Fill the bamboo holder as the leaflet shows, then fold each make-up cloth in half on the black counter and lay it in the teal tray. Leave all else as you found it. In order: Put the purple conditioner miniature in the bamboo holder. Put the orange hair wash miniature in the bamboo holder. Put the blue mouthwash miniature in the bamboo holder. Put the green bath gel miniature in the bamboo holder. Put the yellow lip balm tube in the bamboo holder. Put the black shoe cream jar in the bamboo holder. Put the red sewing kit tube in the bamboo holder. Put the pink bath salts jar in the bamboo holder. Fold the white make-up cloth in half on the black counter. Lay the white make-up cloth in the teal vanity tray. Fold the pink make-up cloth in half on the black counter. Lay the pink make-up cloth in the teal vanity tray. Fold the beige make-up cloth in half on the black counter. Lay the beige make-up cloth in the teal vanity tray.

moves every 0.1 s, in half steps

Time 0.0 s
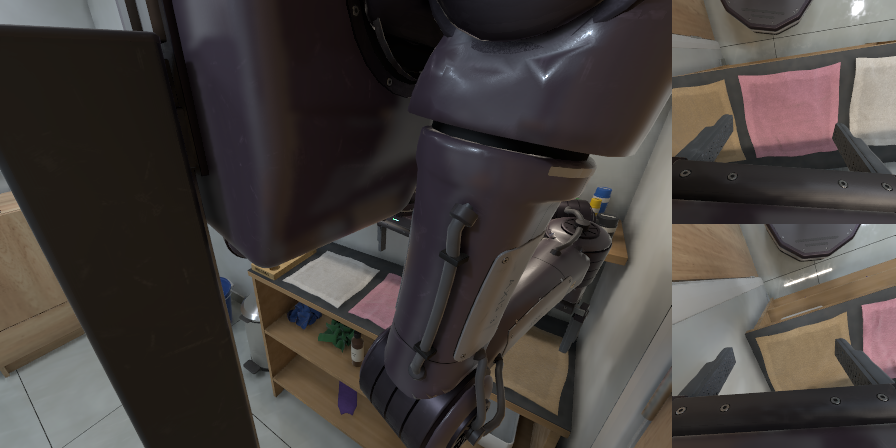C526 R582602356500600500435500576110e517558297 L537602418500600500435500576110e456559378

R498498500 L498498498
R498492502502500498500 L498494500502500498500
R499484506504500496500 L500484500505500494500
R500466516507500493500 L498470502509498489500
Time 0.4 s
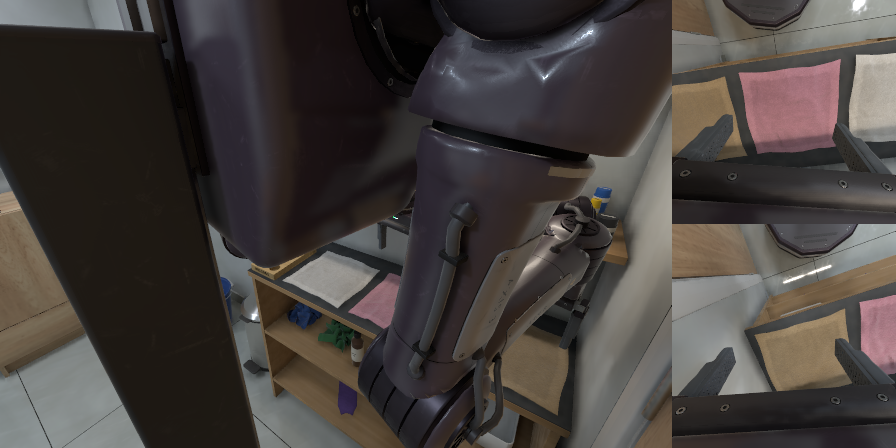C526 R583600357502600502435500576110e517558297 L537600418503600502435500576110e455559378

R503448526511498487500 L498456504516496484500
R505436533514498483500 L497444506518496480500
R504430537514498481500 L499438506518498478500
R504428537516498482500 L501436506520498478500
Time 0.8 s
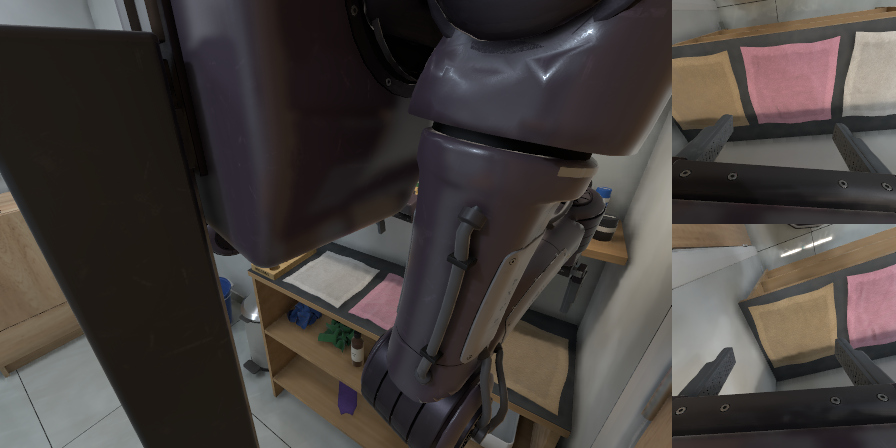C526 R584586365514598512434500575110e517558297 L537588419518597516433500574110e446558381

R506430537516498484500 L499436506520496478500
R508430539516498484500 L499436506521496476500
R510430539516500482500 L501436508521496476500
R512430539514502481500 L503432510520496478500
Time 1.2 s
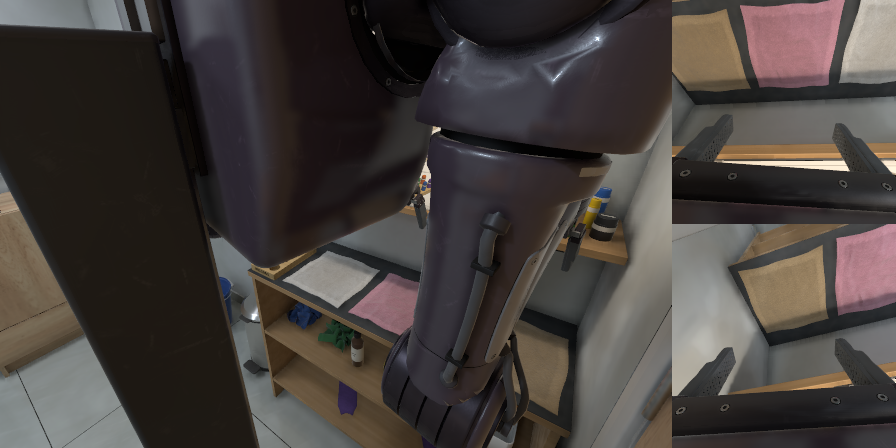C526 R586571373527593524434500575110e522559297 L537574421533589532431500572110e435555393

R516432540514502481500 L505428513520498478500
R518434540516502484500 L507426515520498478500
R520434540516502484500 L508424517520498478500
R520432542516502482500e552494518 L510422519522498478500
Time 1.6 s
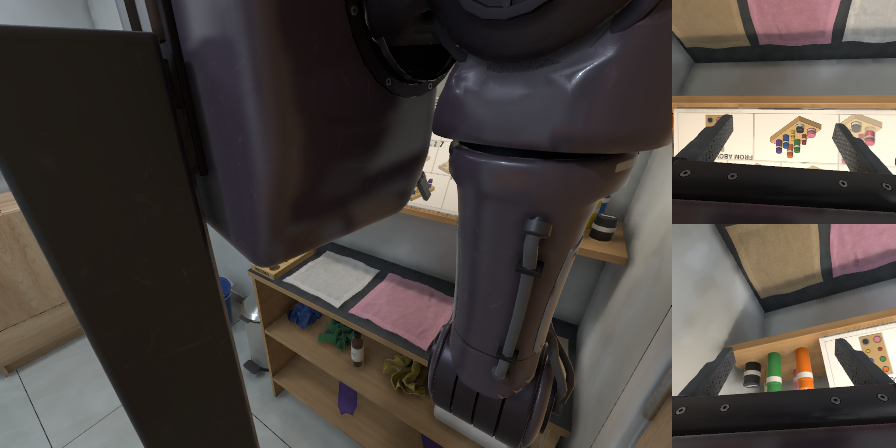C526 R590556383539586533435501576110e533558299 L539557425546576546430500571110e430547411

R520432540516502482500 L508422521522498478500
R518436538514502483500 L508426521520498480500
R515444532514504485500 L508434515518498482500
R512456523511502489500 L505448509514498485500
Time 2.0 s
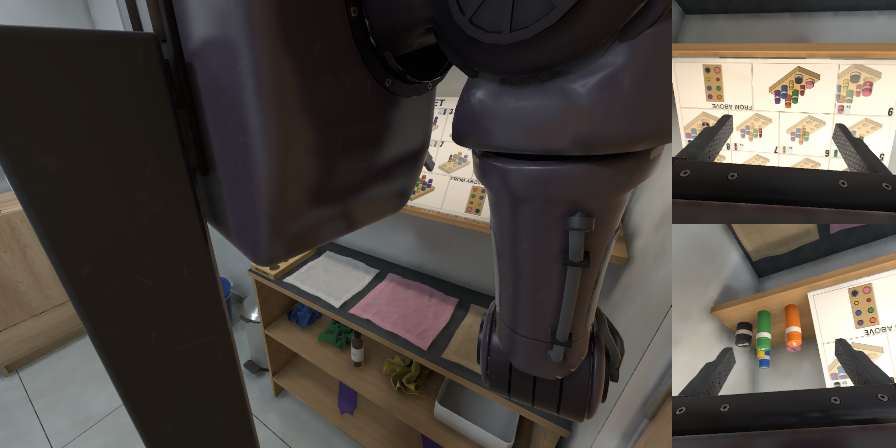C526 R594543391550576540437500578110e545556302 L541542430555561557428500570110e430534430

R509472513507500493500 L502466504509500491500
R504486504 L500484500504500496500
R500494500502500498500 L500494498
hold
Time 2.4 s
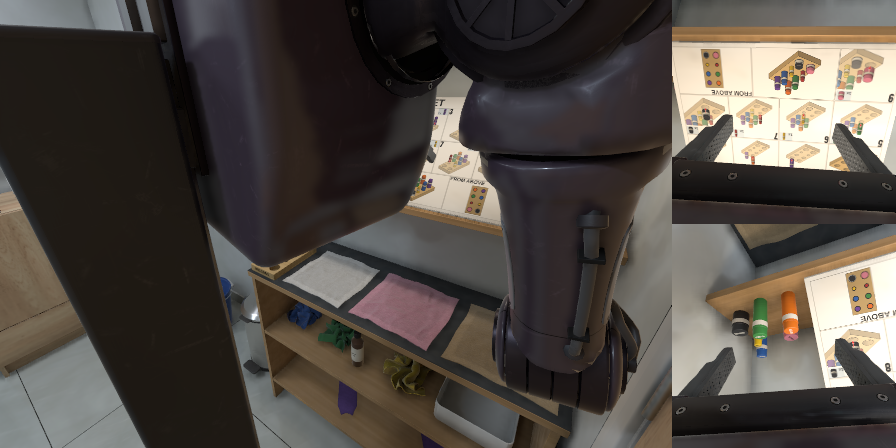C526 R595540393552574542437500578110e549555303 L541539430557557559428500569110e430530434

hold
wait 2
R498498496 L498498496
L499498494
R499498494 L499498494
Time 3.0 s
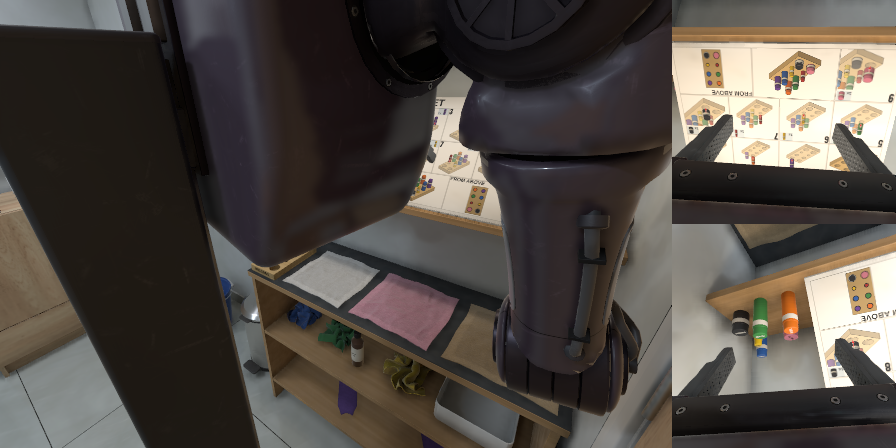C526 R595540393552574542437500578110e549555302 L541539430557558559428500569110e430530434

hold
hold
R498498498500500500497 L498498498500500500496
R500502500 L491500507
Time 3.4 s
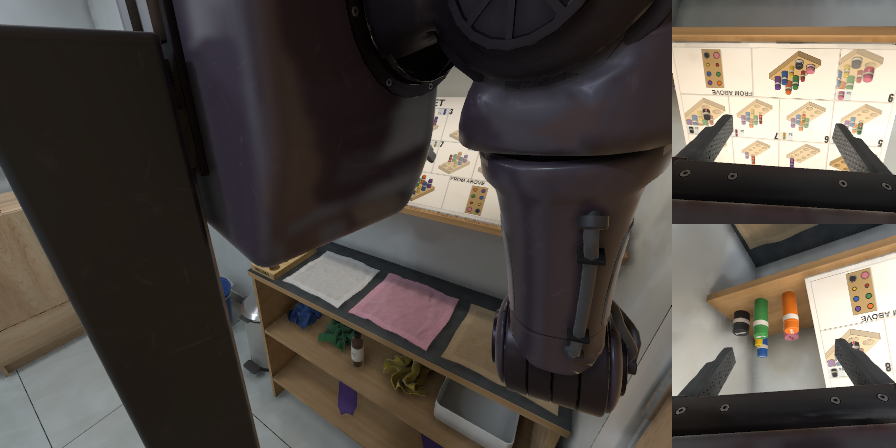C526 R595540393552574542437500578110e548555302 L541539430557558559428500569110e430530433

R502504502500498500500 L484500514498502502487
R504504502500496500500 L482500516498504502500
R502504500500496500491 L482500514
R502504500 L491494513500504500500e491552433
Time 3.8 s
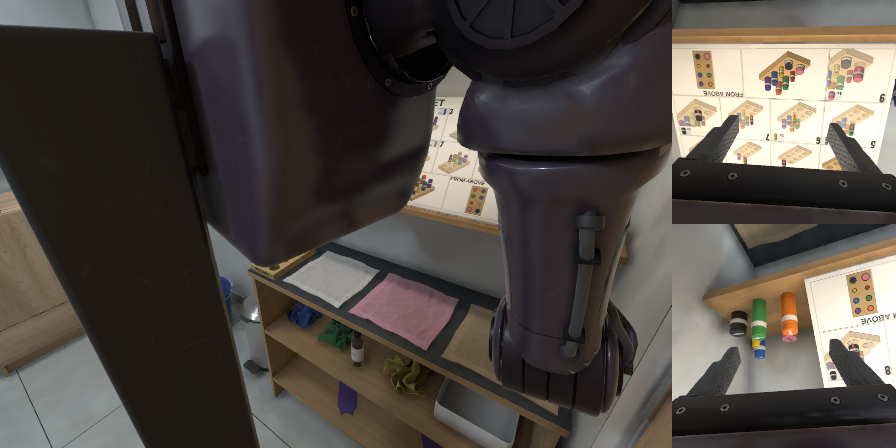C526 R595542393551574543435500576098e548555303 L537539434558559557430500571097e423534426

R504504500500498500500 L488498517e509582392
R506504501 L480504520500500502500e524574386
R504504500502496500491 L476504522498500504489e531560395
R504504500 L476504522498502504500e542554388
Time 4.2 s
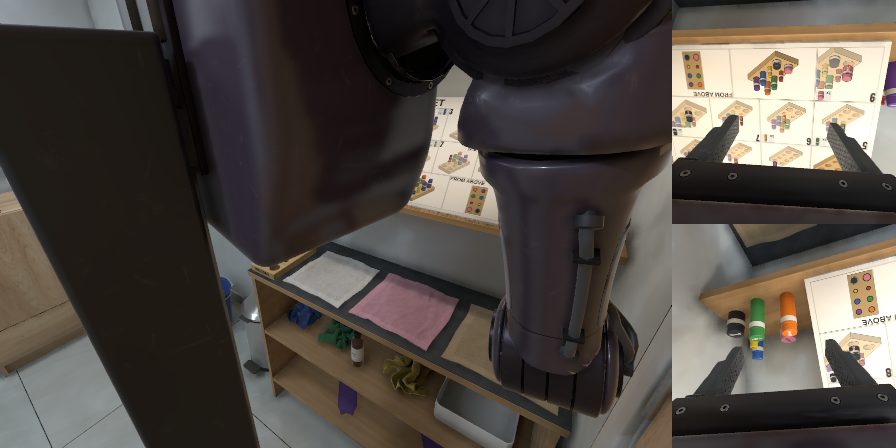C526 R596543394550574545434500575089e548555302 L534540439558561555431501573096e427550403

R506506503500496500500 L473502525498502504500e559548373
R508506503500496500500 L473500529498502504500e583538360
R506506503500496500500 L475500530498504504500e609522359
R508510505500494500491 L480502522498504504489e610504387
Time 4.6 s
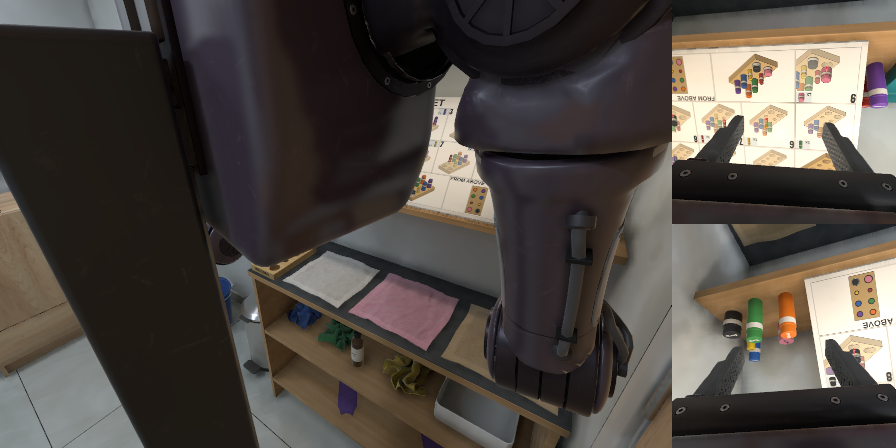C526 R598545396548574546431500573082e547555303 L528541446557563552433500574079e444558371

R511514509500492500500 L489500511e564496446
R509512509500494500500 L496496504e517500494
Le497504510
hold
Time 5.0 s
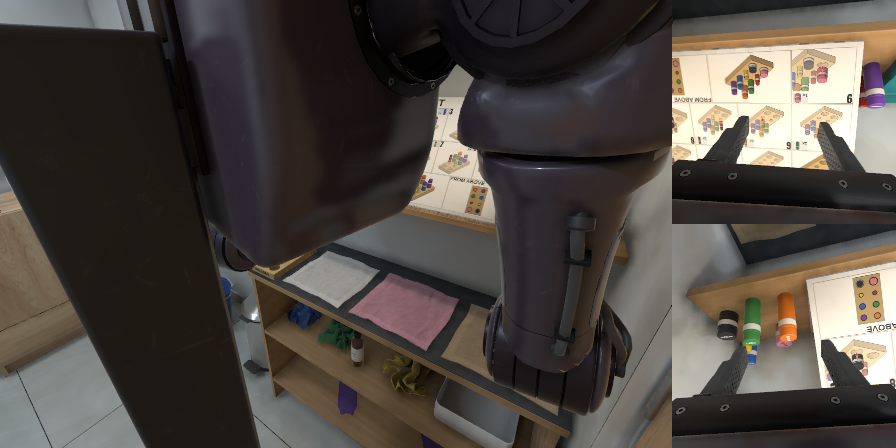C526 R600547397547575547429500570080e547555303 L527541447557564551433500575075e453557363

hold
hold
hold
R502502498500498500497 L507502507500500500496
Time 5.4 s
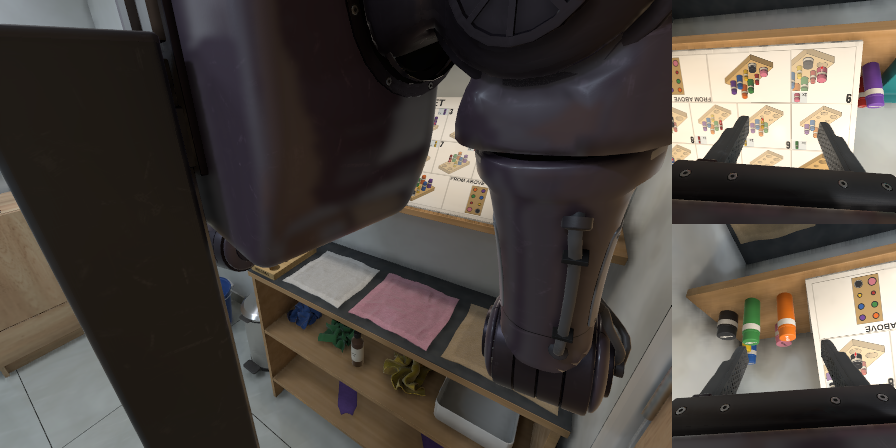C526 R600547397547575548429500570080e547555303 L527541447557564552433500574075e453557364

R504504502500496500500 L514508520500500500486
R503506506500496500500 L520516540
R505508507500494498500 L523520553
R506506503 L514512538500502500500e535502532
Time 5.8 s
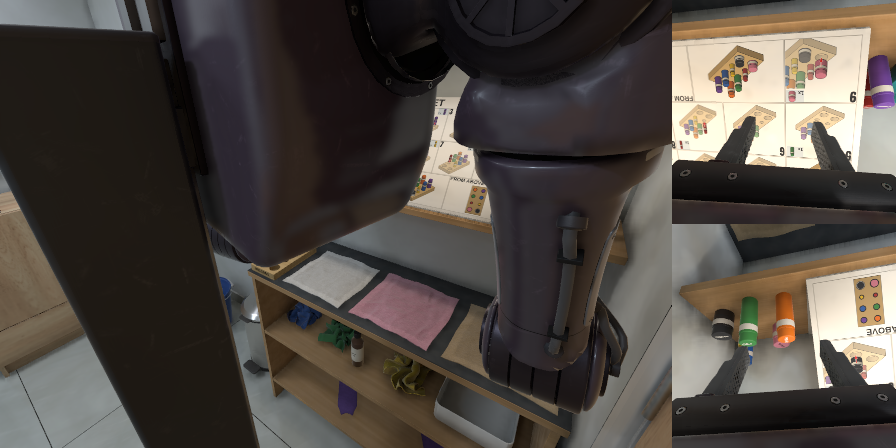C526 R601549399545574549426500567077e546555304 L532545456557564551434500575061e454558372

R502502498500498500494 Le528502523
L498498496500500500500e509502525
Le499502530
Le499500532
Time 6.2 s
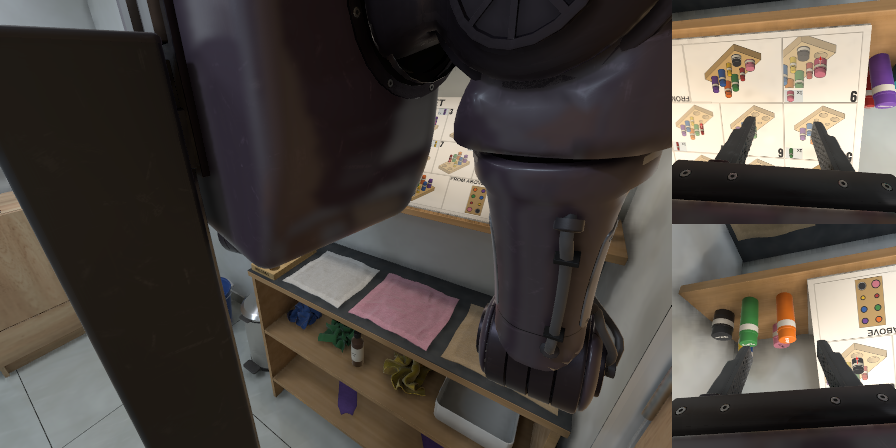C526 R601548398545574550426500567071e546555304 L532545456557564551434500575061e457559377

Le498498536
L498498500e494498538
Le492498539
Le487498543
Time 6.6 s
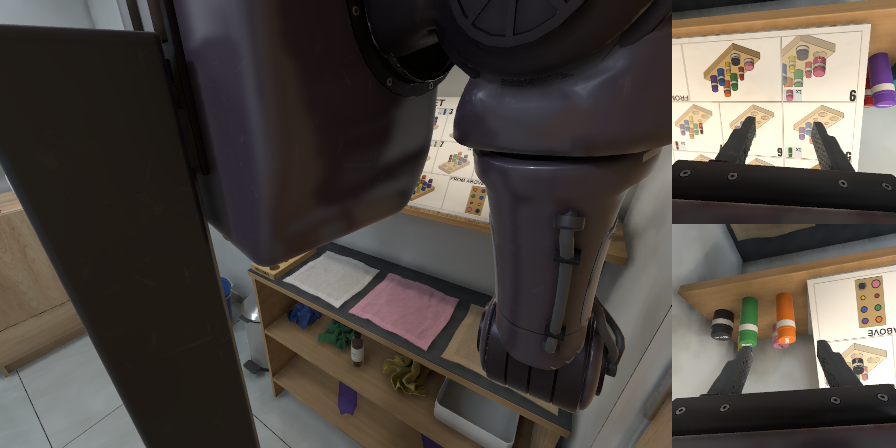C526 R601549399545574549426500567071e546555304 L532545456557564551434500575061e455558384

Le479496548
Le472492553
Le466488557
Le458484560
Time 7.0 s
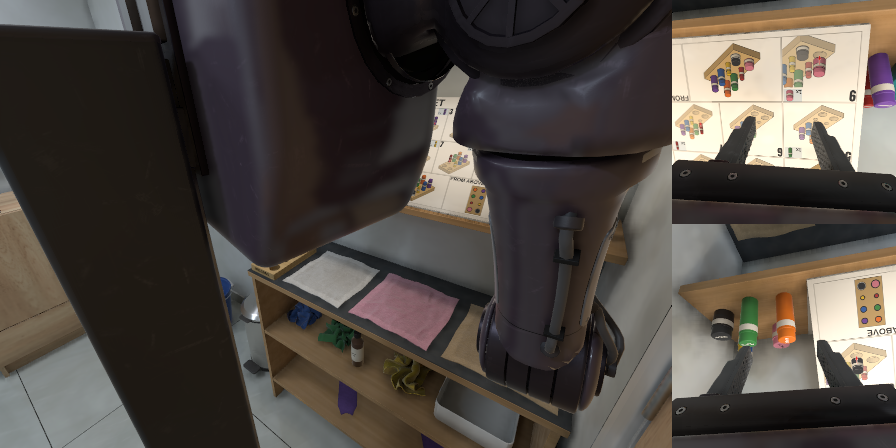C526 R601549399545574550426500567071e546555304 L532545456557564551434500575061e449557395

Le453478563
Le451472563
Le451466563
Le453462563
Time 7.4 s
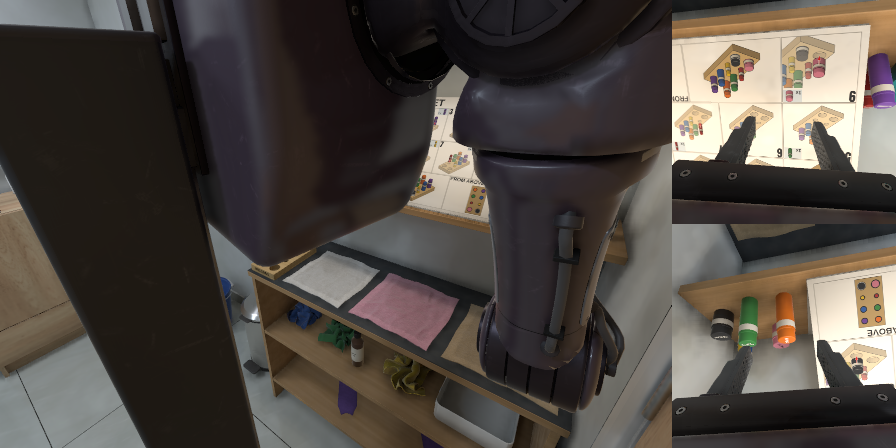C526 R601549399545574549426500567071e546555304 L532545456557564551434500575061e438551408

Le455456562
Le458450560
Le460446558
R500500498500500500493 L496498502500500500496e460444552
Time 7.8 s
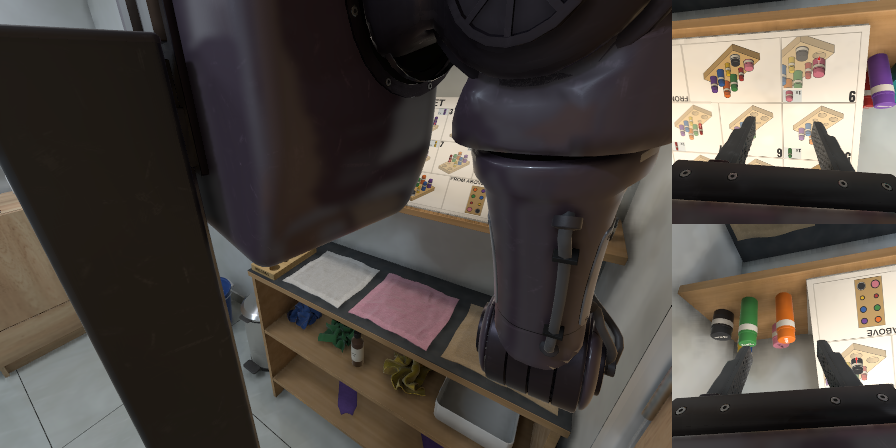C526 R601549399545574549426500567071e546555304 L532545456557564551434500575061e428541421

R504504500500498500500 L479506526498504502500e453452529
R508510505502494500486 L460514552496506504493
R509512507502492500500 L445516563495508506500
R509512507500492500493 L437514562495508506493
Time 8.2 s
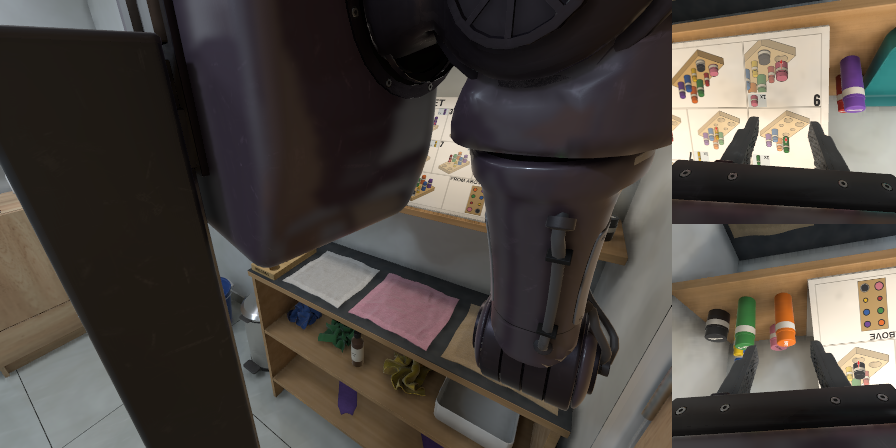C526 R603551400543574552423500564051e545555305 L523548468557568546437500578050e416532424

R509512507500492500500 L437516560495508506500
R512512505500494500495 L442518558495508508495
R512510503500494500500 L452520553495508508500
R510510503500494500500 L463520546495506508500
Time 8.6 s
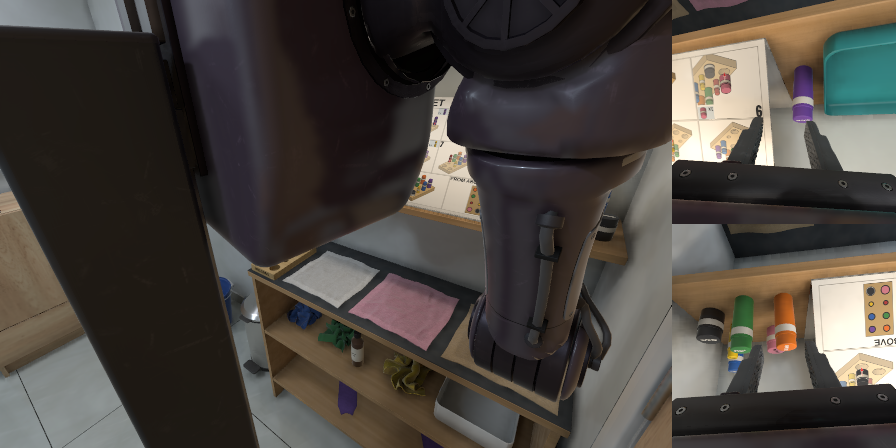C526 R605554402540574554420500560045e545555306 L511552481557572540442500582045e410529421

R506506503 L474516534497504506500
R504502498 L486508519500504504500
L493504505500502502500
R500500496502498500497 L496500498500500500497
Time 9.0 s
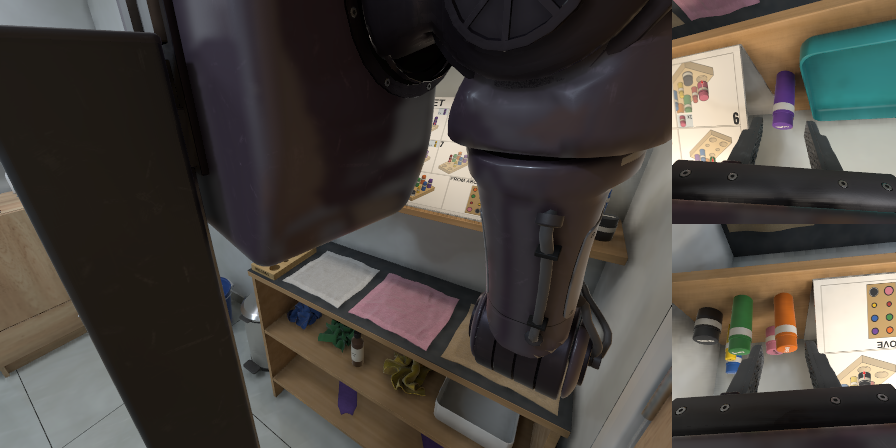C526 R606555403539574554419500559045e545555307 L508555485556574537444500583045e410527422

L498498496
R498498496500500500500
R498498498
hold
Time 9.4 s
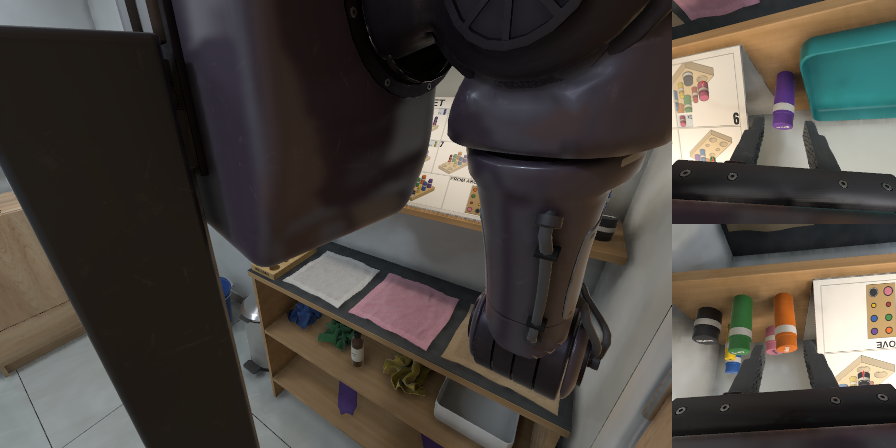C526 R606555403539574554419500558042e545555307 L508555485556574538444500583042e410527422

hold
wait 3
R502504498 L502502498
R504510502 L506508503
R509516509 L514516505
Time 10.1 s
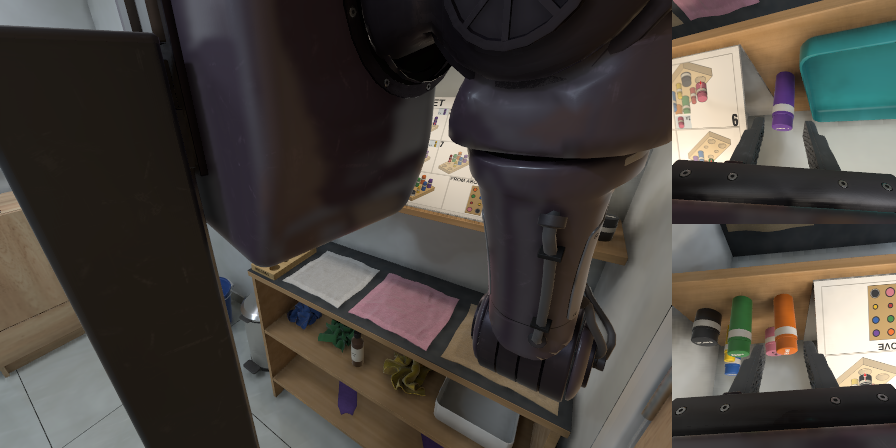C526 R606556404539574554419500558042e546555306 L509556486556574538444500583042e410528423

R512522515 L521522508
R516528520 L523528512
R516528520 L521528512
R512526515 L519526510
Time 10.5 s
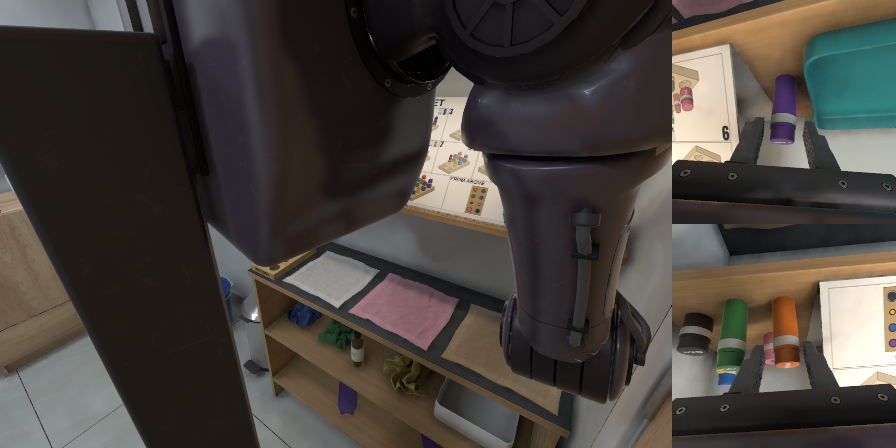C526 R610562408539574554419500558042e552553304 L514562489556574537444500583042e413529424

R509520513 L517520508
R507514507 L510514503
R504508502 L506506501
hold
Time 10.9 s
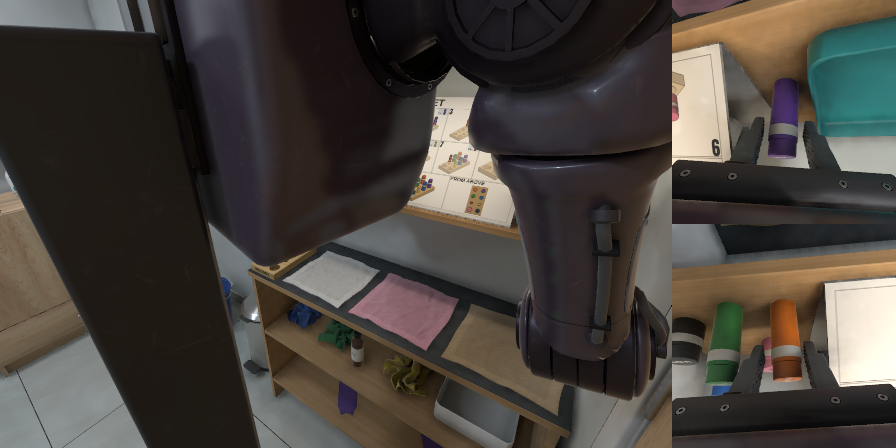C526 R612566411539574554419500558042e555552304 L517566491556574538444500583042e415530425

R500500498 L500498496
hold
R500498496500502500495 L500498496500500502495
hold
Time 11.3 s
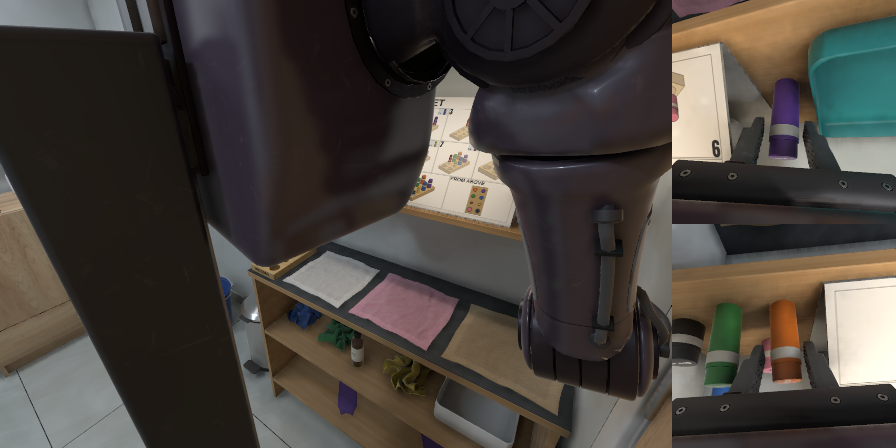C526 R612566411540574554419500559042e555552304 L517566491555575537444500583042e416530425

hold
R498498498500500500495
R498498498500500500495 L498498496500500500495
R498498496500500500495
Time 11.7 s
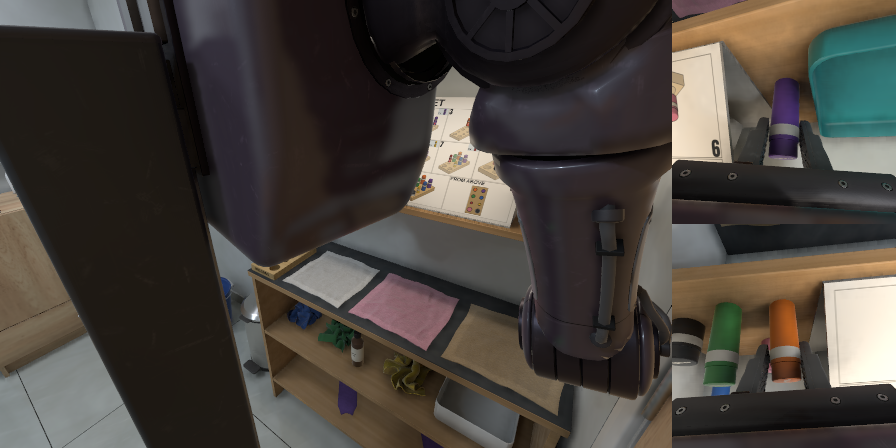C526 R612566411540574554419500559030e555552304 L517566491555575537444500583032e416530425

R500500496500498500495 L498498496500500500495
R500500496500498500495
L498498498500500500495
hold
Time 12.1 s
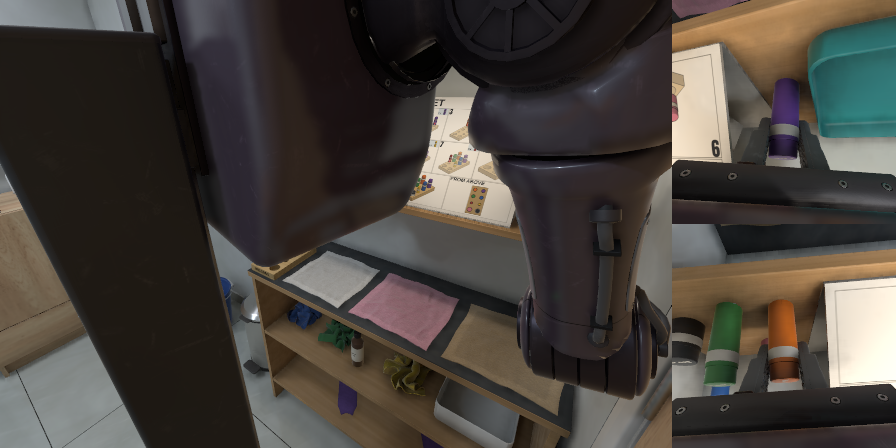C526 R612566411539574554419500558028e555552304 L517566491555575537444500583028e416530425

R500500498500502500495
L500498496
hold
hold
R497488494 L499488494
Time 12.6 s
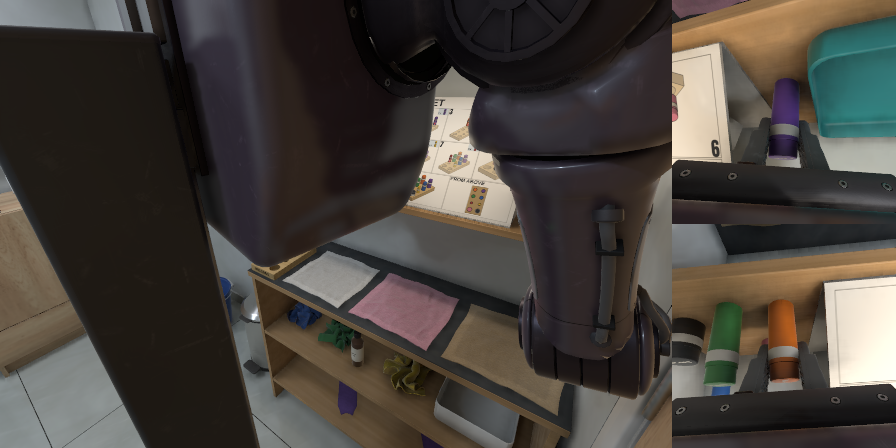C526 R612566411540574554419500559028e556552304 L517566491555575537444500583028e416530425

R493476487 L495480491
R479470470 L484470480502498498500
R465472452 L473466469
R454482437 L464474456500494500500
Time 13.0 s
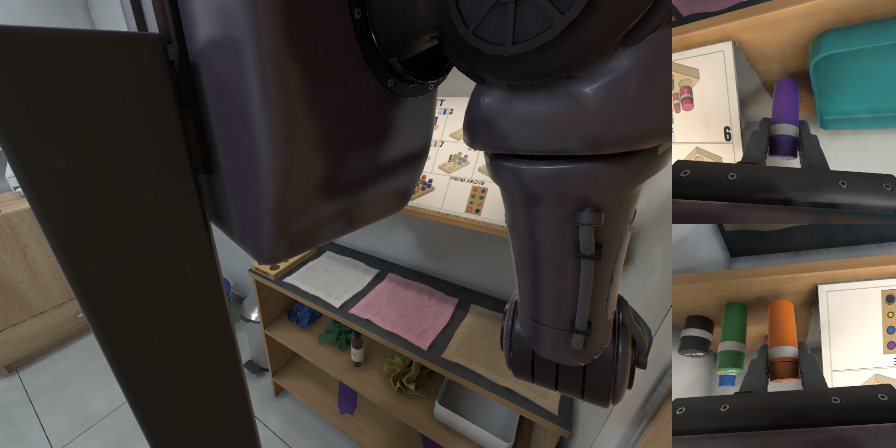C526 R608561406540574554419500559028e550554303 L514561487555574538443500582028e412529424

R449496432e457516453 L461488450500492500500
R446512436e464510438 L461498448500492500500
R446522442e475504427 L465504450500494500500
R443530452e497496413 L469512451500494500500
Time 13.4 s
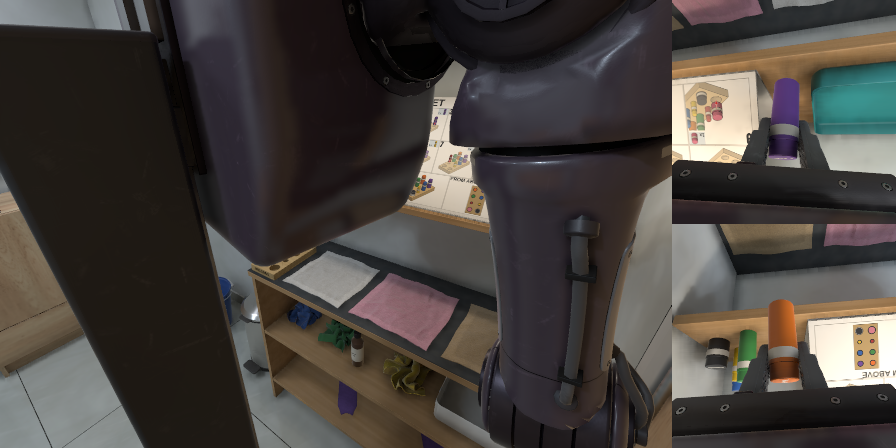C526 R596562392540574554419500559028e541557289 L505560477553574541439500579028e406531414

R438534459502498500500e520482404 L473520449
R436536461 L477526447
R438536461 L481530448
R441534464 L485530452
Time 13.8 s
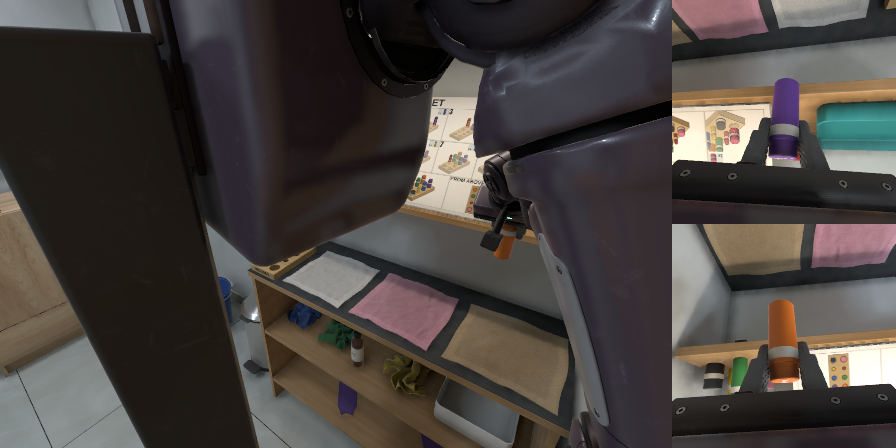C526 R583569386540574554419500559028e547552270 L499566467552574542437500578028e401534400

R500498498504500502500 L512486503
hold
hold
hold
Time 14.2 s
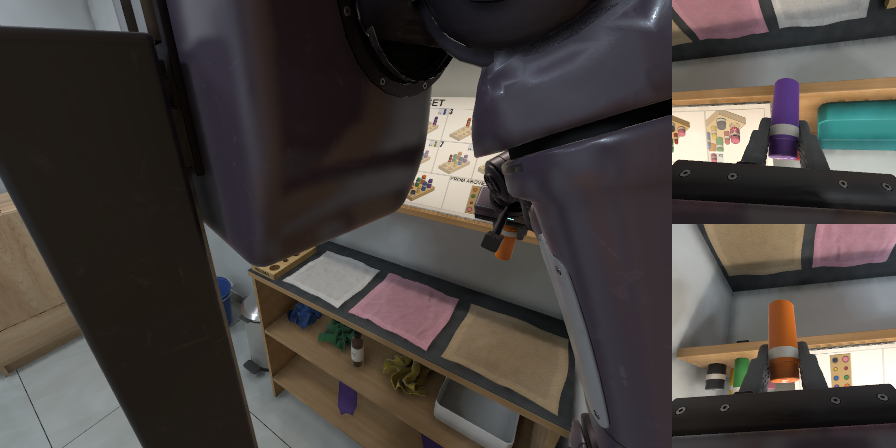C526 R583569386539574555419499559028e547552270 L501564468552574542438500578028e402534402

R498496496
B500501501
B500506504
B499514511
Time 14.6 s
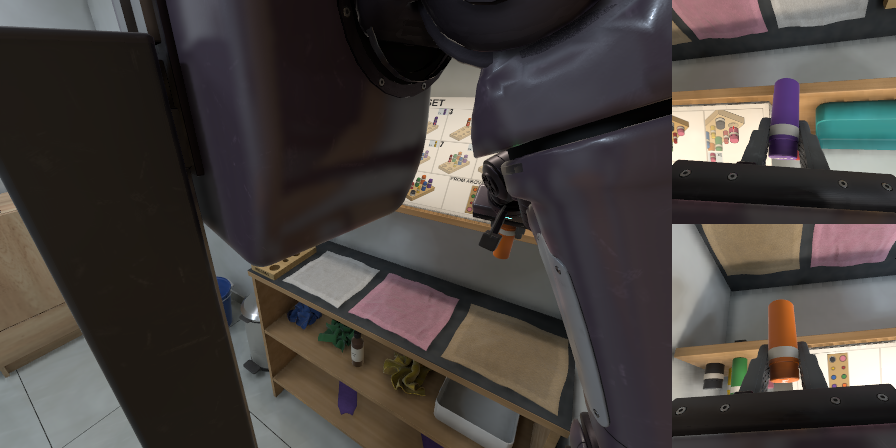C526 R582568387539573556419498558028e546552271 L500564468552574542437500578028e401534402

B499522518
B498530523
B498538529
B497545534
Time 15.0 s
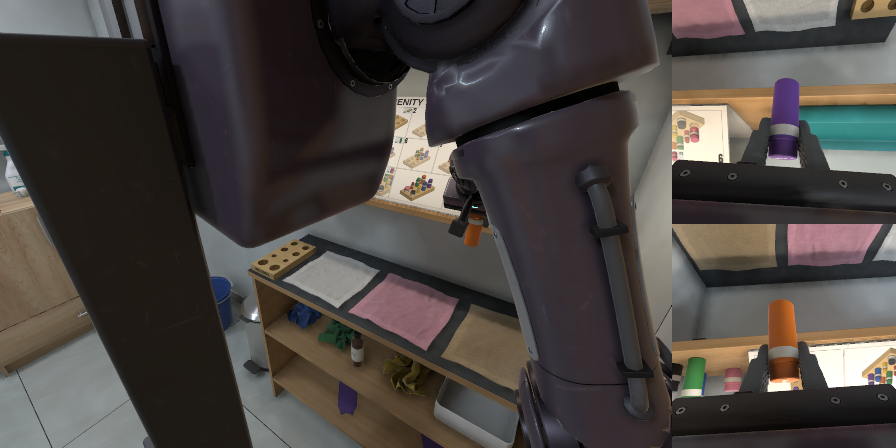C526 R570569403534573558415498553028e542552285 L482564478549574546432500573028e387534406

B496549538
B495553541
B495556543
B495557544
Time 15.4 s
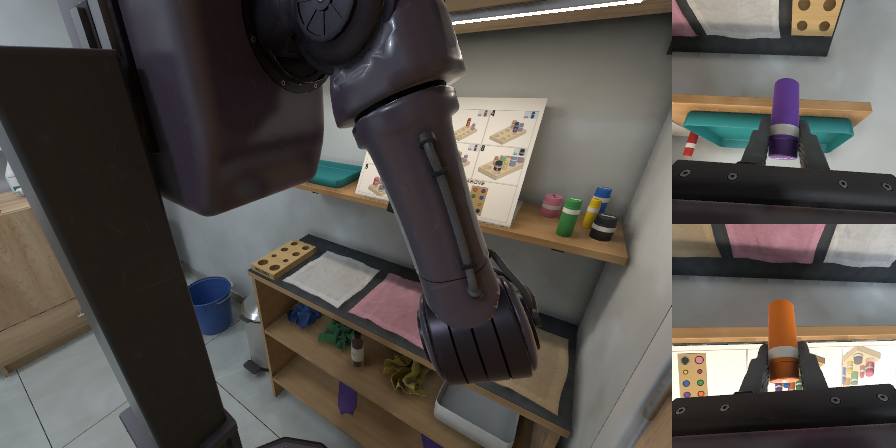C526 R542568430527573562409498542028e529552310 L445564494543574551423500564028e361534410

B495557545
B495556545
B496554542
B496551539
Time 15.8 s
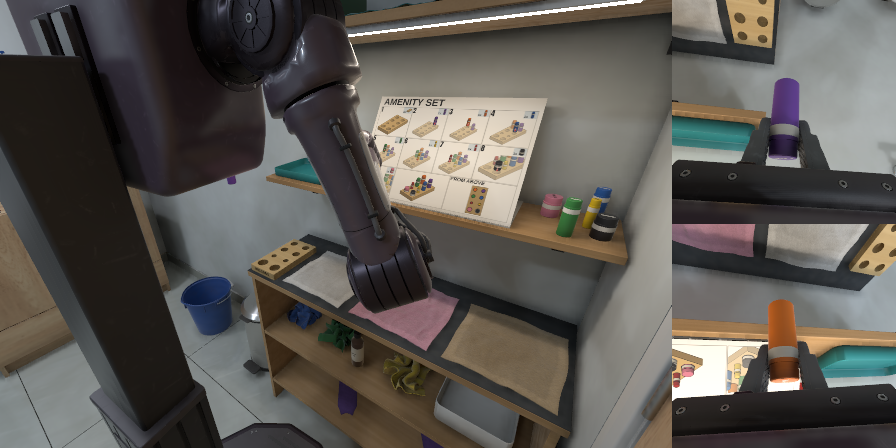C526 R509568455519574565404499529028e513552334 L404564505536574557415500553028e332534410

B497546536
B497540532
L505496494 B498533526
B498525520
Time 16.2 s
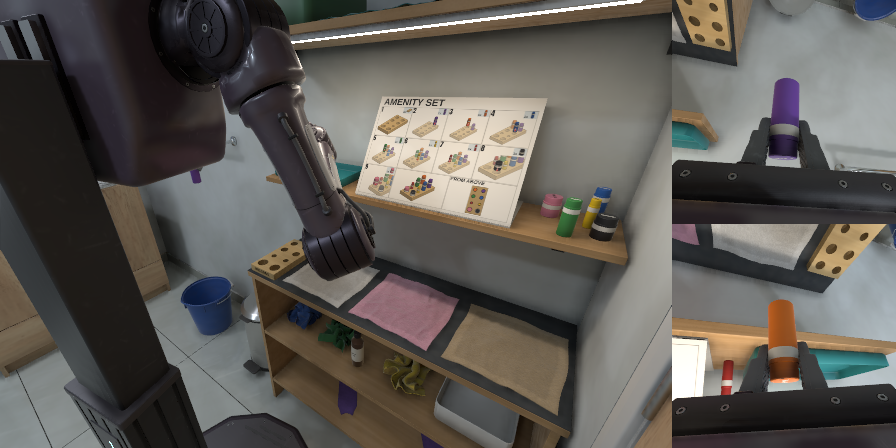C526 R483568471512573567402499520028e498552350 L374564510530574560411500545028e311534409

B499517514
B500509507
hold
hold
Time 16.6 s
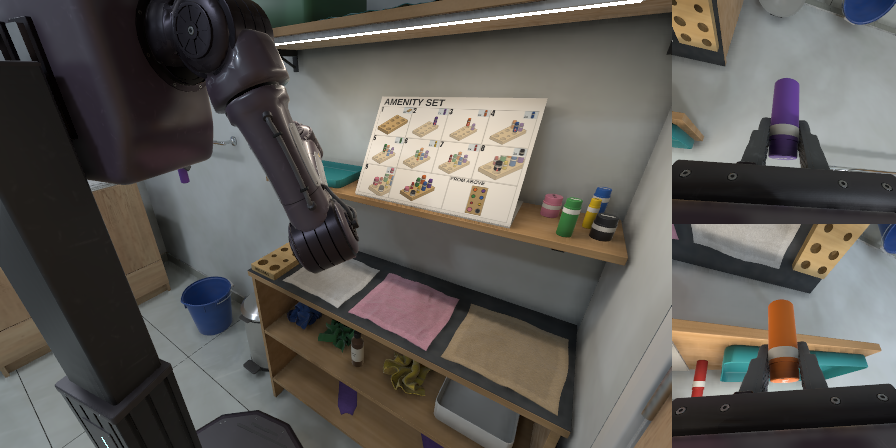C526 R476568474511573567401499517028e494552354 L366564511529574561409500542028e306534408

hold
hold
hold
hold
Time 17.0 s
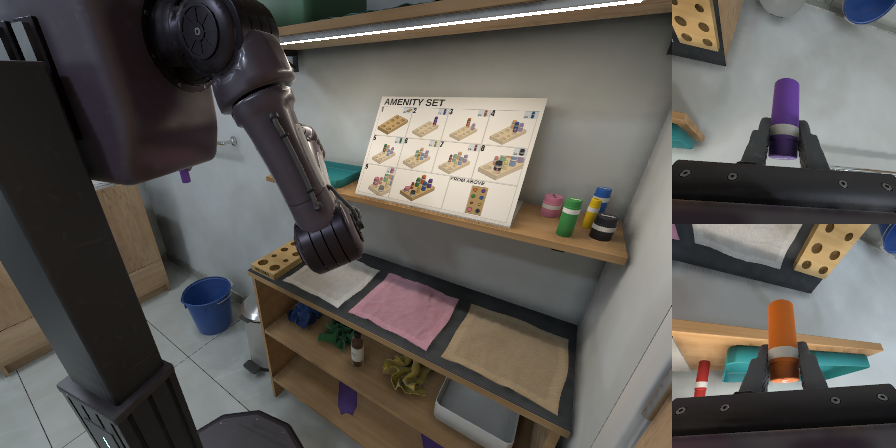C526 R476568474510573567401498517028e495552354 L366564511528574561409500542028e306534408

R500504498e498508502 L500504498
R502516496e498518502 L502514496e500516504
R502528496e496530502 L504524496e500528504
R502536496e498538502 L502534496e500538502
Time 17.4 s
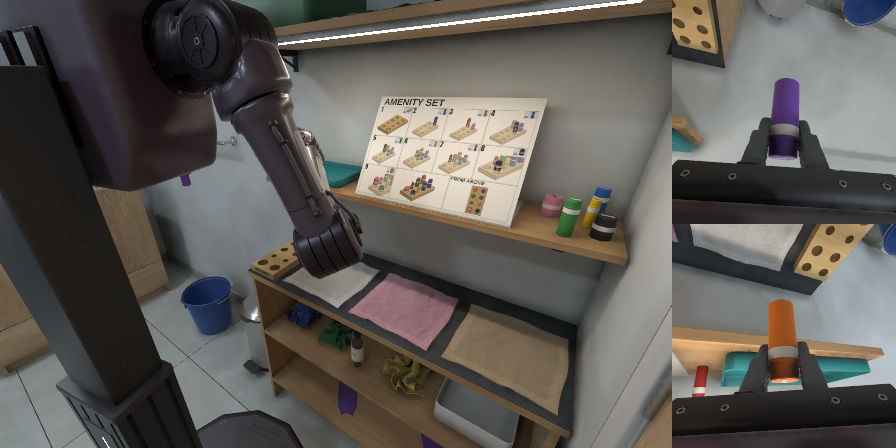C526 R476572474510574567401498517028e495555354 L366568511528574561409500542028e306537408

R500544498e504540500 L500544498e502544500
R500550498e510538499 L500550498e502544496
R500548498e508538501 L500546496e502542498
R500542496e502540502 L500540496e500542500
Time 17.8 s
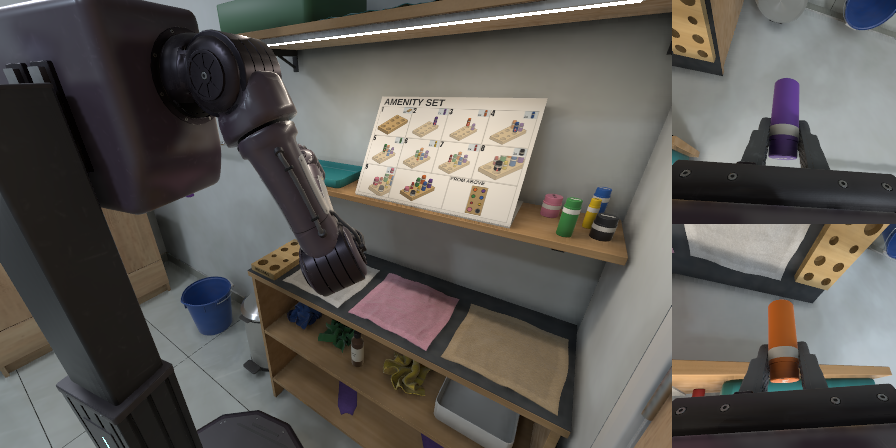C526 R476583474510573567401498517028e497563354 L366579511528574561409500542028e306547407

R500540496e498542502 L500538496e500542502
R500540496e498542502 L500540498e500542502
R500538496e496544502 L500536498e500540504
R502538498e496542502 L502536498e500540504
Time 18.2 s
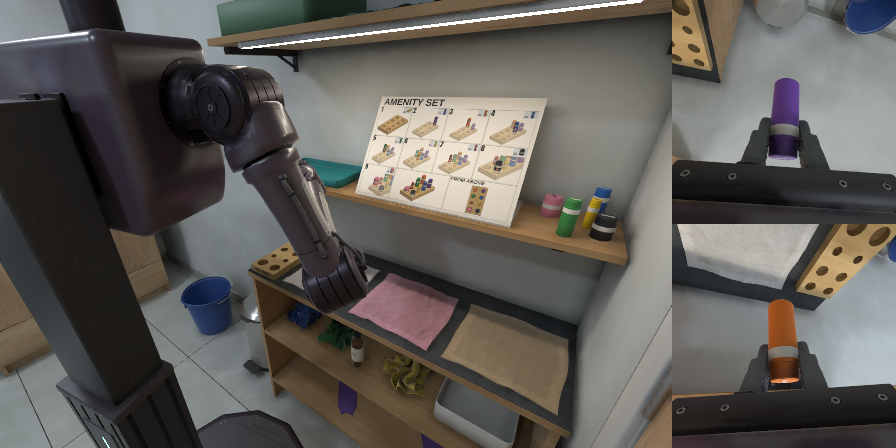C526 R476592474510573567401498517028e497573354 L366588511529574561409500542028e306556407

R500538498e496542502 L502536496e500540504
R500538496e498542502 L500538496e500540504
R500538496e498544502 L500538496e500542504
R502540498e498544502 L500540498e500542502
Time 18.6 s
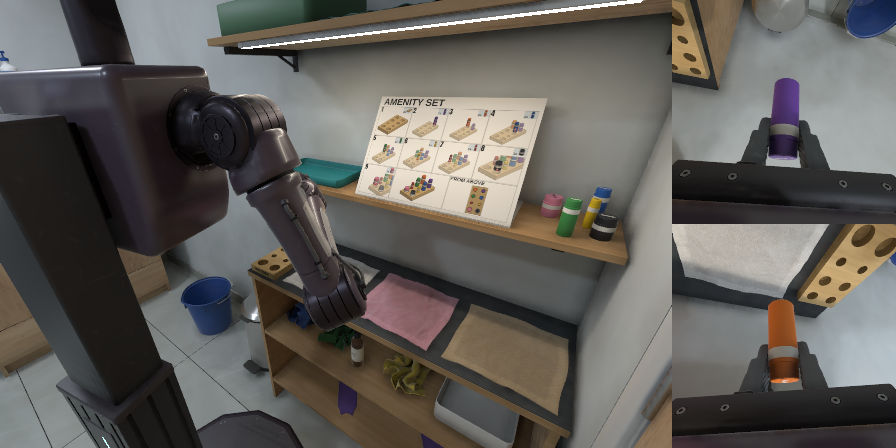C526 R476601474510573567401498517028e496582354 L366596511528574561409500542028e306565407

R500542498e500542502 L500540498e500542502
R500540498e498542502 L500538498e500542502
R500538496e498542502 L500538496e500540502
R500538496e498542502 L502538496e500540504
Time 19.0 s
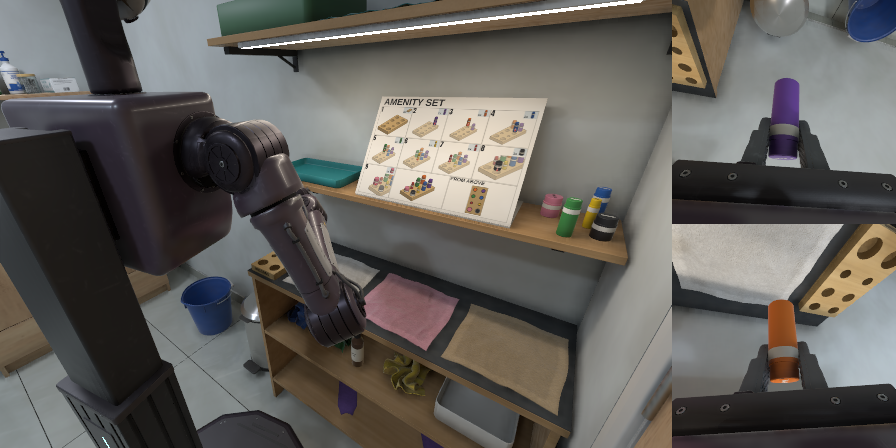C526 R476610474510573567401498517028e496591354 L366606511528574561409500542028e306574407

R500536498e494544503 L502534496e499540506
R500526498e483548504 L500524498e497538510
R500514498e485532505 L500514498e497524510
R500504498e494512503
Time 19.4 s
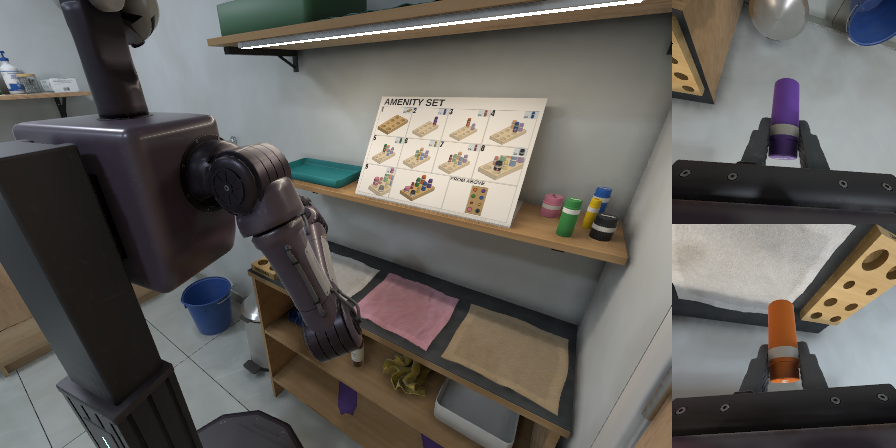C526 R476616474510573567401498517028e494600354 L366612511529574561409500542028e306581408

Re502498502
hold
hold
hold
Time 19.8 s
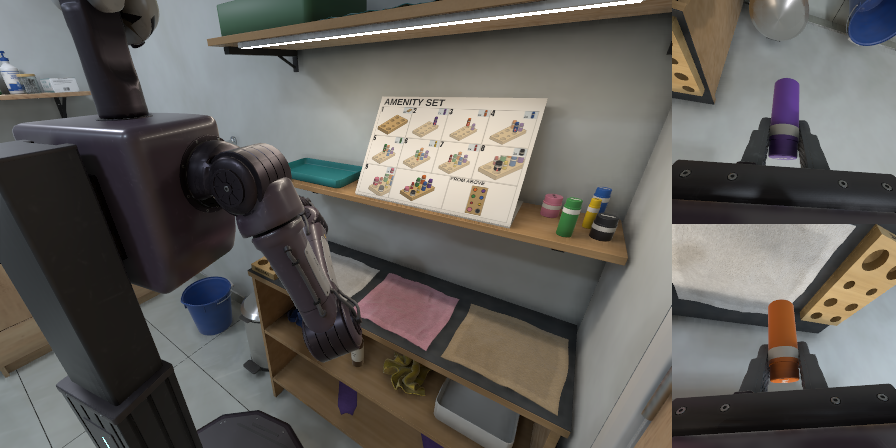C526 R476616474510574567401498517028e495599355 L366612511528574561409500542028e306581408

L512500497
L526504497500502500500
L549508495500504500500
L569512495500504500500
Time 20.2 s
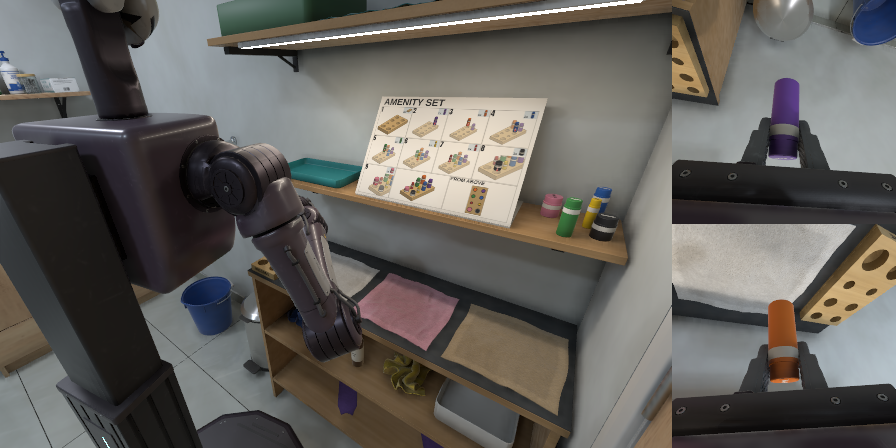C526 R476616474510573567401498517028e495599355 L372613510529574560410500544028e307582411

L581514494502506500500
L583516493502506500500
L583516493500506500500
L583514493500506500500
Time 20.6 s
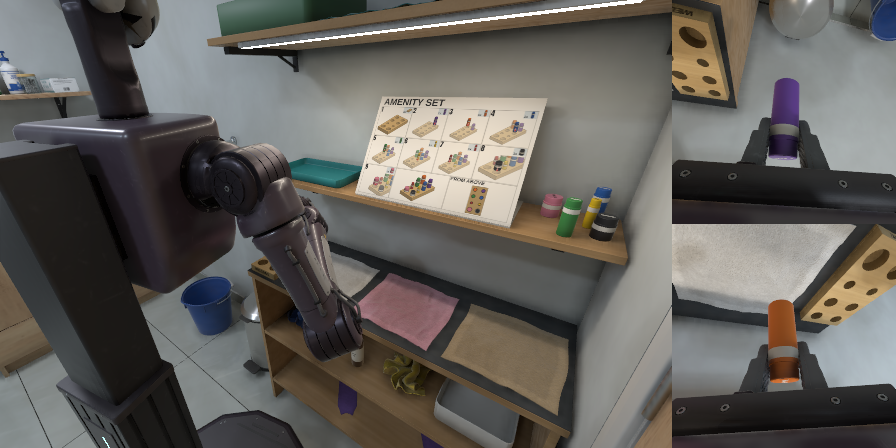C526 R476616474510573567401498517028e495599355 L390617510531574559412500547028e312587419

L583514493500506500500
L585516493500506498500
L583516493500506498500
L583516493500506500500
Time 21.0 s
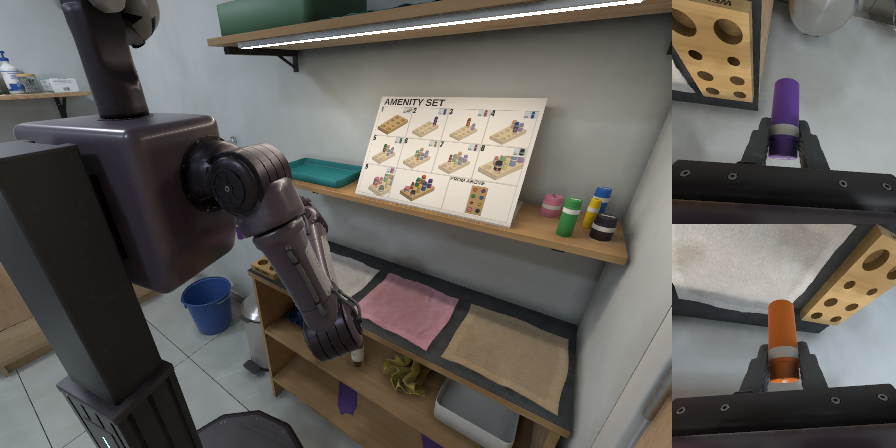C526 R476616474510573567401498517028e495599354 L409621509534574558414500551028e321592425

L583516497500506500500
L583516499500506500500
L582518503500506500500
L580518506
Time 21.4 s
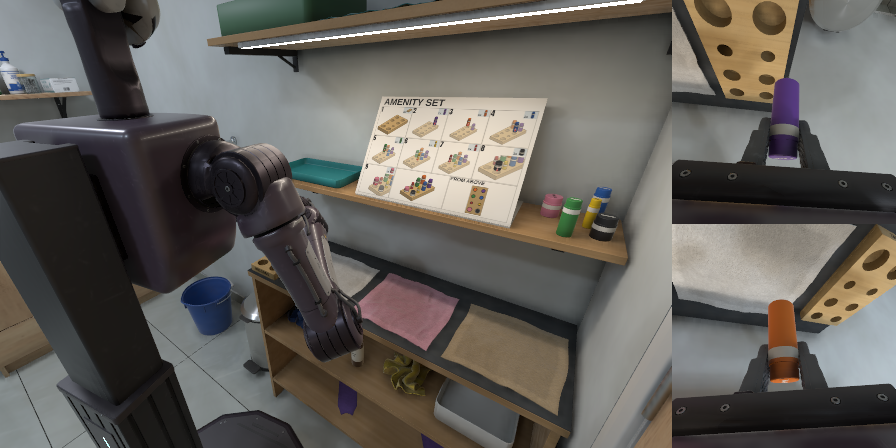C526 R476616474510573567401498517028e495599354 L427625509536575556416500555028e331596434

L579518510500504498500
L579520514502506498500
L576522520
L574522524500502500500
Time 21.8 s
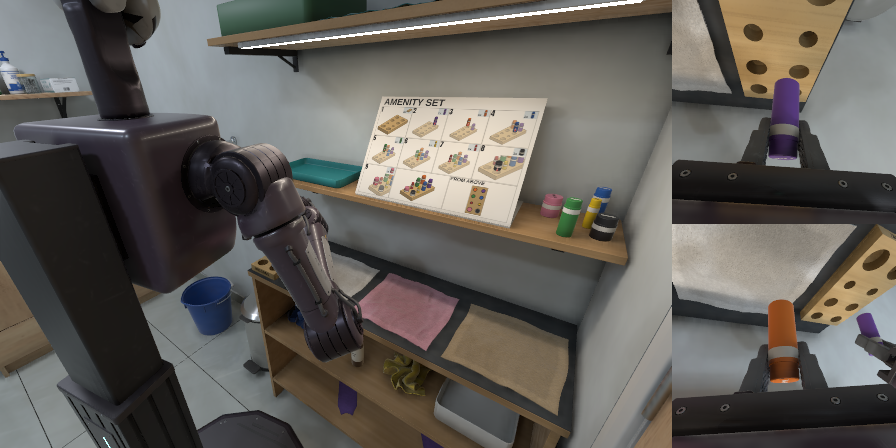C526 R476616474510573567401498517028e495599354 L444630513538574555418499557028e343596443

L576522526500504500500
L573522530
L559524530500502498500
L545524529
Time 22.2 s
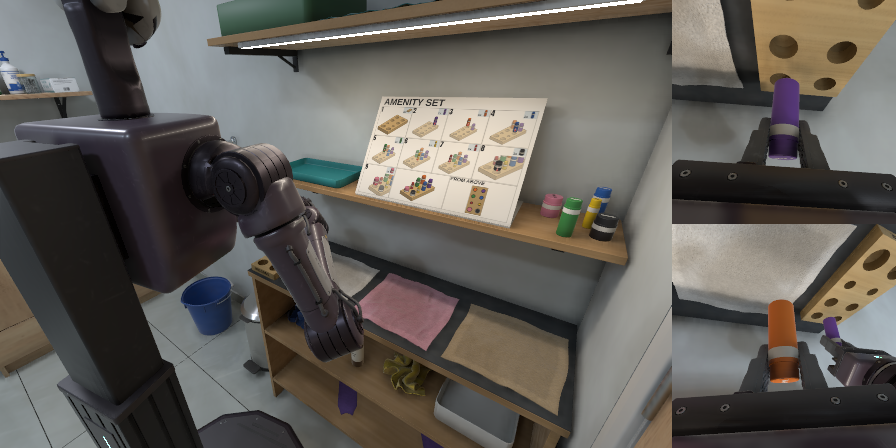C526 R476616474510573567401498517028e495599354 L460635520539574555419499559028e358595450

L526520523e534488520
L512512515
hold
L498500500
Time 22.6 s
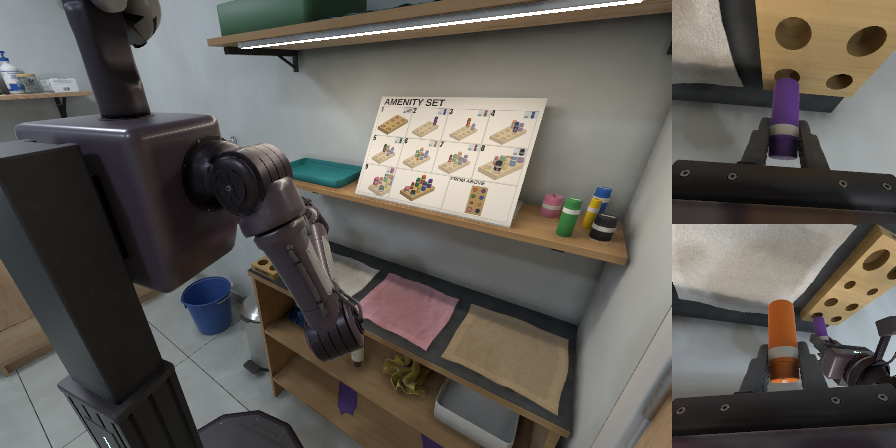C526 R476616474510573567401498517028e495599354 L464639524539574554419500559028e362593452

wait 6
R498498498 L498498500
hold
hold
hold
L500500498
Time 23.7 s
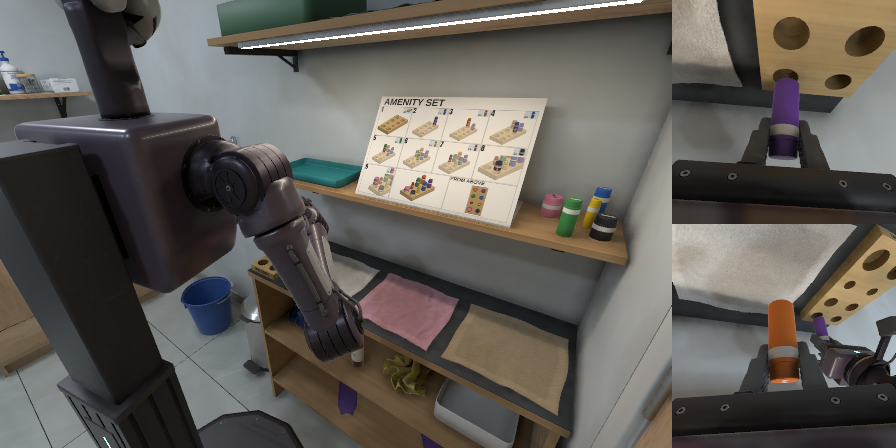C526 R476616474510573567401498517028e495599354 L464639524539574554419500559028e362593452

L500502496
L500506496
L500506496
L500506498
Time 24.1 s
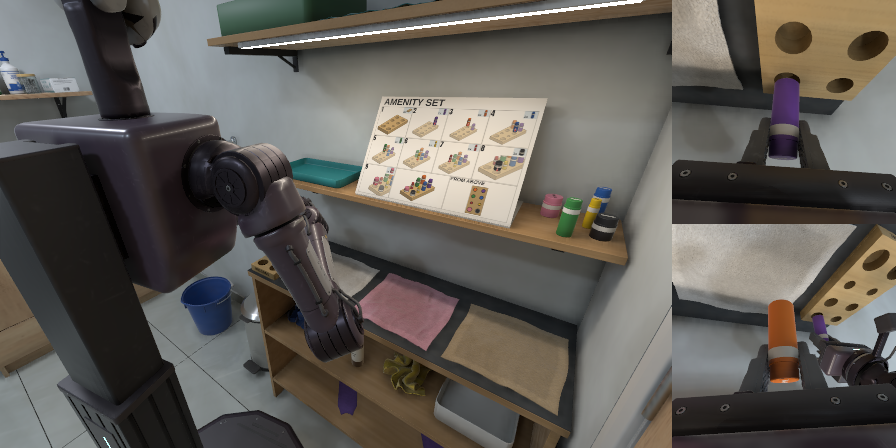C526 R476616474510573567401498517028e495599354 L465640524539574554419500559028e362593452

L498504498
L498504498
L498504498
L498504498
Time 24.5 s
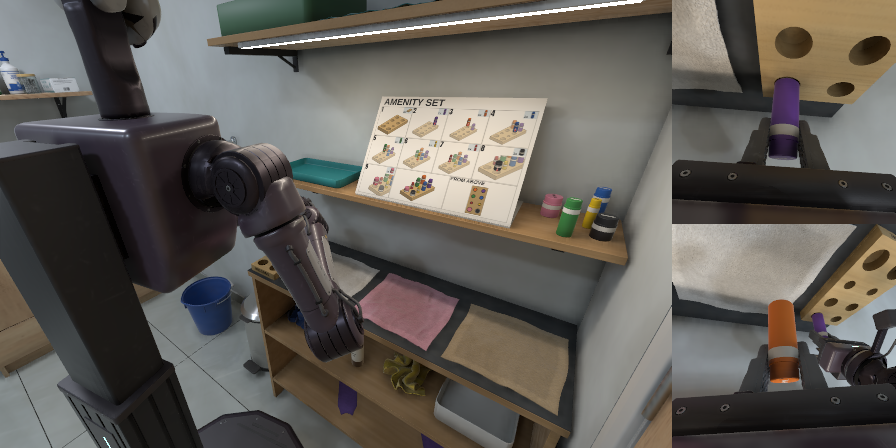C526 R476616474510573567401498517028e495599354 L465641524539574554419500559028e363593452

L498502498
L498502498
L498504498
L498498498
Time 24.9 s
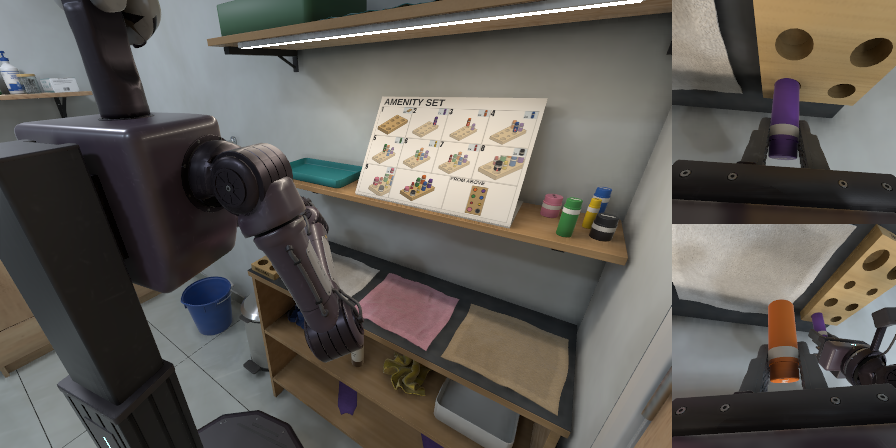C526 R476616474510573567401498517028e495599354 L465642524540574555419500559028e363593452

hold
hold
hold
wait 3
L500498500
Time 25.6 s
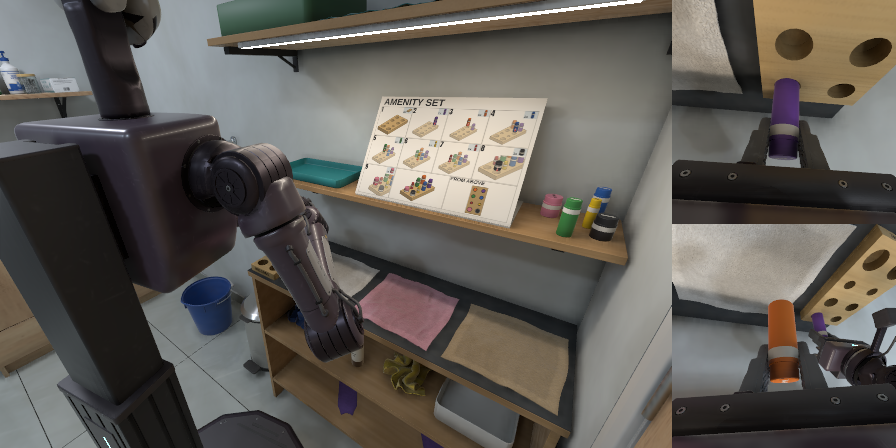C526 R476616474510573567401498517028e495599354 L465642523539574554419500559028e363593452

hold
hold
L498500500
hold
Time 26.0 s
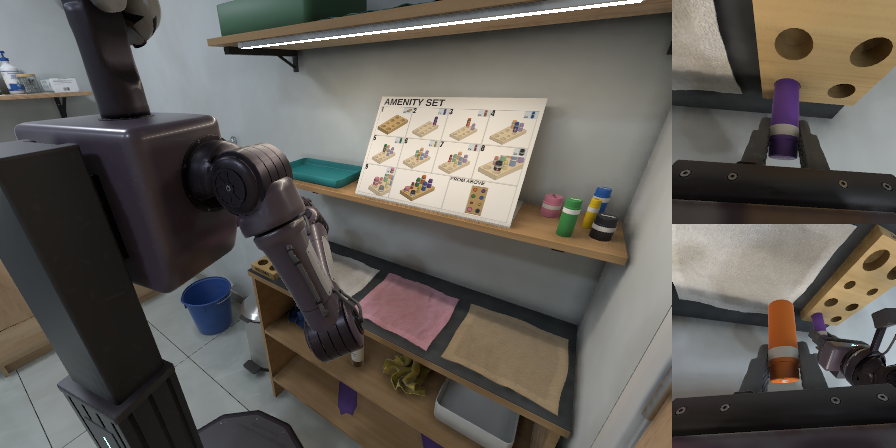C526 R476616474510573567401498517028e495599354 L465642524539574554419500559028e363593452

L498502498
L498504498
L498506498
L498506498
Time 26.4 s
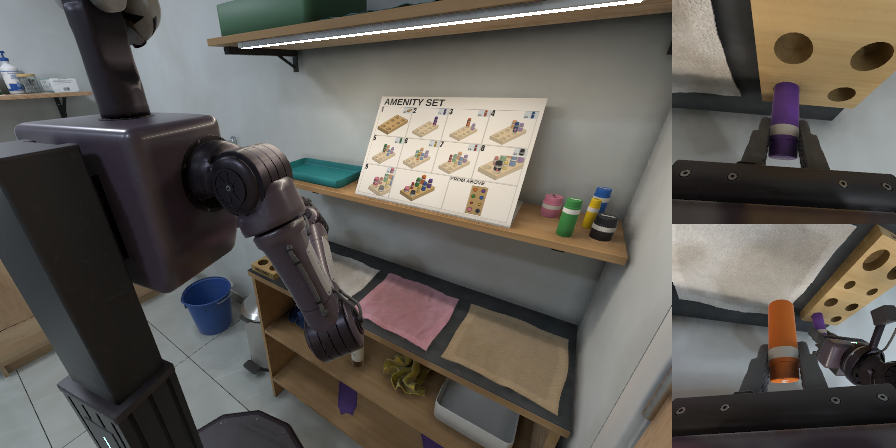C526 R476616474510573567401498517028e495599354 L465643524539574554419500559028e363593452

L498504498
L500504498
L498504498
L498504500
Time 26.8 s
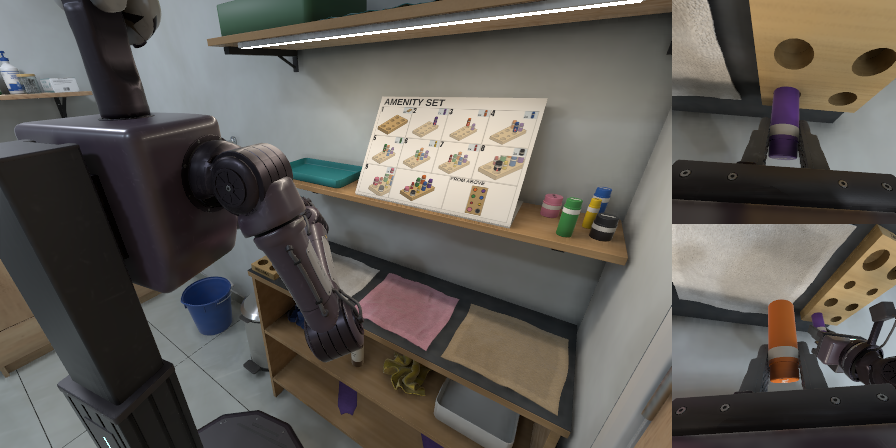C526 R476616474510573567401498517028e495599354 L465645524539574554419500559028e363593452

L498504500
L500504498
L498504498
L498502498
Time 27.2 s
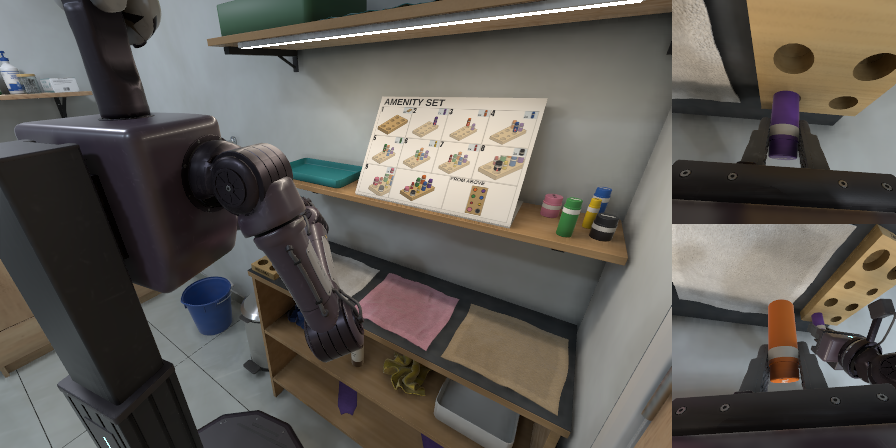C526 R476616474510573567401498517028e495599354 L465646524539574554419500559028e363594452

L498502498
L498502498
L498502498
L498504498
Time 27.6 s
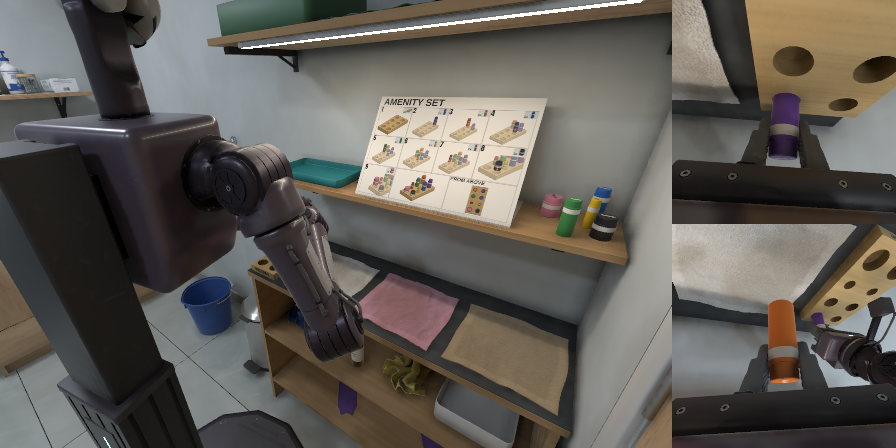C526 R476616474510573567401498517028e495599354 L465647524539574555419500559028e363594452

L498506498
L498498500
hold
hold
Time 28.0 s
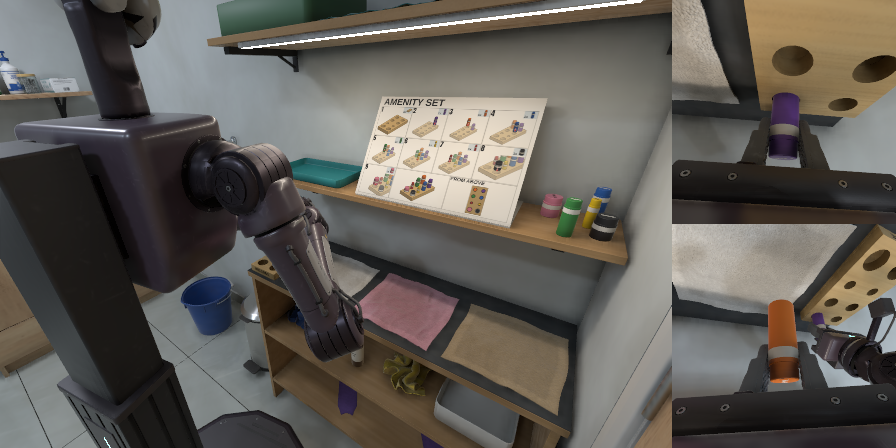C526 R476616474510574567401498517028e495599354 L465647524539574554419500559028e364594452

L498498498
hold
hold
L500498498500500500516
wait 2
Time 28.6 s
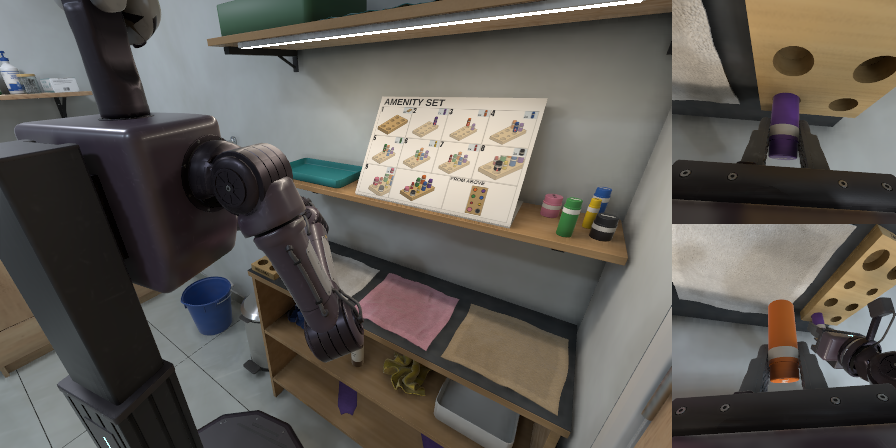C526 R476616474510573567401498517028e495599354 L465647524539574554419500559028e364594452

hold
hold
hold
hold
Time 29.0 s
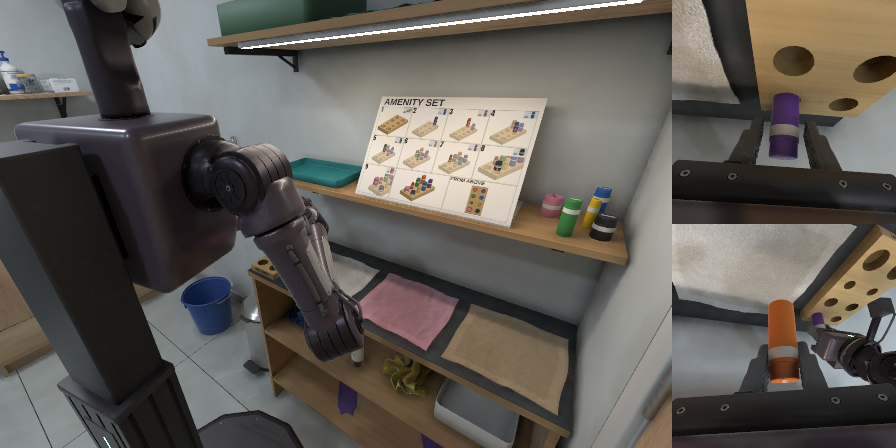C526 R476616474510573567401498517028e495599354 L465647524539574554419500559044e364594452

L495492493
L489484487
L478468478
L467452468
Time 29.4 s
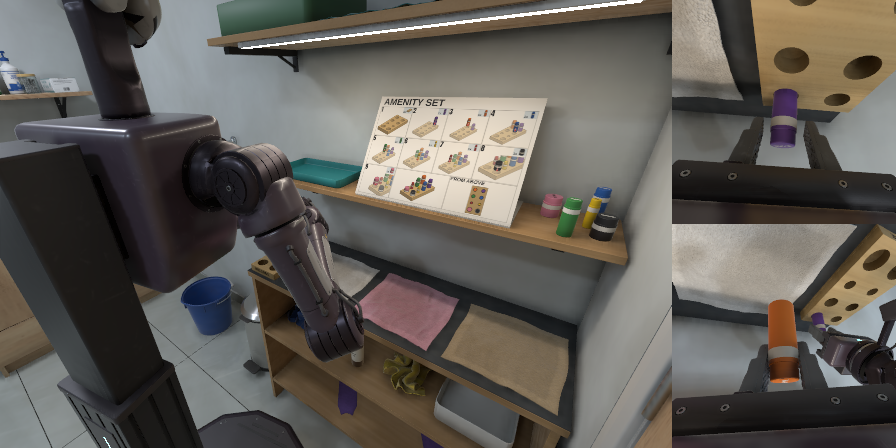C526 R476616474510573567401498517028e495599354 L462641520539574554419500559044e360594451

L451446467
L434450475
L423458486
L416466493
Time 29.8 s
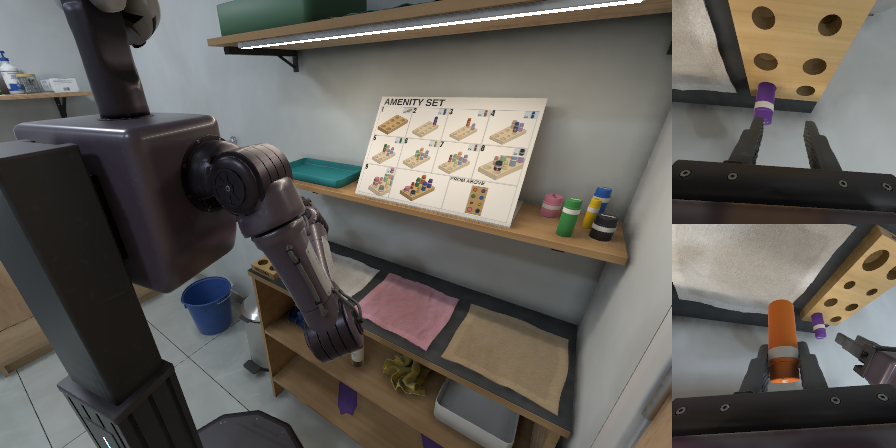C526 R476616474510573567401498517028e495599354 L447631515540574554419500559044e347596445

L414468497
L416470497e449496471
L416472499e451494473
L413472503
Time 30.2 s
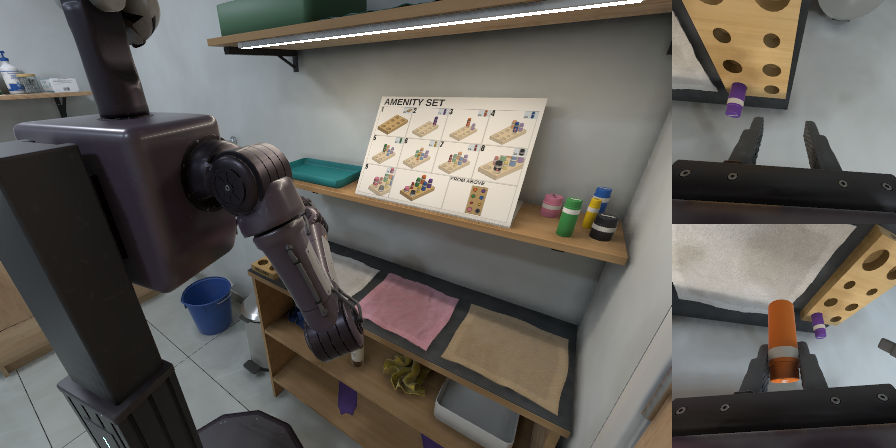C526 R476616474510573567401498517028e495599354 L429625515539574555419500559044e335595438

R494500503 L413474505500498500500
R487504511500502500500 L413476505
R475510526 L413478507500496500500
R464516540500504500500 L412480511
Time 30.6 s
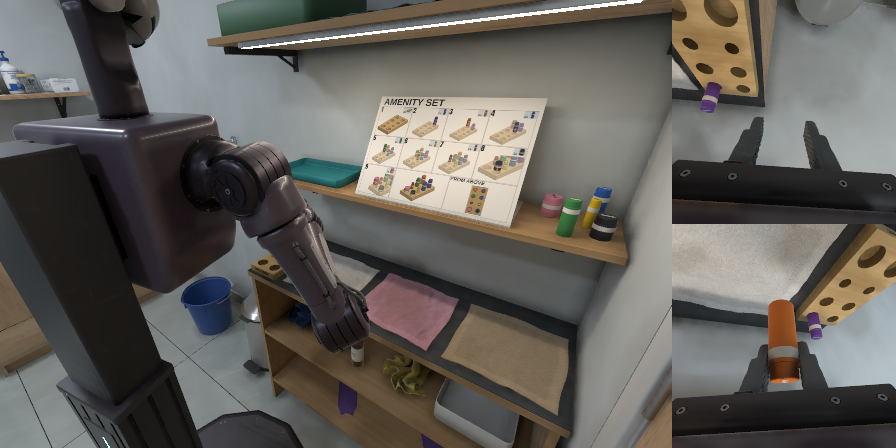C526 R472618478511574567402498518028e498598359 L409620517539574555418500557044e325593432

R454520552500506498500 L414482513498496500500
R450520555500506498500 L412482513498494502500
R448520555500506498500 L412480511500494502500
R446520553498504500500 L412480511500494500500
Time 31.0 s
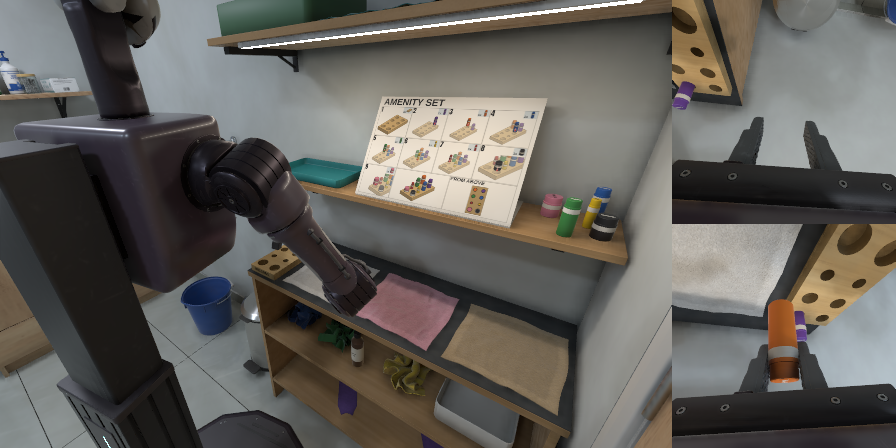C526 R461623491516574566403500523028e503595378 L390616520536574556416500554044e316588428

R450520555500504500500 L419482510
R454522558500504500500 L429484509500496500500
R461522562500504500500 L447486507
R467522565500504500500 L468490503
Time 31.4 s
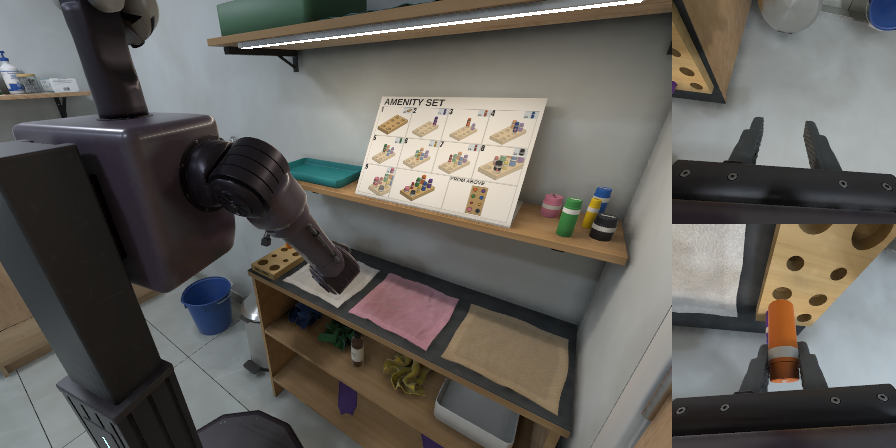C526 R452628505518574565404501527028e496594394 L376613522535574557415500552044e310584424

R475522568 L484494500
R485522571
R492522574 L500498498
R496522574
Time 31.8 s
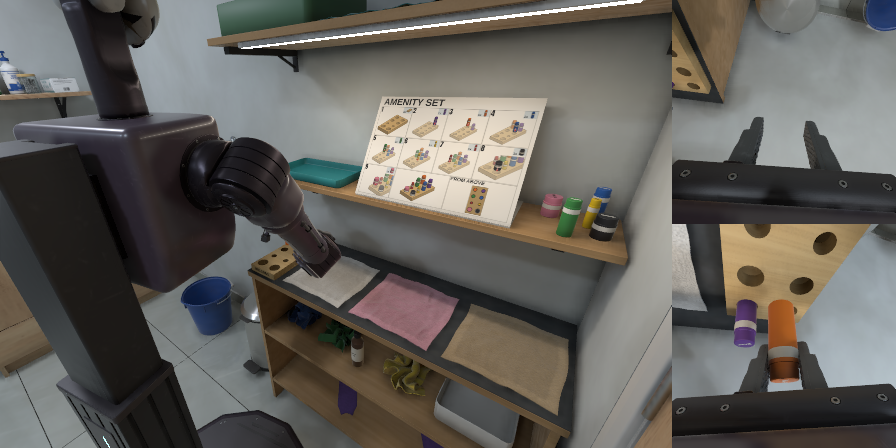C526 R448633522519574565404501527028e485591406 L374613522535575557415500552044e310583423

R501522566
R510522557
R514518542e476476536
R514512524
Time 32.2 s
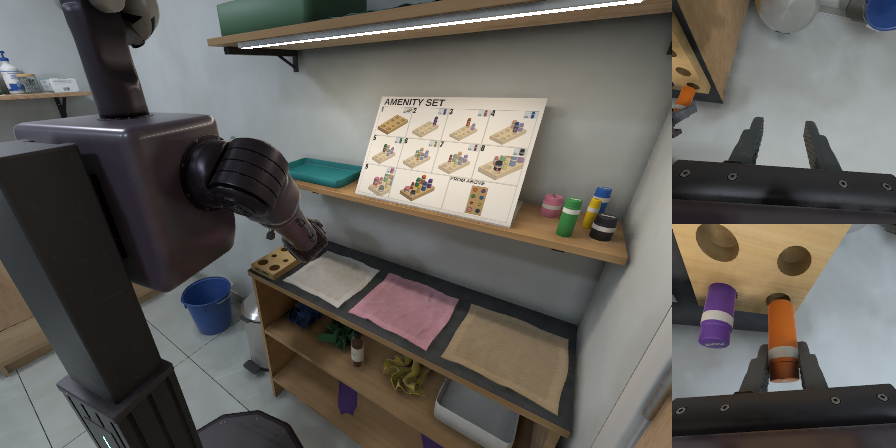C526 R450638533519574565404501527028e477586415 L374613522535575557415500552044e310583423

R509506509
R504500500
L500498496
R500498496500502500500
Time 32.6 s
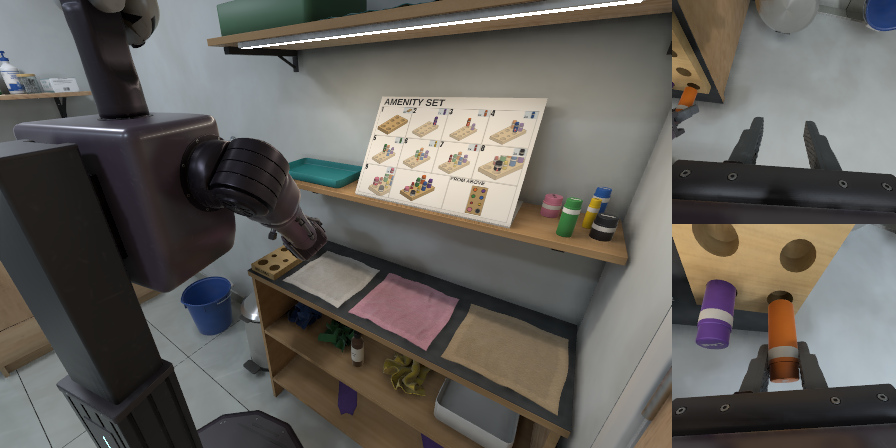C526 R451639534519574565404501527028e477585416 L374613522535574557415500552044e310583423

hold
hold
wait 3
R502496498
L502498496
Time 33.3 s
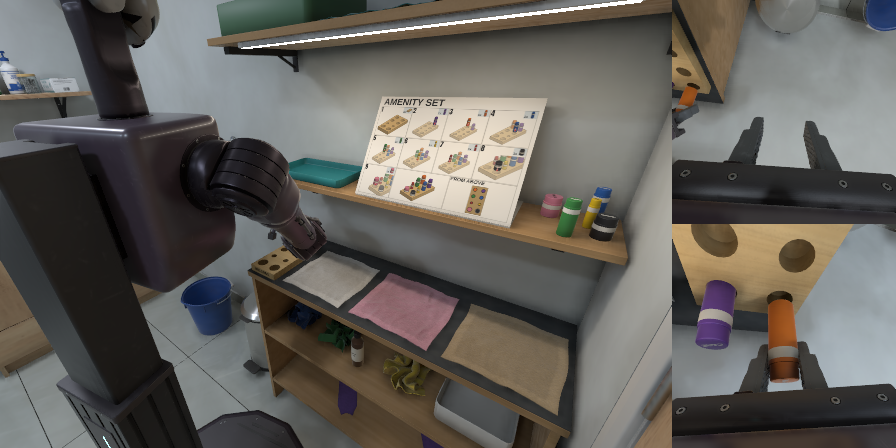C526 R451639534519574565404501528028e477585416 L374613522535574557415500552044e310583423

hold
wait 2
R502500496
R502504496
R502506496
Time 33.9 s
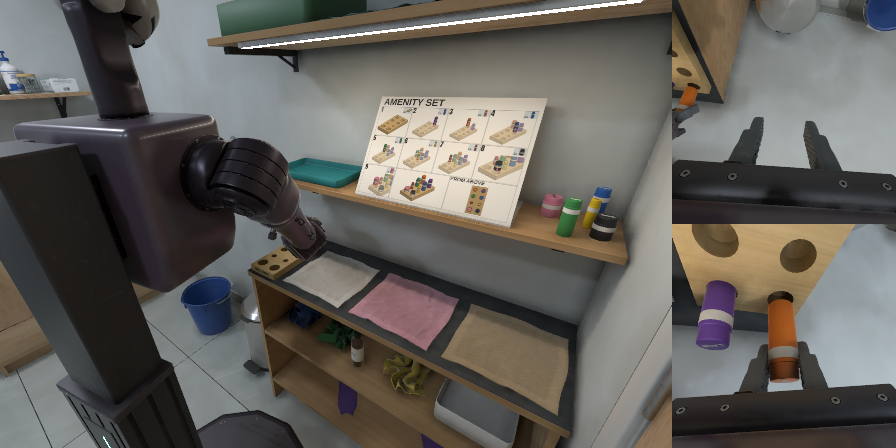C526 R451639534519574565404501528028e477585416 L375613522535574557415500552044e310583423

R500506498
R500506498
R500504496
R500502496
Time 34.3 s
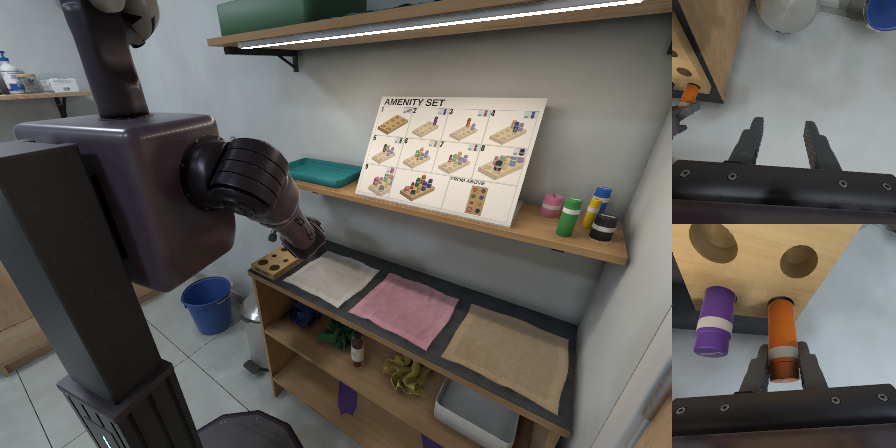C526 R451641534519574565404501528028e476585417 L375613522535574557415500552044e310583423

R502504496
R502504498
R500504498
R500504496
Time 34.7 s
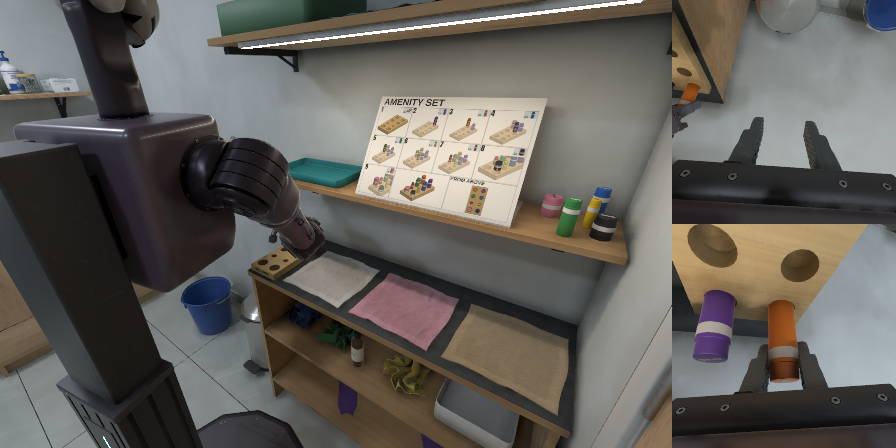C526 R451642535519574565404501528028e476585417 L375613522535575557415500552044e310583423

R500506496
R500508496
R500506496
R500506496
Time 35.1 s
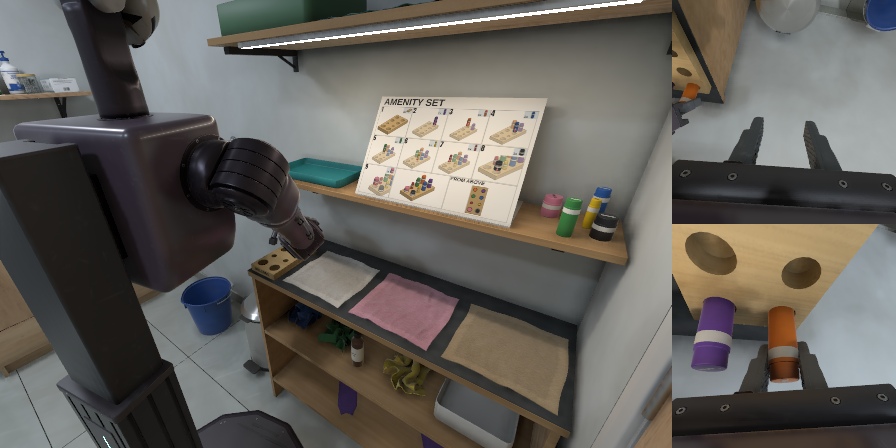C526 R451644534520574565404501528028e475585417 L375613522535574557415500552044e310583423

R500506496
R500506498
R500504498
R500502496
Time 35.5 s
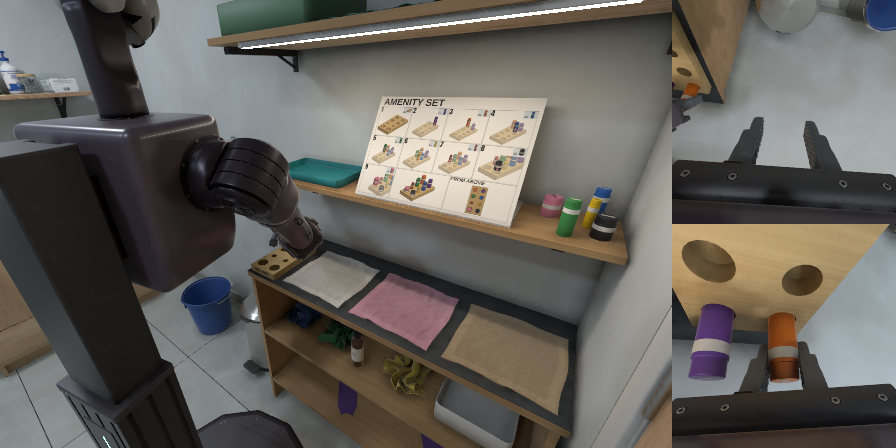C526 R451646535519574565404501528028e474585417 L375613522535575557415500552044e310583423

R500502496
R500504496
R500502496
R500502496
hold
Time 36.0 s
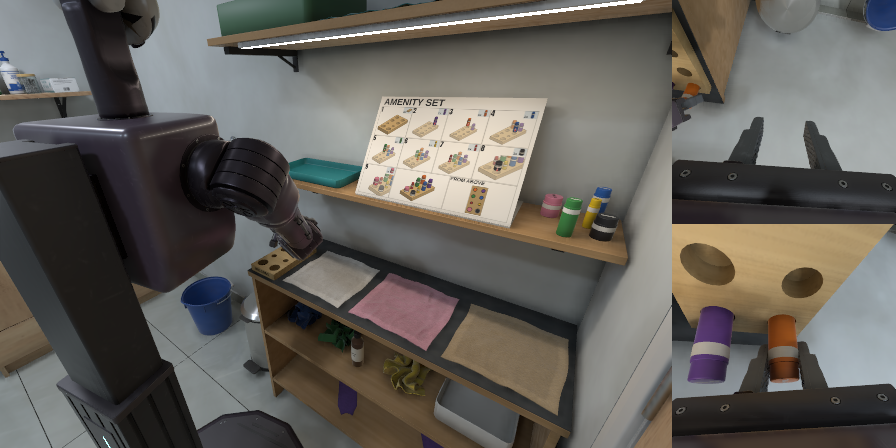C526 R451647534519574565404501528028e474585417 L375613522535574557415500552044e310583423

L500498498
hold
R500498498
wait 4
R502498496502500500514
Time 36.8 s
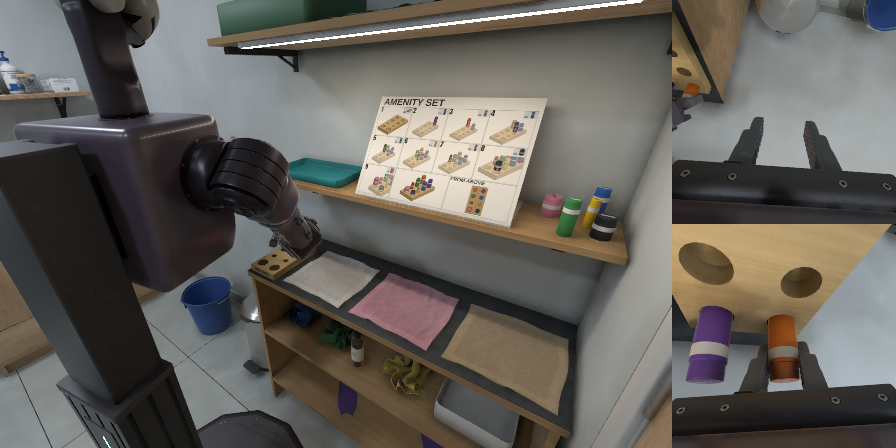C526 R451647535519574565404501528028e474585417 L375613522535574557415500552044e310583423

hold
R502498496500500500500
hold
hold
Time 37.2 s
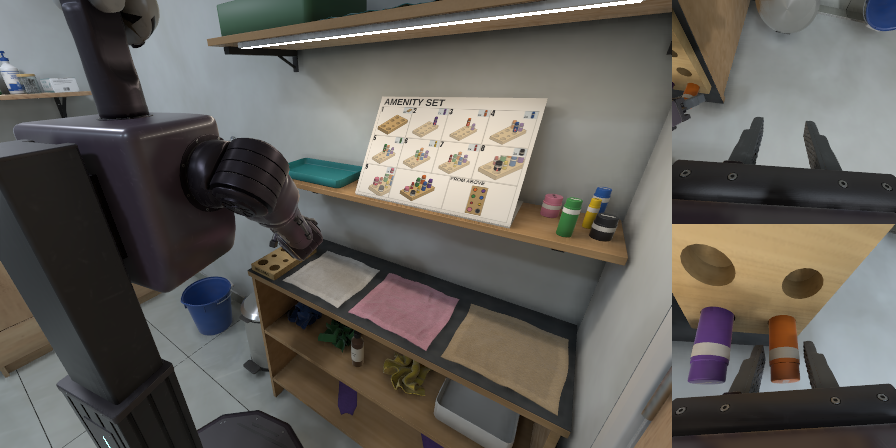C526 R451647534519574565404501528042e474585417 L375613522535574557415500552044e310583423

hold
Re501492508
Re512482517
R500498498e520472522
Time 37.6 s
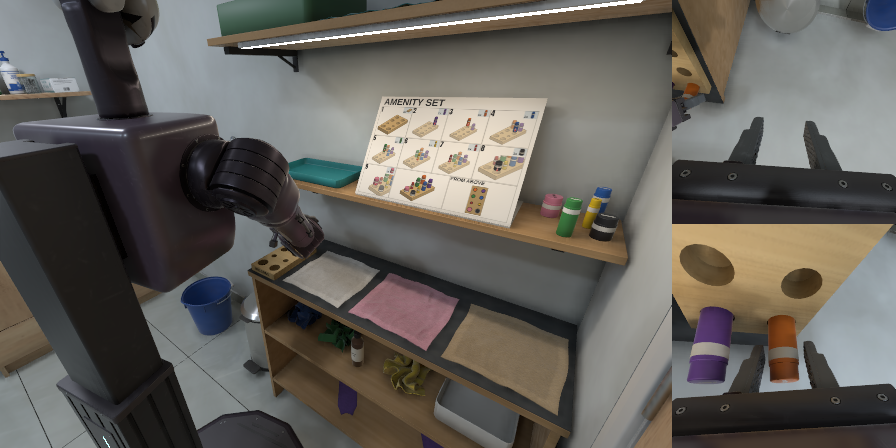C526 R451647534519574565404501528042e476584418 L375613522535574557415500552044e310583423

Re519468526
Re515466526
Re511464527
Re507464527
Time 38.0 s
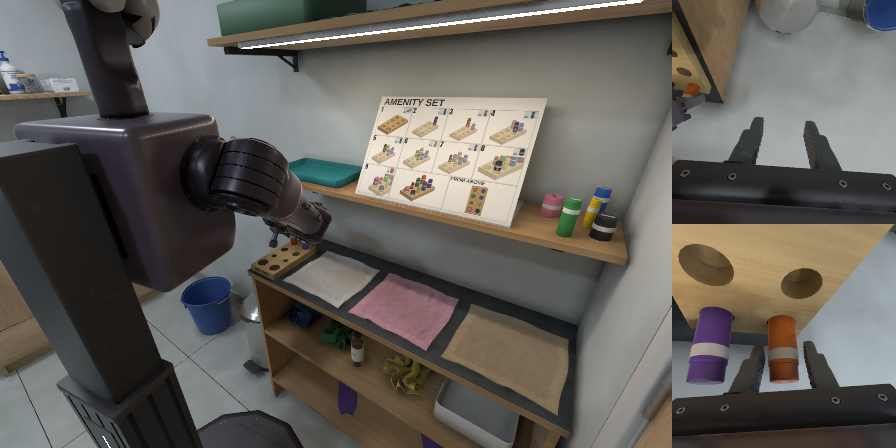C526 R451647535520573565404501528042e480577423 L375613522535574557415500552044e310583423

Re503462526
Re497460526
Re493460527
Re489460527
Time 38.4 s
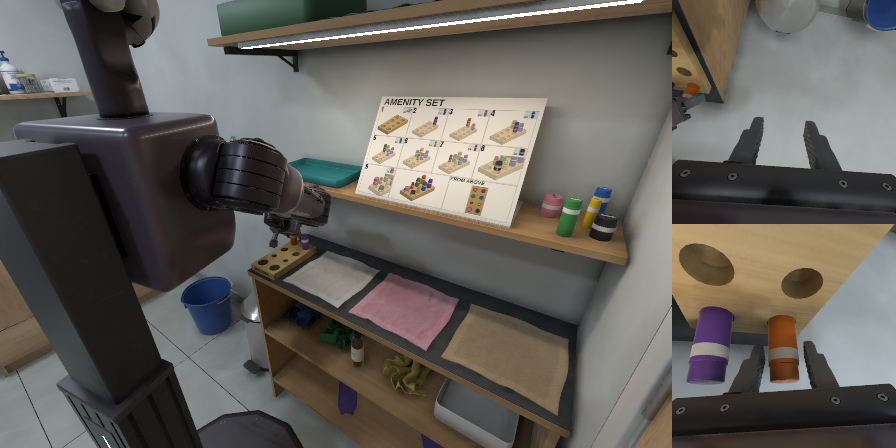C526 R451647535519573565404501528042e482568429 L375613522535575557415500552044e310583423

Re485462525
Re482462522
R500498496e476464522
R499492492e486468515
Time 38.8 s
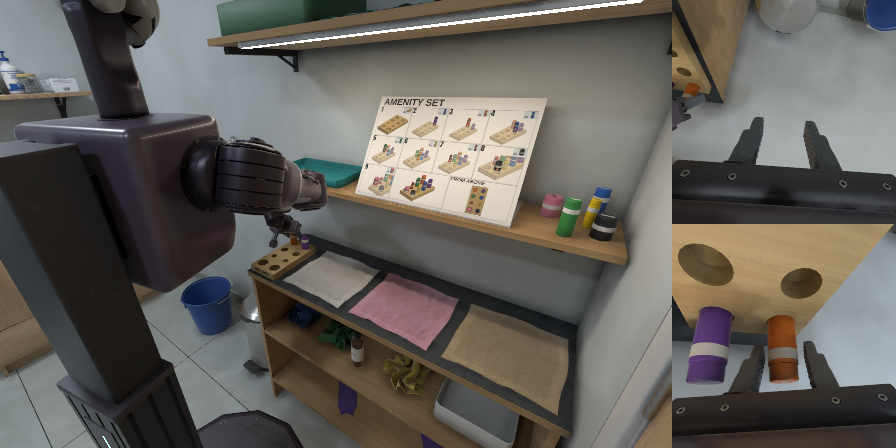C526 R451647535519573565404501528042e479560433 L375613522535574557415500552044e310583423

R498484482e507480507
R496470465e532482499
R491450449e551476495
R501440434500502500500e564474489
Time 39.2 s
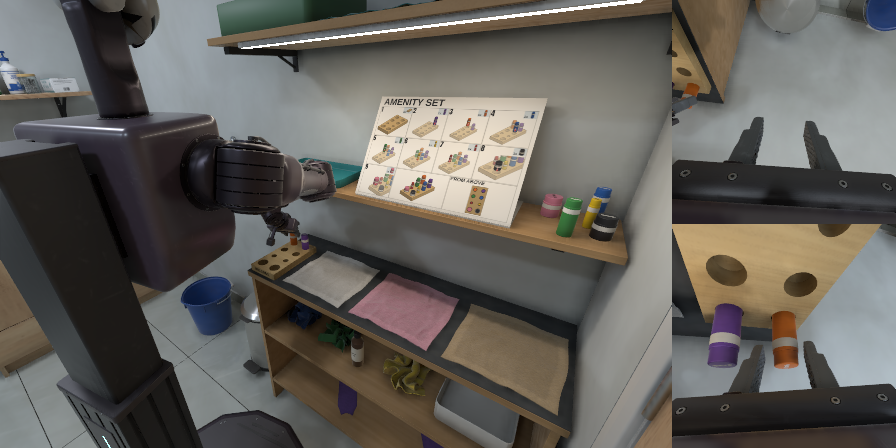C526 R449640528519574565404501528042e487554434 L375613522535575557415500552044e310583423

R520448422498506500500e571482479
R541462418498508502500e574490469
R555474417500510502500e572492463
R563482418500510500500e569494459
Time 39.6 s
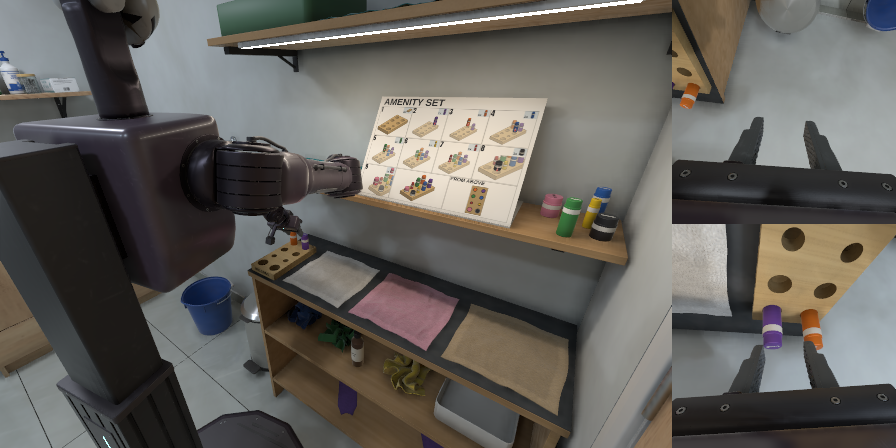C526 R457632511522574563406500533042e503551427 L375613522535574557415500552044e310583423

R563484418500510500500e565496455
R563484418500512500500e561494454
R565482418500512500500e555484455
R567482420498512500500e553482453
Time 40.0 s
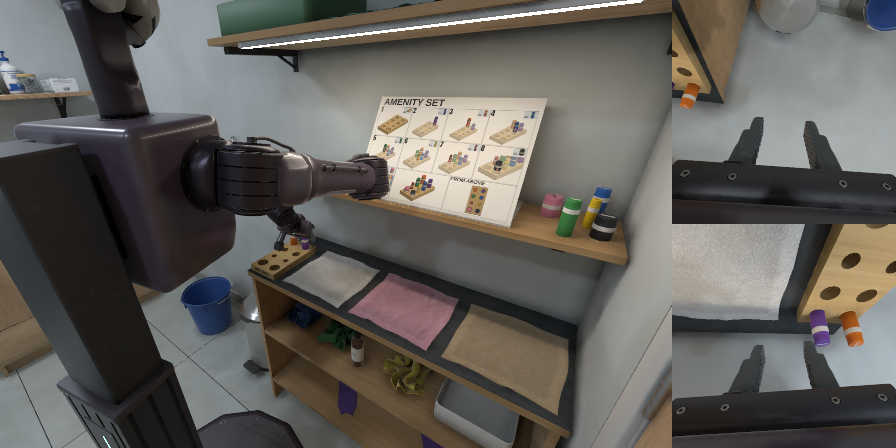C526 R471628493527574562408500540042e517548417 L375613522535574557415500552044e310583423

R568480423500512500500e552486443
R570480423500514500500e551488439
R572480423500514500500e547486435
R572478427500514500500e543484432
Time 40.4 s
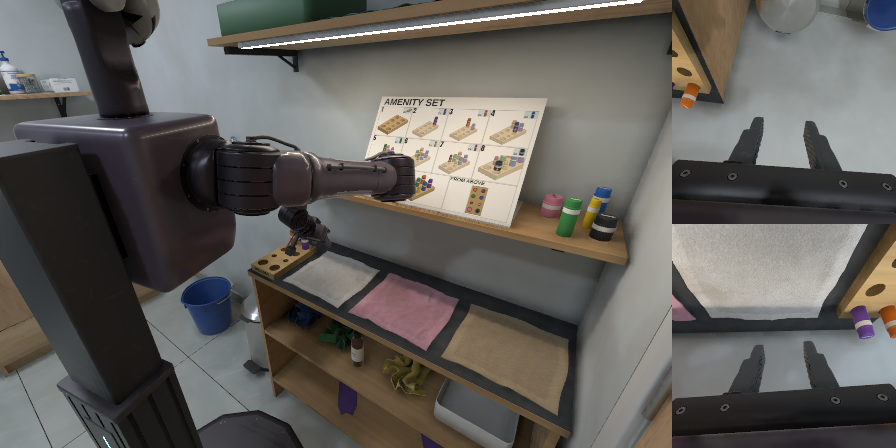C526 R486624477532574559413500549042e529545403 L375613522535574557415500552044e310583423

R574476429498514500500e540484426
R576474431500514500500e537476419
R576474431500516500500e533476415
R576474431500516500500e526478406
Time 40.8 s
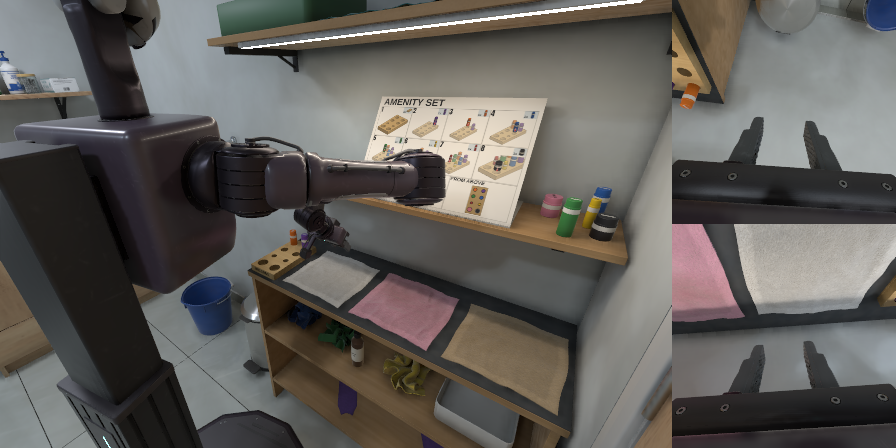C526 R502618462538575555418500558042e537540385 L375613522535574557415500552044e310584423

R575474433500516500500e520476402
R575474433500516500500e513478397
R577472436500516498500e503482394
R577472436500514498500e494480387
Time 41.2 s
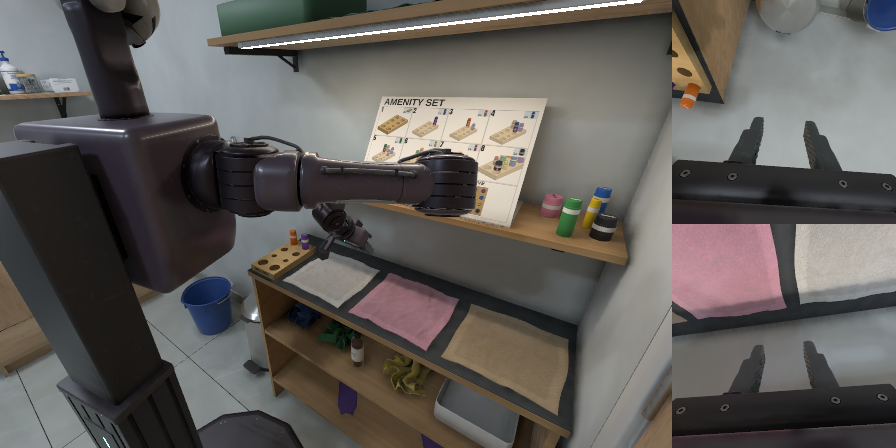C526 R519613448545574550426500567042e540535362 L375613522535575557415500552044e310583423

R577470436500514500500
R577468438500516500500
R575466437500516500500
R575462437500514500500
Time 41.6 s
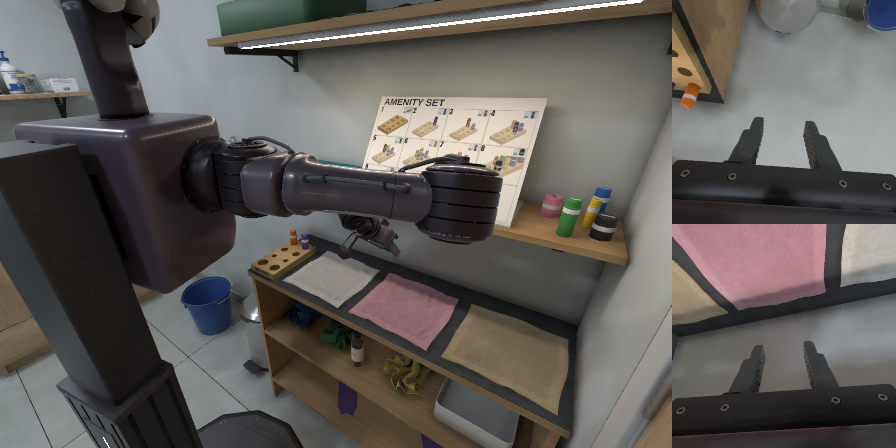C526 R536606434550575544434500575042e535532337 L375613522535574557415500552044e310583423

R575458439500514500500
R572456441500514500500
R572452443500514498500
R570448445500514498500
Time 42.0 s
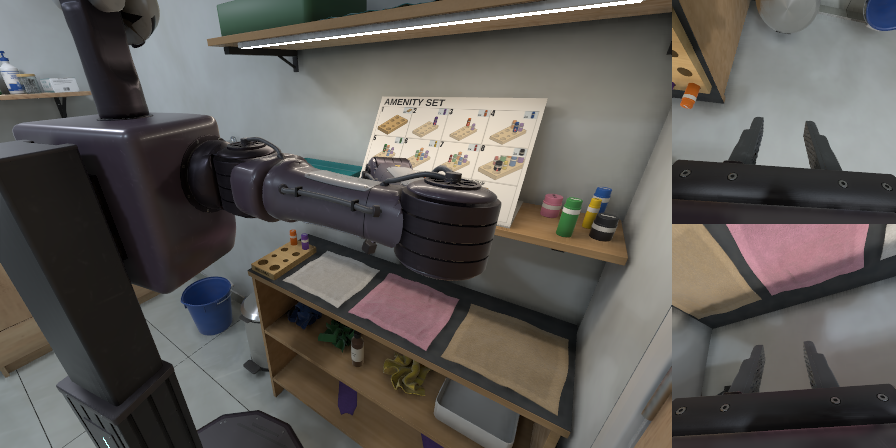C526 R552596421554574539442500581042e525532320 L375613522535574557415500552044e310583423

R568444449500514500500
R565438451500512500500e477512473
R563434454498510500500e485514486
R561430456500510500500
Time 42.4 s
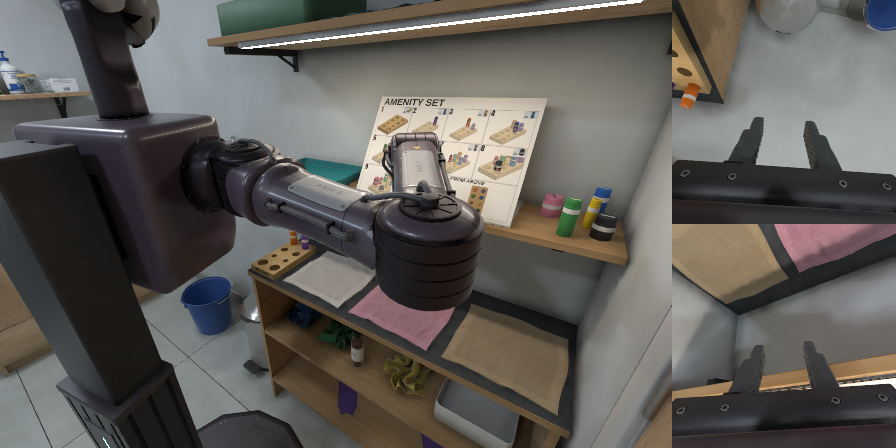C526 R567583411557575534449500586042e519534313 L375613522535574557415500552044e310583423

R561428458500510500500
R558428460500510500500
R558426464500510498500
R564430468498510500500e514474516 Le500502502
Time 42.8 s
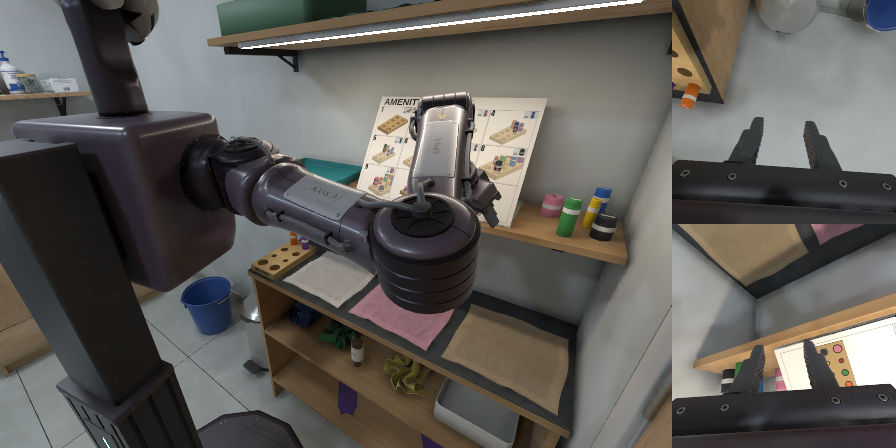C526 R580567402559575530456499590042e520534314 L375613522535575557415500552044e310583423

R571434475498510502500e522458522 Le500504502
R578442486498510502500e529460535
R585448497498510504500e537468550
R574462504498508504500e537478554
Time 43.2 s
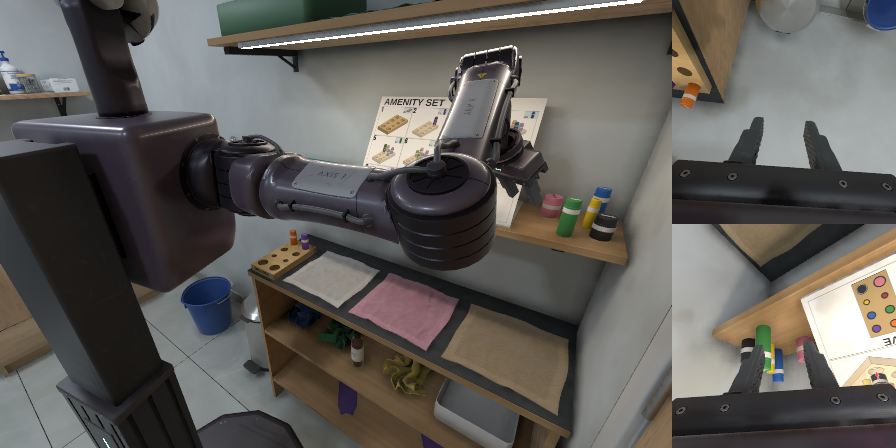C526 R598554399559577525462500593042e526525321 L375613522535574557415500552044e310583423

R552478505498506504500e528492543
R536484504e519494532
R532482503500504500500e513486528
R530486503e515486530
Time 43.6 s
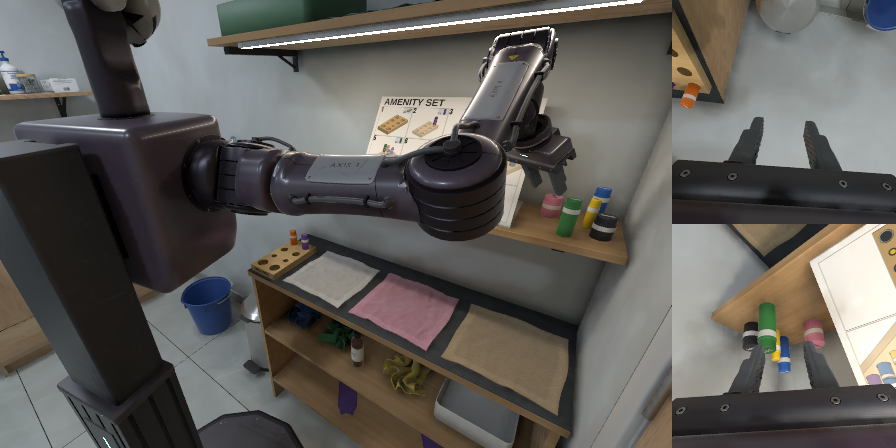C526 R608551400558578522465500594042e530523329 L375613522535574557415500552044e310583423

R530488505500504502500e513488530
R527490507e515492532
R523496506498502500500e511498525
R524496504498502500500e509496525
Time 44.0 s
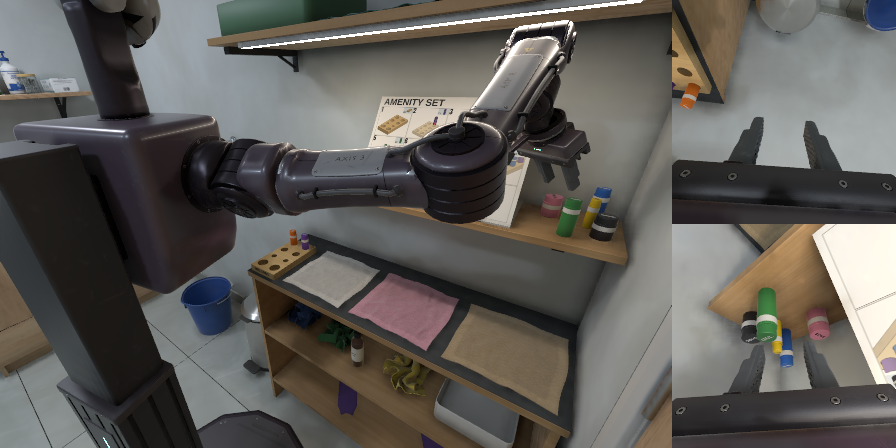C526 R614549402557579520467500594042e533521335 L375613522535575557415500552044e310583423

R524496502e506486519
R522498504
R523494506502502500500
R521496506
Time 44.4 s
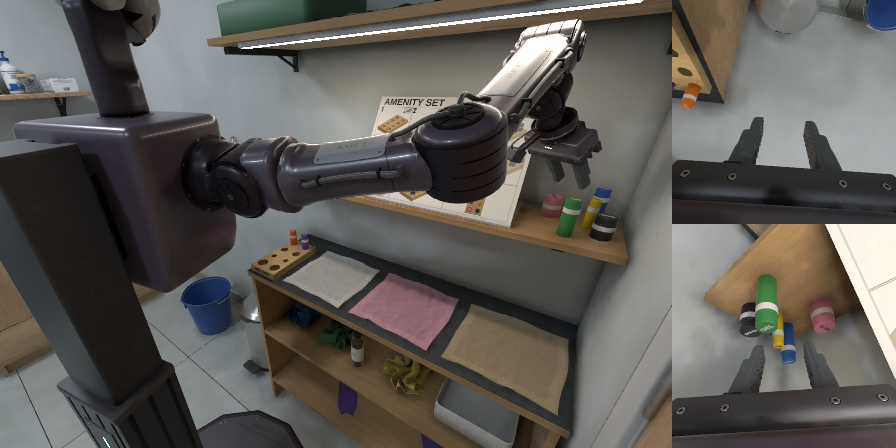C526 R620549403557580519469500595042e534515338 L375613522535575557415500552044e310583423

R537502512500502500500e494438536
R558512520e495424564
R570516525e501440587
R570518527
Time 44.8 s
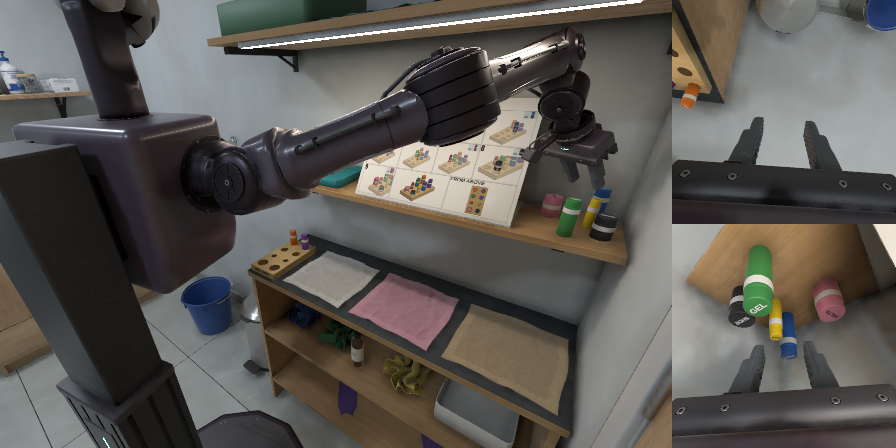C526 R632552407557580518470500595042e533502351 L375613522535574557415500552044e310584423

R560516522
R541510512
R520502504
R504498500
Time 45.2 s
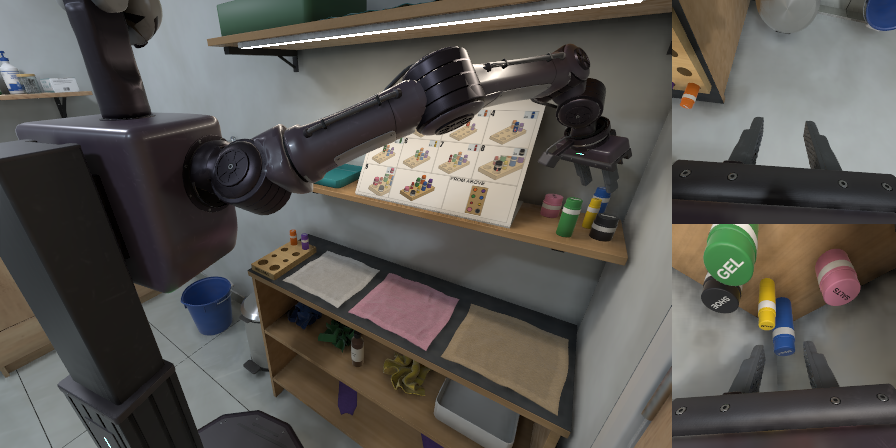C526 R642555412557580518469500595042e535502365 L375613522535575557415500552044e310584423

R498496498
hold
hold
hold
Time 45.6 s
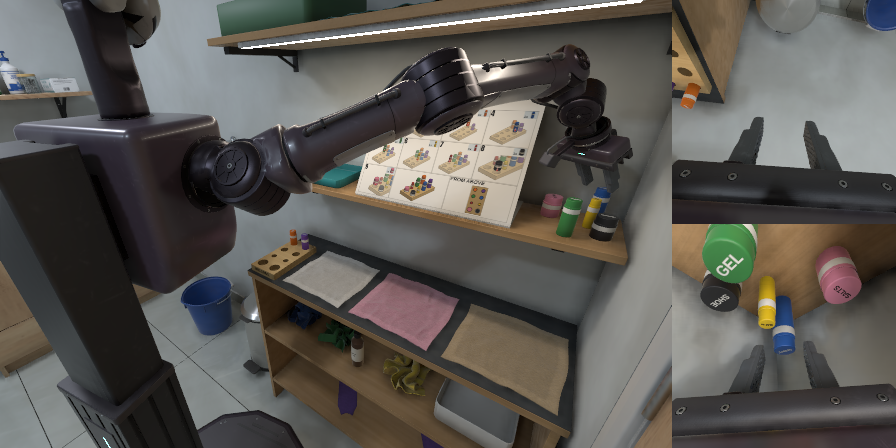C526 R642555412557580519469500595042e535502365 L375613522535575557415500552044e310584423

hold
R494498497
R490496497
hold
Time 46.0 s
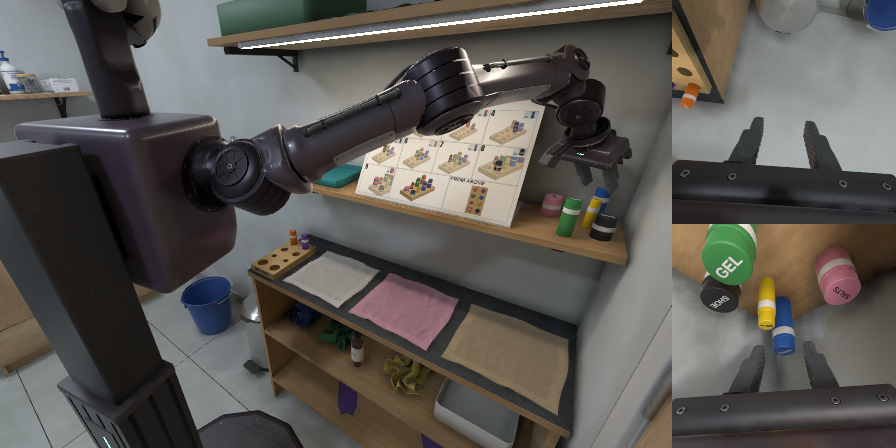C526 R642555412557580519469500595042e535502364 L375613522535575557415500552044e310584423

hold
hold
R496498500500498500500
hold
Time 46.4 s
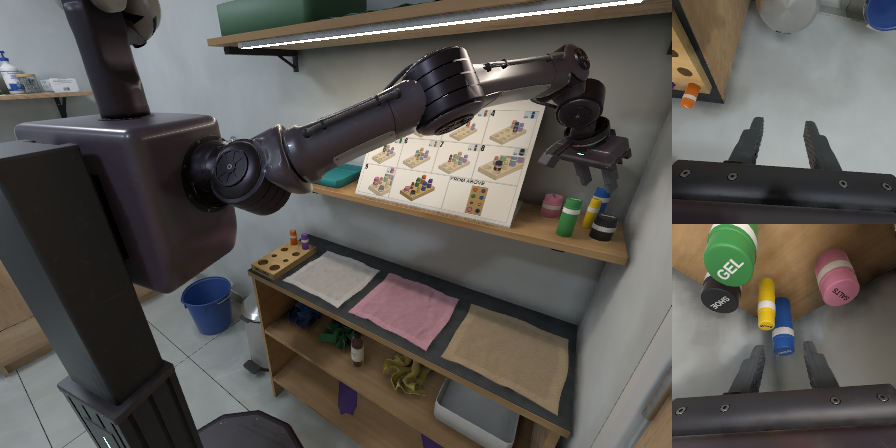C526 R642555412557580519469500595042e535502364 L375613522535575557415500552044e310584423

R500500498
R504506500
R508514503500502500500
R514520505
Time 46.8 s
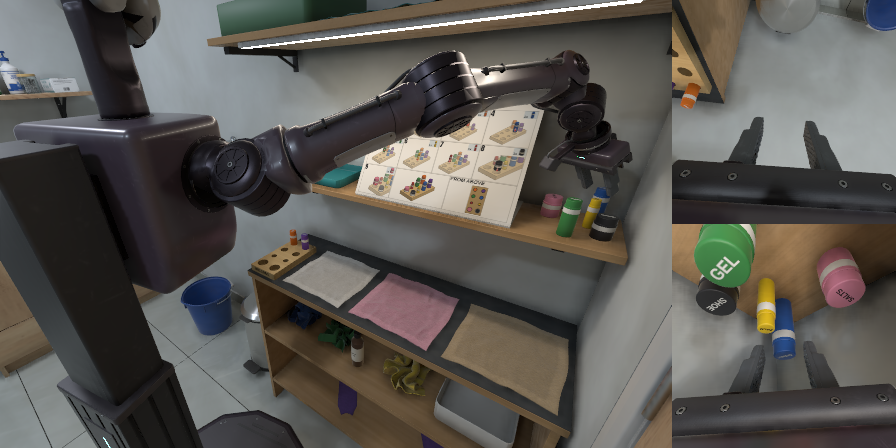C526 R644557412557580518469500595042e535503366 L375613522535574557415500552044e310584423

R517522506
R518524504
R516522504500502498500
R512518503
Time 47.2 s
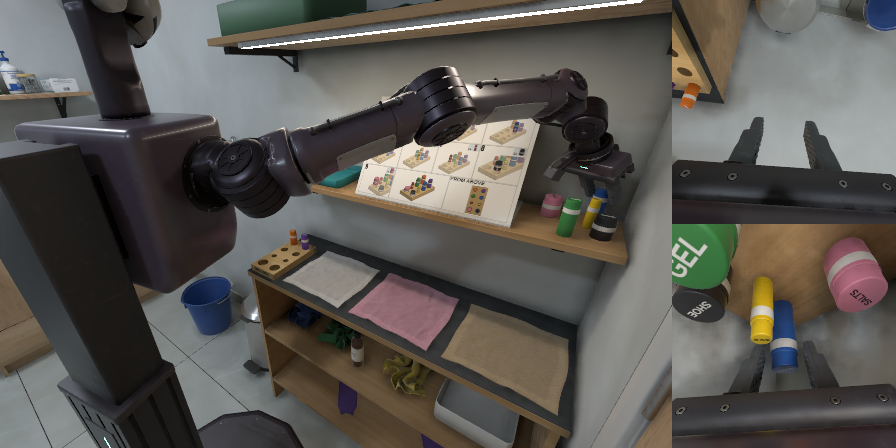C526 R648563414557580518470500595042e536508373 L375613522535575557415500552044e310584423

R506510503
R502504500
R498500500
hold
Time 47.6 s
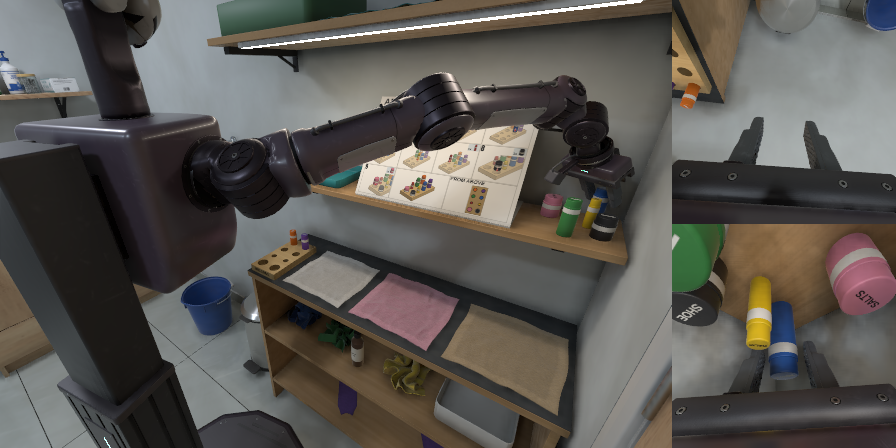C526 R649565414557580518470500595042e537510375 L375613522535575557415500552044e310584423

hold
R496496498500500500495
hold
hold
hold
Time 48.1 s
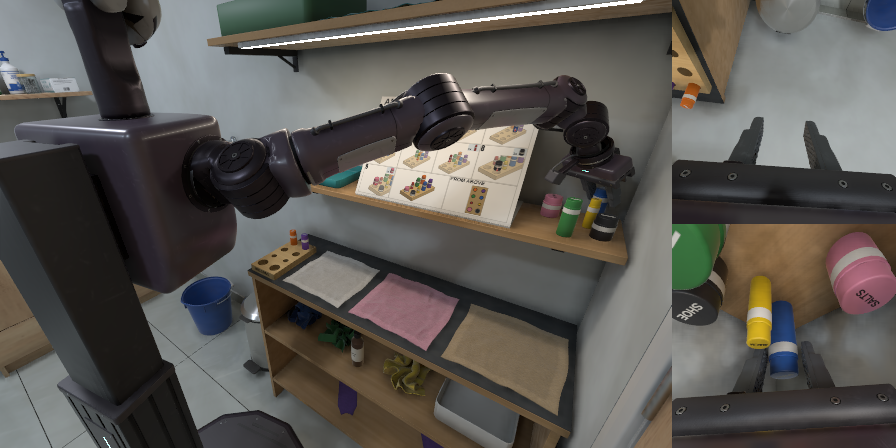C526 R650565414557580518470500595037e537510376 L375613522535575557415500552044e310584423

R496498498500500500495
hold
R494498497500500500495
hold
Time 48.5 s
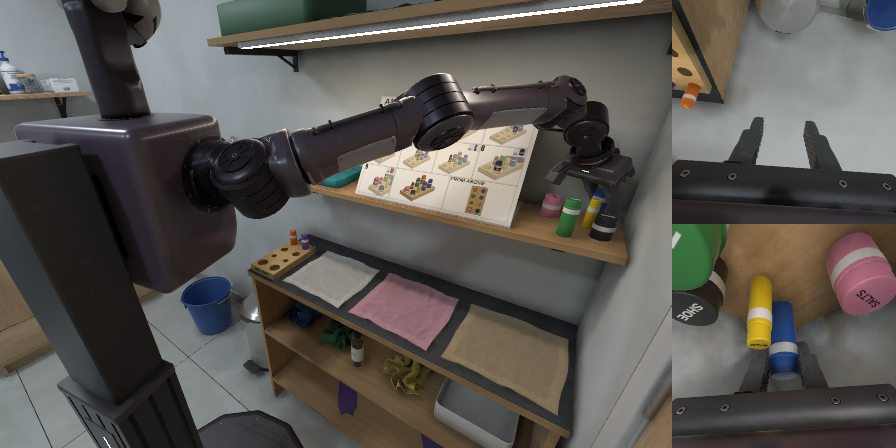C526 R649565414557580518470500595029e537510376 L375613522535575557415500552044e310584423

R496498498500500500495
hold
R496496500
hold
hold
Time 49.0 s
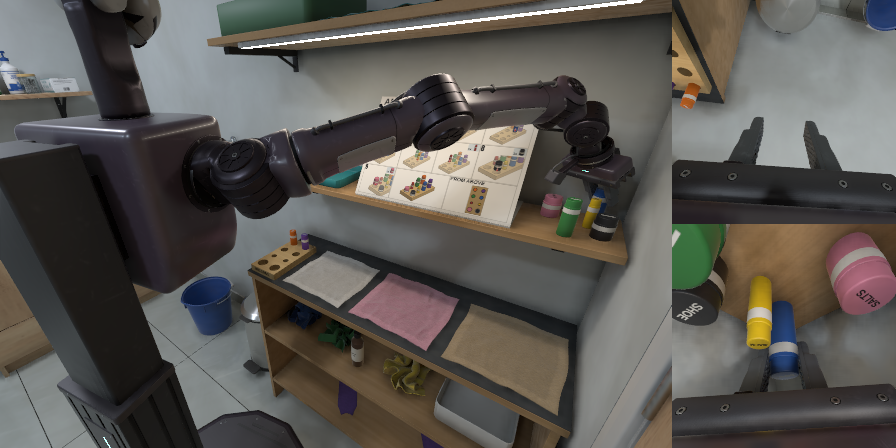C526 R650565414557580518470500595028e537510376 L375613522535575557415500552044e310584423

hold
R492492499
R490488499
R488478503500502498500
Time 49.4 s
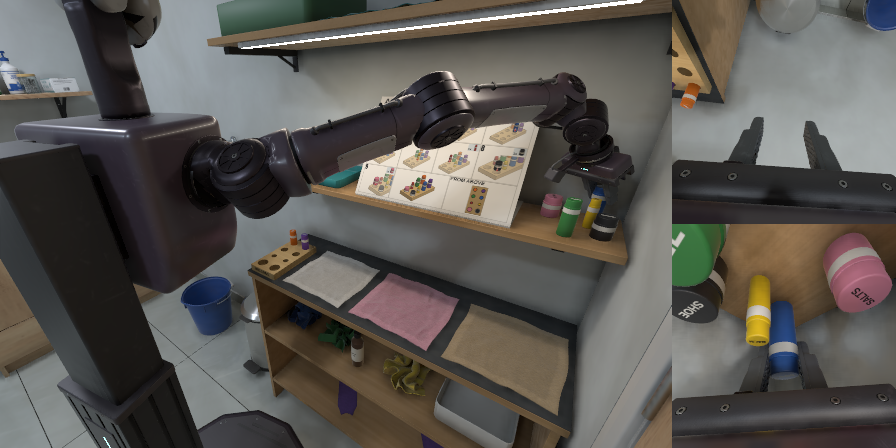C526 R649563414557580518470500596028e537509375 L375613522535575557415500552044e310584423

R481470504
R467466507
R455468505
R440474500
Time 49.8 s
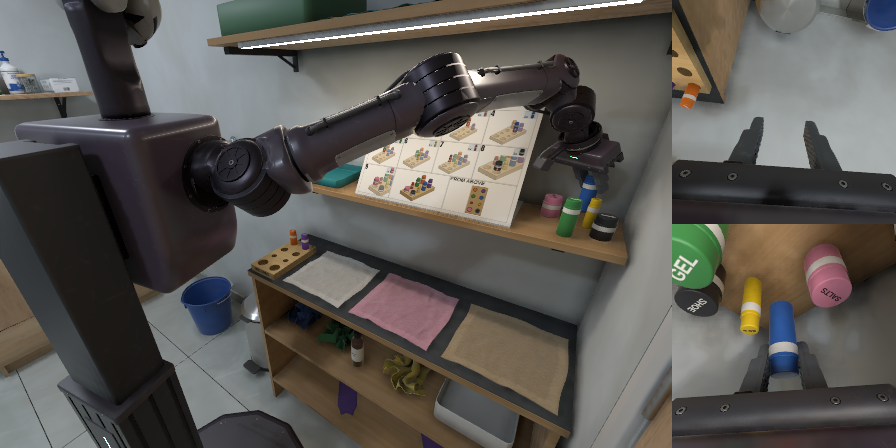C526 R642557416558580517471500596028e535504369 L375613522535575557415500552044e310584423

R425480488
R418488477
R417494469
R426500472
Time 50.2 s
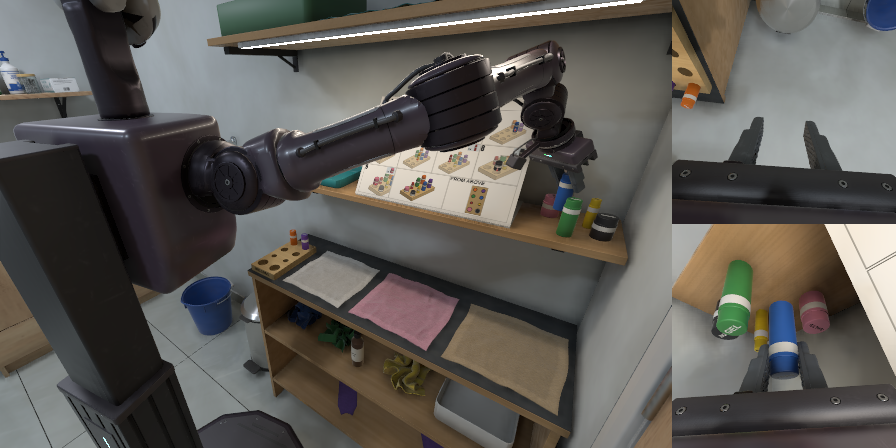C526 R625555411558579518471500596028e533505348 L375613522535574557415500552044e310584423

R440502480498498502500
R448504482498496502500
R452504481e496540461
R456504477500498500500e488514463
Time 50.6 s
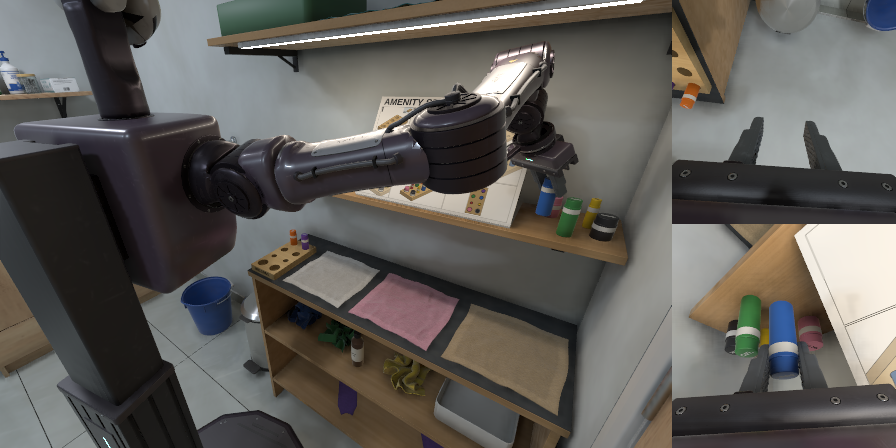C526 R614556408557580518468501595028e533514337 L375613522535575557415500552044e310584423

R458502476500498500500e476480461
R457502473500498500500e470466461
R449506465500496500500e461462454
R441508450e446464440
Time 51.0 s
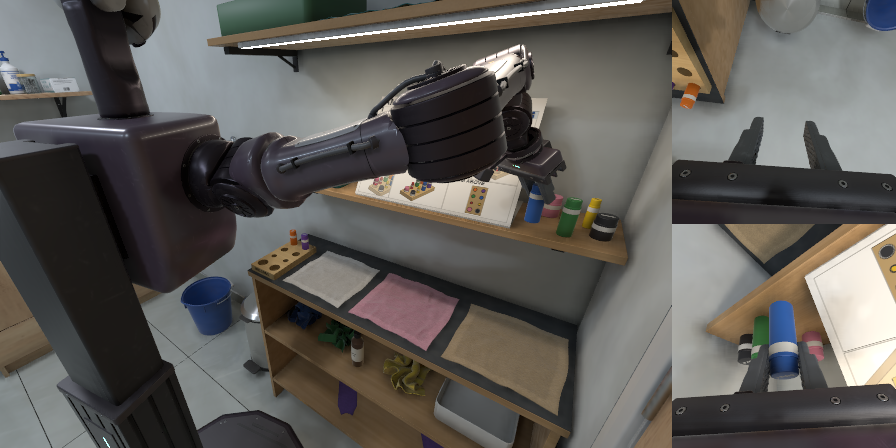C526 R605558401557579520466501594028e526508328 L375613522535575557415500552044e310583423

R435520447500496502500e444474440
R434538459500494502500
R440556482500494500500
R447568505500494500500
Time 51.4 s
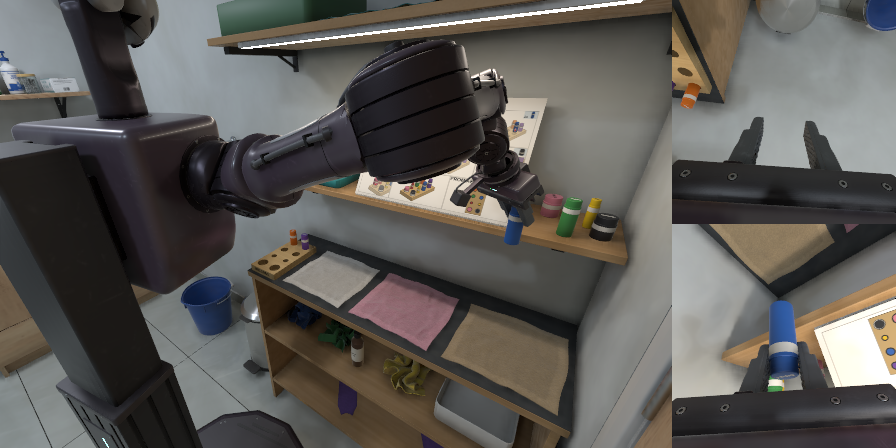C526 R591567394557580522463501593028e515504316 L375613522535574557415500552044e310584423

R450572517500492502500
R452572521500492500500
R447566523500492500500
R443562526502492500500
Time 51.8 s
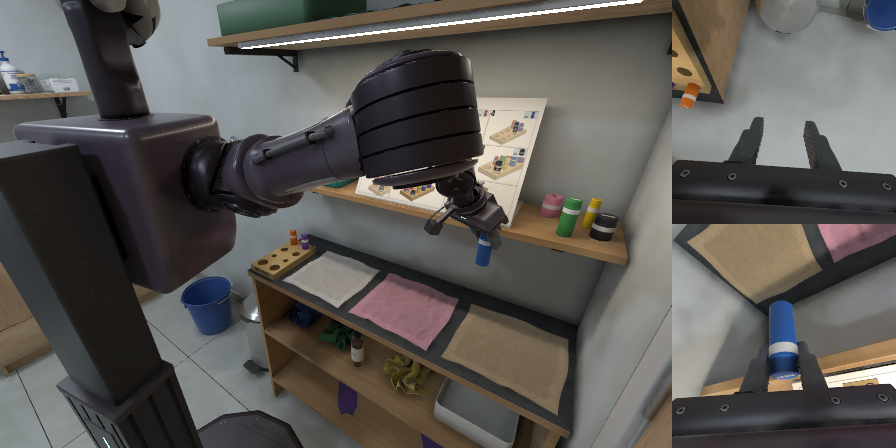C526 R580583400555580525457501590028e515505316 L375613522535575557415500552044e310584423

R440558532502490500500
R438552538500488500500
R437548542500488500500
R437546544500488500500
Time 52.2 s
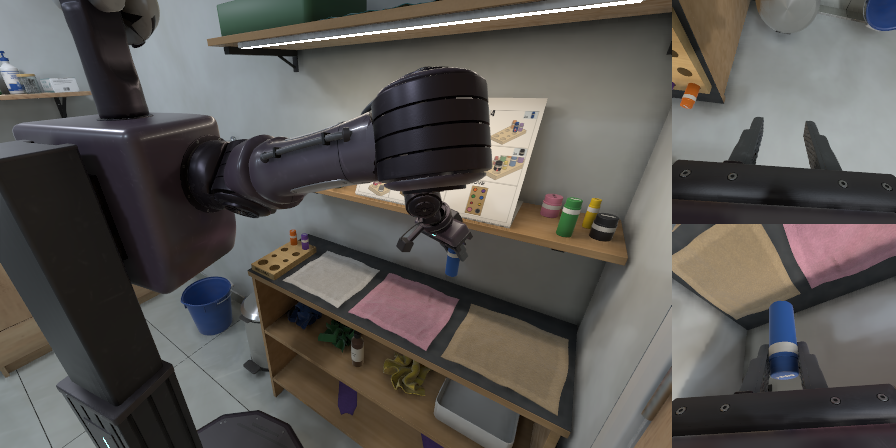C526 R567595408552580530450500586028e519508319 L375613522535575557415500552044e310584423

R435542545500488500500
R433538545500488500500
R433536547500488500500 L498498498
R433536549500488500500
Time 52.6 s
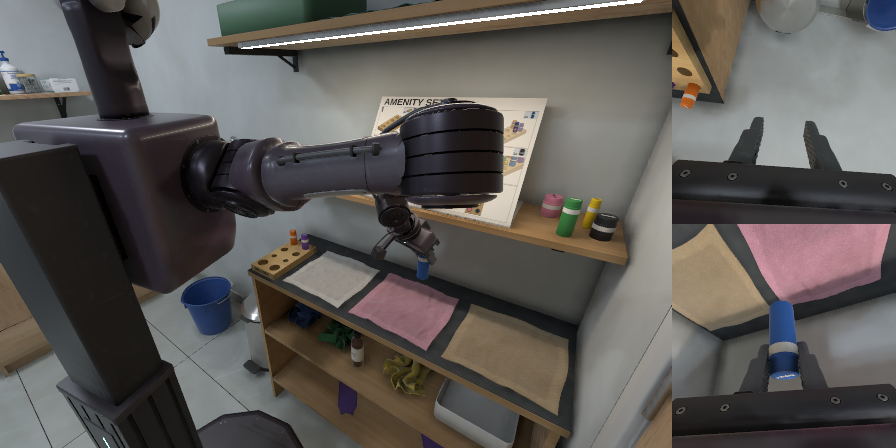C526 R553604419550580534442501581028e527515325 L375613522535574557415500552044e310584423

R433536549500488500500
R433536549500486500500
R433534549500486500500
R433534549500488500500
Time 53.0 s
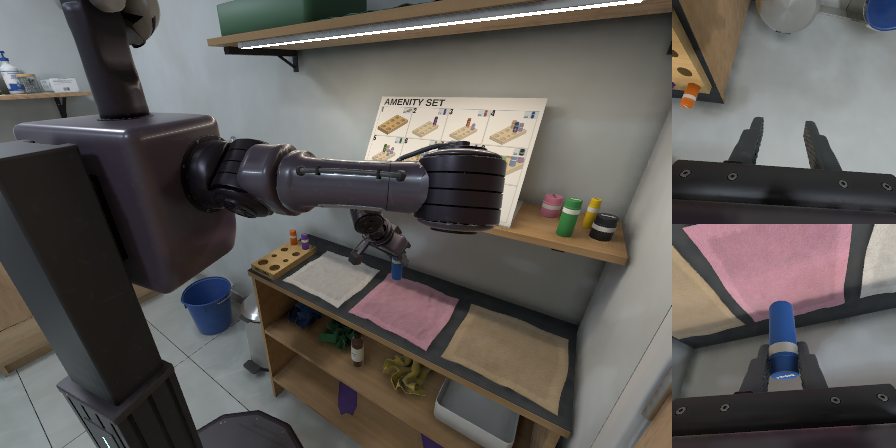C526 R538612430546580539434501575028e534527335 L375613522535575557415500552044e310584423

R432532551502488500500
R432530553500488500500
R434528551500488500500
R432524553500488500500
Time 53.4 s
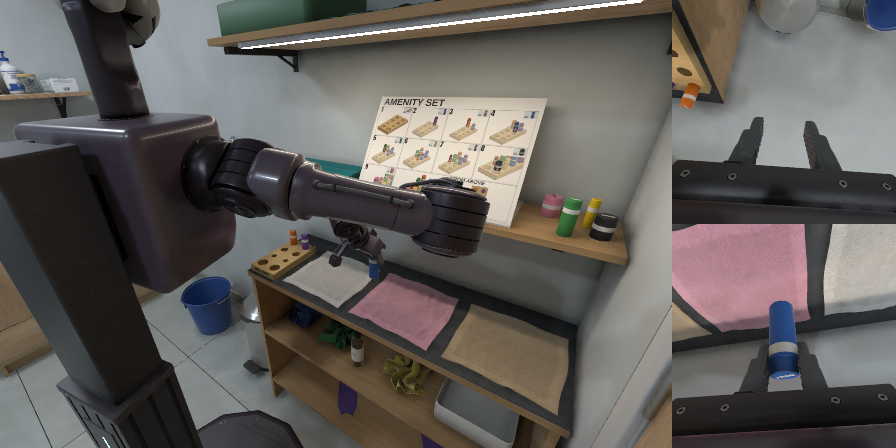C526 R523619442542580543428501569028e538543349 L375613522535575557415500552044e310584423

R432524553500488500500
R432522557500488500500e492564578
R434520557500488500500e486556577
R434516557502488500500e478552574
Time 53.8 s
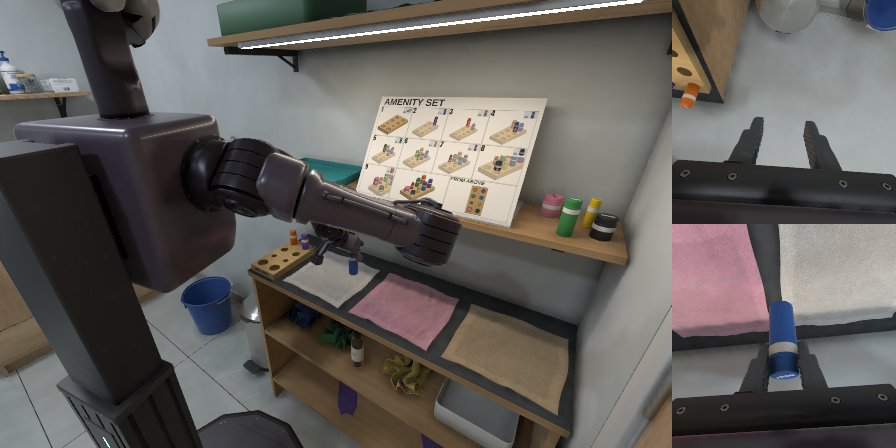C526 R509624455538580547422501562028e536557365 L375613522535575557415500552044e310583423

R434516557502490500500e474550574
R434514557500490500500
R433510559500488500500
R433508559500488500500
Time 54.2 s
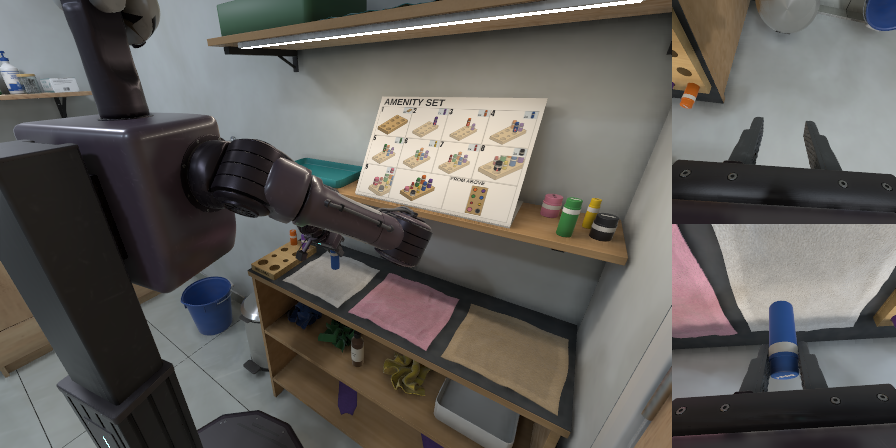C526 R494627468534580550417501555028e529568380 L375613522535575557415500552044e310584423

R433508559500488500500
R433506559502490500500e463518567
R435506560502490500500e463508565
R435504560500490500500e463506565
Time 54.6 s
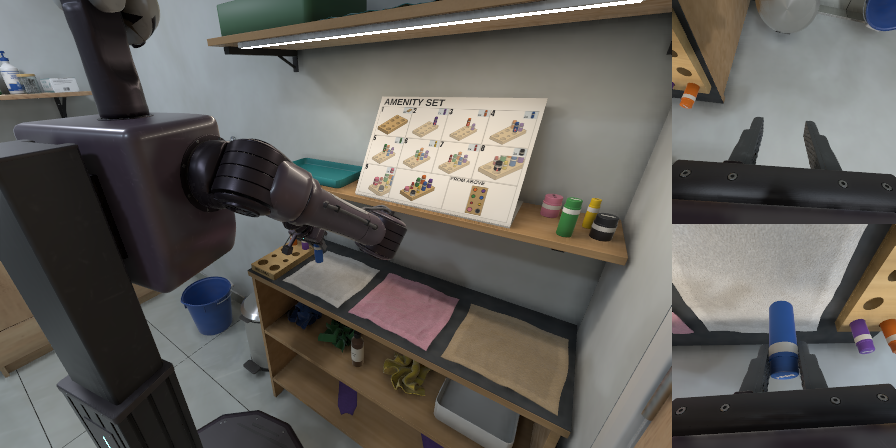C526 R479629482530580552413501549028e520573395 L375613522535574557415500552044e310584423

R435506560500488502500
R435506560500488502500
R435506560502490500500
R435508560502490500500
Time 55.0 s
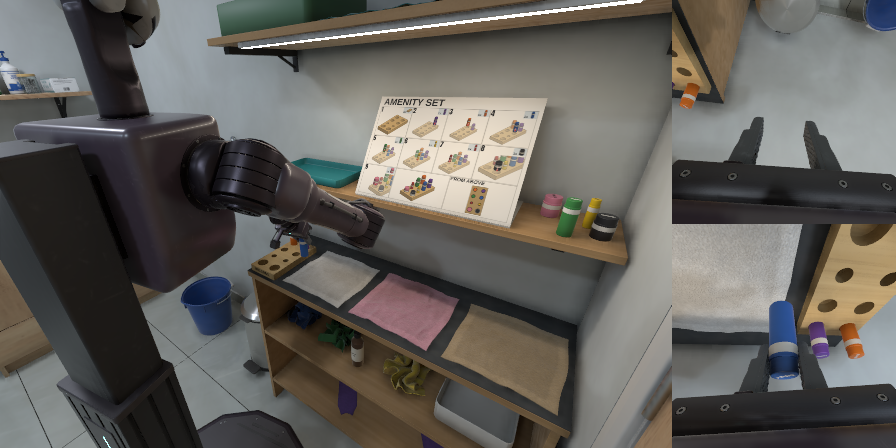C526 R465631496526580555409501541028e511573408 L375613522535575557415500552044e310584423

R445510561500490500500e458484556
R456516558500492500500e461480550
R471520551e466484539
R482520540502496502500
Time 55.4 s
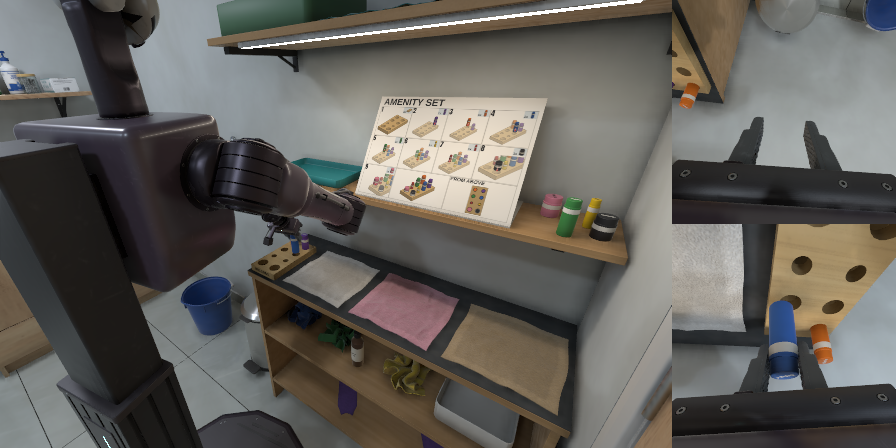C526 R456635509523580556407501537028e501570418 L374613522535575557415500552044e310583423

R491514529
R494510515
R497504506
hold
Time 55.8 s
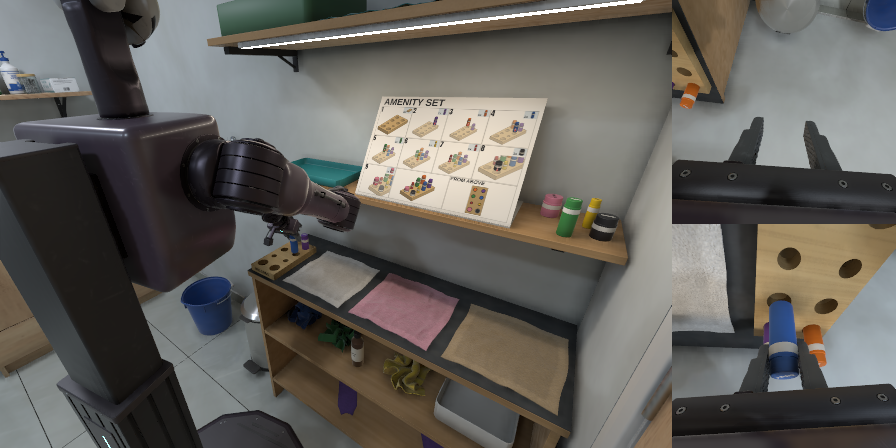C526 R455637513522580556407500536028e499569421 L375613522535574557415500552044e310583423

hold
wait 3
R504500496
R506500497
hold
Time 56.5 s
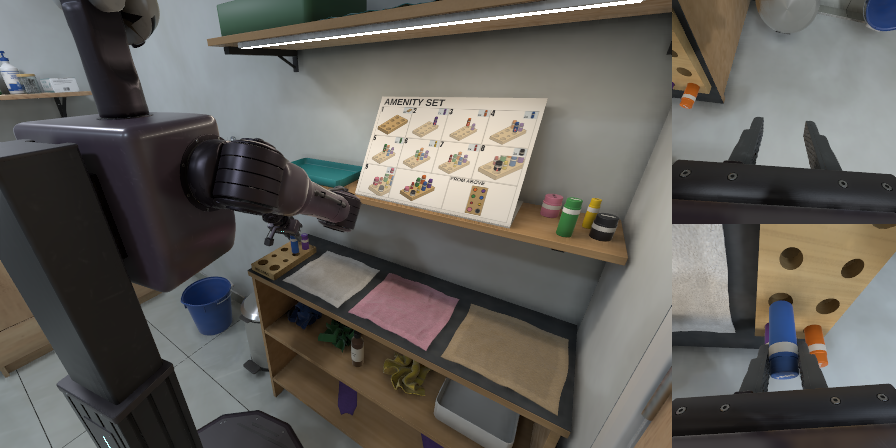C526 R455638512522580556407500536028e499569420 L375613522535575557415500552044e310583423

hold
hold
R500500498
R500502498
R498506498
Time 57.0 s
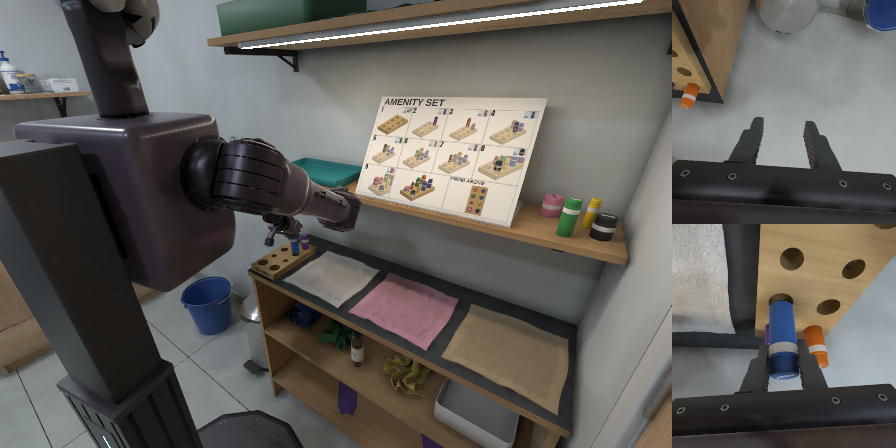C526 R455638513522580556407500536028e499569421 L375613522535574557415500552044e310583423

R500506498
R500506498
R502504496
R500504496
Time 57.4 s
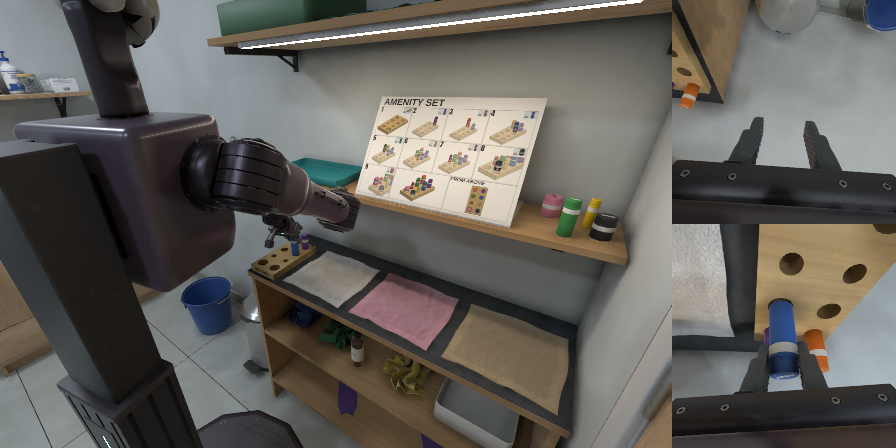C526 R455640512522580556407500536028e499570421 L375613522535575557415500552044e310583423

R500504498
R500504498
R500504498
R502504496
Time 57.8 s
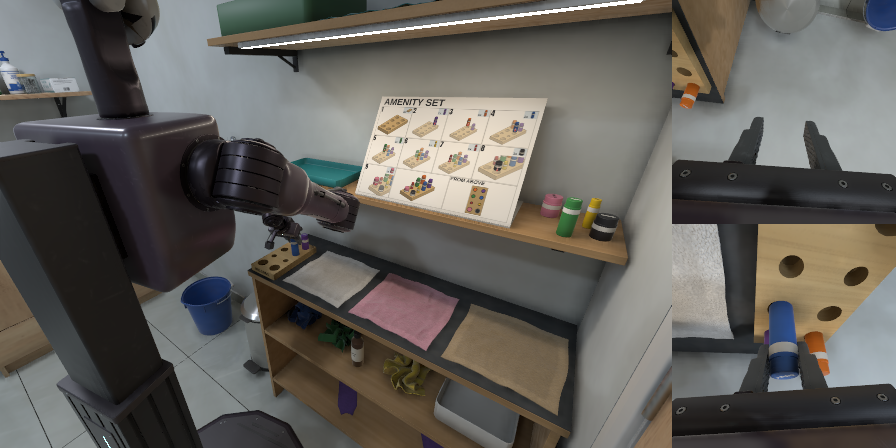C526 R455641513522580556407500536028e498570421 L375613522535574557415500552044e310583423

R500506496
R500508496
R500508498
R500508496
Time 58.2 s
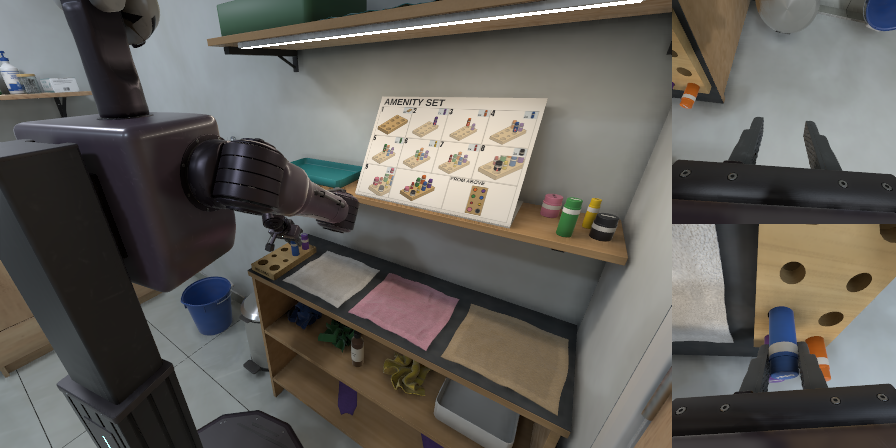C526 R455643513522580556407501536028e498570421 L375613522535574557415500552044e310583423

R500506496
R500506496
R500506498
R500504498
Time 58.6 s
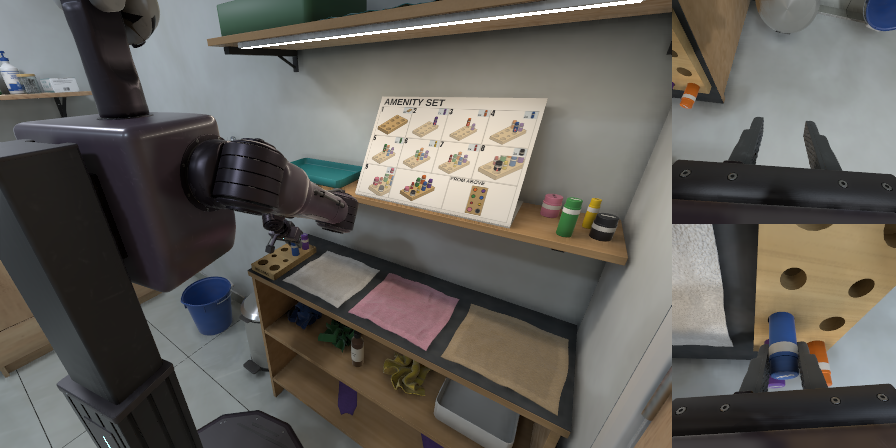C526 R455645513522580556407500536028e498571421 L375613522535574557415500552044e310583423

R500502496
R502502496
R502502496
R500502498
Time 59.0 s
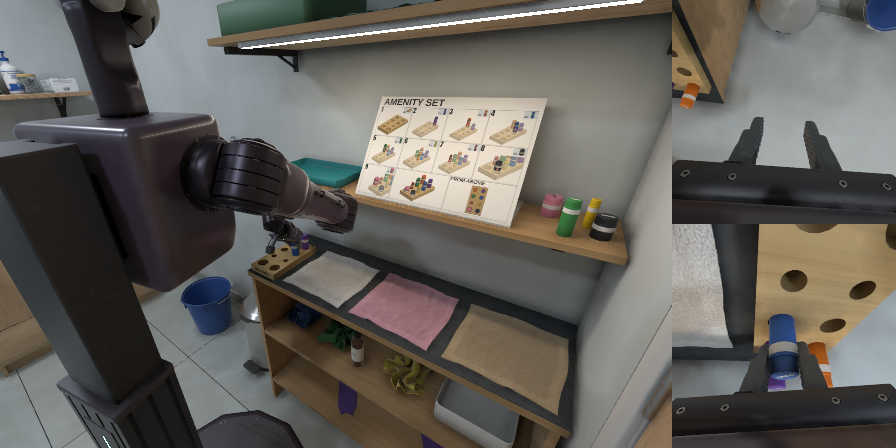C526 R455646513522580556407500536028e498571420 L375613522535574557415500552044e310583423

hold
hold
R500498498
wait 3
R502498498500500500514
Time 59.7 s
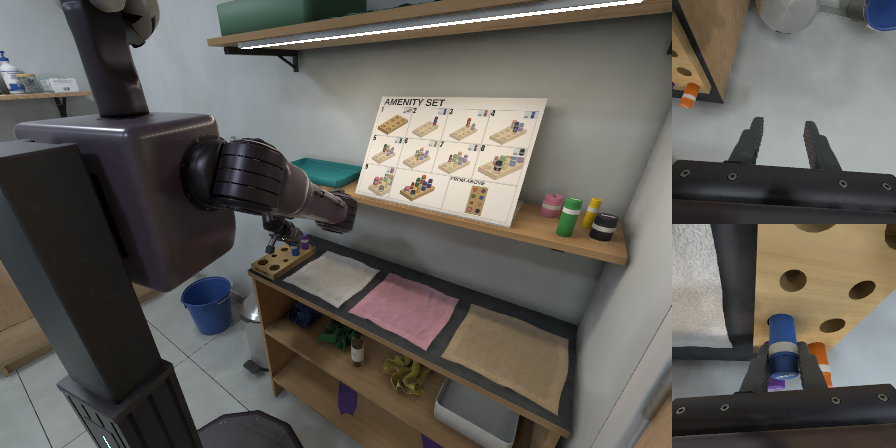C526 R455646513522580556407500536028e497571421 L375613522535574557415500552044e310583423

hold
hold
hold
hold
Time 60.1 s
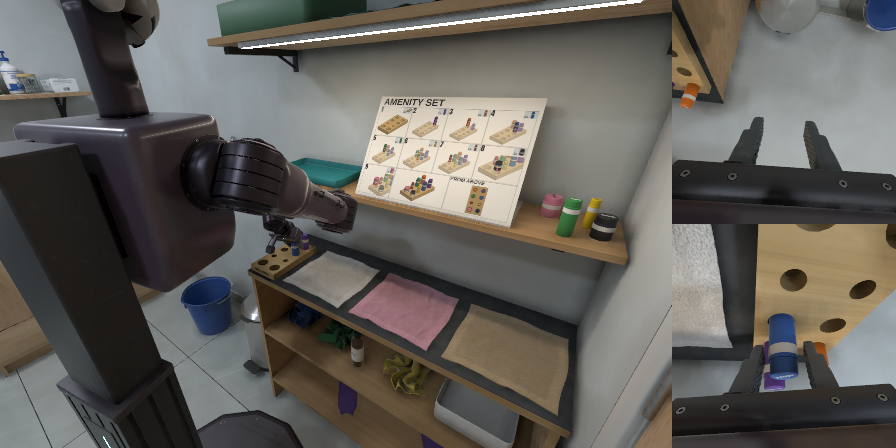C526 R455646513522580556407501536042e497571421 L375613522535575557415500552044e310583423

R499494492
R497488486
R495472475
R490454463
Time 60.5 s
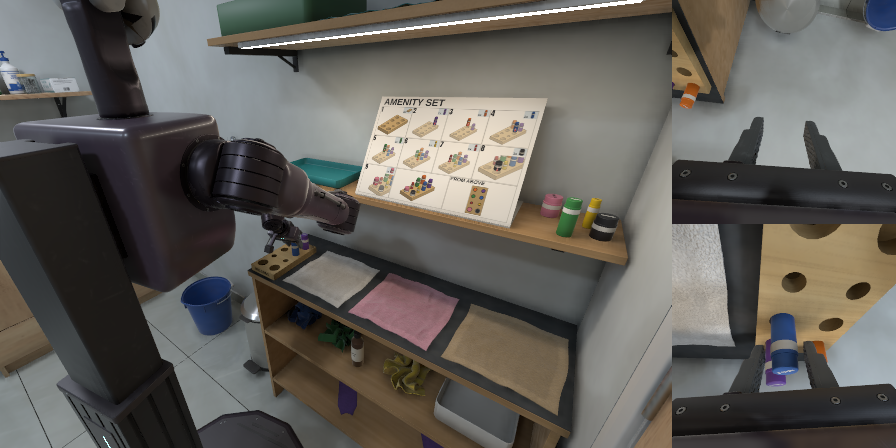C526 R454643510522580556407501536042e499571419 L375613522535575557415500552044e310583423

R503444450500502500500
R529446439500506500500e532514463
R551454433500510500500e539516454
R565466432500512500500e542516448
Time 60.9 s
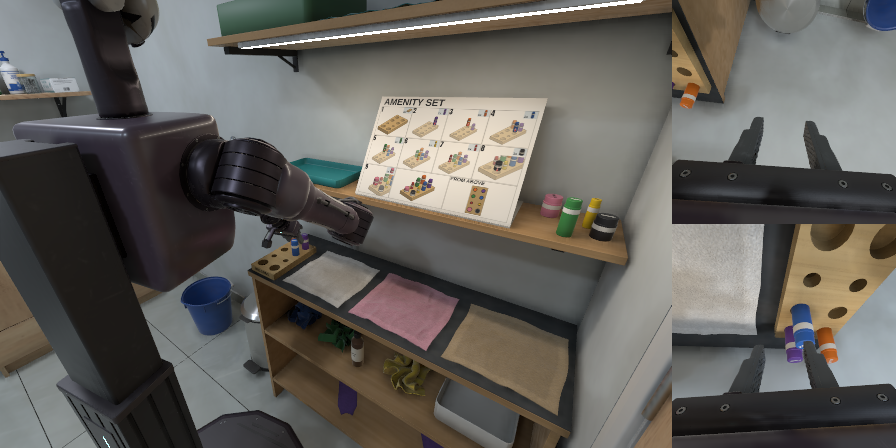C526 R459632498524580555408500539042e506574411 L375613522535574557415500552044e310583423

R573474433500512498500
R575476433500512498500
R575478433502512500500
R577482434500512500500e538500440
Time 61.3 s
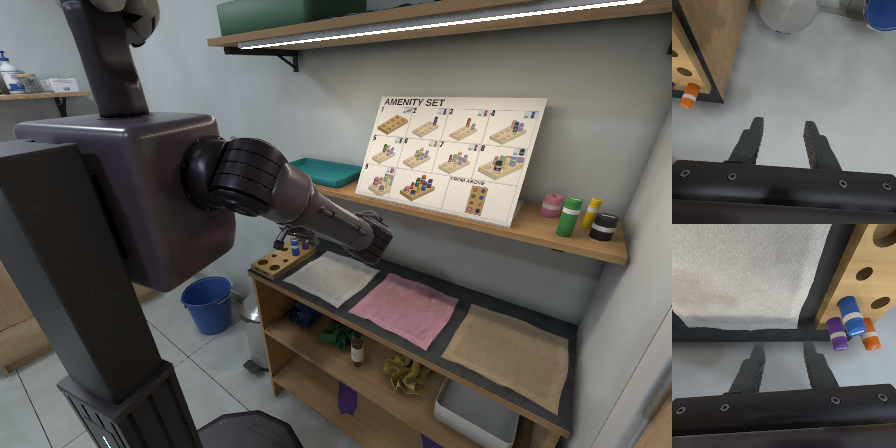C526 R475626484529579554412500547042e515577397 L375613522535574557415500552044e310583423

R579484436500514500500e536494443
R579484436500514500500e538486440
R579486436500512500500
R579488438500512500500
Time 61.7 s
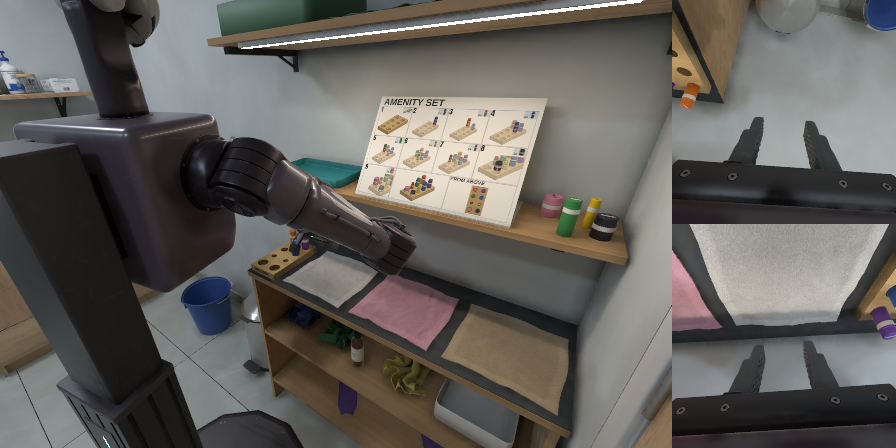C526 R492623470534579551416500555042e524574382 L375613522535574557415500552044e310583423

R579490436500512500500
R579490436500512498500
R579490438500512498500
R579492438500512500500
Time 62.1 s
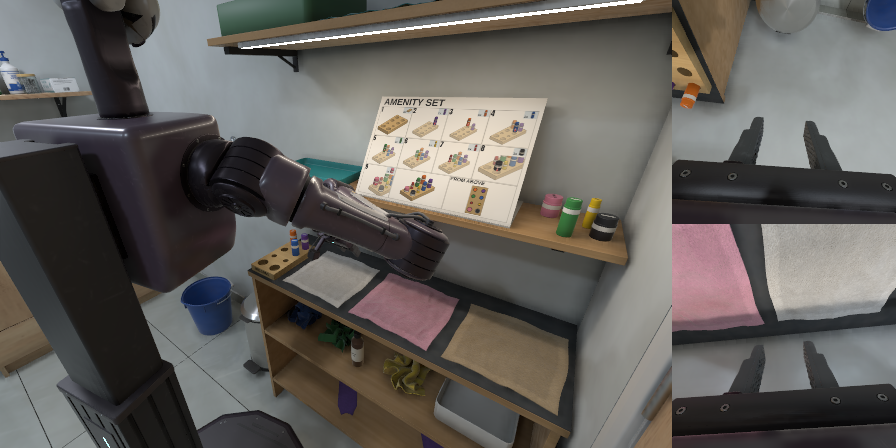C526 R509621457539579548422500562042e533563365 L375613522535574557415500552044e310583423

R579490440500512500500
R579490438500512500500
R577486438500512500500
R577482438500512500500
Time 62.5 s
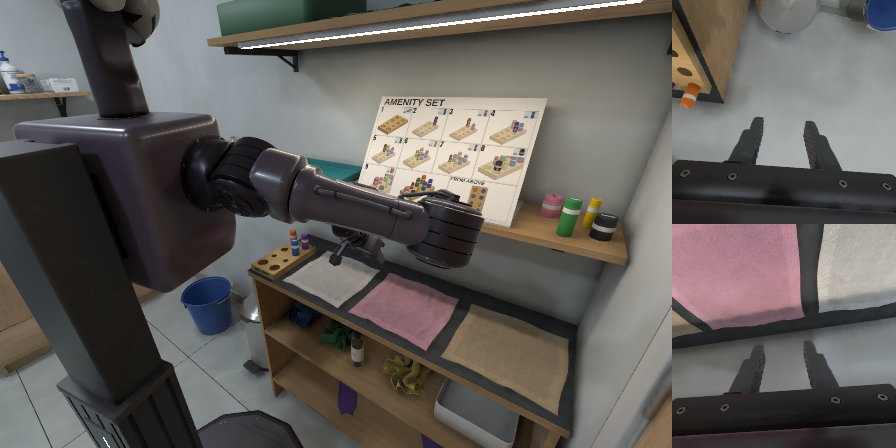C526 R527618443543579544428500569042e537546348 L375613522535574557415500552044e310583423

R577482440500512500500
R577480438500514500500
R575476437500514500500
R575474439500514500500e476424459
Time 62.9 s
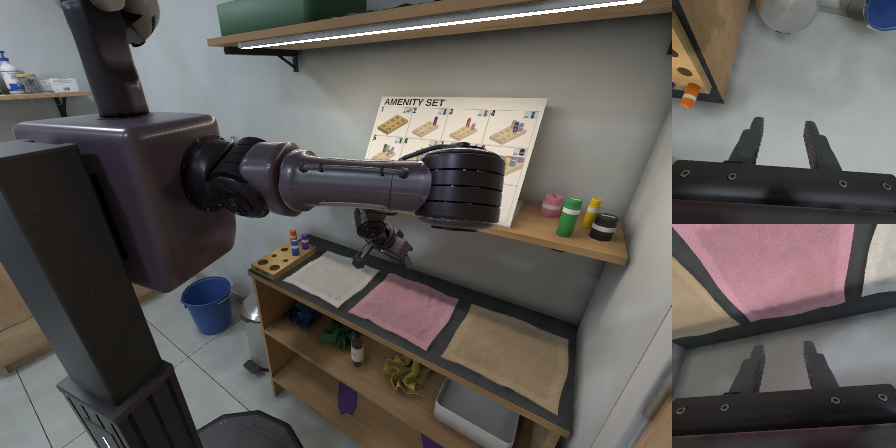C526 R544614430547579540435500576042e534525336 L375613522535574557415500552044e310583423

R575472439500512500500
R575468439500512500500
R573466439500514500500
R571464441500514500500
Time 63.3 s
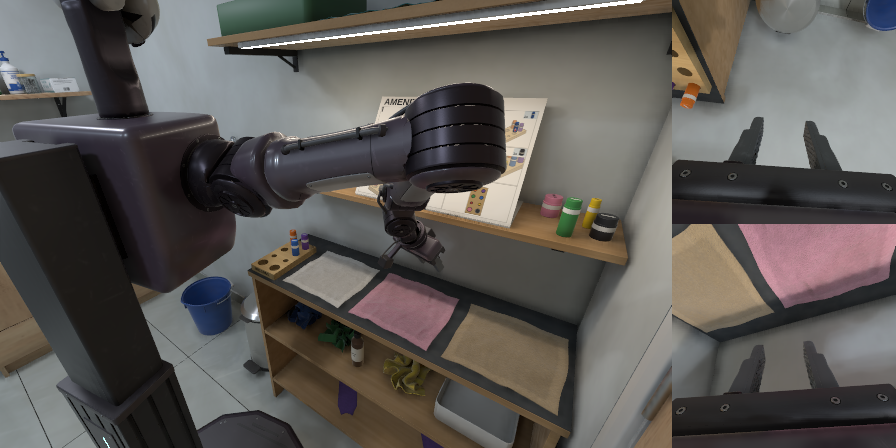C526 R561607417551579535443500582042e528510329 L375613522535574557415500552044e310583423

R571462439500514500500
R571462439500514500500
R568458443500514500500
R566452445500514500500
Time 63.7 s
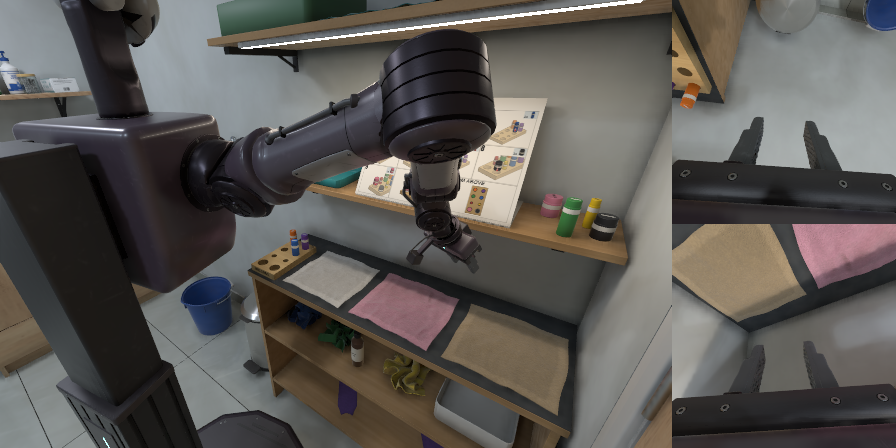C526 R576599405554579529452500588042e521501324 L375613522535574557415500552044e310583423

R564442448500514500500
R557432454500514500500
R550424463500514498500
R541418470498514498500
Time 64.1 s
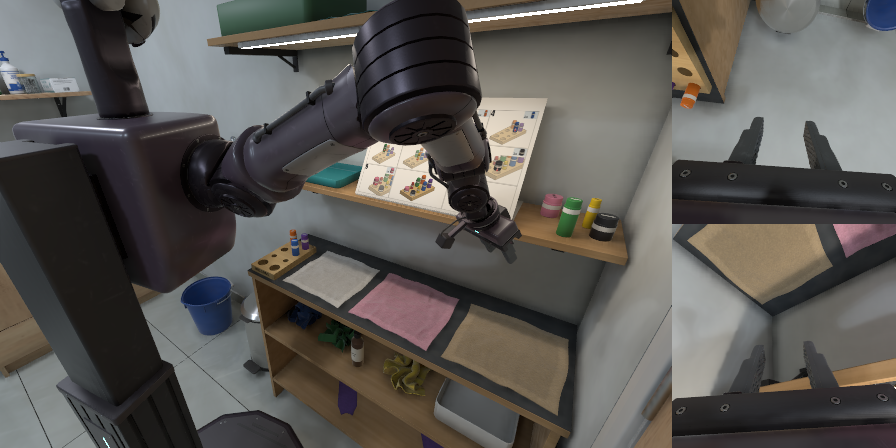C526 R589585395557579524462500592042e515496321 L375613522535574557415500552044e310583423

R535412477498514500500
R530406481500514500500
R533408487500514500500e495480512
R541412496500514500500e507482525
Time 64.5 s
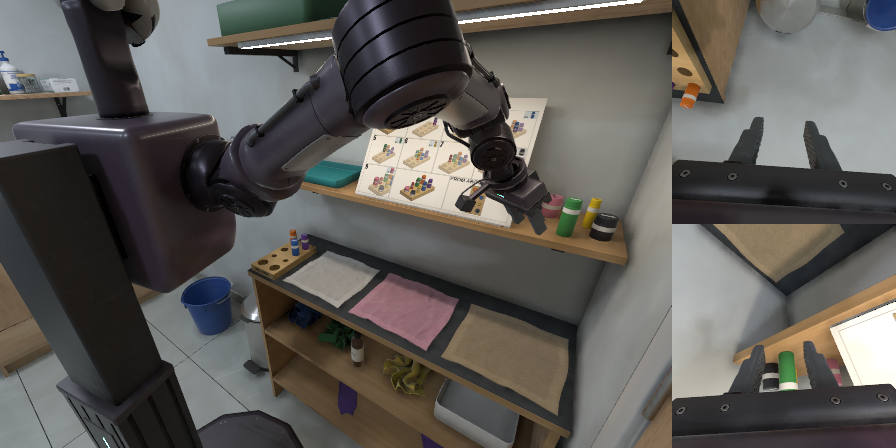C526 R597565391559579517472500596042e512492321 L375613522535575557415500552044e310583423

R551432509500514500500e526492539
R562460523500514500500e543502553
R562484527500512500500
R552494524500508498500
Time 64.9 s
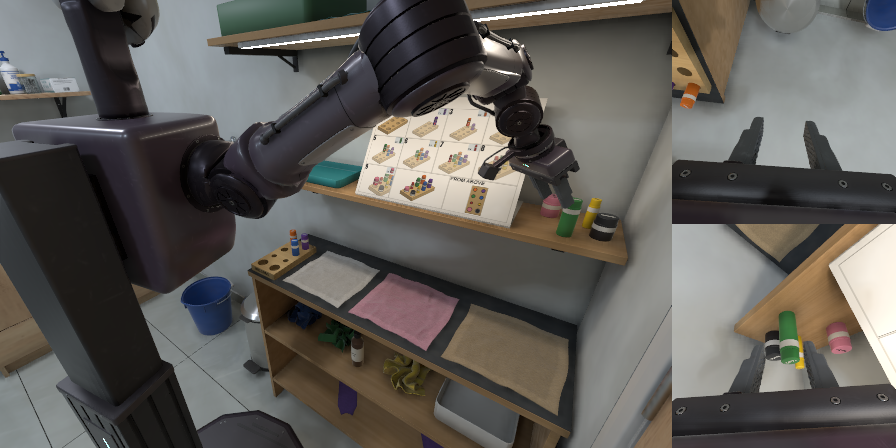C526 R610555395560579511481500598042e520492331 L375613522535575557415500552044e310584423

R535496516500506498500
R517496508
R506496503
hold
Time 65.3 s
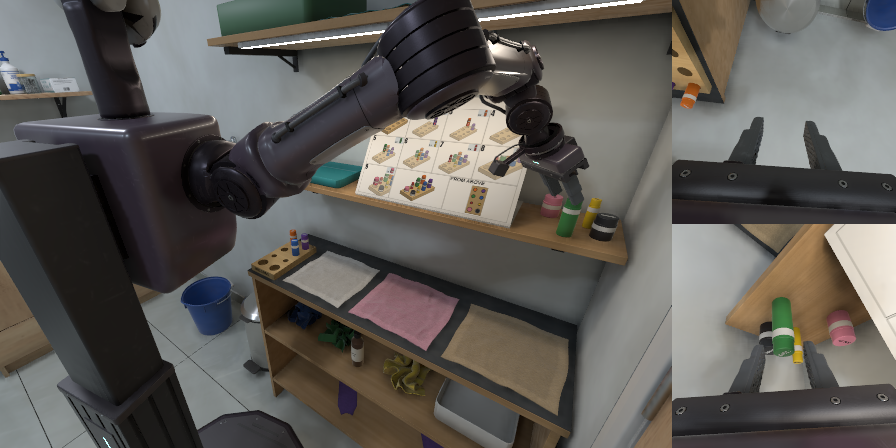C526 R616555398560579510484500599042e523493336 L375613522535574557415500552044e310583423

hold
hold
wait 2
R496496500
R494496499
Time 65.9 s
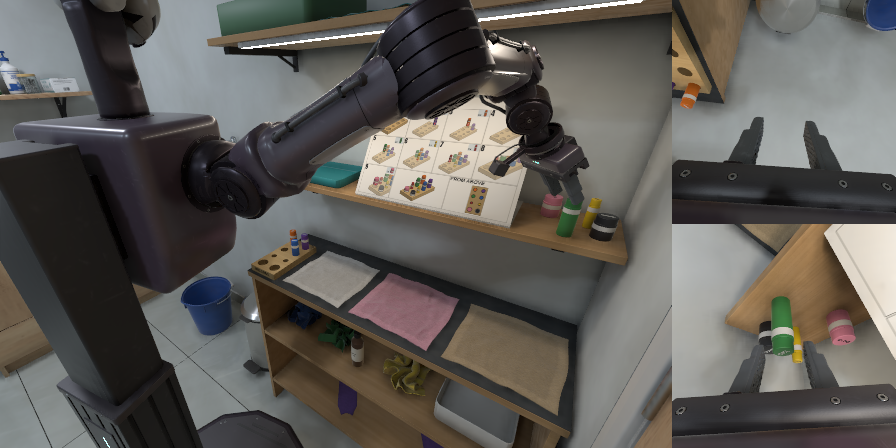C526 R616555398561579510484500599042e523493336 L375613522535575557415500552044e310584423

hold
hold
hold
R502502498
R506506499
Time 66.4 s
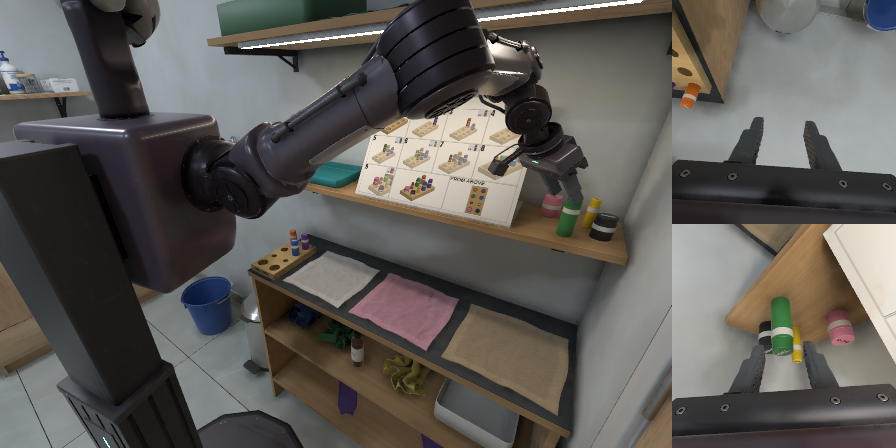C526 R616555398561579510484500599042e524493336 L375613522535575557415500552044e310584423

R510514499
R516522500
R520526500
R520524500
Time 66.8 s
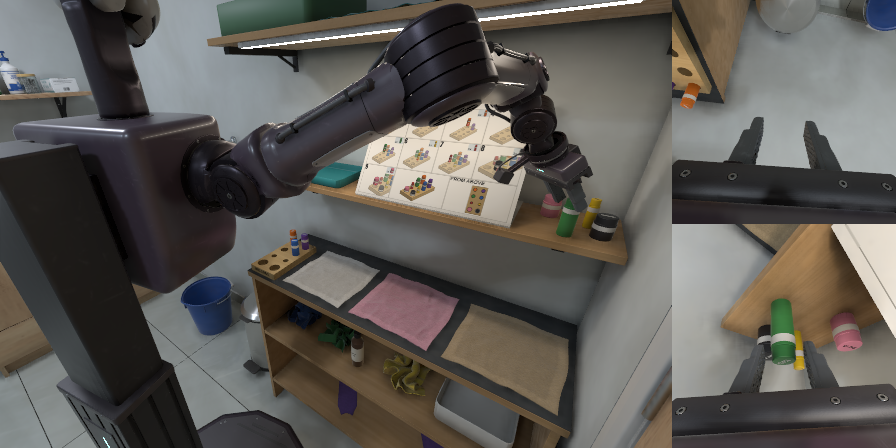C526 R619560398561579510484500599042e526496338 L375613522535575557415500552044e310584423

R518522500
R514518499
R508512499
R502506498
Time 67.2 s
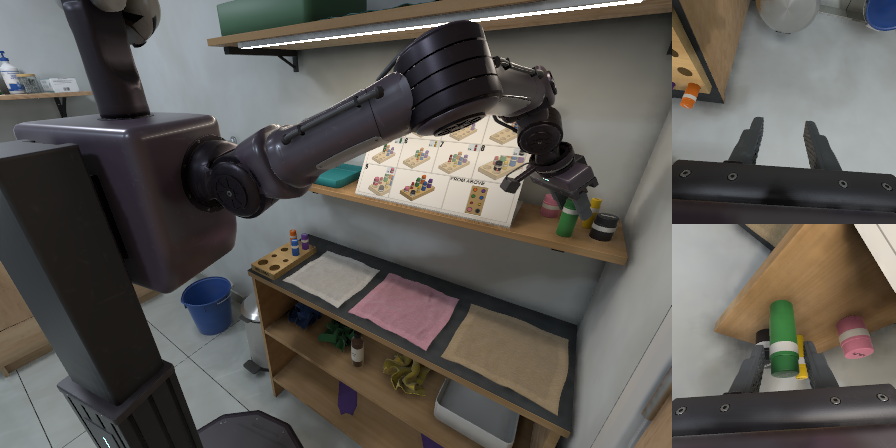C526 R623565399561579510484500599042e528499340 L375613522535575557415500552044e310583423

R500500498
hold
hold
R496498500500502500495
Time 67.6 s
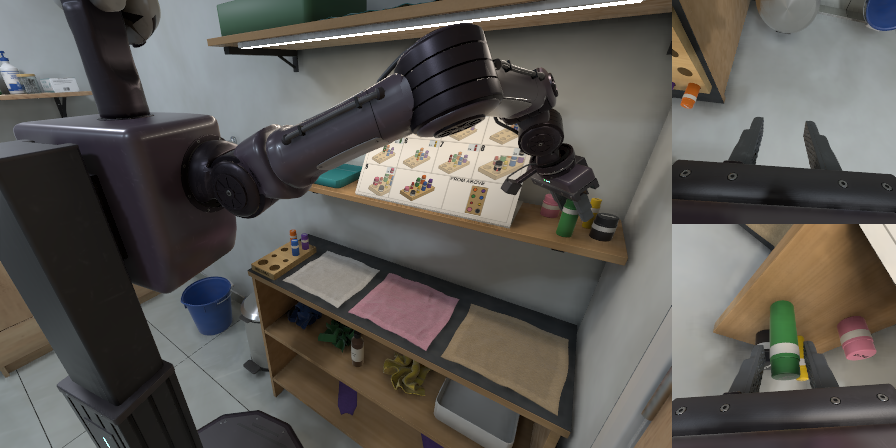C526 R624565399561579510484500599042e528499340 L375613522535575557415500552044e310584423

hold
hold
hold
R496498498500500500495
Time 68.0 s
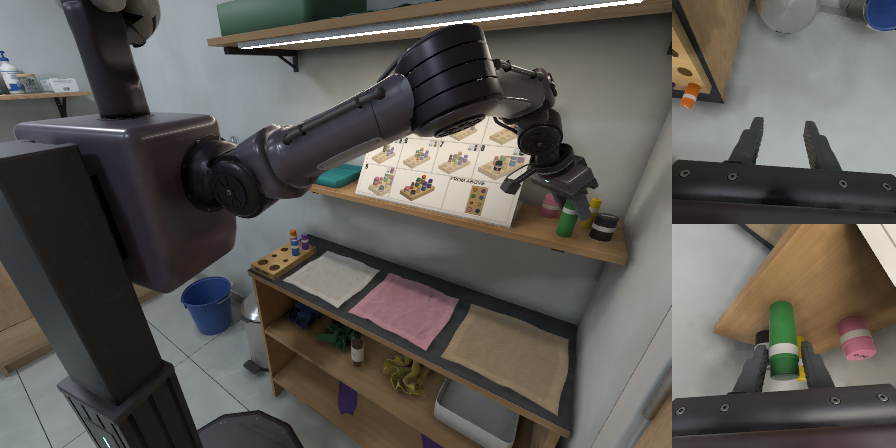C526 R624565399561579509485500599032e529499341 L375613522535575557415500552044e310584423

hold
R496498498500500500495
hold
R496498498500500498495
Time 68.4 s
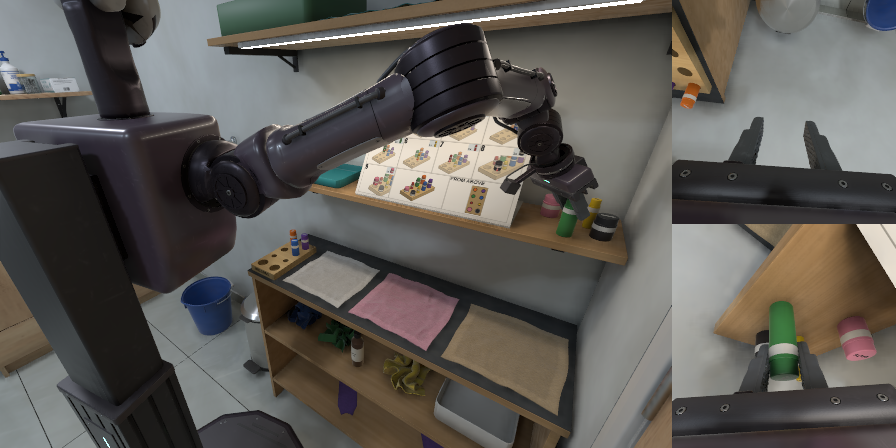C526 R624565399561579509485500599028e529499341 L375613522535575557415500552044e310584423

hold
hold
R498498498
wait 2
R496490498
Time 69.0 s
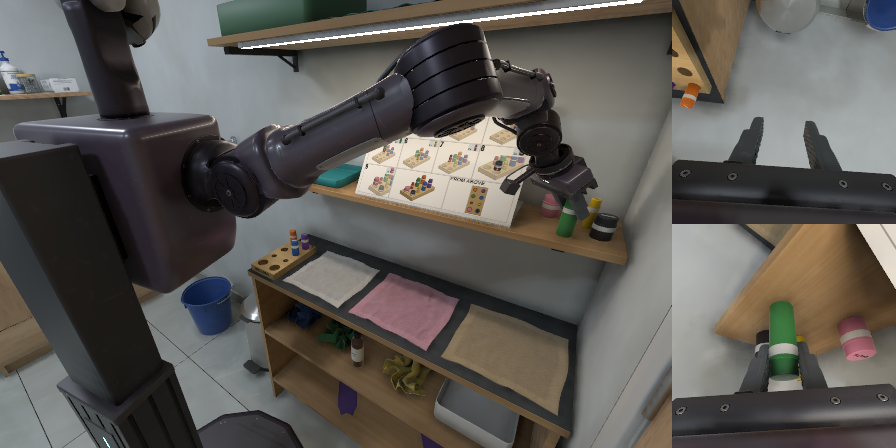C526 R624565399561579509485500599028e528499340 L375613522535575557415500552044e310584423

R492482497500498500500
R481472494e487482493
R467468487500496500500e480478480
R448474476500492498500e468480456
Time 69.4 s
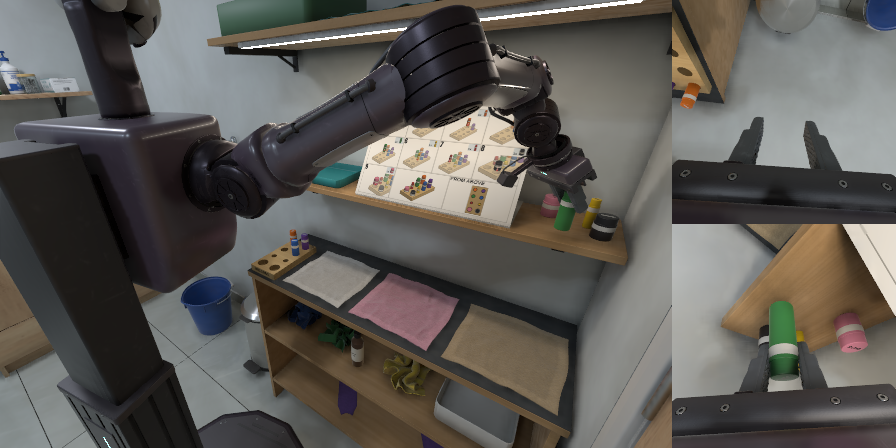C526 R619560397561579511482500598028e526496338 L375613522535575557415500552044e310583423

R429490468500488500500e458484441
R417504465500486500500e448484436
R413516471500484500500e446486442
R416540491500484502500
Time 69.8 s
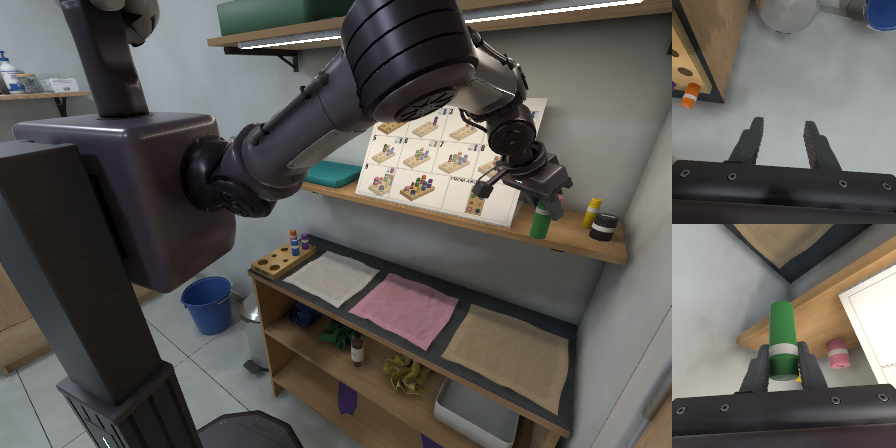C526 R601562390560578517472500596028e514492324 L375613522535574557415500552044e310583423

R427560510500486502500
R435570523500488500500
R439574528500486500500
R437572530500486500500
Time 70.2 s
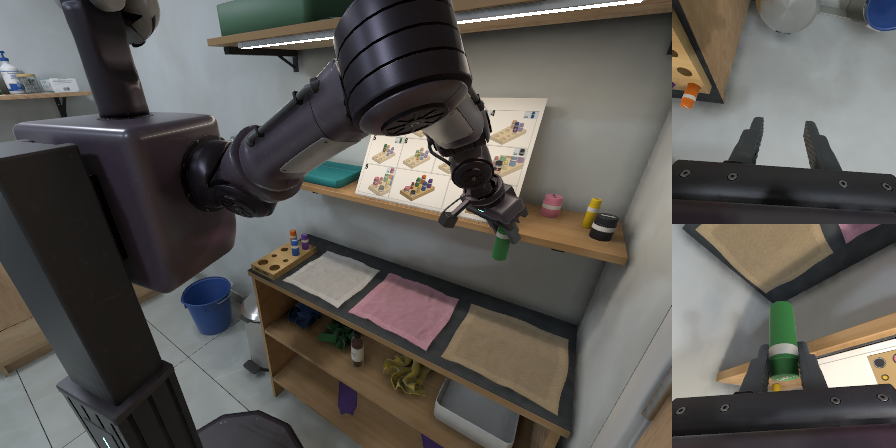C526 R587578396557579523462501592028e512494319 L375613522535575557415500552044e310583423

R434566531500486500500
R430560537500486500500
R429556541500486500500
R427552545500486500500
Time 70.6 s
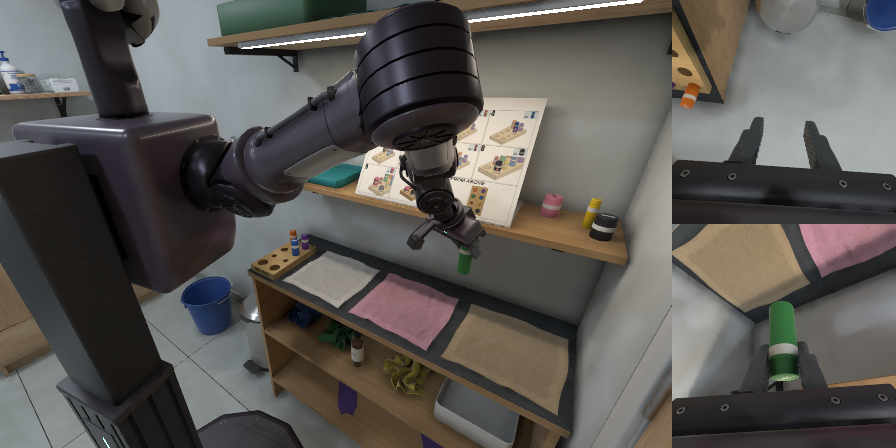C526 R572591405555578529452501588028e516498321 L375613522535575557415500552044e310583423

R427548547500486500500
R425544548502486502500
R424540550502486500500
R422538552500486500500
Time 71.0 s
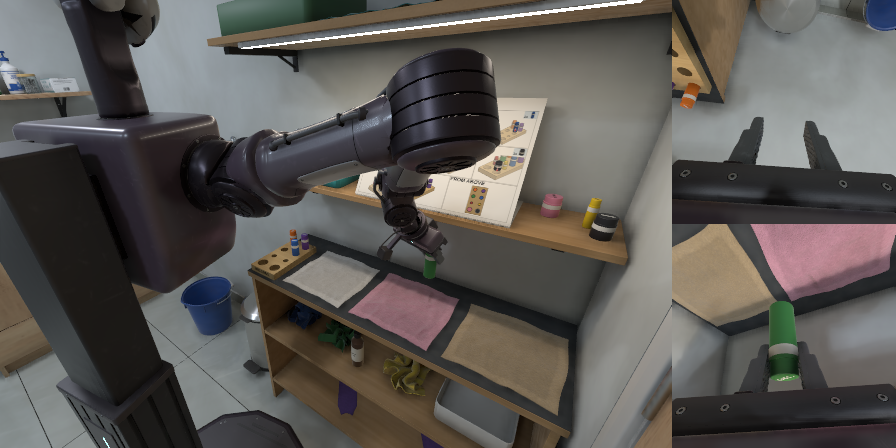C526 R556601416551578535443500582028e523505325 L375613522535575557415500552044e310583423

R422538552500486500500
R424538552500486500500
R424536552500486500500
R422536552500486500500
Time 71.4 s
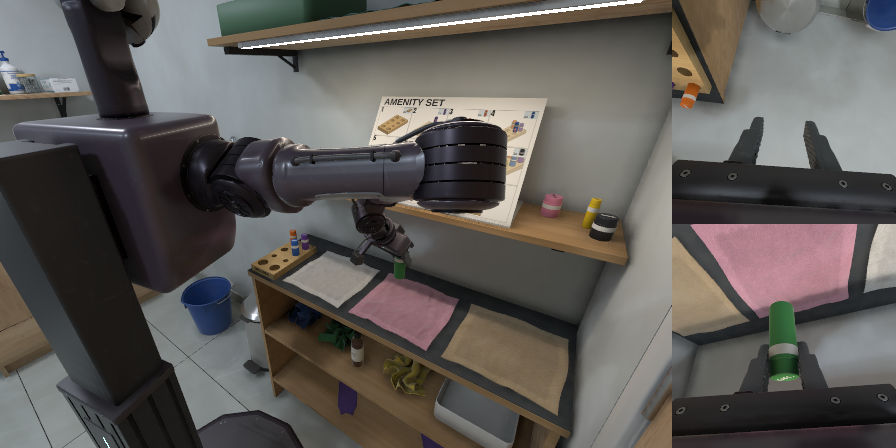C526 R539610428547579540435500576028e532520333 L375613522535575557415500552044e310583423

R422534554500486500500
R422532554500486500500
R422530554500488500500
R422528556500488500500
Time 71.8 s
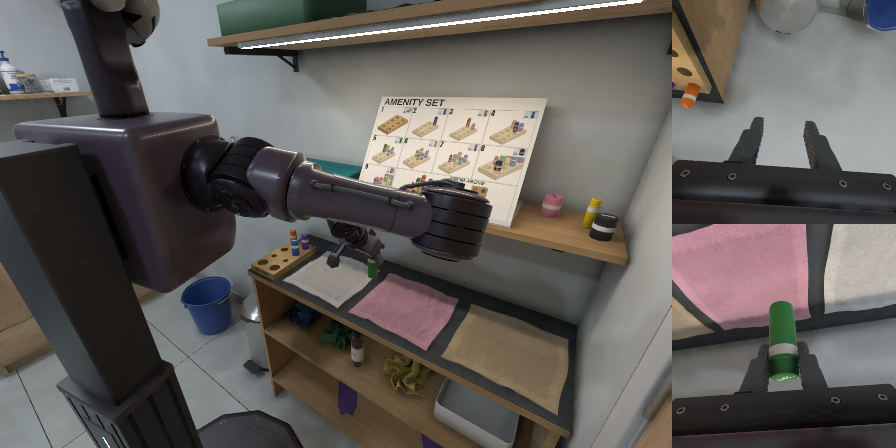C526 R522617440543579544428500569028e537542346 L375613522535575557415500552044e310583423

R422524556500488500500
R422522556500490500500
R420520558502490500500
R420518558502490500500
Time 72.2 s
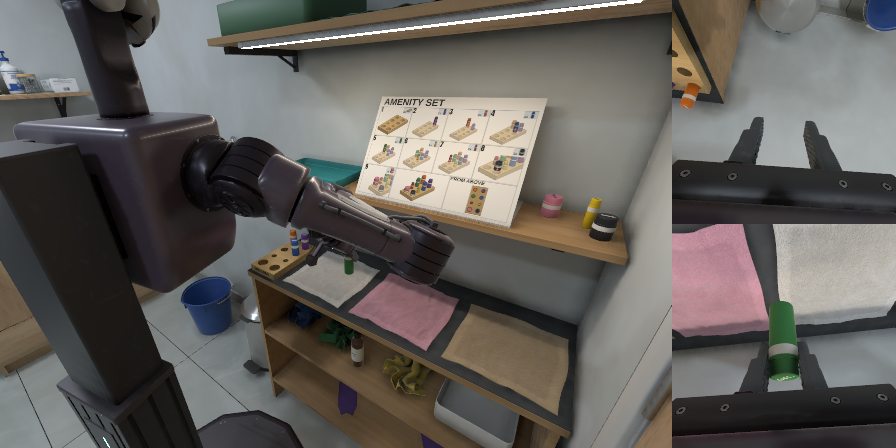C526 R505622453539578548422500563028e533564362 L375613522535575557415500552044e310583423

R420516558500490500500
R421514560500490500500e436580572
R421512560500490500500e426578553
R420510558500490500500e427566543
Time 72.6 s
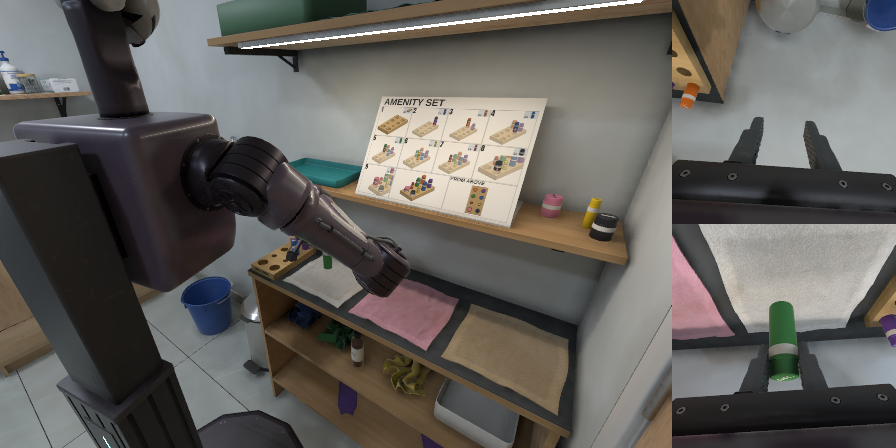C526 R488626467536579550418501557028e519582377 L375613522535575557415500552044e310583423

R420508558502492500500e443544544
R421506560502492500500e461520550
R421506560502490500500
R421506560502490502500
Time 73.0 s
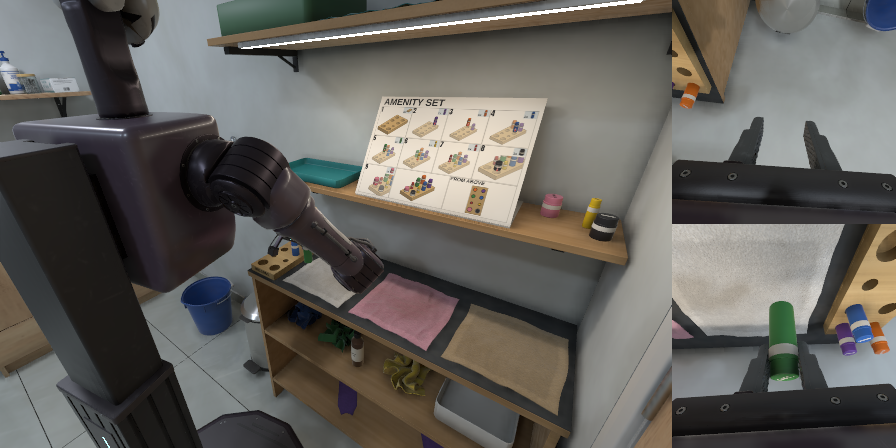C526 R470628480533578553414501552028e508588388 L375613522535575557415500552044e310583423

R423506560502490502500
R423506560500490500500
R423506560500492500500
R425508561502492502500e458468578
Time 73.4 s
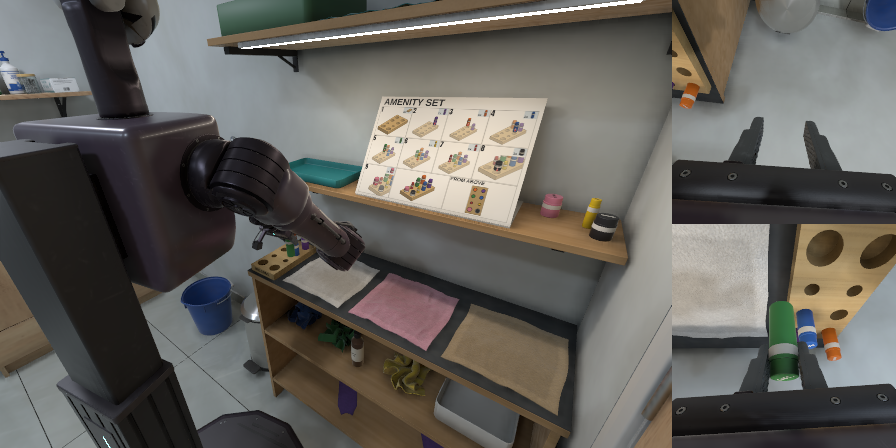C526 R453630494529579554411501546028e499585404 L375613522535574557415500552044e310583423

R431508565502494502500e456462578
R443506568502496500500e451462569
R451508569e448464559
R469506567e452464551
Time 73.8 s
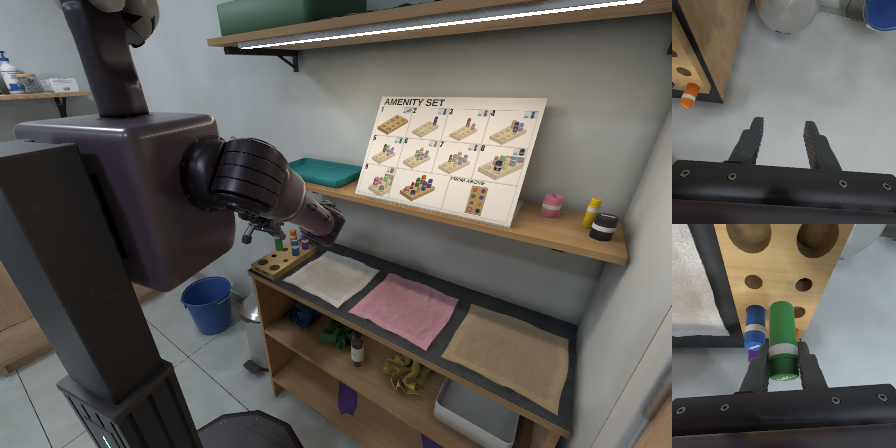C526 R440633510528578555410501544028e488578419 L374613522535574557415500552044e310583423

R487506563e461464542
R507506553
R518506542500498502500
R517512526
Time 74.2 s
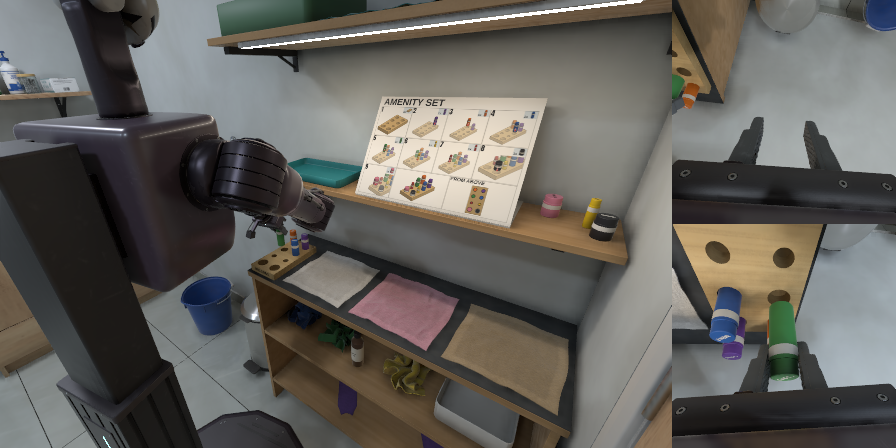C526 R441634521527579555410500544028e483572426 L375613522535575557415500552044e310583423

R511518511
R506518503
R502510498
hold
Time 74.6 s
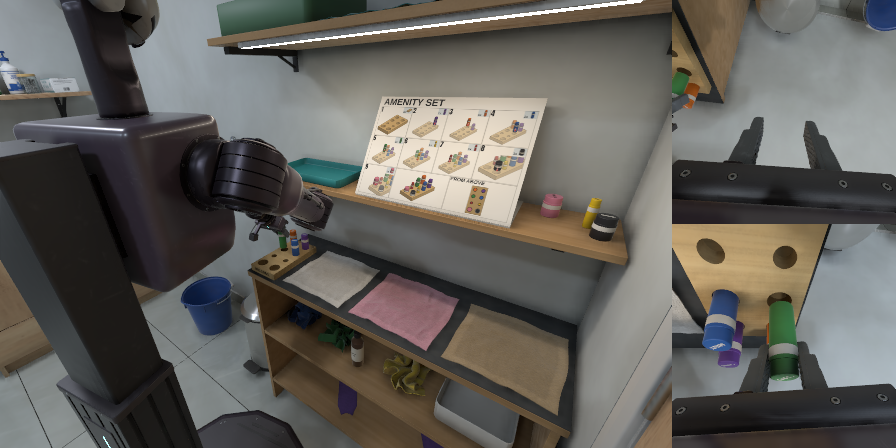C526 R442638522527579556410500543028e482571427 L375613522535574557415500552044e310583423

R502500496
hold
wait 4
R503498494
hold
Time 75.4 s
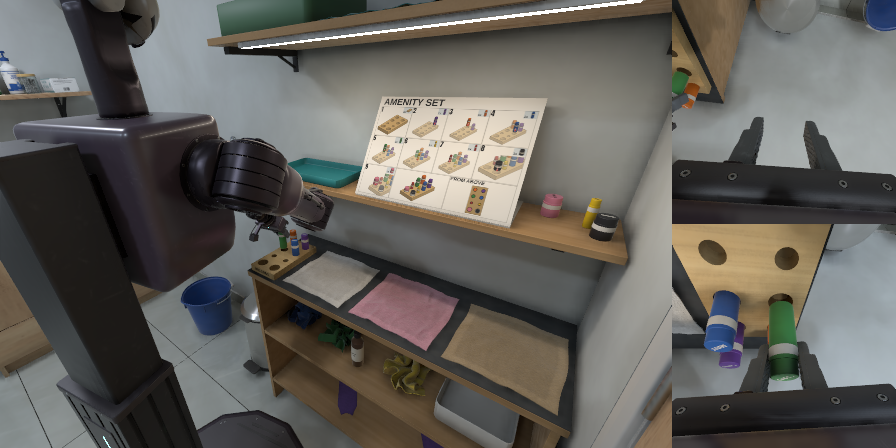C526 R443638522527579556410500543028e482571426 L375613522535574557415500552044e310583423

R502498496
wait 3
R502500498
R502504498
R500506498
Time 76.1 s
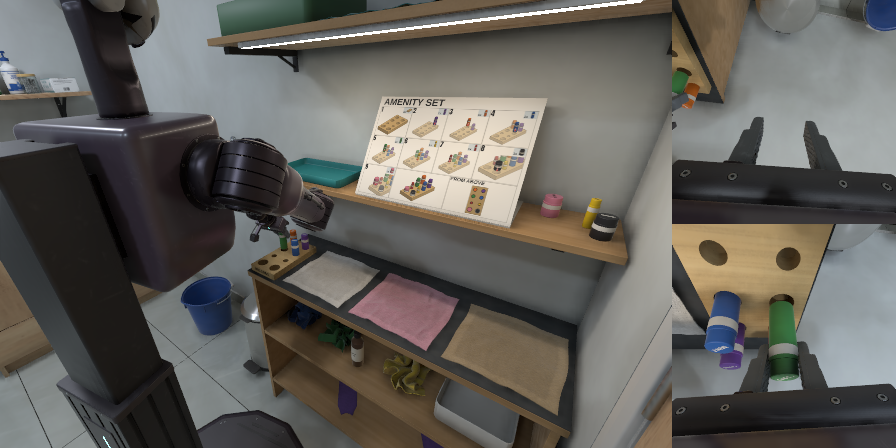C526 R443639522527579556410500543028e482571426 L375613522535574557415500552044e310583423

R500506498
R500504498
R500504496
R500504496
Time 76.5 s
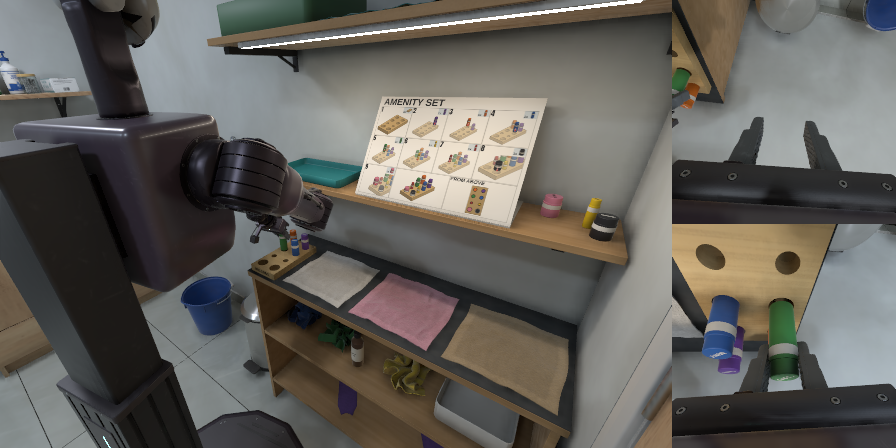C526 R443640522527579556410500543028e482572426 L375613522535574557415500552044e310583423

R502504496
R500504496
R500504498
R500506498
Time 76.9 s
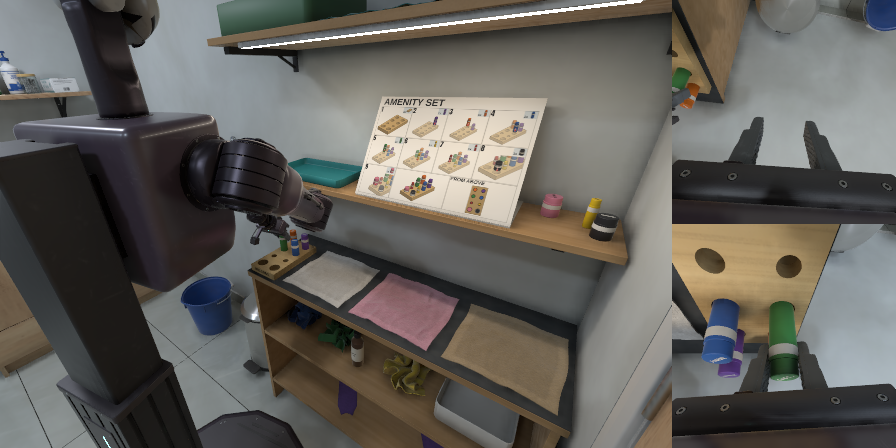C526 R443642522527578556410500543028e481572426 L375613522535574557415500552044e310583423

R500508496
R500506496
R500506496
R500506496
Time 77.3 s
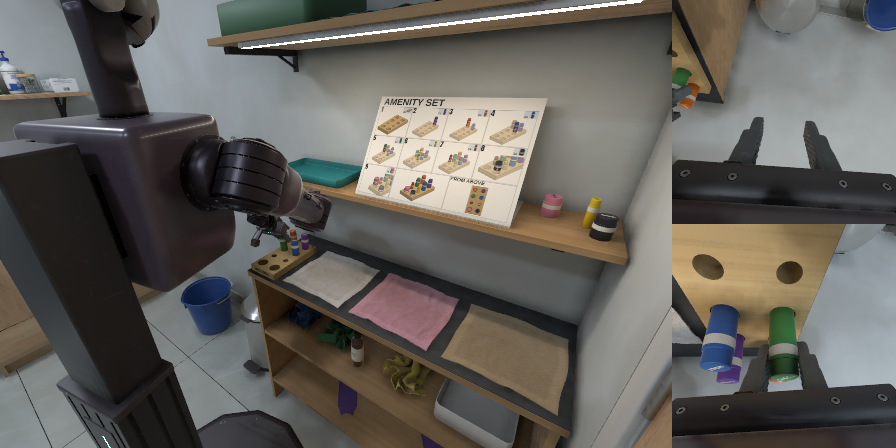C526 R443644522527578556410500543028e481572426 L375613522535575557415500552044e310583423

R500506496
R500506496
R500504496
R500502496
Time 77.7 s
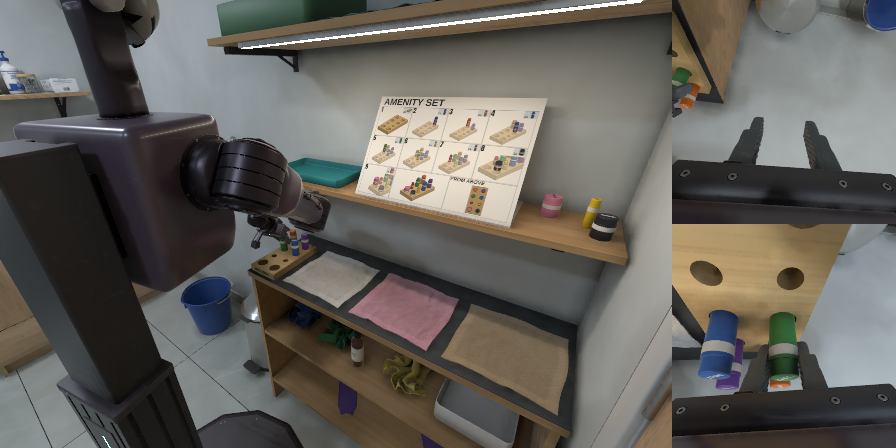C526 R443645522527578556410500543028e480572426 L375613522535575557415500552044e310583423

R500502498
R500502496
R500502496
hold
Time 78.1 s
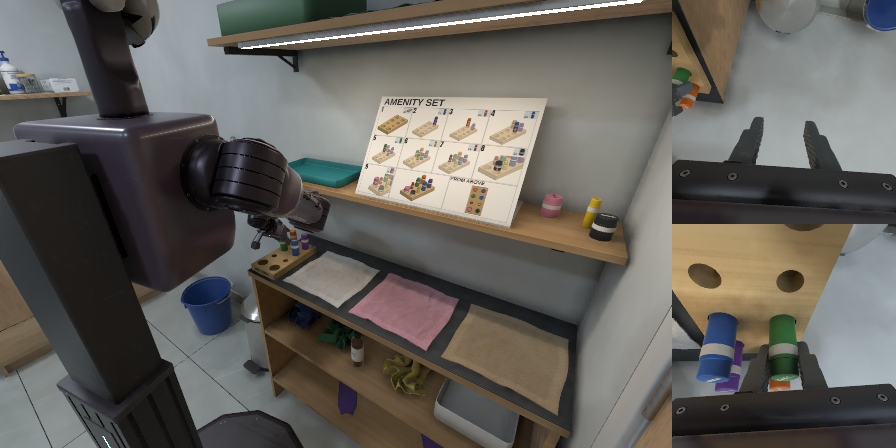C526 R443646522527578556410500543028e480572426 L375613522535574557415500552044e310583423

hold
R500498498500500500500
hold
hold
R502498496
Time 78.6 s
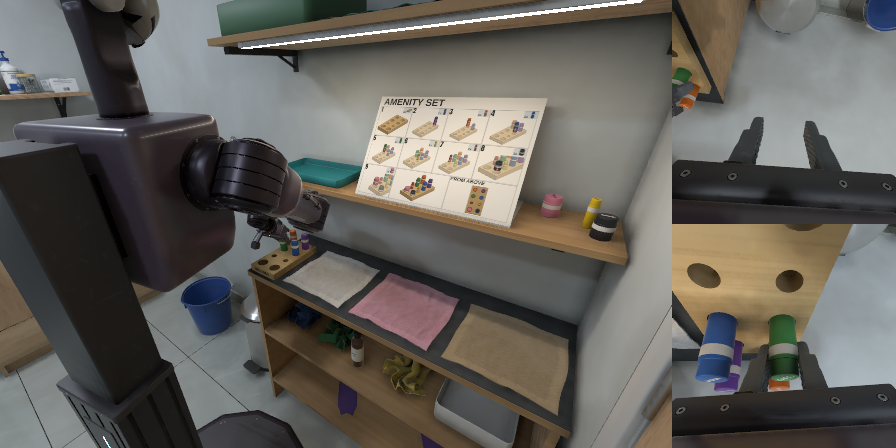C526 R443646522527578556410501543028e480572426 L375613522535575557415500552044e310583423

R502498496500500500513
hold
hold
hold
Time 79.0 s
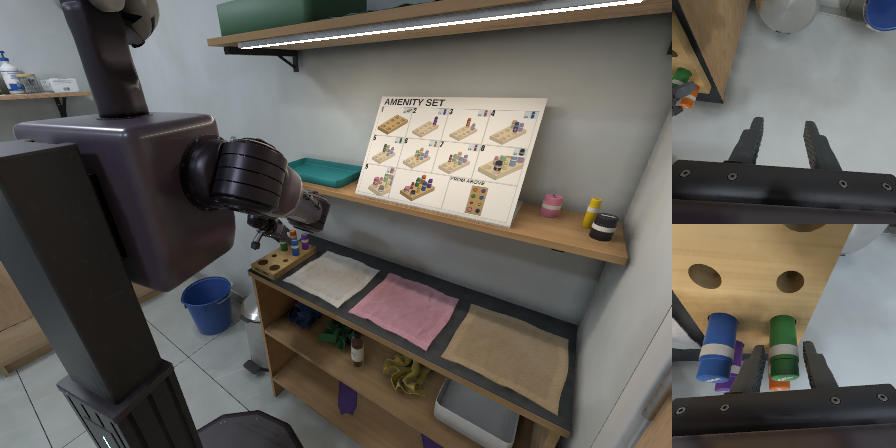C526 R443646522527578556410501543041e480572426 L375613522535574557415500552044e310583423

hold
R499492494
R495486487
R491470473
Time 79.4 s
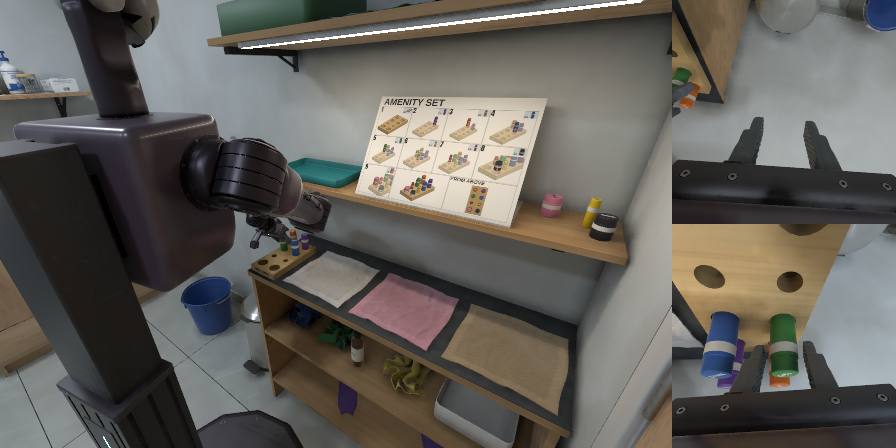C526 R442644520527579556410501543041e481573426 L375613522535575557415500552044e310583423

R488452461
R510452447498500502500
R539464436496502504500
R563480434494502503500e559524452
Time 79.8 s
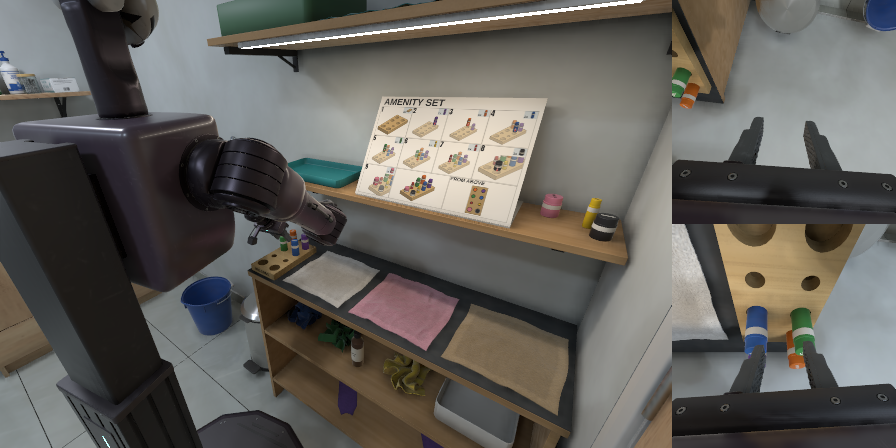C526 R446635508526580554410500544041e490577419 L374613522535574557415500552044e310583423

R577494438492500503500e560518450
R583502440492500503500
R583504438492502503500
R583504438494502503500
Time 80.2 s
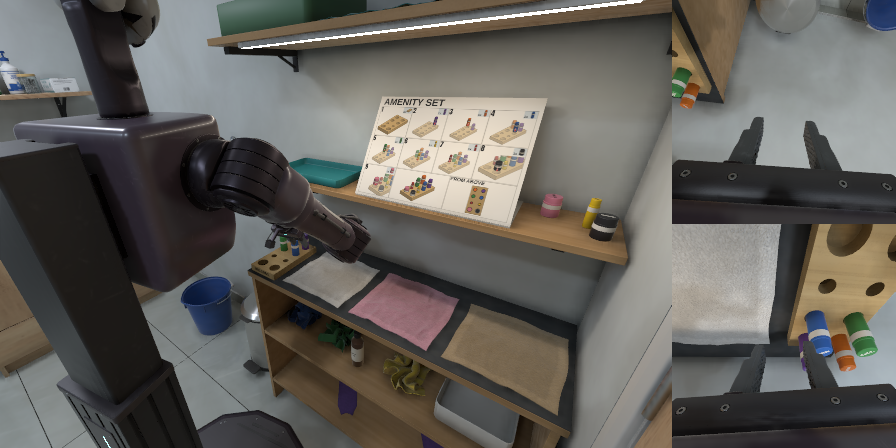C526 R464635496524584549410500544041e503582406 L375613522535574557415500552044e310583423

R583504440494502503500e554498443
R582506442494502501500
R582506444494502501500
R582508442496502504500
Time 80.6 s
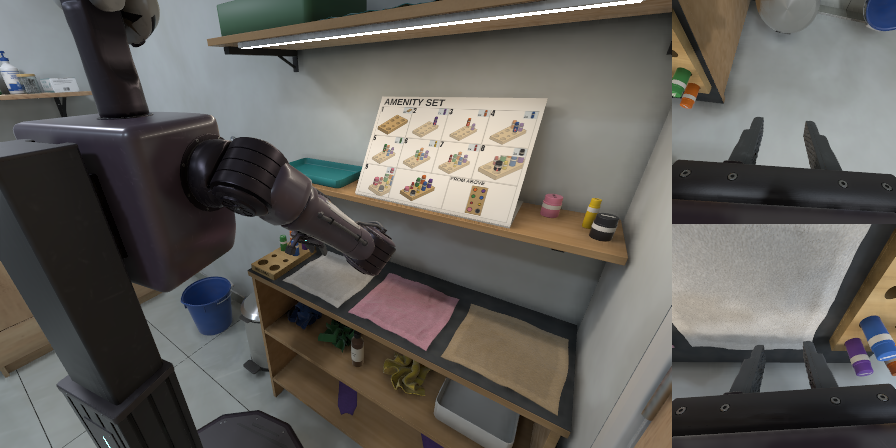C526 R482637483523586545411500545041e514581393 L375613522535575557415500552044e310583423

R582506442496502504497e553474437
R582506442496502502500e549468439
R582508444496502502496e545466438
R582508444496504502500e539464438
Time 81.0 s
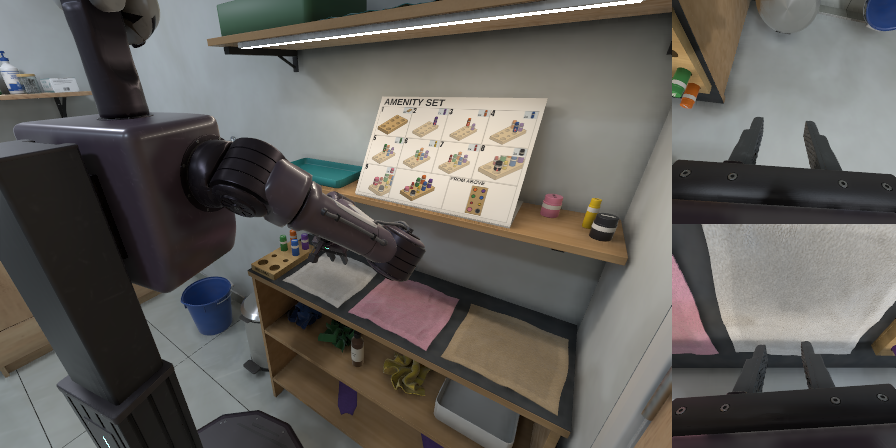C526 R500639471522588542411500546037e526574378 L375613522535574557415500552044e310584423

R584508444498504502500e533460435
R584508444498502502500e531456435
R582508444498502502500e526452440
R580508444498504502500
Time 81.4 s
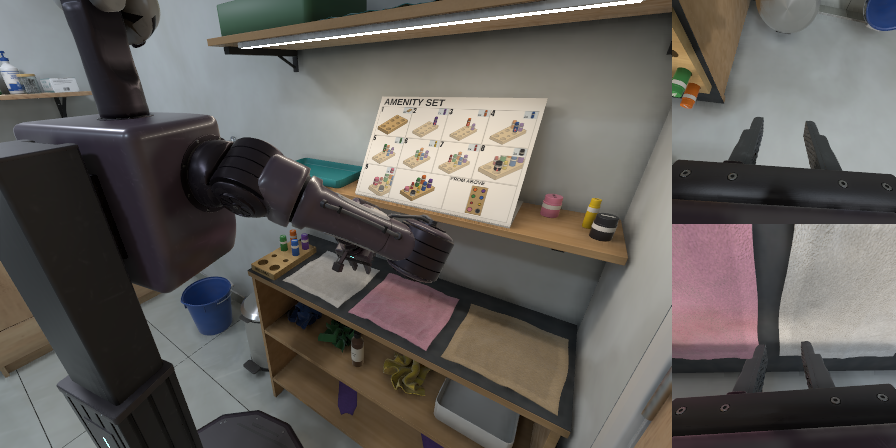C526 R518641459522589540413500548037e533564364 L375613522535574557415500552044e310584423

R582506442498504502497
R581502440498504500500
R581498440498506500500
R577498440500506500500
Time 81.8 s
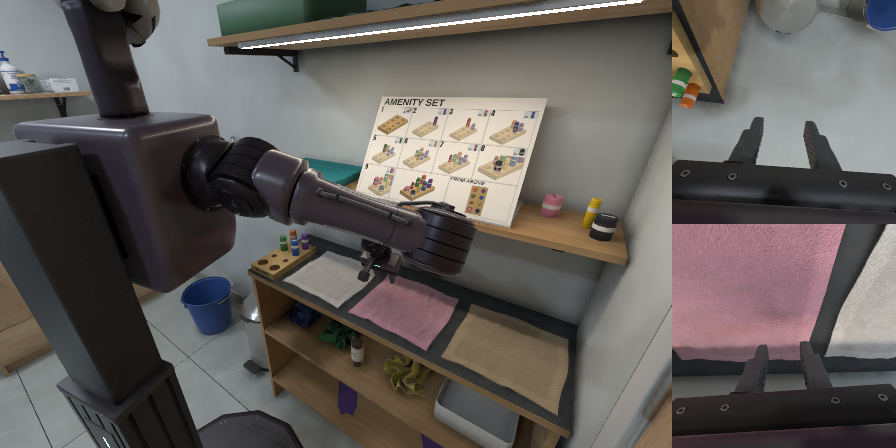C526 R536641447523590538414500552034e536553352 L375613522535574557415500552044e310583423

R577496438500506500500
R575492435500506500500
R575490435500508500500
R573488433500508500500
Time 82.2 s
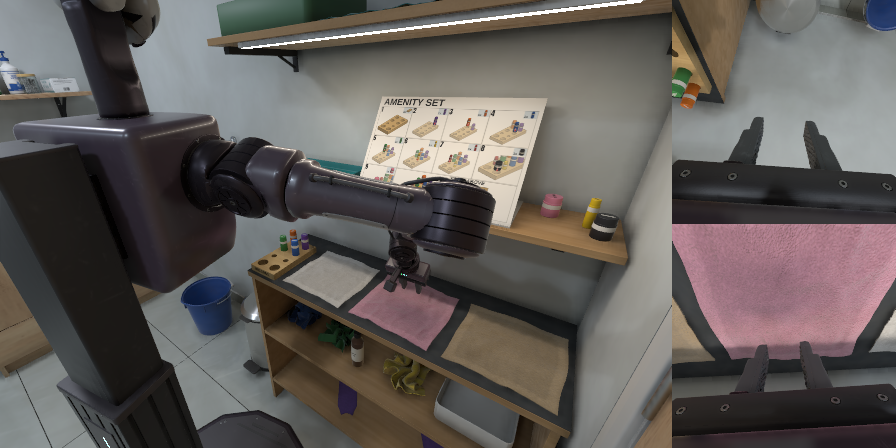C526 R553640433525590537417500556034e536540343 L375613522535574557415500552044e310583423

R573486433500508498500
R571482433502508498500
R570480431502510498500
R570478431502510498500
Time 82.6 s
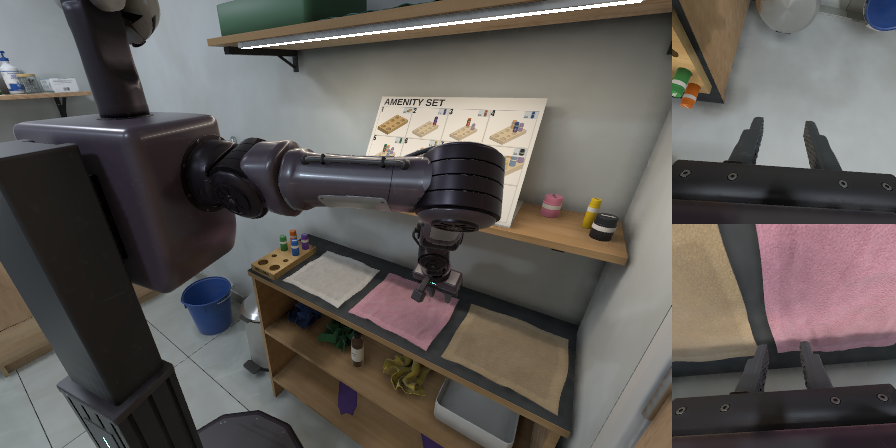C526 R569636418528589536421500562034e535527337 L375613522535574557415500552044e310583423

R566478430502510498500
R568474431502510496500
R566474430502510498500
R566470430502510498500
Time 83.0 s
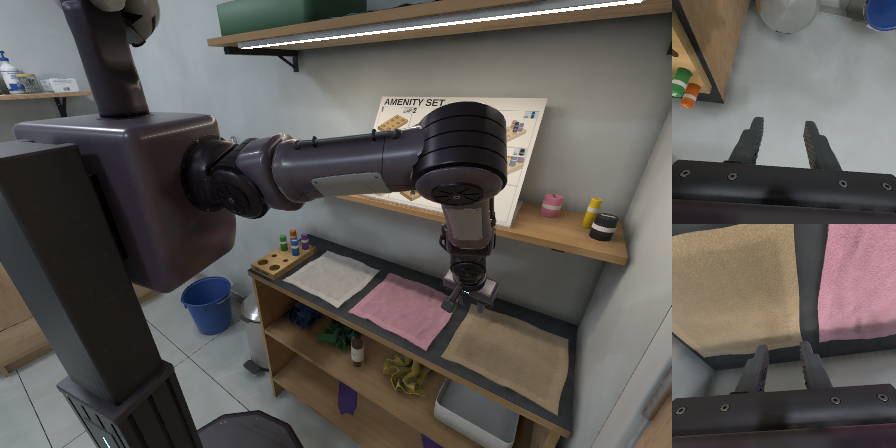C526 R584631403532588535426500567034e532517334 L375613522535575557415500552044e310583423

R563464432502510496500
R557450438504510496500
R550434447504512496500e478462482
R541420458505512494500
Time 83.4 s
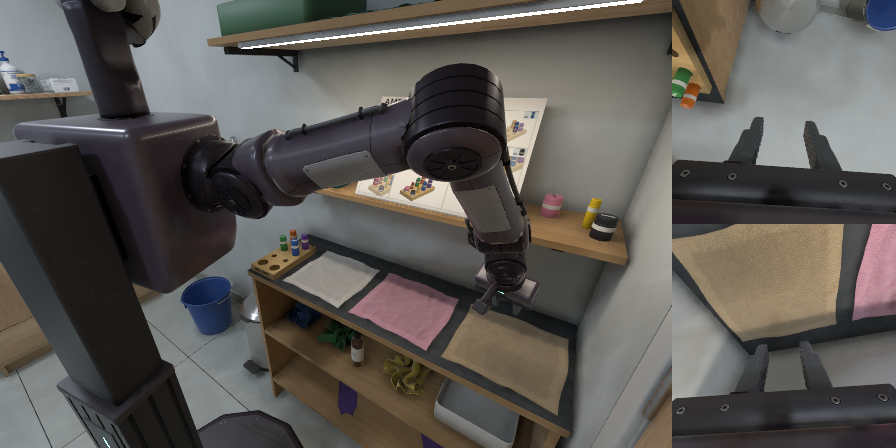C526 R597619391538586535432500573034e528508331 L375613522535575557415500552044e310584423

R527410469505510494500
R518402480503510494500
R511400489502510496500
R509400491504508496500
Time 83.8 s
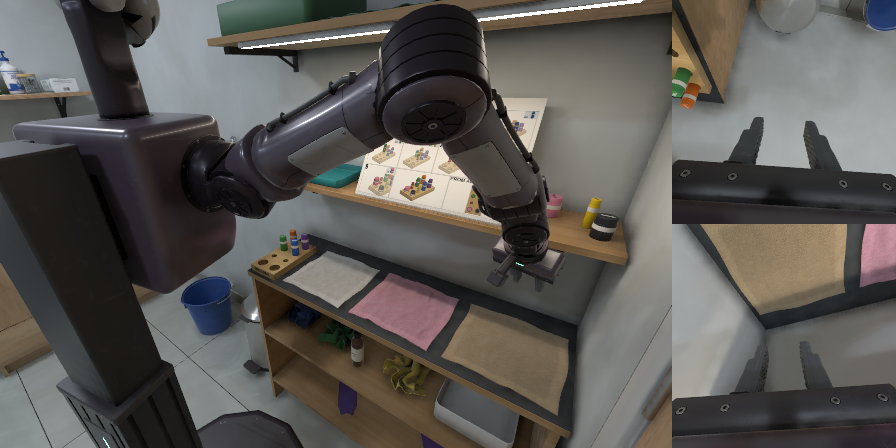C526 R601598387543584534438500578034e521498327 L375613522535575557415500552044e310584423

R507400491505508494500
R507400491503510494500
R507400491503510494500e464460494
R513402493504508496500e468464499
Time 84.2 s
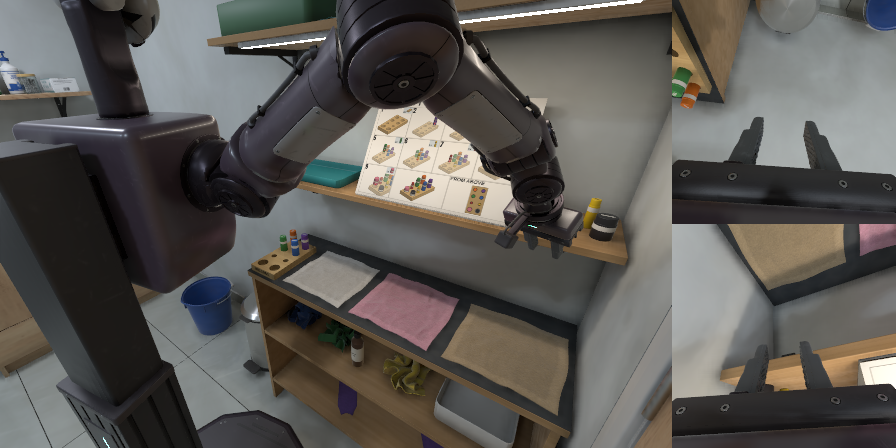C526 R603576385549581533443501582034e512489324 L375613522535574557415500552044e310583423

R518404498504508496500
R535414510502508498500
R554428524500508498500
R568452537500506500500
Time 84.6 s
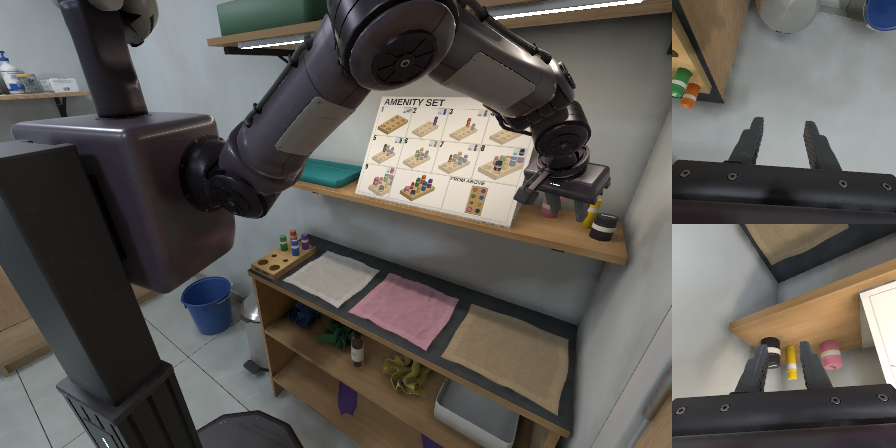C526 R613559388552579531448500586034e511485328 L375613522535574557415500552044e310583423

R578468544498504502500e557510570
R578482546498504504500e558514580
R570488545e552520578
R556494538e539520566
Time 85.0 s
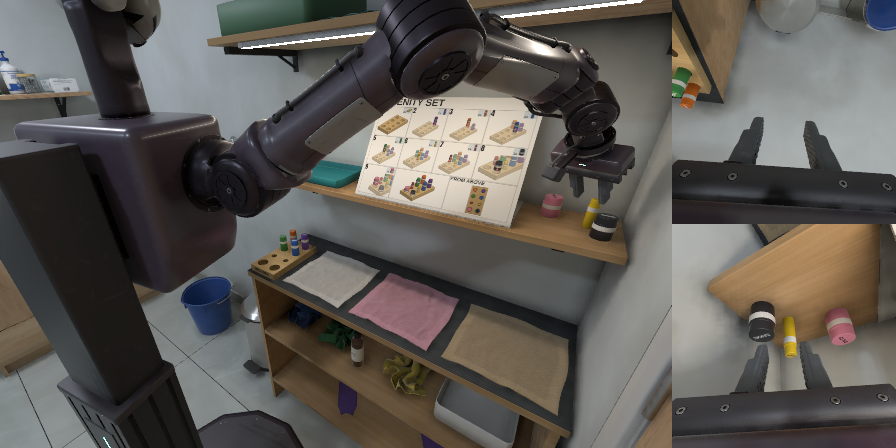C526 R629556399551581529450500587034e523488344 L375613522535575557415500552044e310583423

R541498530
R526502521
R515502514
R507498507
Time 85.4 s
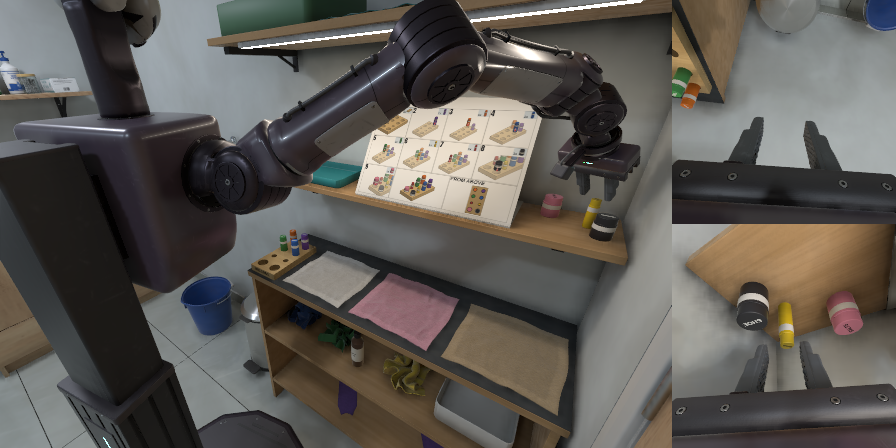C526 R635557403551581529450500587034e528491352 L375613522535575557415500552044e310583423

hold
hold
hold
hold
R496498500
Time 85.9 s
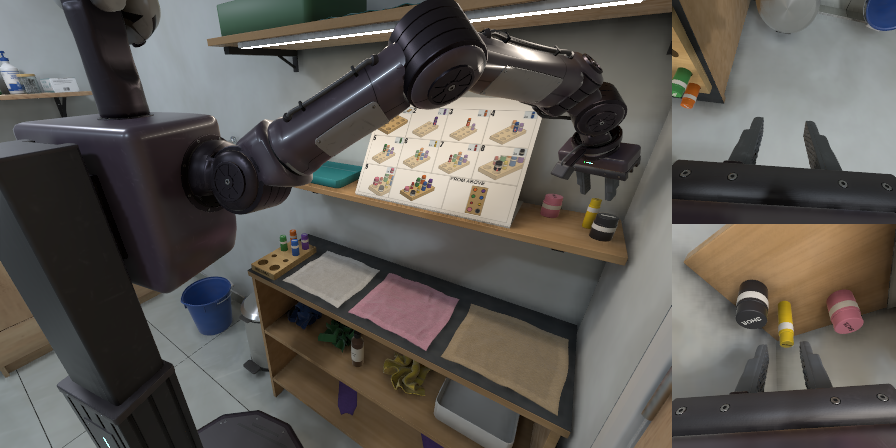C526 R635556403551581529450500587034e528492353 L375613522535574557415500552044e310583423

R494496501
hold
hold
hold
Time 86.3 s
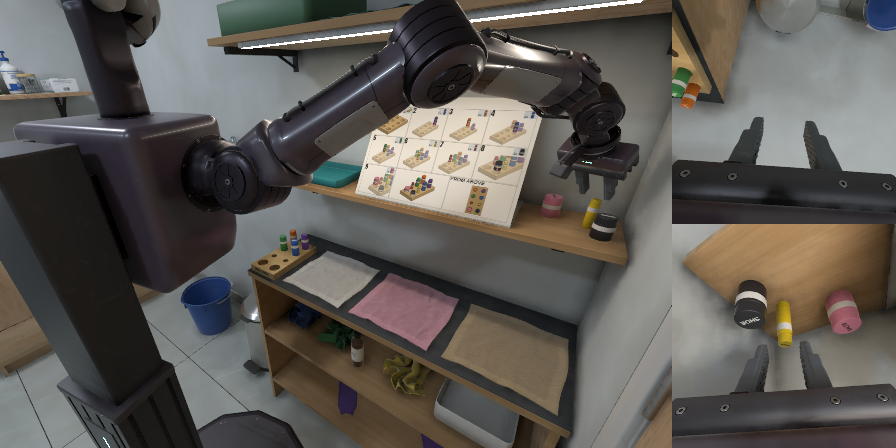C526 R635556404551581529450500587034e528491353 L375613522535575557415500552044e310583423

R498502500
R502506500
R508514505
R511522507
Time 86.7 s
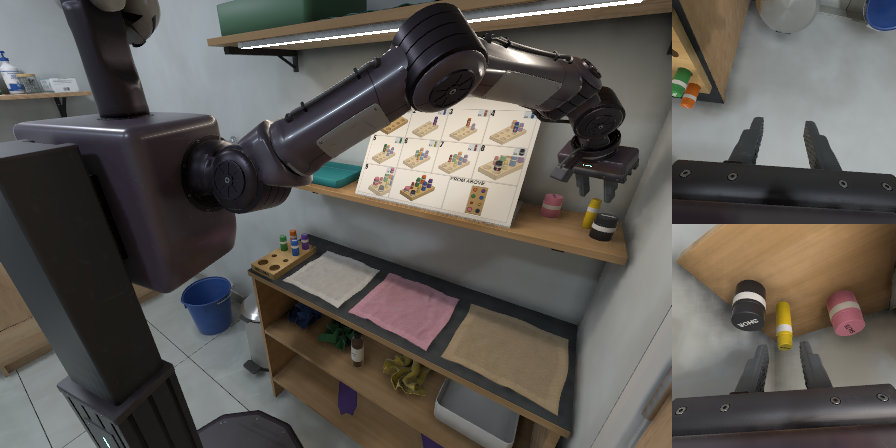C526 R637559405551581529450500587034e529493354 L375613522535575557415500552044e310583423

R511526507
R513524507
R511522507
R509518507
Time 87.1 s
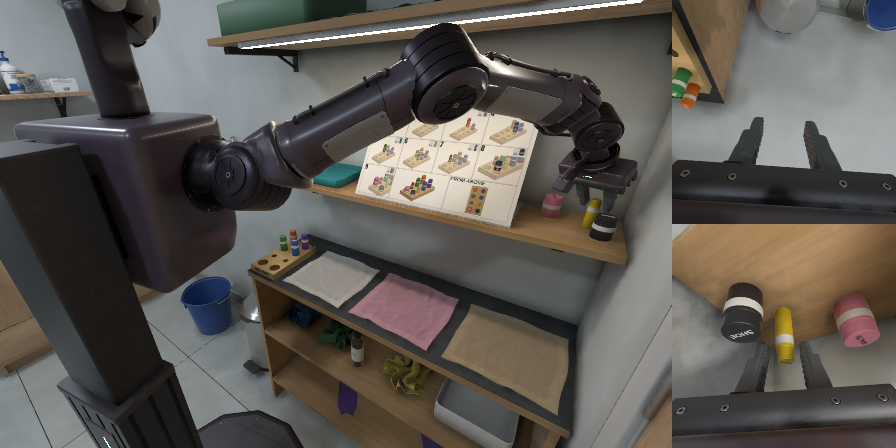C526 R640565407551581529450500587034e532497357 L375613522535575557415500552044e310583423

R506512505
R502506502
R498500500
hold
R496498498500500500495
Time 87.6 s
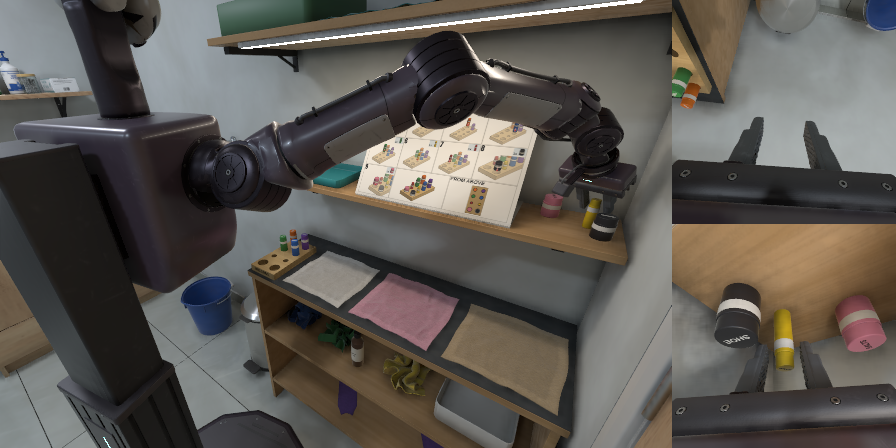C526 R641566408551581529450500587034e533499359 L375613522535575557415500552044e310583423

hold
hold
hold
hold
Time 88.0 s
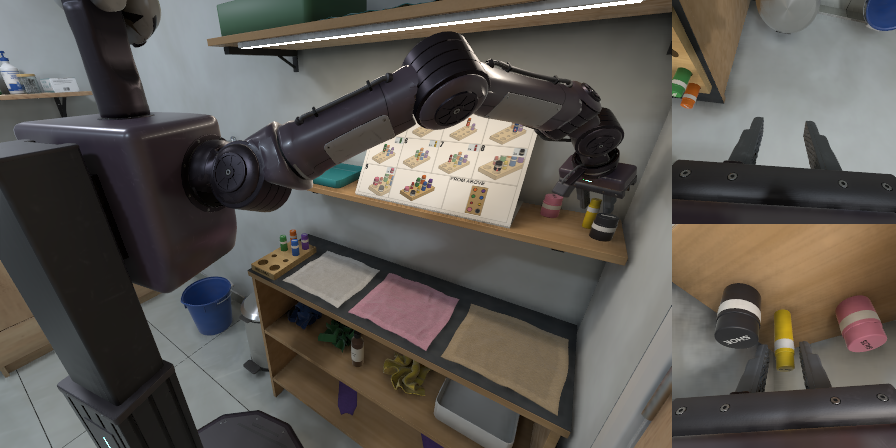C526 R641567407551581529450500587029e533499359 L375613522535575557415500552044e310583423

R496496500500500500495
hold
R496496498500500500495
hold
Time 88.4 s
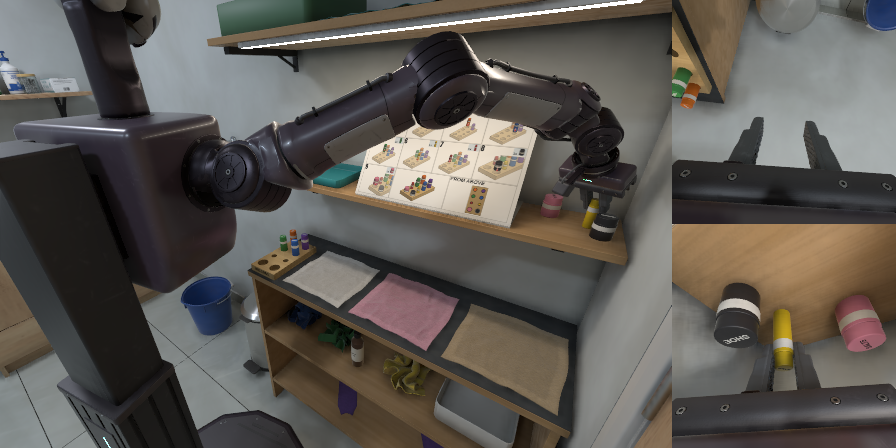C526 R641566408551581529450500587020e533499359 L375613522535575557415500552044e310583423

R496498498500500500495
hold
hold
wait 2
R492492499500500498500
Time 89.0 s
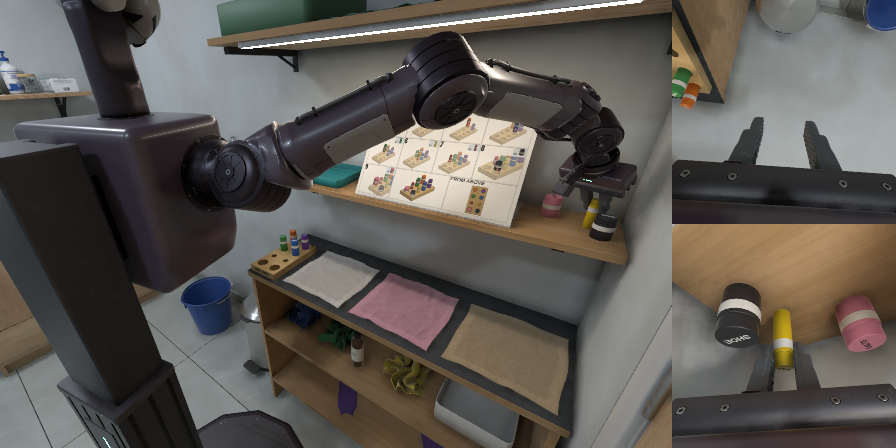C526 R641566407551581529450500587019e533499359 L375613522535575557415500552044e310583423

R486484501500502496500
R476470501500506496500
R464462500503508494500
R443468492502510496500
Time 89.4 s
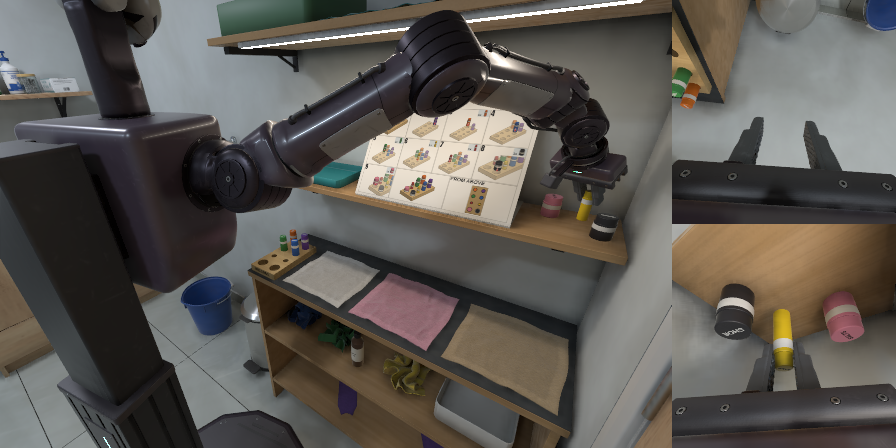C526 R635561408555579528454501589019e530494354 L375613522535575557415500552044e310583423

R423478482500512498500e465460450
R415488465500512500500e456460443
R410498452500510502500
R409504446500506502500
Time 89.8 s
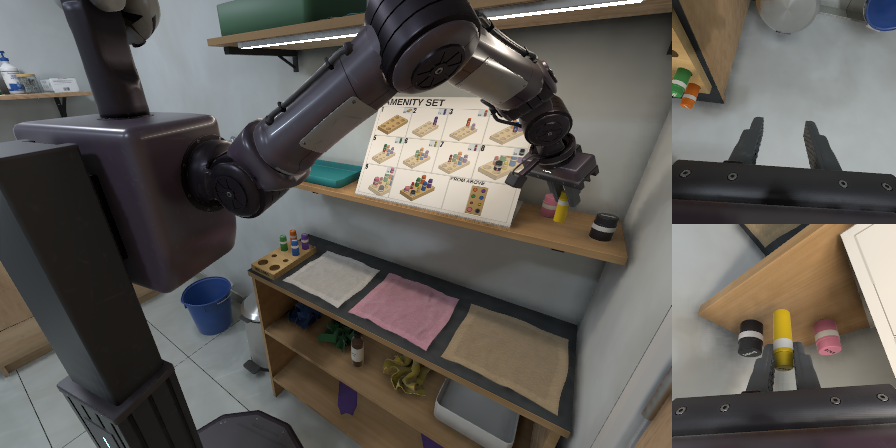C526 R617559400557579523461501592019e520487340 L375613522535575557415500552044e310583423

R411506444498504500500
R413516449500504500500
R413528463500502502500e458504441
R421548490500498502500e480518458
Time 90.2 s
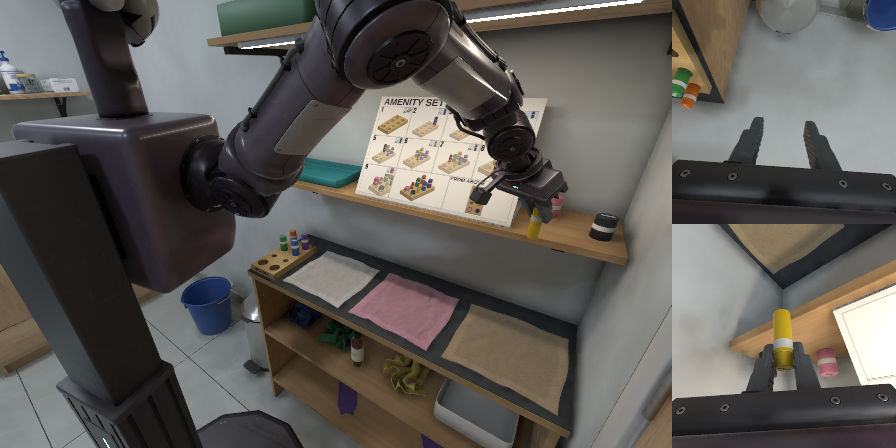C526 R598564391558579522463501593019e509485325 L375613522535574557415500552044e310583423

R430566511500496500500e503534468
R437576526500494500500e516536482
R439576530500492500500
R434570531500490500500
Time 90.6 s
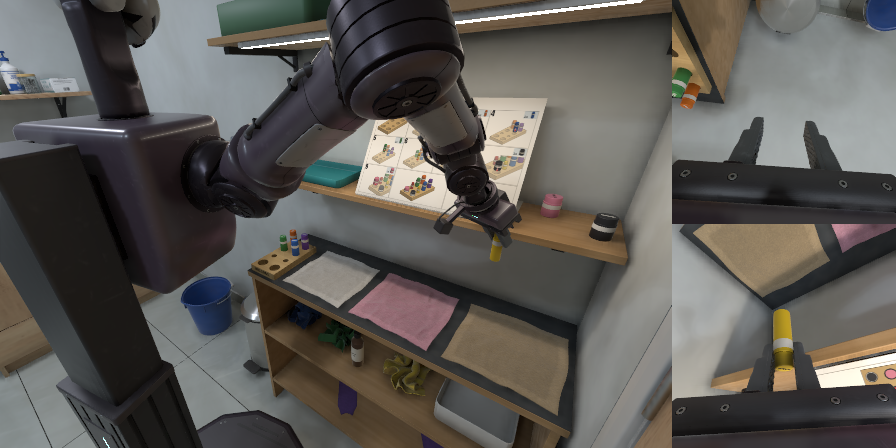C526 R584581396557579525459501591019e511491321 L375613522535575557415500552044e310584423

R430564535500490502500
R427560541500490500500
R427558545500488500500
R425552546500488500500
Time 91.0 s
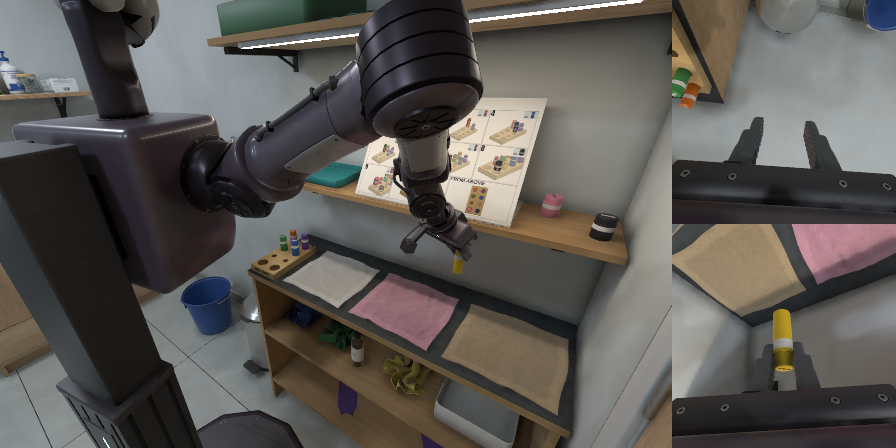C526 R569594406554579529451501587019e517496323 L375613522535575557415500552044e310584423

R423546548500486500500
R422544552500486500500
R422542552500486500500
R420540552500486500500
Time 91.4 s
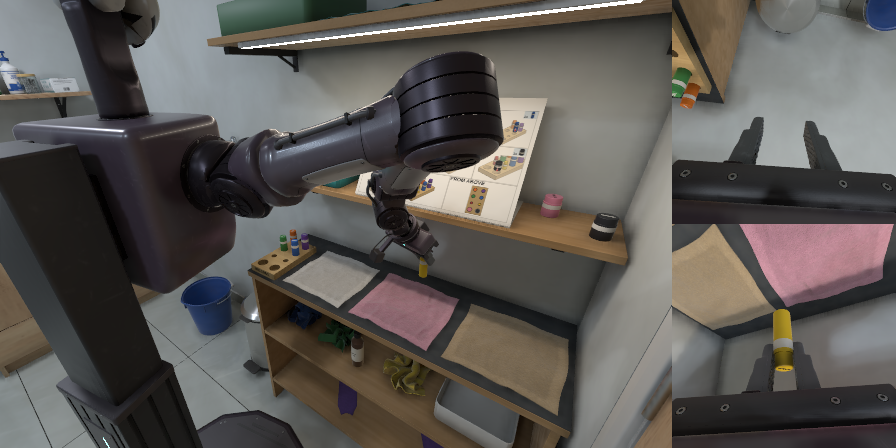C526 R552604417551579535442501582019e526506329 L375613522535575557415500552044e310584423

R420538554500484500500
R422538554500484500500
R422538554500486500500
R420536554500486500500
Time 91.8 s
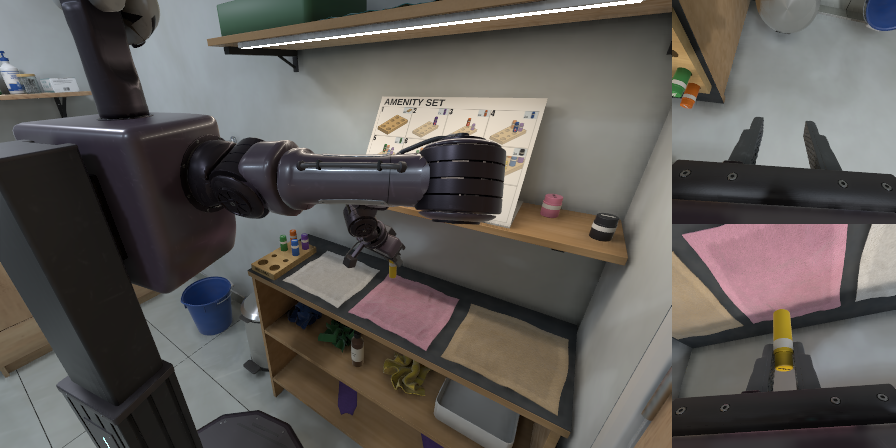C526 R534613430547579540433501575019e534525337 L375613522535575557415500552044e310584423

R420534556502486500500
R420532556500486500500
R418530556500486500500
R418526558500486500500
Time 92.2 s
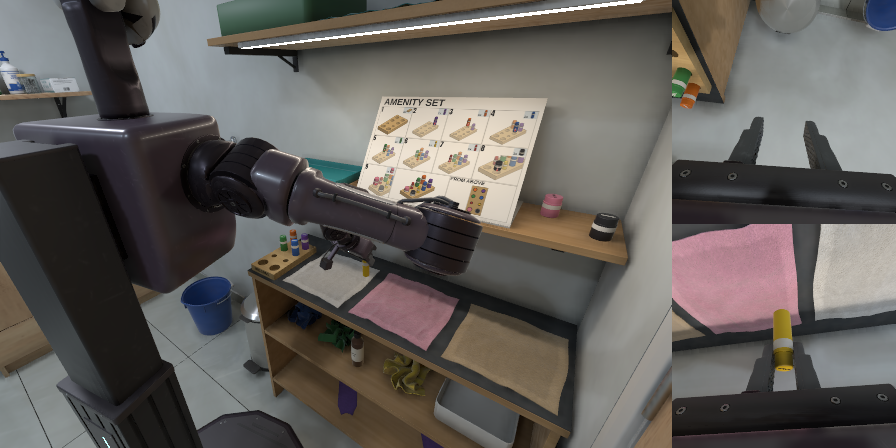C526 R517620442542579545426501567019e536550349 L375613522535575557415500552044e310584423

R418524558500486500500
R417522560500486500500
R417522560502486500500
R417518560502486500500
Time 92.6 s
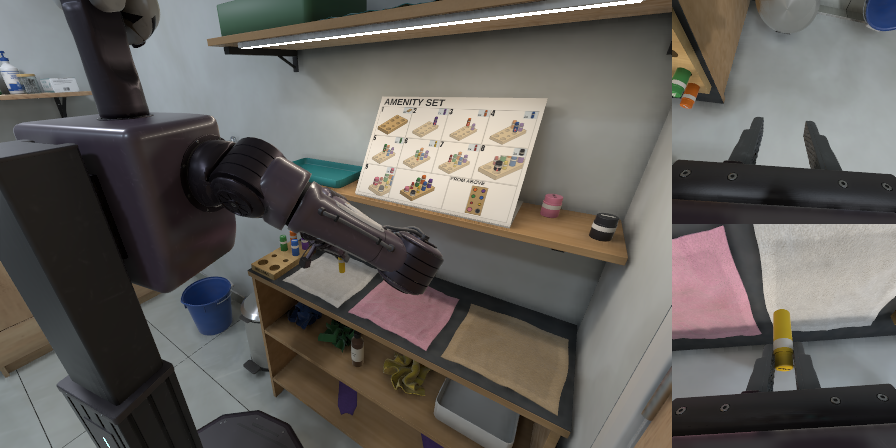C526 R499625456537579549419501559019e529570364 L375613522535575557415500552044e310584423

R417516560500486500500
R417512560500486502500
R417510560500486502500e462528572
R417510560500486500500
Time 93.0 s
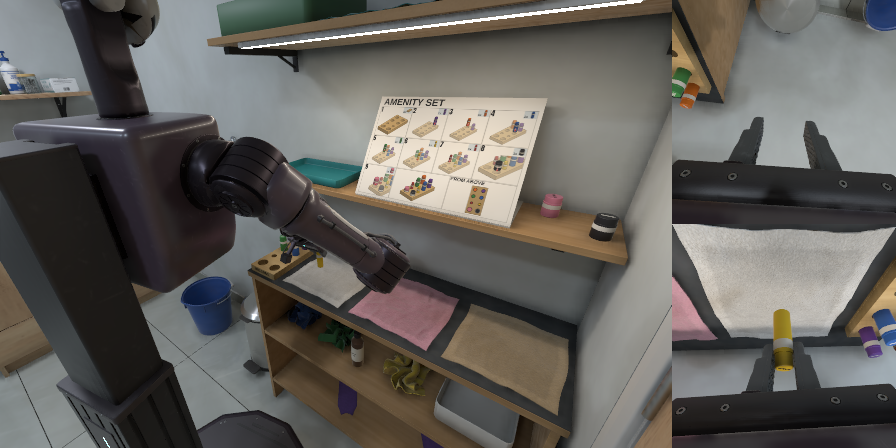C526 R480628470531579553413501550019e519581379 L375613522535574557415500552044e310583423

R417510560502486500500
R417510560502486500500
R419510560500486500500
R424510558500488502500e462490576
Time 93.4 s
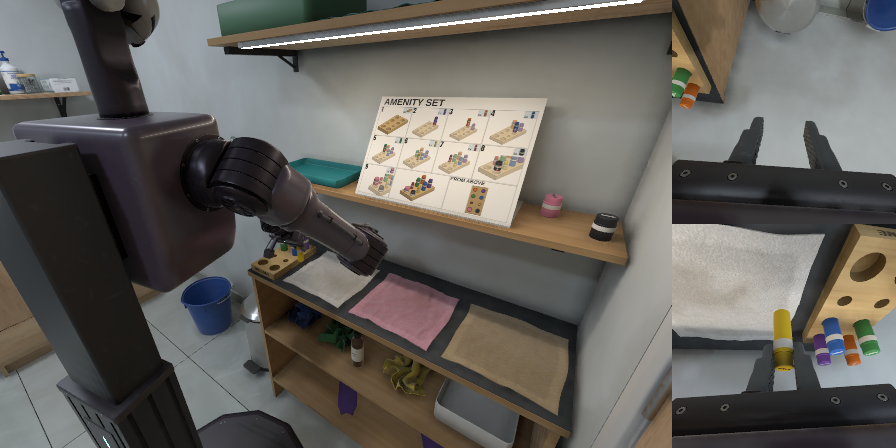C526 R462631483526579555409502541019e511583395 L375613522535575557415500552044e310583423

R430510555502490502500e464482573
R440508552502492500500e465482563
R451510547500494500500e464484553
R461510542
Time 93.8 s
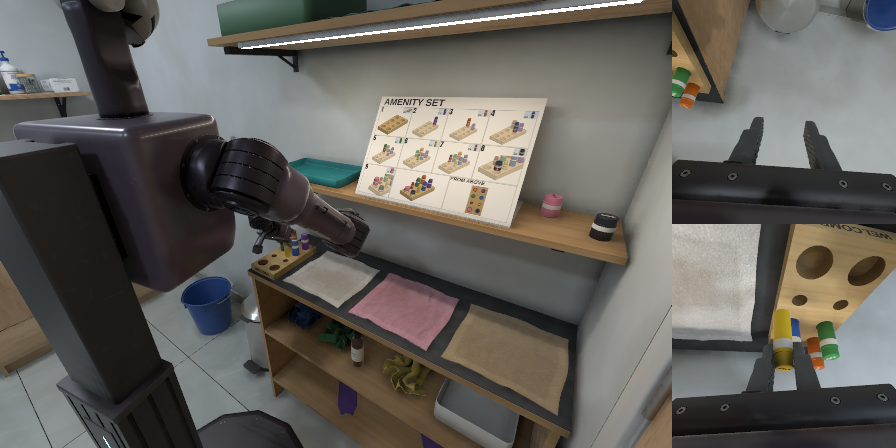C526 R450634495524579557407502536019e503579409 L375613522535574557415500552044e310583423

R470512535
R481516524
R491520511
R498516502
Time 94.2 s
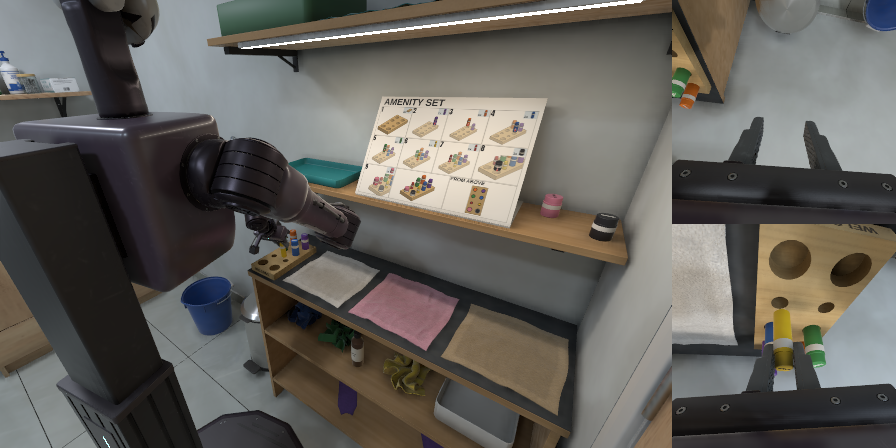C526 R446638500523579557407501536019e498578414 L375613522535575557415500552044e310583423

R500510498
R502506496
hold
hold
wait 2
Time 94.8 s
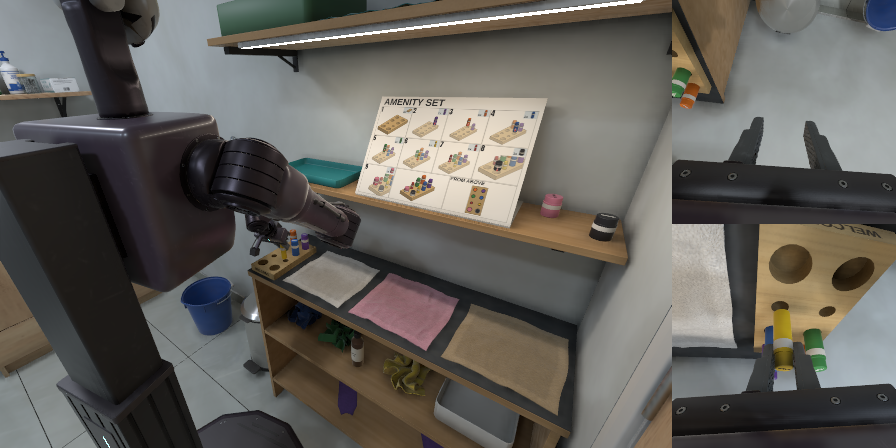C526 R446639500523579557407501536019e498577415 L375613522535574557415500552044e310583423

hold
R502498496
R505500494
hold
hold
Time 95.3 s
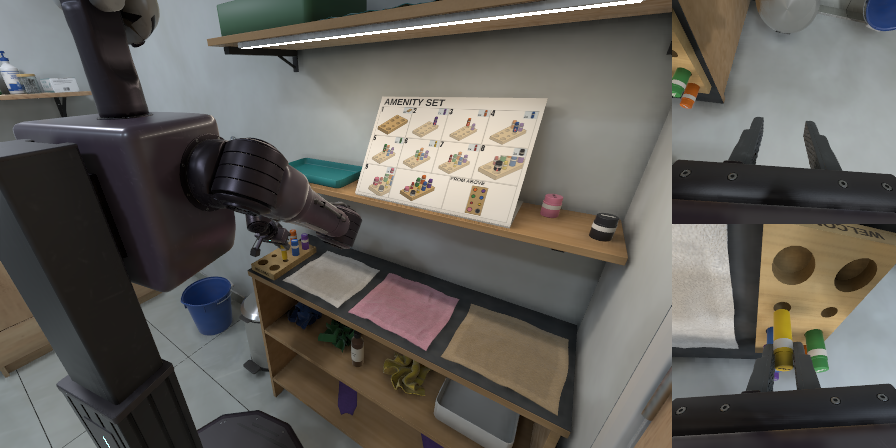C526 R446639500523579557407501536019e499577414 L375613522535574557415500552044e310583423

hold
R500498500500500502500
R502502502498500504500
R502506502496500504500
R502508500
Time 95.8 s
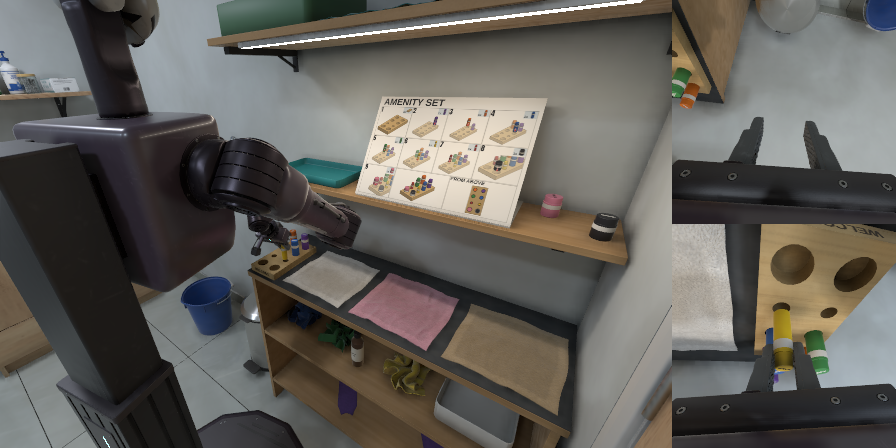C526 R447640501522580555407500536019e498578414 L375613522535574557415500552044e310583423

R500508498
R500506498
R500504498
R502504498
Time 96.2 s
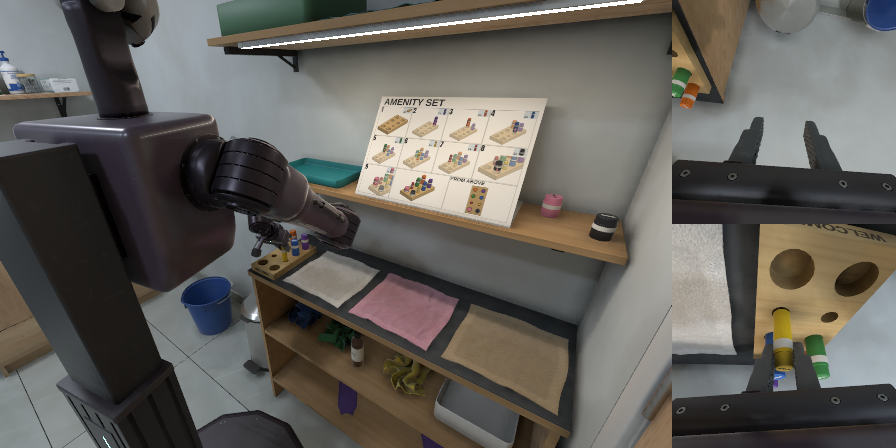C526 R446642501522581555407500536019e498577415 L375613522535574557415500552044e310583423

R502504498
R502504498
R500504496
R500506496
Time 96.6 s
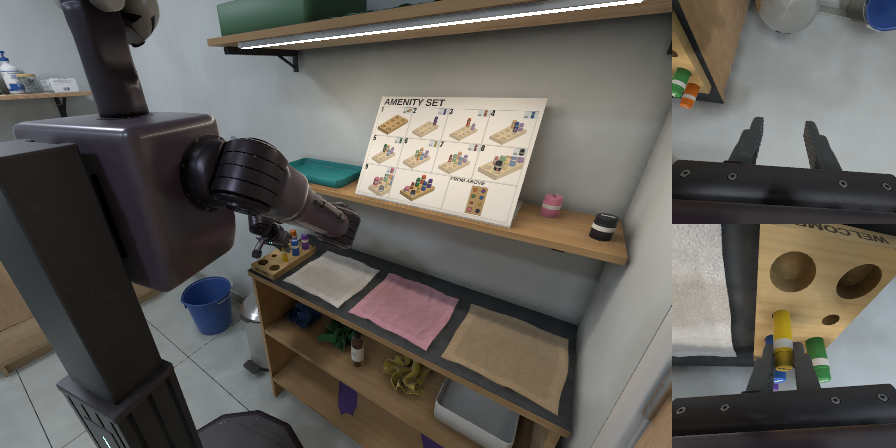C526 R447643501522580555407500536019e498577415 L375613522535575557415500552044e310583423

R500508496
R500508498
R500508498
R500506498
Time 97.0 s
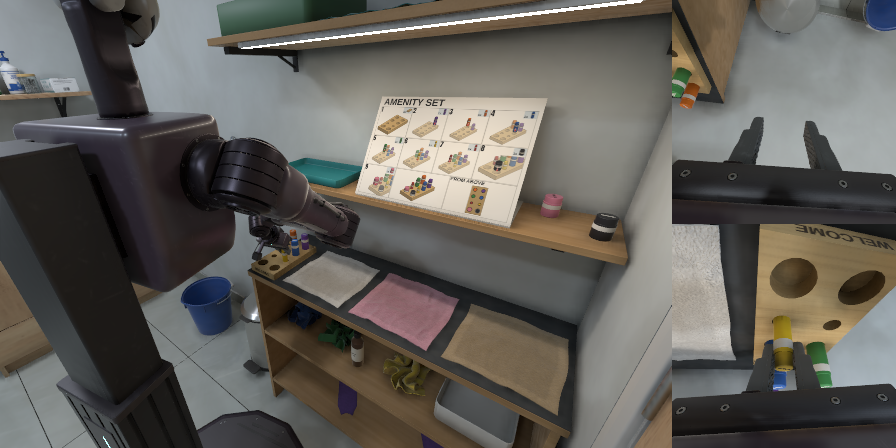C526 R447645501522580555407500536019e498577415 L375613522535574557415500552044e310583423

R500506498
R500506498
R500504496
R500502496
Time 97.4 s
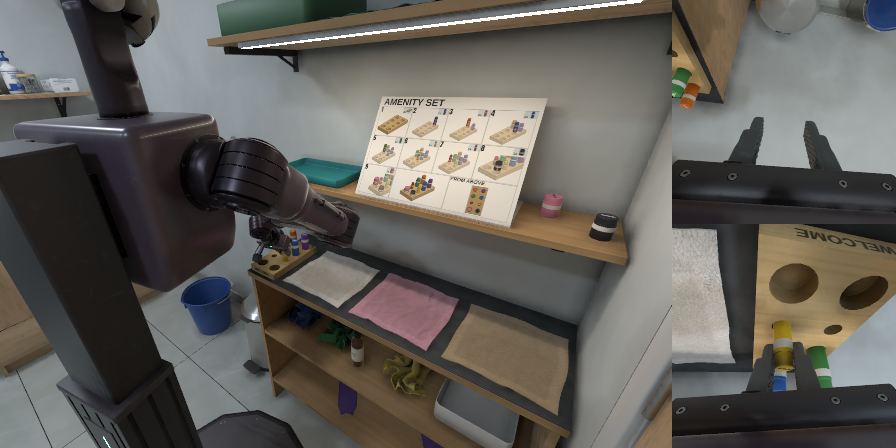C526 R447647501522580555407500536019e498577415 L375613522535575557415500552044e310583423

R500504496
hold
R500502496
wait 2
R500498498
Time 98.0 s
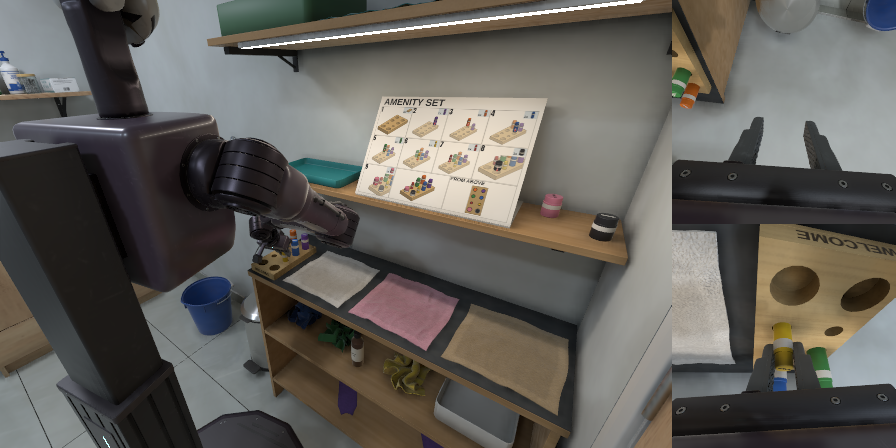C526 R447647501522580556407500536019e498577415 L375613522535574557415500552044e310583423

hold
hold
hold
R502498498502500500514
hold
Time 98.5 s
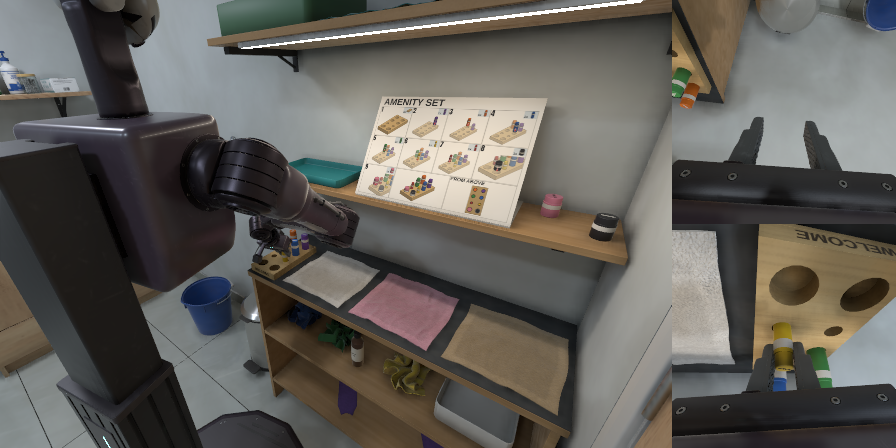C526 R446647501522580556407500536019e498577415 L375613522535574557415500552044e310583423

hold
hold
hold
hold
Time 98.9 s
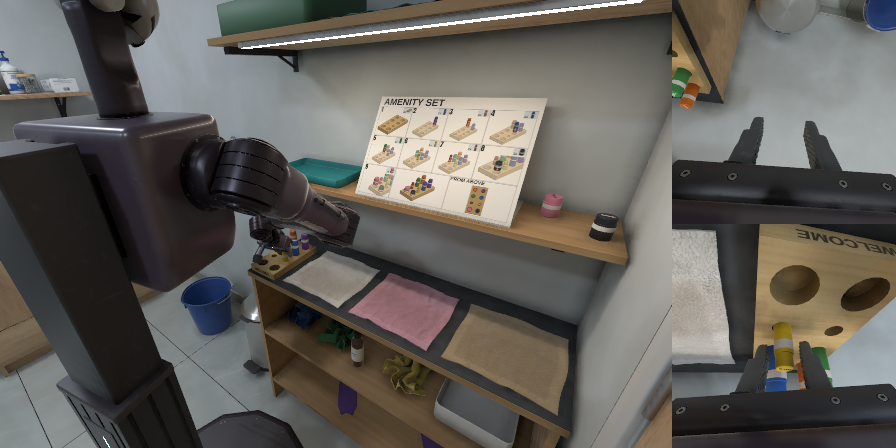C526 R447647501522580556407500536033e498577415 L375613522535575557415500552044e310583423

R500498496
R497492490498500500500
R496482483
R491464471
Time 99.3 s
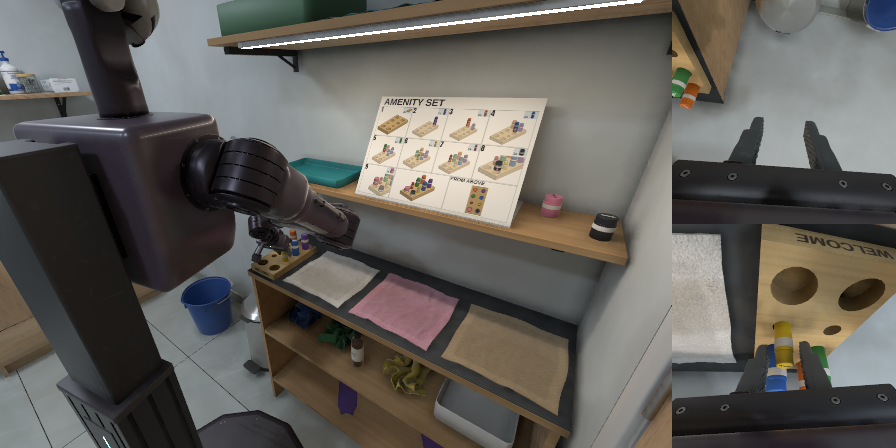C526 R446646499522581555407500536033e498578414 L375613522535574557415500552044e310583423

R496450457500500502500
R524448448498504502500
R556460442496508502500e524530442
R578476444496510502500
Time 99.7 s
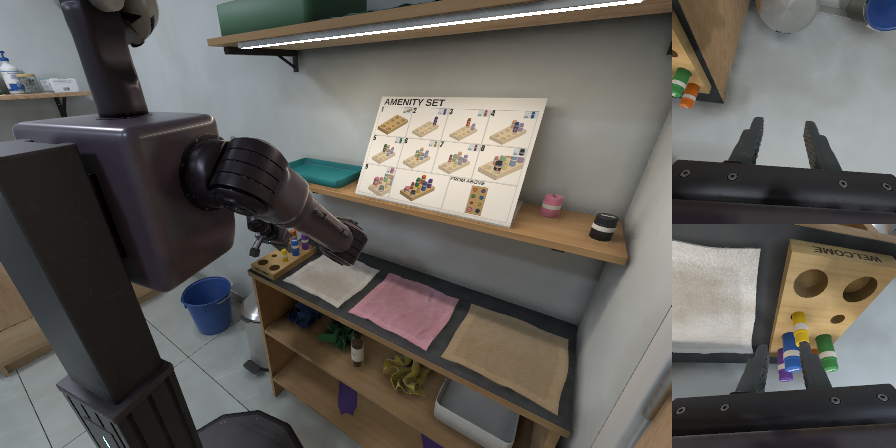C526 R451636489522582553408500538033e502584404 L374613522535574557415500552044e310583423

R590490449496510502500
R592498449494510501500
R590500449494510501503e538502442
R590502449496510502500e546486444
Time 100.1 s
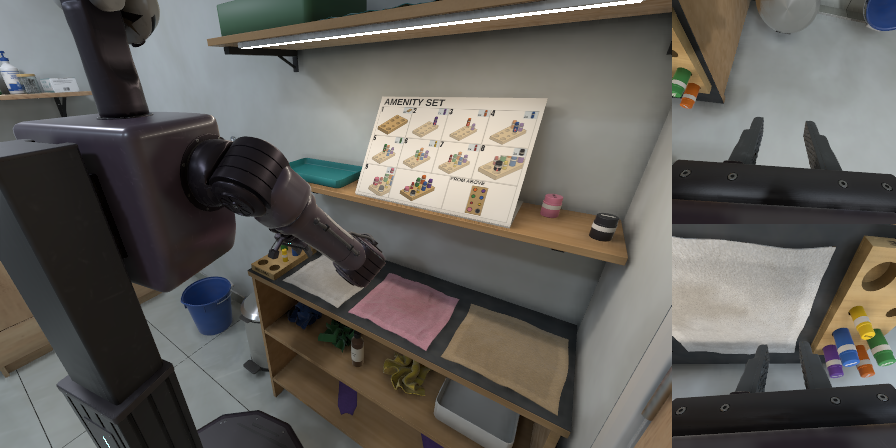C526 R470635478524584548411500545033e510586389 L375613522535574557415500552044e310583423

R590502451498510502504e550476441
R590504449498510502500e551470439
R590506449498508502500e551460437
R590508449496508502500e549454437
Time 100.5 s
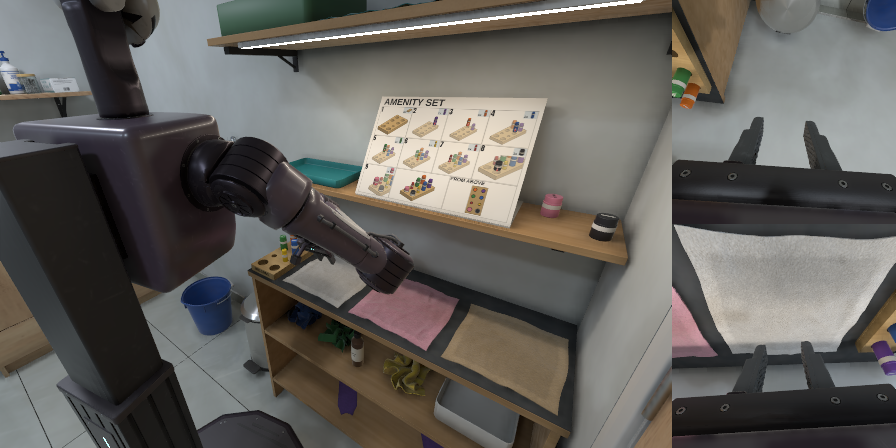C526 R490636467526585545414500551037e522579375 L375613522535574557415500552044e310583423

R588506449498508502505e543450438
R588508449498508502500e539448438
R588510449498510502500e533446439 L500496498
R588506449498510502500 L504490498
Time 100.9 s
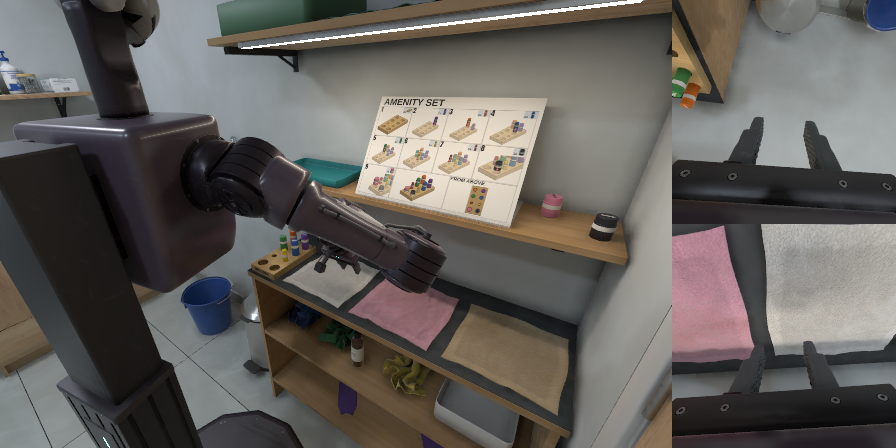C526 R510638457528587541418500557042e531567361 L375613522535574557415500552044e310583423

R586506447498508502504 L512482497502504500500
R586504445498508500500 L524464497502508500500
R586502445500510500500 L535446496500512500497
R584498444500510500500 L543432496502514498500e489464563
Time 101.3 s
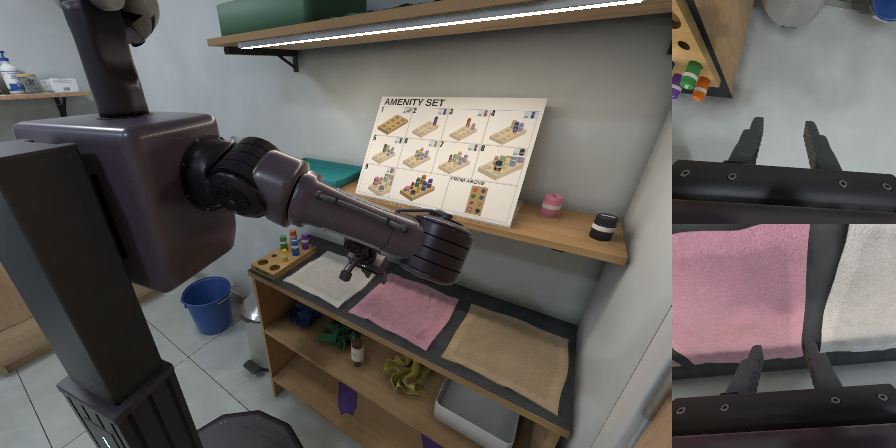C526 R529639445530587538422500562046e535554349 L380605522538574556418500557044e310581429

R583496440500512500500 L549426495502518498500e470430571
R581492438500512500500 L549424493500518498500e466408573
R581490436500512500503 L551422493500518498500e478408572
R579488434500512500500 L555426492502520498500e493420566
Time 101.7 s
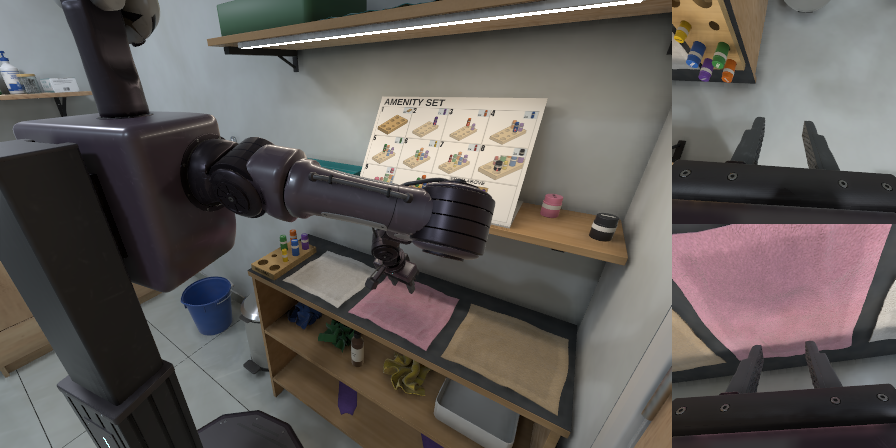C526 R547637432533587535428500569046e536538341 L391589521545573551425500567041e304564444

R577486434500512498500 L557428490502520498497e510440561
R575482433500514498500 L562432488500520498500e522460559
R573478433502514498500 L566438487500520498500e536470560
R572476431502514498500 L572442485502518498500e540476558
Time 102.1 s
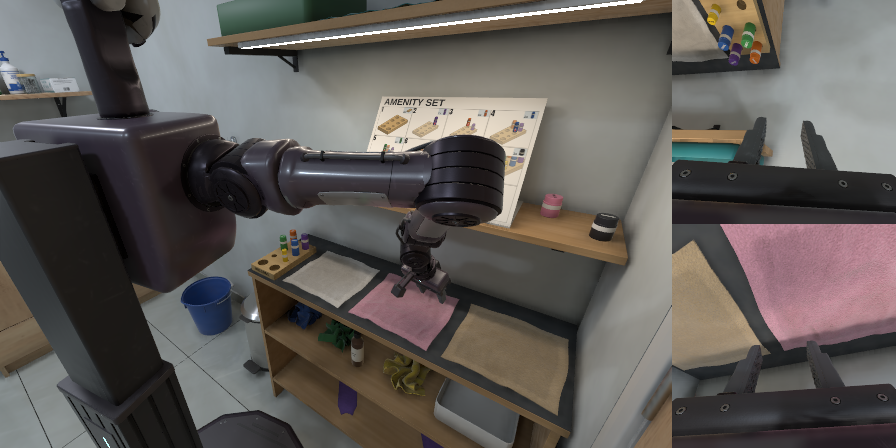C526 R564634418538587533435500576049e534523337 L405575519553573544436500577038e308553457

R570476429502514498500 L576448482502520498500e544474557
R570474429502514498500 L579454478500520498500e551472556
R568470431500514496500 L581458478500520498497e551468552
R565462432500516496500 L581464476500518498500e553462548
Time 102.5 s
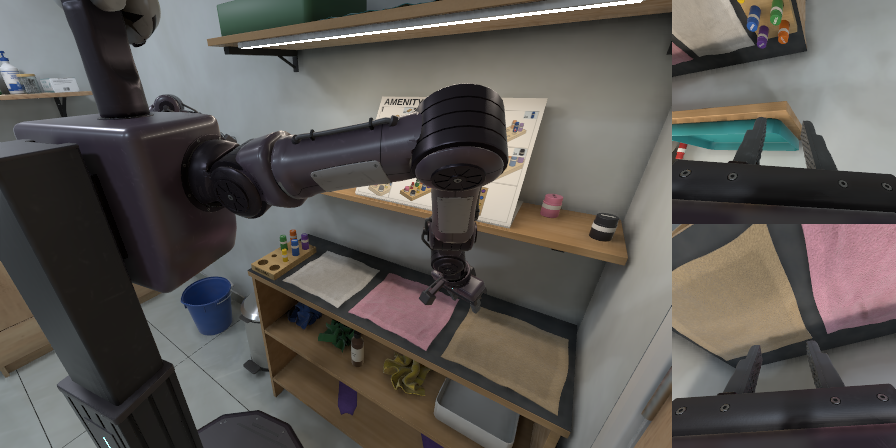C526 R580628403542586529443500582049e531512335 L422565515560572536448500585038e318547469

R561452436502518496500 L581468476502518498500e550460541
R554436443502518496500 L581472474502518498500e554460538
R543422452502518496500 L581474474500518498500e565470537
R532410465500520496500 L583476476500518498500e565474533
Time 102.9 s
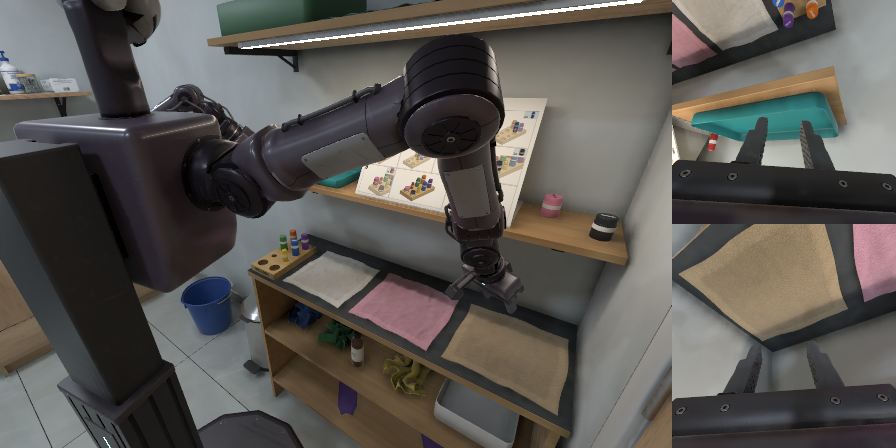C526 R592615390548584525455500589049e526501333 L441559510564571528460500592035e330539478

R521404476500520498500 L583478476500518498500e569472529
R514400483500520496500 L583480478500516498500e572480526
R509398487500520496500 L585486479500514500500e578486522
R507398489500518498500 L584488481500514500500
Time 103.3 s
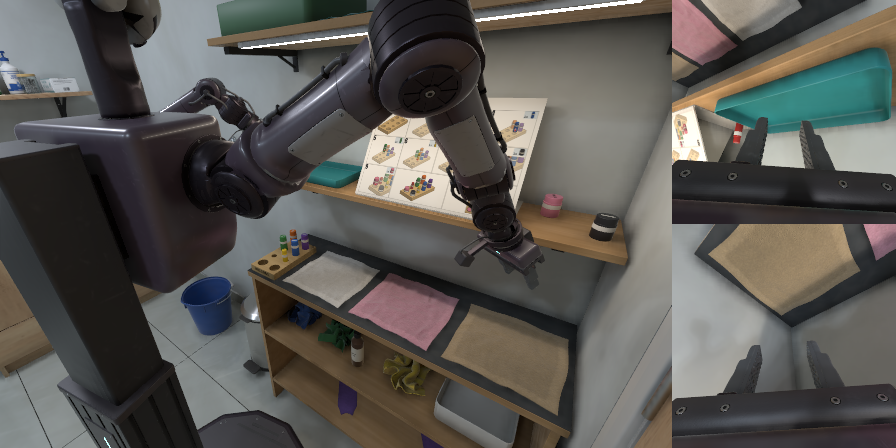C526 R596594386553583517469500595049e518490330 L460556505567571520472500596035e346534483

R509398489500518496500e471476487 L586490481502512498500
R509400491502518496500e478496480 L586496481500512498500
R515400492502520498500e487498489 L584496483500510498500
R534410500500522498500e510494519 L584502485500510500500
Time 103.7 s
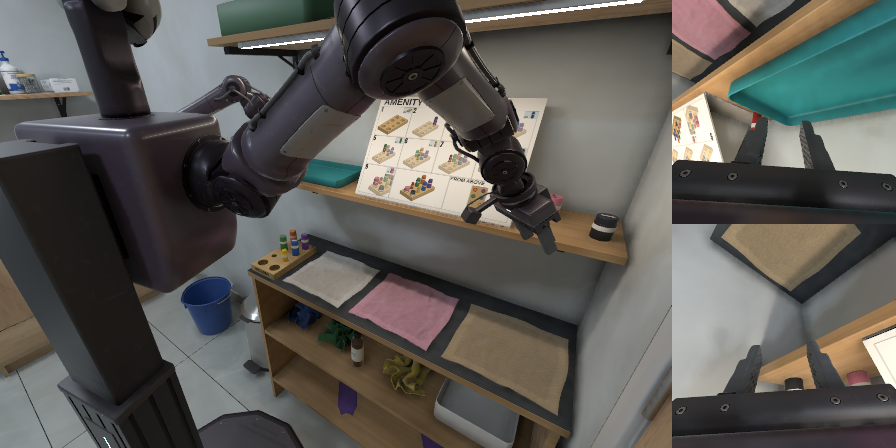C526 R599572384557582510483499599049e512487326 L480555501569571514481500598035e363532485

R555428510498524498500e531496546 L586504487500508500500
R574454524500524500500e551508568 L588506489500508498500
R585478531500522500500e562518583 L586506489502508498500
R581490529500518500500e557520588 L578506488502508500500
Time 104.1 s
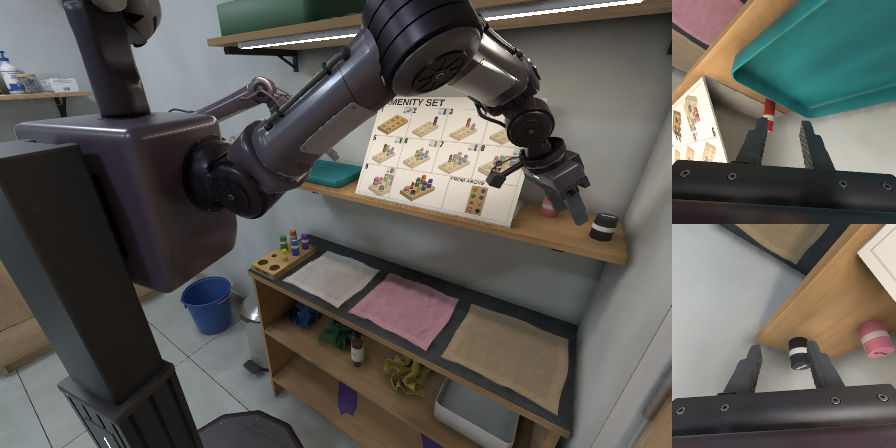C526 R615561389558581500501500600049e521487339 L500556499570571509487500599035e381529483

R574492526500516500500 L570502487500506498500
R558490520500514500500 L553502489500504498500
R543492517500512500500 L541500492500504498500
R527492511 L525500495500504500500
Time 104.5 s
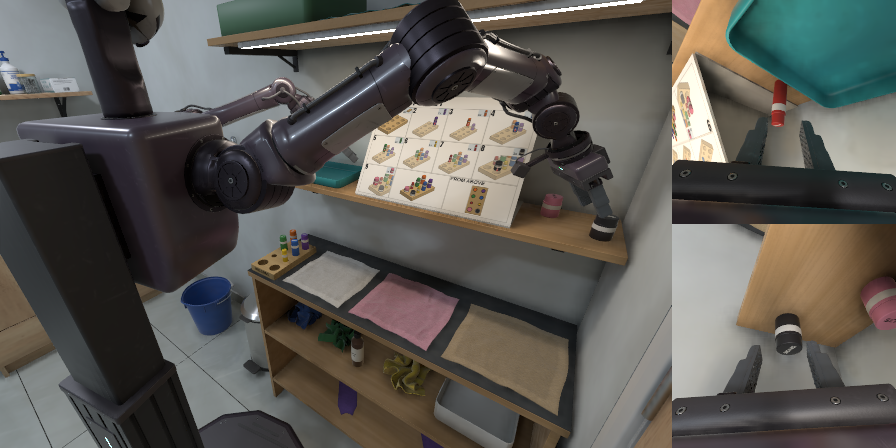C526 R630560394556582493512500599049e528491356 L514557497570571506492500600035e393526478

R515494506500502498500 L515500495
R504496500500502498500
R498496500
hold
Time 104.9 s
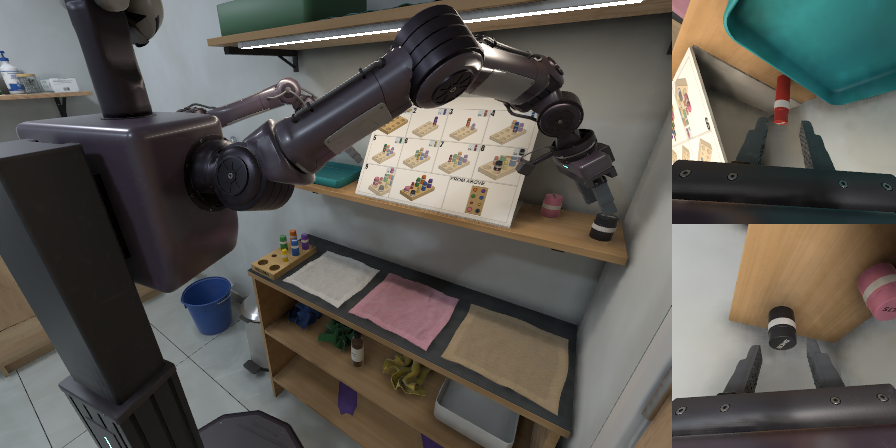C526 R632560395557582492514500599049e529492360 L516558497570571505493500600035e396526477

hold
hold
hold
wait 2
R492496497 L494498497
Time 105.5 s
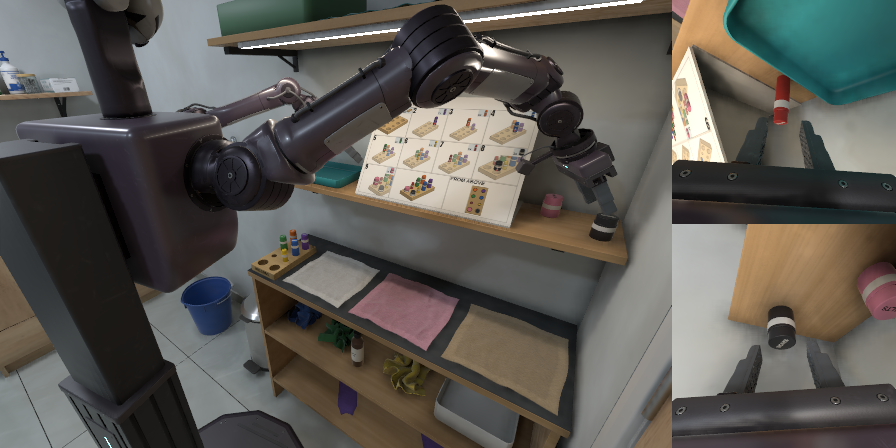C526 R632560395557582492514500599049e529492360 L516558497570571505492500600035e396526477

R490496497 L492498499
L492498499
hold
hold
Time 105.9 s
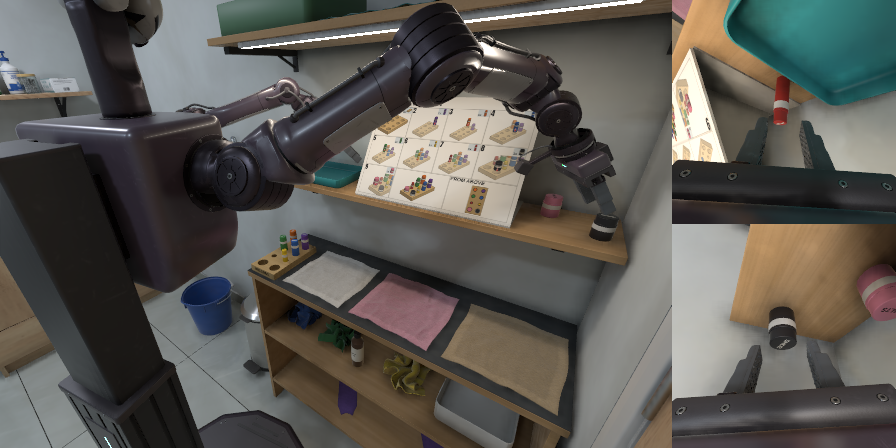C526 R631560395557582492514500599049e529492359 L515557497570571505492500600035e396526477

R498502496 L500502498
R502506496 L506506497
R509514495 L512512497
R513520493 L518518498
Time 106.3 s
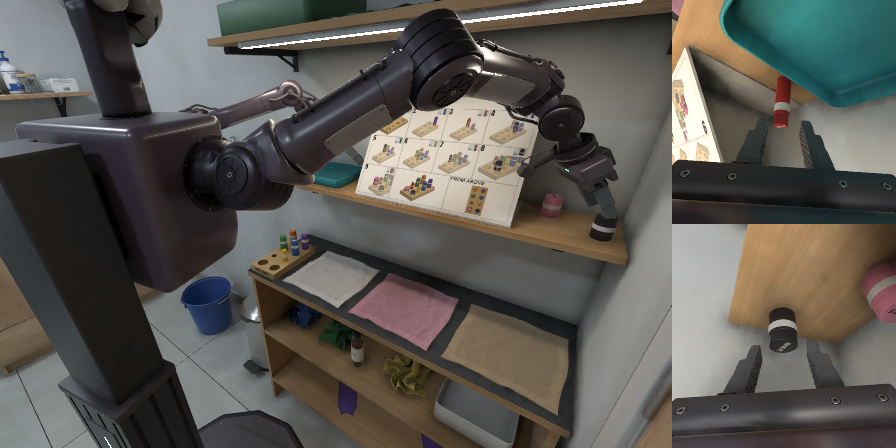C526 R633562395557582492514500599049e530493360 L518560497570571505492500600035e397526476

R515526493 L520522498
R517524494 L523524496
R515522493 L518522498
R511518495 L514516497500502498500
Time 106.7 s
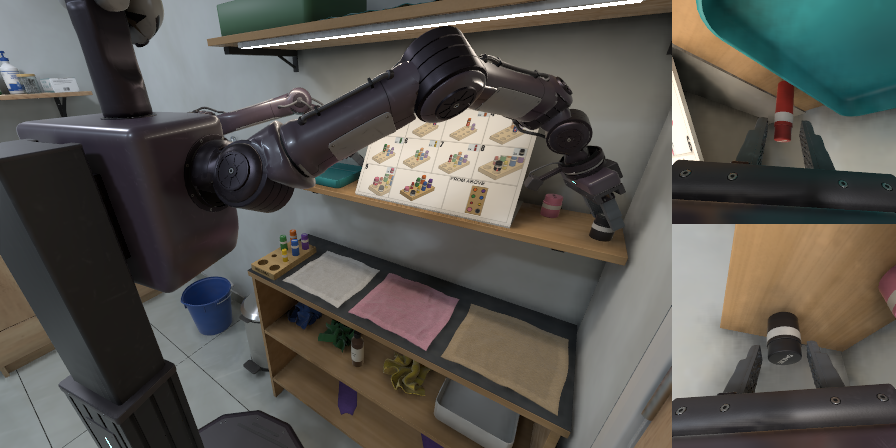C526 R638568394557582492514500599049e532497362 L524565497570571505493500600035e403527473

R504512496 L508508497
R500506498502500500500 L504506498
hold
hold
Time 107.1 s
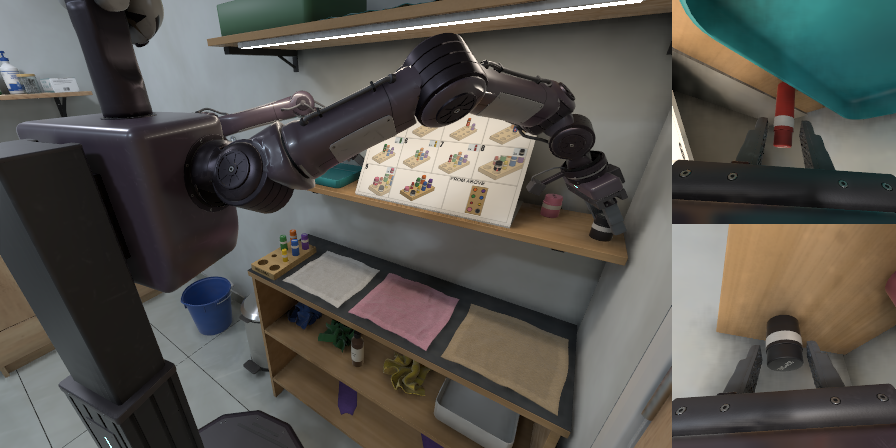C526 R639570394557582493514499599049e533499363 L525566497571571505493500600035e404528472

hold
R494498497500500500495 L494498497500500500495
hold
L496498498
R496496498
R496496498500500498495
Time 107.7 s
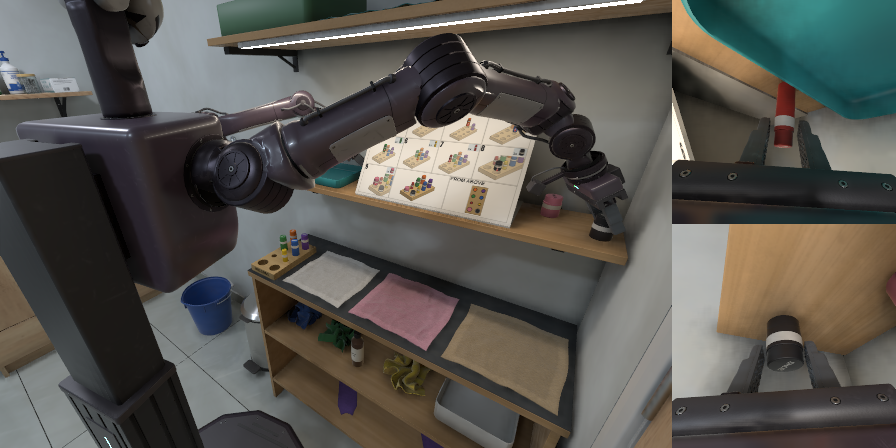C526 R639570393556582493514499599039e533499363 L525566497571571505494500600030e405528472

L496498498500498500495
R494498497500500500495
L494498497500500500495
R494498497500500500495
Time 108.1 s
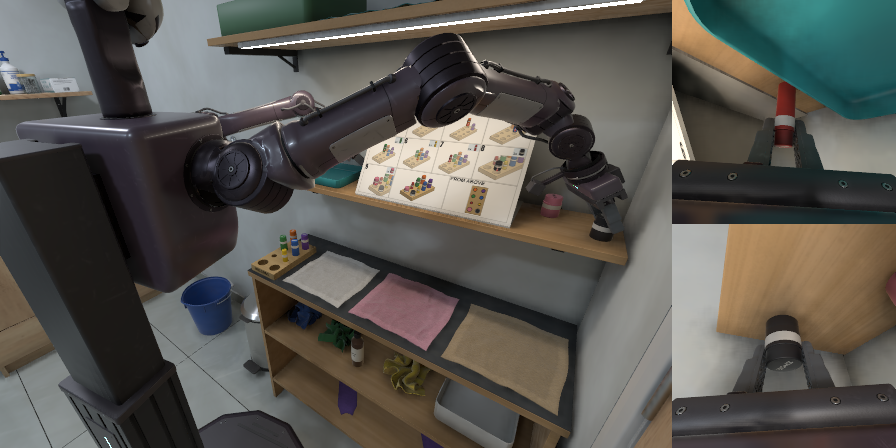C526 R639570394557582493514499599037e533499363 L525566497570571505493500600020e405528472

L496498500500500500495
L496498498
L496498498500500498495
hold
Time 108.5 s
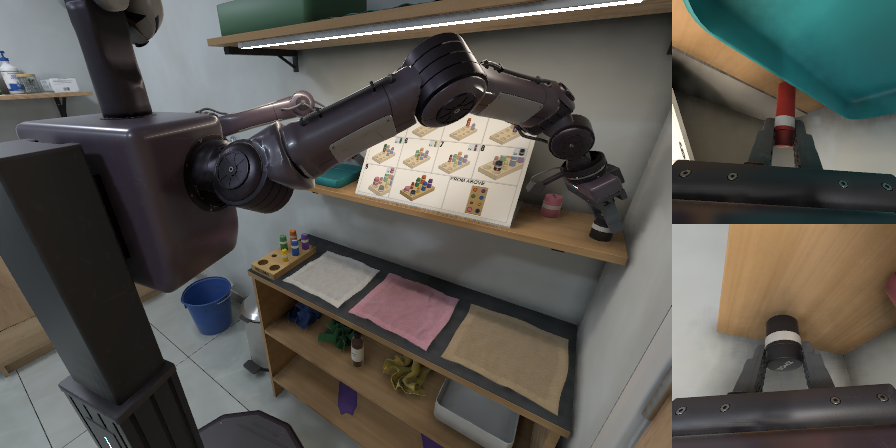C526 R639570394557582493514499599037e533499363 L525566497571570505493500600019e405528472

hold
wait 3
R492492497 L494492495
R488484499 L492482495
R480472500 L488468497
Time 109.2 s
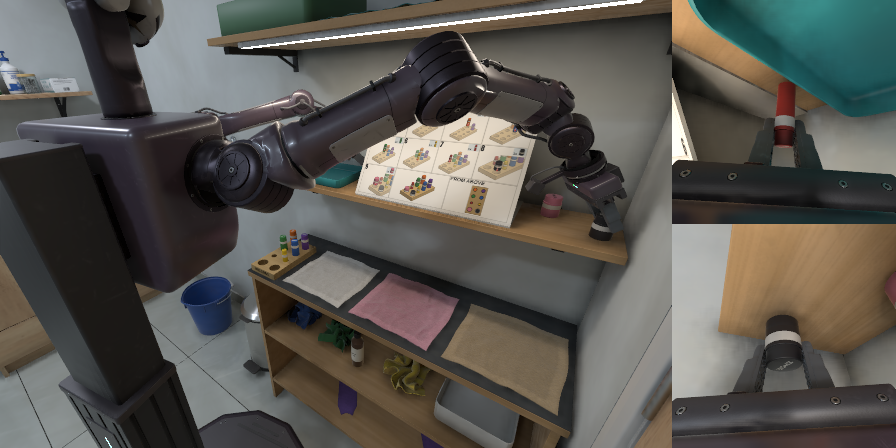C526 R638569393557582493514500599037e533498362 L525565497571570505493500600019e404528472

R468468499500498500500 L482456496
R447474490500492500500 L470444495
R429484485500486500500 L456442497500498500500
R418492479500482500500e470480420 L432458501500496500500e451488527
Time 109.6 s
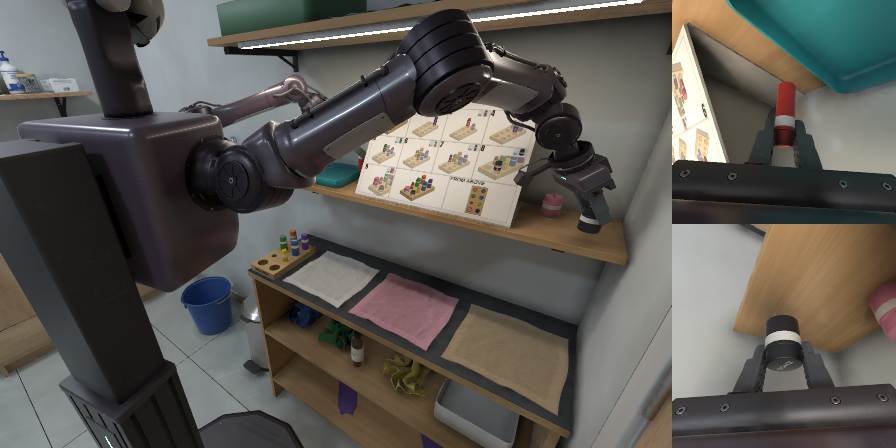C526 R628565392557582496508500600037e529494350 L520554496571570506492500600019e400523475

R412496477500480500500e462478424 L411484507500492500500
R410494479500480500500e455480429 L402498514500490500500
R409498482500480500500e453484435 L402502516500492500500
R415516487500478500500e457490445 L404500514500492502500
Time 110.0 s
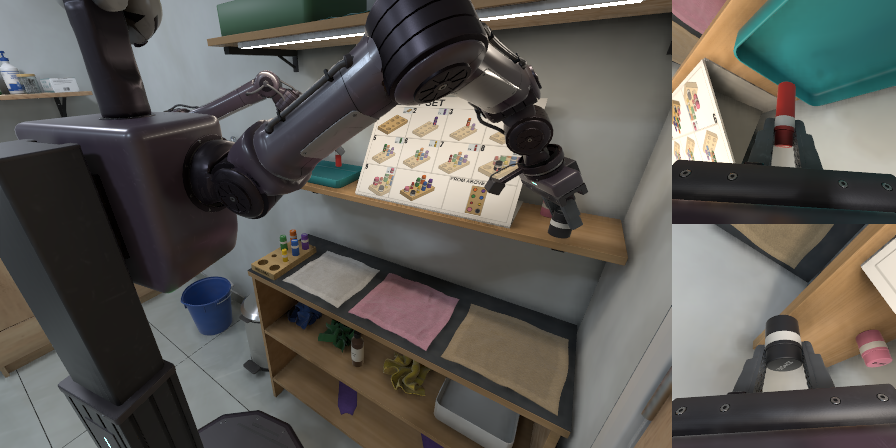C526 R609564388557582505492500600037e518488333 L500552499570570511486500599019e381527483

R422536496500478500500e468496458 L406500512500490500500
R435554507500478502500 L406500512500490500500
R444566516500478502500 L404502512498488500500
R449570523500480500500 L402504514498486502500
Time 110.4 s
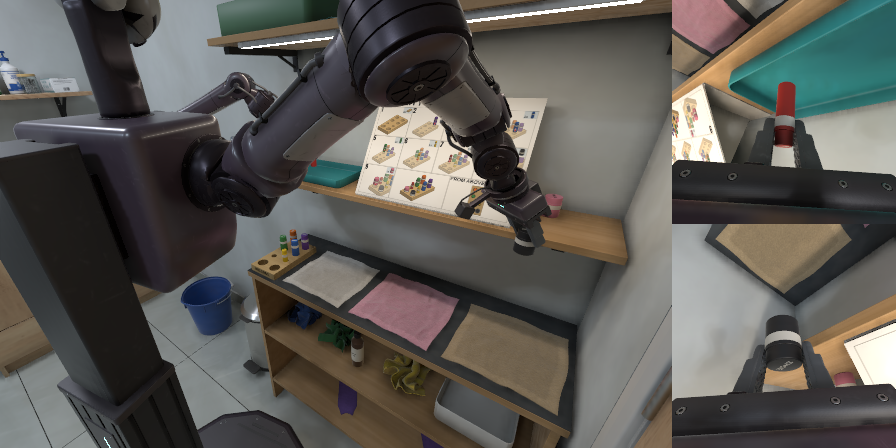C526 R595576389555582514476500597037e513489325 L479552502569570516477500597019e363531485

R449570525500480500500 L402506514500484502500
R445566526500480500500 L402506512500482500500
R443562528502480500500 L402508512500482500500e417504485
R440558534502482500500 L402510512500480500500e412488479
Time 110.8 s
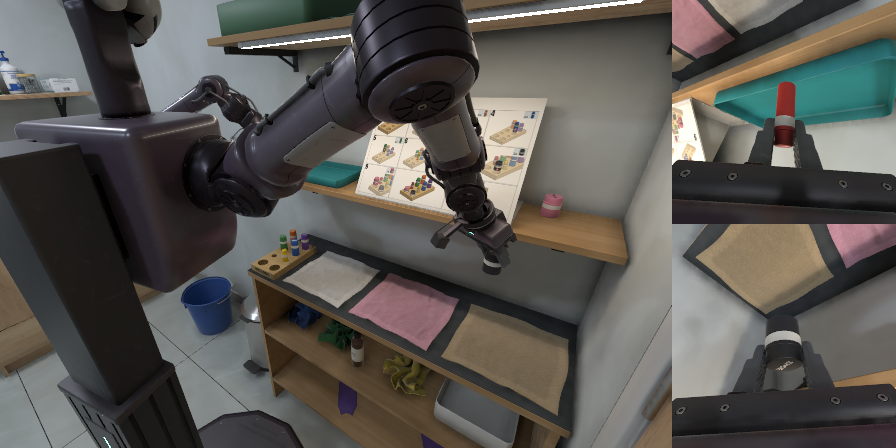C526 R584591395553582522461499592037e515493324 L458554505566570525465500594019e344534483

R438556538500482500500 L404510512500478500500e416486473
R436550540500482500500 L404512512500478500500
R435546543500484500500 L404516512500478500500
R435542547500484500500 L411532509500476500500
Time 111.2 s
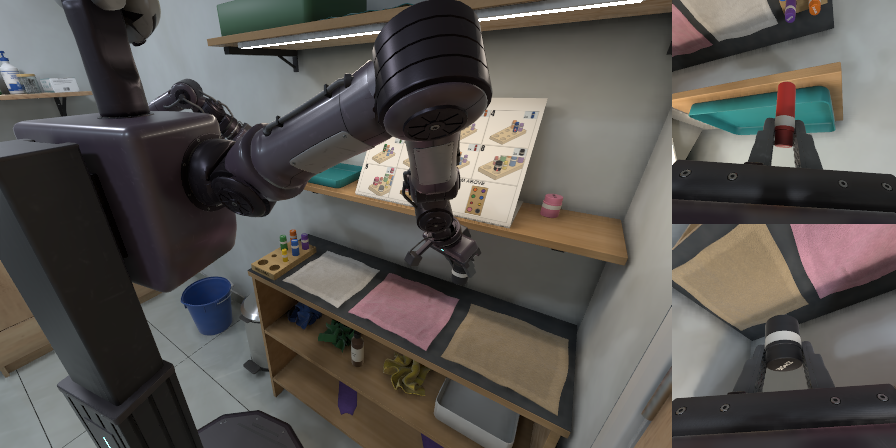C526 R570603404549582529450499586037e521498326 L437557508561570536449500586019e326533476

R433538549500486500500 L421548508500476500500
R433536549500486500500 L445570502500480500500
R432536551500486500500 L470586499500482500500
R432536551500486500500 L484592496500484500500
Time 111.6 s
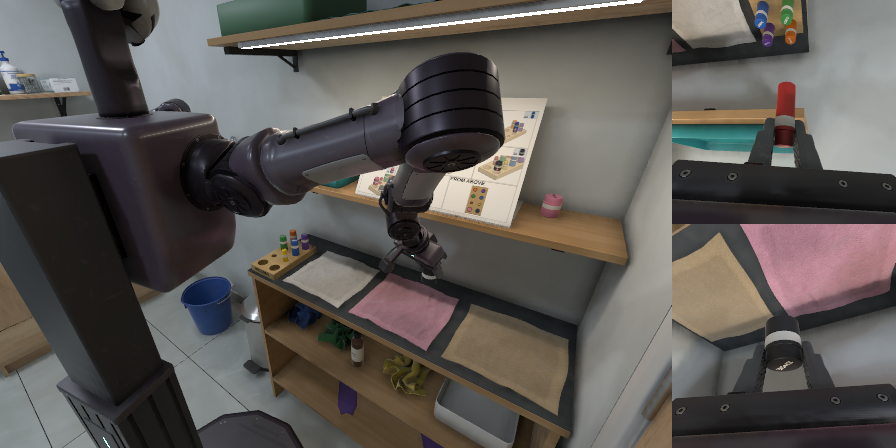C526 R555611415546582534441500580037e528508331 L425572509555570546436500577019e315537468

R434534551500486500500 L491594493500486500500
R433534549500484500500 L493592493500486500500
R431532549502486500500 L495592493500486500500
R429530549502486500500 L498592496500486500500
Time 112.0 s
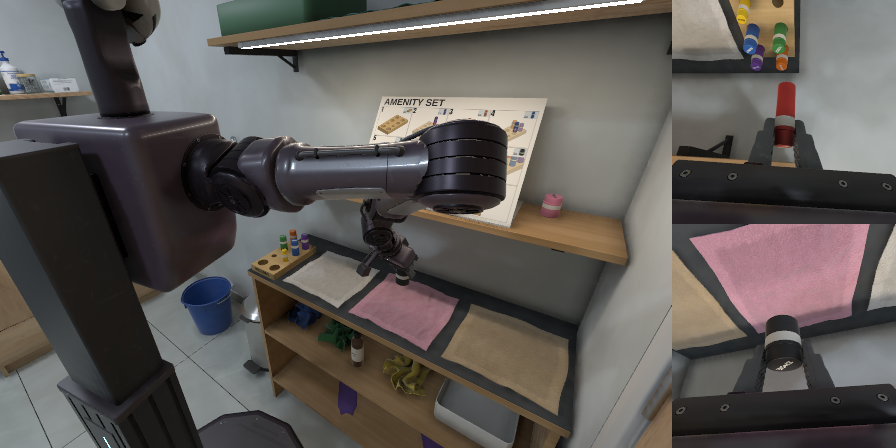C526 R541619427542582539432499573037e534523336 L424593508549571551428500570019e314544466

R429528549500486500500 L502592498500488500500
R427526549500486500500 L508592499500490500500
R425522546500486500500 L514592499500490500500
R423518544500486500500e496592536 L522584502500492500500e531540509
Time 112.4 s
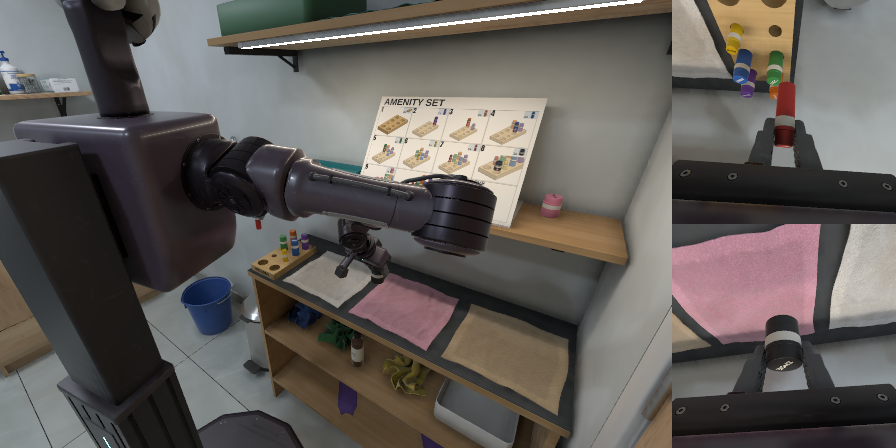C526 R525625438537582543425499566037e536541343 L426613508544571555422500563019e317554466

R421516544500486500500 L528578505500494498500e537536512
R421512542500486500500 L529568507502496498500e539534512
R419506542502486498500 L528560505502496500500
R422504536502486500500 L520550504
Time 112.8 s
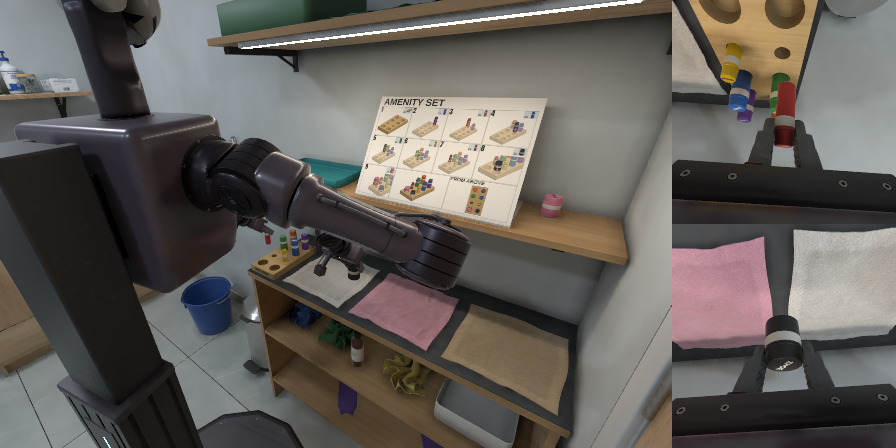C526 R508628448533582547418500557037e533560352 L432629510542571557420499560019e325561468

R426504533500488500500 L512544501500498500500
R435502529500490500500 L506536499
R445502524500490500500 L502528498
R456502520500492500500e483528532 L500518500
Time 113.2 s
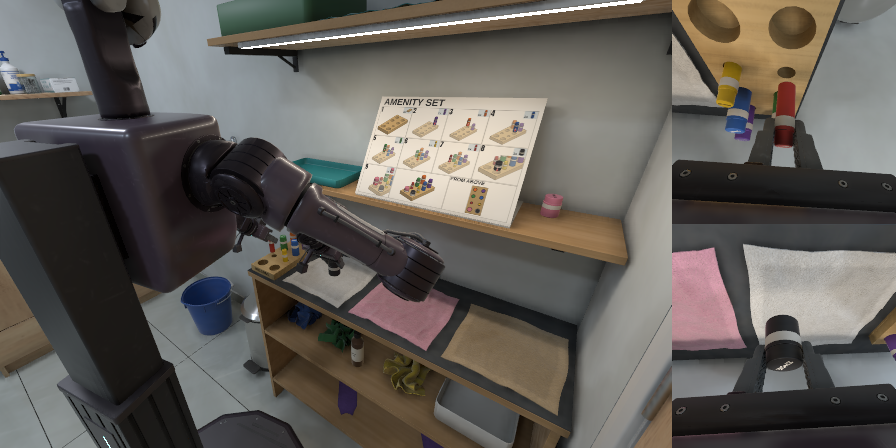C526 R494629454528582550413500550037e528572361 L434638510541571558419499559019e328565468

R466500515500494500500e485522529 L498510498
R477500510e490516519
R487500505
R494498501
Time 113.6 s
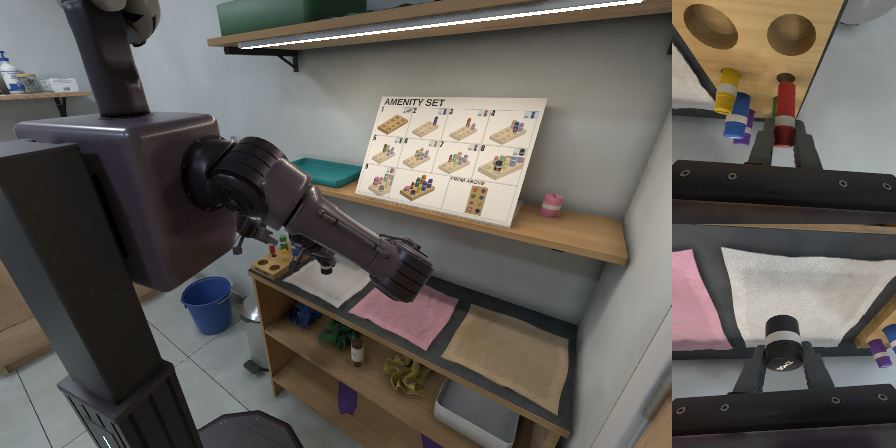C526 R488630457527582550412500548037e525576365 L434639510541571558419499559019e329565468

hold
hold
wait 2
R500500498 L500500500
R502500498 L502500500
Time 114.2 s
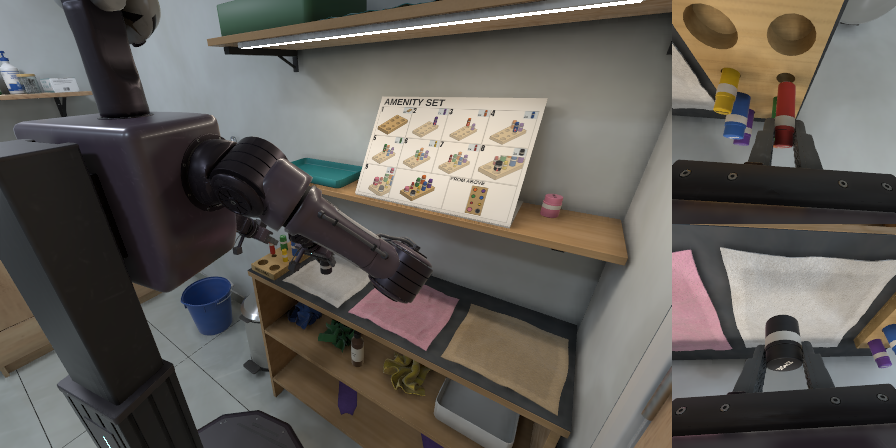C526 R488630457527582550412500548037e525576365 L434640510541571557419499559019e329565468

L502498498
hold
hold
hold
L498500498500500498500
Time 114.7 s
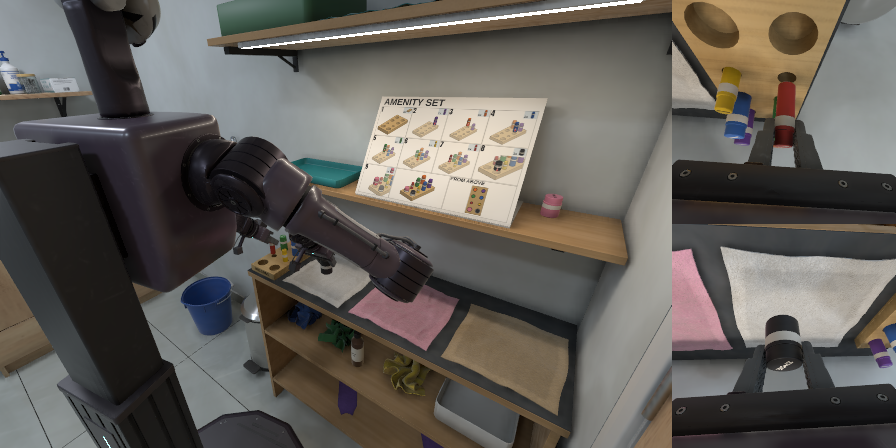C526 R488630457527582550412500548037e526575365 L435639510542570557419500559019e329565468

L498504496
L498506496500500498500
L498506498
L498506498
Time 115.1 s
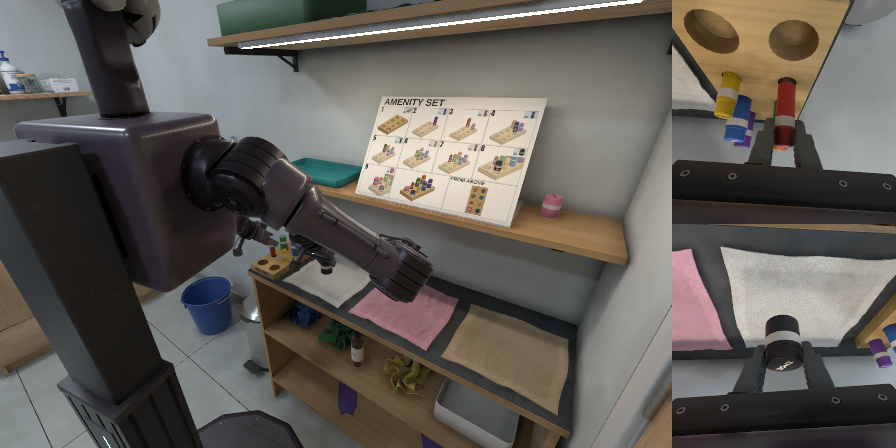C526 R488630457527582550412500548037e526575365 L434641510542570557419500559019e329566468

L500504498
L500504498
L498504498
L498506500
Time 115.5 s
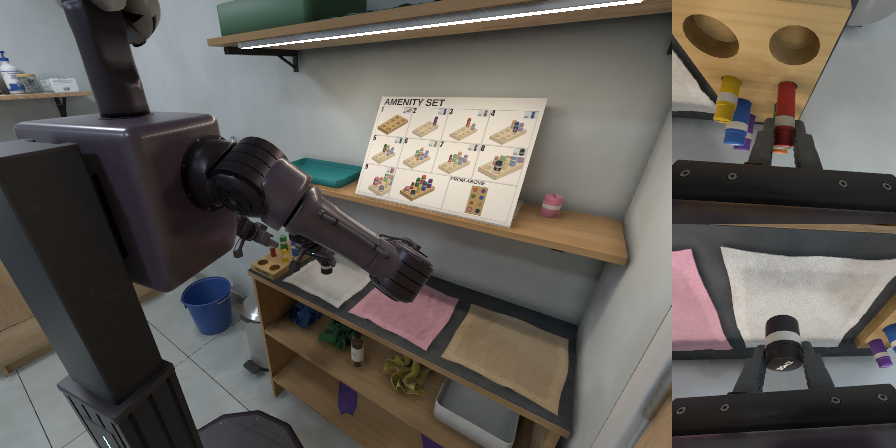C526 R488630457527582550412500548037e526575365 L435642510542570557419501559019e329566468

L498506500
L498506498
R500500500 L498510498
L498514498
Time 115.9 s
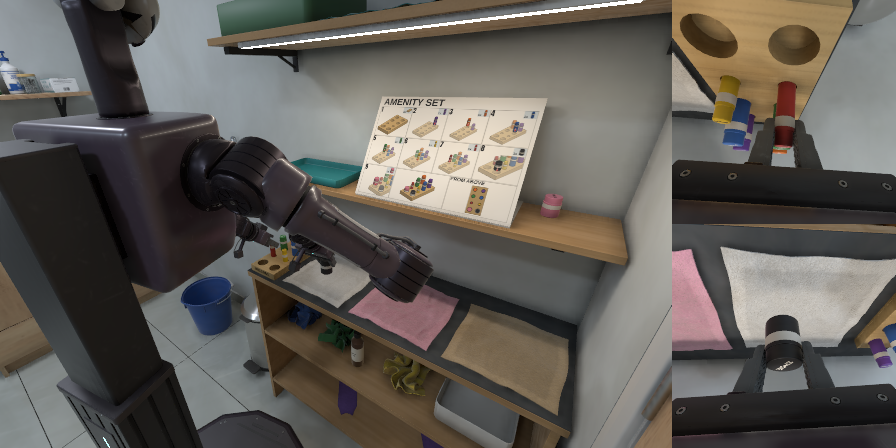C526 R488630457527582550412500548037e526575365 L435642510543569558419501559019e330567468

L498500498
R498498498
hold
hold
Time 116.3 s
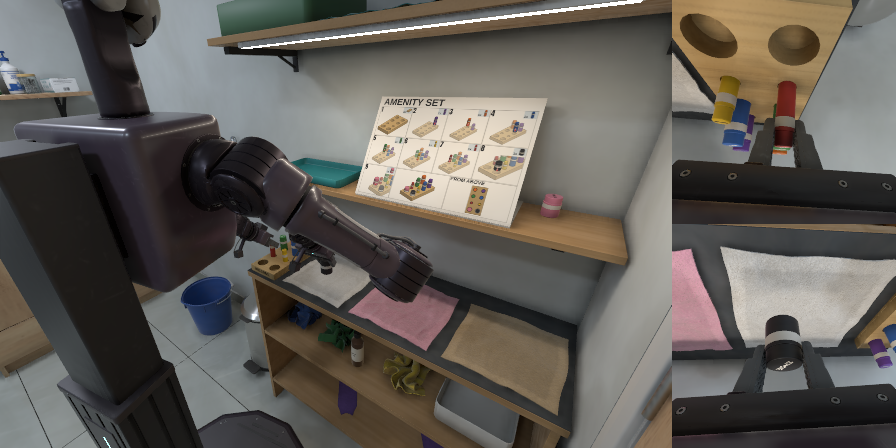C526 R488630457527582550412500548037e526576365 L435642510542570557419501559019e330567468

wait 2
L498498498
L498496498
L500494498
L500494500504500496500
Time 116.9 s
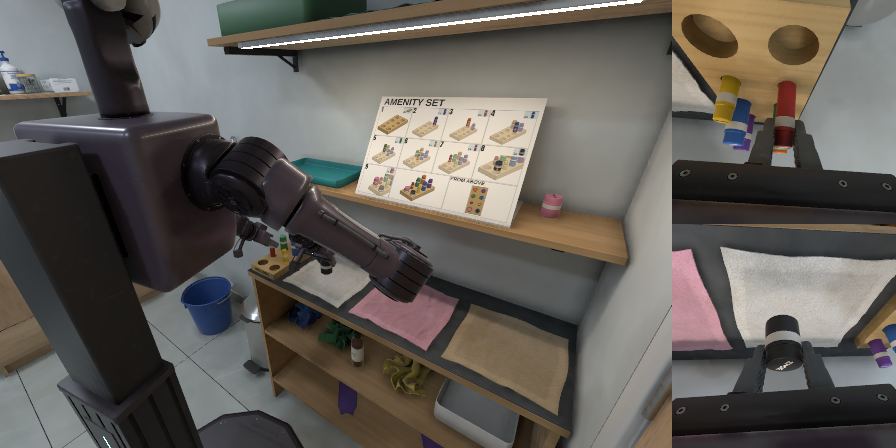C526 R488630457527582550412500548037e526576365 L435642510543570558419501559019e329567468

L500494500
L500498498502500496500
L502500498502500498500
hold
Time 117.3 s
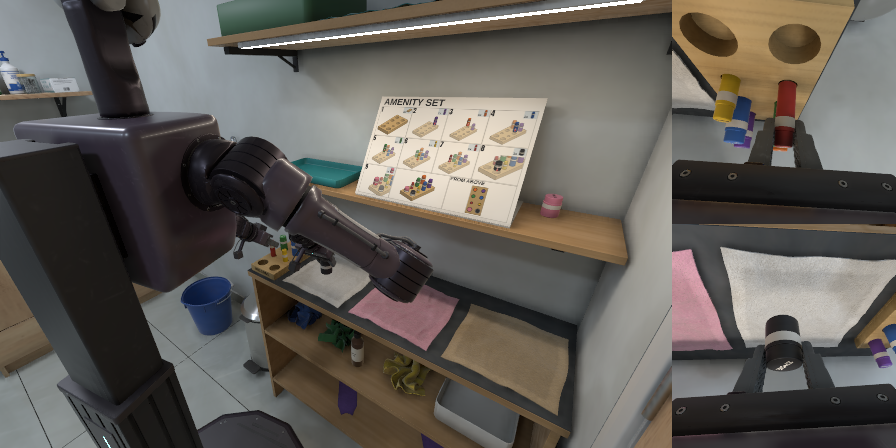C526 R488630457527582550412500548037e526576365 L435642510544568559419501559019e329567467

L500502500
L498504500
L498504498
L498504496
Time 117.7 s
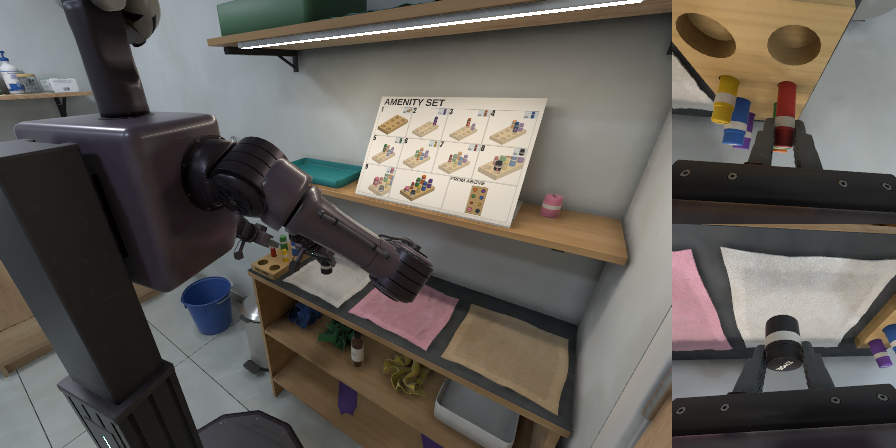C526 R488630457527582550412500548037e526576365 L435643511544567559419501559019e329567467

L498508496
L498510496
L498508498
L498508500
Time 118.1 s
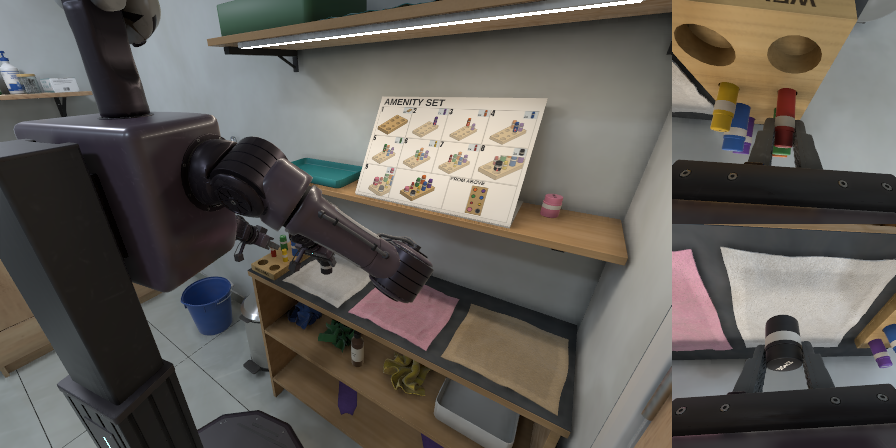C526 R488630457527582550412500548037e526576365 L435645510544568559419501559019e330568467

L498508498
L500506498
L500504498
L498504498
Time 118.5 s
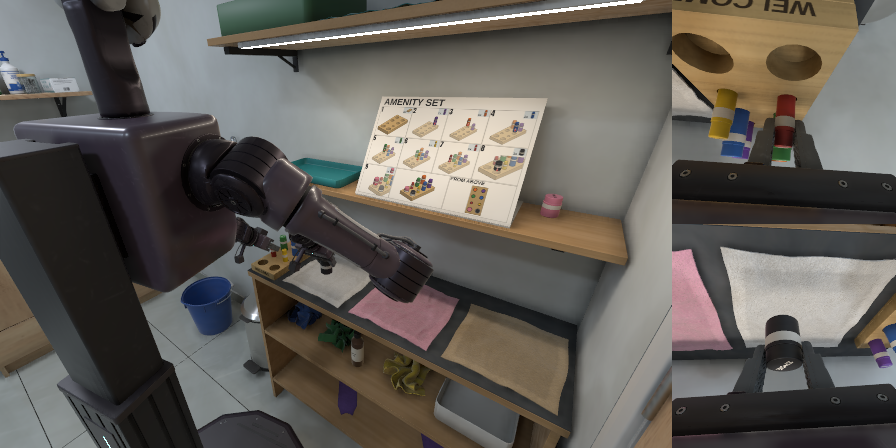C526 R488630457527582550412500548037e526576365 L435646510544568559419501559019e330568467

L498504498
L498504498
L498502498
L498502498
hold
L498504498
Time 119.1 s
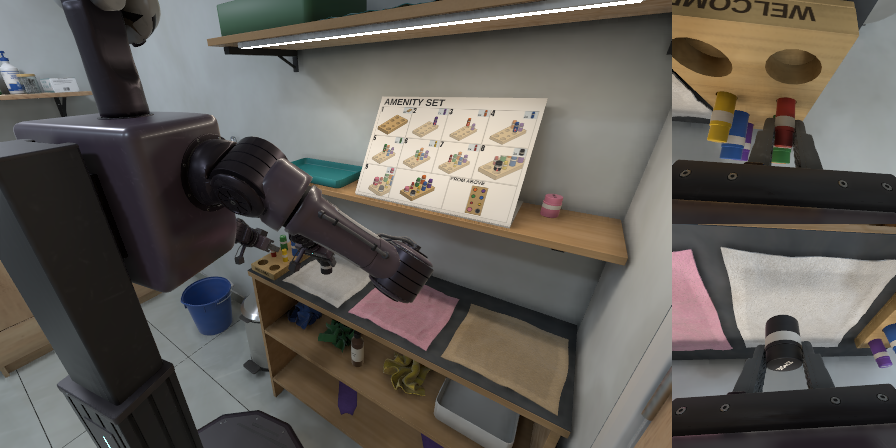C526 R488630457527582550412500548037e526576365 L435647510544567559419501559019e331569467

hold
L498498498
hold
hold
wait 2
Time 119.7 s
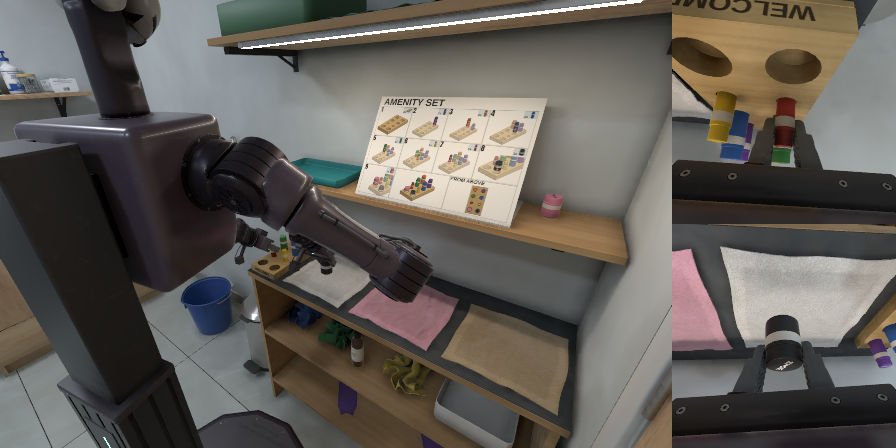C526 R488630457527582550412500548037e526576365 L435647510544568559419501559019e331569467

hold
L500500498500500500516
hold
hold
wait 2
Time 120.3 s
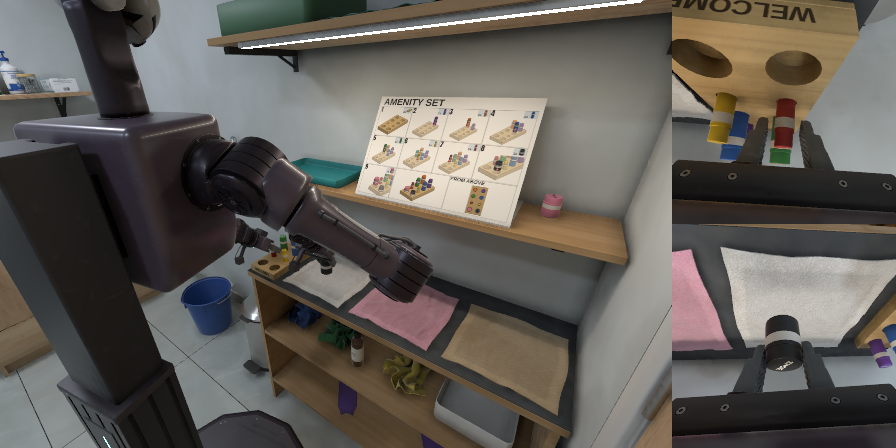C526 R488630457527582550412500548037e526576365 L435647510544568559419501559035e331569467

hold
L498496498
L495490493
L489484487
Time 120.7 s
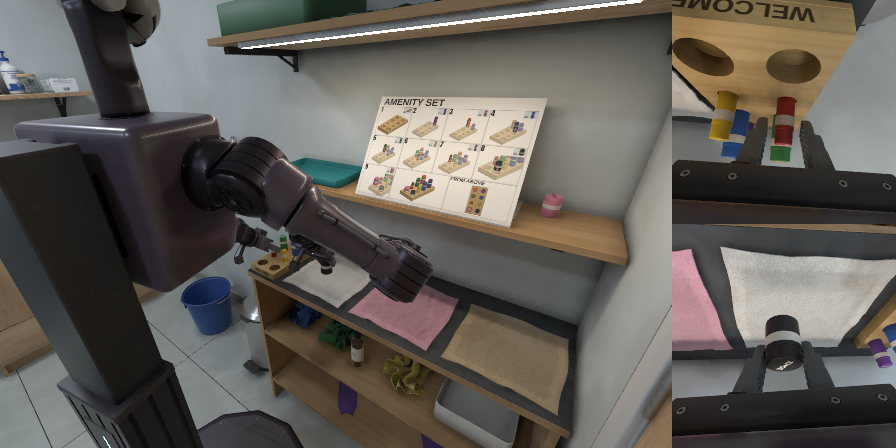C526 R488630457527582550412500548037e526576365 L434646509544568559419501559035e330569467

L478470476
L466454464
L451448471
L437448485
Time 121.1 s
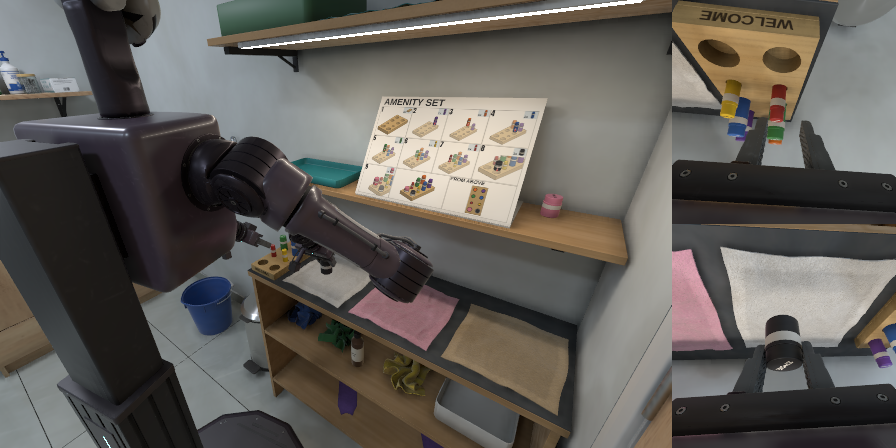C526 R488630457527582550412500548037e526576365 L426637504544568559419501559035e321563464

L429452503
L428458515
R494500503 L427460521
R485500507 L427462523498500502500
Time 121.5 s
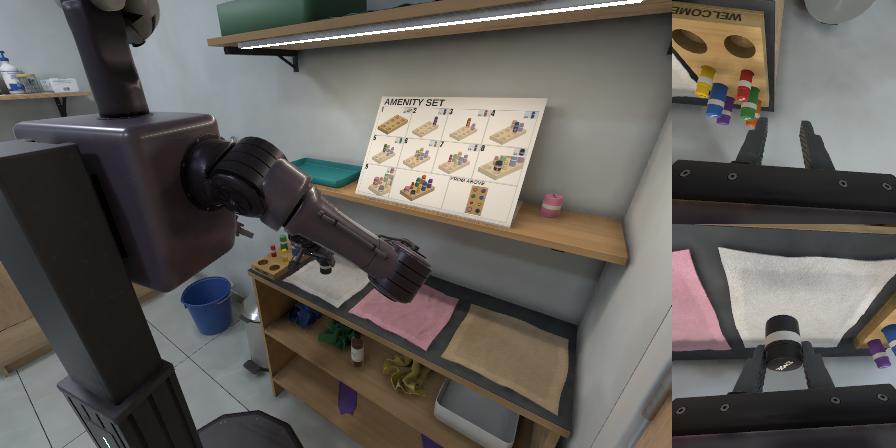C526 R487630458527582550412500548037e525576365 L410627507544568559419501559035e308552458

R470502517500498500500 L425466526496500504500
R455506527 L424468530493500505500
R440508536500498500500 L424474530489500509500
R429508541500496500500 L424480532487500511500
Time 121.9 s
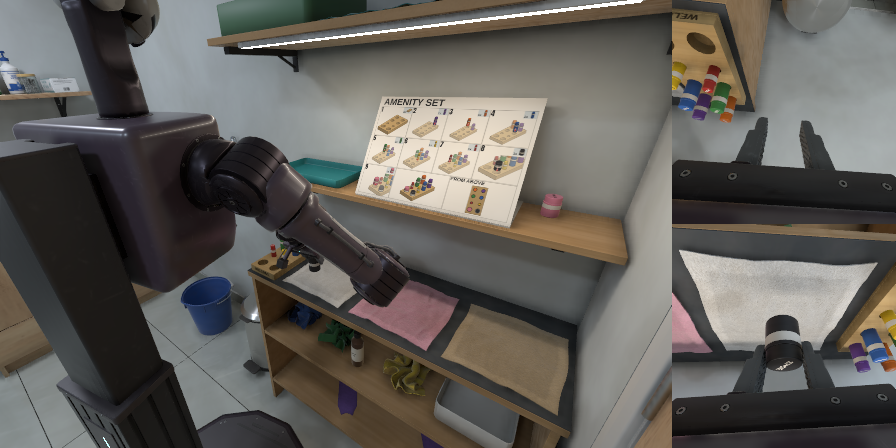C526 R476632465526582551411500546037e518584373 L393621514540574554419500559035e299540451

R425508544502496500500 L430482533485500510500
R425508546502496500500 L439484530485500510500
R425508544500496500500 L456490521489500511500
R425508544500494500500e456506572 L470494513493500507500
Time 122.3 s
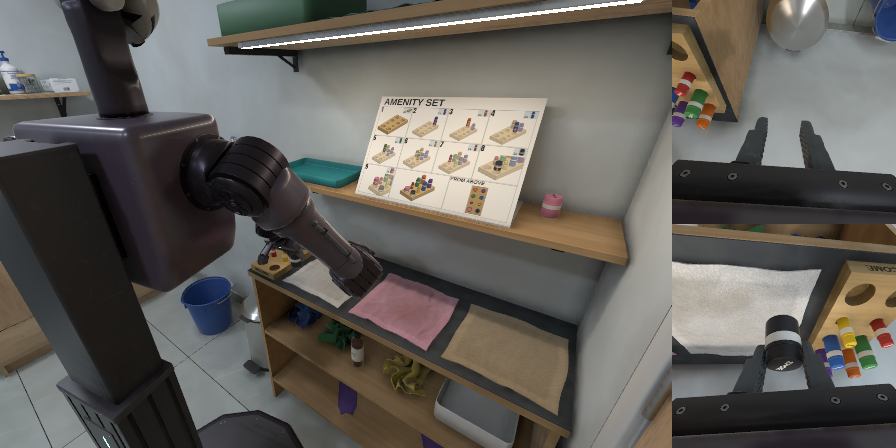C526 R459634475525582551410500543037e507590386 L381619520535581547419500559035e297536448

R427508543e462496572 L485494505
R431508541502496502500e461492564 L496496500
R438510536e462492556
R446510533500498500500e465490551
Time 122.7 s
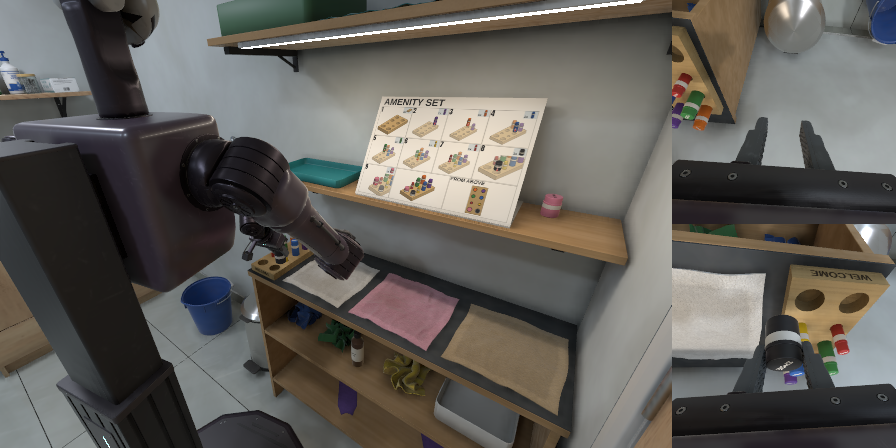C526 R445636484523582552409500541037e498589400 L380619520534582546419500559035e297536448

R457514528500498500500
R465516523
R479520512
R492522503
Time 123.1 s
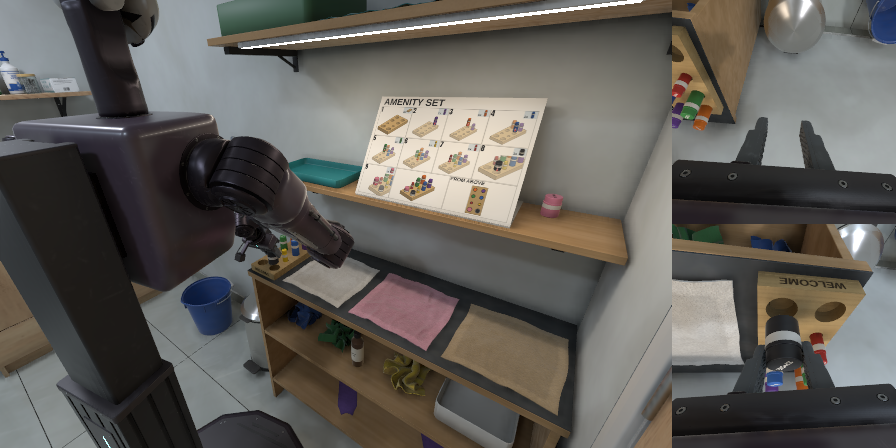C526 R438641489523582552409500541037e493586408 L380619520534582546419500559035e297535448

R498518500
R500512498
hold
R502500498
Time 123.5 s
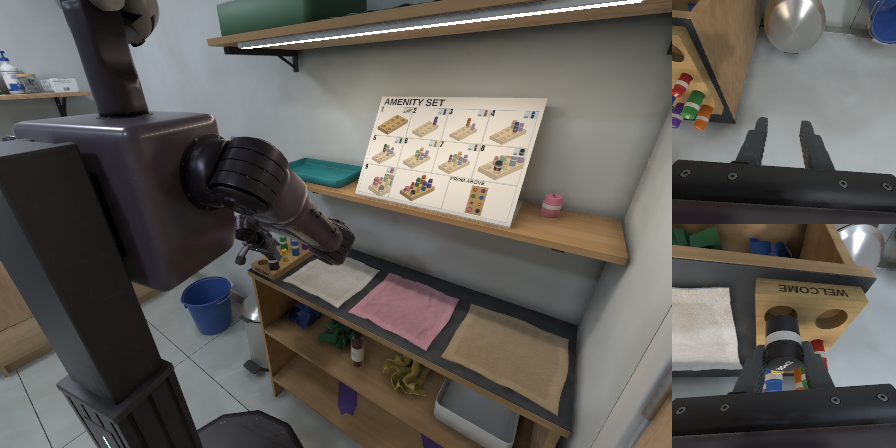C526 R438643489523582552409500541037e494585409 L380619520534582546419500559035e297535448

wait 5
L502498496
hold
hold
hold
R500502496
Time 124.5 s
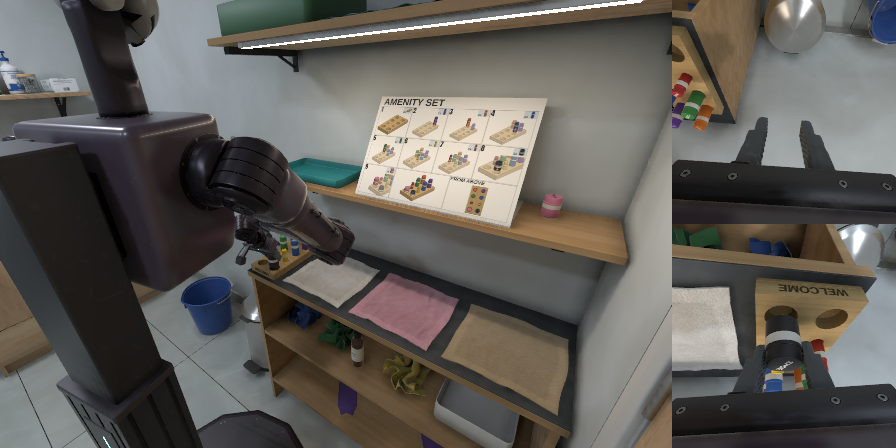C526 R438643489523582552409500541037e494585409 L380619520534582546419500559035e297535448

R500504496
R502506498
R502508498
R500506498
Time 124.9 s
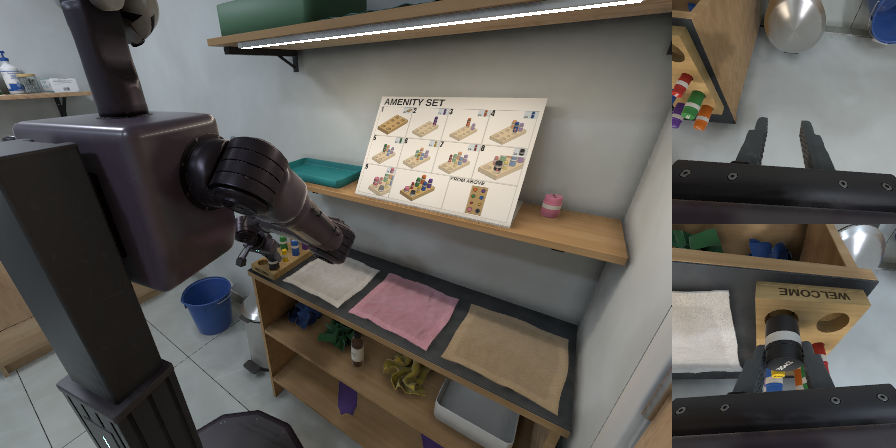C526 R438645489523582552409500541037e494584409 L380619520534582546419500559035e297535448

R500504496
R500504496
R502504498
R502504498
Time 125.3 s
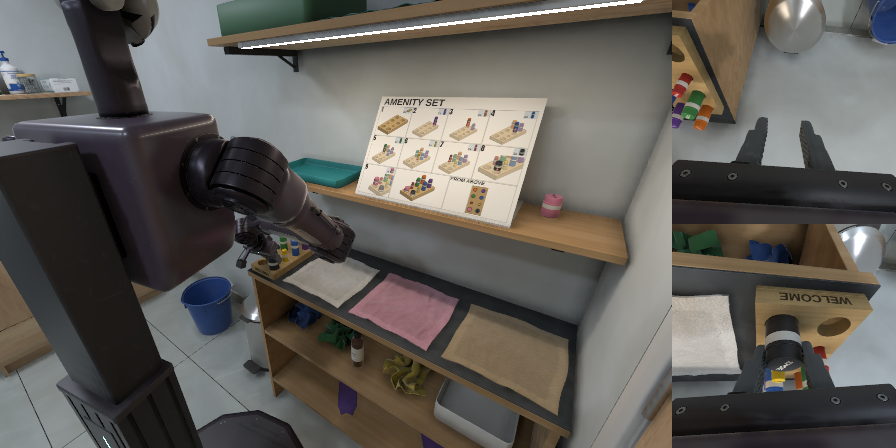C526 R438646489523582552409500541037e494584410 L380619520534582546419500559035e297535448

R500506498
R500506498
R500506498
R500506496
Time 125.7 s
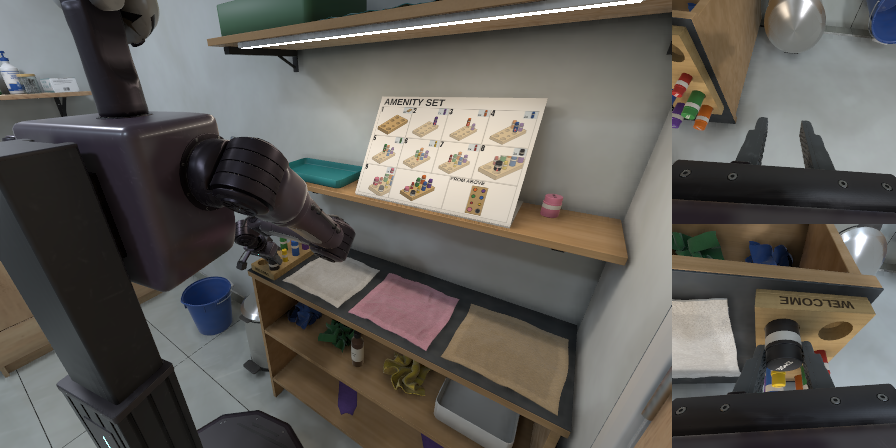C526 R438648489523582552409500541037e494584410 L380619520534582546419500559035e297535448

R500506498
R500508498
R500508498
R500506496
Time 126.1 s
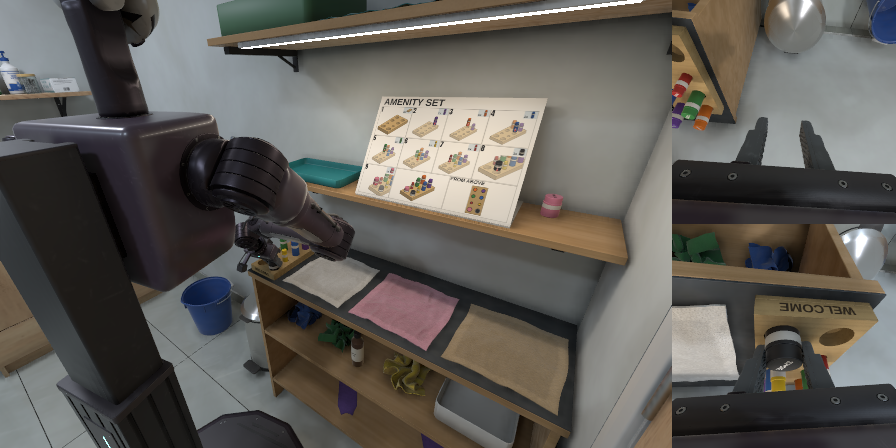C526 R438650489523582552409500541037e494583410 L380619520534582546419500559035e297535448

R500504498
R502504498
R500502496
R500502496
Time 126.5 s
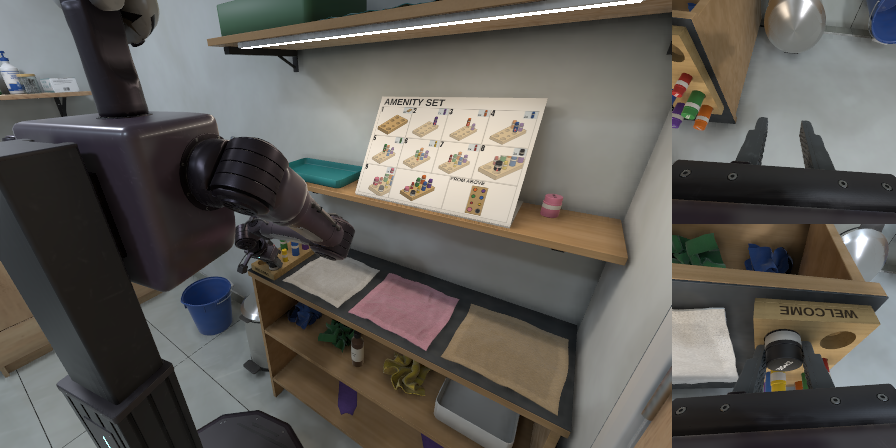C526 R438651489523582553409500541037e494583411 L380619520534582546419500559035e297535448

R500504496
hold
hold
R500498498500500500500
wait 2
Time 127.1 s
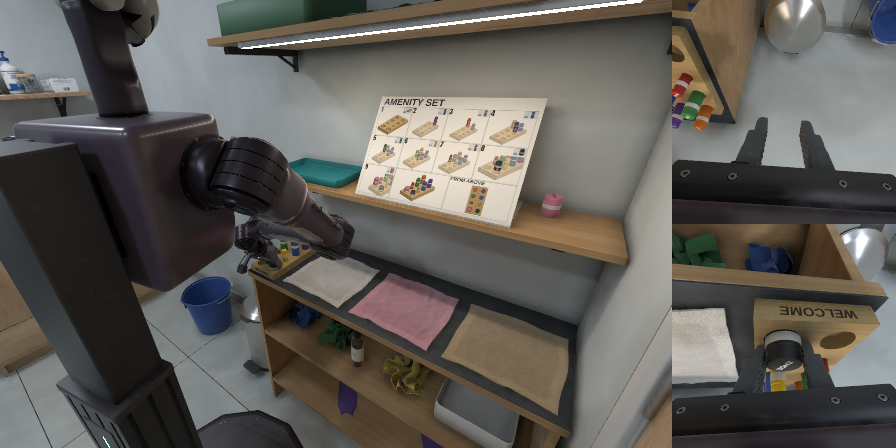C526 R438651489523582553409500541037e494583411 L380619520534582546419500559035e297536448

hold
hold
R502498498500500500511
hold
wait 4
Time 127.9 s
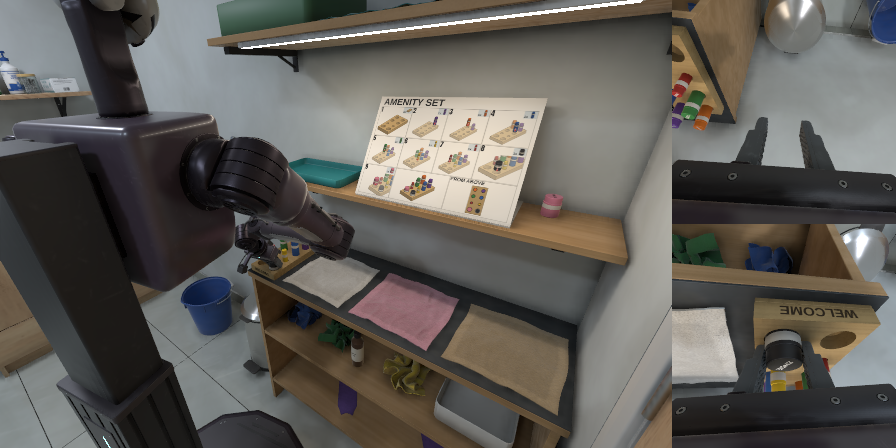C526 R438651489523582553409500541037e494583411 L380619520534582546419500559035e297535448

hold
hold
hold
hold
R499496494
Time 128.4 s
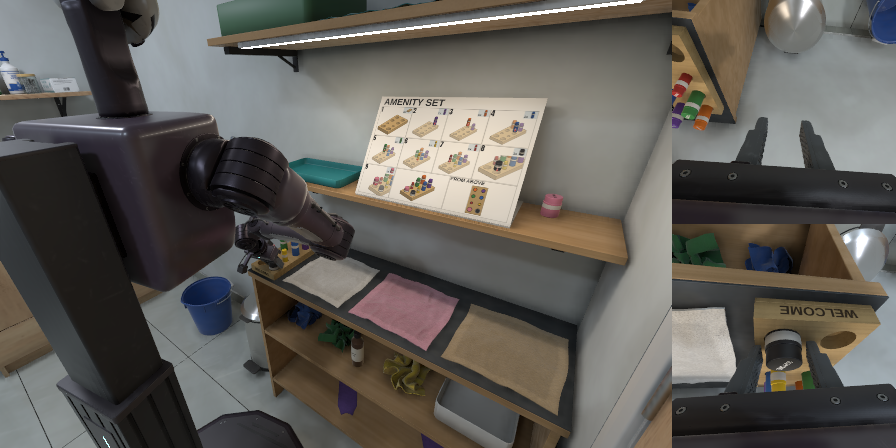C526 R438651489523582553409500541048e494583411 L380619520534582546419500559035e297535448

R497490490
R494476479
R491456467
R505446456498500502500
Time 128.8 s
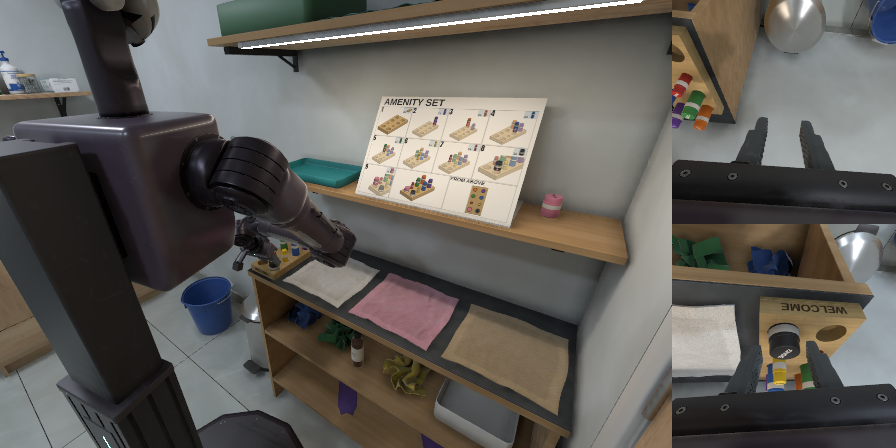C526 R436644484523582552409499541048e495586407 L380619520534582546419500559035e297535448

R538452448496502502500
R568466445496502502500
R586480449494504501500
R593490455494504501500
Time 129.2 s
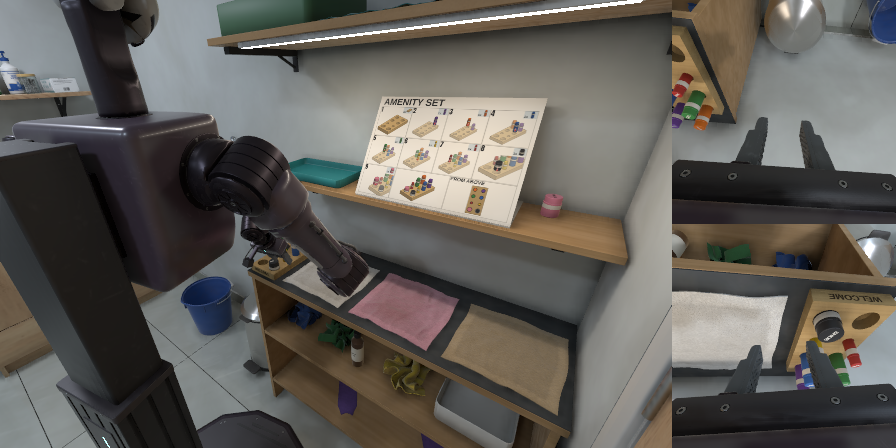C526 R452638473522585548409500542048e500592390 L380619520534582546419500559035e297536448

R593496457494502501500e533502431
R593498459496502502500e536492439
R593500461496502502500e540484442
R594502462496502502500e546474444
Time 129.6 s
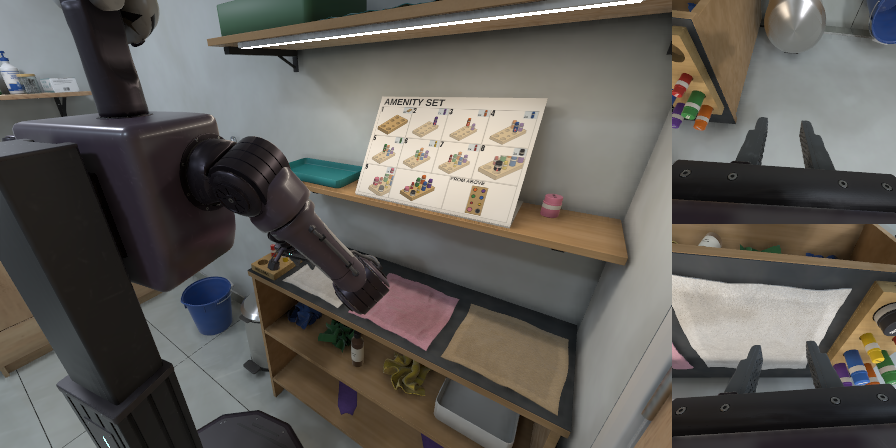C526 R472638465522587545410500543048e509591375 L380619520534582546419500559035e297536448

R594504462496502502500
R596508464496500502500
R594508466496500502500
R594508466
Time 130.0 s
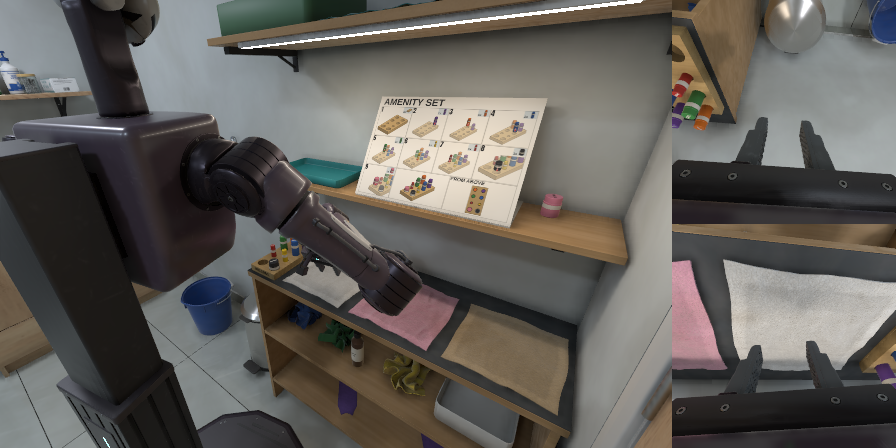C526 R493639457521588542410500544048e521581363 L380619520534582546419500559035e297535448

R594506466498500502500
R596506466498500502500e541434454
R594508464e532434459
R594508464498500502500e526438461
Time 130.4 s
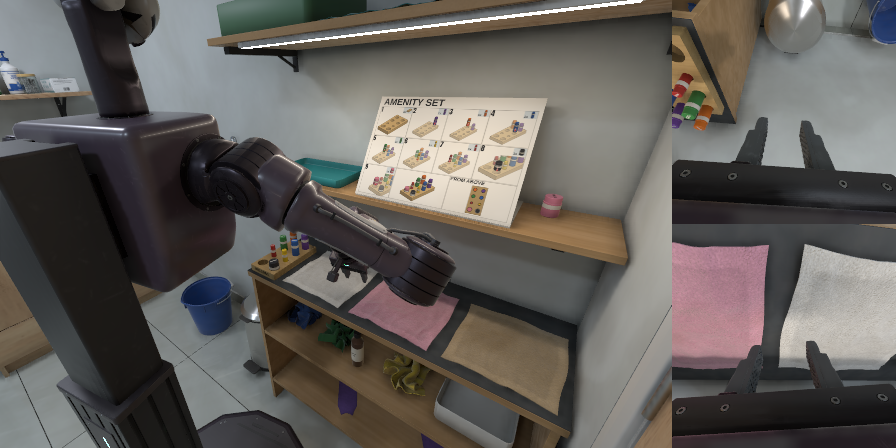C526 R513641450520589541410500543048e530566352 L380619520534582546419500559035e297536448

R593504461e522436466
R591500457498502500500
R589500453498502500500
R590498451
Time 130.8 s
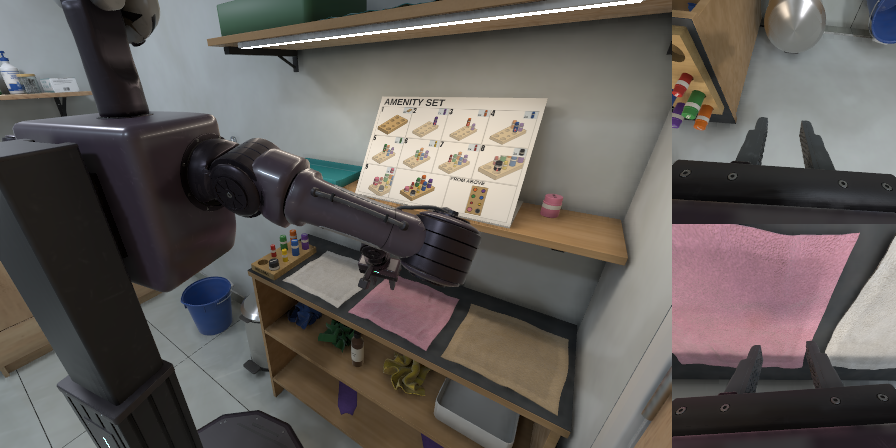C526 R534641441519590539410500544048e534552344 L380619520534582546419500559035e297535448

R588494449
R584492446
R580488442
R579486440500502500500
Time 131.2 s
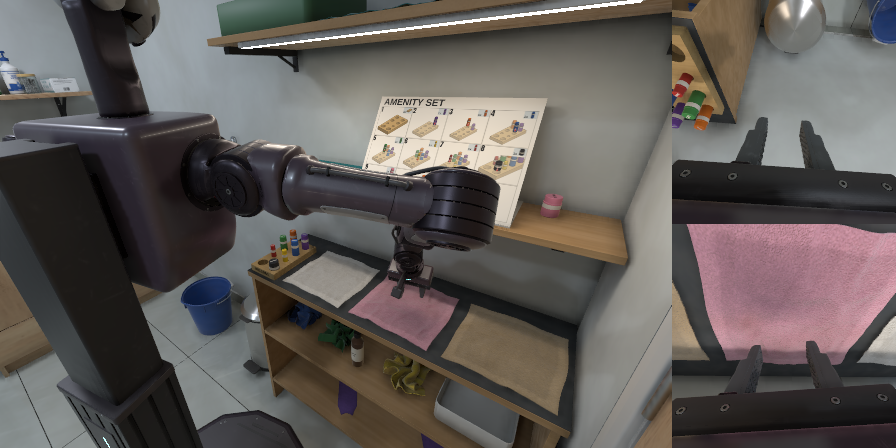C526 R552640429519590539410500544048e536535340 L380619520534582546419500559035e297536448

R577484438
R575482435
R571478433
R570476431502502498500
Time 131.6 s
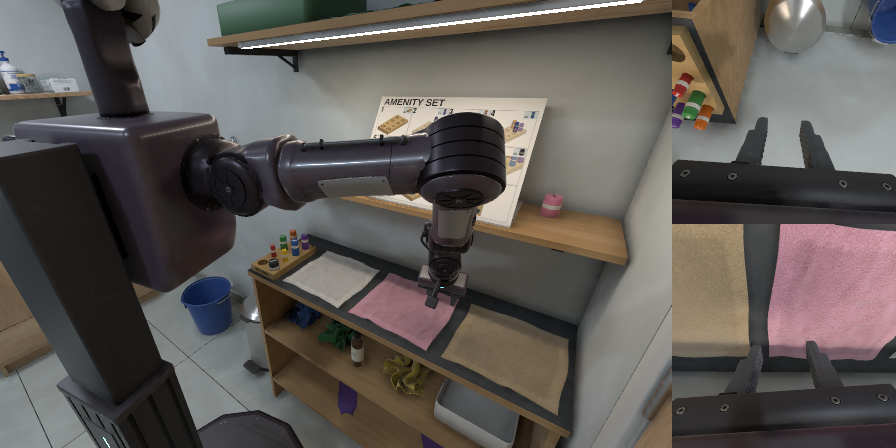C526 R569635415520590539411500545048e535520339 L380619520534582546419500559035e297536448

R570476431
R568476431502502498500
R568474431
R565466432502502498500
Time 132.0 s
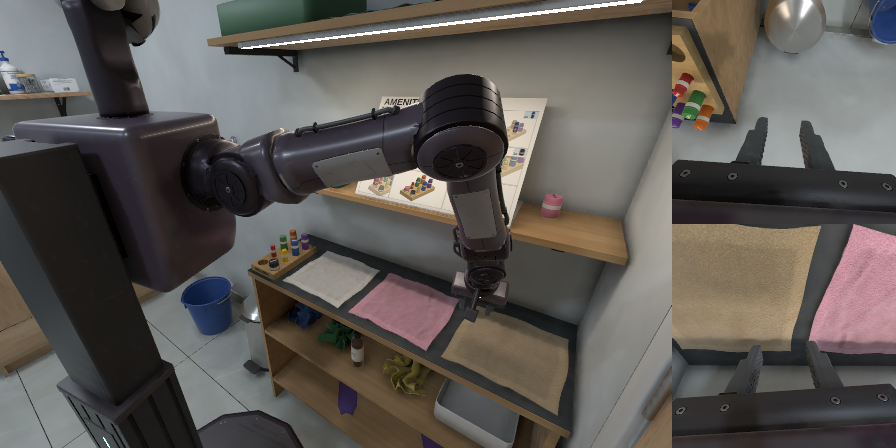C526 R584630400521589541411500546048e533511339 L380619520534582546419500559035e297536448

R561454436
R552440443502502498500
R541424452504502498500
R530414463504502498500
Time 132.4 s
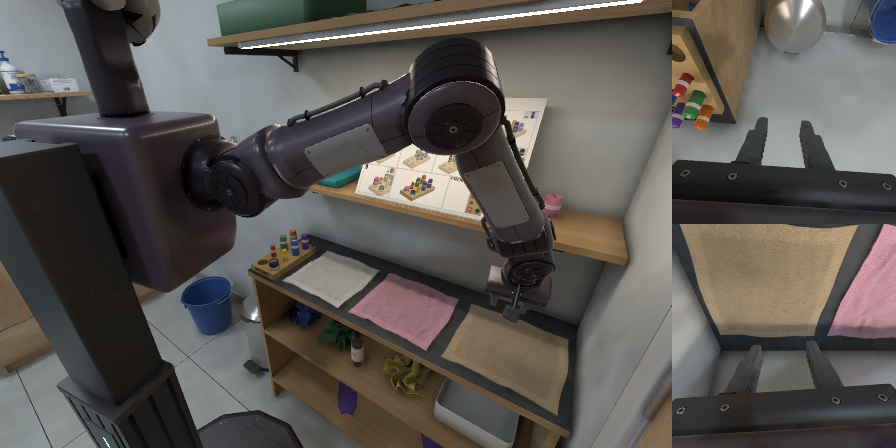C526 R596616388522588542412500547048e529502337 L380618520534582546419500559035e297536448

R519406476504502498500
R510400483502502498500
R505398486502502498500e462444496
R503398488504502498500e460448498
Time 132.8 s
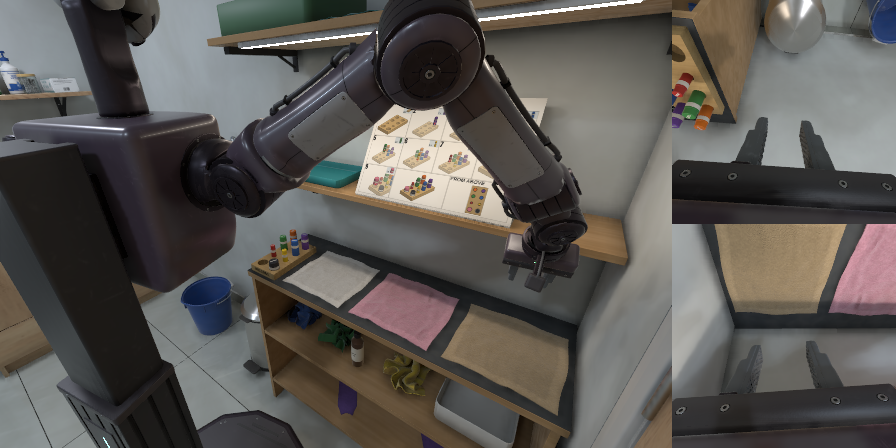C526 R598594385524586544413500549048e521490335 L380618520534582546419500559035e297536448

R503400490504500496500
R505400488
R507398489504502498500
R514404499
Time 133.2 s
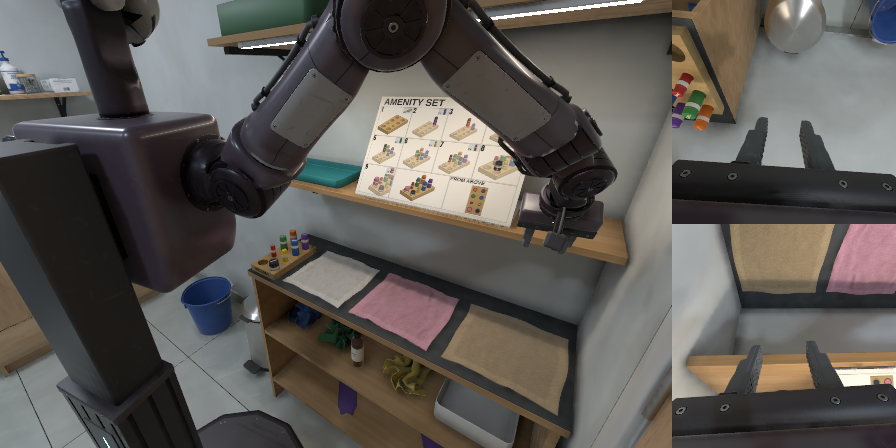C526 R600572383526585546413500550048e512481333 L380618520534582546419500559035e297536448

R526412519502500498500e490482515
R540430540502500498500e513494530
R552456560e536510540
R559480572e551522550
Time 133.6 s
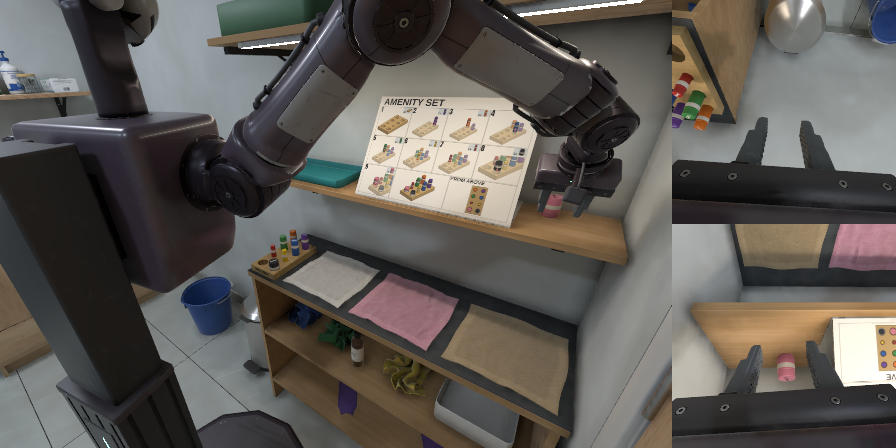C526 R610560393527584547413500550048e514480339 L380619520534582546419500559035e297536448

R560490577
R554494576
R545498573
R535500566
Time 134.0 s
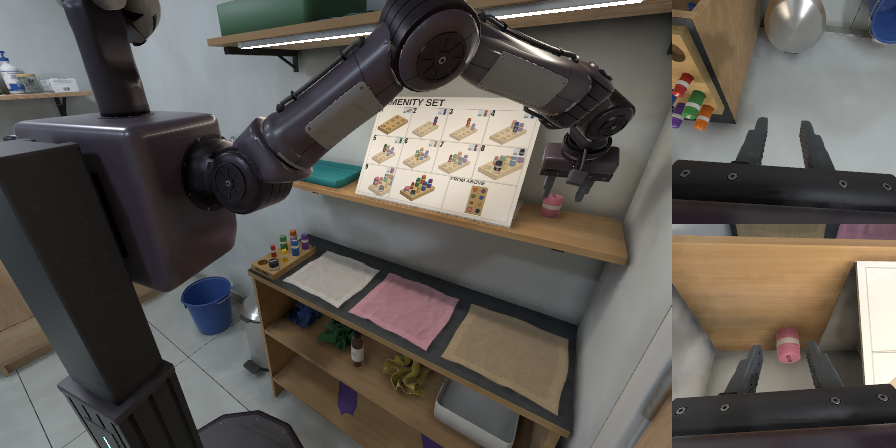C526 R621559410527584547413500550048e525486351 L380619520534582546419500559035e297535448

R527502553
R520500538
R512500523
R503498512
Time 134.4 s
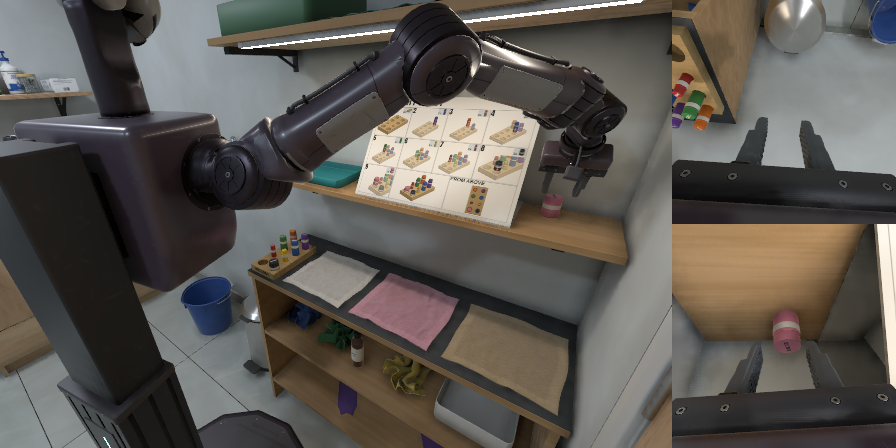C526 R626560418527584547413500550048e529491359 L380619520534582546419500559035e297535448

hold
hold
hold
R498498500
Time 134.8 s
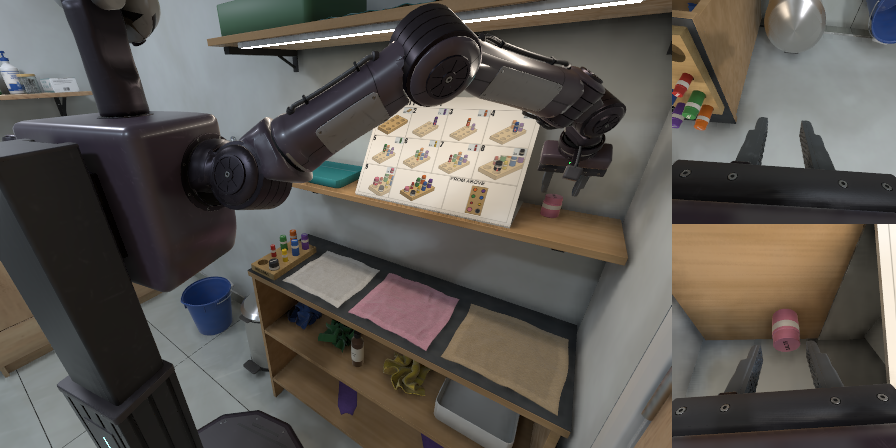C526 R626560418527584547413500550048e529491359 L380618520534582546419500559035e297535448

hold
hold
hold
hold
R494496497
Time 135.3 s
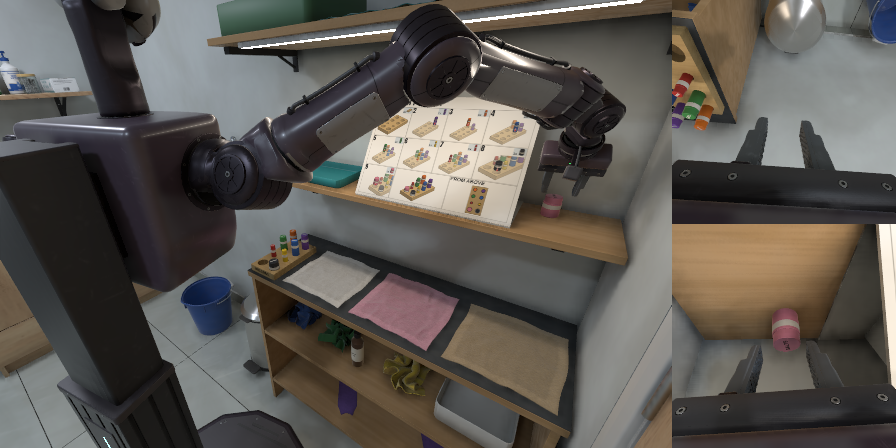C526 R626560419527584547413500550048e529492359 L380618520534582546419500559035e297535448

hold
hold
hold
R498500502
R500506504
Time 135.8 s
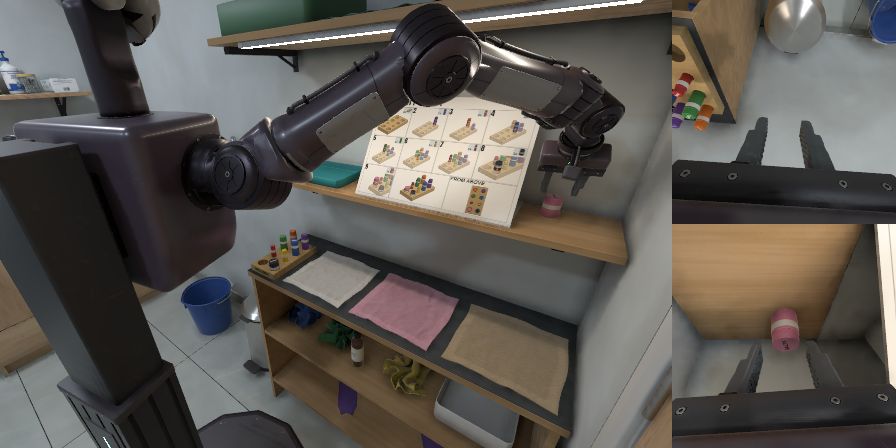C526 R626560419527584547413500550048e529491359 L380618520534582546419500559035e297535448

R503516508
R505522515
R506524517
R506526517
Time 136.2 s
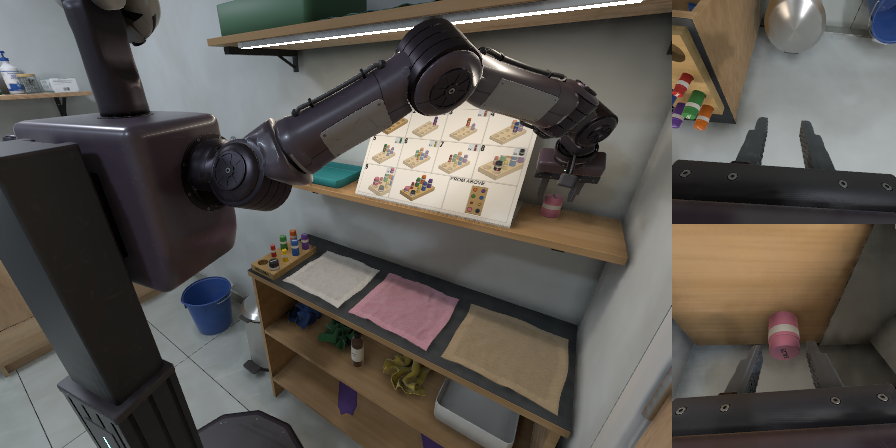C526 R627566422527584547413500550048e531495362 L380619520534582546419500559035e297535448

R507524515
R503518512
R501510508
R499506506
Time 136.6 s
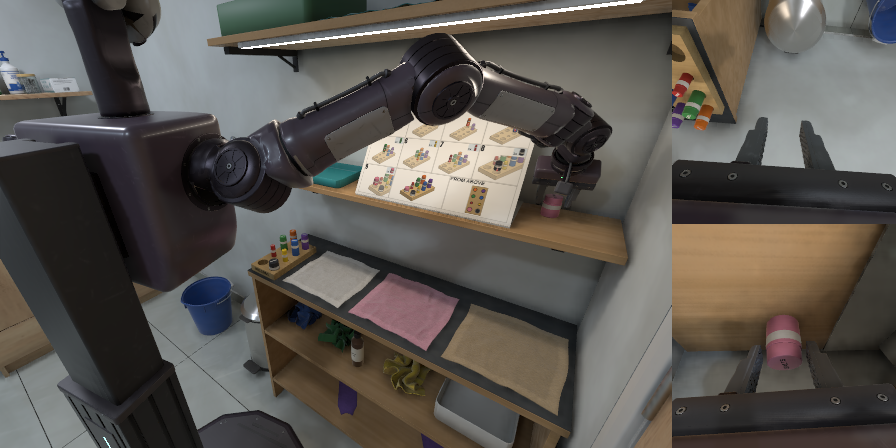C526 R629570425527584547413500550048e533498365 L380618520534582546419500559035e297535448

hold
hold
R496498498500500500495
hold
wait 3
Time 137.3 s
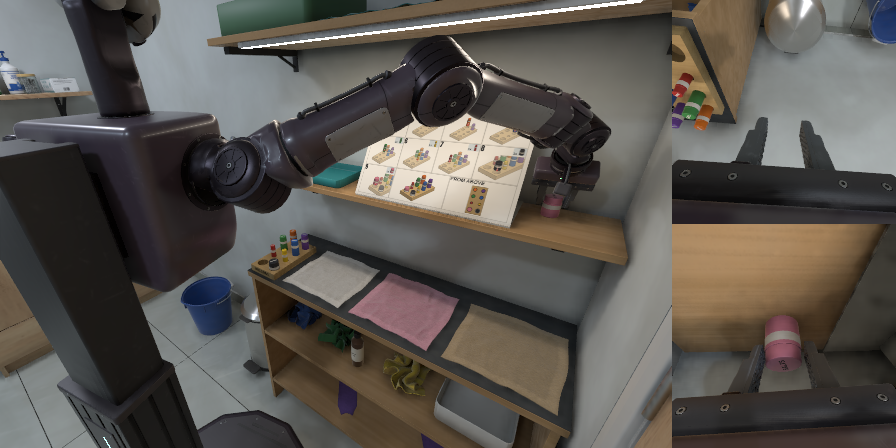C526 R629570426527584547413500550043e534499365 L380618520534582546419500559035e297535448

R496496498500502500495
hold
R496496498500500500495
hold
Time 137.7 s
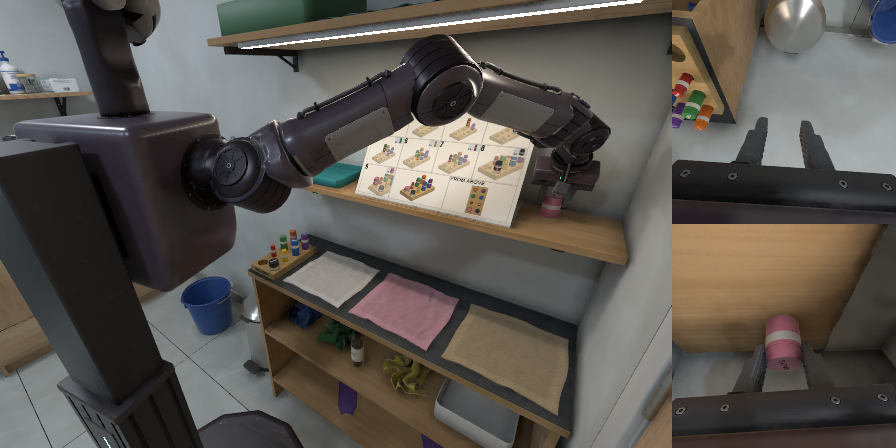C526 R629570425527584547414500550037e533499365 L380618520534582546419500559035e297535448

R498498498500500498495
hold
hold
R496492496
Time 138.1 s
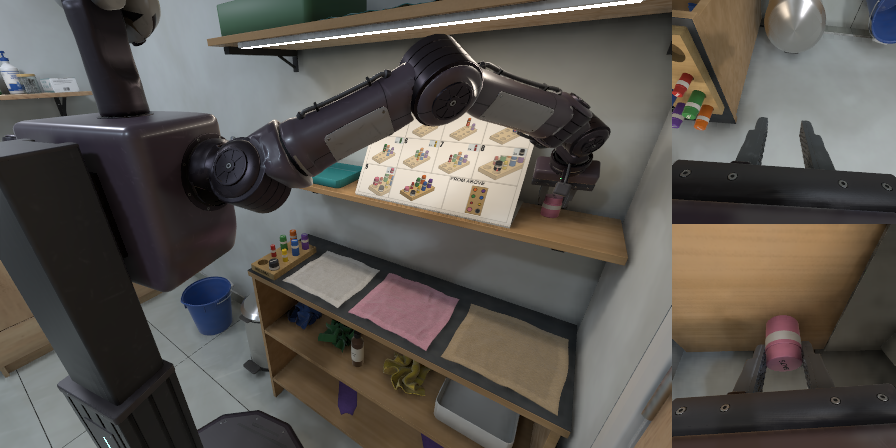C526 R629570425528584547414500550037e533499365 L380618520534582546419500559035e297535448

R495484491
R492472481502498500500
R485468468
R471476451e479466466
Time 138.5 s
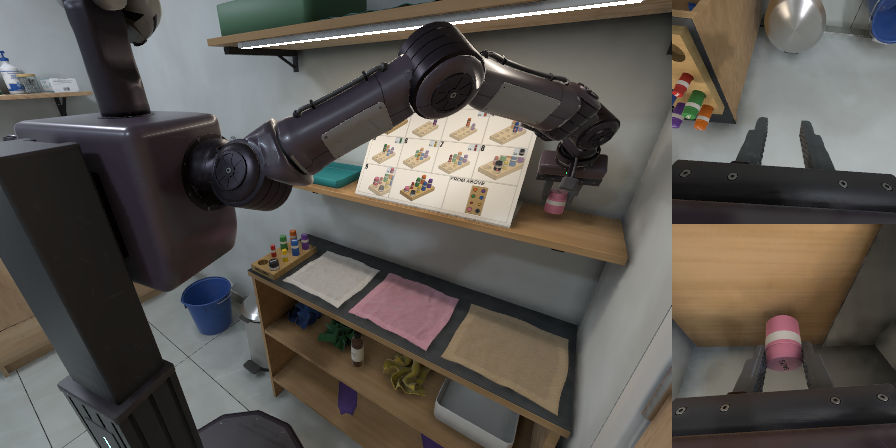C526 R627565420527584548413500550037e532496361 L380618520534582546419500559035e297535448

R455488435
R444494422
R440498417
R440496415
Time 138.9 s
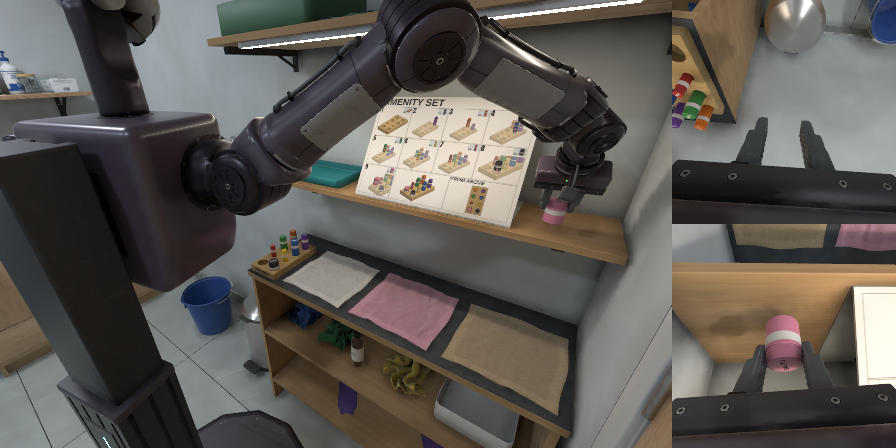C526 R616565403527583548413500550037e523487347 L380618520534582546419500559035e297535448

R440498415e451466451
R440502417
R441512426
R449540452
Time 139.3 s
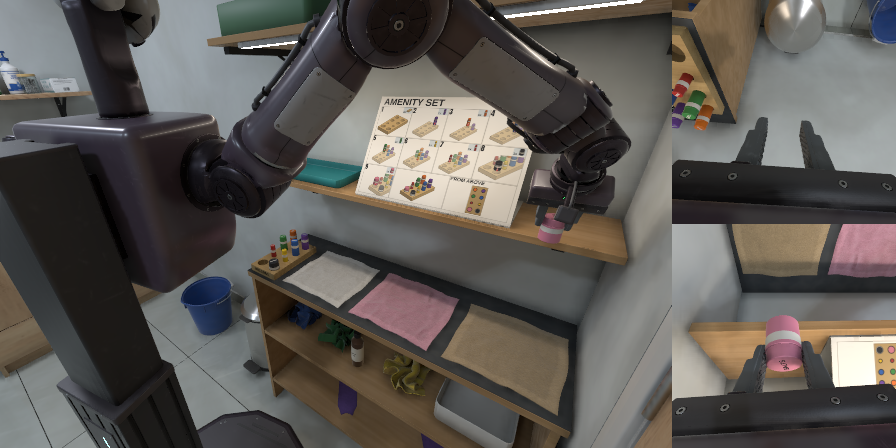C526 R603567387528583548413500550037e512480335 L380618520534582546419500559035e297536448

R458572480
R466592500498498502500e520518498
R471596509e528524505
R468594515e530528505
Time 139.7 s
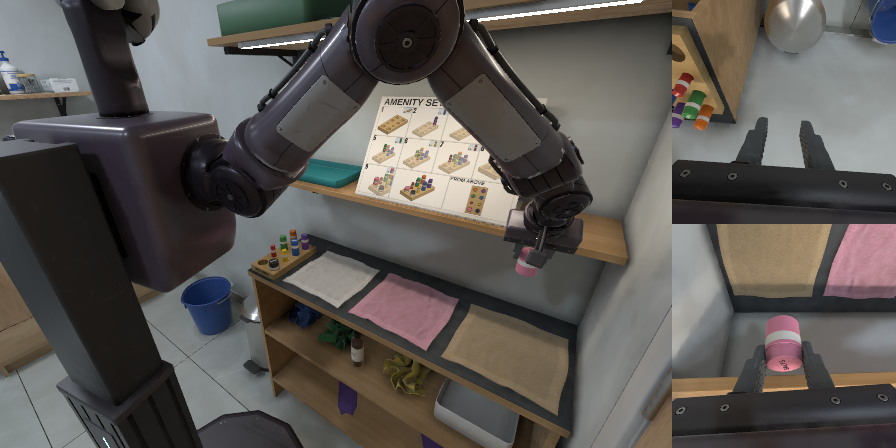C526 R596587387526584547413500549037e515484334 L380619520534582546419500559035e297536448

R462588518e528532503
R453580525500498498500e526528503
R444574534e524528504
R437564544e521524506
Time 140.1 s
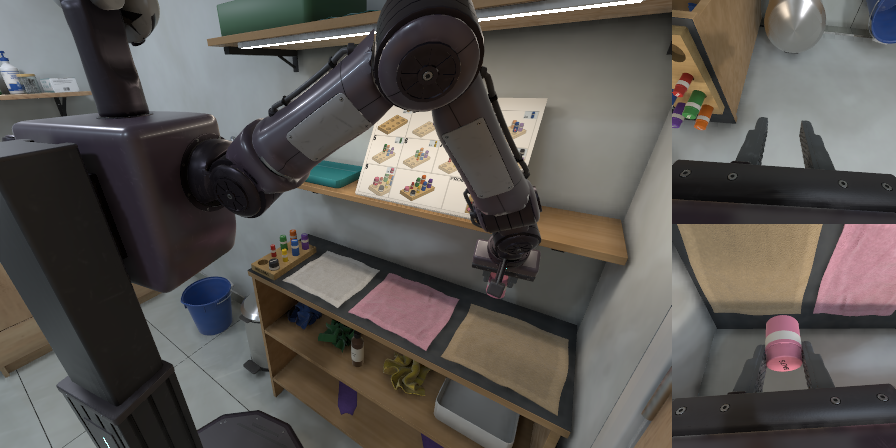C526 R586605394526584548412500548037e521490334 L380619520534582546419500559035e297536448

R431554549e517522506
R426542553e515518506
R424532556e515520506
R424526556500498500500e517522506
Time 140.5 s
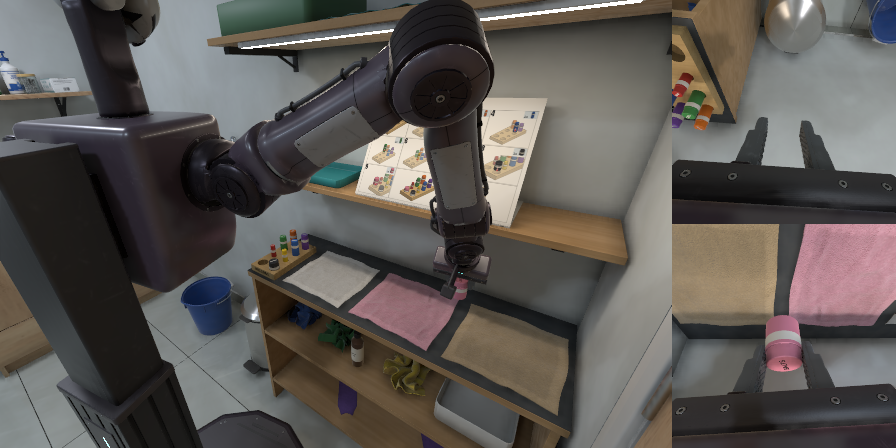C526 R570614406526584547412500548037e524494335 L380618520534582546419500559035e297536448

R422524558e519528506
R424524558e521536506
R424524558
R422524558
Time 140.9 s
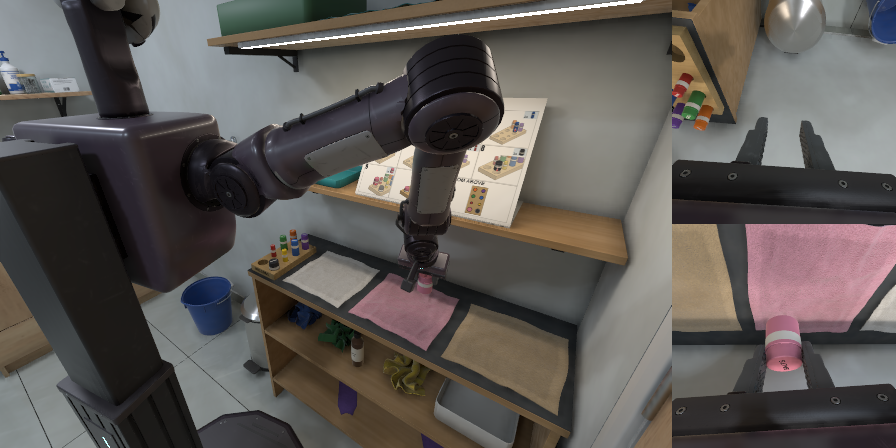C526 R553620419526584548412500548037e529502337 L380619520534582546419500559035e297536448

R421522560
R420520558
R420518556
R418518554
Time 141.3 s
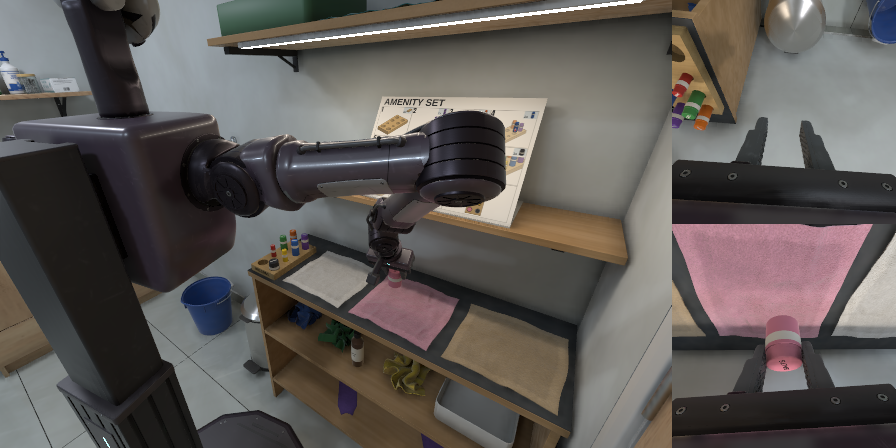C526 R536625432526584548412500548037e534519338 L380619520534582546419500559035e297536448

R416516554
R416514554
R416512552
R414510551
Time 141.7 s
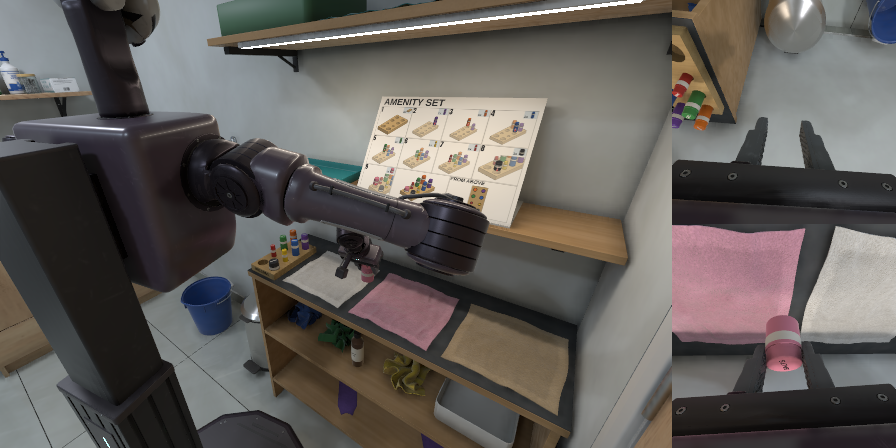C526 R517628444526584548412500548037e535546343 L380619520534582546419500559035e297536448

R412508549502502500500
R411506547
R411504547500502500500
R409502545
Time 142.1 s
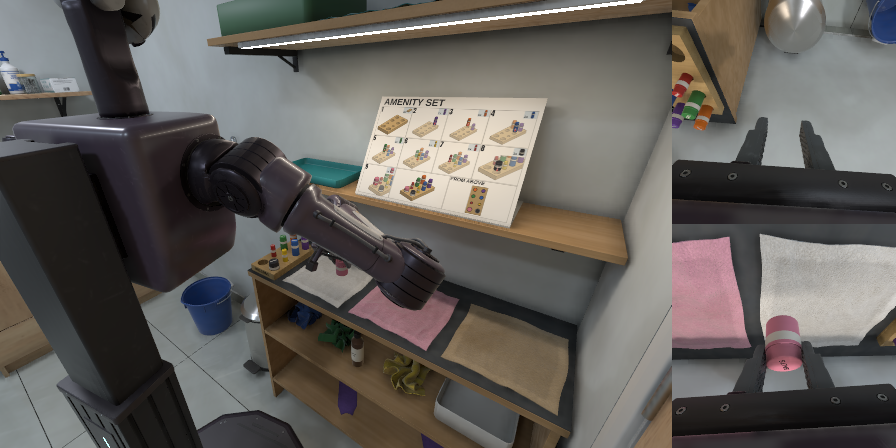C526 R498629455527584548413500549037e528572356 L380619520534582546419500559035e297536448

R409502543500502500500
R407500543 L500498498
R407498543500502500500e386592556
R407498541500504500500e393570539
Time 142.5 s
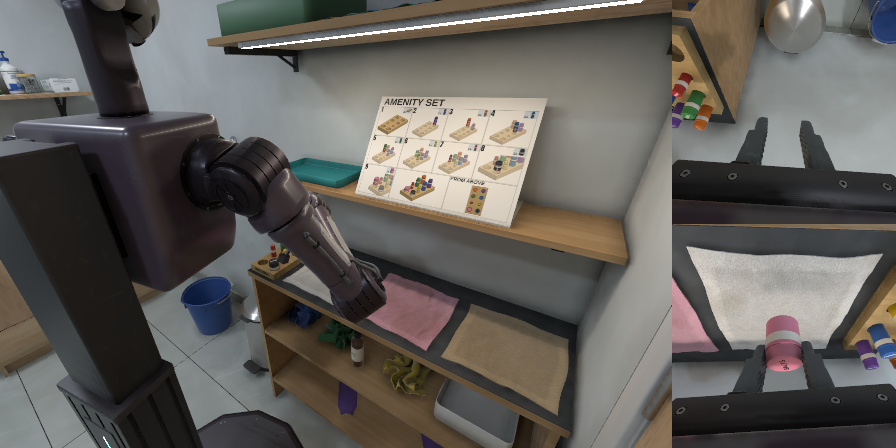C526 R478630465528584547414500550037e507593371 L380619520534582546419500559035e297535448

R407498539e425538544
R409498539502502500500e449516561
R411500543502502502500e457506570
R413500545500502502500e456498574
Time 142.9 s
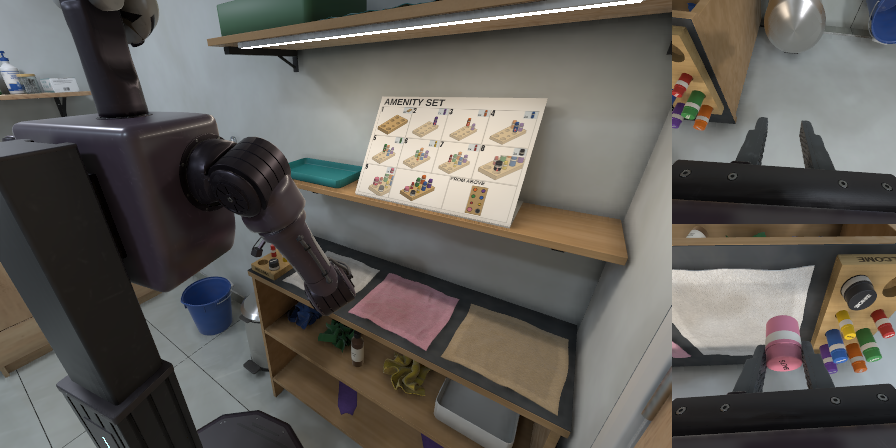C526 R458630474529584546415500552037e493598383 L380619520534582546419500559035e297536448

R415502547e458490578
R414504549502502500500e459482582
R418506552e459474582
R424506552e460468578
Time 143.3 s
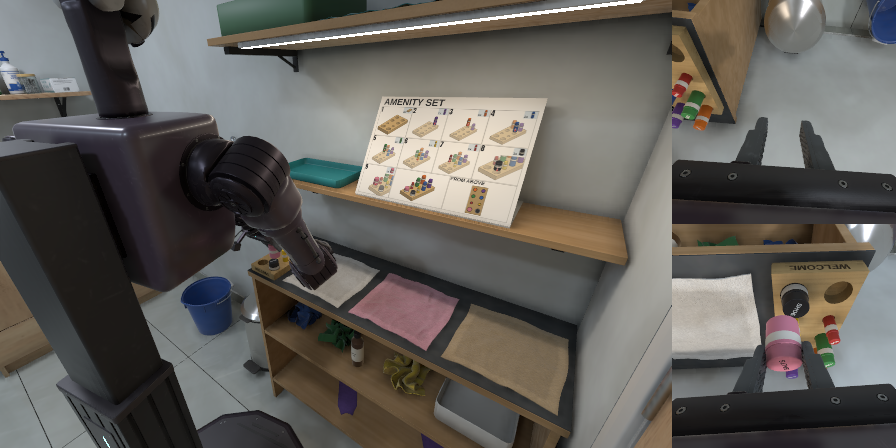C526 R439631486530584546416501554037e483595400 L380619520534582546419500559035e297536448

R430506551500500502500e458464572
R437508546e461464562
R445514541
R463526526
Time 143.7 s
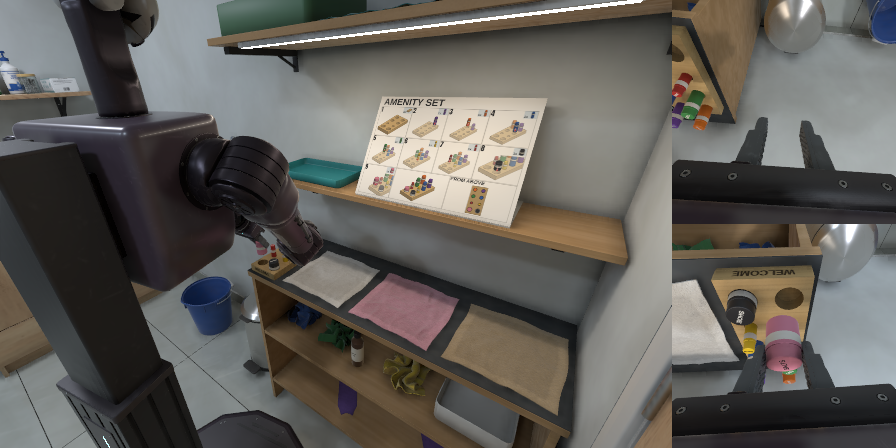C526 R426634496530584546416501554037e475587414 L380619520534582546419500559035e297536448

R482536514
R495536506
R502530500
R502520496500502500500
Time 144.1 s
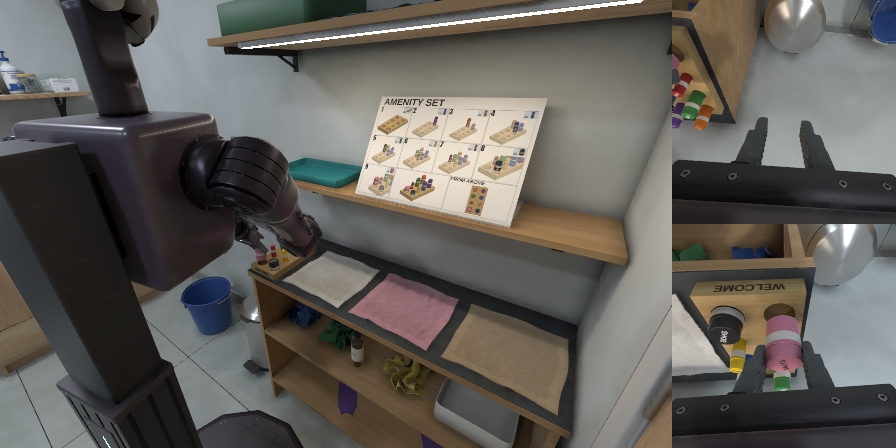C526 R425642498530584546416500554037e474584417 L380619520534582546419500559035e297536448

R502510496
R498502498
R500500498
hold
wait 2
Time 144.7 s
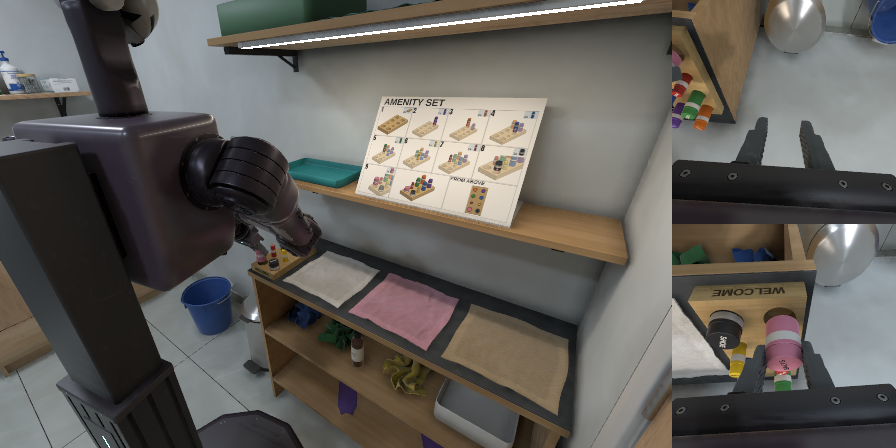C526 R425643498530584546416500555037e474584418 L380619520534582546419500559035e297536448

hold
R504500496
hold
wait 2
R502498496
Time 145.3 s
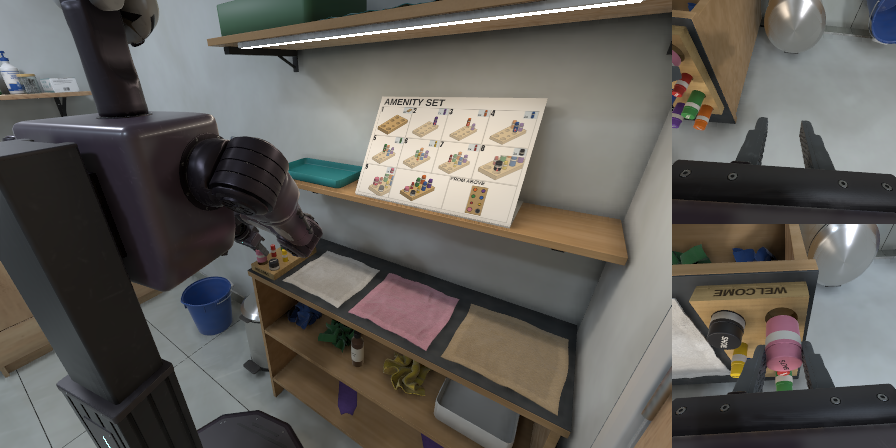C526 R425643498530584545416500555037e474584417 L380619520534582546419500559035e297536448

R502502496
R502504496
R502504498
R502504498
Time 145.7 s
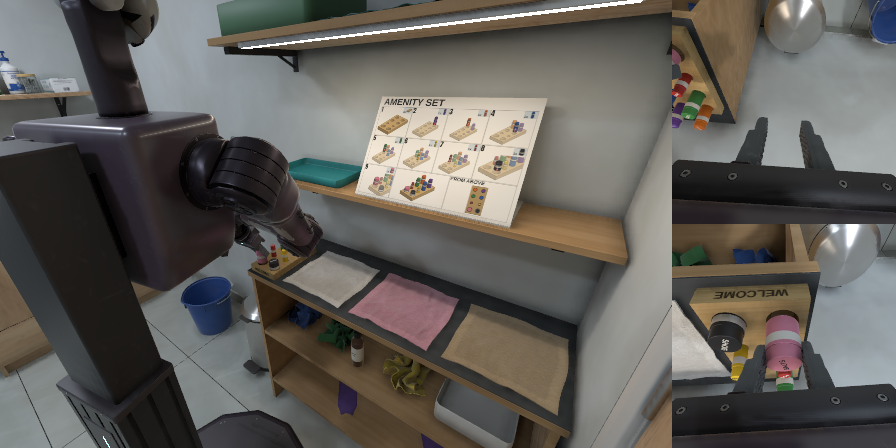C526 R426644498530584545416500555037e474584417 L380619520534582546419500559035e297536448

R500504498
R500504496
R500504496
R500504496
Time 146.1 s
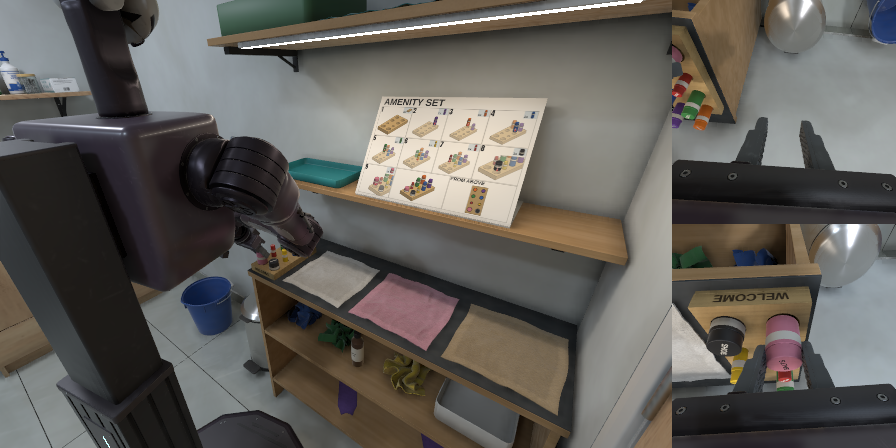C526 R426646498530584545416500555037e475584418 L380619520534582546419500559035e297536448

R500504498
R500504498
R500506498
R500506498
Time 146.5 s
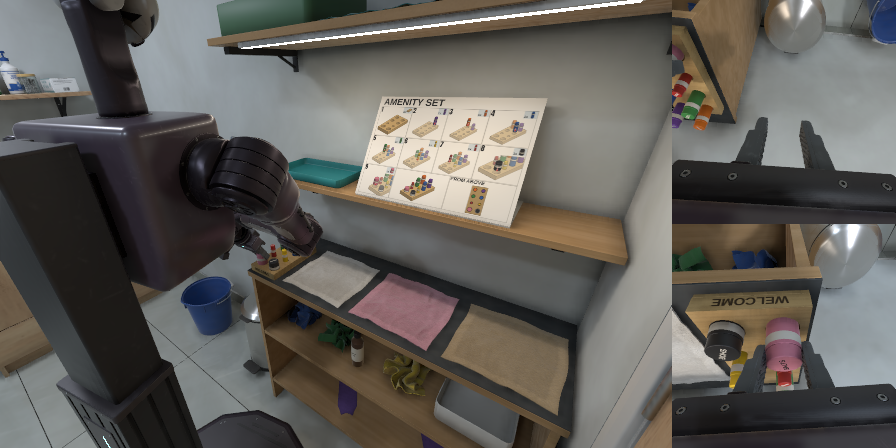C526 R425647498530584546416500555037e474584418 L380619520534582546419500559035e297536448

R500506496
R502508496
R502508496
R500506498
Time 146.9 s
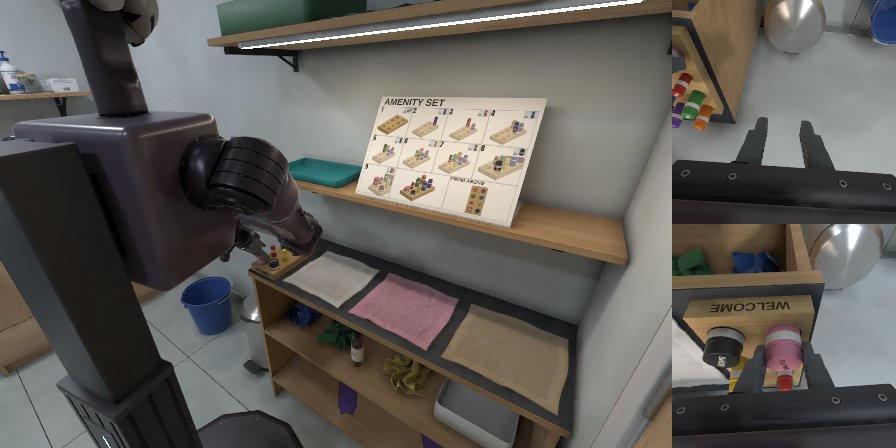C526 R426649498530584546416500555037e474584418 L380619520534582546419500559035e297536448

R500504498
R500504498
hold
R500502496
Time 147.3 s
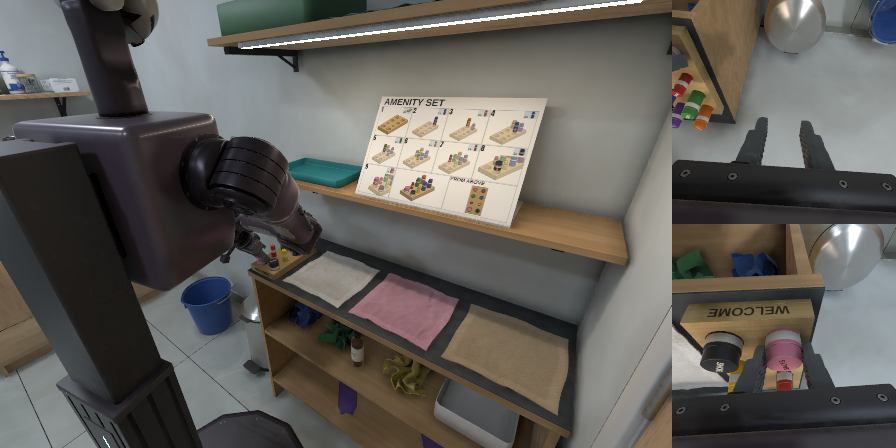C526 R425651498530584546416500555037e474583418 L380619520534582546419500559035e297536448

R500502496
R502502496
hold
hold
R500500498500500500510
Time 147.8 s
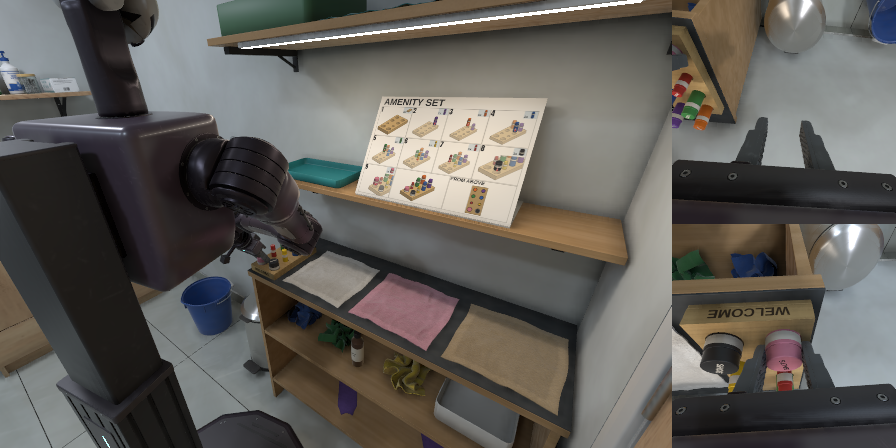C526 R425651498530584546416500555037e474583418 L380619520534582546419500559035e297535448

hold
hold
hold
R500496496
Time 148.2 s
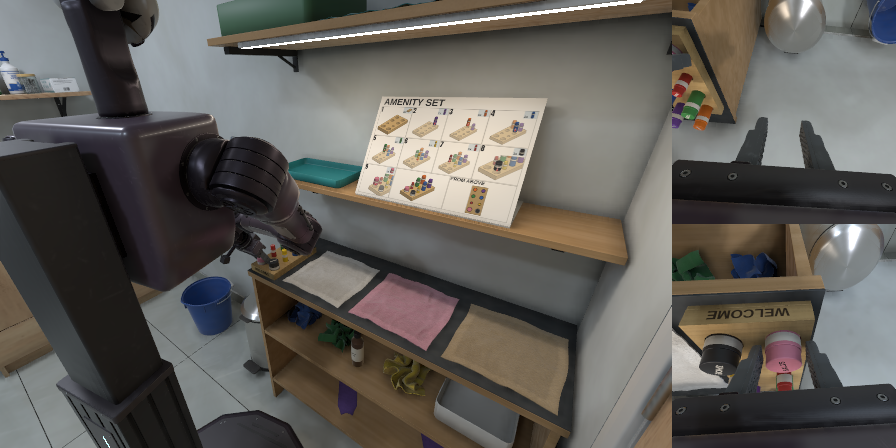C526 R425651498530584546416500555047e474583418 L380619520534582546419500559035e297536448

R499490492
R495482487
R492468483
R488456477500500500497
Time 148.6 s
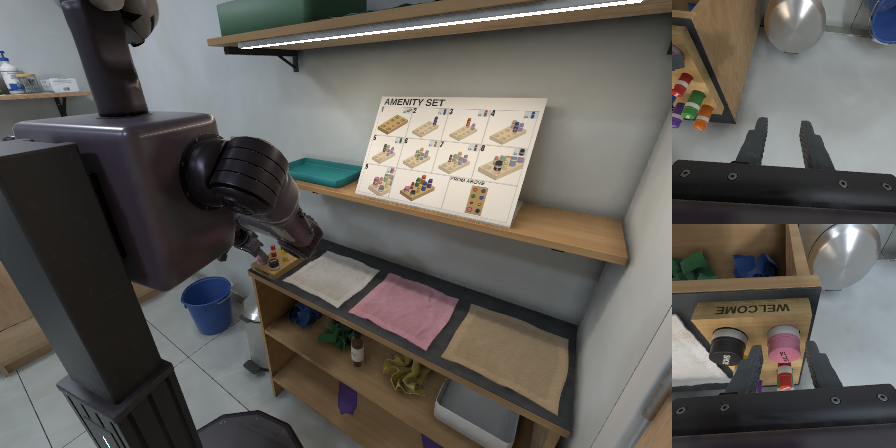C526 R424646495530584546416500554047e474585417 L380619520534582546419500559035e297536448

R487448470
R487444469
R491444467500500500496
R495452471
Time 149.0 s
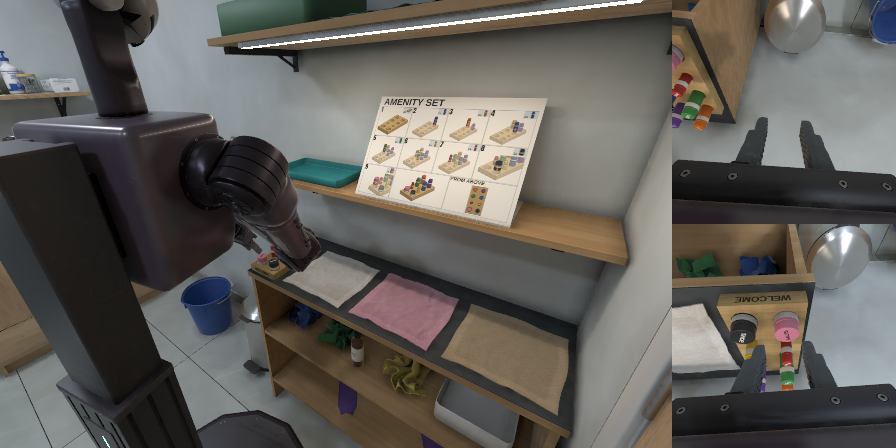C526 R421634489529584546416500554040e473590411 L380619520534582546419500559035e297536448

R498466480
R501480486
hold
R500498496
R500498498
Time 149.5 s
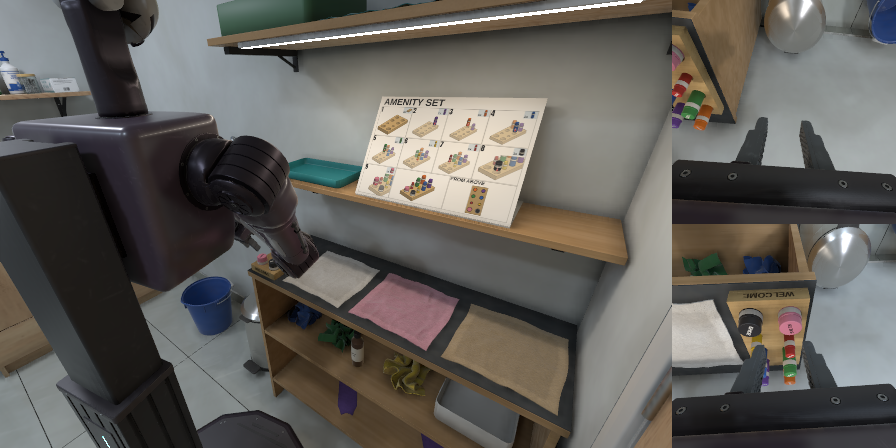C526 R421631487530584546416500554040e472592408 L380619520534582546419500559035e297536448

hold
hold
R500498496500498500500
R502498496498496500500
R505500494496494500500
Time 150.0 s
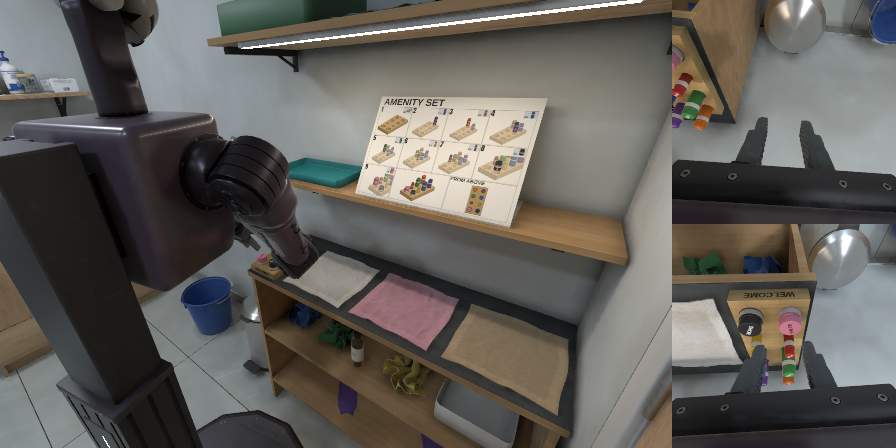C526 R421631486529584545415501553040e472592408 L380619520534582546419500559035e297536448

R507500495496492498500
R509500495494488497500
R511500493492484497500
R513500491490482497500e508510483
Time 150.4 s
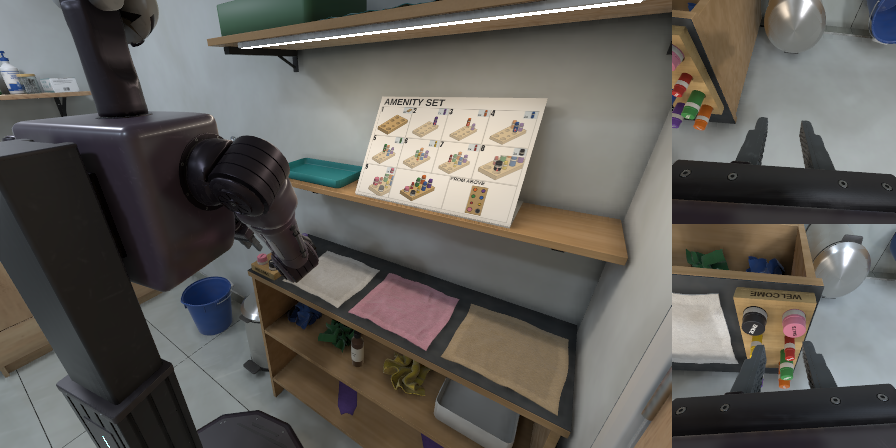C526 R423631486526586544410505543040e472594406 L380619520534582546419500559035e297536448

R515500490490480497500e510512479
R517498490490478497500e510512477
R521498490490474495500e510512477
R525498489490472495500e511512475
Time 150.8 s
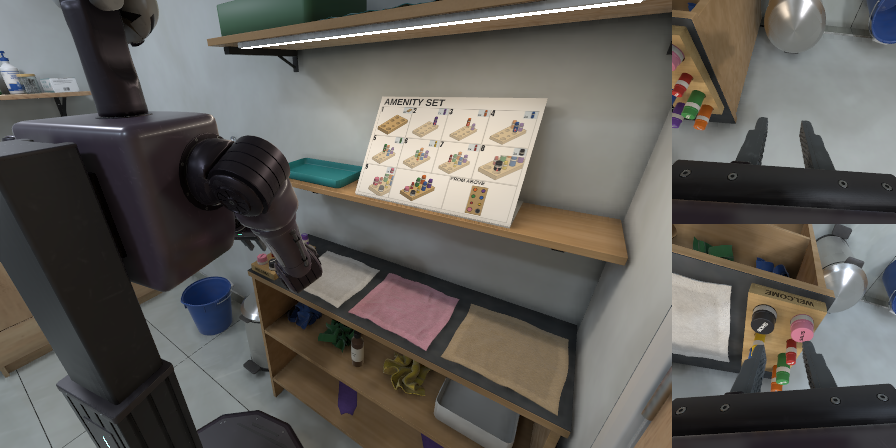C526 R427631484521589541404511526040e474597400 L380619520534582546419500559035e297536448

R530498487491470493500e511512471
R531498487491470493500e511514469
R537496488493468491500e511514467
R539494488493466491500e512512465
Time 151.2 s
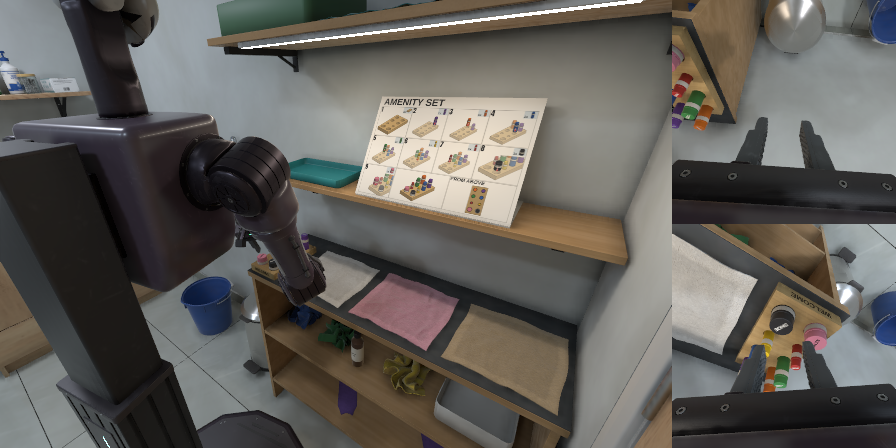C526 R435631482517590540402517501040e477600392 L380619520534582546419500559035e297536448

R544494486493464489500e514510463
R546494485495464487500e514508461
R550494483495464487500e514508461
R552492481495464485500e512506459
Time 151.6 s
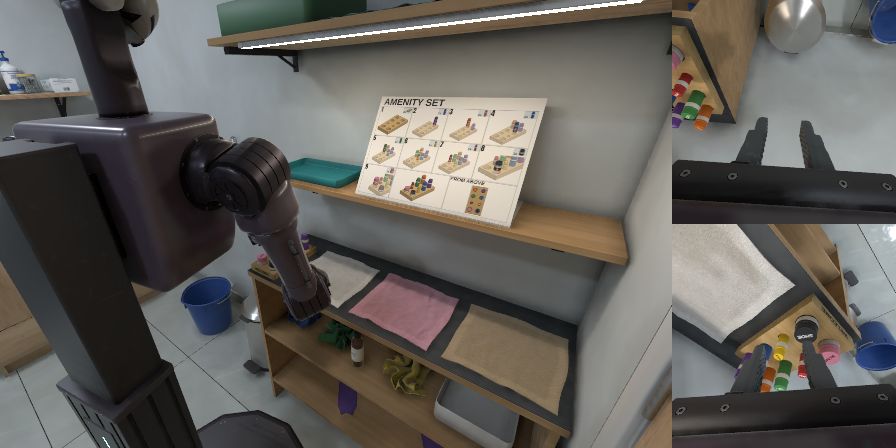C526 R445630479514591539407525474040e480602383 L380619520534582546419500559035e297536448

R552490481495464485500e512504461
R554488482498464484500
R554488480498464482500
R554488480498466482500e512502463
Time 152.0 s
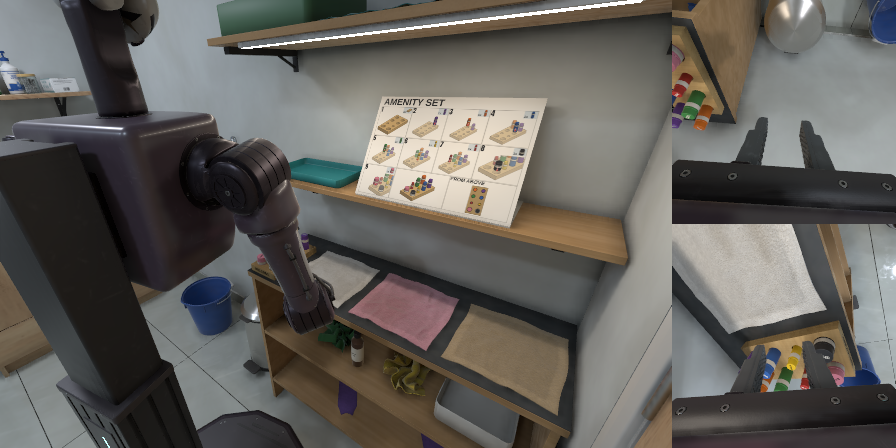C526 R456627475514590541421535450040e482603374 L380619520534582546419500559035e297535448

R552488479498468484500e514500461
R550486479498468482500
R548486479498470482500
R544486479500474482500e513498471
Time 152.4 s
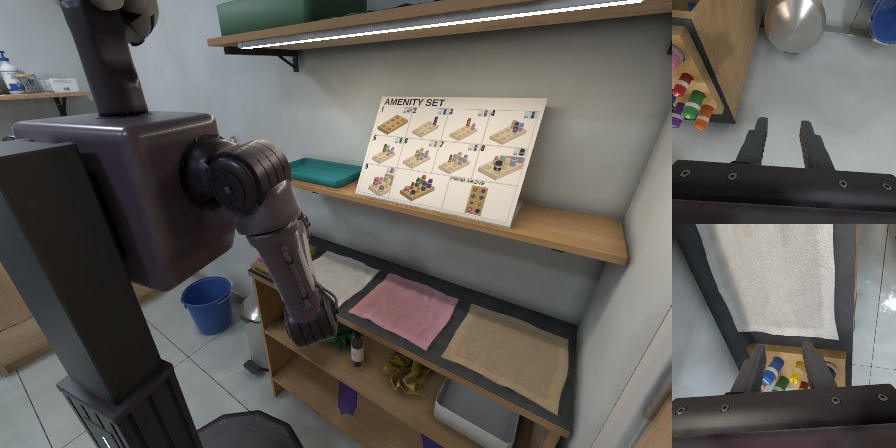C526 R467625471516589543440543433040e484603366 L380619520534582546419500559035e297535448

R540486480500476484500e517496474
R536486482498478484500e512496477
R532486483497480486500e508496483
R528490485499484488500
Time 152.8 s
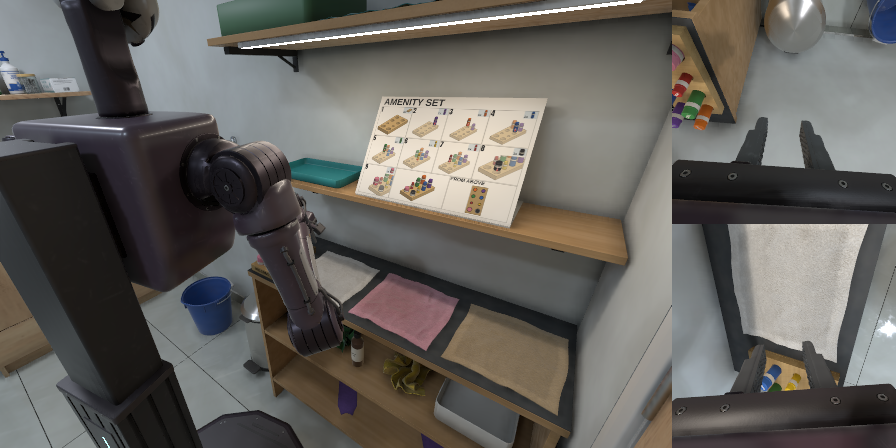C526 R475622467518588545456548424040e487602360 L380619520534582546419500559035e297536448

R523490488499486490500
R519492490499490492500
R511494491499492494500
R507496495500496496500
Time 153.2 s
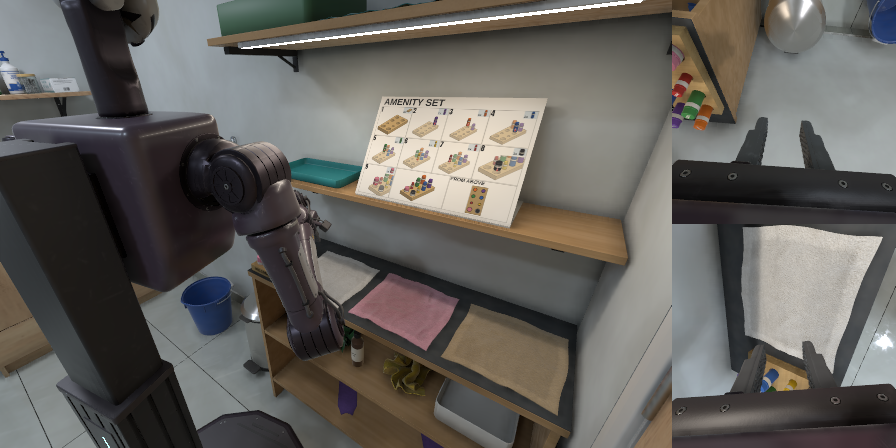C526 R478620466520587546465550421040e487602357 L380619520534582546419500559035e297536448

hold
hold
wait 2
R502500496 L502498498
L508498499502502502500
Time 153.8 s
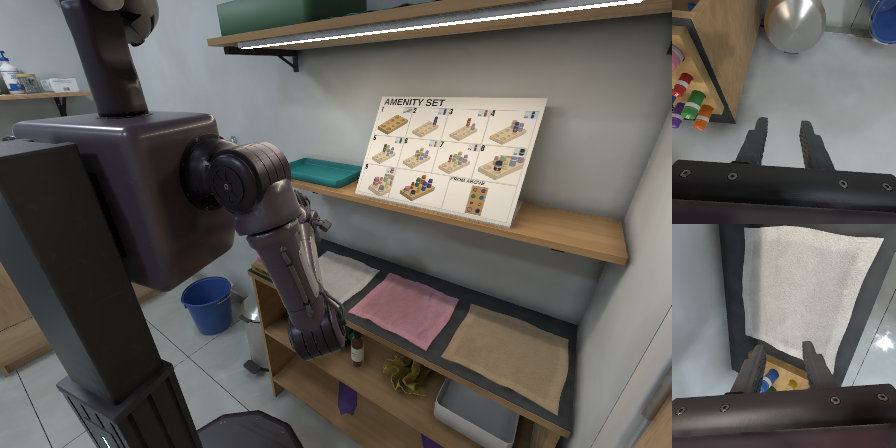C526 R478620466520587546465550421040e487602357 L380619520534582546419500559035e297536448

L518498498506508505500
L530500497510514505500
L543502494513520507500
L555500494517524510500
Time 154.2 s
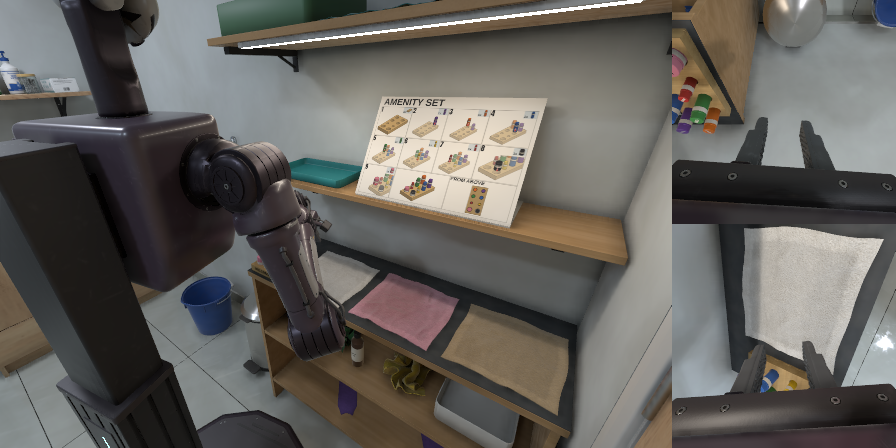C526 R478620466520587546465550421040e487602357 L386619520535580548426493567035e299538451

L565500491519528510500e522536522
L576500488523532512500e524544523
R500498498 L582498482527534513500e530550521
L587494479529534515500e530556519
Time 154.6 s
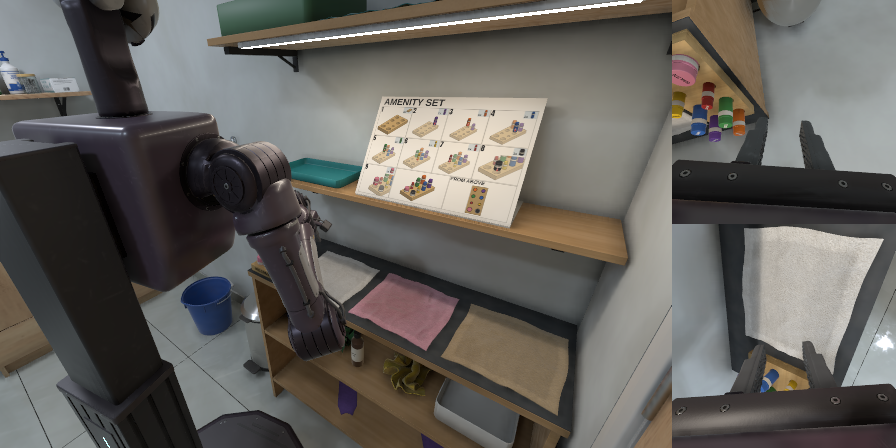C526 R478620466520587546465550421040e487602357 L402619518540575552445474579035e304547456

L587494473529534515500e538558518
L589490471531532515500e539564512
L584488467530530517500e542570504
L576486464528528519500e545576495
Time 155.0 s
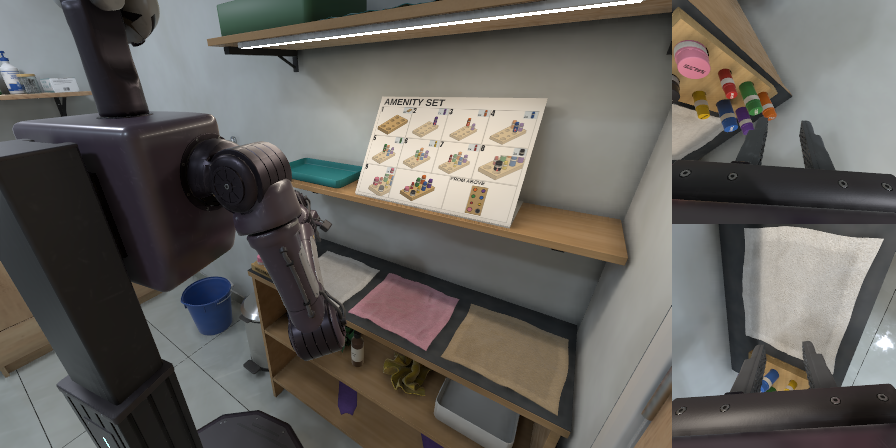C526 R478620466520587546465550421040e487602357 L421618512545568558469451582035e313561458

L568484463526524521500e545576489
L558486462522520522500e548576481
L546488463520516524500e547576471
L532492465516512524500e546572463
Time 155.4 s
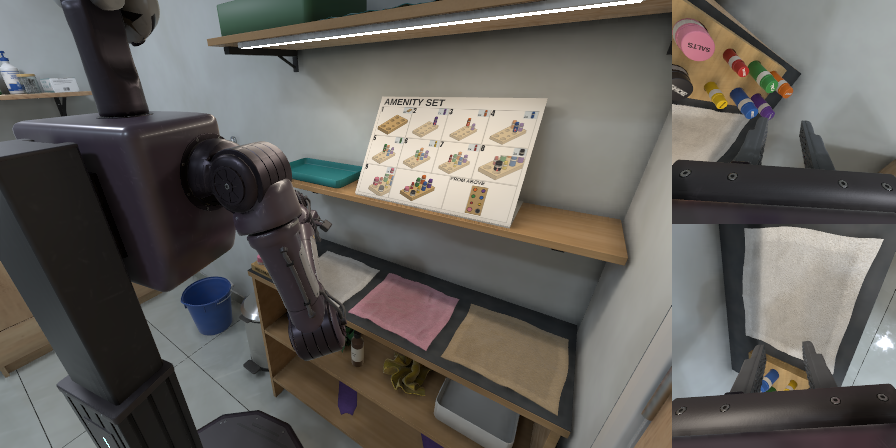C526 R478620466520587546465550421040e487602357 L434615505543566562491435575035e322577454

L520496466509512525500e545566458
L509498467503510526500e543560452
L502502466499510526500e544554448
L494508465495510526500e540548448
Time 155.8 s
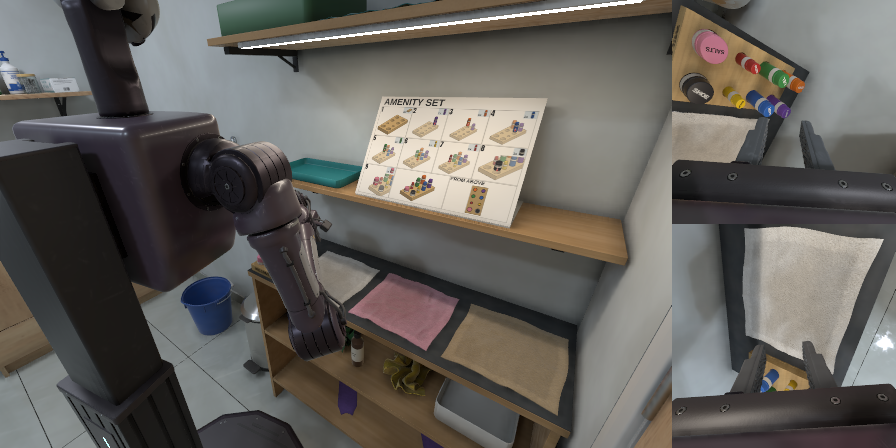C526 R478620466520587546465550421040e487602357 L437615498535571561510433573035e331591443

L489512469493508525500e535540449
L485512470492508523500e533534451
L483514468488508521500e529528457
L483512472488508517500e526522461
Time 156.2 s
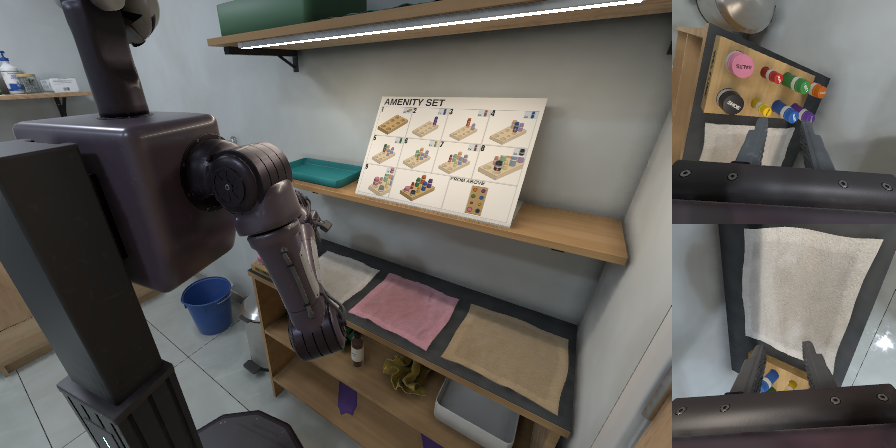C526 R479620465520587546465550421040e487602357 L434618491525581553526441577035e338599432

L487512474491508513500e522516466
L488510481493506511500e517510476
L490506485493504507500e514508483
L493504489496502504500e509506489
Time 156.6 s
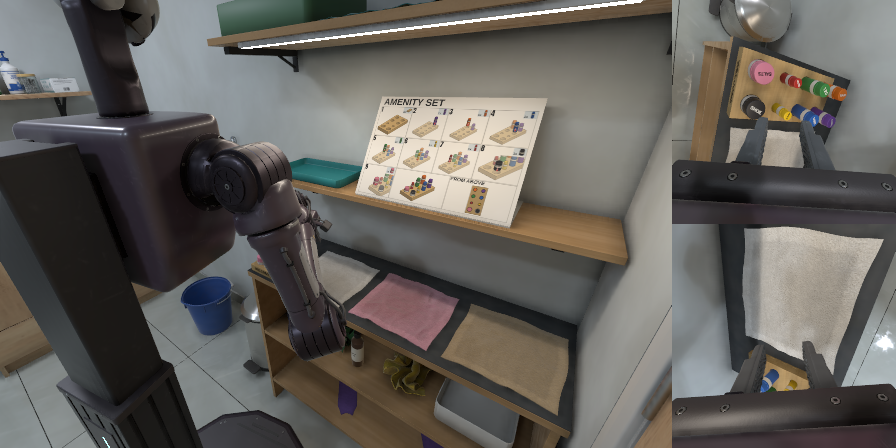C526 R479620466520587546465550421040e487602357 L431620487521586546534449579035e342601426

Le506502497
hold
hold
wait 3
L498500500
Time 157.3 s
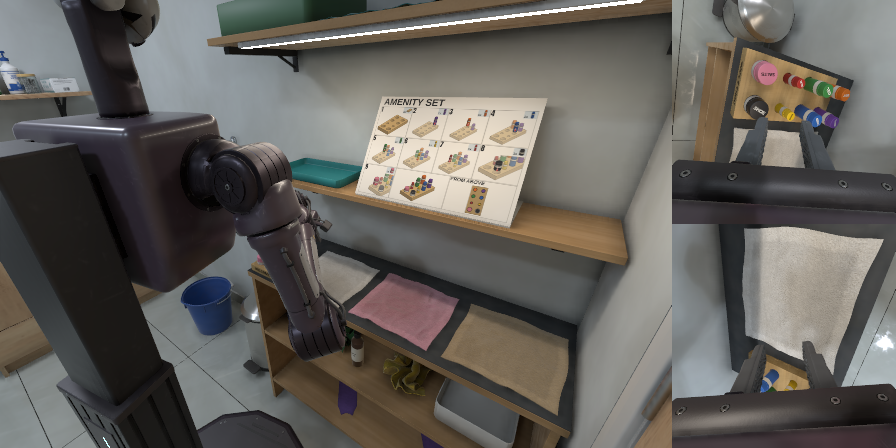C526 R479620466520587546465550421040e487602357 L431620486520587546535450579035e342601425

hold
L498498498
hold
hold
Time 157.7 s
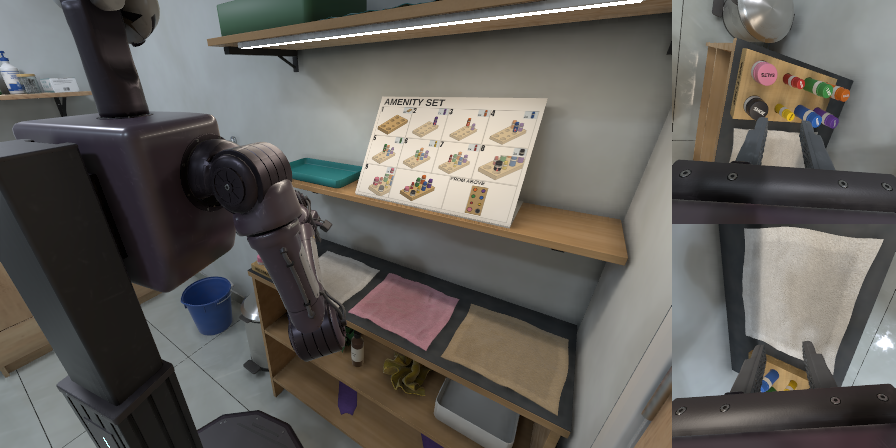C526 R479620466520587546465550421040e487602357 L431620486520587546535450579035e342601425

B501500496
B505498483
B511495465
B516493450
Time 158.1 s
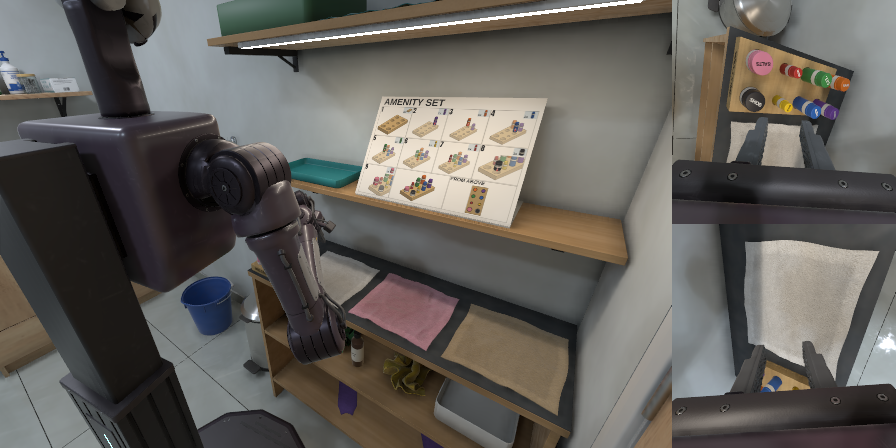C526 R484620463523586545461550423040e488602355 L438620486523586545539450577035e347602430

B518492444
B517493448
B513495460
B507497478
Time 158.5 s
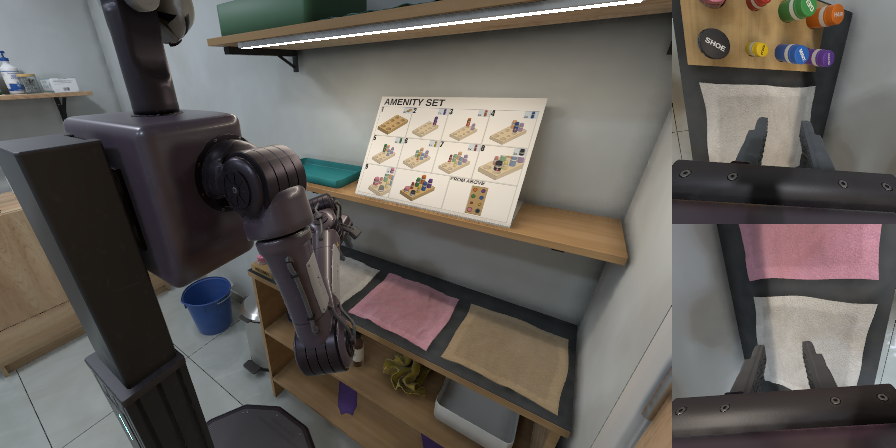C526 R505621456529587541449550430040e490602347 L462621486529587541550450571035e362601444

hold
hold
hold
hold
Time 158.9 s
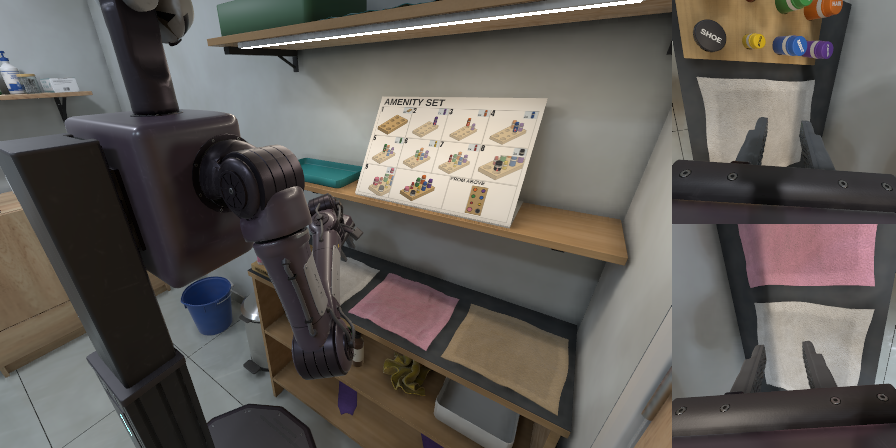C526 R505620454530586541449550430040e490602347 L463620485530586541551450570035e363601444

hold
hold
hold
hold
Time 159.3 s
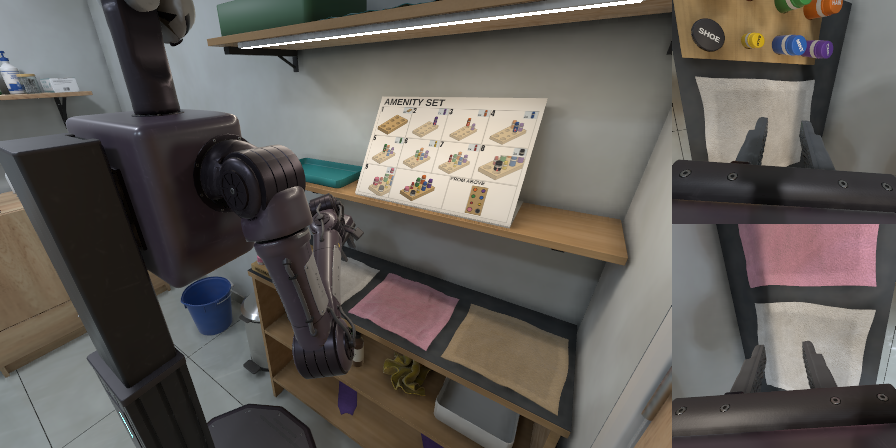C526 R505620455529587540449550430040e490602347 L463620485530587540551450570035e363601444

hold
hold
R500504498 L500504498
R500518498e500518502 L500518498e502518500
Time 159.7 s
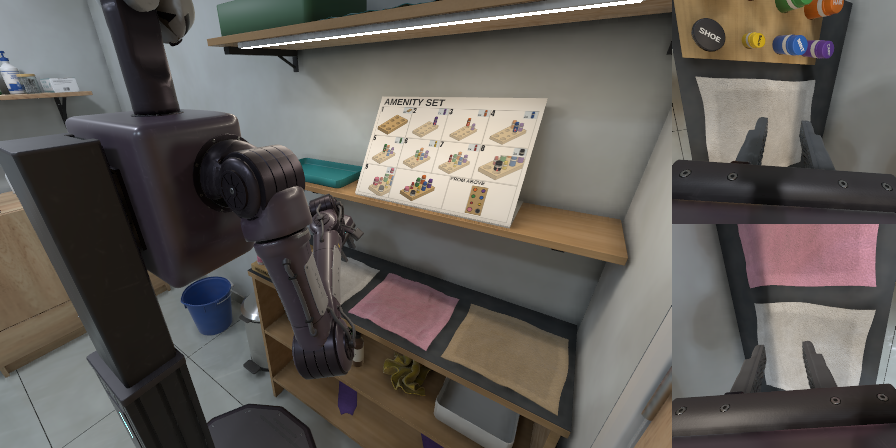C526 R505621455529587541449550430040e491602347 L463621485530587540551450570035e363601444

R498534498e500536502 L498534500e502536498
R498546500e500544502 L498546500e500544498
R498546500e502542500 L500546498e500542500
R498542498e500542502 L498544498e500542500
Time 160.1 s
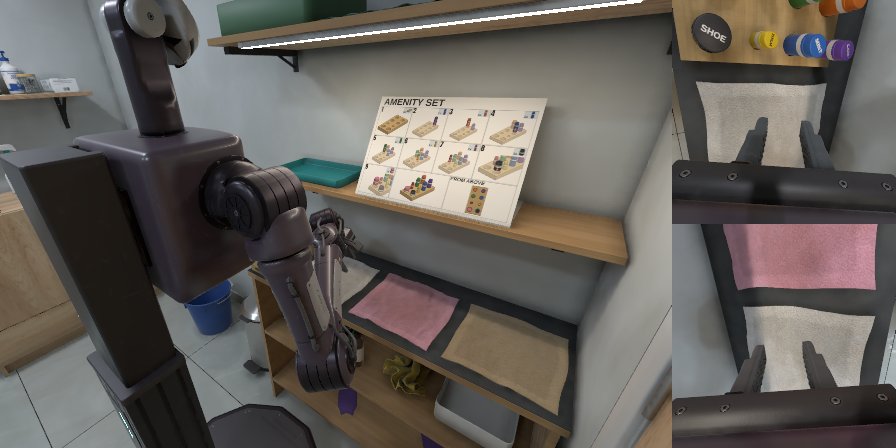C526 R505631455529587540449550430040e491610346 L463632485530587540551450570035e362610445

R498532498e495544506 L498532498e506544497
R500516500e493532507 L498514498e508532497
R500502500
hold
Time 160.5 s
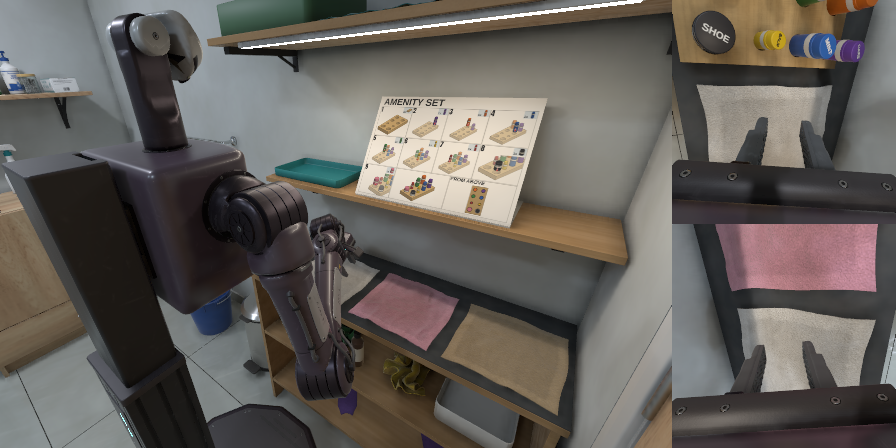C526 R505634455529587540449550430040e490617347 L463634485530586540551450570035e363616444

hold
R498500498
L500500500
R502504502 L504504504
R507512509498500502497 L507512509498500502500
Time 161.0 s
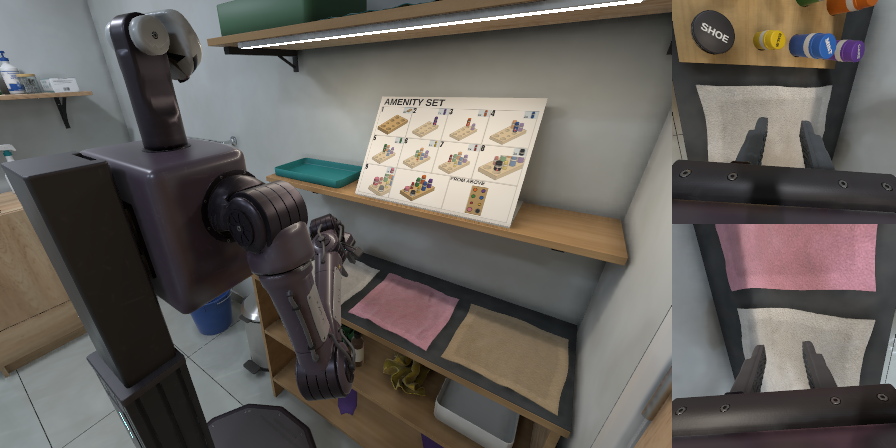C526 R505635455529587540449550430040e491616347 L463635486530587540551450570035e363616444

R514526522 L516524520
R521538532496500504500 L525536531496500502500
R526544537496500504500 L530542539496500504500
R526546539496500504500 L532544540496500504500
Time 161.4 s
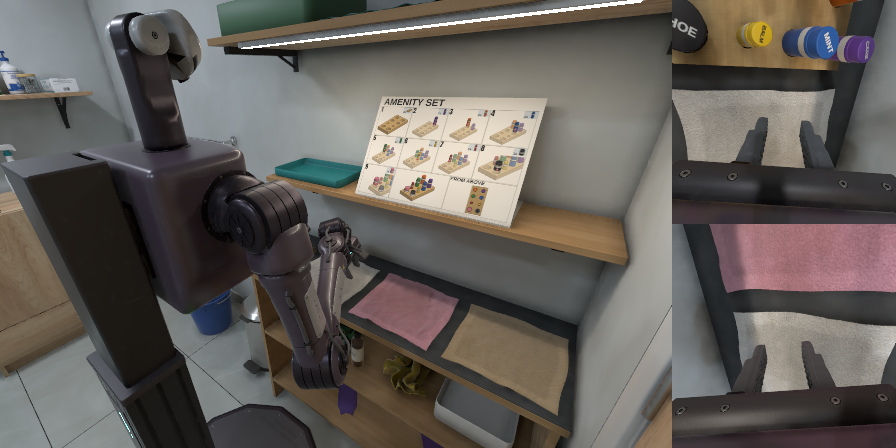C526 R510643462527589537447546429037e488618354 L469643492528588538552453571035e371617443

R528544539493500505500 L532542542493500505500
R528540541491500507500 L532542542491500507500
R528534541487500509500 L532536544489500509500
R530526539483500510500 L532526544485500510500
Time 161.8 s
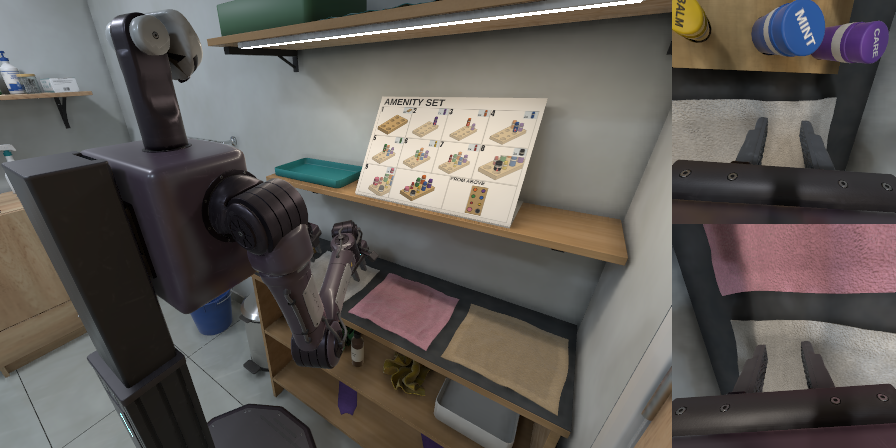C526 R516652471522593531445538425037e486618367 L476652502523592532554461574035e384617444

R528516537483500512497 L530518539481500512500
R525512535482500514500 L527514535480500514500
R521510530480500514500 L521510530480500514500
R519508526480500514500 L519508526480500514500
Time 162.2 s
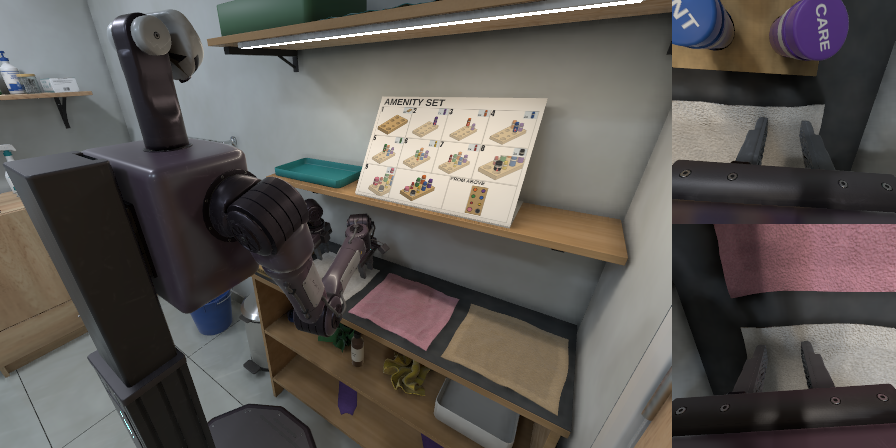C526 R522656479512598517442521421037e485614385 L482656511513598517558479579035e402613449

R516506520483500512500 L516506522482500514500
R512504517485500510500 L512504517485500512500
R509502513487500509500 L509504513487500511500
R507502509489500509500 L507502509489500509500
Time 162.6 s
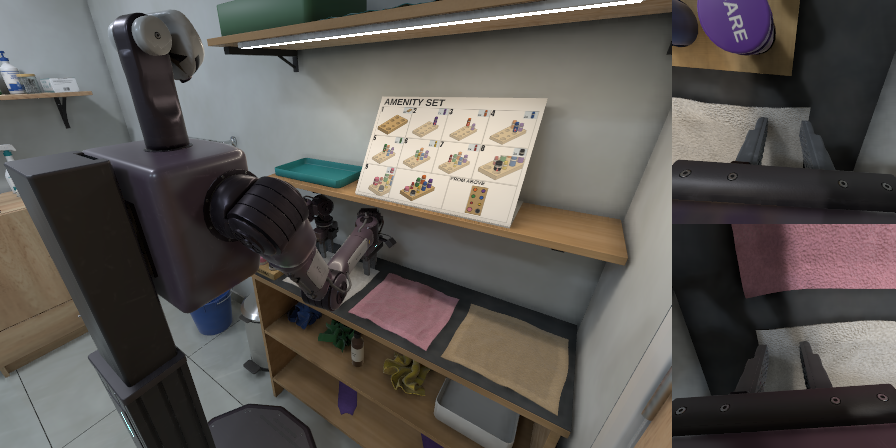C526 R525657483503600504441505419034e488607397 L485658515503600504559495581035e413605456

R504502504491500505500 L505500507493500505500
R502498502496500504500 L502498502496500502500
R500498500 L498498500
hold
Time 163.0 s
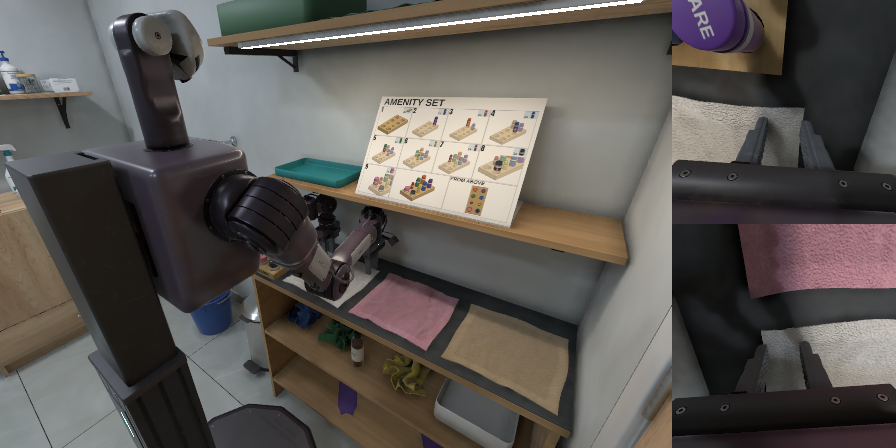C526 R526658484500600500441500419034e490605401 L486658516500600500559500581035e416602458

hold
R500498498
hold
hold
R498498500
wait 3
R498500498 L500500498
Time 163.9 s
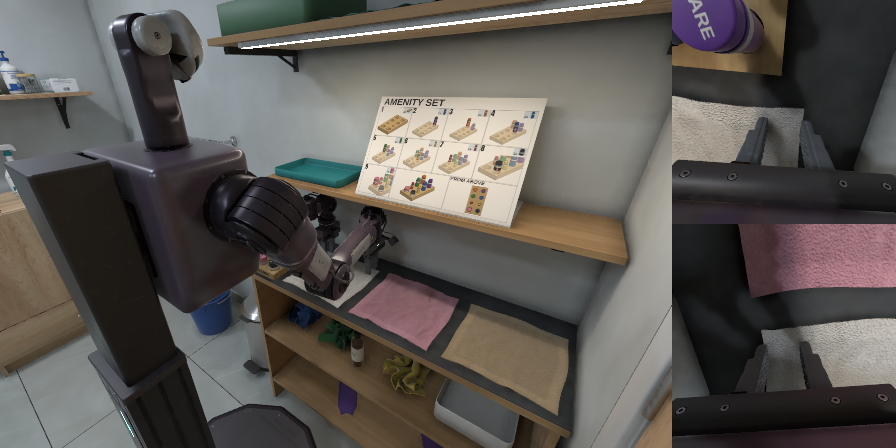C526 R526658485500600500441500419034e490604401 L486658516501600500559500581035e416602458

R498502498 L500502498
R498504498 L498504498
R500504498 L498504498
R500504498 L498504498
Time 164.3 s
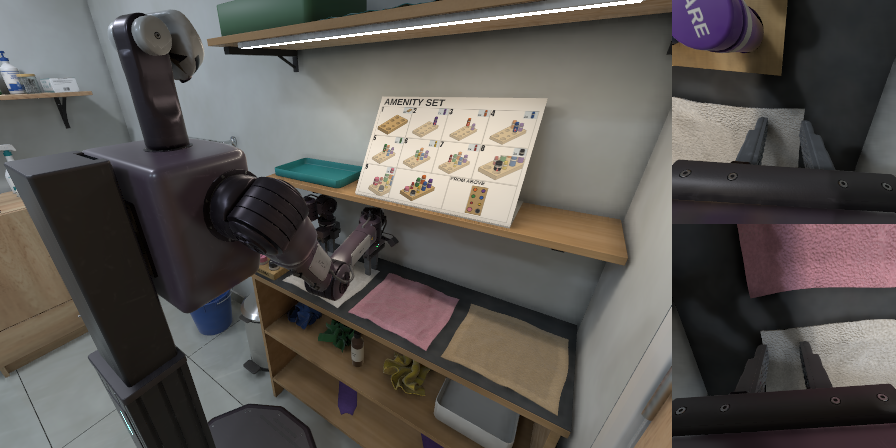C526 R526659485500600500441500419034e490604401 L486659516500600500559500581035e416602458

R498504498 L498504500500500500497
R498504498 L498506500
R498506498
L498506500500500500509
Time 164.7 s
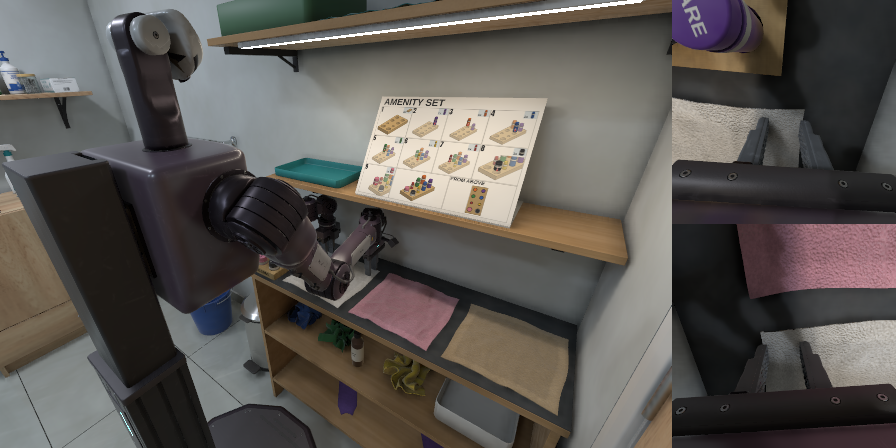C526 R526659485500600501441500419034e490604401 L486659516500600500559500581033e416601458

hold
hold
L498504500
R498504498500500500493 L498504498500500500493
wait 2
R498504498500500500504 L498504498500500500504
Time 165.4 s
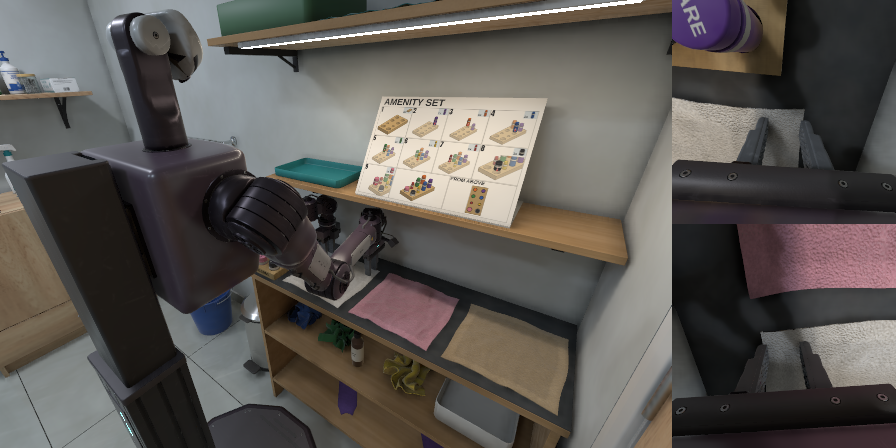C526 R526659485500600500441500419034e490604401 L486659516500600500559500581030e416601458

hold
hold
R498504500500500500493 L498506500500500500493
hold
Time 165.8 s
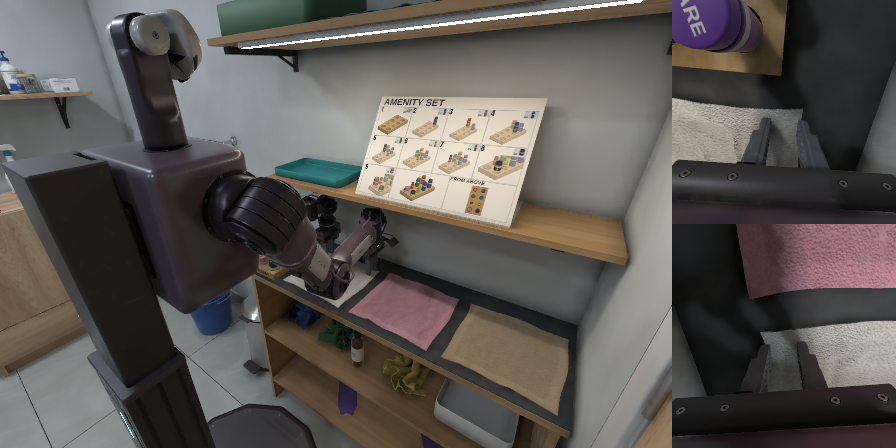C526 R526659485500600500441500419028e490604402 L486659516500600500559500581027e416601459

L498504500
R498504500500500500504
hold
hold
R498504498500500500493 L498506498500500500493
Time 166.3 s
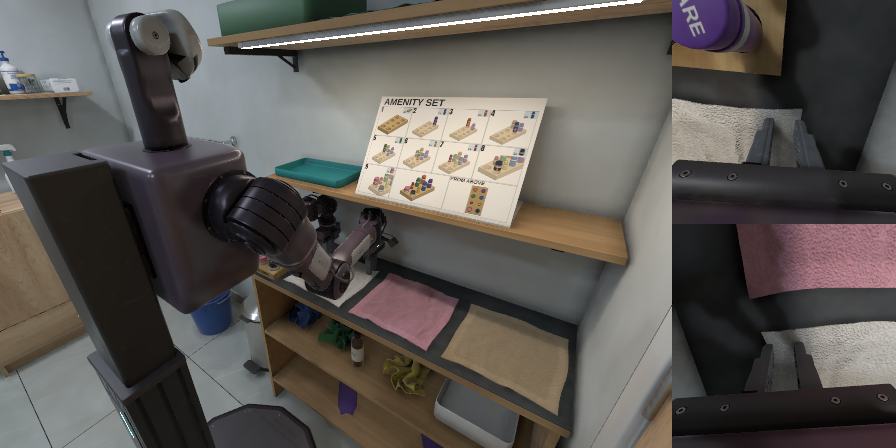C526 R526659485500600500441500419022e490604402 L486659516500600500559500581021e417601459

hold
hold
R498504498500500500504 L498504498
hold
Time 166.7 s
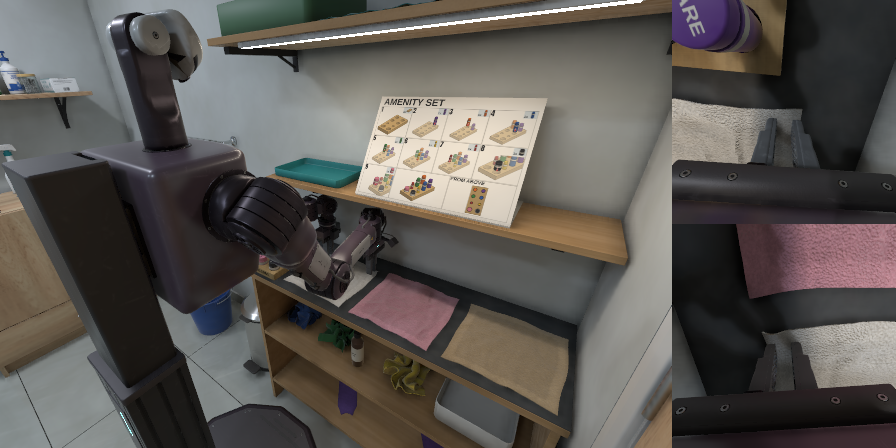C526 R526659485500600500441500419016e490604402 L486659516500600500559500581015e417601459

hold
R498504500500500500494 L498506498500500500494
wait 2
R500504498500500500504
hold
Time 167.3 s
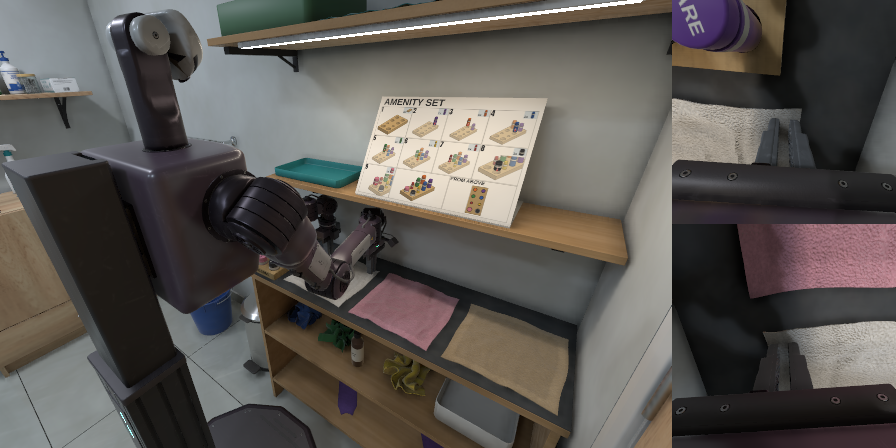C526 R526659485500600500441500419010e490604402 L486659516500600500559500581010e417601459

R498506498 L496504498
R498504498500500500497 L496504498500500500497
L496506498500500500497
R498506498500500500497
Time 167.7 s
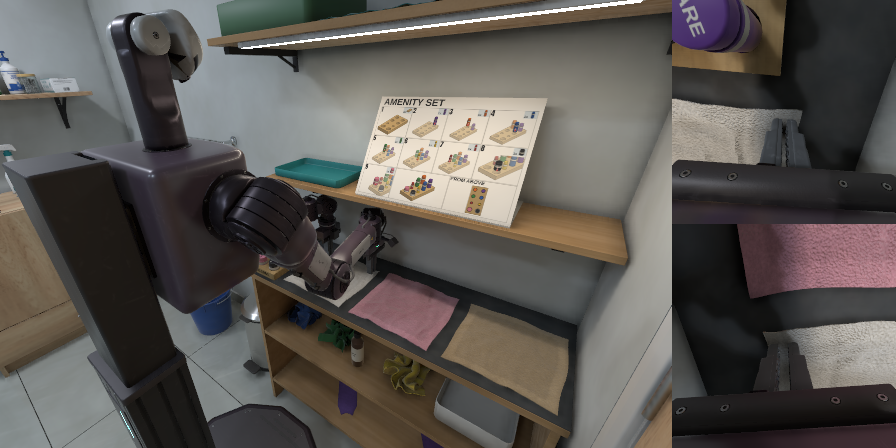C526 R526659485500600500441500419004e490604402 L486659516501600500559500581004e416601458

R498504498500500500497
hold
hold
L498506498500500502495
R498506498500500500495
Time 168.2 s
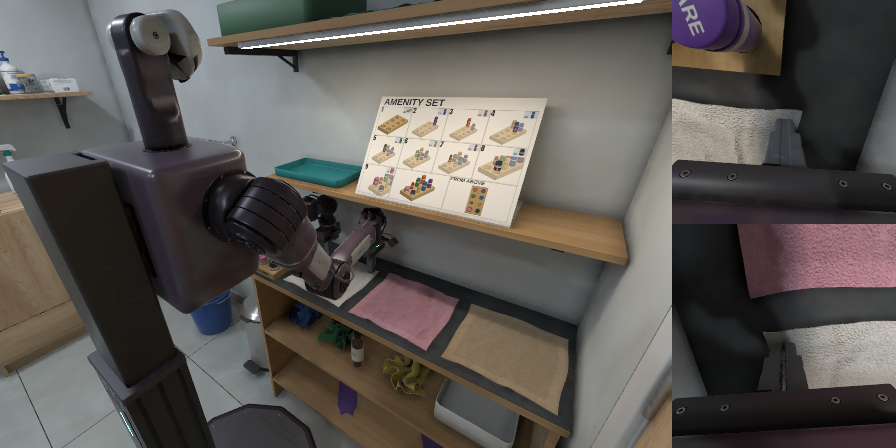C526 R526659485500600500441500419000e490604402 L486659516500600500559500581000e416601459

hold
R498504498
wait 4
R498500498 L496500498
R498496498 L496496498
R498490498 L498492498
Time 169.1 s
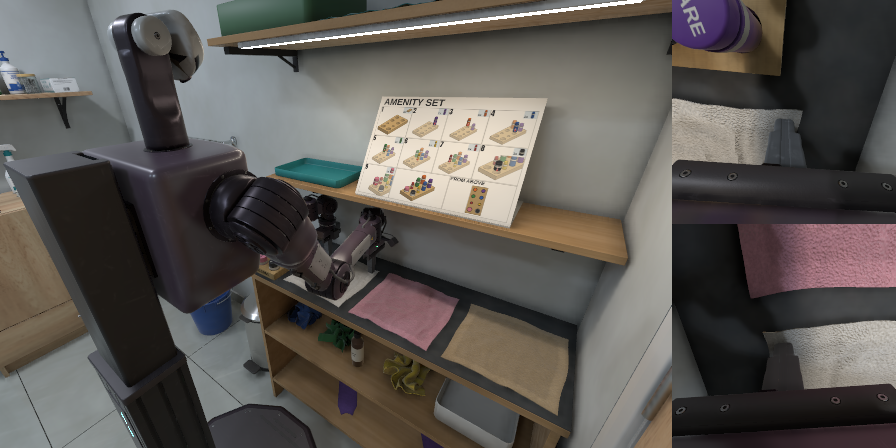C526 R526659485500600500441500419000e490604401 L486659516500600500559500581000e416601459

R498488496500498500510 L498488498500500498510
R496490496 L496490496
R495496493500500500533 L495496491500500500533
R493498491 L493498489
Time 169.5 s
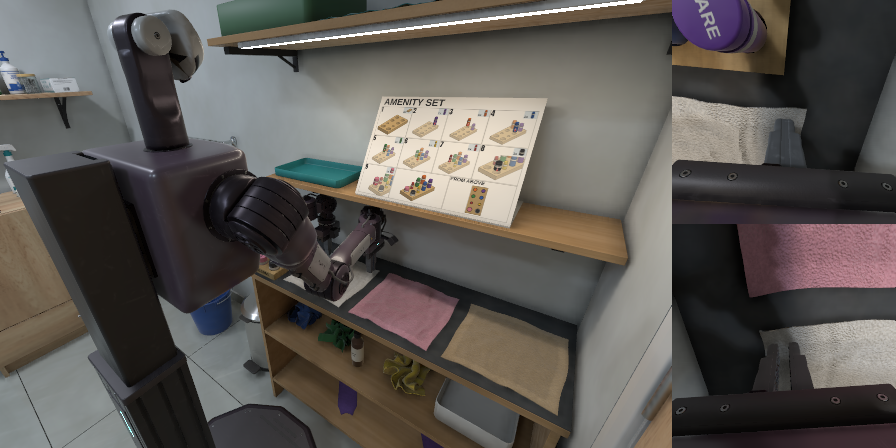C526 R525658484500600500441500419018e490605401 L486658515500600500559500581000e416602458

R489500487500500500540 L491500487500498500540
R489502487500500500529 L492500485500498500540
R491500489500500500521 L492500485500500500540
R493500491 L493500491
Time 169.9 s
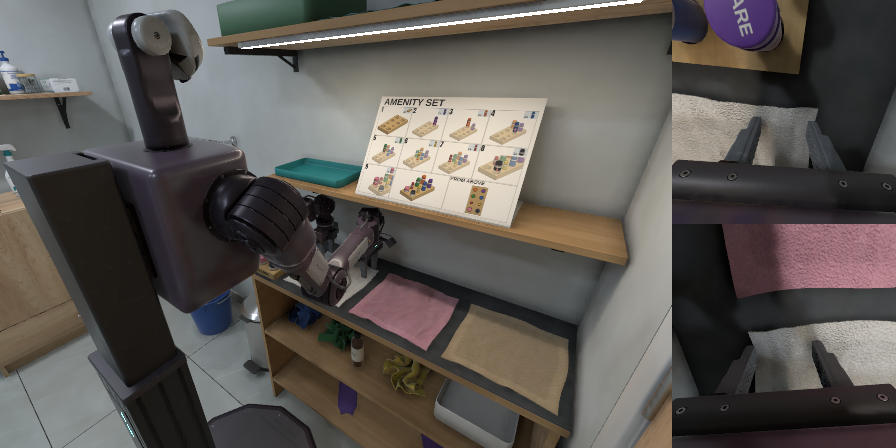C526 R524658482500600500441500419060e488607399 L484658513500600500559500581056e414604455

R495500493 L495500493
hold
hold
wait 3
R496500496 L496500496
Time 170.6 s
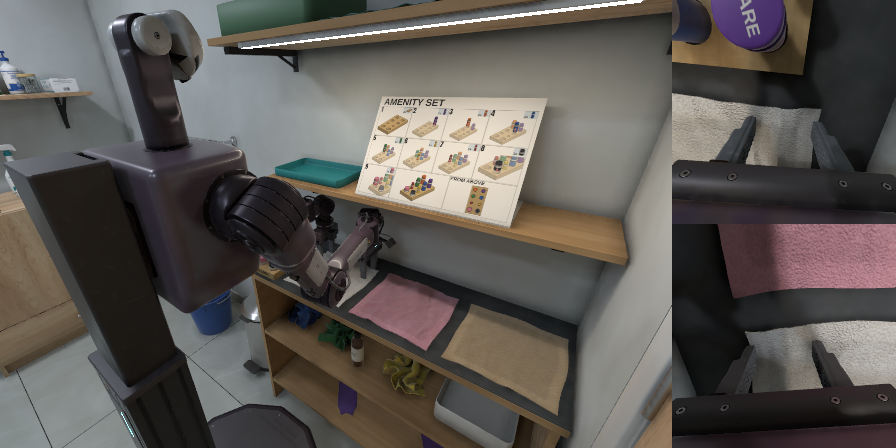C526 R523658481500600500441500419060e488607398 L484658512500600500559500581060e414605455

R493502491 L493504491
R493504489 L493506491
R495504493 L494506495
R498506498 L498508498
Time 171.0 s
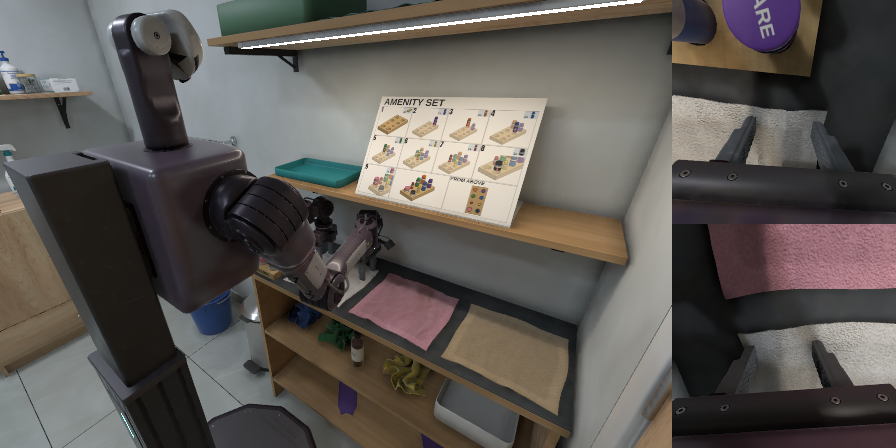C526 R522659480500600500441500419060e487608397 L483659511500600500559500581060e413606454

R500506498 L498510498
L498512498
R500506498
L498510498
R500508498
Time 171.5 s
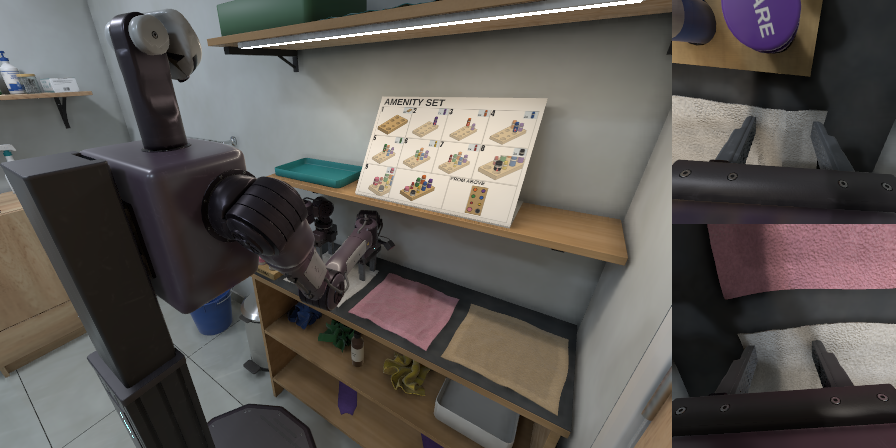C526 R522659480500600500441500419060e487608397 L483659511500600500559500581060e413606454

R498508498500500500492 L498508498500500500492
hold
R500506498
hold
hold
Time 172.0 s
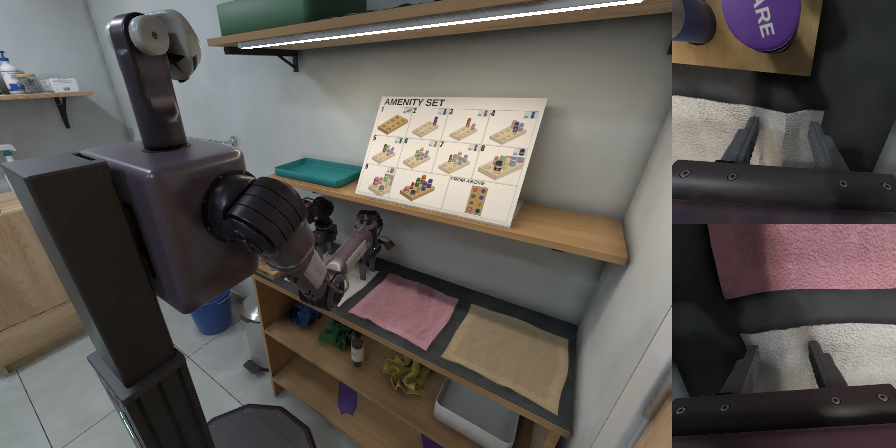C526 R522659480500600500441500419053e487608397 L483659511500600500559500581053e413606454

hold
R498506498500500502492 L498508498500500500492
hold
R498508498
hold
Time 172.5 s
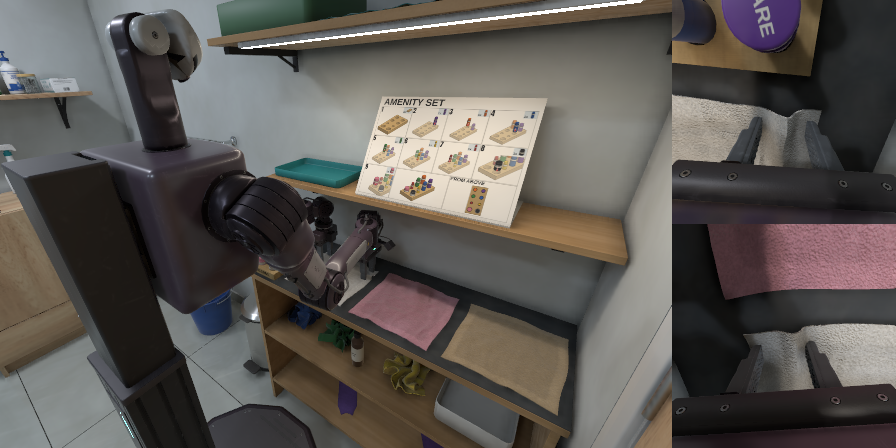C526 R522659480500600500441500419046e487608397 L483659511500600500559500581046e413606454

R498506498498500500493 L498508498500500500492
hold
R498508498
hold
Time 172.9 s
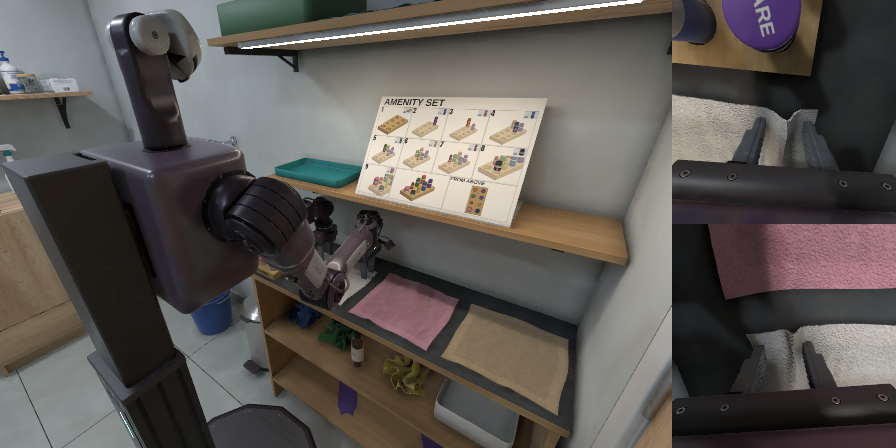C526 R522659480500600500441500419040e487608397 L483659511500600500559500581040e413606454

R498508496500500500492 L498508500500500500492
hold
hold
hold
R498506496500500502493 L498508498500500500492
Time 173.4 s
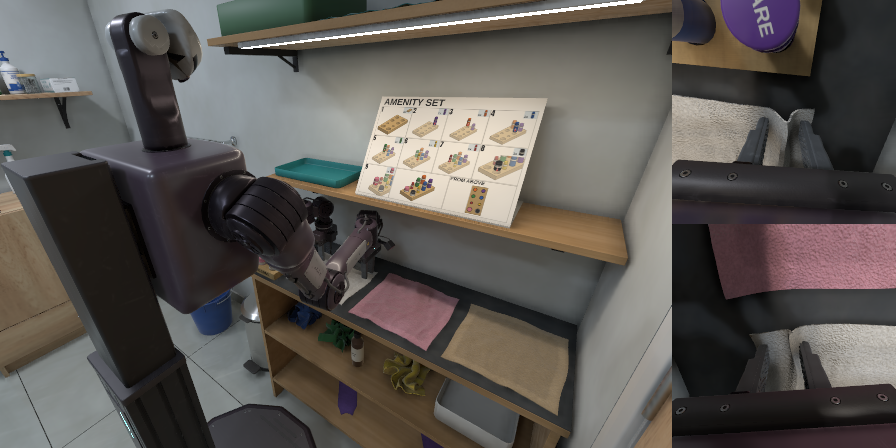C526 R522659480500600500441500419033e487608397 L483659511500600500559500581033e413606454

hold
R498508498
R498508498498500500500 L498510498
R498508498498500500492 L498510498500500500493
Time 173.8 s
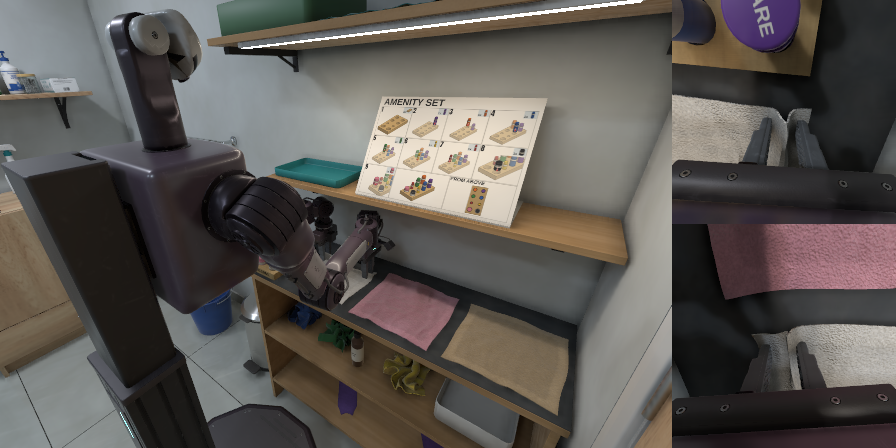C526 R522659480500600500441500419027e487608397 L483659511500600500559500581026e413606454

R498506498
L498508500
R498508496
R498508496500500500493 L498508498500498500492
hold
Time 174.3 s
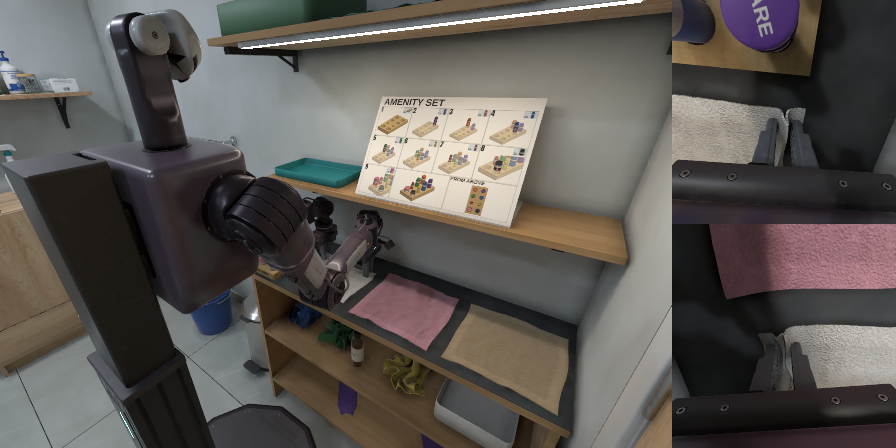C526 R522659480500600501441501419014e487608397 L483659511500600500558500581013e413606454

hold
R498506496
R498506496498500502494 L498510498500500500494
hold
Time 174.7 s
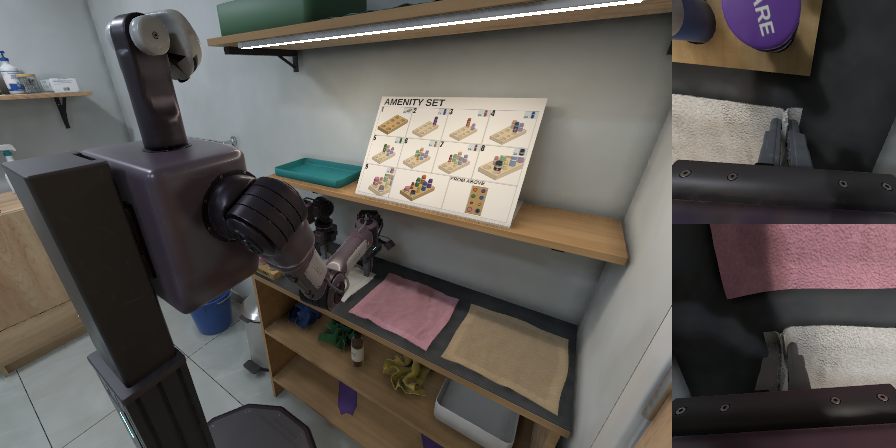C526 R522659480500600501441500419007e487608397 L483659511500600500558500581006e413606454

R496508496
hold
L496508498
hold
L498510498
hold
hold
hold
hold
L496508498
hold
hold
L498510498
hold
hold
hold
hold
L496508498
hold
hold
hold
L498510498
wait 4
L496508498
hold
hold
hold
L498510498
hold
hold
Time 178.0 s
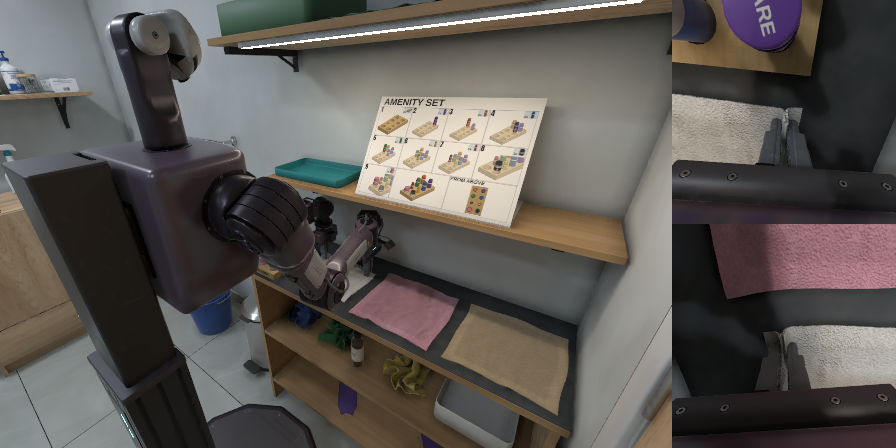C526 R522659480500600501441500419007e487608397 L483659511501600500558499581006e413606454

hold
hold
L496508498
hold
hold
hold
L498510498
hold
hold
hold
hold
L496508498
hold
hold
hold
L498510498
hold
hold
hold
L496508498
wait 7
R497508494500500498500 L496506498500500500500
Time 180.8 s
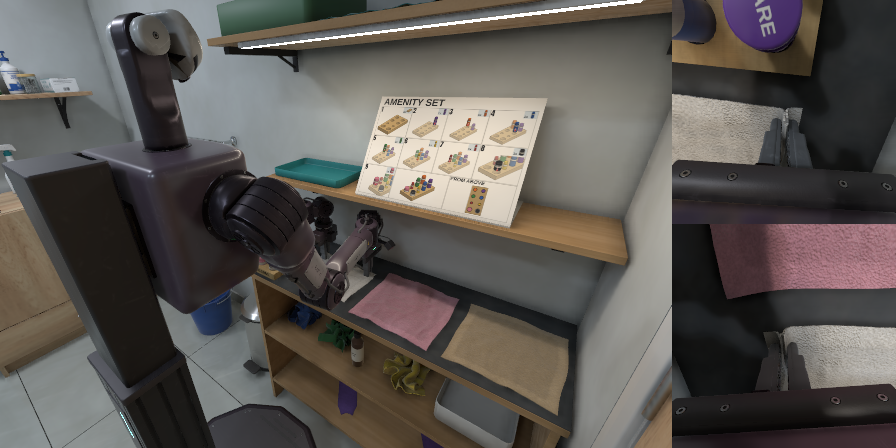C526 R522659480500600501441500419007e487608397 L483659511501600500558499581006e413606454

R497504494502500496500 L496504498504500498500
R497500492507500495500 L494498495509500493495
R495494491513500491500 L494492495513500489500
R493486489515500488495 L493486493517500488500
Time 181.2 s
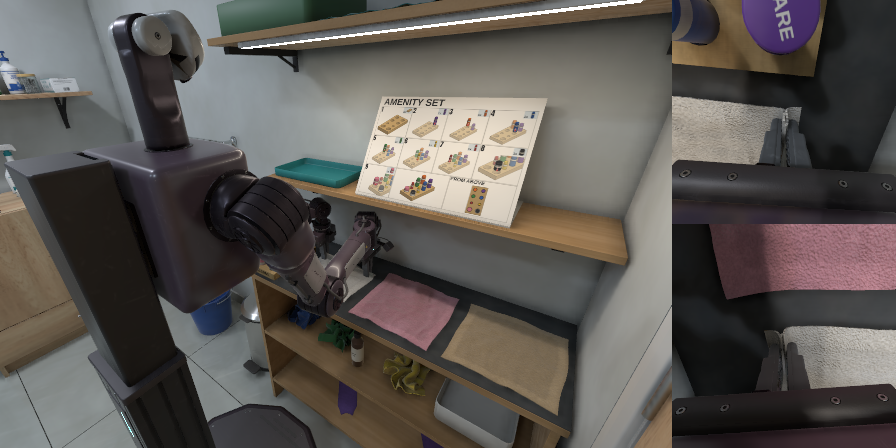C526 R522659480504600507442508419006e486611392 L483659511505600506558492581005e409609451

R495480491518500486500 L493480493519500488500
R495478491520500486500 L495478491520502486500
R495480491520500486500 L493480491520502486500
R493482489520500486500 L491484491520500486500
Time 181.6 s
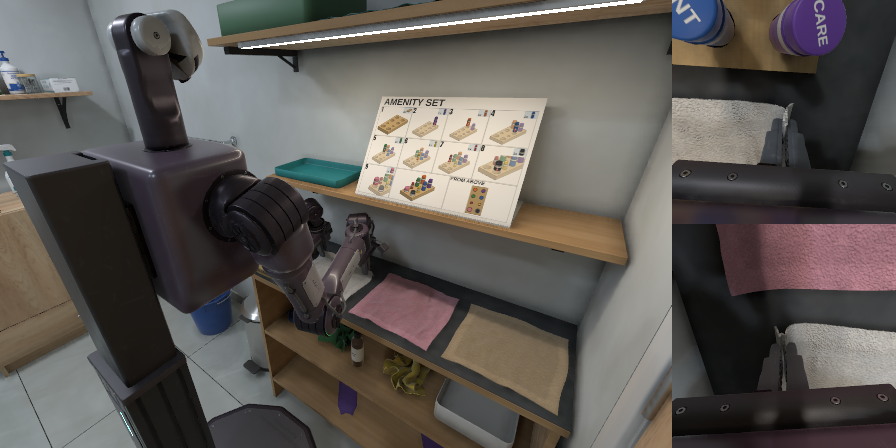C526 R521654478515597520443525421004e485615382 L482654509515597521557475578003e399614448

R491484487520500484500 L491484489520500486500
R491486487520500484500 L491484487520500486500
R491486487520500486500 L489484487520500486500
R489484487520500486500 L489486487520500486500
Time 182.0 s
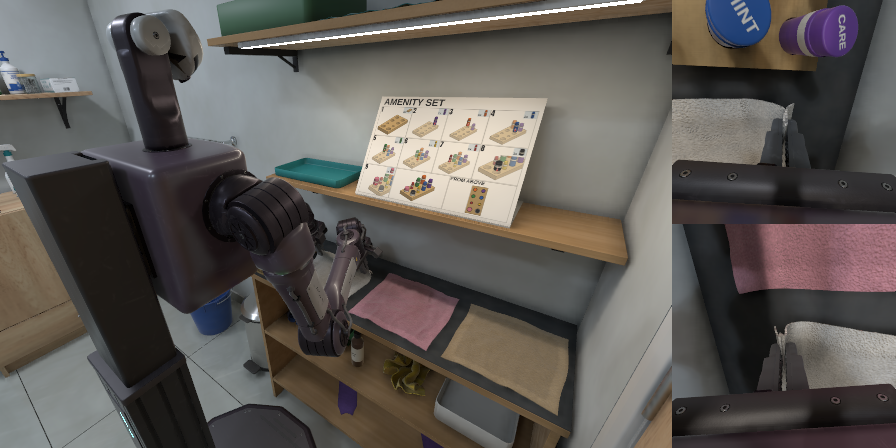C526 R519651475525591534447543427004e489617369 L480651506525591534553458573003e386616448

R490486485522500486500 L489486487520500484500
R490488485522500486500 L488488485520500484500
R488492483520500486500 L488492483520500486500
R486492482520500484500 L488494483520500486500
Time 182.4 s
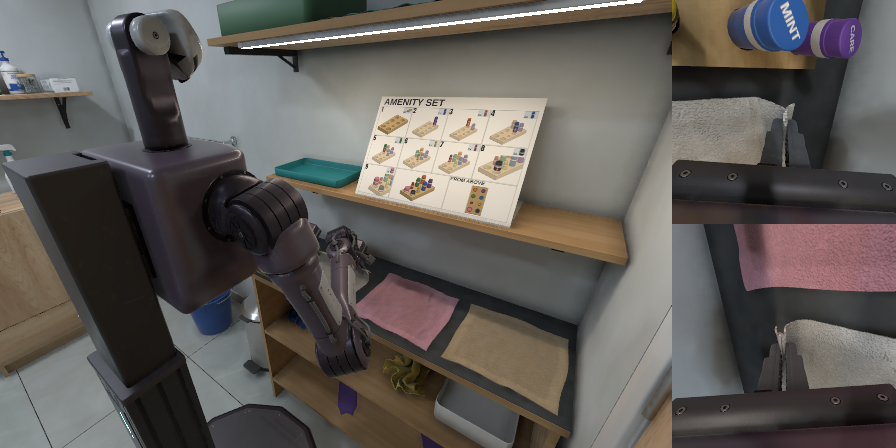C526 R517649472535581547452558434004e501614356 L477649503534581547548442566003e371614455

R486494482520500484500 L488494483522500486500
R486496480520500486500 L486494480520500486500
R484496480520498486500e555460490 L484496480520500486500
R482500478520498486500e542466500 L484502476520500486500e489464547
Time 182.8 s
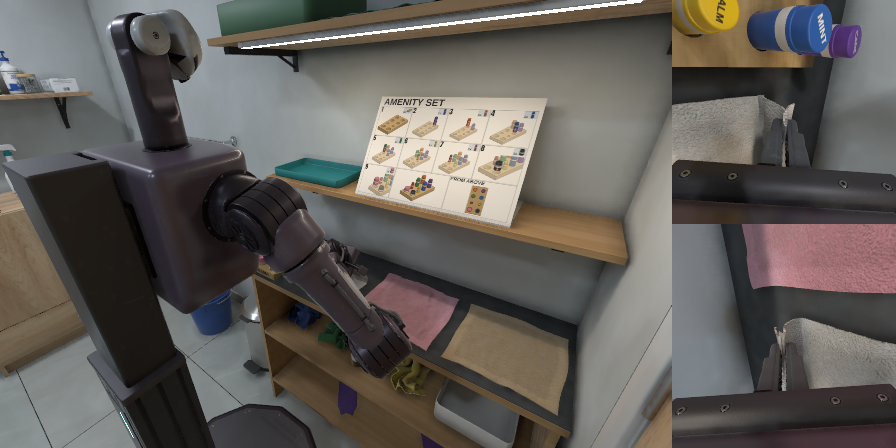C526 R513648468542569559460572444004e516604351 L475648499542569558541428556003e362604468

R482506476520500486500 L482506476520500486500
R483510474520502486500 L481510474520500486500
R483512472520502486500 L480512476520500486500
R485514474518502486500 L480514476517500488500
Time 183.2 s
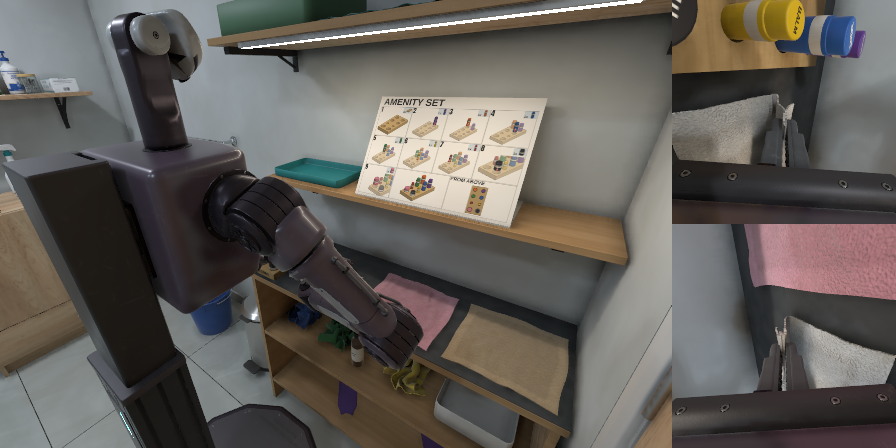C526 R510650463549555568468583455004e520601352 L471650494549555567533417545003e363601473

R486514478513502489500 L482514480513498491500
R489512487509500493500 L490512485509498493500
R495508491504500496500 L495508491
R496504496 L496504496502500498500
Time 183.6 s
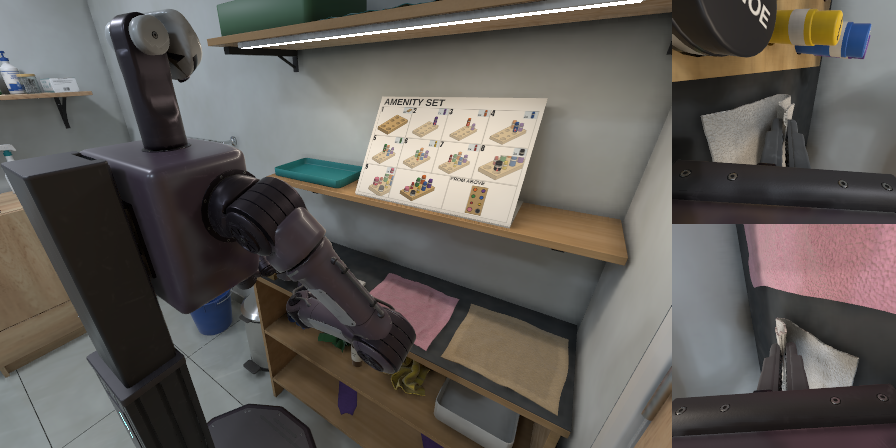C526 R508653460552548571472588461004e517603352 L469652491552548571528412539003e364603471

hold
hold
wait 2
R500496500502500500510 L500498500500500500510
R500494500502500500515 L500496500500500500516
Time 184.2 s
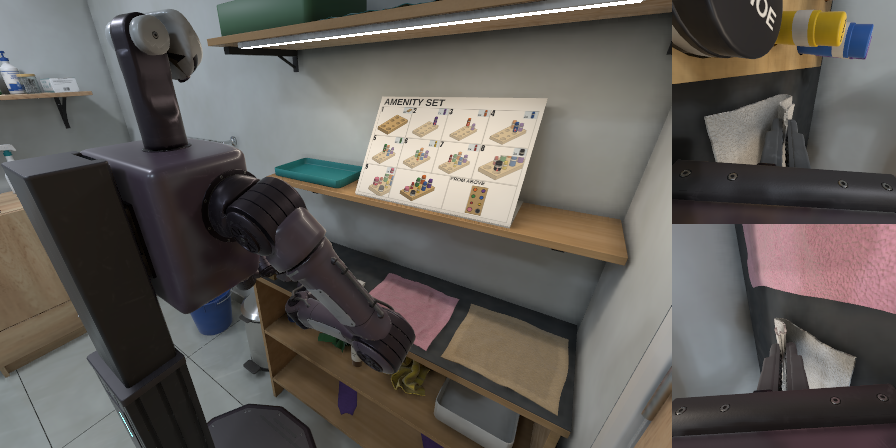C526 R507653460552548571472588461004e517603352 L468653491552548571528412539003e364603471

R502492500 L502492502
R502492502500500498527 L502490502502500500524
R502490504 L502488502
R502488504500500500513 L502488502500500500513
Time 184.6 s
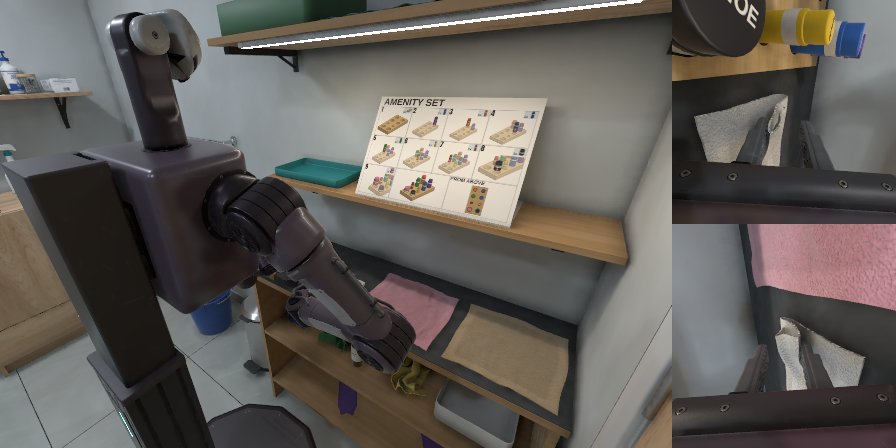C526 R508651460552547571473588461035e518603352 L469651491552548571529412538034e364603471

R502490502 L502490504
R502492500500500500504 L502492502500500500504
R502494500 L500494500
R500494500 L500494500
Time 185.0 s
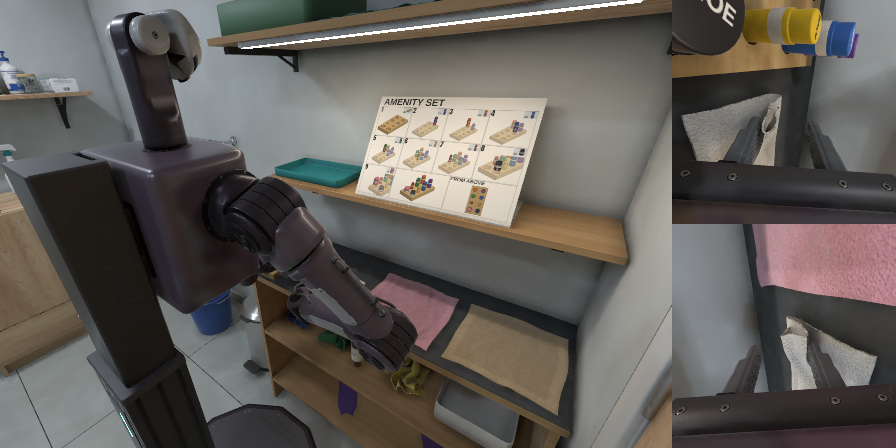C526 R509649461552548571472588461051e518603352 L469649492552548571529412538050e364602472

hold
hold
hold
hold
R497498494498500502503 L495498493496500502503
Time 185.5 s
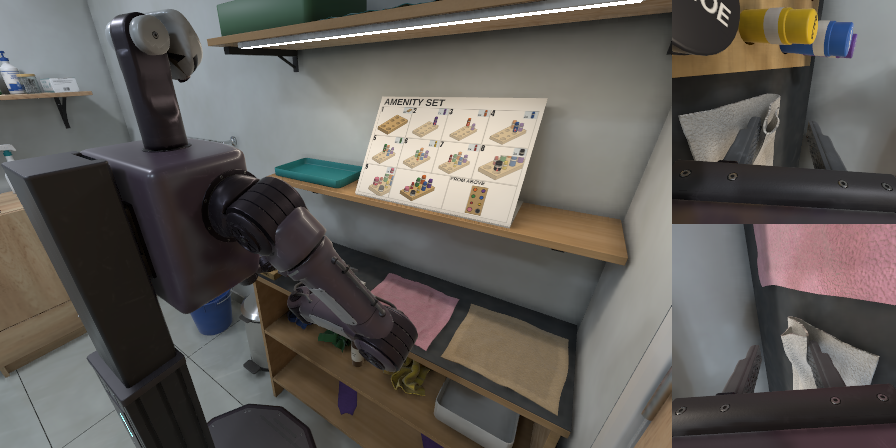C526 R509649461552548571472588461051e518603352 L469649492552548571529412539050e364602472

R491498489493500505508 L491496487491500505508
R486496482485500510500 L484494478485498508500
R482494478480500516514 L481494472480498514514
R484494482478500518500 L486496476476500516500
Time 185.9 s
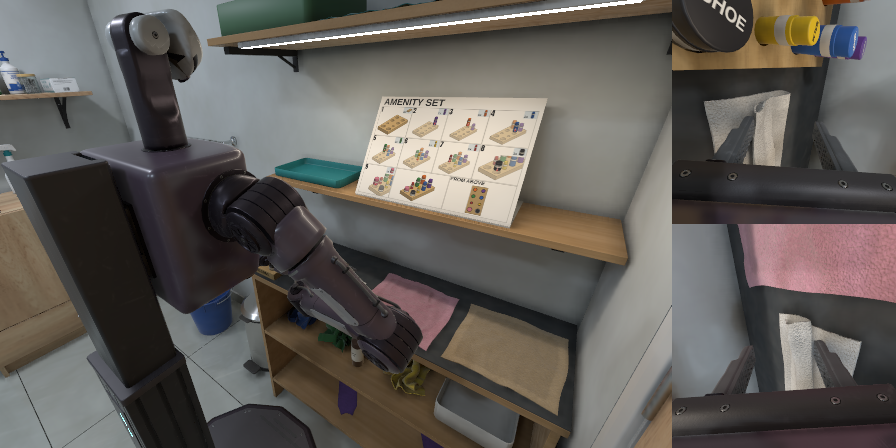C526 R506648457547560565464580451065e520601350 L466648488547561564535421549064e362601472

R487498489476500518506 L493498485476500518506
R488498497476500518500 L499500490476500518500
R492498499476500518505 L501500492476500518505
R494498499476500518500 L499500494476502518500
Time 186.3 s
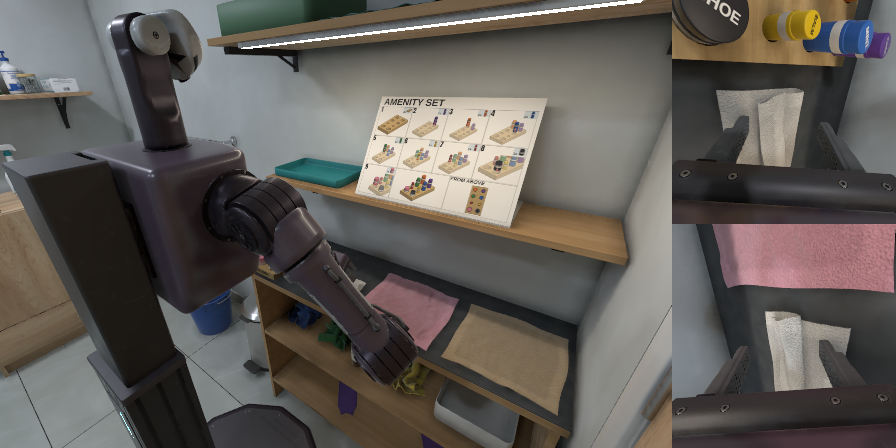C526 R504648457538577552455564438076e517603346 L466648486537577552545436563075e357604466

R494500497474498517505 L499500494476502518505
R496502498474500517500 L498502498476500518500
R498504500476500518500 L500502500476500518503
R500506504476500518500 L502506502476500518500
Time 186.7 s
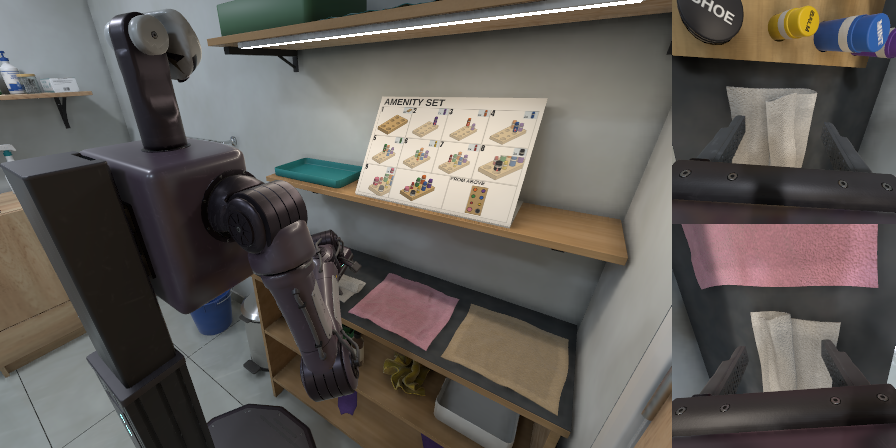C526 R503649457526590536447544427081e493615347 L466649486526590536553456573083e364616445

R501508506476500518505 L504508504476498518500
R501508506476500518500 L506508503476498518500
R499506506476500518500 L506506503476500518504
R499506506476500518500 L504506502476500518500
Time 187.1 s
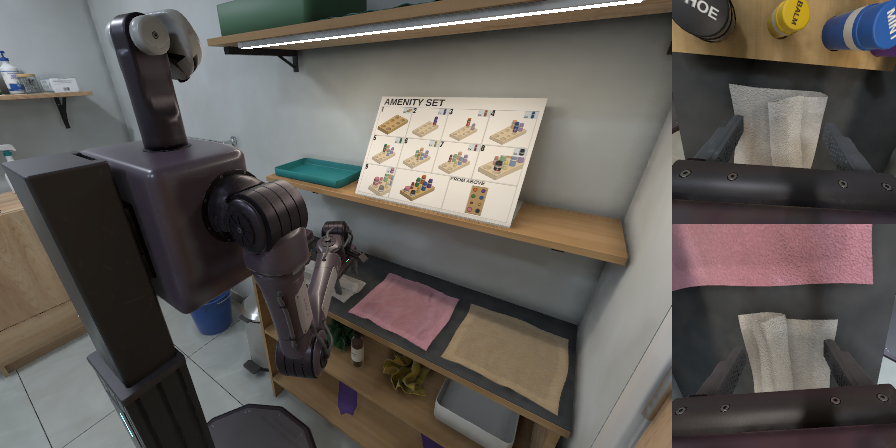C526 R503651458513598518443522421086e478620361 L467651486513598518557478579087e380619436

R499506506476500516504 L504504502476500518500
R499506506478500514500 L504504500478500516500
R500504504482500514500 L504504500482500514503
R500500502487500511500 L502502500489500509500
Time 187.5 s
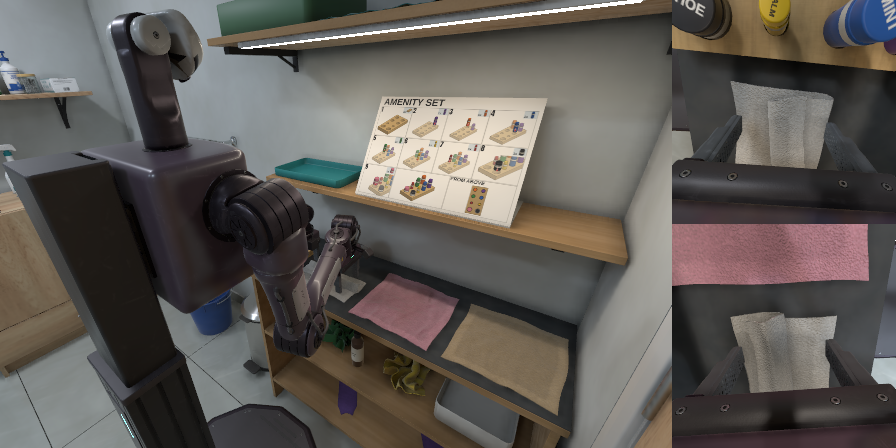C526 R504653460501600503442503419090e475619373 L469653487502600502559497581090e393618436

R498500500491500505500 L500500498493500505500
hold
hold
L500498500500500500500
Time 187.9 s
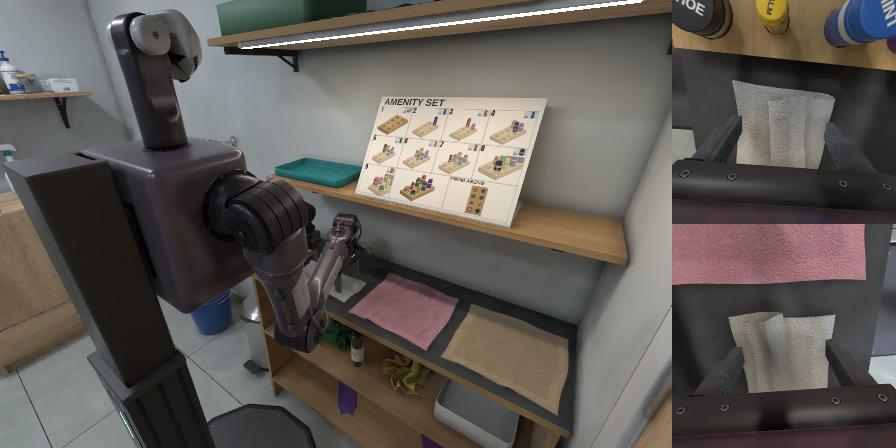C526 R503653460500600500441500419090e475618376 L468653487500600500559500581090e395617437

hold
hold
R498498498 L496500496
R495500493 L493500491
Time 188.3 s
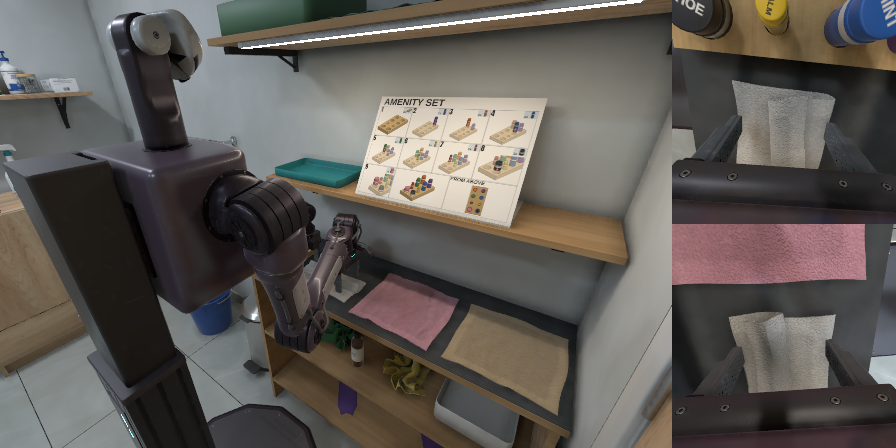C526 R503653460500600500441500419090e475618376 L468653487500600500559500581090e395617437

R491502489 L490500485
R488504485500502500500 L486500480
R490510485 L484502478
R493516489 L484506480
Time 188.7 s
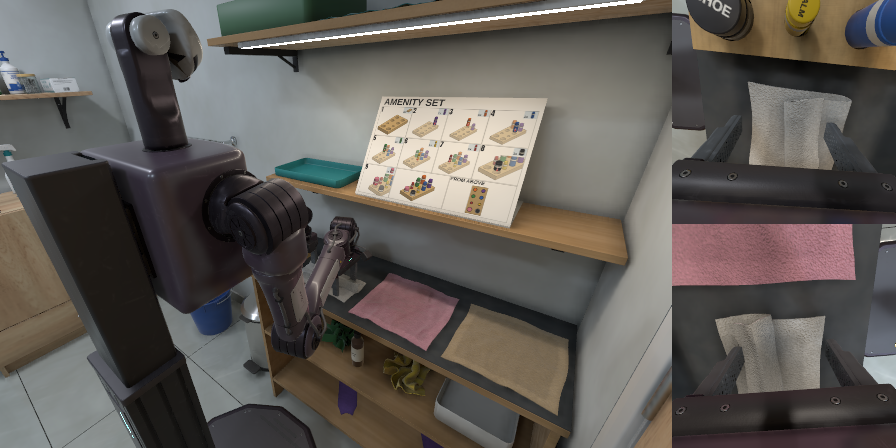C526 R501655457500600500441500419090e474619373 L465653483500600500559500581090e392618434

R493516489 L488514485
R489512487 L491520487
R488506485 L488516483
R486502482 L486508480
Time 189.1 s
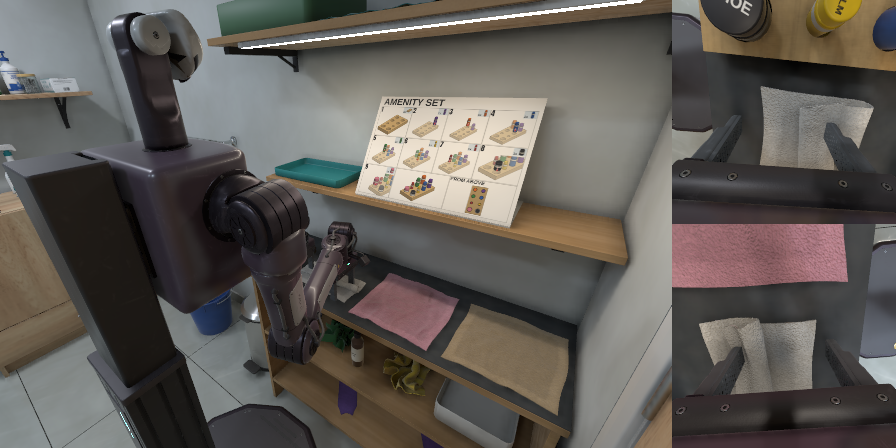C526 R499657454500600500441500419090e473619369 L463657479500600500559500581090e388619432

R486500480 L484502478
R486500480 L482500478
R488500483 L484500480
R490500485 L488500483
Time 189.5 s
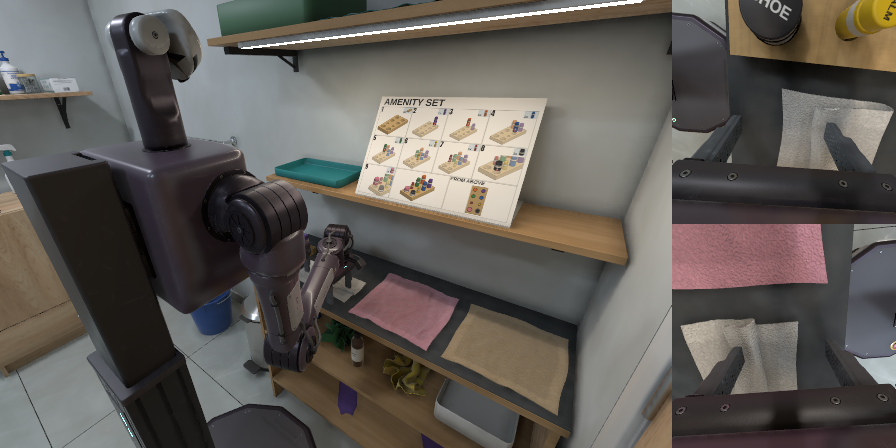C526 R497657450500600500441500419090e472620365 L460657475500600500558500581090e384620429

R491500489 L491500487
R495500493 L493500491
hold
hold
hold
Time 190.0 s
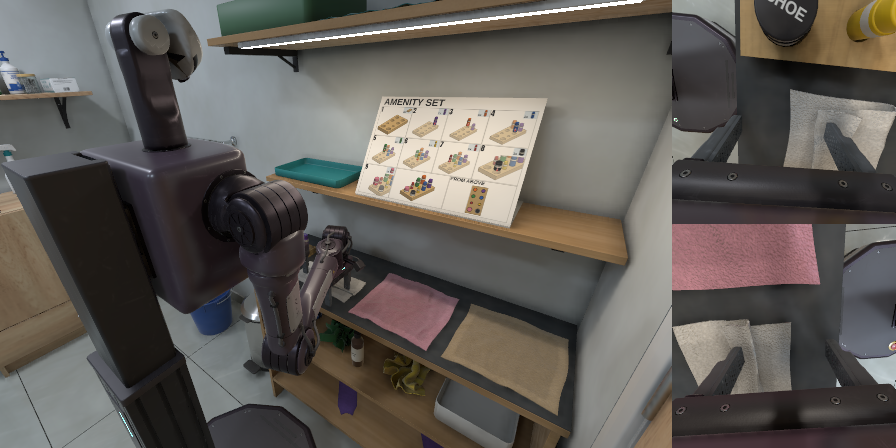C526 R496658449500600500441500419090e471620364 L459658474500600500559500581090e382620428

R496498496 L500496498
R495498491 L500492498
R491498487 L500484500498502500500
R488500483 L504480502
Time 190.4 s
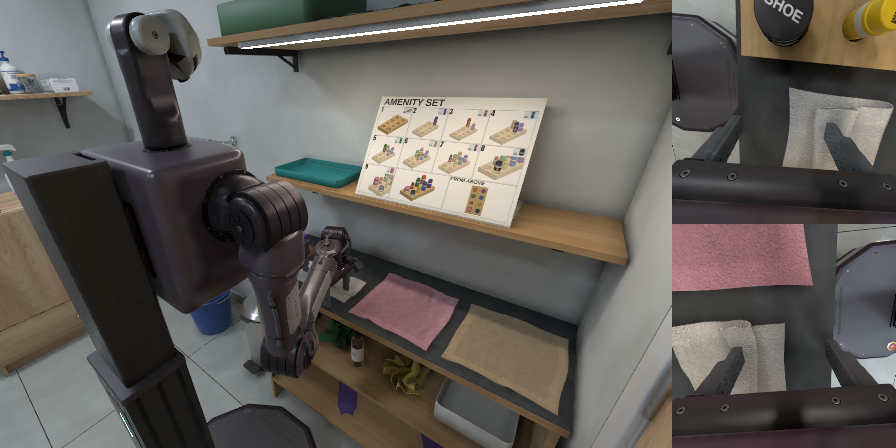C526 R494658447500600500441500419090e471620362 L459655474500600499559500581090e383620428

R484500480500498500500 L509482507
R484500478 L513486511
R484500478 L515488514
R486500480 L517490514
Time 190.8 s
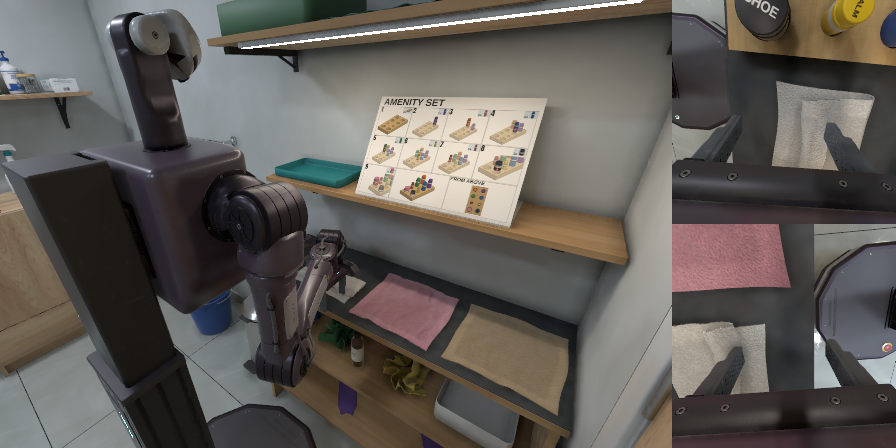C526 R491658443500600500441500419090e469620357 L462653477500600499559501581090e387619430

R486500480 L519496514
R484500478 L518500516
R486500480 L515502514
R488500485 L513504511
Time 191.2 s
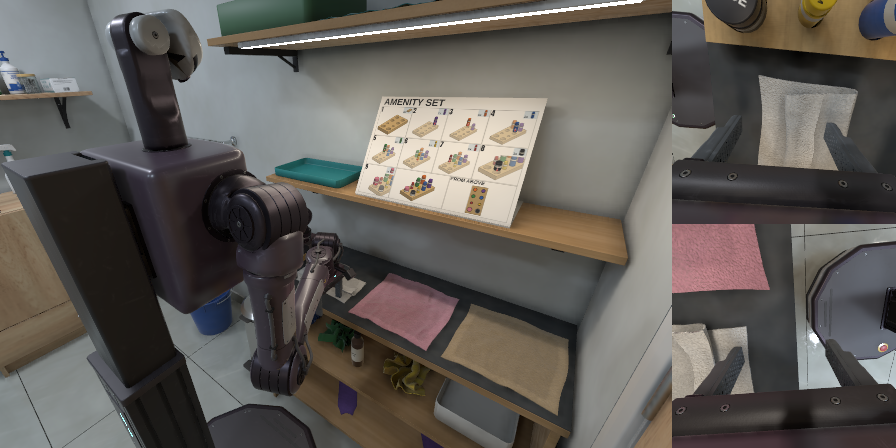C526 R488658439500600500441500419090e468620353 L466653480500600499559501581090e391619433

R491500489 L509504507
R495498493 L506500505
R496498496
hold
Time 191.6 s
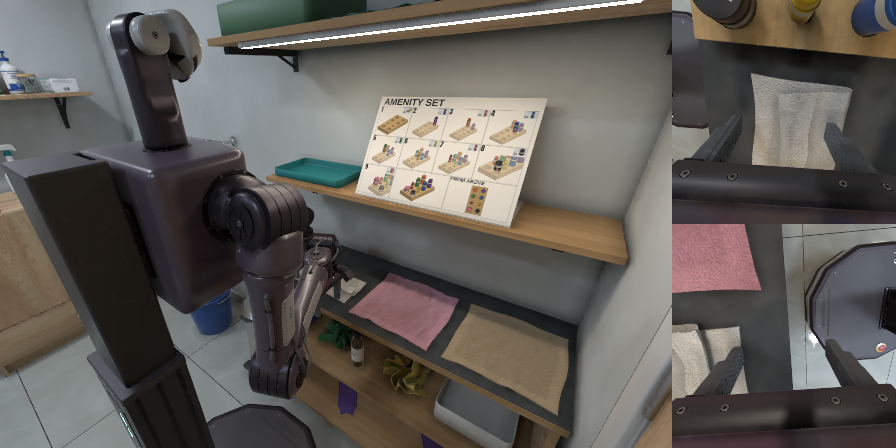C526 R487658438500600500441500419090e468619351 L467653481500600499559501581090e393618434

hold
hold
R500494500
R502488504
R507480513
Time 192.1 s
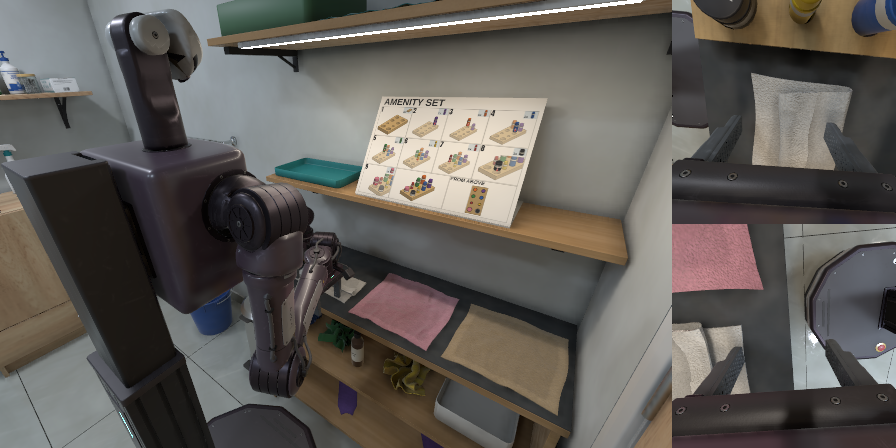C526 R488656439500600500441500419090e468619352 L467653481500600499559501581090e393618434

R512476519
R517482528
R521492532
R523496535 L498502498
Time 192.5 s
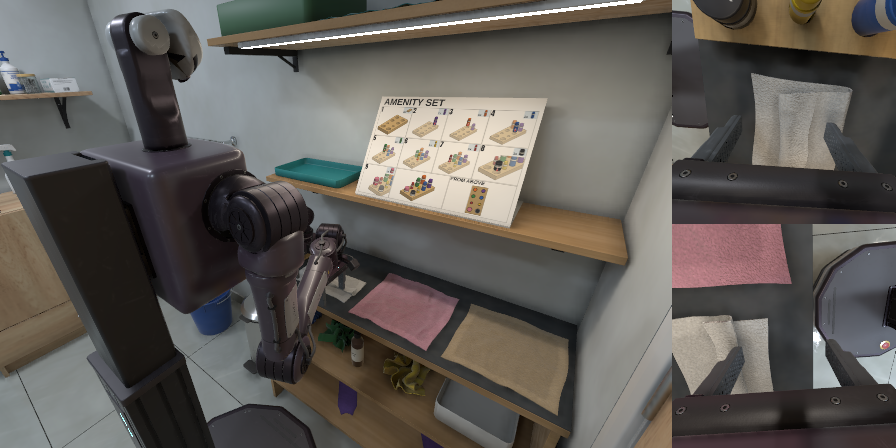C526 R492654445500600500441500419090e469620359 L467653481500600499559501581090e393618434

R523496533 L498504498
R521502532 L496508496
R519508530 L496510496
R516518522 L496512496502498500500
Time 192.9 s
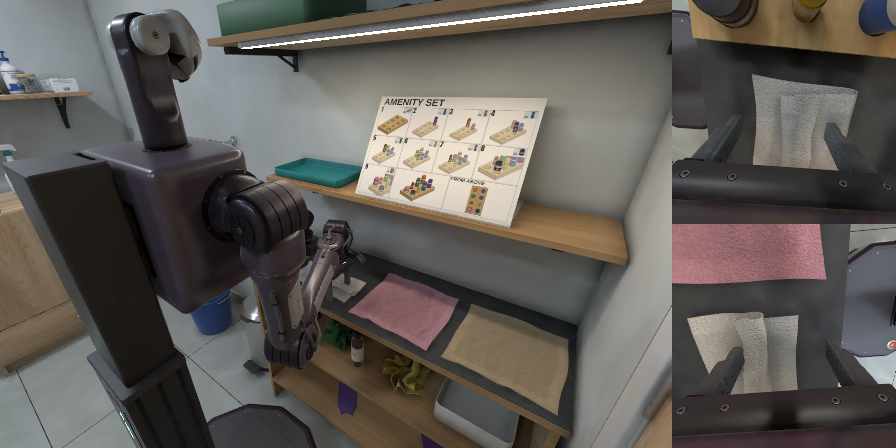C526 R497655452500600500441500419090e472620367 L467656480500600499559500581090e392619433

R511524513 L496512496
R503518506 L496512496
R502510502 L496510496
R498504498 L496508496
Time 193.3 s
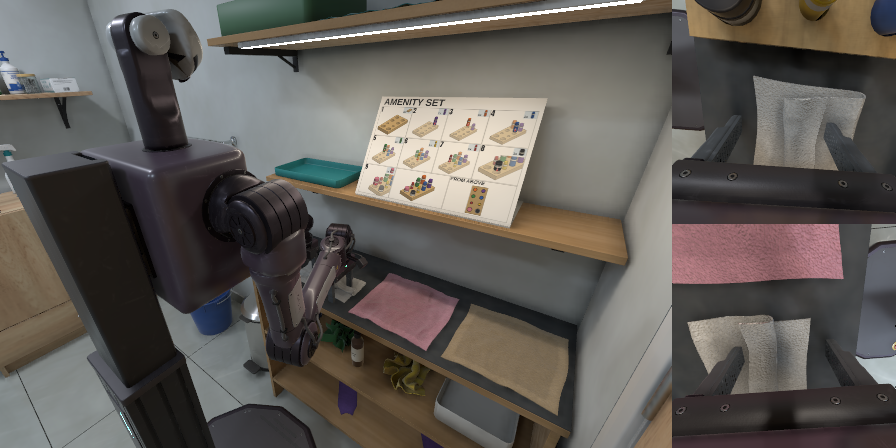C526 R498659454500600500441500419090e472619368 L466658480500600500558500581090e390619433

R495500493
R491500489 L496500496
R488500485 L495500493
R486498480 L491500487
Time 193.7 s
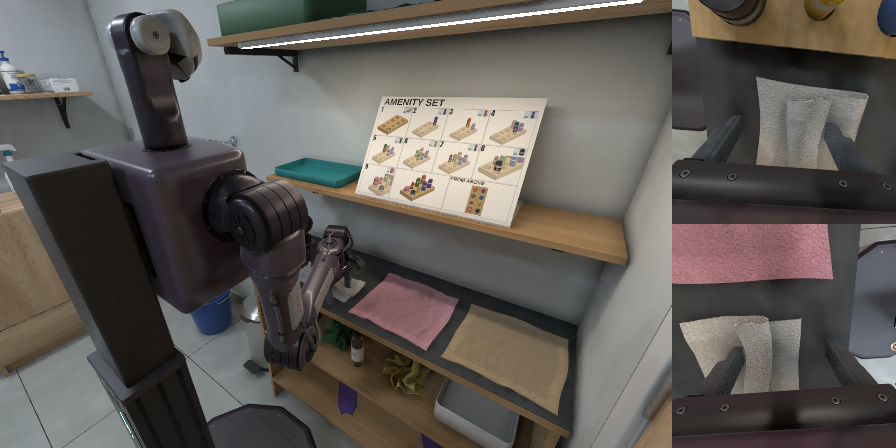C526 R496659451500600500442500419090e472620366 L466659479500600500558500581090e390619432

R486498478 L488498483
R486500480 L486498480
R486500482 L486500480
R486500482 L486500482
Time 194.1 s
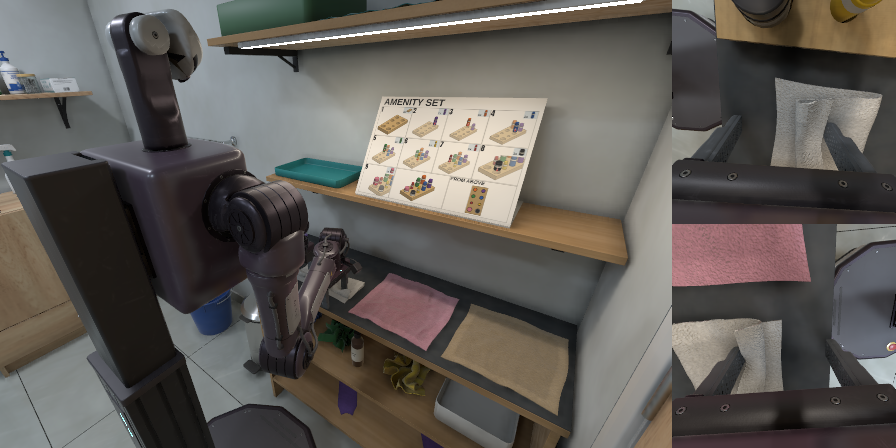C526 R493659447500600500441500419090e470620362 L463659475500600500559500581090e386619430

R490498485 L486500482
R493498489 L486500482
R495500491 L488498485
L491500487
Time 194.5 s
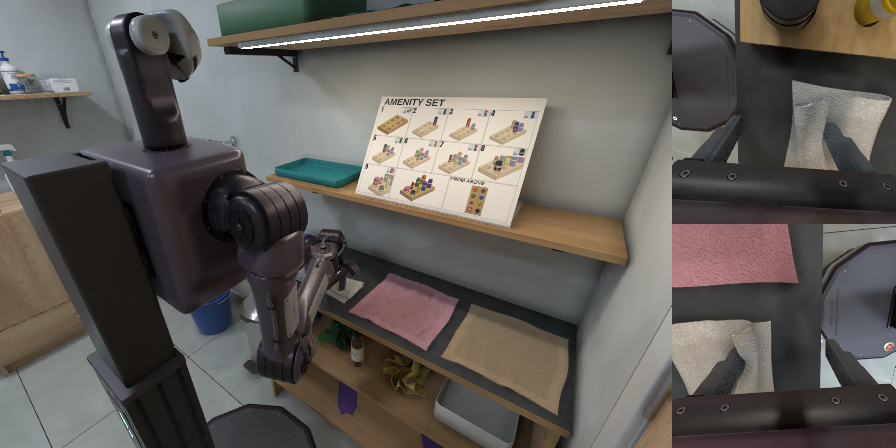C526 R492659445500600500441500419090e470620359 L460659472500600500558500581090e383620428

L495500491
hold
hold
hold
R496498496
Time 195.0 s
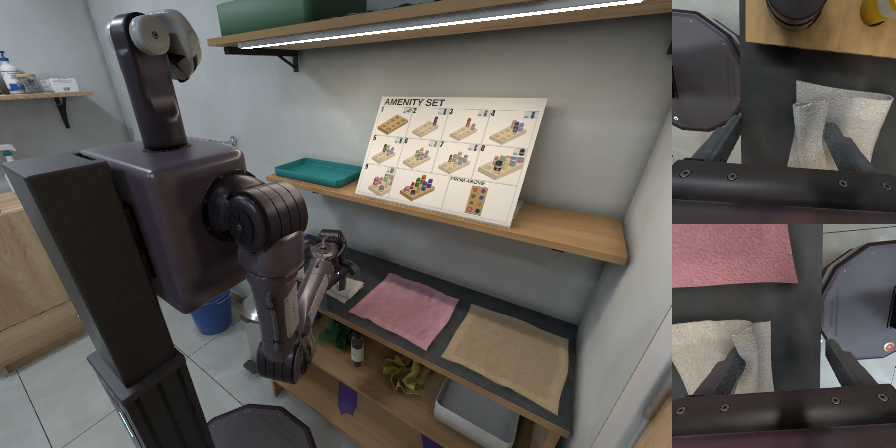C526 R492659445500600500441500419090e470620359 L460659471500600500559500581090e382620428

R495498493
R491498487500502500500
R486498482
R482498482
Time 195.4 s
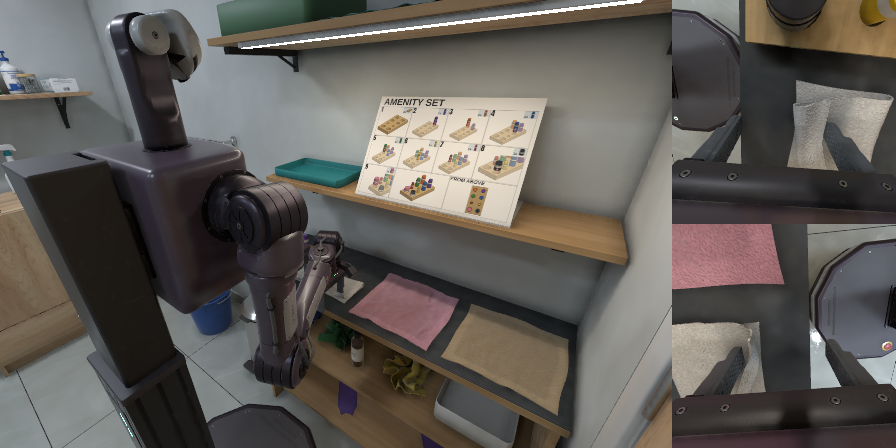C526 R490658443500600500441500419090e469620356 L460659471500600500559500581090e382620428

R482498484
R479500486
R479498490
R477498494
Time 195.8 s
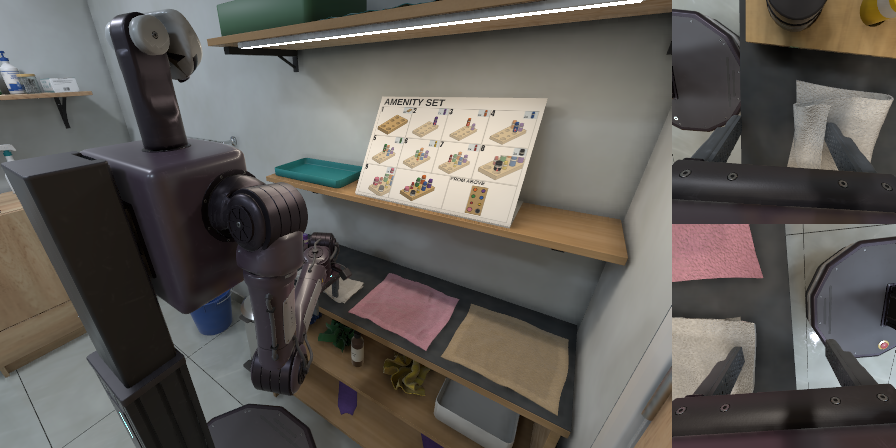C526 R485658440500600500441500419090e468620353 L460659471500600500558500581090e382620428

R476500499
R477500506
R479498510
R481498512
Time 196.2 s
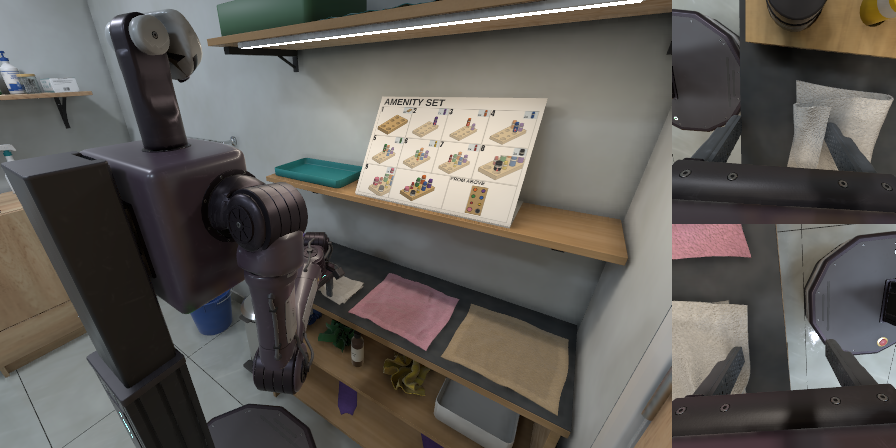C526 R481658442500600500441500419090e469620353 L460659471500600500558500581090e382620428

R480500514
R482500514
R485498512
R487498507
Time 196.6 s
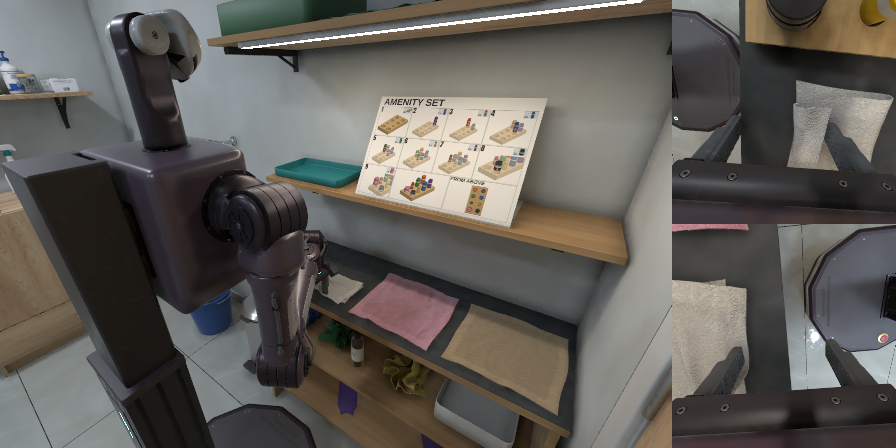C526 R477658445500600500441500419090e470620356 L460659471500600500559500581090e382620428

R492498503
hold
hold
hold
R500500498 L496498496
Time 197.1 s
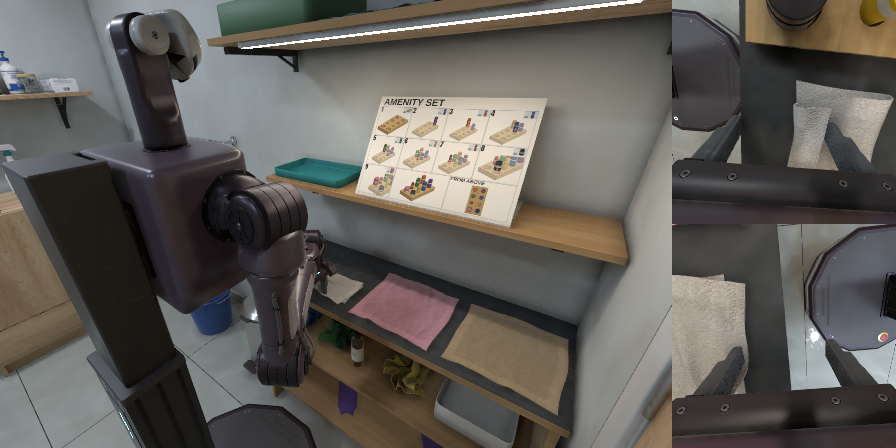C526 R477658445500600500441500419090e470620356 L460659471500600500559500581090e382620428

R500502500 L495496491
R500502500 L493496487
R500502500 L490494483
L488494479
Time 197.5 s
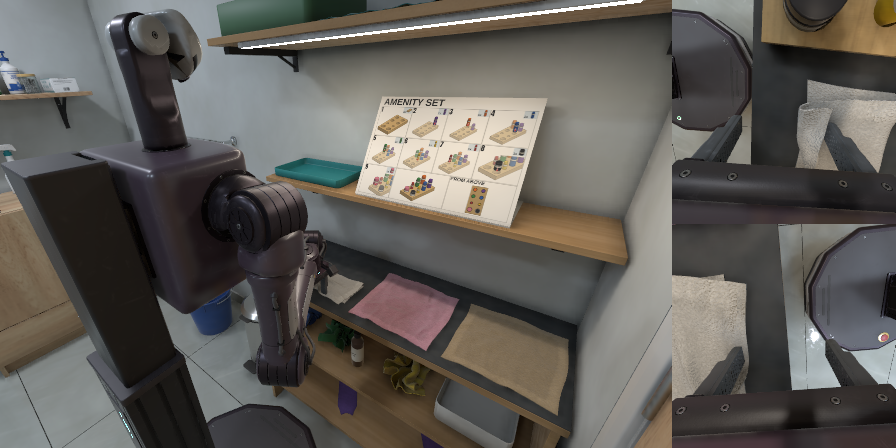C526 R477659445500600500441500419089e470620356 L458658468500600500558500581090e380620427

R500502498500498500500 L488494479
L488496479
L486496480
L484500482
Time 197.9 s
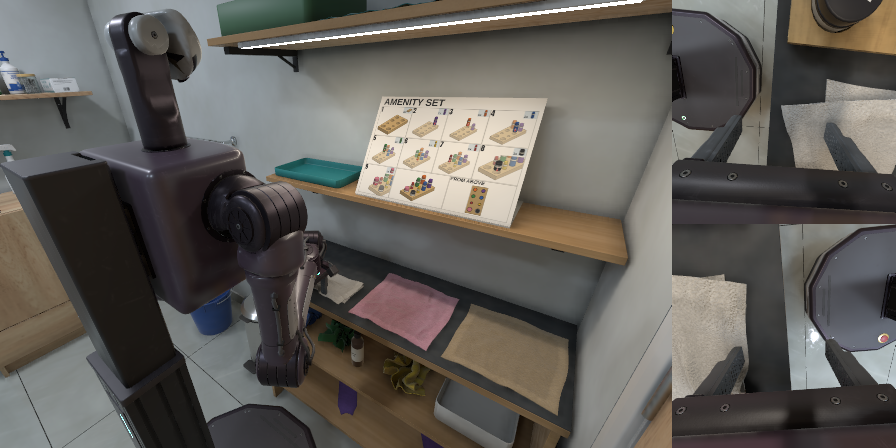C526 R477659445500600500442500419089e470620356 L456657464500600500558500581090e376620425

L482502482
L482502482
L482500484
L483502486
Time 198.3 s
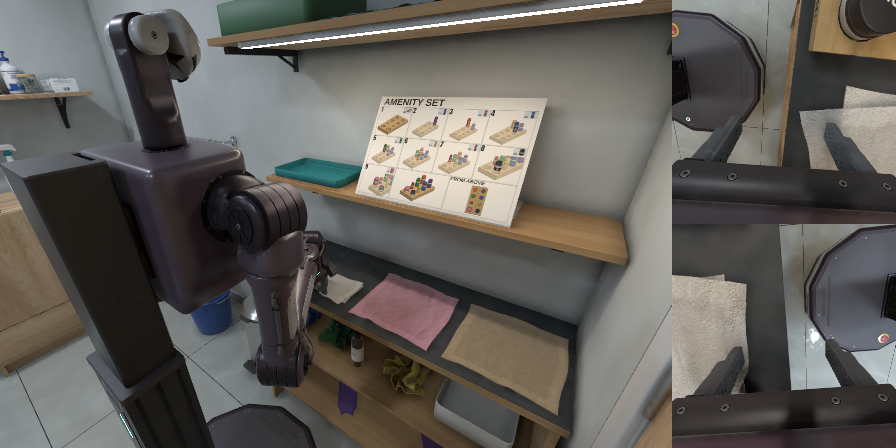C526 R477659445500600500442500419089e470620356 L452658460500600500558500581090e372619423

L485502488
L489502493
L492500495
hold
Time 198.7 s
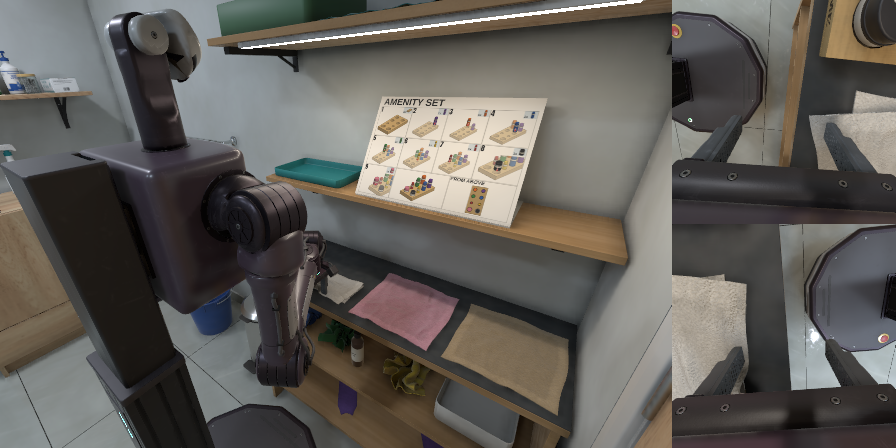C526 R477659445500600500442500419089e470620356 L450658459500600500558500581090e369619421

L498500498
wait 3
L500500498500502500500
L500502496
L498504496
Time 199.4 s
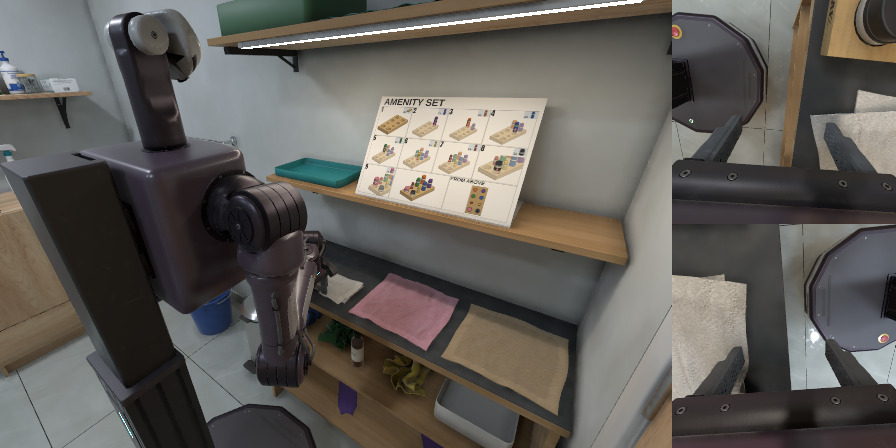C526 R477659445500600500442500419089e470620356 L450659459500600500559500581090e369619421

L498504498
hold
L498500502
L496500504
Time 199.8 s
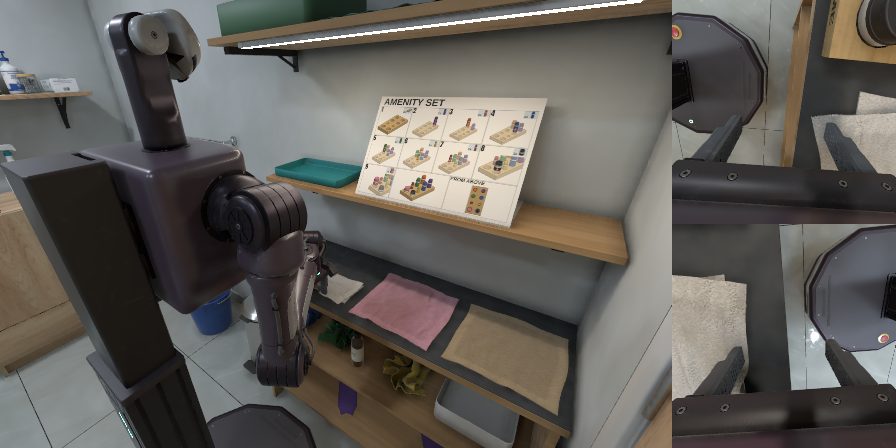C526 R477659445500600500442500419089e470620356 L449659459500600500559500581090e369619421

L491500507
L489500513
L486500515
L486498515
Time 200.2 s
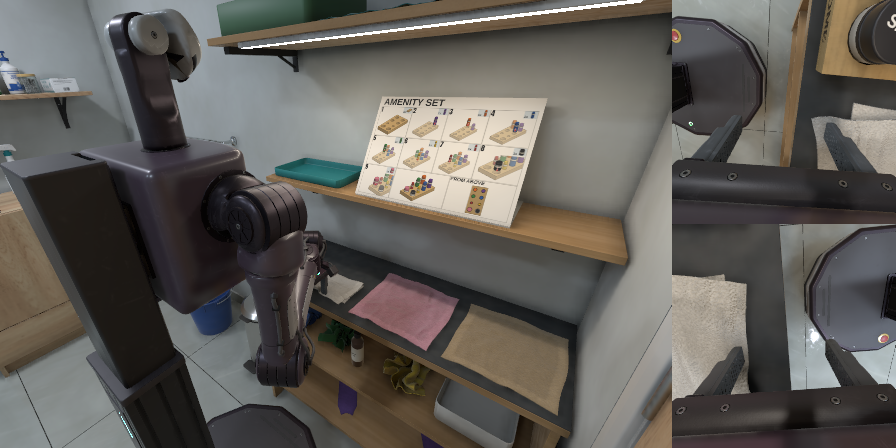C526 R477659445500600500442500419089e470620356 L447659462500600500559500580090e368619420

L486498515
L489500513
L493500507
L496498504
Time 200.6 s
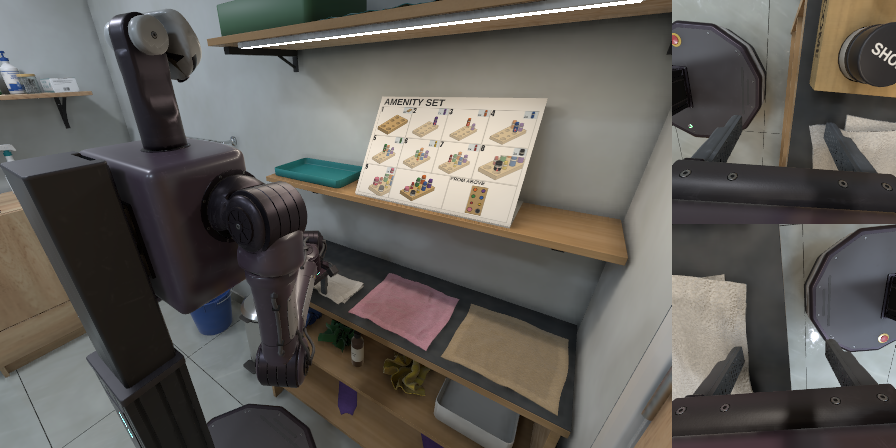C526 R477659445500600500442500419089e470620356 L445659464500600500559500581090e368619419

L500494502
L504490502
L513484509
L521482514
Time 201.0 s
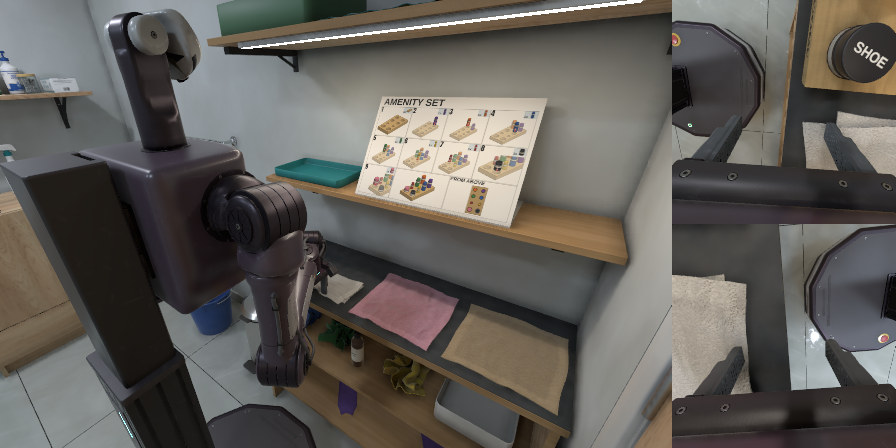C526 R477659445500600500441500419089e470620356 L447657466500600500559500581090e370619420

L526488521
L528496525
L528498525
L528500525
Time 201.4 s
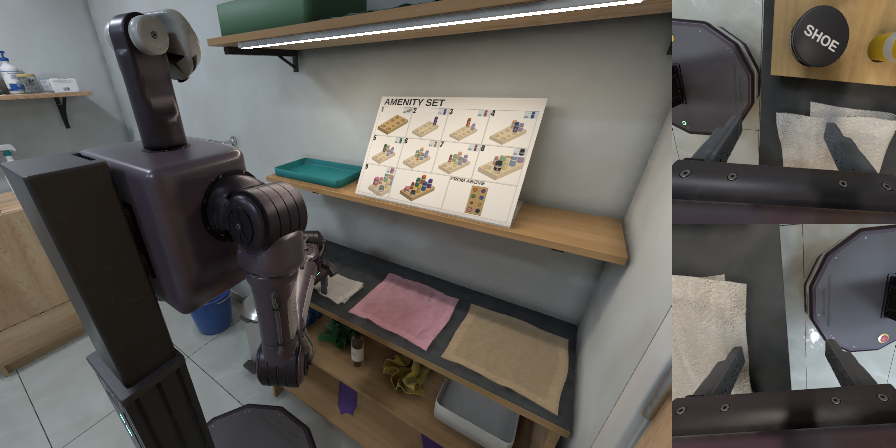C526 R477659445500600500442500419089e470620356 L453656471500600500559500581090e377620424

L522506520
L517514514
L509514507
L506510503
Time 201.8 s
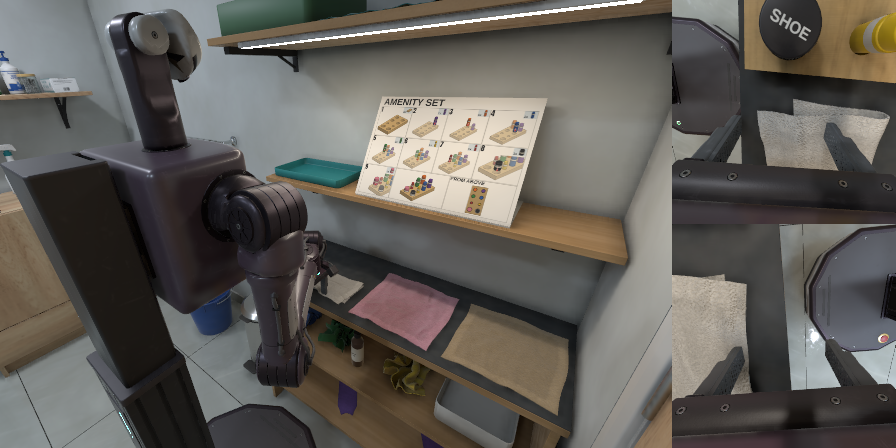C526 R477659445500600500442500419089e470620356 L456658474500600500559500581090e381620427

L504504502
L504500504
L503500506
L505500509
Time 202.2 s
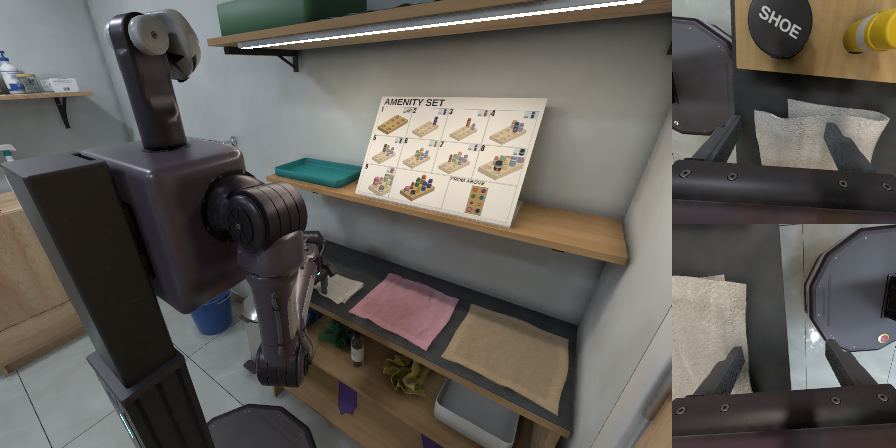C526 R477659445500600500442500419089e470620356 L457659476500600500559500581090e382620427

L507500511
L509500513
L507500513
L505500511
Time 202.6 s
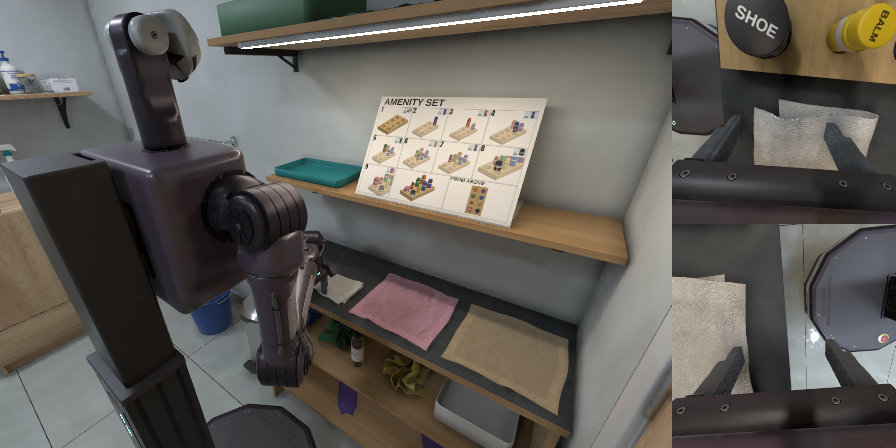C526 R477659445500600500442500419089e470620356 L459659478500600500559500581090e385620429

L503500506
hold
hold
L500500500
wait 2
R502492500 L500494500
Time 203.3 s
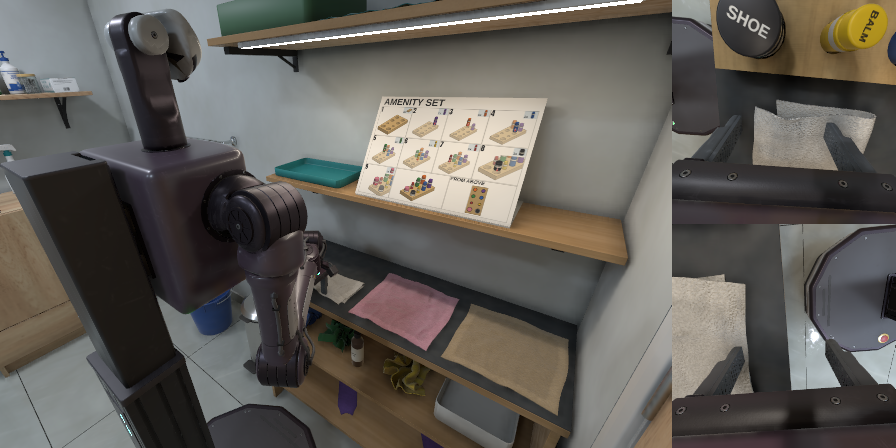C526 R477659445500600500442500419089e470620356 L459659479500600500559500581090e385620429

R506484505498502500491 L502488502500500500493
R517478514 L505482507
R530478521500500500484 L509478511500498500485
R543484527 L512482515
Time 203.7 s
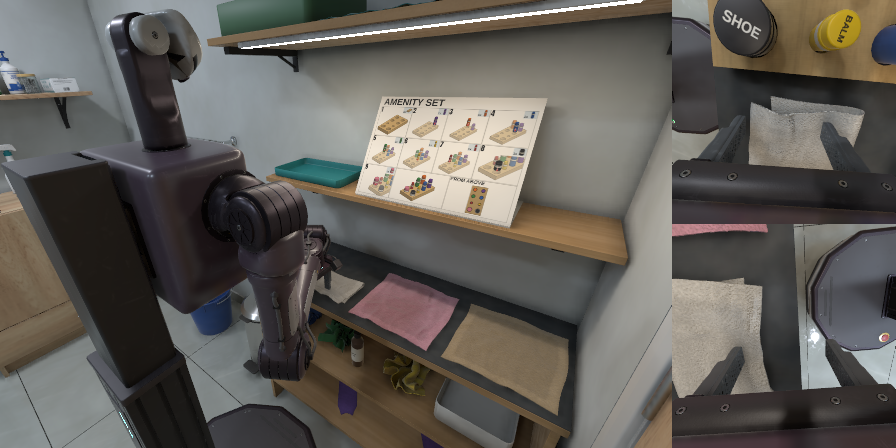C526 R481655448500600500441500419089e470620361 L461655481500600500559500581075e387619431

R549494529500500500478 L518490522500500500493
R551498531 L522496524
R553498532500500500493 L521498526500500500492
R553498532 L519498526
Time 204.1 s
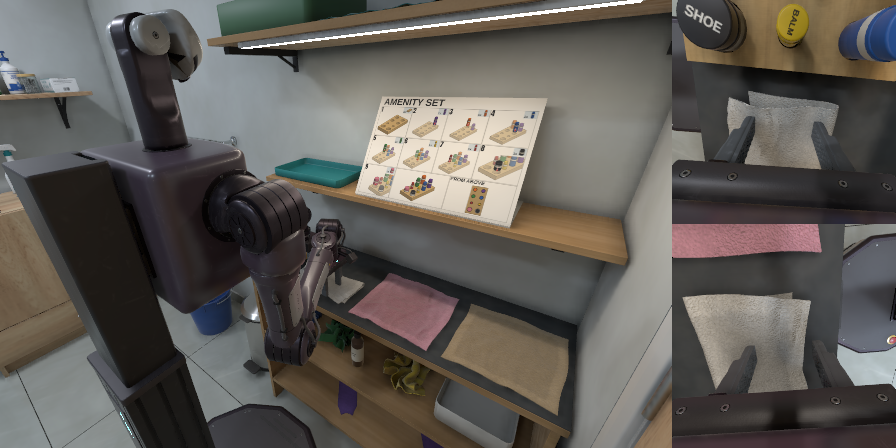C526 R492654455500600499441499419060e472619370 L465654486500600500559500581060e393618435

R551498531500500500493 L522498524500500500493
R551498531 L522498524
R551498531500500500495 L520498524500500500494
R547498529 L518498524
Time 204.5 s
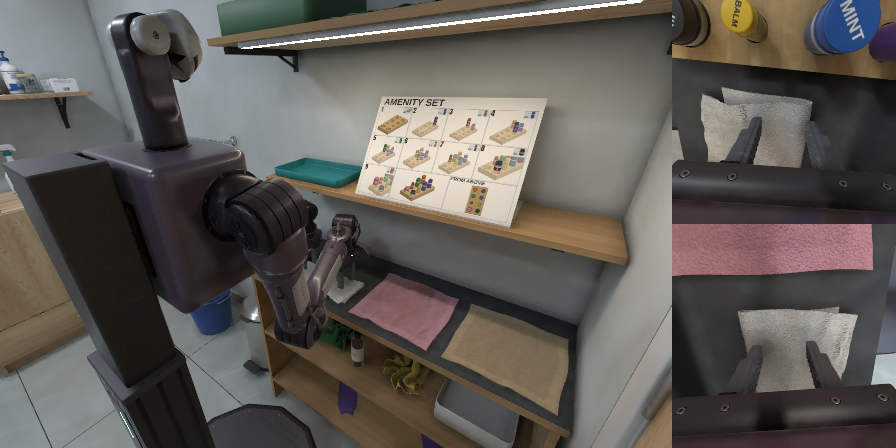C526 R504654463499600499441499419048e475617379 L470654492499600499559501581047e399616439

R540498524502500498500 L516498520
R527498515 L511498513
R515498508 L505498507
R506498503
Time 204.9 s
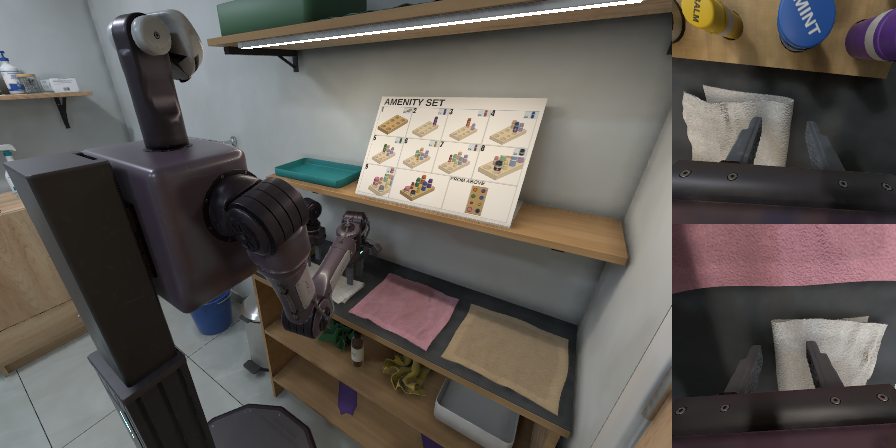C526 R510654467500600500441499419048e478616384 L473654496499600499559501581047e402615442

hold
hold
hold
R500502498 L500502498
R500504498 L500504498
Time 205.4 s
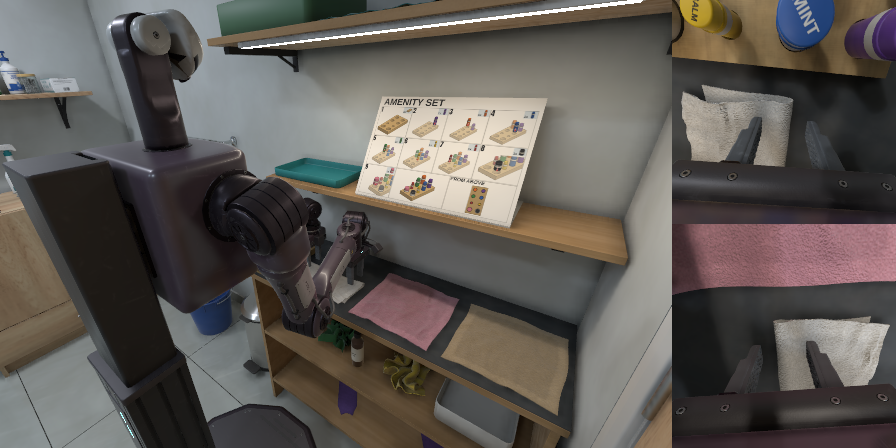C526 R511655467500600500441500419048e479616384 L473654496499600499559501581047e402615442

R500508498 L498508498
R498512498 L498512498
R498512498 L498512498502500498500
R498510500 L498510498
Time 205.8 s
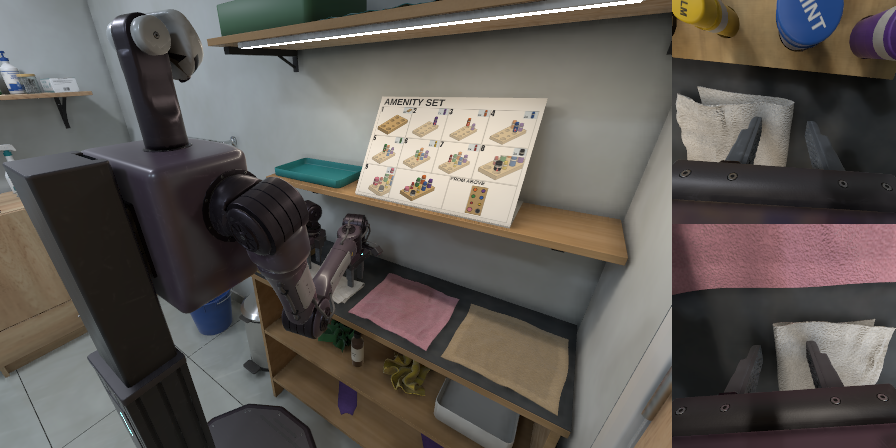C526 R511657467500600500441500419048e479616383 L473657496500600500559500581047e401615441

R498508500 L498506498
L498504498
R500500498
hold
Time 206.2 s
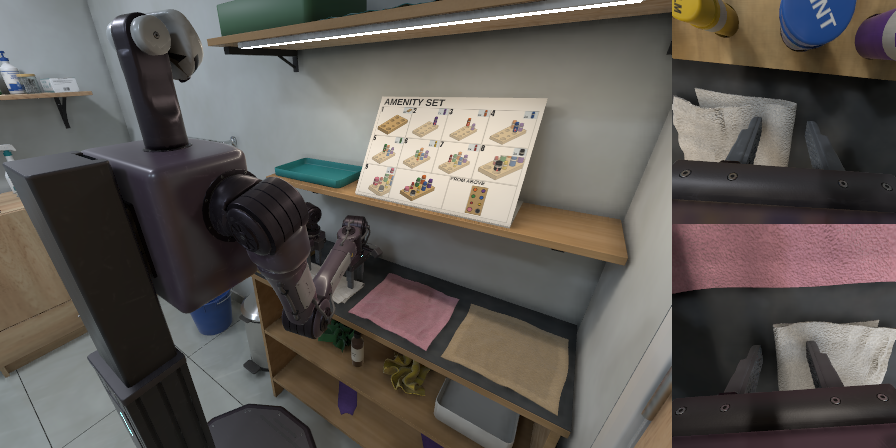C526 R511658467500600500441500419048e479616383 L472658495500600500559500581047e400615441

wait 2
R498500498
L500502500
R498500500
R500502500 L498502498
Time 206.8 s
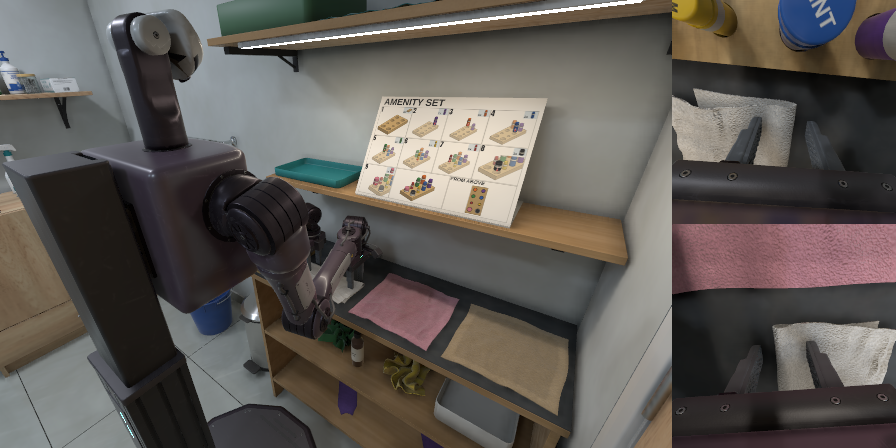C526 R511659467500600500441500419048e479616383 L473659495500600500559500581047e400615441

hold
hold
R498500498500500500492 L498502498500500500492
R496500496 L496502496
R495500491500500500485 L495502493500500500486
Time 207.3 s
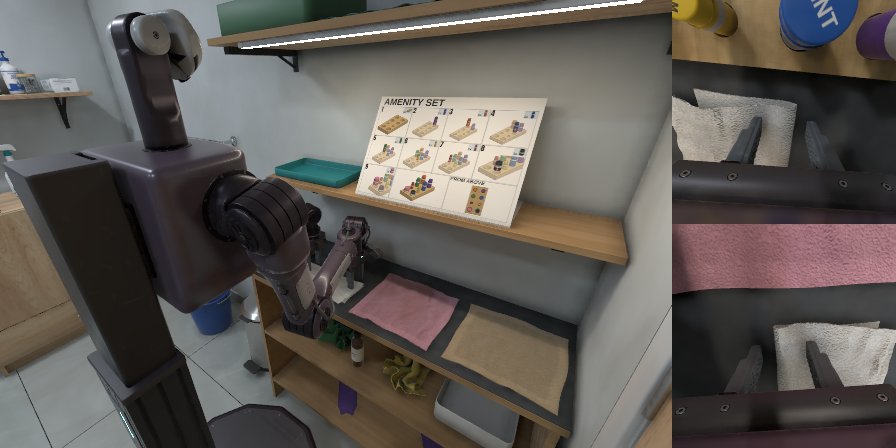C526 R510659467500600500441499419048e478616383 L472659495500600500559500581047e400615441

R493500491 L493502491
R495498493502500498492 L493502489500500500480
R495500493 L495502493
R497500494500500500492 L495502493500500500492
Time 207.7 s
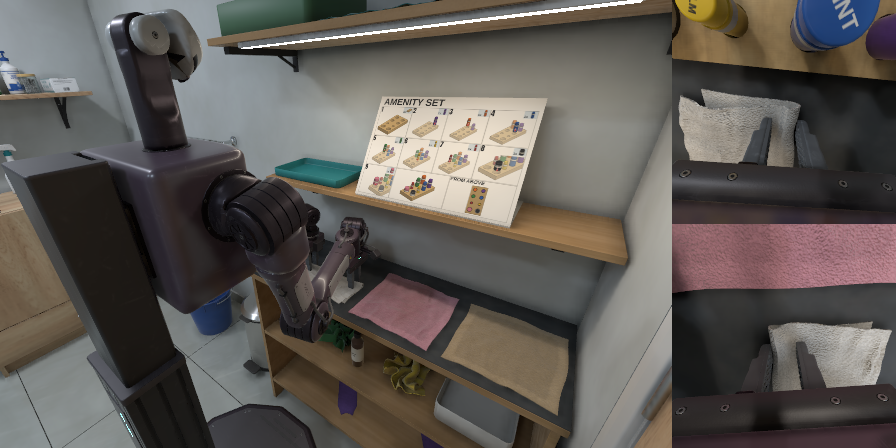C526 R509659465500600500441500419026e478617381 L471659494500600500559500581026e399616440

R495502491 L493504491
R495504491500500500493 L495504493500500500494
R495502491 L493504491
R493504489498500500495 L493504491500500500493
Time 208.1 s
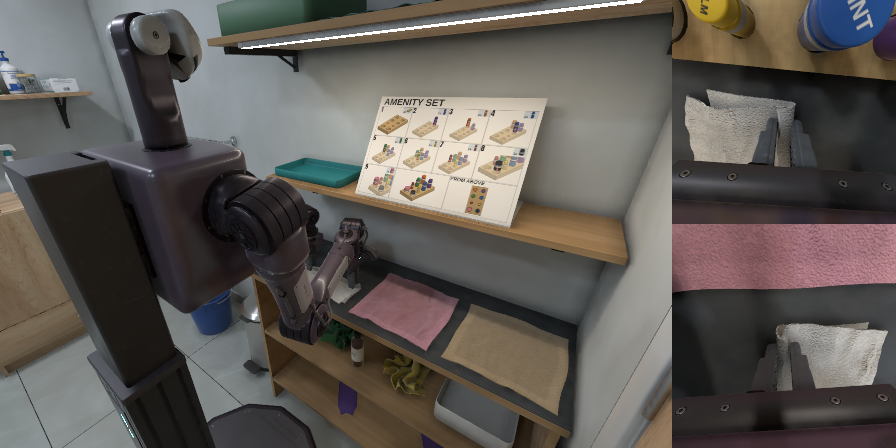C526 R509659464500600500441501419012e477617380 L471659493500600500559500581014e398616439

R493504489 L491504491
R495504489 L491506491500500500494
R495504489 L493506493500500500494
L493506493500498502495
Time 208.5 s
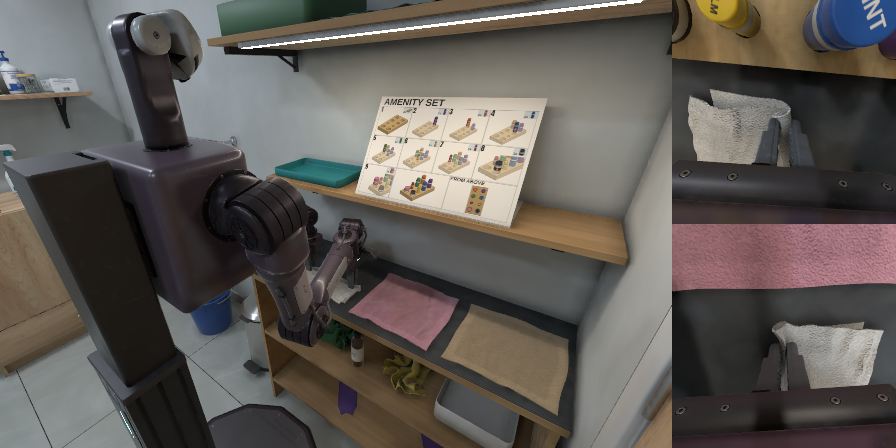C526 R508659463501600500441501419006e477617379 L470659492501600501559499581010e397617438

R497506494498500502495 L492506495500498502495
L492504495500500502495
hold
L494506497
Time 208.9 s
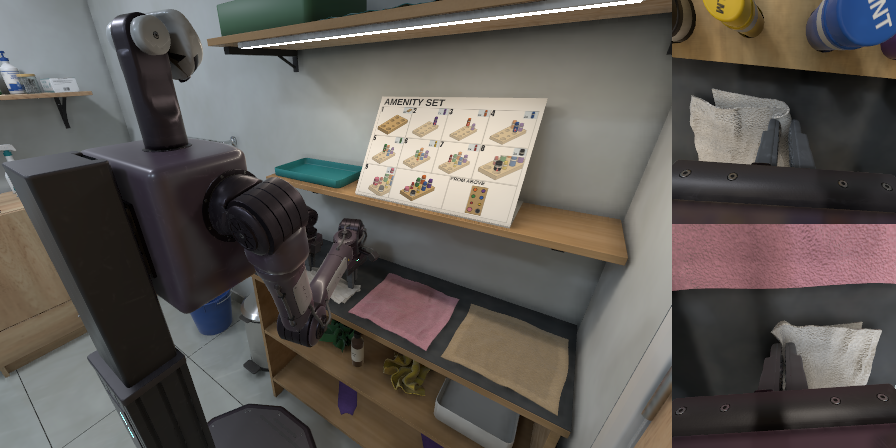C526 R508659463500600500441500419003e476617379 L470659491501600501559499581010e397617438

hold
hold
R497498492500500498500 L492498495500500500500
R495488489504502496500 L489490491502500498500
R493478485511502491500 L485480486511498493500
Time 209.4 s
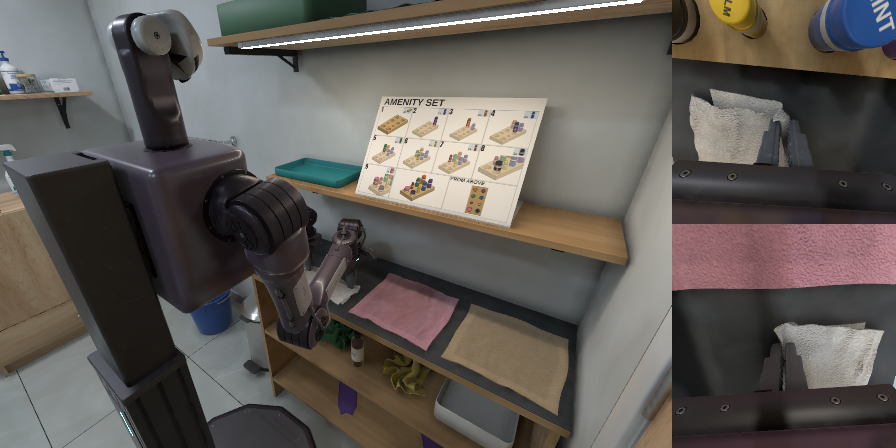C526 R507658462501600502441502419003e476618377 L469658491502600501559498581008e396617437

R490470483518500486500 L484472482517498490500
R486474480520500484500 L484474480520500486500
R486478480522500484500 L484478480522500484500
R488476481522500484500 L486476480522500484500
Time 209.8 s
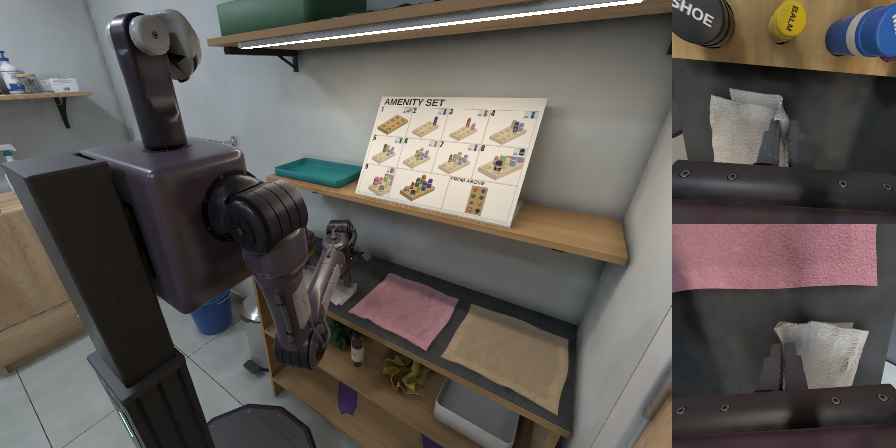C526 R505653459512598516442520421003e477620364 L466653487511598516557480580008e383619434

R488472483522500484500 L488472483522500484500
R488462483522500484500 L488462485522500484500
R490454485522500484500 L488454485522500484500
R489448487522500484500 L490448485522500484500
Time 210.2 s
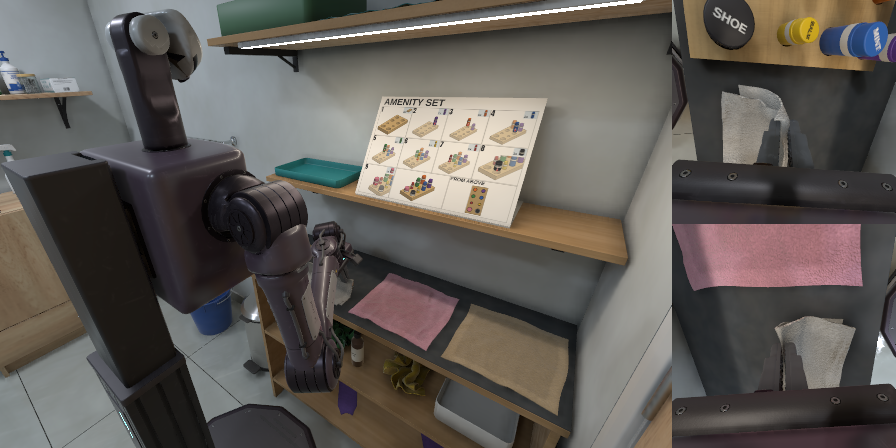C526 R502645455524592532446540426003e486618350 L463645483523592532554461575008e367618440

R489444489522500484500 L489444489520500486500
R491442491520500486500 L491442493518500486500
R494440495517500490500 L494440497517500488500
R496438502515500490500 L494440501515500490500
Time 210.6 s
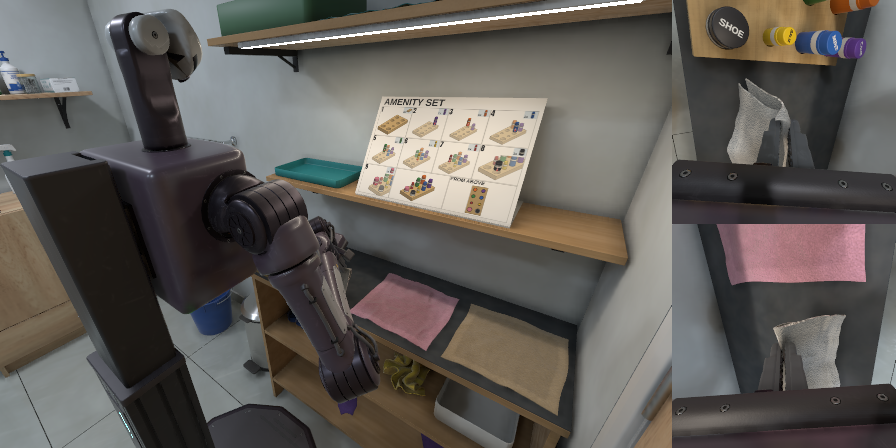C526 R500632453533583545451556433003e503611344 L462632481532583545549445568008e357611454

R495440506513500489500 L496440504513500491500
R496446504511500491500 L496446504511500491500
R496454502509500493500 L496454504511500493500
R498466502507500495500 L496466502509500495500
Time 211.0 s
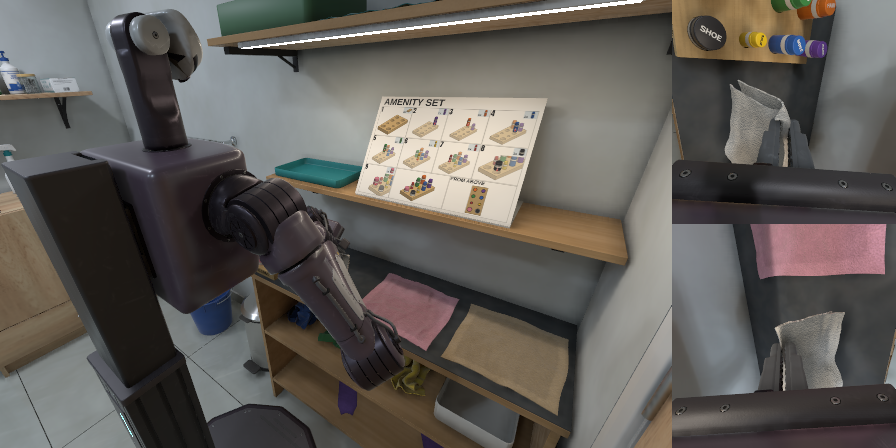C526 R499620454538577552455564438003e513606347 L461620482537577552545436562008e355606462

R500480502504500496500 L498478502
R498490500 L500490500502500498500
R498496498502500498500
hold
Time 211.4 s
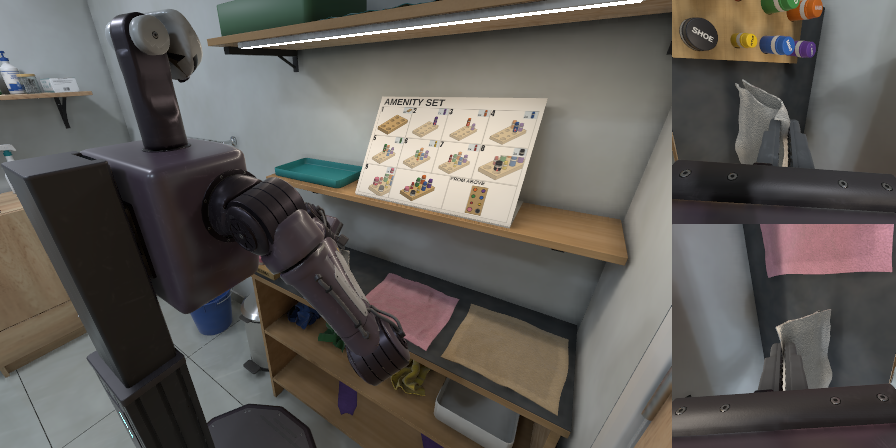C526 R499618455539575553456566440003e515605348 L461618483539575554544434561008e354604464

hold
hold
hold
hold
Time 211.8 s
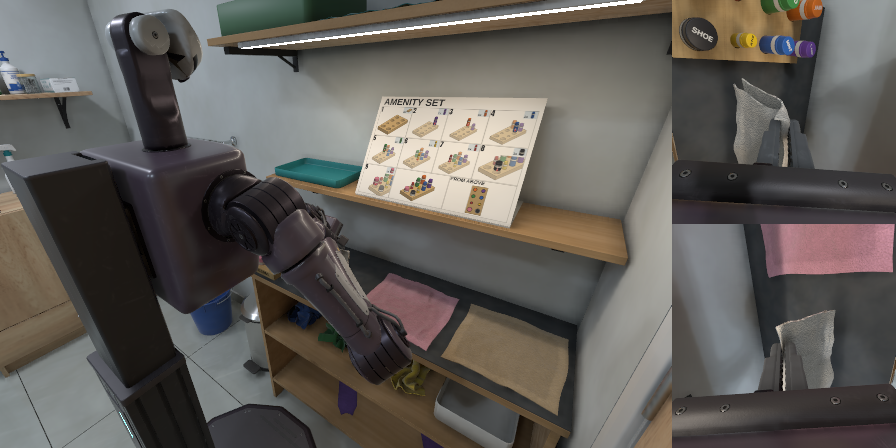C526 R499618455539575554456567440003e515604348 L461618483539575554544434561008e354604464

hold
hold
hold
hold
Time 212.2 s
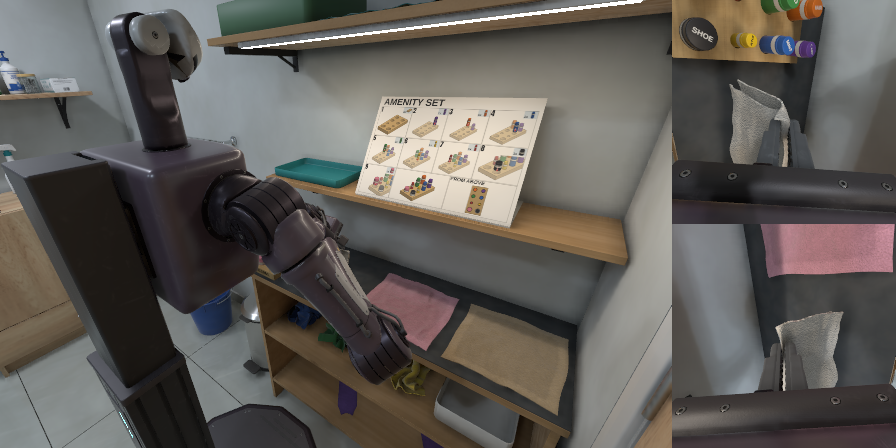C526 R499618455539575554456567440003e515604348 L461618483539575554544434561008e354604464

hold
hold
hold
hold
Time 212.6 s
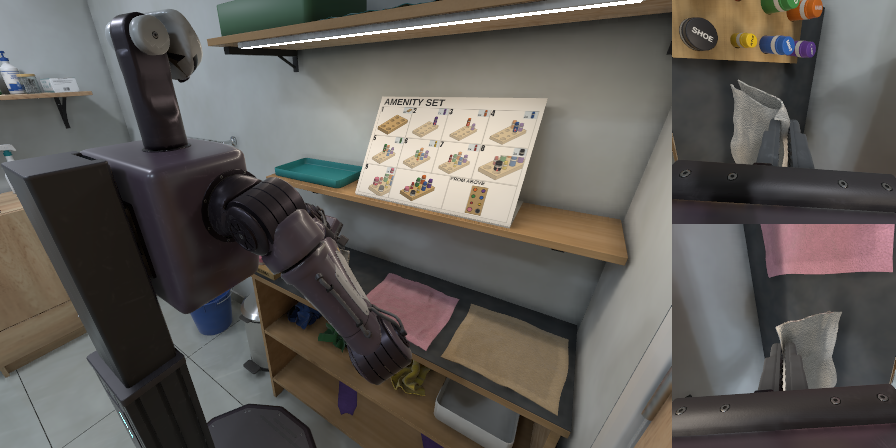C526 R499618455539575554456567440003e515604348 L461618483539575554544434561008e354604464

hold
hold
hold
hold
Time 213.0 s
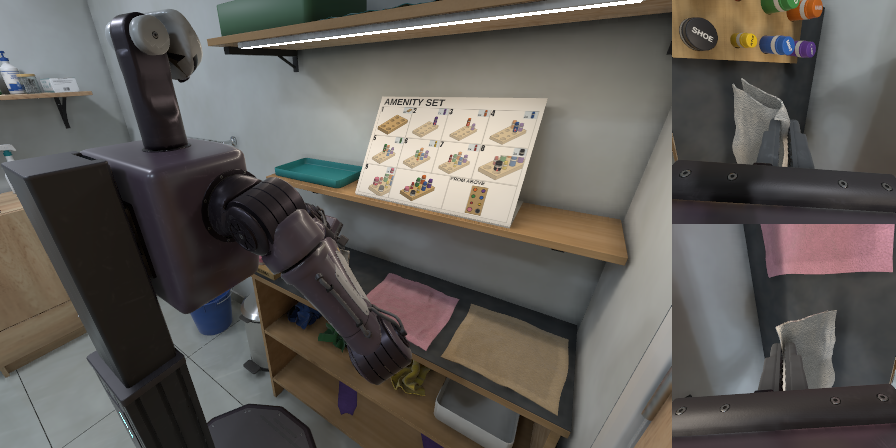C526 R499618455539575554456567440003e515604348 L461618483539575554544434561008e354604464

hold
hold
hold
R500496498e500498502 L498496500e500498498
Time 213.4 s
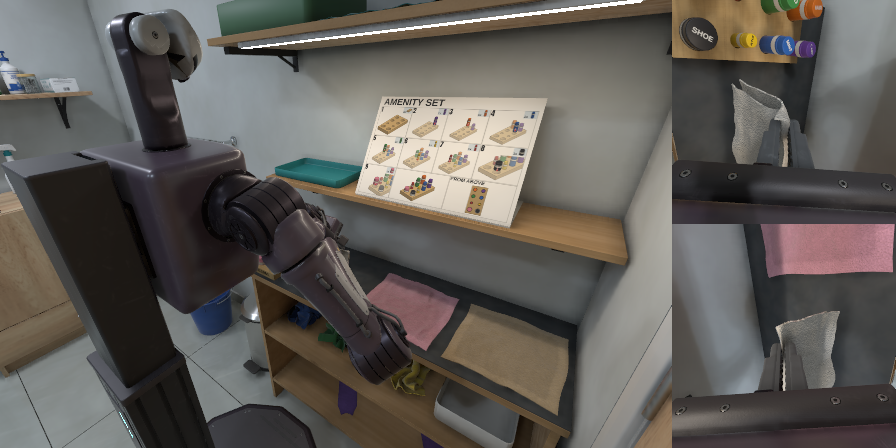C526 R499618455539575554456567440003e515604348 L461618483539575554544434561008e354604464

R500488498e500490502 L498488498e500492498
R498478498e500480502 L498478498e500482498
R498470498e500470502 L498470498e500470498
R500460500e498462502 L498462498e502464498
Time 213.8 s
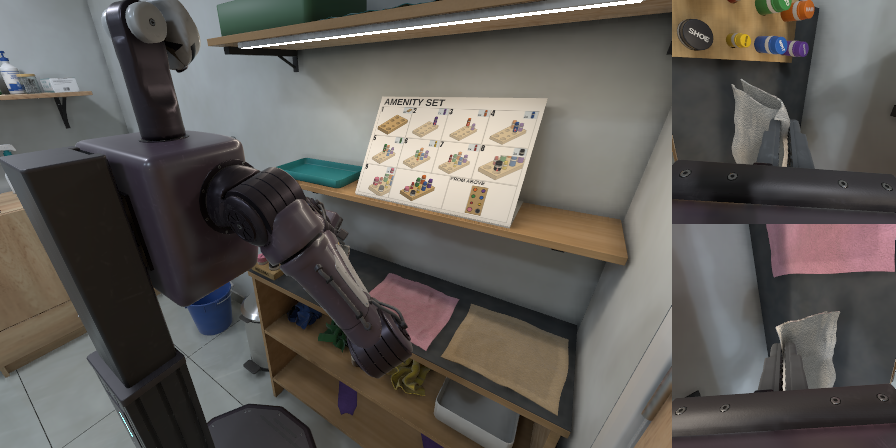C526 R499612455539575554456567440003e515600348 L461612483539575554544434561008e354600464

R500454500e496462502 L498454498e504462496
R498448498e494464503 L498446500e507466495
R498452498e496464504 L498452500e504464496
R500458498e498462502 L498458498e502462498
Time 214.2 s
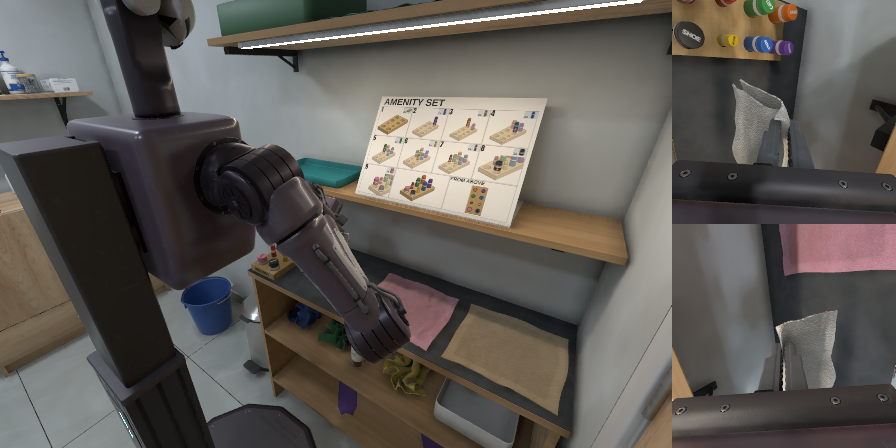C526 R499602455539575554456567440003e514592348 L461602483539575554544434561008e355592463

R500460498e500460500 L500460498e502460500
R500458498e500458500 L500458498e502462498
R498456498e500458502 L498458498e502462498
R498458498e500460502 L498460498e500460498
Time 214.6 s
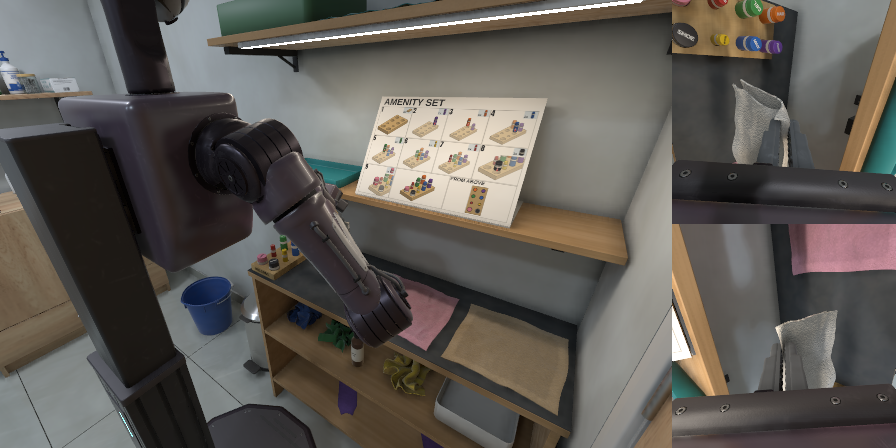C526 R499592455539575554456567440003e514583348 L461593483539575554544434561008e355583463

R498458498e500460502 L498458500e502460498
R500460498e500458500 L498460500e500460498
R498458498e500458500 L498458498e502460498
R498460498e502458500 L498460498e500460500
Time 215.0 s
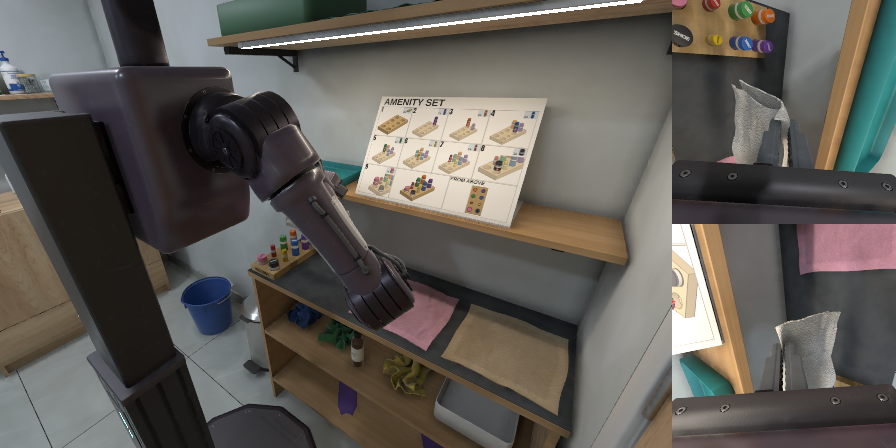C526 R499583455539575554456567440003e514574348 L461584483539575554544434561008e355574463

R498458498e500460502 L498458498e502462498
R500460498e500460500 L498460498e502462498
R500460498e500460500 L498460498e502462498
R500460498e500462502 L498460498e502462498
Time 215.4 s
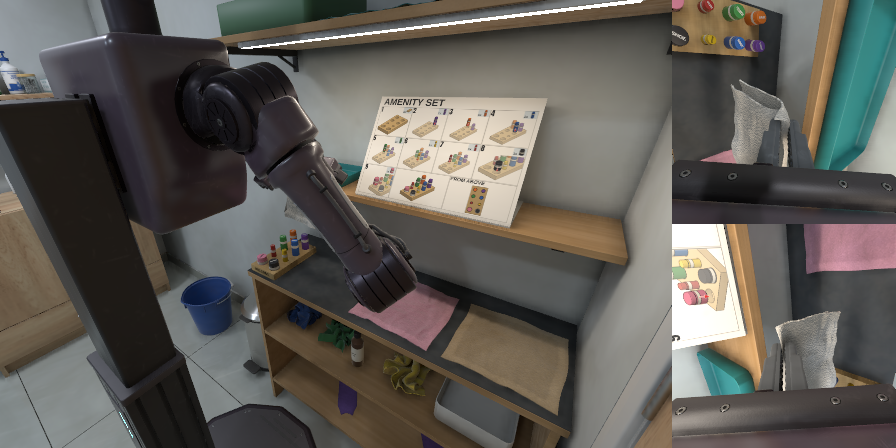C526 R499575455539575554456567440003e514565348 L461575483539575554544434561008e355565463

R498458498e498462502 L498458498e502464498
R498460498e500460502 L498460498e502462498
R498460498e500460502 L498460500e502460498
R500458498e498460502 L498458500e502462498
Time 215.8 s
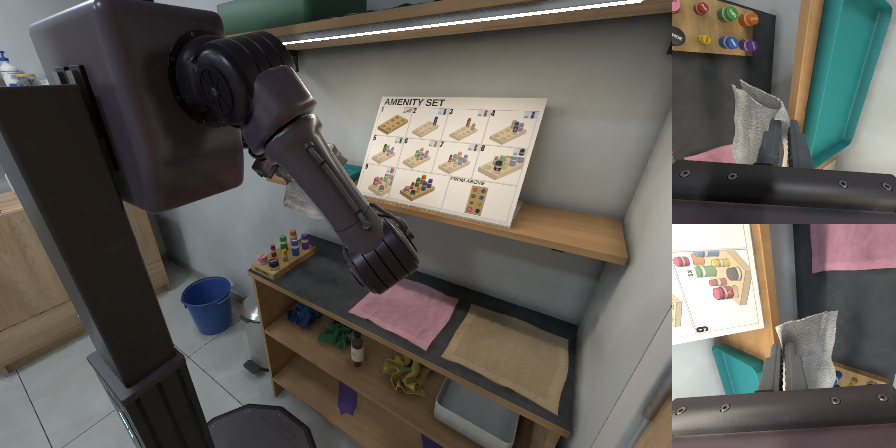C526 R499566455539575554456567440003e514557348 L461566483539575554544434561008e355556463

R500458498e500460502 L498460498e502462498
R498460498e500460502 L498460498e502462500
R498464498e502460500 L498464498e500460500
R498472498e506456499 L498472498e498458502
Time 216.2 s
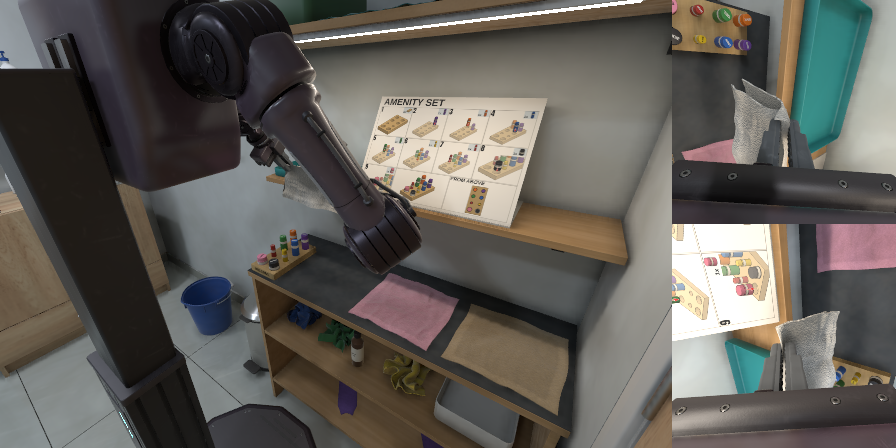C526 R499558455539575554456567440003e514548348 L461558483539575554544434561008e355547464

R500482498e504466498 L498482498e498468502
R500490498e500486500 L500490498e500488500
Re498500502 Le502502496
hold
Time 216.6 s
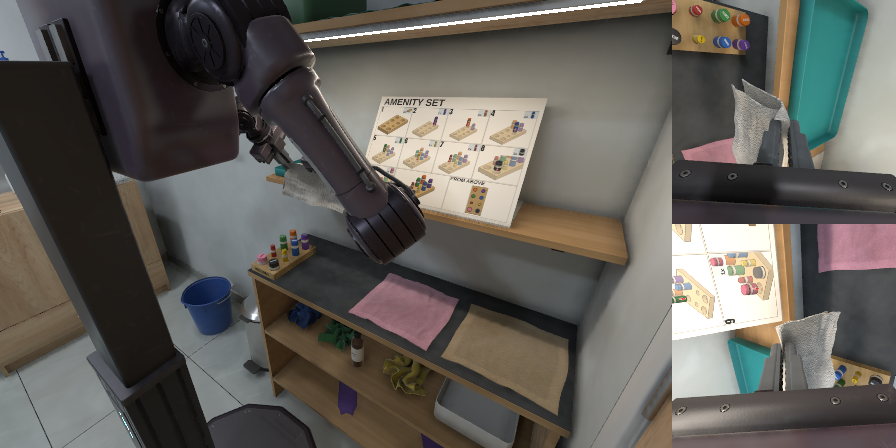C526 R499557455539575554456566440003e515543348 L461557483539575554544434561008e354543464

hold
hold
hold
hold
hold
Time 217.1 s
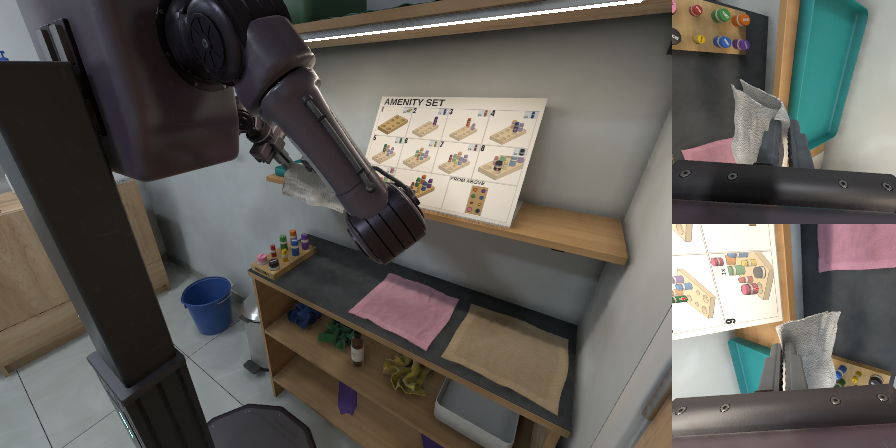C526 R499556455539575554456567440003e515543348 L461557483539575554544434561008e354543464

R498492504502500498500 L498492502
R497484508 L495484508502500498500
R494474515504500496500 L494474515506500497500
R492464523509500495500 L492464523509500495500
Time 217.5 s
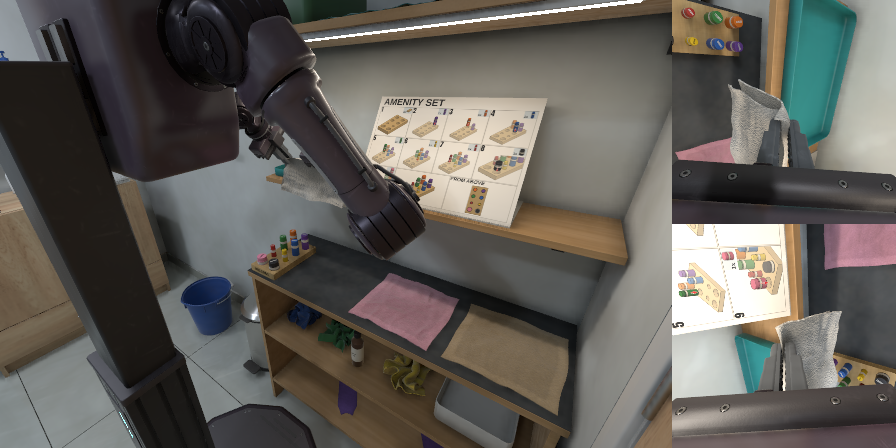C526 R499552458541572556457569442003e516543351 L460552486540573556543431559008e354543464

R491452529511500491500 L491454529511500493500
R490448535511498491500 L491448533511500491500
R492450541511498493500 L490448541511500491500
R491456543509500493500 L491454545511500493500
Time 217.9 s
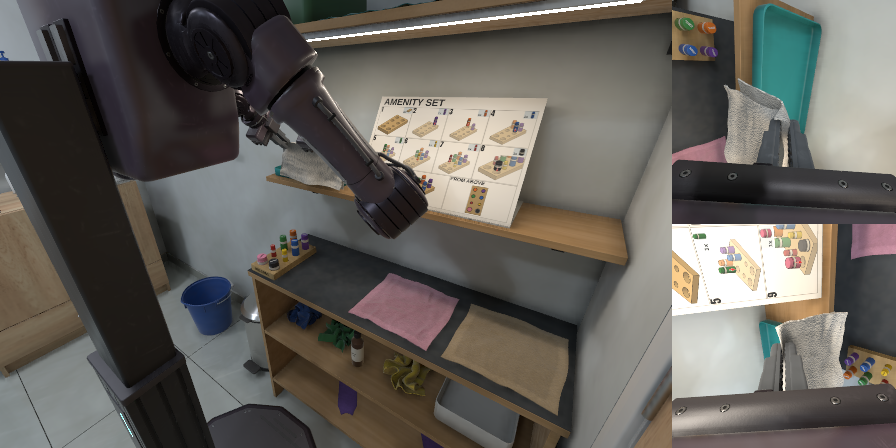C526 R497542466544566561461576447003e519541362 L459542494544566561538425553008e352544461

R495466550509500493500 L495464550509500495500
R496476556 L498476556506500497500
R500486560504500498500 L500488560504500496500
R500494560504500498500 L502494561504500496500
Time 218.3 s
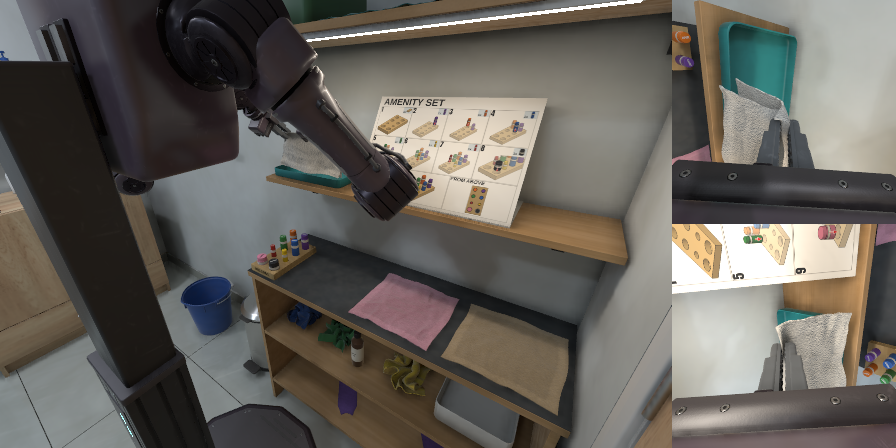C526 R497538479546562563463578450003e519540375 L458538507546562563536422550008e359551450

R502496559 L502496561
R502496559502500498500 L502496561
R506498559502500498500 L504498559502500498500
R510500559 L508498557
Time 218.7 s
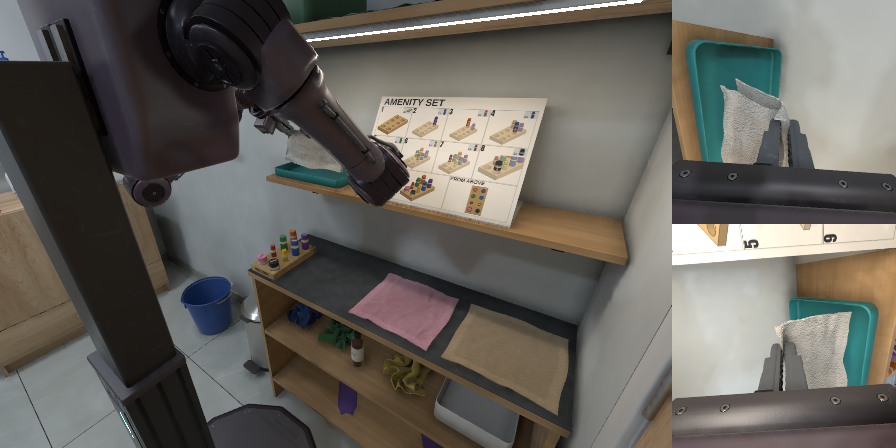C526 R498538493547561564464579451003e517537386 L459538521547561564536421549008e373557441

R514502556 L514500556
R518504554 L520504554
R523504553 L522504555e548492525
R527506553 L525504553e547490527
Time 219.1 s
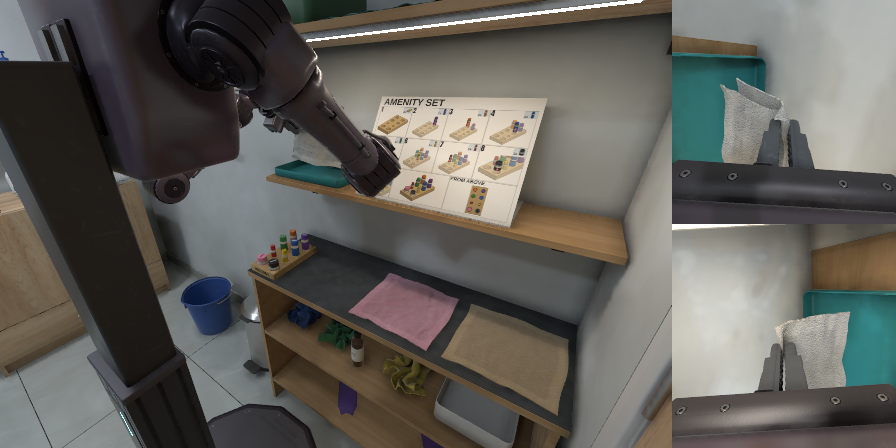C526 R502539506547561564464579451003e514535393 L464539534547561564536421549008e384556444

R527506551 L527506551500500502500e541486532
R527508549 L525508549
R525512545500500502500 L523512545
R520518538 L520518538498500500500
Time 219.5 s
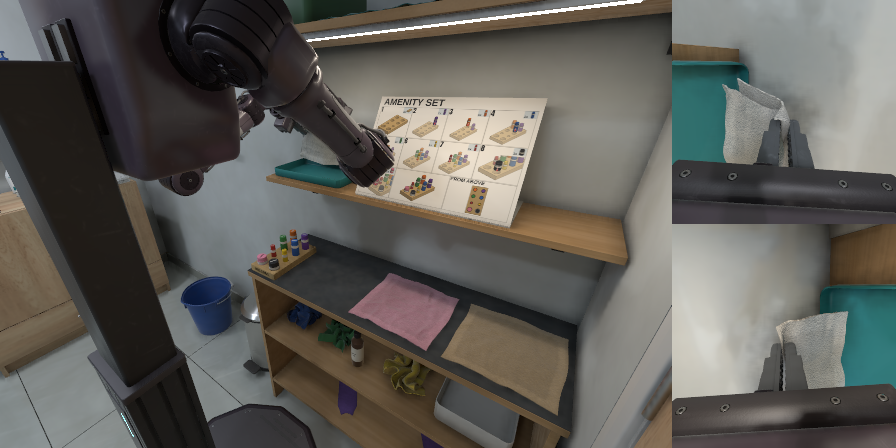C526 R508542517546562563463579450003e512532399 L470542545546562563537421550008e391554450

R514522524498500500500 L513522526
R509522511 L509522511
R506516503500500500500 L504516502500498502500
R502510498 L500510498
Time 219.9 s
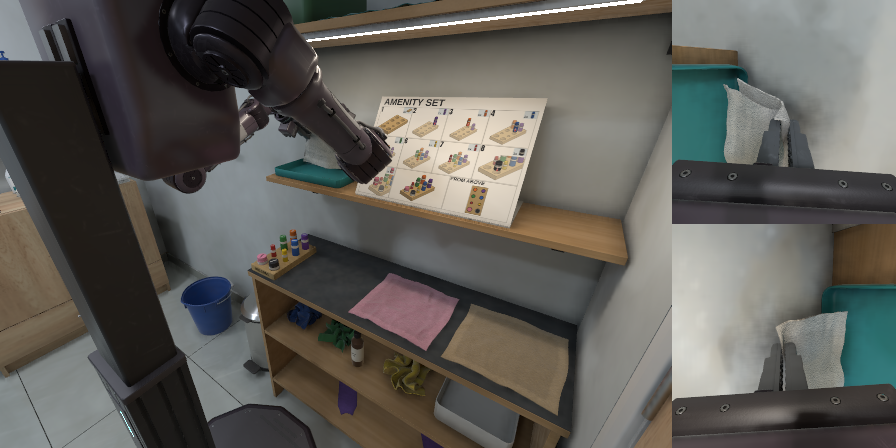C526 R510547521546563563463578449003e511531401 L472547548546563563537422551008e392553452

R498506496500500502500 L498506496
R497506492498500502500 L497506494498502502500
R491508487498500502500 L491508487496502502500
R488512481496500504500 L488512481496500504500
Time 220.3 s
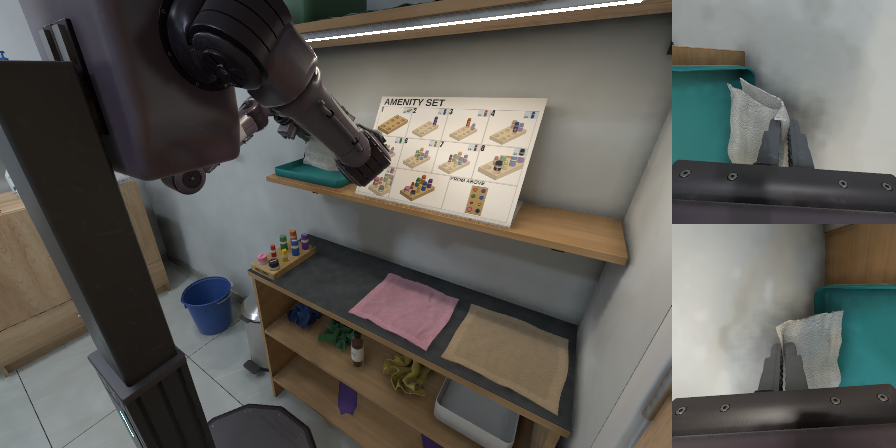C526 R509549519545564562462576448003e511532401 L470549547545565561538424552008e393553451

R486516476494500503500 L484516476495498506500
R483518474493500505500 L483518474493500505500
R483522474493500505500 L483522474491500505500
R484524476491500505500 L484524476491500505500
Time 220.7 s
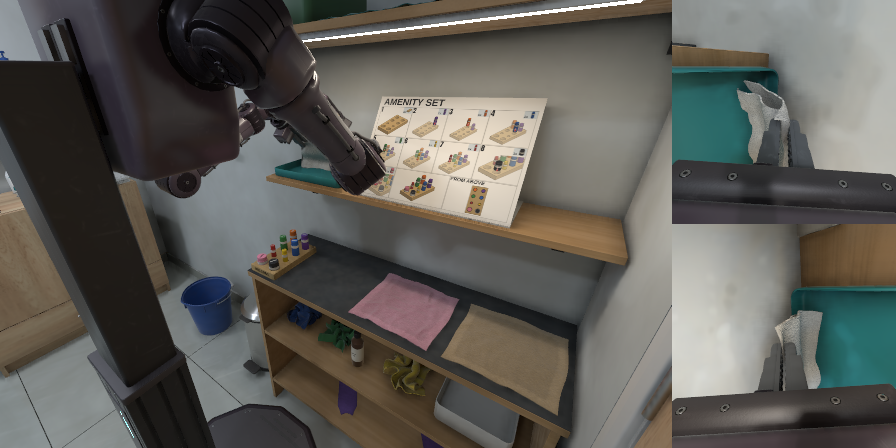C526 R505554514543569558459572444003e508536398 L467554542542570558541428556008e390554448

R486526476491500507500 L484524476491500507500
R484526476491500507500 L484526476491500507500
R484526476491500507500 L484526478491500507500
R484526476489500507500 L484524478491500507500
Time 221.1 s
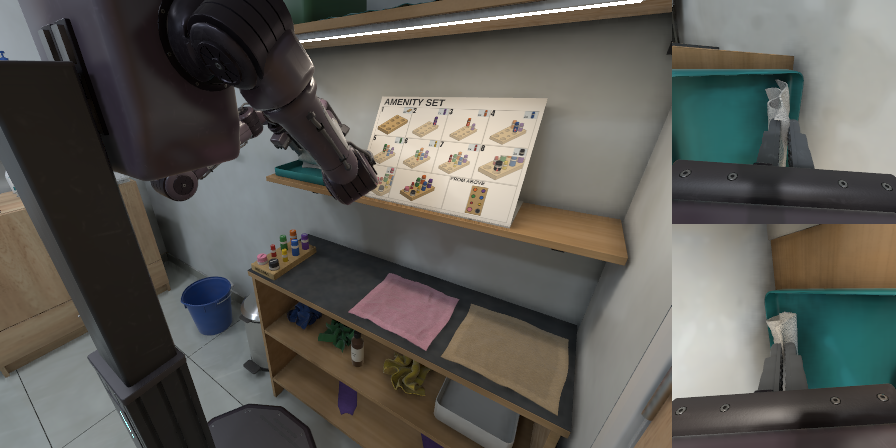C526 R502560510538575553456566439003e504540396 L464559537539575553545434561008e389555445

R484524476491500507500 L484526476489500507500
R484524476491500507500 L486526476491500507500
R486526476489500505500 L486524476491500507500
R486526478489500505500 L484524476491500507500
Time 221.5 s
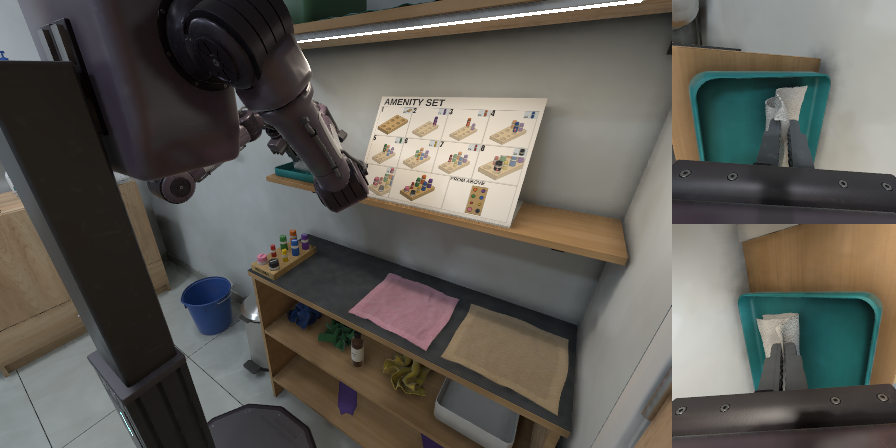C526 R499565505535581547453559434003e500544394 L460565533535581547548441565008e388556442

R484526478491500507500 L484526476491500507500
R484524476491500507500 L484524478491500507500
R486522478491500507500 L486522480491500505500
R490518481493500505500 L488518481493500505500
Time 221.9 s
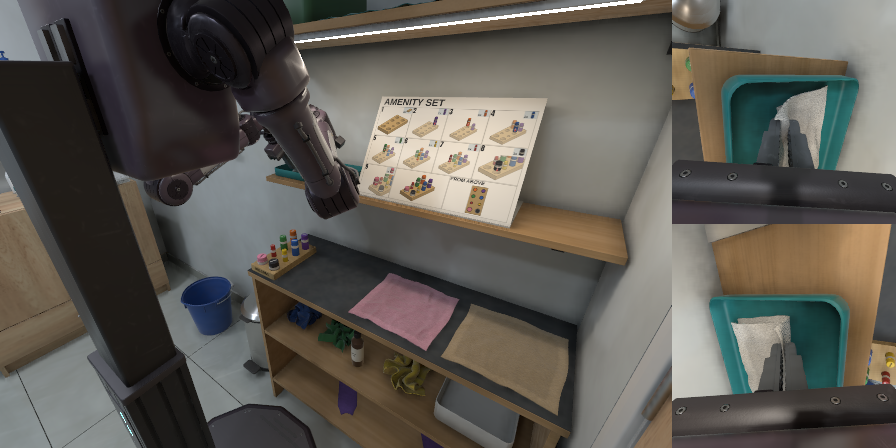C526 R496571501530585542450552431003e496547392 L457571529531585542550448569008e388557440

R493514485496500504500 L491512487496500504500
R495508491 L495506491498500502500
R496502496498500502500 L499504494
R500500496
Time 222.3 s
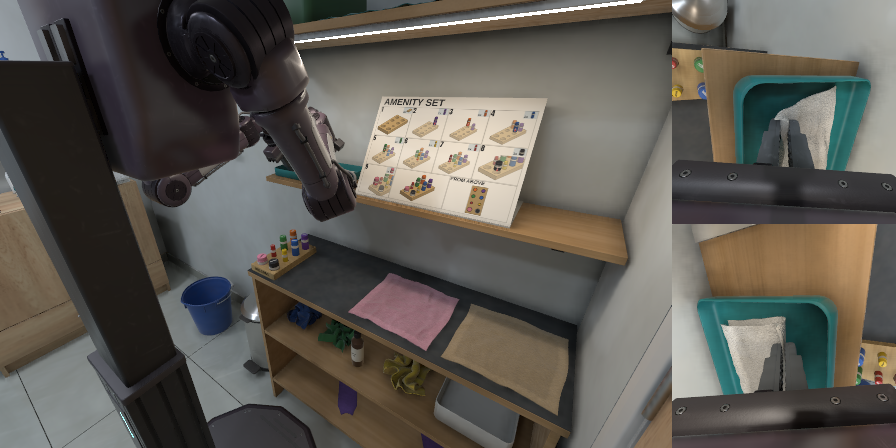C526 R495572500529587540449550430003e494548391 L457573527530586541551450570008e387557439

hold
hold
R500496498500500500510 L498496498498500502510
R500496496498502502522 L498496498496500502517
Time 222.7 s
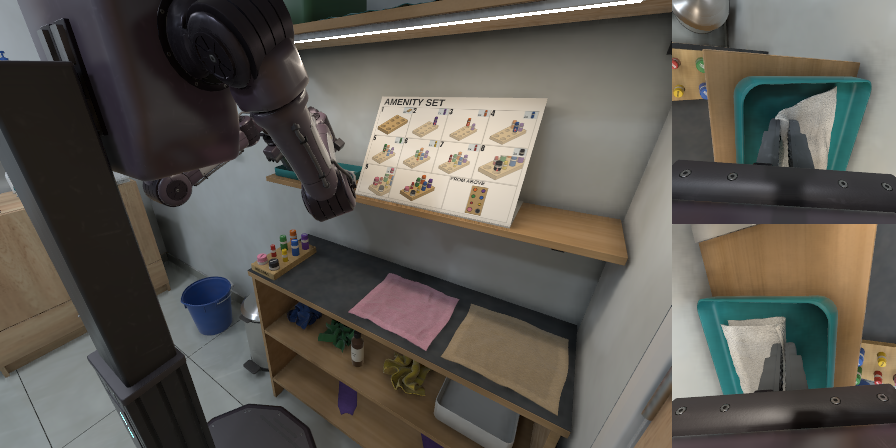C526 R495572500529587540449550430003e494548392 L456572527529587539551451570008e388557439

R500492496496502504500 L500492498496500504500
R499488494496500504525 L500486496496500504520
R497484494496500504500 L499484494496498504500
R497484494496500502517 L497484492496500504511
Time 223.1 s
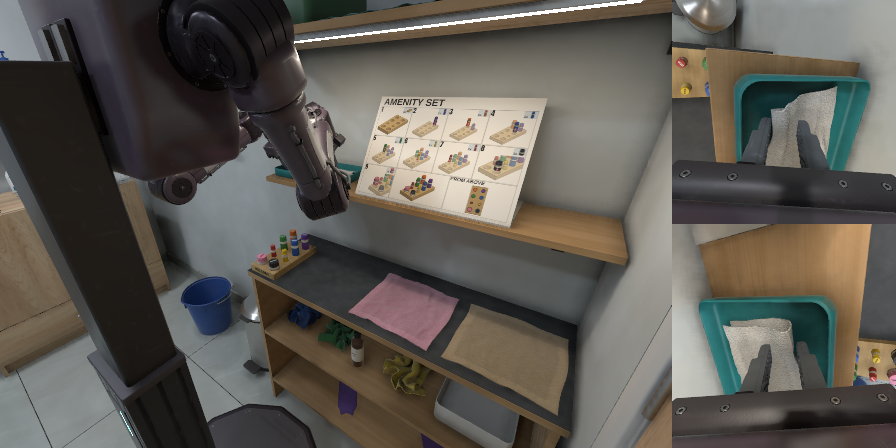C526 R495570499527589537447546428030e491548393 L456570527526589536552455572030e390556440

R497484494498500502500 L497484494
R499484494498500502500 L499484494498500502500
R497484492 L497482492
R493480489502500498507 L493480489502500498506
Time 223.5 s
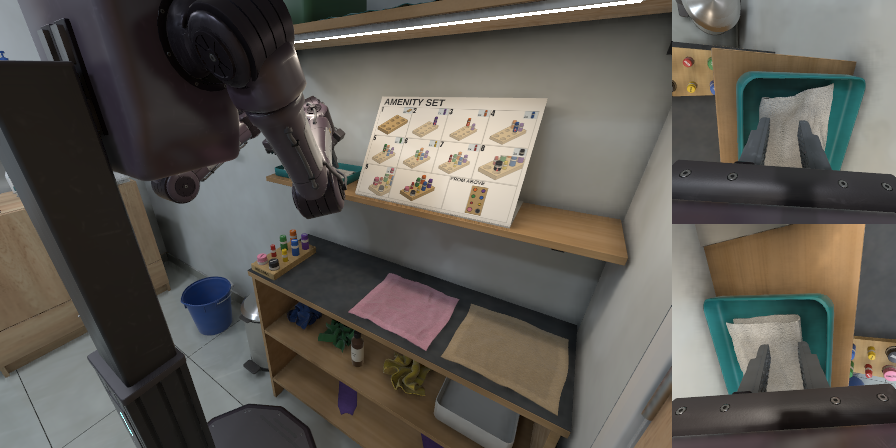C526 R494567498526590536447545428036e489548394 L456567526526590535553456573036e392556441

R488470481 L488470483504500496500
R483460472504500496505 L483460474504500496505
R479460466506500497500 L479460466506500497500
R478466460506500497505 L478466458506500497505
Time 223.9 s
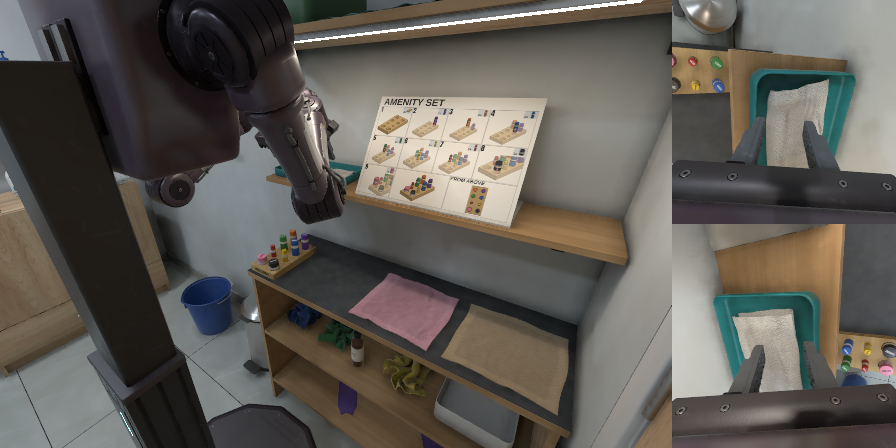C526 R490559492528587539448549430047e489549391 L452559520528588539552452571046e390557437

R477476453504500496500 L477476451504500496500e470508475
R475486449504500496504 L475486449504500496505e463508470
R475494447504500496500e518510462 L475492447504500498500e459506466
R477496449502500496500 L477494449504500498500e461502466
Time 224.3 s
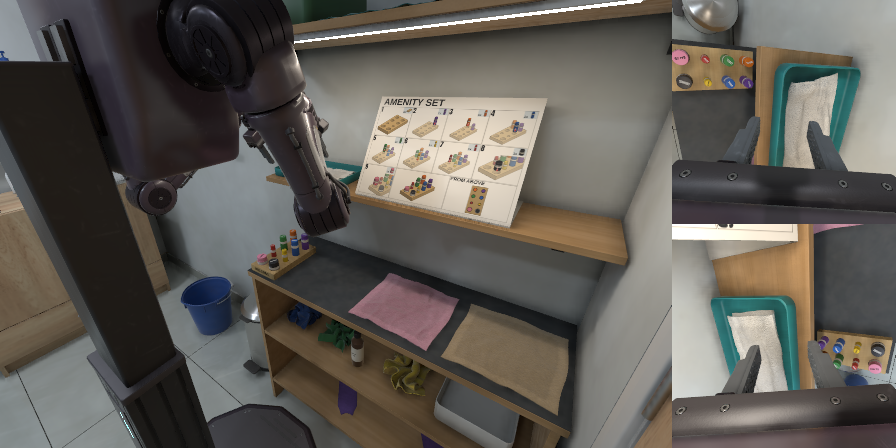C526 R485556482531585542450552431051e491552384 L446556509530586542550448569051e382559429

R487498469502500498500 L487498469e478500480
R495498489e513498495 L495500489e496500496
R500500498500500500505e516494502 L500500500500500500504e502500502
R493498485e517496492 L493498485500500498500e487500491
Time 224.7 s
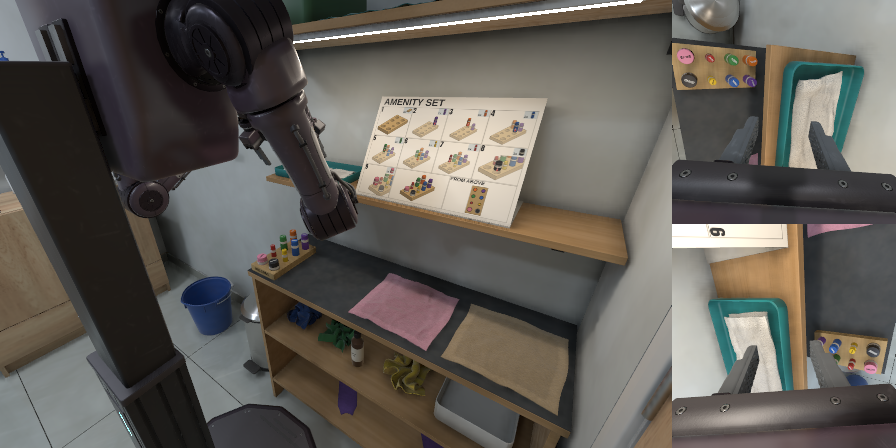C526 R484556479531585543450553432056e494552381 L445556507531585543550447569055e378559426

R482496462502500498500e518500478 L482496462502500498500e464498474
R482494460e520498480 L482494460502500498500
R490496477e517494494 L490496477502500498500
Re514494503
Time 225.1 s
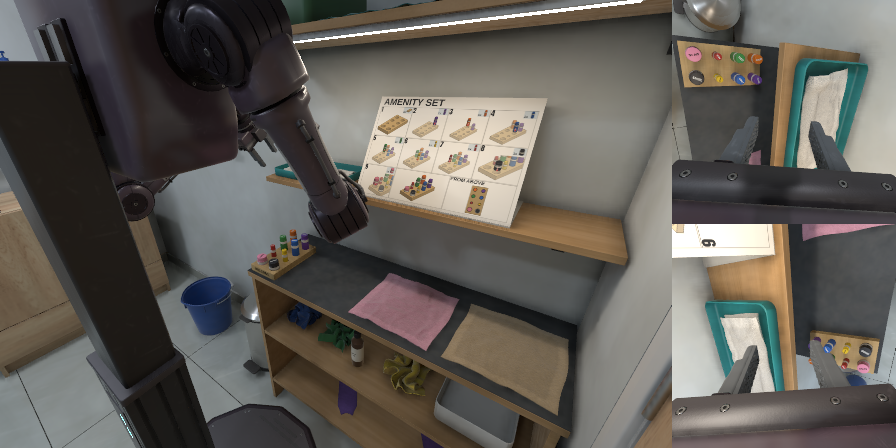C526 R481555473532584544451555432056e499551377 L442555500532584544549446568055e372558422

R498502496500500500503 L498500496500500500504
R490498481502500498500 L492498481
R485496470e529488489 L487496470502500498500
Re528486497 L488496477
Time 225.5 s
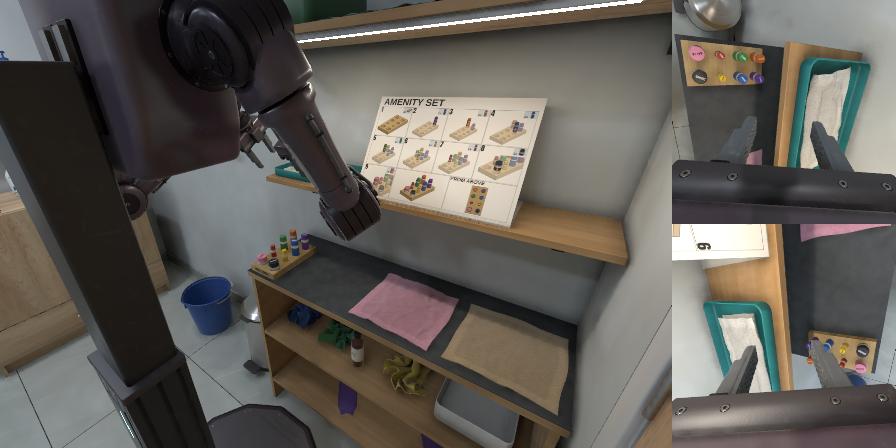C526 R479555470533583545451556433059e503549376 L441555497532583545549445568059e368558420

hold
R500500498e514492505
R498500496500500500500e514492503 L498500496
R497498490e510496499 L497498490
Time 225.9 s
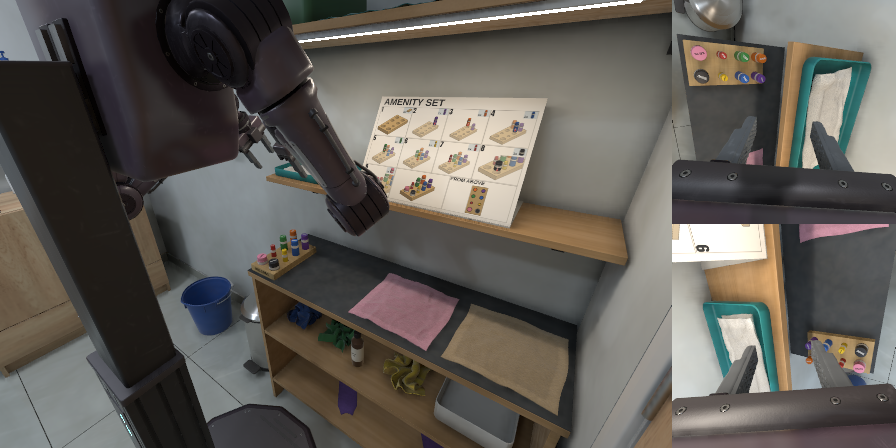C526 R479555469533583545451556433059e507547376 L440555496533583545549445568059e367557419

Re504500496
hold
hold
R498500498 L498500498
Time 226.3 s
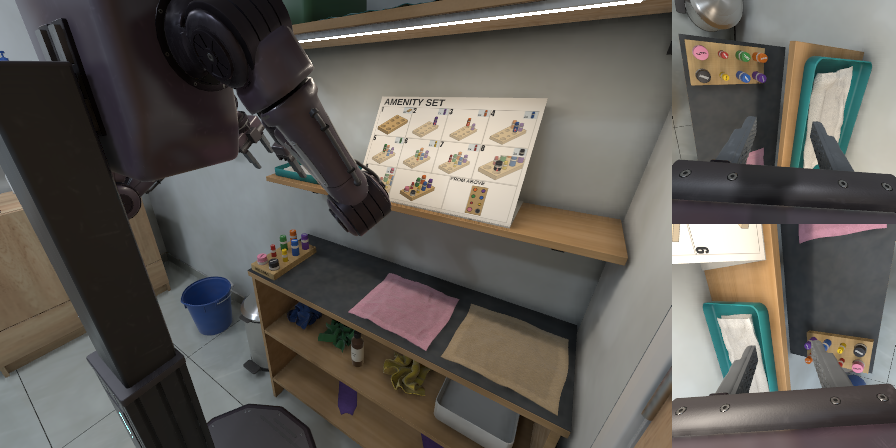C526 R478555468533583545451556433059e508547376 L440555495533583545549445568059e366557418

B500499500
B497490498
B493476494
R505498490502500500500 L505496490502500500500 B489463491
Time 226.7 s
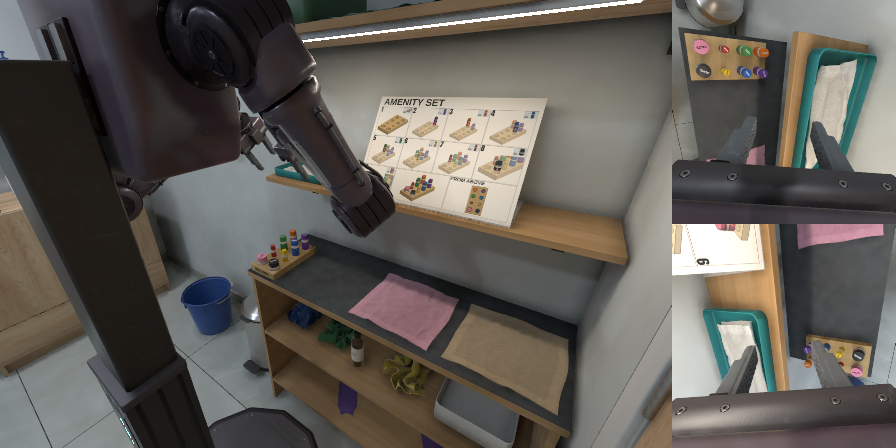C526 R482555463534583544451556433059e511547372 L444556492533584544549445568059e369557415

B488455490
B488455490
B489462491
L493502507 B493475494
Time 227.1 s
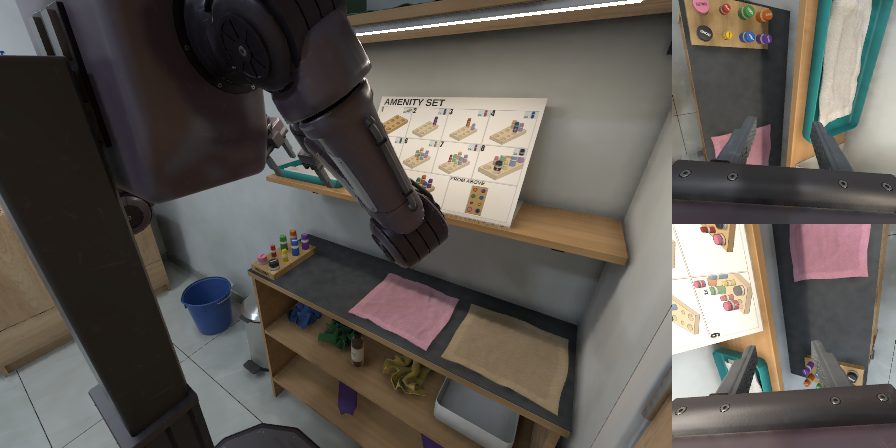C526 R499555443534583545448556436059e523547353 L462555472534583544552444565059e382557401

R485498512
hold
hold
hold
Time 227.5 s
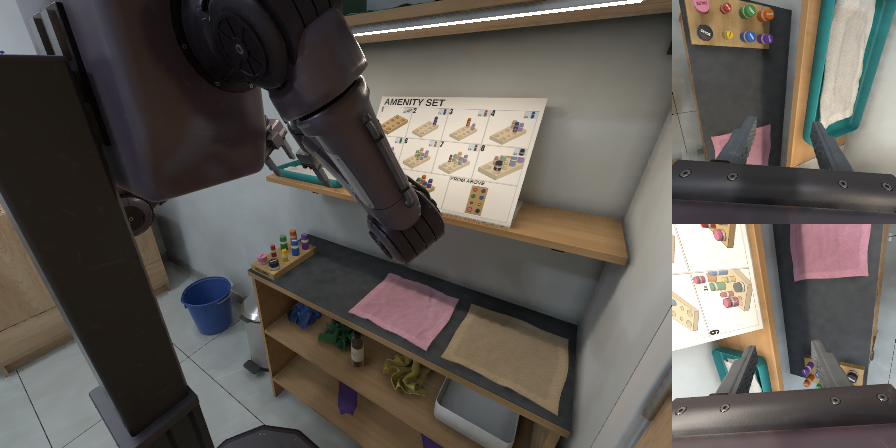C526 R497555446535583544449556435059e524547352 L460556475535583543551445566059e384557399

hold
hold
hold
hold
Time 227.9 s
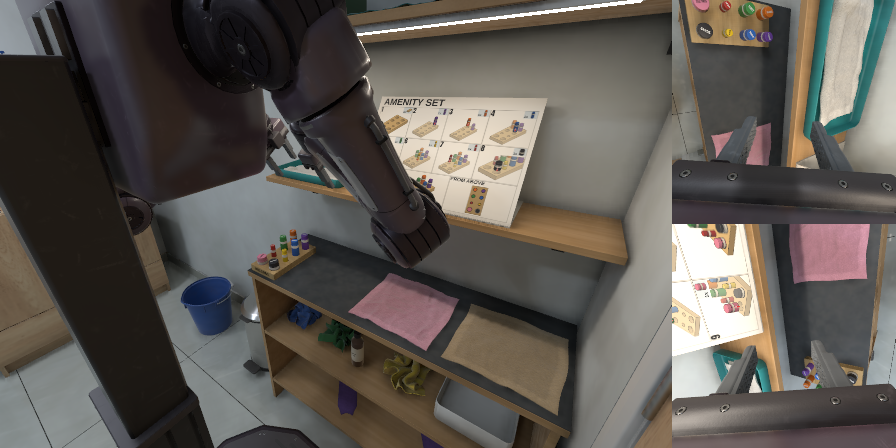C526 R499555443535583544448556435059e524547351 L461555473534583544552444565059e383557400

hold
hold
hold
R498504496e498506500 L498504496e502506502
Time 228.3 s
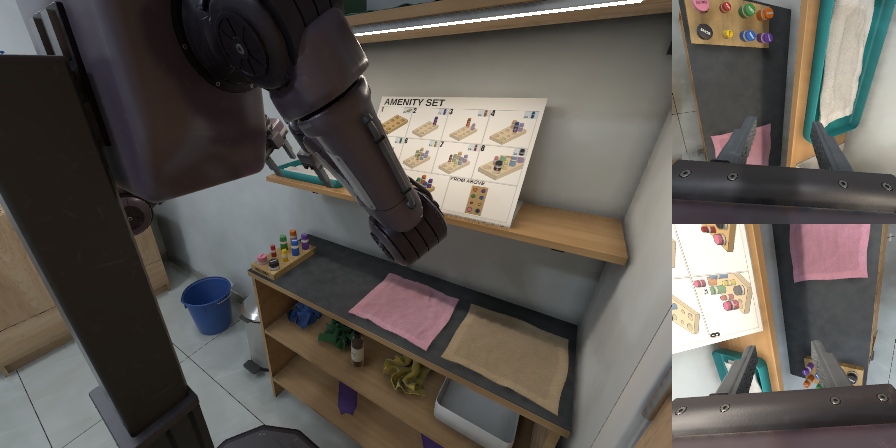C526 R498555445535583544448556435059e524547351 L461555474534583543551445565059e384557400

R501514494e498516500 L501514494e502516502
R500526496e498528500 L500524496e504528502
R500534498e498538502 L500534498e506538503
R498542500e498542500 L500542500e502542502
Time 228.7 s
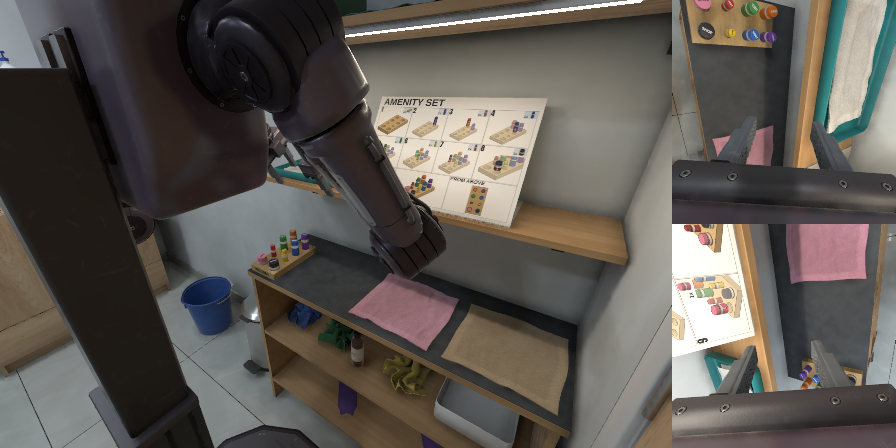C526 R498562444535583544448556435059e524552351 L461562474534583544551445565059e383562399

R498548498e500542496 L498548500e496540500
R498548498e500540496 L498548498e496540500
R500542496e498542500 L498542496e500540500
R500538498e498542500 L498538496e504542502
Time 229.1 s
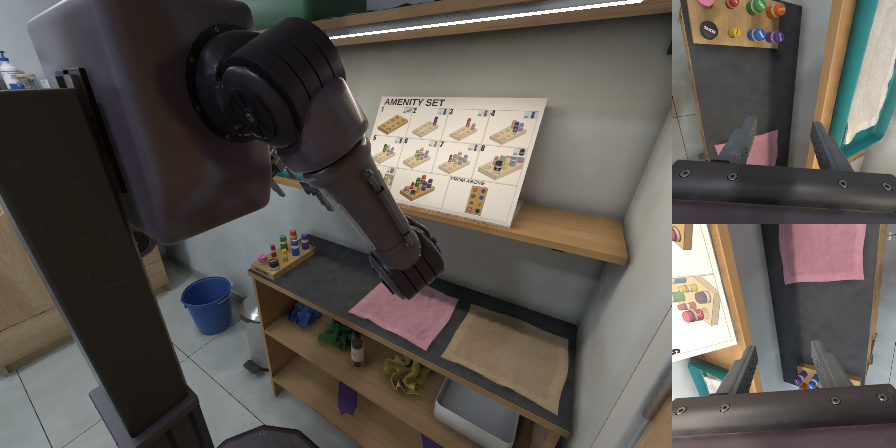C526 R498572444535583544448556435059e524561351 L461572474535583544551444565059e382571399

R500538498e498542502 L500540498e504542502
R498540498e498542502 L500540498e502542502
R498540498e498542500 L498540498e502542502
R498540498e498542502 L498538498e504542500
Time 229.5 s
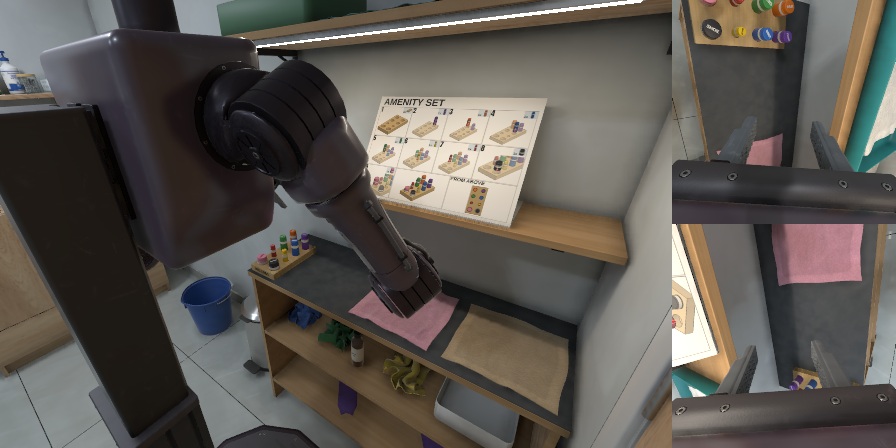C526 R498582444535583544448556435059e524570351 L461582474534583544552445565059e382580399

R500540498e498542500 L498540498e504542500
R500538498e498542502 L500538498e504542502
R500538498e498542502 L500540498e504542502
R498540498e498542500 L500540498e502542502
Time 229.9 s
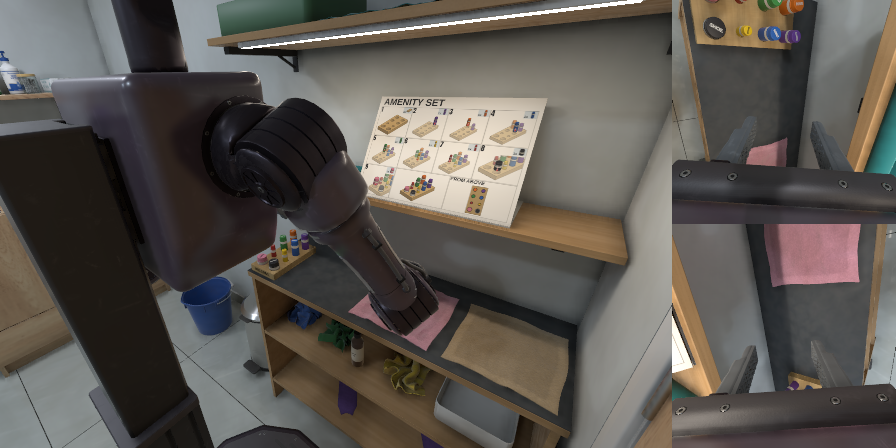C526 R498591444535583544448556435059e524579351 L461591474534583544551444565059e382589399

R498540498e498542500 L498540498e502542502
R498540498e498542502 L498538496e504542502
R498540498e498542500 L498540496e502542500
R500538498e498542502 L500538498e504542502
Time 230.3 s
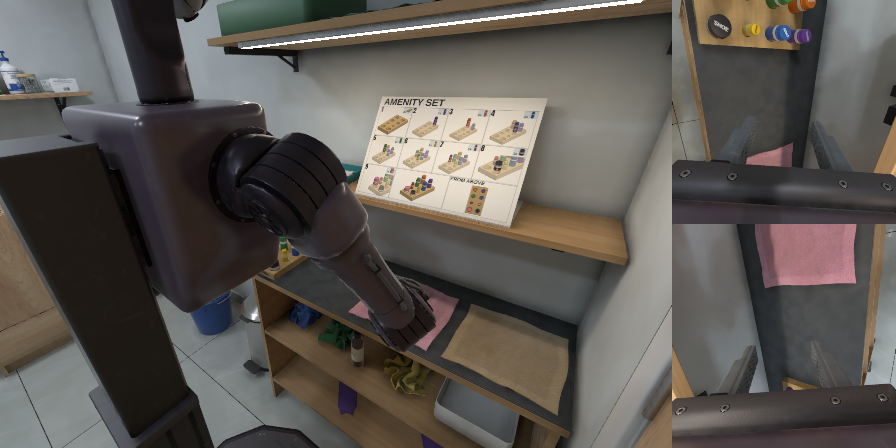C526 R498600444535583544448556435059e524589351 L461600473534583544551445565059e382598399

R500538498e498542500 L500540498e504542502
R500538498e498542502 L500538498e504542502
R498538498e498542502 L498538498e504542500
R498534498e498542504 L498534498e508542503
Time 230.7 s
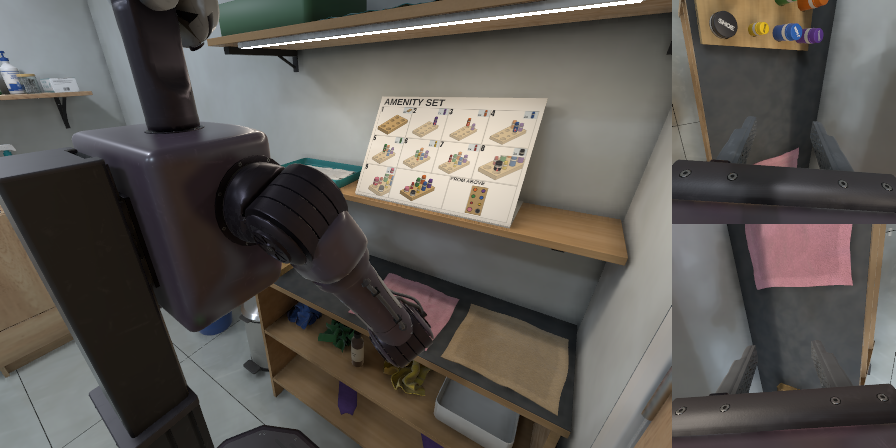C526 R498608444535583544448556435059e524598351 L461608474534583544551445565059e382607399

R498526498e497540506 L498526498e512542505
R500516498e498526504 L500514498e510528505
hold
L500500498
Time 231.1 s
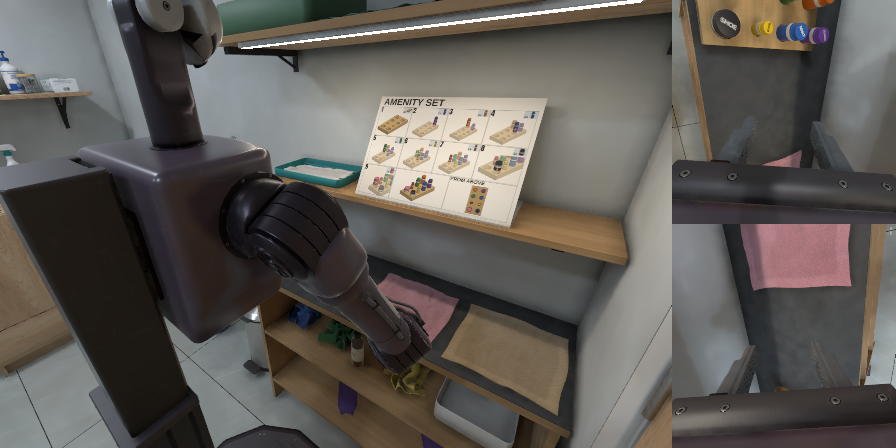C526 R498611444535583544448556435059e524603351 L461611474534583544551444565059e384613400

hold
L498502498
hold
B500499499
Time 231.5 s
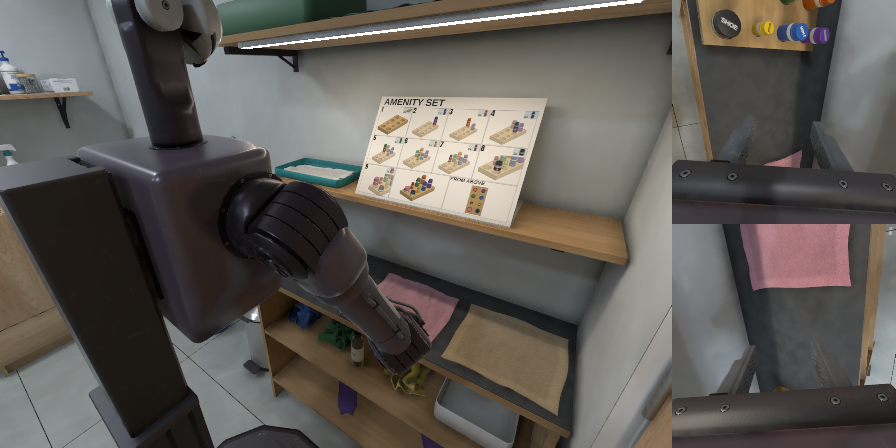C526 R498611444535583544448556435059e524603351 L461611474534583544551445565059e383613400

B503491495
B508476486
B512462478
B514454474
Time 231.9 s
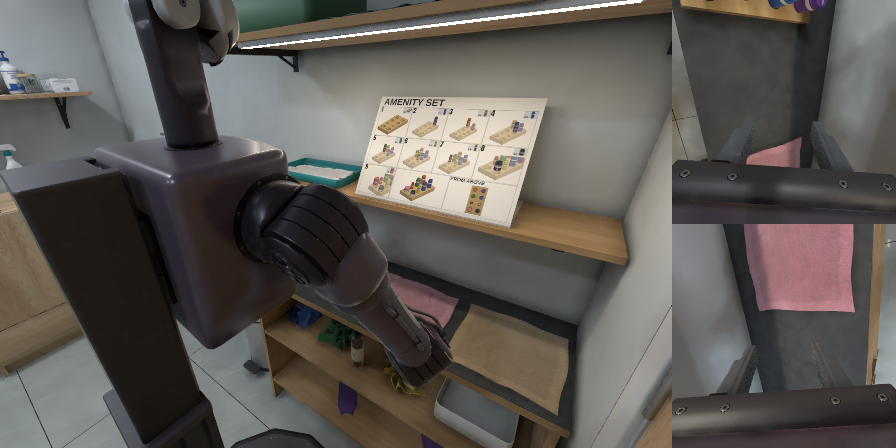C526 R513611437537583542445556438059e532603344 L477611468537583542554444563059e394613399

B514454474
B512463478
B507478486
hold
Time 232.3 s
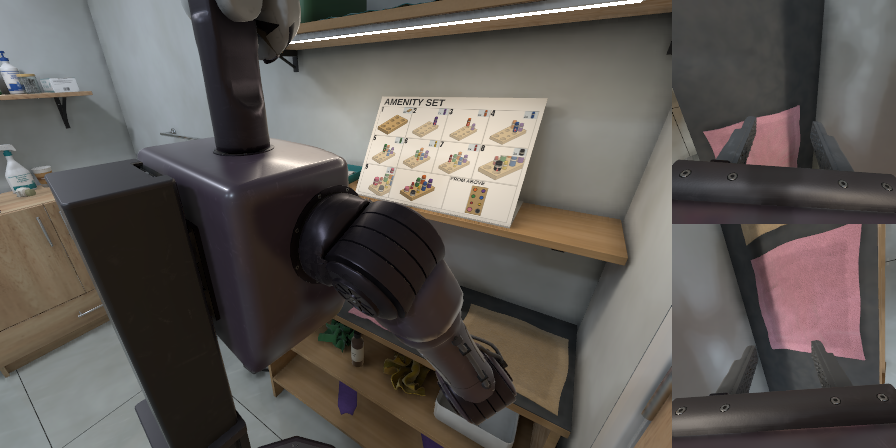C526 R533612425539583540442556441059e548603332 L499611459538583540558445559059e413613394

hold
hold
hold
hold
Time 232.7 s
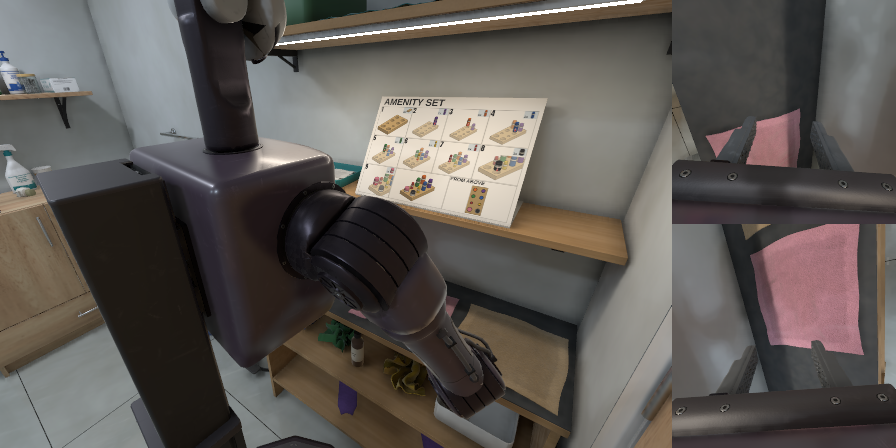C526 R530611427539583540442556441059e547603332 L496611460539583540558444560059e412613394

hold
hold
hold
hold
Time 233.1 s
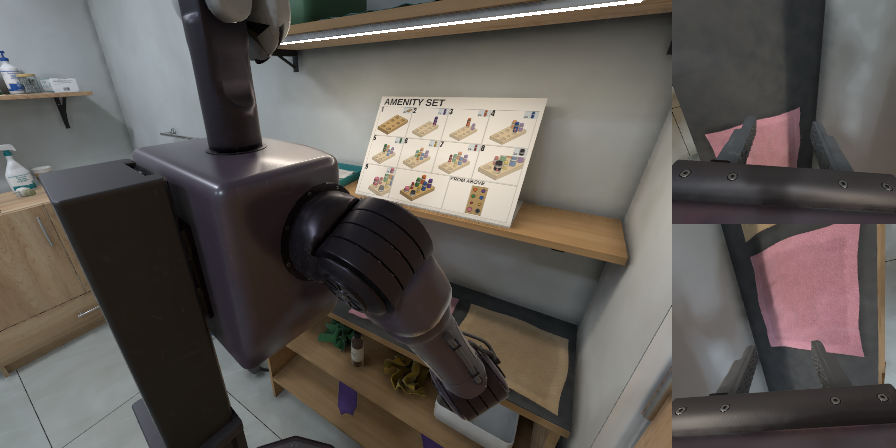C526 R531611427539583540442556441059e547603332 L497611460539583540558445560059e412613394

hold
R505506494 L503506494
R509514491498498502500 L507514489498498502500
R515526488498496504500 L512526483498496504500
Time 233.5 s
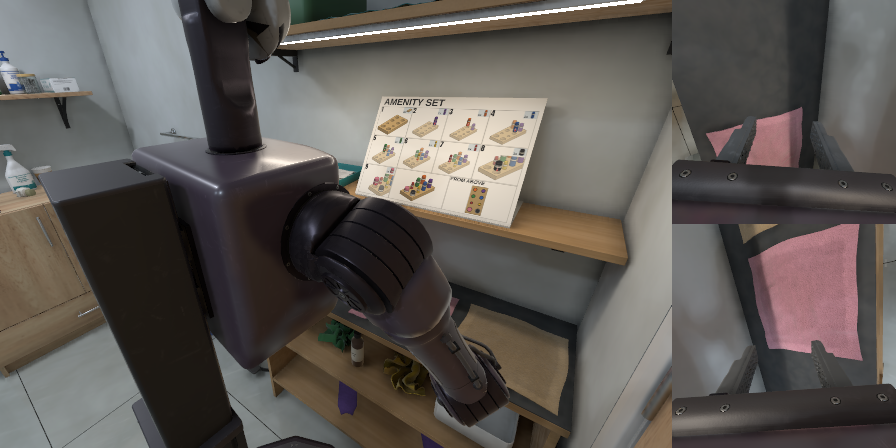C526 R532614426538584540442555440059e546604330 L498614458538584539558446561059e411613396

R522536484498494504500 L516536480496494504500
R528542481496494504500 L519542476496494504500
R528544479494494503500 L521546472496494504500
R528546479496494504500 L521546472496496504500
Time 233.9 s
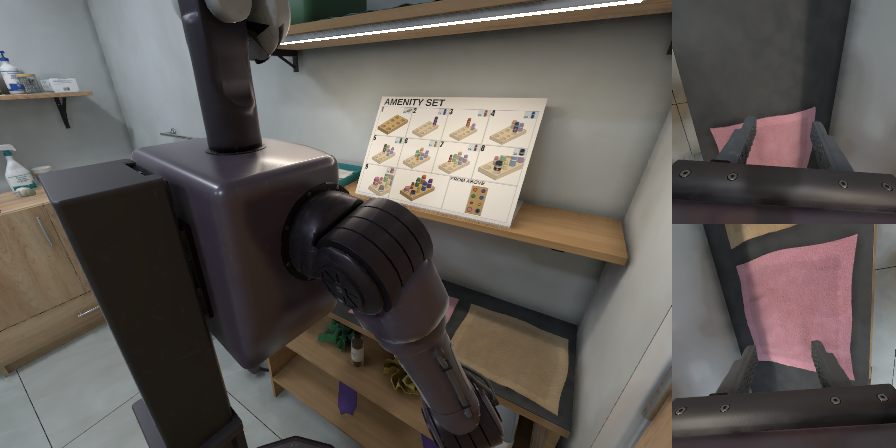C526 R538623422533586538443551435059e541607320 L502624453533586538556449565059e404611407

R528546479496494504500 L521544472496496504500
R528544479496494504500 L521544472496494504500
R528544479496496504500 L521546474494494503500
R528546479496496504500 L521546474494494503500
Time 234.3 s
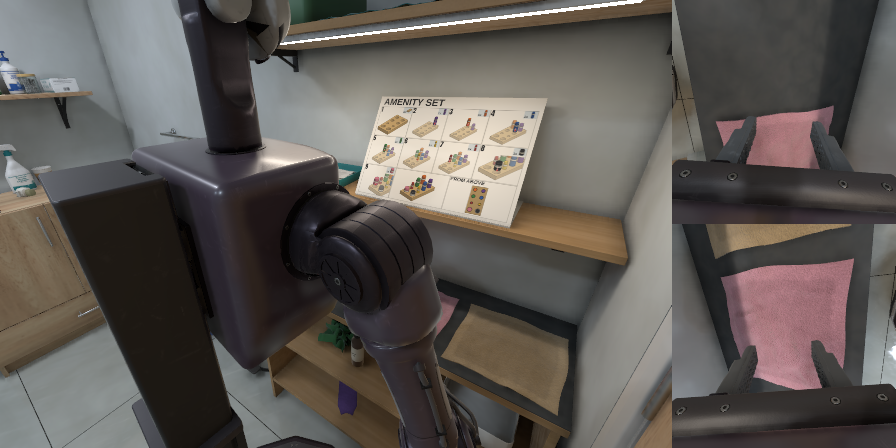C526 R545634418529588536445547431059e531611312 L507634448529589536555454570059e404609417

R530544481494494503500 L521544472494494503500
R530542483493494505500 L525544476493496505500
R531542487491496507500 L528544483491496507500
R535542494487496509500 L533540495487496509500
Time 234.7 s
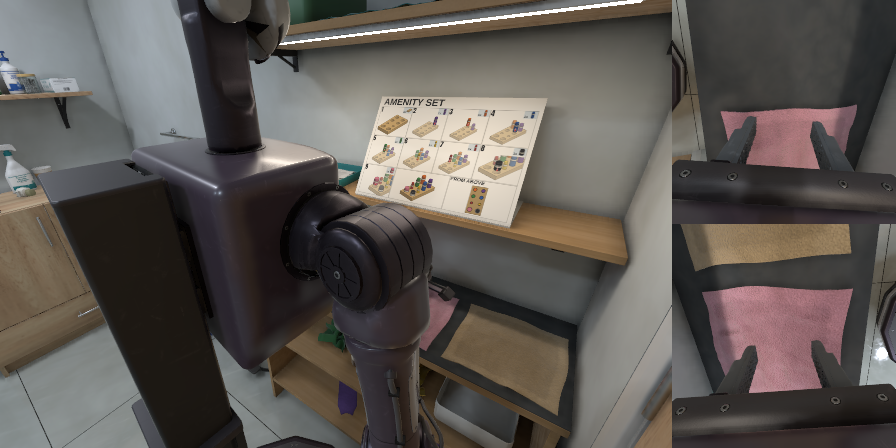C526 R552643415523592532445539426059e518614311 L513644444523592532554461574059e410610420

R538538502485498510500 L536534504483498512500
R537532508483500512500 L539530510480500514500
R537528512480500514500 L539528514480500514500
R535526514478500514500 L536526518480500514500
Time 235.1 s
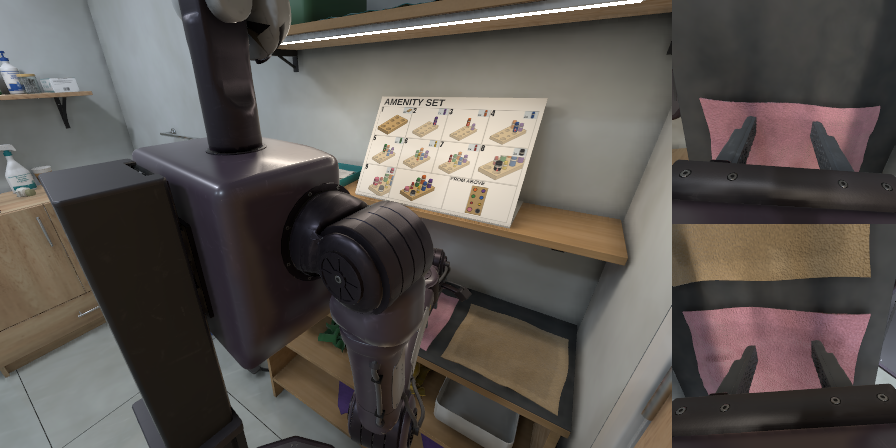C526 R561651417513597518443523421059e514615325 L522651447513598518557478579059e428614410

R531524513480500514500 L534526518482500514500
R527522515483500512500 L528522519483500512500
R520518518483500512500 L520518518485500510500
R512514515485500510500 L513516513487500509500
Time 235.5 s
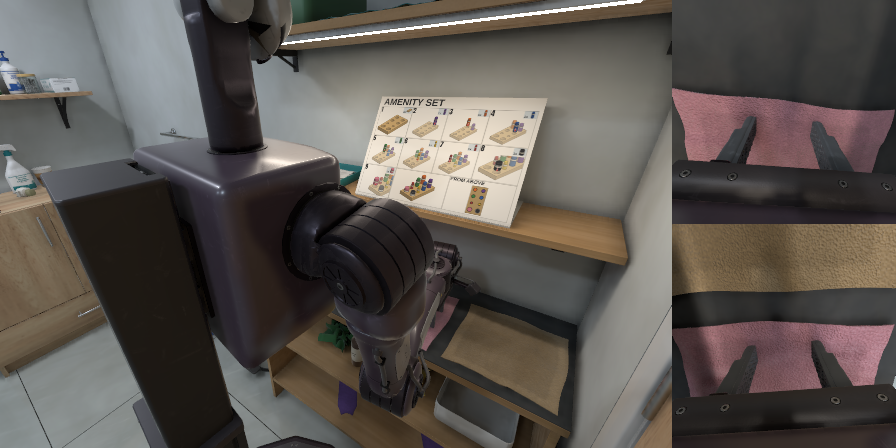C526 R566656421503600505442506419059e519612339 L528656451503600505558494581059e443612409

R507512511489500507500 L507514511489500507500
R502512504494500503500 L502510504493500505500
R500508500498500502500 L498506500498500504500
hold
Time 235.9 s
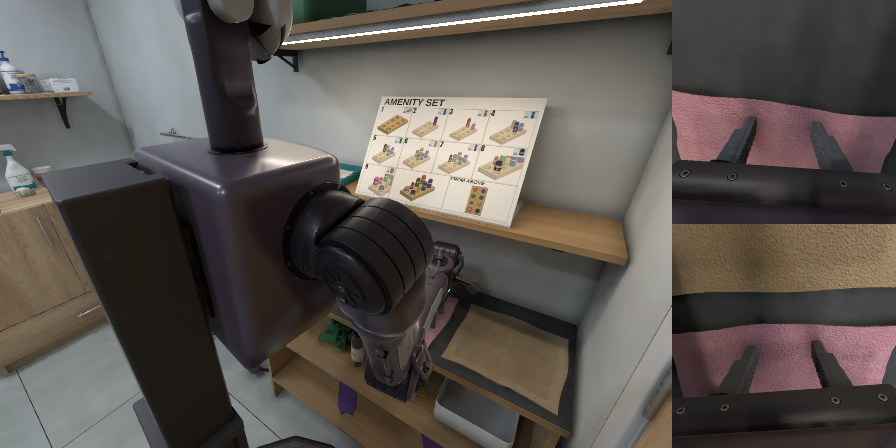C526 R567658422500600500442500419059e521610343 L528658452500600500559500581059e448611410

L498500500
hold
R498500500
hold
R498502498 L500502498
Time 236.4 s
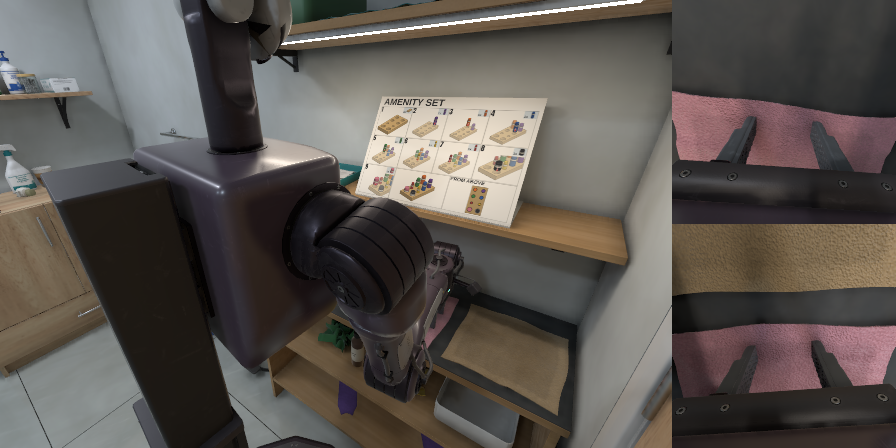C526 R567659422500600500442500419059e521610343 L528659452500600500559500581059e448611410

R498502498 L500504498
R498502498 L498504500
R498502500 L498504500
R500504500 L498506500
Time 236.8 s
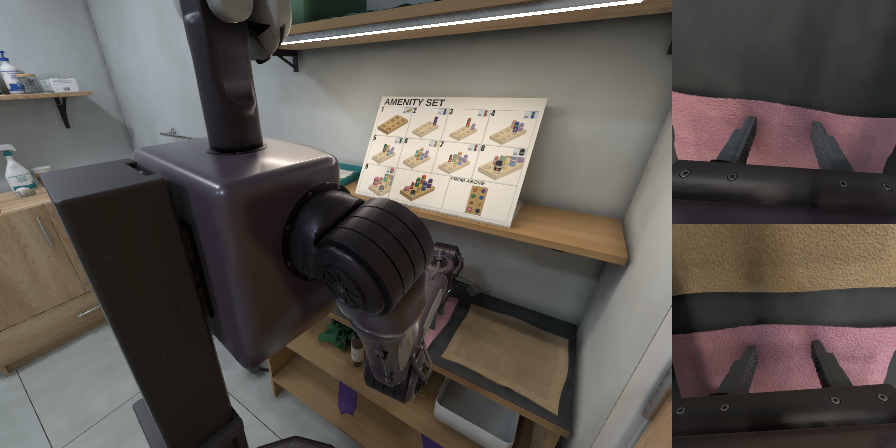C526 R567659422500600500442501419059e521610343 L528659452500600500559500581059e448611410

hold
hold
R498504498500500500493 L498506500498500500493
R498506498
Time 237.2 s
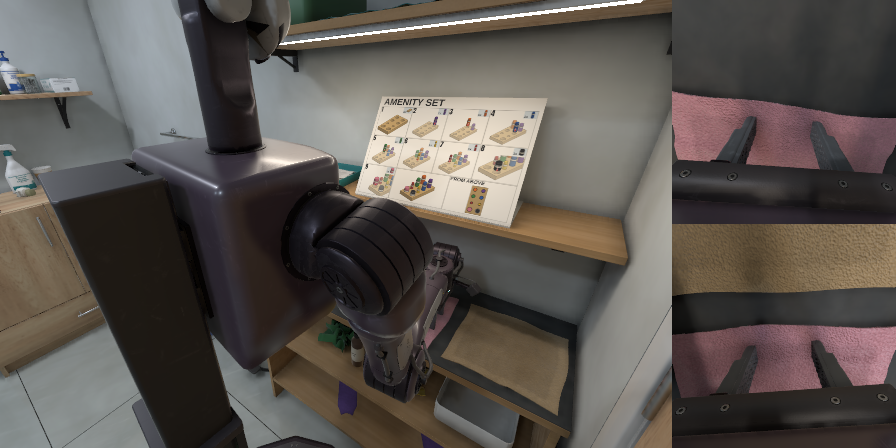C526 R567659422500600500442500419059e521610344 L528659452500600500559500581059e449611410

L498506500500500500500
R500506500500500500504 L498506500500500500504
hold
R498504498
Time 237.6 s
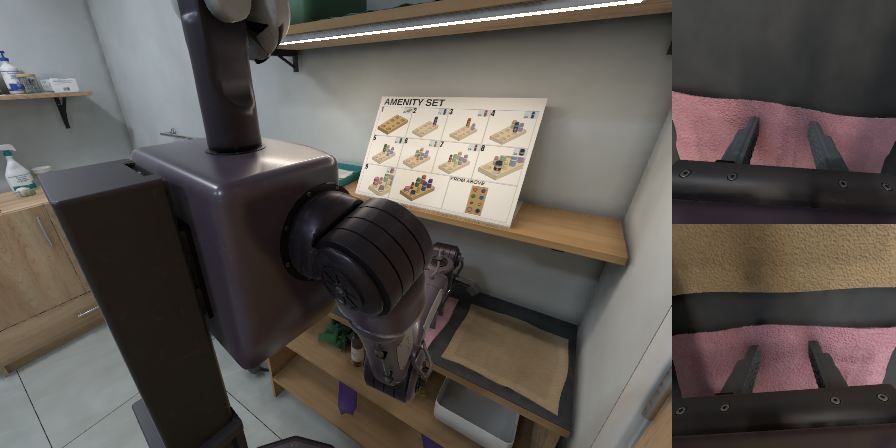C526 R567659422500600500442500419053e521610344 L528659452500600500559500581053e449611410

R498504498500502500493 L498506498500500500492
hold
R498506498500500500500
hold
hold
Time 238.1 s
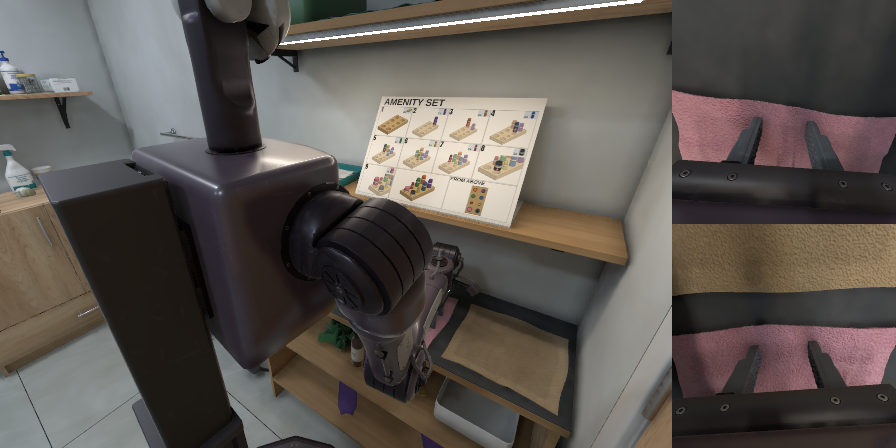C526 R567659422500600500441500419047e521610344 L528659452501600500559500581046e449611410

hold
R500506500500500500492 L498506500500500502492
hold
R498506498500500500492 L498506498500500500493
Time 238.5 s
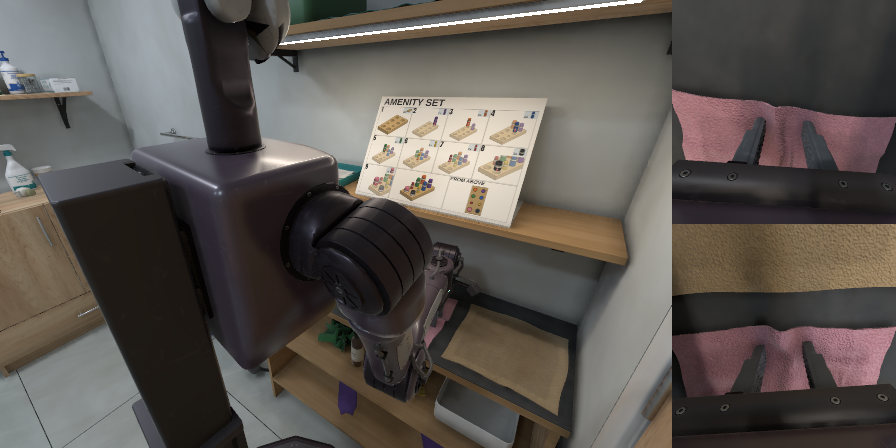C526 R567659422500600500441500419040e521610344 L529659452500600500559500581039e449611410

hold
R498506498500500500493 L496506498500500500492
hold
R498506498500500500492 L498506498500500500492
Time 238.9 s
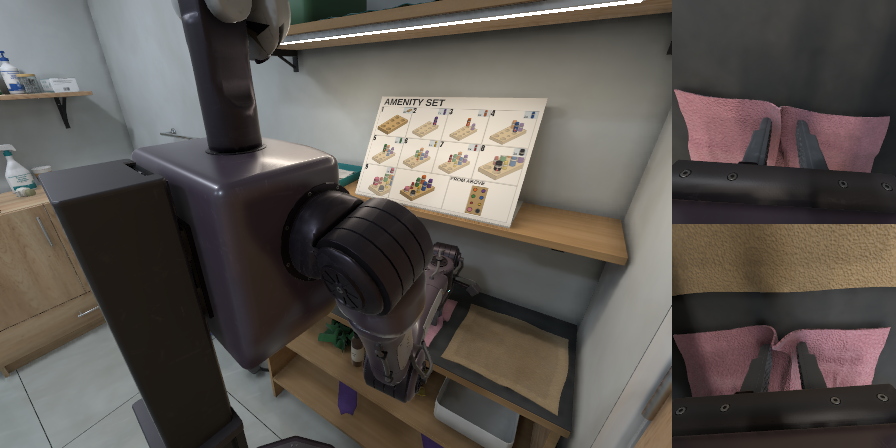C526 R567659422500600500441500419027e521610344 L529659452500600500559499581026e449611410

hold
R498506498500500500492 L498508500500500502493
hold
R500506500500500500494 L498506500500500500493
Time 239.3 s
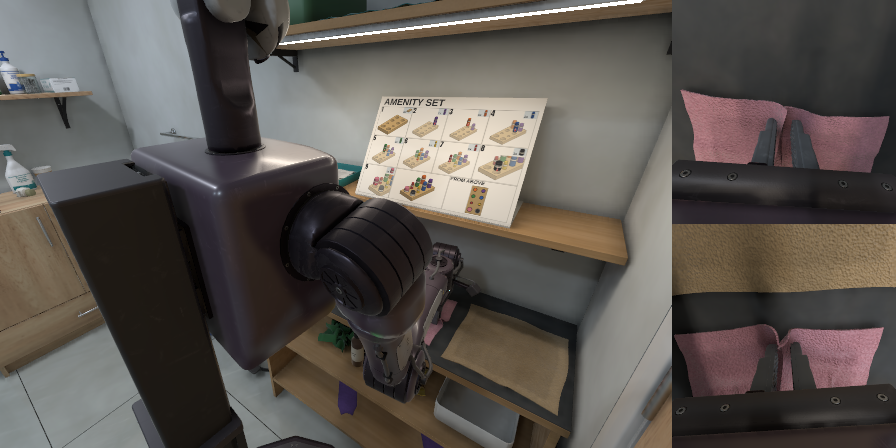C526 R567659422500600500441501419014e521610344 L528659452500600500559500581015e449611410

hold
L498508500500500500495
L498508498498500500495
hold
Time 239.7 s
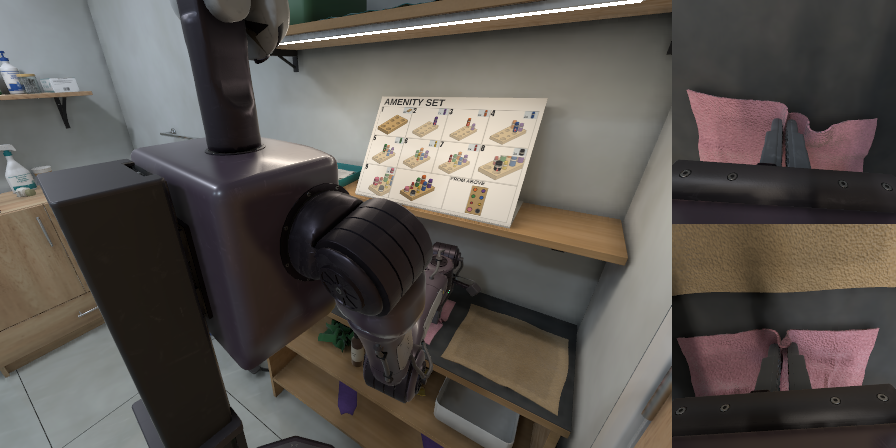C526 R567659422500600500441500419008e521610344 L529659452501600500559499581003e449611410

R500506500 L496508498500500502500
hold
L496508498500500502490
L496510498
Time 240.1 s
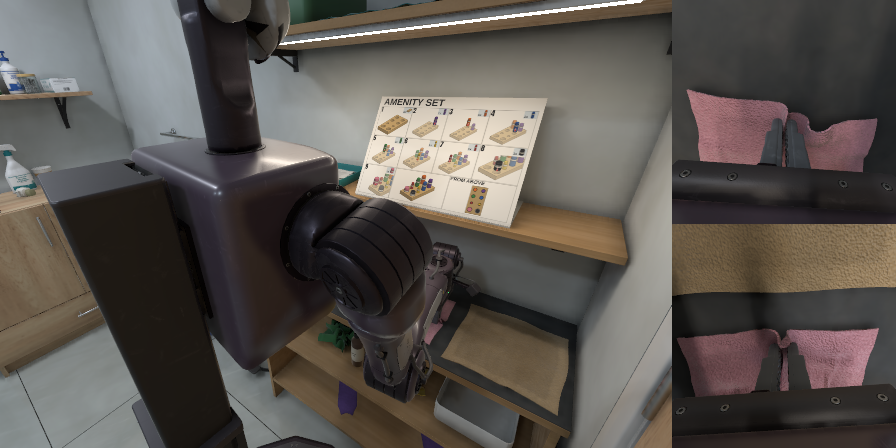C526 R567659422500600500441500419007e521610344 L529659452500600500559499581003e449611410

R500504500
hold
R502506502
L496508498
hold
R500506500
L496510498
hold
hold
hold
hold
hold
hold
hold
R500504500 L496508498
hold
R500506500 L496510498
hold
hold
hold
hold
hold
L496508498
hold
L496510498
hold
hold
hold
hold
hold
hold
L496508498
hold
L496510498
hold
hold
hold
hold
hold
hold
L496508498
hold
L496510498
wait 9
R500504500 L496508498
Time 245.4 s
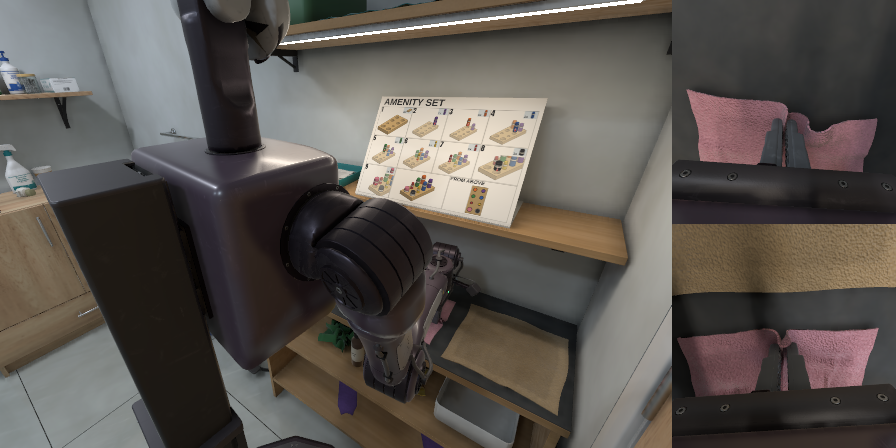C526 R567659422500600500441500419007e521610344 L529659452500600500559499581003e449611410

R500500500504500498500 L496504498502500498500
R500494500506500497500 L496498498506500497500
R498484498513502491500 L494486497511500493500
R496474496517502488495 L494476497515500488500
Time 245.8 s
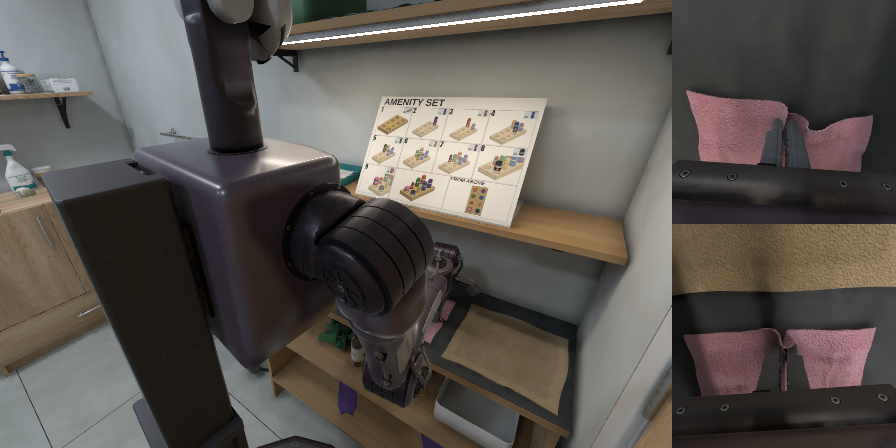C526 R567658422503600505441506419006e520611341 L528658452503600505559494581003e445612410

R496470496520500486500 L496470496520500486500
R500472496520500484500 L496472498522500486500
R500474500520500484500 L498474500520500486500
R502474502520500486500 L500474502520500486500
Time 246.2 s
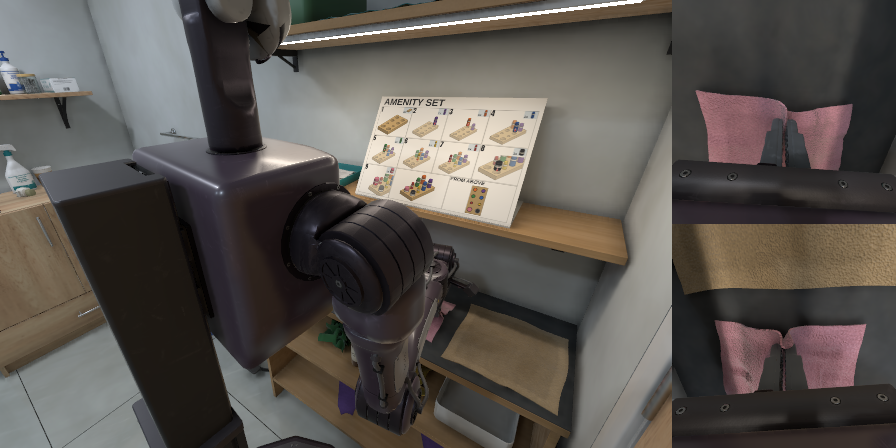C526 R566652422514597520443524422003e517614332 L528652452514597519557476579003e436613413

R504470504520500486500 L502470504520500484500
R505466507520500484500 L502466504520500484500
R507462509522500484500 L504462504520500486500
R509460511522500486500 L505460507522500486500
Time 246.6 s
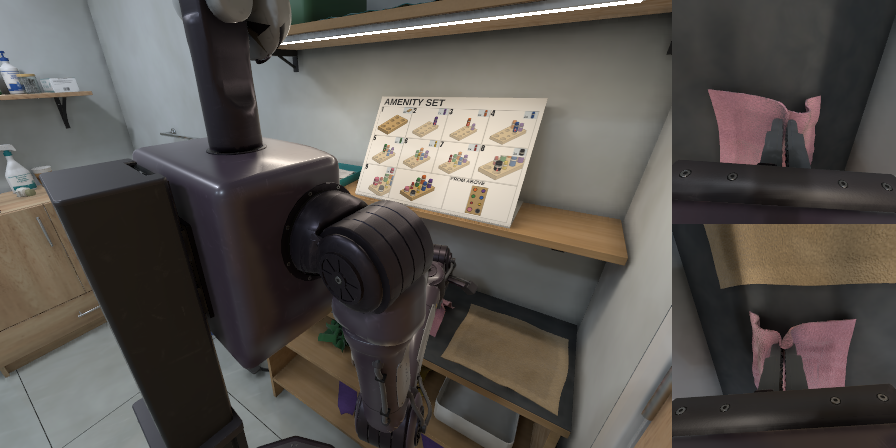C526 R568644423525591534447542427003e516614324 L529645453524591534553458574003e427611422

R511458513520500486500 L505460511522500486500
R512460515520500486500 L507458513520500486500
R516460520520500486500 L510460517518500486500
R518462522518502486500 L516462522517500488500
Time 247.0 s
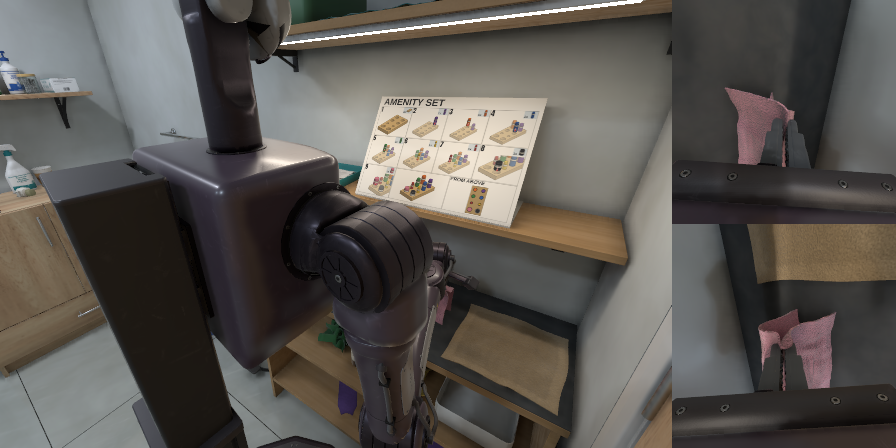C526 R570636427533582547452558434003e518614320 L531636455534582546548443566003e423605436

R520464524515502488500 L518464524515500490500
R520468524513500489500 L517468526513500489500
R516472522511500491500 L514472522511500491500
R512476515511500493500e503500510 L510476517511500493500
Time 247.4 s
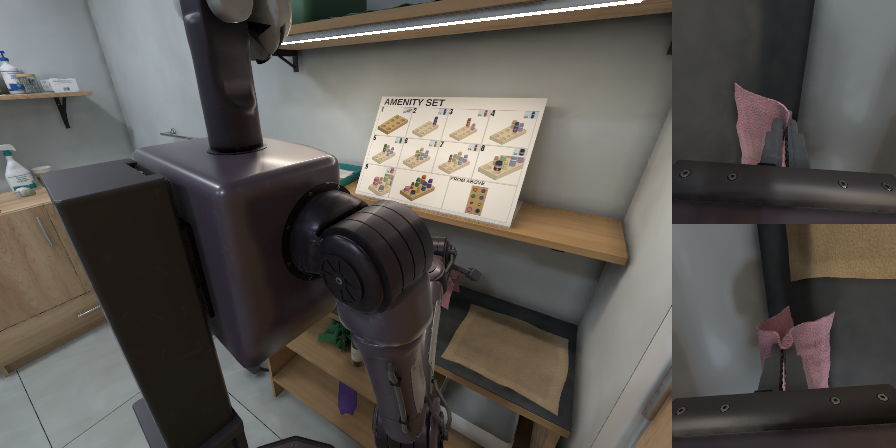C526 R574629433540574555457567440003e523613321 L535629461539574554543433560003e424599445

R507484509 L507484511
R504490504504500496500 L503490506504500496500
R500498498 L498498498502500498500
R497504492500500500500 L495504493500500500500
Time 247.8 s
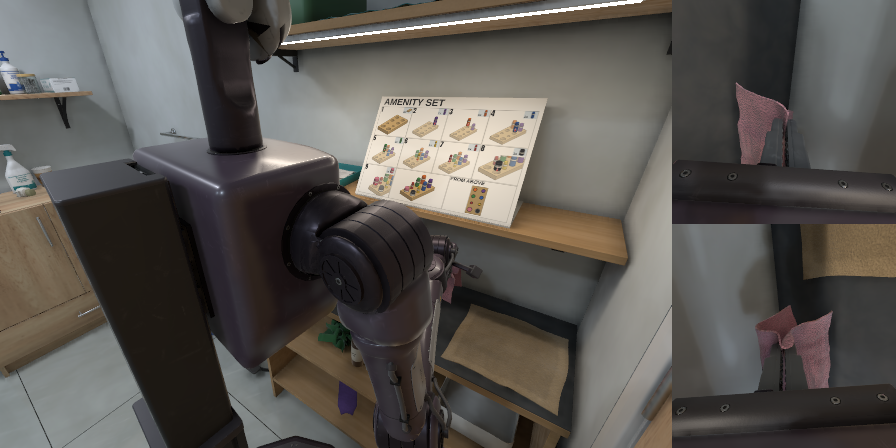C526 R576627434541571557458571443003e523613321 L536627462542571557542430558003e425597448

R492512485498500502500 L489512487498500502500
R486518480496500504500 L486518482496500504500
R482524476494502503500 L482524478495500506500
R483526474494502503500 L481528474495500506500
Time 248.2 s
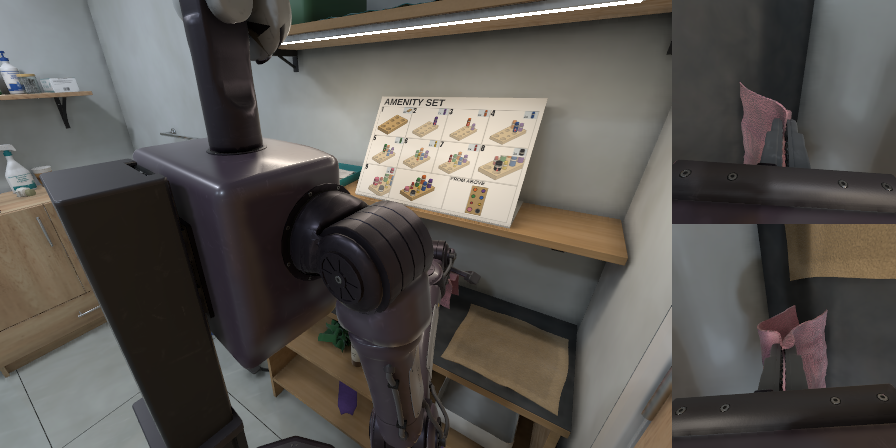C526 R573630431540573555457568441003e521614318 L533631459540574554544433560003e423598446

R483530472493500505500 L479528474493500505500
R481528474493500505500 L479528474493500505500
R481528474491500505500 L481528474493500505500
R483530474491500507500 L481530474491500507500
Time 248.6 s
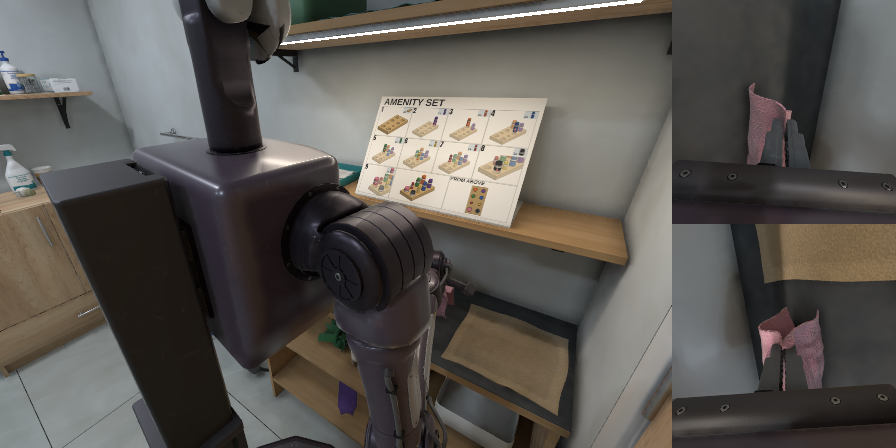C526 R569637425537578551454563437003e519614314 L529638453537578550546438563003e420600444

R483532474489500507500 L481532474489500507500
R481530474489502507500 L481532474489498507500
R481532472489502509500 L480532476489498509500
R481532474489500509500 L480530476489500509500
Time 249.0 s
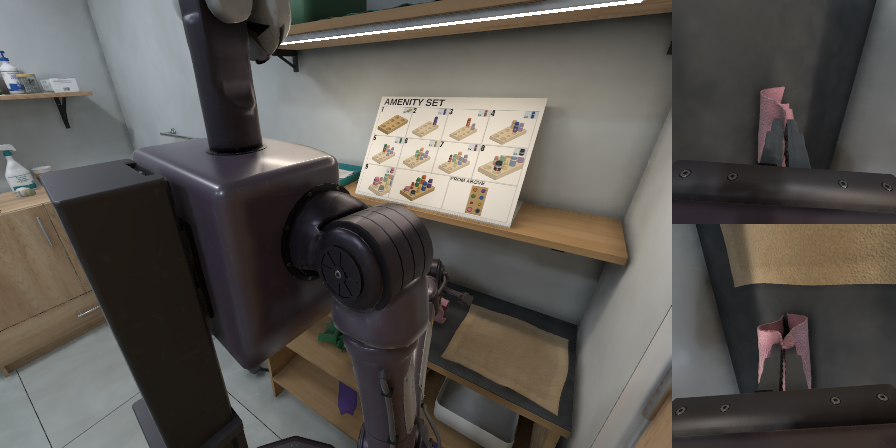C526 R565644420532584544450555433003e516614312 L525645448532584544549446568003e418605436

R483530474489500509500 L481530474489500509500
R483530474489500507500 L481532474489500509500
R483532474487500507500 L481532474489500509500
R481532474487500509500 L480530476489500507500
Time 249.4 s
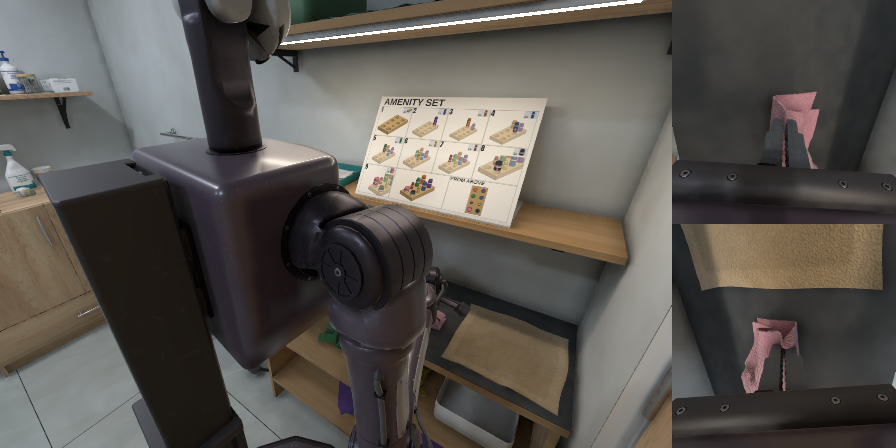C526 R561651414527589537448546428003e513614310 L521652442526589536553455572003e417608428

R482528476489500509500 L482526478491500507500
R486522480491500505500 L484522480493500507500
R492514485494500503500 L489516487493500505500
R495510489 L493510491
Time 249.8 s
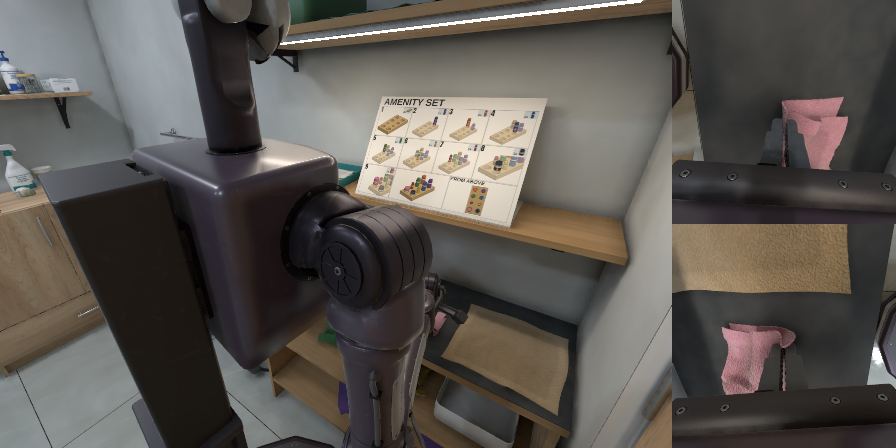C526 R558656410522592531446539425003e510614310 L518657438523593531555462575003e416610423

R496506496498502502500 L496506496
hold
L498502500
hold
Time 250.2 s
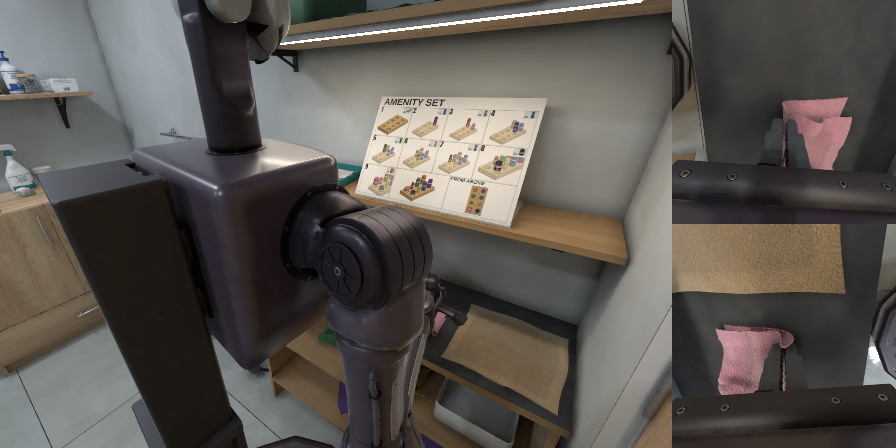C526 R558657410522593530445537425003e510614310 L518657438522593530555462575003e415610423

R500500498500500500510 L498502500500500502510
R500498498498500502505 L498500498498500504505
R500496498496500504520 L498498498494500503519
R498494498491500505500 L496496498491500507500
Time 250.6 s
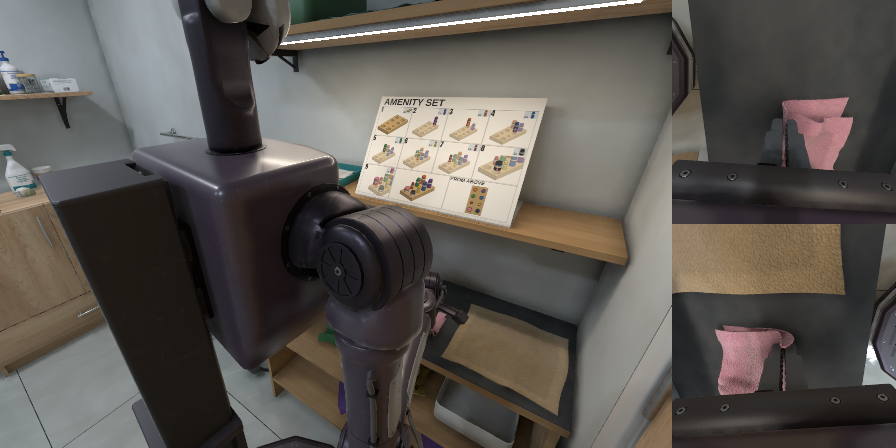C526 R558657409520594528444535424006e509614311 L518657438521594528555466576006e416611420

R496492496487500509535 L494494495487498511535
R496488496485498510500 L497490494485498510500
R495490493485498510536 L497490494485500510540
R494492495485500510500 L496492496485500512500
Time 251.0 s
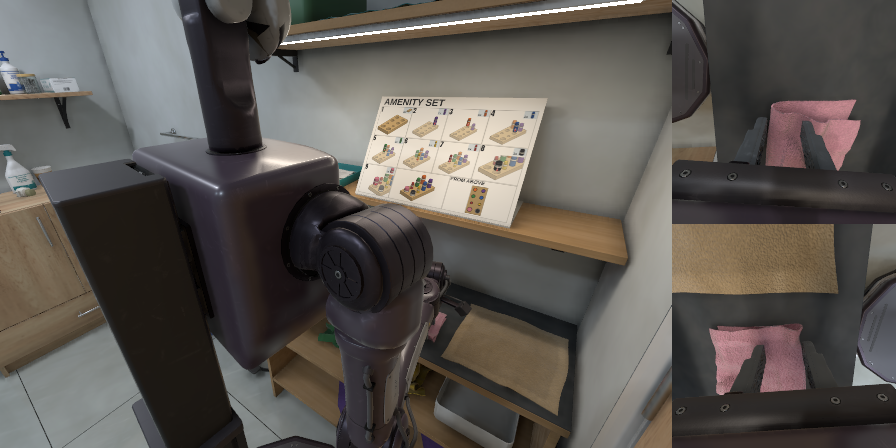C526 R557655408512598518443522421047e509615318 L517656437512598517557479579044e422614409

R494496495483500510516 L497494494485500512520
R496494496483500510500 L497494494485500510500
R497496494485500512507 L494496495485500510507
R497496494487500511500 L496496496487500511500
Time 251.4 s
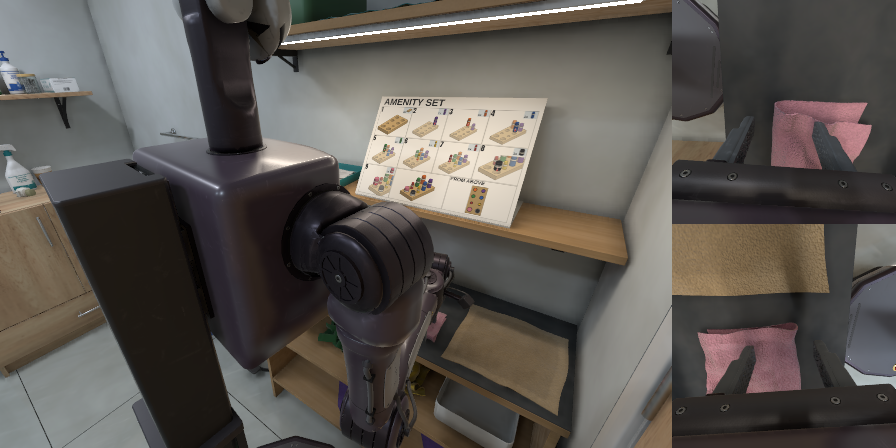C526 R557654408504600506442507419063e511615326 L516655436504600505559494581063e430615402

R494496495489500509503 L496496496489500509500
R496496498491500505500 L498496498493500505500
R498496498496500504500 L498498498496500504500
R498498498
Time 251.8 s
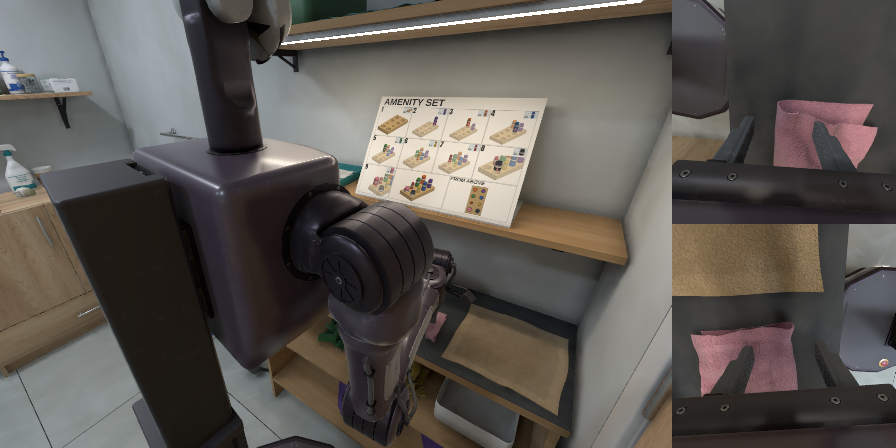C526 R556654407500600500442500419066e511614330 L516654436500600499559501581063e435615400

L498498498500500500503
hold
hold
L498498500
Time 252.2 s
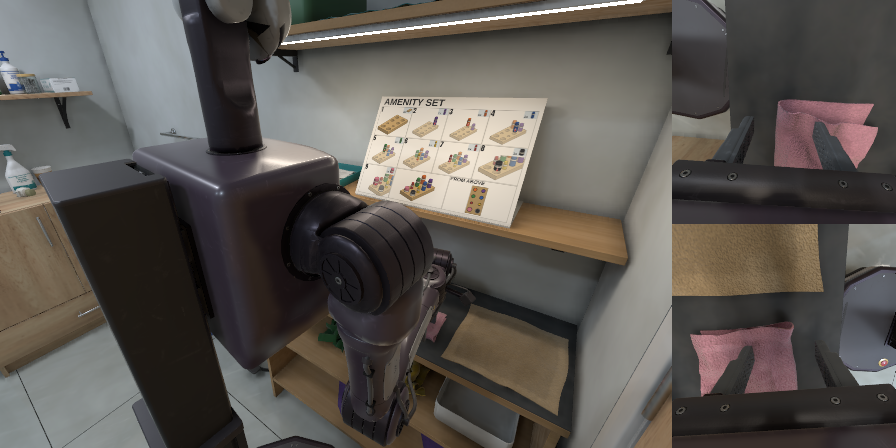C526 R556654407500600500442500419066e511614330 L516654435500600500559501581066e435615400

hold
hold
hold
R498500498498500500497 L502498502
R498502498498500500493 L508498505
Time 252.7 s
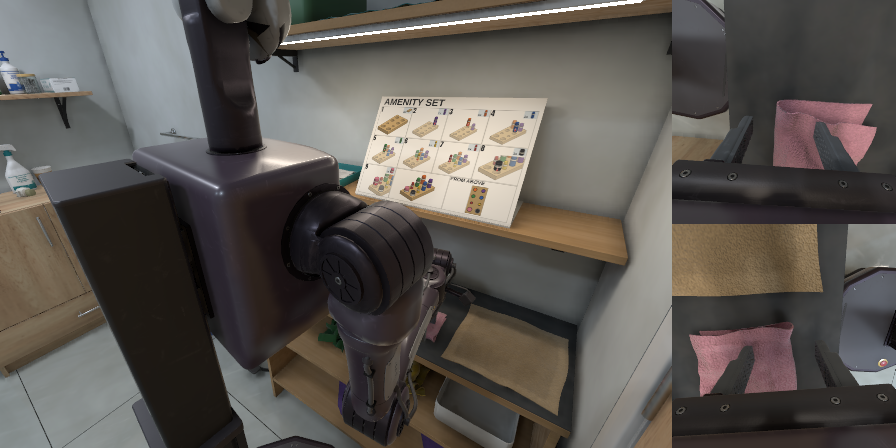C526 R556654407500600500442499419066e512614330 L517654436500600500559501581066e435615400

R498506498 L515496510
R498508498500502498487 L519494512
R496508496 L523494514
R496508496500500500491 L524496517
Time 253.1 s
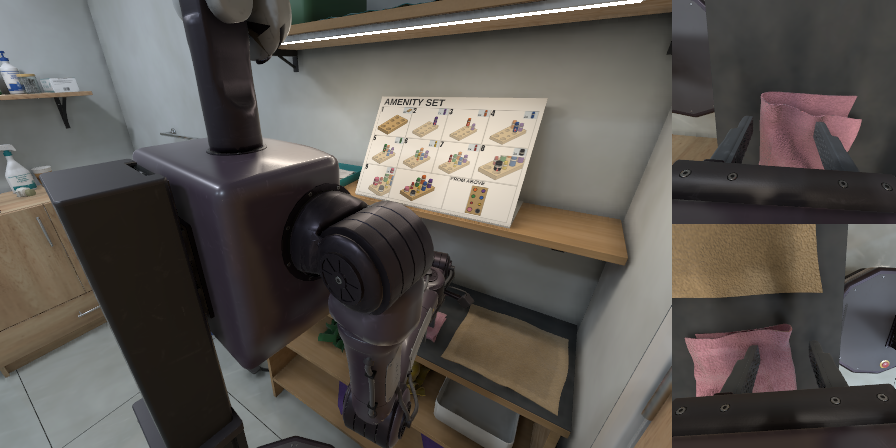C526 R556656407500600500441500419048e512615329 L521653439500600500559501581066e440614402

R496510496 L524500517
R496510496500500500496 L522504516
R496508496 L523508514
R496506496 L521512512
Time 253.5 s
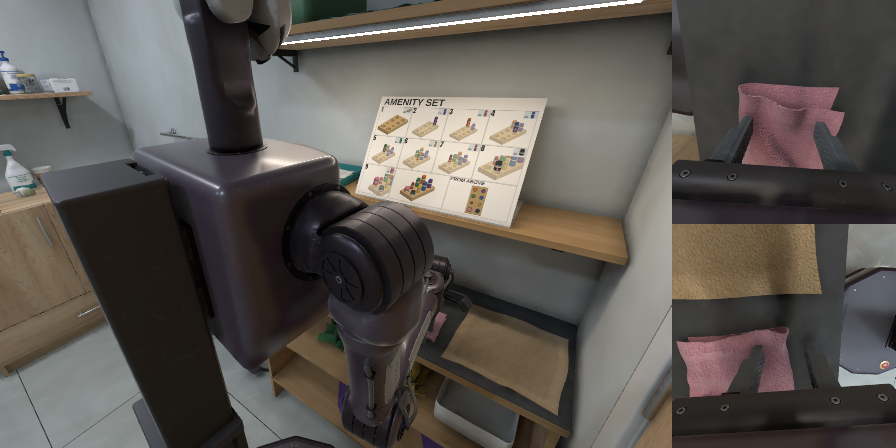C526 R555658406500600499441500419044e511615328 L527655443499600500559501581066e445613405

R496504496 L513516509
R498502498 L504518504
L500514502
R498500498500500500497 L498510500
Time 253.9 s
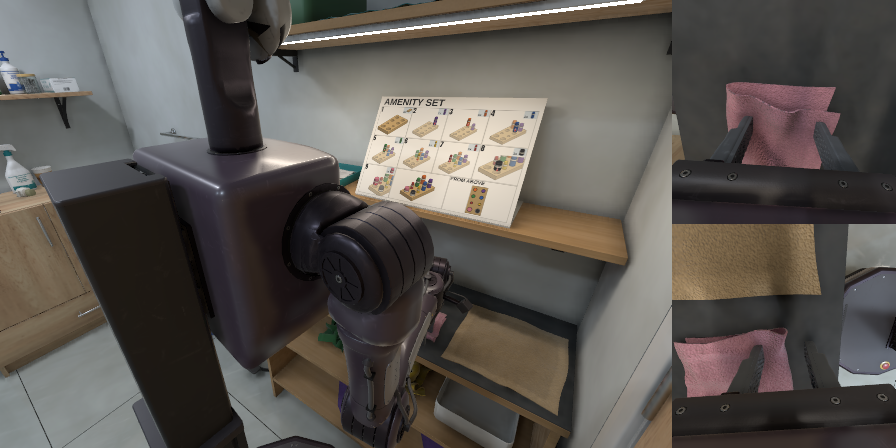C526 R555659406500600500441500419044e511615327 L528659444500600500559501581066e446612406

R498500498500500500497 L496504500502500500497
L494500501502500500496
L489500507500500500509
L485500510
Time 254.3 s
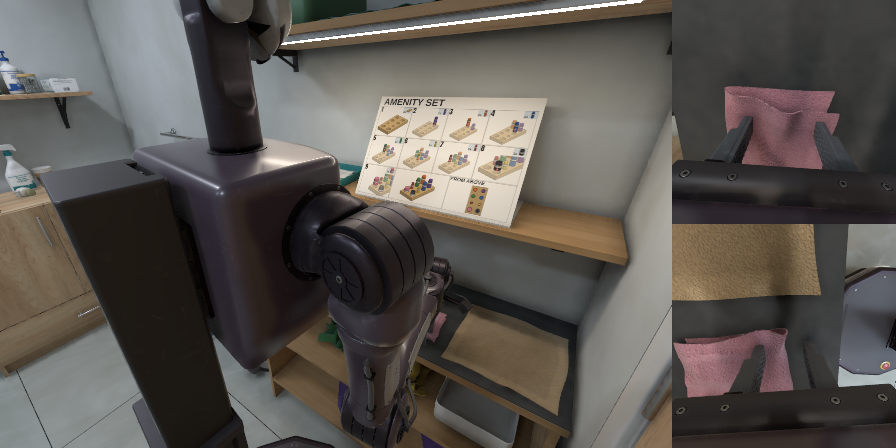C526 R555659406500600500441500419041e511615327 L527659445500600500559500581063e446612407

L483500510
L483500510
L483500508
L485500508
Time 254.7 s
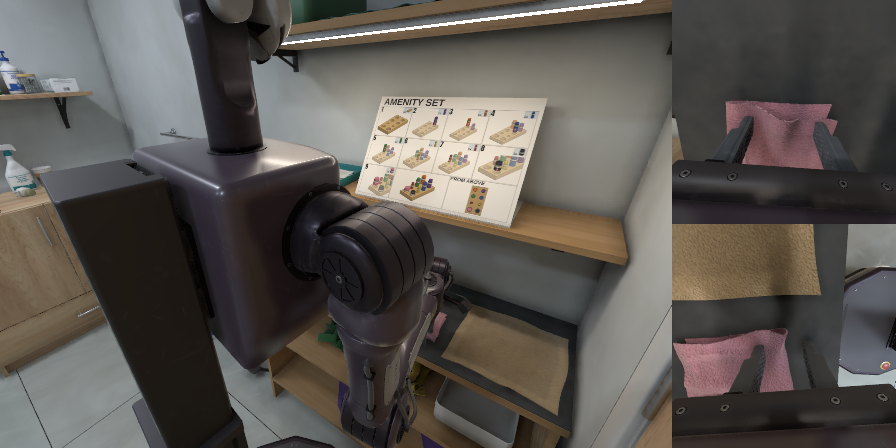C526 R555659406500600500441500419041e511615327 L524659447500600500559500581065e444613406

L489502507
L492500503500500500497
L494496499
L496490496500500500493
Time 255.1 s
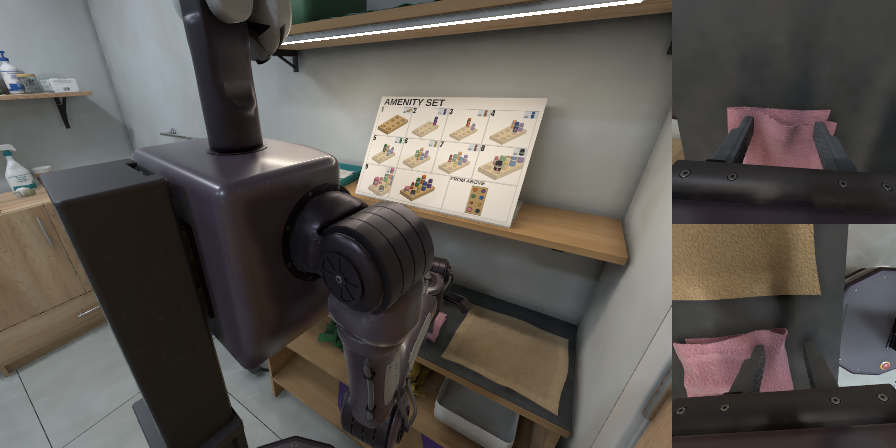C526 R555659406500600500441500419041e511615327 L523658447500600500559500581059e443613406

L495482489
L492478483500500500495
L487484474
L483492468500500500494
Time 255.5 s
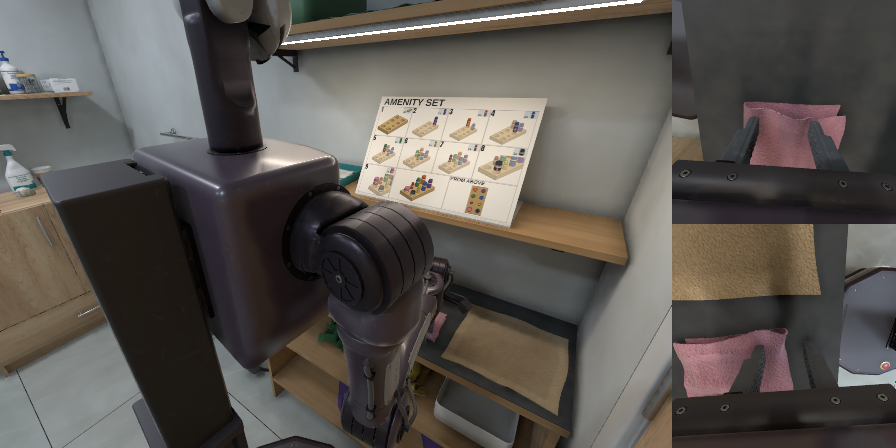C526 R555659406500600500441500419041e511615327 L521655443500600500559500581048e441613404

L481496468
L483498468500500500496
L485498470
L487498474
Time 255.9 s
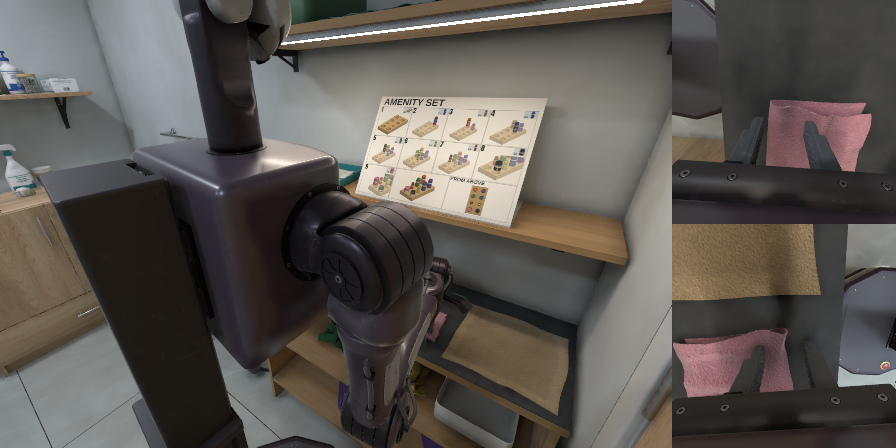C526 R555659406500600500441500419041e511615327 L517655437500600500559500581043e436614400

L490498483
L493498489
hold
hold
hold
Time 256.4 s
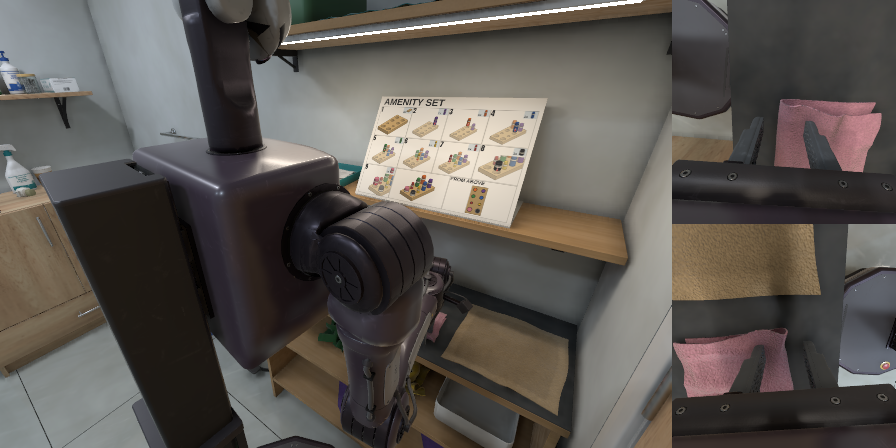C526 R555659406500600500441500419041e511615327 L516654435500600500559500581043e435615399

L498502498
L500504498
L500508500
L500512500
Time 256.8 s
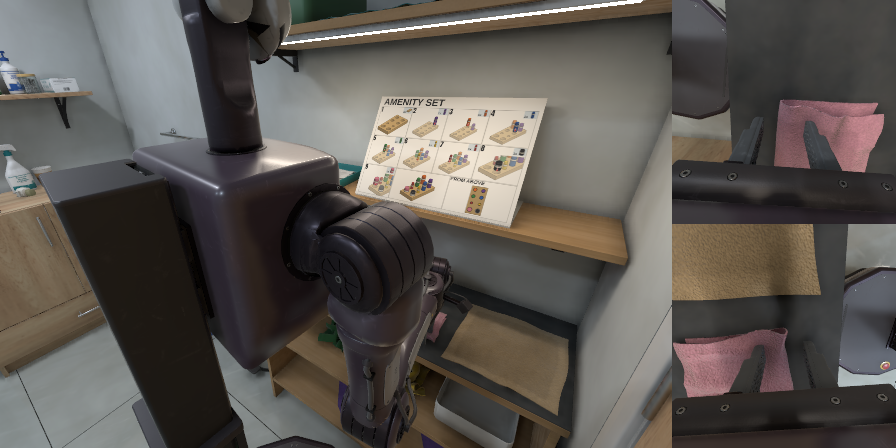C526 R555659406500600500441500419041e511615327 L516656435500600500559500581043e435615399

L498512500
L498512498
L498508500
L498504500
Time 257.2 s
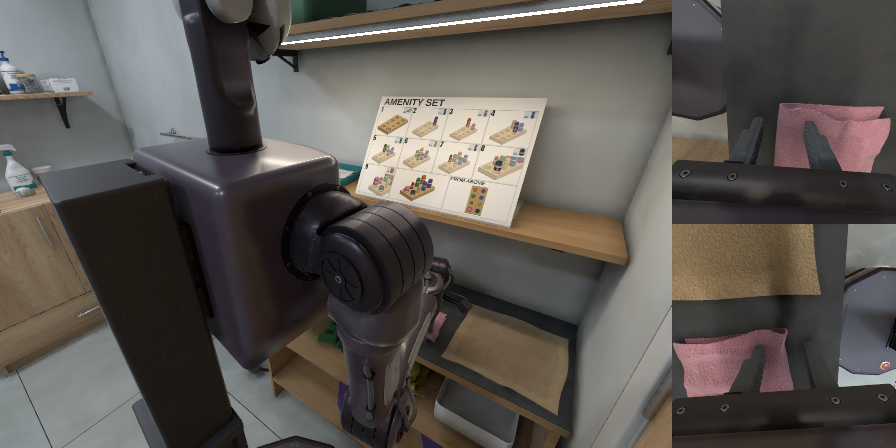C526 R555659406500600500441500419041e511615327 L516658435500600500559500581043e434615399

hold
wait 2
L500500498
R498502500 L500502498
R498504500 L498502500
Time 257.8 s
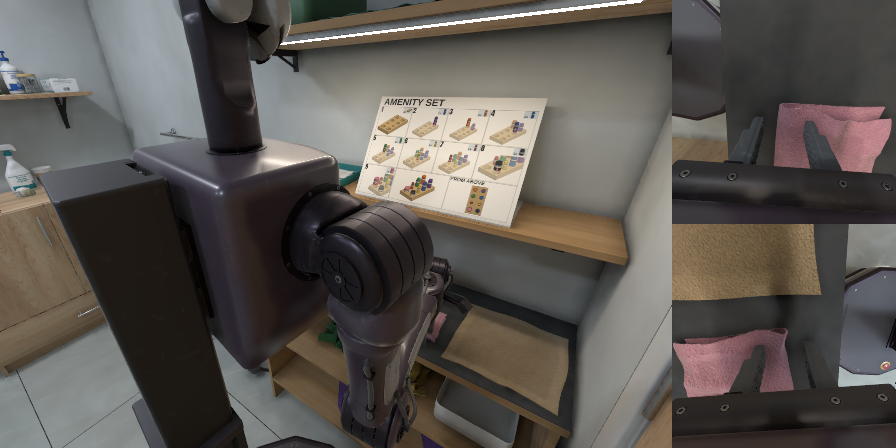C526 R555659406500600500441500419041e511615327 L516659435500600500559500581043e434615400

L498502500
hold
L498504500
R500504500500500500494 L500504500500500500491
R502504502 L502504502
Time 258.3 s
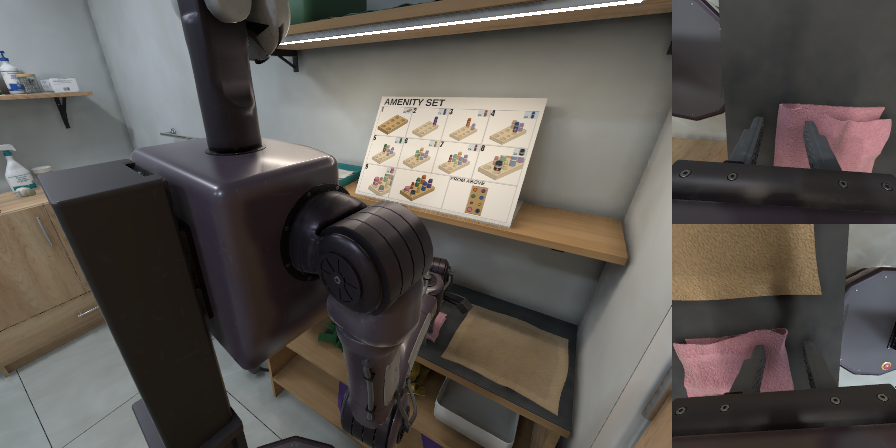C526 R555659406501600500441501419041e511615327 L516659435500600500559500581043e434615400

R504504504500500502487 L503504506500500500485
R505504509 L505504509
R505504509498500500483 L504504504500500502491
R502504504 L504502504
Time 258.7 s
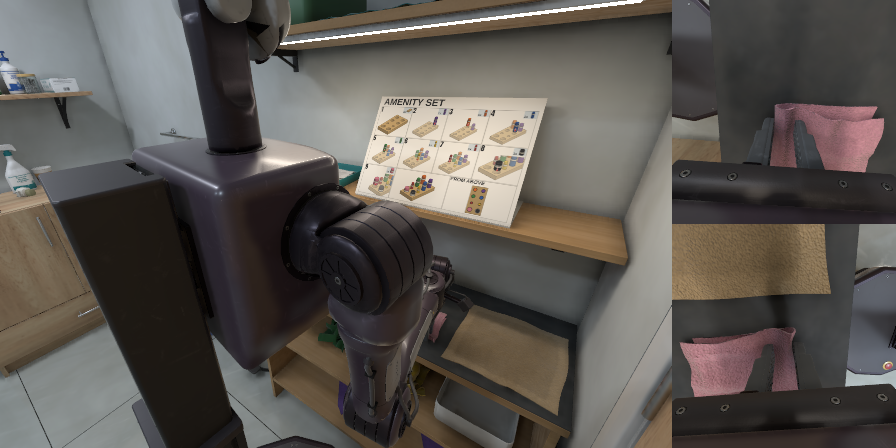C526 R556659408501600500441500419021e512614329 L518659437500600501559500581021e435615401

R502504502500500500492 L502502504500500500491
R504504504 L503504506
R503504506500500502494 L505504509500500500494
R505504509 L507504511
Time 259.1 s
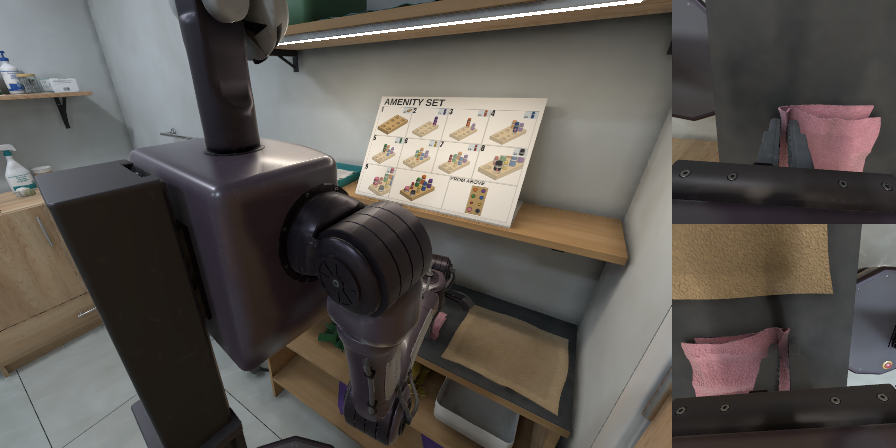C526 R557659408500600500441500419009e513614330 L518659437500600500559500581008e436614401

R505506509500500500495 L505504509
R505506509500500498495 L503504508500500500500
R503504506
hold
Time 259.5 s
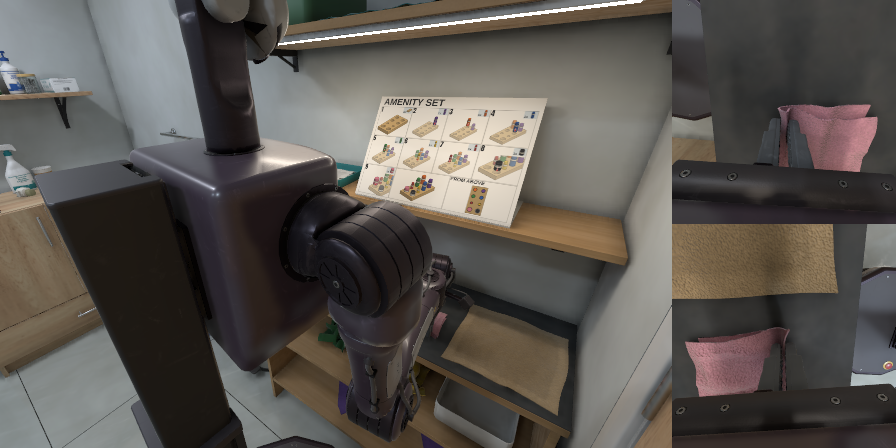C526 R557659409500600499441499419004e514614331 L519659438500600500559500581008e438614401

hold
R502504502502500500490
hold
hold
hold
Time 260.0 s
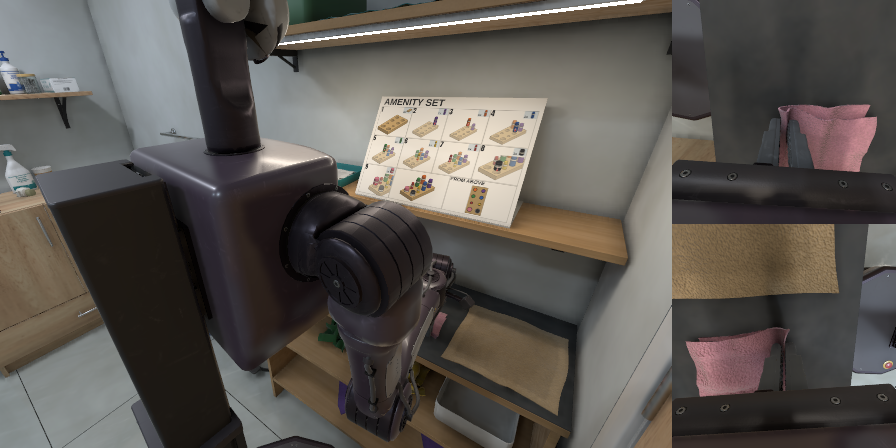C526 R558659409500600500441500419003e513614331 L519659438500600500559500581008e438614401

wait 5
R502496504502500496500 L502498504504500498500
R502488504507500495500 L501488506509500495500
R502472504513502491500 L501474508513500489495
R498456504518502486500 L499458506518500486500
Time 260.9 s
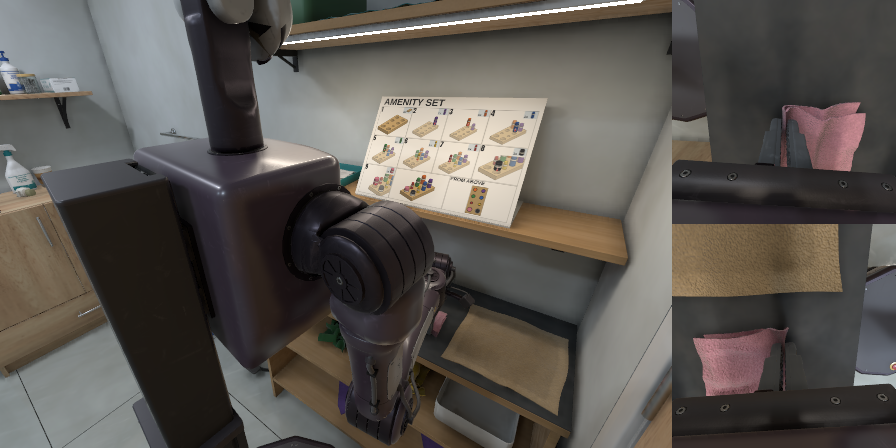C526 R558656410504600505441506420003e512615329 L520656440504600505559494581005e435615403

R494448503520504484500 L497450506520504484500
R493448505522506484500 L499450510520506484500
R495448506520506484500 L501450514520506484500
R495448506520506484500 L501448514520506486500
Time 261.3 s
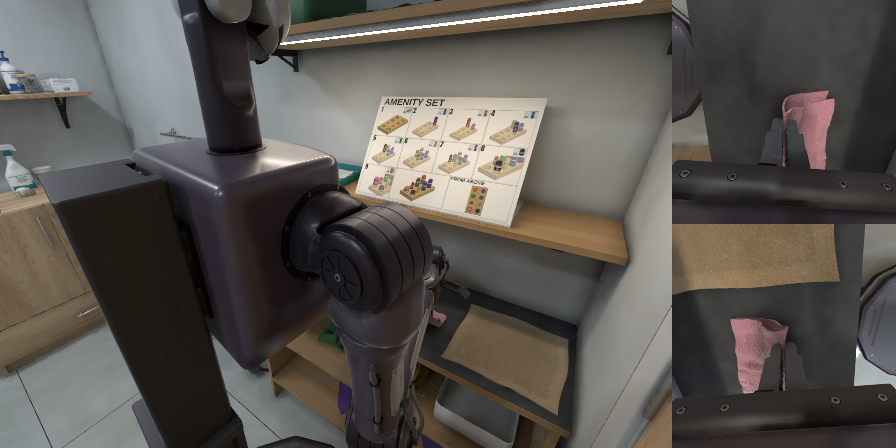C526 R557645411516597519440525424003e513615320 L519645442516597520560475576003e426614408

R493446505520506484500 L499446512520506484500
R490444503520506484500 L497444510520506484500
R488442499520506484500 L495444506518506484500
R488444497518506486500 L495442506518506484500
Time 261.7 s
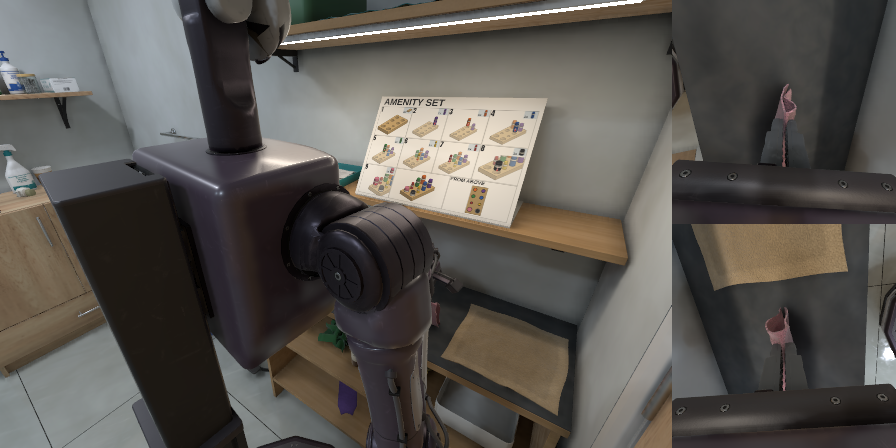C526 R555633412529590532441543432003e521613311 L519633444528590532559457569003e419612417

R488442497518506486500 L494442503518506486500
R488444497516504486500 L492442503516506486500
R488450497513504487500 L494448501514506485500
R488456497513504489500 L494456499513504489500
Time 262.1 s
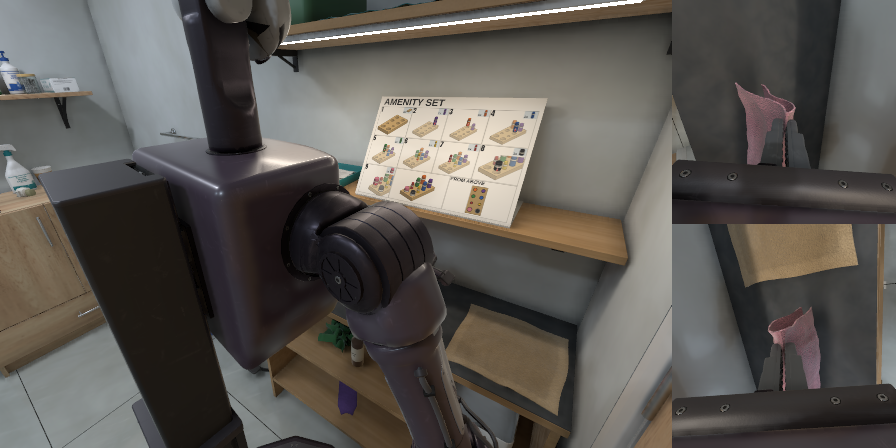C526 R553621411539582541443557440003e535608305 L518621445539582541556443560003e412609425

R492468497509504493500 L496468500509502493500
R496482498505502494500 L496480500505502494500
R496492498 L498490500
R498496498 L498496500502500498500
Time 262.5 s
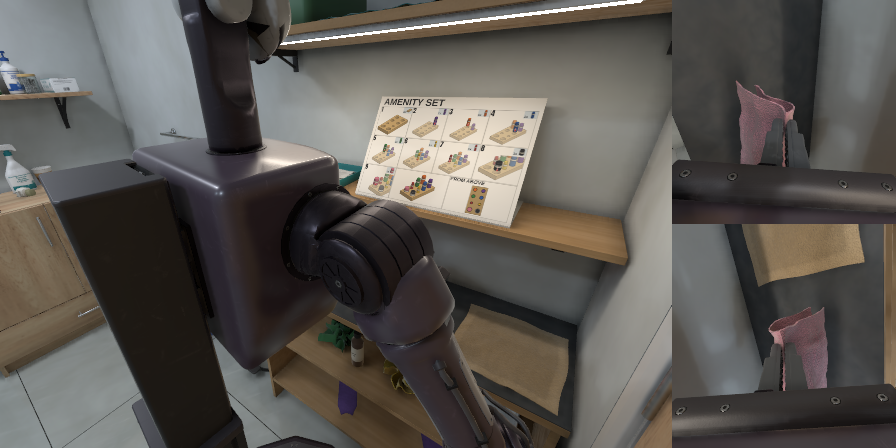C526 R552616411544579543445562444003e543604303 L517616445543579544555438557003e411607429

hold
R498500500502500500500
hold
hold
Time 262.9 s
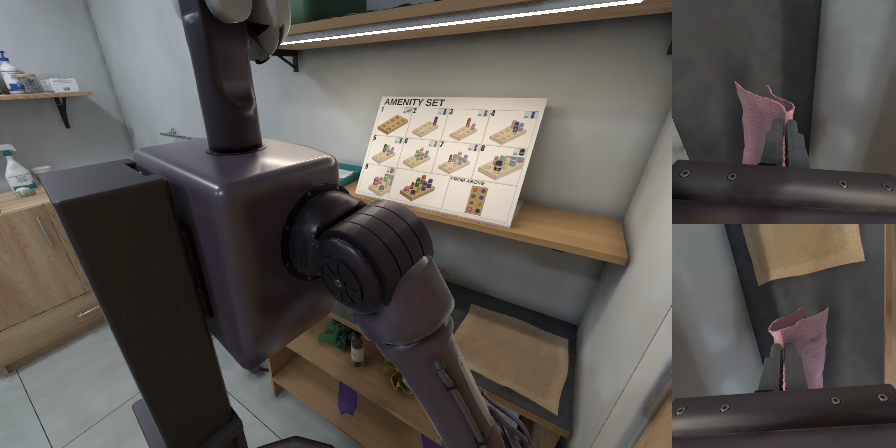C526 R552616411543579544445562444003e543604303 L517616445543578544554438557003e410607430

R500498498
hold
hold
hold
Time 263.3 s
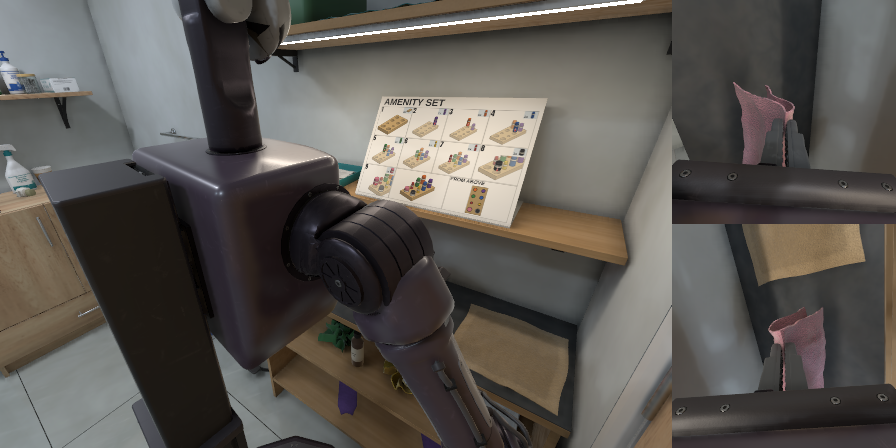C526 R552616411543579544445562444003e542604303 L517616445543579544554438557003e410607430

hold
hold
hold
hold
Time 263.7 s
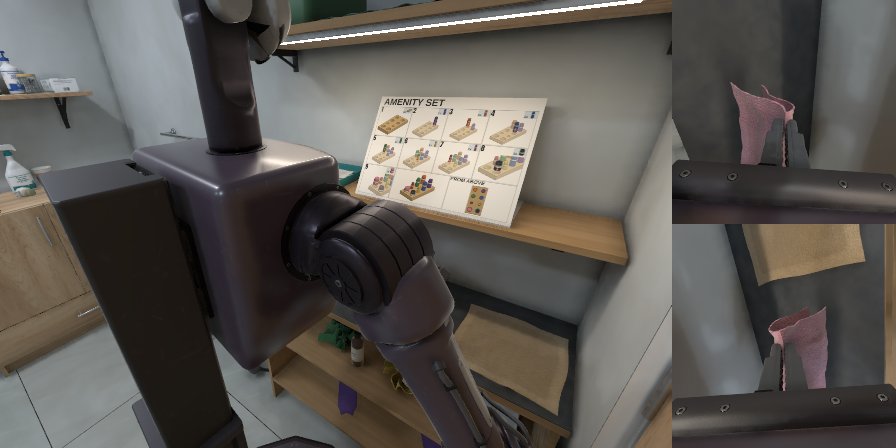C526 R552616411543579544445562444003e542604303 L517616445543579544554438557003e410607430

hold
hold
hold
hold
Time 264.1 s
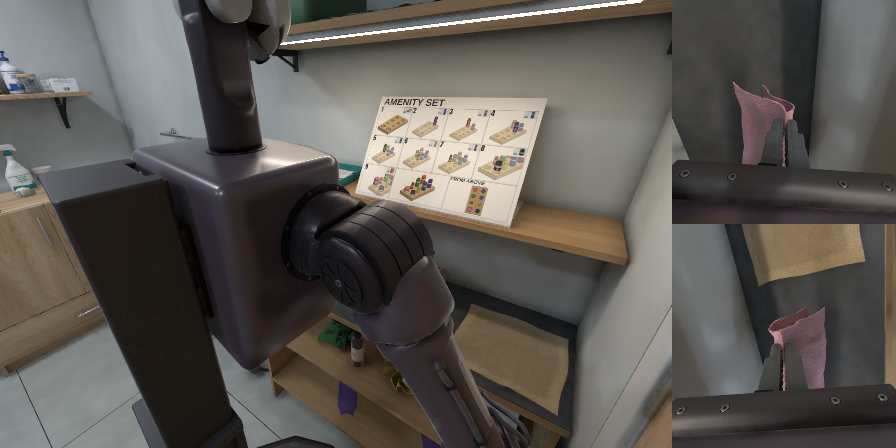C526 R552616411543579544445562444003e543604303 L517616445543579544554438557003e410607430

hold
hold
hold
hold
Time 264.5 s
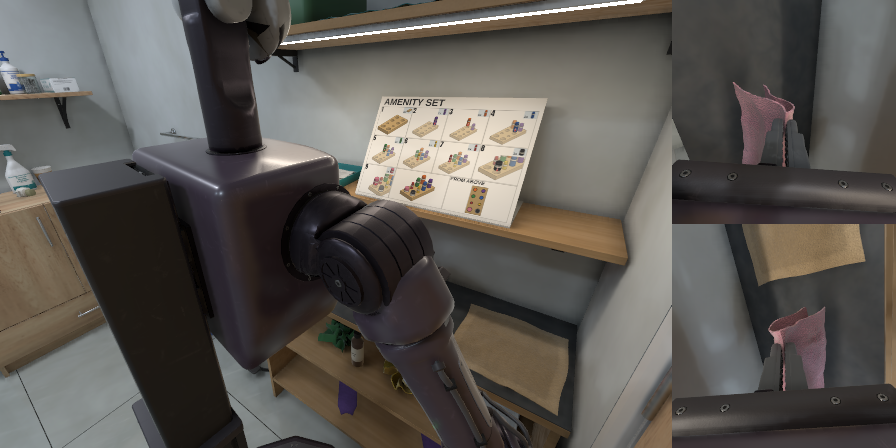C526 R552616411543579544445562444003e543604303 L517616445543579544554438557003e410607430

hold
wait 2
R498496498e504496502 L500496498
R498490498e504490502 L500490498e502490502
R498480500e502480502 L498482500e500480502
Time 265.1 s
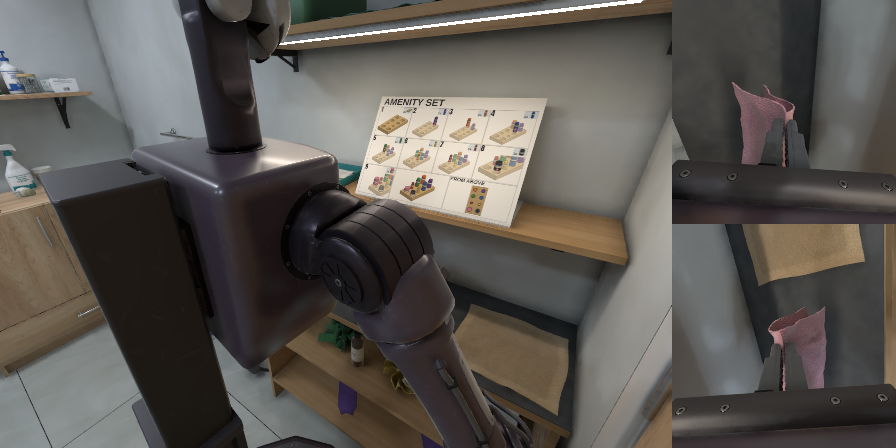C526 R552616411543579544445562444003e543603303 L517615445543579544554438557003e411606430

R498470500e500470502 L498470500e500470500
R498462498e500464502 L498462498e500462500
R498454498e498462504 L498454498e504462496
R498448498e495464508 L498448500e507464493
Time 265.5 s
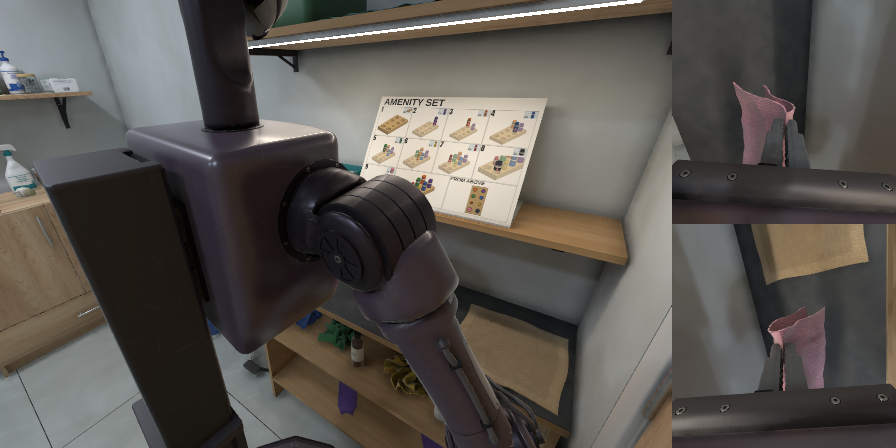C526 R552607411543579544445562444003e543596303 L517607445543578544554438557003e411599429

R500450500e495464508 L498450500e507464495
R500458500e498462504 L498456498e502462500
R498464498e502460500 L498462498e500460502
R498462498e502460500 L498462500e502460500
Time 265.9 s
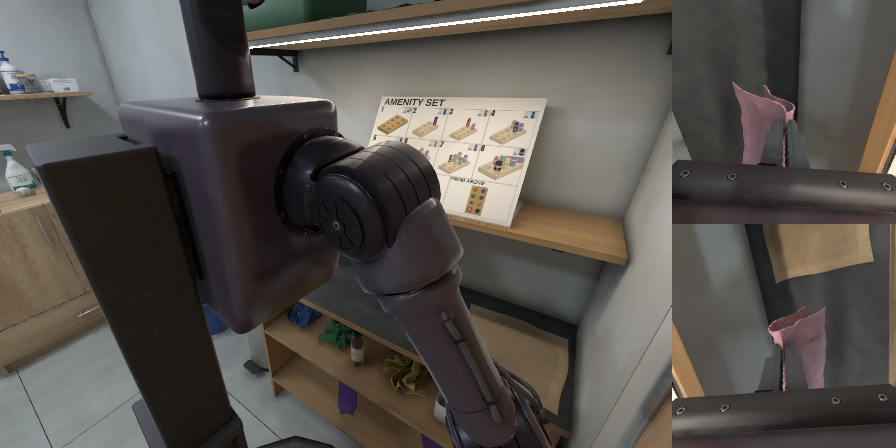C526 R552598411543579544445562444003e542587304 L517598445543579544554438557003e411590429

R498460498e500460502 L498462500e500460500
R498458498e498462504 L498458498e502460500
R498460498e500462502 L498460498e502460502
R498462500e500462502 L500462500e502460502
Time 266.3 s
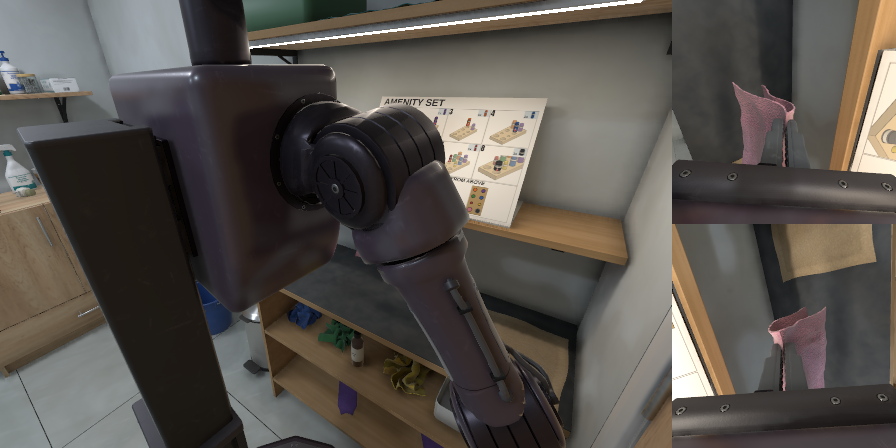C526 R552589411543579544445562444003e542579304 L517589445543579544554438557003e411582429

R500460500e500462504 L500460500e502460500
R500460498e500462502 L498460498e502460500
R498462498e500462500 L498462498e500460500
R498460498e500460502 L498460498e500460500
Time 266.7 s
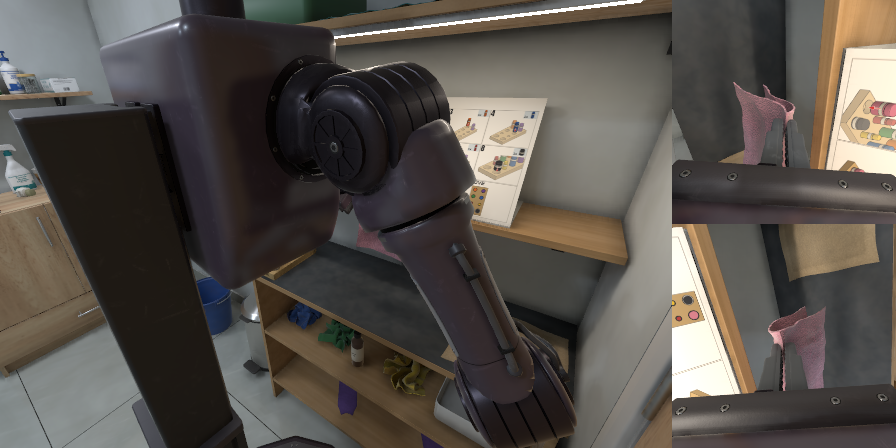C526 R552581411543579544445562444003e543570304 L517581445543579544554438557003e411573429

R498458498e500460502 L498458500e502460500
R498460498e500460502 L498460500e502460500
R498460500e500462504 L498460498e502460500
R498460500e500462504 L498458498e502460500
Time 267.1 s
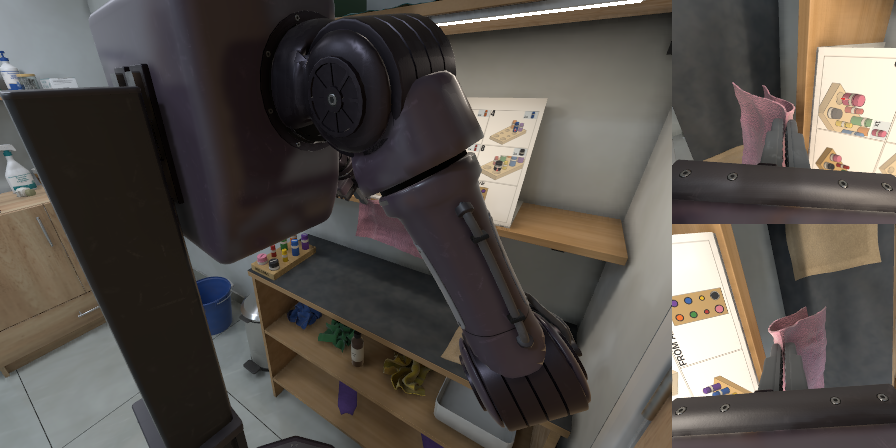C526 R552572411543579544445562444003e543561304 L517572445543579544554438557003e411564429

R498458498e498462502 L498458498e502460500
R498460498e498462502 L498460498e502460500
R498462498e500460502 L498462498e500460500
R498468498e504458498 L498468500e497456506
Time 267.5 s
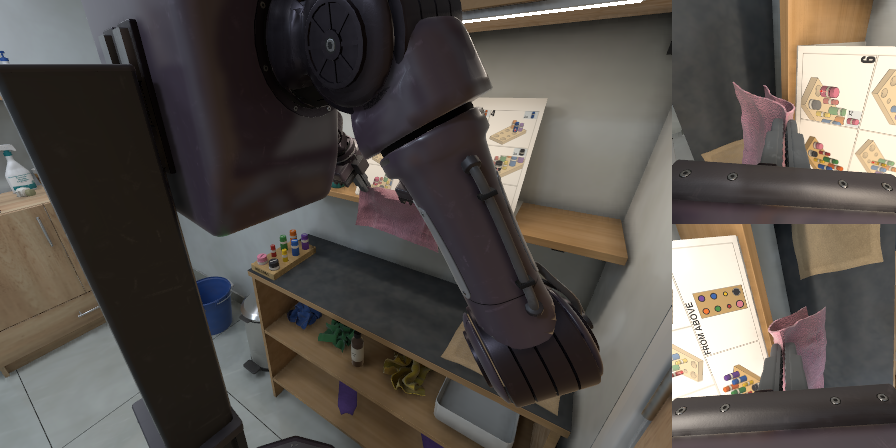C526 R552563411543579544445562444003e543553304 L517563445543579544554438557003e411555429

R498476498e504464498 L498478500e495462508
R498488500e502482500 L498488498e498480504
Re498496502 Le502496500
hold
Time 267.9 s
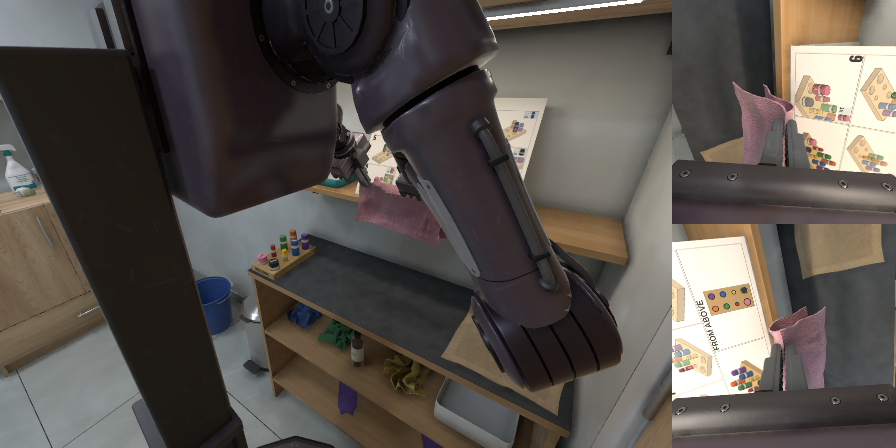C526 R552561411543579544445562444003e543548303 L517560445543579544554438557003e410550430

hold
R498496498
hold
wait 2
B500504501
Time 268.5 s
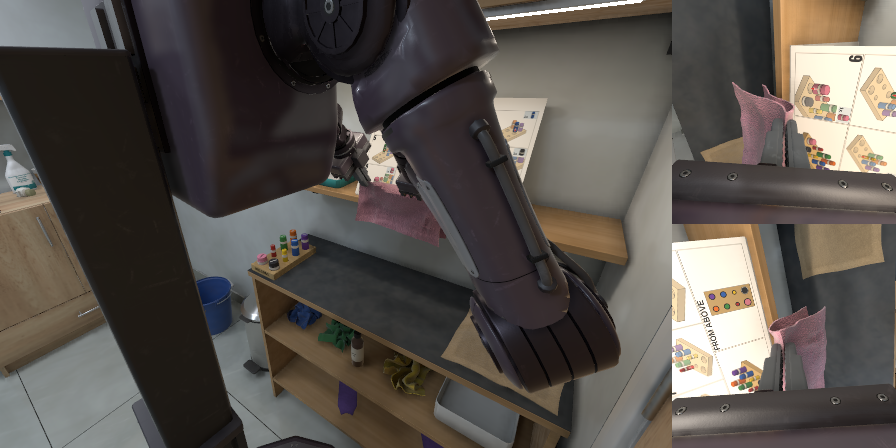C526 R552560411543579544445562444003e543548303 L517560445543579544554438557003e410550430

B499513505
B498525511
B498537516
B497547519
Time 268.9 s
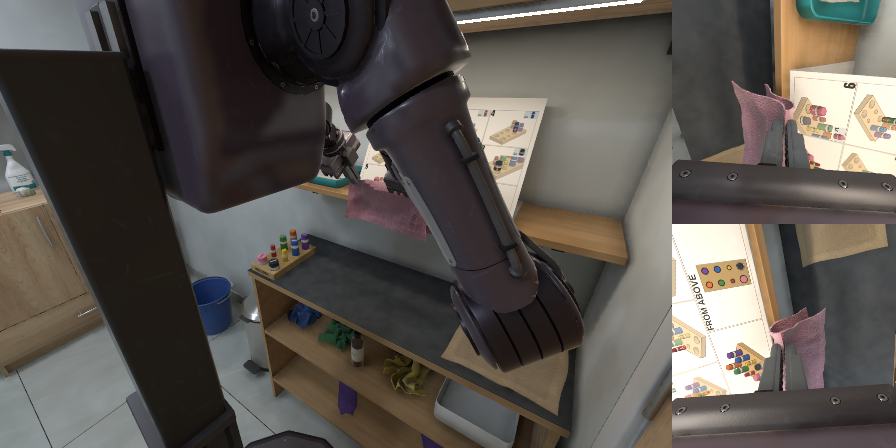C526 R544560419542579546446562443003e537548312 L508560452541579546553438558003e400550434

B496553521
B496556523
B496555523
B496551521
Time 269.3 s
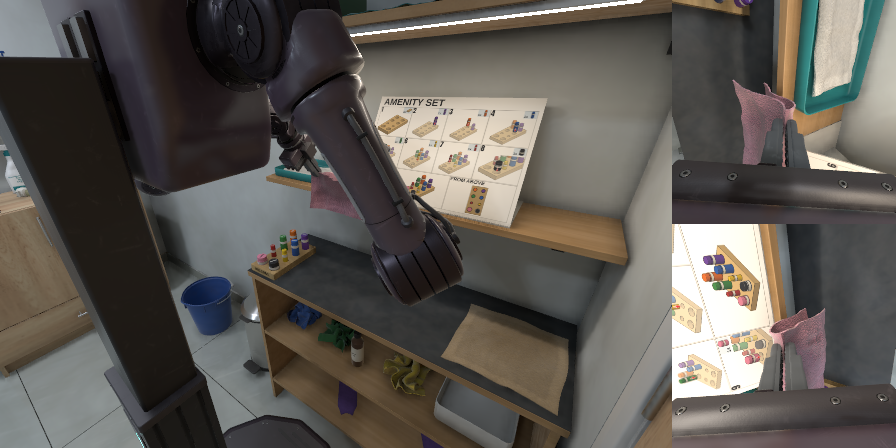C526 R518560442539579548451562439003e520548333 L480560472539579548549438562003e376550446

B497545519
B498536515
B498525510
B499512505
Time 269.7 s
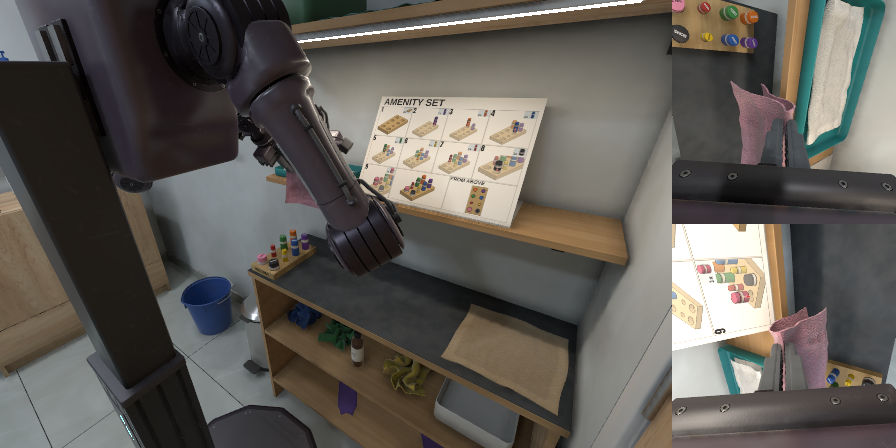C526 R501560455537579549454562436003e508548346 L461560484537579550546438564003e359550453

hold
L507498493
hold
hold
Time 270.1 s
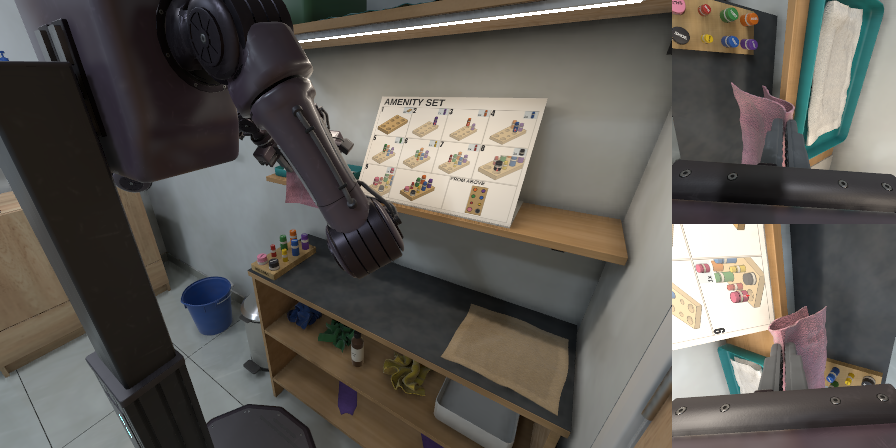C526 R502561454536579550453562437003e508548346 L463560483536579550546438564003e358550453

hold
hold
hold
hold
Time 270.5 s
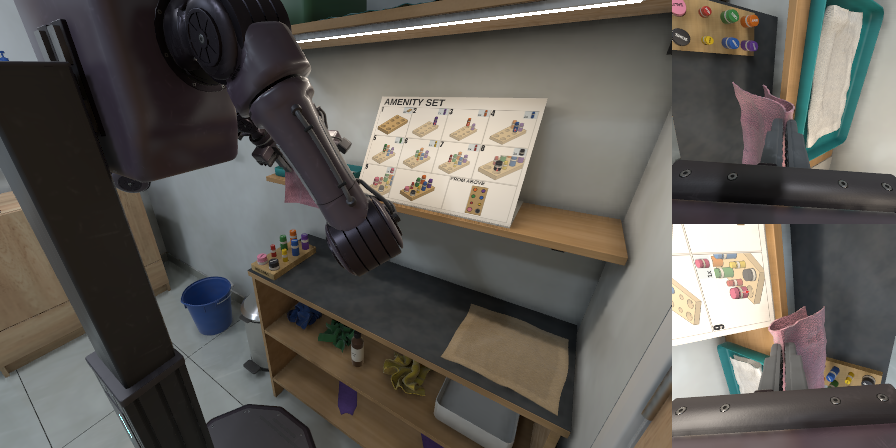C526 R500560455536579550454562436003e508548347 L461560484536578550546438564003e358550453

hold
hold
hold
hold
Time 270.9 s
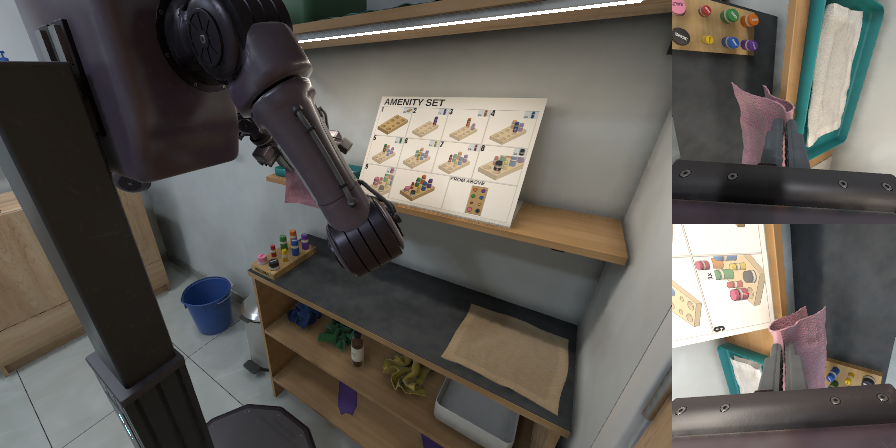C526 R501560455536579550453562437003e508548347 L462560483536579550546438564003e358550453

hold
R496492502502500498500 L496492502502500498500
R495484506504500496500 L495484506504500496500
R495472512507500495500 L495472512507500495500
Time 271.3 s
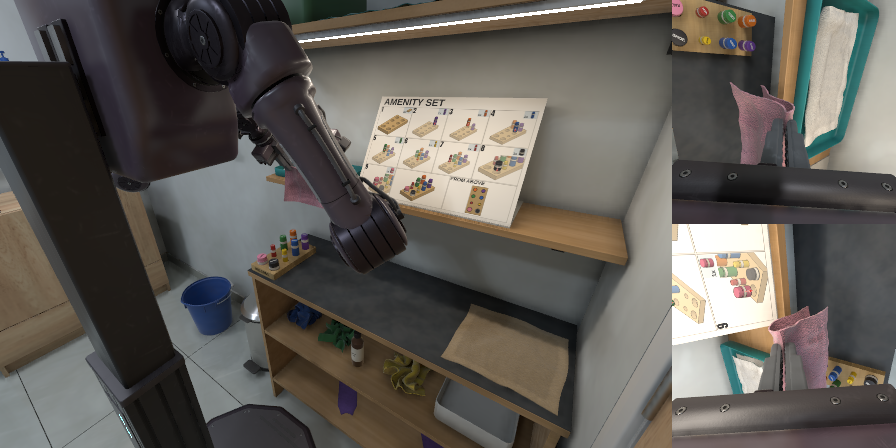C526 R500559456537578551454563437003e510547348 L461559484537577551545437563003e357550453

R492460517509500493500 L492460517509500493500
R488450523511498491500 L490450523511500493500
R487444525513498491500 L487444525513500491500
R487442529513500491500 L487442529515500490500
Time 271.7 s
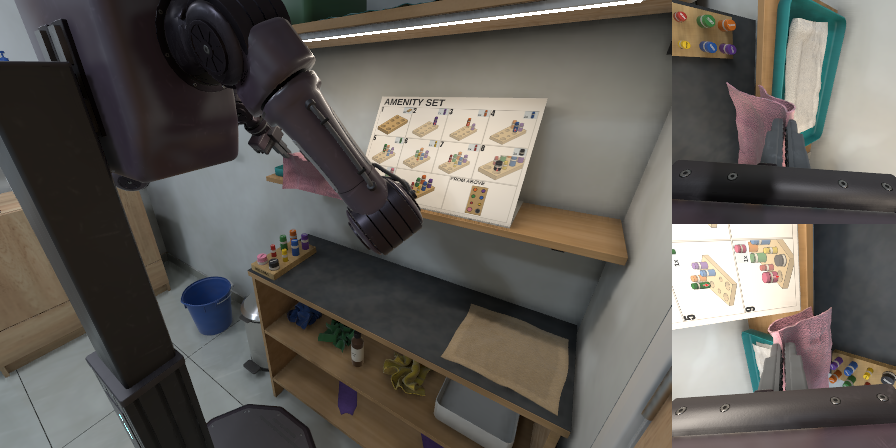C526 R499549461541571557458570442003e516543356 L460549489541571557542430558003e356549454

R489444533513500491500 L489444533515500490500
R492454541513500491500 L492454541511500491500
R495466550511500493500 L495464550509500495500
R498478554 L498478554506500497500
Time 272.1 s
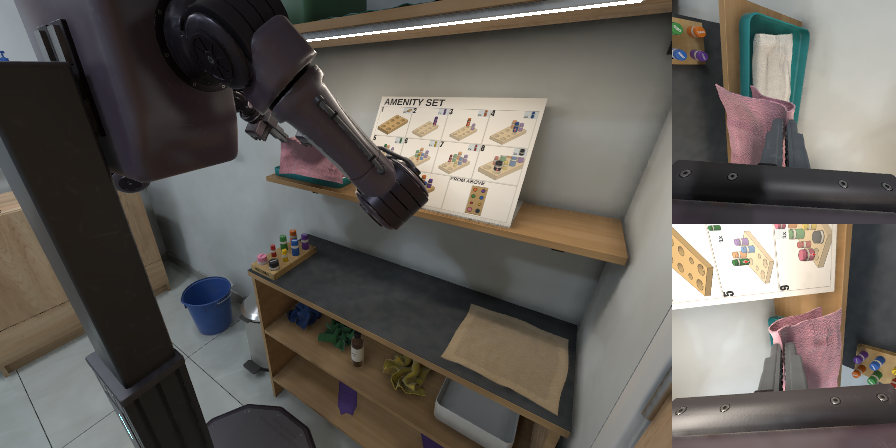C526 R497539470546563563463578449003e520539368 L458539499545564562538423552003e357551451

R500490556504498498500 L500488558506500497500
R502496559 L502494561
R502496559502500496500 L502496559
R504496559 L504496559502498498500
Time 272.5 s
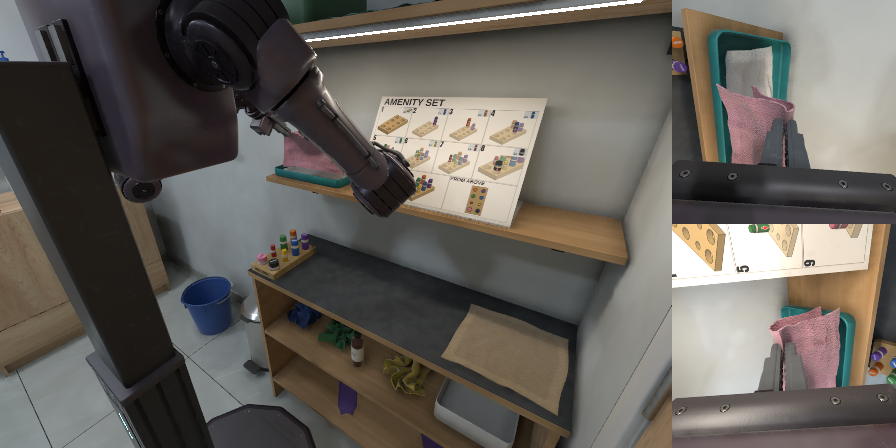C526 R497538484546562564464579450003e518539379 L458538512546562564537421550003e367555444

R506498559502500498500 L506496559
R508500559 L508500559502500498500
R512502556 L514502556
R519504552 L518504554
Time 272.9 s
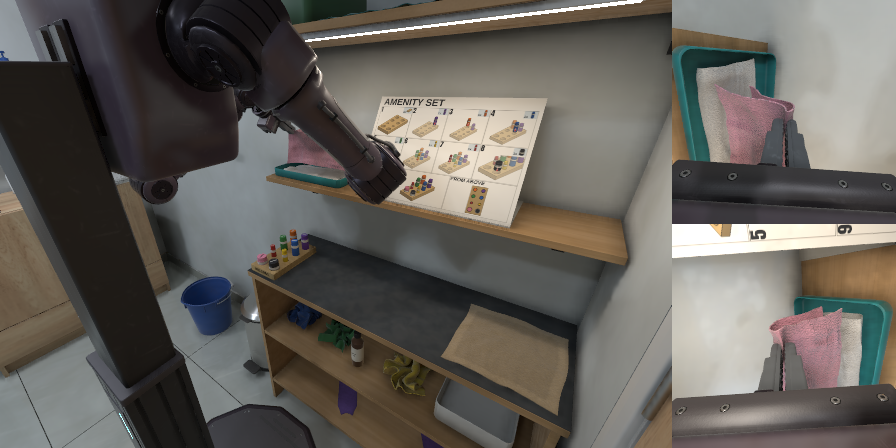C526 R499538497547561564464579450003e515537388 L461538526547561564536421549003e377556445

R523506553 L521506552
R525508551 L523508551
R525508551 L525506551500500500500
R523508547500500502500 L523508547
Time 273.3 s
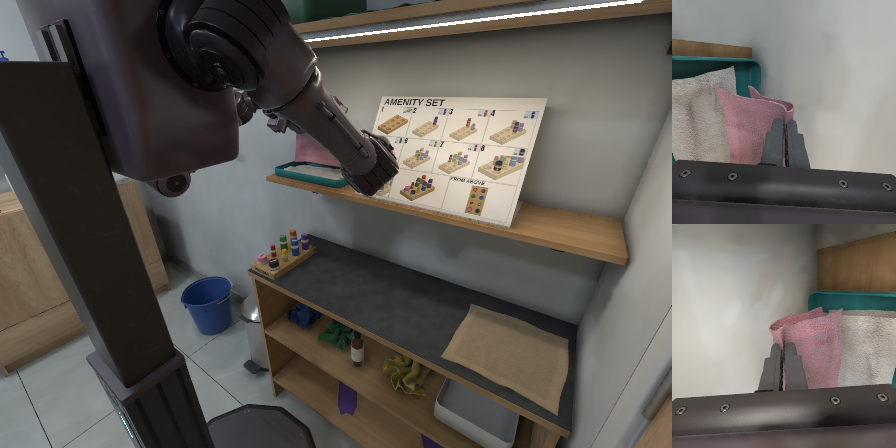C526 R504540508547561564464579451003e513535395 L465540536546561564536421549003e383554452

R520510540 L520510540500500500500
R517514530 L515514530498500502500
R514514518500500500500 L512514519
R509512509498498502500 L509510509
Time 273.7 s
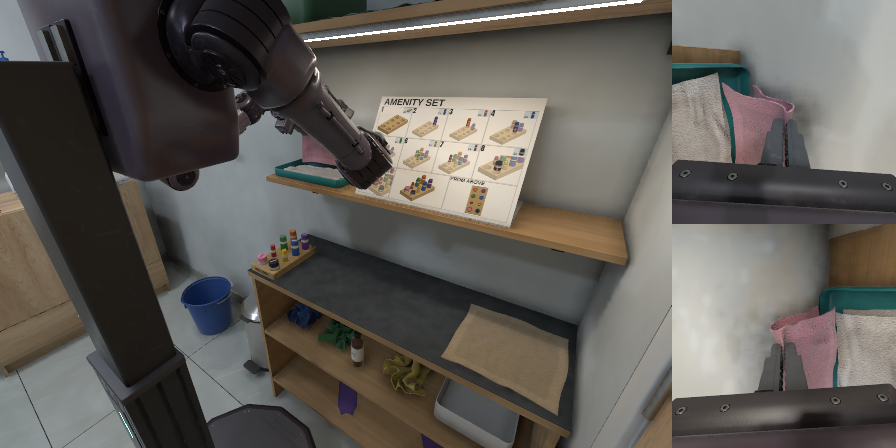C526 R509544517546562563463578450003e511533399 L470544546546563563537422551003e386551457

R504506502 L504506502500500500500
R498506496 L498504496
R497504490500502500500 L497504492498500502500
R492508485498502502500 L492508485
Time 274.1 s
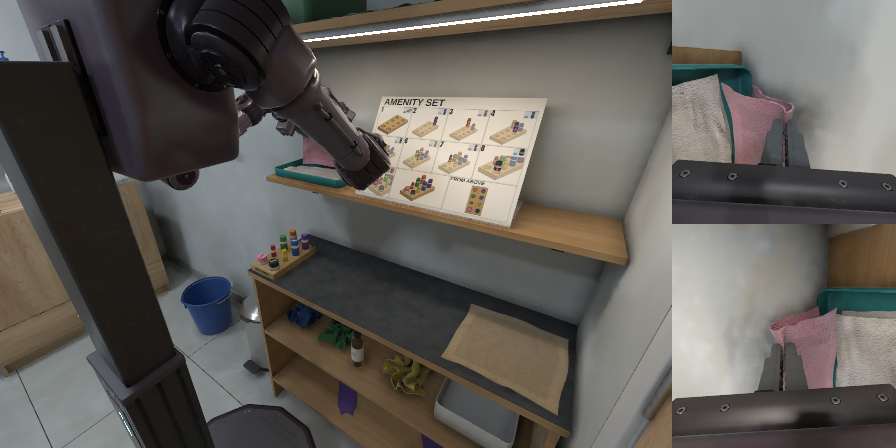C526 R509545517545563563463577449003e510534399 L470545546545564562537423551003e386551457

R488514481496500504500 L488512481496500504500
R484518476493500505500 L484518476493500505500
R485518474493500505500 L485520474493500505500
R484522476491500505500 L485522474493500505500
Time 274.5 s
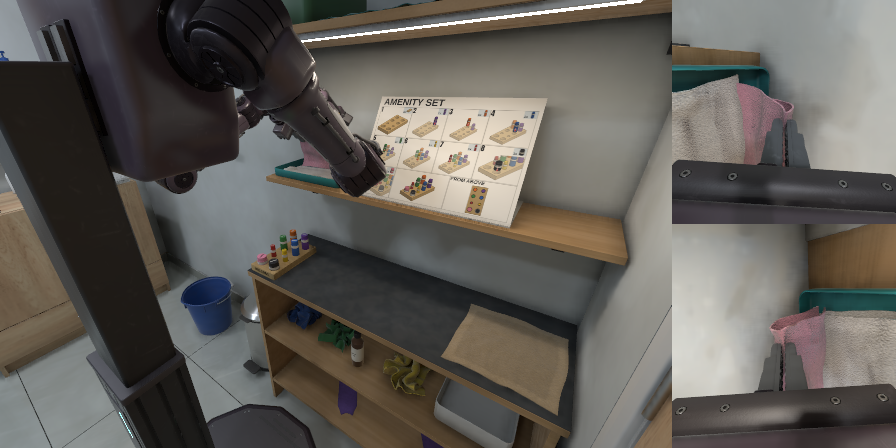C526 R506549513543568560460574445003e508537397 L467549542543568560540426554003e385553453

R484524476491500505500 L484524476491500507500
R484526476491500505500 L484526476491500507500
R484526476491500507500 L484524476491500507500
R484524476491500507500 L484524476491500507500
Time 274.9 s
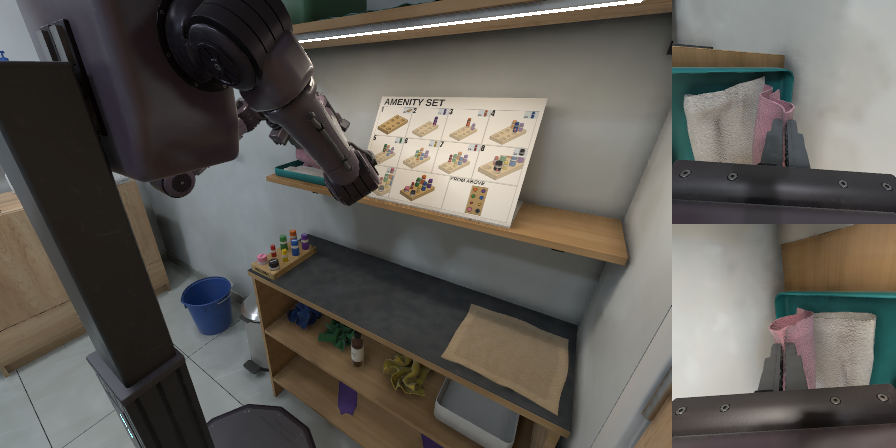C526 R503555509540573555457568441003e504541395 L464555537540573555543432559003e386555449

R484526476491500507500 L484526476489500507500
R486526476491500507500 L484526478489500507500
R486526476489500507500 L486526476491500507500
R484526476489500507500 L484526476491498507500
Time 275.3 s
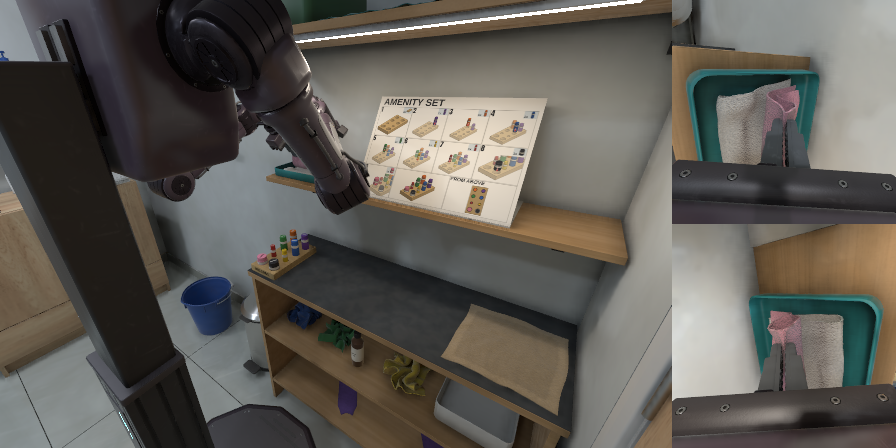C526 R499561504536579550453561436003e500545393 L460561532536579550547439564003e387556445

R484526478491500505500 L484526476491500507500
R484526478491500505500 L484526478491500507500
R486524476491500507500 L486524478491500507500
R486522478491500507500 L488522479491500505500
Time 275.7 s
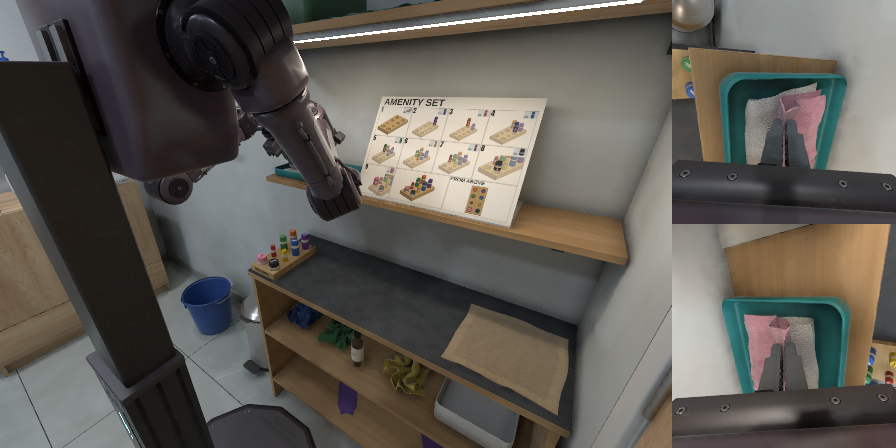C526 R496567500532584544451554432003e496547390 L457567528532584544549445568003e387557441

R488520481491500505500 L488520481491500505500
R491514487 L492512485
R495506491498500502500 L495506491498500504500
R499502494 L496502496
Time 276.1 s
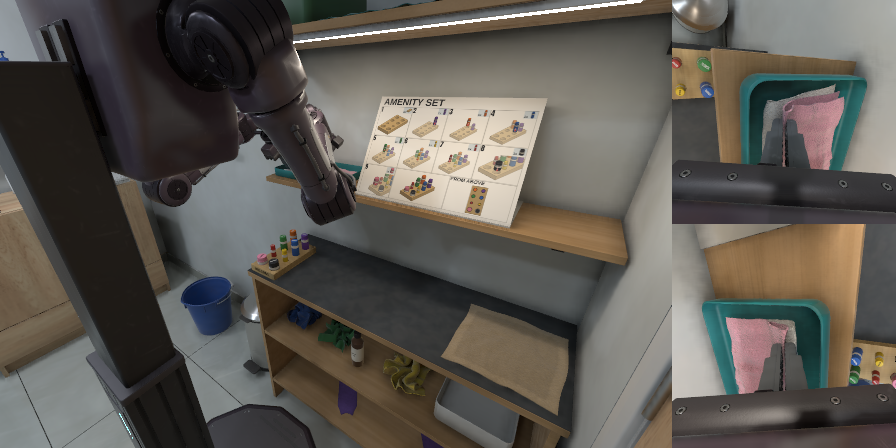C526 R494570497530586541449550430003e494549389 L455570525529586541551450570003e387557439

R498500496500500502500
hold
R500498498
hold
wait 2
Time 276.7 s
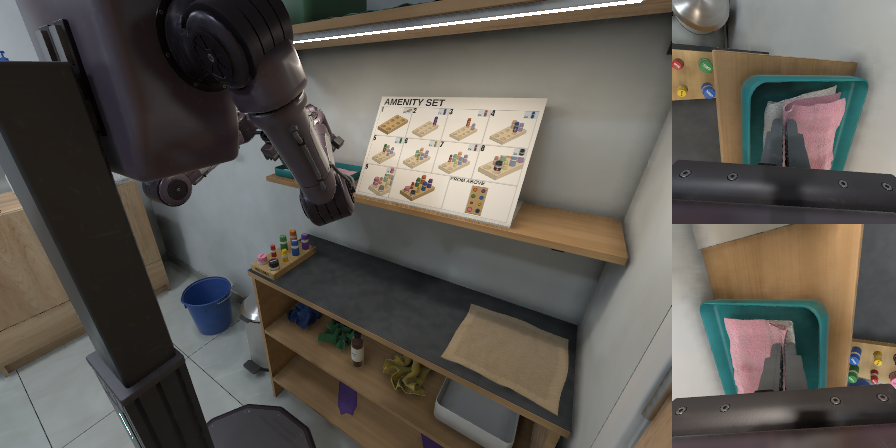C526 R494570497529587541449550430003e493549389 L455570525529587541551450570003e387557439

R498496498498500500510 L500498496498500500510
R498494498498500502520 L498496496496500502520
R498492496496500504500 L498492496496500504500
R499490494494500503524 L498488496496500504524
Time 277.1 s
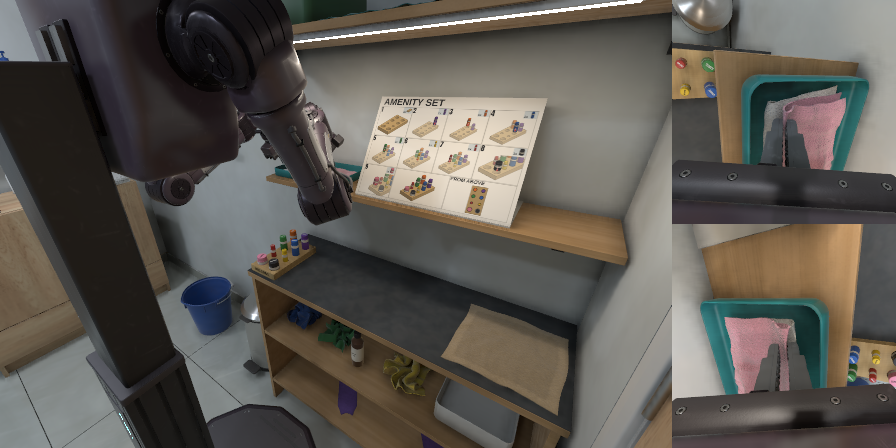C526 R494570497528588539448548429016e491549390 L455570525528588539552452571003e390557439

R498486496496500504500 L498486496496500504500
R498486496496500504503 L497484494496500502519
R497486494 L497484494496500502500
R497484494 L497484494
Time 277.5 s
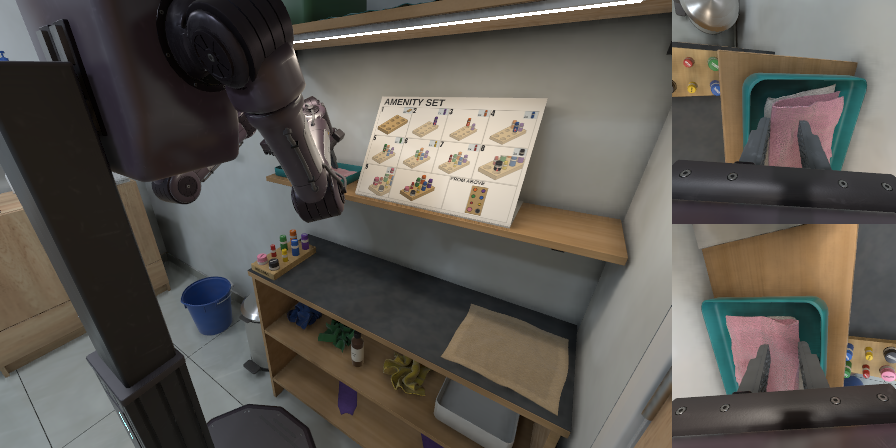C526 R493567496526590536448544427030e488549392 L454567525527589536552455572030e394556439

R497480492 L497484492
R493474485502502498509 L495482489502500500506
R487464472504502496500 L490472485504500498500
R484454458504500496506 L484462476504500496506
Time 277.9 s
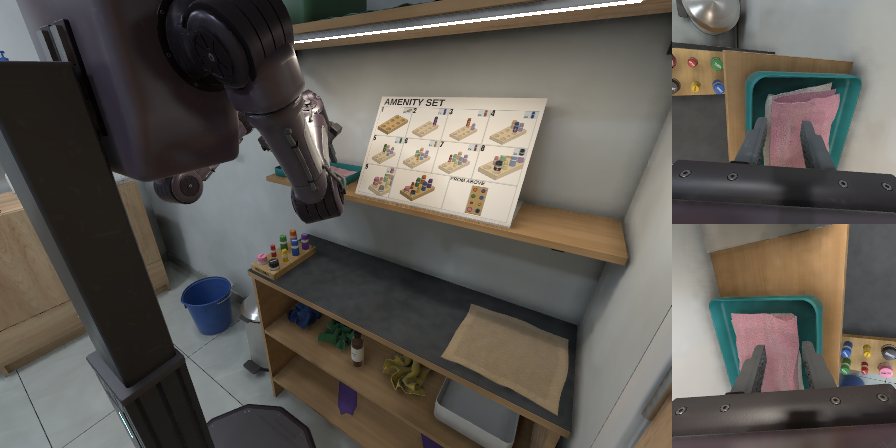C526 R492561494528589537447546429039e488549391 L453563523527589537552454572036e395556437

R490460441504500496500 L482462464504500496500e496504477
R498474427504500496505 L480468456504500496504
R504488422 L483478452
R508494422502500498504 L483488448502500498504
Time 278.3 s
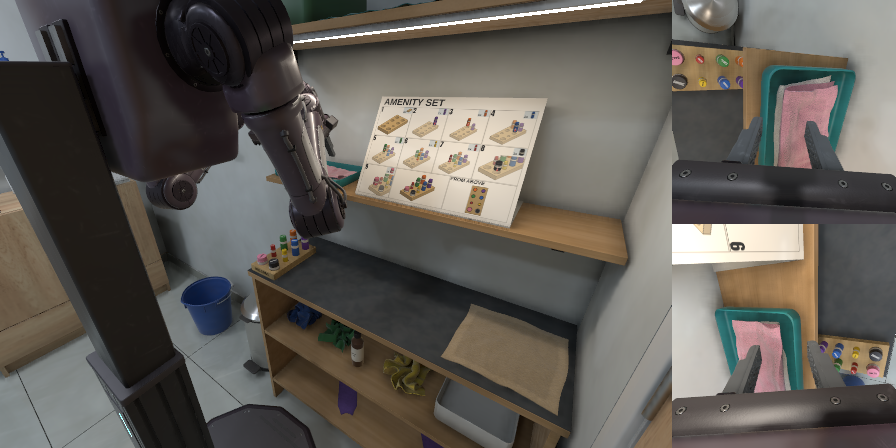C526 R491555479529587540449550430050e488554381 L449556515529587539551451571046e394557430

R512498423502500498500e507514430 L483494448502500498500
R518498423 L483496448502500498504
R528500426 L486498444
R537500432500500500503 L492500445502500500503
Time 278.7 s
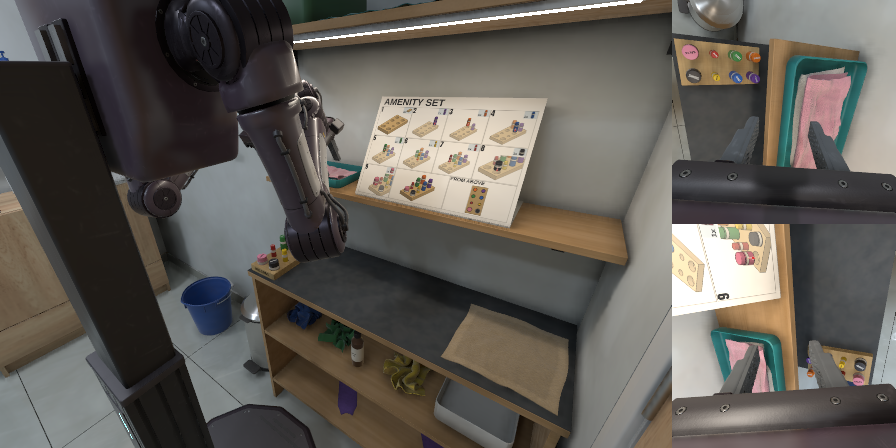C526 R495555463530586541449551430054e488556365 L446555503530586541550449570054e387558421

R545502436 L502500446
R550502441 L508502446
R552502443 L513504453498500500500
R552502445498500500503 L516504461498500502503
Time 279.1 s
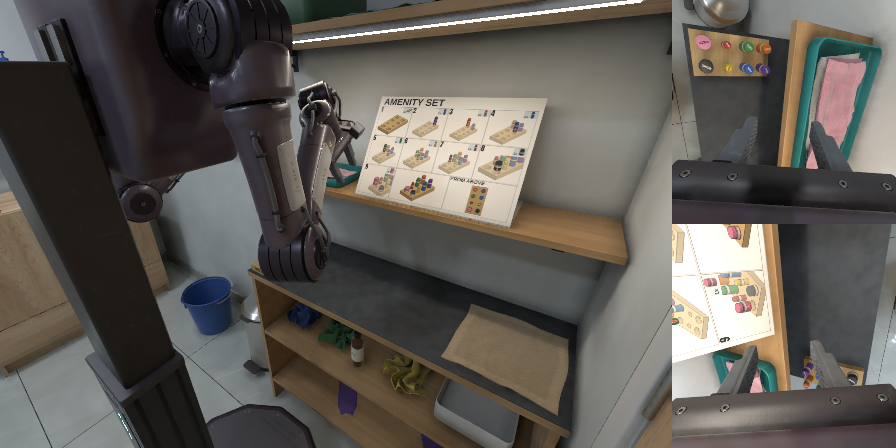C526 R506555450529586541449551430057e479558353 L447556492530586541550449570057e378559419

R548502449 L513502471
R539502456 L508500483498500500500
R527500469 L501500492
R516500480
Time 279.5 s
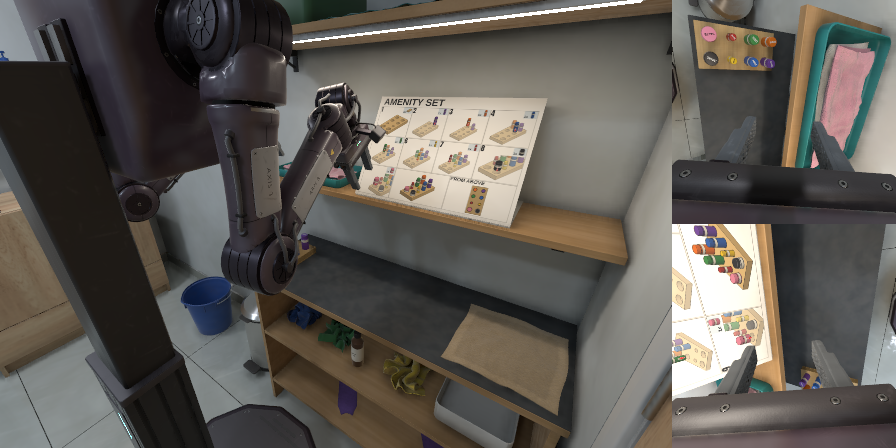C526 R515556440529587541449550430060e468558350 L449556488529587540551450570060e376559421

R507500491500502500500
hold
hold
R498498498
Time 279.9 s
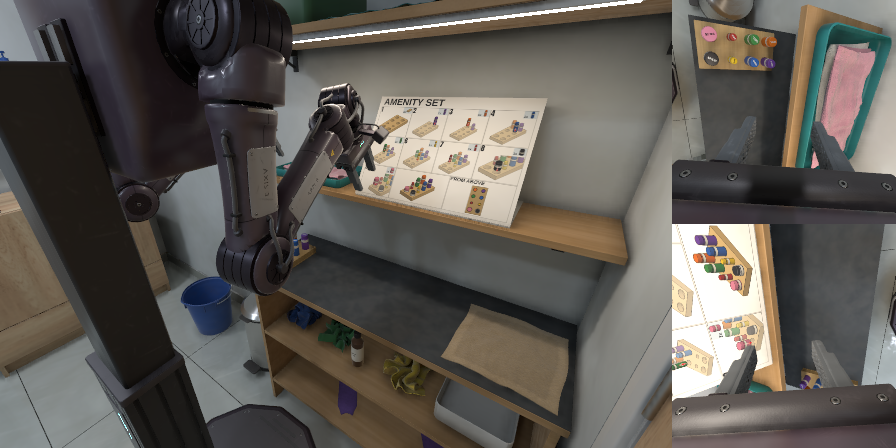C526 R516556440529587540449550430060e467558350 L449556488530587540551450570060e376559421

hold
hold
R496498498
R496498500
hold
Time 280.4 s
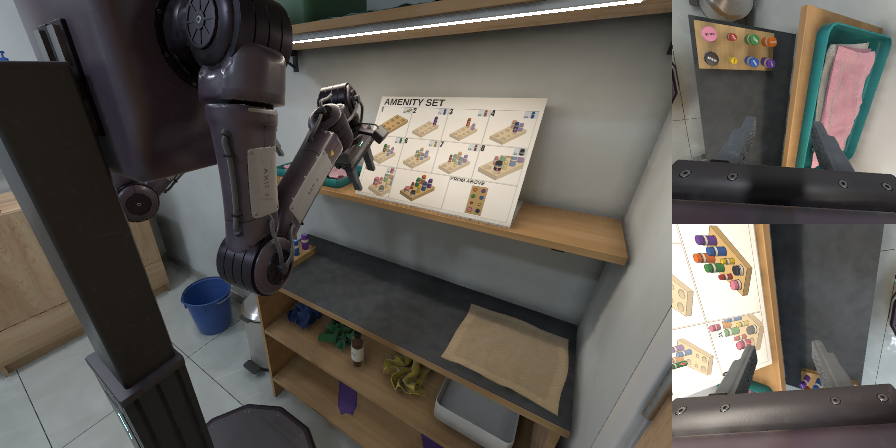C526 R516556439529587540449550430060e467558349 L449556488530587540551450570060e376559421

hold
hold
R498500498 L498500498
R498508498e504510502 L498508498e504510502
R498518498e504522502 L498518498e504522502
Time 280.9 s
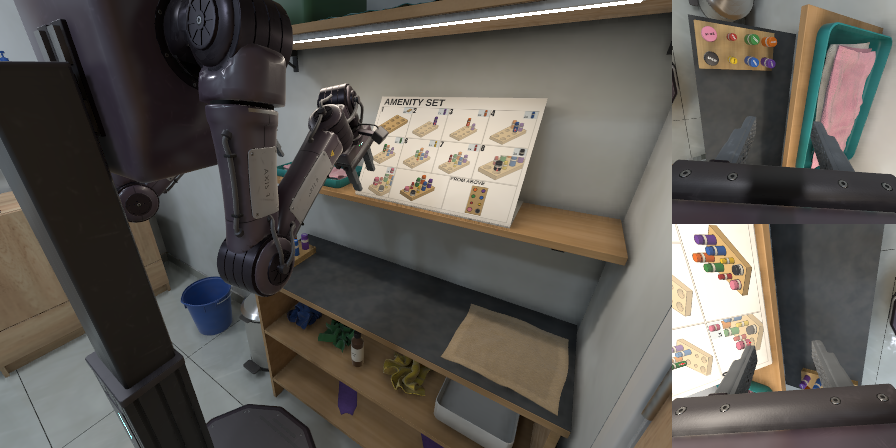C526 R516557439529587541449550430060e467559349 L449557488530587540551450570060e376559421

R498528498e502532504 L498528498e504532502
R498536500e500538504 L500536498e502538502
R498546500e500540498 L500546498e498542502
R498550498e501540494 L498550498e494540501
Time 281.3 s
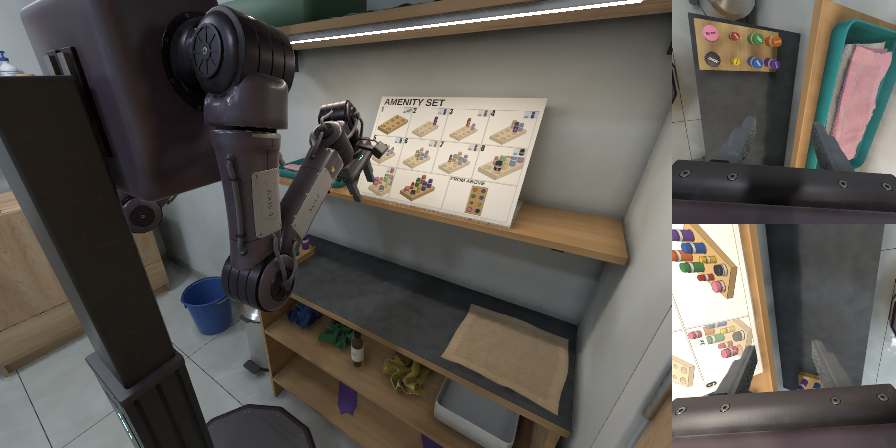C526 R516565440529587541449550430060e467567349 L450565488530587540551450570060e375567421

R498548498e500540496 L498548498e494540501
R498542498e502540500 L498542498e500540502
R498536498e502542504 L498536500e504540500
R498536498e499542506 L498536500e504540500
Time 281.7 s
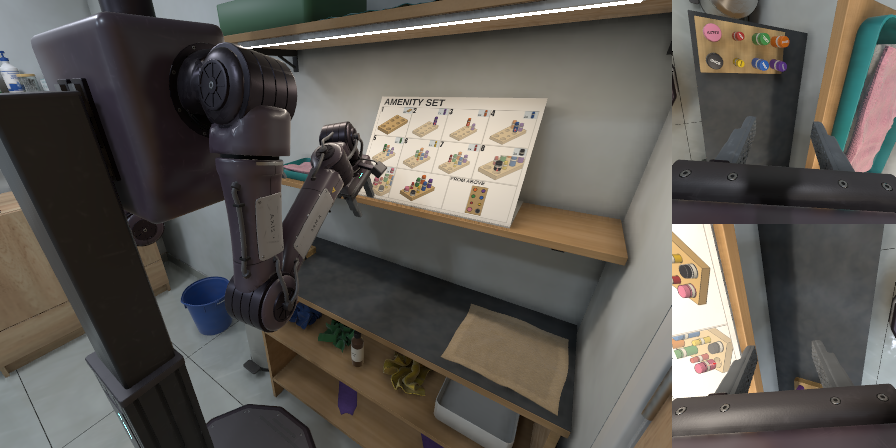C526 R516575439529587540449550430060e468575348 L449575488530587540551450570060e374576421

R498540498e500542504 L498540498e502542500
R498542498e502542502 L498542498e502542500
R498538498e502542504 L498538498e504542500
R498538500e502542504 L498538498e502542502
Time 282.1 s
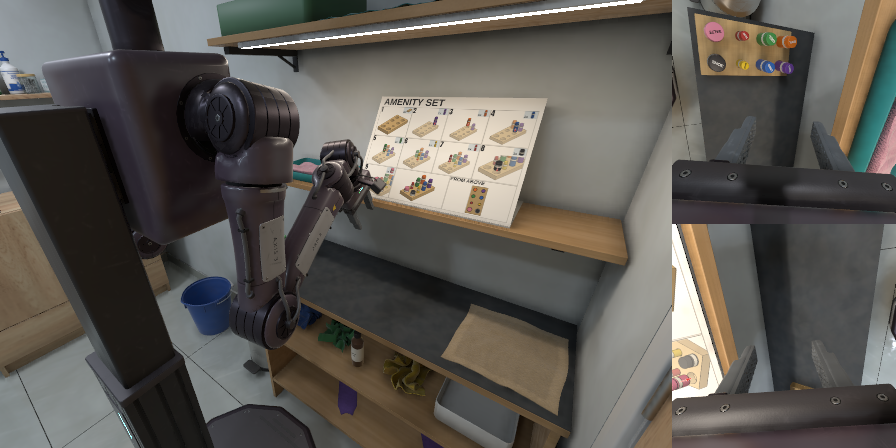C526 R516584439529587540449550430060e467585348 L449584488530587540551450570060e374585421

R498540500e502542502 L498540498e500542502
R498542498e502542500 L498542498e500542502
R498542498e500542502 L498542498e502542500
R498540498e500542504 L498540498e504542500
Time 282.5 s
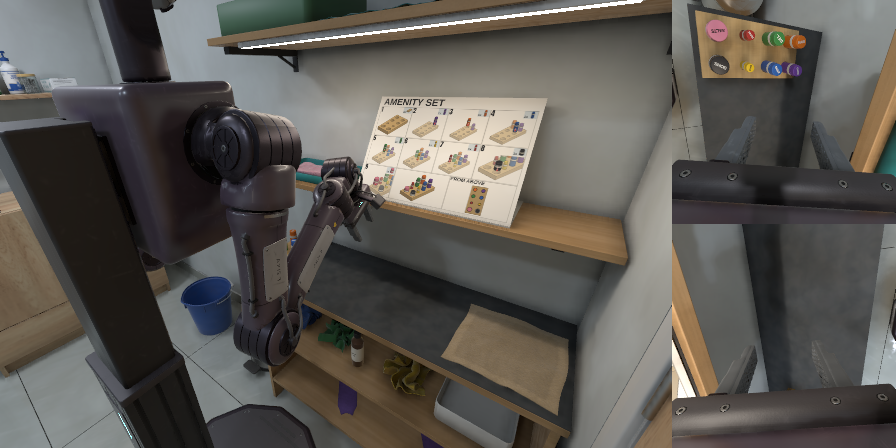C526 R516594440529587540449550430060e467594348 L449594488530587540551450570060e374594421

R498538498e502542504 L500538500e506542501
R500538498e502542504 L500538500e504542502
R500540500e502542504 L498540498e502542500
R498540500e502542504 L498540498e502542500
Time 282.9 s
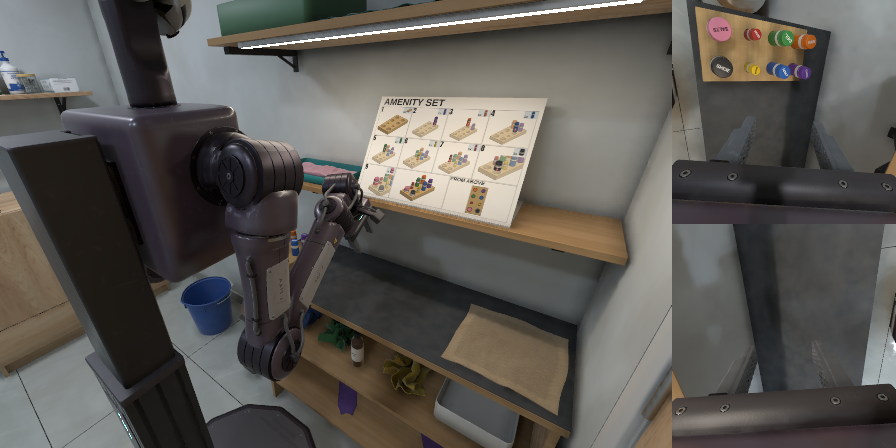C526 R516603440529587540449550430060e467603348 L449603488530587540551450570060e374604421

R498540498e500542502 L498540498e502542500
R498538498e500542504 L498538500e504542500
R498530498e501542510 L498530500e512542499
R498520498e503534512 L500520498e512532501
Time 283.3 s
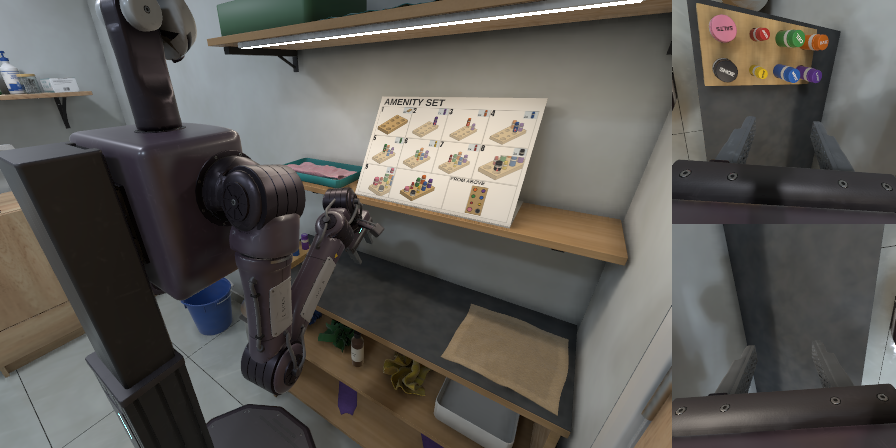C526 R516611439529587541449550430060e467612349 L449611488530587540551450570060e375613421

Re501518506 L500510498e506516503
Le502502502
R498500500
hold
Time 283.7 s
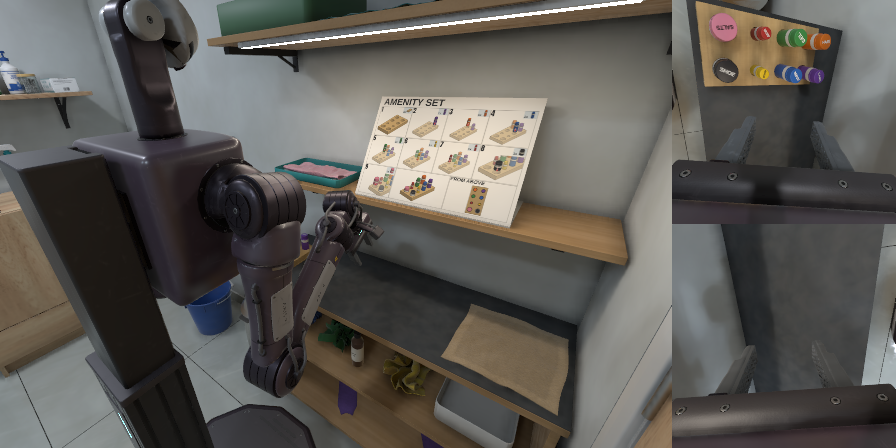C526 R516612439529587541449550430060e468614349 L449612488530587540551450570060e376615421

hold
R500502498
R504508496498500500500
R511520495496500502504
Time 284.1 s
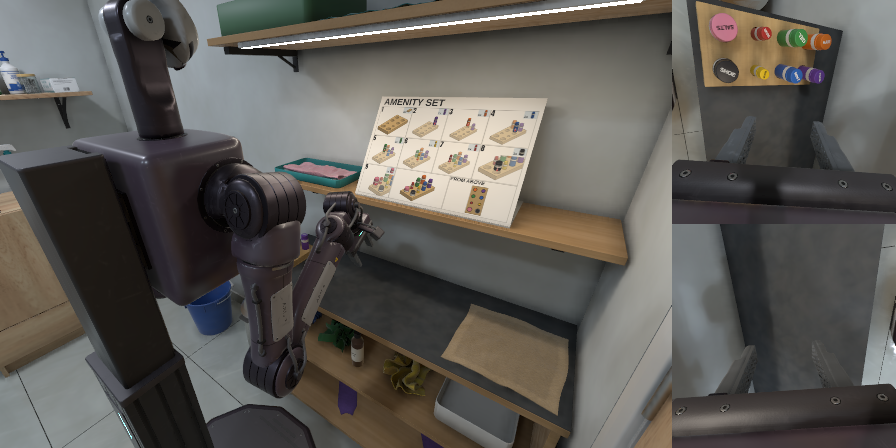C526 R516613439529587540449550430060e468614349 L449612488530587540551450570060e376615421

R519538494496500504500
R527554491493500505508
R531562489491500507500
R533564487491500507508
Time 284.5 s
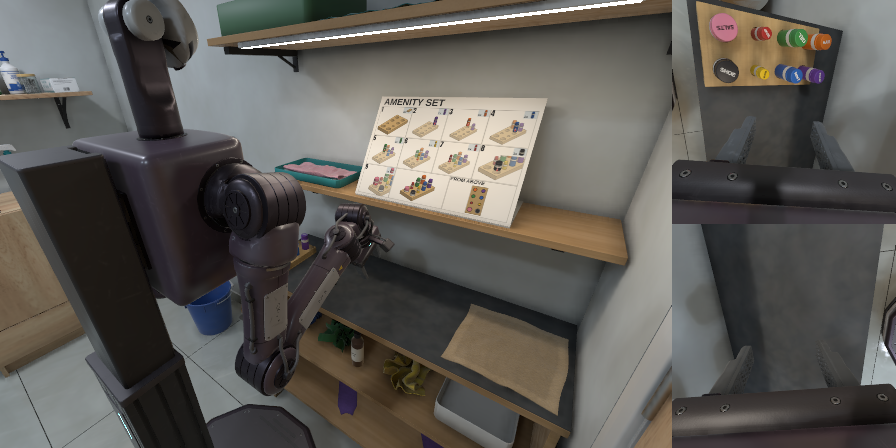C526 R522624438526590535447544427068e463614351 L449612488530587540551450570060e376615421

R535564488491500505500
R538562486489500505504
R544556482489500507500 L498498498
R548550479491500507504
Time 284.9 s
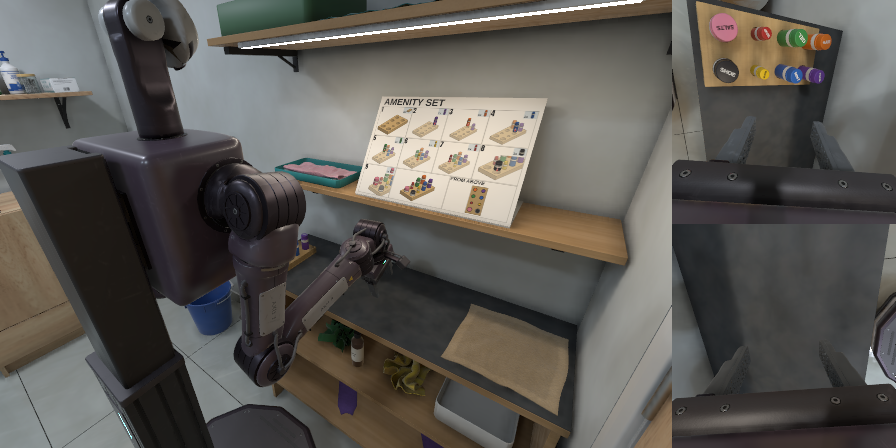C526 R531638435521594528445535424076e461614357 L449612488530587540551450570060e376615421

R553542473491500505500
R555534470491500505504
R560524468493500505500
R562518466493500505503
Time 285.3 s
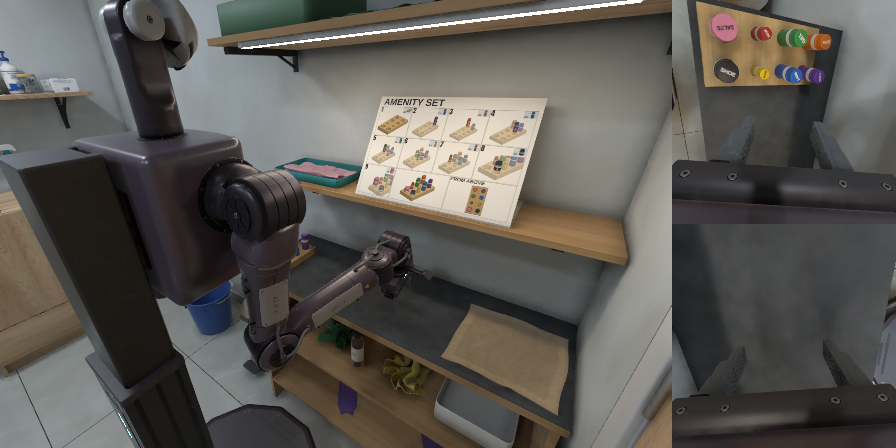C526 R543646429516596523444528422084e464615365 L449612488530587540551450570060e376615421

R564514462494500503500
R564512462492500503504
R562510462492500503500
R562510462494500503504
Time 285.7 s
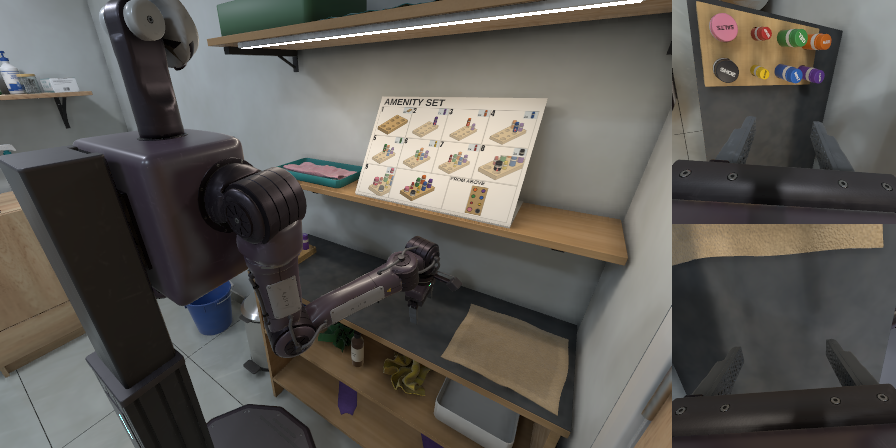C526 R558649421513598518443522421091e472614371 L449612488530587540551450570060e376615421

R564510462494502503500
R564512464493502505503
R564512464491500505500
R562514468491500505500
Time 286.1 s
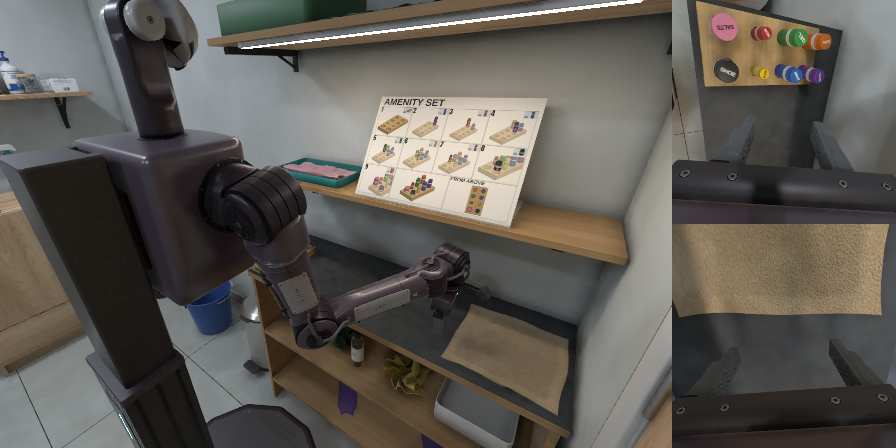C526 R572652414508599512442515420098e485612374 L449612488530587540551450570060e376615420

R557514476489500505500
R552516483489500507500
R539518492489500507500
R524516499489500507503
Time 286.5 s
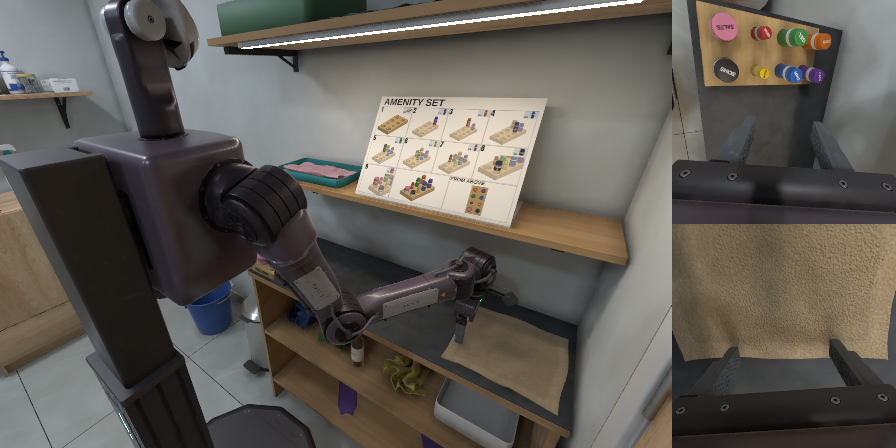C526 R584656410503600504442505419098e499608374 L450612488530587540551450570060e376615420

R510512501491500505500
R502508500
R498504500
R496500500500500500500
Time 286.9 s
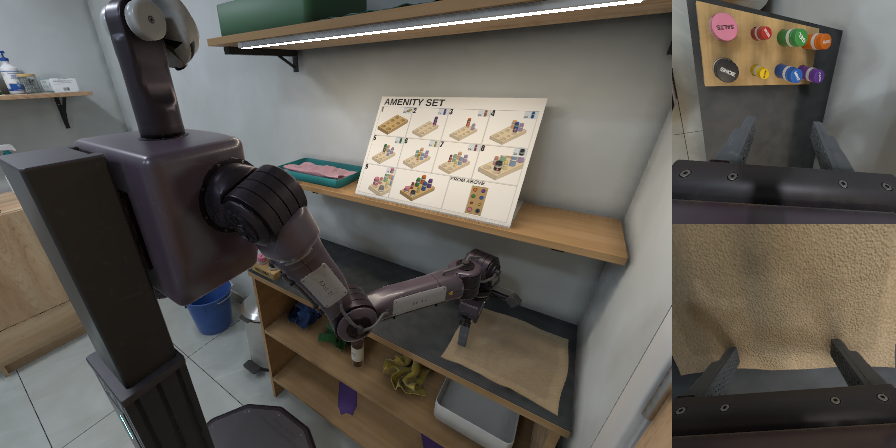C526 R585659410500600500441500419101e503606374 L450612488530587540551450570060e376615420

hold
hold
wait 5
R498498502
hold
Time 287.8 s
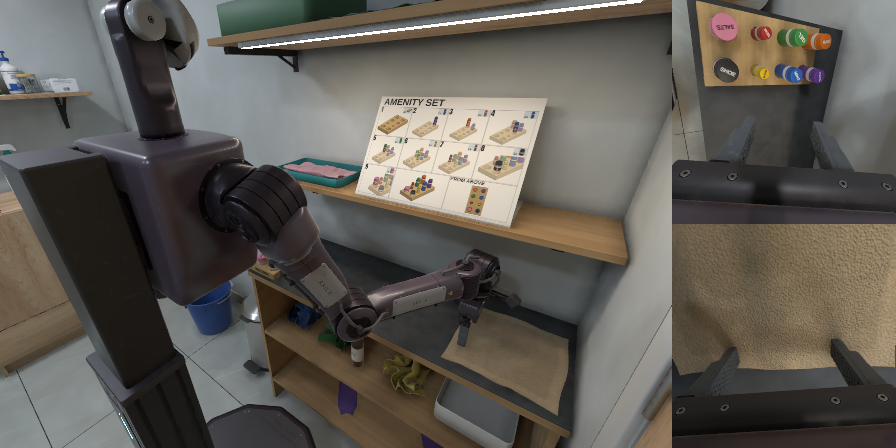C526 R585659410500600500442500419101e503606374 L450612488530587540551450570060e376615420

R498496500
hold
hold
R498500500
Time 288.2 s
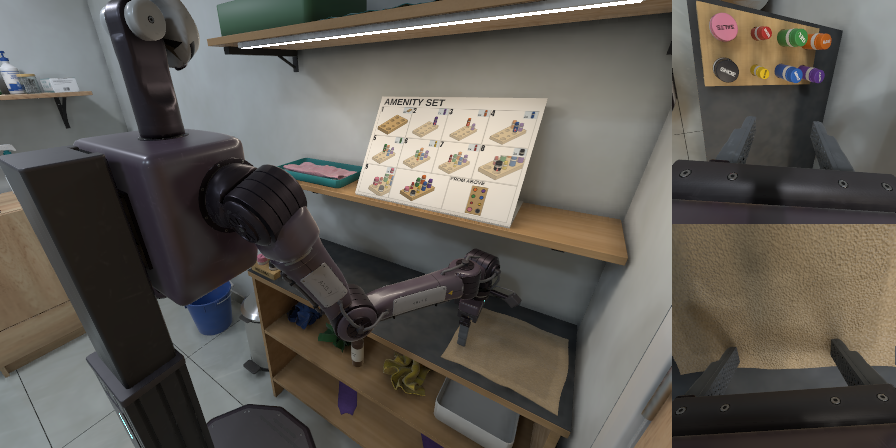C526 R585659410500600500441500419101e503606374 L450612488530587540551450570060e376615420

R498502500
hold
R496498500500500500497
R498500500500500500496
R498502500500500500509
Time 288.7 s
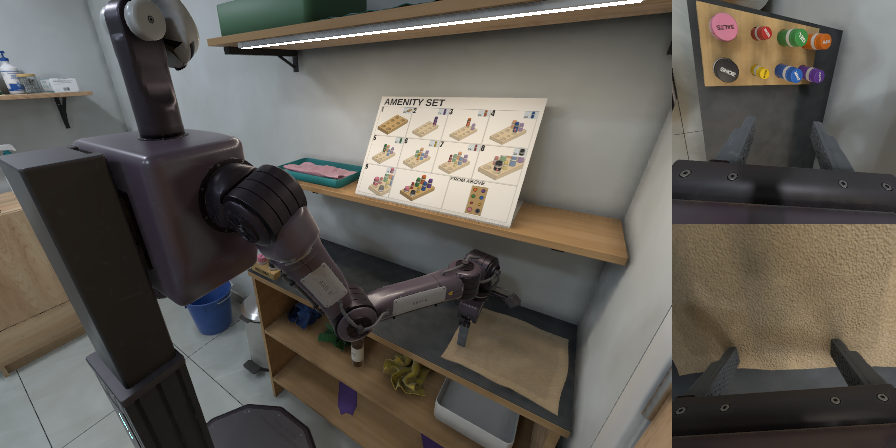C526 R585659410500600500442500419101e503606374 L450612488530587540551450570060e376615420

R494500501
R489502505
R481502512
R472502517
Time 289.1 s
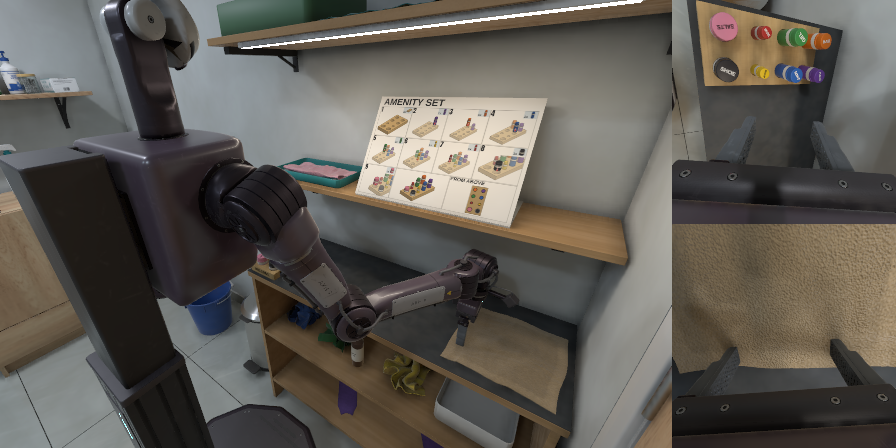C526 R584659411500600500441500419100e502607374 L450612488529587540551450570060e376615421

R461502524
R455502529
R450504535
R446504537
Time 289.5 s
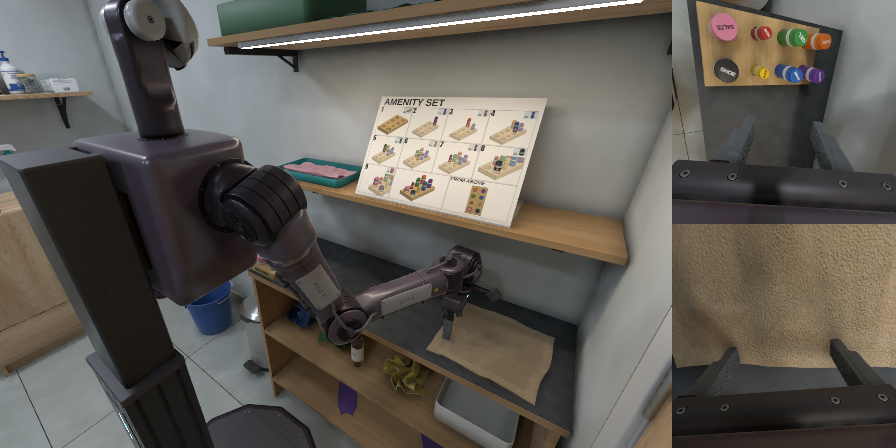C526 R576659417500600500441500419100e497609374 L450612488530587540551450570060e376615420

R444504538
R444504538
R444504538
R442504540
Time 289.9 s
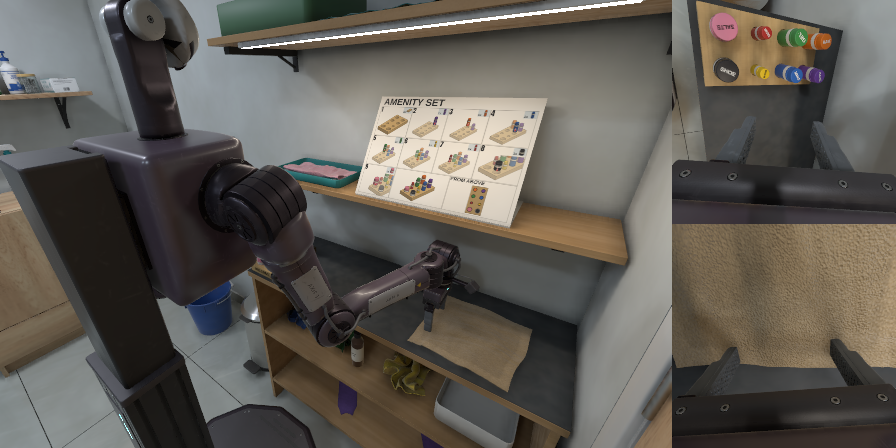C526 R565659425500600500442500419100e491611374 L450612488530587540551450570060e376615421

R442504540
R444504538
R444504538
R444504538
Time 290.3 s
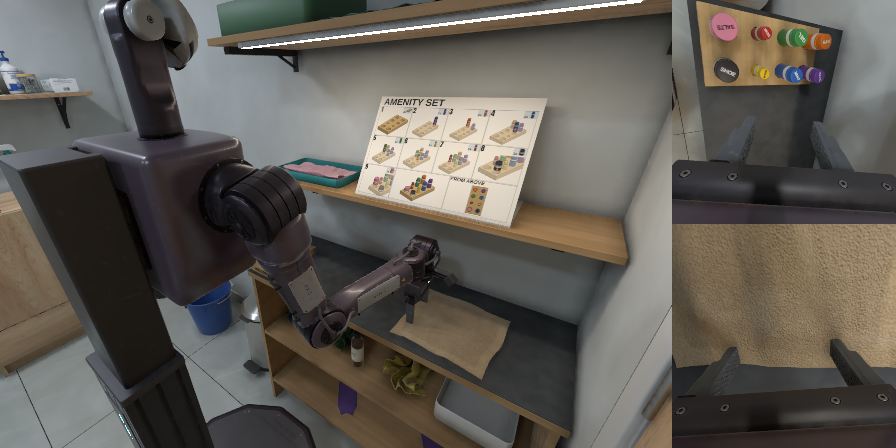C526 R554659433501600500442500419100e486612374 L450612488529587540551450570060e376615421

R442504538
R442504538
R444504538
R444504538
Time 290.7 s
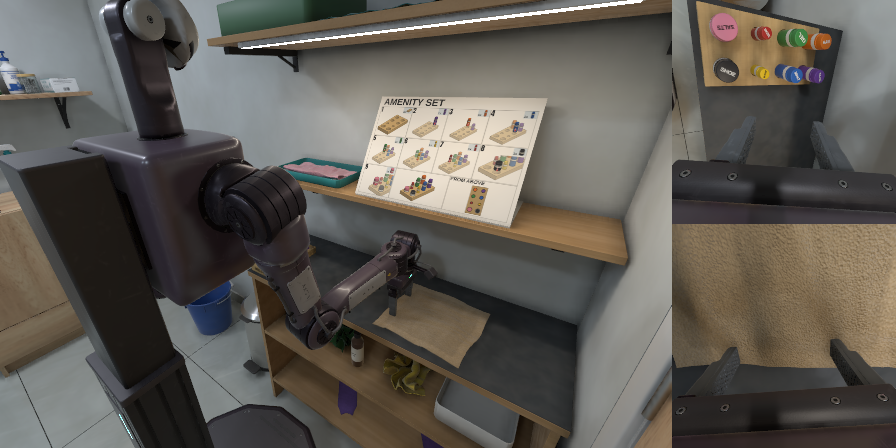C526 R543659441501600500442500419100e483613375 L449612488530587540551450570060e376615421

R444504538
R444504538
R442504538
R442504538
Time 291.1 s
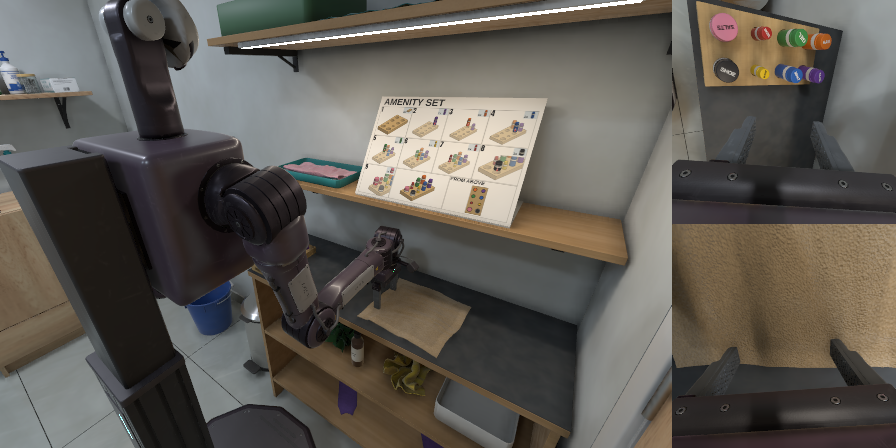C526 R533659449500600500441500419100e480613375 L449612488530587540551450570060e376615421

R444502538
R444504538
R444504536
R444504536
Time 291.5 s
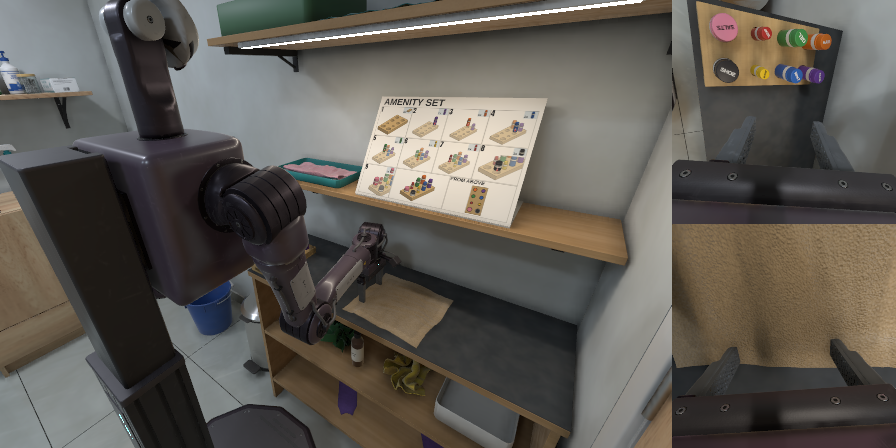C526 R522659457500600500441500419100e479612377 L449612488530587540551450570060e376615421

R444502538
R444502538
R448504535
R452504531
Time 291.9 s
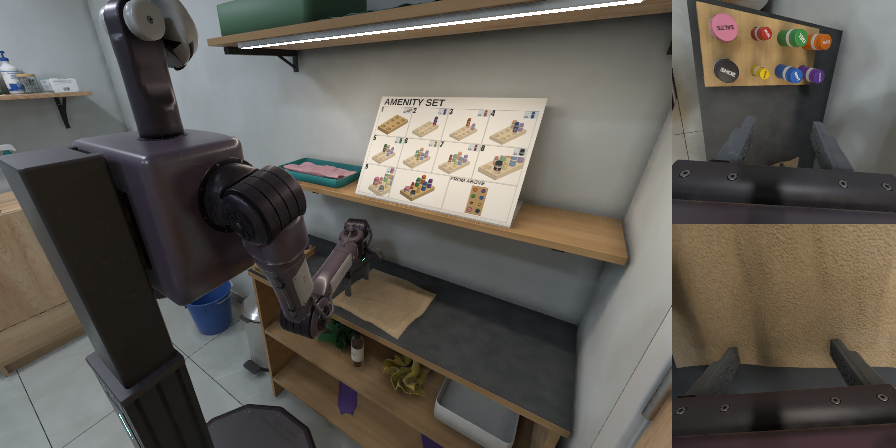C526 R511659464500600500441500419100e478612380 L449612488530587540551450570060e376615421

R459502526
R468504521
R478504516
R483504510
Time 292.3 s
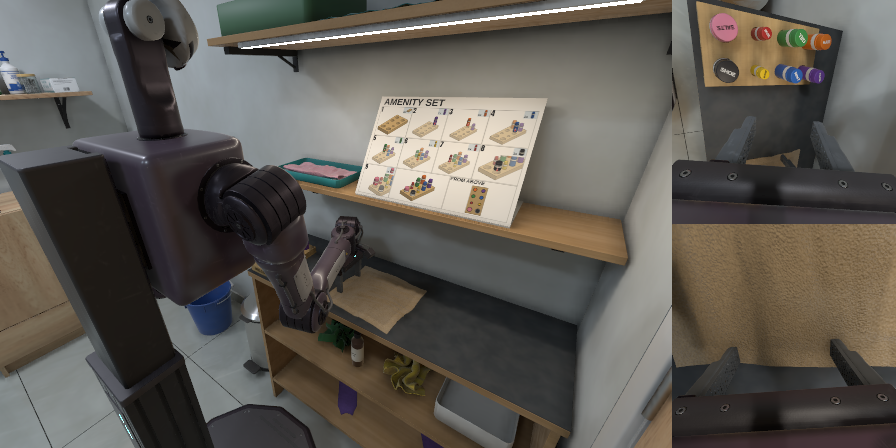C526 R505659469500600500441500419100e478611383 L449612488530587540551450570060e376615421

hold
hold
hold
R494498499502500500497 L502504498
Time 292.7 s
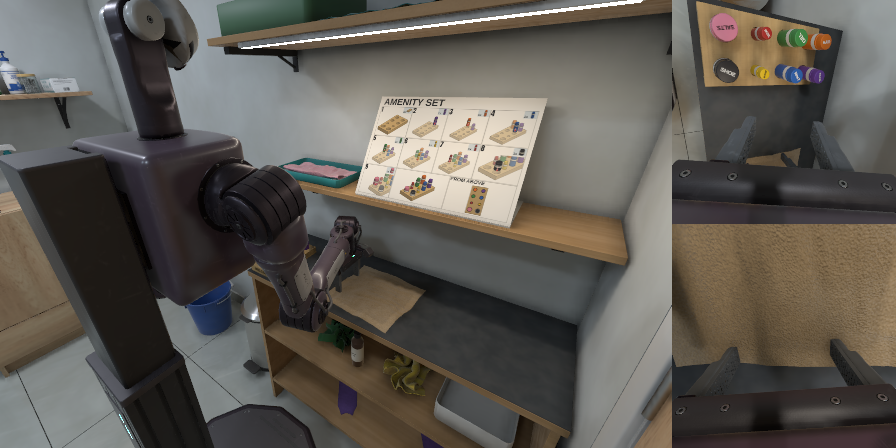C526 R504659469500600500441500419100e477611383 L449612488530587540551450570060e376615421

R494490499504500498490 L504510496
R499480494506500497490 L509520493498500502500
R503470486511500493484 L515528490496500504500
R506472479513500491500 L519530490
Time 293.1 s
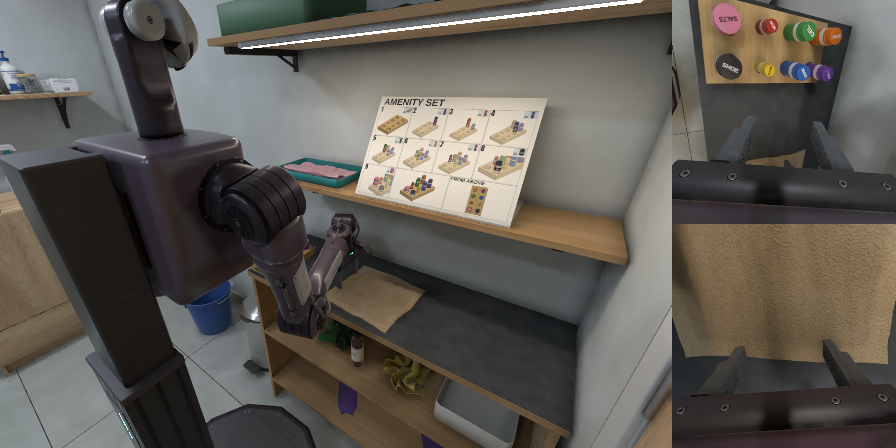C526 R504655468504600506442507419084e477612379 L452618487528588538551452572060e374615423

R507478475515500490492 L519532490498500504500
R507480473515500490500 L517534488496500504500
R505478472515500490492 L517534490496500504500
R507476473515500490500 L519532490496500502500
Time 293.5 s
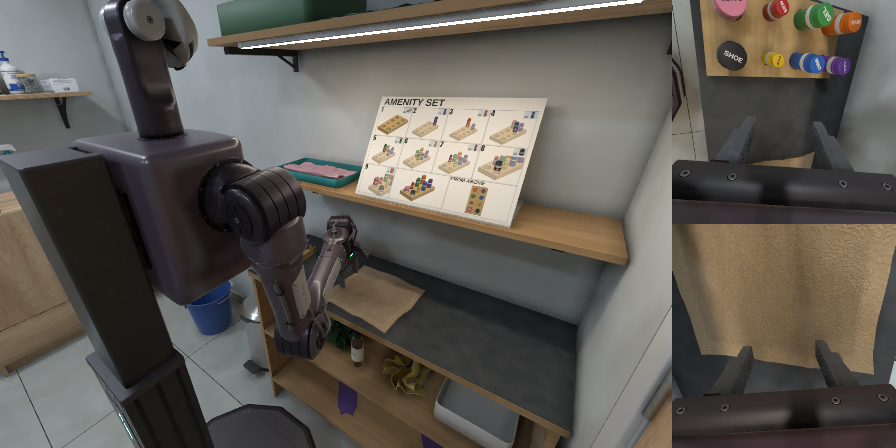C526 R505650462512598517443521421068e477614368 L456625485526590536553456573060e372615427

R507476473515500490494 L519532490496500502500
R507478475513500491500 L517530490496500504500
R504480478511500491500 L515526492
R504486484509500493500 L509518493
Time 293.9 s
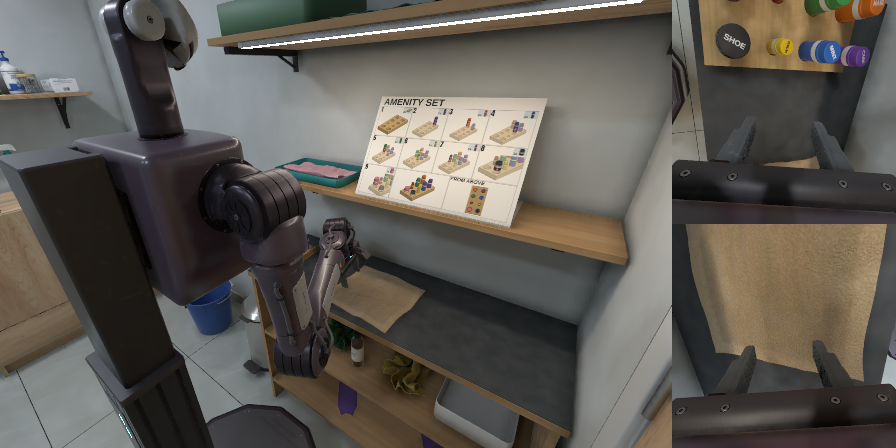C526 R507645457519594527445533423062e479615357 L460632483524591534553459574060e372614431

R501492490 L505510494
R501496494 L502504498498502500500
hold
L498498498500500500500
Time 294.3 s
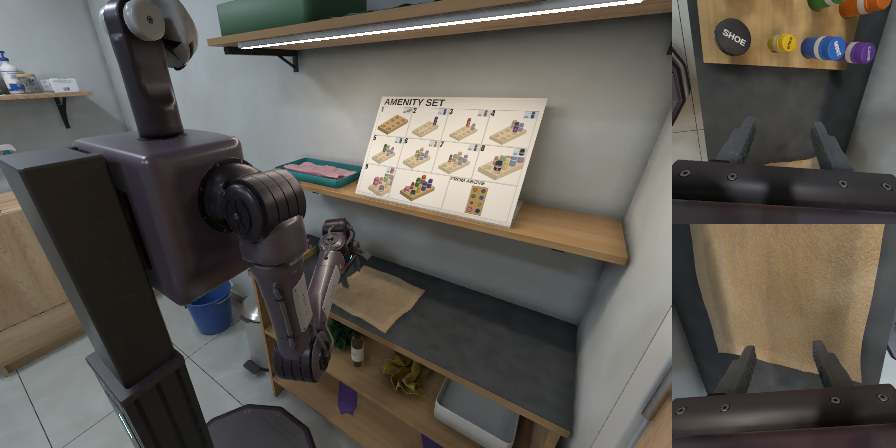C526 R507645456519594528445534424062e479614355 L461632483524591533554459574060e372615431

L498498498
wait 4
R500500498
hold
hold
hold
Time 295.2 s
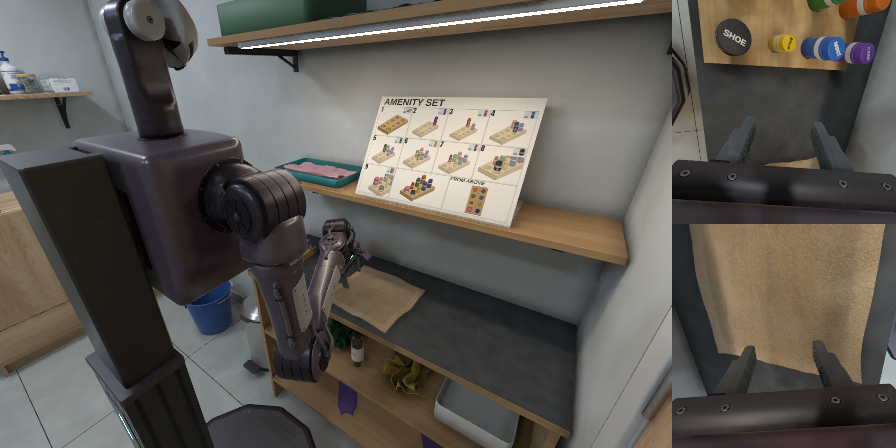C526 R507645456519594528445534424062e479614355 L461632483524591533554459574060e372614432

B500496496
B499484485
B498469472
B496458462
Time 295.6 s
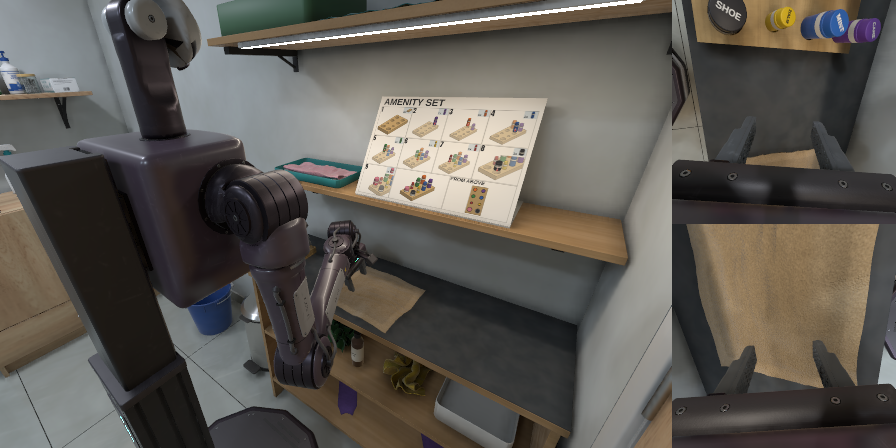C526 R515645449521594526442534426062e483614348 L469633477526591532556459572060e379614429

B496455459
R500498496502500500500 B497460464
B498473476
B499490490
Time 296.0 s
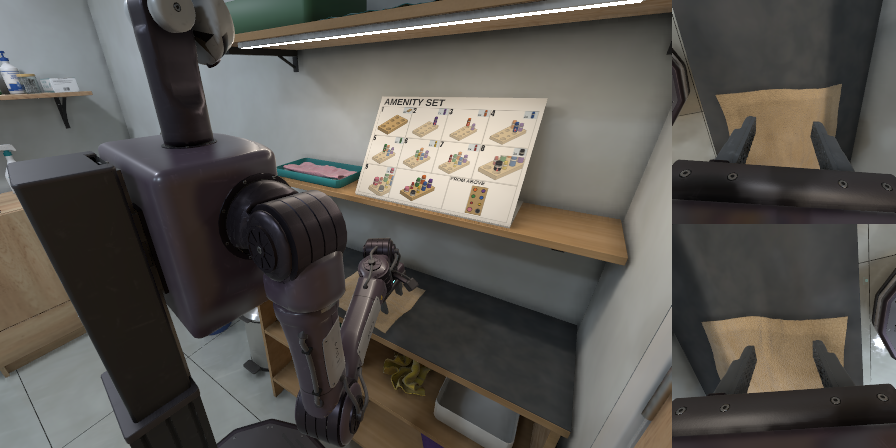C526 R537645424523594525434534433062e492614329 L494632457528591530564459565060e397614422

hold
R493498505
hold
hold
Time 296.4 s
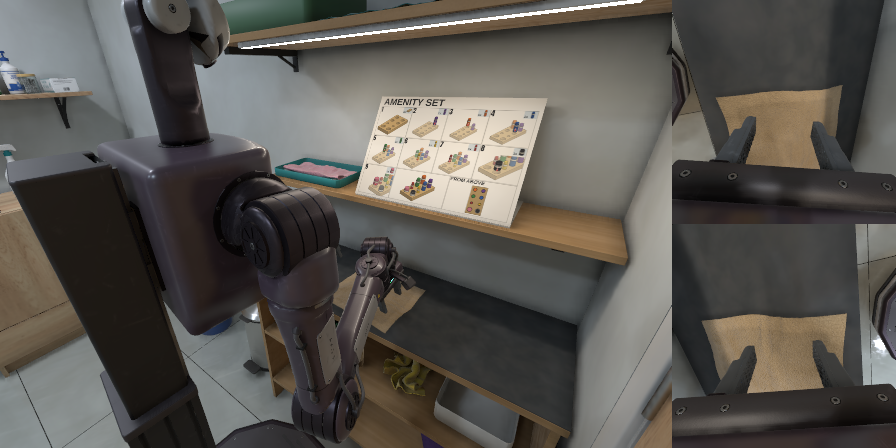C526 R535645426524594524434534433062e492614329 L492633459529591529564459565060e397614422

hold
hold
hold
hold
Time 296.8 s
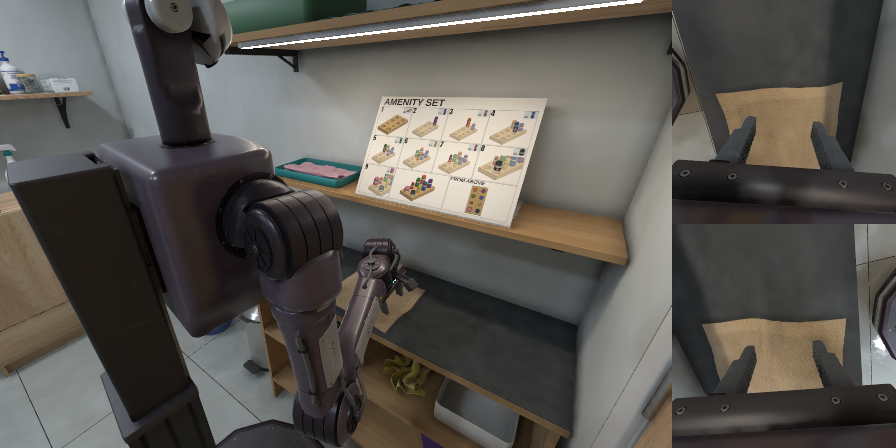C526 R536645425523594525434534433062e492614329 L493632458529591529564459565060e397614422

hold
R500502500498500502500 L502506498500498500500
R502504504498498502500 L504514498498498502500
R505510511496496504500 L508526499496496504500
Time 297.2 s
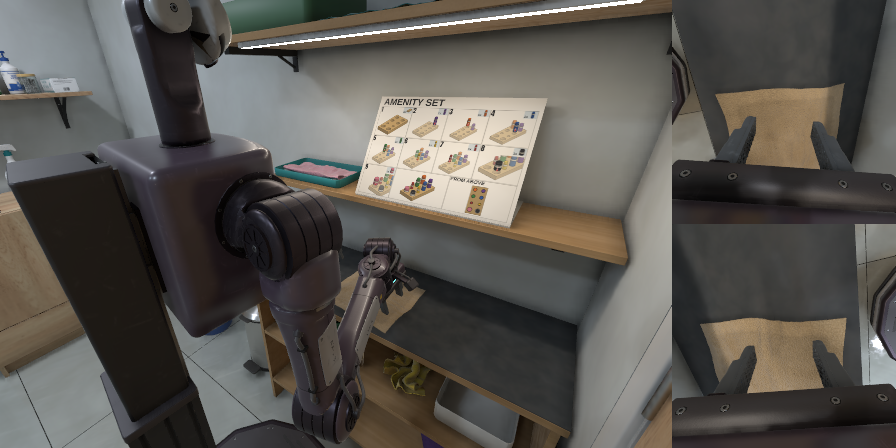C526 R536646426522594524434533432062e492615330 L494634459528592529564460566060e398614422

R509514513491496507500 L512534497496492504500
R508516515491496509500 L516540500495492506500
R508516517491496509500 L516542502493494507500
R508516515489496509500 L517542506489494509500
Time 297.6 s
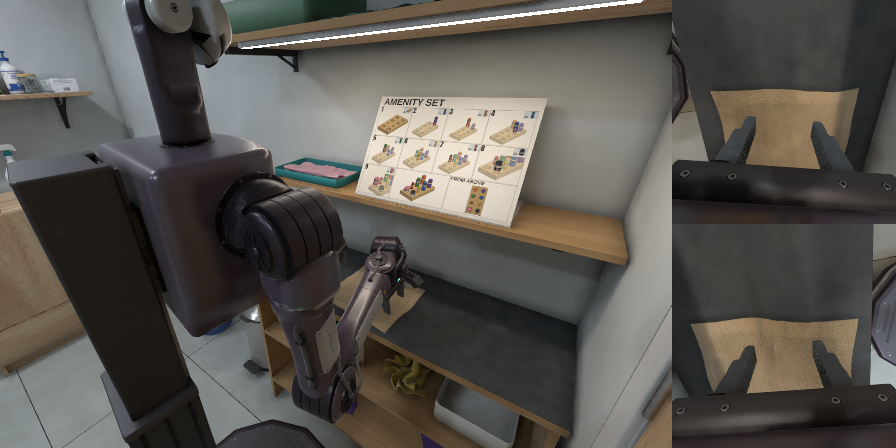C526 R538650429516597518435524428062e491615340 L497643459522594526562466571060e401614426

R508516515489496507500 L519538512487496511500
R510516515491496507500 L516534516485498512500
R511516513491496509500 L516528518485500512500
R508514515491498509500 L516526518485500512500
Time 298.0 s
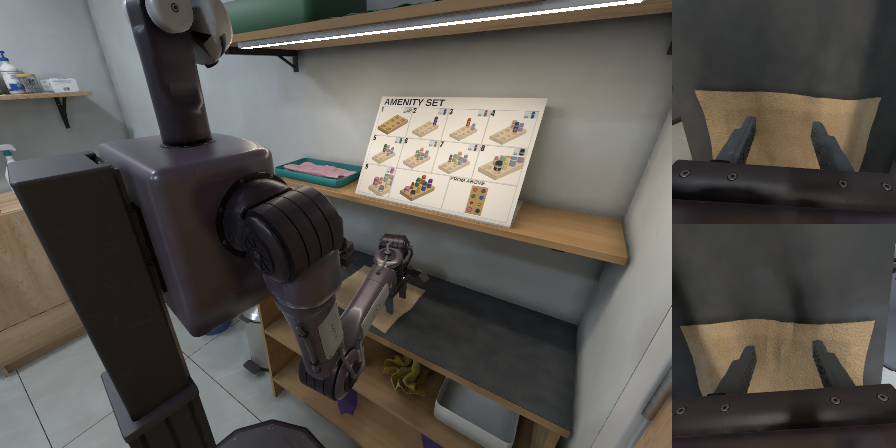C526 R540653433509599511436514425062e493614348 L501651462513598515563480575060e413614422

R509512513489498507500 L516524520487500513500
R509510513489498507500 L514520518487500511500
R509510511491500507500 L512516517487500511500
R505510507493502507500 L509512511489500509500
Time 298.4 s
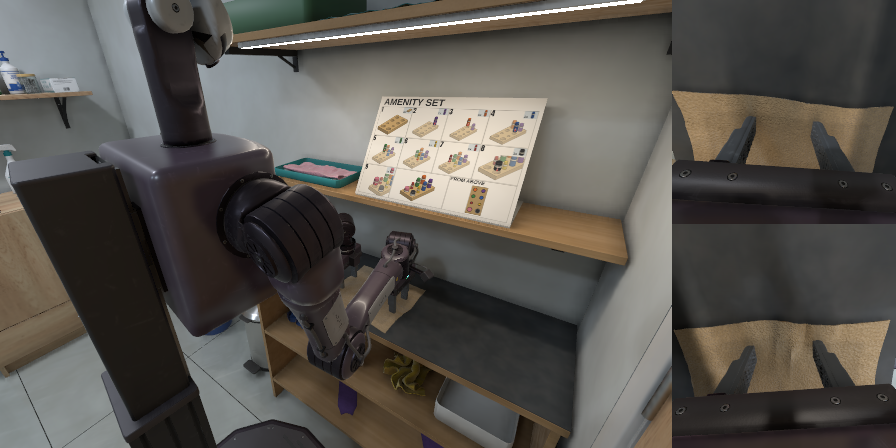C526 R542656436503600503436504423062e496611356 L505656467504600504564494576060e424612423

R502510502495500506500 L505510507493500507500
R500508500 L502510502496500504500
R500504498498500500500 L500506500498500502500
hold
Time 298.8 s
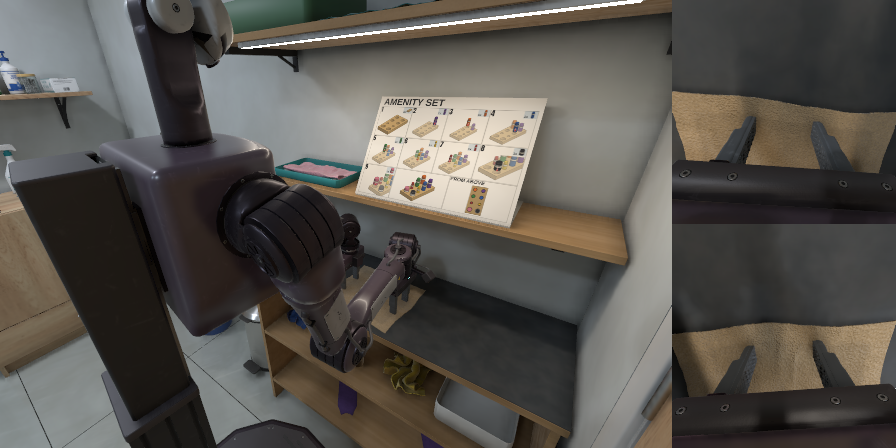C526 R543658436500600500436500423062e497610358 L506658468500600500564500577060e428610425

L498500500
R498498500
hold
hold
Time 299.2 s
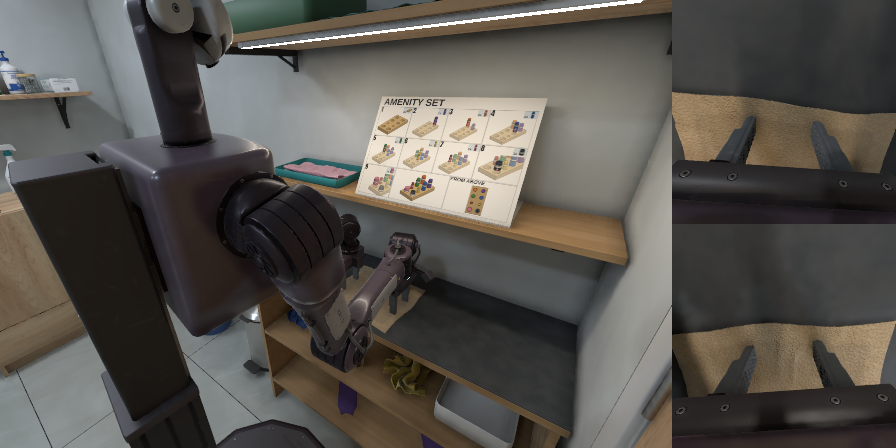C526 R543658437500600500436500423062e497610358 L506659468500600500564500577060e428610425

R498502498 L500500498
L500504498
R498502498
R500502500 L498502500
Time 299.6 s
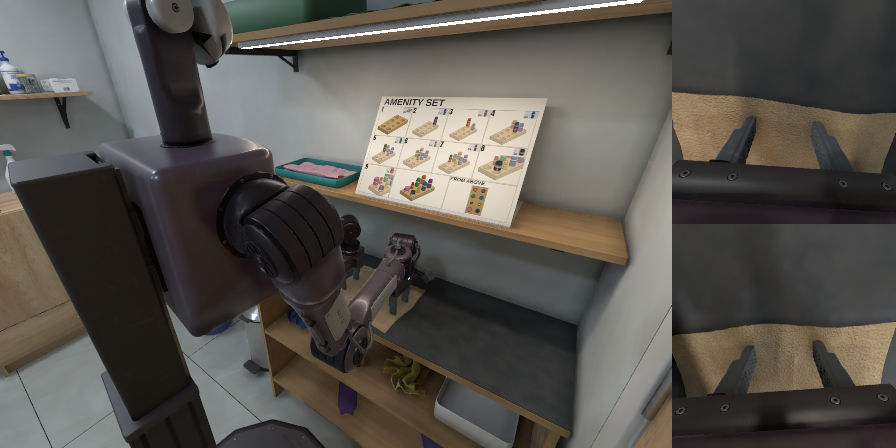C526 R543659436500600500436500423062e497610358 L506659468500600500564500577060e428610425

R500504500
R500502500500500500497 L498504500
R500504500500500500508
R500504500500500500490 L498506500500500500492
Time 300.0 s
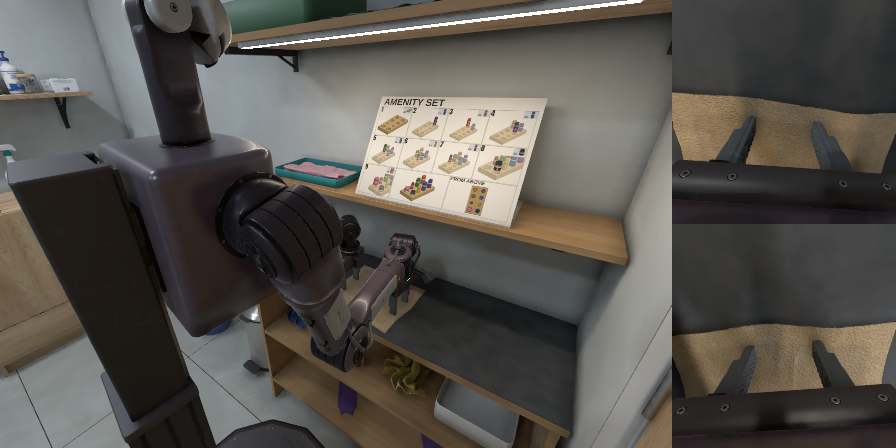C526 R543659437500600500436500423059e497610359 L506659468500600500564500577060e428610425

hold
R498504498
R498506498
R498506498500500500493 L498506500500500500492
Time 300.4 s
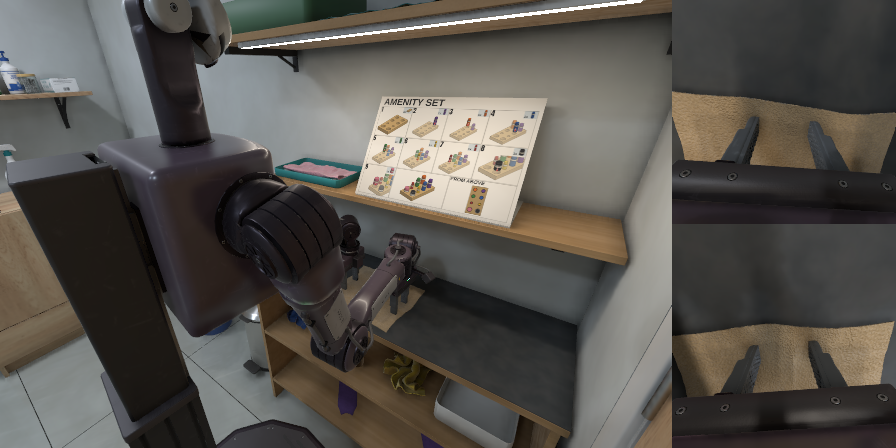C526 R543659437500600500436500423047e497610359 L506659468500600500564500577047e428610425

hold
R498504498500500500492 L498506500500500500492
hold
R498506498500500500493 L498506498500500500492
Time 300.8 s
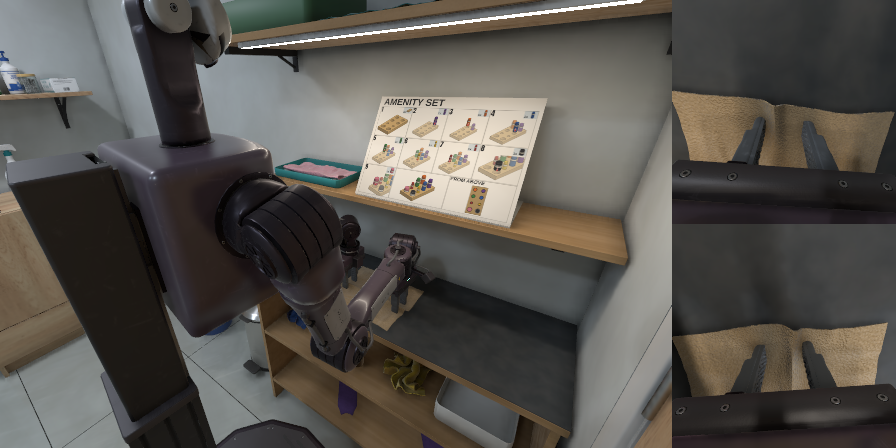C526 R543659437500600500436500423034e497610359 L506659468500600500564499577033e428610425

hold
R498506498500500500492 L496506498500500500493
hold
R500504498500500500493 L498506500500500502492
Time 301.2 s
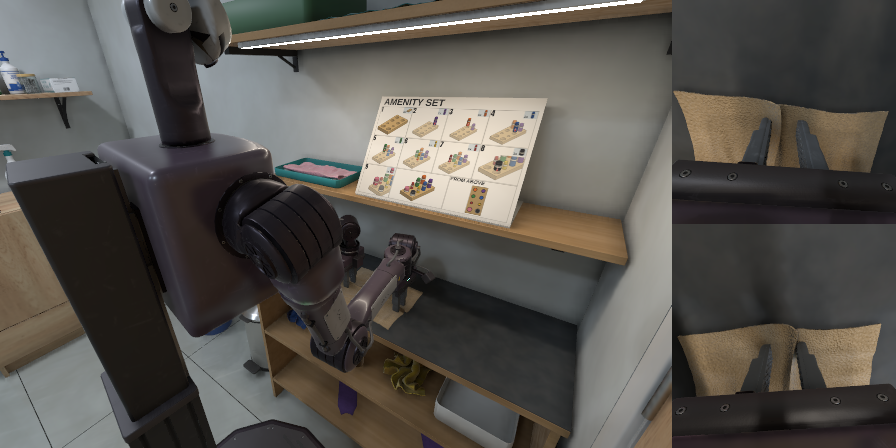C526 R543659437500600500436500423021e497610359 L506659468500600500564499577021e428610425

hold
R500506500500500500492 L498506500500500500492
hold
R500504500500500500493 L498506500500500500493
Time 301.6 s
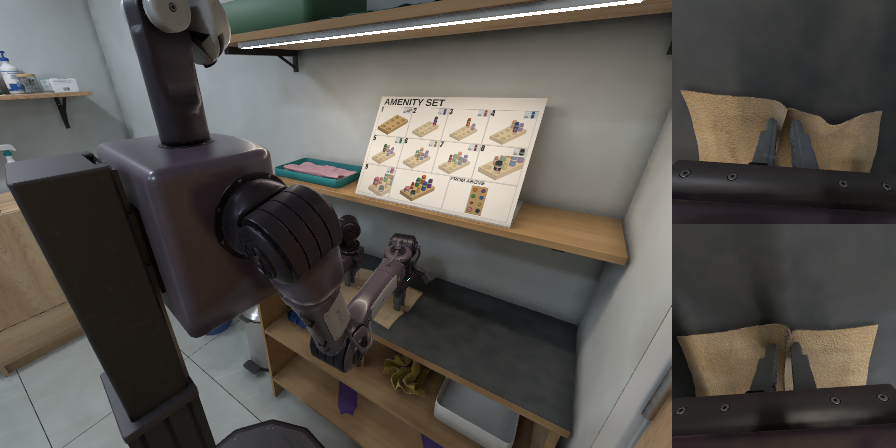C526 R543659436500600500436500423008e497610359 L506659467500600500564500577009e428610425

hold
L500506502
L500504502
R500506500
hold
hold
R502504500
hold
R500506500
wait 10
R500504500
hold
R500506500
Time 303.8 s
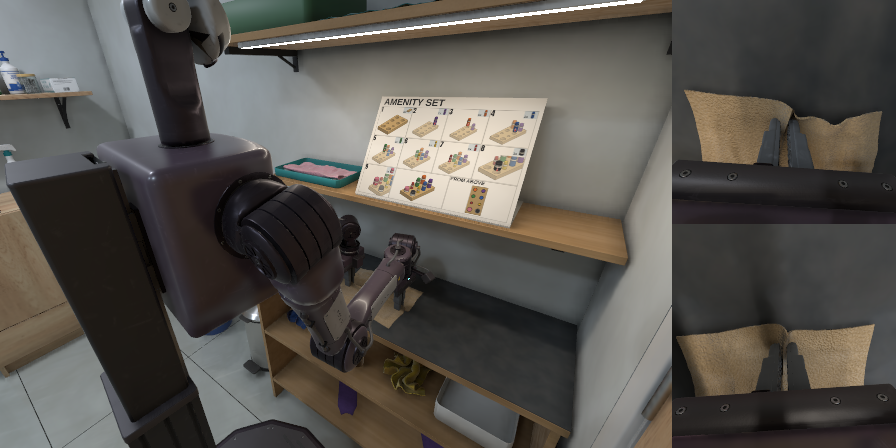C526 R543659436500600500436500423006e497610359 L506659467500600500564500577007e428610425

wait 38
R500504500 L500502502
R500500500504500498500 L500498502502500496500
R500494500507500495500 L500492500507500495500
R500482498511500489500 L496482500511500491500
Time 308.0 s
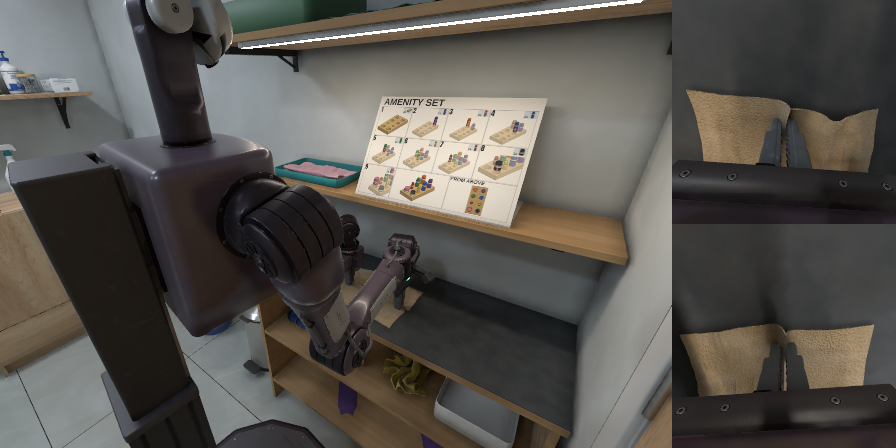C526 R543658437503600503436504423005e497611357 L506658468502600503564496576005e427611425

R498472496516500486495 L496474498516500486500
R494470495520500486500 L496472498518500484495
R496472496520500484500 L496472498520500484500
R500474500520500484500 L498474500520500484500
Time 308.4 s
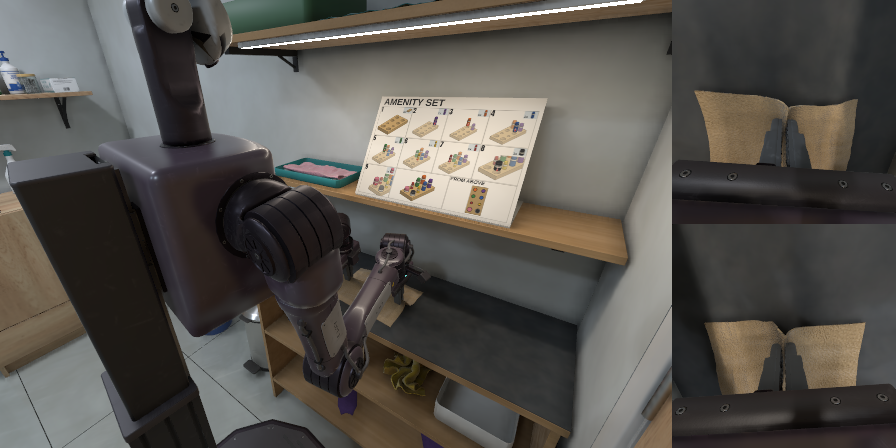C526 R543652436514597517437522425003e494613348 L505652467514597517563478575004e417613426

R502474502520500484500 L502474502518500484500
R502470504518500484500 L504470504518500484500
R504464504518500484500 L504464504520500484500
R506462505520500484500 L506460505520500482500
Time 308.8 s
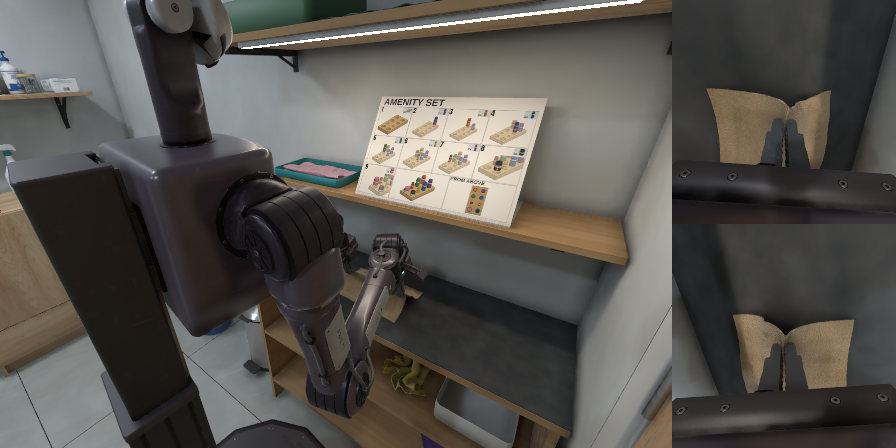C526 R543645437526592530441540430003e496614339 L506645468526592531559460570003e407612433

R505460507520500484500 L507458507518500482500
R507458509520500484500 L507458511518500484500
R511458513520500484500 L511458513520500484500
R514460518518500486500 L514462518518500486500
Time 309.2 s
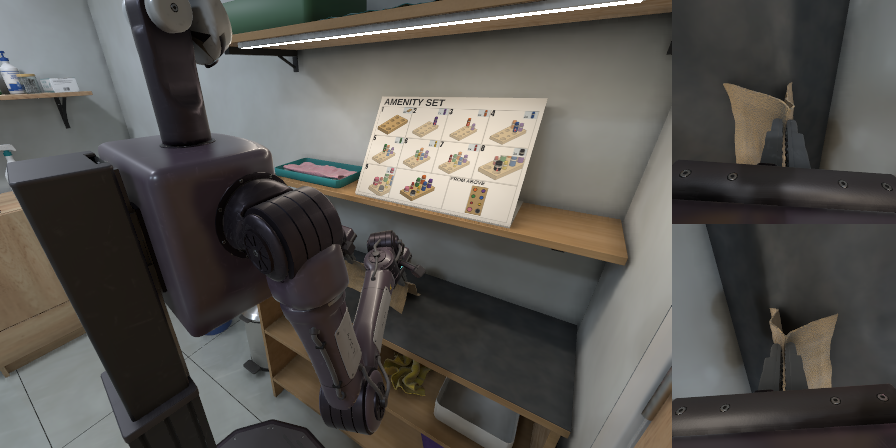C526 R545636440536583543447556437003e502613331 L509636471536582543553443563003e400607447

R518462522515500488500 L518464522515500488500
R520464524515500488500 L520464524513500487500
R520468522515500488500 L520466524513500487500
R516472520511500491500 L516472518511500489500
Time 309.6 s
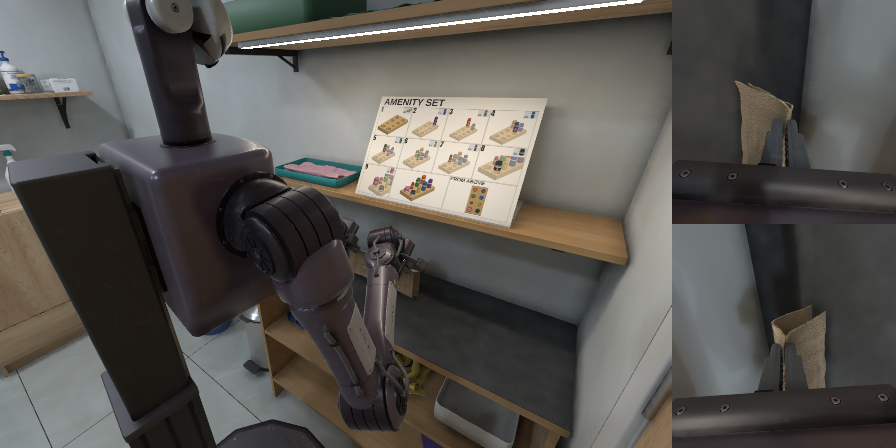C526 R550629445543574551452567443003e510610330 L513629476543574551547433557003e400601458

R512478515509500493500 L512478515509500493500
R509484511507500495500 L509484511507500495500
R506490505504500496500 L504490504
R500498498 L498496500
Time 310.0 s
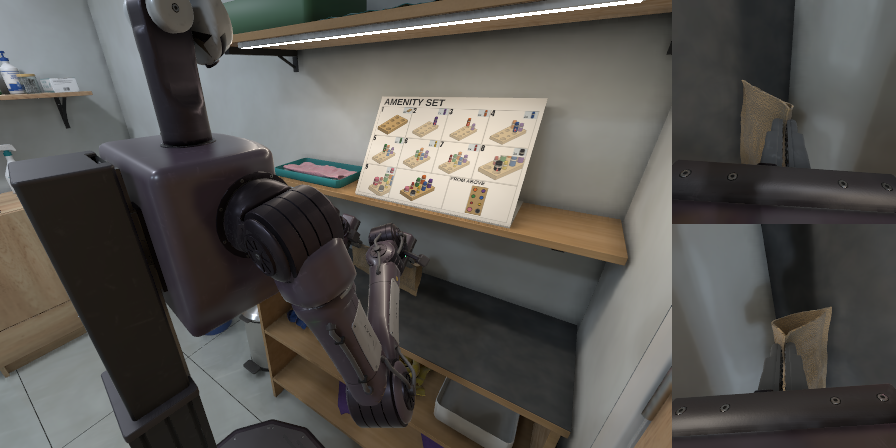C526 R552627447545571554454571446003e513609330 L515626478546571554545430555003e401597463

R495504493500500500500 L495504493
R489512487498500502500 L489512487498500502500
R484518482496500504500 L486518482496500504500
R482524478496500504500 L482524478496500504500
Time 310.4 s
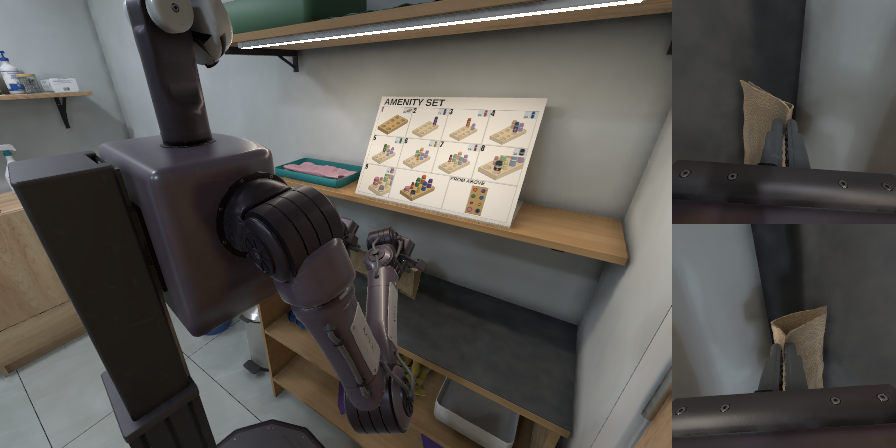C526 R549630444544573553453568444003e512609328 L513630476544573552546432556003e400598462

R480526476496500504500 L480528478496500504500
R478528476493500505500 L478530476493500505500
R478528478493500505500 L478528476493500507500
R480530476491500507500 L480528476493500507500
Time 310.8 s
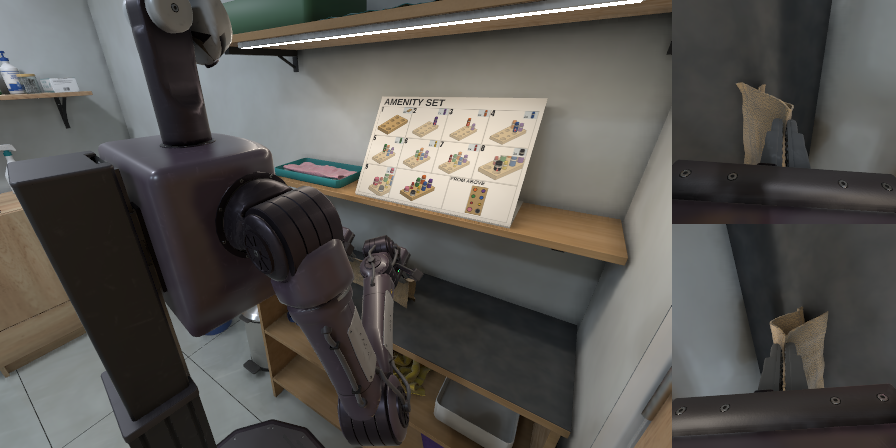C526 R545636439541577549450564441003e510610325 L508636471541577549549437559003e397600459

R480530476491500507500 L480530476491500507500
R480532476491500509500 L480532476491500507500
R480530476489500509500 L480532476489500509500
R480532476489500509500 L478530478489500509500
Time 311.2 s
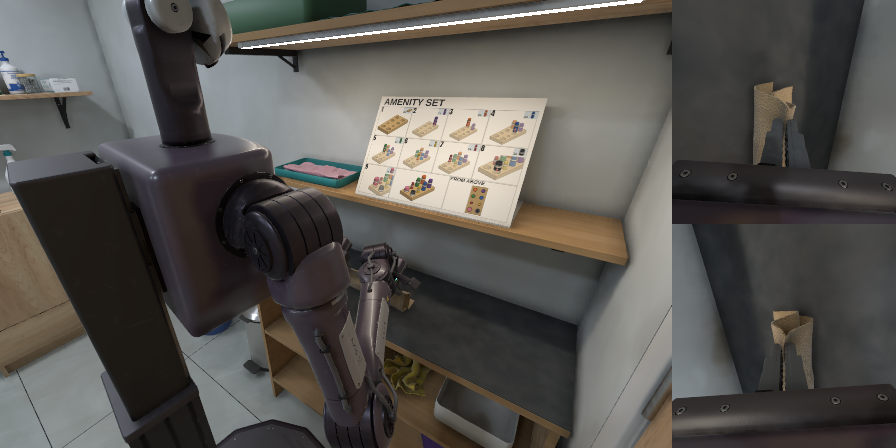C526 R541643434535583543447556436003e504611323 L504643466536583542553445564003e395604453

R480532478489500509500 L478532478489500509500
R478532478489500509500 L480530478491500509500
R480530476489500509500 L480532476489500509500
R480530476489500509500 L480530476489500509500
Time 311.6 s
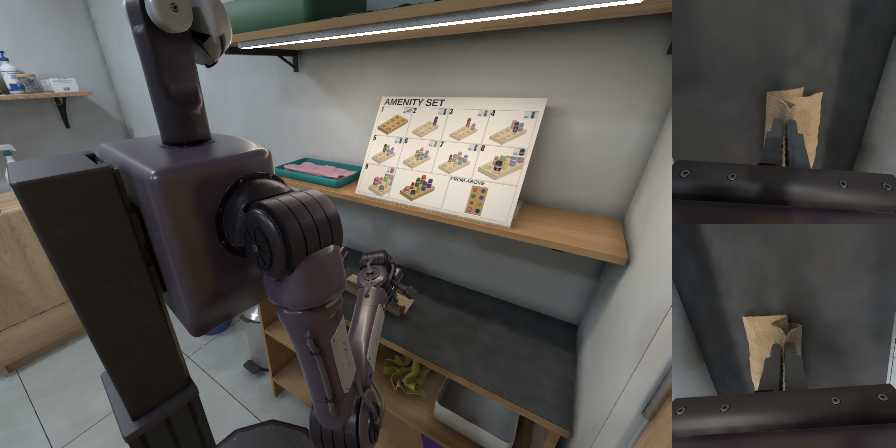C526 R537650429530588536443547432003e499612323 L500650461531588535557453568003e394608445

R480530476489500509500 L480530476489500509500
R482528478489500507500 L482528478491500509500
R484522482491500507500 L484524480493500507500
R487516487 L489516487495500506500
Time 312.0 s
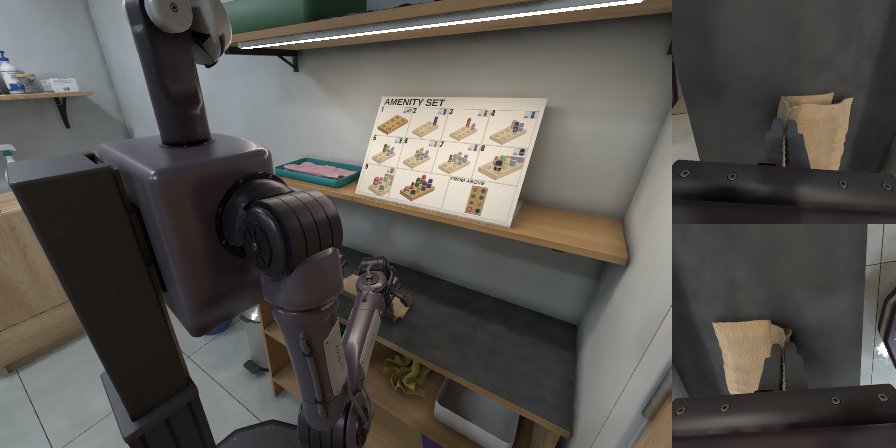C526 R533656425525592530441539429003e495613323 L496656456525592530559461571003e393610438

R493510491498500504500 L493508493496500504500
R496504496498500502500 L494504495
R498504498
hold
hold
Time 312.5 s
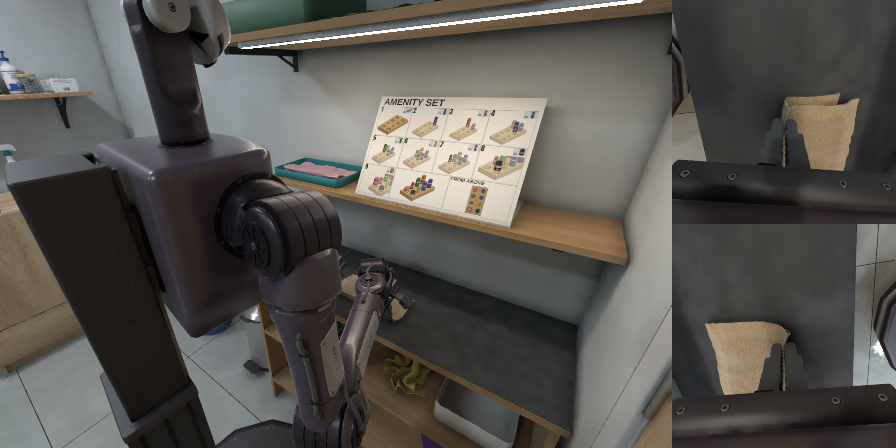C526 R533657424524593529440538429003e493613322 L496656456524593528560462571003e393611436

hold
R500502500498500502510 L500502500498500502510
R500500500496500504520 L500500500496500504520
R500496500491500505500 L498498498493500507500
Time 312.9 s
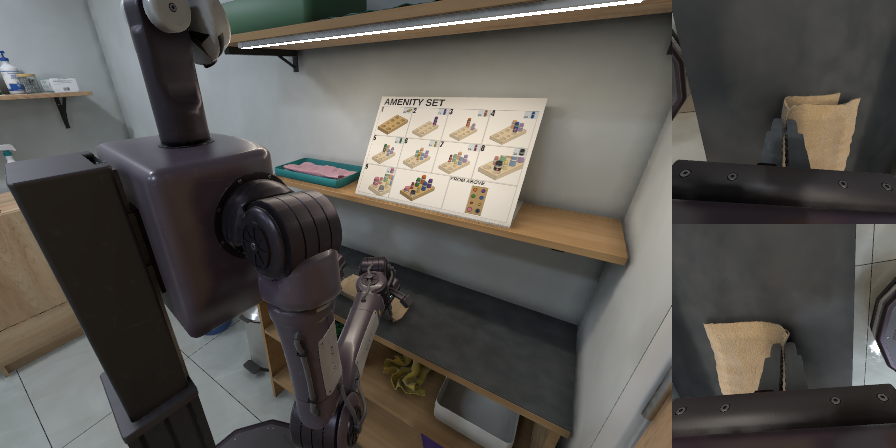C526 R532657424522594527440535428003e492614324 L496656456523594526560465572003e394612434

R500494500487500509536 L496496498489500511536
R498492498485500512500 L496494496487500513500
R496490498485500512531 L496492496485500512531
R496492496485500510500 L496494496485500512500
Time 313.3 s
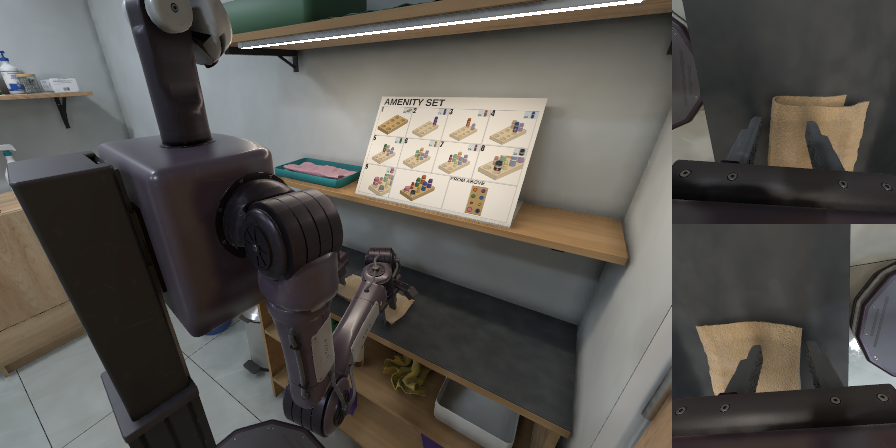C526 R532655424514598516437521425050e488615333 L495655455514598516563479575050e402615422

R498494496485500510513 L496496496487500513514
R498496498485502512500 L498496498487500513500
R498496500487500513509 L498496498487500513508
R498496498487500511500 L498496498487500511500
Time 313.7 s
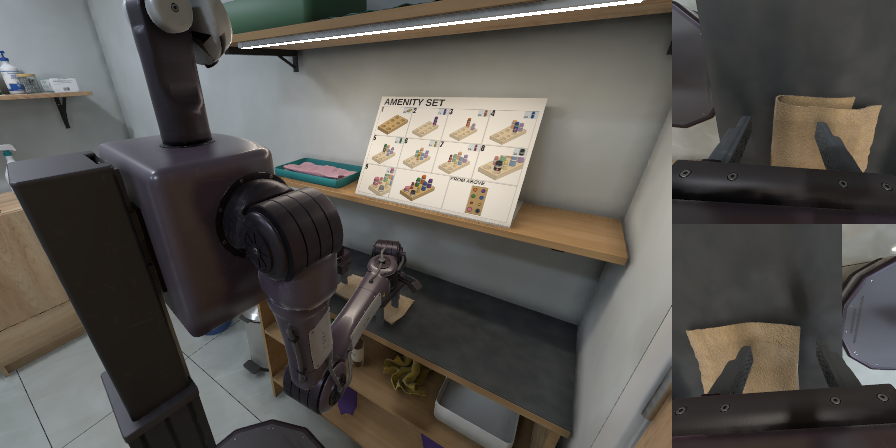C526 R532655424505600505436507423070e486615342 L495655455505600505564493576069e412615415

R496496498489500509500 L498496498489500509500
R498496498493500505500 L498496498493500507500
R498498498496500504500
L498498498498500502500
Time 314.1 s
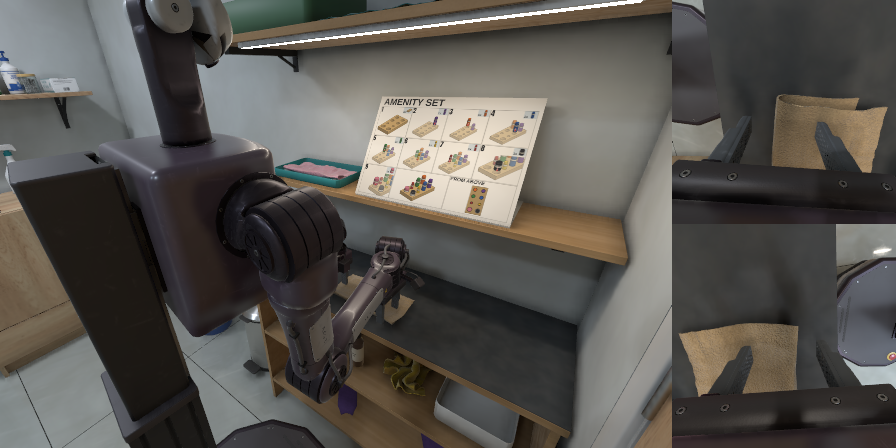C526 R532654424500600500436500423070e487614347 L495654454500600500564499576069e417614413

R498498500498500500503 L498498498500500502503
L498498500500500500500
R500500498500500500500
R498500498
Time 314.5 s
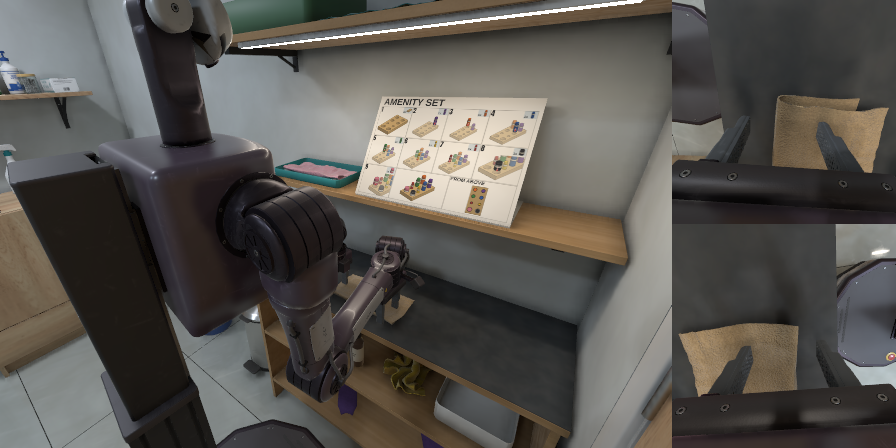C526 R532654424500600499436500423071e487614347 L495654454500600500565500576072e418614413

hold
hold
hold
R498502500 L500502500
R498504500500500500497 L500504500500498500497
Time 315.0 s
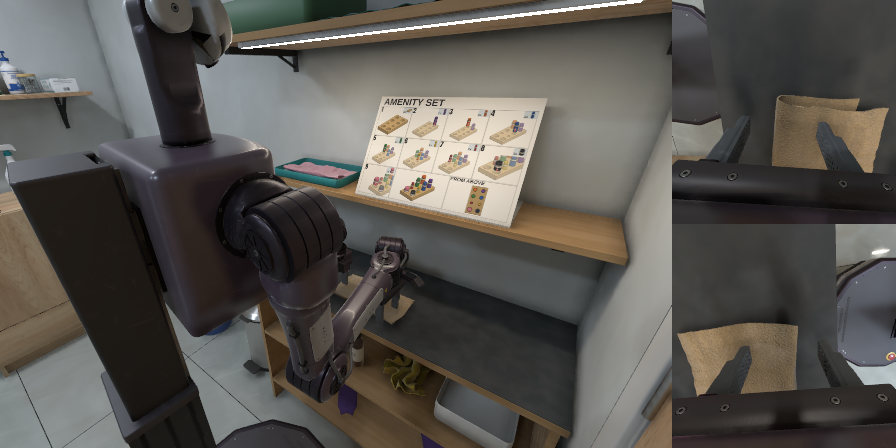C526 R532655424500600499436500423073e487614347 L495655455500600500564500577072e418614413

R496510498 L502510500
R496514498502500500500 L502514498
R496514498 L502514498
R496512498 L502512498
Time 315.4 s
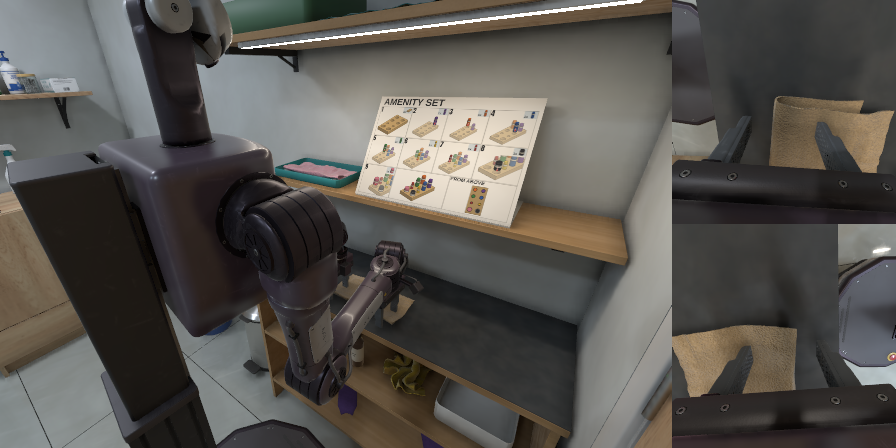C526 R531658423500600500436500423070e486614346 L496658455500600500564500577069e417614414

R496508500 L500508500
R496504498 L500504500
L498502498
R496500496 L494500495
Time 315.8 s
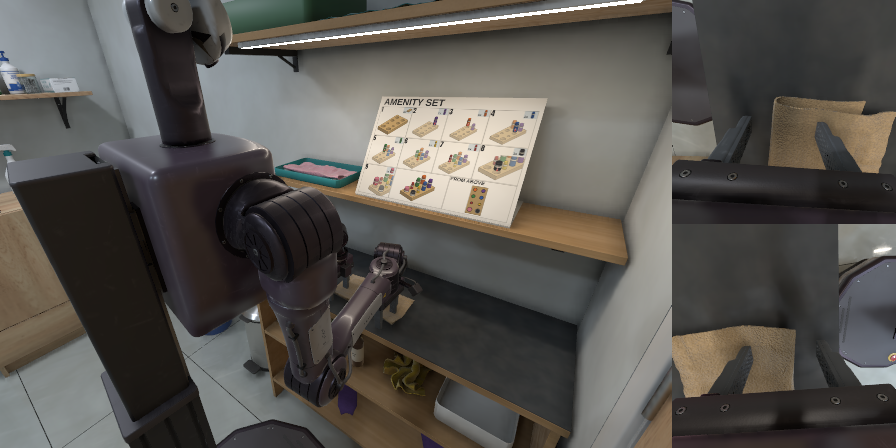C526 R531659423500600500436500423070e486614345 L496659455500600500564500577070e417614415

R493500491 L493500491
R489500487 L489500487
R488500485 L487500487
R488500485 L487500487
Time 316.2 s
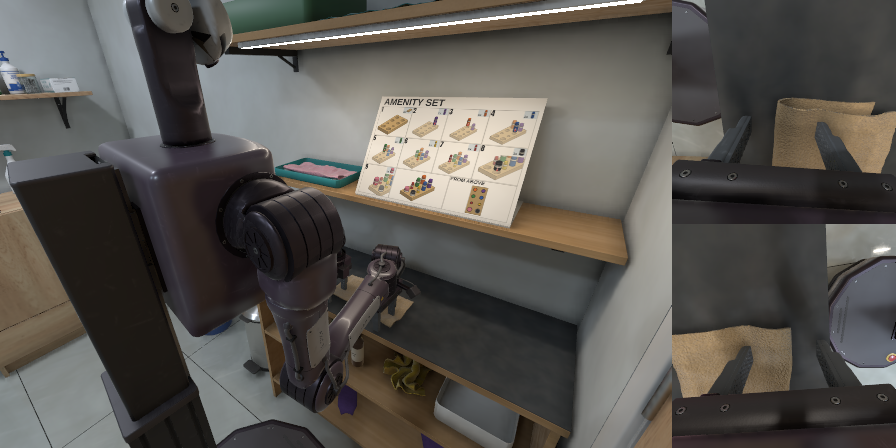C526 R529659421500600500436501423070e485615343 L494659452500600500564500577070e415614413

R487500487 L488500485
R487500487 L487500487
R489498487 L489500487
R491500489 L491500489
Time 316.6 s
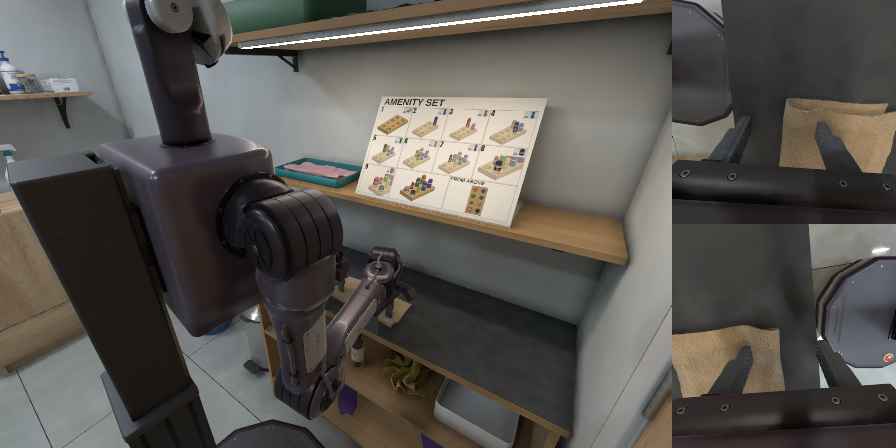C526 R527659418500600500436500423070e483615340 L492659450500600500564500577070e412615411

R493500491 L493500491
R494498495500500500495 L495500493500500500495
R498496498 L496498498
R500494500500500500486 L500494500500500500486
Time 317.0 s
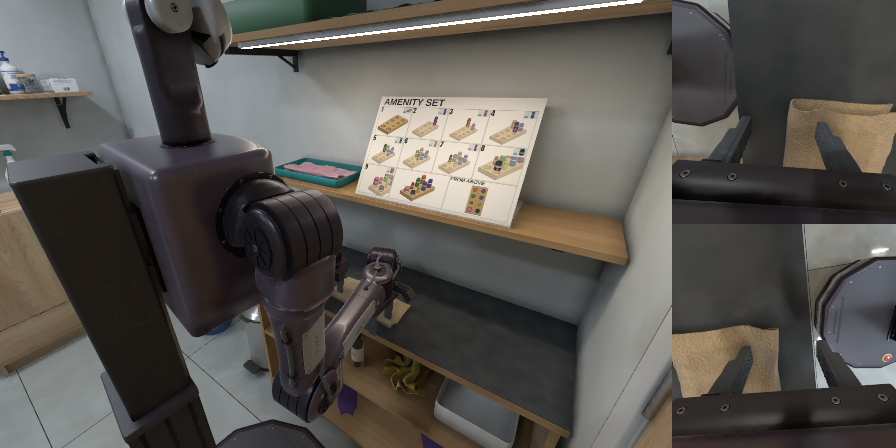C526 R526658417500600500436500423070e482615339 L491659449500600500564500577069e411615411

R504488504 L504488504
R505484507500500500479 L505484507500500500479
R505484507 L505484507
R503486506 L503486506
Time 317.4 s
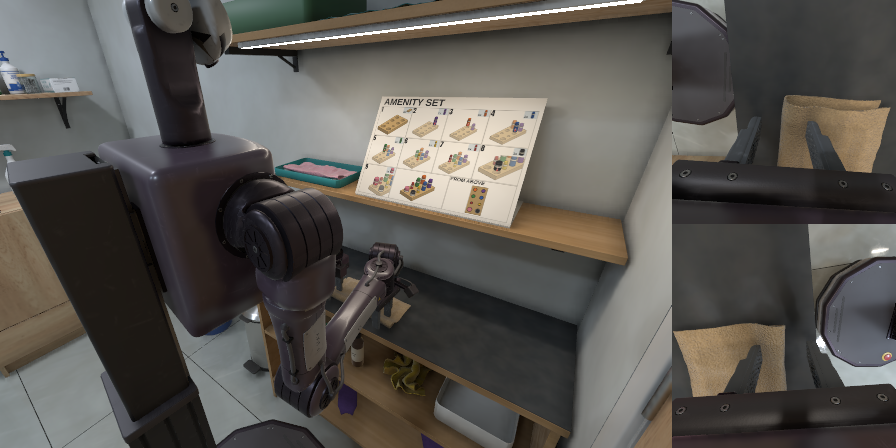C526 R527656419500600500436500423049e483615341 L492656450500600500564500577048e413614411

R502490504 L502490504
R502494502 L502492502
R500496500
R498498500500500500497 L498498498500500500497
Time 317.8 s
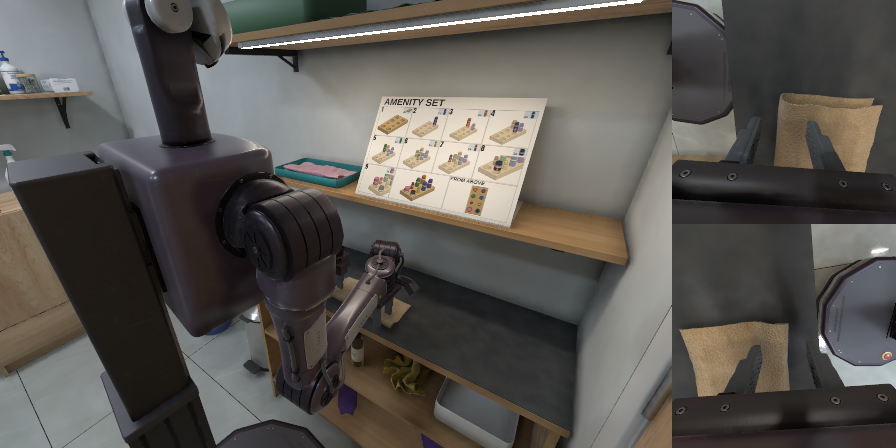C526 R528655419500600500436500423049e483615342 L493654451500600500564500577048e415614411

R498498500 L498500498
hold
hold
hold
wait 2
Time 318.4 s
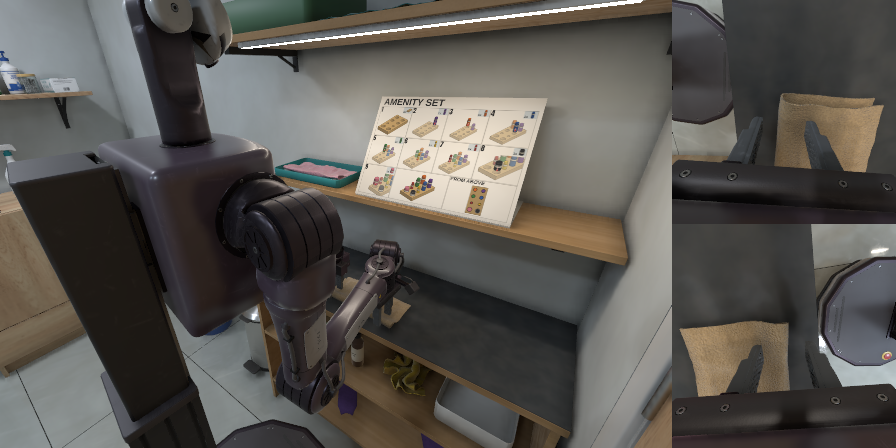C526 R528655420500600500436500423046e483615342 L493655451500600500564500577045e415614411

R498502498 L498500500
R498504498 L498504500
R500508498 L498508500
R500512500 L498512500
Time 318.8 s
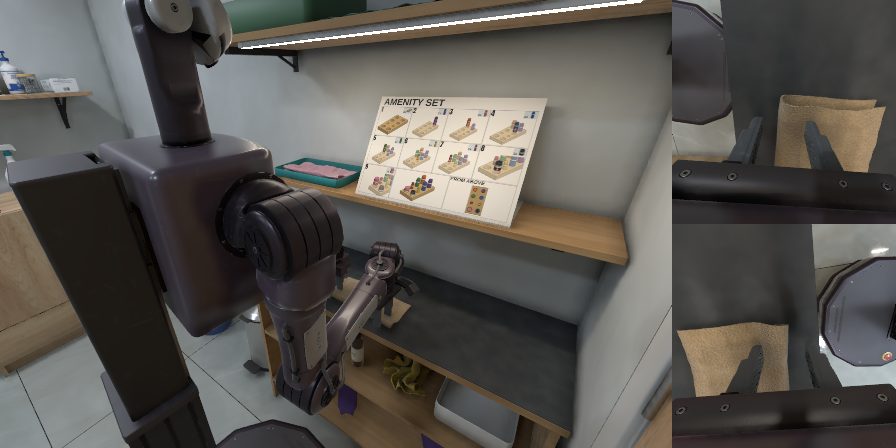C526 R528656419500600500436500423046e483615342 L493656451500600500564500577045e414614411

R500512500 L498512500
R498510498 L500510500
R498506498 L500506498
R500504500 L498504498
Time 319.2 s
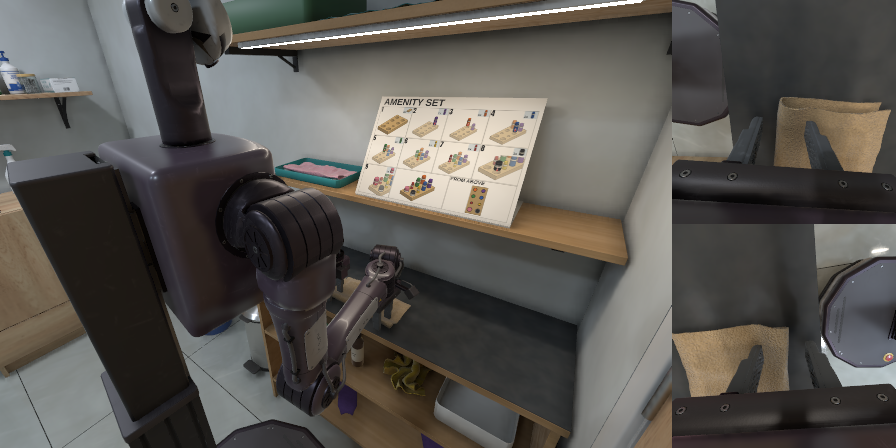C526 R528658419500600500436500423046e484615342 L493658451500600500564500577045e414614412

R500502500
hold
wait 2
L500500500
R498502498 L500500500500500502500
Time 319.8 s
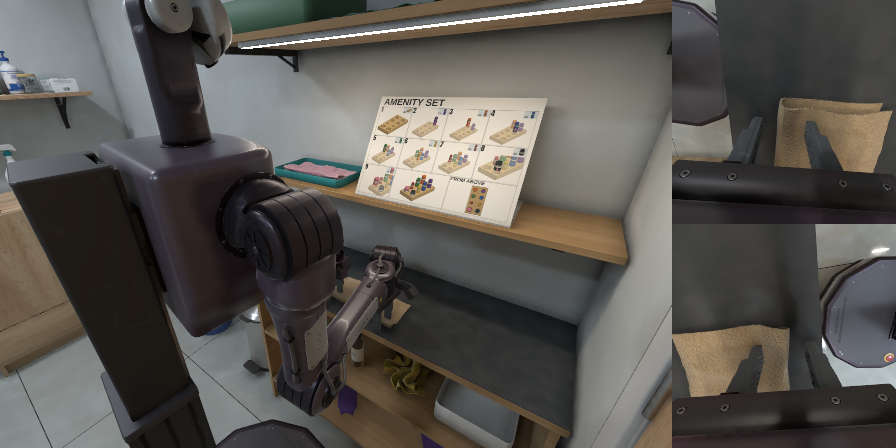C526 R528659420500600500436500423046e484615342 L493659451500600500564500577045e414614412

L498502500
R498502498
R498502498
R498504500
R500504500500500500492 L500502500500500500492
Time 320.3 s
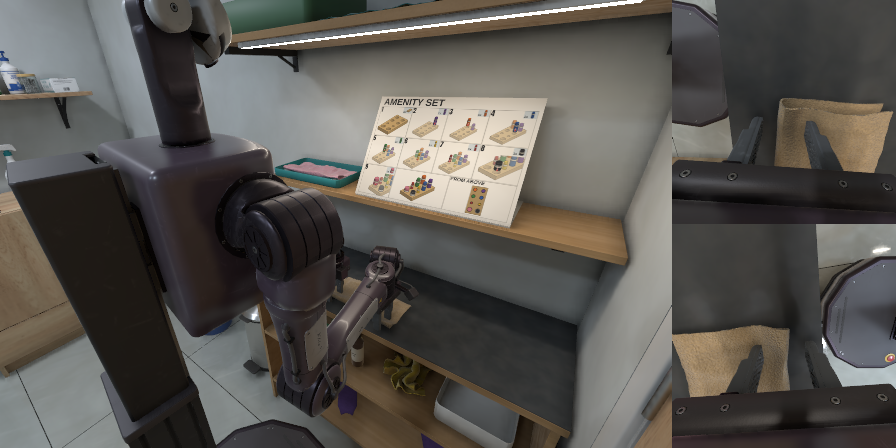C526 R528659420500600501436501423045e484615341 L493659451499600500564500577045e414614412

R502502502 L502502502
R504502504498500502486 L504502504500500500486
R503502506 L505502507
R502502504500502500494 L503502506500500500489
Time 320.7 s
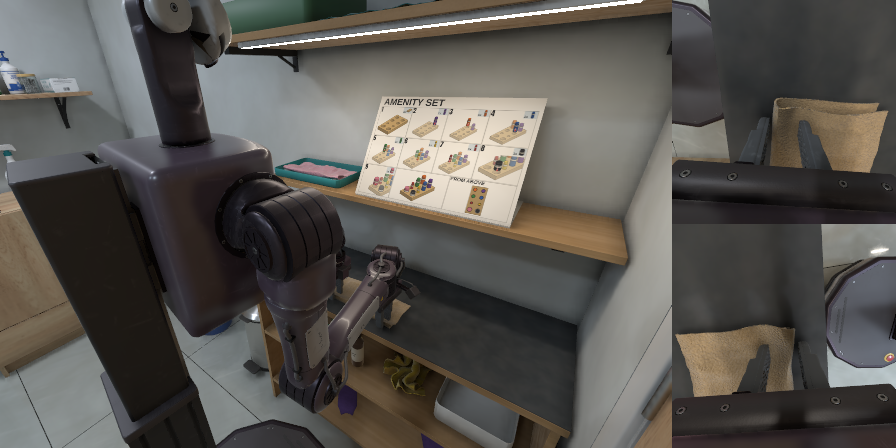C526 R529659421500600500436500423026e485615343 L494659452500600500564500577025e415614413

R504502504 L502500504
R502502504500500500493 L502502504498500500493
R503502506 L503502506
R503502506500500502493 L503502506500500500493
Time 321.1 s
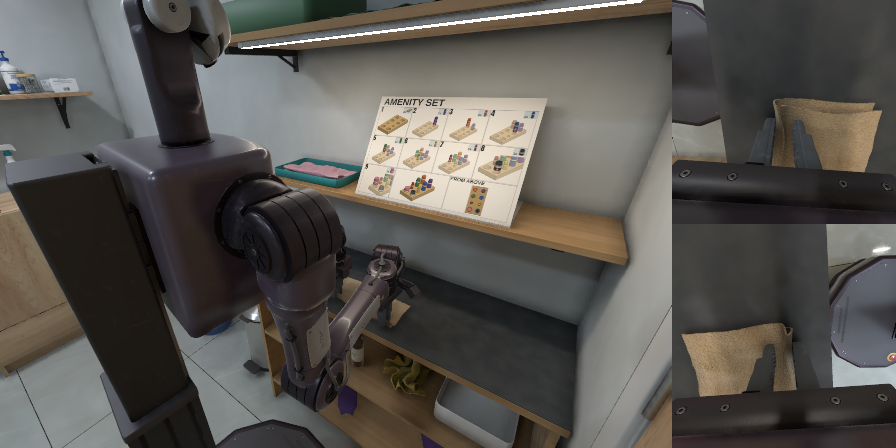C526 R529659422500600500435500424014e485615344 L494659453500600500564501577013e416614413

R505504507 L505504509
R505504507500500500494 L505504509500500500495
R505504509 L505504511
R505502507
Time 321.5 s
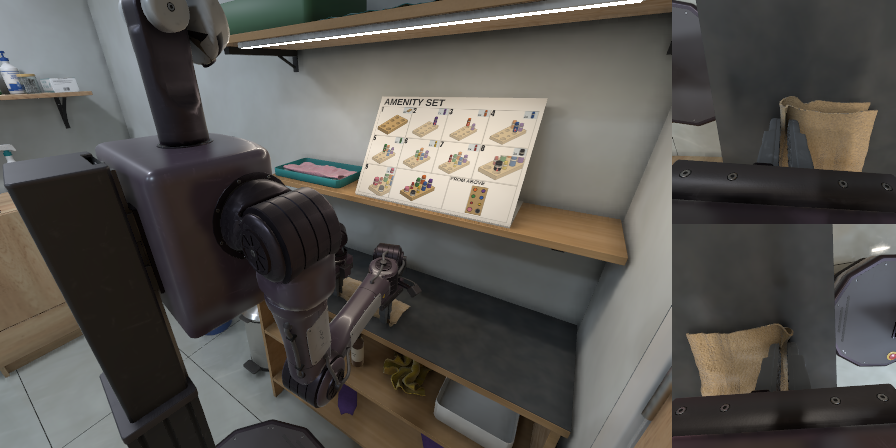C526 R530659423499600500435499424007e486614345 L495659454500600499564501576007e417614414

R505504507 L501504508
hold
hold
R502502502
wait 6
R502502502
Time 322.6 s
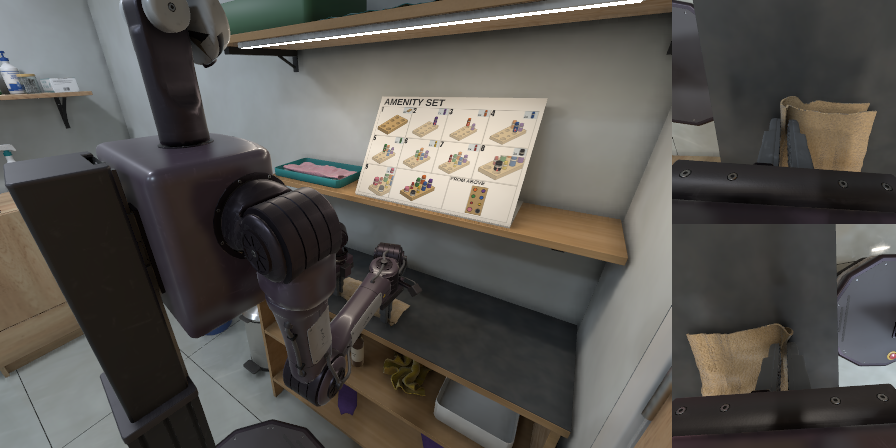C526 R530659423499600500435499424007e486614346 L496659454500600499564501576007e418614414

R504496502502500496500 L499498506504500498500
R504486504507498493500 L501490506509500495500
R502472504511500489495 L501474506515500490495
R500456504516500484500 L497458506518500486500
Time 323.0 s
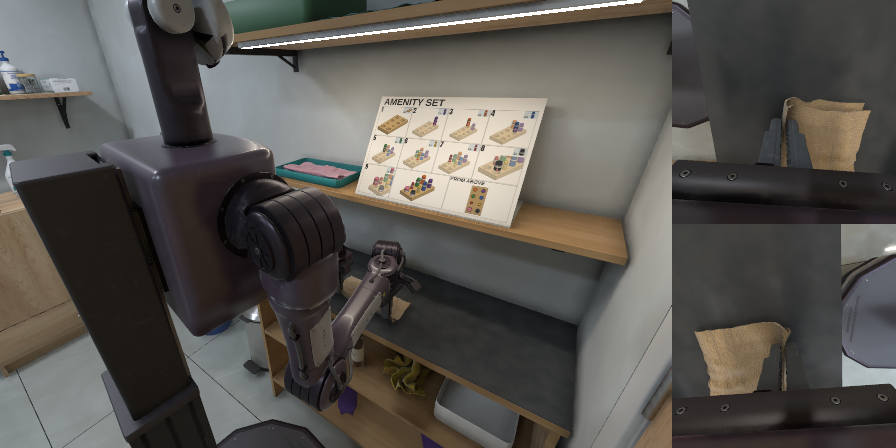C526 R531655424505600506436508424005e486615343 L496655456505600507564492576006e414614416

R498450504520502482500 L497450506520502484500
R497448506520502482500 L499448508520502484500
R497448508520502484500 L501448510520502482500
R497448508520504484500 L501448510518504482500
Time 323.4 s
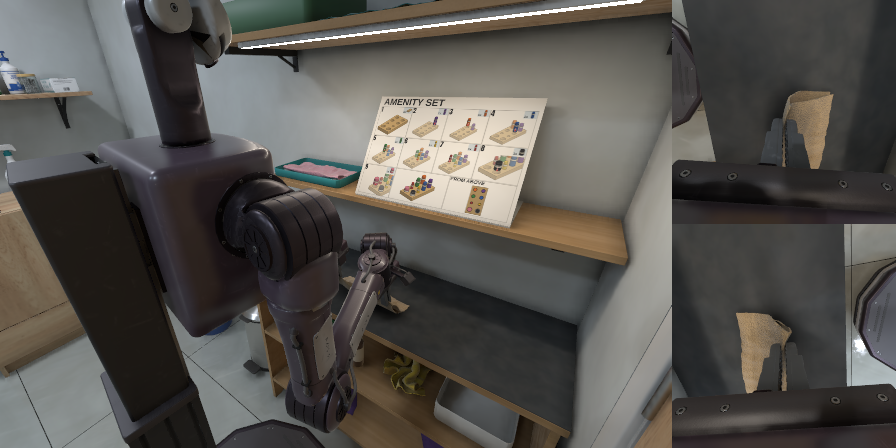C526 R531643426519596520437528428004e488615335 L496644458518596521563472572003e406615420

R495446506518504484500 L499446508518504484500
R496442504518504484500 L497444506520504484500
R494442501518502484500 L496442504518504484500
R492442501518502484500 L494442501516504484500
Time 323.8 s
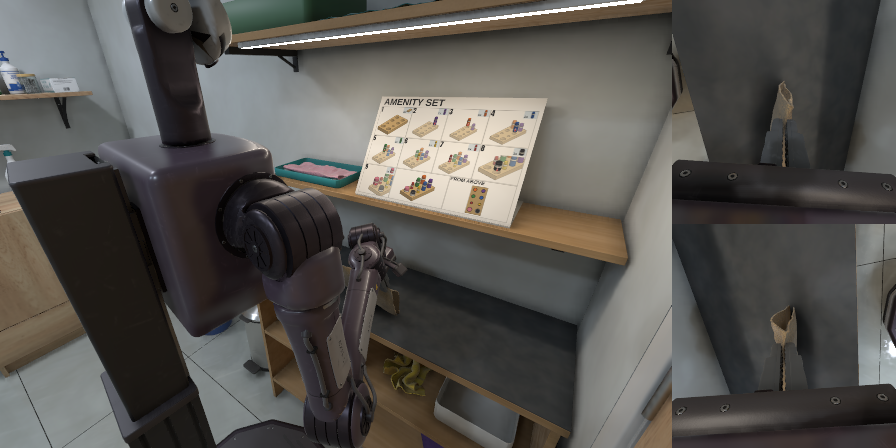C526 R530631427531589532440545434003e496614326 L496631459530589533561455566003e398614427

R492442499518504484500 L492442499516502484500
R492444497516504486500 L492444499516502484500
R492448497513502487500 L494448499516504486500
R490456497513502489500 L494454499513504489500
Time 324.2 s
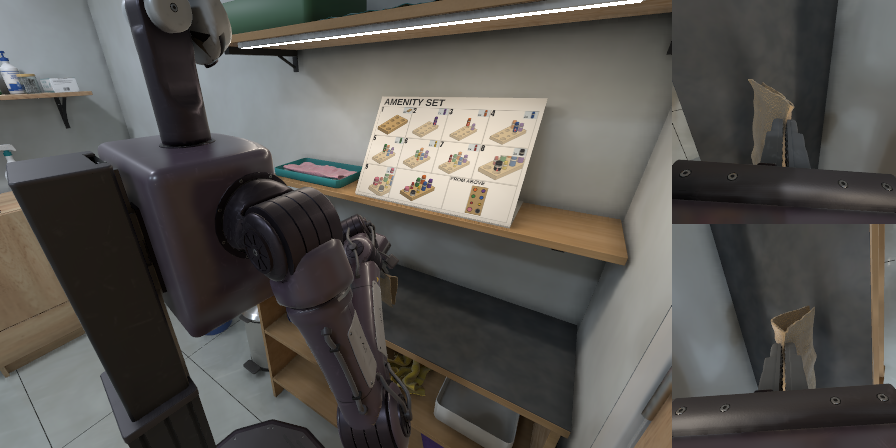C526 R528619426541581541444558441003e510609321 L494620459541581542556441558003e391611436

R492470497509502491500 L494468499509502493500
R496482498505500494500 L496480500505500494500
R498490500
R498496500502500500500
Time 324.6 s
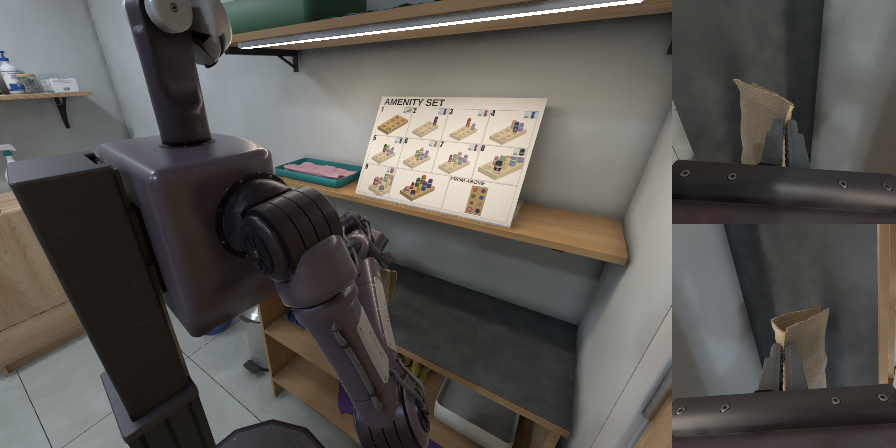C526 R527616426544579544445562444003e516606319 L494616459543579544555438556003e389609439

hold
hold
hold
hold
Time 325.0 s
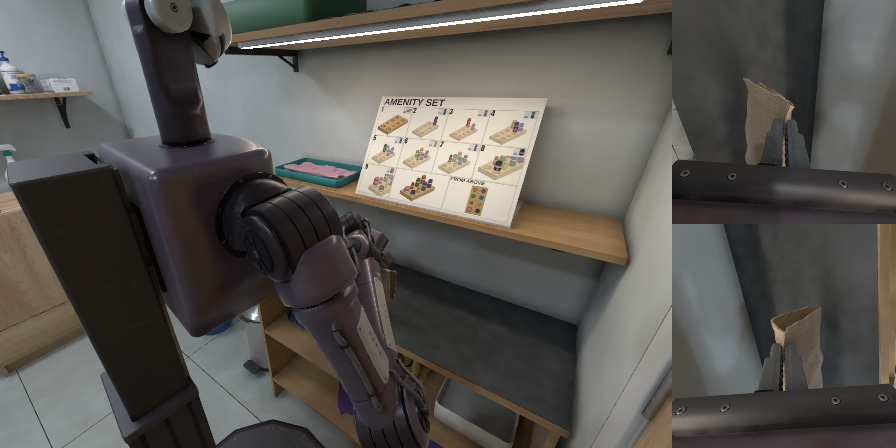C526 R528616426544579544445562444003e516606319 L494616459543579544555438556003e390609439

hold
hold
hold
hold
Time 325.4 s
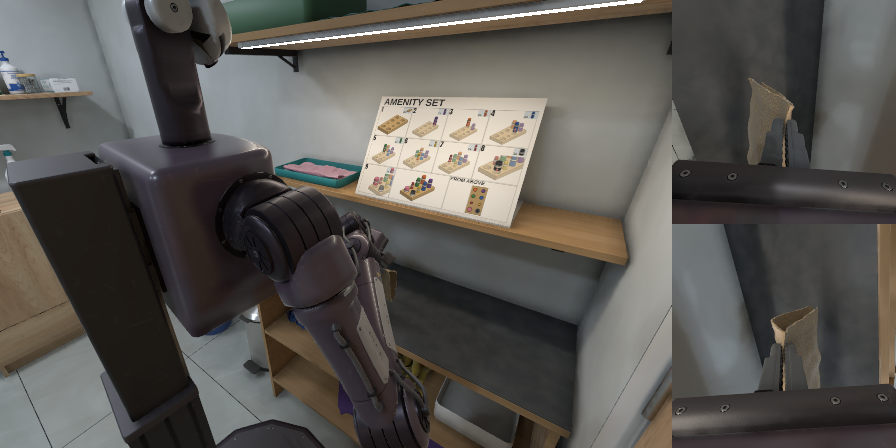C526 R528616426544579544445562444003e516606319 L494616459543579544555438556003e390609439

hold
hold
hold
hold
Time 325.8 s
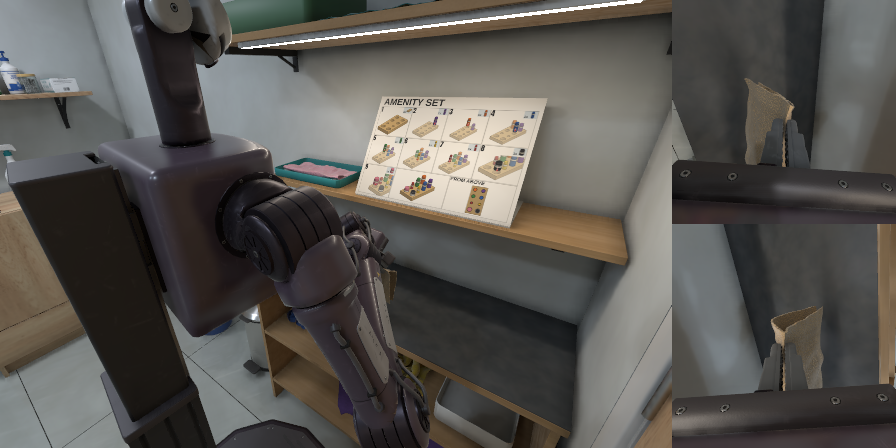C526 R528616426544579544445562444003e516606319 L494616459543579544555438556003e390609439

hold
hold
hold
hold
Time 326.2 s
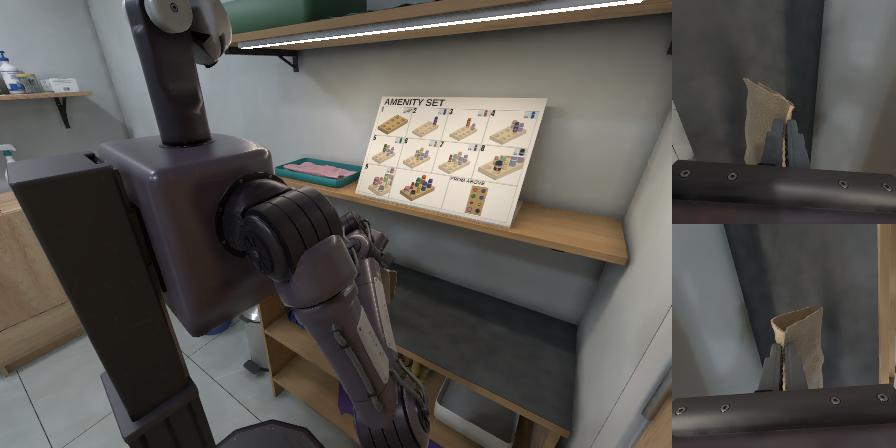C526 R528616426544579544445562444003e516606319 L494616459543579544555438556003e390609439

hold
hold
hold
hold
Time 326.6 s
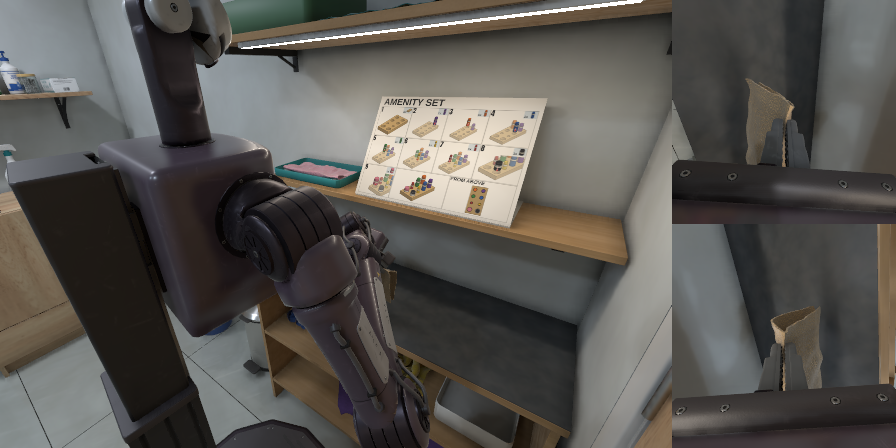C526 R528616426544579544445562444003e516606319 L494616459543579544555438556003e390609439

hold
hold
hold
hold
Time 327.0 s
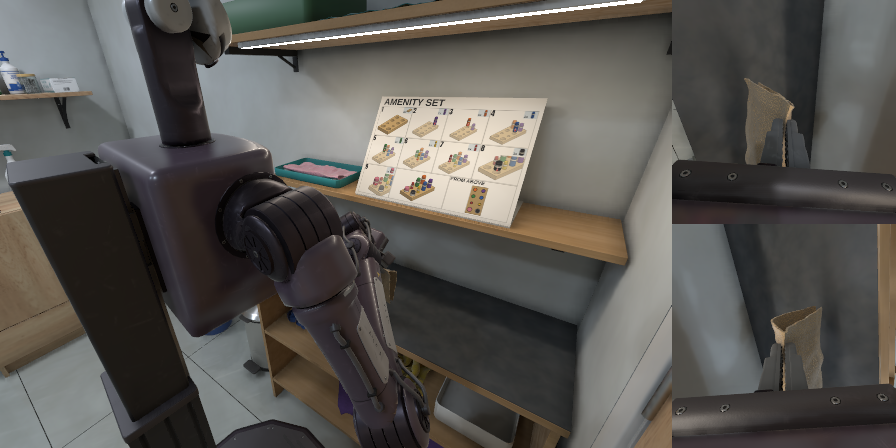C526 R528616426544579544445562444003e516606319 L494616459543579544555438556003e390609439

R498496498 L498496498
R498490498e504490500 L498488498e502490504
R498480498e504478500 L500478498e501478506
R500468500e502468500 L500470500e501466506
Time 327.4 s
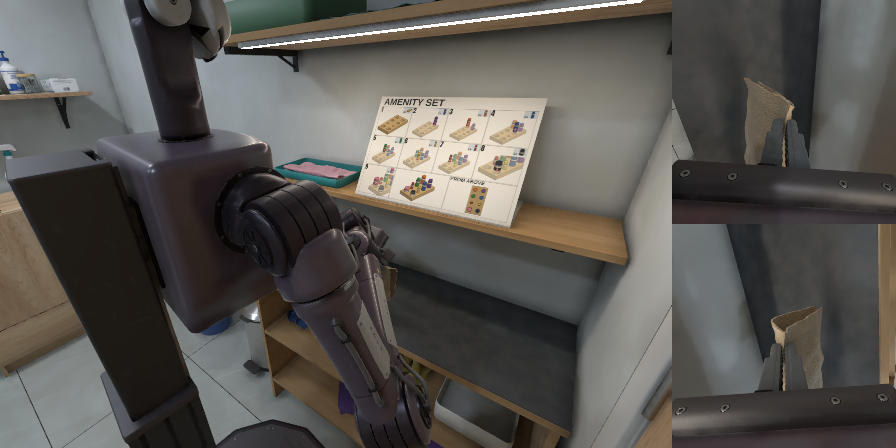C526 R527613426544579544445562444003e516604319 L494613459543579544555438556003e390607439

R500460500e500462502 L498462500e502462502
R498454498e498462504 L498452498e505462494
R498448498e493464507 L498448498e509464491
R498452498e495462506 L498454498e504462496
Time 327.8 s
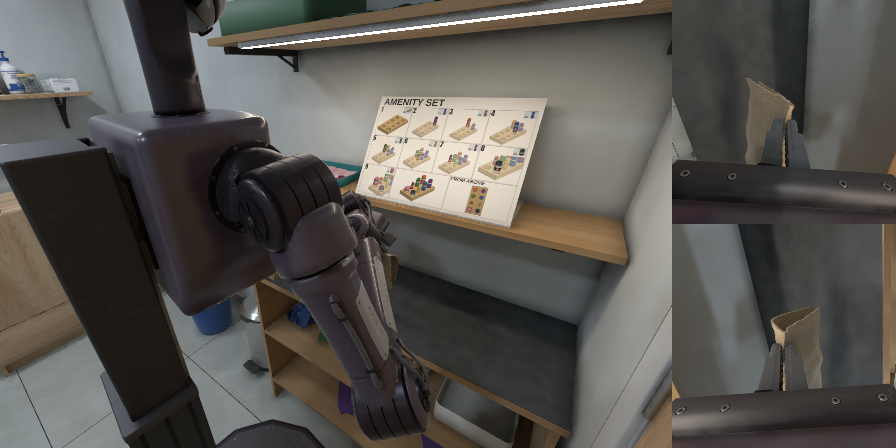C526 R528602426543579544445562444003e515596320 L494603459543579544555438556003e390599438

R498458498e500460502 L498458500e502458502
R500460500e502458500 L498460500e502458504
R500458500e502458502 L498458500e502458502
R498458498e500460502 L498456498e502458500
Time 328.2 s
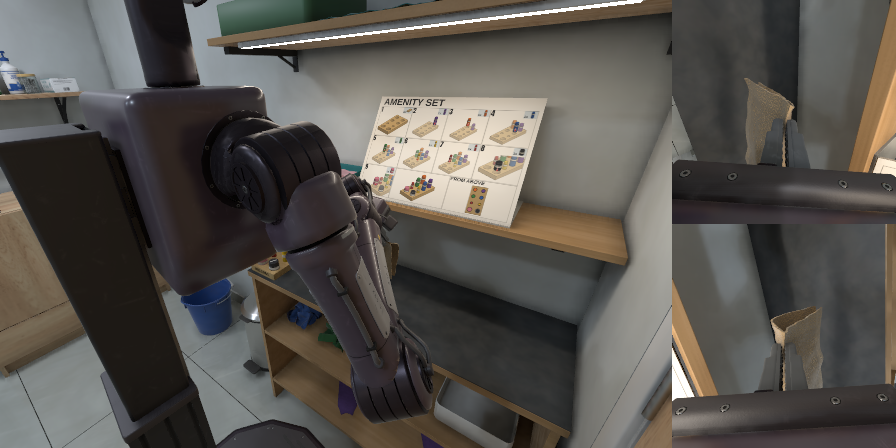C526 R528593426544579544445562444003e515587320 L494594459543579544555438556003e390590438

R498460498e502458500 L498458498e502458502
R498458498e502458502 L498458498e502458502
R498456498e500460504 L498458500e502460500
R498458500e500462502 L498460500e502460502
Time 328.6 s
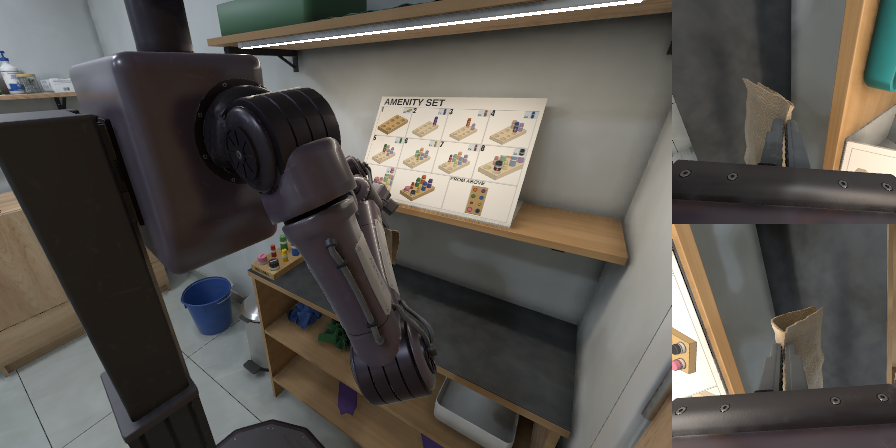C526 R528584426544579544445562444003e515578320 L494585459543579544555438556003e391581438

R498462500e502460500 L498462498e502460504
R498460498e500460500 L500460498e502460502
R498458498e500460502 L500458500e502460500
R498460498e500460502 L498458500e502460502
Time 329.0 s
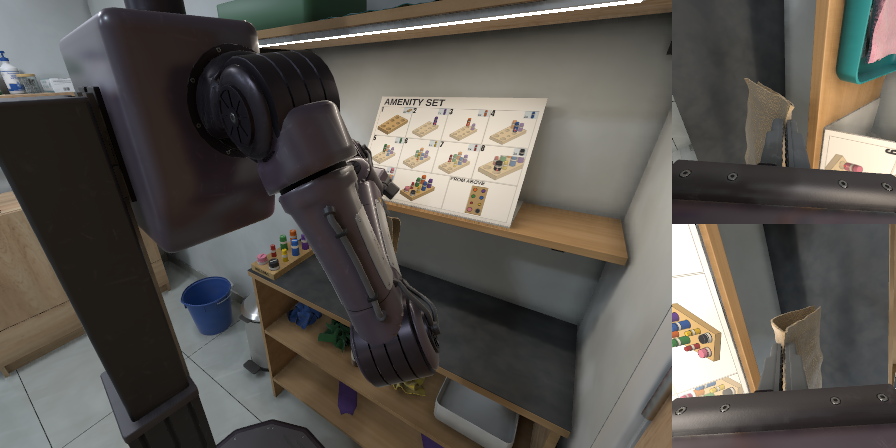C526 R528576426544579544445562444003e515569320 L494576459543579544555438556003e391573438

R498462498e500460502 L498460498e500460504
R498460498e500460502 L498460498e502460502
R500456500e500460504 L498458500e502460500
R500458500e500460502 L498458500e502460500
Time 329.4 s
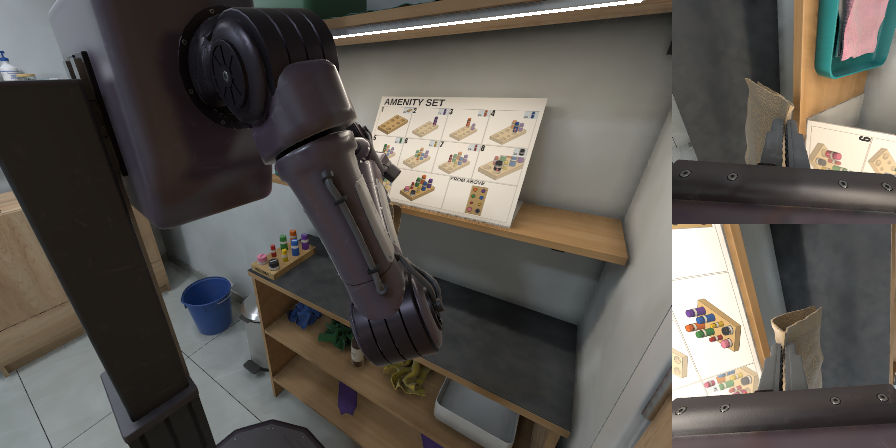C526 R528567426543579544445562444003e515561320 L494567459543579544555438556003e391564438

R498460498e502460500 L498460498e502458502
R498464498e504458498 L498464498e497456508
R498472498e508456497 L498472498e494454515
R498484498e506470497 L498482500e497470510
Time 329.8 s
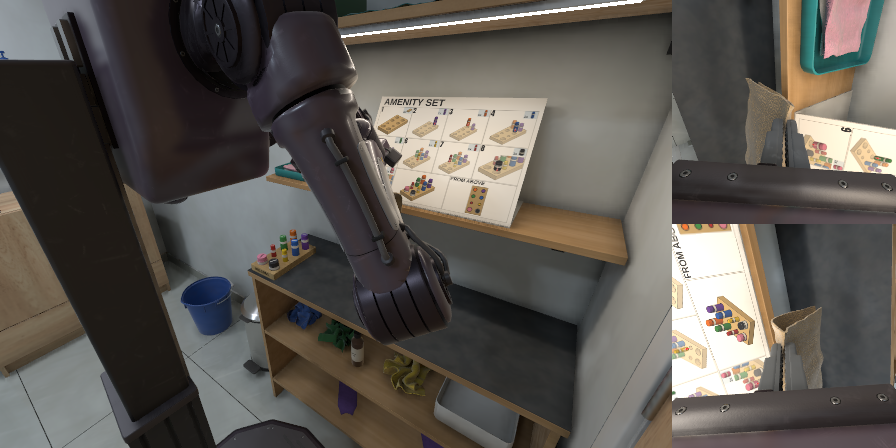C526 R528560426544579544445562444003e516551319 L494560459543579545555438556003e390554439

Le500490502
hold
R498496500
hold
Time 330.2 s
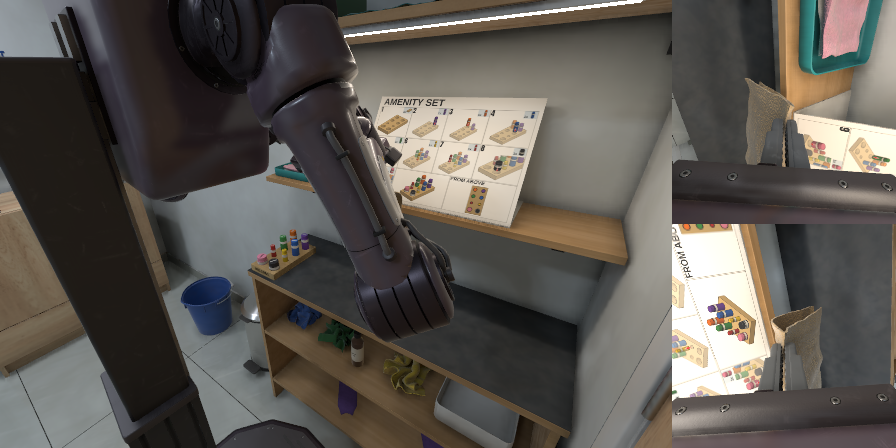C526 R528560426544579544445562444003e516550319 L494560459543579544555438556003e389553440

hold
R498498498
L498498498
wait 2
B500503503
B501514513
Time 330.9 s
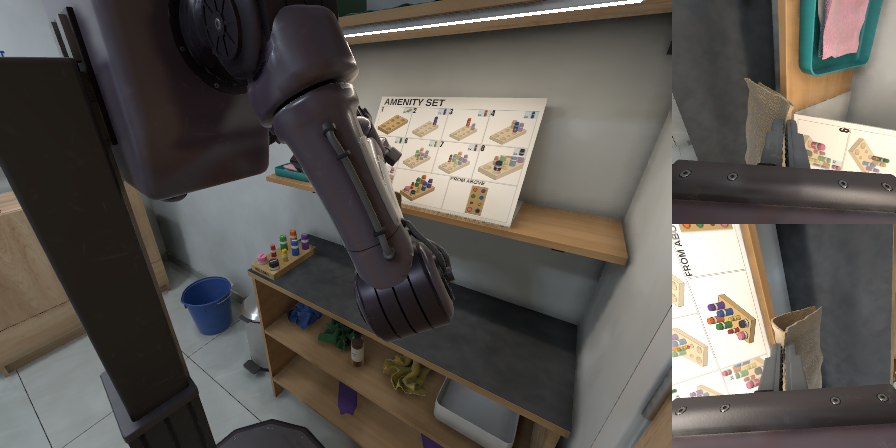C526 R527560427543579544445562444003e516550319 L493560460542579545555438557003e389553440

B501528526
L489500507500500498500 B501540536
B501544540
B501541537
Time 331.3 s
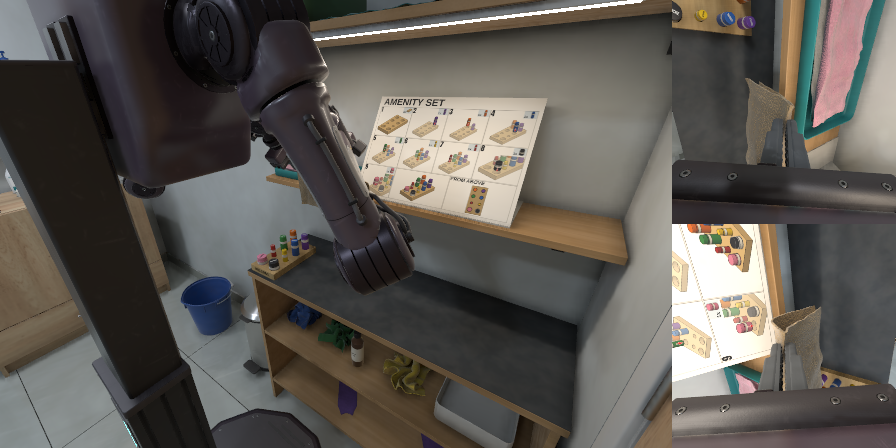C526 R506560450538579548452562438003e510550340 L469561479538578549548438562003e370553446

B501530528
B501514513
hold
L518496486
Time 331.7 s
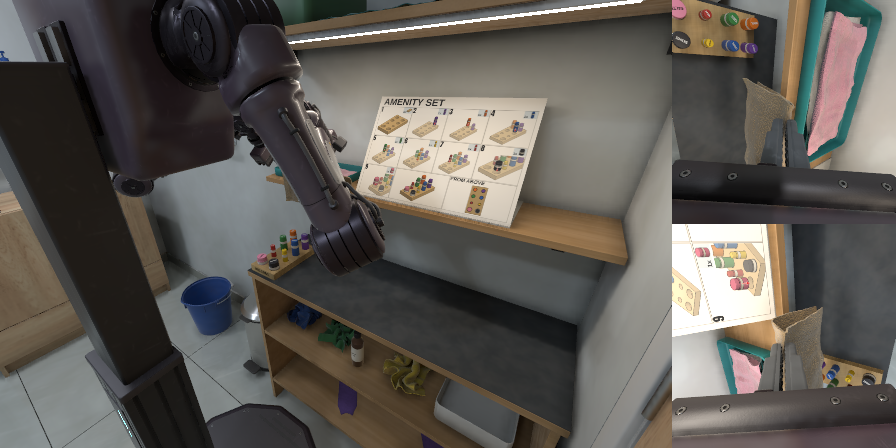C526 R499560456537578550454562436003e504550347 L461560484536578551546438564003e361553451

hold
hold
hold
hold
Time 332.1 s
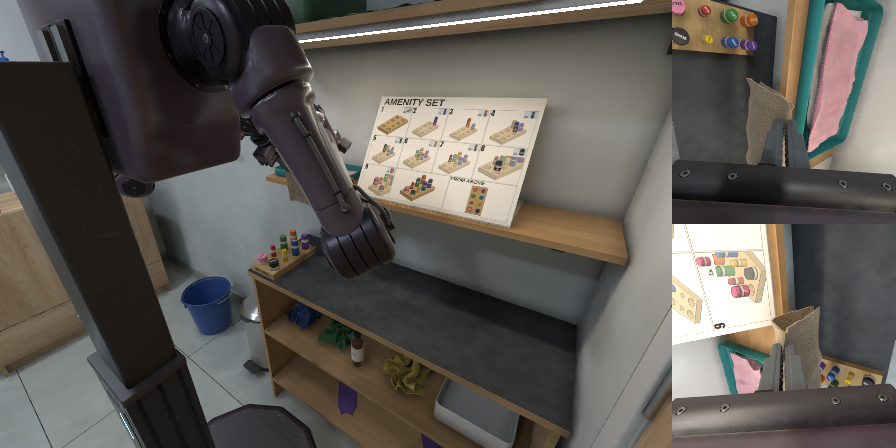C526 R500560456536579550454562436003e505550348 L462560484536578551546438564003e361553449

hold
hold
hold
hold
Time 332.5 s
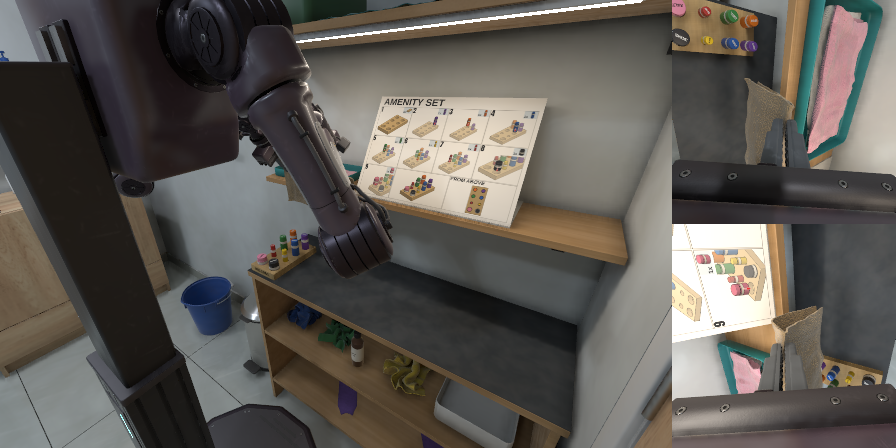C526 R500560456536579550454562436003e505550348 L462560483536578551546438564003e361553449

hold
hold
hold
R496492502502500498500 L496492502502500498500
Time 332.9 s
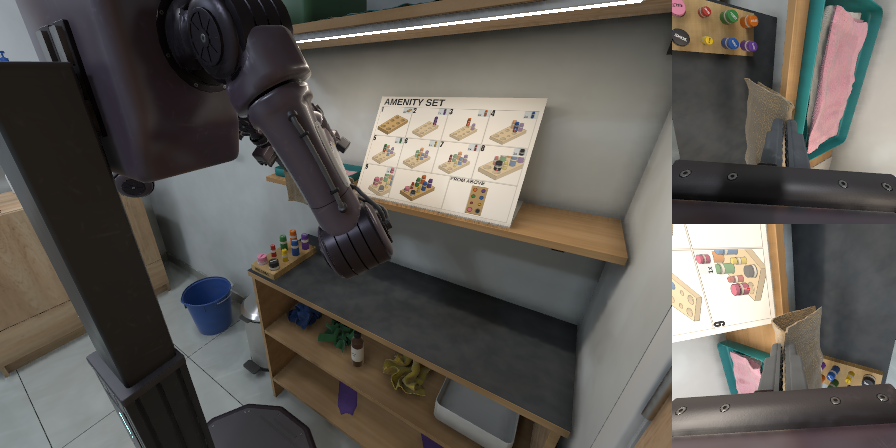C526 R500560456537578550454562436003e505550348 L461560484536578551546438564003e361553449

R496484504504500496500 L496484504504500496500
R495472510507500495500 L495470510507500495500
R492458515511500493500 L494458515509500493500
R490448521513500491500 L490448521513500491500
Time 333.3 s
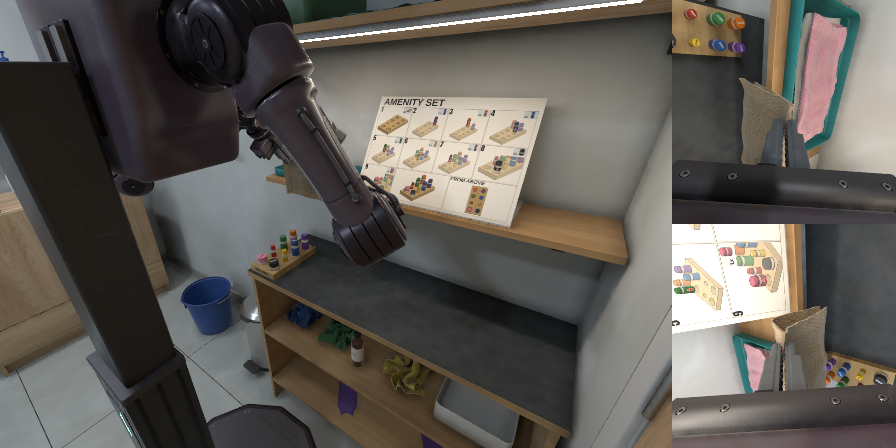C526 R499553459540573555457568441003e510548352 L460553487539574555543433560003e360552450

R487442525515500490500 L487442525515500490500
R487440527515500490500 L489440527515500488500
R489442529515500490500 L491442527515500490500
R490450537513498491500 L490448537513500491500
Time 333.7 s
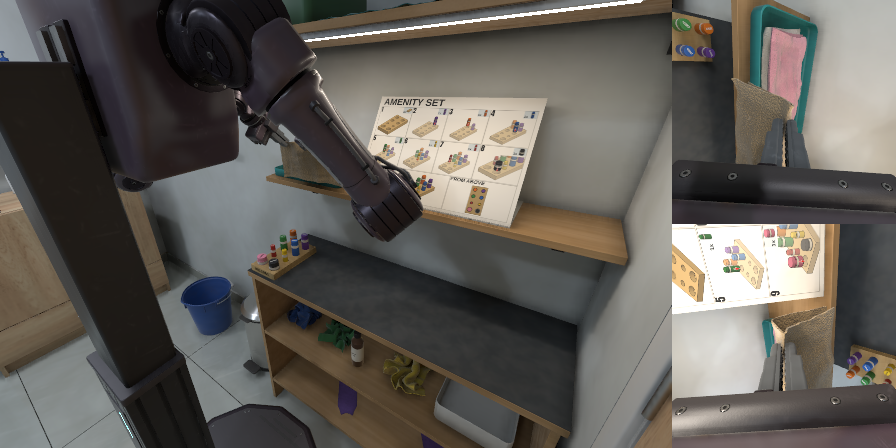C526 R496540466545564562463577449003e518543362 L458541493545564562538423552003e357550454

R495460546511500493500 L493458546511500491500
R499474552509500495500 L499472552509500493500
R500486558 L502484559
R502494561502500498500 L502492561504500498500
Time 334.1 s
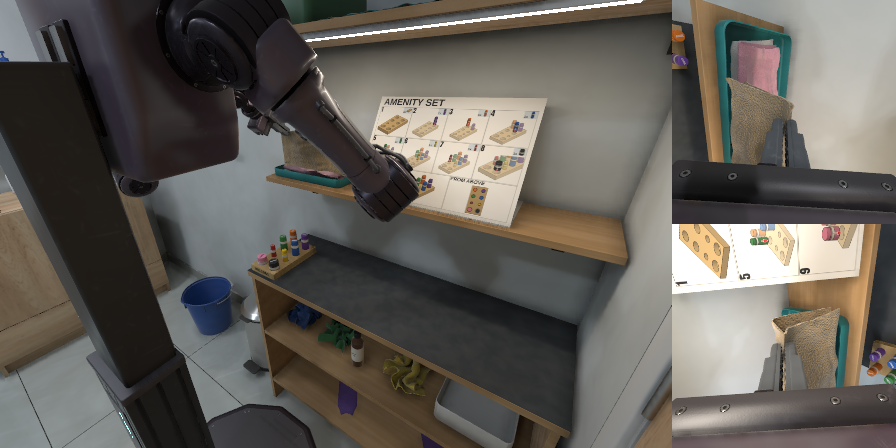C526 R496536478547560565465580452003e519540374 L458536506547560565535420548003e361553450

R504496559504500498500 L502496561
R504496559 L504496561502500498500
R506498557 L506498557502500498500
R510500555 L508498557
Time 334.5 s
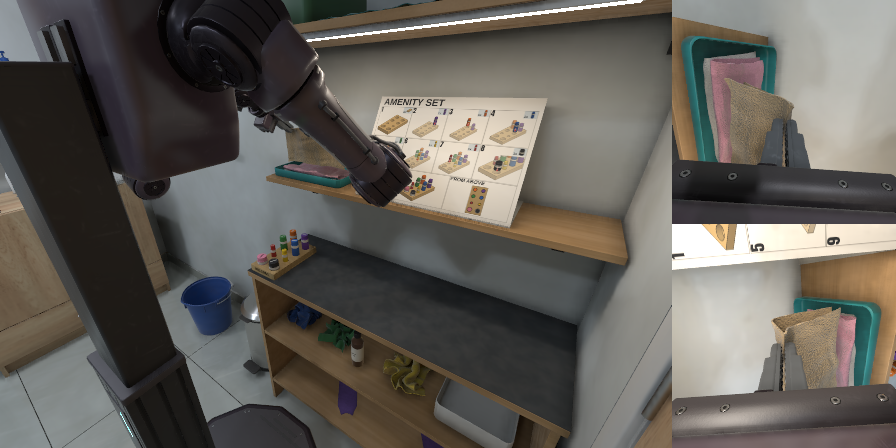C526 R498536492548558566465581453003e518537385 L460536519547558566534419547003e369554449

R514502556 L512502558
R518506556 L518506556
R521508552500500500500 L521508552500500500500
R523510551 L523508551498500500500
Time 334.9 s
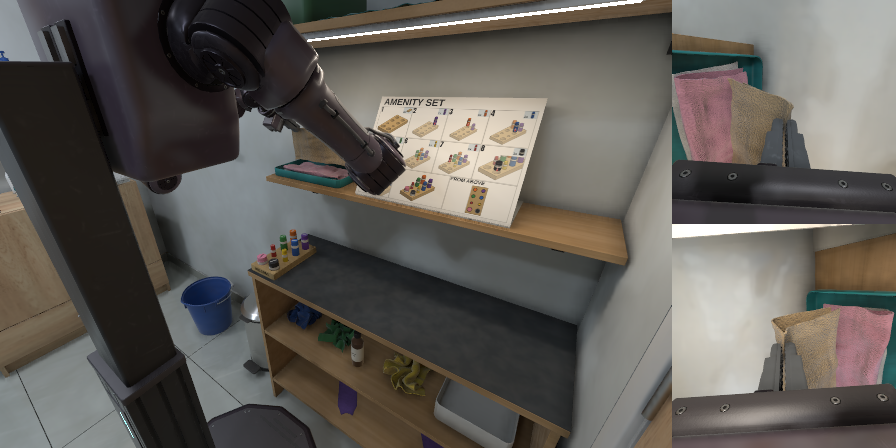C526 R502538505547559566465581453003e516534392 L464538532547559566535419547003e374553455

R525510549498500502500 L525508549498500500500
R523510545 L523510545498500502500
R520512540498498502500 L520512540
R517514530498498502500 L515514530498500502500
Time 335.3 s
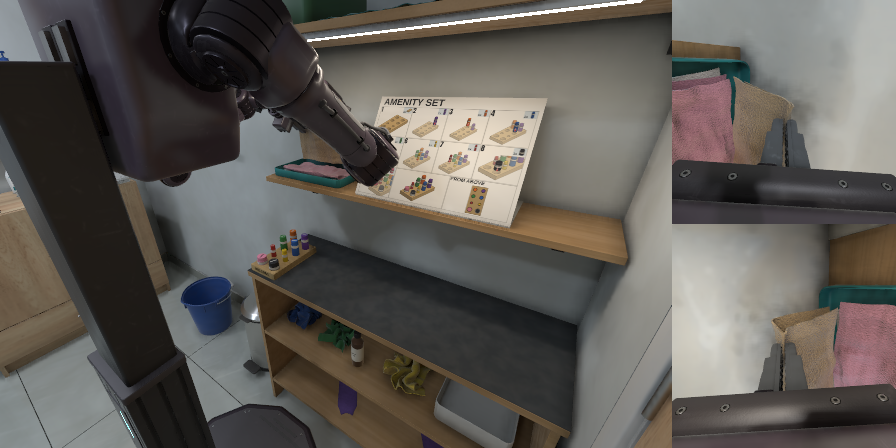C526 R507541515546561564464579451003e514532399 L469541543547561564535420549003e379550462

R512516517498500502500 L512514519498500504500
R507512509498500502500 L509510509498500502500
R506508503498500502500 L504506502498500502500
R500504496 L498504496
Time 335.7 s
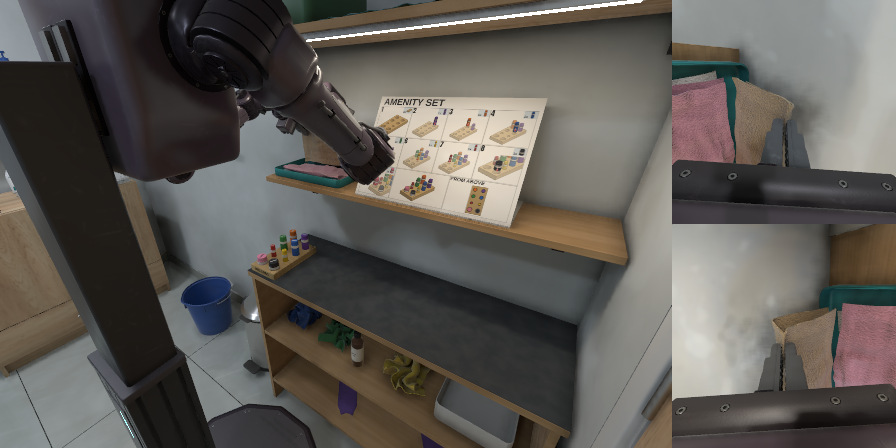C526 R509544518545563563463578449003e512532400 L470543545546563563537422551003e381548464

R497504492500500502500 L497504492
R492508485498500502500 L492508485498500502500
R488512481496500504500 L488514481496500504500
R486516476494500503500 L486518476493500505500
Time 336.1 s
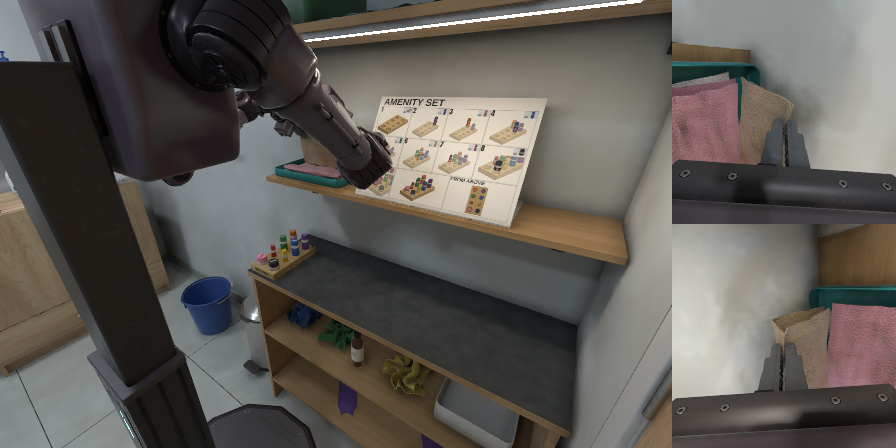C526 R507546515544566561461576447003e511534399 L468546543544565561539424553003e381550462

R485518474493500505500 L485518474493500505500
R483522474491500505500 L483520474491500505500
R485522474491502505500 L484522476491500505500
R484524476491500507500 L484524476491500507500
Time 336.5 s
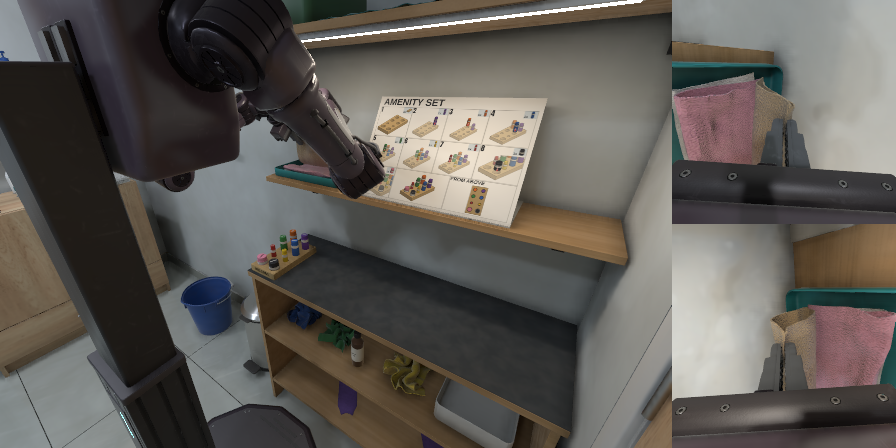C526 R503551510541571557458571443003e508538397 L465551538542571557542429557003e383552456

R484524476491500507500 L484524476491500507500
R484524476491500507500 L484522476491500507500
R487524474491500507500 L482524476491500507500
R485526474489500507500 L485524474489500507500
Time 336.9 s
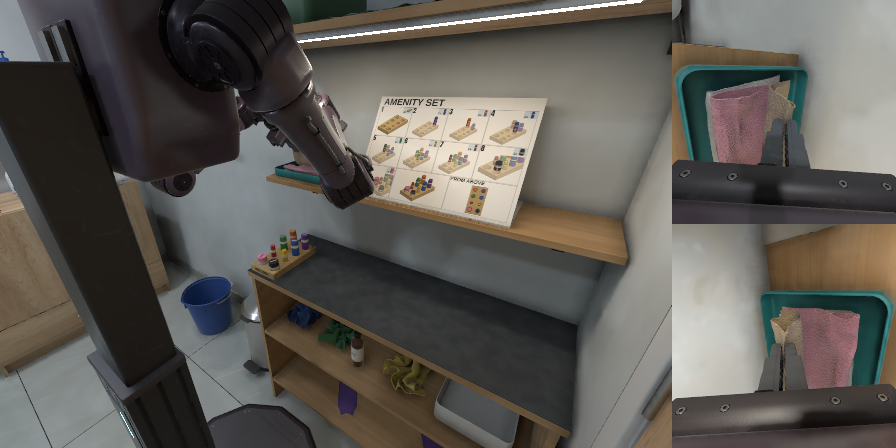C526 R500557505537577552455564438003e503542395 L461557533538577552545436562003e385554451

R484524476489500507500 L485524474489500507500
R484524476491500507500 L484524476491500509500
R484524476491500505500 L484522476491500509500
R482522476491500505500 L484522476491500507500
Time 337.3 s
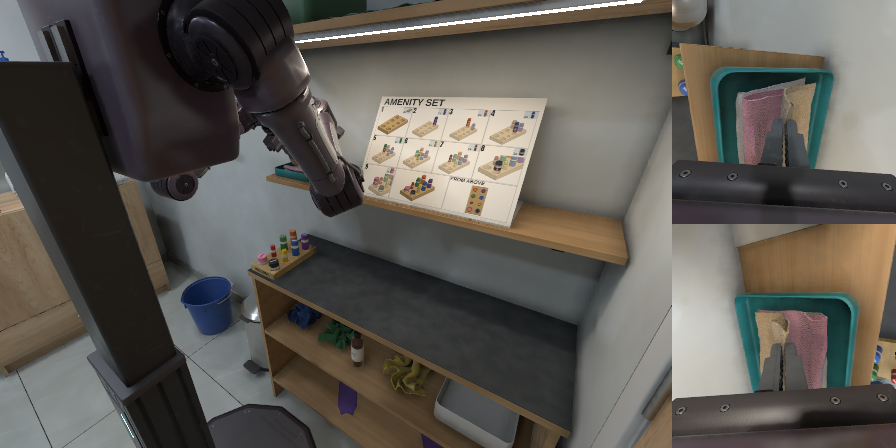C526 R496562501534582546452557434003e498546393 L458562528533582546549443566003e389556445

R484522476491500507500 L484524476491498507500
R486522478491500507500 L486522478491500505500
R488518481491500505500 L488516481491500505500
R492512485494500503500 L492512485
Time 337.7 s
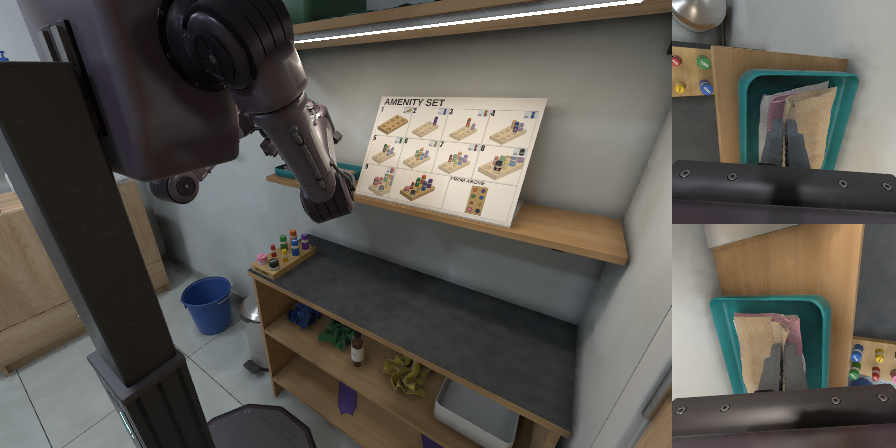C526 R493567497530586541450551430003e493548391 L455567524530586541551449570003e391556440

R495506489 L495506489498500504500
L497502494
R498500496
hold
L500498498
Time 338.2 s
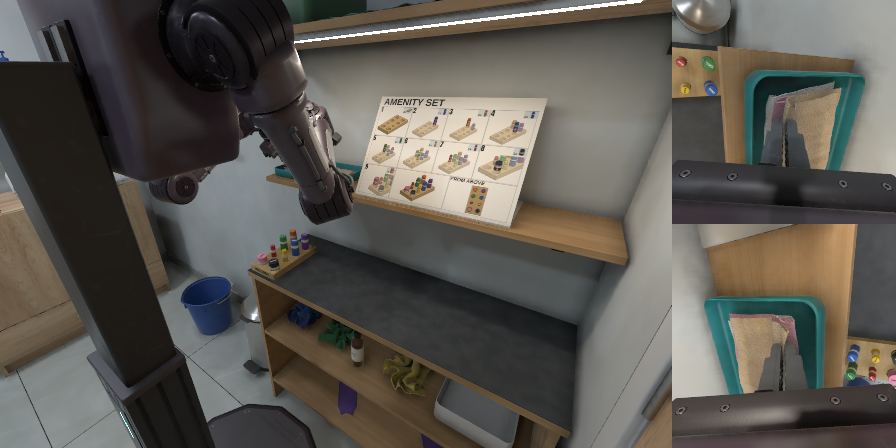C526 R493568496530586541449550430003e492549390 L455568524529587541551450570003e391557440

R500498498500500502510 L500498498500500500510
R500498498498500502506 L500496498498500500507
R498498496498500502522 L498496496498500500522
R498494496498502504500 L499494494496500502500
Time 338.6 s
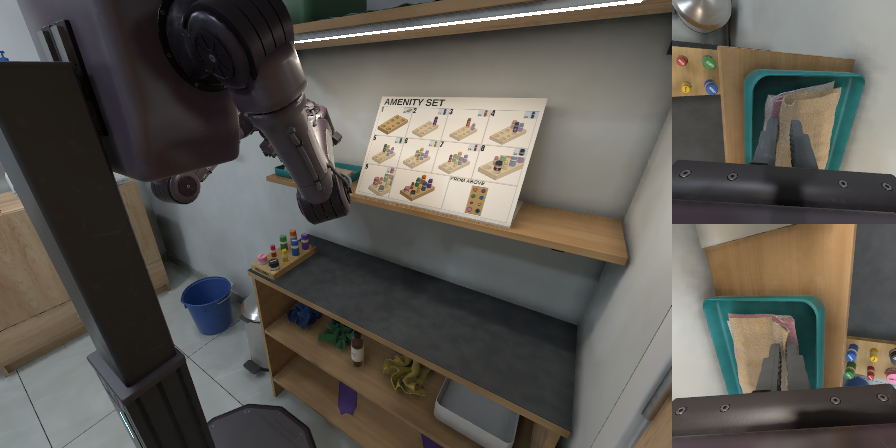C526 R493568496528587540449549429008e491549391 L455567524529587540551451571010e393556439

R499492494496502504524 L497490494496500504517
R497488492496500504500 L497488494
R497488492498500502521 L497488494498500502524
R495488493498500500500 L495486491
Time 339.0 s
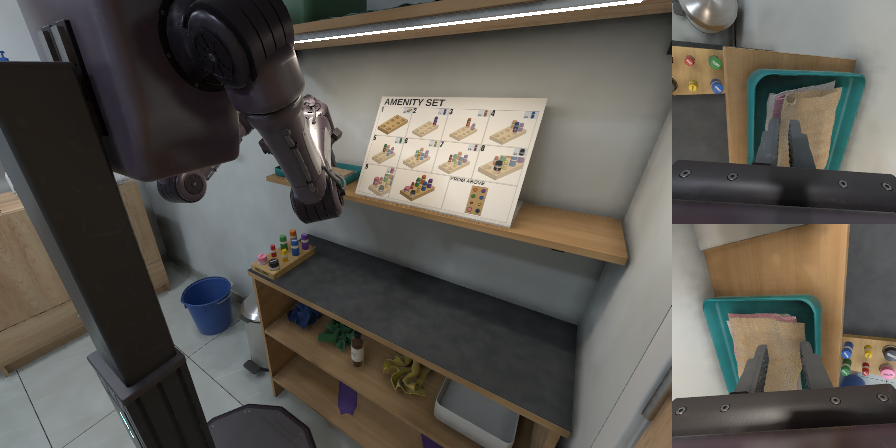C526 R492565495527589537447546428034e488550392 L454565523528589537552454572010e398556438

R497488492 L497486492498500502527
R495484491 L495486489500500500500
R495486489 L495486491
R497490492502500500500 L495492491e488504499
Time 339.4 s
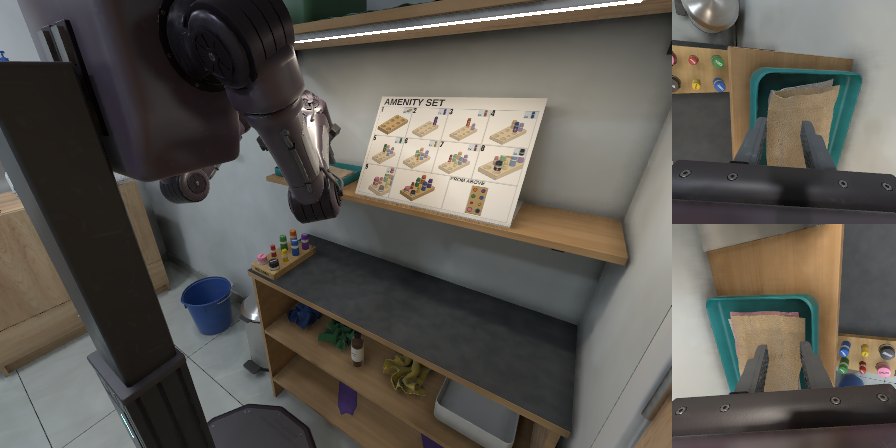C526 R491563494527589537447546428034e487550392 L453562521528589537552454572037e401555436

R498496496502500500503 L498496496e476506503
Le475506507
Le477504508
hold
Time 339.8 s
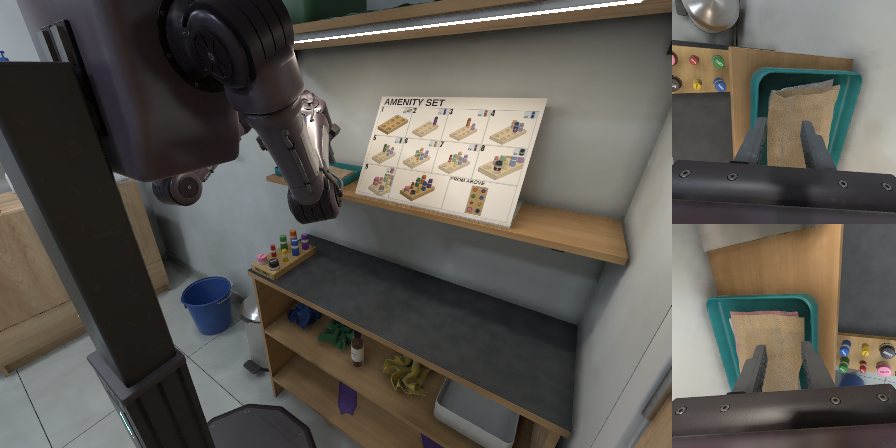C526 R491563494527589537447546428037e487550392 L453563521528589537552454572037e396556436

R497494494500500500506 L497492494502500500506e481502504
R492478485502500498500 L492478485502500498500e486504497
R485464474504500496507 L485466474504500496513e495504485
R479464466504500496500 L477464467504500496500
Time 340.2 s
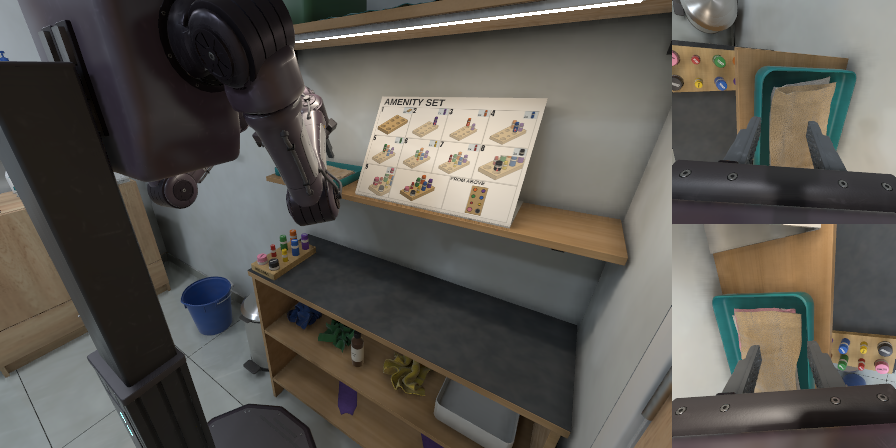C526 R489558490528588539448548429050e486551391 L451558518529587539551451571050e393557434

R478470460504500496505 L474468463504500496506
R479478456 L472476461504500498500
R482486460502500498500e504508476 L473486465
R488494477e516502484 L486494480
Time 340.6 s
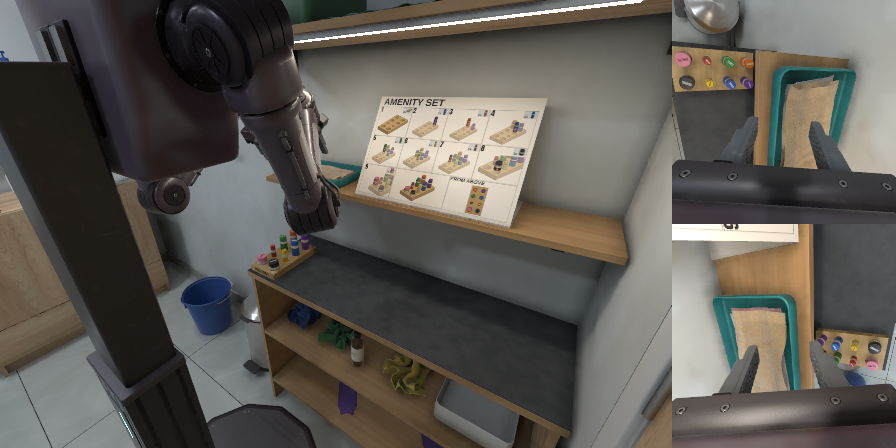C526 R484553482530586541449551431055e486553386 L445553511530586541551449570056e392558426

Re519498496 L497498494500500500500
R500500498500500500505 L500500498500500500505
R494498481e515500488 L488498485502500498500
R484496462e519502474 L475496467
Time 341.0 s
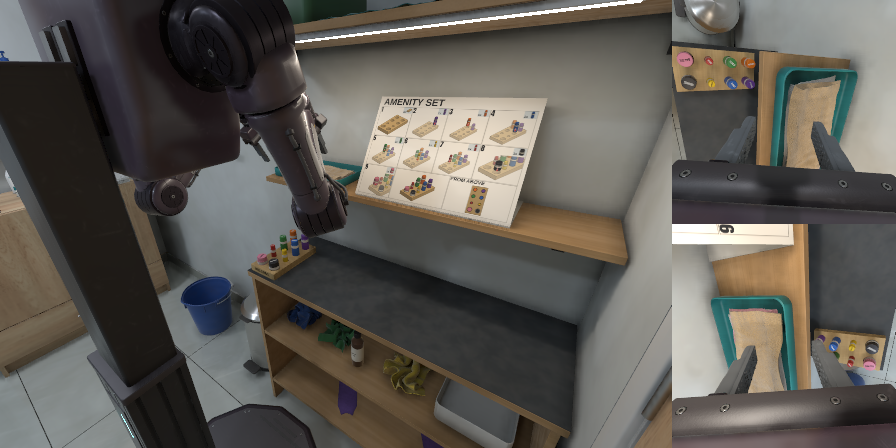C526 R484554480530586541449551430060e489553384 L443553509531586541550449569061e391558424

R484496464502500498500e516502480 L477494469
Re515498493 L490496483
R500500498500500500505e516494502 L500500498500500500504
R497500492e515496495 L495502493
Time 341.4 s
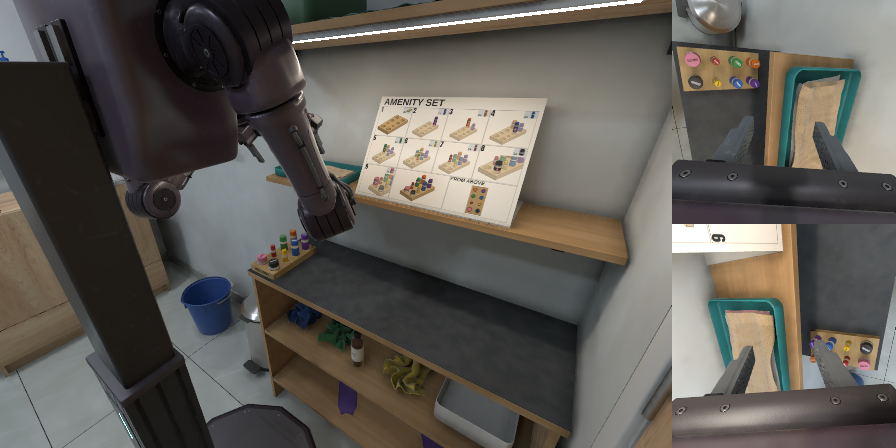C526 R482553476530586542449552431065e493552381 L441553506531585542550448569065e389558420

R487498470 L478500476
R484496462 L475498469e477500469
R489496475502500498500e519496492 L486496478502500498500e483500488
Re526490503
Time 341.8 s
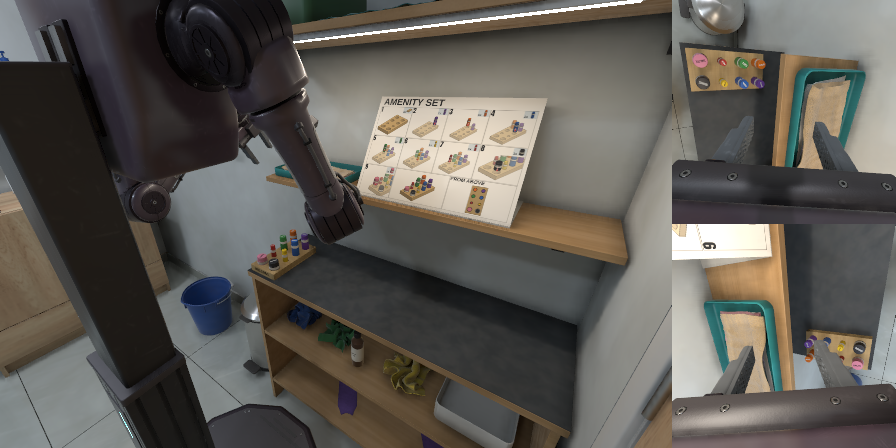C526 R479553471531585543450553431065e497552378 L437553501531585543550447569065e385558414

R498500496500500500504 L498500496500500500504
R494502483e513496491 L489500487
R489500475e517496488 L482498476e478498478
R490496479e519492496 L486496480e481500488
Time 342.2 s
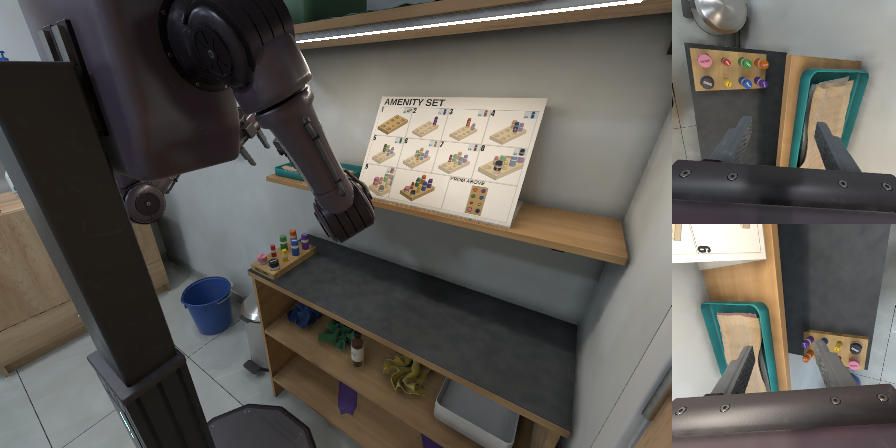C526 R478553468531585542450552431066e501551376 L435553499531585542550448569069e383557411

Re518492504 Le494500499
L498498498
R498500496500500500500e512494501 L498500496
R495500491e512496499 L495500493
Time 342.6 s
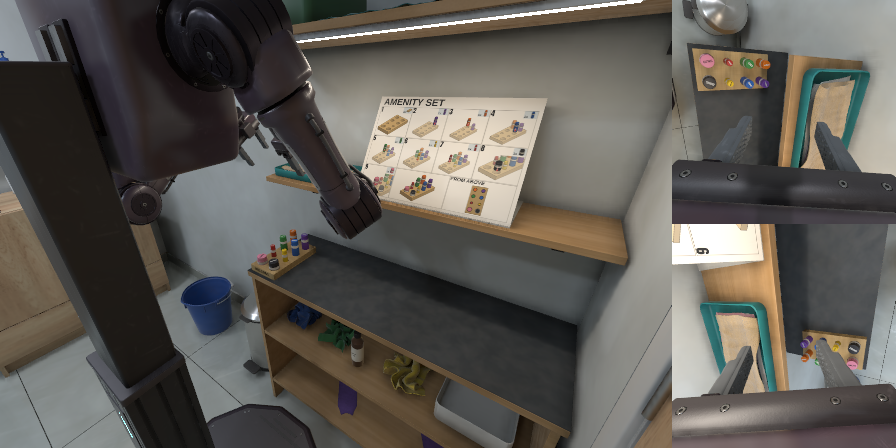C526 R478553467531585543450552431069e504549377 L435553498531585542550447569069e382557411

R497498490e506498499 L493500491502500498500
Re500502498
R498498496 L498498496
hold
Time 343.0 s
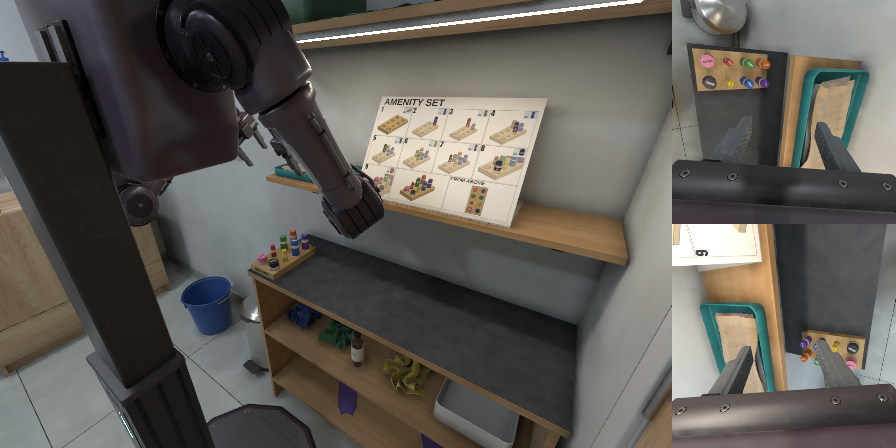C526 R477553466531585543450553431069e505549377 L434553497532584543550446568069e381557409

hold
hold
hold
hold
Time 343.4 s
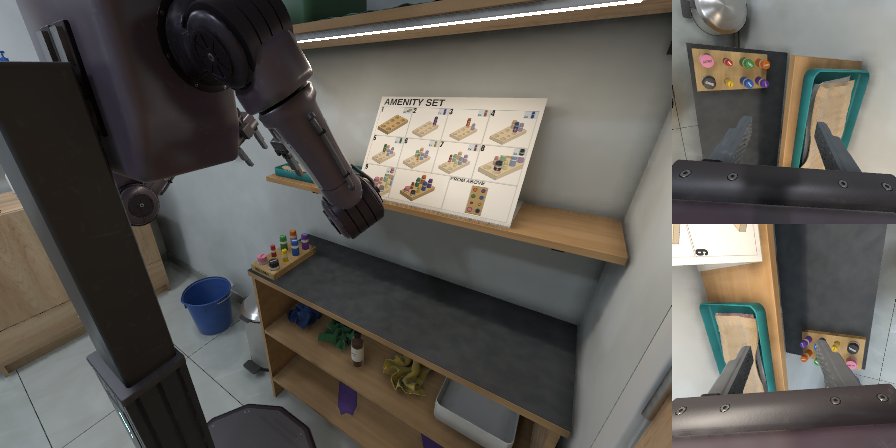C526 R477553466531585543450552431069e505549377 L434553497532585543550447568069e381557409

hold
hold
hold
hold
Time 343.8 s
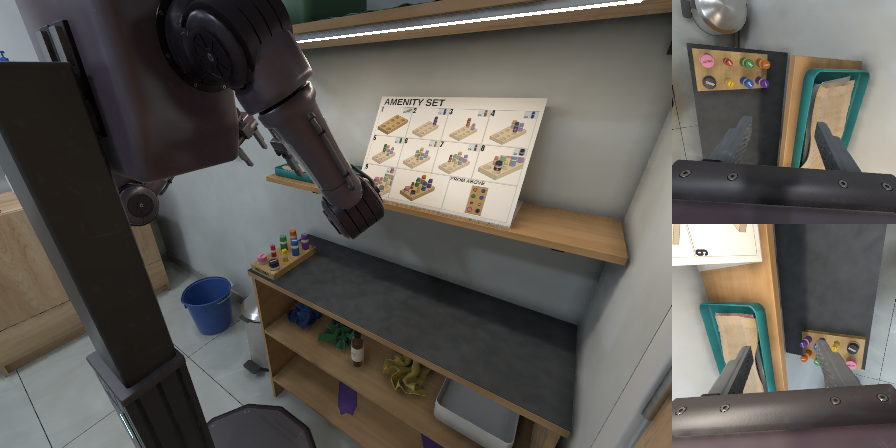C526 R477553466531585543450552431069e505549377 L434553497532584543550447568069e381557409

hold
hold
hold
hold
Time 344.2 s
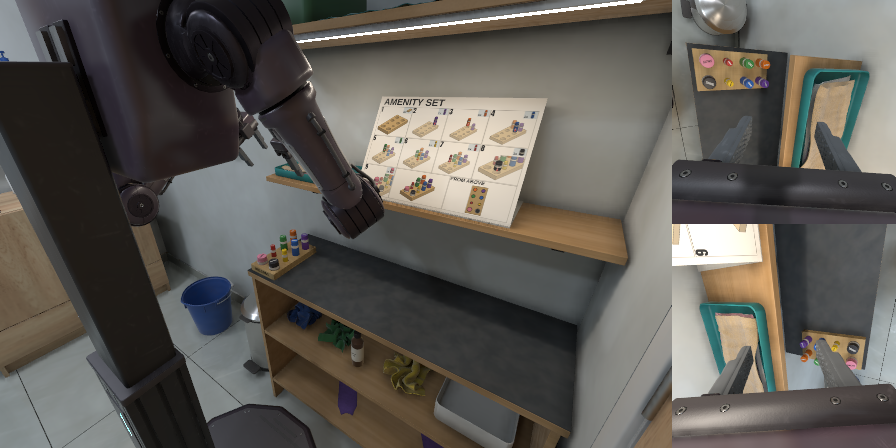C526 R477553466531585543450552431069e505549377 L434553497532584543550447568069e381557409

done
